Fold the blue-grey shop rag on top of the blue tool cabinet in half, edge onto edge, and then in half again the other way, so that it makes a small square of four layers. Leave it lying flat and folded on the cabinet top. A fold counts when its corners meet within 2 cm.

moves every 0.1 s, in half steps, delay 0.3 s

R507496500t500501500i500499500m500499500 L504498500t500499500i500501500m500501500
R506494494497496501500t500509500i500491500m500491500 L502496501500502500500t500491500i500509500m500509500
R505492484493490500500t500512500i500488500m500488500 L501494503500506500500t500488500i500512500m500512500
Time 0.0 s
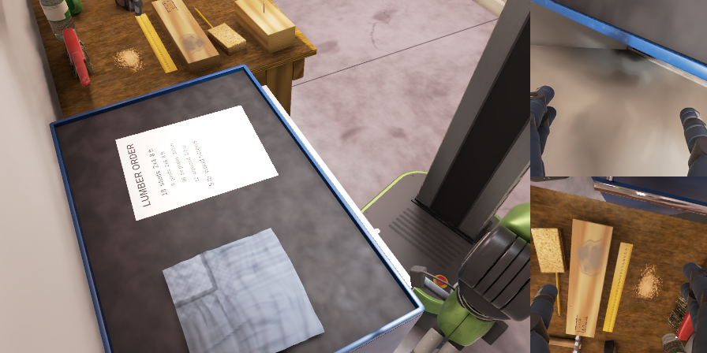C552 R436632489500600500427500432126t500425646i512574647m488574647e509561480 L554660291465588467564548560126t500575645i512426647m488426647e626597358

R501490463486478501500t500511499i500489499m500489499 L497486505497516501500t500489500i500511500m500511500
R497486442478464501500t500510499i500490499m500490499 L492476505496526500500t500489500i500511500m500511500
R500484423471448501500t500511500i500489500m500489500 L485466502491536499500t500489500i500511500m500511500
R503480409466440503500t500512500i500488500m500488500 L477456500487542502500t500489500i500511500m500511500
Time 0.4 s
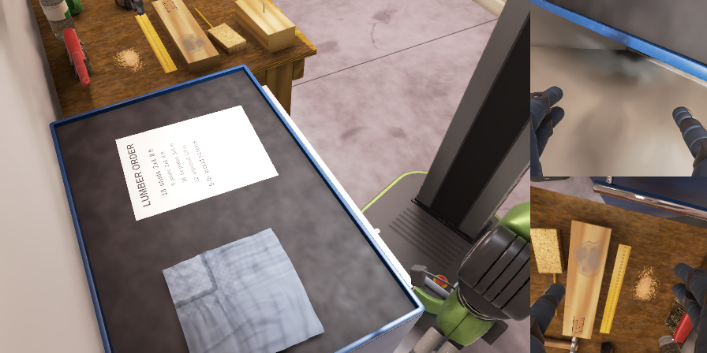C552 R435632487500600496431498428108t500437646i512562647m488562647e509562479 L554659291464588468566548558109t500564646i512438647m488438647e626597358

R512482402466434503500t500512500i500488500m500488500 L468450499485548502500t500489500i500511500m500511500
R516482400469432505500t500512500i500488500m500488500 L462448501484550504500t500489500i500511500m500511500
R524484402473430507500t500512500i500488500m500488500 L458446503481554505500t500489500i500511500m500511500
R528486403474428508500t500512500i500488500m500488500 L456446504479556504500t500489500i500511500m500511500
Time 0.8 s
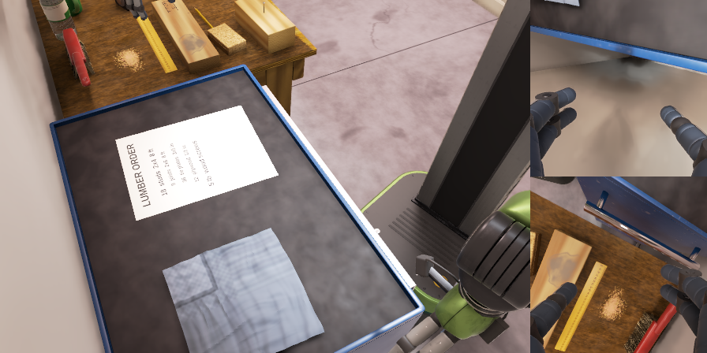C552 R435629472504598479458482411081t500450645i512548647m488548647e512569475 L550653291457586472577551537083t500550646i512451647m488451647e625597359

R534486404476428509500t500507500i500495500m500495500 L454446507476560502500t500499500i500501500m500501500
R540486403479428508500t500503500i500497500m500497500 L451448512474560501500t500492499i500506499m500506499
R544486403481428512500t500506499i500495499m500495499 L449452519472564500500t500495500i500504500m500504500
R548488405483426513500t500514497i500489498m500489498 L449454523472566497500t500493498i500506499m500506499
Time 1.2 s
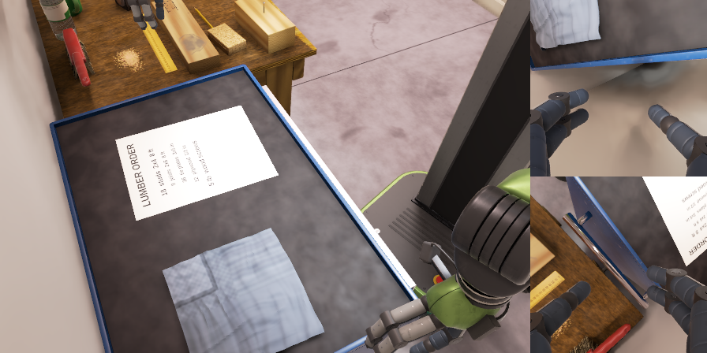C552 R439627455512594467498467406054t500464645i512535647m488535647e518577470 L541643292447582478583555504060t500539646i512462647m488462647e623596359

R551490407485428514500t500504500i500497500m500497500 L450456526469568493500t500484496i500513498m500513498
R554490409486428515500t500496501i500502501m500502501 L451460531468568490500t500496500i500503500m500503500
R557490413488432516500i500505501m500505501 L453462532467566489500t500504502i500498501m500498501
R558490416491432518500 L456466534468566488500
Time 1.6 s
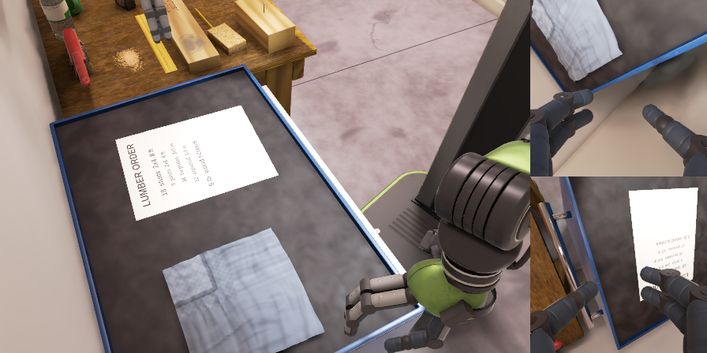C552 R447625436521591464545459421040t500472644i512529646m488529646e524585464 L531635296441580488576550458038t500526643i512471645m488471645e620595362

R557490417491436518500 L458468535467566485500
R558490418493436519500 L460472536466566482500t500502500
R557490420493438519500 L461474537466564479500
R558490423495438520500 L462476536465562477500
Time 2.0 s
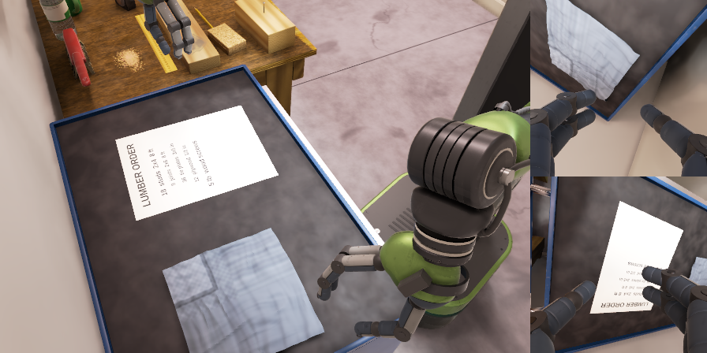C552 R455624423525592469573461444049t500467645i512533646m488533646e532592459 L524630302444582494558535427048t500533646i512468647m488468647e616594365

R557488424495440520500 L465476535463560476500
R557488424495440520500 L465474535462560475500
R557486424497440521500 L465474535461560472500
R558488423497440521500 L466474533460558469500
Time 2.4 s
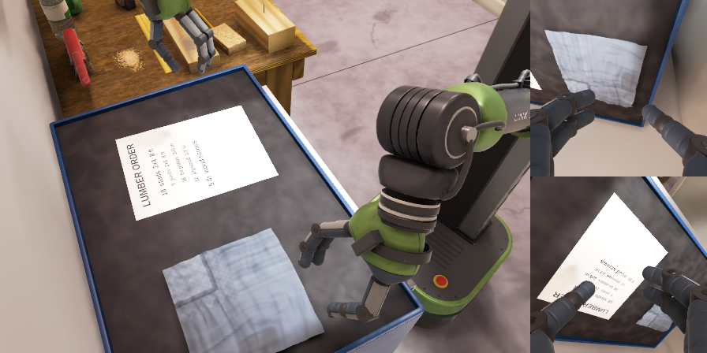C552 R465622409525594475592470477050t500466645i512533646m488533646e540598454 L517626308454588496529511405049t500534646i512467647m488467647e612592368

R555484423497442524500 L467474532460556469500
R555484423497442524500 L469472533460554469500
R554482425499444525500 L470470531461552467500
R550482428499446525500 L471470529461548467500
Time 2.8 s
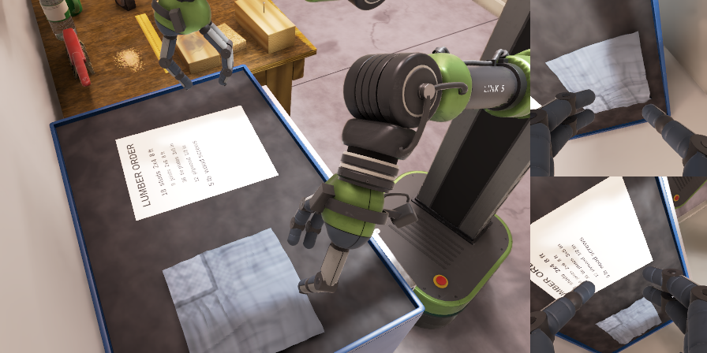C552 R474621396520596482598482512050t500466645i512533646m488533646e546601450 L510622314467594489494486401049t500534646i512467647m488467647e607590372

R540484440499456521500 L476474525467538473500
R530488457498468515500 L484480519476528481500
R520492475499480509500 L493488512486516489500
L498492503
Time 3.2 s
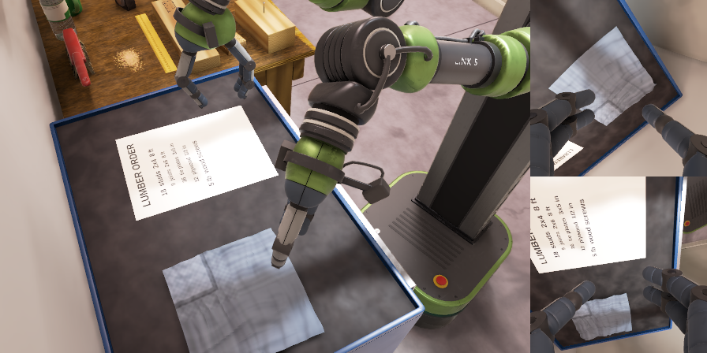C552 R481618384511598486590496542050t500466645i512533646m488533646e552603446 L505617318480595475462469413049t500534646i512467647m488467647e603587377

hold
hold
hold
hold
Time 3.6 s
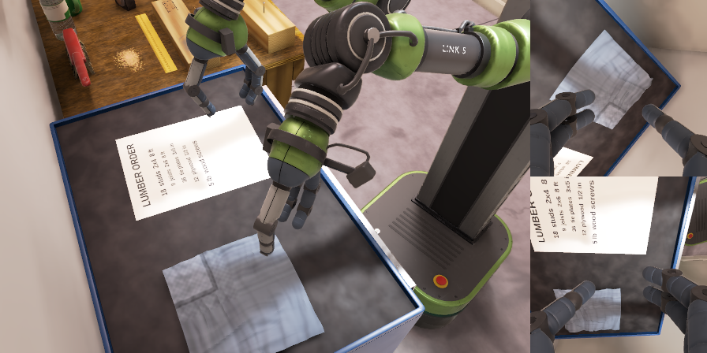C552 R484617381508599487586499550050t500466645i512533646m488533646e553603446 L504616319483594470454465418049t500534646i512467647m488467647e602586378

hold
R504496500 L506496501
L508496502
R504496500
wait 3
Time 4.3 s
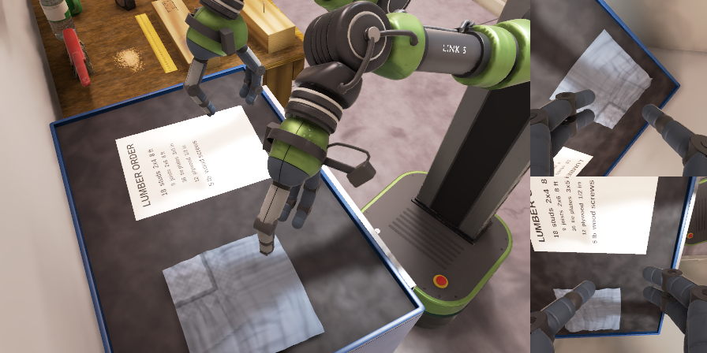C552 R484617381508599487587499550050t500466645i512533646m488533646e553603446 L504615320483594470455465418049t500534646i512467647m488467647e603587378

R504502500 L504502500
R504512500e498514499 L504514500e495508497
R504530500e498530499 L504530500e495526497
R502548501e498546499 L504548500e497542498
R502562501e502554501 L503560499e498548496
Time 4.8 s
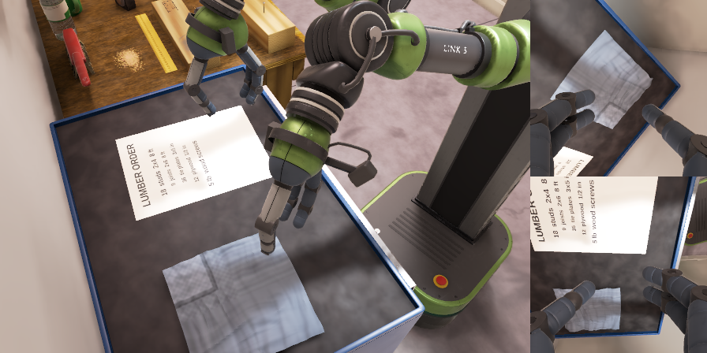C552 R484618381508599487587499550050t500466645i512533646m488533646e553603446 L504617320483594470455466418049t500534646i512467647m488467647e603587378

R502560501e500554500 L503560499e497548498
R504556500e500552500 L503556499e497548498
R504546500e498550499 L504548500500500500500e497546498
R504546500e498550499 L504546500e497546498
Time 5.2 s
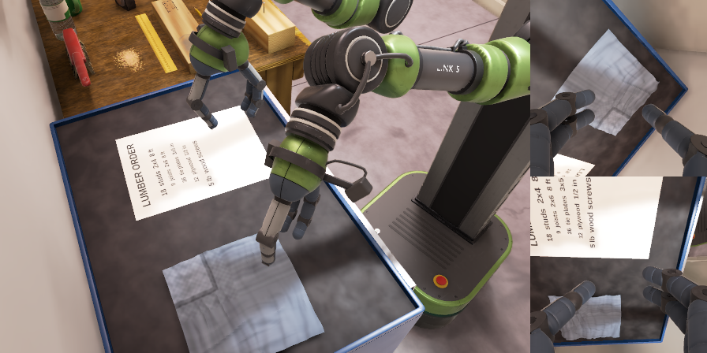C552 R484627381508599487587499550050t500466645i512533646m488533646e554612446 L504626319483594470455466418049t500534646i512467647m488467647e603596378

R504548500e498550499 L504548500e497546498
R503548499e497550498 L503548502e497546498
R502542501e495548497 L502542501e495546497
R502524501e493534496 L502526501e495534497
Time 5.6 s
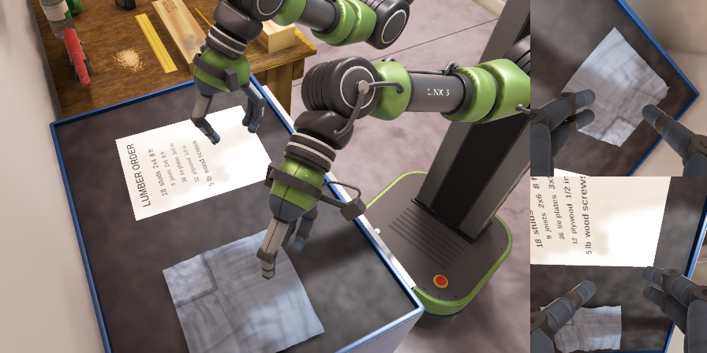C552 R484636381508599487587500550050t500466645i512533646m488533646e554621446 L504635319483594470455466418049t500534646i512467647m488467647e603604378

hold
R503498499 L504498500
hold
hold
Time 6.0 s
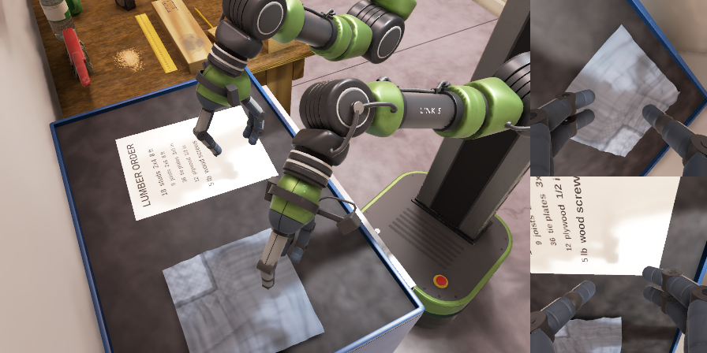C552 R484642381508599487587499550050t500466645i512533646m488533646e553628446 L504640319483594470455466418049t500534646i512467647m488467647e602611378

hold
L496506495499504502500
L491516492496508502500
L483536490493514503500
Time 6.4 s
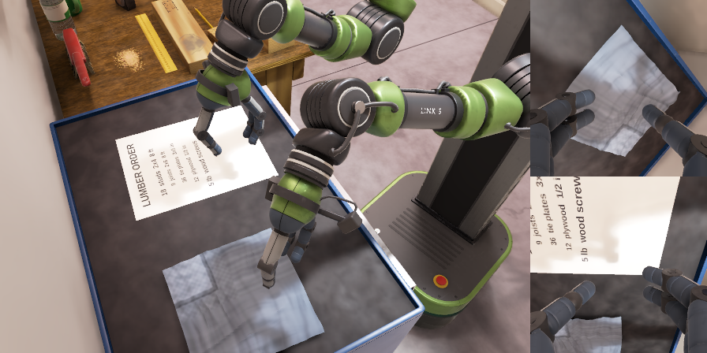C552 R484641381508599487587499550050t500466645i512533646m488533646e553628445 L505640320483594470455466418049t500534646i512467647m488467647e603611378

L479552488492516505500
L484562492495514504500
L491562495496510502500
L498548499
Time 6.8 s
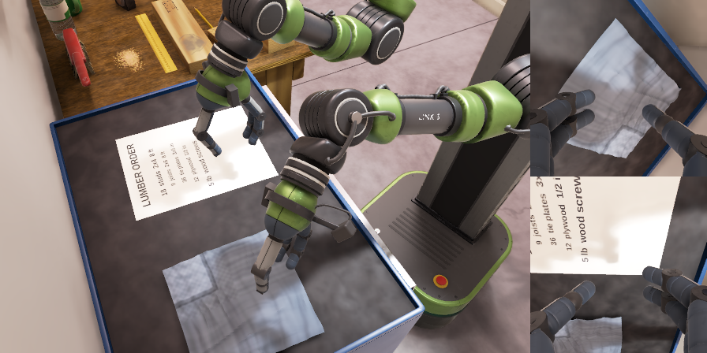C552 R484642381508599487587499550050t500466645i512533646m488533646e553628445 L501645318480593468450463422050t500534646i512467647m488467647e603612378

L503534499
hold
hold
hold
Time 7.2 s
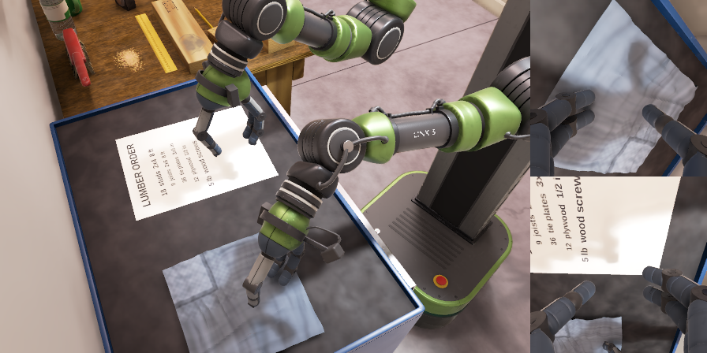C552 R484642381508599487587499550050t500466645i512533646m488533646e553628445 L500655317478592468447461425050t500534646i512467647m488467647e604612377

hold
L504500500
L504506500
L504510500
L503512499
L504498500
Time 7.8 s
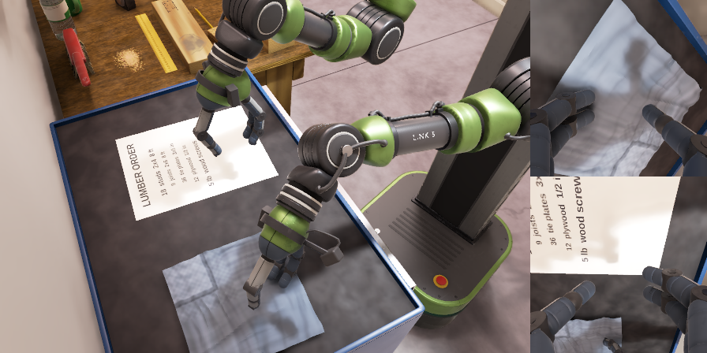C552 R484642381508599487587499550050t500466645i512533646m488533646e553628445 L500656317478592468447461425050t500534646i512467647m488467647e604613377

hold
Lm500498500
hold
Li500499500
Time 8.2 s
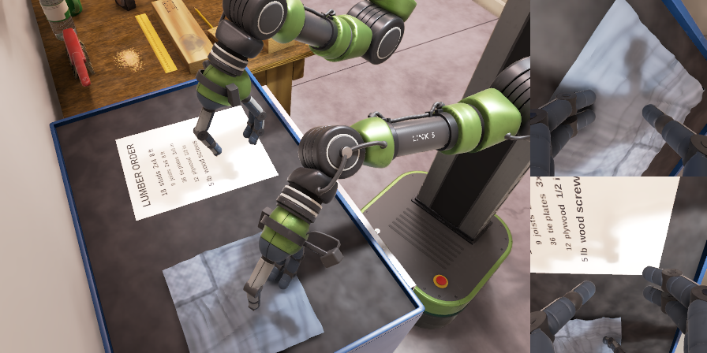C552 R484642381508599487587499550050t500466645i512533646m488533646e553628445 L500656317478592468447461425049t500534646i512468647m488468647e604613377

hold
hold
L508500507500498500500i500498500
L513502517502496501500
L526502534502490501500
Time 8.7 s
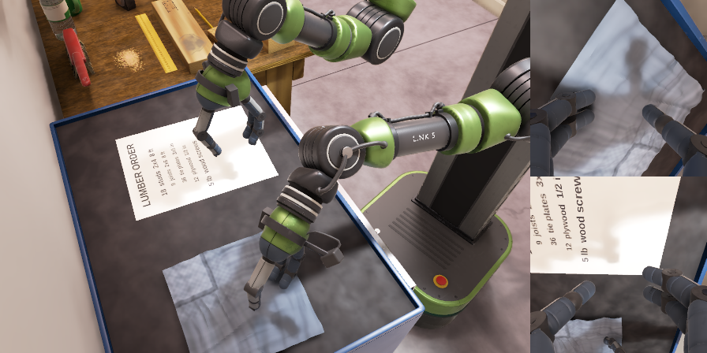C552 R484642381508599487587499550050t500466645i512533646m488533646e553628445 L500656317478592468447461425050t500534646i512467647m488467646e604613377

L541502552500486500500
L554502570500480500500m500499501
L559502580500478500500
L562502584500476500500m500498501
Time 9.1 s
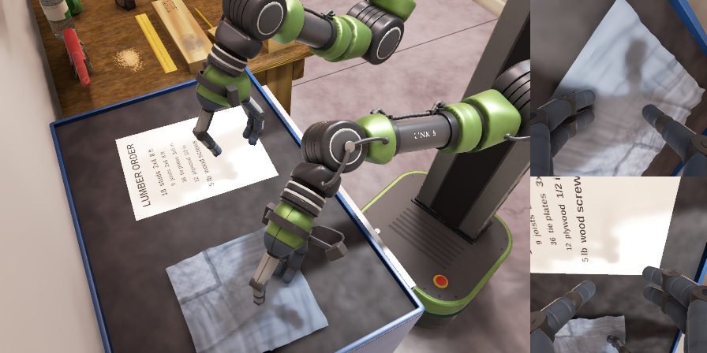C552 R484642381508599487587499550050t500466645i512533646m488533646e553628445 L503656322479592467450461422049t500534646i512468646m488468646e607617380

L561502581500478500500i500497501
L552502569501482498500i500496501m500496501
L540500550501486498500i500497501
L525488529m500496500
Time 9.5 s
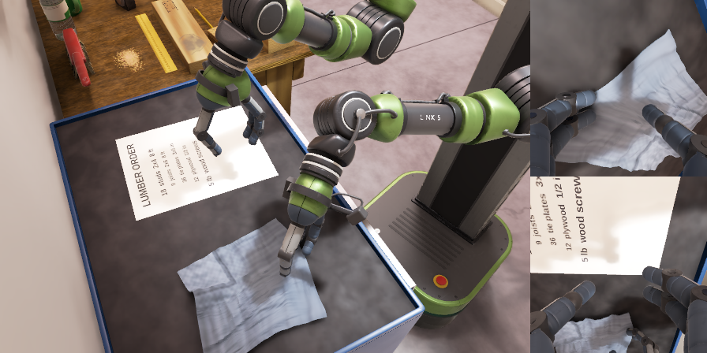C552 R484642381508599487587499550050t500466645i512533646m488533646e553628445 L513657335483592465461461417048t500534646i512468646m488470647e613625388

L513472513
L502456504i500499500m500498500
L496446502499504497500i500501500m500501500
R504498498 L487440506502512492500
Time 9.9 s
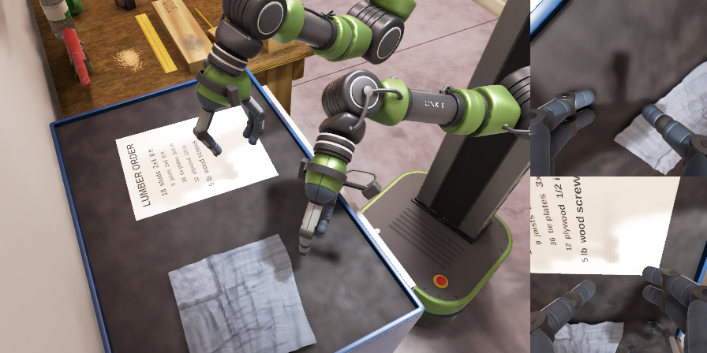C552 R484642381508599487587499550050t500466645i512533646m488533646e553628445 L518655342486592464466461414051t500534646i512465647m488465647e616628392

R505498496 L476430509504524486500
R507498485500498500500 L464412506507538481500
R508500475500496500500 L456398499508548479500
R510502460499492502500 L460404485512550479500
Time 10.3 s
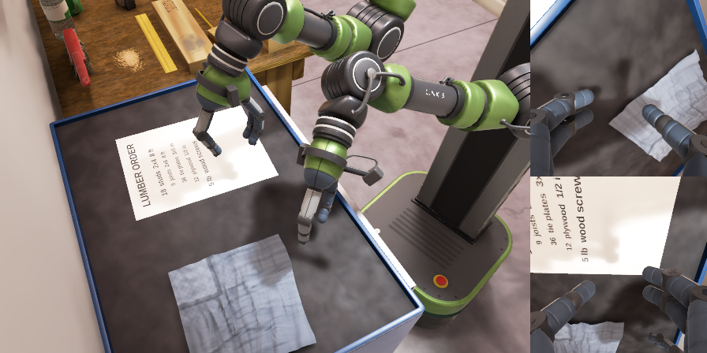C552 R484642380508599487587499550050t500466645i512533646m488533646e553628445 L516645342487593466460464416051t500534646i512466647m488466647e612624391

R515504448501490503500 L470424473513546482500
R520504435501490503500 L483460462518538485500
R525502427501488503500 L496494456523532486500
R528502421499488502500 L512530453529522487500
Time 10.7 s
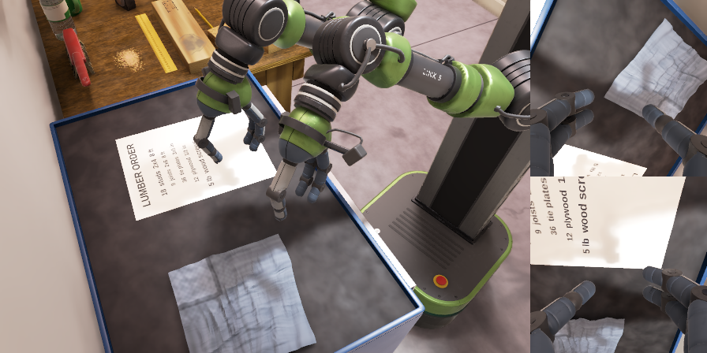C552 R485642375508599487585500553050t500466645i512533646m488533646e553626443 L509630341491596475434475429051t500534646i512466647m488466647e603615386

R530502422499488502500 L522556455533512487500
R526502437499490502500 L526562464529506490500
R520500456499492502500 L524550475521502492500
R512500477 L516530489512500496500
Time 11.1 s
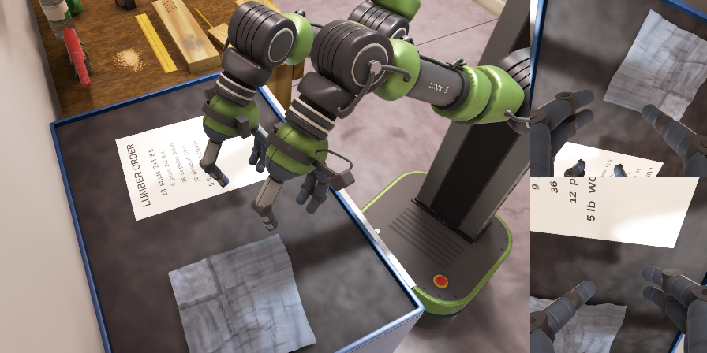C552 R489643360508599488580500560050t500466645i512533646m488533646e553623436 L509634333498600493422494438051t500534646i512466647m488466647e601609377

R507498492
hold
hold
hold
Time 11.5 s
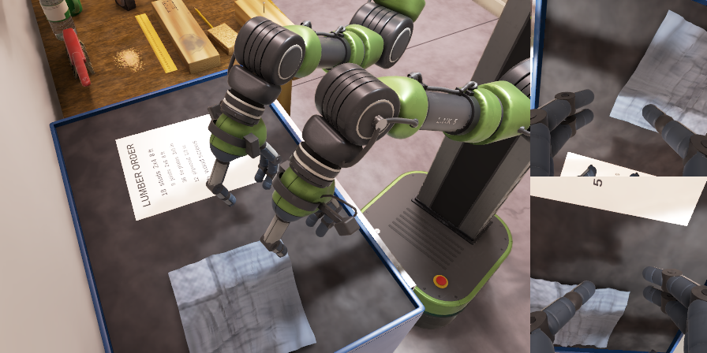C552 R491643355508599488579501562050t500466645i512533646m488533646e554621433 L512640331501600501422501438051t500534646i512466647m488466647e602609373

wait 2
R499498509 L497502493495498504500
R494496522500504500500 L489508484489494510500
R485494545500508500500 L475520468480490521500
R480492565500512500500 L463530457471488529500
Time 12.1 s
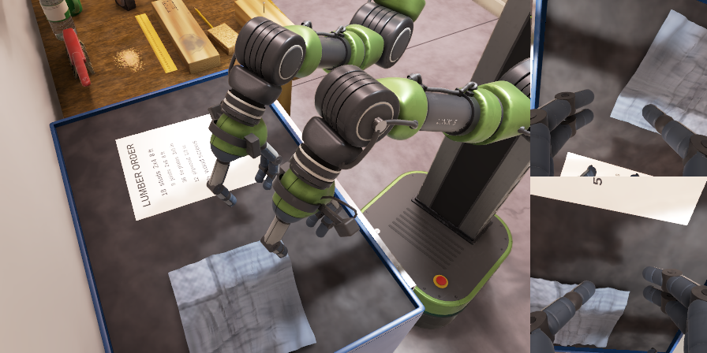C552 R491643356508599488579501562050t500466645i512533646m488533646e554621433 L512640330500600500422500438051t500534646i512466647m488466647e602609373

R474490582500514500500 L457542451467488536500
R474490587500514500500 L455546454466490538500
R477490573502512501500 L464546467473494533500
R484494554502508501500 L475540480481498524500
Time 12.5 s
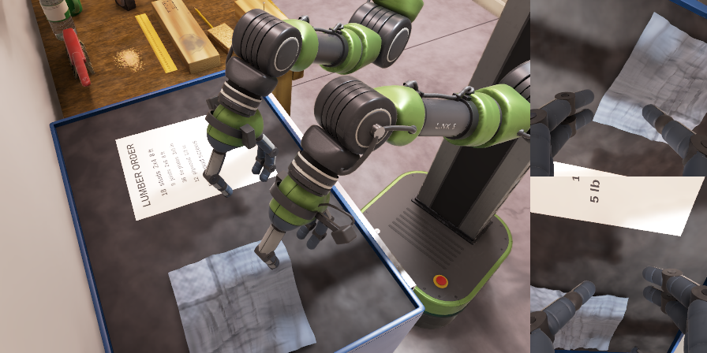C552 R488643365507599487582501557050t500466645i512533646m488533646e554624438 L505645323486598486427480434051t500534646i512466647m488466647e605612375

R492494533 L490540489
R497496521500504500500 L500538496
R500496512500502500500 L504532500
R501498505 L504522500
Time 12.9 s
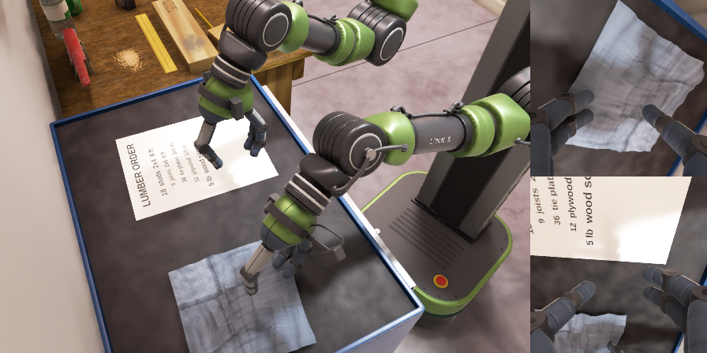C552 R484642375506599487585501553050t500466645i512533646m488533646e553627443 L500651319473593474433462436051t500534646i512466647m488466647e607616376

L503510502
hold
Li500499500
Lm500499500
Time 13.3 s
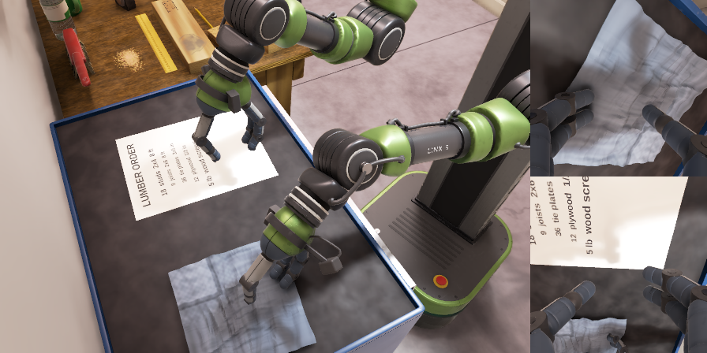C552 R484641377506599487586501552050t500466645i512533646m488533646e553627444 L499656319472592473434461436049t500534646i512468647m488467647e608617376

hold
R502498501 Li500498500
L503506499m500498500
L504506500i500497500
L505506503500498500500m500497500
L508504507
L510506511500494500500i500496501m500496501
L513508517500492500500
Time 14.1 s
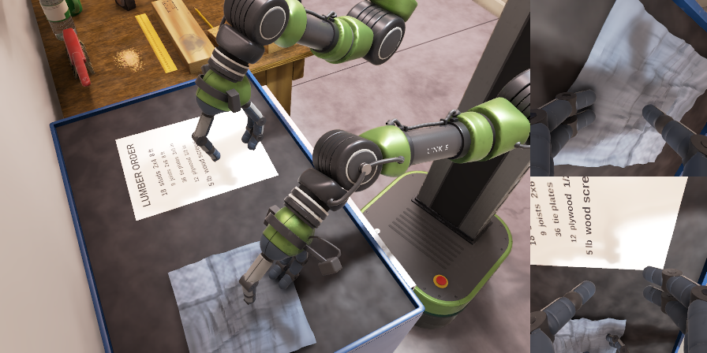C552 R484641377506599487586501552050t500466645i512533646m488533646e553627444 L499657319472592473434461436048t500534646i512469646m488469646e608617376

L516510524500490500500i500495501
L519512527501490498500m500495502
L517514526501490498500i500493502m500494502
L514516520m500493502
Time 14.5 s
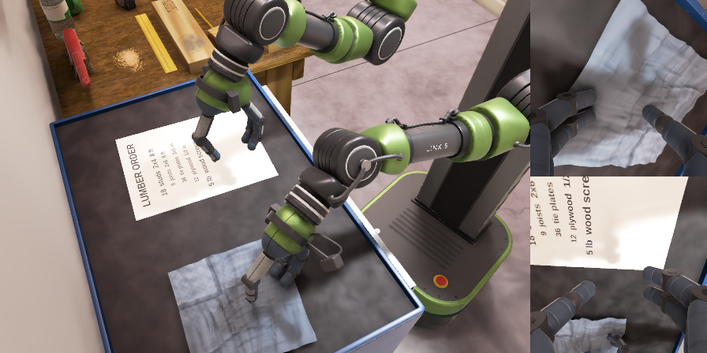C552 R484641377506599487586501552050t500466645i512533646m488533646e553627444 L500657320472592472436461434047t500534646i512470646m488469646e609618378

L511516513i500491502m500491502
L508516507500498500500i500490502m500489502
Li500489502m500488502
Li500488502m500487502
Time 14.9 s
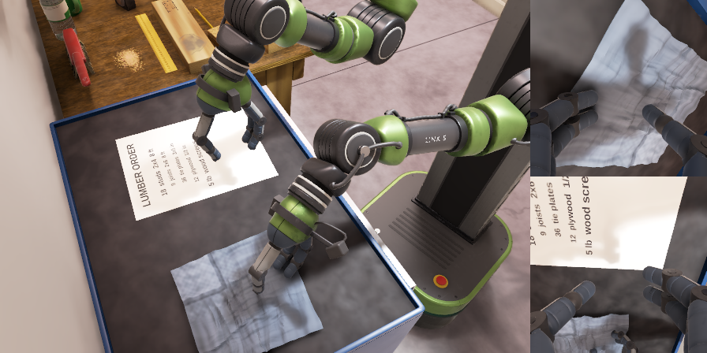C552 R484641377506599487586501552050t500466645i512533646m488533646e553627444 L502657324474592471439461431045t500534646i512471646m488472646e610620380

Li500487502m500486502
Li500486502m500485502
L509514508501498498500i500485503m500485502
L512514514501494498500m500484502
L520514528501490498500i500485502m500484502
L526516539500486500500i500485502
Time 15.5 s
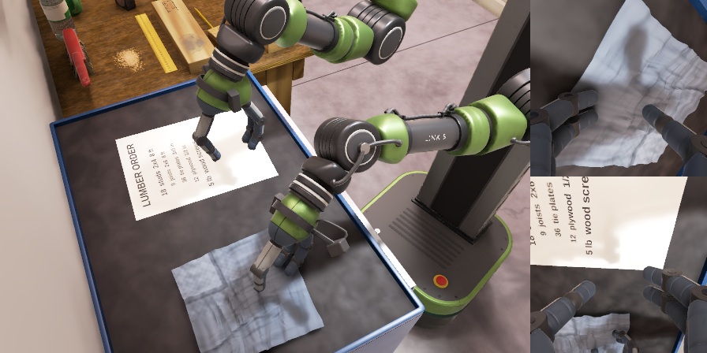C552 R484641377506599487586501552050t500466645i512533646m488533646e553627444 L502657324474592471440461431046t500534646i512470646m488471646e610620380

L532518547500484500500
L535518554500480500500i500485501m500486501
L536518557501480498500
L538518558499480497500m500485501
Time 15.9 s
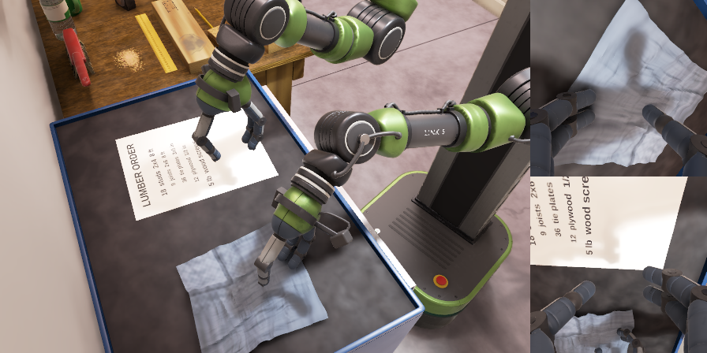C552 R484641377506599487586501552050t500466645i512533646m488533646e553627444 L505656328475592469444461427049t500534646i512468647m488468647e611622384

L536518557499480497500
L534518553499480497500
L528518543501484498500i500485501
L523514532501488498500i500484501
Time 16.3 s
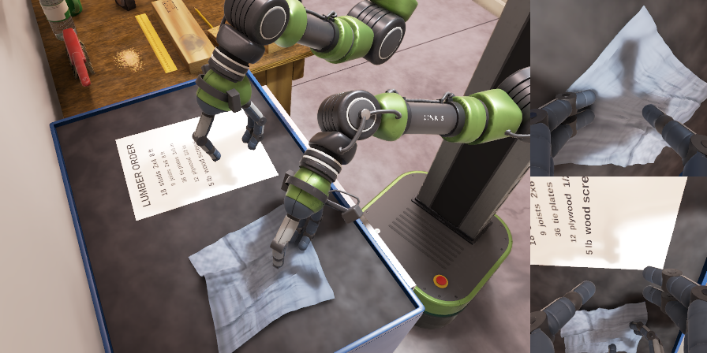C552 R484641377506599487586501552050t500466645i512533646m488533646e553627444 L510656337479592467452461422049t500534646i512468647m488467646e614626389

L516504519
L510490511
L507470504
L504454505m500491501
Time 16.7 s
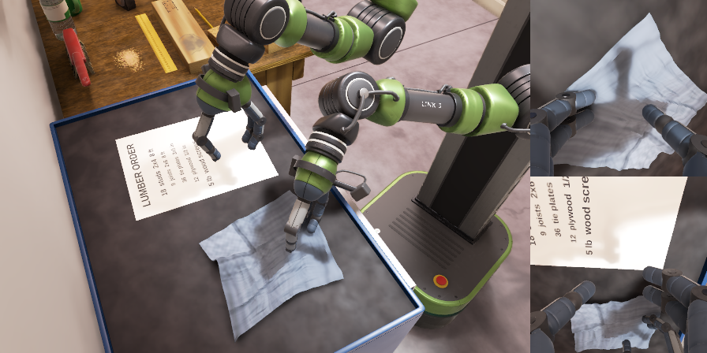C552 R484641377506599487586501552050t500466645i512533646m488533646e553627444 L514656343482592465459461417051t500534646i512466647m488466646e615627392

L499444506500506496500i500498500m500502500
R504498500 L489444510502514492500i500510500m500510500
R506500494 L477434512507526485500i500513499m500512499
R507500485500498500500 L468418511510534480500
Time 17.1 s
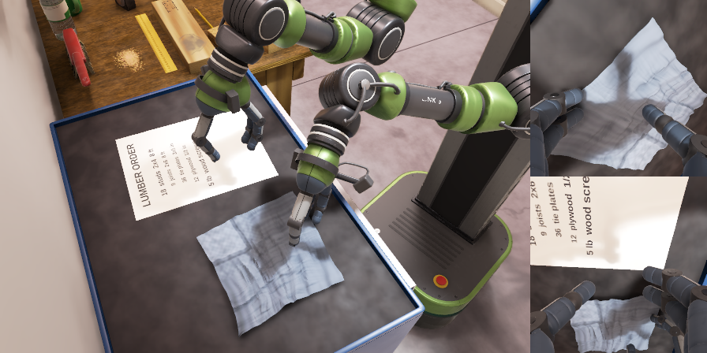C552 R483641377506599487586501552050t500466645i512533646m488533646e553627444 L514651344483592465459461417063t500534646i512453648m488454648e614626392

R508502472500496500500 L465408500512542479500i500506499
R511502462500494500500 L469412486514544480500
R514504453500492500500 L479434469516538484500
R518502446500490500500 L490458459517532487500
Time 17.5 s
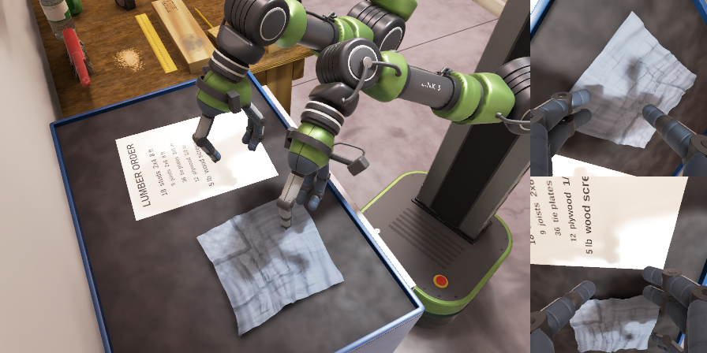C552 R484641376506599487585501552050t500466645i512533646m488533646e553626443 L510640346487595471444469423051t500534646i512465647m488466647e607619390

R524504437500490500500 L504490446519522488500
R527504432500490500500 L516516438522516487500
R529504431500490500500 L529542436524506487500
R529504436500490500500 L537556438524502487500
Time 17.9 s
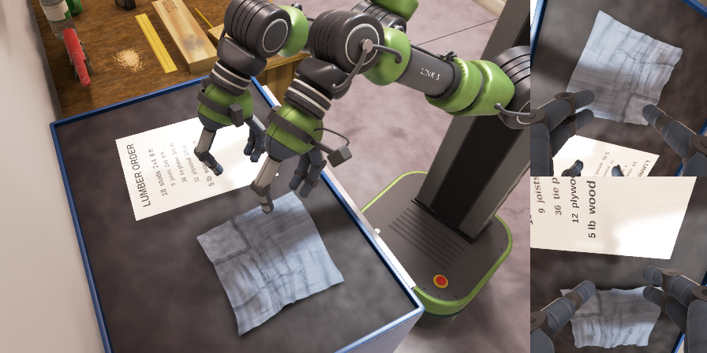C552 R486642368507599488583501556050t500466645i512533646m488533646e553624438 L506629341491598482426482436050t500534646i512467646m488466647e601611382

R524502449500490500500 L535554453521498489500
R517502468 L527538470514498492500
R511500486 L515520486
hold
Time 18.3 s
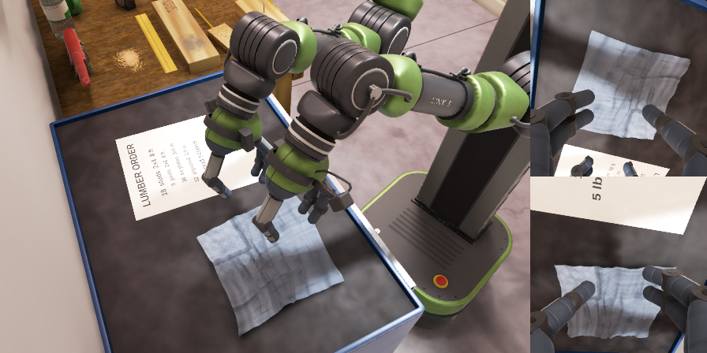C552 R490643356508599489579500561050t500466645i512533646m488533646e553620433 L510637331499600496422497438050t500534646i512467646m488466647e602608373

hold
hold
hold
hold
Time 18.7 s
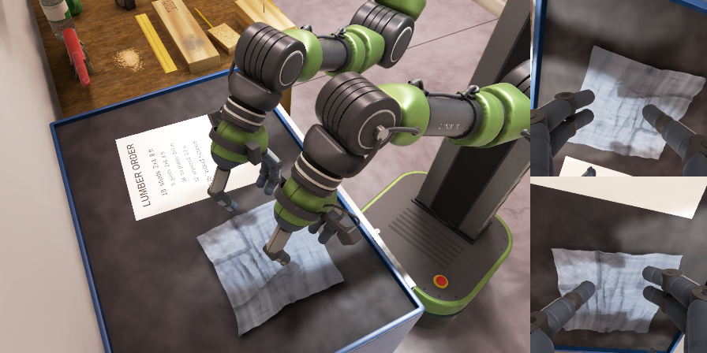C552 R492644353509599489578500563050t500466645i512533646m488533646e554620432 L513641328502600501422502437050t500534646i512467646m488466647e602608372

L503498502
R504498498502502501500 L503502499501500503500t500507500i500493500m500494500
R505500491503506502500 L501508494501500505500
R511504481507512504500 L499520483503500514500
R518510466510522506500 L495534469506502522500i500498500
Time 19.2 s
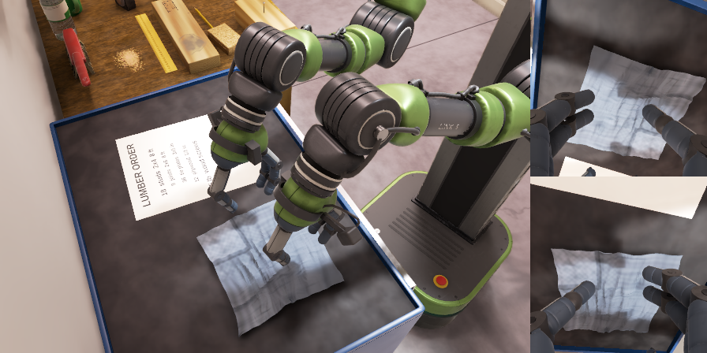C552 R492644353509599489578500563050t500466645i512533646m488533646e554620432 L513641328502600501422502437053t500535646i512466646m488466647e602608372

R526522457514528508500 L492546455507502532500
R529536455515532509500 L490550447505502538500
R529550464514530508500 L487544452502500539500
R521558477510522506500 L486534466499500532500
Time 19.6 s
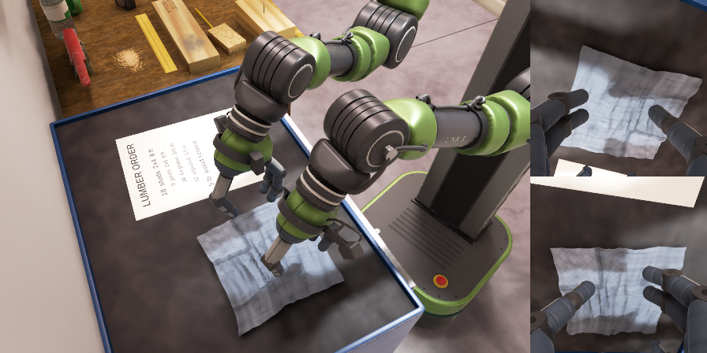C552 R494646347504600495586499552050t500466645i512533646m488533646e556617427 L511647322488599504422493438063t500541646i512461646m488461647e606611369

R512554491505514503500 L488528481498498522500
R504548500 L494530494
R502536501 L499530502
R501526503 L502524504
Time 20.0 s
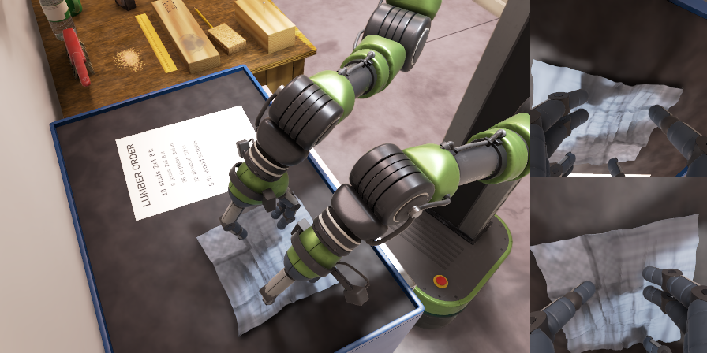C552 R497655343501600501591499541050t500466645i512533646m488533646e559615422 L508653316472596505424481438063t500541646i512461646m488461647e612616367

R502514501 L503514502
hold
Rt500499500
Li500498501
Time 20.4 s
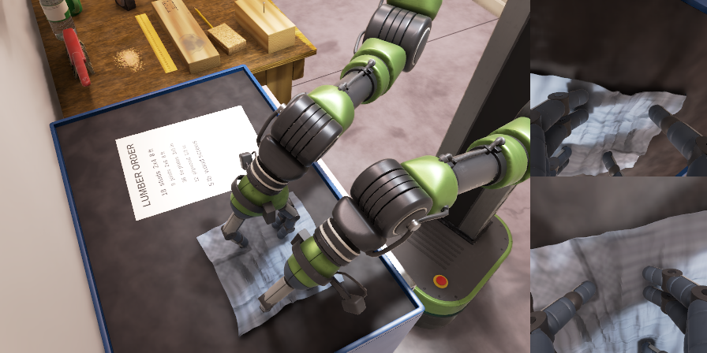C552 R497659343500600500592500540049t500467645i512533646m488533646e559616423 L508657317470595504425479437062t500541646i512461646m488461647e613617368

hold
Rt500499501
Rt500501500i500499500m500499500 L500506500t500498500i500501501m500502500
R499508502t500505500i500497500m500497500 L497506501t500494499i500504500m500504499
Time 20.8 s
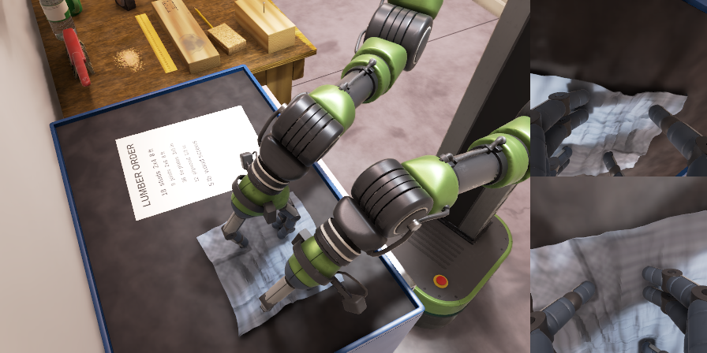C552 R497659343501600500592499540050t500466645i512533646m488533646e559615422 L508657317470595504425479437062t500541646i512462646m488461647e613617368

R496508500t500508498i500494499m500494499 L496508500t500492499i500506500m500506499
R494508499t500509498i500493499m500493499 L493508500t500491498i500508499m500507499
R494508499t500507499i500493500m500493500 L491506499t500493499i500507500m500506500
R496506500t500505500i500495500m500494500 L491506499t500493499i500507500m500507500
R496506500t500504500i500495500m500495500 L493504500
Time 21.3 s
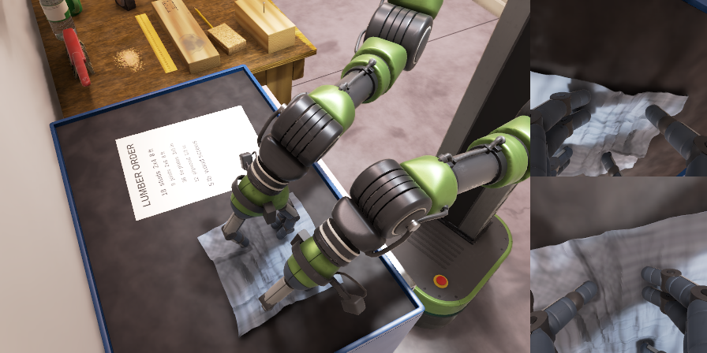C552 R497660343501600500592499540041t500472644i512529645m488529646e559615422 L507657316470595504425480437052t500534645i512465646m488465646e612616367

R493506500t500505500i500495500m500495500 L493504500t500494499i500505500m500506499
R493506500i500495500m500496500 L493504500t500496500i500504501
R493506500t500504500i500496500m500496500 L491502499t500495500i500505501m500505500
R496506500t500504500i500496500m500496500 L493502500t500497500i500503501
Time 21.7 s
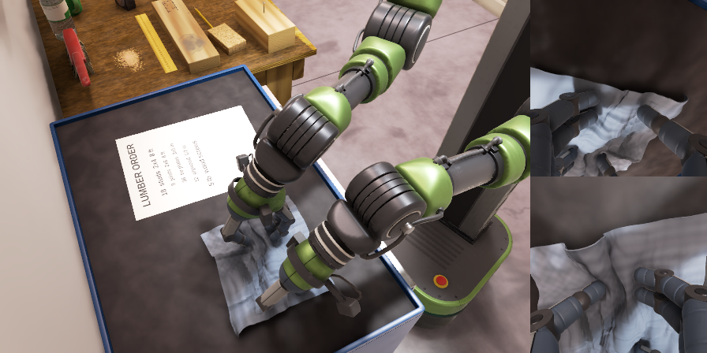C552 R495660342501600500592499540028t500478643i512523645m488523645e558614421 L506658316470595504425479437037t500527644i512474645m488472646e611615367

R496506500i500496500m500496500 L493502500t500495500i500504500m500505500
R495506501t500503500 L493502500t500495500i500504500m500505500
R493506500t500503500i500497500m500497500 L493502500m500505499
R493506500i500497500m500497500 L493502500t500496499i500503500m500505499
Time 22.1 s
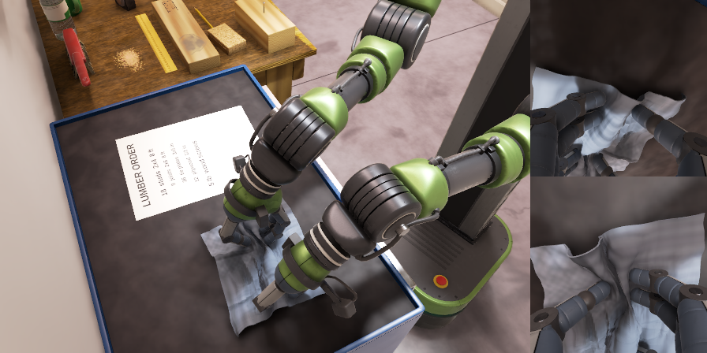C552 R494660342501600500592499540017t500484643i512518645m488518645e557612421 L504658316470595504425479437026t500521643i512480645m488478646e610614367

R493506500t500502500i500497500m500497500 L493502500t500496499i500503500m500504499
R493506500t500501500 L493502500i500503500m500504500
R493506500t500501500i500498500m500498500 L493502500t500497500
L495502501i500502501m500503500
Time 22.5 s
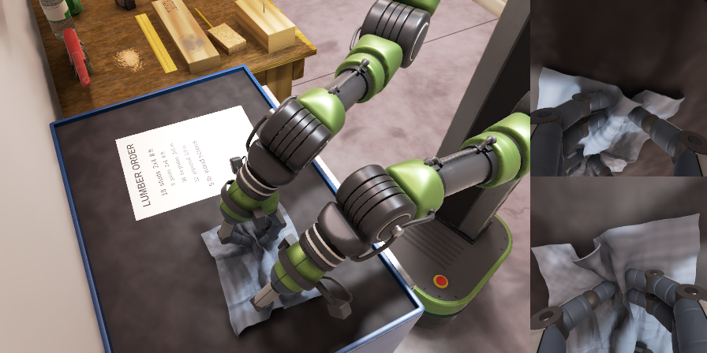C552 R493660341501600500592499540009t500488642i512514644m488514644e556611420 L503658316470595504425479437015t500516643i512485644m488483645e608612366

R497504501i500499501m500498501 Lt500498500
Rt500501501i500499501 L501502503t500498500i500501501m500503500
Ri500499501 L502502504t500497500i500501501
Ri500498500m500499500 L505502503m500502500
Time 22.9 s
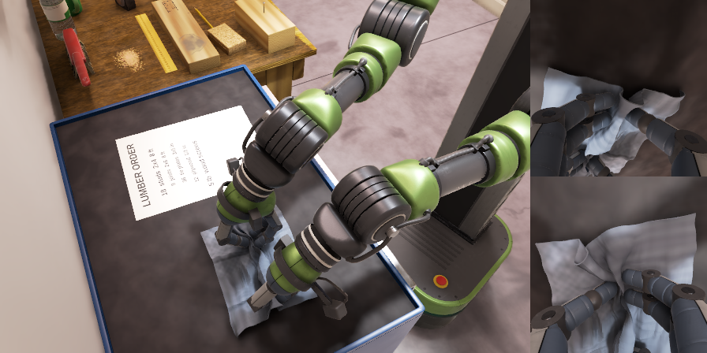C552 R492660341501600500592499540004t500490642i512511644m488511644e556610420 L501659315470595504425479437008t500513643i512489644m488487645e607611366

R500506504t500502500i500498500m500498500 Lt500497500i500501501m500503500
Ri500498500 Li500501500
Ri500498500 L502500501t500497499i500501500m500503499
Rt500502499m500498500 Li500501500
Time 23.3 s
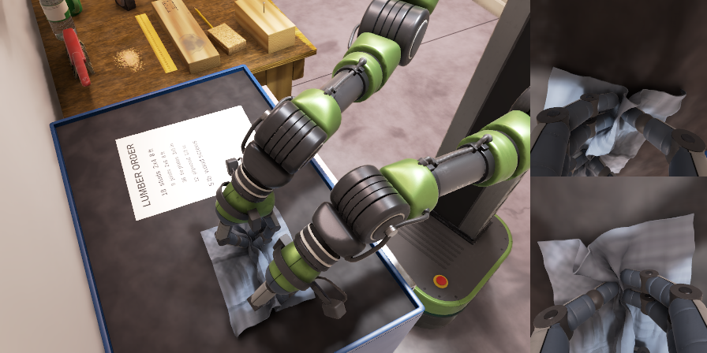C552 R492660340501600500592499540002t500491643i512510644m488510644e555610419 L502659316470595504425479437002t500510643i512492644m488489645e608612366

Ri500498500 Lm500502500
Rt500502500
hold
Lt500498500i500501501
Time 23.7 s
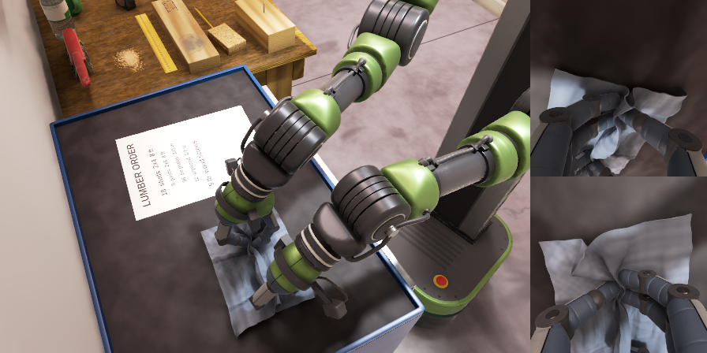C552 R491660341501600500592499540000t500493642i512508644m488508644e555610420 L502659316470595504425479437000t500508642i512494644m488492644e608612366

R502506504i500498500
Rt500502499m500498500 Lm500502499
Lt500497499i500502500
R502500504 L502496501m500503499
R502490504i500498500 L503488502
R506470506501498498500 L507470504501500498500
R511444509501496498500t500503499 L514448508502500497500
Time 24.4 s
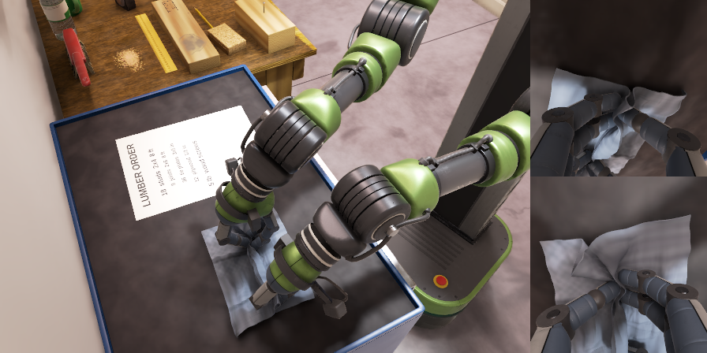C552 R491660341501600500592499540000t500493643i512508644m488507644e555610420 L502659316470595504425479437000t500507643i512494645m488493645e608612366

R521424515501492498500i500498499 L527432516504498493500
R535416523501488498500 L545424527508498491500
R548424529502484497500m500498499 L560428536511496486500
R558436535503480495500 L574438544515496483500
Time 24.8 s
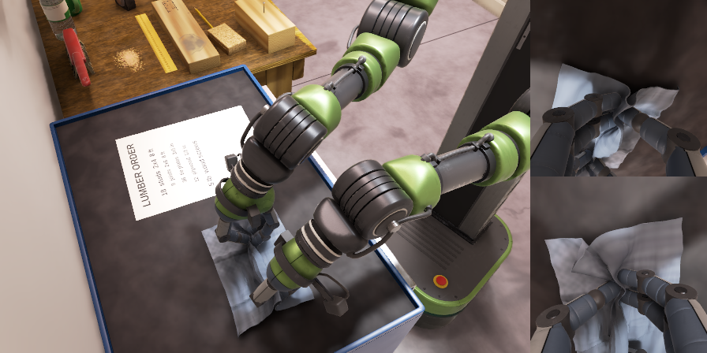C552 R492655341502600501591498541000t500493643i512508645m488507645e556611420 L503654316471596505425481437000t500507643i512494645m488493645e608612367

R565458539504478493500 L581456548517494480500t500496499i500502499
R569476541504478493500 L586474551520494479500
R570490542504478493500 L586486551520494479500
R569498541506478494500 L587496550520494479500i500503499m500503499
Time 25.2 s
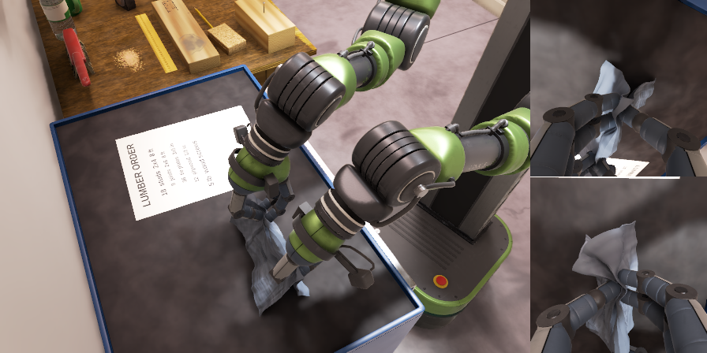C552 R500642346503600502587496550000t500493643i512508645m488507645e559616423 L513643322479597511425491434000t500508643i512494645m488494645e611616368

R560500536506480494500 L577500543516496481500
R546502528503484495500 L558500532513496487500t500495498
R529500517502490497500 L536500522508498491500
hold
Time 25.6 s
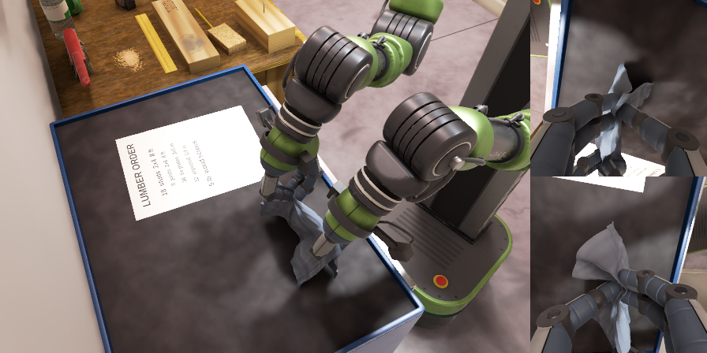C552 R512640353506600505579492561000t500493643i512508645m488507645e564622427 L528641331490597521428507431000t500508644i512495645m488494645e616621370

L508498507
hold
L503496502
R502498504
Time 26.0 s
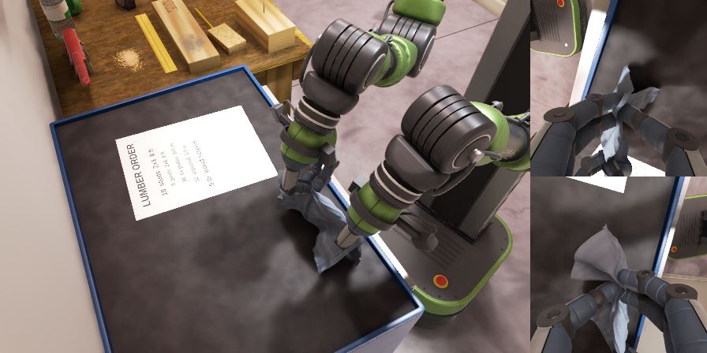C552 R517641356508599507575490565000t500493643i512508645m488507645e565624429 L534641334494597525429514431000t500508644i512495645m488494645e617623371

hold
hold
hold
hold
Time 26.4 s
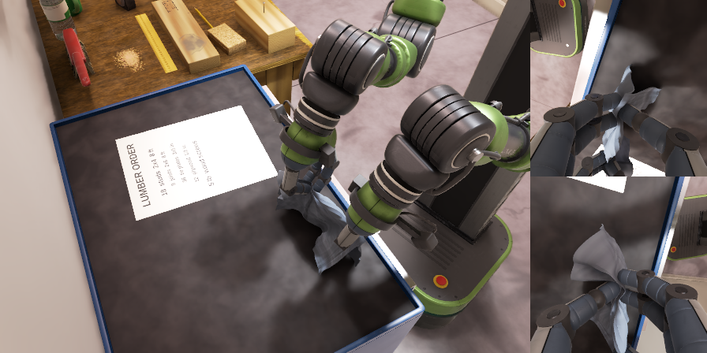C552 R517641356508599507575490565000t500493643i512508645m488507645e565624429 L534641334494597525429514431000t500508644i512495645m488494645e617623371

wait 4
R502492501 L503492502
R502486501 L503484502
R502474501 L502472501
R503468502 L502466501i500503499
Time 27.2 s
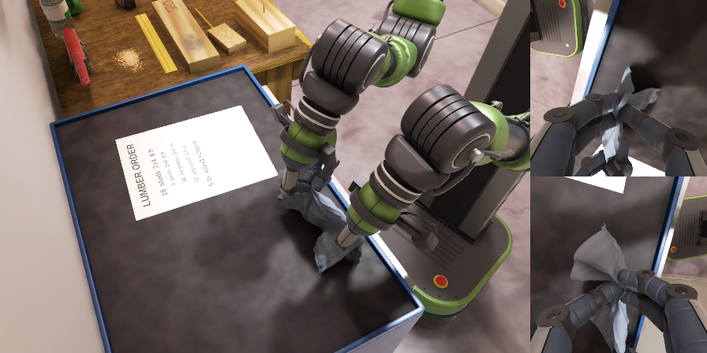C552 R517641356508599507575490565000t500493643i512508645m488507645e565624429 L534641334494597525429514431000t500508644i512495645m488494645e617623371

R502468504 L502466501
R502476504 L502472504
R501484503
hold
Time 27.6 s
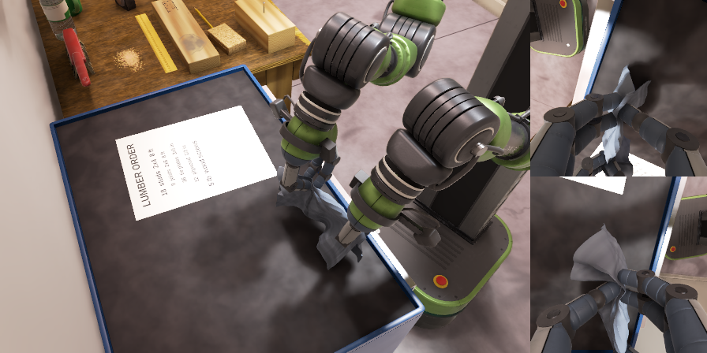C552 R517637355508599507575490565000t500493643i512508645m488507645e564623427 L534637334494597525429514431000t500508644i512495645m488494645e616621370

L502494501
Lt500497499i500503499m500502500
R502500501 Lt500502503i500500502m500498503
L502500501t500501503m500500503
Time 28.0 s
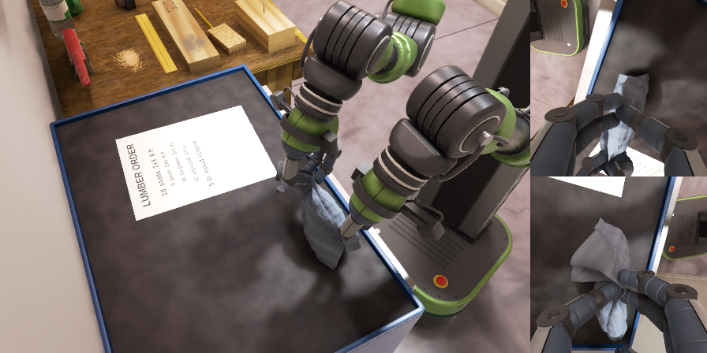C552 R517634356508599507575490565000t500493643i512508645m488507645e564622427 L534634335494597525429514431000t500505643i512496645m488495644e615621370

Lt500502501i500499501m500498501
Lt500496498i500504498m500504498
Lt500492496i500507497m500507497
Li500507497
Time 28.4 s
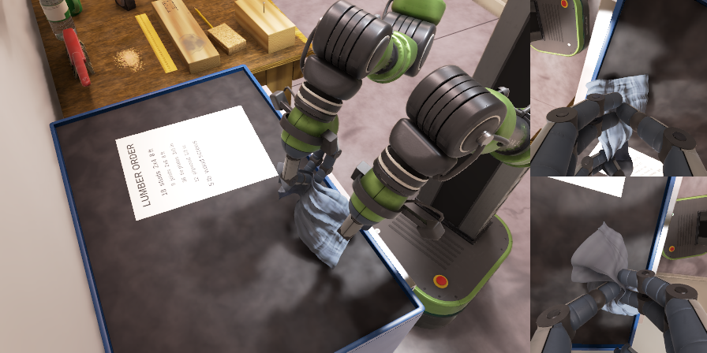C552 R516635356508599507575490565000t500493643i512508645m488507645e564622427 L534635334494597525429514431000t500507645i512495647m488494647e615621370

Lt500498500i500502500m500501500
Lt500499500m500501500
hold
hold
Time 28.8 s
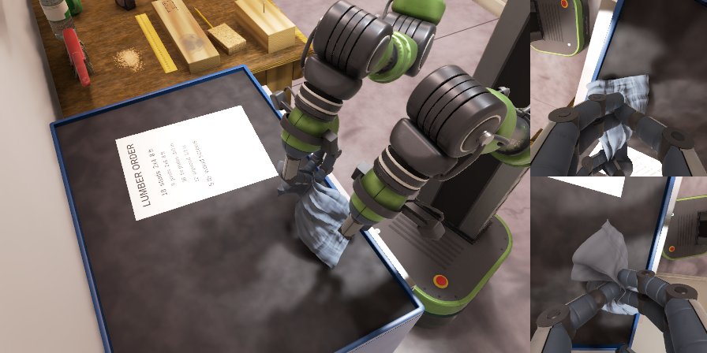C552 R517635356508599507575490565000t500493643i512508645m488507645e564622427 L534635335494597525429514431000t500504644i512497646m488496646e615621370

hold
hold
L502498501
hold
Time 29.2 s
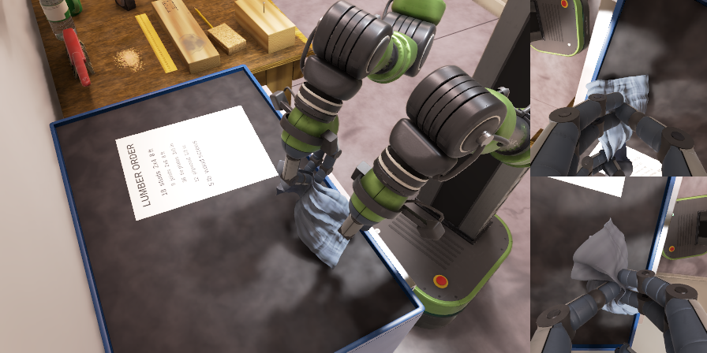C552 R517635356508599507575490565000t500493643i512508645m488507645e564622427 L534635335495597525429514431000t500505645i512496647m488496646e615621370

hold
hold
hold
hold
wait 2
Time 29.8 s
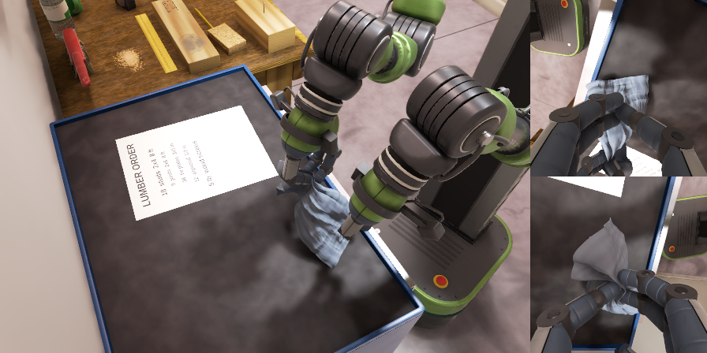C552 R517635356508599507575490565000t500493643i512508645m488507645e564622427 L534635334495597525429514431000t500505645i512496647m488496646e615621370

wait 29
L499498502496498502500
L495498501491496507500t500504500i500495500m500495500
L490500501484492511500t500516501i500484501m500486501
L483500501478490517500t500517500i500478500m500481500
R501500503 L479504499472488520500t500519500i500481500m500481500
L477506500468486523500t500512500
R501502503 L475512499465484523500i500494500
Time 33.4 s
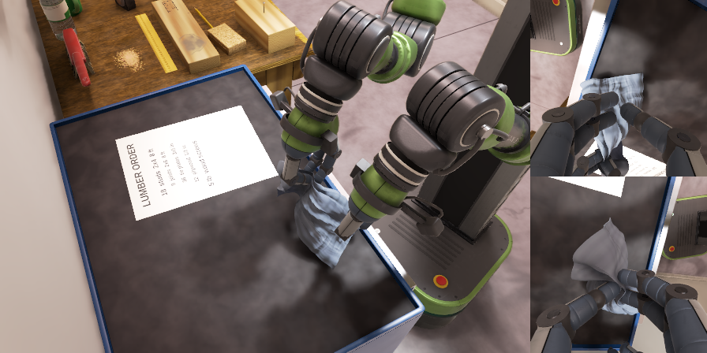C552 R517635356508599507575490565000t500493643i512508645m488507645e564622427 L531635334487598515432502427022t500520645i512481647m488482647e617623372

L474516501463484522500
R502502501 L474522501463484522500
R502502501 L474530501463484522500
R502504501 L475544499464484521500
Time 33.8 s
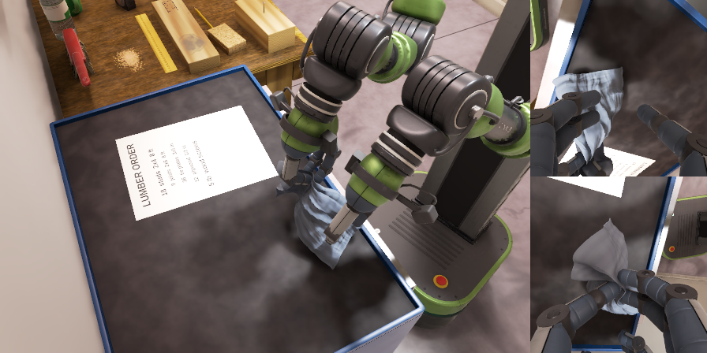C552 R516635356508599507575490565000t500493643i512508645m488507645e564622427 L527637333475597497439481423039t500529645i512472647m488473646e621628379

R502506501 L479556499468486518500
R501506503 L487558502478492513500
R501504503 L495550501
R501502503 L499542502
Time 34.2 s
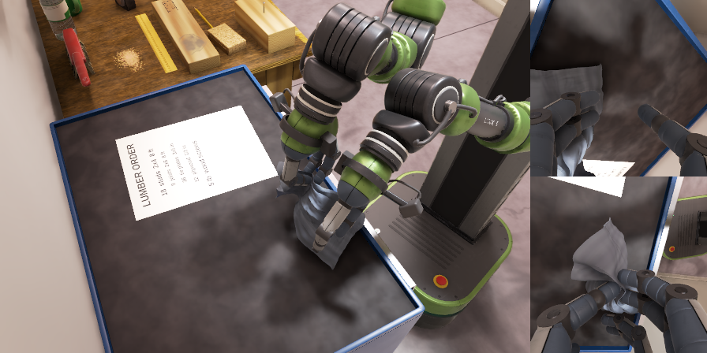C552 R516636356508599507575490565000t500493643i512508645m488507645e564622427 L522643332465590474450458424040t500529645i512472647m488472646e626633386

R502502501 L502538501
R502502501 L502536501
R502502501 L502532501
L502524501
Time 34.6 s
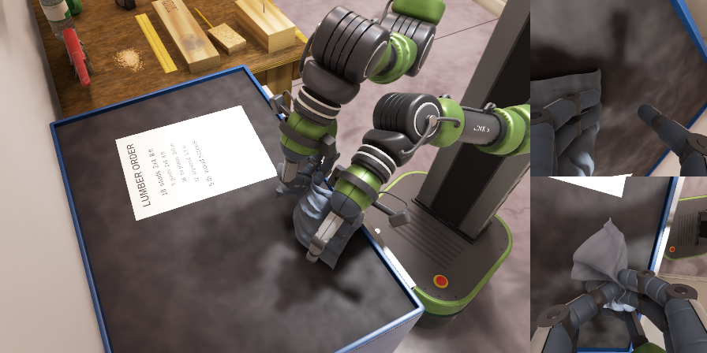C552 R516637356508599507575490565000t500493643i512508645m488507645e564623428 L521652332462587469452453426040t500529645i512472647m488472646e630636388

L502516501
hold
hold
hold
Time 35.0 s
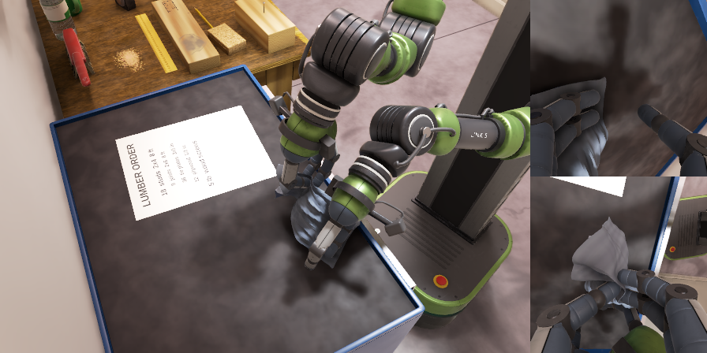C552 R516637356508599507575490565000t500493643i512508645m488507645e564623428 L521656332462587469452453426039t500529645i512473646m488472646e631636388

Li500497501
hold
Li500496501m500499500
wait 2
L503506499i500495501m500499501
L503510499
R498500499 L501510498
R495500497 L498510496i500494502
R488500493499500502500 L492508490500502500500i500493502m500499500
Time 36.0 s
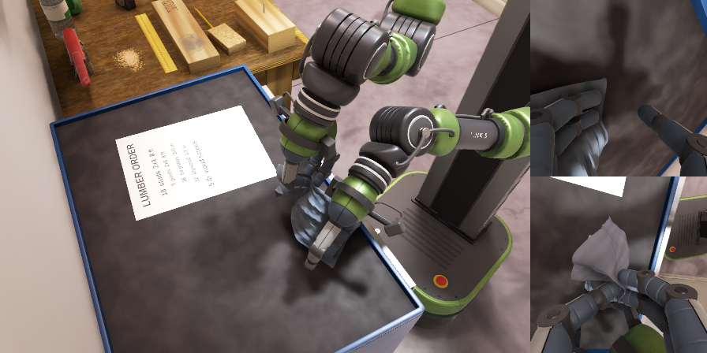C552 R516637356508599507575490565000t500493643i512508645m488507645e564623428 L521657332462587469452453426039t500529645i512474646m488472647e631636388

R486498489 L486508485500504500500i500492502
R480498486497502501500 L482508483500506500500i500492503
R479498485496502502500 L481508481500506500500i500491503
R479500485 L480508483499508502500
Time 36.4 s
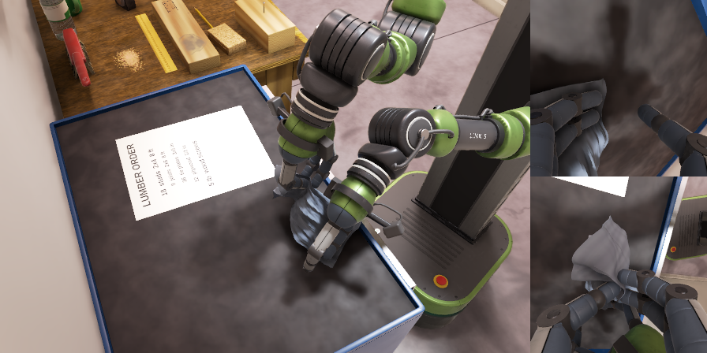C552 R515637355507600507575490565000t500493643i512508645m488507645e564622427 L520657331462588470451454426039t500529645i512475645m488472647e629635387

R480500486498500503500 L478508482499508502500i500491503
R479498485 L479510480
R479498485498500503500 L477510479500506500500i500491503m500499500
R479498485 L479510480500506500500
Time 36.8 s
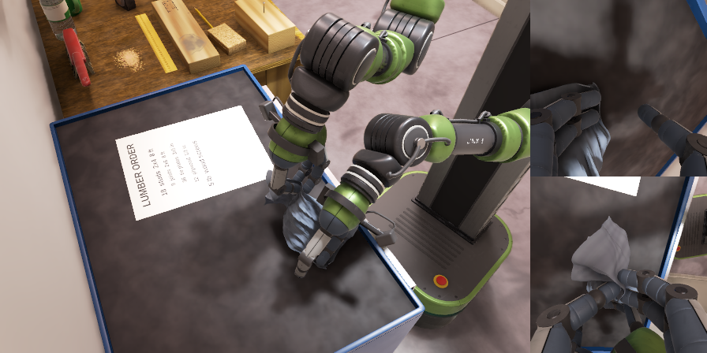C552 R511637352506600505576492565000t500493643i512508645m488507645e562620426 L516656328461587471448453428039t500529645i512473646m488472647e627633385

R481500484 L479510480499506502500
R484498488499502502500 L484512484499506502500
R489498491 L488512488i500491502
L493512491
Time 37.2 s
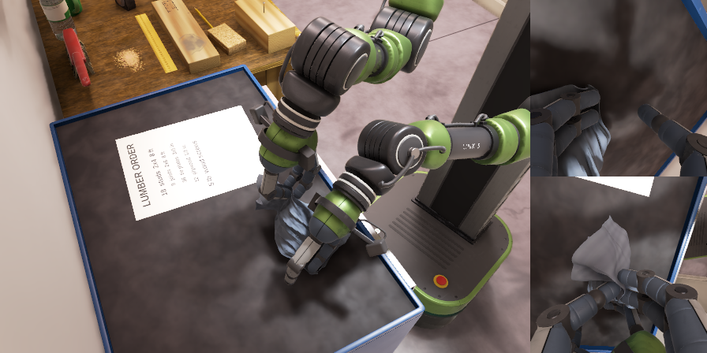C552 R507637350505600504576494565000t500493643i512508645m488507645e560618424 L512656325460588473446454430040t500529645i512472646m488472647e623631383

R499500497497500501500
hold
R500500500
Li500493502
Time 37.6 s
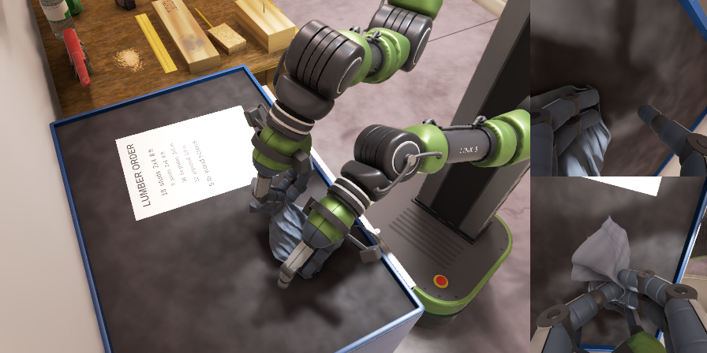C552 R506637348504600504577495564000t500493643i512508645m488507645e559617424 L510656324460587473445453431041t500529645i512471646m488472647e622630382

hold
Lm500499499
Li500494502
R500502500 Li500494503
Lm500499500
Li500494503m500499501
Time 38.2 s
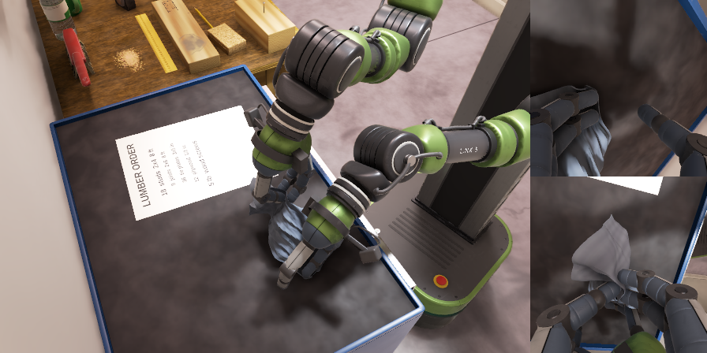C552 R506637348504600503576495564000t500493643i512508645m488507645e560617424 L510656324460587473445453431041t500529645i512471646m488472646e622630382

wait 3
R500498500 L504506498t500508500i500484501m500490500
R500496500 L505496499t500510500i500480501m500486500
R500492500 L509480496i500478500m500486500
R502488501 L513464498i500480500m500490500
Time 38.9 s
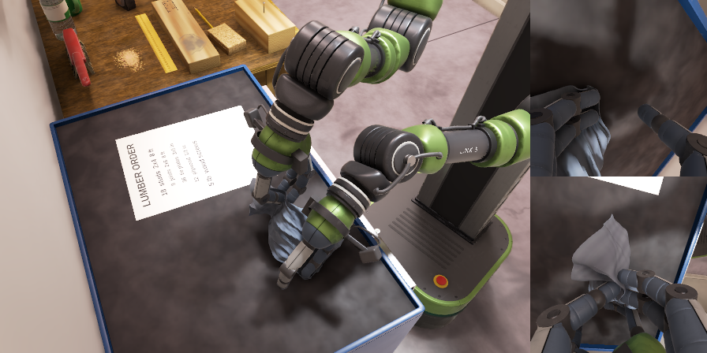C552 R506638348504600503576495564000t500493643i512508645m488507645e560617424 L510656324460587473445453431043t500531645i512472647m488470647e622630382

R503482502 L518456497i500484499m500494500
R503476502 L523454497503502502500i500497499m500502500
R503466502 L531460495513506501500i500509500m500505500
R500458500 L536468494526512504500i500512500
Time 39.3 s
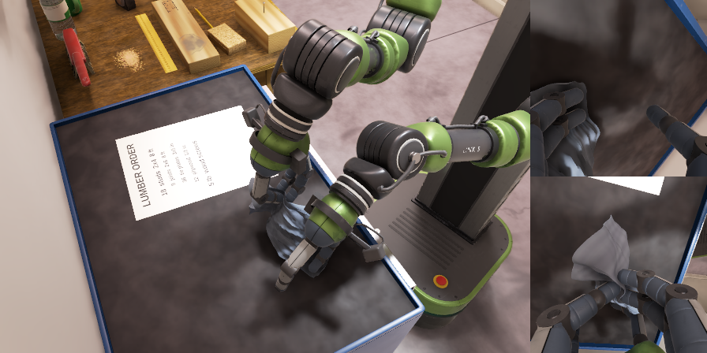C552 R505636348504600503577495564000t500493643i512508645m488507645e559617424 L512651323459587473445453431068t500539645i512451647m488456647e623630382

R497456501499502502500 L536476494535514504500m500503500
R497458501 L535482496539516505500m500502500
R497462501498502503500 L532486498539518505500
R497464501498502503500 L528488500539518505500
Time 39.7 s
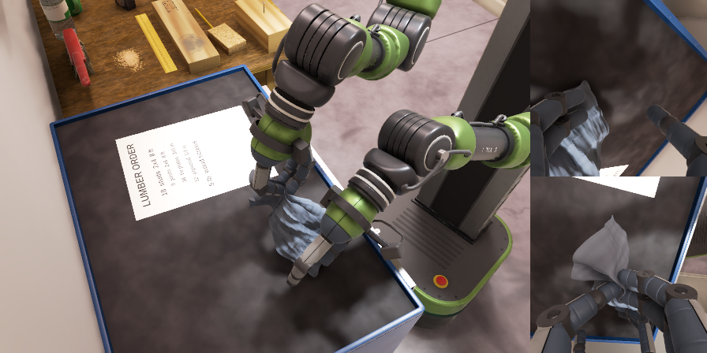C552 R505629348504600502577496564000t500493643i512508645m488507645e558614422 L518645322457589489441463428061t500539645i512461647m488461647e625631379

R497464501 L525492501540518503500
R498466503499502502500 L525494501540518503500
R498466503499502502500 L523496500540518503500
R496468502498502503500 L523496500540516503500
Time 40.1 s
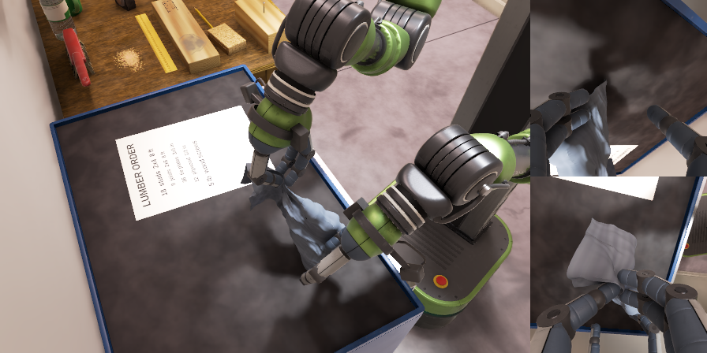C552 R504624348502600502578497563000t500493643i512507645m488507644e557612420 L522644322455588511435476427060t500539645i512461647m488462647e627630372

R497468501i500498500 L521496501536516503500
R497472501m500499500 L520498502531514502500
R499480502499502502500 L515498502525510501500
R501486503t500502500i500497499m500499500 L510500503518506501500
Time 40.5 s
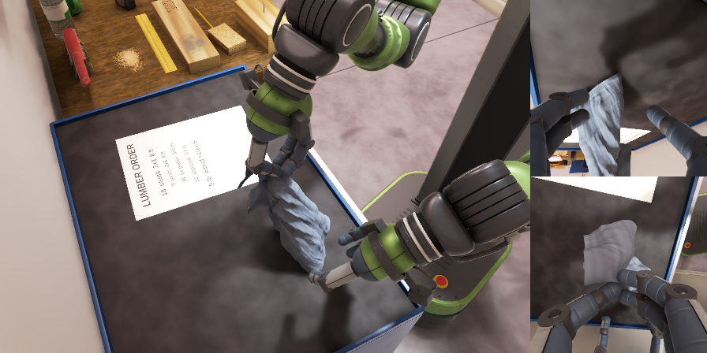C552 R504619348501600501578499562000t500494642i512507645m488506644e556610419 L525644323456582536428492431060t500539645i512461647m488462647e627627366

L505500503509504501500
Rt500502500m500498500
R501500503t500499503i500499502m500500502
hold
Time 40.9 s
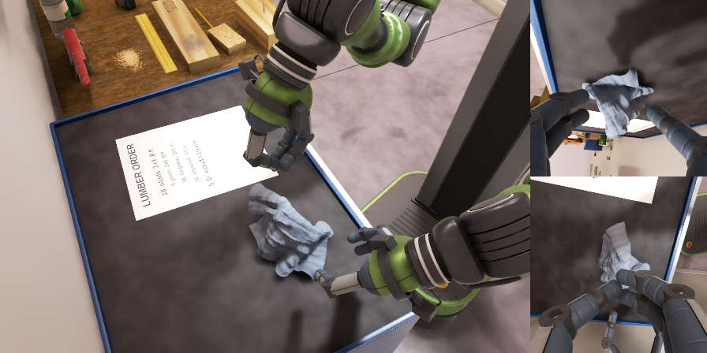C552 R503616348500600500579500562000t500495643i512506645m488506644e556609418 L527644323457577548425500434060t500539645i512461647m488462647e627626363

Rt500500502i500498501m500498501
R502498501t500501499i500498499m500499499
Rt500505498i500495498m500496499
Rt500508496i500493497m500494498
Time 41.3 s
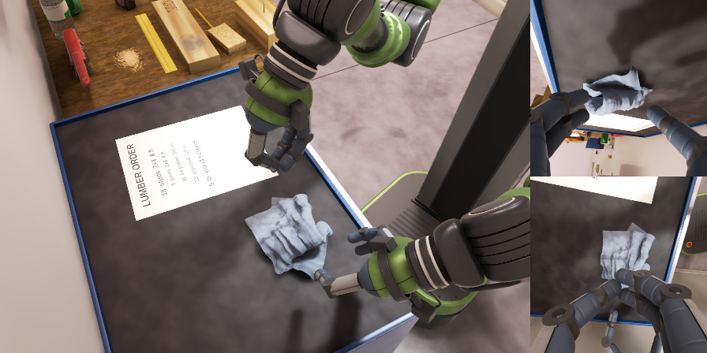C552 R503616347500600500579500562000t500495645i512505646m488505646e556609418 L527644323457577548425500434060t500539645i512461647m488462647e627626362

R502500504i500494498
R500508504500502500500t500500499i500500499m500500499
R496520507501504498500t500489501i500511501m500511501
R491544511501508498500t500484501i500513500m500517501
R487566513502510497500t500483501i500516501m500516501
R485588517502512497500
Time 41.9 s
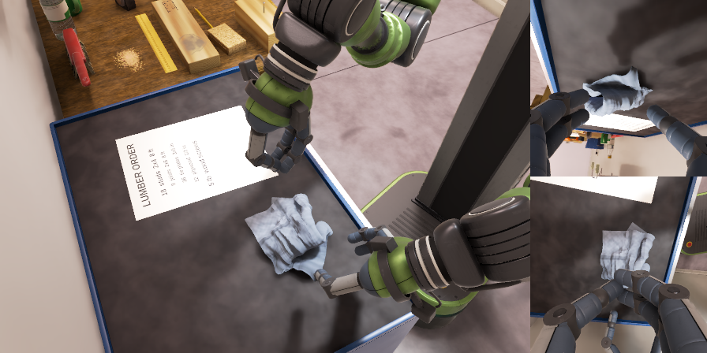C552 R503617348500600500579500561000t500494644i512506646m488506646e556610419 L527644323457577548425500434060t500539645i512461647m488462647e627626362

R485596517502512497500
R486604515502510497500
R490602513501508498500
R495598509501506498500
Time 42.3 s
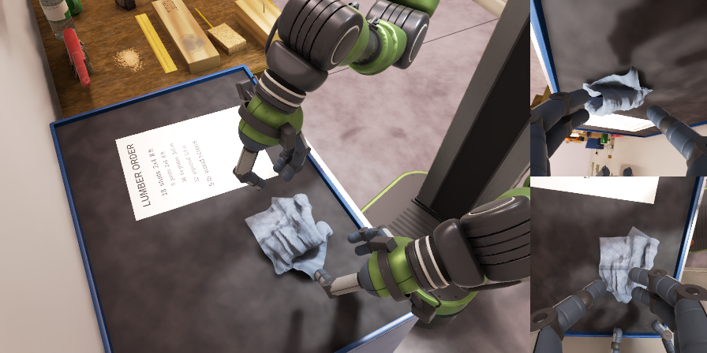C552 R501631350503600502583497556027t500477645i512521647m488522647e557614423 L527644323457577548425500434060t500539645i512461647m488462647e627626362

R497588505
R499572502
R501558503
R501546503
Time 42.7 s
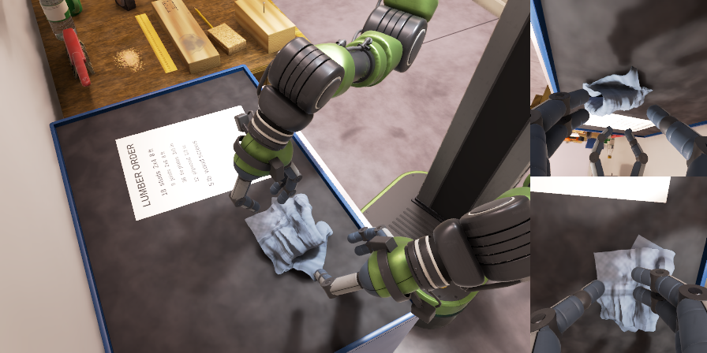C552 R499648351504600503585495552029t500477645i512522647m488522647e559619427 L527644323457577548425500434060t500539645i512461647m488462647e627626362

R502538501
R502530501
R503520502
R502510504
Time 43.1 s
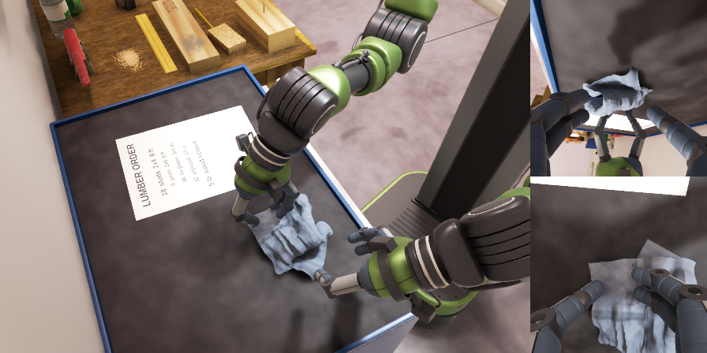C552 R499658351504600503585495552029t500477645i512522647m488522647e560621428 L527644323457577548425500434060t500539645i512461647m488462647e627626362

hold
Rt500500501
hold
hold
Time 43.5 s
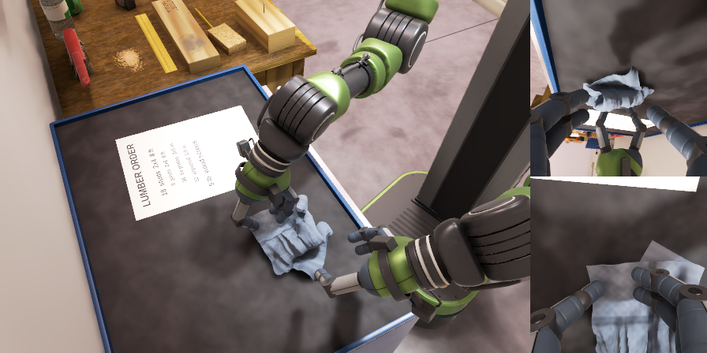C552 R499659351503600502585496552028t500477645i512522647m488522647e560621429 L527643323457577548425500434060t500539645i512461647m488462647e627626362

R504508505t500501500i500498500m500498500
R506508506t500507498i500493498m500494498
R509508508t500512496i500490497m500490497
R509508508t500512496i500489497m500489497
R510504506t500509497i500492498m500492498
R509502505i500494499m500494499
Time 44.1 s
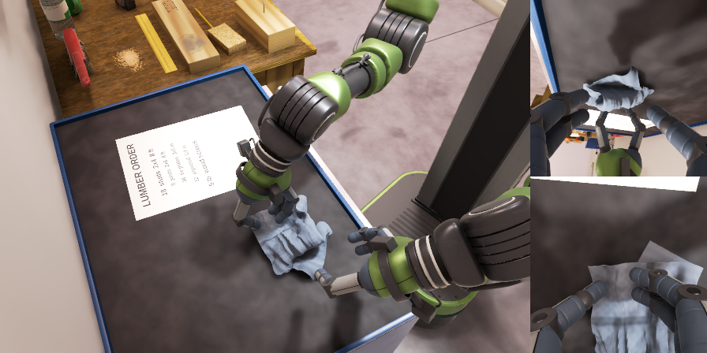C552 R500660352504600502585496552012t500486642i512514644m488515645e561622429 L527644323457577548425500434060t500539645i512461647m488462647e627626362

R509502505t500504500i500496500m500496500
R508502507i500497500m500497500
R508502507t500504500i500497500m500497500
R508502507t500505499i500497500m500497500
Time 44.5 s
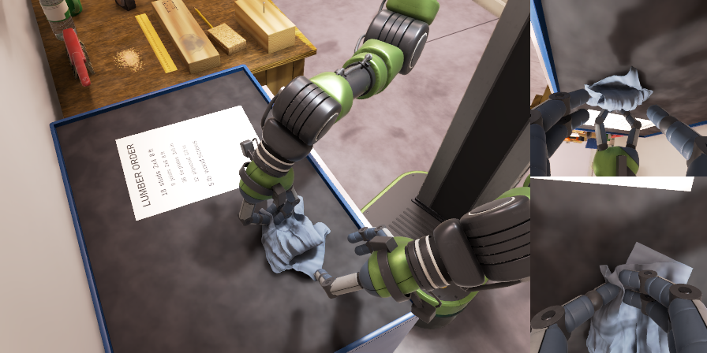C552 R501660352504600502585496552000t500492641i512508643m488508643e561623430 L527644323457577548425500434060t500539645i512461647m488462647e627626362

R508502507i500497500m500497500
R508504507t500505498i500496499m500496499
Rt500506498
Ri500495499m500496499
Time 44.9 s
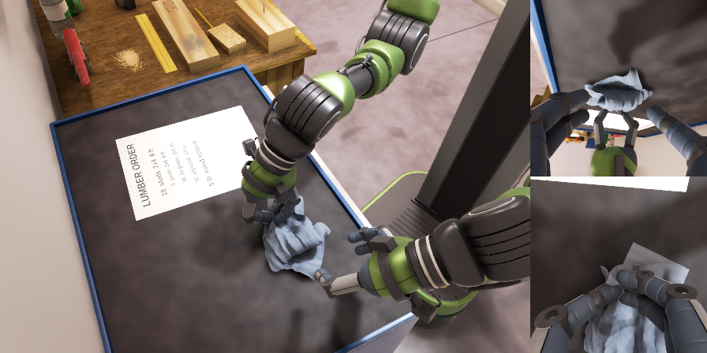C552 R501660353504600502585496552000t500493642i512506643m488506644e562624431 L527643323457577548425500434060t500539645i512461647m488462647e627626362

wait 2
Rt500507497
Rm500496499
hold
R503504502 Lt500496500i500504500m500504500
R503500502 L500498504497500498500t500488500i500512500m500512500
R502494504 L497498505492498493500t500488500i500512500m500512500
R501484503 L495496509485494486500t500489500i500512500m500512500
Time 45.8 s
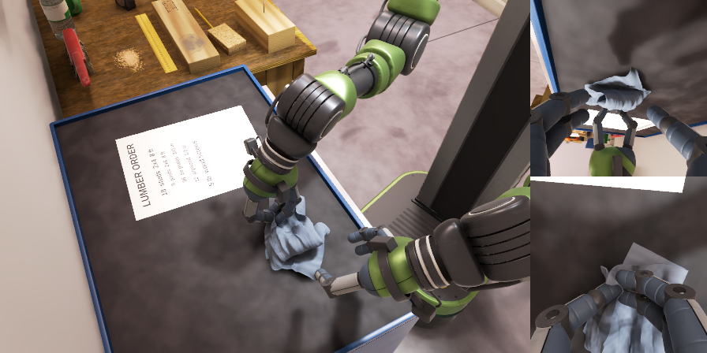C552 R502660353504600502585496552000t500492642i512506644m488505644e562624431 L527643323457577548425500434060t500539645i512461647m488462647e627626362

R499474502i500495498m500496498 L491496511479492480500t500497499i500503499m500502499
R496468502t500508497 L489494514475490476500t500493498i500506499m500506499
R496468502i500494498 L486494515473490475500t500499500i500501500m500501500
R493472503m500495498 L486494515473490472500t500494499i500505499m500505499
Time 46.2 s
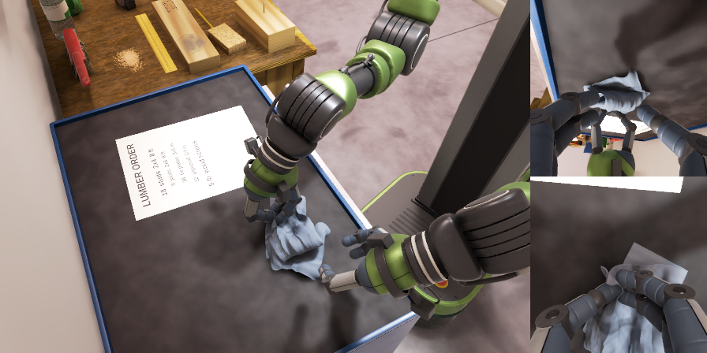C552 R502658353504600502585495552000t500493643i512506644m488505644e562624430 L527644324461582542426500432033t500525645i512475647m488475647e625625364

R491474504 L486496515473490472500t500500501i500501500m500501500
R486478503499500502500 L487494513474490470500t500497500i500503500m500503500
R483480506498498503500 L487496513474490470500t500502501i500499501m500498501
R478482506497496505500 L487496513474490470500i500500501m500500501
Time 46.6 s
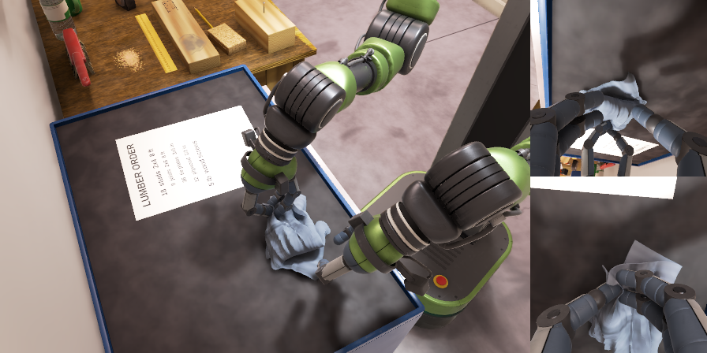C552 R501654353504600502585495552000t500493643i512506644m488506644e561622429 L525643325472592528430500428027t500521644i512478646m488478646e619623368

R477484507497496505500 L487496513474490473500
R481488505 L491496511480492479500
R486494503498498503500 L495496509486494485500
hold
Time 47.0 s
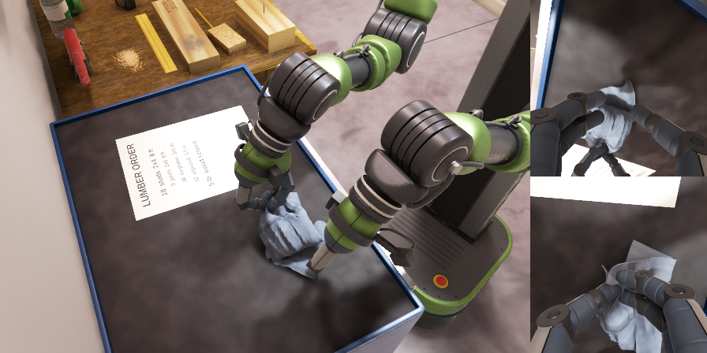C552 R497651354502600501585498553000t500493643i512506644m488506644e559621430 L522643327487599512435500424028t500522645i512478647m488478647e612619372

R499498502
hold
hold
hold
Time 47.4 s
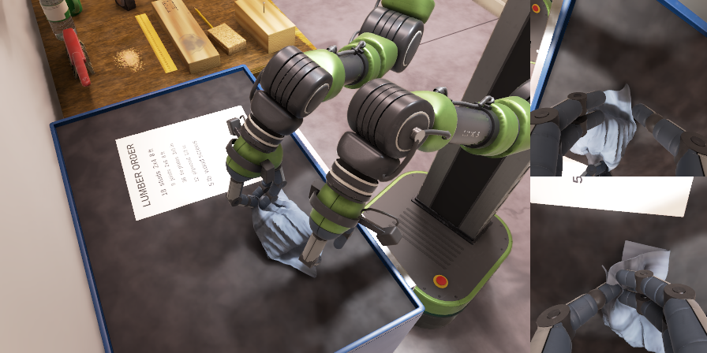C552 R495650354500600500584499554000t500493643i512506644m488506644e559621430 L521643328496600503437500422028t500523645i512478647m488478647e609617373

hold
hold
L502500501
R503498502 L501500503
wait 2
L502498501
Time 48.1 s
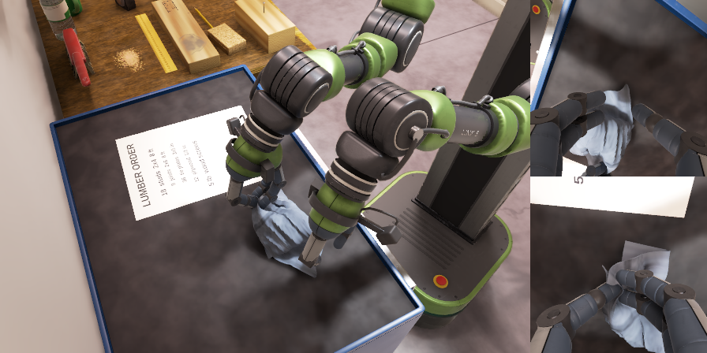C552 R495650354500600500584500554000t500493643i512506644m488506644e559621430 L521643328496600503437500422028t500523645i512478647m488478647e609617373

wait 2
R499498497 L502500501t500499500i500501500m500501500
R496498495500498500500 L502502501502500501500
R487500490 L502504501504498505500
R480500486500496500500 L502506501506498506500
R476502481500494500500 L503508502507498509500
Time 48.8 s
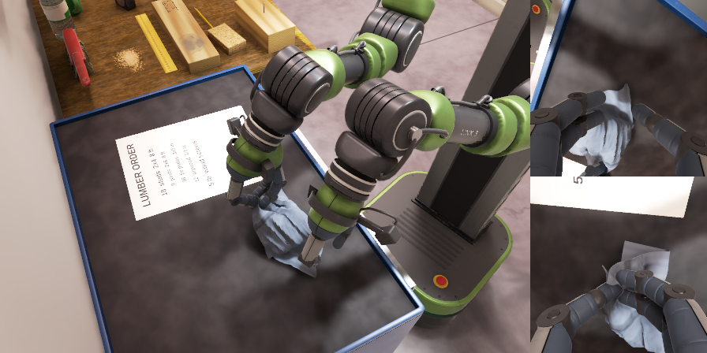C552 R495650354500600500584500554000t500493643i512506644m488506644e558621430 L521643328496600503437500422027t500523645i512479647m488479647e609617373

R476500478500492500500 L503510502507498509500
R476502478 L504510500508496510500
R473500479499494502500 L503510499508496510500
R475502480499494502500 L502510501507498509500
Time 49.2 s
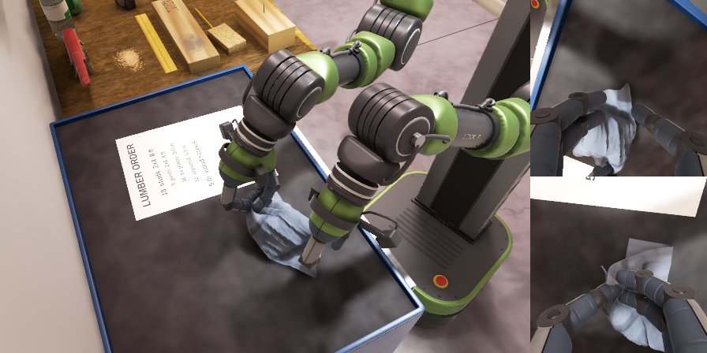C552 R491650351500600501582499557000t500493643i512506644m488506644e556617427 L521644328492599507438500422026t500522645i512479647m488479647e611618373

R476502481499494502500 L502510501507498509500
R481502484498496499500 L502506504505498508500
R487500490498496499500 L502504501503498507500
R494498494
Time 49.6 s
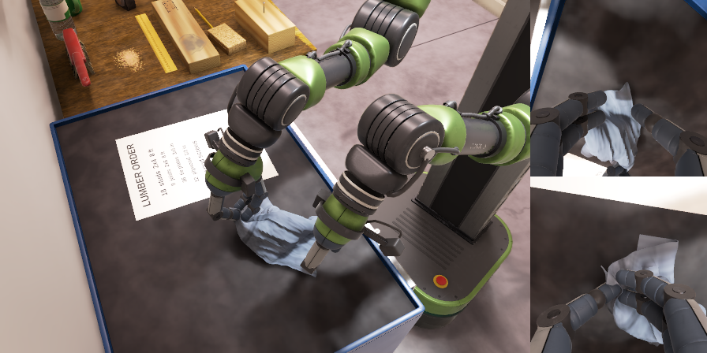C552 R486651348500600501580499560000t500493643i512506644m488506644e552613424 L521646328487599511439500421026t500522645i512479647m488479647e613620372

hold
R502498501 L503498502
hold
hold
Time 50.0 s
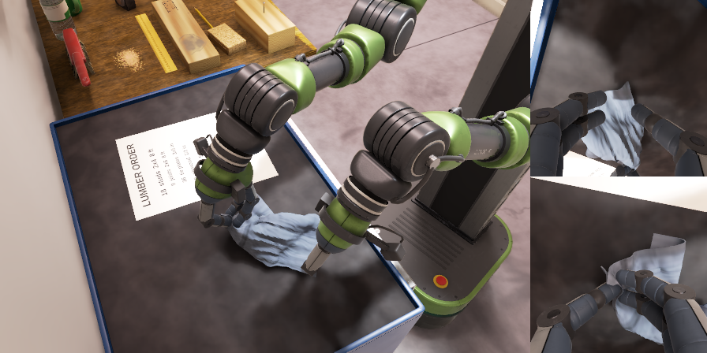C552 R484651345501600500579499561000t500493643i512506644m488506644e551610423 L521647328483598512440500420026t500522645i512479647m488479647e614621372

L501498503501496498500t500501500i500499500m500499500
L499498506501492498500
L492500514502482497500
L487504518503476495500
L484508523504468493500
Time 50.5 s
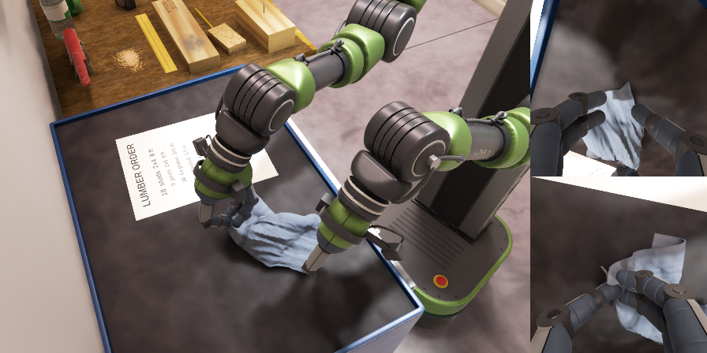C552 R484651345501600500579499561000t500493643i512506644m488506644e551610423 L521647329484598513442501419027t500523645i512479647m488479647e614620372

L483514525507466492500
L485526521507468492500
L489534519506474494500
L494536510502484497500
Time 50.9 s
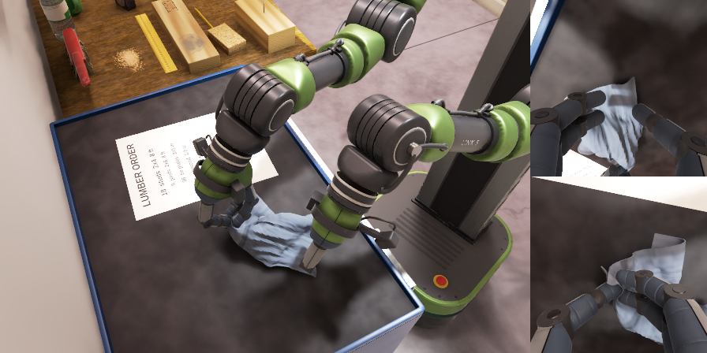C552 R484651345501600500579499561000t500493643i512506644m488506644e551610423 L518649332485598512456505410028t500523645i512478647m488478647e610618374

L499536506
L502532504
L503528502
L503520502
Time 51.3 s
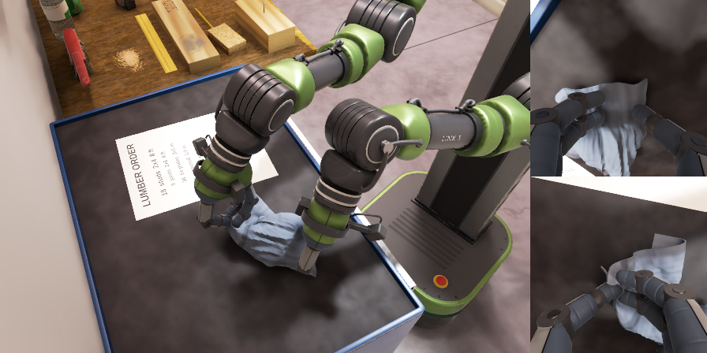C552 R484651345501600500579499561000t500493643i512506644m488506644e551610423 L516655334486598513467508406028t500523645i512478647m488478647e608617375

L502512501
L502506501
hold
Lt500501501
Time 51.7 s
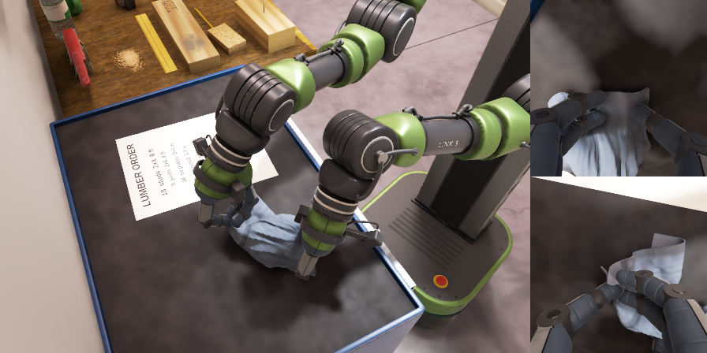C552 R484651345501600500579499561000t500493643i512506644m488506644e551610423 L516659334486598513467508406027t500522645i512478647m488478647e609617376

hold
Lt500502501
L503506502
hold
L503508502t500501501i500501500m500501500
L503508499t500497499i500504499m500504499
L501508498t500491497i500508497m500508497
L502508497t500484494i500514495m500513495
L500506496t500480492i500516494m500516494
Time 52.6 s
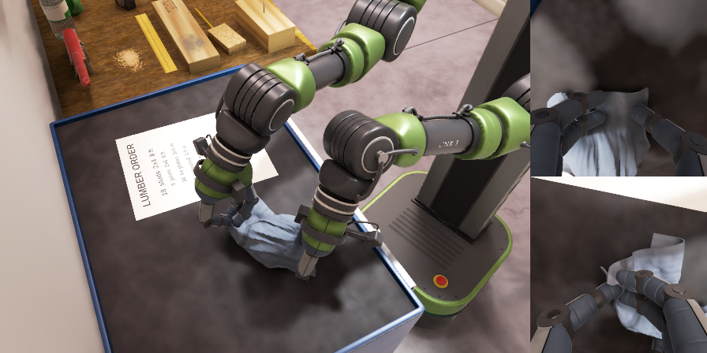C552 R484651346501600500579499561000t500493643i512506644m488506644e551610423 L516659334486598512467507406025t500521645i512479647m488479647e609617376

L501504494i500513496m500513496
L500500496t500493498i500507499
L500500496t500499501i500502501m500502501
L501500494t500498500i500503500m500502500
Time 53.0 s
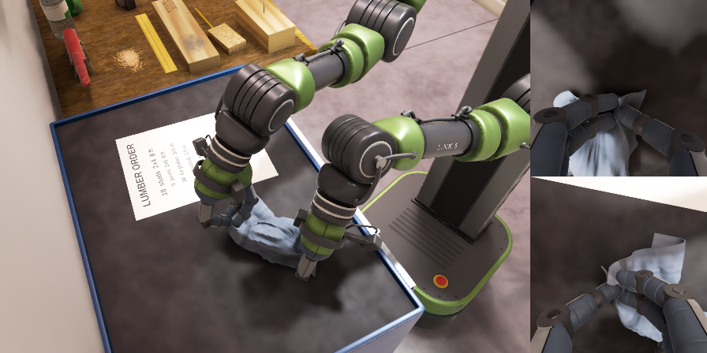C552 R484651345501600500579499561000t500493643i512506644m488506644e551610423 L516660333486598513467508406000t500505639i512493642m488493642e609617375

L500502493t500495499i500505499m500505499
L500502493t500492497i500508498m500507498
L501502494t500490495i500510497m500509496
L503504495t500488494i500511496m500511495
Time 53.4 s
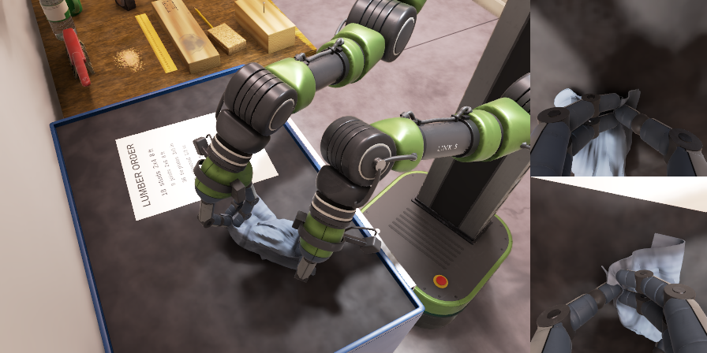C552 R484651346501600500579499561000t500493643i512506644m488506644e551610423 L515660332486598513467508406000t500505641i512493643m488493643e608616375

L502504497
hold
Li500511496
hold
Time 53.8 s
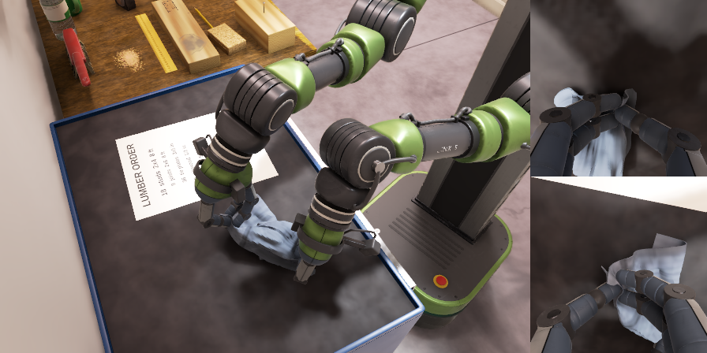C552 R484651346501600500579499561000t500493643i512506644m488506644e551610423 L515660331486598513467508406000t500505641i512494643m488494643e608615374

hold
R504498500 L503500499
R507496500 L505496499
R513496498 L507492497
R515494498 L507486497t500488494
R521494496500498500500 L508482495500504500500t500493497i500507498m500507498
R523492497 L510482495500508500500t500498500i500502500m500502500
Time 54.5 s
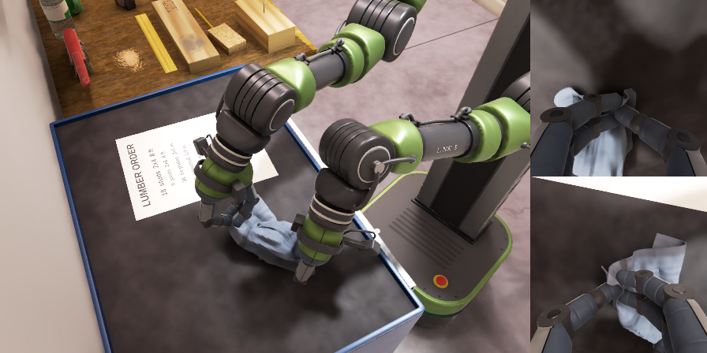C552 R484651345501600500579499561000t500493643i512506644m488506644e551611423 L515660331487598513467508406000t500505641i512494644m488494643e608615374

R523492497 L511486493500514500500
R520494498502498501500 L511490493499518502500i500503499m500503499
R515494498 L511494493499518502500
L510496495500514500500
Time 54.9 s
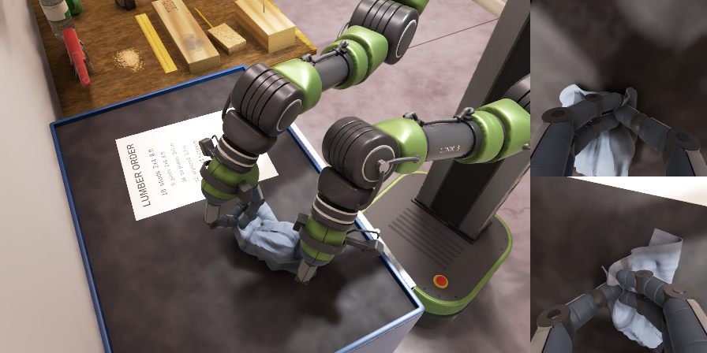C552 R487650345501600500578499562000t500493643i512506644m488506644e553612423 L516657330487598513465508407000t500505642i512494644m488494644e608616373

L508498498500508500500
R504498500
L502500501500502500500t500497499
R503498502
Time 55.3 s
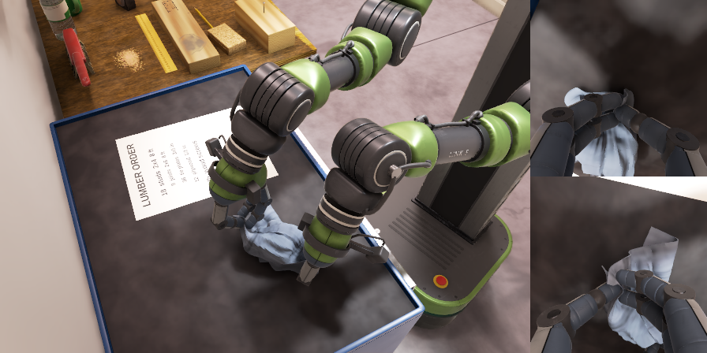C552 R489650344500600501578499563000t500493643i512506644m488506644e554612423 L518656328488598514456508411000t500505642i512494645m488494645e610617372

L502498501
hold
L504494500
L505490499
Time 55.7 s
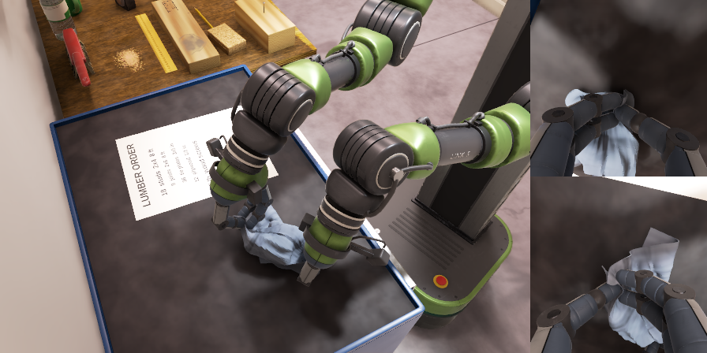C552 R490650344500600501578499563000t500493643i512506644m488506644e554612423 L518656328488598515455508411000t500505642i512494645m488494645e610616372

L508488495
L508486495
L508486495
L505486496
L505486496
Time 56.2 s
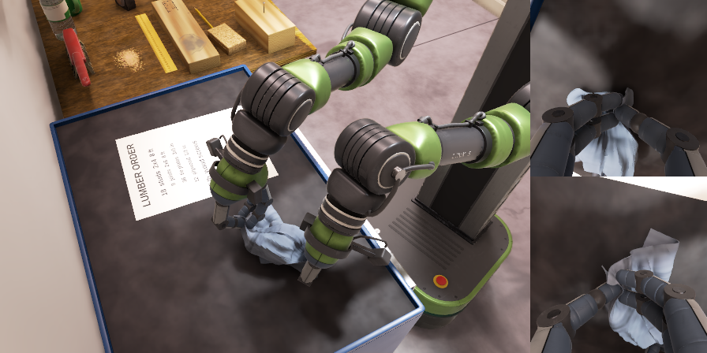C552 R490650344500600501578499563000t500493643i512506644m488506644e554612423 L518655328488598515455508411000t500505642i512494645m488494645e610617372

L505486496
L507484497
L505484499m500504499
L503484499i500503499
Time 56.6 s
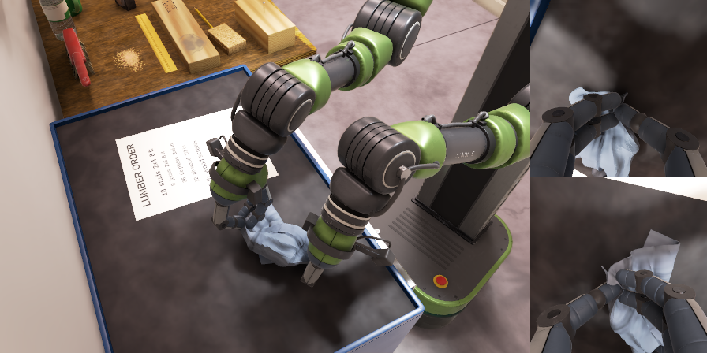C552 R490650344500600501578499563000t500493643i512506644m488506644e554612423 L519653327488598515455508411000t500505642i512494645m488494645e610616371

L502486501
L502486501t500496499
L501484503
L501482503t500494497i500505498m500506497
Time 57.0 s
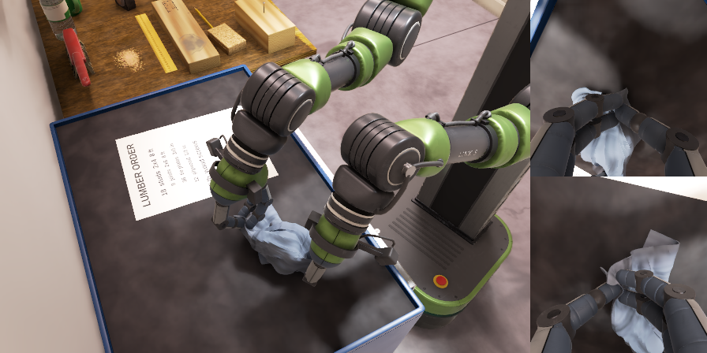C552 R490650344500600501578499563000t500493643i512506644m488506644e554612423 L519651326488598515455508411000t500505642i512496644m488494645e610616371

L501482503t500491496i500507497m500509496
L503502502t500490495i500508497m500509496
Lt500490495i500509496m500509496
Lt500490495m500509496
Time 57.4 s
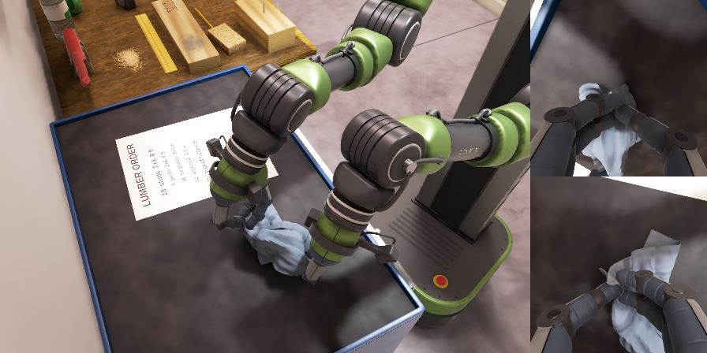C552 R490650344500600501578499563000t500493643i512506644m488506644e554612423 L519649326488598515455508411000t500504642i512496644m488496644e609615371

hold
hold
Li500509496
Li500508496m500508496
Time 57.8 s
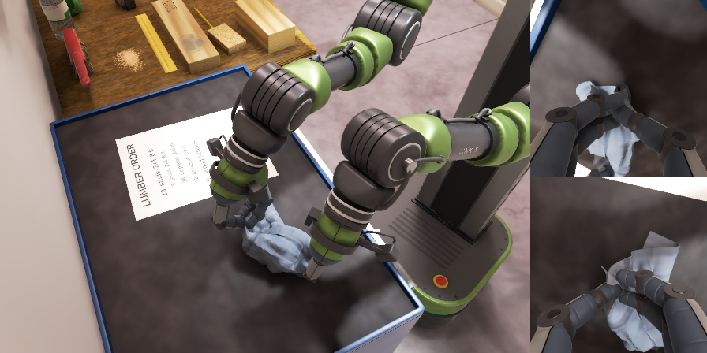C552 R490650344500600501578499563000t500493643i512506644m488506644e554612423 L519650326488598515455508411000t500502641i512497644m488497644e609616371

R503496502 L504496500501502505500t500500499i500500499m500500499
R504492500 L505492499504506509500t500515503i500486502m500486502
R509486501 L509486496506512517500t500523504i500481502m500482502
R512478500 L512484496509516524500t500522503i500480502m500480502
R516472500500502500500 L514486497511518528500
R519466500 L510488499515520530500
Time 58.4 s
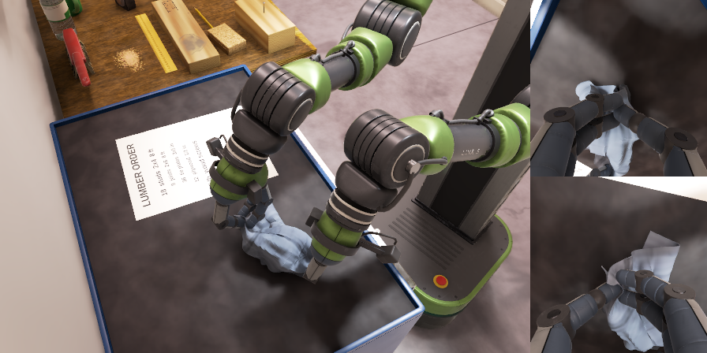C552 R490649344501600501578499563000t500493643i512506644m488506644e554612423 L519649326485598516453507412002t500510643i512490645m488490645e611617370

R519462500 L507492500516520531500
R519458500500502500500 L506496501516520531500
R522454499 L502498504516520531500
R524450498500504500500 L500500507516520528500
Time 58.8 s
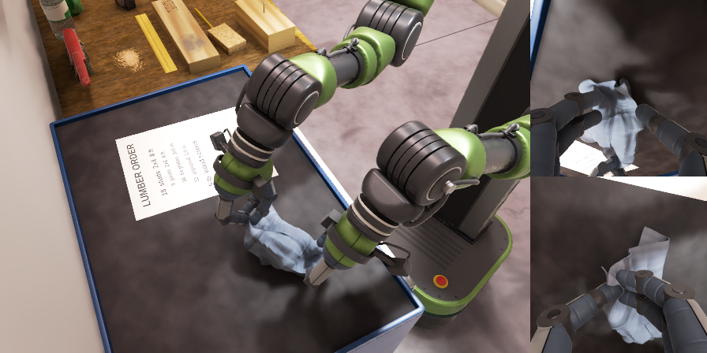C552 R492645344500600501578499562000t500493643i512506644m488506644e555612422 L520647326472593525442505418036t500527645i512474646m488475647e618622368

R526450499 L498500511517518526500
R524452498 L498502511517516522500
R519462500500502500500 L498502508513512517500
R513472501 L499502506509508512500
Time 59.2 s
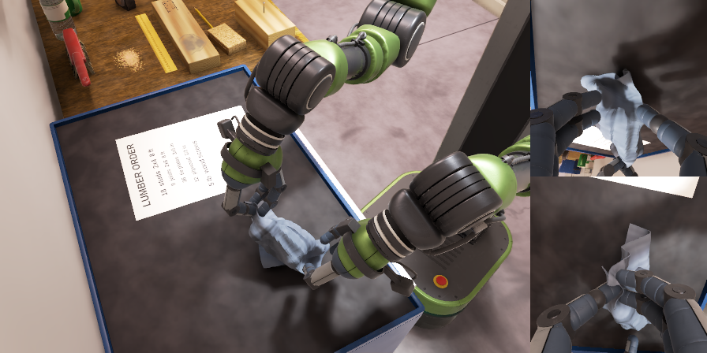C552 R496637343500600501579499561000t500493643i512506644m488506644e556611421 L520647327461584538432501426037t500528645i512474646m488474647e623625366

R508484502
hold
hold
hold
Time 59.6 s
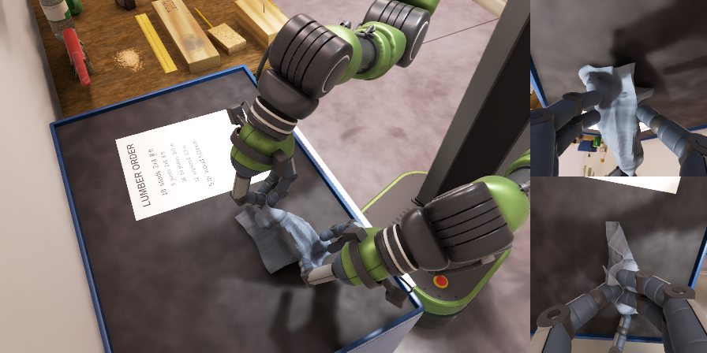C552 R499631343500600501580499560000t500493643i512506644m488506644e556610419 L520647328456577547427500431037t500528645i512474646m488474647e624625365

hold
L496498502500498500500
L492500505500496500500
L483504509498492499500
L477508512498490499500
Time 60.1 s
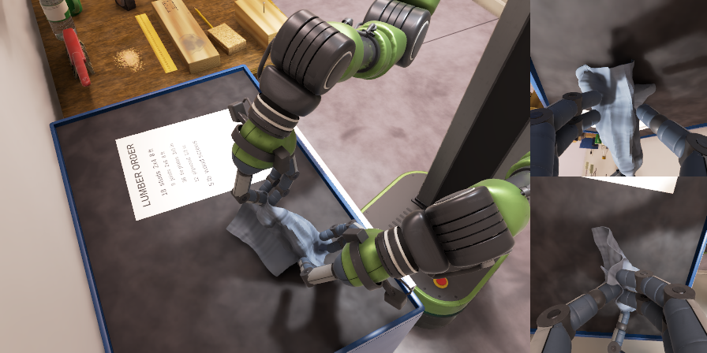C552 R499631343500600501580499560000t500493643i512506644m488506644e556610419 L519647328455576547427500431037t500528645i512474646m488474647e625625365

L474514517499490497500
L474516520
L480522518500496500500
L484522519
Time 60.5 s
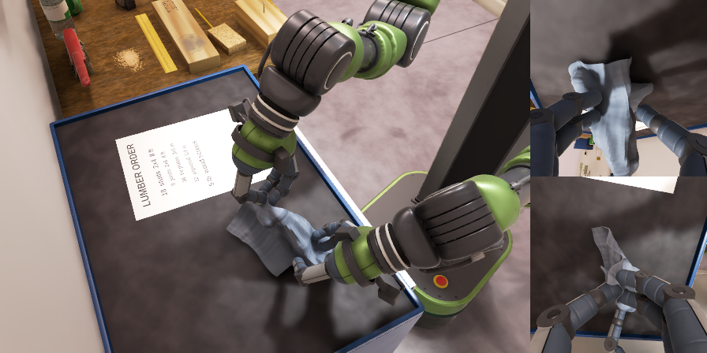C552 R499631343500600501580499560000t500493643i512506644m488506644e556610419 L515649330454577544431500427037t500528645i512474646m488474647e623625366

L488524516
L489522514
L491518511
L495512509
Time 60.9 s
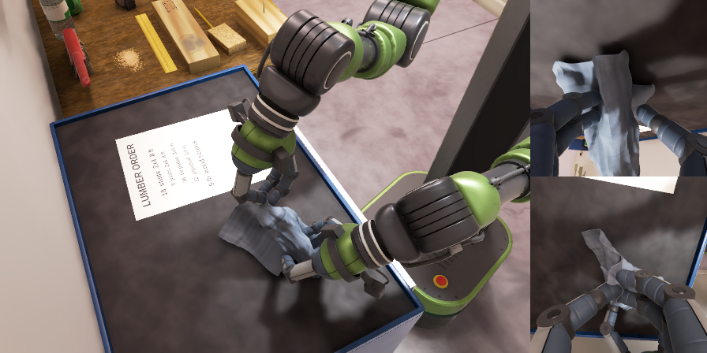C552 R499631343500600501580499560000t500493643i512506644m488506644e556610419 L512653332453577544432500427037t500528645i512474646m488474647e622625368

hold
hold
hold
hold
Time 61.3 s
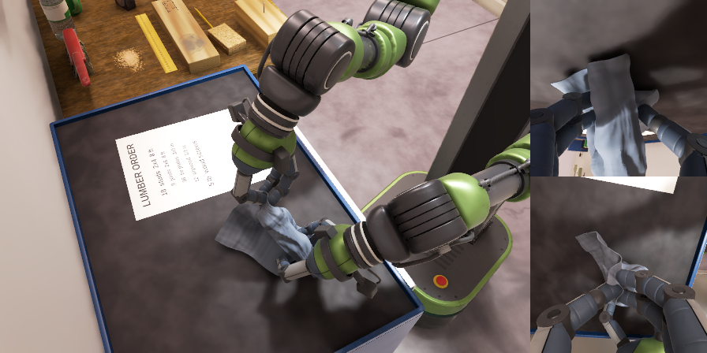C552 R499631343500600501580499560000t500493643i512506644m488506644e556610419 L511656334453577544432500427037t500528645i512474646m488474647e622625369

hold
Lt500497500i500502500m500502500
Li500503499m500503499
Li500502500m500502500
Lt500496499i500503499m500504499
Lt500491497i500507498m500508498
Lt500499500i500500501m500501500
Lt500494499i500504500m500504500
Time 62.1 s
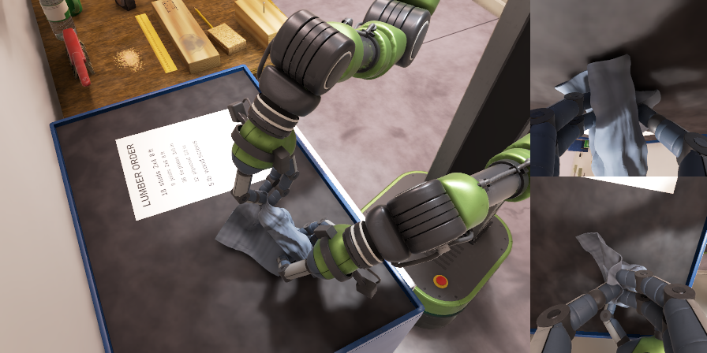C552 R499631343500600501580499560000t500493643i512506644m488506644e556610419 L511656334453577544432500427032t500525645i512476646m488476646e622625369

Lt500489497i500509498m500508498
Lt500484494i500513496m500512496
Lt500486494i500513496m500513496
Lt500490496i500510497m500510497
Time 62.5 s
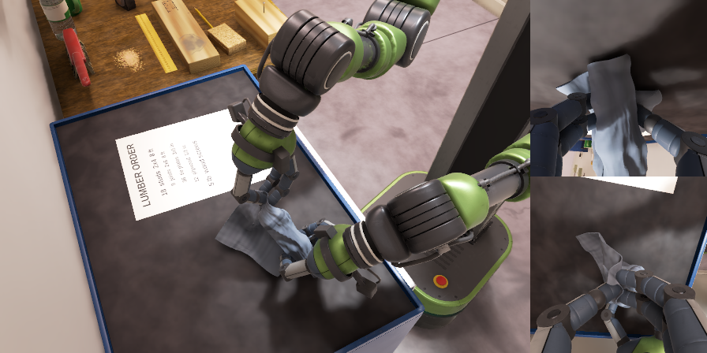C552 R499631343500600501580499560000t500493643i512506644m488506644e556610419 L511656334453577544432500427021t500518644i512480646m488481646e622625369

Lt500495499i500506499m500506499
Lt500494499i500506499m500507499
Lt500493498i500507498m500507498
Lt500491497i500509497m500509497
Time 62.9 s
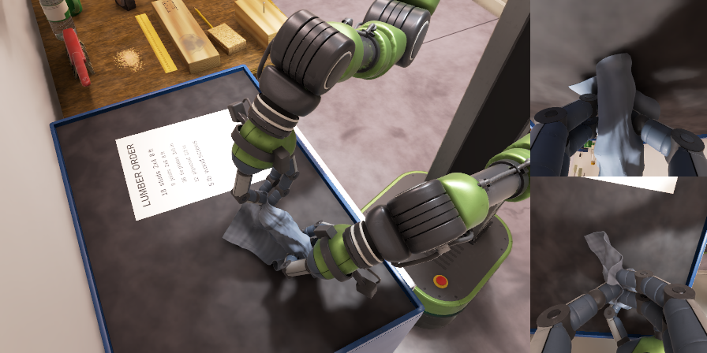C552 R499631343500600501580499560000t500493643i512506644m488506644e556610419 L511656334453577544432500427000t500505639i512492643m488492643e622625369

Lt500489496i500511496m500511496
Lt500489495
Lt500488494i500512495m500512495
Li500513495m500513495
hold
Lm500513494
Lt500487493i500513494m500513494
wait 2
R501502503 L504494500498500499500
R501506503 L507492497498500496500
R499514502 L511486493496500495500
R498520503 L516484489494500494500
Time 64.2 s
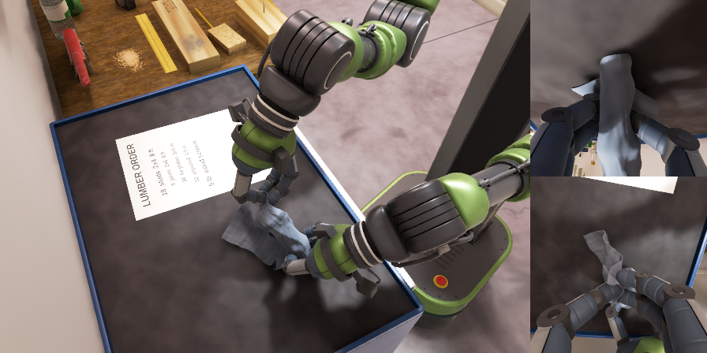C552 R499631343500600501580499560000t500493643i512506644m488506644e556610419 L511655333453577543432500427000t500504641i512493645m488493645e622625369

R496524502 L521482485492500493500
R498526503 L524484484492500490500
R496528502 L524486484492500490500
R495528504 L524490484492500490500
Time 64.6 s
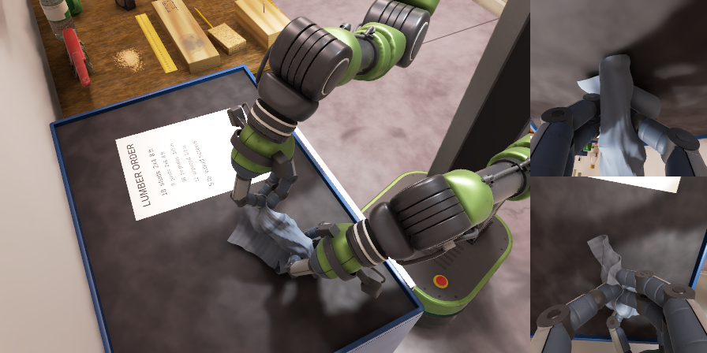C552 R498634343501600501580499560000t500493643i512506644m488506644e556611420 L513653331456580541432500427000t500504641i512493645m488493645e622625368

R497524505 L520492486492500493500
R498516503 L515496490494500494500
R501508503 L510498495
hold
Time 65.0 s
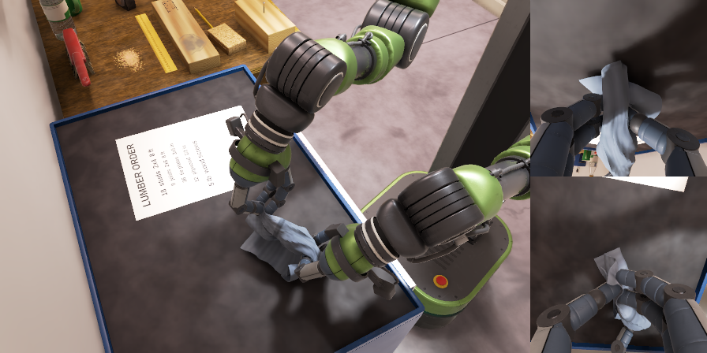C552 R497639343501600501580499560000t500493643i512506644m488506644e557612421 L517652328460584537432500427000t500504641i512493645m488493645e622625368

hold
hold
hold
hold
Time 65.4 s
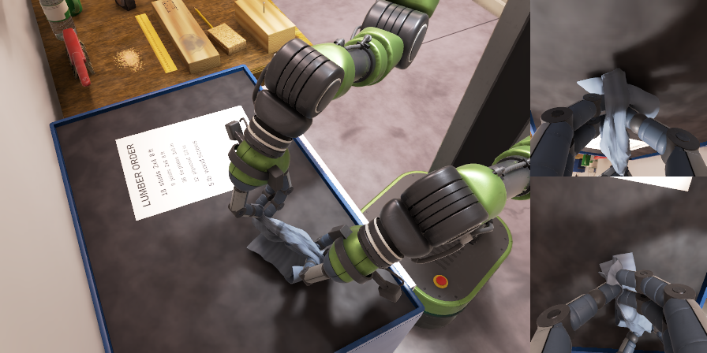C552 R497640343501600501580499560000t500493643i512506644m488506644e557613422 L518652327461585536432500427000t500504641i512493645m488493645e622625368

hold
hold
R501496503
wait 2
R502498501 L502494501
R505496499 L502490501
R509496496 L502486501
R510494495 L503484502
R510494495 L503482502
R510494495 L503482502
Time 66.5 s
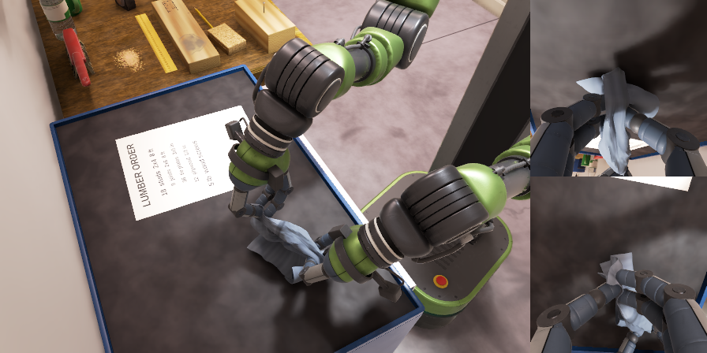C552 R497640343501600501580499560000t500493643i512506644m488506644e557613421 L518651327461585536432500427000t500504641i512493645m488493645e622624367

R509496496 L503482499
R507496500 L503482499
L503482499
R503494502 L502482501
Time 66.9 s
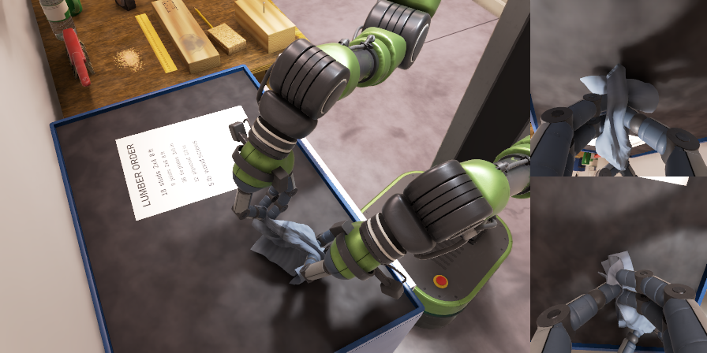C552 R499639342501600501580499560000t500493643i512506644m488506644e557612420 L518649327461585536432500427000t500504641i512493645m488493645e621624367

R503494502 L503482502
R502492504 L503480502
L504480500
R502494504 L503478499t500486493
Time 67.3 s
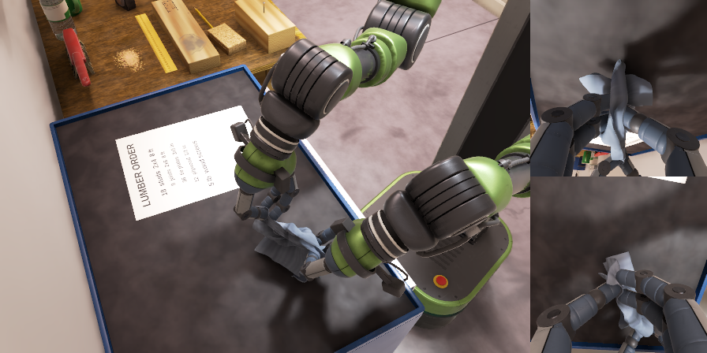C552 R499639341501600501580499560000t500493643i512506644m488506644e558612420 L518647327461585536432500427000t500504641i512493645m488493645e621624367

R502494504 L503476499m500513494
R504492505 L504476500
L504476500i500515493
R502498504m500494498 L503498502m500514493
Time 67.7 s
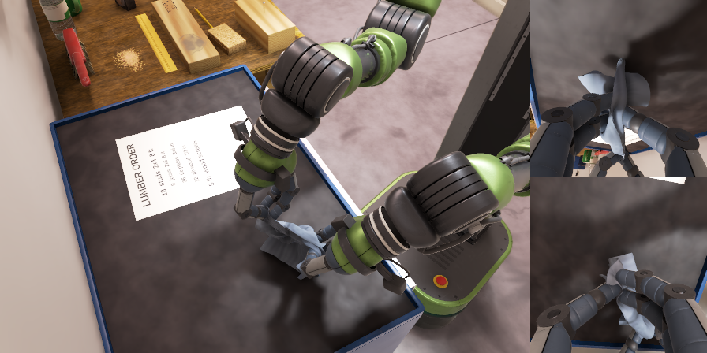C552 R499638341501600501580499560000t500493643i512506644m488506644e558612420 L518644327461585536432501427000t500504642i512492646m488493645e621623367

Lt500486492
Lt500485492
Ri500493498 Li500515492
hold
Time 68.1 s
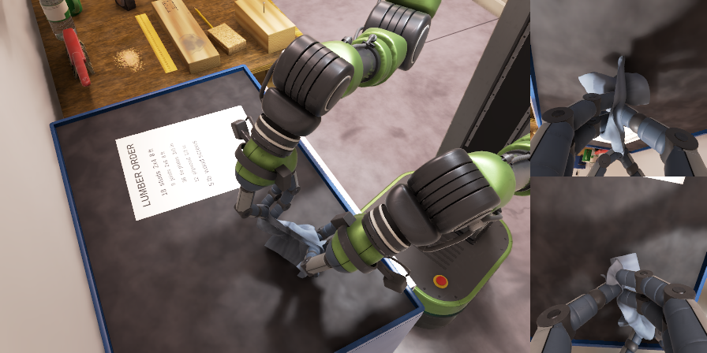C552 R500638341501600501580499560000t500493643i512506644m488506645e558612420 L518645328461585536432500427000t500504642i512492646m488493645e621623367

Rt500509496 Lm500515493
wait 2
R504494500i500493497 L505490499
R509492496 L505488499
R511488493 L507484497502500501500
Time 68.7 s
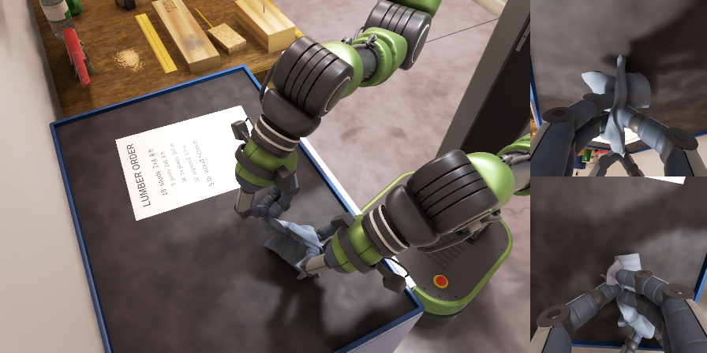C552 R500638341501600501580499560000t500493643i512506645m488506645e558612420 L518645328461585536432500427000t500504642i512492646m488493645e621623367

R513488494 L505480499502500504500
R513484494 L505474499504500505500
R513484494 L505472499504500505500i500516492
R512482496 L505468499504500505500
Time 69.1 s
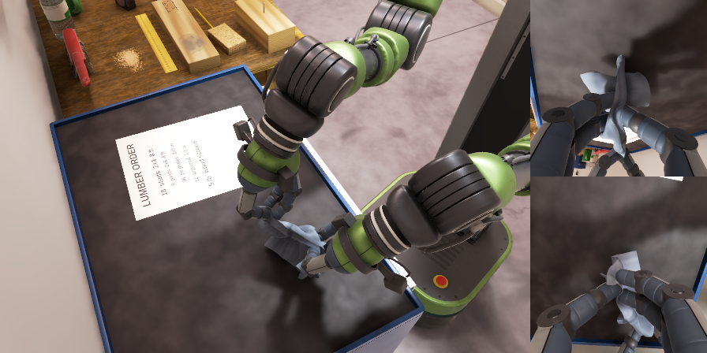C552 R501637340501600501580499560000t500493643i512506645m488506645e558612419 L518644327460584537432501427000t500504642i512492646m488493645e621623366

R507482500 L505468499503500507500
R505482503m500494497 L505466499503500507500
R504482505 L505466499503500507500
R504484505 L505464499504500505500t500484491m500515493
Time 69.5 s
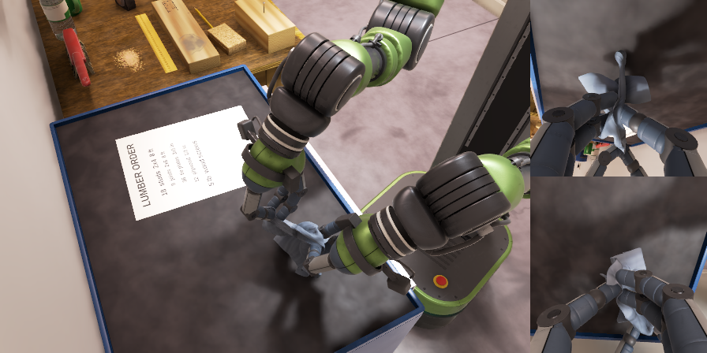C552 R502635339501600501580499560000t500493643i512506645m488506645e558611418 L518641327458582539432501427000t500504642i512491647m488493645e621623365

R503484507 L507466500504500505500i500517491
R503488507 L505468499t500482490
L505472499m500515493
Li500518491
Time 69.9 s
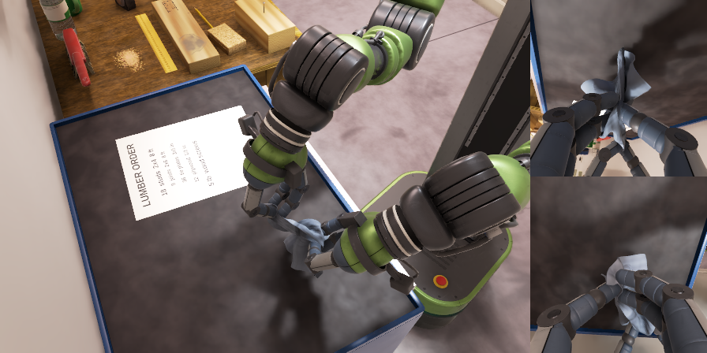C552 R503632339501600501580499560000t500493643i512506645m488506645e558610418 L518638327456579542432501427000t500506643i512492647m488494645e622623365

Lm500515492
Lt500480489
Lm500515492
hold
Lm500516492
hold
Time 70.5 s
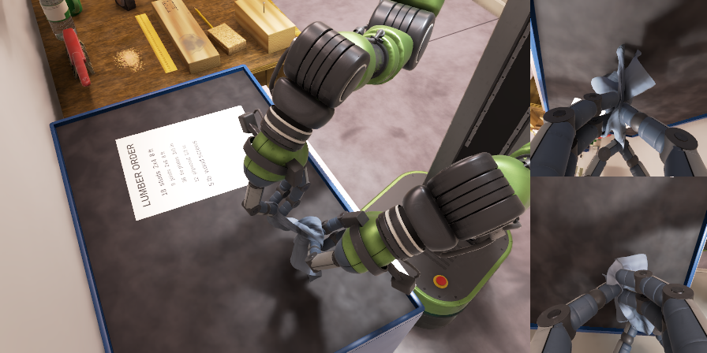C552 R503632339501600501580499560000t500493643i512506645m488506645e558610418 L519638327456579542432501427000t500507645i512492647m488495646e622623365

Li500518491
Lt500479488
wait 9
R501500505 L504484500
R501504505 L504490500
R502508504 L504500500
R502512504 L503510502
R502516504 L502520501
R503518502 L503526502
R503518502 L503532502i500518491
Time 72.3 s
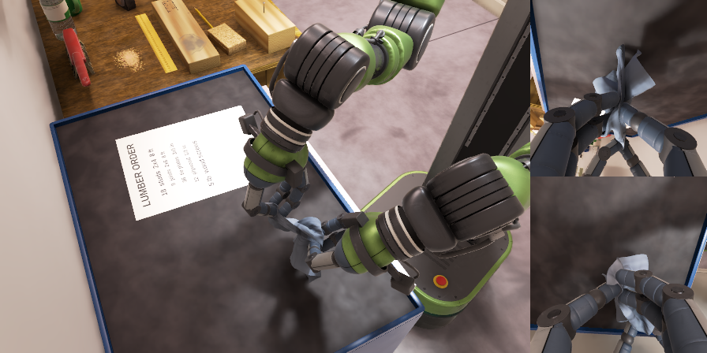C552 R503633339501600501580499560000t500493643i512506645m488506645e558610418 L519639327456579542432501427000t500507644i512492647m488495646e622623365

R503516499 L502534504
R502512501 L501530503
R502508501 L501522503t500480489
Lt500486492i500512494m500511494
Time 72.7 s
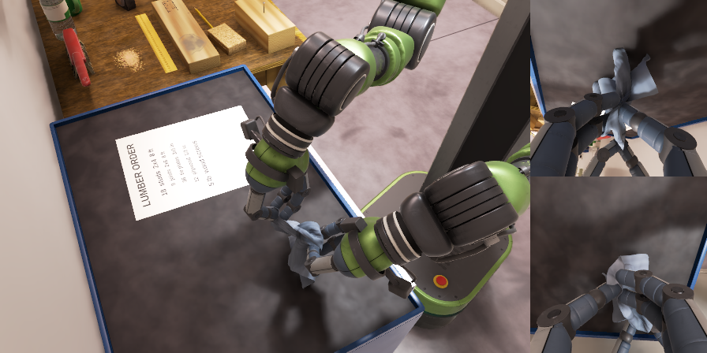C552 R503636339501600501580499560000t500493643i512506645m488506645e559611418 L518644327455579542432500427000t500506644i512493646m488495646e623624365

R501500503 Lt500498498i500503498m500501498
L503500502t500506501i500496500m500494500
Lt500507502i500495501m500493501
Lt500507502i500494501m500493501
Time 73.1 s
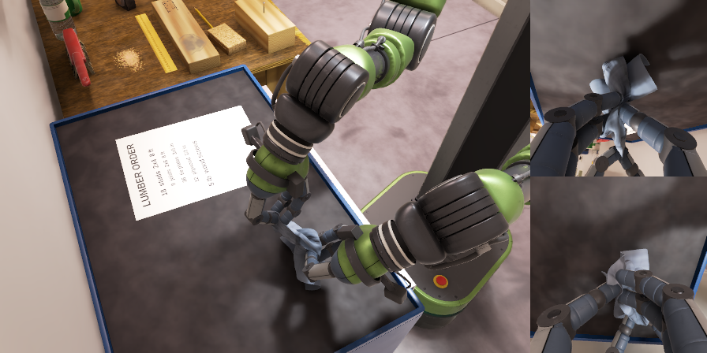C552 R503638338501600501580499560000t500493643i512506645m488506645e559612419 L518647327455579542432500427000t500507644i512493646m488494646e623625366

Lt500506501i500494501m500494501
Li500496500
Lm500498500
hold
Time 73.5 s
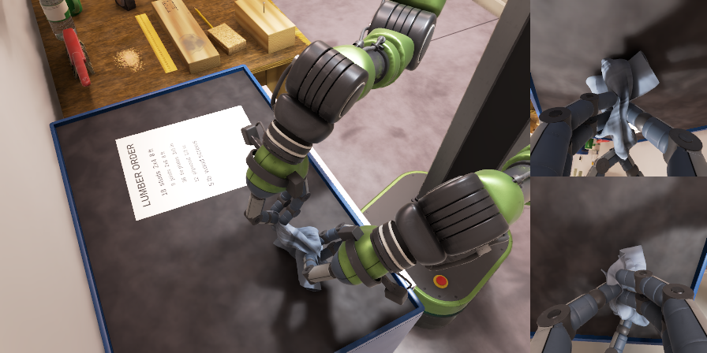C552 R503638339500600501580499560000t500493643i512506645m488505644e559612419 L518647327455579542432501427009t500513646i512488647m488488647e623625366

Lt500503500i500497500m500497500
hold
hold
hold
Lt500503500i500496500m500497500
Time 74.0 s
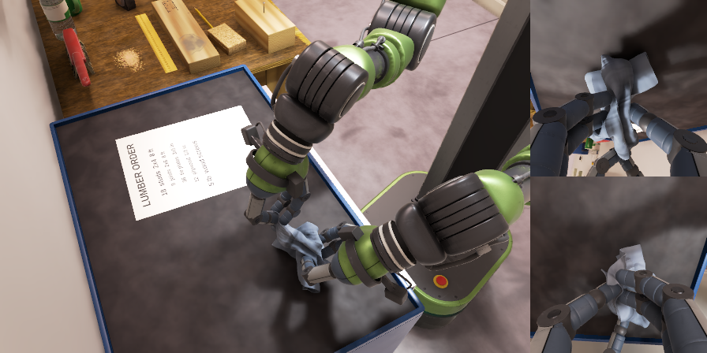C552 R503638338500600501580499560000t500493643i512506645m488505644e559612419 L518647327455579542432501427017t500518646i512484647m488484647e623625366

hold
hold
hold
Lt500503500i500497500m500497500
L502494501t500509500i500491500m500490500
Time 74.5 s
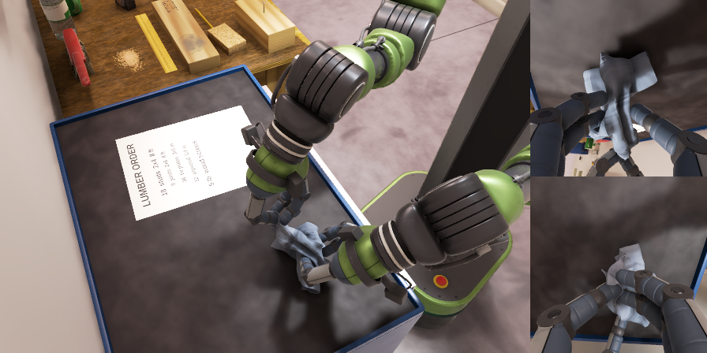C552 R503638338500600501580499560000t500493643i512506645m488505644e559612419 L518647327455579542432501427025t500522646i512479647m488480647e623625366

R502496501 L504490500
R502494504 L507482497
R502492504 L510476495
R503490507 L512470491
R505488508 L515470490
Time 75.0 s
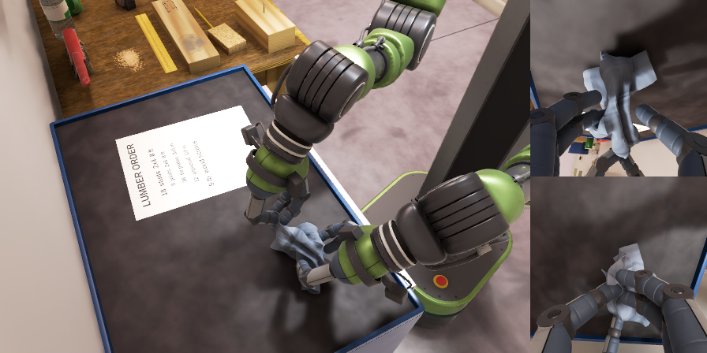C552 R503637338500600501580499560000t500493643i512506645m488505644e559611419 L519646327455579542432500427041t500529646i512472647m488471647e623625366

R507484509 L517472487
R509482512 L520476486
R512476514 L526484483497500498500
R516472519 L534494486494500494500
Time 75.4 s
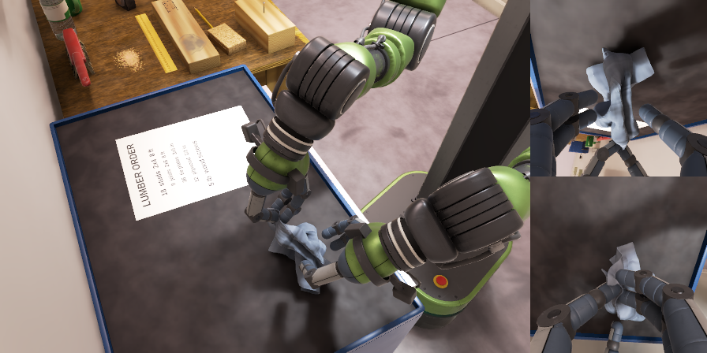C552 R504636339500600501580499560000t500493643i512506645m488505644e559612419 L521641325455579542432500427044t500531646i512470647m488470647e623624364

R519470523 L537502489491500492500
R521472524 L538506495490500489500
R516478519 L530508497492500490500
R512484514 L522506499493500491500
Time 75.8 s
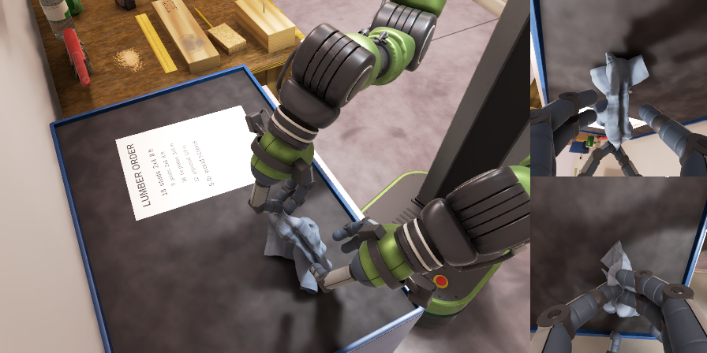C552 R506632341500600500580499560000t500493643i512506645m488505644e560613420 L525639322457581540432500427044t500531646i512470647m488470647e625625363

R507490509 L512504500
hold
hold
hold
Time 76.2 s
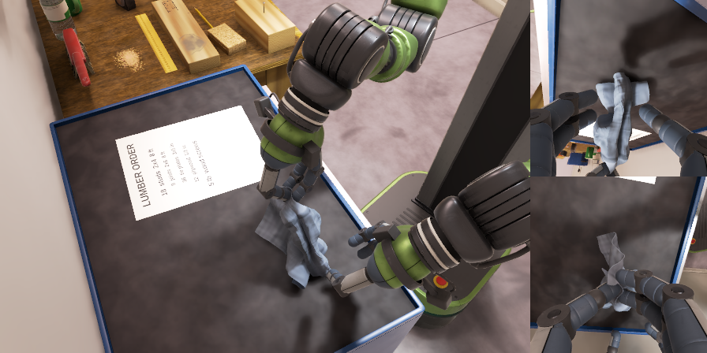C552 R508629344500600500580499560000t500493643i512506645m488505644e561614420 L530641321461585536432500426044t500531646i512470647m488470647e626626364

hold
hold
L501496503
L500496504
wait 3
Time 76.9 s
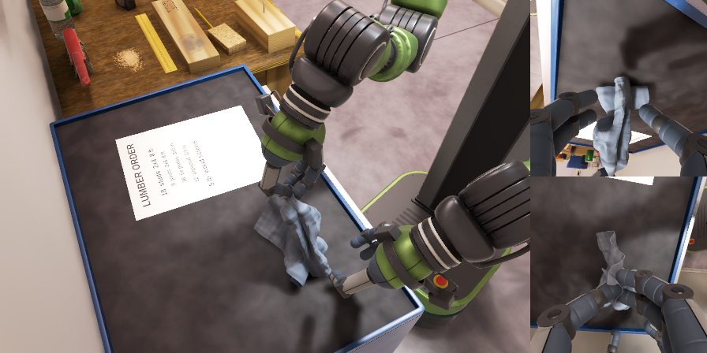C552 R508628344500600501580499560000t500493643i512506645m488505644e561614420 L530641321461585536432500427044t500531646i512470647m488470647e626626364

R502502508500502500500 L500498500498500499500
R504504516500504500500 L498496499495502497500
R506510529500508500500 L493494496492502493500
R506516541499512502500 L489492496490504489500
R508522549499516502500 L485492493487504487500
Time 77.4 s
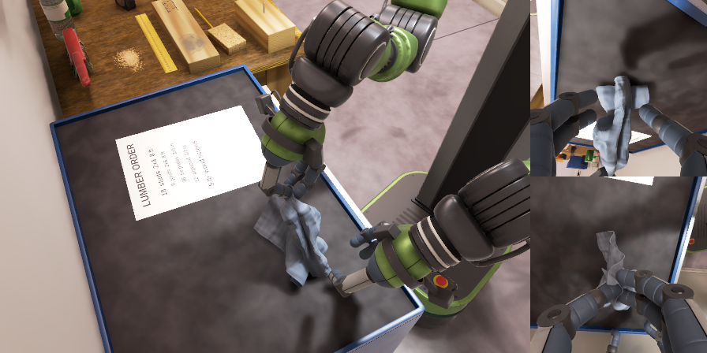C552 R508629345501600501581499559000t500493643i512506645m488505644e561615421 L530641321462585535432500427044t500531646i512470647m488470647e626626364

R510528550499518502500 L484492492486504485500
R509532547500518500500 L483492490485504486500
R508536545500518500500 L485492491485504486500
R508540542500518500500 L484492492487504487500
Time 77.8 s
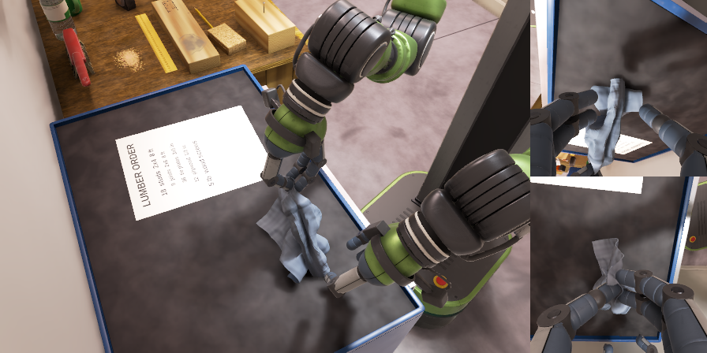C552 R510633353500600500586500551000t500493643i512506645m488505644e563620426 L527640319470591529430500428044t500531646i512470647m488470647e622622363

R508544537500516500500 L484492495487504487500
R508546533500516500500 L484492495487504487500
R508548530500516500500 L485494498488504488500
R507548527500516500500 L485494498490502489500
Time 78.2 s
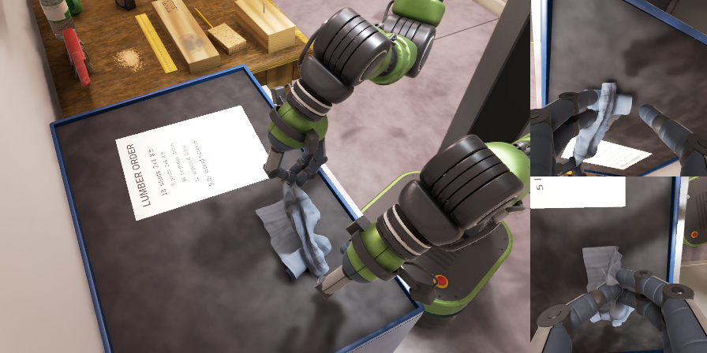C552 R511639359500600500590500543000t500493643i512506645m488505644e566626431 L525639317477594523429500430044t500531646i512470647m488470647e617618363

R504546524500514500500 L487494499489502491500
R504538516500512500500 L489496498
R504528512 L493498500493502496500
hold
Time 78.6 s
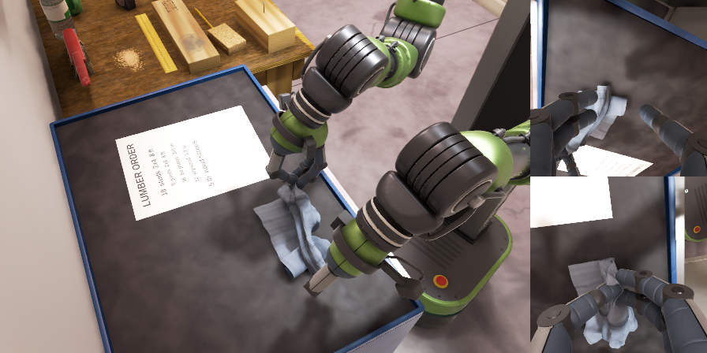C552 R512649364500600500594500534000t500493643i512506645m488505644e569630436 L522638317484597517427500431044t500531646i512470647m488470647e612614363

hold
hold
R505504503500502500500
R510508506500504500500
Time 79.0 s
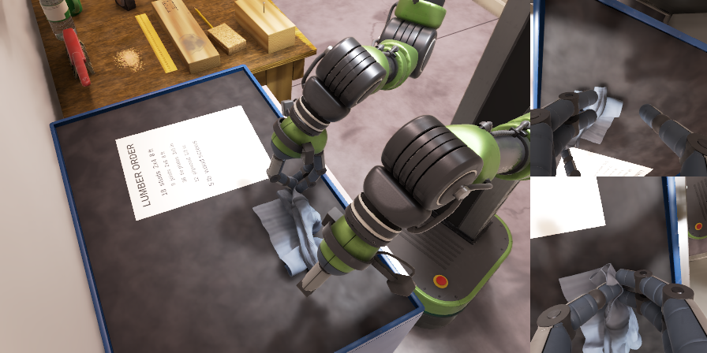C552 R512652365500600500595500532000t500493643i512506645m488505644e570632438 L521639316486598515427500432044t500531646i512470647m488470647e611613363

R518516513500506500500
R525520517500508500500
R525522517
R521516512500506500500m500494498
Rt500505498i500496498m500497499
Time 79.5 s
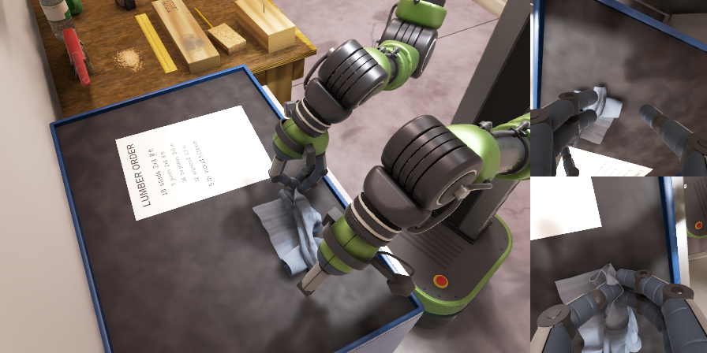C552 R514653366500600500596500529000t500493643i512506645m488505644e572633440 L521639316486598515427500432044t500531646i512470647m488470647e611613363

R505502503t500497501i500504501m500504501
Rt500492502i500509502m500509502
Rt500491502i500509502m500510502
Rm500507501
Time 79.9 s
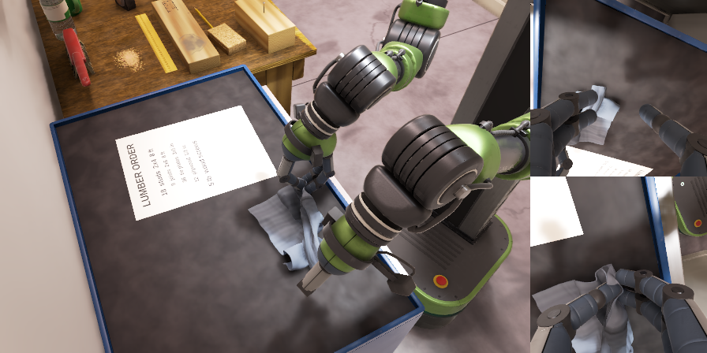C552 R517656368500600500597500526000t500493643i512506645m488505645e574635442 L521639316486598515427500432044t500531646i512470647m488470647e611613363

Ri500503500
Rt500499500m500501500
Rt500497500i500503500m500503500
hold
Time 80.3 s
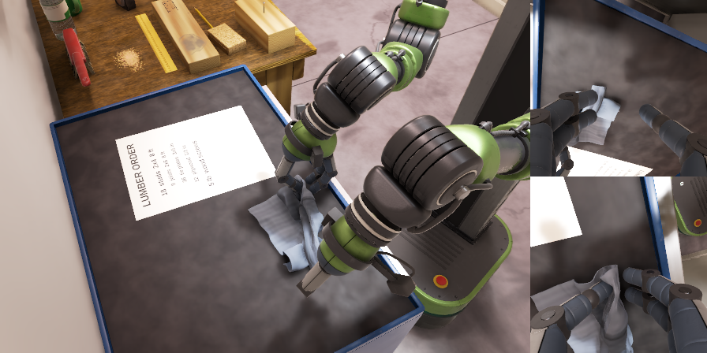C552 R517656368500600500597500526015t500484645i512515647m488515646e574635442 L521639316486598515427500432044t500531646i512470647m488470647e611613363

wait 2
Rt500496500i500504500m500504500
R503494502t500494500i500506500m500506500
R502488501i500506500
R502476501
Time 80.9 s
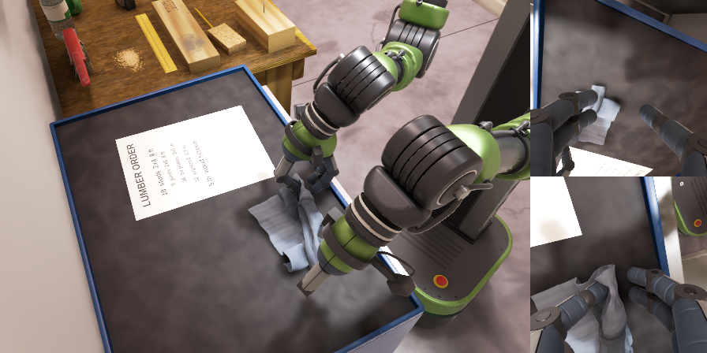C552 R517656368500600500597500526021t500480645i512518647m488519647e574635442 L521639316486598515427500432044t500531646i512470647m488470647e611613363

R500466500
R500456500
R498454499
R493460496500498500500
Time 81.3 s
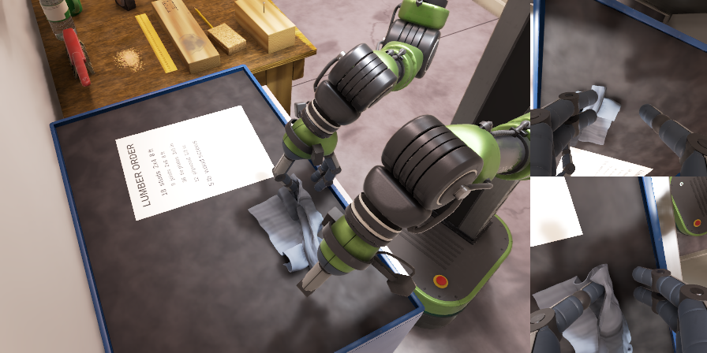C552 R517653368500600500597500526032t500475645i512524647m488524647e573634441 L521639316486598515427500432044t500531646i512470647m488470647e611613363

R486470489500494500500
R469480477500488500500
R452486467500482500500
R443490459500478500500
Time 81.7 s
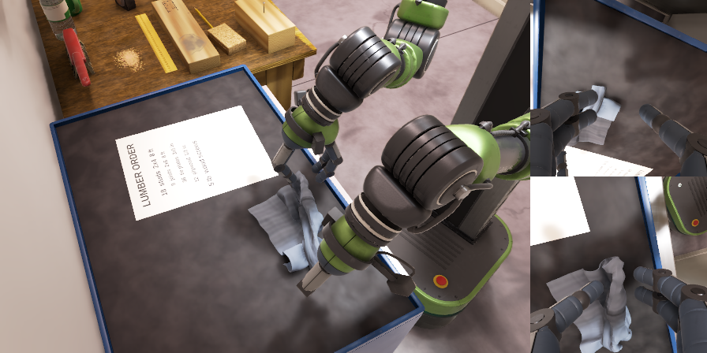C552 R516647367500600500596500527032t500475645i512524647m488524647e571632438 L521639316486598515427500432044t500531646i512470647m488470647e611613363

R443494459501476498500
R454496468500480500500
R467496478500486500500
R483498490
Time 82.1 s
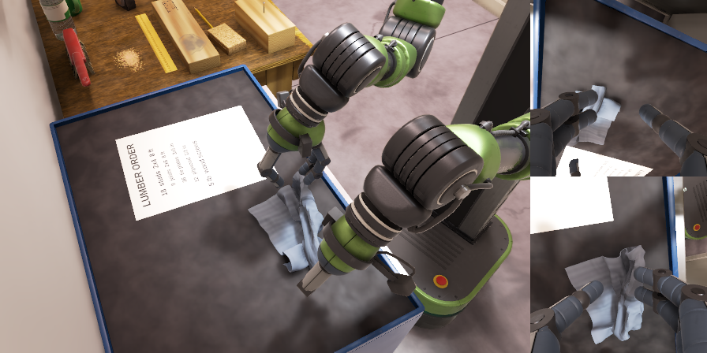C552 R508645362500600500593499537032t500475645i512524647m488524647e565626433 L521639316486598515427500432044t500531646i512470647m488470647e611613363

hold
hold
hold
hold
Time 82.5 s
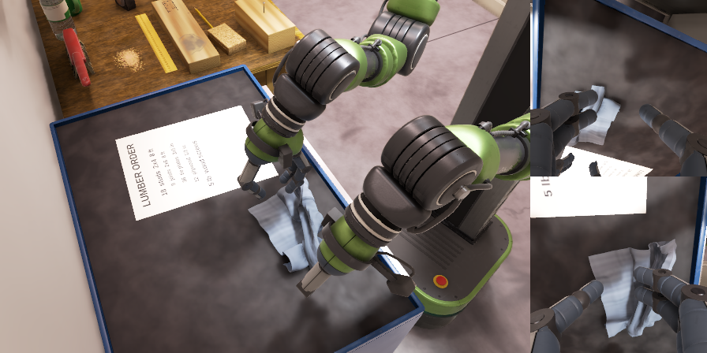C552 R502645358501600501590499544032t500475645i512524647m488524647e562624430 L521639316486598515427500432044t500531646i512470647m488470647e611613363

R502498501
R503498499
hold
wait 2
R499506502500496500500i500499500
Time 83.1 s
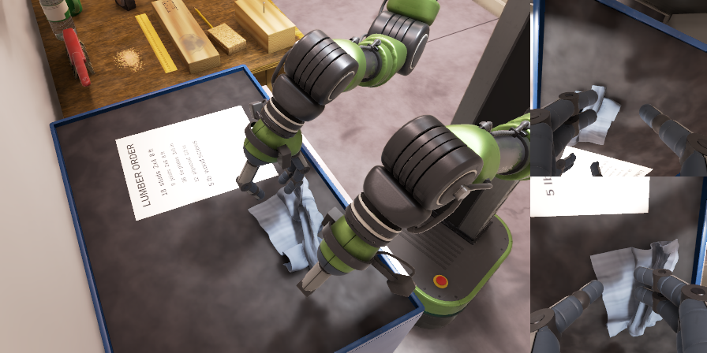C552 R502645357501600501590499544032t500475645i512524647m488524647e562624430 L521639316486598515427500432044t500531646i512470647m488470647e611613363

R497514501500492500500t500504499i500496499m500497499
R495534501498486499500t500500501i500499500m500499500
R493548500498482499500t500503499i500497499m500497499
R493556500498484499500t500499500i500501500m500500501
R495552501500490500500
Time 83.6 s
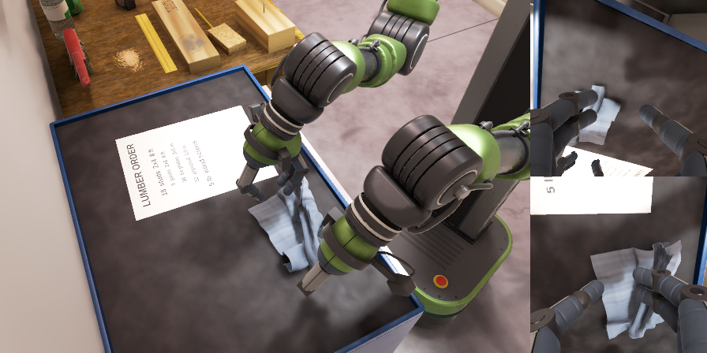C552 R501647357501600501588499547028t500477645i512522647m488522646e562624431 L521639316486598515427500432044t500531646i512470647m488470647e611613363

R499544502i500501500
R501536503
R502526501
R502516501
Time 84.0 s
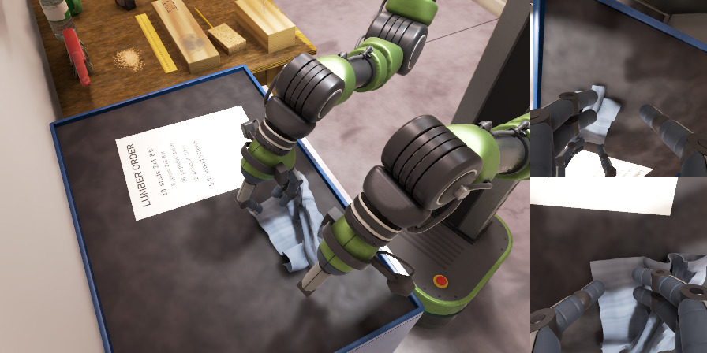C552 R500657357501600501584498554029t500476645i512522646m488522647e563626434 L521639316486598515427500432044t500531646i512470647m488470647e611613363

R502508501
Rt500500501
hold
Rm500501500 L500498500
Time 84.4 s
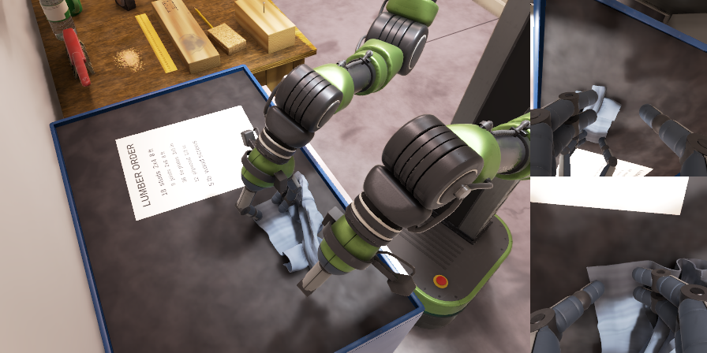C552 R500659357501600500584499554029t500477645i512522646m488522647e563627434 L521638316486598515427500432044t500531646i512470647m488470647e611613363

hold
Rt500502501i500497501m500498500
R502506501t500504499i500497499m500495499
R500506500t500510497i500493498m500491498
R498506499t500514495i500490497m500488497
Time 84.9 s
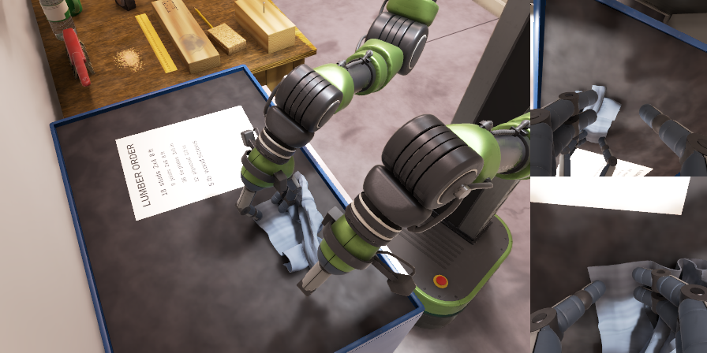C552 R500659357501600500584500554028t500478645i512522646m488523647e563627434 L521638316486598515427500432044t500531646i512470647m488470647e611613363

R497506498i500491498
R496504500t500507497i500493498m500493498
R496502500t500505499i500495499m500495499
R494500499i500496500
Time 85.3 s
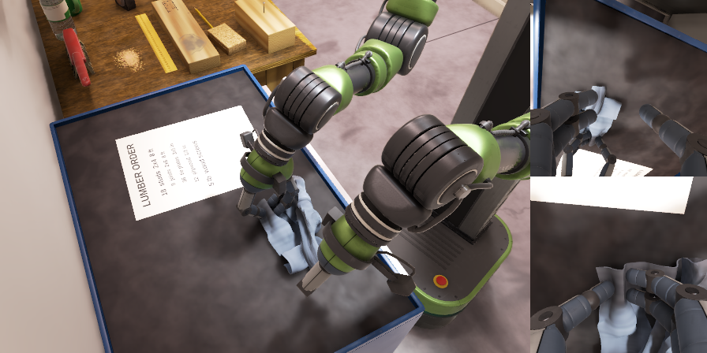C552 R499660356501600500584499554004t500491641i512513644m488511644e563626434 L521638316486598515427500432044t500531646i512470647m488470647e611613363

R495500497m500497500
R495500497t500504499i500497500m500496500
R495502497i500496499
R497502498t500505498m500496499
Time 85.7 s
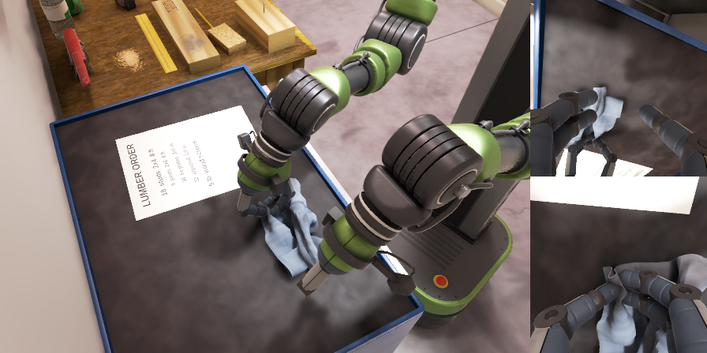C552 R498660356501600501584499554000t500493641i512509643m488508643e562625433 L521638316486598515427500432044t500531646i512470647m488470647e611613363

R498502499t500506498m500496499
R500502500
hold
Ri500496500m500495499
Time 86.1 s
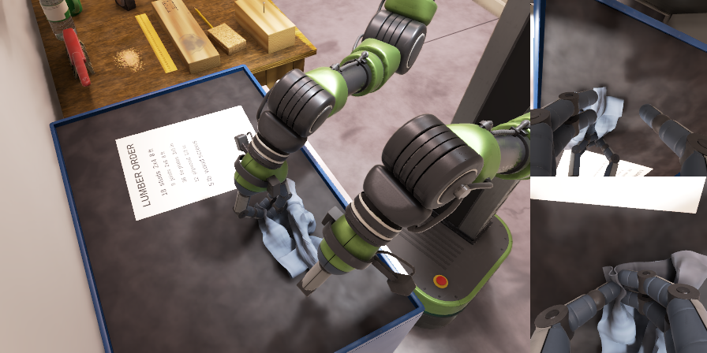C552 R497660355501600500584499554000t500494642i512507643m488507644e561625433 L521638316486598515427500432044t500531646i512470647m488470647e611613363

hold
Rt500506498i500496499
Ri500496499
Rm500494498
Rt500507497
Ri500495498
hold
R502500501498500499500
R500492500
R497480498495500497500
R493464496491500495500
R486452492483500490500
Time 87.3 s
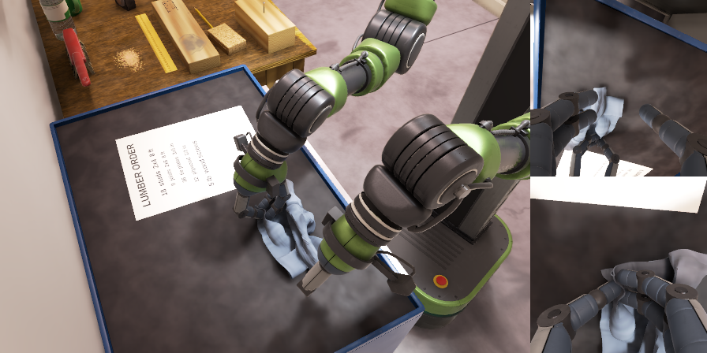C552 R497660355501600500584499554000t500494642i512507644m488506644e561625433 L521638316486598515427500432044t500531646i512470647m488470647e611613363

R478446487476500486500
R470450484472500481500
R467460485470500480500
R470474487473500484500
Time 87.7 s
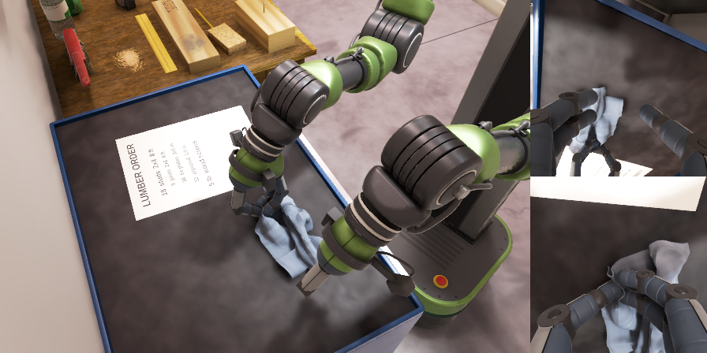C552 R495653353506599492584499554000t500494642i512507644m488506644e558623432 L521638316486598515427500432044t500531646i512470647m488470647e611613363

R479486492479500488500
R489492496
hold
hold
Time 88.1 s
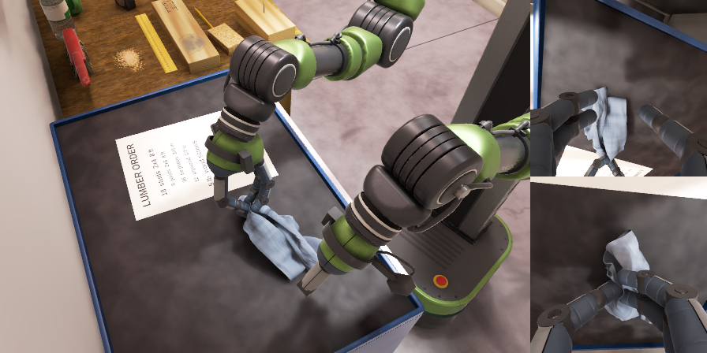C552 R490648350516596478584499554000t500494642i512507644m488506644e552620434 L521638316486598515427500432044t500531646i512470647m488470647e611613363

hold
hold
L497502505i500501500m500501500
L491506511502500501500
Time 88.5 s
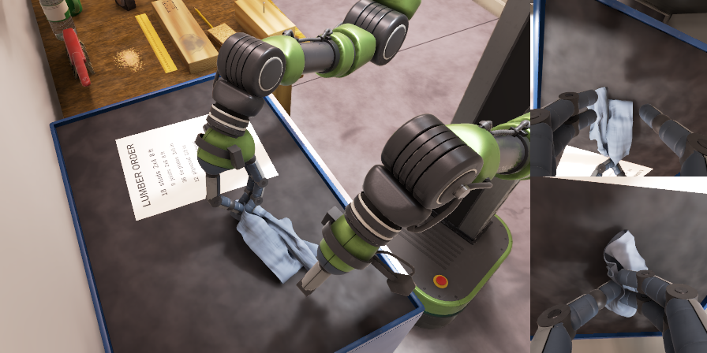C552 R489648350518595474584499554000t500494642i512507644m488506644e551620434 L521638316486598515427500432044t500531646i512470647m488470647e611613363

L480514521502500504500
L472520527505498508500
L462528536504498509500
L459530538505498510500
L456530539505500510500
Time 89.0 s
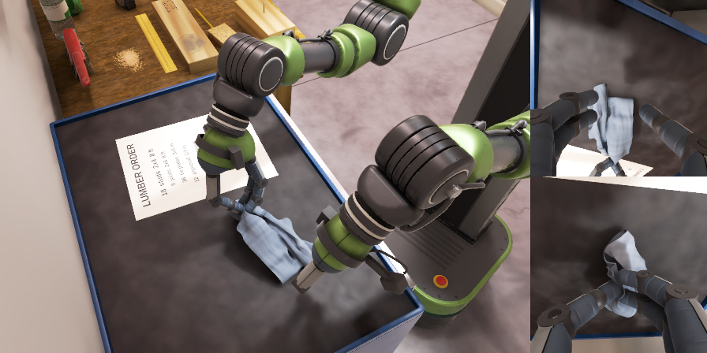C552 R489648350518595475584499554000t500494642i512507644m488506644e551620434 L518641319484597516427499432043t500531646i512471647m488471647e610613364

L461526535505500510500
L469520528
L481512519
L491506511501500503500
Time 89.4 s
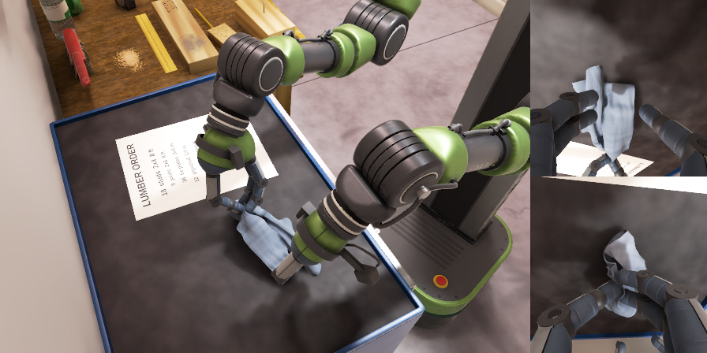C552 R489648350518595475584499554000t500494642i512507644m488506644e551620434 L510646325479596519427498431043t500531646i512471647m488471647e609613367

hold
hold
hold
hold
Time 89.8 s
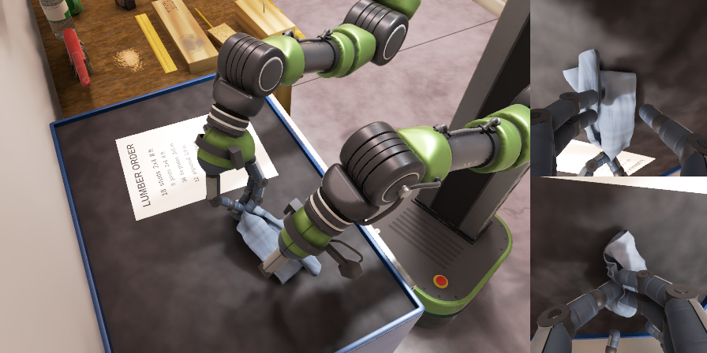C552 R489648350518595474584499554000t500494642i512507644m488506644e551620434 L507648328477595520427497431043t500531646i512471647m488471647e608613368

hold
hold
L504498500
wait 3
L497498501503496499500t500499500i500501500m500501500
L491500504505494496500t500495499i500504499m500504499
L480506507510488492500t500497500i500503500m500503500
L473512510512486488500t500494498i500505499m500505499
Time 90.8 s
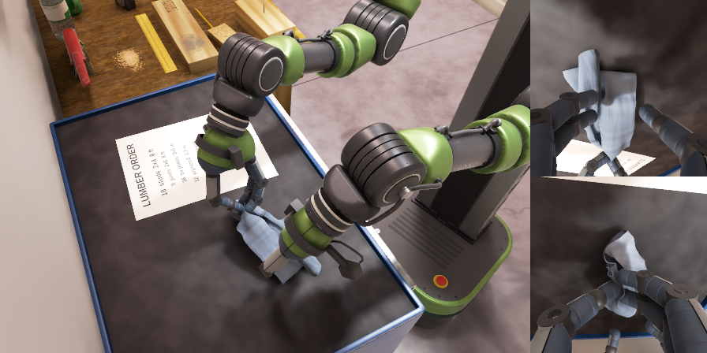C552 R489648350518595475584499554000t500494642i512507644m488506644e551620434 L507648328477595520428497431043t500531646i512471647m488471647e608613368

L476522509511488490500t500499500i500501500m500501500
L485526505506492494500
L496530502
L502528501t500501500
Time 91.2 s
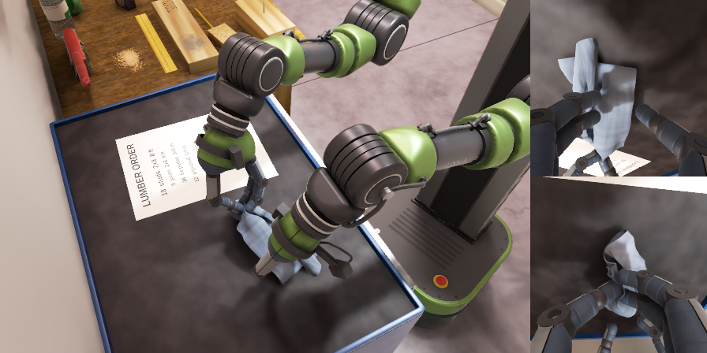C552 R489648350518595475584499554000t500494642i512507644m488506644e551620434 L503650329481595525433505426033t500525645i512475646m488475646e603606367

L503522502i500499500
L503516502
hold
hold
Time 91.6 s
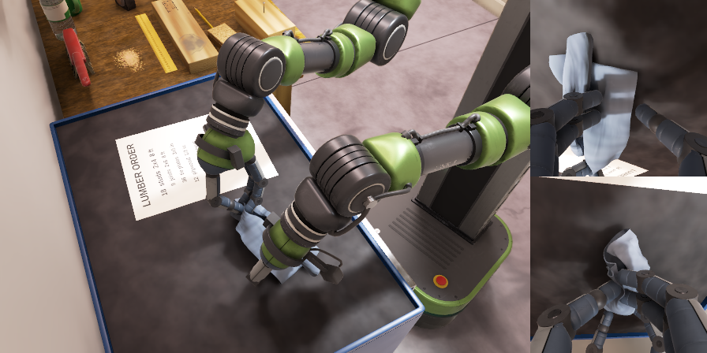C552 R489648350518595474584499554000t500494642i512507644m488506644e551620434 L502655329481595525434507425035t500527645i512475646m488474646e602605367

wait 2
L504500500t500499500i500501500m500501500
L503502499t500495499i500504499m500504499
Lt500496500i500505500m500505500
L502502501t500496500
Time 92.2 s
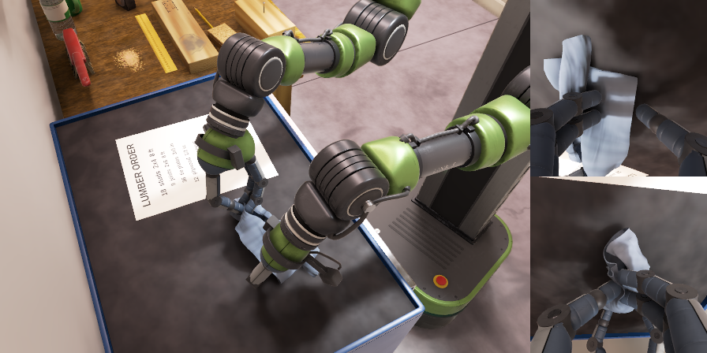C552 R489648350518595475584499554000t500494642i512507644m488506644e551620434 L502656329481595525434507425036t500527645i512474646m488475646e602605367

L502502501t500497501i500504501m500504501
Lt500500501i500500501m500500501
Lt500494499i500505499m500505499
Lt500488496i500509497m500509497
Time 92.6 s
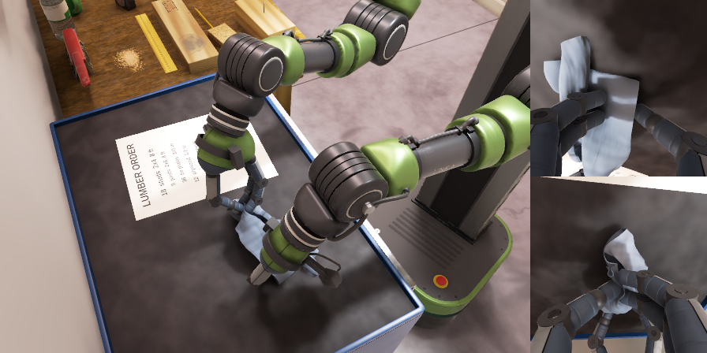C552 R489648350518595475584499554000t500494642i512507644m488506644e551620434 L502657329481595525434507425026t500522645i512479647m488479647e602605367

Lt500486494i500512496m500512496
L503498499t500489496i500510497m500510497
hold
Lt500496499i500504499m500504499
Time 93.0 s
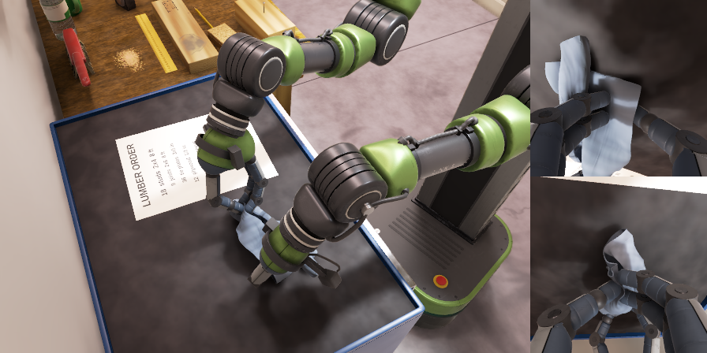C552 R489648350518595474584499554000t500494642i512507644m488506644e551620434 L502657329481595525434507425008t500512642i512487644m488487644e602605367

L503498499t500497500i500503500m500503500
Lt500497500i500503500m500503500
Li500503500m500504500
L502498501t500496499i500504499m500505499
Lt500495499
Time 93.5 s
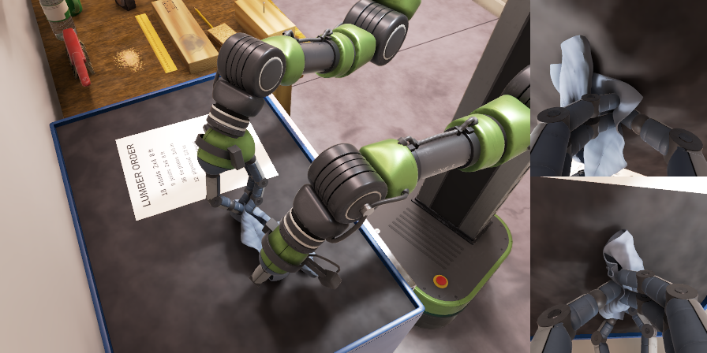C552 R489648350518595475584499554000t500494642i512507644m488506644e551620434 L502657328481595525434507425000t500505641i512493644m488493644e602604366

L502498501t500495498i500505499m500505498
Lt500495498m500506498
Lt500494498
Li500505498
Lm500507498
Lt500493497i500506497
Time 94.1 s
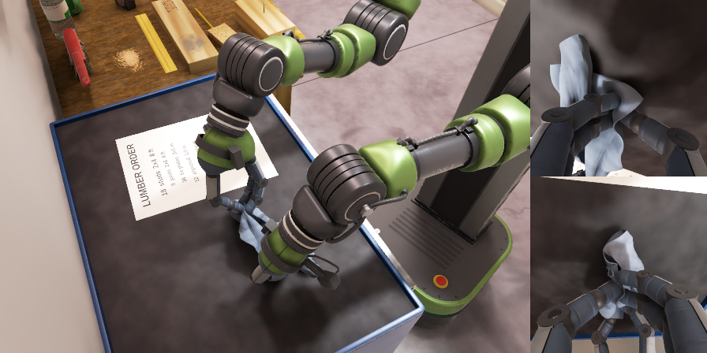C552 R489648350518595475584499554000t500494642i512507644m488506644e551620434 L501657328481595525434507425000t500505642i512494645m488494645e602604366

Li500506498
Lm500507497
Li500507498
R503496502 L504494500
R503492502 L505486503m500508497
R504482505502500504500 L507472504498504499500t500492497
R504472505504500505500 L509456508494506499500
R505460508508500507500 L510440511492508498500i500507497
R508452510508498507500 L513430513492510498500
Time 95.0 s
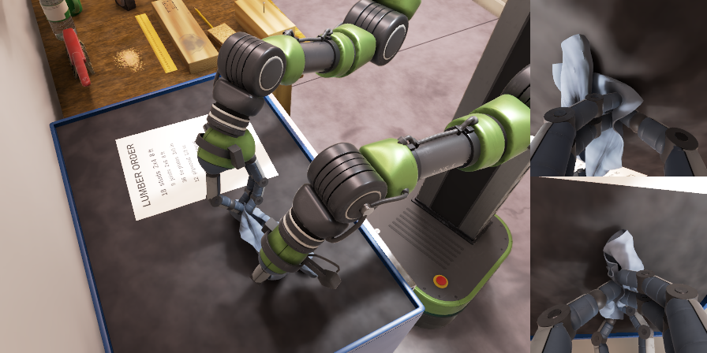C552 R489647350517595475584499554000t500494642i512507644m488506644e551620434 L502656328481595525434507425000t500505643i512495645m488494645e602604367

R510448511509498508500 L515426514492512498500t500492496m500509496
R512446512509498505500 L517426515490512497500
R512446512509498505500 L518428517490510497500
R512444514509498505500 L518428517490510497500
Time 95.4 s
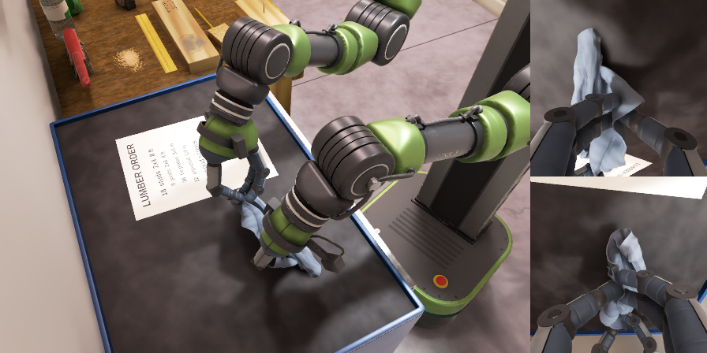C552 R490640352513597479584500555000t500494642i512507644m488506644e551619432 L503645330484596521430504429000t500505643i512494645m488494646e602606368

R514444515510498506500 L519432516493510496500
R516446516509498505500 L519436516493510496500
R515452514507498504500 L518446513493508496500
R513464510505500503500 L514460511495506497500
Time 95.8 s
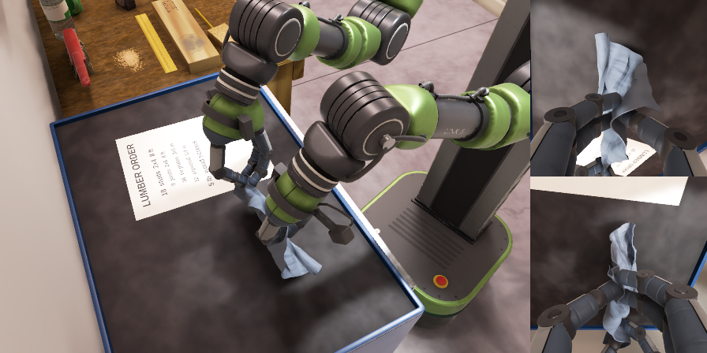C552 R491629354510598485583500556000t500494642i512507644m488506644e551616430 L506632333487598516425501434000t500505643i512495645m488494646e602606369

R508476507503500502500 L509476508
hold
L503494502
hold
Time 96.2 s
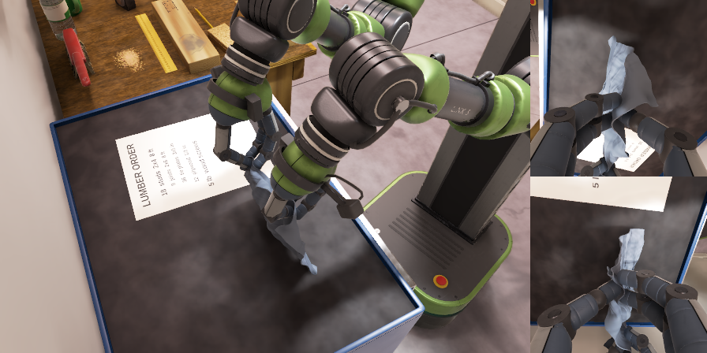C552 R493624356508599488583500556000t500494642i512507644m488506644e551615428 L508625334489598514423501436000t500505643i512495645m488494646e601605370

hold
hold
hold
hold
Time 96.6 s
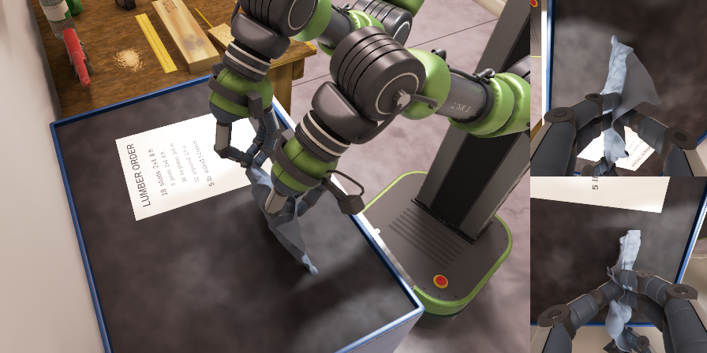C552 R493624356508599488583500556000t500494642i512507644m488506644e551615428 L508625334489598514423501436000t500505643i512495645m488494646e601605370

L502500501
hold
hold
hold
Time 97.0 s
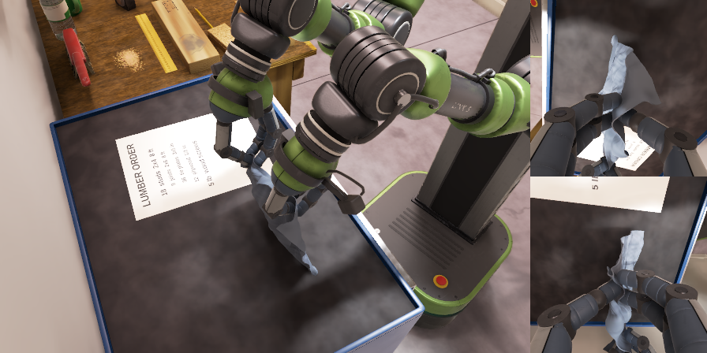C552 R493624356508599488583500556000t500494642i512507644m488506644e551615428 L508625334489598514423501436000t500505643i512495645m488494646e601605370

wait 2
R511496502t500509496i500493498m500493498 L511498502t500490495i500509496m500510495
R520494502t500511495i500492497m500491497 L520498505t500487494i500511495m500512495
R537492504t500512494i500491496m500490496 L539502509499502502500t500487493m500512494
R552492506i500491496 L553502513
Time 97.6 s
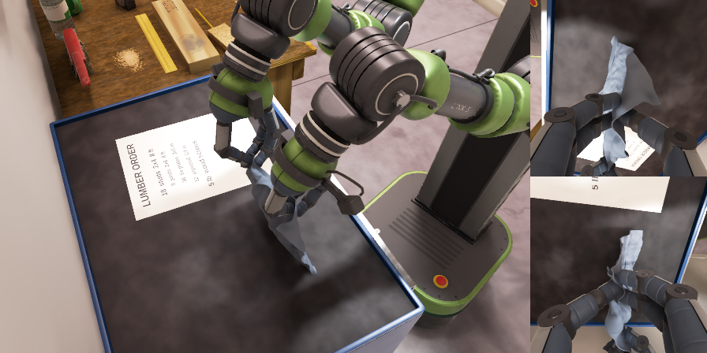C552 R493624356508599488583500556000t500494642i512507644m488506644e551615428 L508625335489598514423501436000t500505643i512495645m488494646e601605370

R566490507t500513494 L568506515m500513494
R572492508 L573506518
R572492508498498499500i500490496 L573510518
R569496506m500490495 L569512518
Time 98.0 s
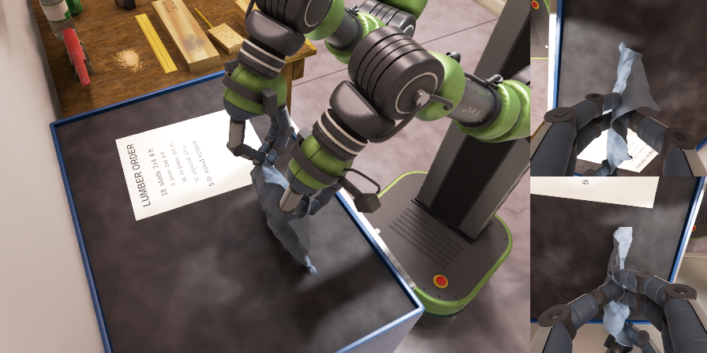C552 R501623357508599488583500556000t500494643i512507644m488506645e555618428 L516626336488598514422500437000t500504643i512495645m488494646e606612371

R561498506 L563512515
R557500506m500489495 L559512514
R554500507 L556512515
R552500506498498499500 L554516516
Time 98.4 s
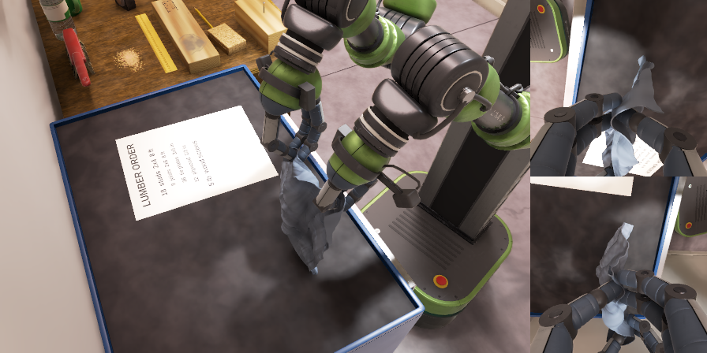C552 R512622357508599487582500557000t500494643i512507645m488506645e560622429 L528628339488598514422500437000t500504643i512495645m488494646e613621374

R552502506 L554518516
R551502505 L554518516
R550504506 L550516514498500499500
R544504505499498497500 L546516513
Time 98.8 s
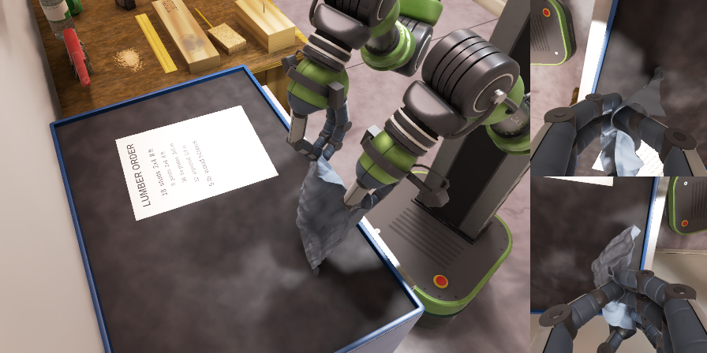C552 R521622358509599486582501557000t500494643i512507645m488506645e565625430 L537631341488598514422500437000t500504643i512495645m488494646e620627376

R535502504 L536514510
R524502503 L525510508
hold
hold
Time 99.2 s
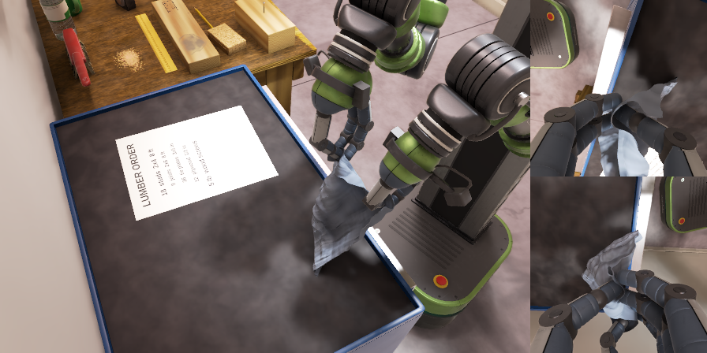C552 R529623359510599486582500558000t500494643i512507645m488506645e569627432 L545634343489599513422499437000t500504643i512495645m488494646e626631378

L503500502
hold
hold
L502498501
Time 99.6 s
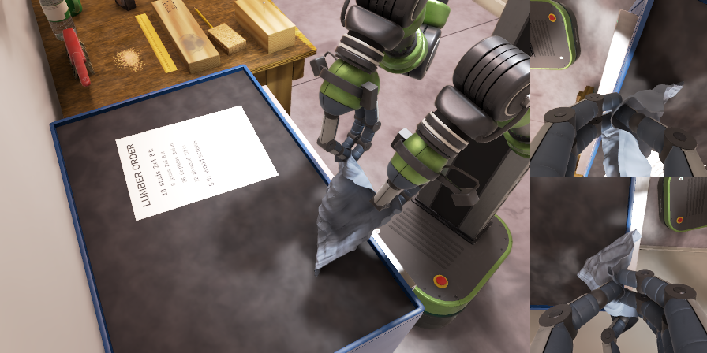C552 R530623359510599486582500558000t500494643i512507645m488506645e569628432 L546634344489599513422500437000t500504643i512495645m488494646e627632379

hold
hold
hold
hold
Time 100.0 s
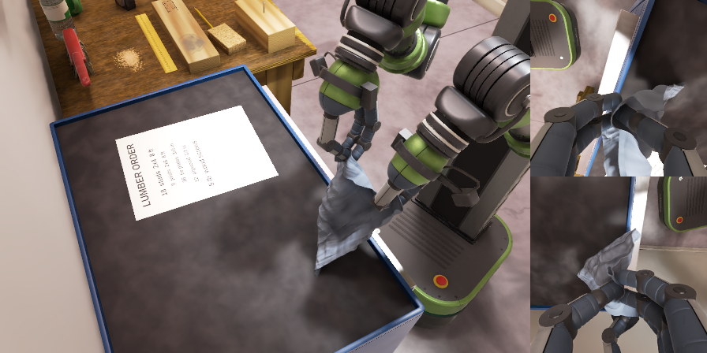C552 R530623359510599486582500558000t500494643i512507645m488506645e569628432 L546634344489599513422500437000t500504643i512495645m488494646e627632379

hold
R505498503 L505498503
R509498505 L509498505
R512498507 L512500507
R512498507 L513500510
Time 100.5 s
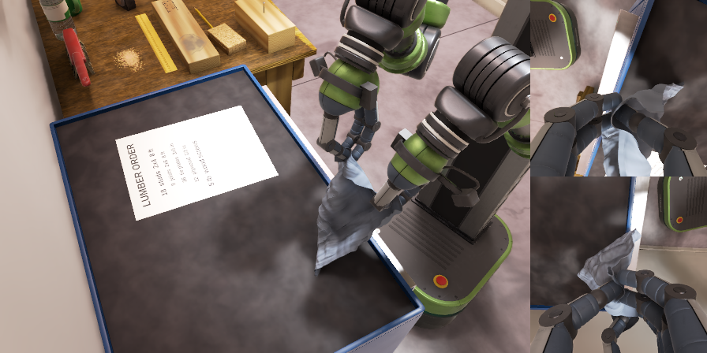C552 R530623359510599486582500558000t500494643i512507645m488506645e569628432 L546634344489599513422500437000t500504643i512495645m488494646e627632379

R514496508 L513500510
R514496508 L513500510
R514496508 L514500508
R514498508 L514500508
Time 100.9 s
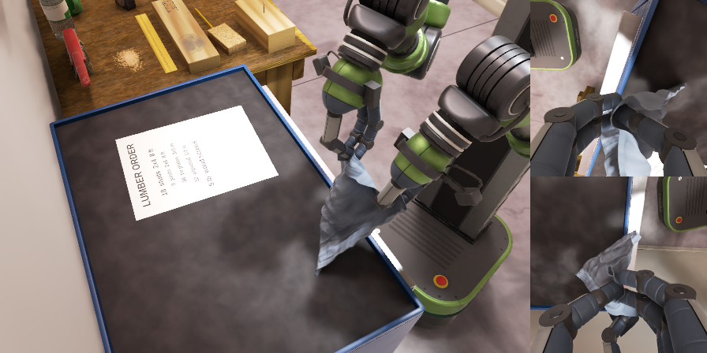C552 R532623360510599486581500558000t500494643i512507645m488506645e570628432 L548634345489599513422500437000t500504643i512495645m488494646e629633379

R514498508 L515500509
R514498508 L515500509
R514498508 L515498509
R514498508 L514498508
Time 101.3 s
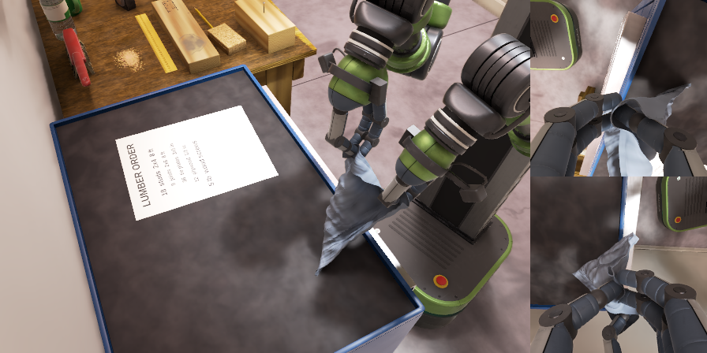C552 R534623361510599486582500558000t500494643i512507645m488506645e571629433 L550635346489599513422500437000t500504643i512495645m488494646e630634380

R514496508 L514500508
R514496508 L514500508
R514496508 L514500511
R514498508 L514498511
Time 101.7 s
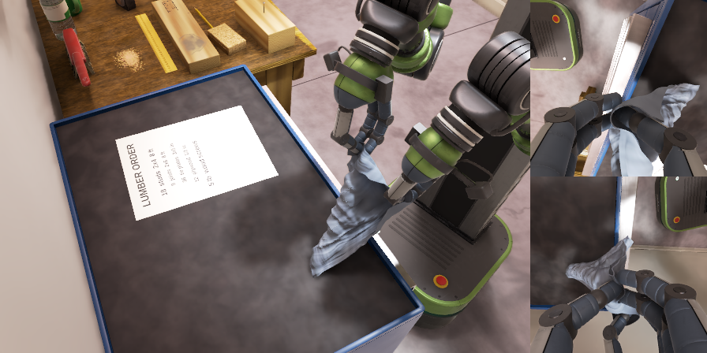C552 R536623362510599486582500558000t500494643i512507645m488506645e572630433 L552635347489599513422500437000t500504643i512495645m488494646e632635381

R514498508 L514500511
R515498509 L515500509
R514496508 L514500508
R514496508 L514498508
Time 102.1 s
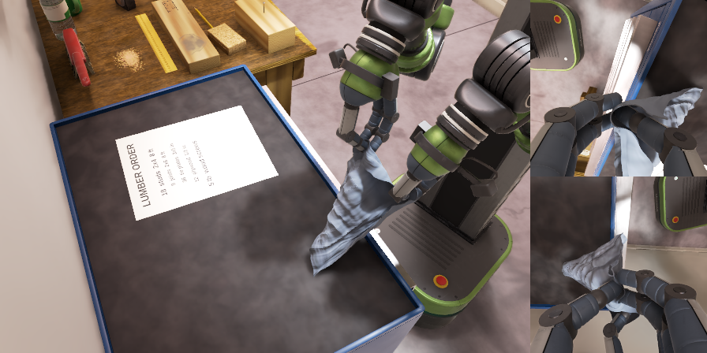C552 R538622363510598486582500558000t500494643i512507645m488506645e573630434 L554635348489599513422500437000t500504643i512495645m488494646e633636382

R510496506 L512498507
hold
hold
hold
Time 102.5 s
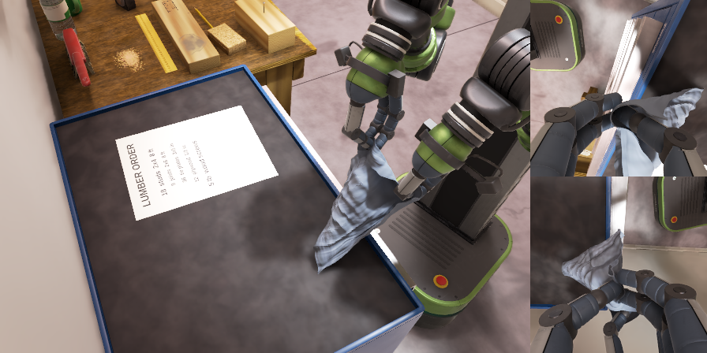C552 R540622364510599486582500558000t500494643i512507645m488506645e574631434 L556635350489599513422500437000t500504643i512495645m488494646e635637383

hold
hold
hold
hold
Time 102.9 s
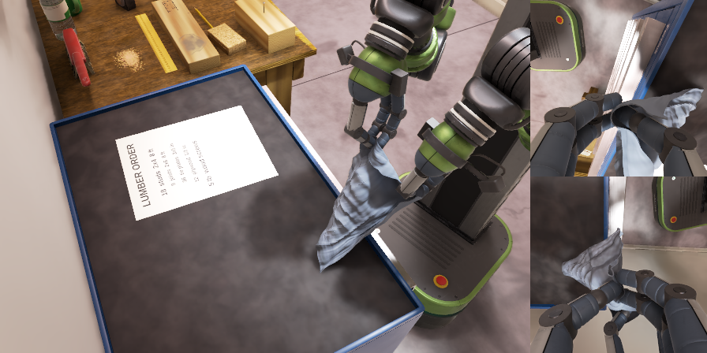C552 R540622364510599486582500558000t500494643i512507645m488506645e574631434 L557635350489599513422500437000t500504643i512495645m488494646e635637383

hold
hold
hold
hold
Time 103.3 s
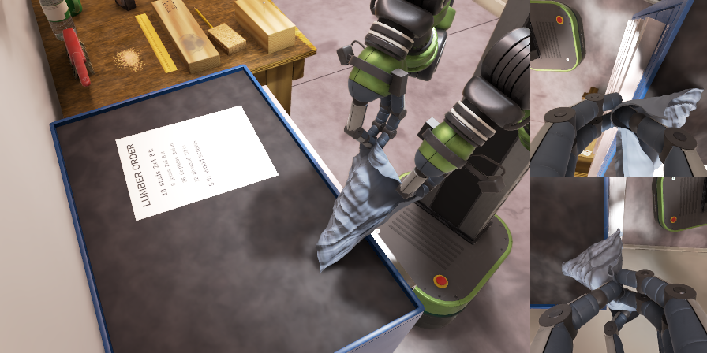C552 R540622364510599486582500558000t500494643i512507645m488506645e574631434 L557635350489599513422500437000t500504643i512495645m488494646e635637383

hold
hold
hold
hold
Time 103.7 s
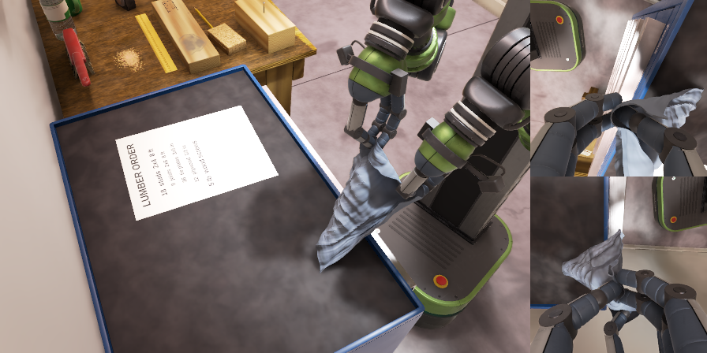C552 R540622364510599486582500558000t500494643i512507645m488506645e574631434 L557635350489599513422500437000t500504643i512495645m488494646e635637383

hold
R504500505 L503498502
R506500506 L505498503
R509500508 L509498508
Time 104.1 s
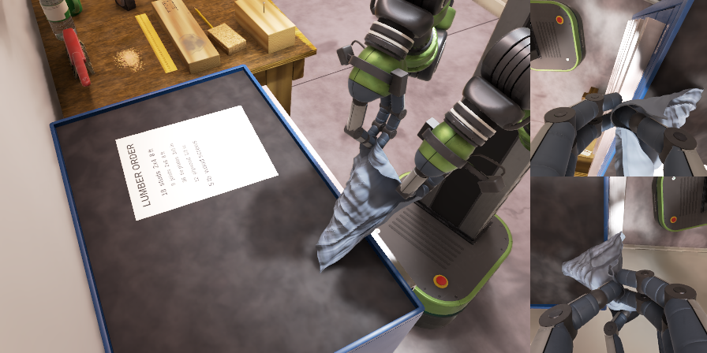C552 R540622364510599486582500558000t500494643i512507645m488506645e574631434 L557635350489599513422500437000t500504643i512495645m488494646e635637383

R511498509 L513500510
R513498510 L514500511
R513498510 L515500509
R513500510 L514498508
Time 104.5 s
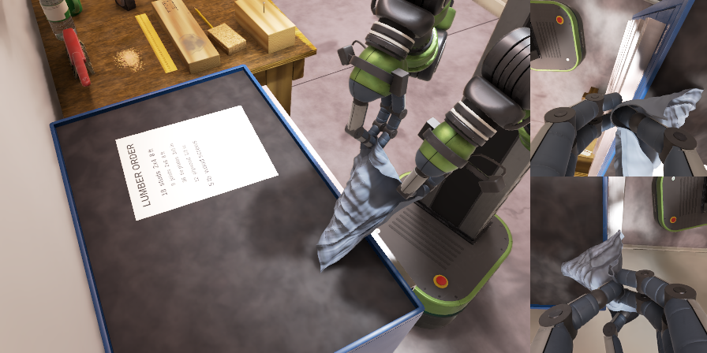C552 R541622365510599486582500558000t500494643i512507645m488506645e575632435 L558635350489599513422500437000t500504643i512495645m488494646e636638383

R513500510 L513498510
R514500511 L513500510
R514498511 L514500511
R514498511 L515500509
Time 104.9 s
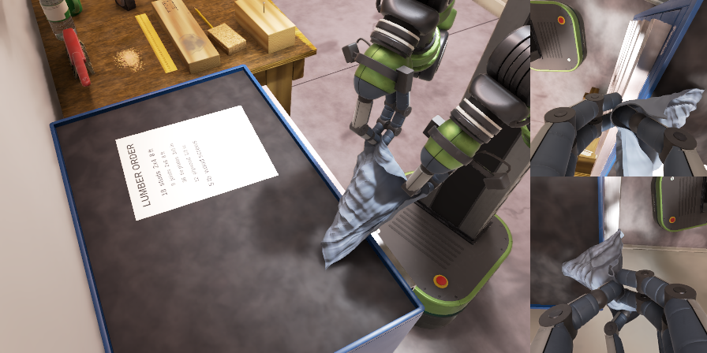C552 R543622366510599486582500558000t500494643i512507645m488506645e576632436 L560636352489599513422500437000t500504643i512495645m488495646e637638384

R514498508 L515498509
R514498508 L514500511
R513498510 L513500510
R513500510 L513500510
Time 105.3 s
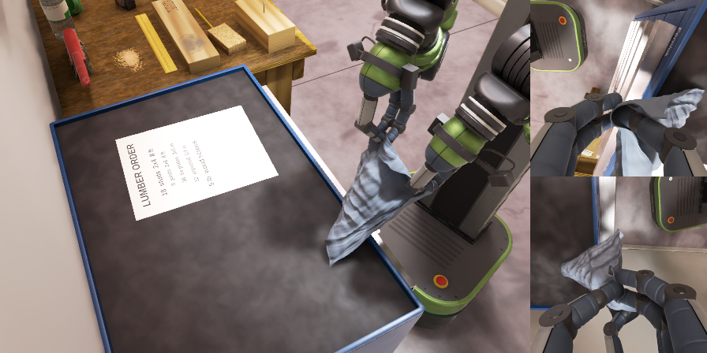C552 R545622368510599486582500558000t500494643i512507645m488506645e577633437 L562636353489599513422500437000t500504643i512495645m488495646e639639385

R513500510 L514498508m500512494
R513500510 L514500511
R514498511 L514500511
R514498511 L514500511
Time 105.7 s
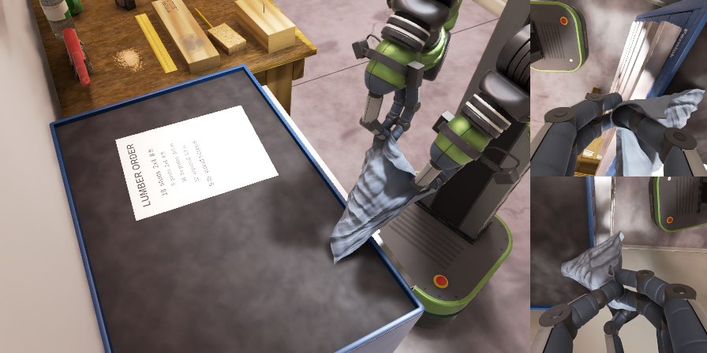C552 R547623369510599486581500558000t500494643i512507645m488506645e578634438 L564636354489599513422500437000t500504643i512495645m488495646e641640386

R513498510 L515498509
R513500510 L515498509
R513500510 L514500508
R514500511 L513500510
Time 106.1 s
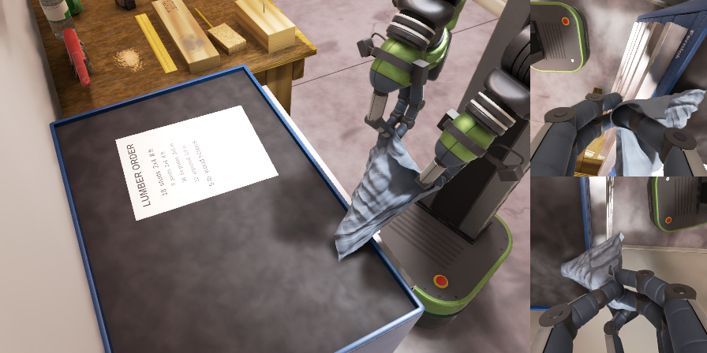C552 R549623370510599486582500558000t500494643i512507645m488506645e579635439 L566636356489599513422500437000t500504643i512495645m488495646e642641387

R513498510t500513493 L513500510
R513498510 L514498511
R511498509 L514500508
R509500508 L510500506
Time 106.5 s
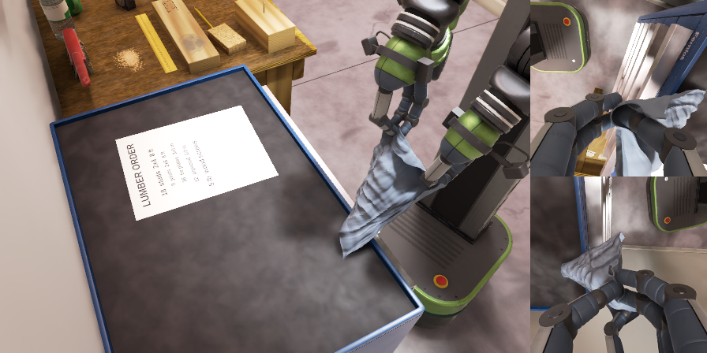C552 R551623372510599486582500558000t500494643i512507645m488506645e580635440 L568637357489599513422500437000t500504643i512495645m488495646e644642388

L507500504
hold
hold
hold
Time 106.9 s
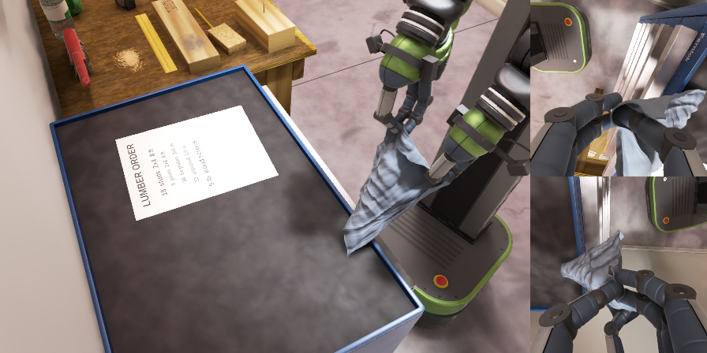C552 R553623373510599486581500558000t500494643i512507645m488506645e581636440 L569637358489599513422500437000t500504643i512495645m488495646e645642389

hold
hold
hold
hold
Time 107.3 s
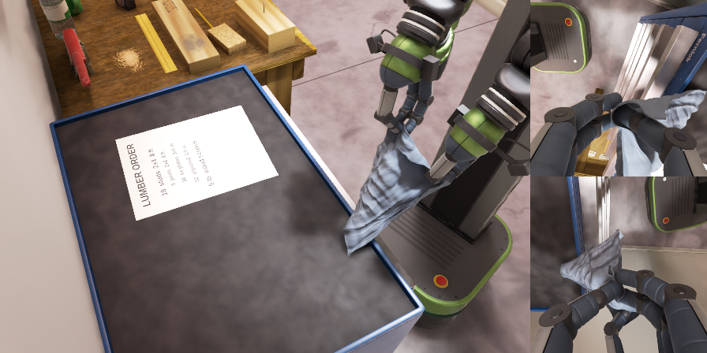C552 R553623373510599486581500558000t500494643i512507645m488506645e581636440 L570637358489599513422500437000t500504643i512495645m488495646e645642389

hold
R499492502t500512494m500490496 L497492501t500488494
R493486500i500491496 L491486499t500489494i500510495m500511495
R482474499499502502500t500511495m500491496 L478476494503500499500
R471466494i500492497 L466468491t500490495i500509496m500510495
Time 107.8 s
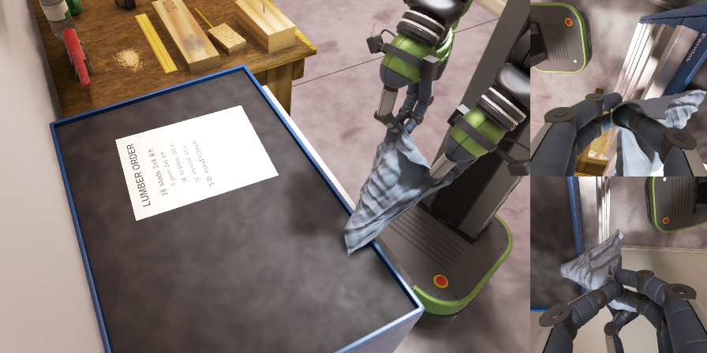C552 R553623373510599486581500558000t500494643i512507645m488506645e581636440 L569637358489599513422500437000t500504643i512495645m488495646e645642388

R462462494t500510495 L454460487
R453462493 L448458485
R448470494 L444460485
R445476495m500492497 L442462484m500509496
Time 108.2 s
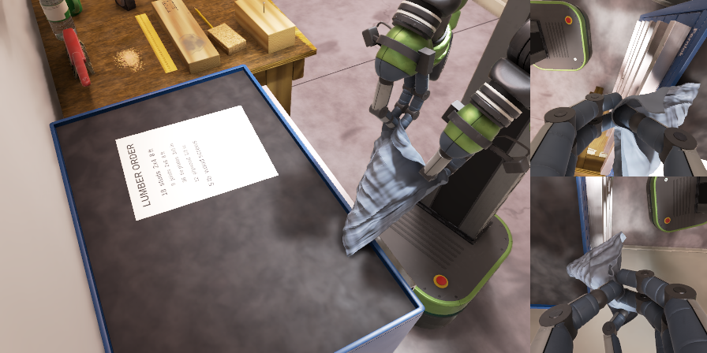C552 R548618372509599486582501557000t500494643i512507645m488506645e578633436 L564632356489598514422501437000t500504643i512495645m488494646e638639385

R445486495 L441466486t500491496
R445494495 L441470486i500508496
R444498497502498501500 L441474486498500499500
R441500497 L439476485
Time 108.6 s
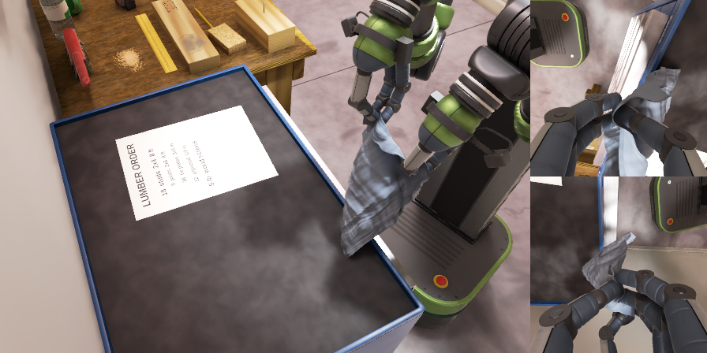C552 R539614371509599486582500557000t500494643i512507645m488506645e571629433 L554626353490598515422501437000t500504643i512495645m488494646e628633381

R438502498502498504500 L438478486
R438504498502498504500 L440484487497500501500
R440506499502498504500 L443490489
R446506500502498504500 L450494491496500500500
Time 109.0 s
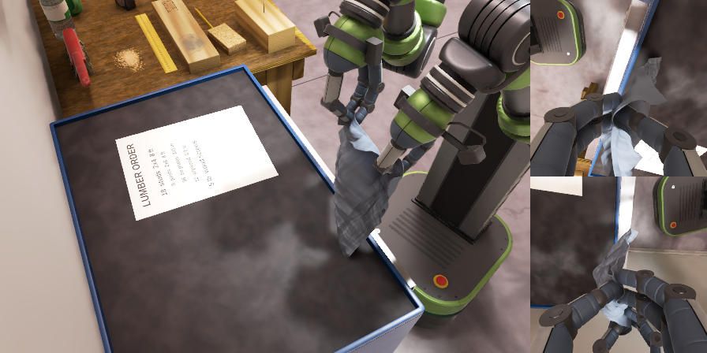C552 R529614370509599487581500558000t500494643i512507645m488506645e566627432 L543622351491599514422502437000t500504643i512495645m488494646e619627378

R451508501502498504500 L455496494
R454512503 L458498496497500498500
R457512502503498502500 L460498497497500498500
R460514501 L463498499497500498500
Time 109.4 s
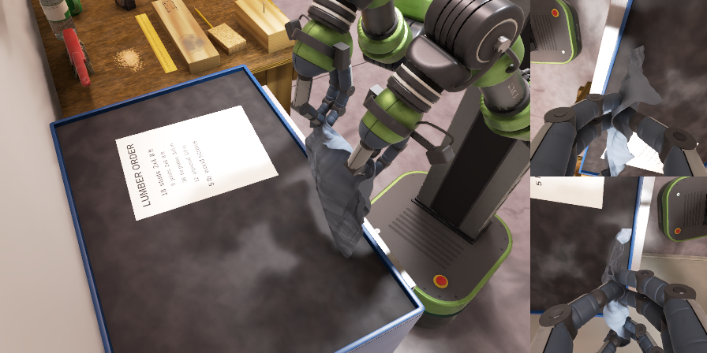C552 R518616369508599489581500559000t500494643i512507645m488506645e562625432 L534620349491599512422501437000t500504643i512495645m488494646e613622378

R469510500502498504500 L474498501
R480506502 L484498500
R492502502
hold
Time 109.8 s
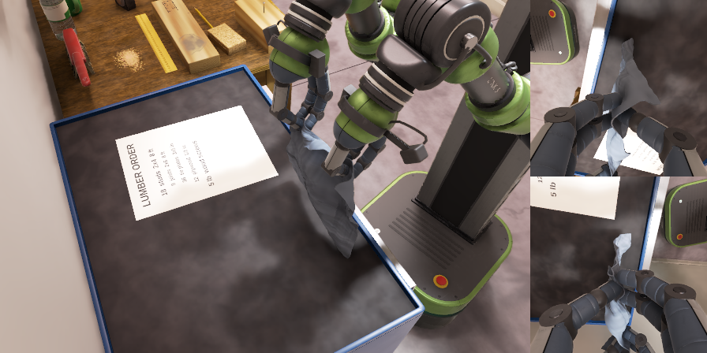C552 R511618370507599491580500560000t500494643i512507645m488506645e559624433 L527620348493599511422501437000t500504643i512495645m488494646e609618378

hold
hold
L502500501
hold
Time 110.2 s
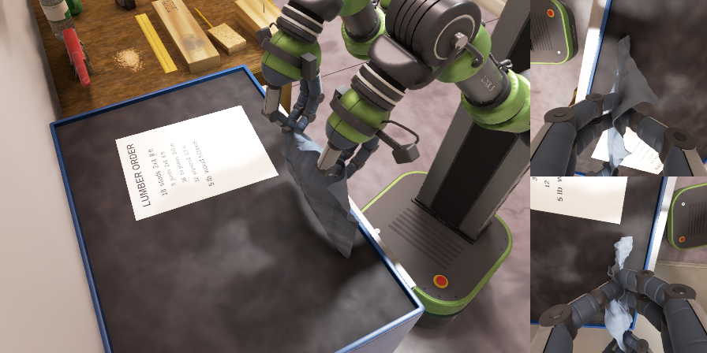C552 R509619370506599491580501560000t500494643i512507645m488506645e559624433 L526620348492599511422501437000t500504643i512495645m488494646e608617378

hold
hold
hold
hold
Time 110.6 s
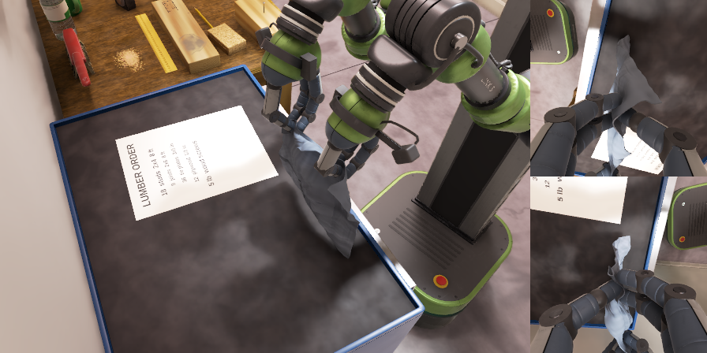C552 R509619370506599491580501560000t500494643i512507645m488506645e559624433 L526620348492599511422501437000t500504643i512495645m488494646e608617378

hold
hold
hold
R502498501 L502498501
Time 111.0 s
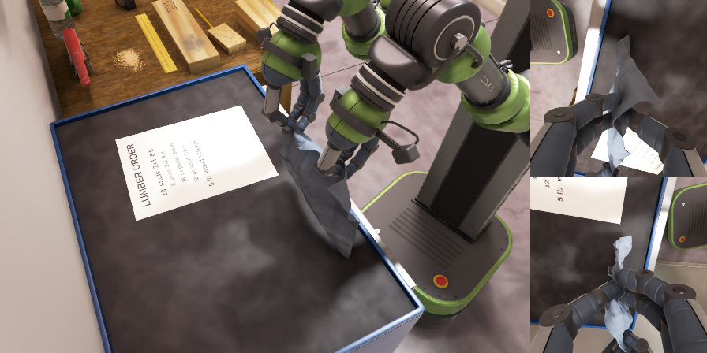C552 R509619370506599491580501560000t500494643i512507645m488506645e559624433 L526620348492599511422501437000t500504643i512495645m488494646e608617378

R498500499 L498498496497500501500
R491504495 L491500492496498502500
R480512486501500498500 L478502482495498504500
R469520477 L467506473494498506500
R461528472 L459512466493500508500
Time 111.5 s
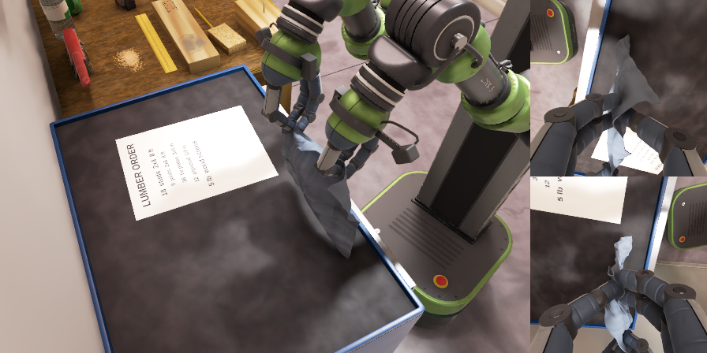C552 R509619369506599491580501560000t500494643i512507645m488506645e558624433 L525620348492599510422500437000t500504643i512495645m488494646e608617378

R456534469 L457518463490500508500
R457536467 L456522464492500509500
R458538468 L458524465492498509500
R461540467 L459528466492498509500
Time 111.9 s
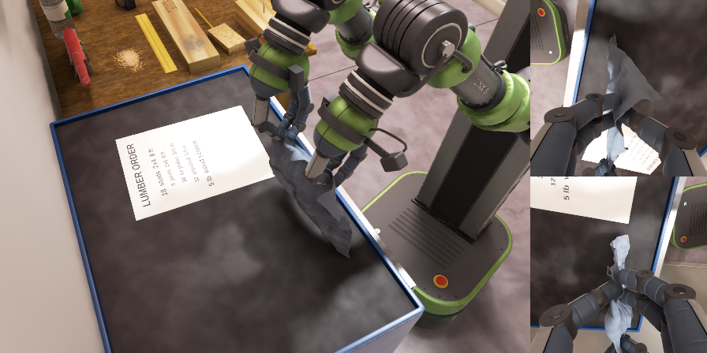C552 R502623365507599492580499560000t500494643i512507645m488506645e556622432 L518623342489599506423495437000t500504643i512495645m488494646e606615376

R460542469 L461532467492498509500
R460542469 L461534467492500509500
R462544470 L463534468494500510500
R465542472501500503500 L465536470494500510500
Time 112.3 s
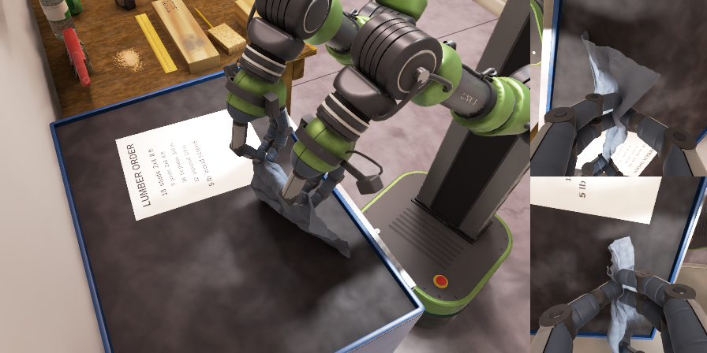C552 R496630360507599492580499560000t500494643i512507645m488506645e554619431 L511627337484599502424489436000t500504643i512495645m488494646e605613375

R467542473 L465538472494500510500
R467544473502500504500 L467540473494500510500
R468544476502500504500 L469540474494498510500
R469540477502500504500 L470540475496498511500
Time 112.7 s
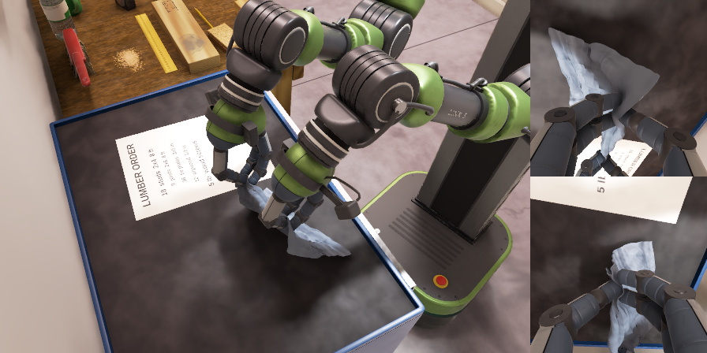C552 R489637354507599492580499560000t500494643i512507645m488506645e551616429 L504633331479598498424483437000t500504643i512495645m488494646e604612374

R473538479502500504500 L474540477496500511500
R475534480502500504500 L477538479497500510500
R478534482504500505500 L481536481495500509500
R481530484 L482532483496500507500
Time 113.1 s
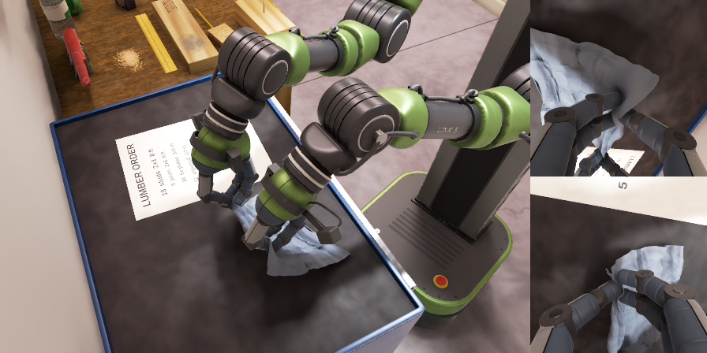C552 R483645350505600494580500560000t500494643i512507645m488506645e549612427 L498641327474596495426477437000t500504643i512495645m488494646e604611373

R485528486502500504500 L485530486497500505500
R489520491 L490524489500500504500
R491512495 L494516494
R498506499 L498508496
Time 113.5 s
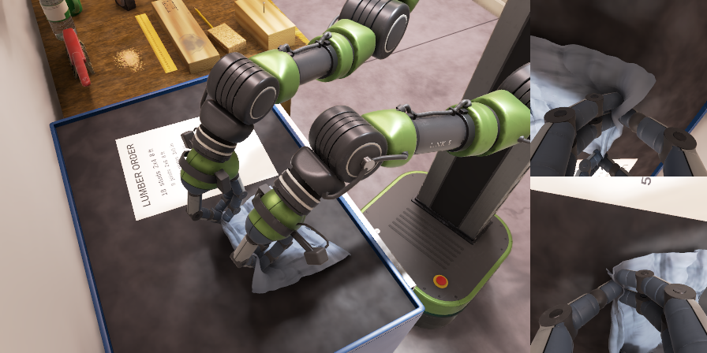C552 R479651347503600496580500561000t500494643i512507645m488506645e547608424 L494647323470595493427472438000t500504643i512495645m488494646e603609372

L500500500499500502500
hold
R502498501502500501500
hold
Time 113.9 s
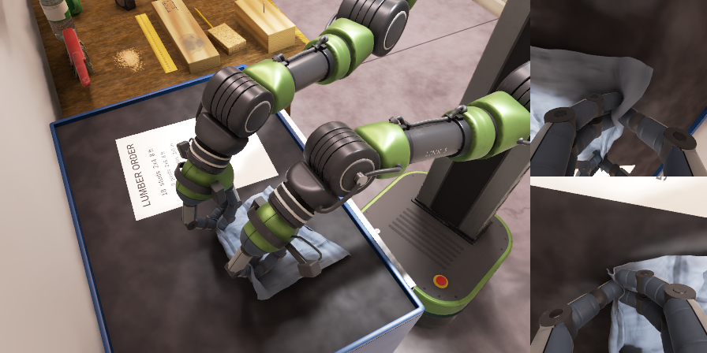C552 R477654345503600497580500560000t500494643i512507645m488506645e547607423 L492650322468595493427471438000t500504643i512495645m488494646e603608371

hold
hold
R502502501 L503502499497498498500
R498506499502500501500 L501508498493498496500
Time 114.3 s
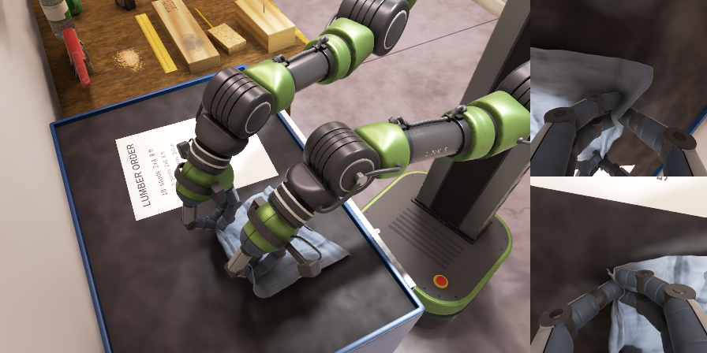C552 R477654345502600497580500560000t500494643i512507645m488506645e546606423 L492650322468594493427471438000t500504643i512495645m488494646e603609372

R495516497503500502500 L497518498491498492500
R493522496506500501500 L495528497491498492500
R494528494 L495530497492500493500
R498524496503500502500 L499528497
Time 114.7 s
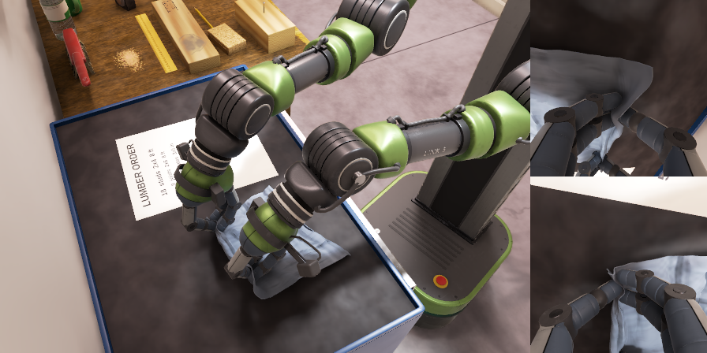C552 R477655345502600498580500560000t500494643i512507645m488506645e546605422 L492651322469595491427470438000t500504643i512495645m488494646e602608372

R499516497 L501520498498500499500
R502510501 L503514499
hold
hold
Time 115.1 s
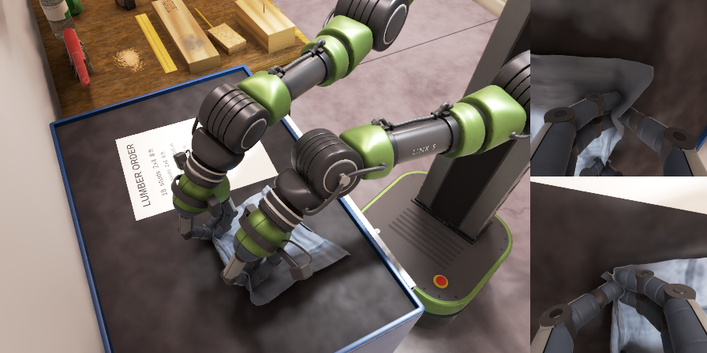C552 R475659344502600501580498560000t500494643i512507645m488506645e545602421 L491656321473595487426471439000t500504643i512495645m488494646e600605372

hold
R501506503 L496498495500500504500
R501508503t500505497i500496498m500496498 L492496490499500506500t500495498i500505498m500506497
Rt500497500i500502500m500503500 L491494488498500508500t500504501i500497500m500498500
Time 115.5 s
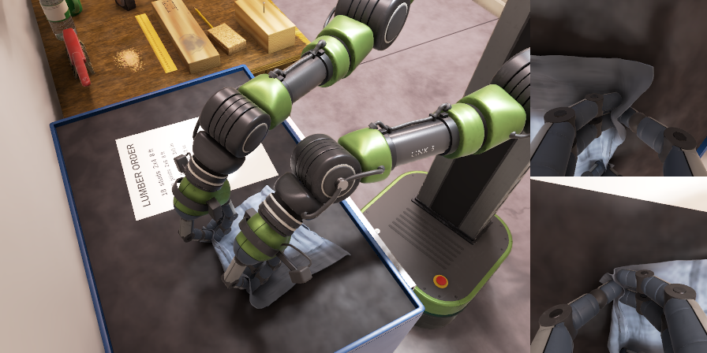C552 R475660344501600500580499560000t500494643i512507645m488506645e545602420 L491658321473595487427471439000t500504643i512495645m488494646e599604372

R500506500t500491502i500507501m500508501 L490494489496500507500t500509502i500494501m500494500
Rt500488503i500510502m500511502 L492496490495500509500t500514503i500489501m500490501
R500504500t500488503i500510503m500512503 L492496493496500507500t500508502i500493501m500493501
Rt500486503i500512502m500511502 L494496494498500508500t500508501i500492501m500492501
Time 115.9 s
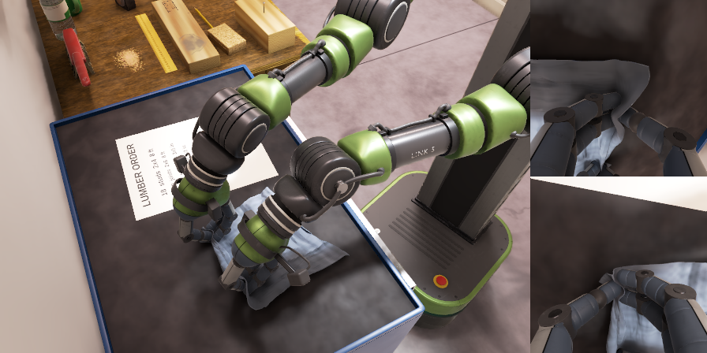C552 R475660344501600500580499561000t500493643i512507644m488506644e545601420 L489657319470594486428468439000t500506643i512492646m488492646e599603371

R502506504t500487502i500512501m500510501 L494494494498500508500t500504500i500496500m500496500
Rt500487502i500512501m500510501 L495494492497500510500t500505500i500495500m500495500
R502508501t500487501i500511501m500509500 L495496492495500509500i500497500
R502508501t500489501i500509501m500507500 L495496492496500507500t500505500i500496500m500495500
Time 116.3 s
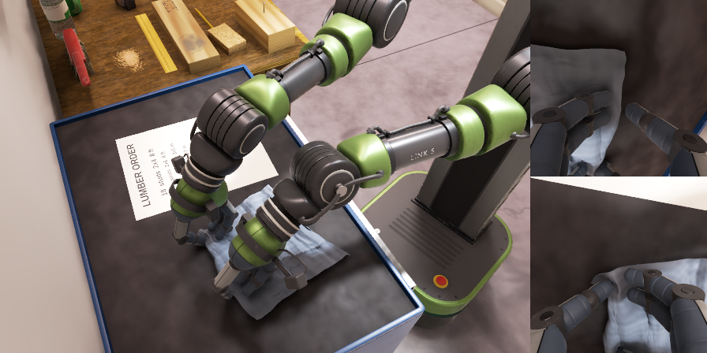C552 R474659343501600500580499560019t500482645i512517646m488518646e544600420 L487657318466593484429463440018t500518646i512483647m488483647e599603371

R502506501t500488500i500510500m500508500 L494494494496500507500
R502506501t500489501i500510501 L494494494498500508500t500505500i500495500m500495500
Rt500489501i500510501m500507501 L494494494498500508500t500503500
R502506501t500494501i500505501m500504501 L495494492498500508500t500503500i500496500m500496500
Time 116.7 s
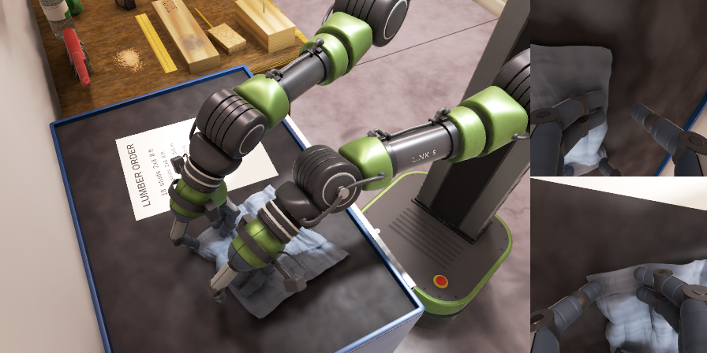C552 R474659343501600500580499560035t500474645i512524646m488526646e544599419 L486656316462591482431459441028t500523646i512478647m488478647e599603371

R502504501t500504500i500497500m500496500 L497494493496500507500
Rt500511498i500491499m500491499 L499496497497500505500
Rt500515496i500488498m500488498
Rt500511497
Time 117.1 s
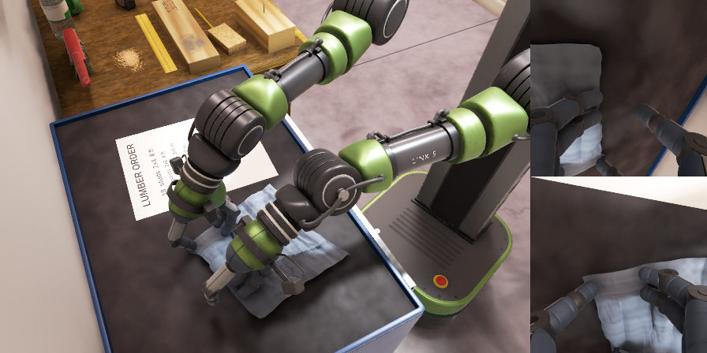C552 R473659342501600500580499560042t500471645i512529646m488529646e543598419 L484655315458588480433455441036t500527646i512474647m488474647e599603370

Rt500504500i500495500
Rt500499502m500498501
Rt500498502i500500501m500500501 L504498500
Rt500498501i500501501m500501501
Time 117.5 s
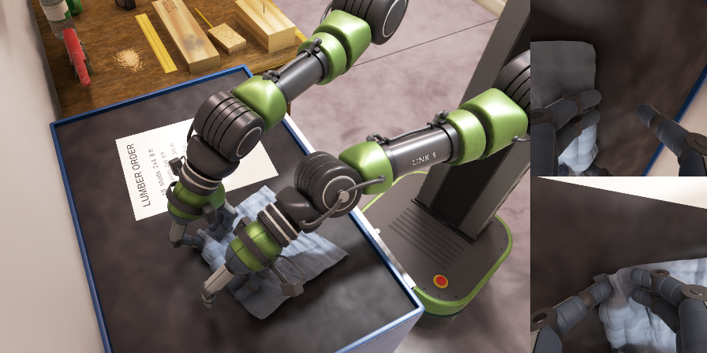C552 R473660342501600501580499560017t500484642i512518644m488518644e543598419 L484655315456588479434453442038t500528646i512473647m488473647e599604370

R504504505t500498501i500501501 L506490501t500506500i500494500m500494500
R506508506t500495501i500503501m500503501 L509478501501500498500
R509510508t500490502i500508502m500508502 L517466503504500498500
R511512509t500490502i500509502m500509502 L524460503505500496500
R513512510t500488502i500512502m500512502 L532462505509502493500t500501500
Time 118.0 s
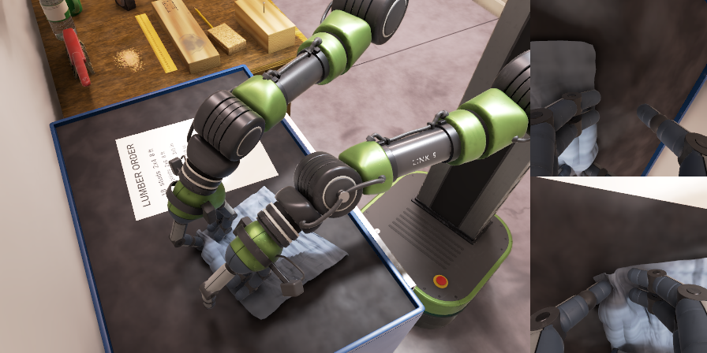C552 R473660342501600500580499560018t500483644i512518645m488518645e543598419 L484655315456588479434453442043t500531646i512470647m488470647e600604371

R513512510t500489501i500512501m500512501 L536464505510502492500
R513512510t500488501i500514501m500514501 L543466507512502488500
R511514509t500489501i500513501m500513501 L549468508512502488500
R513512510t500487500i500514501m500514500 L550468509513502487500
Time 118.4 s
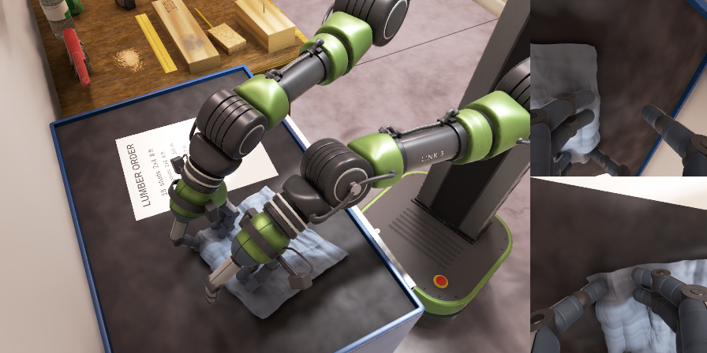C552 R474659343500600500580500560034t500473645i512524646m488524646e544600420 L488648315459589483432457440049t500534646i512467647m488467647e603608371

R513512510t500487500i500514501m500514500 L555470510514502488500
R513512510t500485500i500515501m500515500 L553472509515502486500
R511512509t500485500i500517501m500513500 L553478509515502486500
R511512509t500483500i500520500m500512500 L550482509513502487500
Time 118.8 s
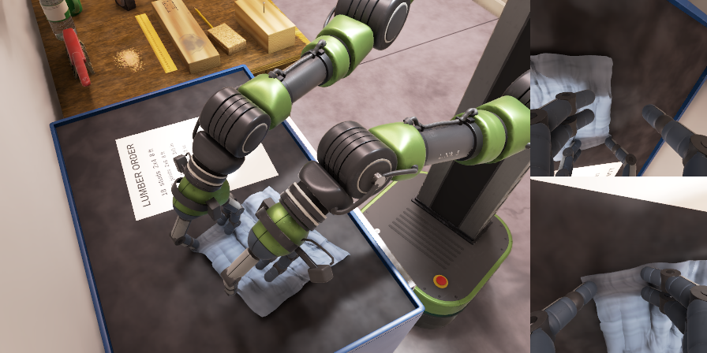C552 R475660344500600500580500560049t500467645i512532646m488534646e545603421 L496643317465593489429466439050t500534646i512467647m488467647e606612370

R511512509t500484500i500519500 L547484507512502488500
R511512509t500482500i500522500m500509500 L543486507512502488500
R511512509t500484500i500519500 L536490505511502490500
R512512507t500483499i500520499m500507500 L529496506510502492500
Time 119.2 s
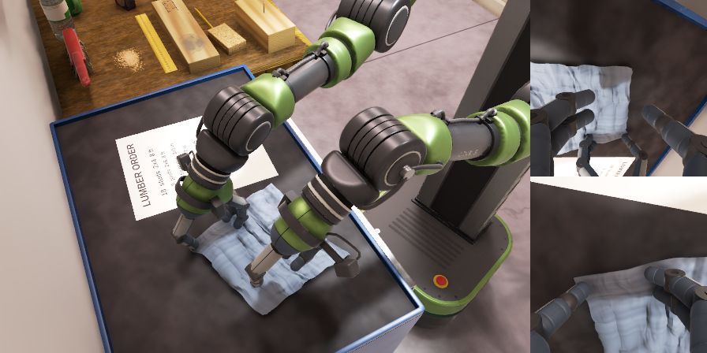C552 R476660345501600500580499560066t500459645i512538646m488546646e546605422 L505639318472596498426477437050t500534646i512467647m488467647e609614369

R512512507i500517499m500504500 L521498503
R511512509t500483498i500521498m500504500 L513500501504500498500
R511512509m500502500
R511510509t500492499i500516498m500504500
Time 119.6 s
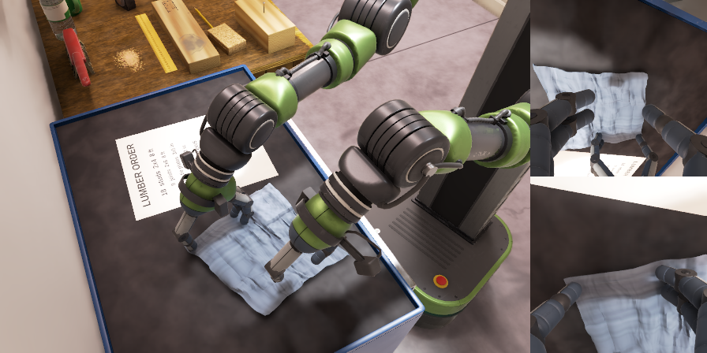C552 R477660346500600500580499560082t500451645i512546646m488553646e547606423 L511638319477597503424484437050t500534646i512467647m488467647e610614368

R513508510t500507501i500497501m500503501 L502498501
R513508510t500509502i500492502m500496501
R513508510t500514502i500485503m500489501
R514508508t500510502i500490502m500490501
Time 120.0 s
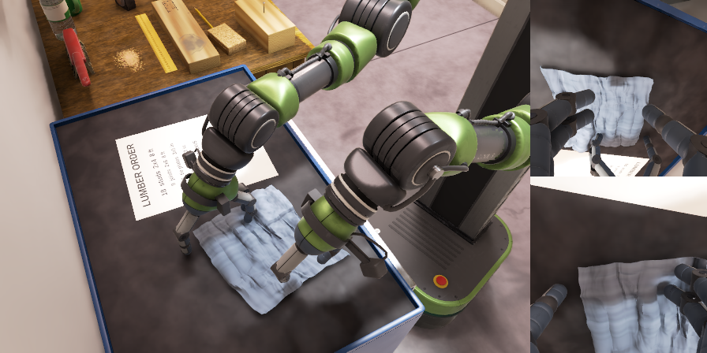C552 R479660347502600501580498560108t500437644i512567644m488556646e548608423 L512638319478597505424486436050t500534646i512467647m488467647e610615367

R512510507t500505501i500495501m500497501
R510510506t500495500i500502500m500507501
R510512506t500492500i500504500m500510500
R511512509t500491500i500506500m500512500
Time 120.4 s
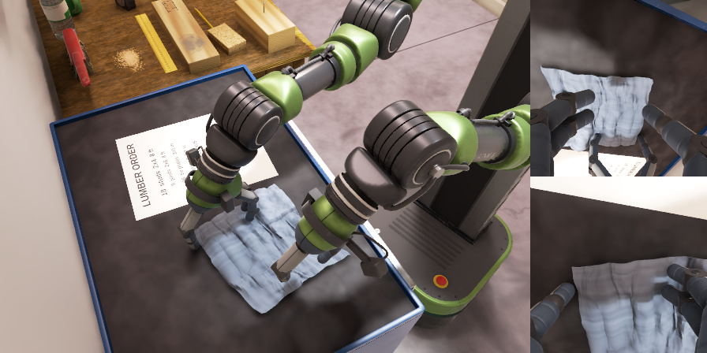C552 R480660348501600500580499560089t500447646i512556647m488550646e549610424 L513638320478597505424486436050t500534646i512467647m488467647e610615367

R513510510t500491500i500507500m500511500
R513510510t500490499i500508500m500511500
R511510509t500491499i500507500m500509499
Rt500492499i500506500m500508499
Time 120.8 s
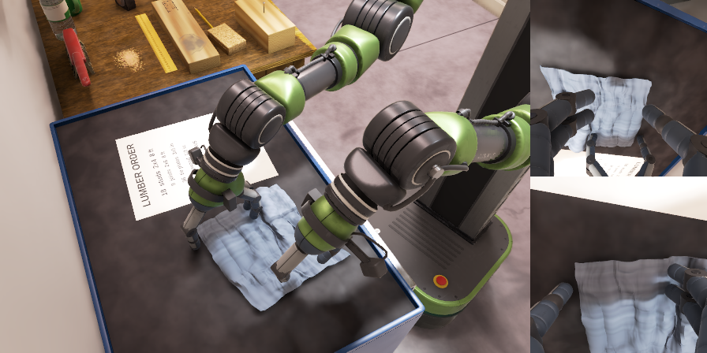C552 R481660348501600500580499560104t500439646i512560647m488560646e550612425 L512638319478597505424486436050t500534646i512467647m488467647e610615367

R510508506t500494499
Rm500502500
Rt500504501i500496501m500496501
Rt500512503i500491503m500490503
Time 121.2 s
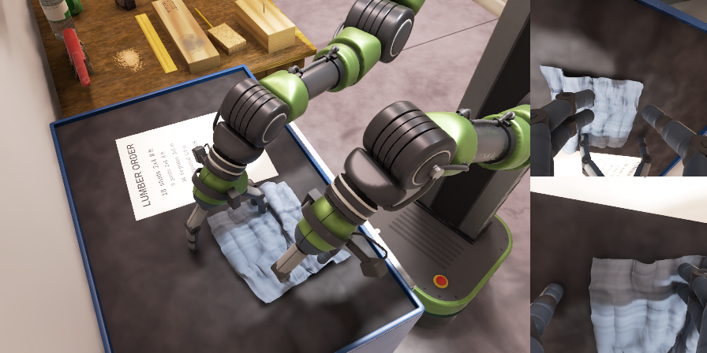C552 R482660349501600501580499560125t500429645i512570646m488571646e551613426 L512638319478597505424486436050t500534646i512467647m488467647e610615367

Rt500518504i500486504m500485504
Rt500519504i500484504m500485504
Rt500513502i500488502m500489502
Rt500506501i500494501m500494501
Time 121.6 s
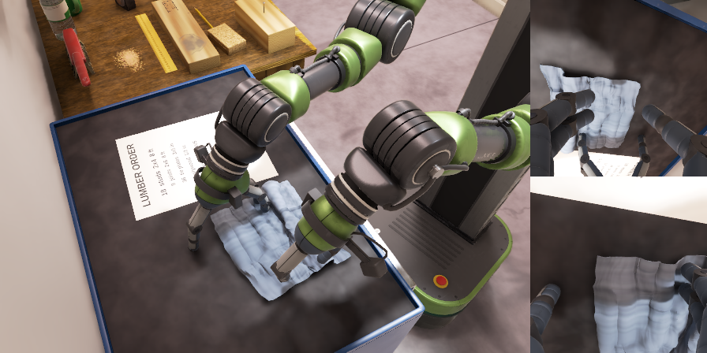C552 R482660349501600501580499560121t500432646i512570646m488569647e551613426 L512638319478597505424486436050t500534646i512467647m488467647e610615367

Rt500489497i500507498m500506498
Rt500486496i500509497m500508497 L500500500
Rt500485496i500509497m500509497
Rt500491497i500505498m500506498 L500500500
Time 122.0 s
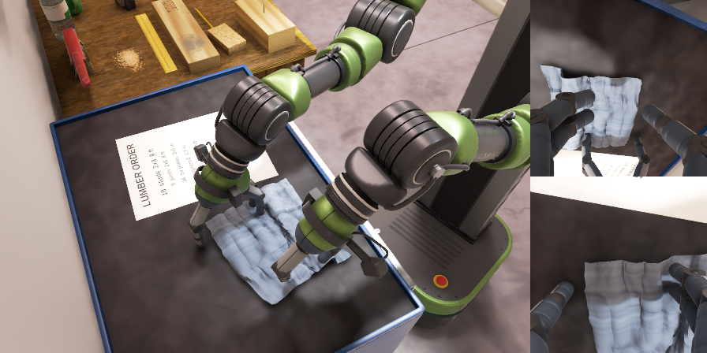C552 R482659349501600500580499560104t500441648i512561648m488561648e551613426 L512638319478597505424486436050t500534646i512467647m488467647e610615367

Rt500495499
Rm500501500
Rt500500501i500499501
R503504502t500502501i500498501m500498501
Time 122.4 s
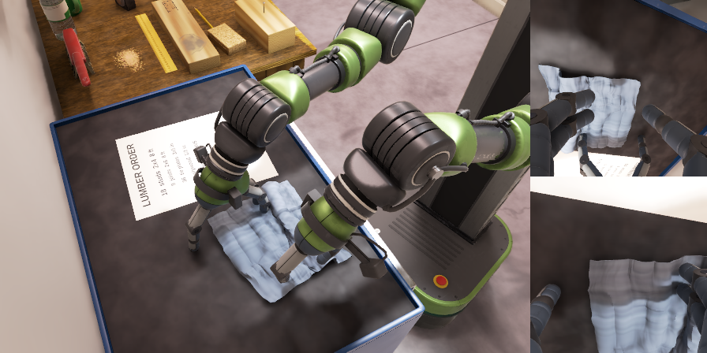C552 R482660349501600501580499560126t500427644i512570645m488570645e551613426 L512638319478597505424486436050t500534646i512467647m488467647e610615367

R503496502t500503501i500497501
R504486505t500503501i500496502m500497502
R506464506t500504501i500496502m500497501
R510440506t500504501
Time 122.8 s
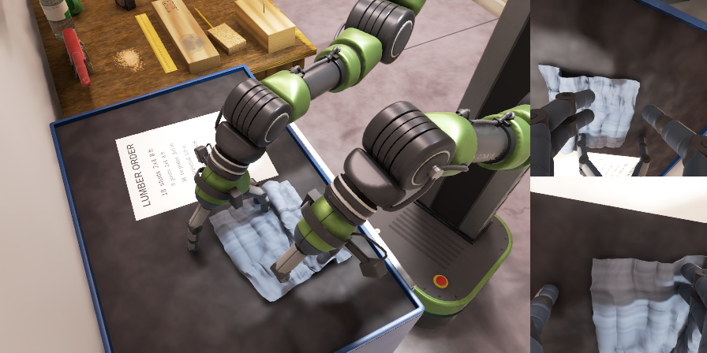C552 R483660349501600501580499560126t500427644i512570645m488570646e551614426 L512638319478597505424486436050t500534646i512467647m488467647e610615367

R525418505498502499500i500499500
R539410505497506498500
R555414502495508497500
R561428499492510498500
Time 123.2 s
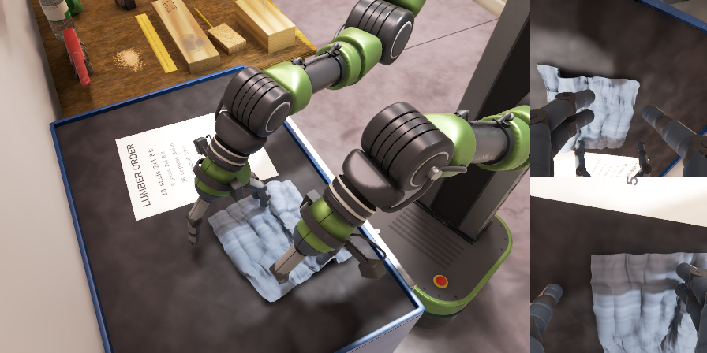C552 R485650350501600500580499560119t500431645i512567647m488567647e552614426 L512638319478597505424486436050t500534646i512467647m488467647e610615367

R555448498495508497500
R540466499497506498500
R523482500498504499500
hold
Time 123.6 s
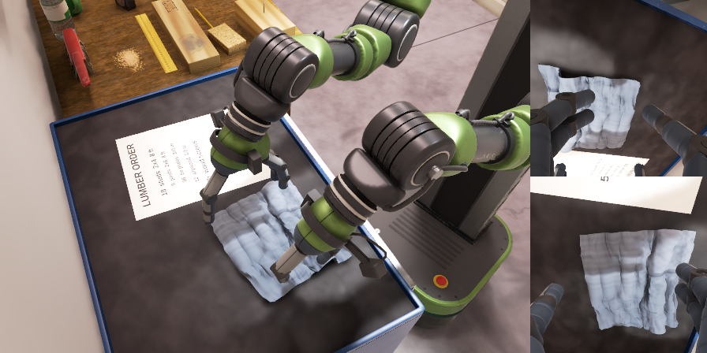C552 R493639350502600496583500556119t500432645i512567647m488567646e555616426 L512638319478597505424486436050t500534646i512467647m488467647e610615367

hold
hold
hold
hold
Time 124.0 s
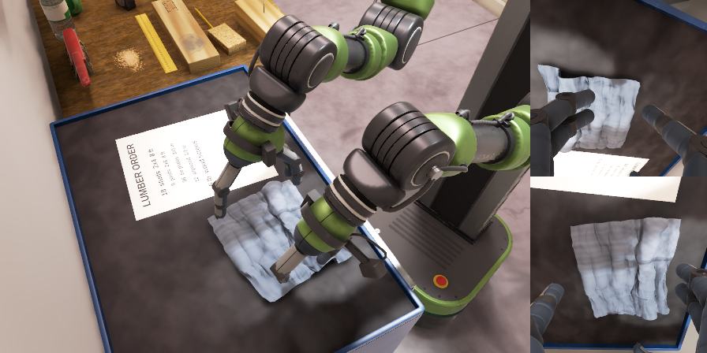C552 R496637350503600495584500555119t500432645i512567647m488567646e556617426 L512638319478597505424486436050t500534646i512467647m488467647e610615367

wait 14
R501500505t500508500i500492500m500492500 L493500500497500501500
R503504511t500505501i500498501m500498501 L482502499492498502500
R506514522501502503500t500510502i500492502m500492502 L463506496483496506500
R509528531502502504500t500504500i500496500m500496500 L446512496475494511500
R511546539505502503500t500502499i500498499m500497499 L434524498469496512500
R514560543506502501500t500501499i500499499m500499499 L433538499468498514500
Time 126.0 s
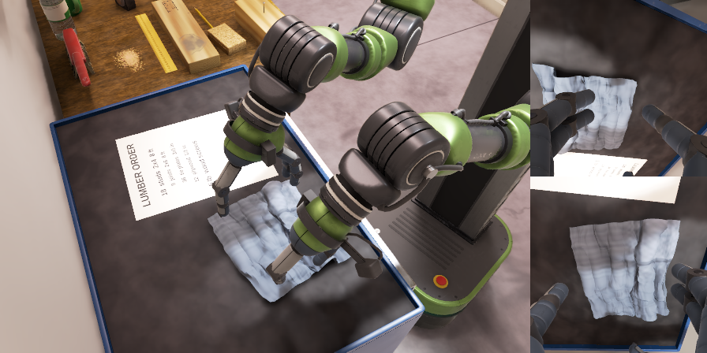C552 R496638351502600495584501554108t500438646i512563648m488563647e557618427 L509639318477597500425482436050t500534646i512467647m488467647e609614368

R514564539507502500500t500502499i500497499m500497499 L446548500475500511500
R514562532507502500500t500509501i500493501m500493501 L466554498483500509500
R510554518t500501500i500498500m500498500 L485550498
R507548509503500499500 L497546498
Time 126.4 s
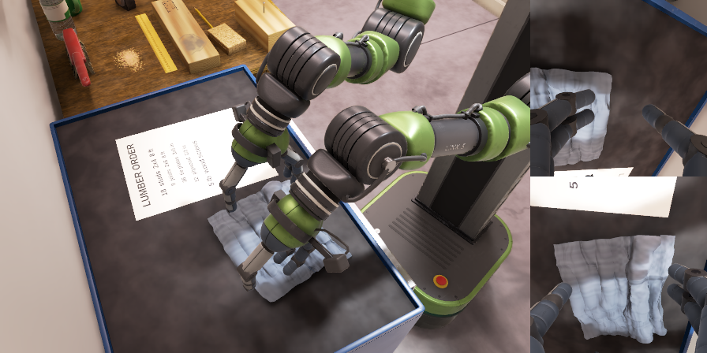C552 R498649358501600499585500553097t500443646i512557647m488557647e560624432 L497646317470594482428466440050t500534646i512467647m488467647e606612372

R502534501 L502534501
R502522501 L503524502
R502510501
hold
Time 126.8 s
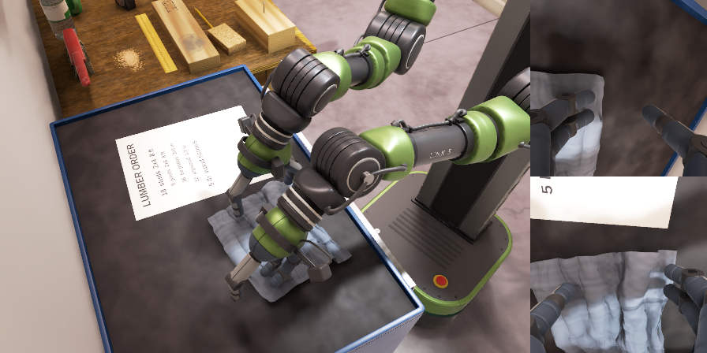C552 R499656360502600501585498553095t500444646i512556647m488556647e562627435 L495653317468593480428463441050t500534646i512467647m488467647e605612373

R502500501
hold
hold
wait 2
L504496500
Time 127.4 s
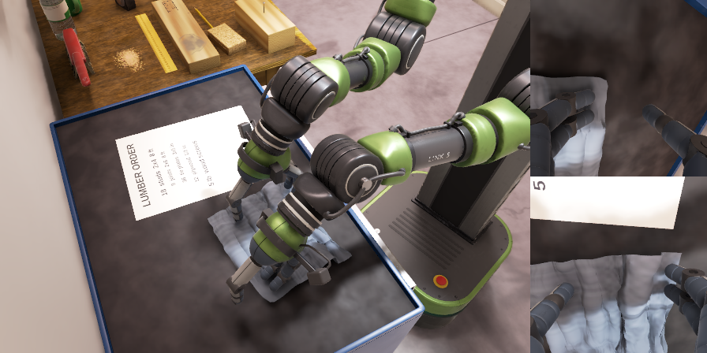C552 R499658360502600501585498553096t500443646i512556647m488556647e562627435 L495655317468593480429463441050t500534646i512467647m488467647e606613373

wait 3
R503504499 L503504502499500502500
R503510499499500502500 L502508501
R503514499 L502512501
R502514501t500497500i500503500m500503500 L500510500
R500508500 L499506497
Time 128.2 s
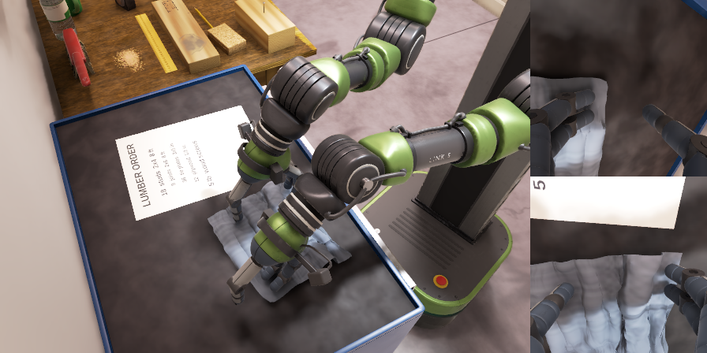C552 R499659360501600501585498553096t500443646i512556647m488556647e563627435 L496655317468593480429463441050t500534646i512467647m488467647e606613373

R498508499t500495500i500505500m500505500 L494504494
R497508498t500495500i500505500m500505500 L489502491i500499500
R495508497t500493499i500506499m500506499 L487502490
R497506498t500493499i500506499m500506499 L487502490i500498500
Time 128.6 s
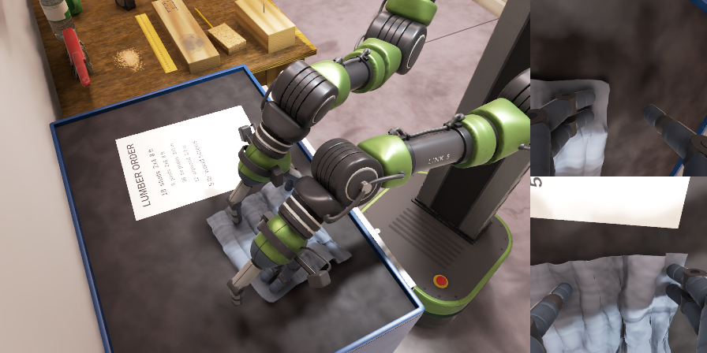C552 R498660360501600500585499553102t500440646i512559647m488559647e563627436 L495656317468593480429462441049t500534646i512468647m488467647e605612373

R497506498t500492499i500507499m500507499 L489502491
R497506498i500506500m500506500 L489502491
R495504497t500494500i500506500m500506500 L489502491i500497501
R495504497t500494500i500506500m500505500 L489502491m500499500
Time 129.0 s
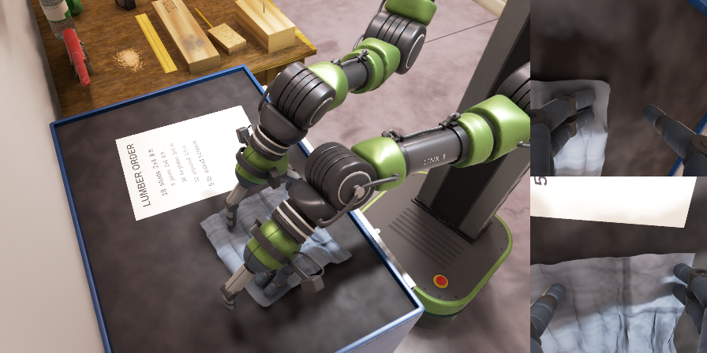C552 R497660359501600500585499553117t500432645i512566646m488566646e562627435 L493656315468593480429463441049t500534646i512468646m488467647e603608371

R495506497 L489502491
Rt500496499 L491502492
Rt500502501i500498501m500496502 L492502493i500497501
R499506502t500509502i500492502m500491503
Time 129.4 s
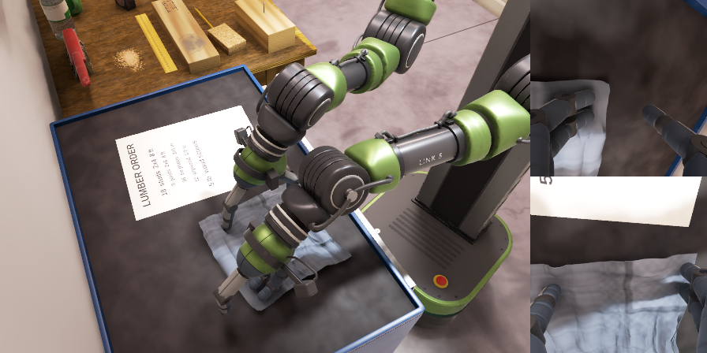C552 R496660358500600500585500553126t500428646i512572647m488573646e561626434 L490656313468593480429463441050t500534646i512468646m488467647e600604370

Rt500515503i500487503m500486503
Rt500518503i500485503m500485503 L502502501
Rt500513502i500489502m500489502
Rt500506501i500494501m500495501
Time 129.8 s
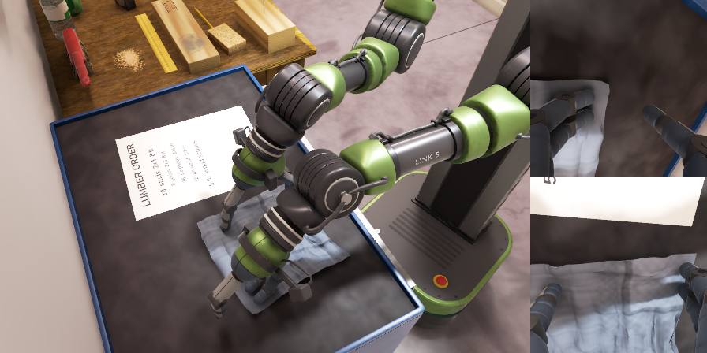C552 R496659358500600500585500553113t500435647i512566648m488565648e561626434 L489656312468593480429463441050t500534646i512467646m488467647e598601369

Rt500501500i500498500m500499500 Li500497501
Rt500498499i500500499m500501499
Rt500496499i500502499m500502499
Rt500495499
R503506502t500497499m500502499
R503504502t500496499i500503499m500503499
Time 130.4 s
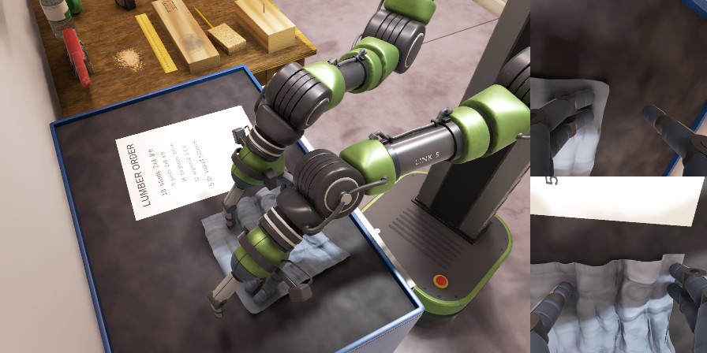C552 R496659358500600500585500553105t500439647i512561648m488561648e561626434 L489656312468593480429463441050t500534646i512467647m488467647e598601369

Rt500494499i500505499m500506499
R501502503t500491499i500509499m500509499
Rt500492499i500508499m500509499
Rt500494499i500507499m500507499
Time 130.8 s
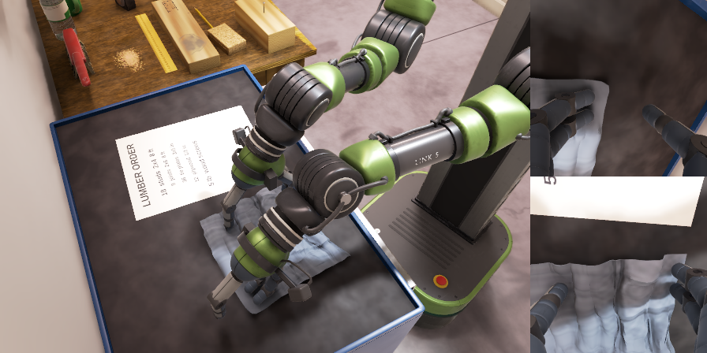C552 R496659358501600500585499553113t500434646i512564647m488564647e561626434 L489656312468593480429463441050t500534646i512467647m488467647e598601369

R502500501i500504500
Ri500501500m500500501
Rt500498500m500499501
hold
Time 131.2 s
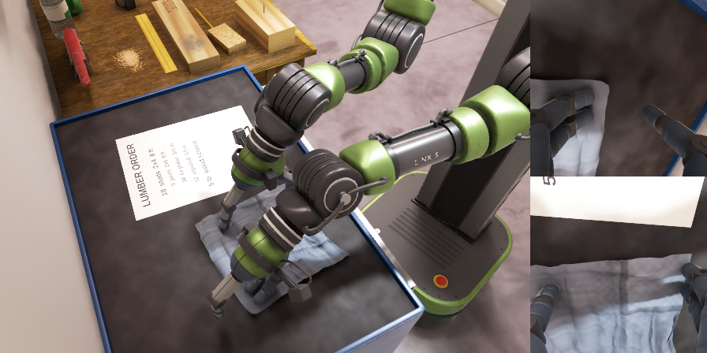C552 R496660358501600500585499553126t500426645i512574646m488574646e561626434 L489656312468593480429463441050t500534646i512467647m488467647e598601369

Li500496501
hold
Rt500501501
hold
hold
Rt500502500
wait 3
R502492501t500501500 L505494503
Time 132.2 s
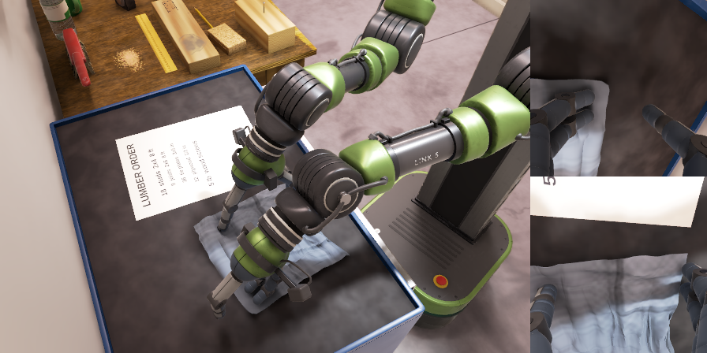C552 R496660358501600500585499553126t500425646i512573646m488573647e561626434 L489656312468593480429463441050t500534646i512467647m488467647e598601369

R502482501t500505500i500495500m500496500 L507484504499500502500
R500466500t500513500i500487500m500489500 L511466509
R501452498t500512500i500487500m500489499 L518448513502500501500i500499500
R499442495500498500500t500511500i500488500m500490499 L532430521506500494500i500502499
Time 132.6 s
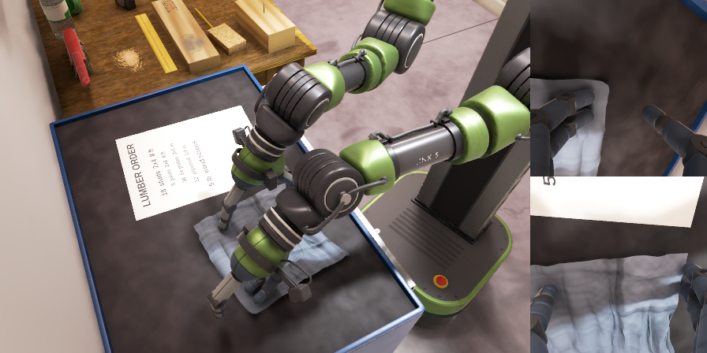C552 R496658358501600500585499553124t500429646i512569647m488570647e561626434 L489655312468593480429462441051t500534646i512464647m488467647e599602369

R496440491500496500500t500511500i500488500m500489500 L545424529512500488500i500503499
R492442486498496499500t500511500i500488500m500488500 L560430540517502480500
R490446482497496498500t500511500i500488500m500488500 L567446547522502476500
R488454481497496498500t500511500i500488500m500488500 L571470549525502470500
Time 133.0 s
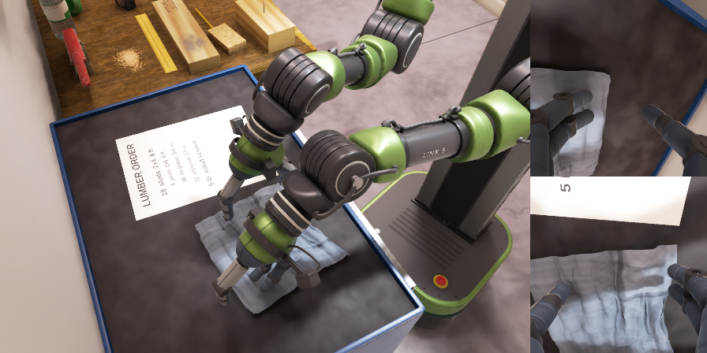C552 R495650357501600500584499554097t500442646i512555647m488557647e559623432 L493646315470594482428466440051t500534646i512466647m488467647e602607371

R490462482498496496500t500511500i500488500m500488500 L568488546525502470500
R491474488t500511500i500489500m500488500 L556502536521500473500
R495484492t500506500i500495500m500495500 L541506525516500481500
R499492497t500505500i500496500m500495500 L522504513509500489500
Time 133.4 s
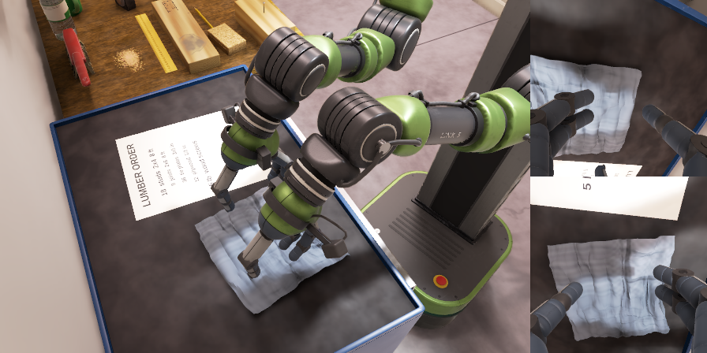C552 R493642354502600499583499556068t500456646i512540647m488542647e556618428 L505639323485599495424485437050t500534646i512466647m488467647e604610371

Rt500504499i500497499
Rt500513497i500490498m500490498
Rt500503500i500498500m500498500
Rt500499501i500502501
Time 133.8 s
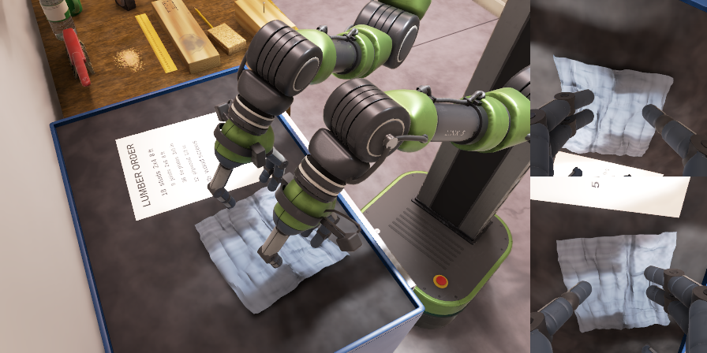C552 R492640353503600499583498556054t500464646i512534646m488535647e555617427 L510640327493600502423496437050t500534646i512466647m488467647e604610371

R502500501t500495501 L502500501
R501508503 L502508501499500497500
R499520506500502500500 L502522501500500496500
R497544510 L499544502500502493500
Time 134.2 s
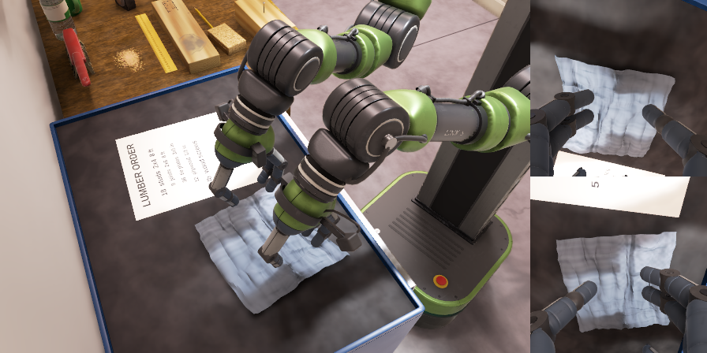C552 R492640353503600499583498556048t500467645i512532646m488532647e555617427 L510640327493600502423496437050t500534646i512466647m488467647e604609371

R495564513502504501500 L499564502501502491500
R497572512 L499572502500504493500
R499568509501502503500 L500568500500502496500
R501556505 L502556501499502497500
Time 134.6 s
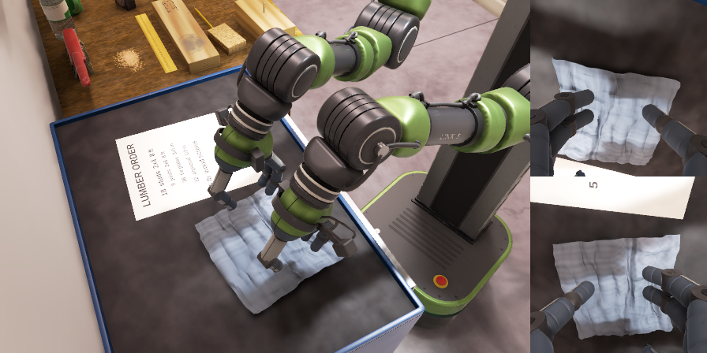C552 R492647354503600499583498556050t500466645i512533647m488533647e555619429 L510647327497600502422499437050t500534646i512466647m488467647e603609371

R502544501 L503544499
R502532501 L503530502
R502520501 L504520500
R502510501 L503510502
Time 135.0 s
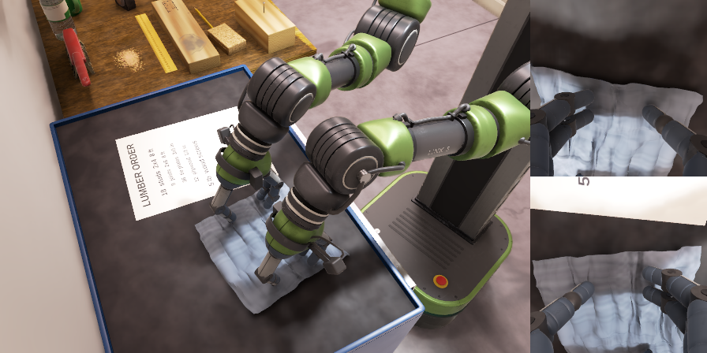C552 R491657355502600499584499555050t500466645i512533647m488533647e557622431 L509658327500600502421501438050t500534646i512466647m488467647e603608371

hold
hold
hold
R503506502t500501500i500499500m500499500 L503508502t500498500i500501500m500502500
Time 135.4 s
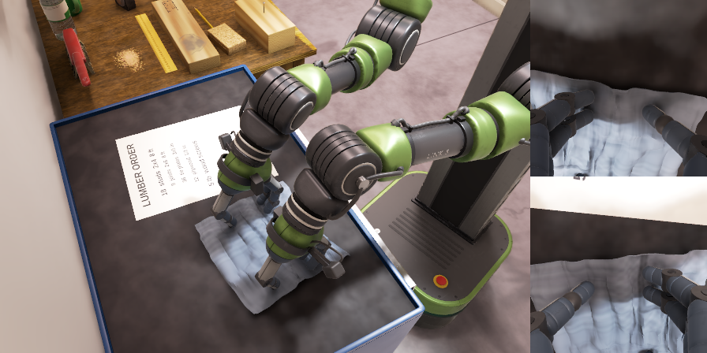C552 R491659355502600499584499555050t500466645i512533646m488533647e557622432 L509659327499600502421500438050t500534645i512467646m488467647e603609371

R507508504t500505499i500496499m500495499 L507510504t500494499i500505500m500505499
R509508505t500510499i500492499m500492499 L509510505t500490498i500508499m500508499
R509506505t500511498i500491499m500491499 L510510506t500489498i500509499m500509499
R509506505t500509498i500492499m500492499 L510508506t500490498i500508499m500508499
R509506505t500508499i500493500m500493499 L509508505t500493499i500507500m500507499
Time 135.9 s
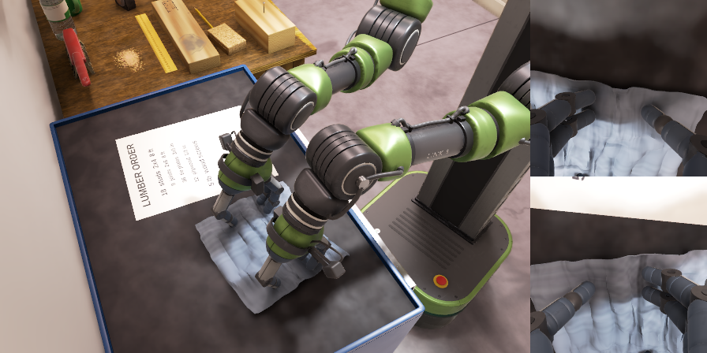C552 R492660355502600499584499555039t500472644i512528645m488528646e558622432 L510659327499600502421501438038t500527644i512471645m488472646e603609371

R509506505i500494500m500494500 L509508505t500494499i500507499m500507499
R509504505t500505500i500495500m500495500 L509506505t500495500i500506500
R509504505t500505500i500495500m500495500 L509506505t500496500i500505500m500505500
R509504505t500505500i500495500m500495500 L509506505t500496500i500505500m500505500
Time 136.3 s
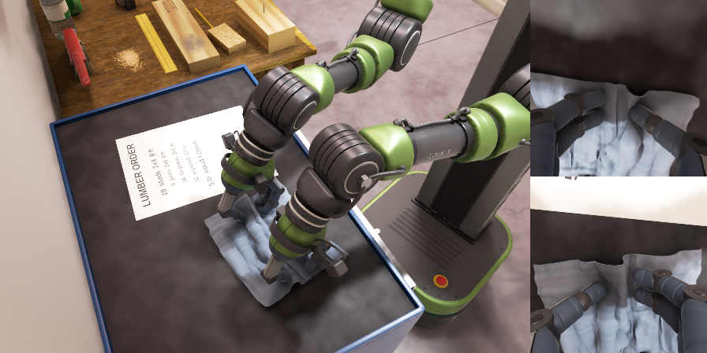C552 R493660356502600499584499555023t500480643i512520644m488520645e558623432 L511660328500600502421501438023t500519643i512479644m488479645e604610372

R508504507i500496500m500495500 L509506505t500496500i500505500m500505500
R508504507t500504499i500496500m500495499 L509506505t500496500m500504500
R506504506t500504499i500496500 L509506505i500504500m500504500
R507504504i500497500m500497500 L509506505t500497499i500504500m500504499
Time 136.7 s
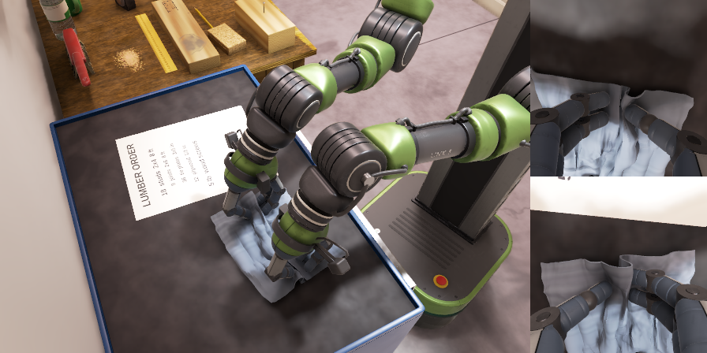C552 R494660356502600499584499555012t500486643i512515644m488514644e559624433 L512660328500600502421501438012t500513642i512484644m488484644e605612372

R507504504t500503500i500498500m500497500 L510506506t500497499i500504500
R509504505i500498500 L510506506m500503500
R509504505t500502500m500498500 L509506505t500498500i500502500
R509504505t500502500i500498501m500498500 L509506505t500498500m500502500
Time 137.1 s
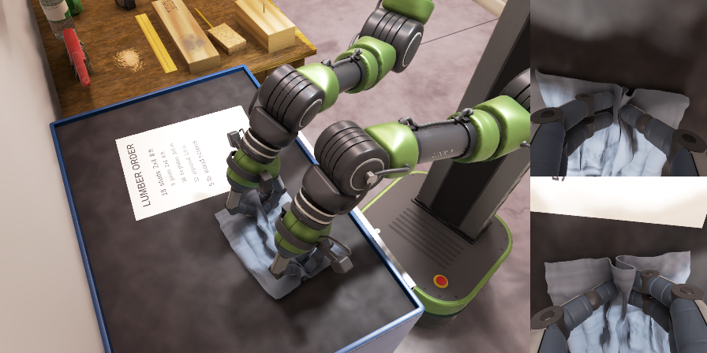C552 R495660357502600499584499555003t500490642i512510643m488510644e560625434 L513660329500600502421501438004t500510642i512488644m488489644e606613373

R509504505 L509506505t500498500i500501501
R508504507t500502500m500498500 Lt500498500i500501501m500501500
Ri500499501 Li500501501m500501501
Rt500503499m500498500 Lt500498500m500502501
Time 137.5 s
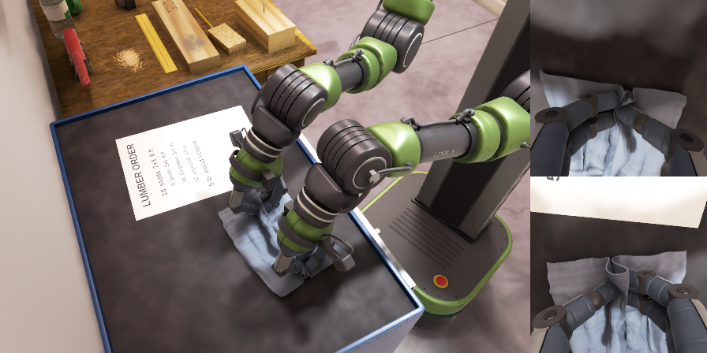C552 R496660358502600499584499555000t500492642i512507643m488508643e561626434 L514660330500600502421501438000t500507641i512491643m488491643e607614374

R503504502i500499500m500498500 L505506503i500501500m500502500
Rm500498500 Lt500497499m500502500
Rm500498500 Li500502500m500502500
hold
hold
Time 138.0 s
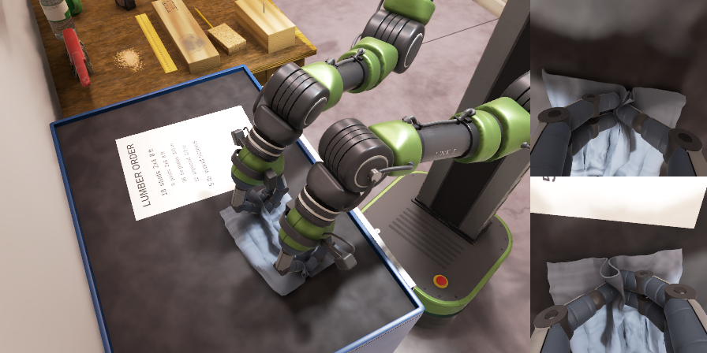C552 R496660358502600499584499555000t500492642i512506643m488506644e561626435 L514660330499600502421501438000t500507642i512493644m488493644e607615374

L503506499t500498500i500500501m500501500
L499506497t500499500
L498504496t500501501i500498501m500498501
L498506496t500507502i500494502m500494502
L496506495t500511503i500490502m500491502
Rt500503500 L497506493i500491502m500491502
L499506495t500513502i500488502m500488501
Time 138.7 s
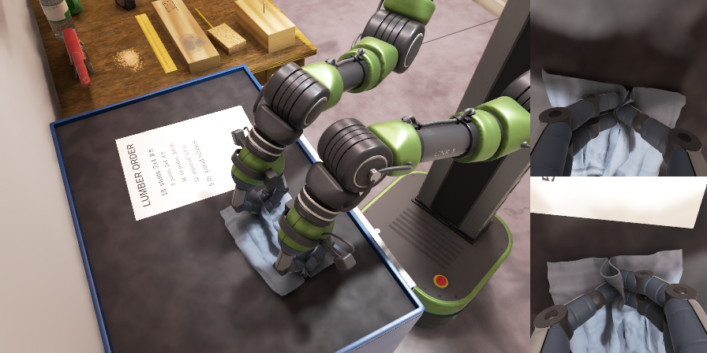C552 R496660358502600499584499555000t500492642i512506643m488506644e561626435 L513660330500600502421501438000t500508643i512492644m488492645e606614373

Ri500499500 L499506495t500512502i500490502m500490501
Rt500504499i500498500m500497500 L498508496t500514502i500487502m500488501
L498508496t500513502i500488502m500490501
Ri500497500m500497499 L499508497t500513501i500488501m500490500
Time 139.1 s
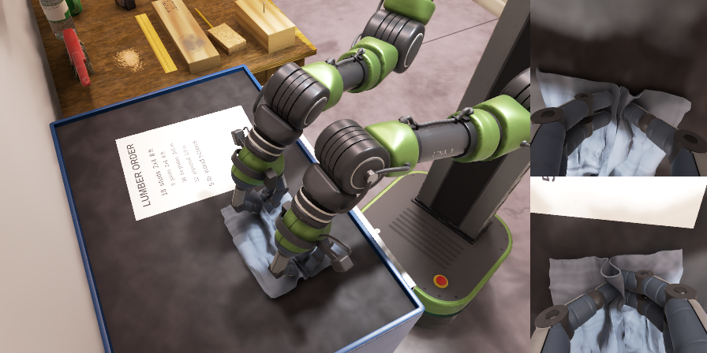C552 R496660358502600499584499555000t500493642i512506644m488506644e561626435 L512659329499600502421501438019t500518644i512483646m488482646e605612373

Rm500497499 L499508497t500513500i500487500m500490500
Rt500505498 L499508495i500489500m500497500
Ri500497499 L499508495t500509500i500489500
L499506495t500504500i500496500m500501500
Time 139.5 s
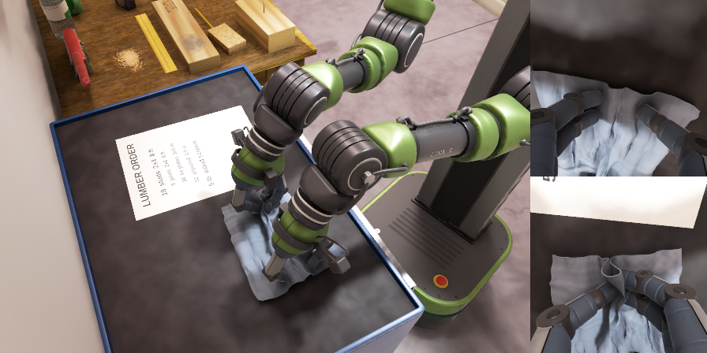C552 R496660358502600499584499555000t500493643i512506644m488506644e561626435 L511659328499600502421501438042t500530646i512472647m488470647e605611372

Rm500496499 L499506495t500492499i500507499m500506499
L497506493t500485497i500513498m500510498
L497506493t500486497i500513498m500510498
L499504495t500495500i500505500m500503500
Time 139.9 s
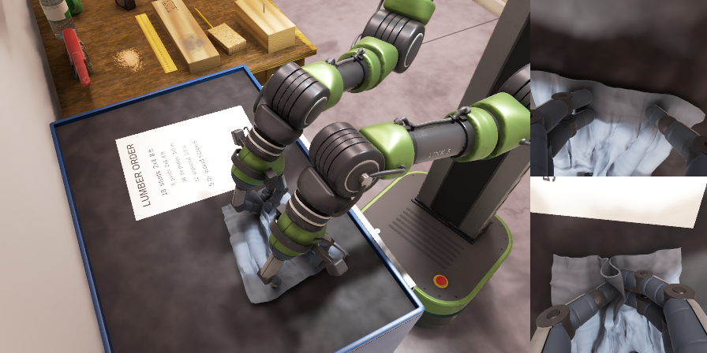C552 R496660358502600499584499555000t500493643i512506644m488506644e561626435 L510659328500600502421501438054t500536645i512464646m488467647e604610372

L498502496t500507502i500495502m500494501
Lt500514503i500490502m500489502
Lt500513502i500490501m500489501
Lt500512502i500491501
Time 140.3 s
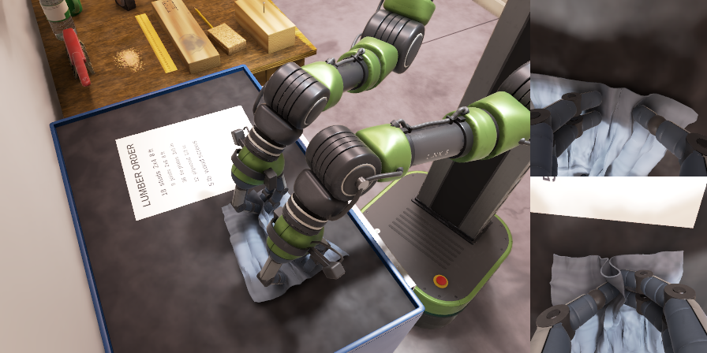C552 R496660358502600499584499555000t500493643i512506644m488506645e561626435 L509660327500600502421501438032t500524643i512474645m488475645e603608371

Lt500510501i500493501
Lt500509501i500495501
L504506498m500500501
Lm500501500
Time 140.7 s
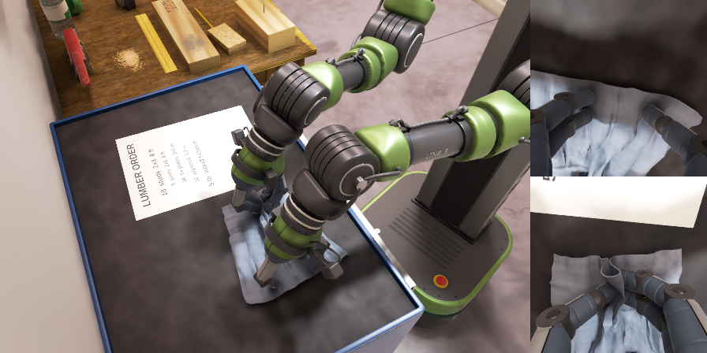C552 R496660358502600499584499555000t500493643i512506644m488506645e561626435 L509659327499600502421501438053t500535645i512465646m488464646e602608371

Lt500500501i500501500m500503500
L507506500t500496500i500503500
L508508502t500491498i500506499m500506499
L510508503t500487498i500509499m500508499
L509508505t500489498i500509499m500508499
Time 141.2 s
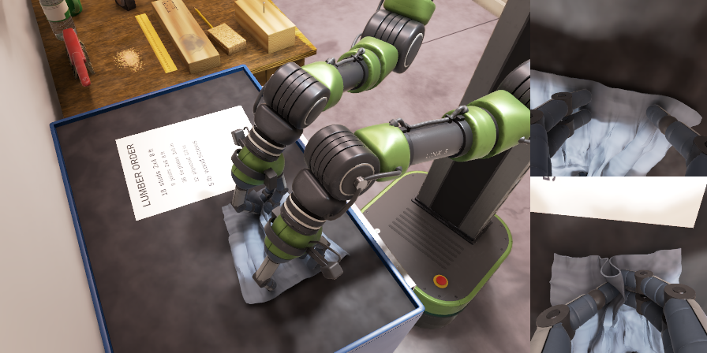C552 R496660358502600499584499555000t500493643i512506644m488506645e561626435 L509659326499600502421501438055t500537646i512465646m488465647e602608371

L509506505t500491498i500509499m500508499
L509506505t500493499i500508499m500508499
L509506505t500494500i500507500
L509506505t500495500i500506500m500506500
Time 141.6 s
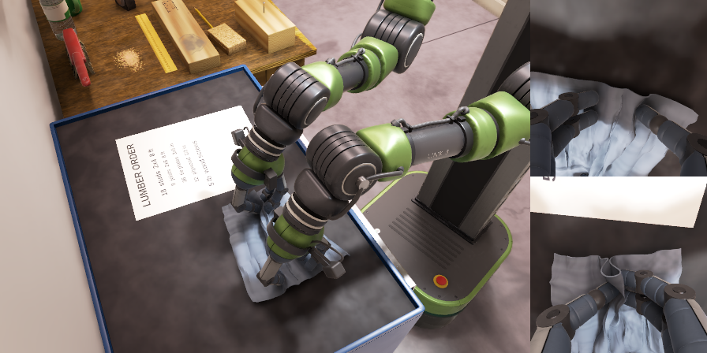C552 R496660358502600499584499555000t500493643i512506644m488506645e561626435 L510660327500600502421501438034t500524643i512474645m488473645e603609371

Lt500496500i500506500m500505500
L507506504t500499500i500504500m500503500
Lt500501501i500502501m500501501
Lt500503501i500500501m500499501
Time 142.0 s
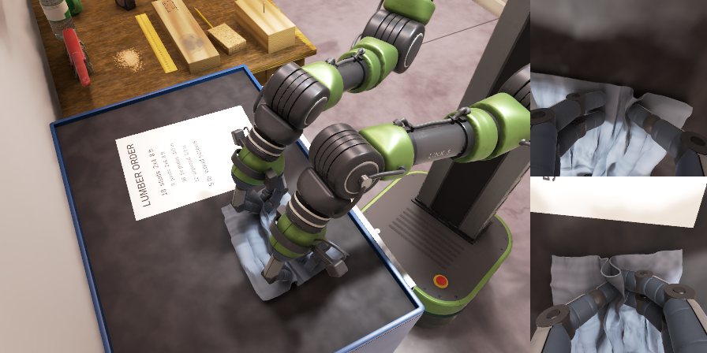C552 R496660358502600499584499555000t500493643i512506644m488506645e561626435 L511660328500600502421501438020t500517643i512480644m488480645e604610372

Lt500503502
Lt500503502i500499501m500498501
hold
L503506499t500503501i500499501m500498501
L501506498t500505501i500497501m500497501
L499504497t500507501i500495501m500495501
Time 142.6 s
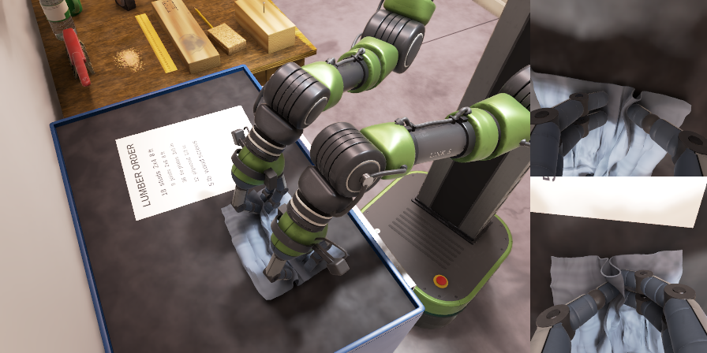C552 R496660358502600499584499555000t500493643i512506644m488506645e561626435 L511660328500600502421501438020t500518644i512481645m488481646e604611372

L498504496t500512501i500490501m500489501
L498504496t500507501i500494501m500494501
L498504496t500513501i500488501m500488500
L498504496t500509501i500491501m500492500
L498504496t500513501i500487501m500488500
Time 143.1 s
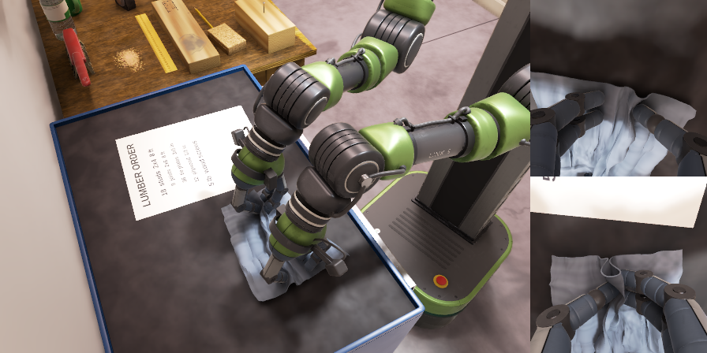C552 R496660358502600499584499555000t500493643i512506644m488506645e561626435 L510659327500600502421501438035t500527645i512475646m488474646e604610372

Li500490500m500495500
L501504498t500508500i500492500m500499500
L503502499t500503500i500497500m500501500
L503498499t500495500i500505500m500504500
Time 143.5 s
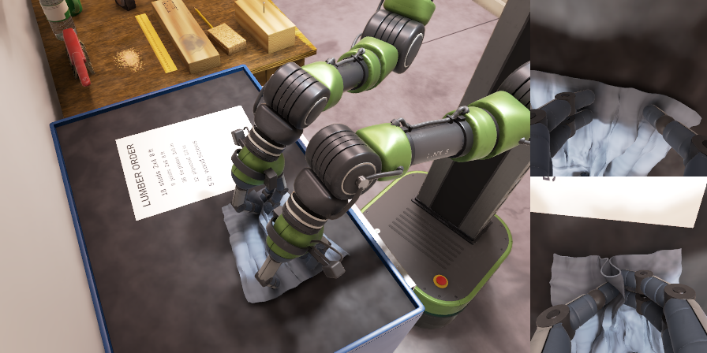C552 R496660358502600499584499555000t500493643i512506644m488506645e561626435 L509659327500600502421501438056t500537645i512464647m488464646e603608371

L503492499t500487498i500511499m500508499
L503486499t500480495i500517497m500514497
L503482499t500477493i500519496m500517496
L502486501t500506502i500497501m500497501
L502492501
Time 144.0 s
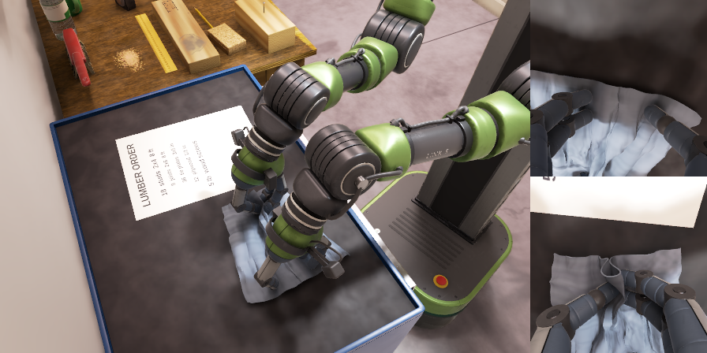C552 R496660358502600499584499555000t500493643i512506644m488506645e561626435 L509659327500600502421501438044t500530644i512469646m488469646e603608371

hold
Li500495501
R502498501500500500500
hold
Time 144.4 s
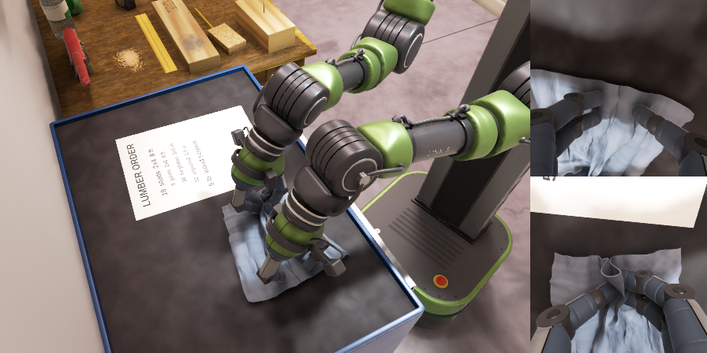C552 R496660358502600499584499555000t500493643i512506644m488506645e561626435 L509657326500600502421501438043t500530645i512471646m488470646e603608371

hold
hold
hold
L505498503t500499500i500502500m500501500
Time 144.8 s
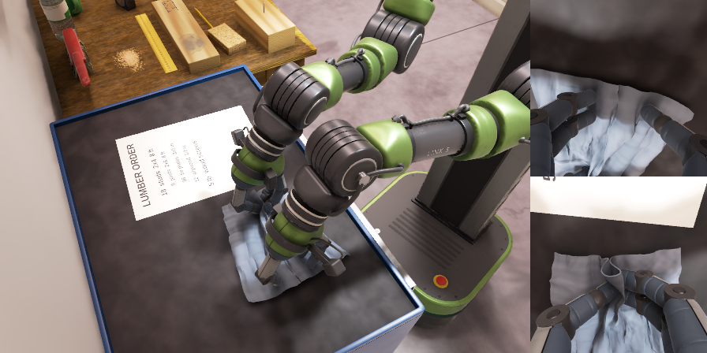C552 R496660358502600499584499555000t500493643i512506644m488506645e561626435 L509657326500600502421501438046t500532645i512469647m488469646e602608371

R502500501 Lt500498500
Lt500495499i500504499m500504499
Lt500495500i500505500m500504500
Lm500504500
Lt500500501i500500501m500500501
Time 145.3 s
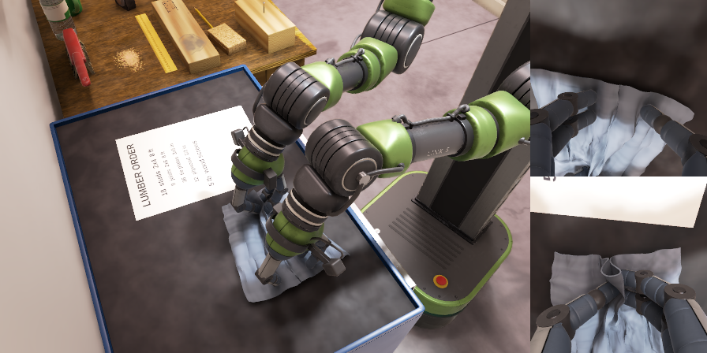C552 R496660358502600499584499555000t500493643i512506644m488506645e561626435 L509657327500600502421501438044t500531645i512470647m488470646e603608371

Lt500495499i500504499m500504500
Lt500496500i500504500m500504500
Lm500505500
Lt500498500m500502500
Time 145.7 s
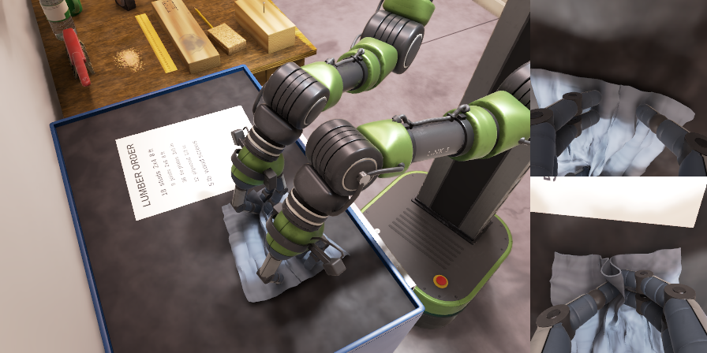C552 R496660358502600499584499555000t500493643i512506644m488506645e561626435 L509657327500600502421501438036t500526645i512474647m488473646e603608371

Lt500500501m500502500
Lt500497499i500502499
Lt500497500i500503500m500503500
Lt500497499i500502500m500502500
Lt500494498i500505499m500504499
L503500502t500501500i500500501m500500501
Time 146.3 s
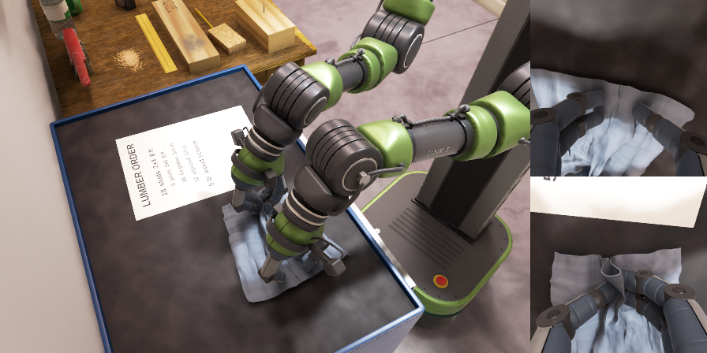C552 R496660358502600499584499555000t500493643i512506644m488506645e561626435 L509657327500600502421501438026t500522645i512478646m488478646e603608371

L503506502t500498500i500502500m500502500
L503510502t500501502
L502514501t500498500i500503499m500503499
L502514501t500501501i500500501m500499500
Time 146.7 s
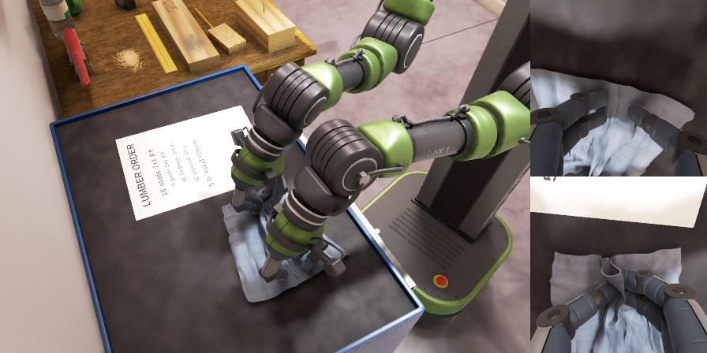C552 R496660358502600499584499555000t500493643i512506644m488506645e561626435 L510657327500600502421501438021t500519644i512481647m488480647e603609371

L502512501i500500501m500500501
L503508502
L503510502m500501500
Li500499500
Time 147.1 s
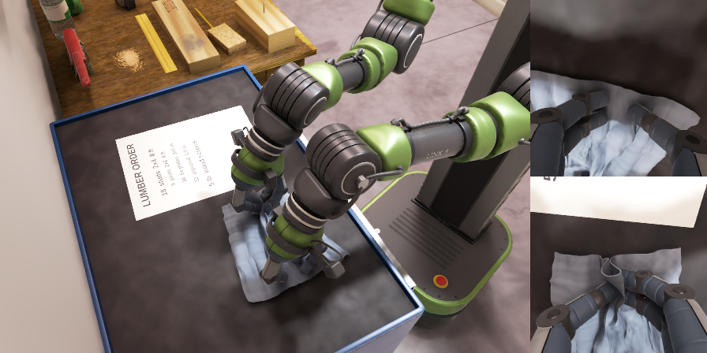C552 R496660358502600499584499555000t500493643i512506644m488506645e561626435 L509659327500600502421501438019t500518645i512482646m488482646e603609371

Lt500502501
hold
Lt500503501
Lt500500501i500502500m500502500
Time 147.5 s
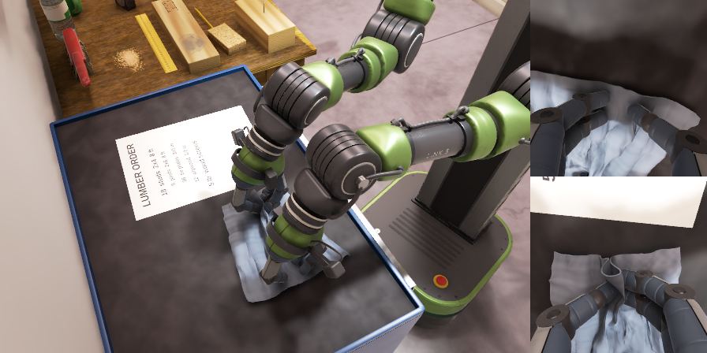C552 R496660358502600499584499555000t500493643i512506644m488506645e561626435 L509659327499600502421501438018t500517645i512482646m488482646e603608371

L505508503t500497499m500503499
L509508505t500493497i500505498m500506498
L510508506t500490496i500507497m500508497
L510506506i500506498m500506498
L510504506
L510502506t500498500m500502500
L510502506i500502501m500502500
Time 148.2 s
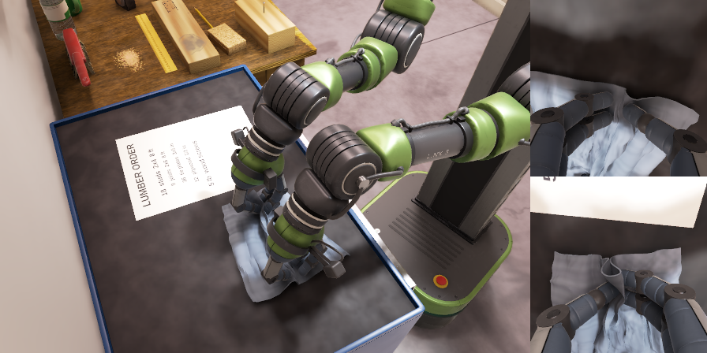C552 R496660358502600499584499555000t500493643i512506644m488506645e561626435 L510660327500600502421501438004t500510642i512488644m488489644e604610372

L509502505t500498500
Li500501501m500501500
Lt500497499m500502500
Li500500501
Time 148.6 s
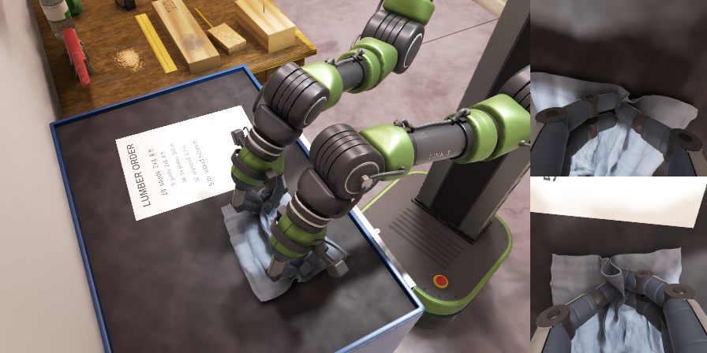C552 R496660358502600499584499555000t500493643i512506644m488506645e561626435 L511660328500600502421501438000t500507642i512492643m488492643e605611372

hold
Li500501501m500502500
Lt500497500i500501500
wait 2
L503500502t500500501i500499501m500500501
L503496502t500507502i500494502m500495502
L503492502t500511503i500491503m500492502
L504488500t500510503m500492502
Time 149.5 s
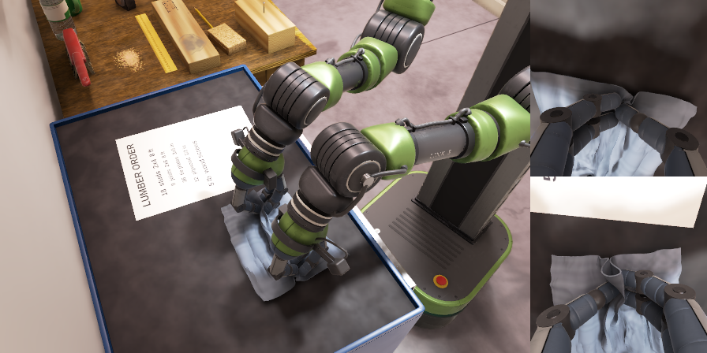C552 R496660358502600499584499555000t500493643i512506644m488506645e561626435 L511660328500600502421501438000t500505643i512494644m488493644e605611372

L504488500502500501500t500511502i500491502m500492501
L504490500t500506500i500495500
Lt500503500
Lt500502500i500497500m500496500
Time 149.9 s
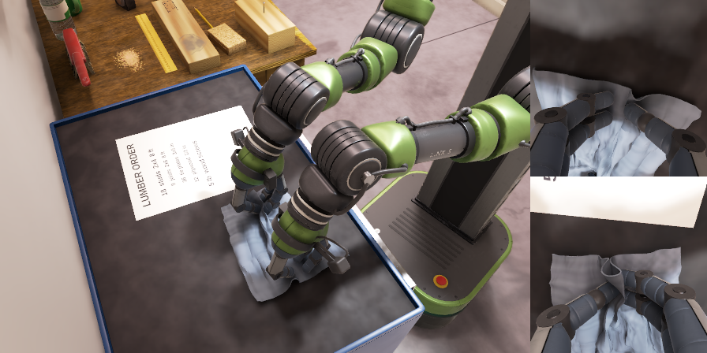C552 R496660358502600499584499555000t500493643i512506644m488506645e561626435 L512658328500600502421501438018t500518646i512483647m488484647e605612372

hold
Lm500498500
hold
Lt500503500i500497500m500498500
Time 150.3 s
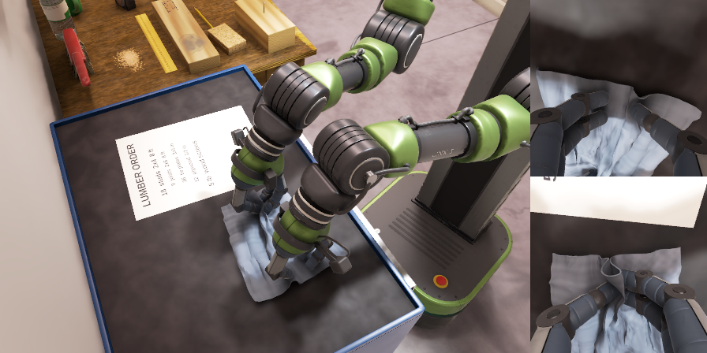C552 R496660358502600499584499555000t500493643i512506644m488506645e561626435 L512658328500600503421501438024t500521646i512480647m488480647e605612372

L502498501
hold
hold
hold
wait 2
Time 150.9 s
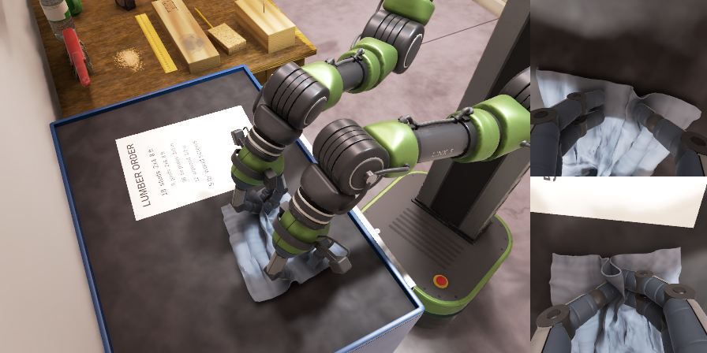C552 R496660358502600499584499555000t500493643i512506644m488506645e561626435 L512658328500600503421501438029t500524646i512477647m488478647e605612372

hold
L502492501t500502500i500498500m500497500
L503484499502500501500
L504472498502498504500
L507464497507494504500
L509464493511476504500
L511470490517456503500
L509480489518438501500
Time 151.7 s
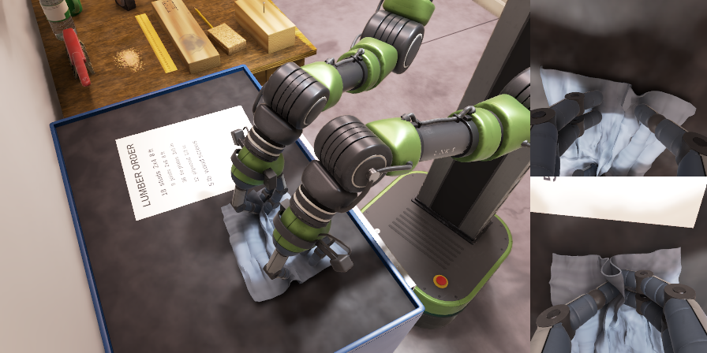C552 R496660358502600499584499555000t500493643i512506644m488506645e561626435 L512654328498600505423502437033t500526646i512475647m488475647e605611372

L508488491518432501500
L505494491516430500500
L505496491516430500500
L503496490518430501500
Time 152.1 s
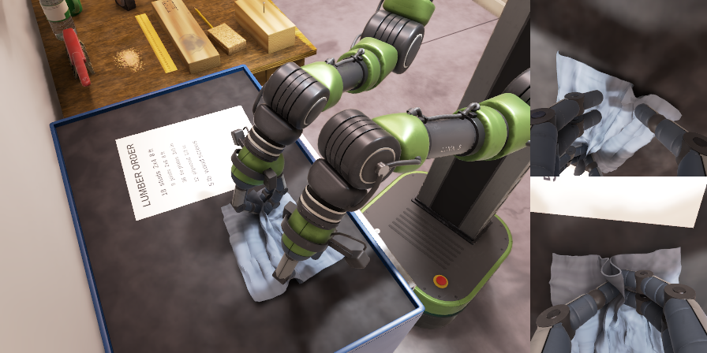C552 R496660358502600499584499555000t500493643i512506644m488506645e561626435 L513650326494599513444508417034t500526646i512475647m488475647e604609370

L503498490517430503500
L503498490516428505500
L503500490516428505500
L502500492515430507500
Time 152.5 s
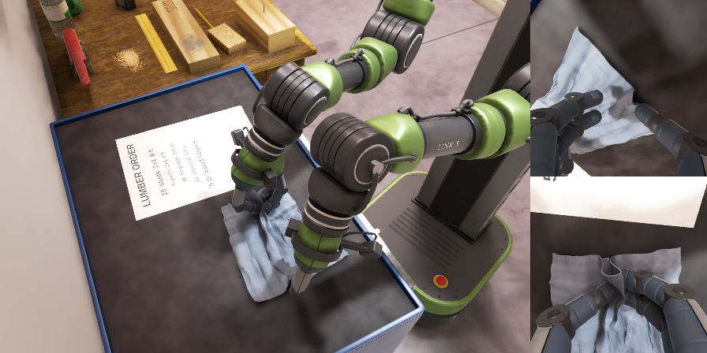C552 R496660358502600499584499555000t500493643i512506644m488506645e561626435 L513650325486597519483517403034t500526646i512475647m488475647e602605368

L501498491515430507500
L500498493514434508500
L500500493512438507500
L498500496510452506500
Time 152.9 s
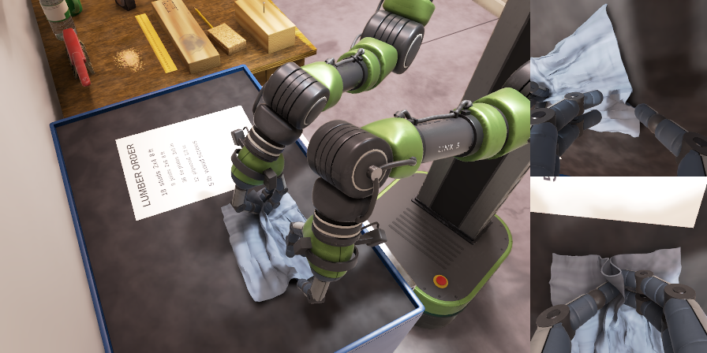C552 R496660358502600499584499555000t500493643i512506644m488506645e561626435 L513650323474595520523526406034t500526646i512475647m488475647e601603367

L499500497507468504500
L501498498503484502500
hold
hold
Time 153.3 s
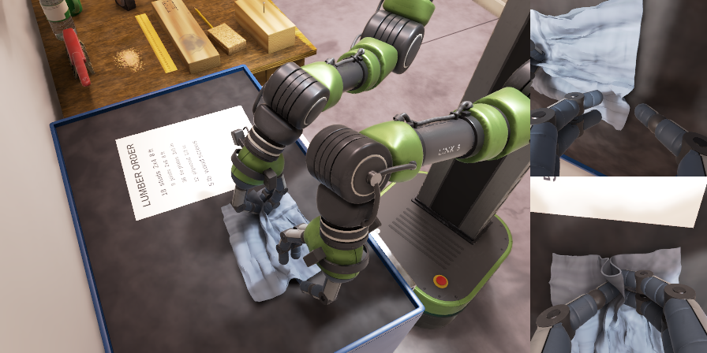C552 R496660358502600499584499555000t500493643i512506644m488506645e561626435 L512650322465592516549533420034t500526646i512475647m488475647e600601366

hold
R502496501
R502492501t500502500i500499500m500500499
Rt500495501i500506501m500506501
Rt500491502i500509502m500510502
Rt500490502i500509502m500509502
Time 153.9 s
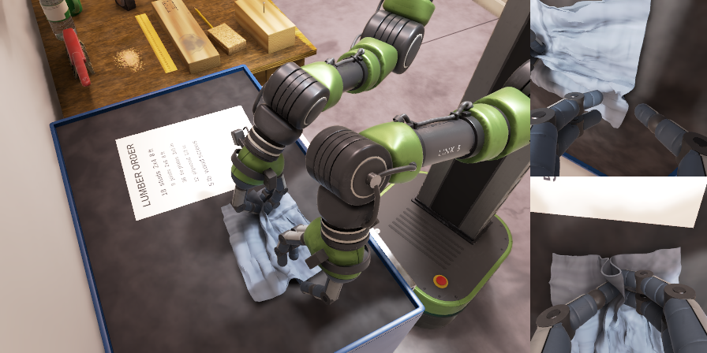C552 R496660358502600499584499555000t500493643i512506644m488506645e561626435 L512650322464592516551533421034t500526646i512475647m488475647e600601366

hold
Rt500498501
Rt500496500i500504500m500504500
Rt500497500
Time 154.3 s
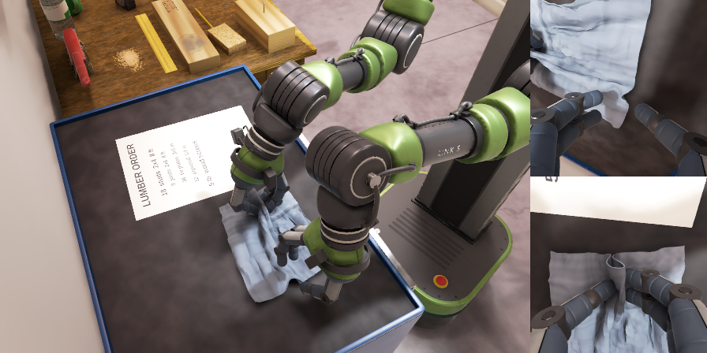C552 R496659358502600499584499555013t500484645i512514646m488514646e561626435 L512650322464592516551533421034t500526646i512475647m488475647e600601366

hold
L503498502
R502496501t500496500i500505500m500505500
R502490501 L507498500
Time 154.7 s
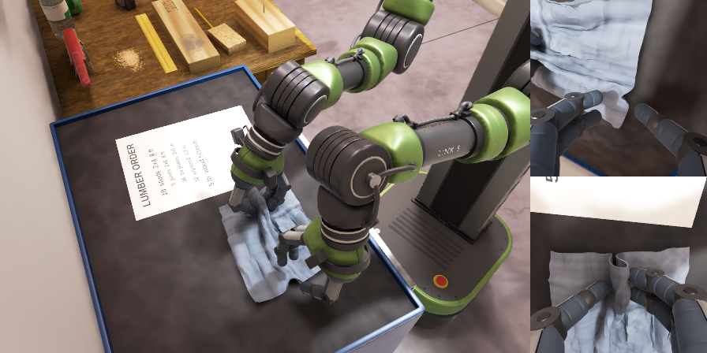C552 R496659358502600499584499555021t500480645i512518647m488518646e561626435 L512650322464592516551533421034t500526646i512475647m488475647e600601366

R502480501498500499500 L509496496
R503464499497500498500 L515496490
R502454497497500498500 L521494485
R502452492495500497500 L528494480
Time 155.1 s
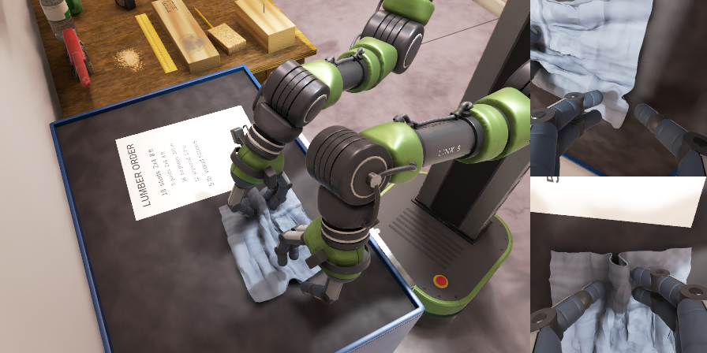C552 R496658358502600499584499555029t500477645i512523647m488523647e561626434 L512650321464592516551533421034t500526646i512475647m488475647e601602366

R503462483493500496500 L531494476
R507476465491502495500 L531494476
R512488444491502495500 L531492476
R519498430494502494500 L526494480
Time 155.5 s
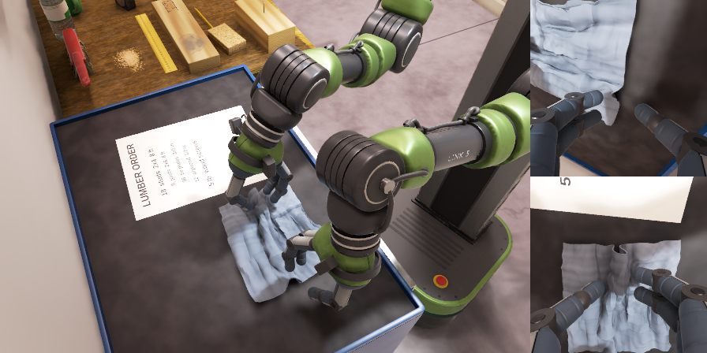C552 R496651356504600496584499555030t500476645i512523647m488523647e559624433 L516650318464592516551533421034t500526646i512475647m488475647e603604364

R523500423494504494500 L523496486
R524502421 L515496490
R522502425495504497500 L511496493
R517500440 L509496496
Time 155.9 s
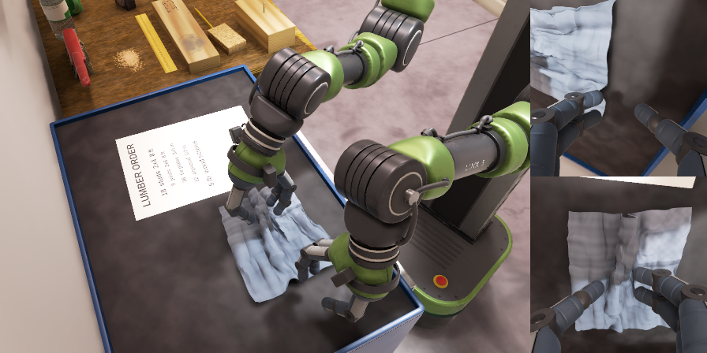C552 R498650345507599492584498554030t500476645i512523647m488523647e558619427 L520649314464592516551534421034t500526646i512475647m488475647e605606363

R513500459
hold
R504498493
R502498501
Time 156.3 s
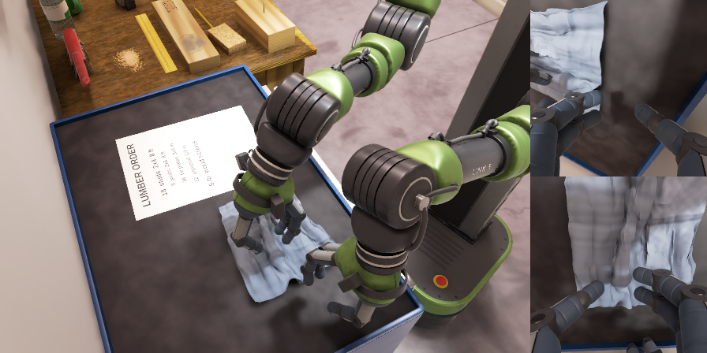C552 R501650334508599490585498552030t500476645i512523647m488523647e558613421 L521649313464592516551534421034t500526646i512475647m488475647e606607362

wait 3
R505504503500502500500
R507510504503504499500t500503499i500497499m500497499
R508524507505506499500t500499500i500499500m500499500
R509534508505506499500t500503499i500497499m500497499
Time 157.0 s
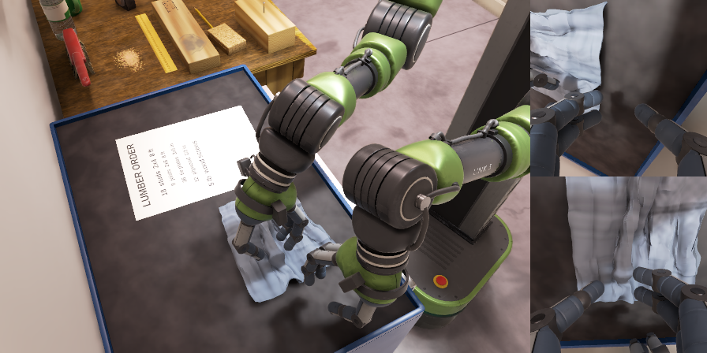C552 R502650333508599489585498552030t500476645i512523647m488523647e558612420 L521649313464592516551533421034t500526646i512475647m488475647e606607362

R508538507504506500500t500507498i500495499m500495499
R505534503t500509497i500493498m500493498
R503526502t500497501i500502501m500502501
R502516501t500494502i500504501
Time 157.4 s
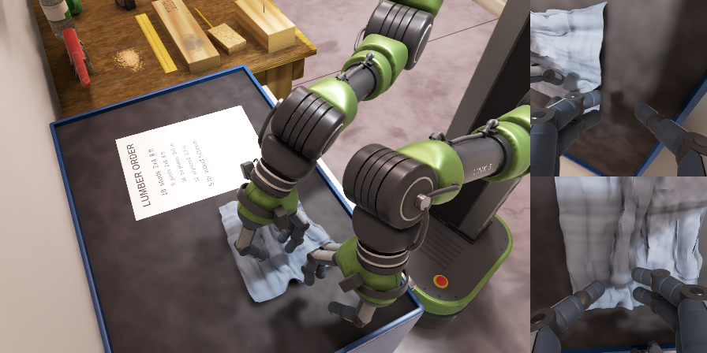C552 R503655333509599492587496550026t500478645i512521646m488521646e559613420 L521649313464592516551533421034t500526646i512475647m488475647e606607362

R502508504
R501502503t500498501
Ri500501501
hold
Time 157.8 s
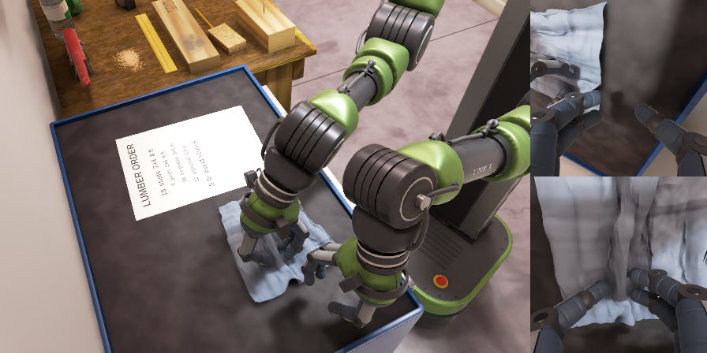C552 R503659334508599492587496548025t500479645i512520646m488521646e559613420 L521649313464592516551533421034t500526646i512475647m488475647e606607362

Rt500498501
Rt500501501i500498500m500497500
R504502505t500504499i500497499m500496499
R506502506t500509497i500492498m500492498
R510502506t500513495i500490497m500490497
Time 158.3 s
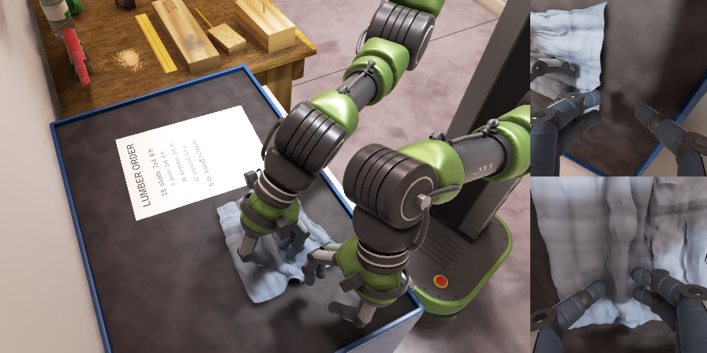C552 R503659334508599492587497548026t500478645i512521647m488521647e559613420 L521648313464592516551533421034t500526646i512475647m488475647e606607362

R510502506
R509500505t500507498i500494498m500494498
R509498505i500496499m500496499
R509498505t500503500i500496500m500497500
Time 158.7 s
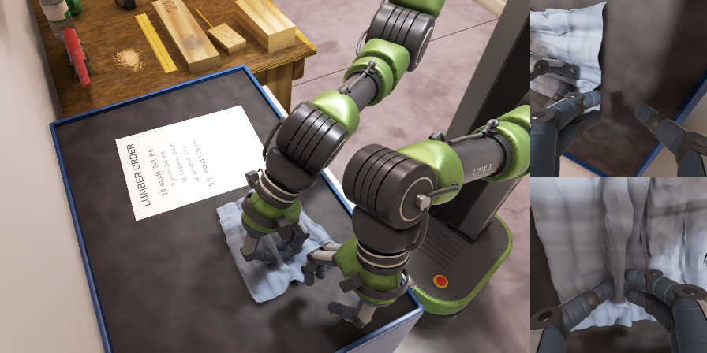C552 R504660334508599492587496548005t500490641i512512644m488512644e560614421 L521649313464592516551533421034t500526646i512475647m488475647e606607362

R509500505i500496500m500497500
R509500505t500503500i500496500m500497500
R509500505i500496499m500497499
Rt500503499i500496499m500497499
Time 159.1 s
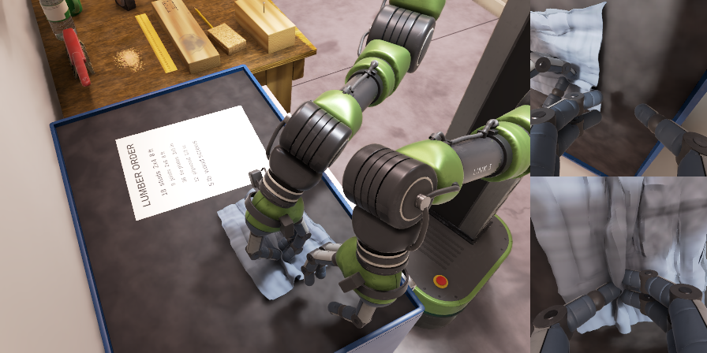C552 R505660335508599492587497548000t500494641i512509644m488508644e560615421 L521648313464592516551533421034t500526646i512475647m488475647e606607362

Rt500504499m500496499
hold
Ri500496499
R502500504t500504499m500496499
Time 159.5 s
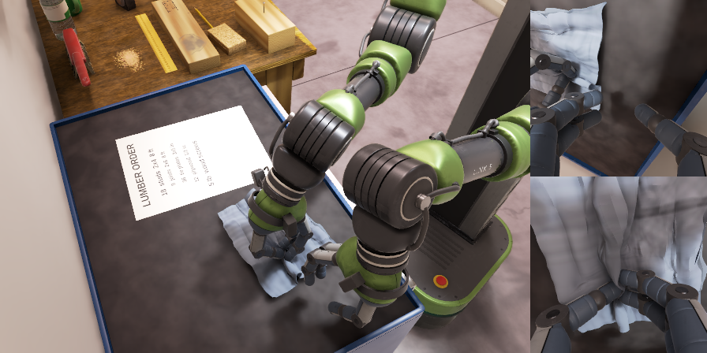C552 R506660335508599492587497548000t500494642i512507644m488507644e561616422 L521649313464592516551533421034t500526646i512475647m488475647e606607362

Ri500495499
hold
Rt500505498m500495498
Ri500495498
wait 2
R503496502498500499500
R502488504495500497500
R504476505490500494500
R504462505483500490500
R506454506473500486500
R507450509466498482500
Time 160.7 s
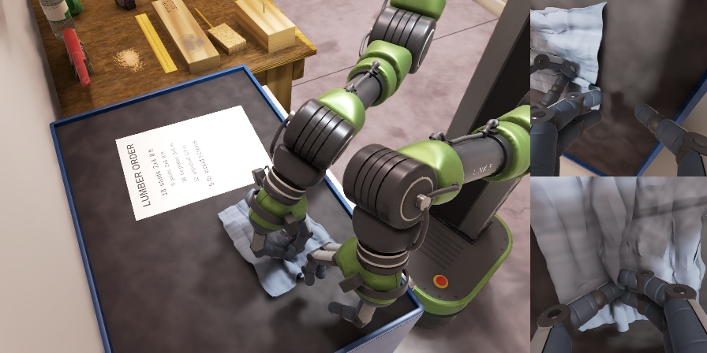C552 R506659335509599491587496548000t500494642i512507645m488506644e561617423 L521649313464592516551534421034t500526646i512475647m488475647e606607362

R507456509464498483500
R507466509465496481500
R506478506472498485500
R504486505480498490500 L502498501
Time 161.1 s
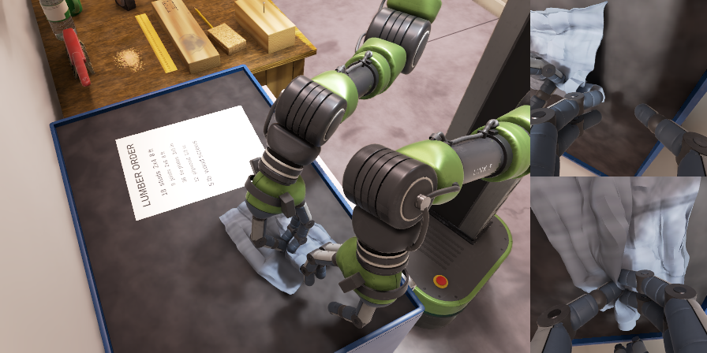C552 R507651336517595476587497549000t500494642i512507645m488506644e560621428 L521648313464592516551534421034t500526646i512475647m488475647e606607362

hold
R503496502495500497500
hold
hold
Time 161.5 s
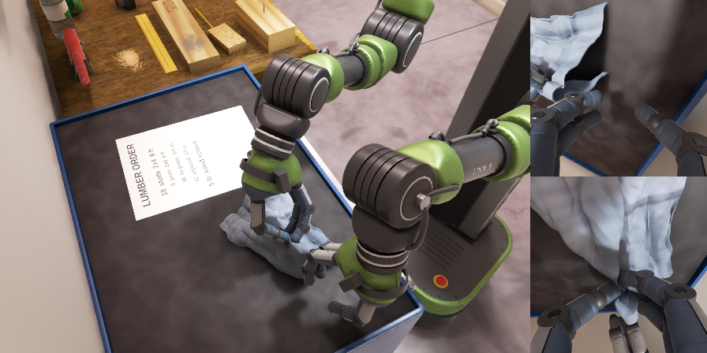C552 R508648336525589461586498551000t500494642i512507645m488506644e560624433 L521648313464592516551533421034t500526646i512475647m488475647e606607362

hold
L504496505503500502500
L508492510506500501500
L513486517513502501500
R502498501 L518480525520504502500
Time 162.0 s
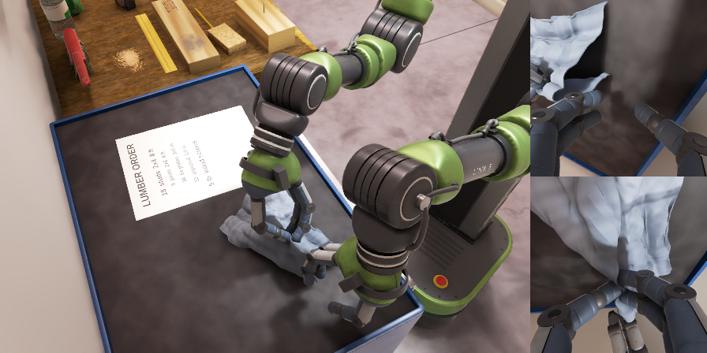C552 R508647336526588460586498551000t500494642i512507645m488506644e559624433 L521648313464592516551534421034t500526646i512475647m488475647e606607362

L521478531524504503500
L521478531524504503500
L518482525520504502500
L513486517515502502500
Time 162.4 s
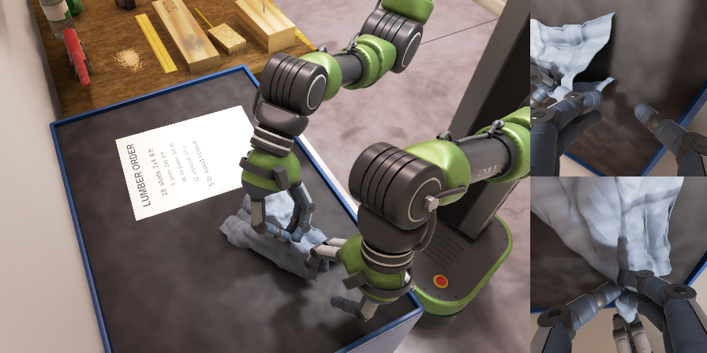C552 R508647336526588460586498551000t500494642i512507645m488506644e559624433 L523646316463590524550541423034t500526646i512475647m488475647e607608361

L508492510
hold
hold
hold
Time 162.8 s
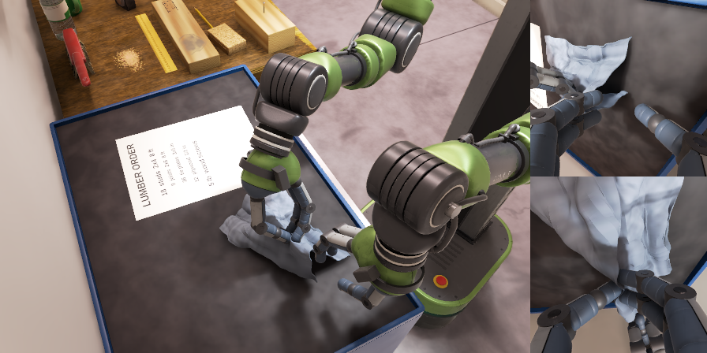C552 R508647336526588460586498551000t500494642i512507645m488506644e559624433 L526643320463586534548550428034t500526646i512475647m488475647e609608360

L503496502503500502500t500498500i500502500m500501500
L503496502509498505500t500494498i500504499m500504499
L502496501515492509500t500498500i500501500m500501500
L501498503523488512500t500495499i500504499m500504499
L497498505529486517500t500500501i500501500m500502500
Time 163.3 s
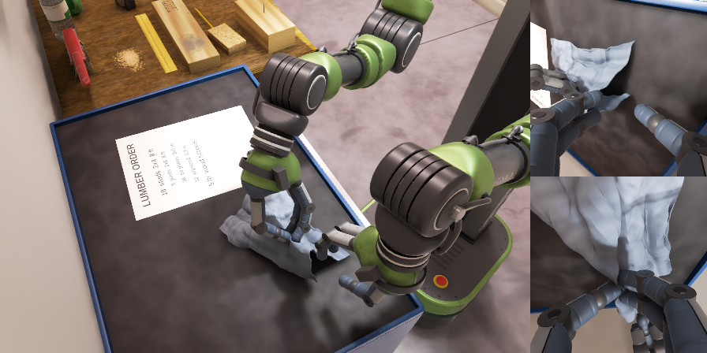C552 R508647336526588460586498551000t500494642i512507645m488506644e559624433 L526643321462585536548552429030t500524645i512477647m488476647e609608359

L494498510533486520500t500497499i500503499m500503499
L487500518528488519500t500501500i500500501m500501500
L481500524521492515500
L477500526t500502501
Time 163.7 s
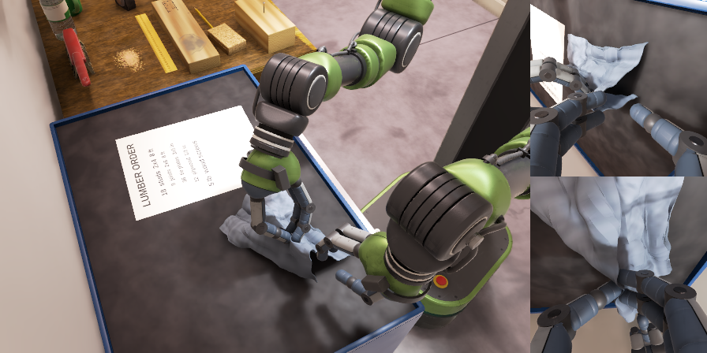C552 R508647336526588460586498551000t500494642i512507645m488506644e559624433 L525643321452575545547566442025t500521645i512479646m488479646e612609357

L478500524505498503500
L478502524m500500501
L481504524
L482504522
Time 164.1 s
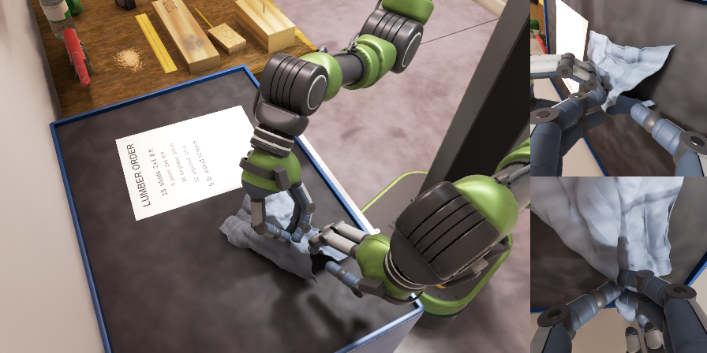C552 R508647336526588460586498551000t500494642i512507645m488506644e559624433 L521643325445567550545574450026t500522645i512479647m488479646e612610357

L484502519
L489500514
L494500510
L498500508
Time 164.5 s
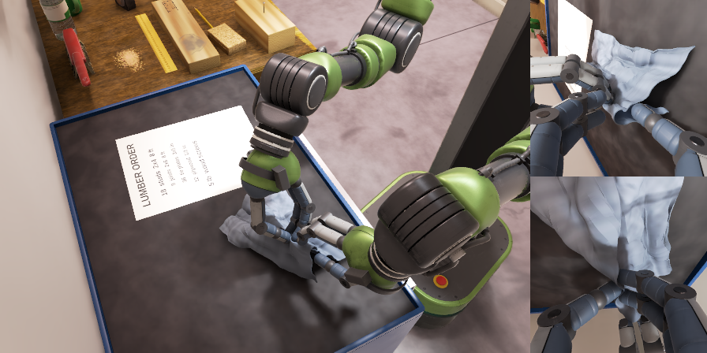C552 R508647336526588460586498551000t500494642i512507645m488506644e559624433 L518644329445567550545574451026t500522646i512479647m488479647e610609358

Li500499500
Li500498500
L501500503
Li500496501
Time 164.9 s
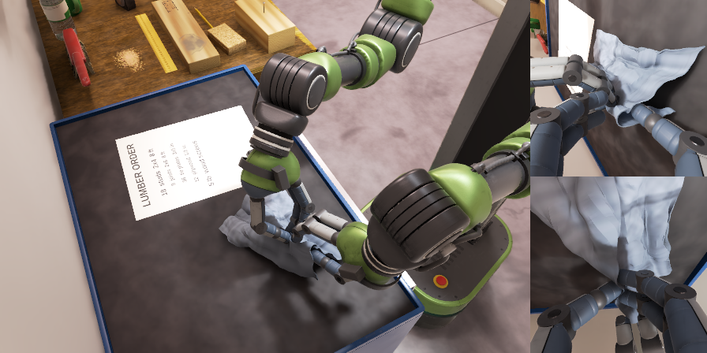C552 R508648336526588460586498551000t500494642i512507645m488506644e559624433 L516644330445567550545574451025t500522646i512481646m488479647e610609359

Lt500499500i500497501m500501500
Rt500506498 Lt500496499i500501500m500504499
L502502501t500496500i500501501m500504500
Ri500494498 L502504501t500497499m500503499
Rm500495498 L502506501t500493498i500504500m500505499
L502506501t500496500i500503501m500504500
L503506502i500503501m500504501
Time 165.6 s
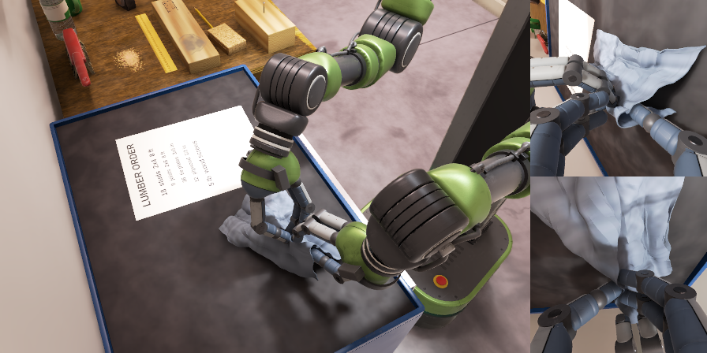C552 R508648336526588460586498551000t500494642i512507645m488506644e559624433 L516644330445567551545574451019t500519645i512483646m488482647e610609359

Rm500494498 L503504502t500498502i500503501m500504501
L502504501t500498499i500501499m500502499
Rt500506497i500493497 L502504501t500491497i500506498m500507497
L502504501t500486494i500511496m500511496
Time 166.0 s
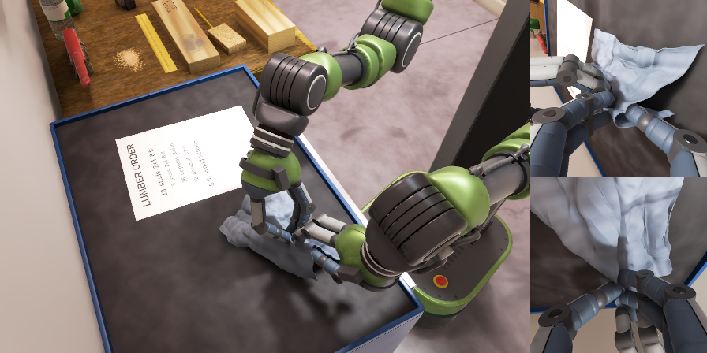C552 R508647336526588460586498551000t500494642i512507645m488507645e559624433 L516645329445567551545574451011t500515645i512487646m488487647e610609359

Lt500487494m500510496
Lt500492496i500507497
Lt500493497i500506498m500507497
hold
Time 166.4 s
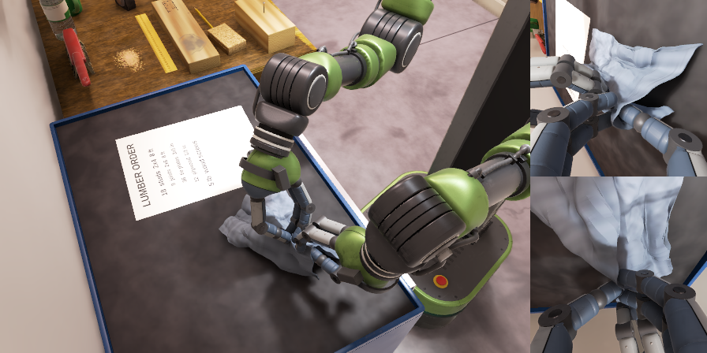C552 R508647336526588460586498551000t500494643i512507645m488506645e559624433 L516646329445567550545574451000t500506642i512494644m488493645e610609359

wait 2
Lm500508497
hold
Lt500492497
Li500507498
hold
Lt500492496i500507497m500509497
Li500507497
Lt500493497i500506497m500508497
L502496504t500498499i500502499m500503498
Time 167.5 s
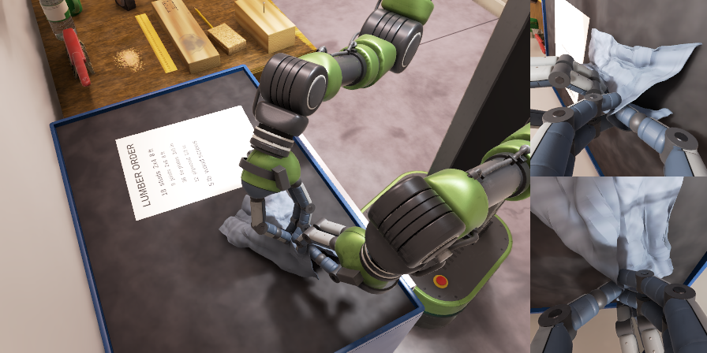C552 R508647336526588460586498551000t500494643i512507645m488506645e559624433 L516647329445567550545574451000t500505643i512494645m488494645e610609359

L501496505t500507502i500494501m500495501
Lt500509503i500492502m500493501
Lt500510503i500492502m500492502
Lt500505501i500496501m500496501
L503496499t500504500i500495500m500496500
L507494497i500494501
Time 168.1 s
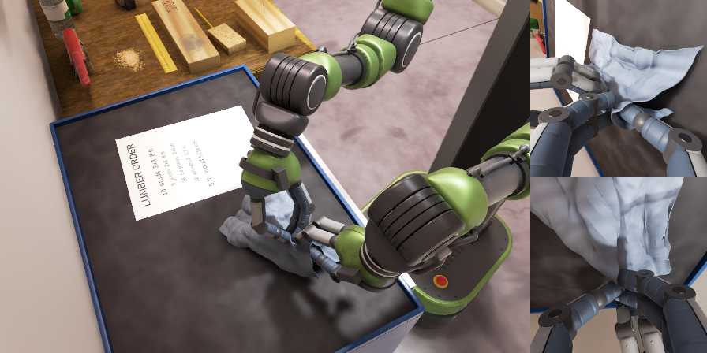C552 R508647336526588460586498551000t500494642i512507645m488506645e559624433 L516646330445567550545574451010t500514646i512488646m488487647e610609359

L511492493t500504500i500491501m500495500
L517490487
L523488481t500505500i500493500m500495500
L527484474i500498500
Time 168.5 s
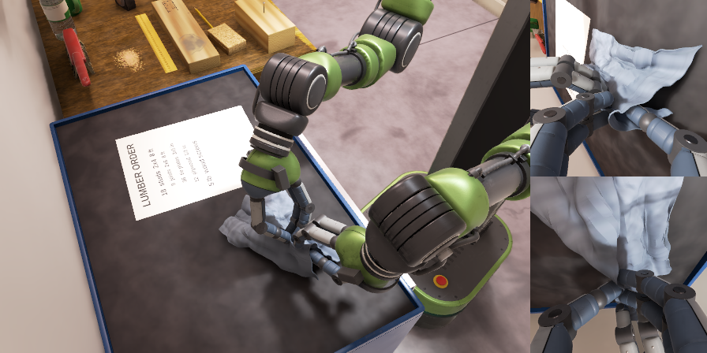C552 R508647336526588460586498551000t500494642i512507645m488506645e559624433 L517646329445567550545574450017t500517645i512484647m488484647e610609359

L531482472498500499500t500504500i500498500m500496500
L533480473496500495500
L526482480494500494500
hold
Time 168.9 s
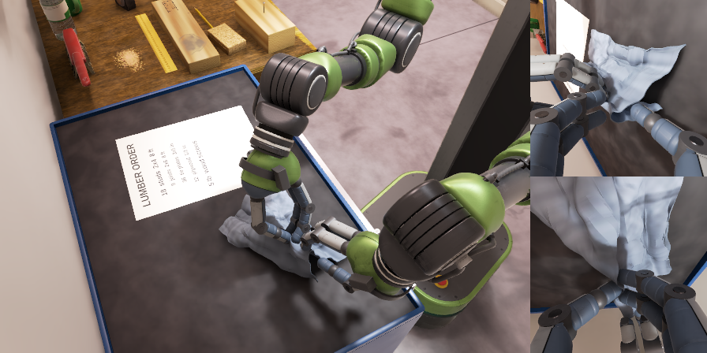C552 R508647336526588460586498551000t500494642i512507645m488506645e559624433 L521644325445567550545574450027t500522645i512478647m488479647e612609357

hold
L503498502
hold
hold
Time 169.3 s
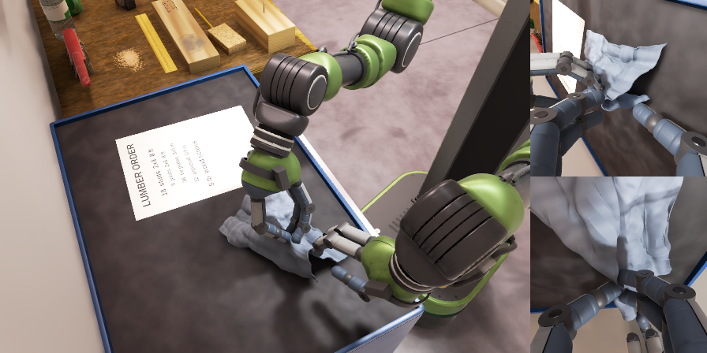C552 R508647336526588460586498551000t500494642i512507645m488506645e559624433 L524642322447570549547572449029t500524646i512477647m488477647e613609356

L499502506502500504500t500498499i500502499m500502499
L494504510504500505500t500494499i500505499m500505499
L490508517504498505500t500498500i500502500m500502500
L486508520502498504500t500495499i500504499m500504499
L484508523t500502500i500499500m500499500
L482504522
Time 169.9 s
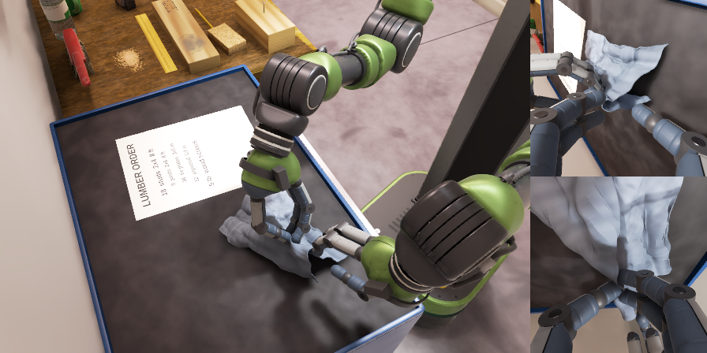C552 R508647336526588460586498551000t500494642i512507645m488506645e559624433 L523642323446568550546573450023t500520645i512480646m488480646e613610356

L482504522t500502501m500498501
L483502520t500501501
L488502516
L490500513t500498500i500502500m500503500
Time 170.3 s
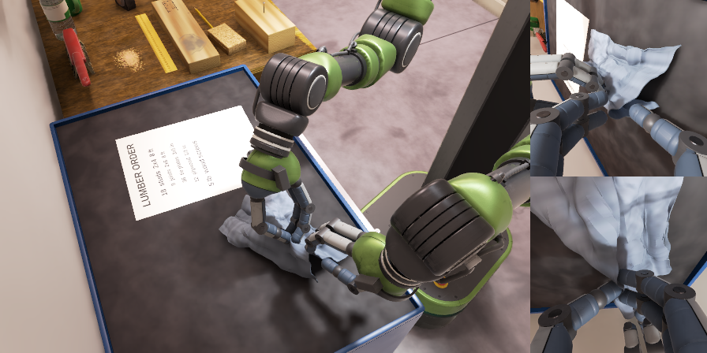C552 R508647336526588460586498551000t500494642i512507645m488506645e559624433 L520644326445567550545574451024t500521645i512480646m488480646e612610358

L494502510t500496499m500503499
L496502507t500497500m500503500
L499504506t500498500
L500504504t500495498i500504499m500505499
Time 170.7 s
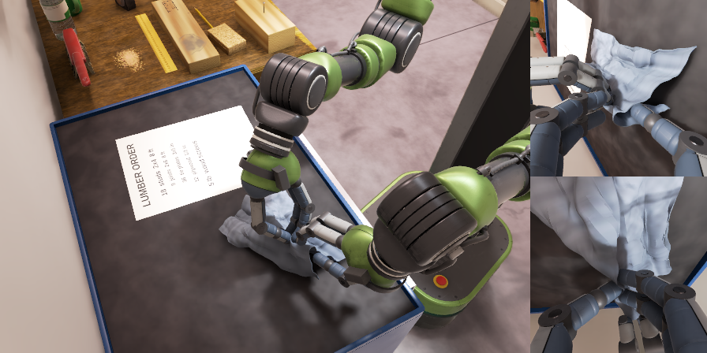C552 R508647336526588460586498551000t500494642i512507645m488506645e559624433 L518644329445567550545574451023t500521646i512480646m488481647e611610359

L500504504t500496500i500504500m500505500
L500504504t500496501i500503501
L500504504t500498501i500503501m500504500
L501504503t500496500i500503500m500505500
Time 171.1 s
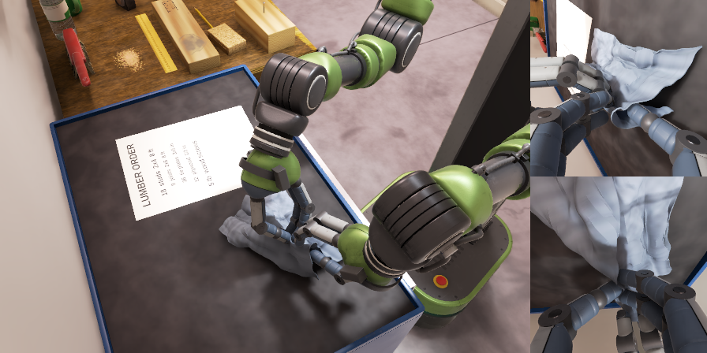C552 R508647336526588460586498551000t500494642i512507645m488506645e559624433 L517645329445567550545574451015t500516644i512483646m488484646e610610359

L503504502t500495500i500504500
L505504499t500495500m500504500
Lt500495500i500504500m500505500
Lt500495500i500504500m500505500
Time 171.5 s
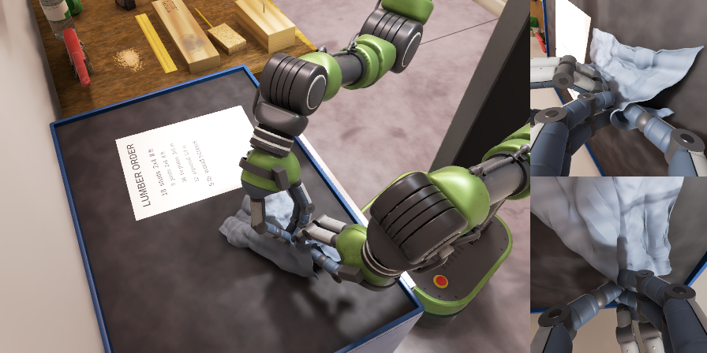C552 R508647336526588460586498551000t500494642i512507645m488506645e559624433 L516646330445567550545574451006t500512645i512488646m488489646e610610359

Lt500495500i500504500m500505500
Lt500495500i500504501m500505500
Lt500495499i500504500m500506499
Lt500495499i500506500
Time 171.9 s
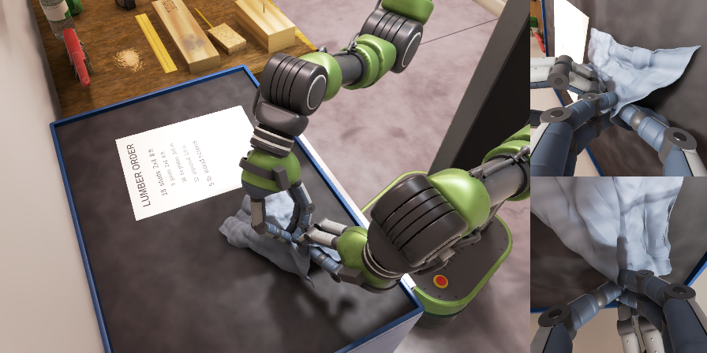C552 R508647336526588460586498551000t500494642i512507645m488506645e559624433 L517647329445567550545574451000t500506646i512492646m488493647e611610359

Lt500496498i500503499m500504498
Lt500490495i500507497m500509496
Lt500484492i500511494m500513494
Lt500482490i500514493m500516492
hold
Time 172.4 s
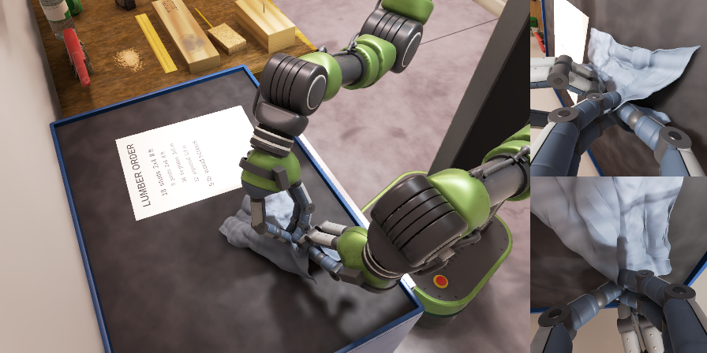C552 R508647336526588460586498551000t500494642i512507645m488506645e559624433 L517647329445567550545574451000t500506647i512494648m488494648e611610359

Li500513494m500515493
L502500504
hold
hold
hold
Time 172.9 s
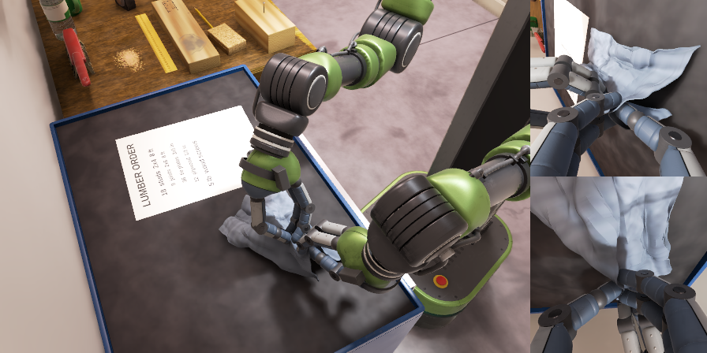C552 R508647336526588460586498551000t500494642i512507645m488506645e559624433 L517647329445567550545574451000t500505646i512495647m488495648e611610359

Rt500506498i500494498m500495498 L502498501
Rt500501500i500498499m500499499
Rt500495502i500503501m500504501
Rt500492502i500506501m500506501
Rt500491503i500506501m500507502
Rt500495502i500504501m500504501
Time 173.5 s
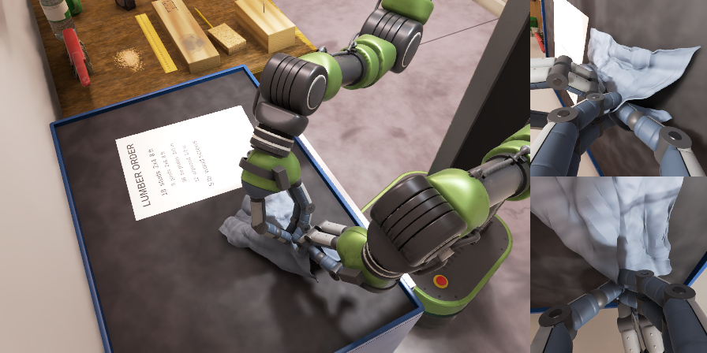C552 R508647336526588460586498551000t500493643i512508646m488507645e559624433 L517647329445567550545574451000t500505646i512495647m488495648e611610359

Rt500495501i500504501m500505501
Rt500497500i500503500m500503500
hold
hold
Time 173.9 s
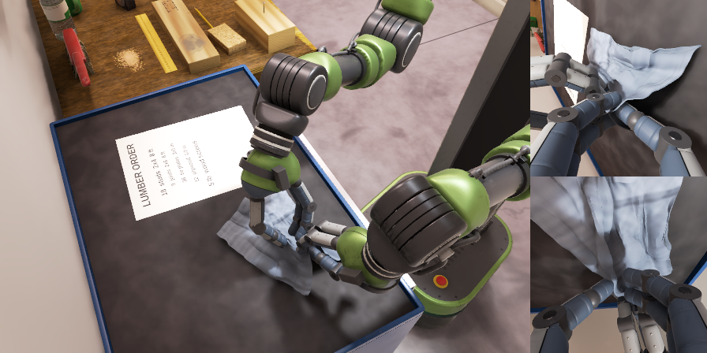C552 R508647336526588460586498551012t500485646i512513647m488514647e559624433 L517647329445567550545574451000t500505646i512495647m488495648e611610359

Rt500497500i500504500m500504500
hold
hold
Rm500501500
R501496503t500495500i500504500m500504500
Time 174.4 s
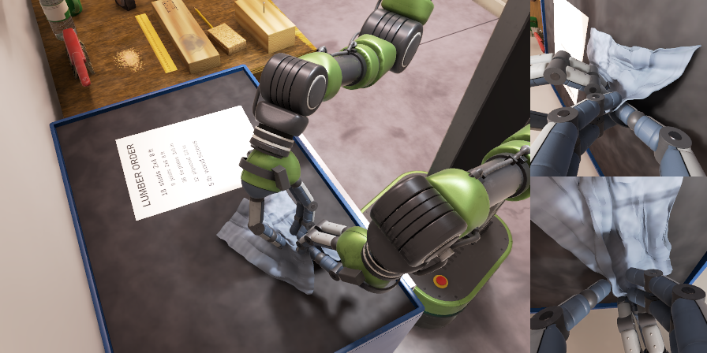C552 R508647336526588460586498551019t500482646i512517647m488517647e559624433 L517647329445567550545574451000t500505646i512495647m488495648e611610359

R500492504502500501500i500504500
R496482507
R491470511505500503500
R488464516507500504500t500495500i500506500m500506500
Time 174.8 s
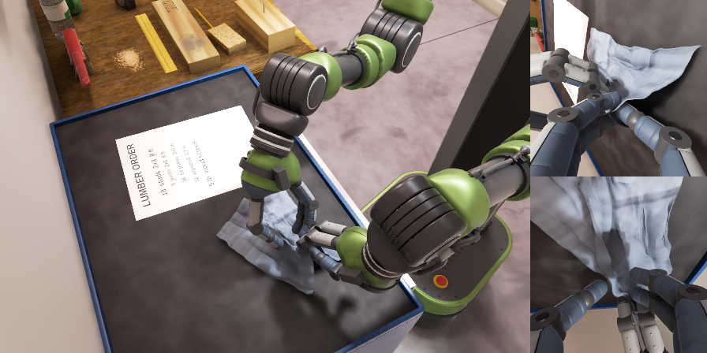C552 R508647336526588460586498551028t500477646i512521647m488521647e559624433 L517647329445567550545574451000t500505646i512495647m488495648e611610359

R483468520509500505500t500491500i500509500m500510500
R479478527512498507500i500508500
R471486536518496513500m500505500
R466494545525494517500
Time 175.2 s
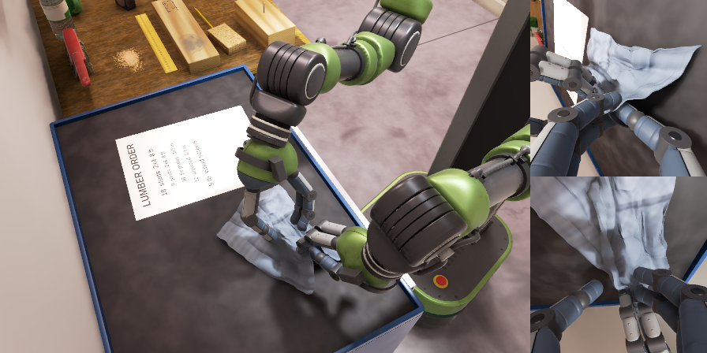C552 R506642339524590463586498551039t500472646i512527647m488527647e558622432 L517647329445567550545574451000t500505646i512495647m488495648e611610359

R463498550530494520500
R463502550532492521500
R467504548532490521500
R474504540530490520500
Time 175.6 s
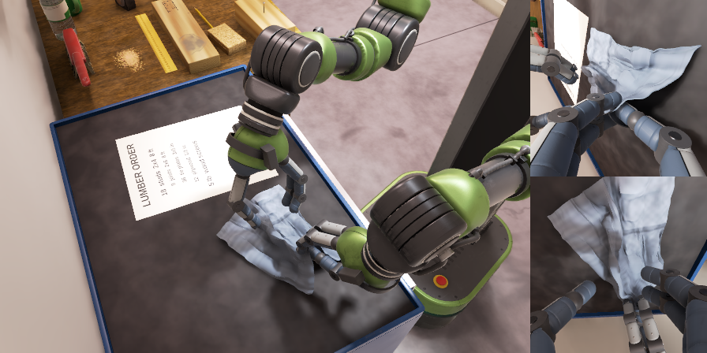C552 R500641345517596476585499553048t500467646i512532647m488532647e556621431 L517647329445567550545574451000t500505646i512495647m488495648e611610359

R482504531523492516500
R489502522514496511500
R497502512508498507500
hold
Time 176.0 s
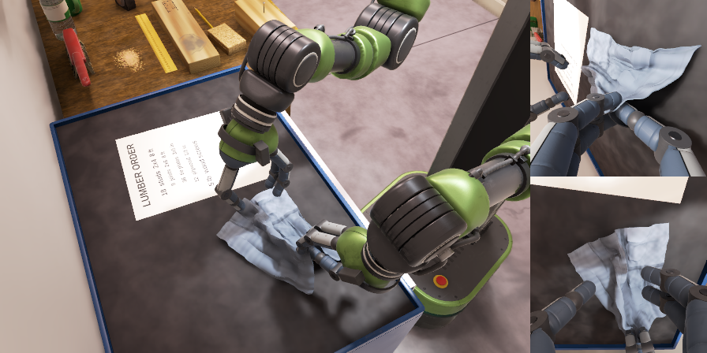C552 R494642353506600493582499557048t500467646i512532647m488532647e555619430 L517647329445567550545574451000t500505646i512495647m488495648e611610359

hold
R502498501
hold
R502502501t500506500i500495500m500495500
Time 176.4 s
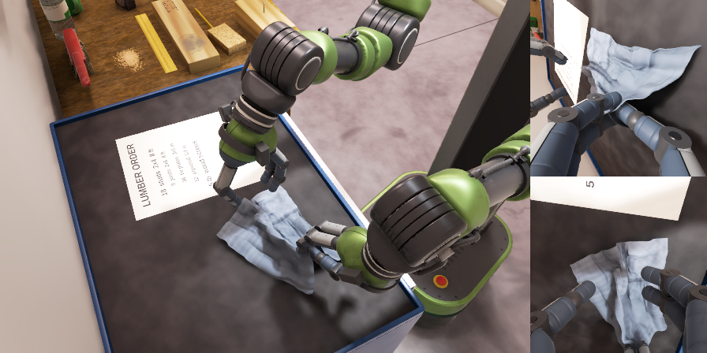C552 R494643354503600497582499558048t500467646i512532647m488532647e556620430 L517647329445567550545574451000t500505646i512495647m488495648e611610359

R501510503502498501500
R500526504503496502500t500506500i500495500m500495500
R499546506505494503500t500502500i500498500m500498500
R499558506505492503500t500505499i500496499m500496499
R500562504t500502500i500498500m500498500
R501554503502496501500t500504499i500497499m500497499
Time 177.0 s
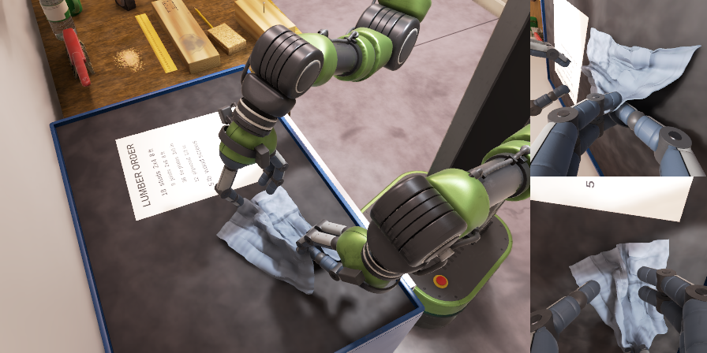C552 R493645355503600498581499559037t500473646i512527647m488527647e556620430 L517647329445567550545574451000t500505646i512495647m488495648e611610359

R501546503t500500501i500499500m500499500
R502534504t500499500m500499500
R503524502t500499500
R503516502
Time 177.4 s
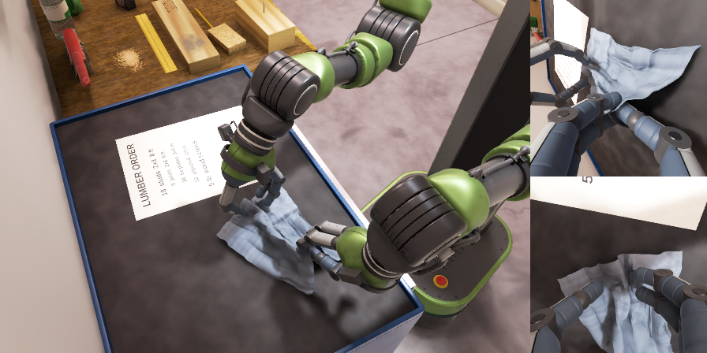C552 R493656355502600501579498562031t500476645i512524646m488524646e558622432 L517647329445567550545574451000t500505646i512495647m488495648e611610359

hold
hold
hold
R505506503t500501500i500498500m500498500
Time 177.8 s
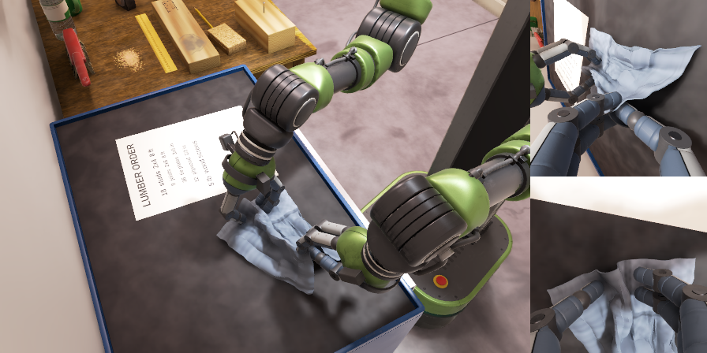C552 R493659355501600500579499562031t500476645i512524646m488524646e558623433 L517647330445567550545574451000t500505646i512495647m488495648e611610359

R507508504i500499500m500499500
R508508507t500506499i500496499m500496499
R509508508t500510497i500493498m500493498
R509508508t500510497i500493498m500493498
R509506508i500494499m500494499
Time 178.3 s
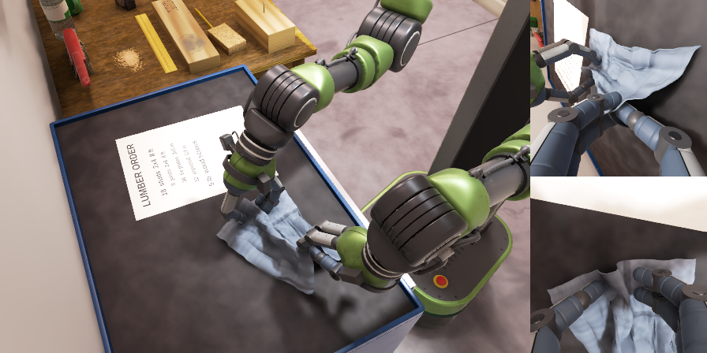C552 R493659355501600500579499562029t500477645i512523646m488523646e559624433 L517647329445567550545574451000t500505646i512495647m488495648e611610359

R509504508t500504500i500496500m500496500
R508504507t500503500i500497500m500497500
R508504507t500503500i500497500m500497500
R508504507t500503500i500497500m500497500
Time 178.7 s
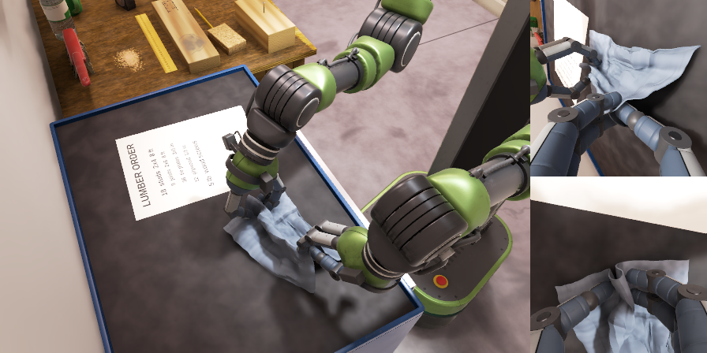C552 R494660356502600500579499562011t500487642i512515644m488515644e559625434 L517647329445567550545574451000t500505646i512495647m488495648e611610359

R509504508
R509504508t500502500i500498501m500498501
Rt500502500i500498501m500498501
R505504503t500502500
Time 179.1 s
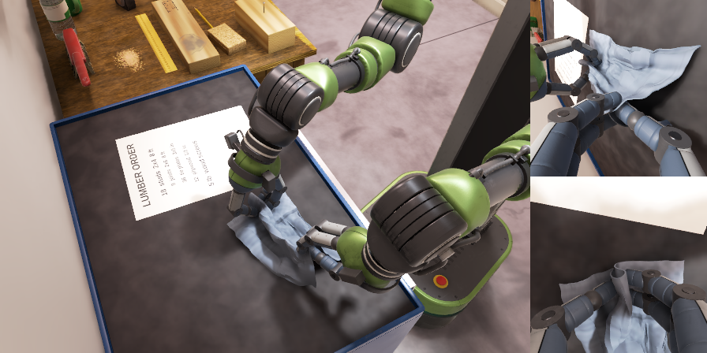C552 R495660357502600500579499562003t500491642i512511643m488511644e560625434 L517647329445567550545574451000t500505646i512495647m488495648e611610359

Rt500502500i500499501m500499501
Rt500503500i500499500m500499500
Rm500498500
Rt500503499i500498500
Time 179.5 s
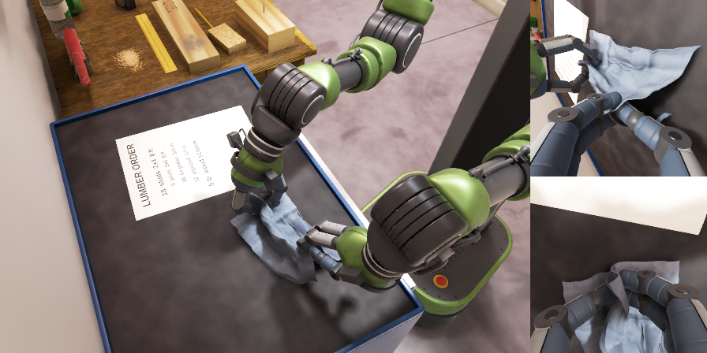C552 R496660358501600500579499562000t500494642i512507644m488507644e560626435 L517647330445567550545574451000t500505646i512495647m488495648e611610359

Rt500503499
hold
R503500502m500498500 L502496501502502501500
R503492502502500501500 L503494502
R504478505i500497500m500497500 L508490502503502499500
R508464507t500504499 L514486504502504497500
R511450509m500497499 L519480507502506497500
R516446512t500505499i500497499m500497499 L524476510502508497500
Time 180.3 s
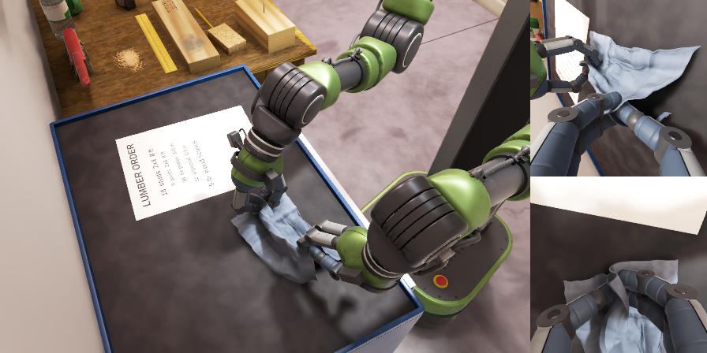C552 R496660358501600501579498562000t500494642i512507644m488507644e561626435 L517647330445566551545575451000t500505646i512495647m488495648e611610359

R520446517t500505498m500496498 L530472513501510498500
R525450520500502500500i500496499 L535472516501510498500
R528458524t500505498 L536476517501510498500
R530464525 L537480520503510499500
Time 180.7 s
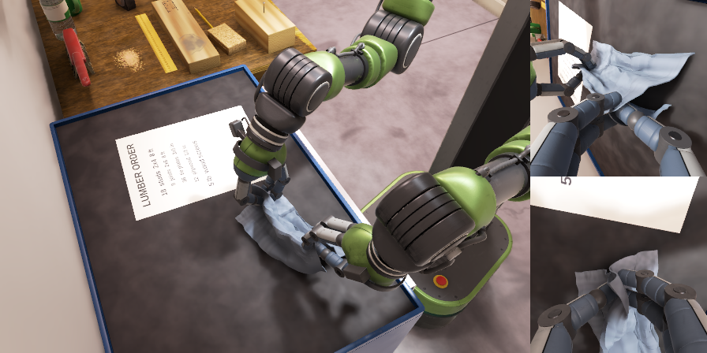C552 R498652359501600501579499562000t500494643i512507645m488507645e561626434 L520643330448567553544575450000t500505646i512495647m488495648e611610359

R533472527i500495498 L535484519503510499500
R533478527 L533488520501508498500
R533484527 L531490518501508498500
R528488526 L527494516501506498500
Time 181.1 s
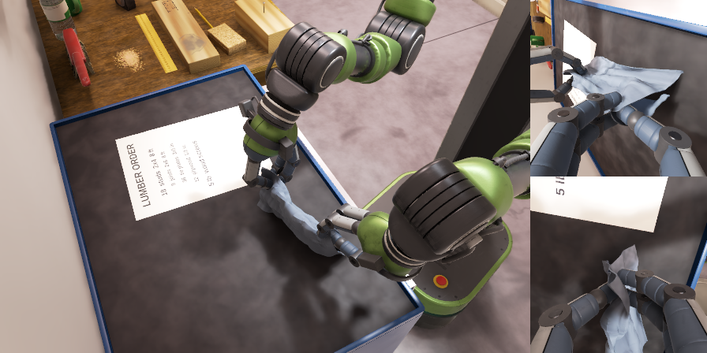C552 R502645363501600501579499561000t500494643i512507645m488507645e563627436 L526640333451567557542575448000t500505646i512495647m488495648e614614360

R524492522 L521496512
R517494515 L514498508
R511496509 L508500507500502500500
hold
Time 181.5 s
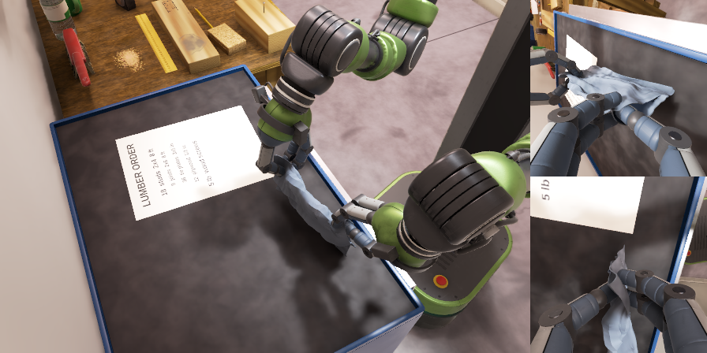C552 R508642368501600501579499561000t500494643i512507645m488507645e565630438 L531638336455567559540575447000t500505646i512495647m488495648e616616361

hold
L502498501
hold
hold
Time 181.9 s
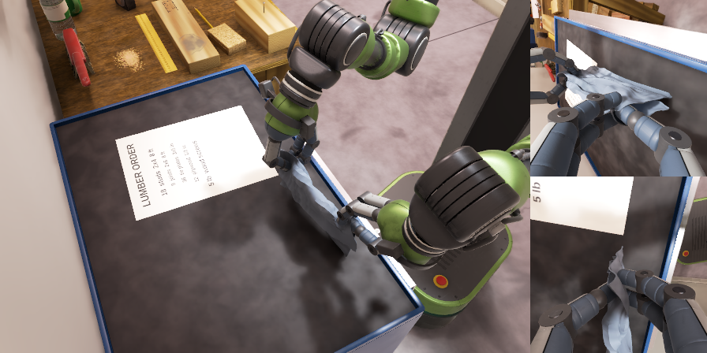C552 R509642368501600501579499561000t500494643i512507645m488507645e566631439 L532639337455567560540575447000t500505646i512495647m488495648e616617361

hold
hold
R502498504 L504498505
R506500506500502500500 L508500507498498503500
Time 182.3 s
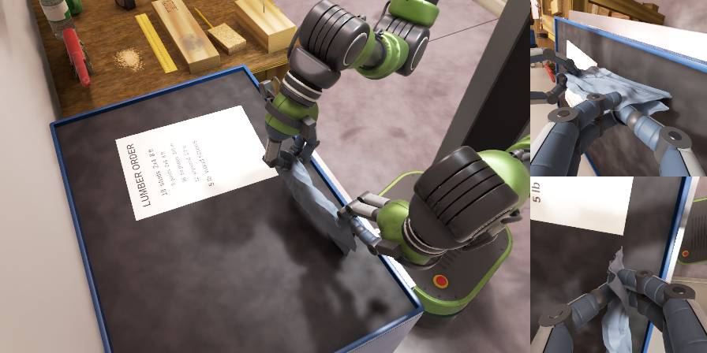C552 R509642368501600501579499561000t500494643i512507645m488507645e566631439 L532638337455567560540575447000t500505646i512495647m488495648e616617361

R511504509 L513502513492496505500
R513508510 L517506515490494505500
R506516506 L512510512489494503500
R496520500 L501518503493496500500
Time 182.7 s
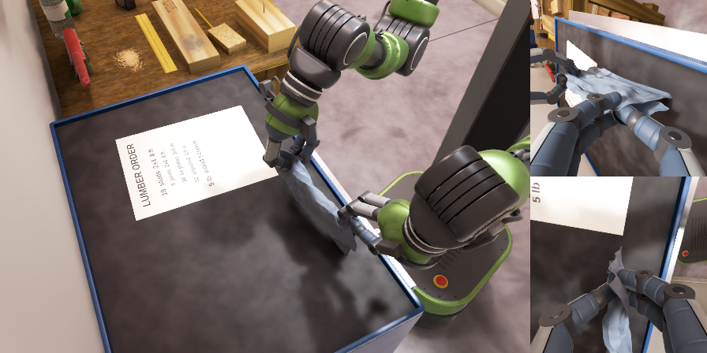C552 R509642369501600501580498560000t500494643i512507645m488507645e566631439 L533639337454567558540574446000t500505646i512495647m488495648e618619362

R483522490 L488522493495498497500
R474522482 L480522486495500497500
R469518477 L475522483493500496500
R470518475 L475522483493500496500
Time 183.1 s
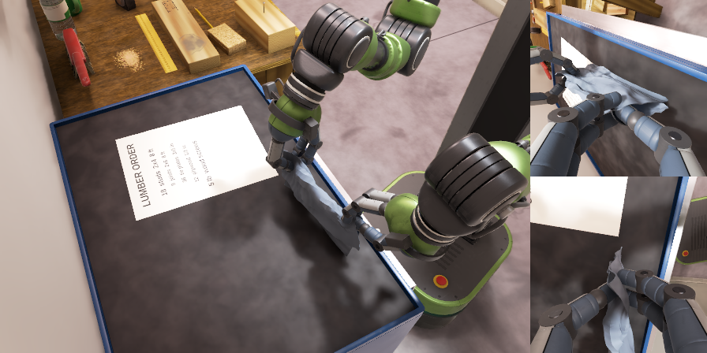C552 R509645369501600501580498560000t500494643i512507645m488507645e567632440 L533641338452569553540572443000t500505646i512495647m488495648e619621365

R475518480499500502500 L477522484493500496500
R478520482 L479520485495500497500
R484516488 L484516488495500497500
R489512491 L491510492
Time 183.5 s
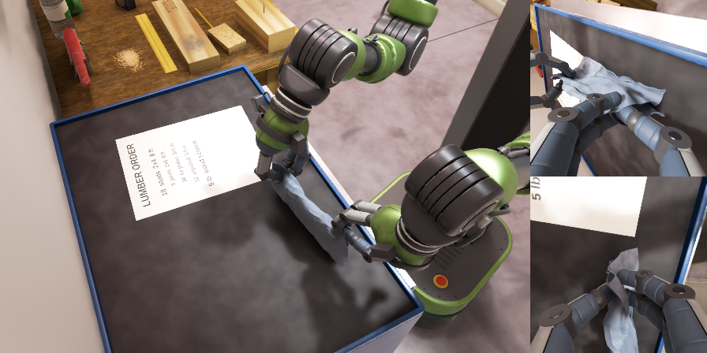C552 R504649365501600501580498560000t500494643i512507645m488507645e564629438 L529645335453572551542569441000t500505646i512495647m488495648e616618363

L497506498
L500502500
hold
hold
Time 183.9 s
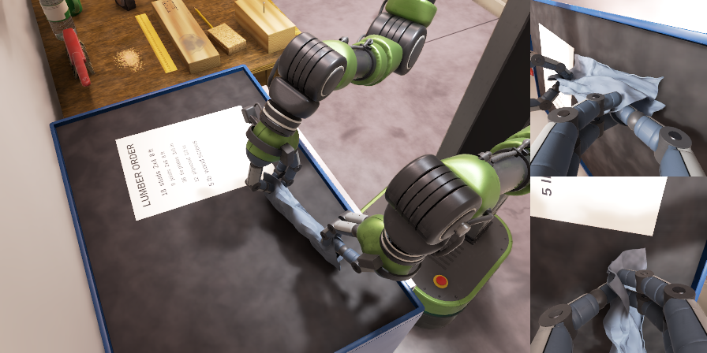C552 R501652363501600501580499560000t500494643i512507645m488507645e563629437 L526648333455574550543567439000t500505646i512495647m488495648e614616363

R504496505 L503494502
R508492507 L507490504502500501500
R513484510 L511484509503500502500
R520478514 L516478512505500503500
R522472518 L520472514506500506500
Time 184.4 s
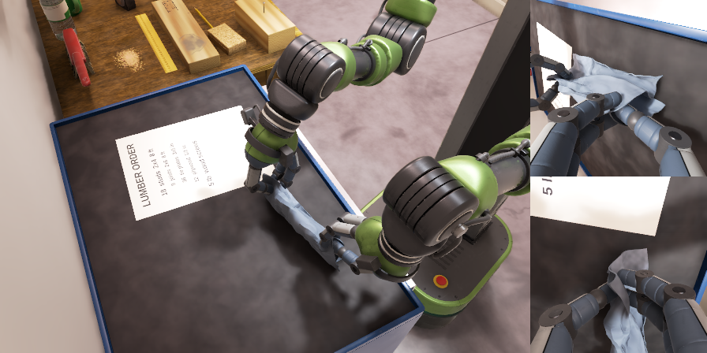C552 R501652363501600501580499560000t500494643i512507645m488507645e563629437 L526648333455574550543567439000t500505646i512495647m488495648e614616363

R525470520 L522470513506500506500
R524470519 L522472513506500506500
R523472516 L520474514504500505500
R520476514 L518478513504500505500
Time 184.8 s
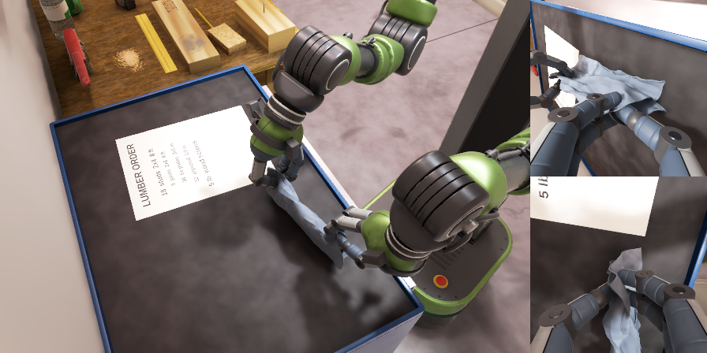C552 R504648365501600501580499560000t500494643i512507645m488507645e565630438 L529645335453572551542569441000t500505646i512495647m488495648e616618363

R518478513 L515480514502500504500
R514482511 L513484510502500504500
R509486508 L509488508
R506492506
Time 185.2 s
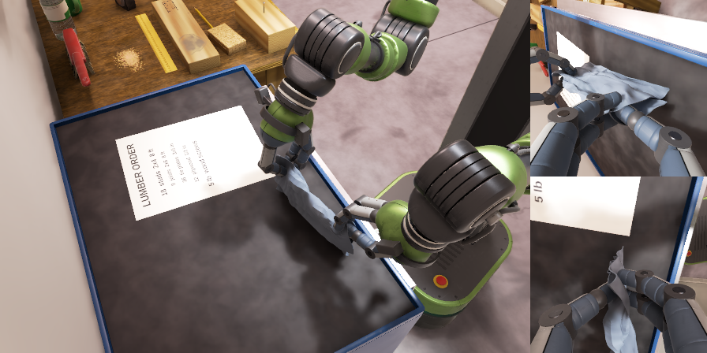C552 R508644368501600501580499560000t500494643i512507645m488507645e566631439 L532640337451569553540572443000t500505646i512495647m488495648e619620364

hold
hold
hold
hold
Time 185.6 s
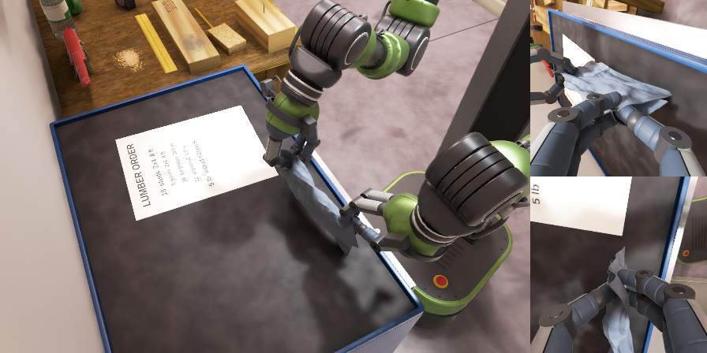C552 R509642369501600501580499560000t500494643i512507645m488507645e566631439 L533639338450568554539573444000t500505646i512495647m488495648e619621364

hold
R498500499 L498500499499498502500
R493504496 L492504493
R486510489 L482510487497498501500
R479516485 L475516480495498501500
R471524478 L466524475493498500500
R468532476 L459530471490498501500
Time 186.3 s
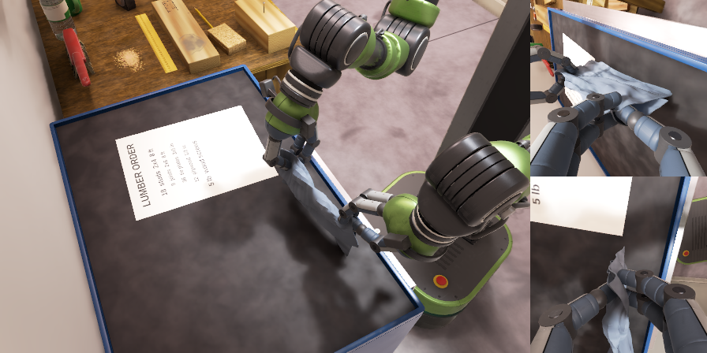C552 R508642368501600501580499560000t500494643i512507645m488507645e566630439 L532639337449568553539573444000t500505646i512495647m488495648e619620364

R467536473 L457534470488496500500
R468536476 L457538470487496502500
R469534477 L459540471486494503500
R471530478 L461538472488494504500
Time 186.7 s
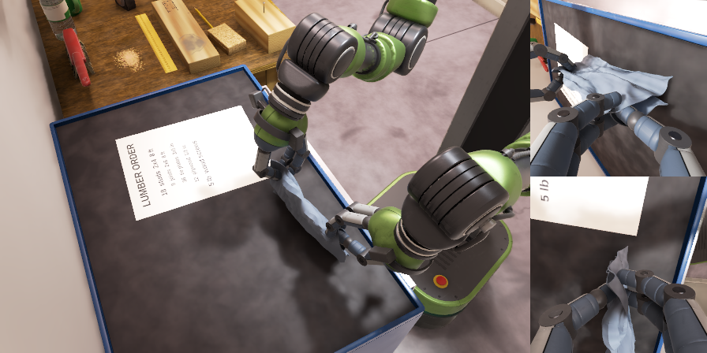C552 R503648364501600501580498560000t500494643i512507645m488507645e563628437 L525645332449570549539570441000t500505646i512495647m488495648e615617362

R476526481 L463534476489492503500
R483520485497502501500 L469528482492492502500
R489512491 L477520488493492500500
R496508495500504500500 L485512493
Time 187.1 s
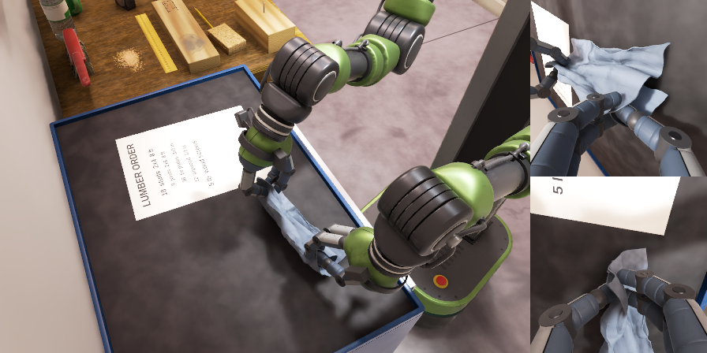C552 R498653360501600501580498560000t500494643i512507645m488507645e561626435 L518651327446572544540567438000t500505646i512495647m488495648e612613361

R498502499500502500500 L492504498497496501500
L497500501
hold
hold
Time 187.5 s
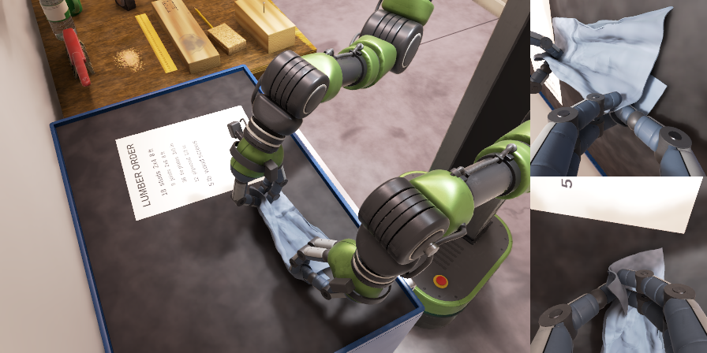C552 R496655358501600501581499559000t500494643i512507645m488507645e560625434 L514655325445574539542565437000t500505646i512495647m488495648e610611361

hold
R500498500 L500498500
R497498498 L497498498499498502500
R492498498 L493498496498496503500
R489498496 L490498497
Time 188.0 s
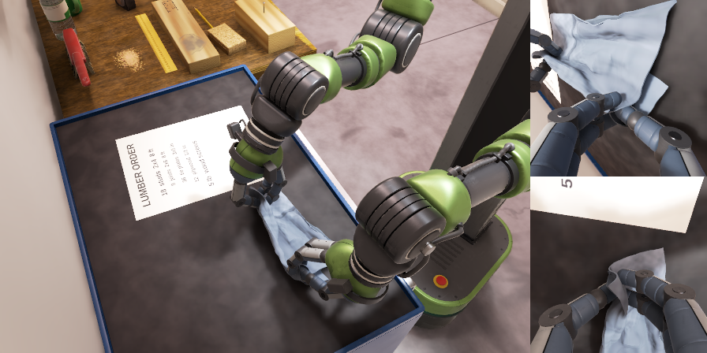C552 R495656358501600501581499559000t500494643i512507645m488507645e560625434 L513655324444573538542565437000t500505646i512495647m488495648e610611361

R489498496 L490498497498496503500
R489498496 L490498497498496503500
R489498496 L490498497
R489498496 L489498496496496502500
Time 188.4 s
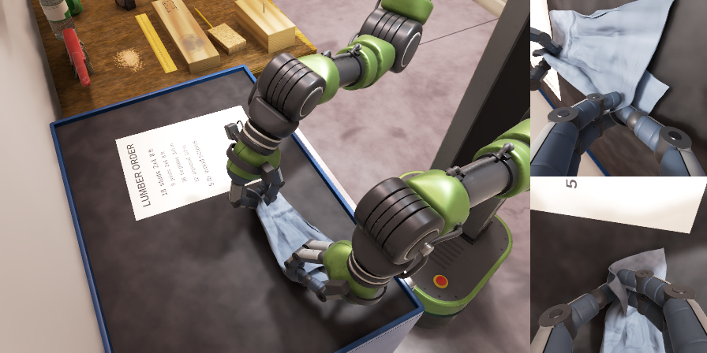C552 R494656357501600501581499559000t500494643i512507645m488507645e559624433 L511655324442573536543565437000t500505646i512495647m488495648e609610361

R489498496 L489496496496496502500
R489498496 L489498496496494502500
R489498496 L489498496
R489498496 L489498496498496503500
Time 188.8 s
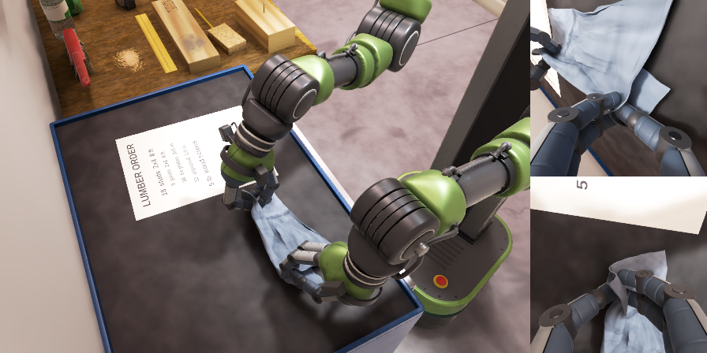C552 R491656356501600501581499559000t500494643i512507645m488507645e557622432 L509655323440573534543565437000t500505646i512495647m488495648e608609361

R489498496 L491498495498496503500
L495498497
hold
hold
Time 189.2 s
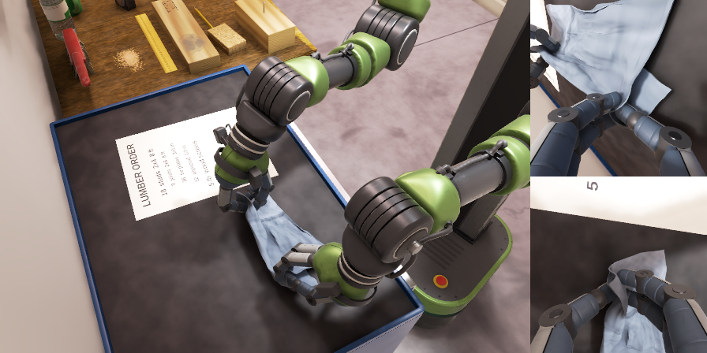C552 R489656355501600501581499559000t500494643i512507645m488507645e556620431 L507655322439572532544565438000t500505646i512495647m488495648e607608361

hold
R502498501
R498498499 L498498499499498502500
R493498496 L494498499498496503500
R489498496 L490498497497496505500
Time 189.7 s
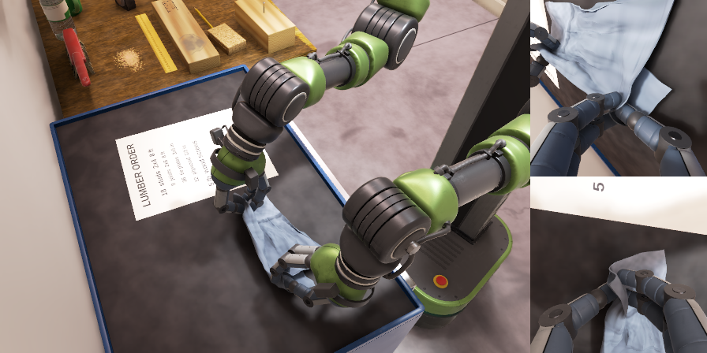C552 R489656355501600501581499559000t500494643i512507645m488507645e555620431 L507655321438572531544565438000t500505646i512495647m488495648e607607361

R489498496 L490498497495496504500
R489498496 L490500497495496504500
R490498497 L490498497495496504500
R489498496 L489498496497494505500
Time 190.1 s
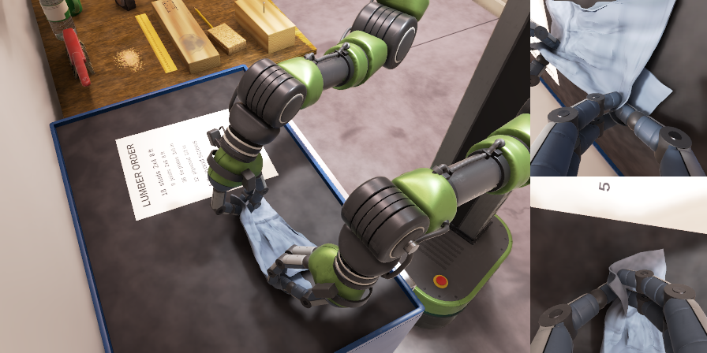C552 R487656354501600501581499559000t500494643i512507645m488507645e554619430 L505655320436571529544565438000t500505646i512495647m488495648e607607361

R489498496 L489498496
R490498494 L489498496498494503500
R490498494 L490498497495496504500
R490498494 L490498497495494504500
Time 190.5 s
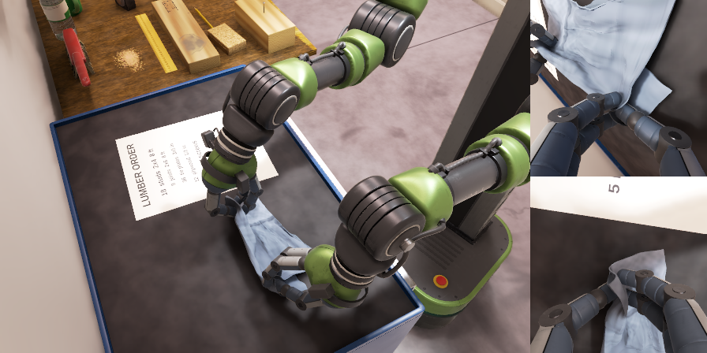C552 R484656353501600501581499559000t500494643i512507645m488507645e553617429 L503655319433570525544564438000t500505646i512495647m488495648e607607361

R489498496 L490498497495496504500
R490498497 L489498496497494505500
R490498497 L489498496
R489496496 L490498497497496505500
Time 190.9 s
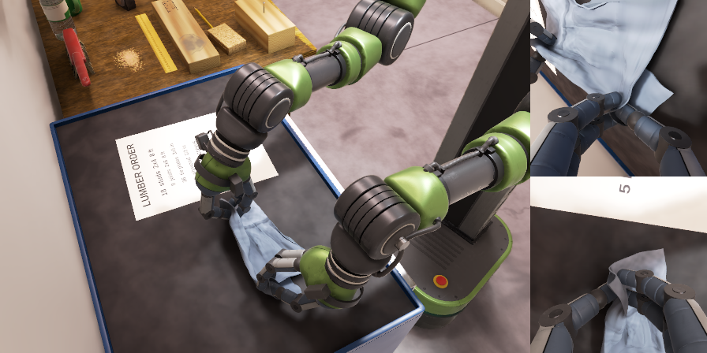C552 R482656352501600501581499559000t500494643i512507645m488507645e551615427 L501655318431569522545564438000t500505646i512495647m488495648e606606362

R489496496 L490496497495496504500
R489498496 L490498497495494504500
R489498496 L490498497495494504500
R489498496 L489498496
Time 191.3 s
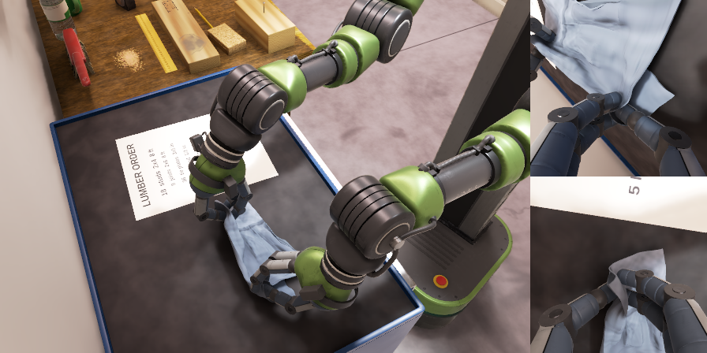C552 R480655351501600501581499559000t500494643i512507645m488507645e550612426 L498655317429568518545564437000t500505646i512495647m488495648e605606362

R489498496 L490500497496496502500
R491498495 L490498497495496504500
R490498497 L490498497495494504500
R489498496 L490498497497494505500
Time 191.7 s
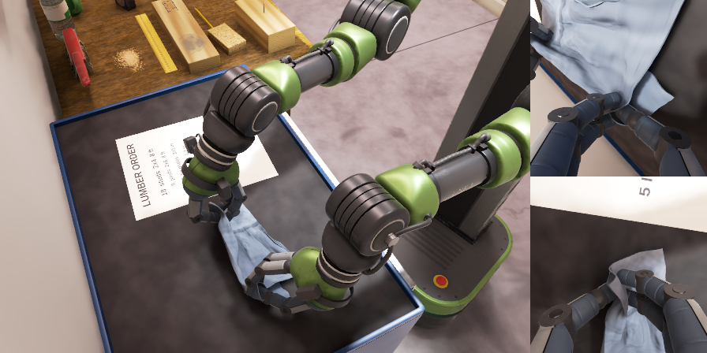C552 R478655350501600501581499559000t500494643i512507645m488507645e548610425 L496655316427567515545563437000t500505646i512495647m488495648e604604362

R489496496 L490498497497494505500
R490498494 L490498497
R491498495 L490498497495496504500
R489498496 L489496496495496504500
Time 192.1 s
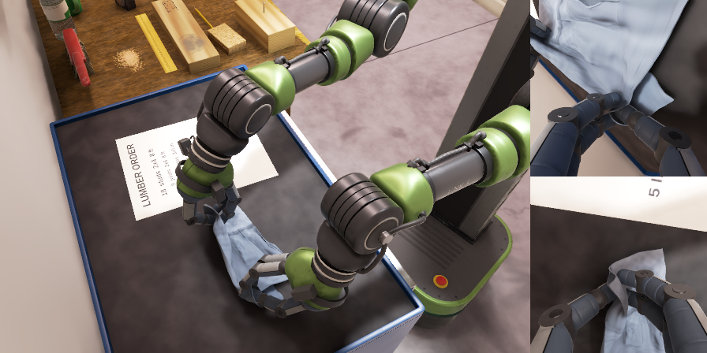C552 R476655349501600501581499559000t500494643i512507645m488507645e546607424 L494655315425565512546563437000t500505646i512495647m488495648e604604363

R489498496 L490498497495494504500
R490498497 L490496497
R493498496 L495498497498496503500
L497498498
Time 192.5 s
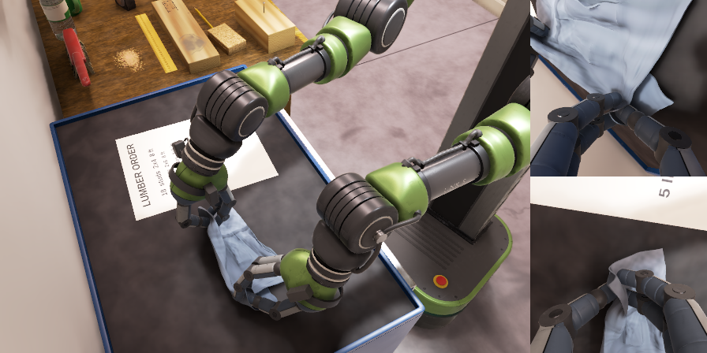C552 R473656348501600501581499559000t500494643i512507645m488507645e545604423 L492655314424564508546563437000t500505646i512495647m488495648e602603363

L500498500499498502500
hold
L503496502
hold
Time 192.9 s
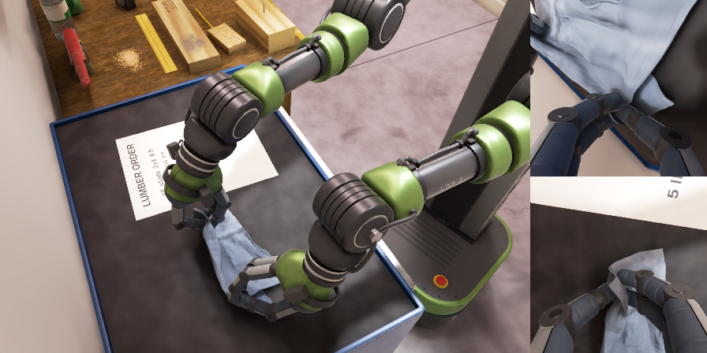C552 R472656347501600501581499559000t500494643i512507645m488507645e544602422 L490655314423563506546563437000t500505646i512495647m488495648e602602363

hold
R504494505 L505494503501502498500
R508490507500502500500 L509488505505506496500
R513480513 L516476512510514492500
R520472517500504500500 L525468517513518487500
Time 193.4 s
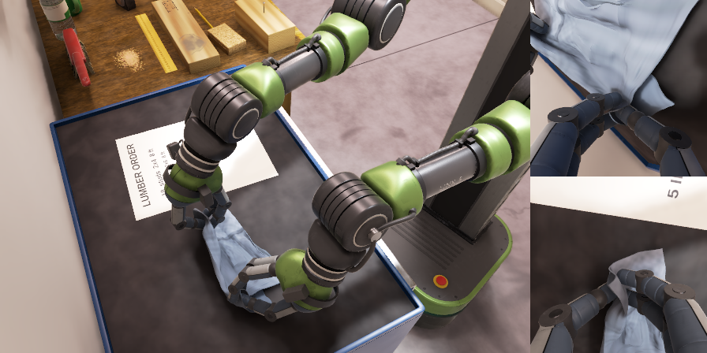C552 R472655347501600500581499559000t500494643i512507645m488507645e544603422 L490655314423563506546563437000t500505646i512495647m488495648e602602363

R525466520 L533460522516524484500
R528464519 L539458524520524486500
R530464520 L544458524523526486500
R532464521 L546460525524526487500
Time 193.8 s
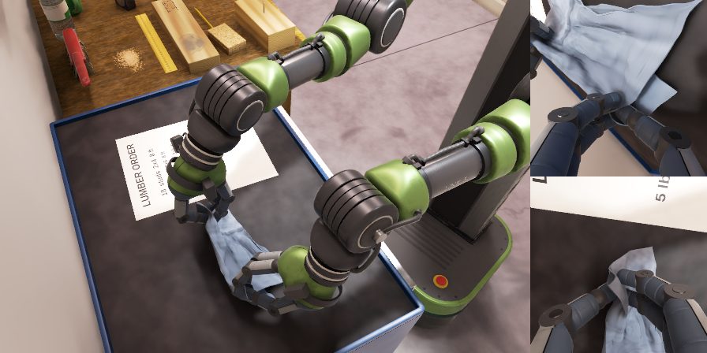C552 R475652349501600500582499558000t500494643i512507645m488507645e546607424 L493651316428568518545564437000t500505646i512495647m488495648e601599361

R534466525 L546462528523524486500
R535468528 L547468530524524484500
R533472527 L545470529521522485500
R531478526 L541474529519520484500
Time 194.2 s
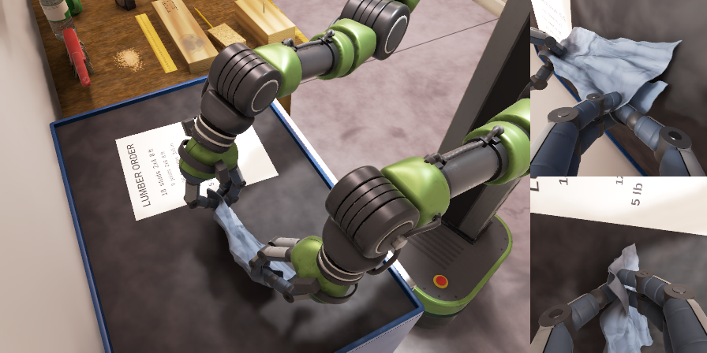C552 R480645353501600500582499557000t500494643i512507645m488507645e549612426 L502643321440570539541569440000t500505646i512495647m488495648e602597357

R525484520 L534482525514516488500
R520490514 L525488517510510492500
L515492509505506496500
hold
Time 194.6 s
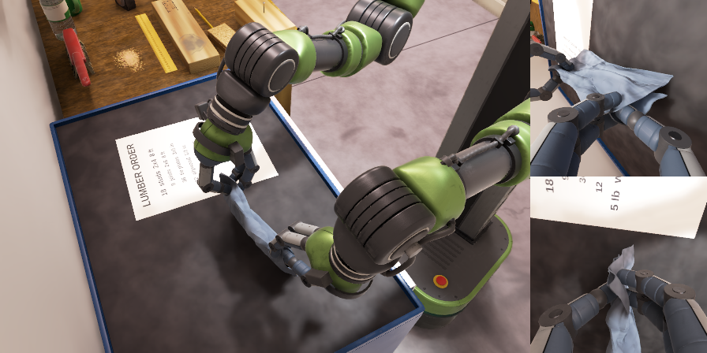C552 R485642357501600500582499557000t500494643i512507645m488507645e552616429 L508640326451569552540572443000t500505646i512495647m488495648e601593355

hold
hold
hold
hold
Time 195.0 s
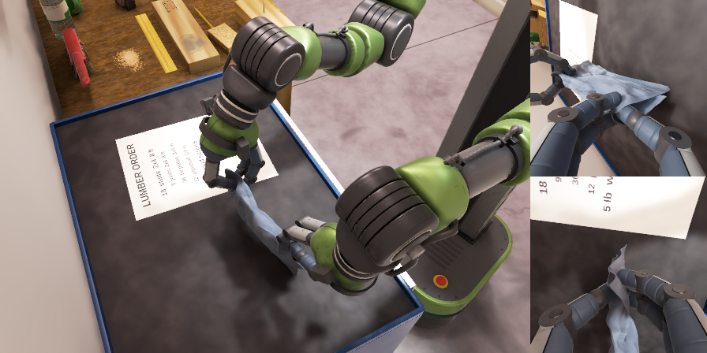C552 R486641357501600501582499557000t500494643i512507645m488507645e552617429 L509639326453569554540572443000t500505646i512495647m488495648e601593354

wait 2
R498498499
R493500496 L501500503
R487506490
R486512489 L500500504499500502500t500483491
R492522493 L502500504500500500500
R503528502 L508500507
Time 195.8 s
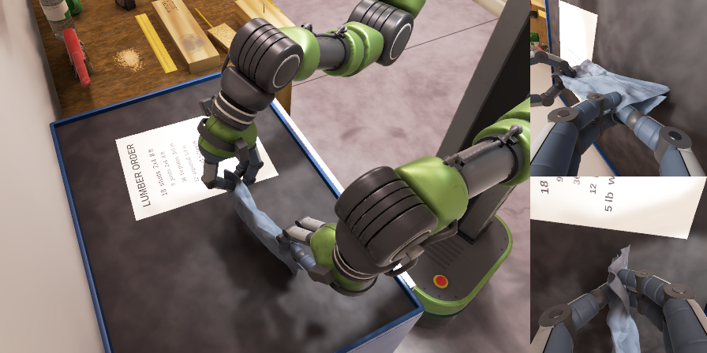C552 R485642356501600501582499557000t500494643i512507645m488507645e551616428 L509639326453569554540572443000t500505646i512495647m488495648e601592354

R518526513 L516498512502502497500
R529518522 L525500520500502496500
R536510529 L531502526500502496500
R542508532 L536506529499502495500
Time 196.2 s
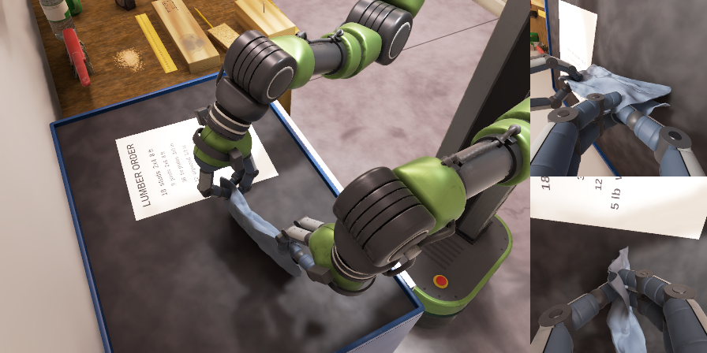C552 R484646356501600501582498557000t500494643i512507645m488507645e552616429 L509640327453569554541572444000t500505646i512495647m488495648e601593355

R540506531 L535510528500502493500
R537504527502500501500 L533514527
R527502521 L525514520501502494500
R520502514 L520512514
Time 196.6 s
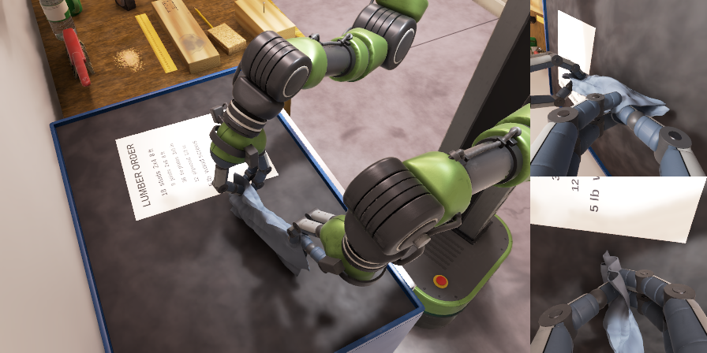C552 R491648361501600500582499557000t500494643i512507645m488507645e557623433 L515641331456571555542570443000t500505646i512495647m488495648e604601358

R509500508500500500500
hold
hold
L503498502
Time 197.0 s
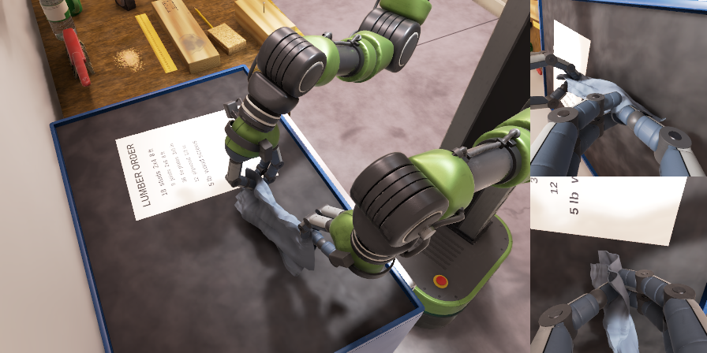C552 R494649363501600501582499557000t500494643i512507645m488507645e559626435 L518643334458572555544569443000t500505646i512495647m488495648e606605359

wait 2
R502494501 L500496500
R500490500 L497494498
R495482497 L490490494501500503500
R488476493 L485488491500500504500
R482476491 L479488488500498507500
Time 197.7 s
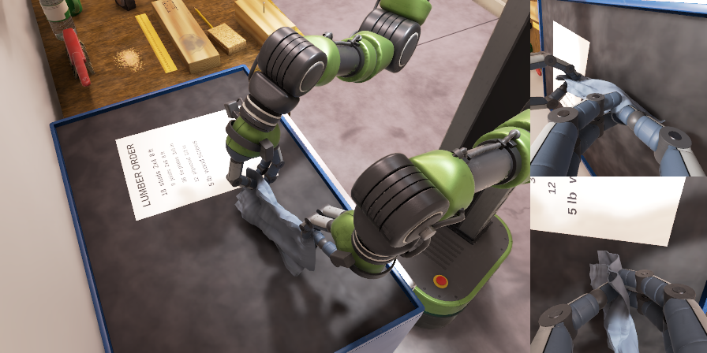C552 R494648363501600501582499557000t500494643i512507645m488507645e559625435 L518643334458572555544569443000t500505646i512495647m488495648e606604359

R479478488 L478492487500498507500
R483486490 L481496489
R488490493 L485496493500498504500
R495494497 L494498499
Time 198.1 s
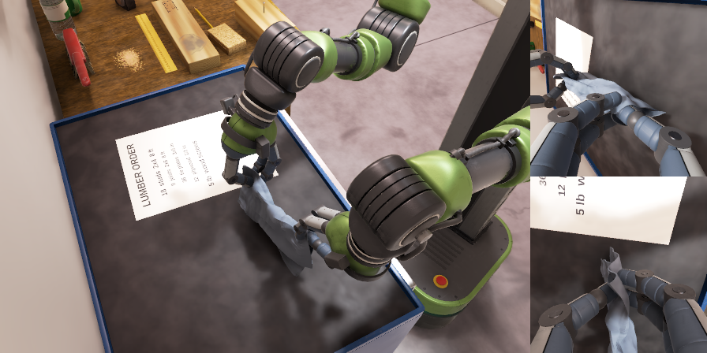C552 R492645362501600501582499557000t500494643i512507645m488507645e556622433 L515642332456571556542571443000t500505646i512495647m488495648e604601357

hold
hold
hold
hold
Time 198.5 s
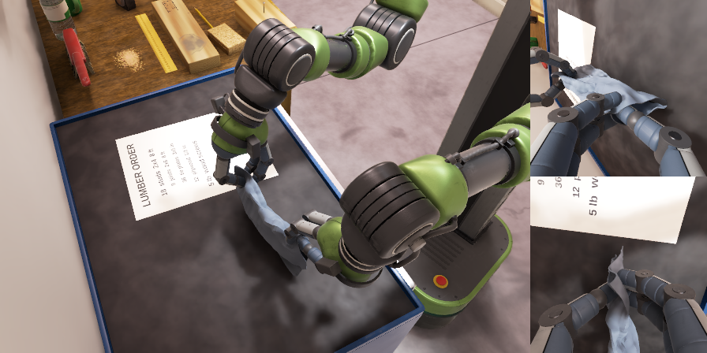C552 R489644361501600501582499557000t500494643i512507645m488507645e555621432 L512642330454570555541572444000t500505646i512495647m488495648e603599357

hold
hold
hold
hold
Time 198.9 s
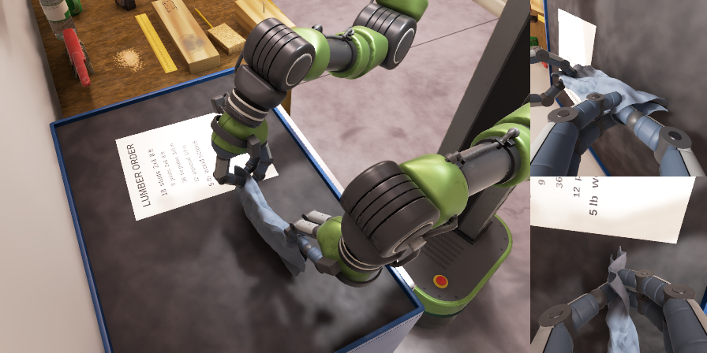C552 R489644361501600501582499557000t500494643i512507645m488507645e555621432 L512641330454570555541572444000t500505646i512495647m488495648e603599357

R505500503 L505500503
R509502508 L509504505
R518508513 L513510510498500499500
R524514519 L518516513497500498500
R530520520 L524522519494500499500
R532524521 L527526521491498499500
R532528521 L531530523490498501500
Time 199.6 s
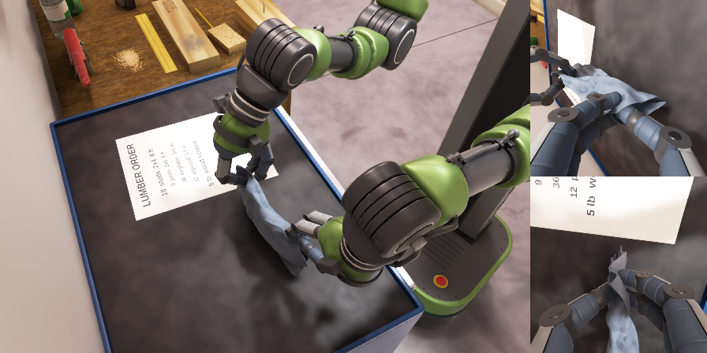C552 R491645362501600501582499557000t500494643i512507645m488507645e557623434 L513643331454570555541571443000t500505646i512495647m488495648e605601358

R529530522 L532530521490498501500
R528532519 L533530522490498501500
R526534518 L532530521490498501500
R525534517 L531530523492498502500
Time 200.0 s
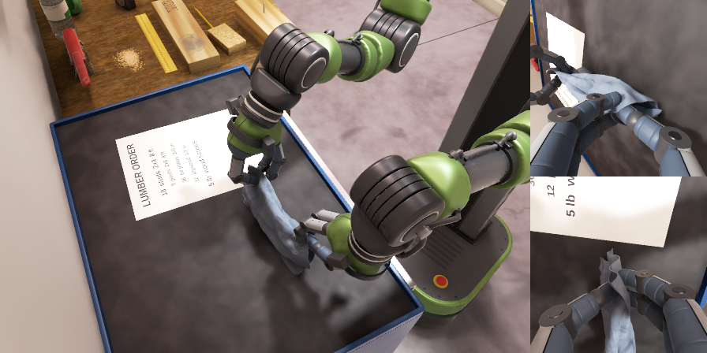C552 R497650366501600501582499558000t500494643i512507645m488507645e561628438 L518648335454573550542568440000t500505646i512495647m488495648e609611362

R521530515 L527526521492498502500
R519522511 L521520515493498503500
R512516507 L514514511
R507508504
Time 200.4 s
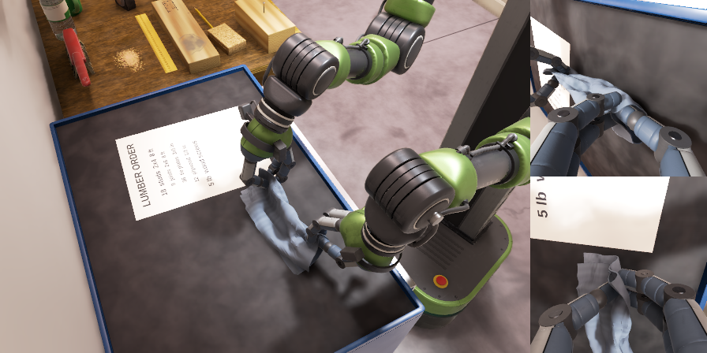C552 R500655368501600501582499557000t500494643i512507645m488507645e565632442 L523653338453575546542565437000t500505646i512495647m488495648e615619367

R503502502 L505502503
hold
hold
Rm500496499 L501496503498498499500
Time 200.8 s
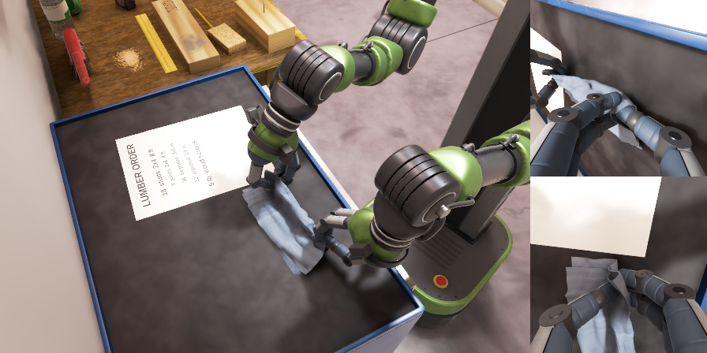C552 R502658369501600501582499557000t500494643i512507645m488507645e566633443 L525655339451576544542564436000t500505646i512495647m488495648e617622369

Rt500499500i500501500m500501500 L500496504497498498500t500491494i500506496m500508495
R503498502t500487502i500511501m500511501 L499494509t500505498i500495499m500496498
R505498503t500480502i500518501m500518501 L499494509497500498500t500514500i500488500m500489499
R510498506498500503500t500482502i500517501m500517501 L501494510497500498500t500516501i500486501m500486500
R517498510494500506500 L502496508495500497500m500488501
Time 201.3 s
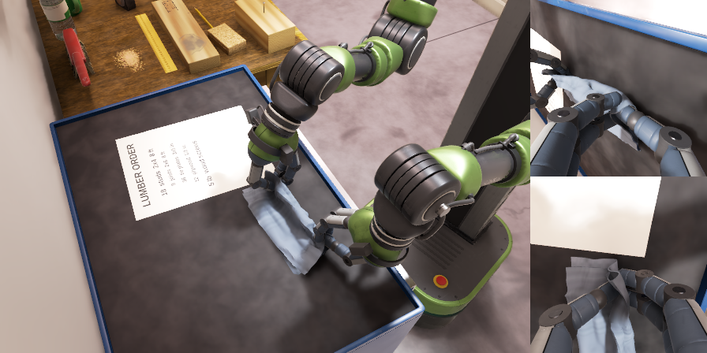C552 R502658369501600501582499557001t500491644i512509645m488509645e566633443 L524655340452577542543563435000t500505645i512494646m488495646e617622370

R526498515492500509500 L505496510t500505500i500495500m500494500
R531496518491500511500 L505496510497500498500t500501500m500498500
R533494520492500514500 L505496510497500498500
R531492518492500514500 L505496508496500495500
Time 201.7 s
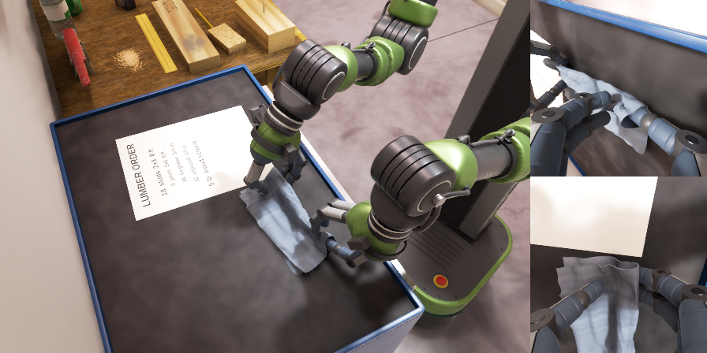C552 R504658371498600498582503558035t500474646i512525646m488525646e569635445 L524655341453578541544561434022t500521646i512481647m488481647e617622371

R526492515494500510500 L506496501
R521492512496500507500 L509496493497500498500
R514488508 L513496487497500498500
R507482504500500500500 L517498480497500498500
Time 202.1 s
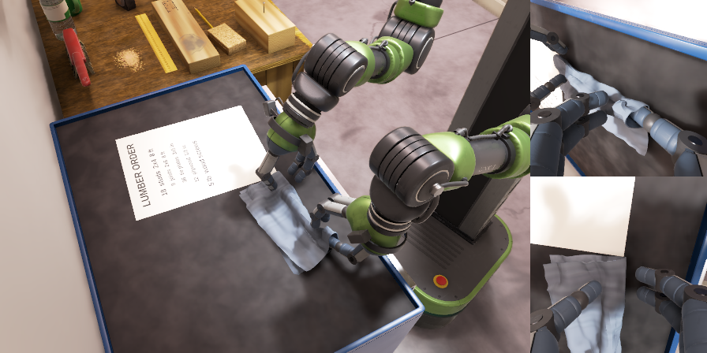C552 R509657373491599494581511557036t500473646i512526646m488526646e575639451 L525654342454580539545559433023t500520646i512481647m488481646e616622372

R503474502502500497500 L519496476497500498500
R502468501503500495500 L518494474497500498500
R499466497504500493500 L516490477493498496500
R494466494505500491500 L513484478491498492500
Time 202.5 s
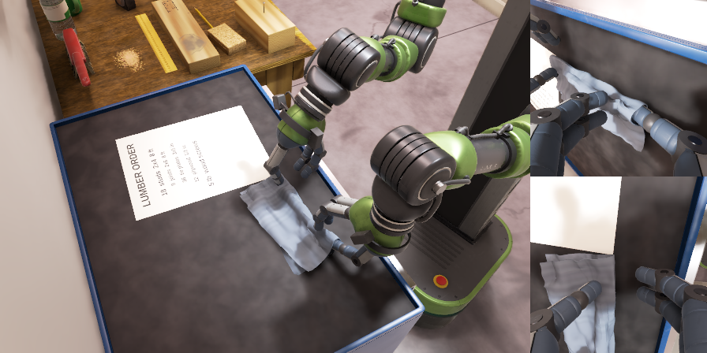C552 R511655374489599493581513557036t500473646i512526646m488526646e576640452 L527654340455581538546557432023t500520646i512481647m488481646e617622371

R486466489505500491500 L510476480489498491500
R479464485507500492500 L506466478487500490500
R471462478508500491500 L504458477487500490500
R469464477508500491500 L504454477487500490500
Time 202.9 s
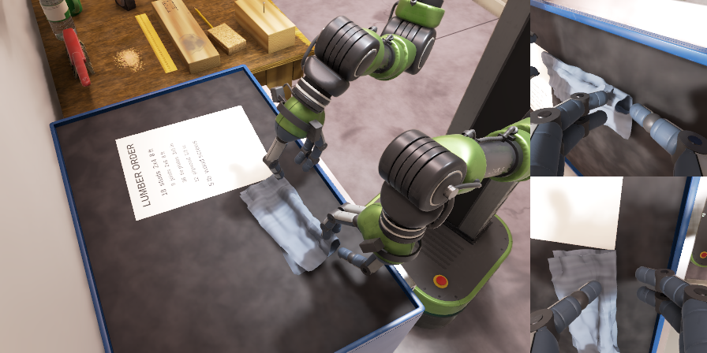C552 R510650374493600495581508557036t500473646i512526646m488526646e572637447 L529652335457584534548553430023t500520646i512481647m488481646e616621370

R478472482505500491500 L504466486
L501482494
L503494499
hold
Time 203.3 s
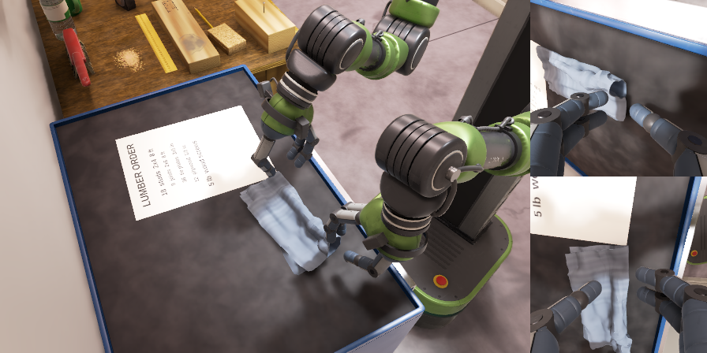C552 R505644370499600500582501558036t500473646i512526646m488526646e565631440 L530646331462588528551545427023t500520646i512481647m488481646e613618368

hold
R496502500502500497500
R489506496505502491500
R473516491512506484500
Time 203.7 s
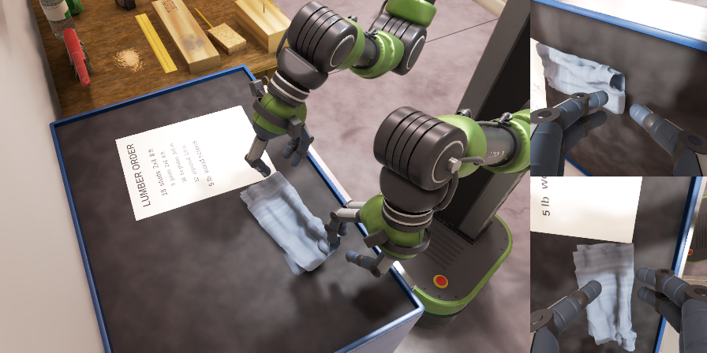C552 R504643369500600500582500558036t500473646i512526646m488526646e564630439 L530645330463589527551544426023t500520646i512481647m488481646e613617368

R464528486516510477500
R463546487517510475500
R468560490513508478500
R481558496
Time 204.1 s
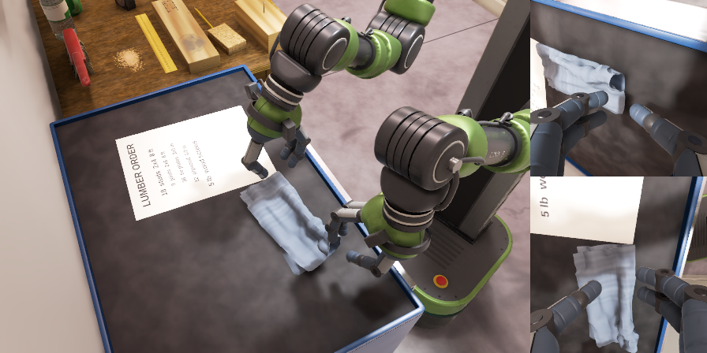C552 R502645368507600504583492556036t500473646i512526646m488526646e560626435 L530645330463589527551544426023t500520646i512481647m488481646e613617368

R494548499503502495500
R500530500
R503520502
hold
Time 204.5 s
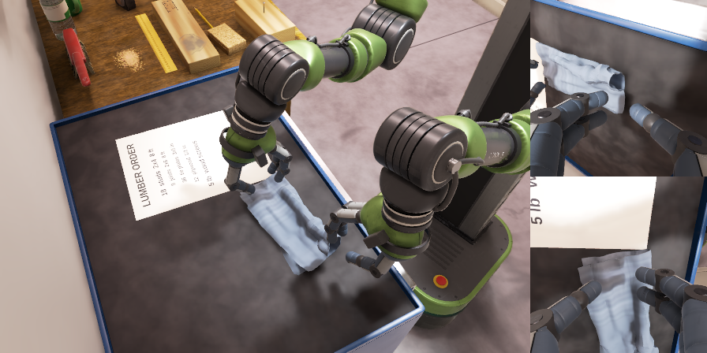C552 R496654367519598511583478551036t500473646i512526646m488526646e555621433 L530645330463589527552544426023t500520646i512481647m488481646e613618368

hold
hold
R501500505t500499500
R502500508
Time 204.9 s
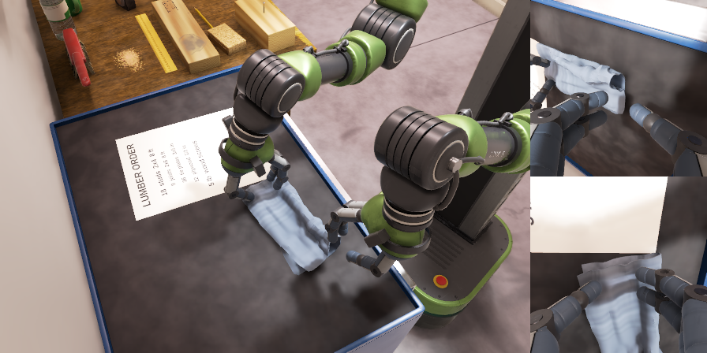C552 R497658367519598511583478551036t500474645i512526646m488526646e555622433 L530645330463589527551544426023t500520646i512481647m488481646e613617368

R501500514
R501500517
R500500519
R501500514
R501500510
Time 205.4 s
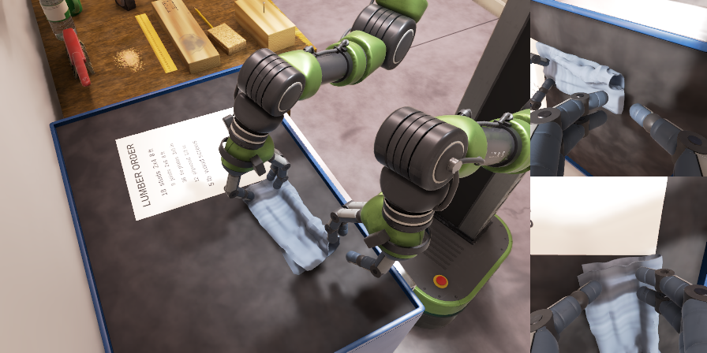C552 R497658368519598511583478551036t500473645i512526646m488526646e556623434 L530645330463589527551544426023t500520646i512481647m488481646e613617368

hold
hold
hold
R500490504t500499500 L492496502497498498500t500507500i500493500m500493500
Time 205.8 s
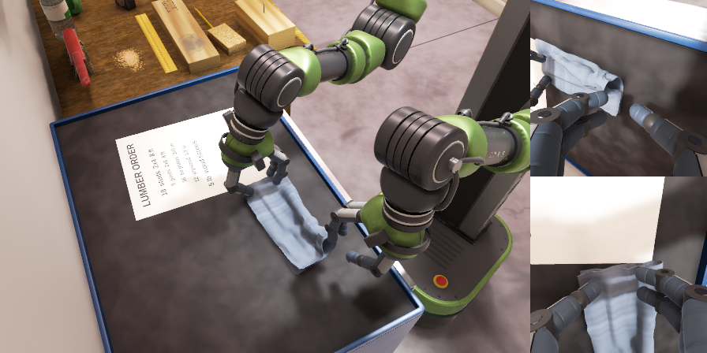C552 R496658370519598511583478551036t500473645i512526646m488526646e556624435 L530645330463589527551544426023t500520646i512481647m488481646e613617368

R499480509 L481494505493496496500
R495462516 L464492509488494493500
R494450526 L455492513483490490500
R490444540499504502500 L454492522478488489500
R487444557498508503500 L460498532475486487500
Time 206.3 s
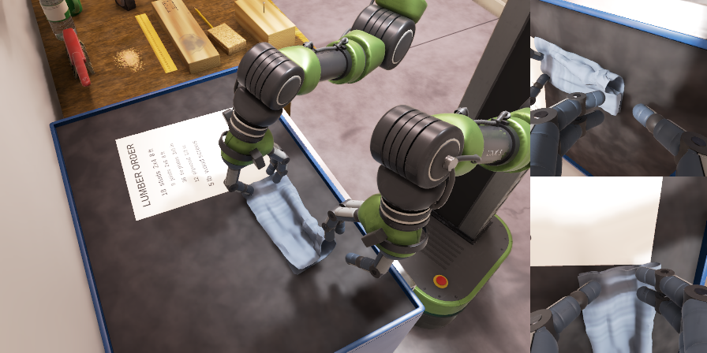C552 R496656371519598511583478551037t500472645i512526646m488526646e555624435 L528644330464590525553541426034t500526646i512475647m488476647e610615369

R483450579495516509500 L467504539476484486500
R483452595492522514500t500501500 L471508541475482483500
R481458605491528518500 L476512537477482484500
R483462606492530521500 L480518533479484485500
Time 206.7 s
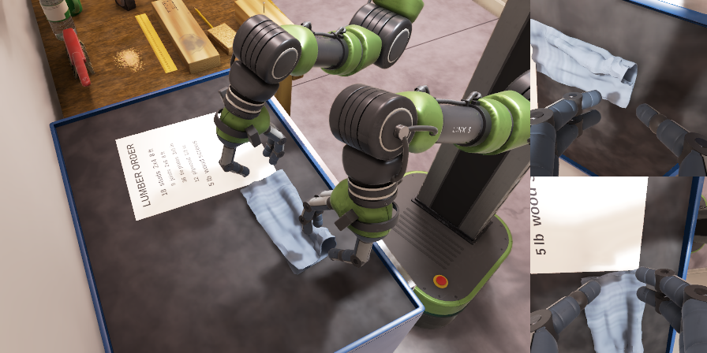C552 R493646380517598509586481548037t500472645i512526646m488526646e554625439 L520644335470595509562526426036t500527646i512474647m488474647e603610374

R486466594494528517500 L487520525483486485500
R488470579495522516500 L496522519488488486500
R490472564497518512500 L507526520492490486500
R491476553498514511500 L515532521498490485500
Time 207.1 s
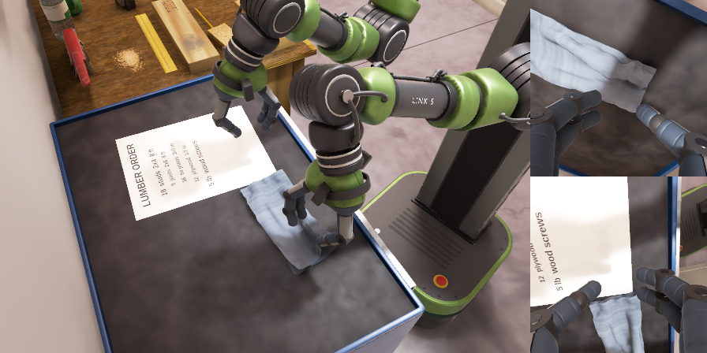C552 R490639397507600502594493533036t500473645i512526646m488526646e557631448 L516647340479598494571511430036t500527646i512474647m488474647e597605380

R495480539500510507500 L522536522501494487500
R498488522 L523534521503496490500
L522532518504498493500
L520528514505500496500
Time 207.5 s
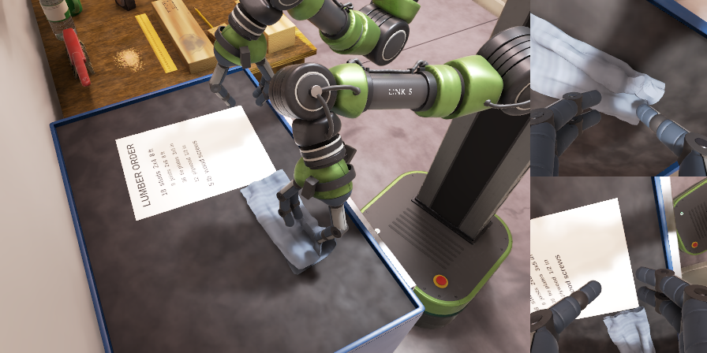C552 R488636407501600499597500525036t500473645i512526646m488526646e558634453 L517652343488599490575502434036t500527646i512474647m488474647e594601382

L515522509505500496500
L513516505
L508508502503500499500
hold
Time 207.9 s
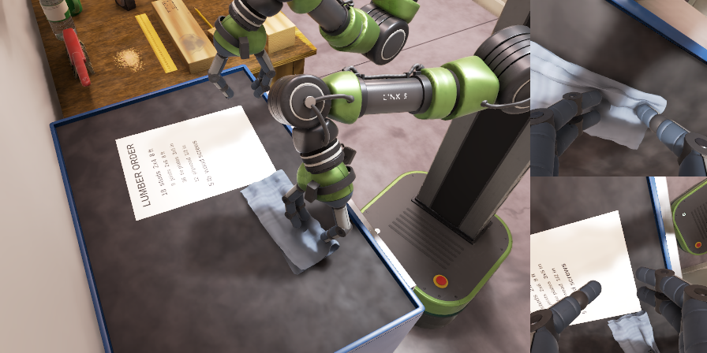C552 R487635408500600500597500524036t500473645i512526646m488526646e558634453 L520657346492599492576501435036t500527646i512474647m488474647e595604383

hold
hold
hold
hold
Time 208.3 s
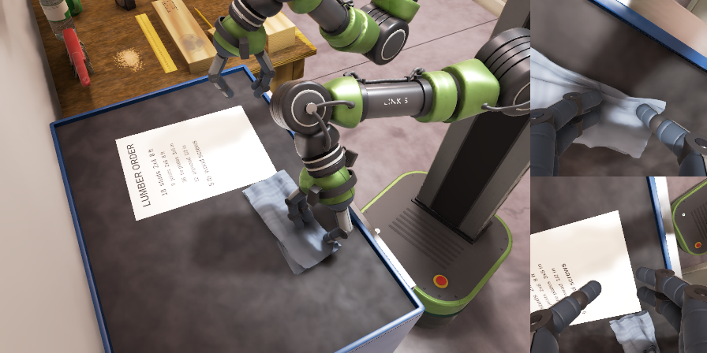C552 R487635408500600500597500524036t500473645i512526646m488526646e558634453 L520659346493600493576501435036t500527646i512474646m488474647e596604383

hold
R504498498
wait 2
Li500499501
hold
Lt500502500i500497501m500498500
L504498500498500503500i500496501
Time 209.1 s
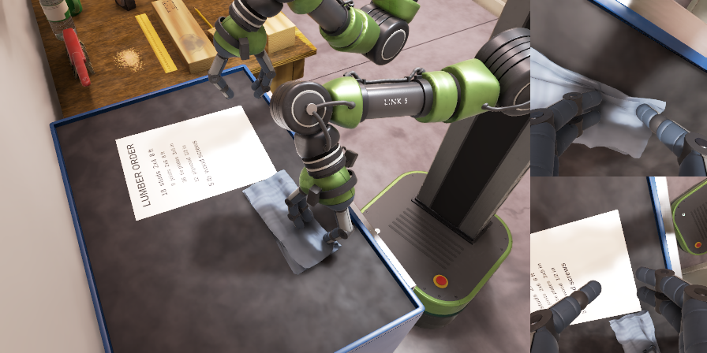C552 R487635408500600500597500524036t500473645i512526646m488526646e558634453 L520659346493600493576501435036t500527646i512474647m488474647e595604383

L504496500495500509500t500502500
L506490501491500518500i500496500
L506482501489502526500i500497500
L508468502486502531500i500499500
L505452503485502528500i500501500
L497432510490508520500
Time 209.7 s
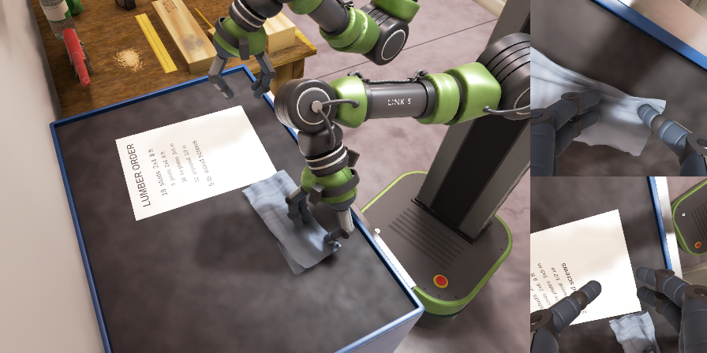C552 R487635408500600500597500524036t500473645i512526646m488526646e558634453 L520658346487599491576504435041t500529646i512471647m488472647e600611384

L484414516496518507500
L473410521499528495500
R502498501 L467412527497534486500
L466424529496536484500
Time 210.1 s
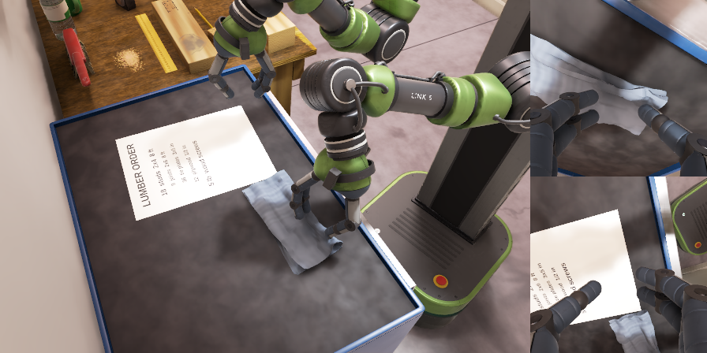C552 R488635408500600500597500524036t500473645i512526646m488526646e558634453 L520649347471595484573511432041t500529646i512471647m488472647e605616387

L469434528494532483500
L479452520495524485500
L487466513496516488500
L496482507
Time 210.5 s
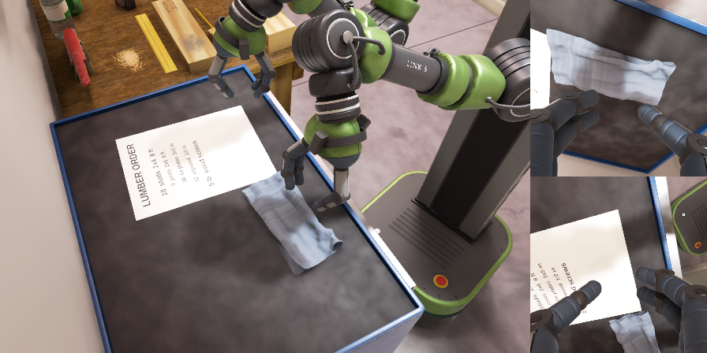C552 R487635408500600500597500524036t500473645i512526646m488526646e558634453 L514635352476596488558505419041t500529646i512471647m488472647e597608388

hold
hold
hold
hold
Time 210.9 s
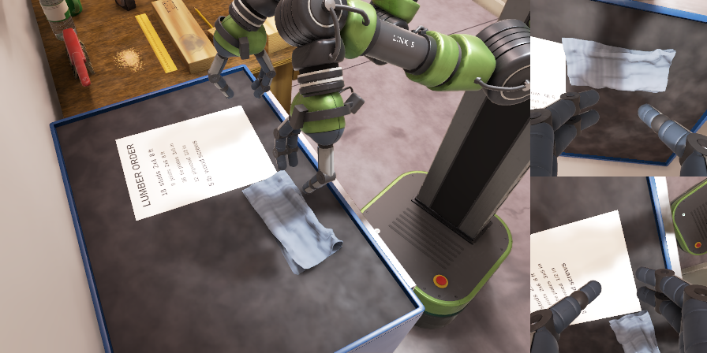C552 R487635408500600500597500524036t500473645i512526646m488526646e558634453 L511630354481597488551499414041t500529646i512471647m488472647e594604389

hold
L504500498
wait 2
R503504499 L504502500
R504516500e498516499 L504516500e498516499
R504534500e498536499 L504534500e498532499
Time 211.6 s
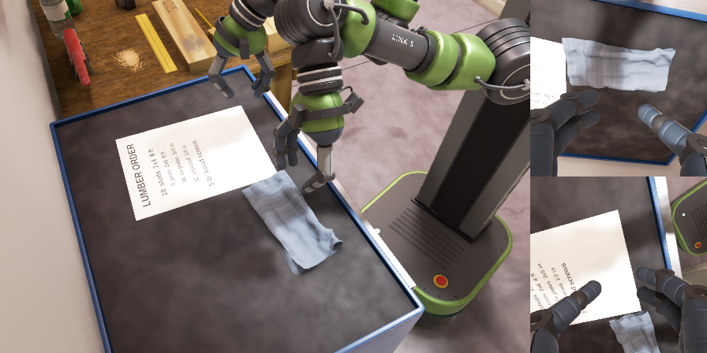C552 R487635408500600500597500524036t500473645i512526646m488526646e558634453 L511630354481597488551499414041t500529646i512471647m488472647e594604389

R504548500e498550499 L504550500e498548499
R503552499e498552499 L503552499e498550499
R501544498e497548498 L503544499e497544498
R503528499e497532498 L503528499e497530498
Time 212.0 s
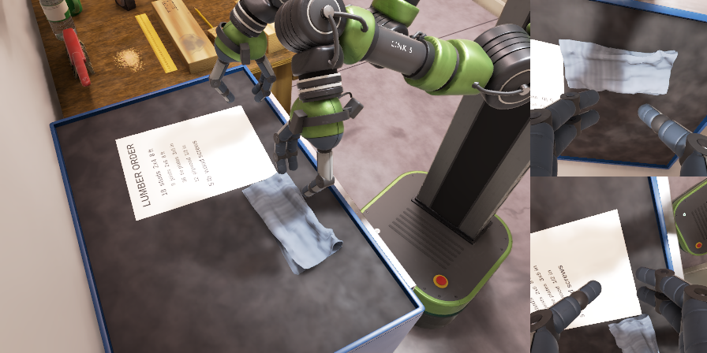C552 R488640408500600500597500524036t500473645i512526646m488526646e559639453 L512635354481597488551499414041t500529646i512471647m488472647e594609389

hold
hold
hold
hold
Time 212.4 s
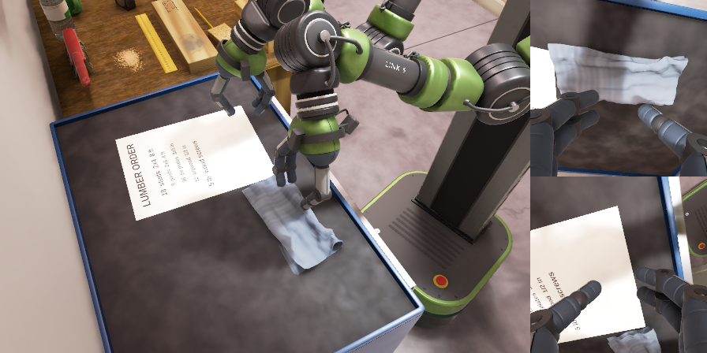C552 R487646408500600500597500524036t500473645i512526646m488526646e558645453 L511641354481597488551499414041t500529646i512471647m488472647e594615389

hold
L498506499504500498500
L494514499507500492500
L487534495514500485500
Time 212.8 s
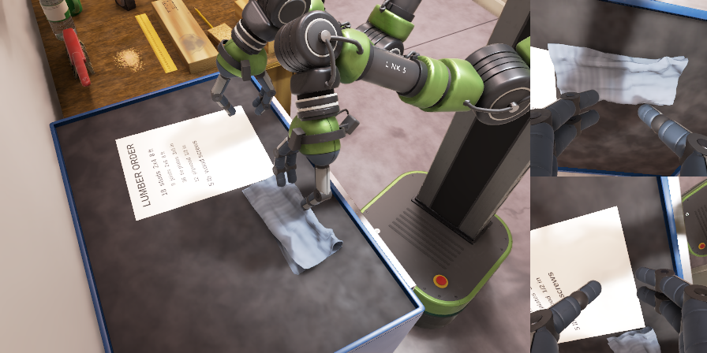C552 R488646408500600500597500524036t500473645i512526646m488526646e558645453 L512641354481597488551499414041t500529646i512471647m488472647e594615389

L485552493517498480500
L490566497516498481500
L500568500511498486500
L506560501
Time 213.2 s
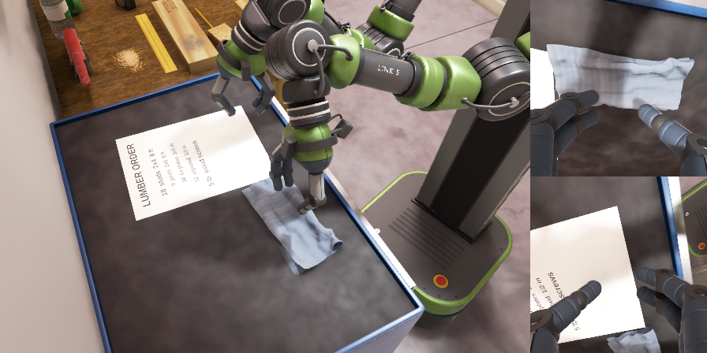C552 R488646408500600500597500524036t500473645i512526646m488526646e558645453 L509648353490599495551501414041t500529646i512471647m488472647e591608387

L506546501
L504532500
L504520500
hold
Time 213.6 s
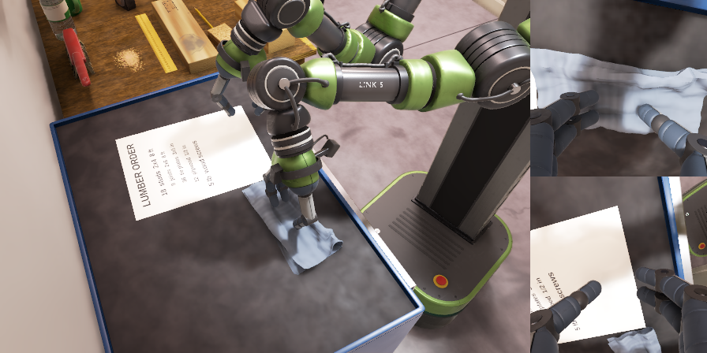C552 R487646408500600500597500524036t500473645i512526646m488526646e558645453 L509657353495600499552501415041t500529646i512471647m488472647e588603386

hold
Lt500499500
Li500501500
hold
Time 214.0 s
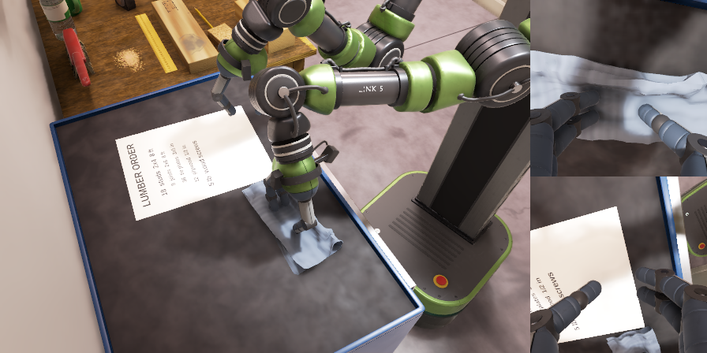C552 R488646408500600500597500524036t500473645i512526646m488526646e558645453 L509659353495600499552501414041t500530645i512472647m488472647e588602386

Lt500497500i500503500m500502500
L507506497t500496499m500503499
L508506495t500491498i500507499m500507499
L509506493t500488497i500509498m500509498
L509506493i500509498m500508498
L509504493t500492498i500507499m500507498
L510504495t500495499i500506500m500506499
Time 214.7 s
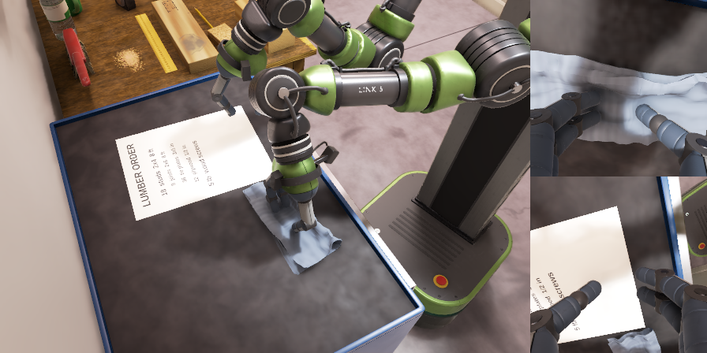C552 R488646408500600500597500524036t500473645i512526646m488526646e558645453 L509659353495600499552502414030t500523644i512476646m488477646e588603385

L510502495t500496499
L510502495t500496500i500504500m500504500
L509502493t500496500i500503500m500504500
L510502492i500503500
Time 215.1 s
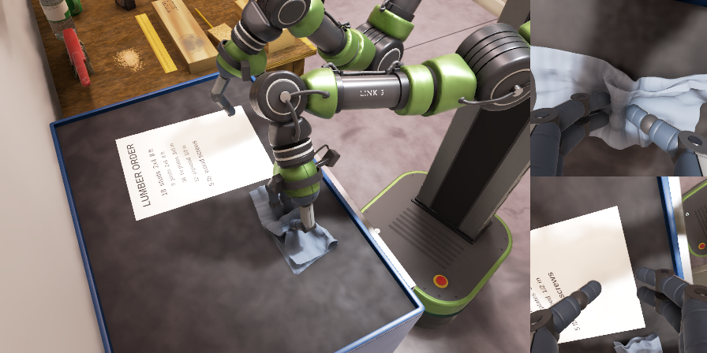C552 R488646408500600500597500524036t500473645i512526646m488526646e558645453 L510660352495600499552502415011t500514642i512486644m488486644e589604385

L510502492t500497500i500503501m500504500
L510502495t500497500i500503501
L510502495t500497500i500503501m500503500
L509504493t500497499i500503500m500503499
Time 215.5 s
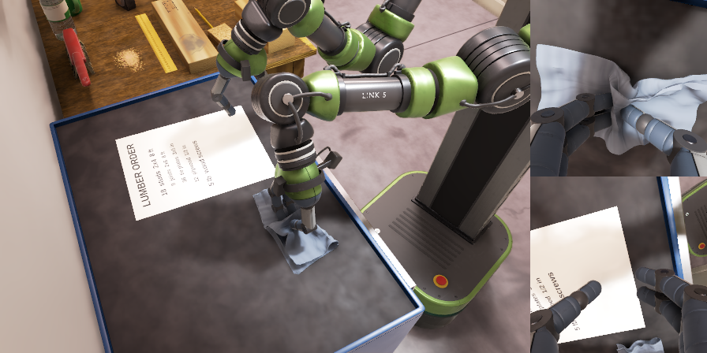C552 R488646408500600500597500524036t500473645i512526646m488526646e558645453 L510660351495600499552502414004t500510642i512489643m488489644e589605384

Lt500496499i500503500m500504499
L507504497i500503500
hold
Lt500496499i500503500
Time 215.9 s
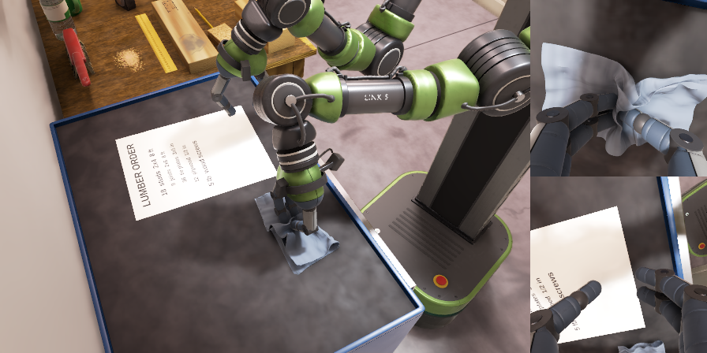C552 R488646408500600500597500524036t500473645i512526646m488526646e558645453 L511660350495600499552502414000t500508642i512492643m488492644e590605384

hold
Lm500504499
Lt500496498i500504499
hold
Lt500495498
Lm500504499
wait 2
L507496497
L510486495
L514470488502500501500
L516452481i500505499m500504498
L522442471503500502500
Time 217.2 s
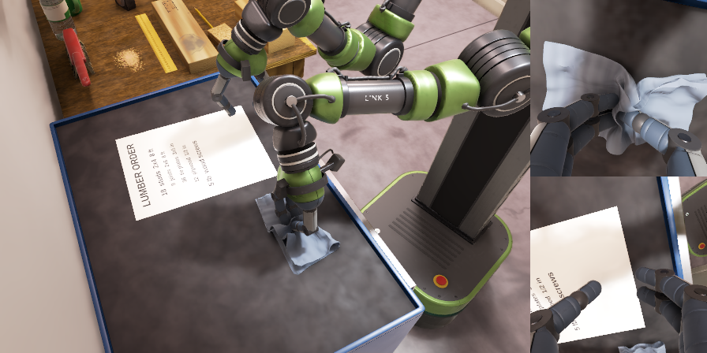C552 R488646408500600500597500524036t500473645i512526646m488526646e558645453 L511660349495600499552502414000t500507642i512492644m488493645e590606384

L526440464506500501500
L531448456506500501500m500505499
L534456451506500501500
L536468447506502501500
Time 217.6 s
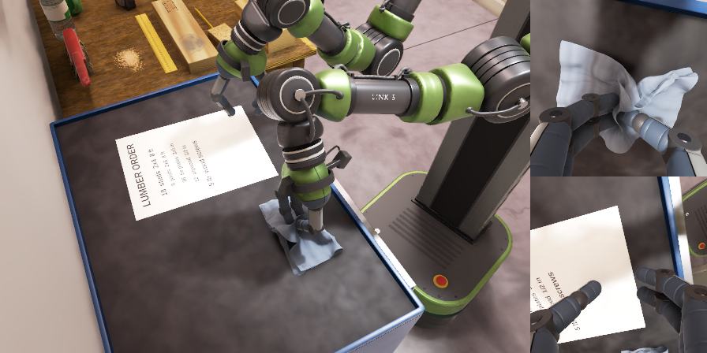C552 R488646408500600500597500524036t500473645i512526646m488526646e558645453 L514652346494600500552503414000t500507642i512492645m488493644e592608381

L536476447506502501500t500494498m500505498
L530484457
L523490469502500501500
L515494483i500505499
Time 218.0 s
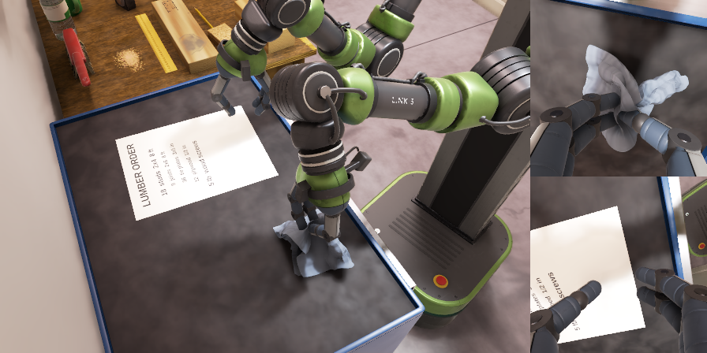C552 R487646408500600500597500524036t500473645i512526646m488526646e558645453 L519645336493600505551507414000t500508643i512493645m488493645e594609376

Li500505498
Lt500493497i500506498
hold
hold
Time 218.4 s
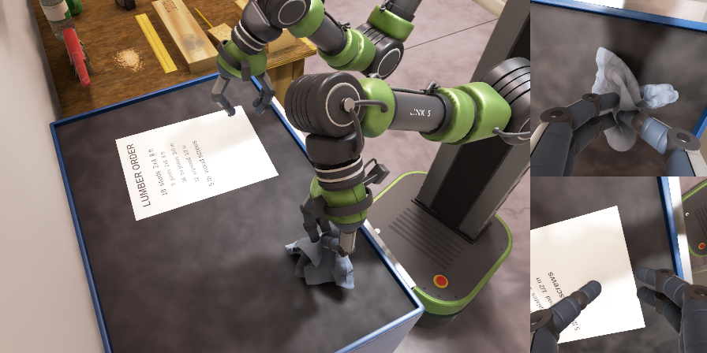C552 R488646408500600500597500524036t500473645i512526646m488526646e558645453 L522644332493600506551508414000t500507643i512493645m488493645e595610373

L502498501503500502500m500506498
L502498501509500505500
L502500501517500510500
L502500504523500516500
L502502504530500520500
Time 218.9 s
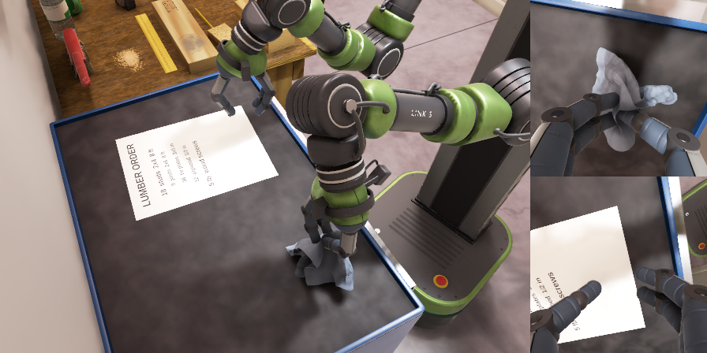C552 R488646408500600500597500524036t500473645i512526646m488526646e558645453 L522644332492599507551510415000t500507643i512493645m488493645e596610373

L501502505533500520500
L500502504536500522500
L500502504536500522500
L500502504535500523500
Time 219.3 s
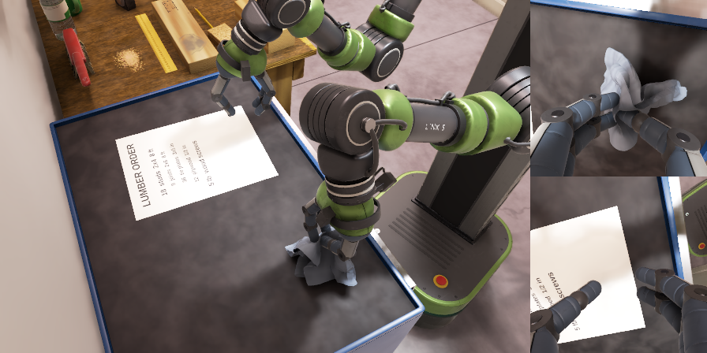C552 R488646408500600500597500524036t500473645i512526646m488526646e558645453 L521644333482596522549528418000t500507643i512493645m488493645e598612369

L501502505533502522500
L501502505533502520500
L501502505531502518500
L501500505524500514500
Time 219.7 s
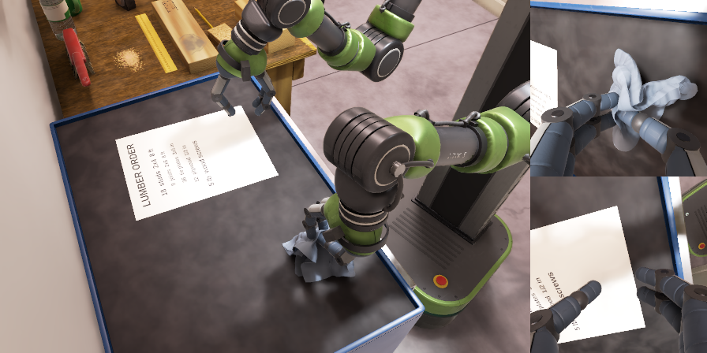C552 R488646408500600500597500524036t500473645i512526646m488526646e558645453 L520644335471586542544551426000t500507643i512493645m488493645e602614364

L501500503516500512500
hold
L502498501505500503500
hold
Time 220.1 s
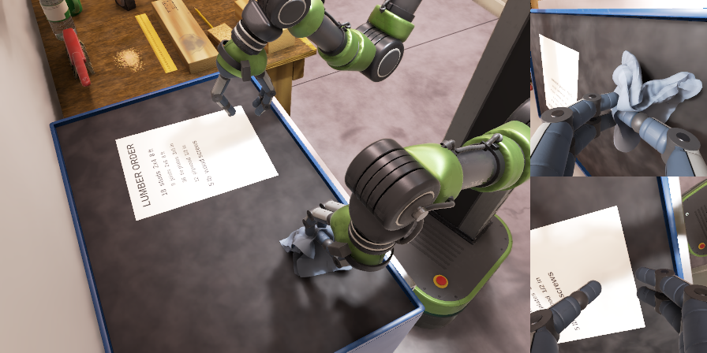C552 R488646408500600500597500524036t500473645i512526646m488526646e558645453 L520645336464576554538565435000t500507643i512493645m488493645e605615360

hold
hold
L501500505
L499502509502500501500
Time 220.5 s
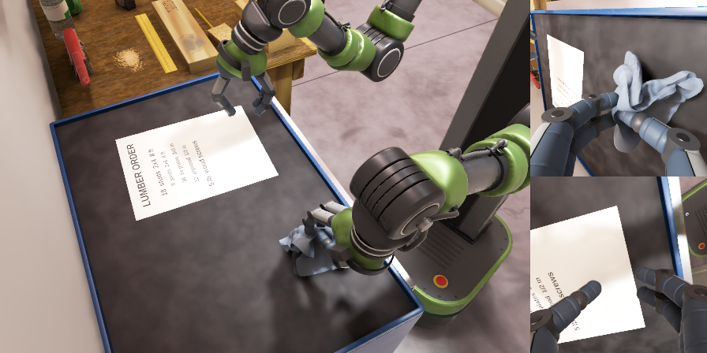C552 R488646408500600500597500524036t500473645i512526646m488526646e558645453 L520645336463574556537567436000t500507643i512493645m488493645e605615360

L497504512505500503500
L497504510509500505500
L505498496
L515494479
L525490466
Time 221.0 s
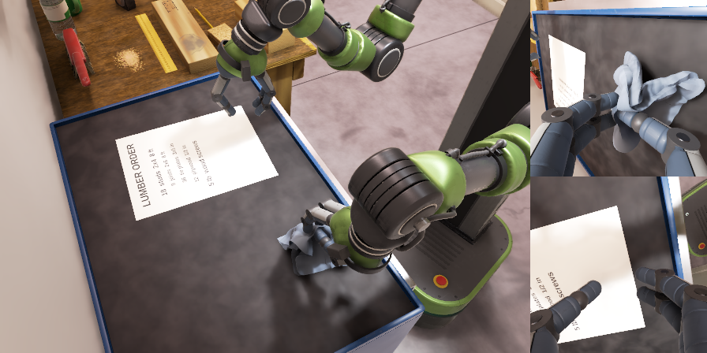C552 R488646408500600500597500524036t500473645i512526646m488526646e558645453 L519645337462572558536569438000t500507643i512493645m488493645e605616360

L528492461
L528494461497500501500
L528498461497500498500
L527502463495500497500
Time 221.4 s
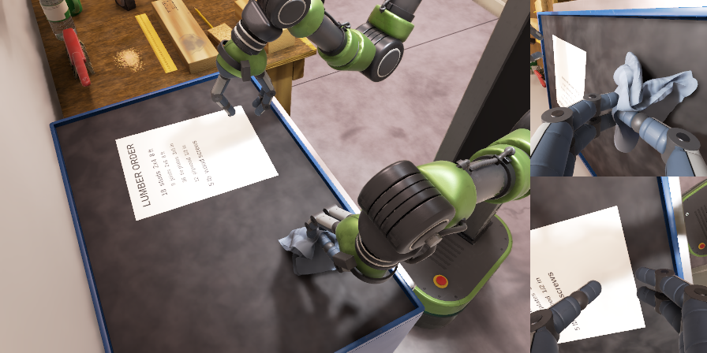C552 R488646408500600500597500524036t500473645i512526646m488526646e558645453 L522644332461571559536571439000t500507643i512493645m488493646e607615357

L526506464
L523510465497500498500
L521512468497500498500
L516512477
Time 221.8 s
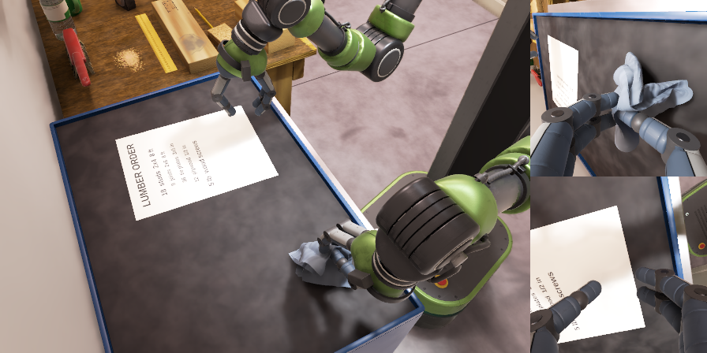C552 R488646408500600500597500524036t500473645i512526646m488526646e558645453 L526645326462573557537569437000t500507643i512493645m488493646e608615354

L514510485496500500500
hold
hold
L502498501500500500500
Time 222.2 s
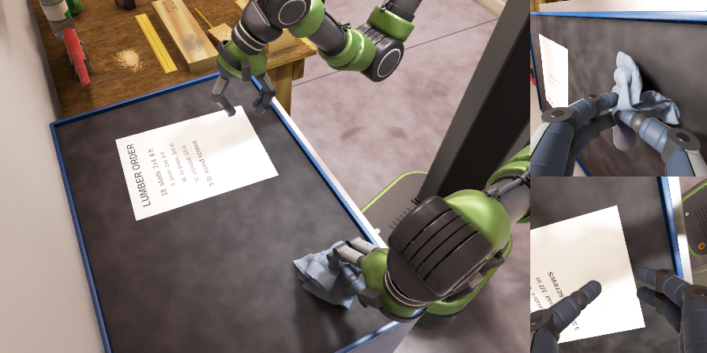C552 R488646408500600500597500524036t500473645i512526646m488526646e558645453 L529647321463574556537567436000t500507643i512493645m488493646e610615353

hold
hold
L502496504497500498500
L501494505491500495500
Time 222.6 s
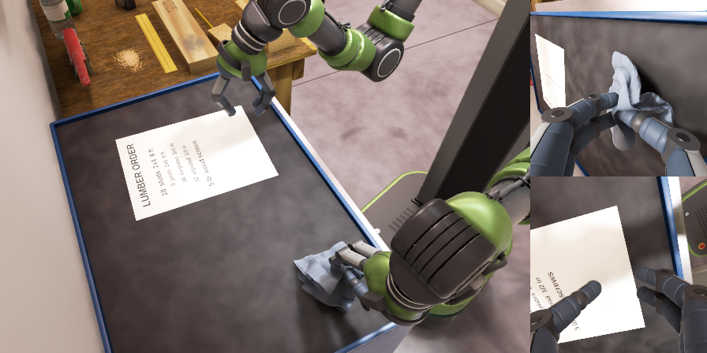C552 R488646408500600500597500524036t500473645i512526646m488526646e558645453 L529648321463574556537567436000t500507643i512493645m488493646e610615353

L499492509483498490500
L496490511473498486500
L493488515466498482500
L492486516463500480500
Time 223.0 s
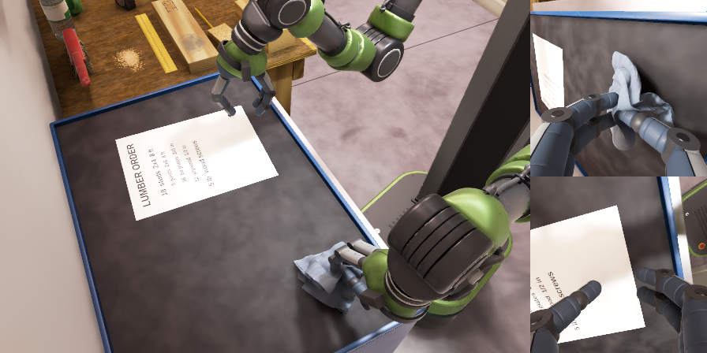C552 R488646408500600500597500524036t500473645i512526646m488526646e558645453 L529647321465577552539563433000t500507643i512493645m488493646e609615354

L494486517461500479500
L494486517460498478500
L493488515460498478500
L493490515461498476500
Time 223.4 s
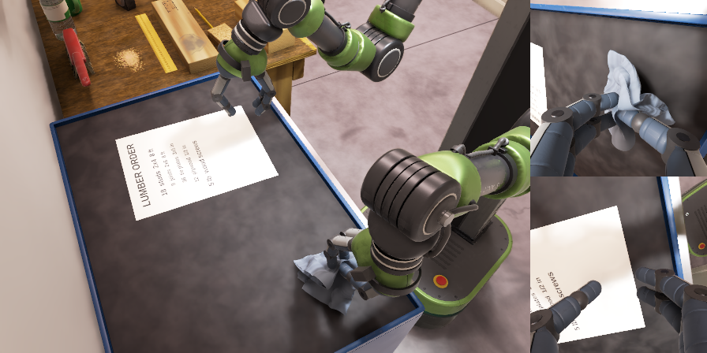C552 R488646408500600500597500524036t500473645i512526646m488526646e558645453 L527645323475591532546540421000t500507643i512493645m488493645e605615360

L493490515461498476500
L494492517460498478500
L495492516460498478500
L495494516458500480500
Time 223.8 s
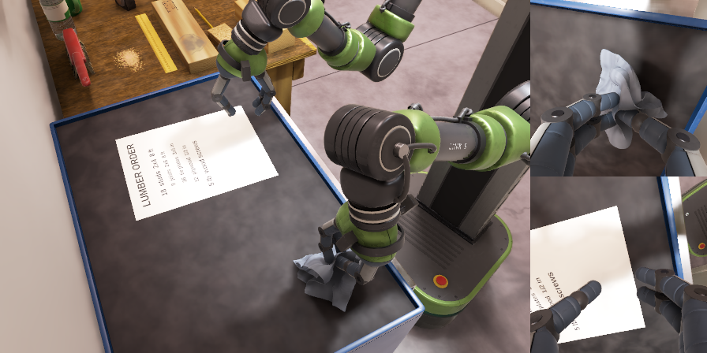C552 R488646408500600500597500524036t500473645i512526646m488526646e558645453 L526644325486598512551517415000t500507643i512493645m488493645e600614368

L496494514458500480500
L496496514460498481500
L497496512462498482500
L497496510465498484500
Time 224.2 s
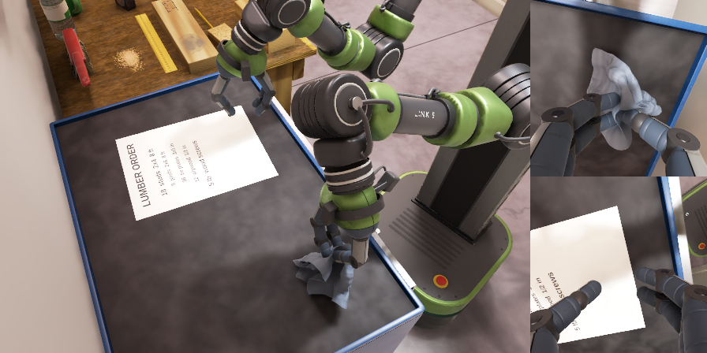C552 R488646408500600500597500524036t500473645i512526646m488526646e558645453 L525643327498599487551490415000t500507643i512493645m488493645e596613376

L498496508472500488500
L500498504480500490500
hold
hold
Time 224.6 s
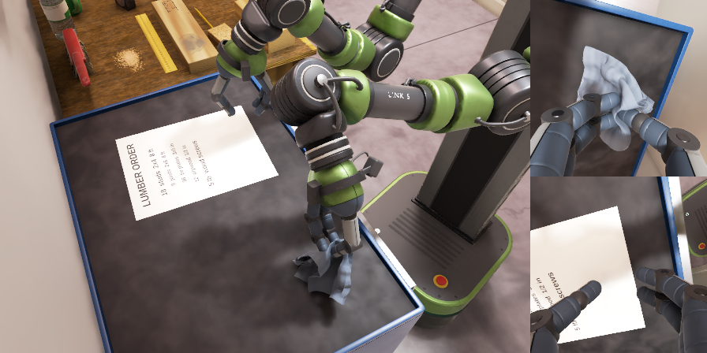C552 R487646408500600500597500524036t500473645i512526646m488526646e558645453 L524643328509594466550466420000t500507643i512493645m488493645e594612382

hold
L504498500
L503494502
L502492504
L501488503
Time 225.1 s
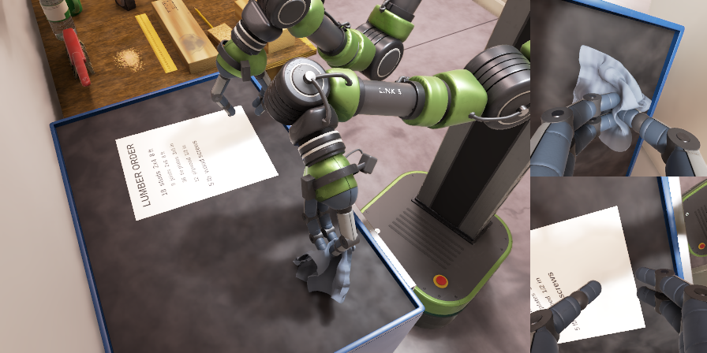C552 R488646408500600500597500524036t500473645i512526646m488526646e558645453 L524643328510592463549463421000t500507643i512493645m488493645e593611383

L501488503
L501486503
L501486503
L501486503
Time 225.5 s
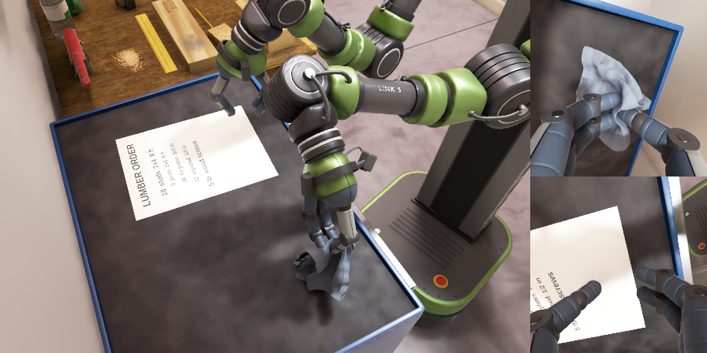C552 R487646408500600500597500524036t500473645i512526646m488526646e558645453 L524641329510592463549463421000t500507643i512493645m488493645e593611383

L501486503
L500488504
L500486504
L500486504
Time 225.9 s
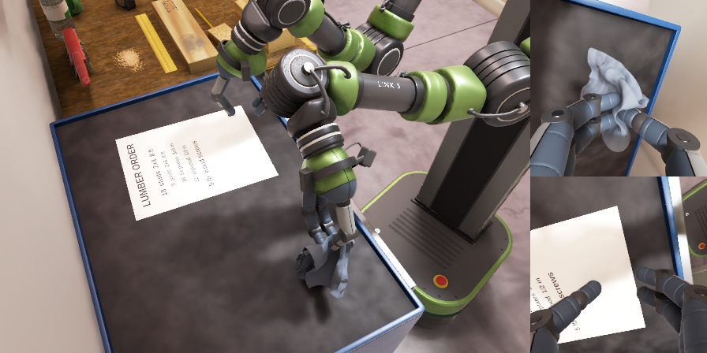C552 R487646408500600500597500524036t500473645i512526646m488526646e558645453 L523639329510592463549463421000t500507643i512493645m488493646e592610383

L501486503
hold
hold
hold
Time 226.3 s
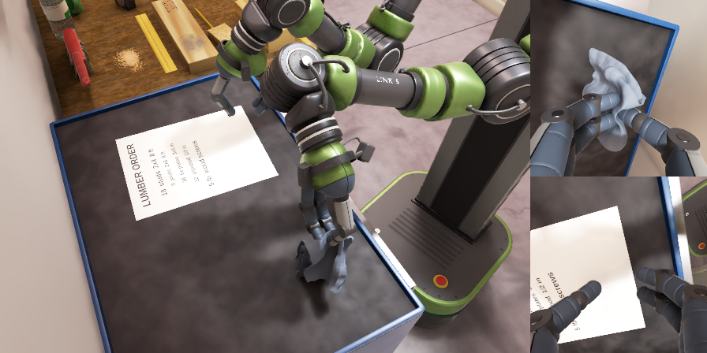C552 R487646408500600500597500524036t500473645i512526646m488526646e558645453 L522638330510592463549463421000t500507643i512493645m488493646e591608383

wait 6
L504498500503500502500
L504498500509500505500
L504498500517500510500
L504500500526502515500
L504500500532502521500
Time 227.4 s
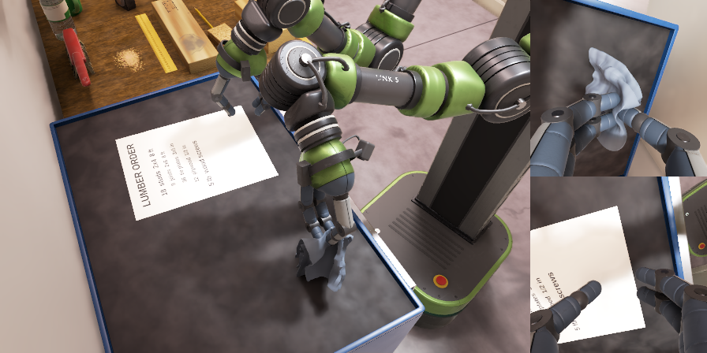C552 R487646408500600500597500524036t500473645i512526646m488526646e558645453 L522637330510593465550465421000t500507643i512493645m488493646e591608383

L505502499535502523500
L504500500538502523500
L504502500538502523500
L503502502539502524500
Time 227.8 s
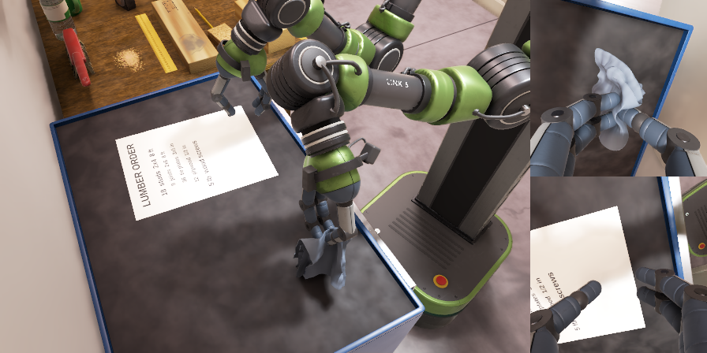C552 R487646408500600500597500524036t500473645i512526646m488526646e558645453 L522638330501598478551481416000t500507643i512493645m488493646e594611379

L504502500539502524500
L504500500539502524500
L504500500538502523500
L504500500537502520500
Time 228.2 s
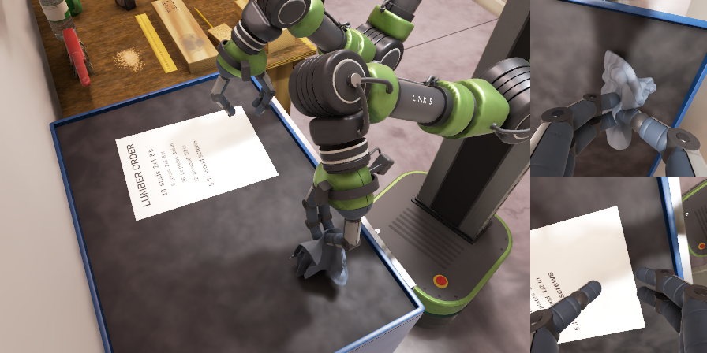C552 R487646408500600500597500524036t500473645i512526646m488526646e558645453 L522639331487599501551507414000t500507643i512493645m488493646e597612373

L504500500534502518500
L503498499527502514500
L503498499519502511500
hold
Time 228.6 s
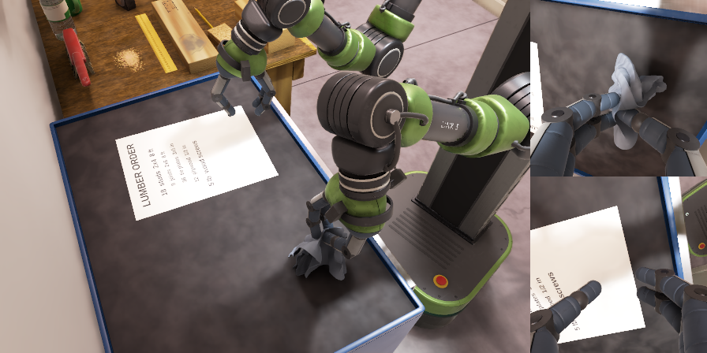C552 R488646408500600500597500524036t500473645i512526646m488526646e558645453 L522639332475594523548532418000t500507643i512493645m488493646e600614367

hold
hold
hold
hold
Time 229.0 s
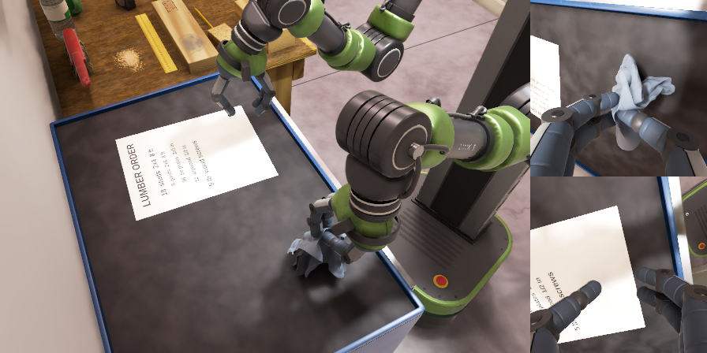C552 R488646408500600500597500524036t500473645i512526646m488526646e558645453 L522639332470589533545544422000t500507643i512493645m488493646e602614364

L503500502503500502500
L503500502509500505500
L502500504515500509500
L499500506522502513500
L498500511530502516500
L496502514534502518500
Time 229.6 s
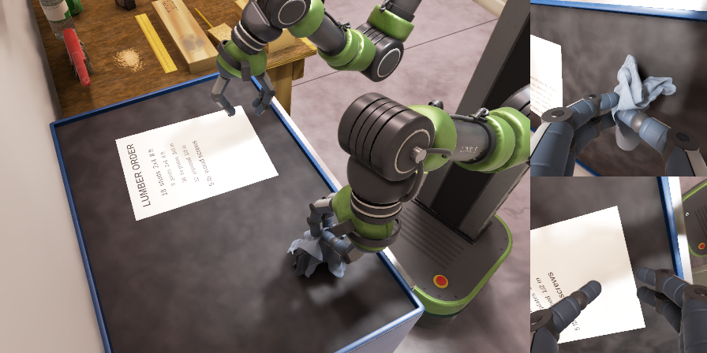C552 R488646408500600500597500524036t500473645i512526646m488526646e558645453 L521639332469588536544547423000t500507643i512493645m488493646e602614363

L495506516534502518500
L494510517530502516500
L495510516523502512500
L497508512516502508500
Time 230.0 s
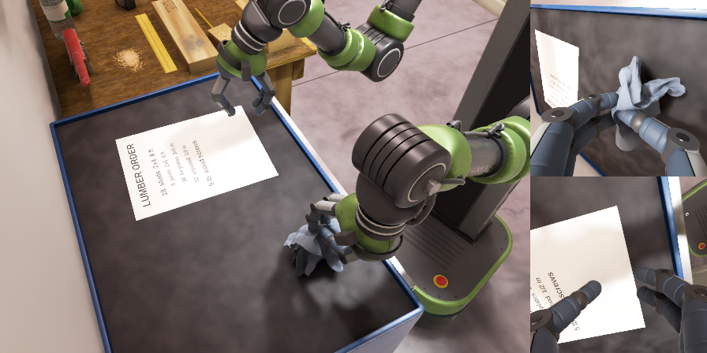C552 R488646408500600500597500524036t500473645i512526646m488526646e558645453 L520639334462578550538563432000t500507643i512493645m488493646e605615360

hold
hold
L503500502
hold
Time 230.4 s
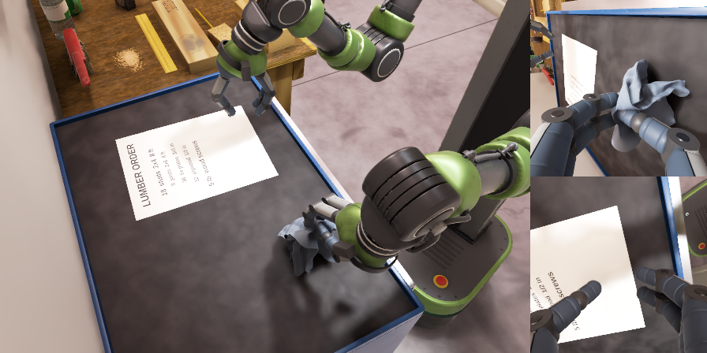C552 R488646408500600500597500524036t500473645i512526646m488526646e558645453 L519641337458567561533574441000t500507643i512493645m488493646e606616359

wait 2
R502498504497500501500 L503496499497500498500
R501496505496500500500 L504496498491500495500
R501494510494500499500 L506492494482502491500
R502492513492500498500 L509490493472504488500
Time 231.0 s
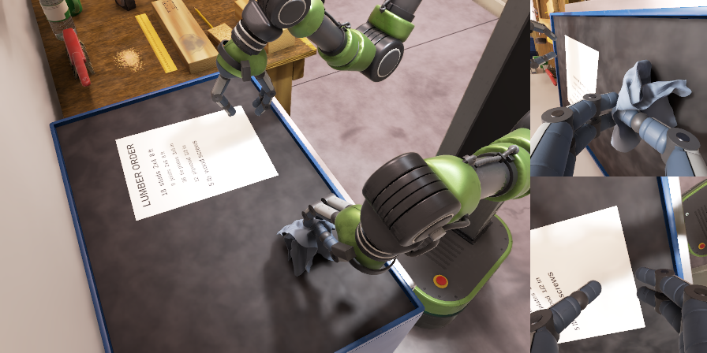C552 R488646408500600500597500524036t500473645i512526646m488526646e558645453 L519641337458567561533574441000t500507643i512493645m488493646e607616359

R501492517489500498500 L510488492465504484500
R501492517488500497500 L510488492460504481500
R501492517488498497500 L508490491458504480500
R501492517488498497500 L508490491457504479500
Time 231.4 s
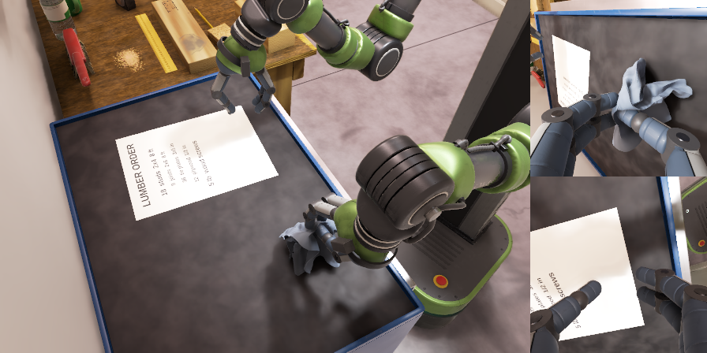C552 R488645410501600495597500524036t500473645i512526646m488526646e558646455 L520640335463577552536563431000t500507643i512493645m488493646e604615361

R501494517489498496500 L507492492457504479500
R501494517489500496500 L507494492458506480500
R502494515489500496500 L507494492458506480500
R503494514489500498500 L507496492458506480500
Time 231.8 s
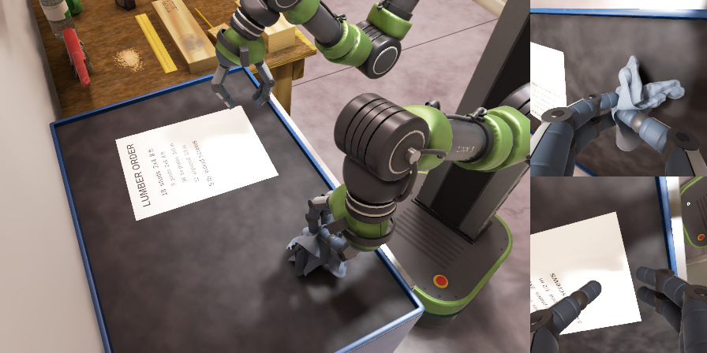C552 R487644413503599488597501524036t500473645i512526646m488526646e558646458 L521639333475592531541539417000t500507643i512493645m488493646e600613366

R502494513489498498500 L507496492457504479500
R502494513491498499500 L507496492456504480500
R500492512492498498500 L506498494457506482500
R501494510492500498500 L508498495457506482500
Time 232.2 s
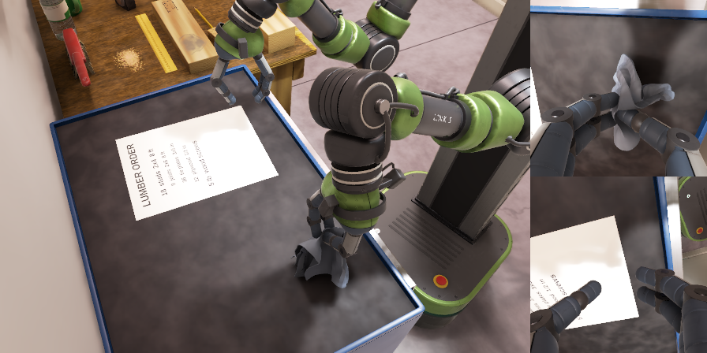C552 R487644415504598482597500525036t500473645i512526646m488526646e558647460 L522639331487599508541513410000t500507643i512493645m488493646e597613372

R502494508494500499500 L508500495457506482500
R503496507494500499500 L506500494456504483500
R503496507 L505500496456504483500
R503496507496500500500 L506500494456506483500
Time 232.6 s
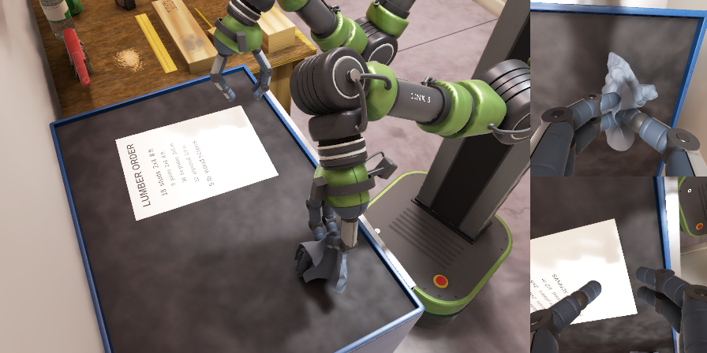C552 R487643417506597477597500525036t500473645i512526646m488526646e558647462 L523639329498598483538485409000t500507643i512493645m488493646e596615379

R503496507496500500500 L505502496456506483500
L505502496456506483500
R502496504498500499500 L504502498458504484500
R503496502498498499500 L504502498462504486500
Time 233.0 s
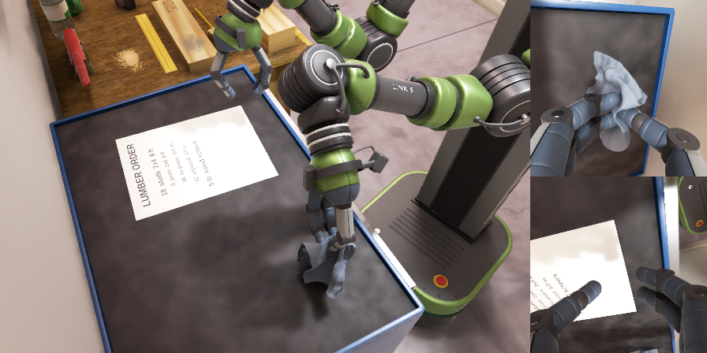C552 R487642418506596474597500525036t500473645i512526646m488526646e558648463 L523639328507590458532458415000t500507643i512493645m488493646e596617385

L504502498468504490500
L505502496478502494500
hold
hold
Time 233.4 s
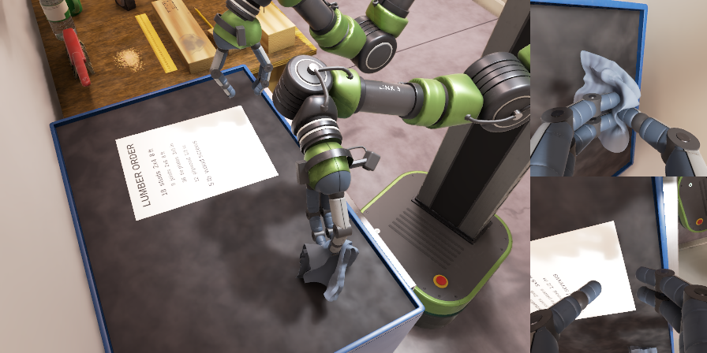C552 R487642418507596473597500526036t500473645i512526646m488526646e557648464 L524639327513578438526437427000t500507643i512493645m488493646e597619389

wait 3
L503500499
L500502496
L500510493
L500516496
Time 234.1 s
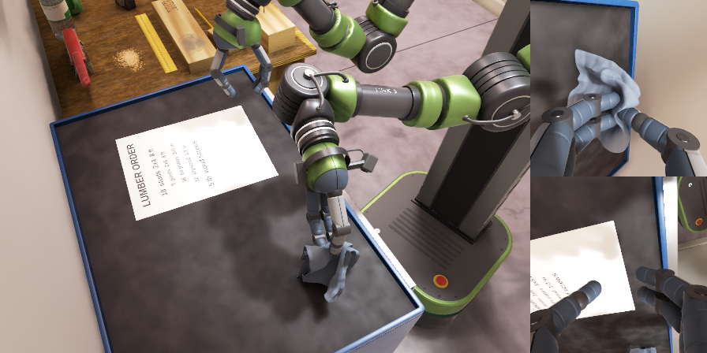C552 R487642418507596473597500526036t500473645i512526646m488526646e557648464 L524640326513574434525433430000t500507643i512493645m488493646e597619389

L499520506
L497518517503502499500
L495512527506502501500
L494508534511500504500
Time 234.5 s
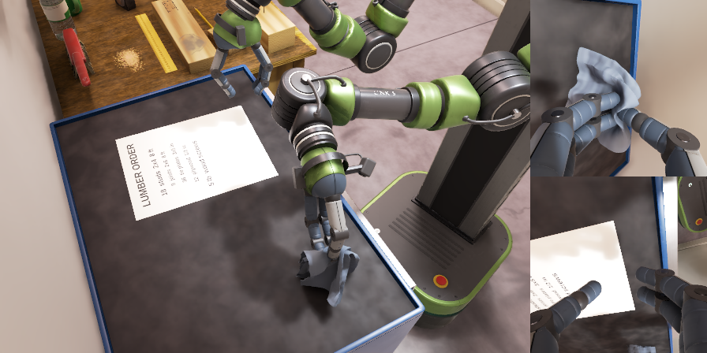C552 R487642418507596473597500526036t500473645i512526646m488526646e557648464 L523642326514574434525433430000t500507643i512493645m488493646e597619389

L494504534516500505500
L495504532516500505500
L497502524516502505500
L500502516511500504500
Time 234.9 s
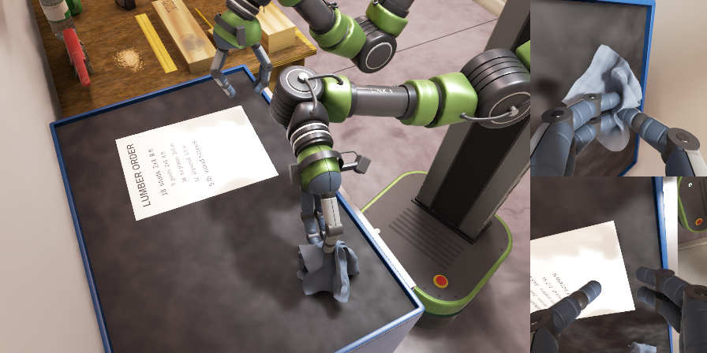C552 R487642418507596473597500526036t500473645i512526646m488526646e557648464 L521644331512578438525438426000t500507643i512493645m488493646e596618391

L502500508508500502500
hold
hold
hold
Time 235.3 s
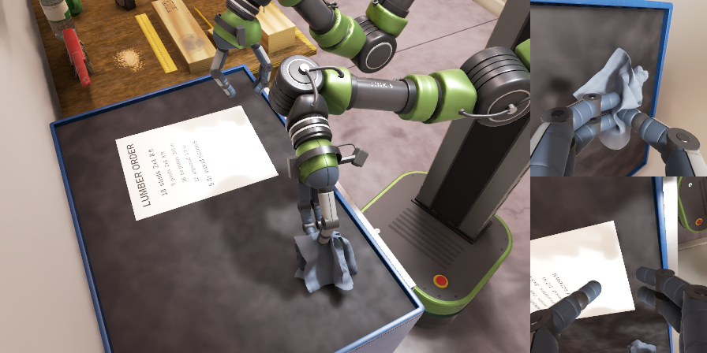C552 R487642418507596473597500526036t500473645i512526646m488526646e557648464 L521645334510582444526444422000t500507643i512493645m488493646e596618391

L504494498497500501500
L506488494494500499500
L507478492486500496500
L509472493480500495500
L506472501472500492500
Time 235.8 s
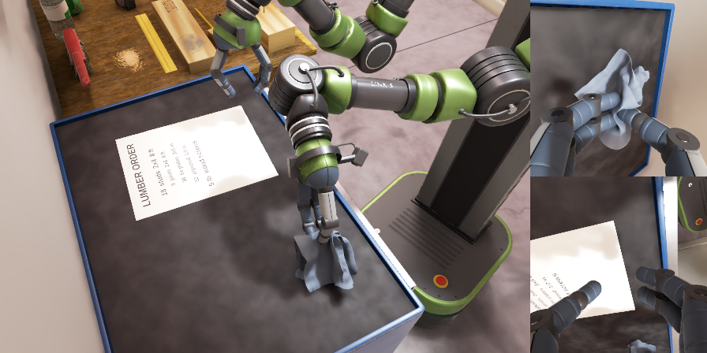C552 R487642418507596473597500526036t500473645i512526646m488526646e557648464 L521645334510582444526443422000t500507643i512493645m488493646e596618391

L501478510469500493500
L500486516473500495500
L498492515480500498500
L501494510
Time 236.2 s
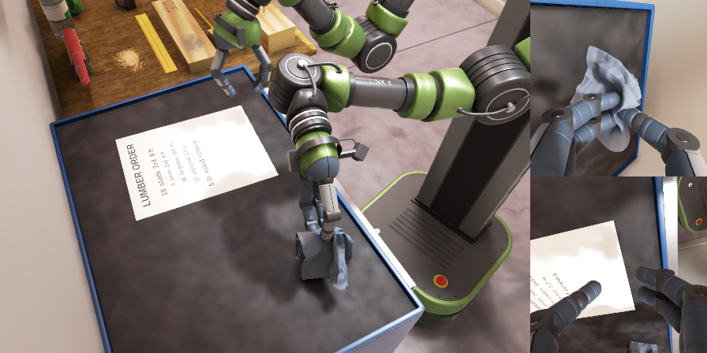C552 R487642418507596473597500526036t500473645i512526646m488526646e557648464 L521640334513573433524432431000t500507643i512493645m488493646e596618393

L502496504
hold
hold
hold
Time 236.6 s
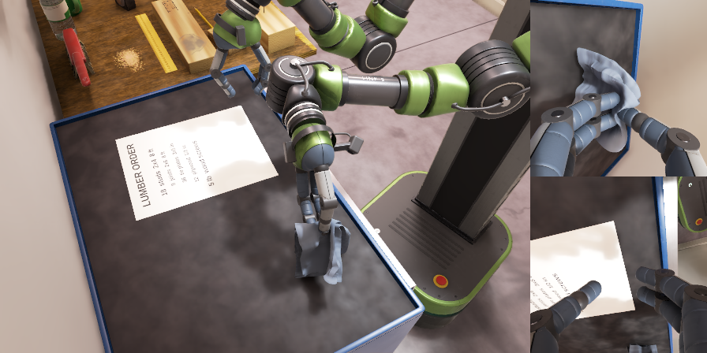C552 R487642418507596473597500526036t500473645i512526646m488526646e557648464 L520639336514567427523426437000t500507643i512493645m488493646e595618395

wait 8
L504500500499496502500
L503502502496492502500
L503510507497490505500
L502516513498490508500
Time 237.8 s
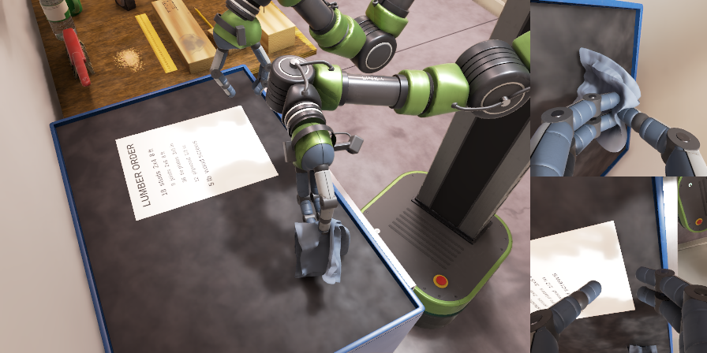C552 R487642418507596473597500526036t500473645i512526646m488526646e557648464 L520639336514567427523426437000t500507643i512493645m488493646e595617395

L498520522504492509500
L496516530511496509500
L493514535520500510500
L493512535527502509500
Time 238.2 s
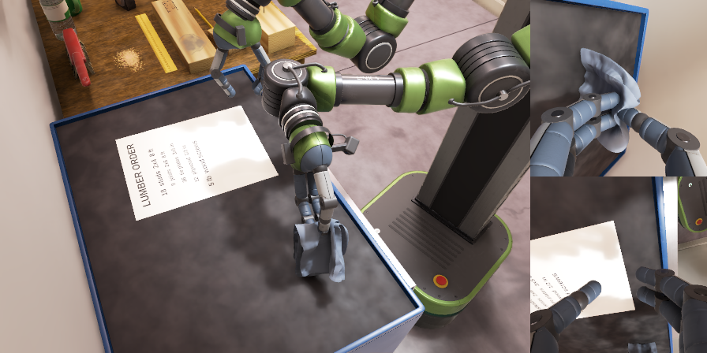C552 R487642418507596473597500526036t500473645i512526646m488526646e557648464 L520642337516566427530426439000t500507643i512493645m488493646e592613396

L493516531530504509500
L496516523531506507500
L499516513527506505500
L501510505520504502500
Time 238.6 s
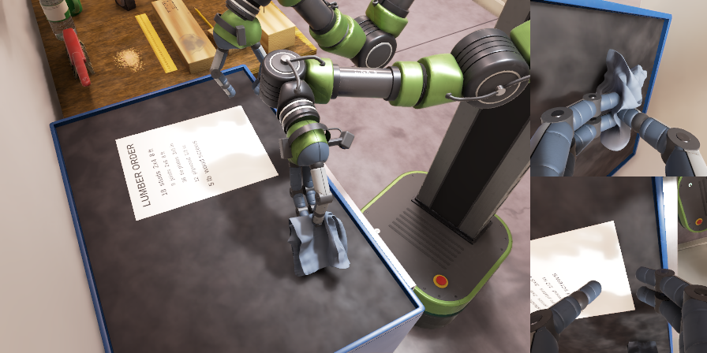C552 R487642418507596473597500526036t500473645i512526646m488526646e557648464 L518645344512576437533437430000t500507643i512493645m488493646e592613397

L503504502511502502500
L503500502
hold
hold
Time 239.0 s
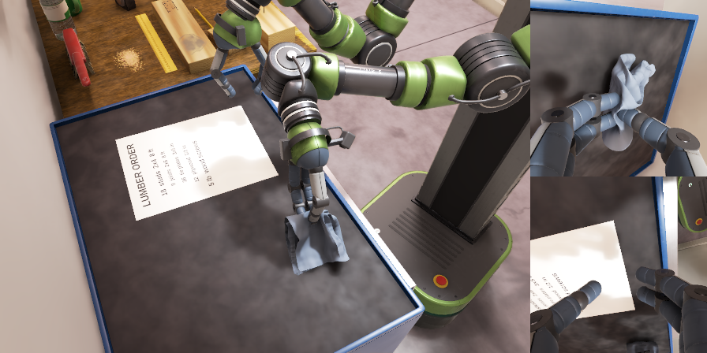C552 R487642418507596473597500526036t500473645i512526646m488526646e557648464 L517648346509584447532447422000t500507643i512493645m488493646e593615396

hold
L503500499502502501500
L502506501506502501500
L503514502512504500500
L502520504518504501500
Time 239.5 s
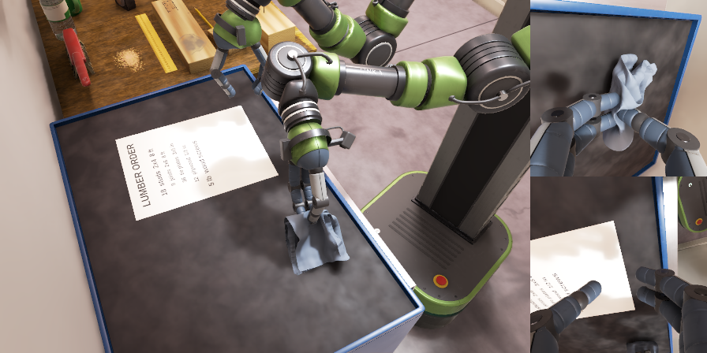C552 R487642418507596473597500526036t500473645i512526646m488526646e557648464 L517648346508585447532448421000t500507643i512493645m488493646e593615396

L502524504524504503500
L502526504528504503500
L502526504530504504500
L501524505530504504500
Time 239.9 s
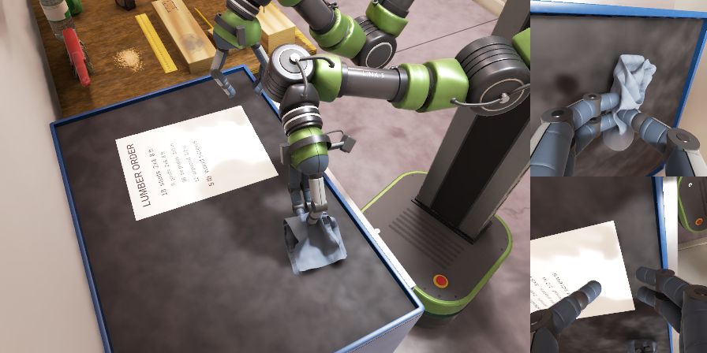C552 R487642418507596473597500526036t500473645i512526646m488526646e557648464 L517651347507589455530455416000t500507643i512493645m488493646e594616394

L501518505524502503500
L502512504518502501500
hold
hold
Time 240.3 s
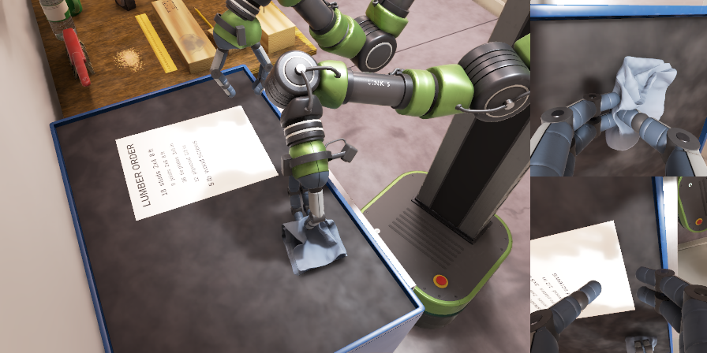C552 R487642418507596473597500526036t500473645i512526646m488526646e557648464 L517656348505596472529472409000t500507643i512493645m488493646e595616391

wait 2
Lt500495498i500505498m500505498
Lt500502500i500499499m500498499
Lt500509502i500492501m500491501
Lt500512502i500490501m500489501
Lt500510502i500491501
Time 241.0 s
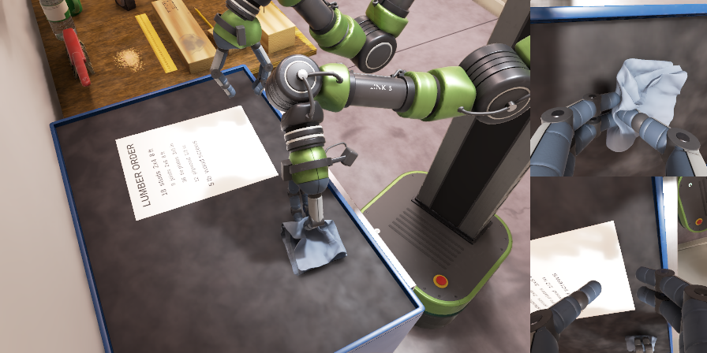C552 R487642418507596473597500526036t500473645i512526646m488526646e557648464 L517657348504597474529474408000t500507643i512492645m488493646e595616391

hold
hold
hold
L503498502t500509500i500491500m500491500
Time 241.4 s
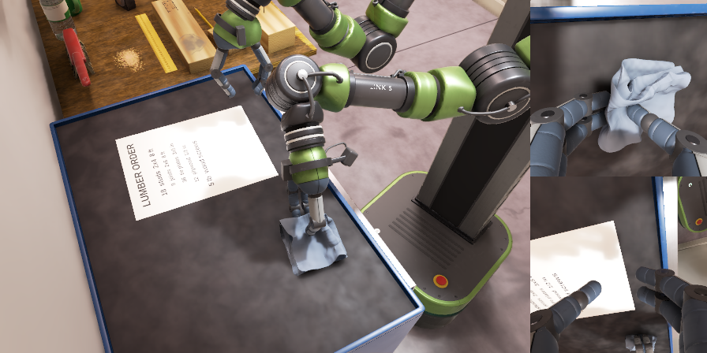C552 R487642418507596473597500526036t500473645i512526646m488526646e557648464 L517657348504597474529474408020t500519645i512482646m488482647e595616391

L502498508503500502500t500510500i500490500m500490500
L499498518507500504500
L495498532509500508500
L490494543513500510500
L488490551514502511500
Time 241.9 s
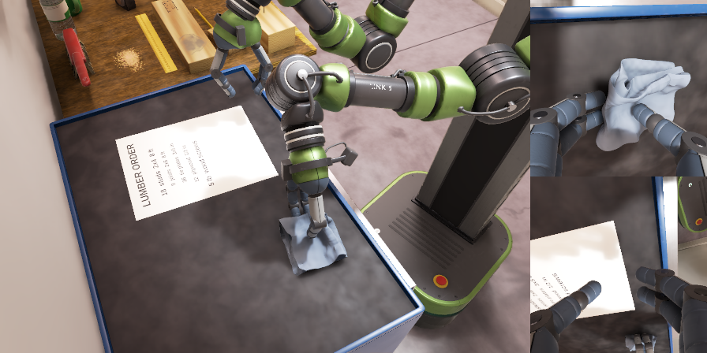C552 R487642418507596473597500526036t500473645i512526646m488526646e557648464 L516657349503597476529476407037t500528645i512473646m488474647e595616391

L489480545514502508500
L493468531
L499454513
L502444501
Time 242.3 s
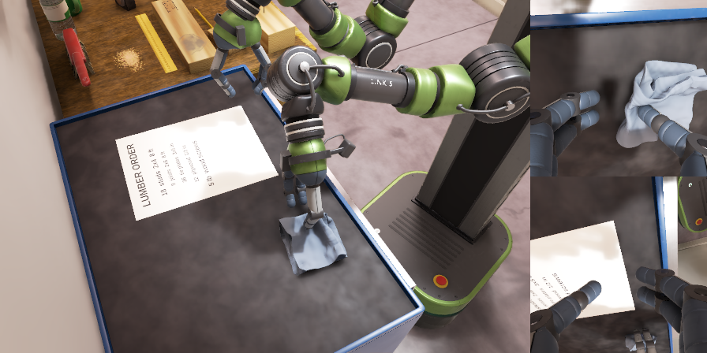C552 R487642418507596473597500526036t500473645i512526646m488526646e557648464 L514656356498598482529484406040t500529645i512472646m488472647e595617393

L509442482504500500500
L516442458509500501500
L521452433516500500500
L527464416520500502500
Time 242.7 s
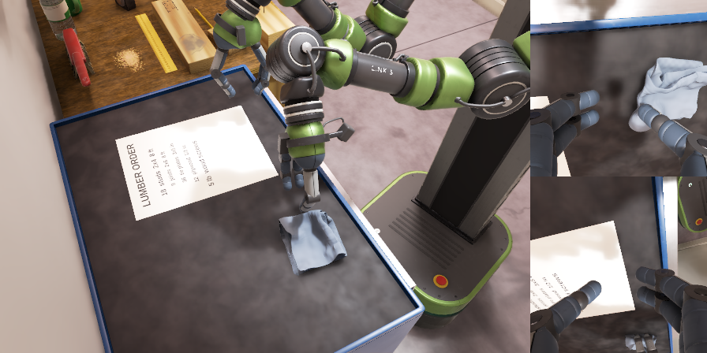C552 R487642418507596473597500526036t500473645i512526646m488526646e557648464 L513648359497599485529486405040t500529645i512472646m488472647e594615393

L526478418518500501500
L523488434513500501500
L516494458509500501500
hold
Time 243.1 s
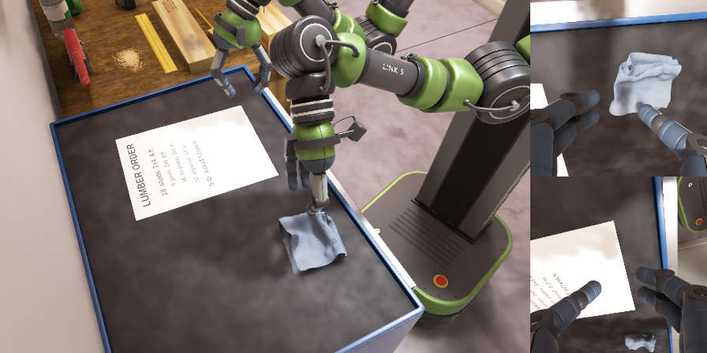C552 R487642418507596473597500526036t500473645i512526646m488526646e557648464 L516641348497600494529495404040t500529645i512472646m488472647e594613384

hold
hold
hold
hold
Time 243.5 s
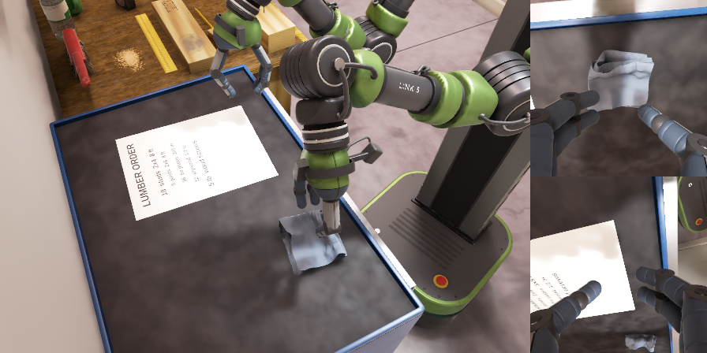C552 R487642418507596473597500526036t500473645i512526646m488526646e557648464 L518640341496600499529500404040t500529645i512472646m488472647e594612380

L502500492498500499500t500495500i500504500m500505500
L502504485495500497500
L498512468489500496500t500495500i500504500m500505500
L492520458484500495500t500495500i500504500m500505500
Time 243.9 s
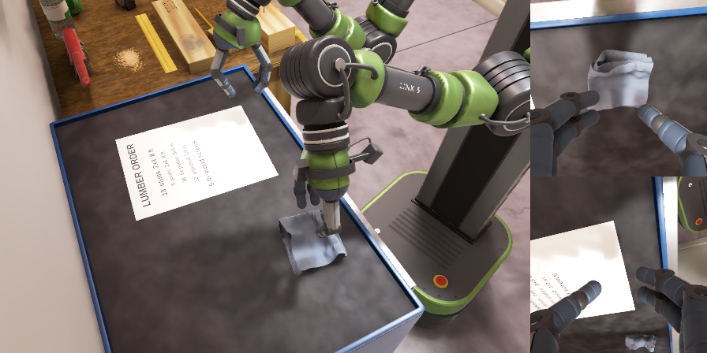C552 R487642418507596473597500526036t500473645i512526646m488526646e557648464 L518640341496600499529500404038t500528645i512473646m488473647e594612380

L490532454481500496500t500496500i500504500m500504500
L488540462483500497500t500497500i500504500m500503500
L491542480488500497500i500501500
L495538497t500494498i500503499m500505499
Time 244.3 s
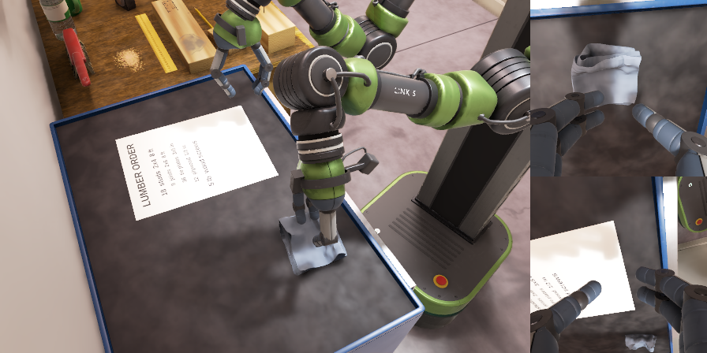C552 R487642418507596473597500526036t500473645i512526646m488526646e557648464 L517643334500600491529492405026t500522645i512478646m488479647e593610379

L495534516t500499500i500501500m500501500
L495532525
L493528531500500500500
L493524531501500498500m500499500
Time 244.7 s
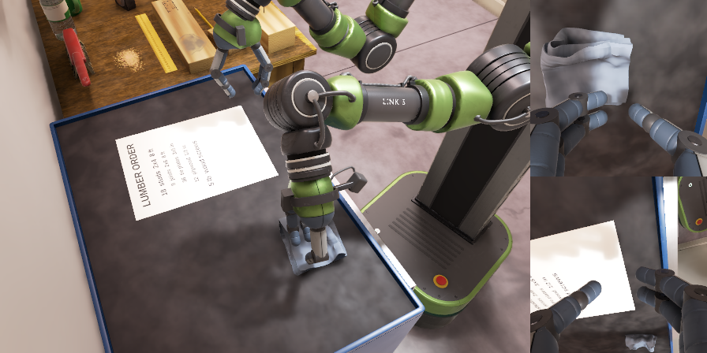C552 R487642418507596473597500526036t500473645i512526646m488526646e557648464 L515650332501599486529486405019t500518644i512481646m488483646e592609380

L494518526500500496500t500501500m500499500
L497514521
L498510515502500497500
L500506512
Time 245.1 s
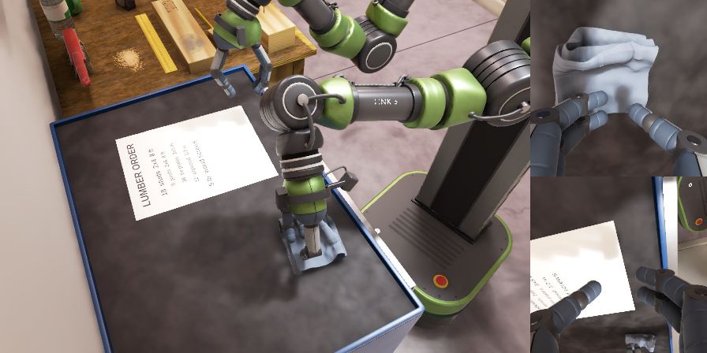C552 R487642418507596473597500526036t500473645i512526646m488526646e557648464 L513655337502599486529486405021t500519645i512480646m488482646e591608382

hold
hold
hold
L504500505
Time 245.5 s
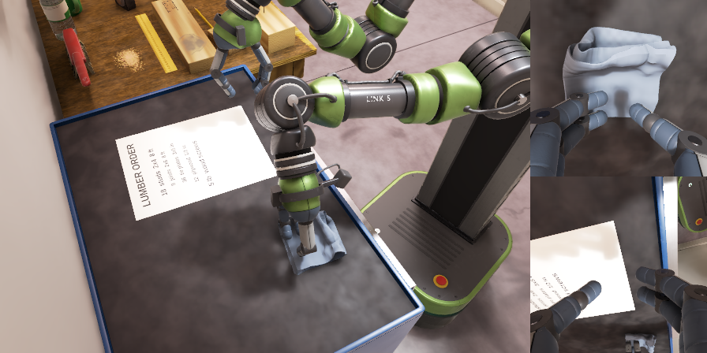C552 R487642418507596473597500526036t500473645i512526646m488526646e557648464 L512657340504599487529487405022t500520645i512480646m488481646e590606383

L502498508
L502490513
L501482514499500502500
L499478518498500503500
L499484521497500505500
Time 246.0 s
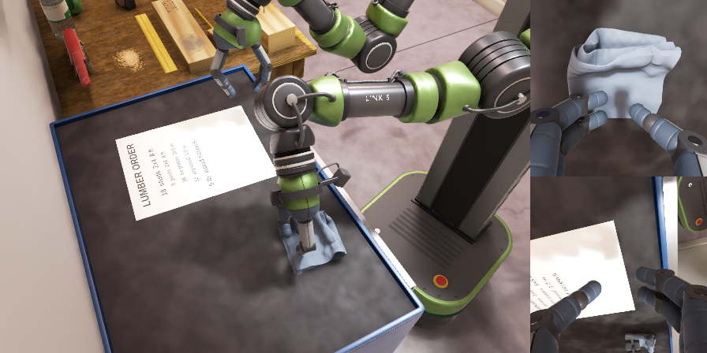C552 R487642418507596473597500526036t500473645i512526646m488526646e557648464 L512656341504599487529487405022t500520645i512480646m488481646e590606383

L500498519
L501514514500500504500
L500520507
L502516504t500505500i500496500m500495500
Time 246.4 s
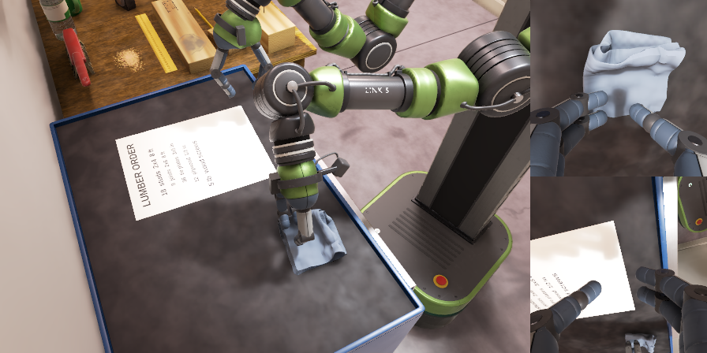C552 R487642418507596473597500526036t500473645i512526646m488526646e557648464 L511654344502599486529486405022t500520645i512480646m488481646e590607385

L504496500t500513500i500488500m500487500
L507476500502500501500
L514462497506500501500
L521458492510500503500
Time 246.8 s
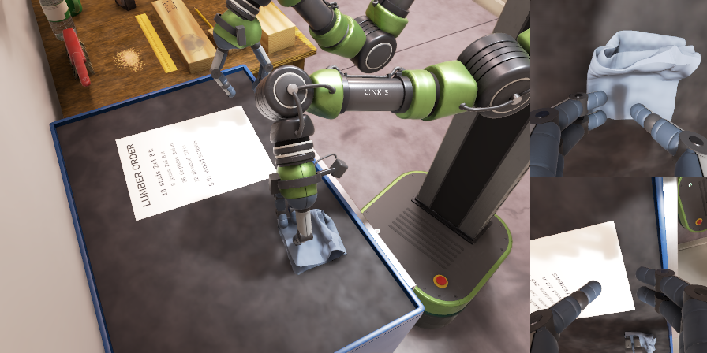C552 R487642418507596473597500526036t500473645i512526646m488526646e557648464 L511657345501599486529487405037t500528645i512474646m488474647e591608386

L535466484516500505500
L549476476517500506500
L556488477516500505500
L553496485512500503500
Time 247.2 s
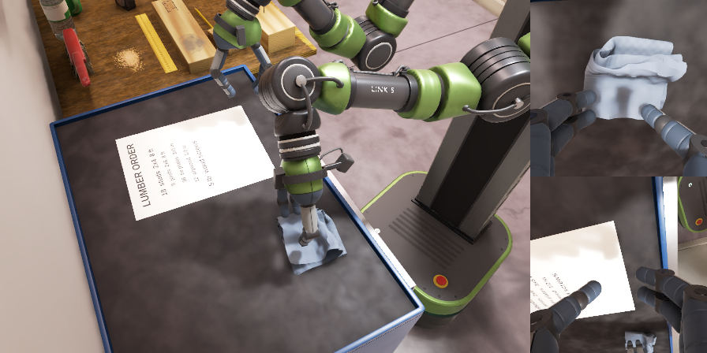C552 R487642418507596473597500526036t500473645i512526646m488526646e557648464 L513651344499600491529492405047t500533645i512469646m488468647e593611384

L543506495507500500500
L533516503504500498500
L526522506502500497500
L523524509500500496500
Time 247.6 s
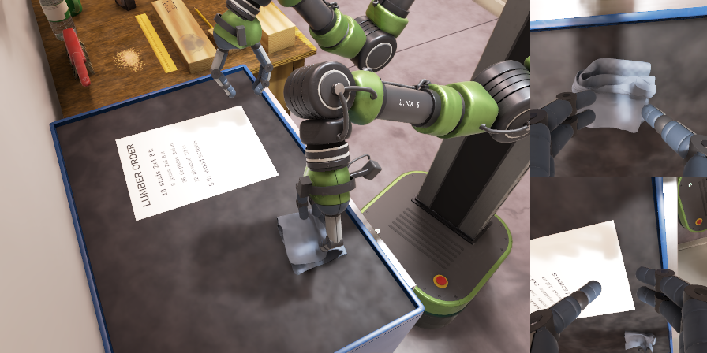C552 R487642418507596473597500526036t500473645i512526646m488526646e557648464 L522650341497600499529500404047t500533645i512468646m488468647e599619381

L523524509500500496500
L520524510
L515518509501500498500
L512512507
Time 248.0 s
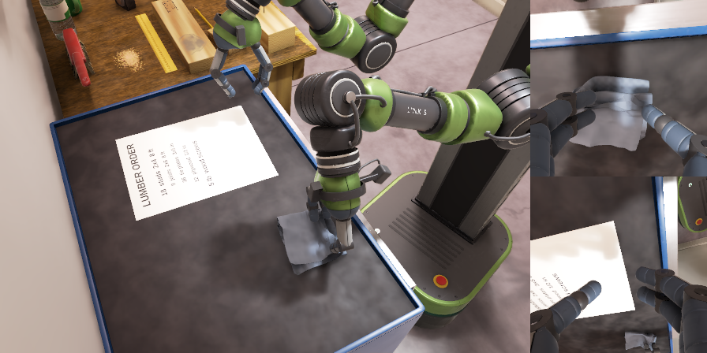C552 R487642418507596473597500526036t500473645i512526646m488526646e557648464 L526654342499600500529500404047t500533645i512468646m488468647e601623382

L507506504
hold
hold
hold
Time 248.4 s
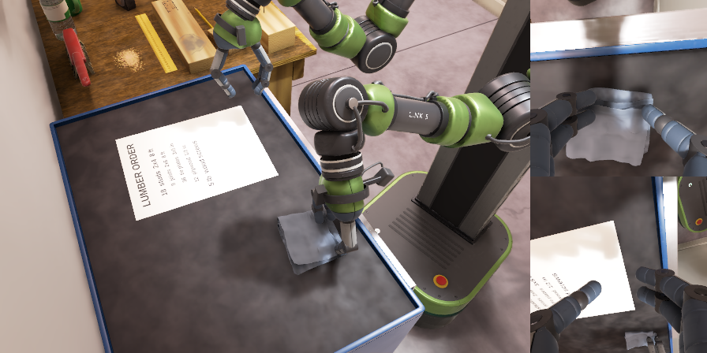C552 R487642418507596473597500526036t500473645i512526646m488526646e557648464 L527657344500600500529500404047t500533645i512468646m488468647e603625382

L504500500
L504504500
L504508500
L502508501
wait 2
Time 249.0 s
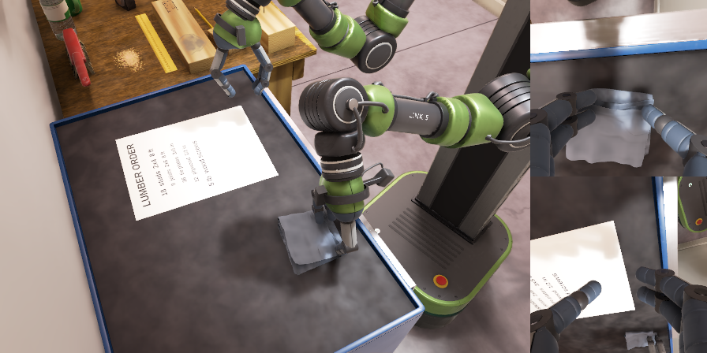C552 R487642418507596473597500526036t500473645i512526646m488526646e557648464 L527658344500600500529500404047t500533645i512468646m488468646e603625383

hold
L504504500m500499500
L504506500
hold
L503502499t500496500i500504500m500503500
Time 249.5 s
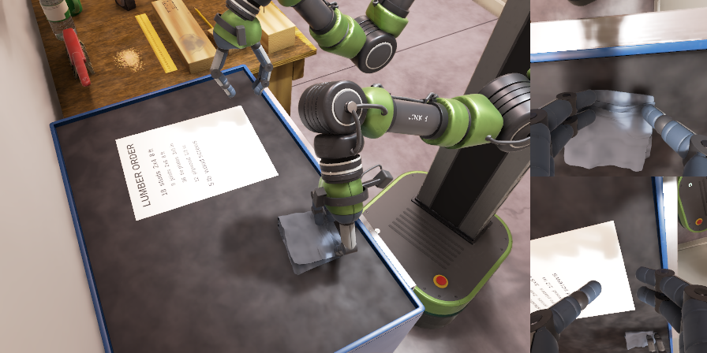C552 R487642418507596473597500526036t500473645i512526646m488526646e557648464 L527658344500600500529500404047t500533645i512468646m488469646e603625383

L503490499t500489500i500511500m500511500
L502476501499500502500t500491501i500507501m500508501
L499460502t500496500i500503500m500503500
L493452503498500503500t500491497i500507498m500507498
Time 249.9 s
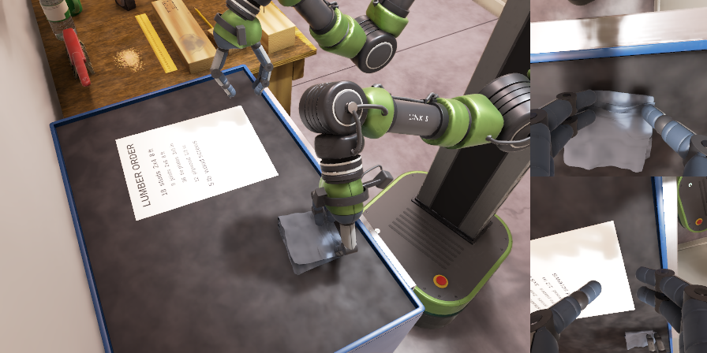C552 R487642418507596473597500526036t500473645i512526646m488526646e557648464 L527659344500600500529500404044t500531645i512470646m488470646e603625383

L476462509492500502500t500487496i500511497m500510497
L459478515482500499500
L441494521475500495500i500506499m500507499
L442498519475500495500t500507503i500495502m500496502
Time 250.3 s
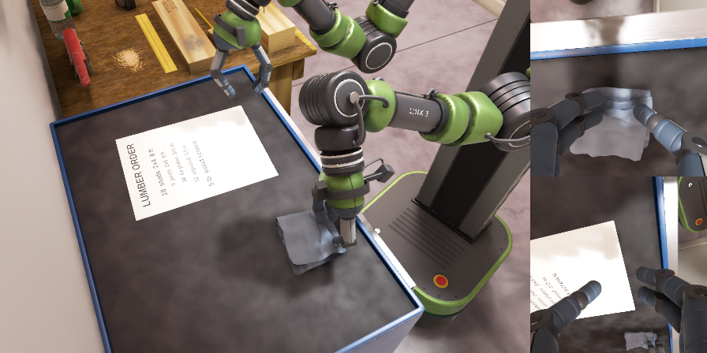C552 R487642418507596473597500526036t500473645i512526646m488526646e557648464 L526653344499600499529500404024t500520644i512479646m488479646e601623383

L464498513483500497500
L488498504i500495502
Lt500503501
hold
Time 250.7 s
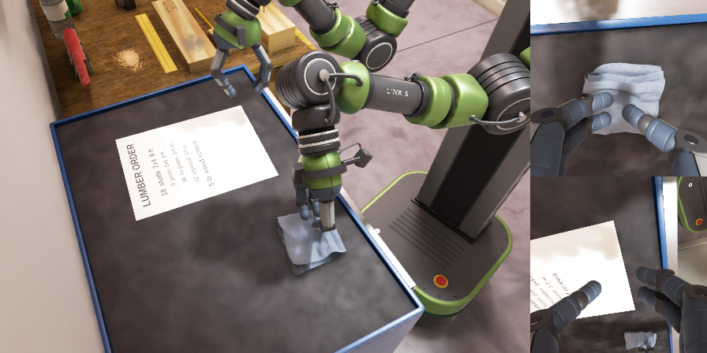C552 R487642418507596473597500526036t500473645i512526646m488526646e557648464 L517651347501599486529486405015t500516644i512483645m488484645e594615387

L503498499500500500500
L496498502498500499500
L489500503497500498500
L479504504494500499500
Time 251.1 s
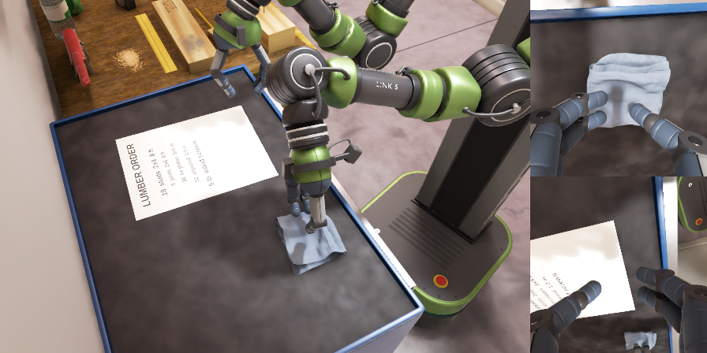C552 R487642418507596473597500526036t500473645i512526646m488526646e557648464 L516651347501599484529484406023t500521645i512480647m488480646e594615388

L475508503492500498500
L479512504
L489518503
L498520499498500499500
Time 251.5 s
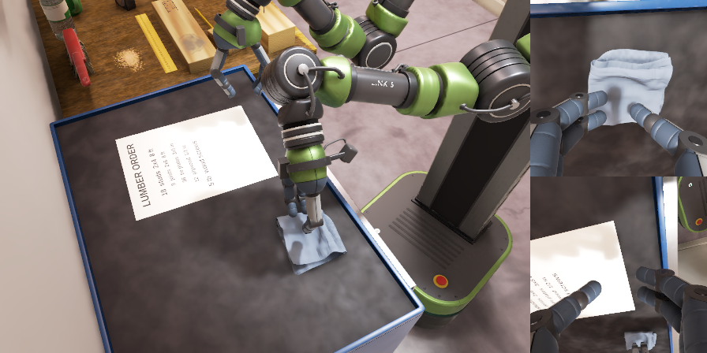C552 R487642418507596473597500526036t500473645i512526646m488526646e557648464 L513652347503598482529482406023t500521645i512480647m488480646e591610388

L501520498
L504518498
L505516499
L505512499
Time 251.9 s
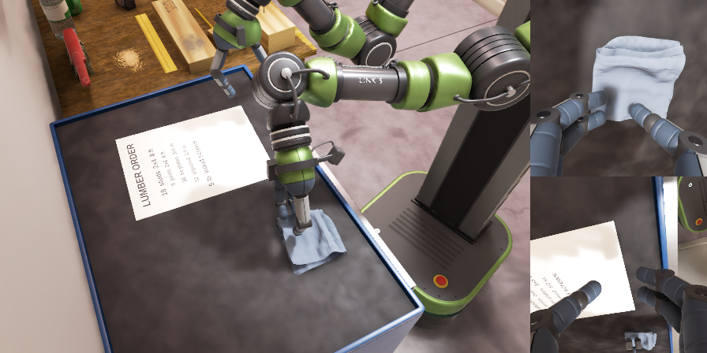C552 R487642418507596473597500526036t500473645i512526646m488526646e557648464 L511655347504598480529479407023t500521645i512480647m488480646e589606389

L504508500
hold
hold
Lm500499501
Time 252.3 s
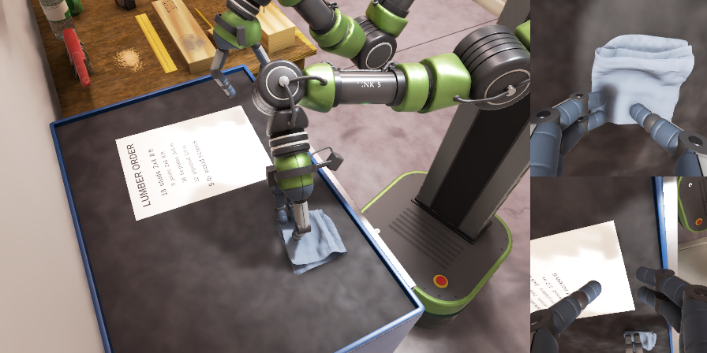C552 R487642418507596473597500526036t500473645i512526646m488526646e557648464 L511658347504598479529479407023t500521645i512481646m488480646e589606389

Li500498501
hold
Lm500498501
Li500498501
L505502499m500497501
L507502497i500497501
L508504495
L507504492
L507504492
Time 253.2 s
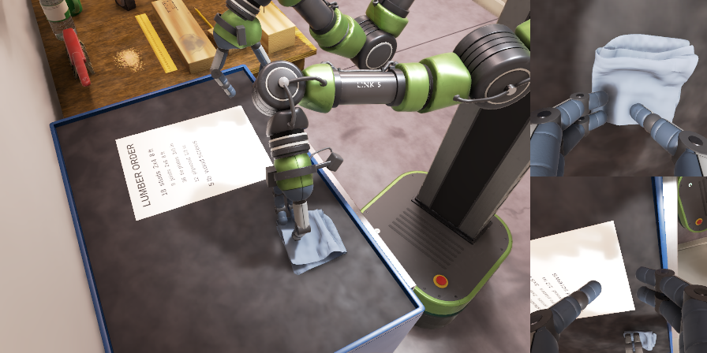C552 R487642418507596473597500526036t500473645i512526646m488526646e557648464 L511658347504598480529479407023t500521645i512481647m488481647e589606388

L507504492
L508504491
L508504491
hold
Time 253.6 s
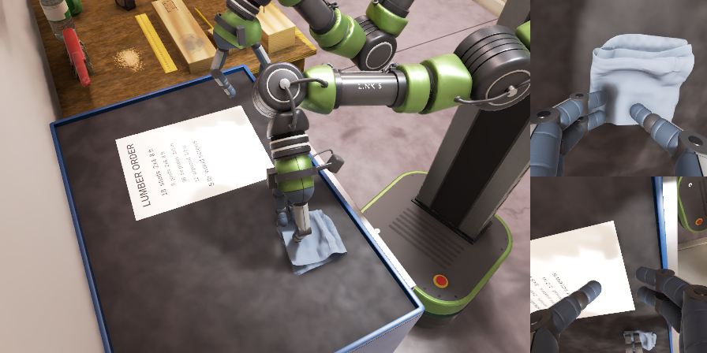C552 R487642418507596473597500526036t500473645i512526646m488526646e557648464 L511658346504598480529479407024t500521645i512480647m488480647e589606388

hold
L507506497
hold
hold
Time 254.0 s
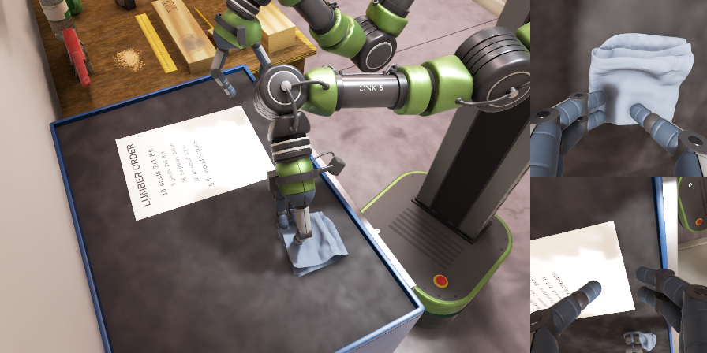C552 R487642418507596473597500526036t500473645i512526646m488526646e557648464 L511658345504598480529480407024t500521645i512480647m488479647e590607387

hold
L505502499i500499500
L505496499500500500500
L505486499502500501500m500499500
L505476499505498503500
L508460495511500504500i500500501m500501500
L509450489517500506500i500501500
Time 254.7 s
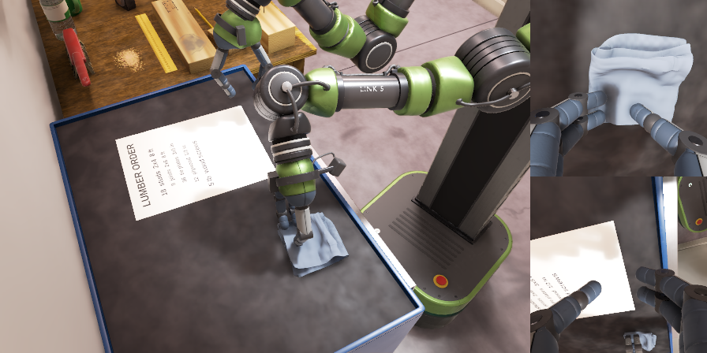C552 R487642418507596473597500526036t500473645i512526646m488526646e557648464 L511657345504598480529480406025t500521645i512479647m488479647e590607387

L513448478523500509500
L517452468528500512500
L517466468524500510500
L514478473519500507500
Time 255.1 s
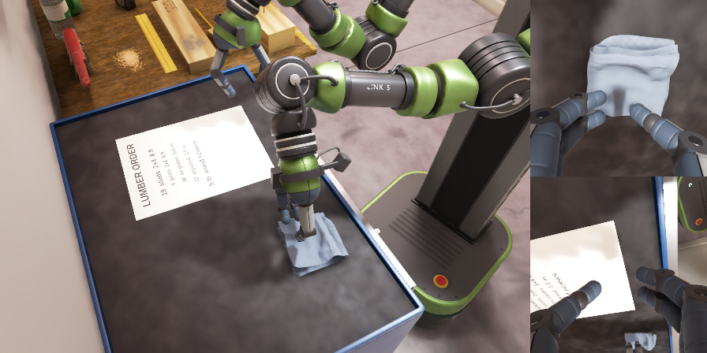C552 R487642418507596473597500526036t500473645i512526646m488526646e557648464 L512650343500599489530489405024t500521645i512479647m488480647e591608384

hold
hold
L504498500502500501500
hold
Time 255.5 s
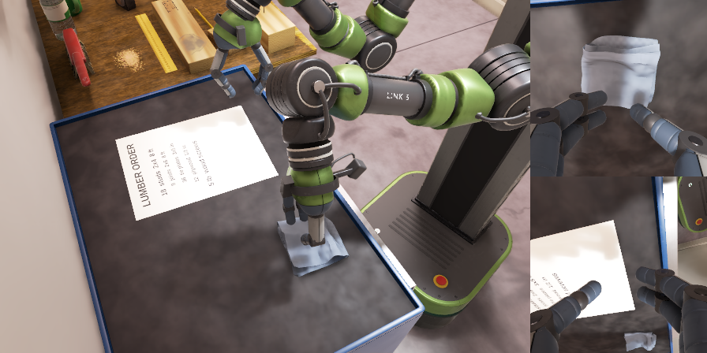C552 R487642418507596473597500526036t500473645i512526646m488526646e557648464 L514646339496600501530502405024t500521645i512480647m488480647e592608379

hold
L500502496t500505500i500496500m500496500
L497508493t500507500i500493500m500493500
L491520488499502497500i500494500
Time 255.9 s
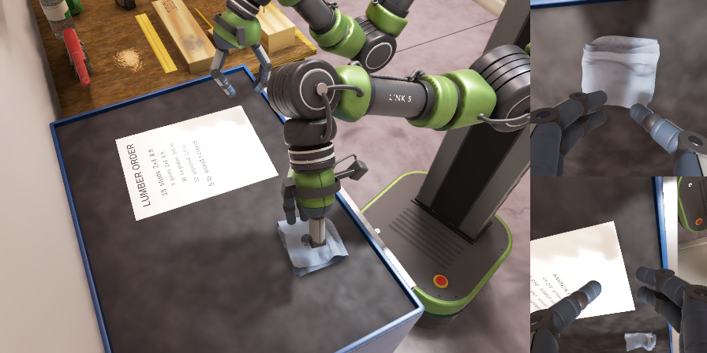C552 R487642418507596473597500526036t500473645i512526646m488526646e557648464 L514646339495600502530503405024t500521645i512480647m488480647e593608378

L486530485500502496500
L488534486
L492534490t500501500
L498528496
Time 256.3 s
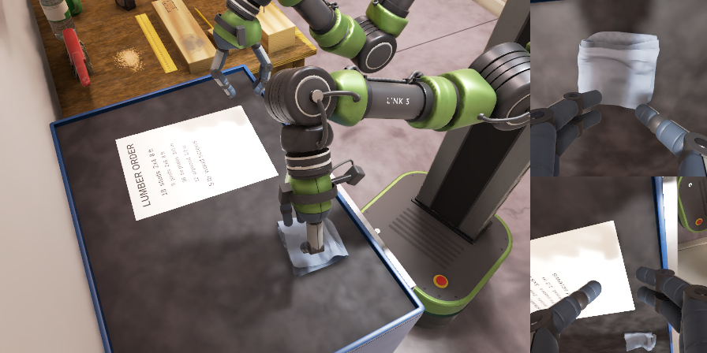C552 R487642418507596473597500526036t500473645i512526646m488526646e557648464 L512649337497600502529503404037t500527645i512474647m488473647e591605377

L501522498
L504518500
L504518500
L504516500
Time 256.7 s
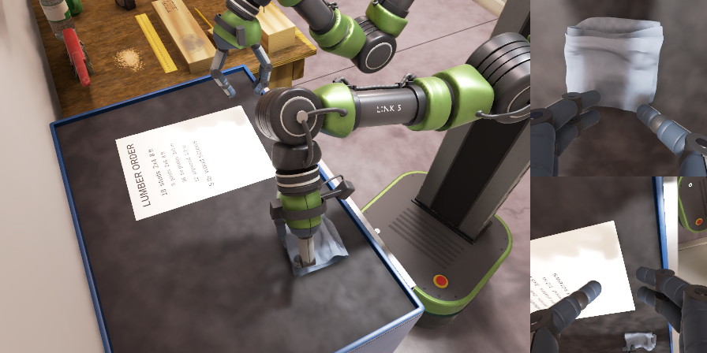C552 R487642418507596473597500526036t500473645i512526646m488526646e557648464 L510654336498600502529503404038t500528645i512473647m488473647e590601376

L504514500
L504510500
L504508500
hold
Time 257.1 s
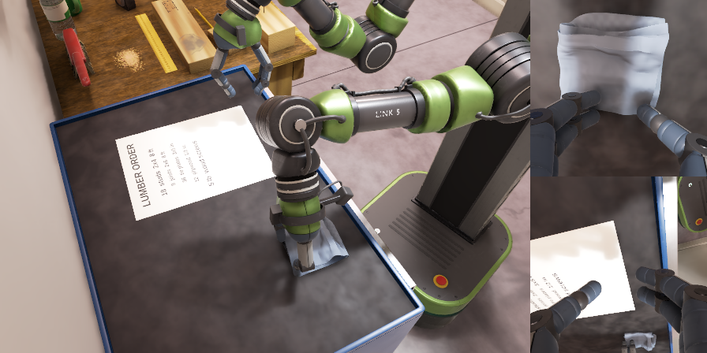C552 R487642418507596473597500526036t500473645i512526646m488526646e557648464 L510658336498600502529503404038t500528645i512473647m488473647e590602376

hold
hold
L504496500
L506490501
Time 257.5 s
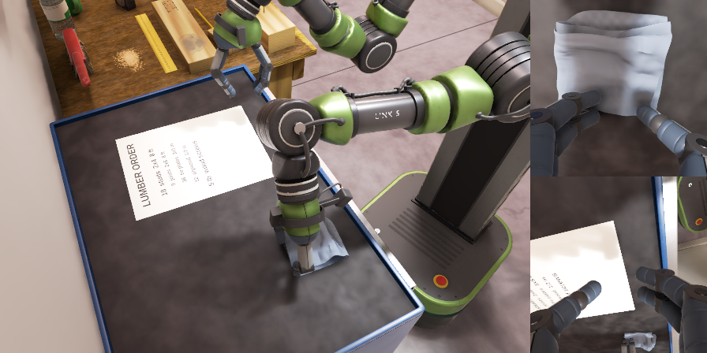C552 R487642418507596473597500526036t500473645i512526646m488526646e557648464 L510658335497600502529502404038t500528645i512473647m488473647e590601376

L506480501
L510470503
L517468506
L532472510
L551482516
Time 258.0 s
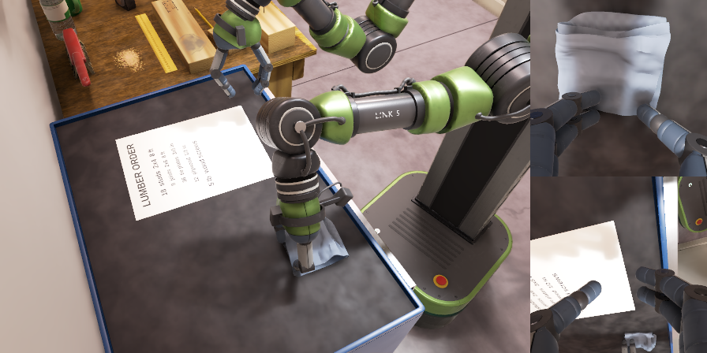C552 R487642418507596473597500526036t500473645i512526646m488526646e557648464 L510657336498600502529503404038t500528645i512473647m488473647e590602377

L564486522
L567494524
L559496522
L540506515
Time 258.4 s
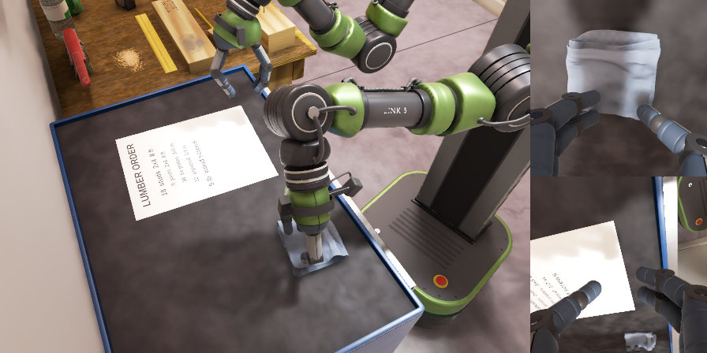C552 R487642418507596473597500526036t500473645i512526646m488526646e557648464 L517652338497600502529503404038t500528645i512473647m488473647e595613378

L521516508
L510522503501500498500
L504524500
L504522500
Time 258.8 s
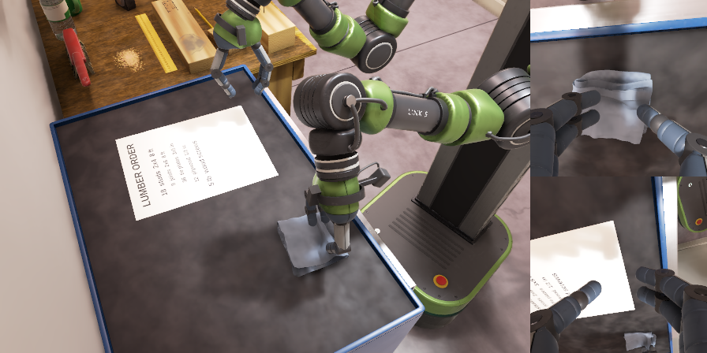C552 R487642418507596473597500526036t500473645i512526646m488526646e557648464 L524652341497600502529503404038t500528645i512473647m488473647e601622380

L504520500
L504516500
L503510499
hold
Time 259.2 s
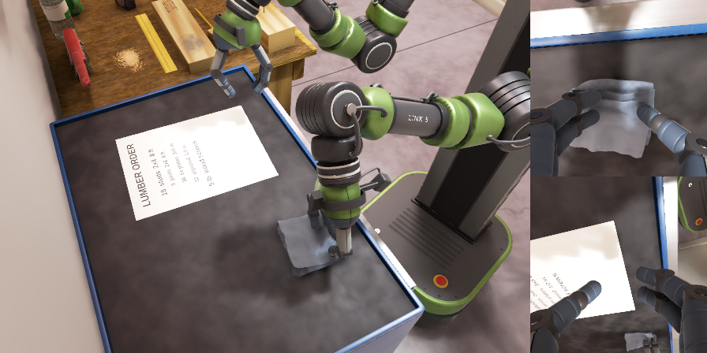C552 R487642418507596473597500526036t500473645i512526646m488526646e557648464 L525657341498600502529503404038t500528645i512473647m488473647e602623381

hold
L503498499
L503492499
L504480500
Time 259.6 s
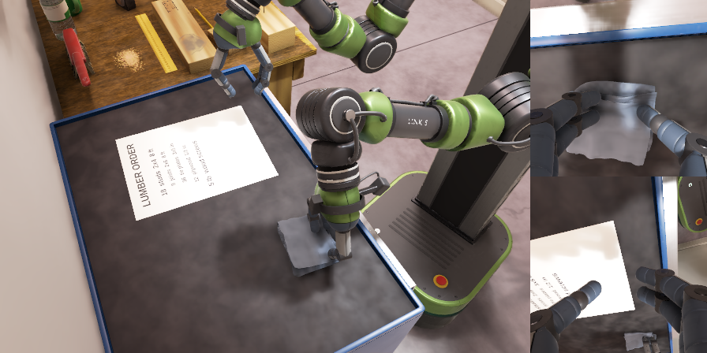C552 R487642418507596473597500526036t500473645i512526646m488526646e557648464 L525658341498600502529503404038t500528645i512473647m488473647e602623381

L503466499t500505501i500496500m500496500
L504458498t500507501i500494500m500494500
L503456495499502502500t500505500
L503464488498512503500
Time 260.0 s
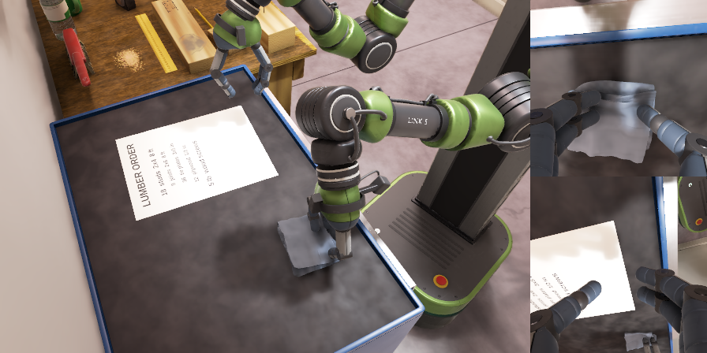C552 R487642418507596473597500526036t500473645i512526646m488526646e557648464 L525656341498600502529503404040t500529645i512472647m488472647e601622380

L502472480497524505500
L502484473496536507500
L504490470495542509500
L502492469496542511500
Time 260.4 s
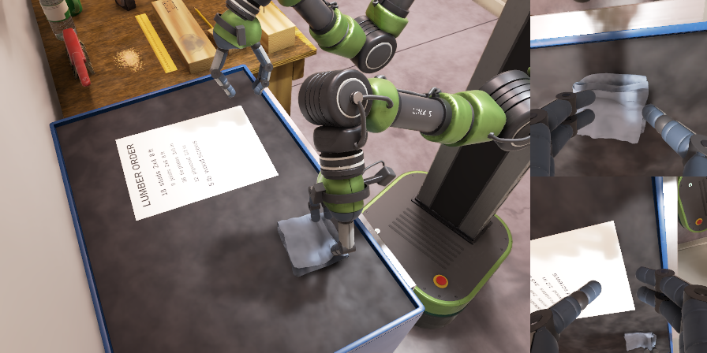C552 R487642418507596473597500526036t500473645i512526646m488526646e557648464 L525649339496600501521502402049t500534646i512467647m488467647e601622380

L502494469497542512500
L502496469500542512500
L502498466500544512500t500504500i500496500m500496500
L500498465502544513500t500505500i500495500m500495500
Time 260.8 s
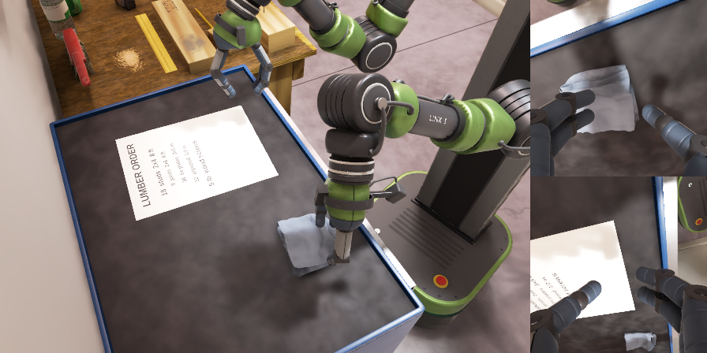C552 R487642418507596473597500526036t500473645i512526646m488526646e557648464 L524648334491600501499501400050t500534646i512467647m488467647e605626378

L498500464502542515500
L497504463504540516500i500497500
L496506460506540517500
L494508459506540517500
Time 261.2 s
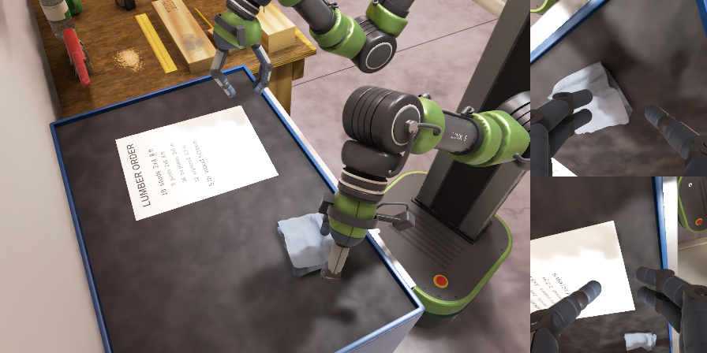C552 R487642418507596473597500526036t500473645i512526646m488526646e557648464 L524648328485599505473500404058t500538646i512463647m488463647e610629374

L492512458509540517500
L491516457510540518500
L492516455512538519500
L491518457512536519500
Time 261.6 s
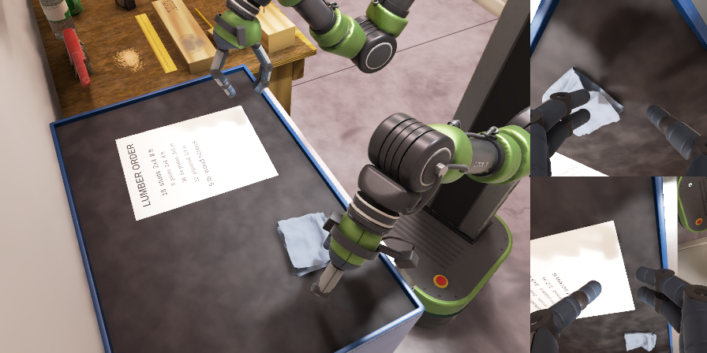C552 R487642418507596473597500526036t500473645i512526646m488526646e557648464 L522650321477596514448500414059t500539646i512462647m488463647e613630369

L491518460513532517500
L492516470511526513500
L496510479507516509500
L499504490504508505500
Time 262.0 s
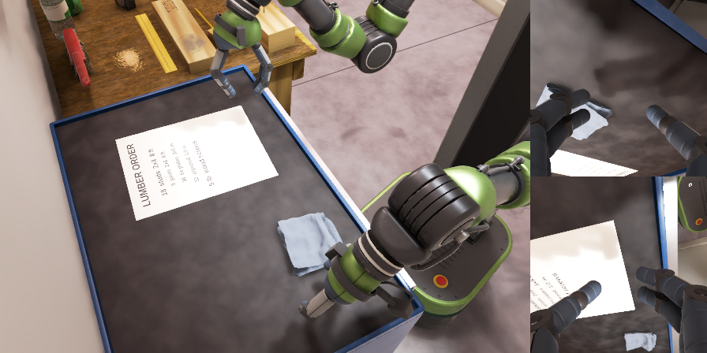C552 R487642418507596473597500526036t500473645i512526646m488526646e557648464 L520654314472592527431500427059t500539646i512462647m488463647e615627361

hold
hold
hold
L503494507498496499500t500496500i500504500m500504500
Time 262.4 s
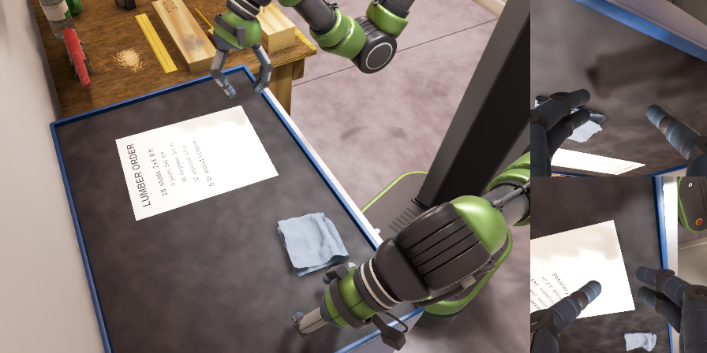C552 R487642418507596473597500526036t500473645i512526646m488526646e557648464 L519655312471591531427500431059t500539646i512462647m488463647e615625358

L501490514495492497500t500495500i500505500m500505500
L499482529490484494500t500495500i500505500m500505500
L495474544486476489500t500499500i500501500m500501500
L491472553484470488500t500496499i500503499m500503499
L490470555483464485500t500498500i500503500m500503500
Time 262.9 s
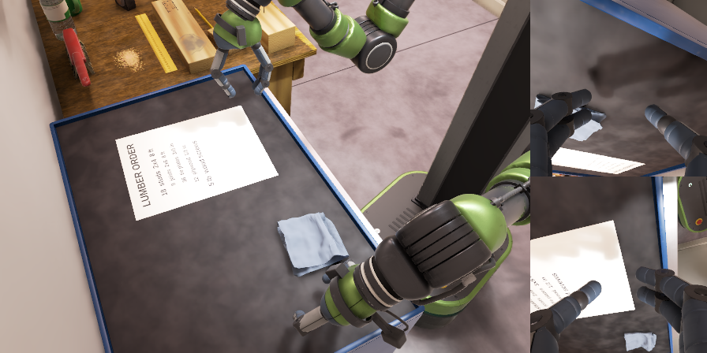C552 R487642418507596473597500526036t500473645i512526646m488526646e557648464 L519654313471591529429500429052t500535646i512465647m488466647e615626360

L490476555483462485500t500496499m500503499
L490482552483460485500t500498500i500503500m500503500
L489490549486460485500t500496500i500505500m500505500
L487494546486460485500t500496500i500505500
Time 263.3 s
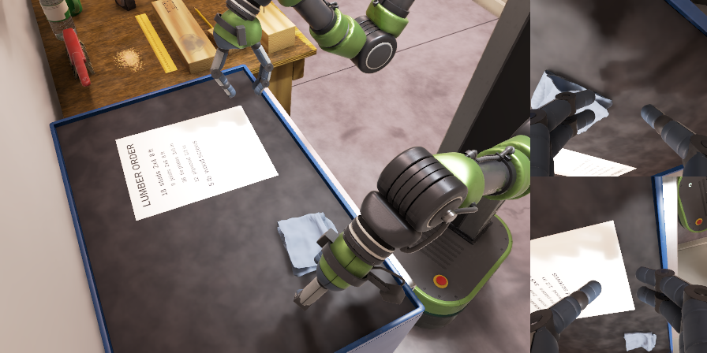C552 R487642418507596473597500526036t500473645i512526646m488526646e557648464 L517649321474595515443497418046t500532645i512469646m488469647e612628368

L486498543486460485500t500499500i500501500m500501500
L485500540488460486500t500495499i500504499m500504499
L486502538488460486500t500499500i500501500m500501500
L486502536489458487500t500495499i500505499m500504499
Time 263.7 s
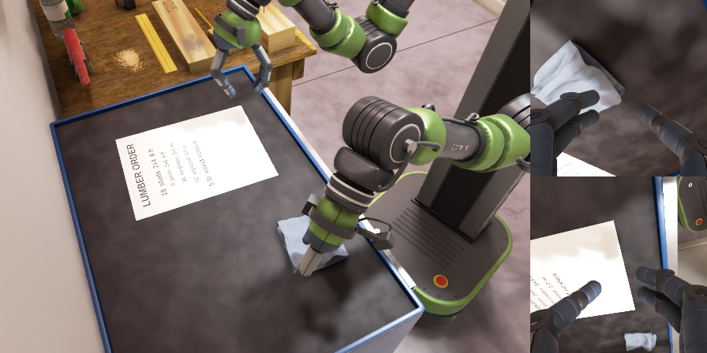C552 R487642418507596473597500526036t500473645i512526646m488526646e557648464 L515648329481598501464494407037t500528645i512473647m488473646e606626376

L486506536490458485500t500501501i500499501m500499501
L487508534492460486500t500497500i500502500m500502500
L491514527493470489500t500502501i500499501m500499501
L496518519495482492500
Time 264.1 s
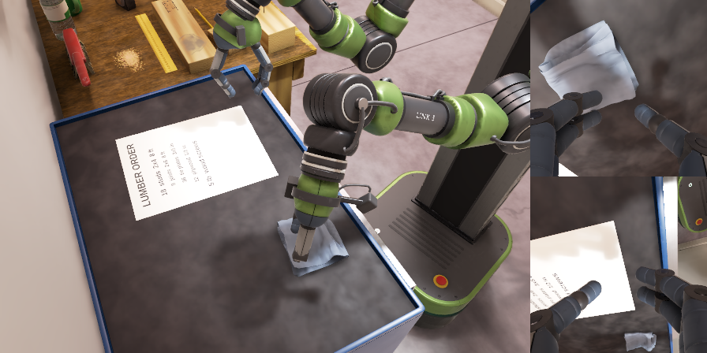C552 R487642418507596473597500526036t500473645i512526646m488526646e557648464 L512649335490599490487489401032t500524644i512476646m488476646e599619381

L499522509i500499500
L502522504
L503522502
L504522500
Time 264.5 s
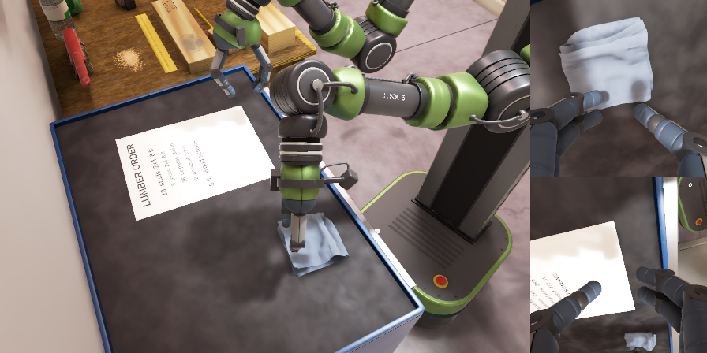C552 R487642418507596473597500526036t500473645i512526646m488526646e557648464 L510651340499599486503486401034t500526645i512475647m488475647e594613384

L503522502
L504520500
L503516499
L503510499
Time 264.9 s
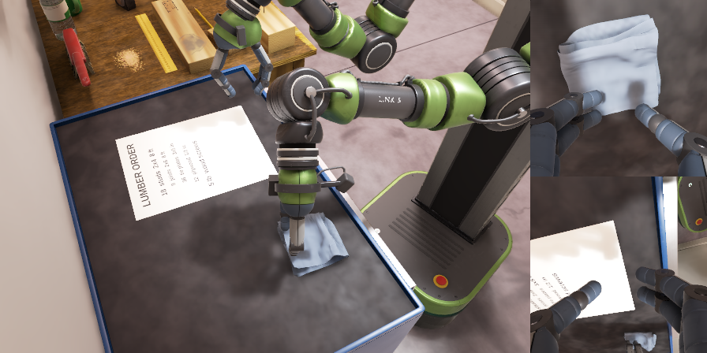C552 R487642418507596473597500526036t500473645i512526646m488526646e557648464 L510656340499599486503486401034t500526645i512475647m488475647e594614384

hold
hold
hold
L503506499
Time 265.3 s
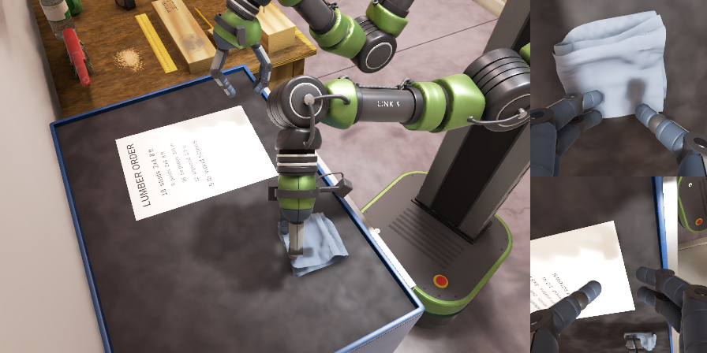C552 R487642418507596473597500526036t500473645i512526646m488526646e557648464 L510658340499599486504486401034t500526645i512475646m488476646e594614384

hold
L504508500m500498500
L505510499m500498501
Li500499501
Lm500497501
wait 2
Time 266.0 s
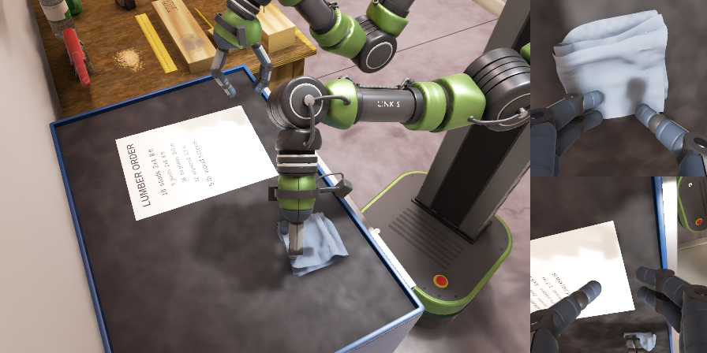C552 R487642418507596473597500526036t500473645i512526646m488526646e557648464 L510658340498599486504486401033t500526645i512476646m488476646e595614384

Li500498501m500497502
Lm500496502
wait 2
L504506500i500498501
L504500500m500496502
L504490500
L504476500i500498501m500496502
L506464501
L510454503i500501500m500499500
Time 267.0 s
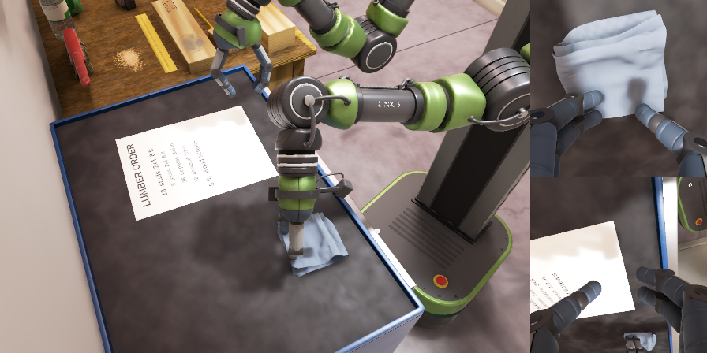C552 R487642418507596473597500526036t500473645i512526646m488526646e557648464 L510658340499599486504486401034t500526645i512475647m488475647e594614384

L522456506i500501499m500502499
L530460509
L533472508m500502499
L526480506
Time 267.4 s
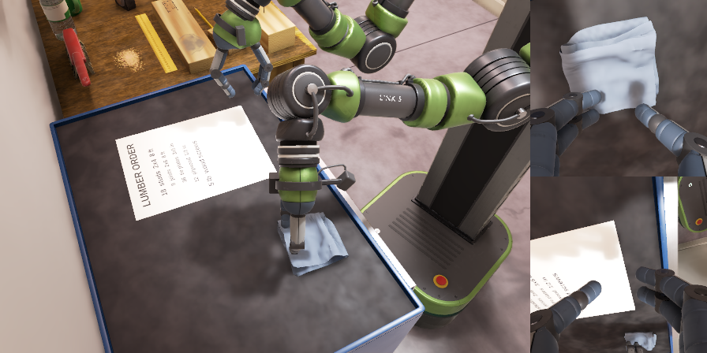C552 R487642418507596473597500526036t500473645i512526646m488526646e557648464 L511651340499599486503486401036t500526645i512474647m488473648e595614384

hold
hold
hold
hold
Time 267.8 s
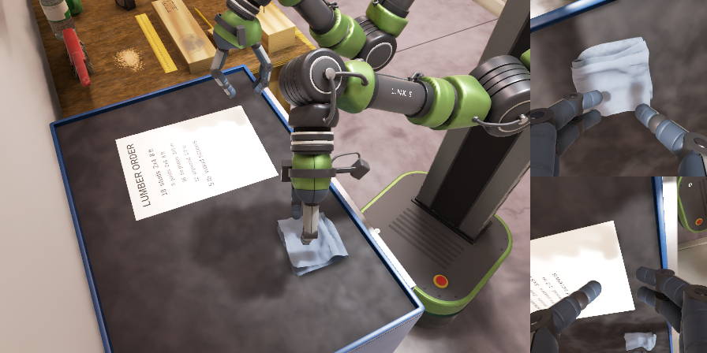C552 R487642418507596473597500526036t500473645i512526646m488526646e557648464 L515648342499599486503486401034t500526645i512475646m488475647e597618385

L510490499t500508500i500492500m500492500
L519480500502500501500t500510500i500490500m500490500
L534462497t500509500
L550450495502500504500
L565438492502500504500i500498500
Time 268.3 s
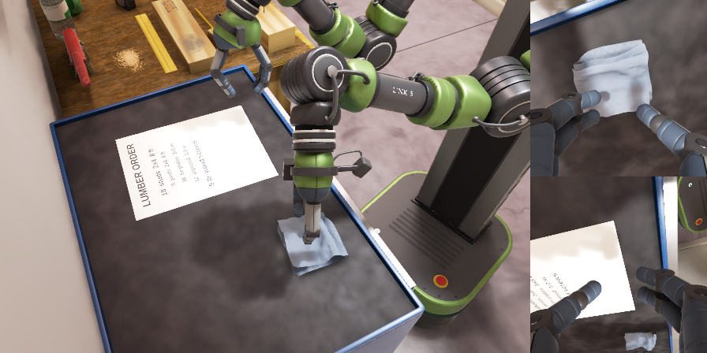C552 R487642418507596473597500526036t500473645i512526646m488526646e557648464 L517646342499599486503486401049t500534646i512468647m488467647e598619385

L577434492504500505500t500504500i500496500m500496500
L584434492505500503500t500508500i500492500m500492500
L590440491505500503500
L591446492505500503500
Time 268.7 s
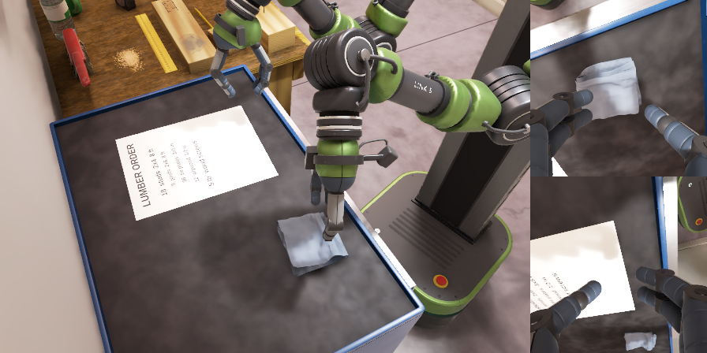C552 R487642418507596473597500526036t500473645i512526646m488526646e557648464 L526637341496599487504487401056t500537646i512464647m488464647e602624384

L588456492
L571466494503500502500
L551478496
L527488498502500501500
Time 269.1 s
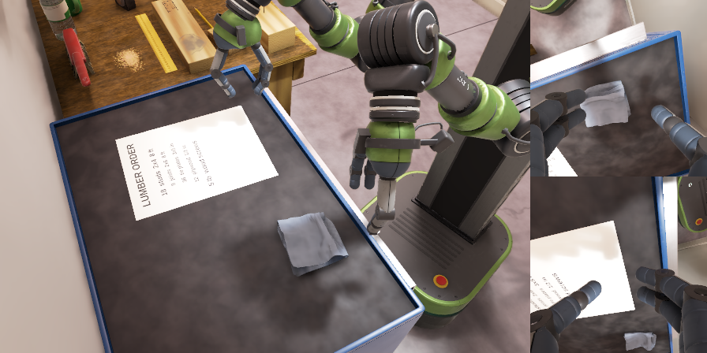C552 R487642418507596473597500526036t500473645i512526646m488526646e557648464 L542627339494599490504490401069t500544646i512458646m488458647e607629382

L513496498
hold
hold
hold
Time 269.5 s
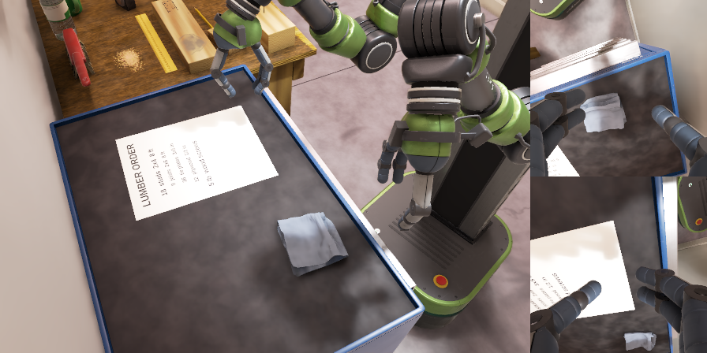C552 R487642418507596473597500526036t500473645i512526646m488526646e557648464 L547625338493599491504491400070t500544646i512458646m488457647e609631381

hold
hold
hold
hold
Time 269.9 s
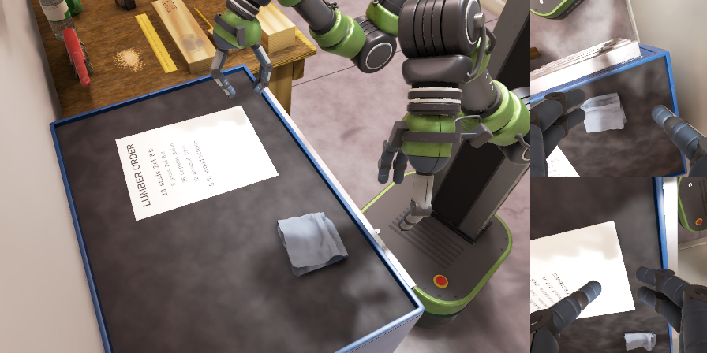C552 R487642418507596473597500526036t500473645i512526646m488526646e557648464 L547625338493599491504491400070t500544646i512458646m488457647e609631381

hold
hold
L504498500
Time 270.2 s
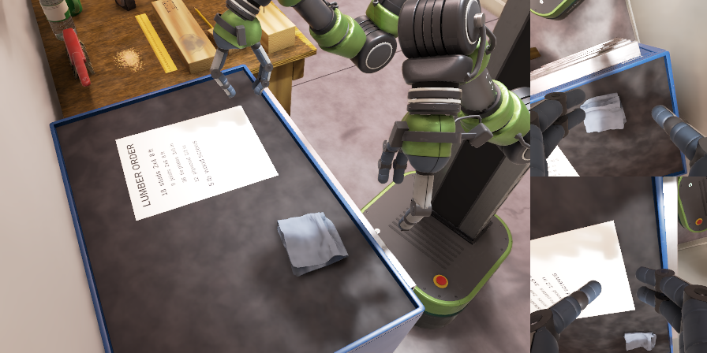C552 R487642418507596473597500526036t500473645i512526646m488526646e557648464 L547625338493599491504491400070t500544646i512458646m488457647e609631381

done
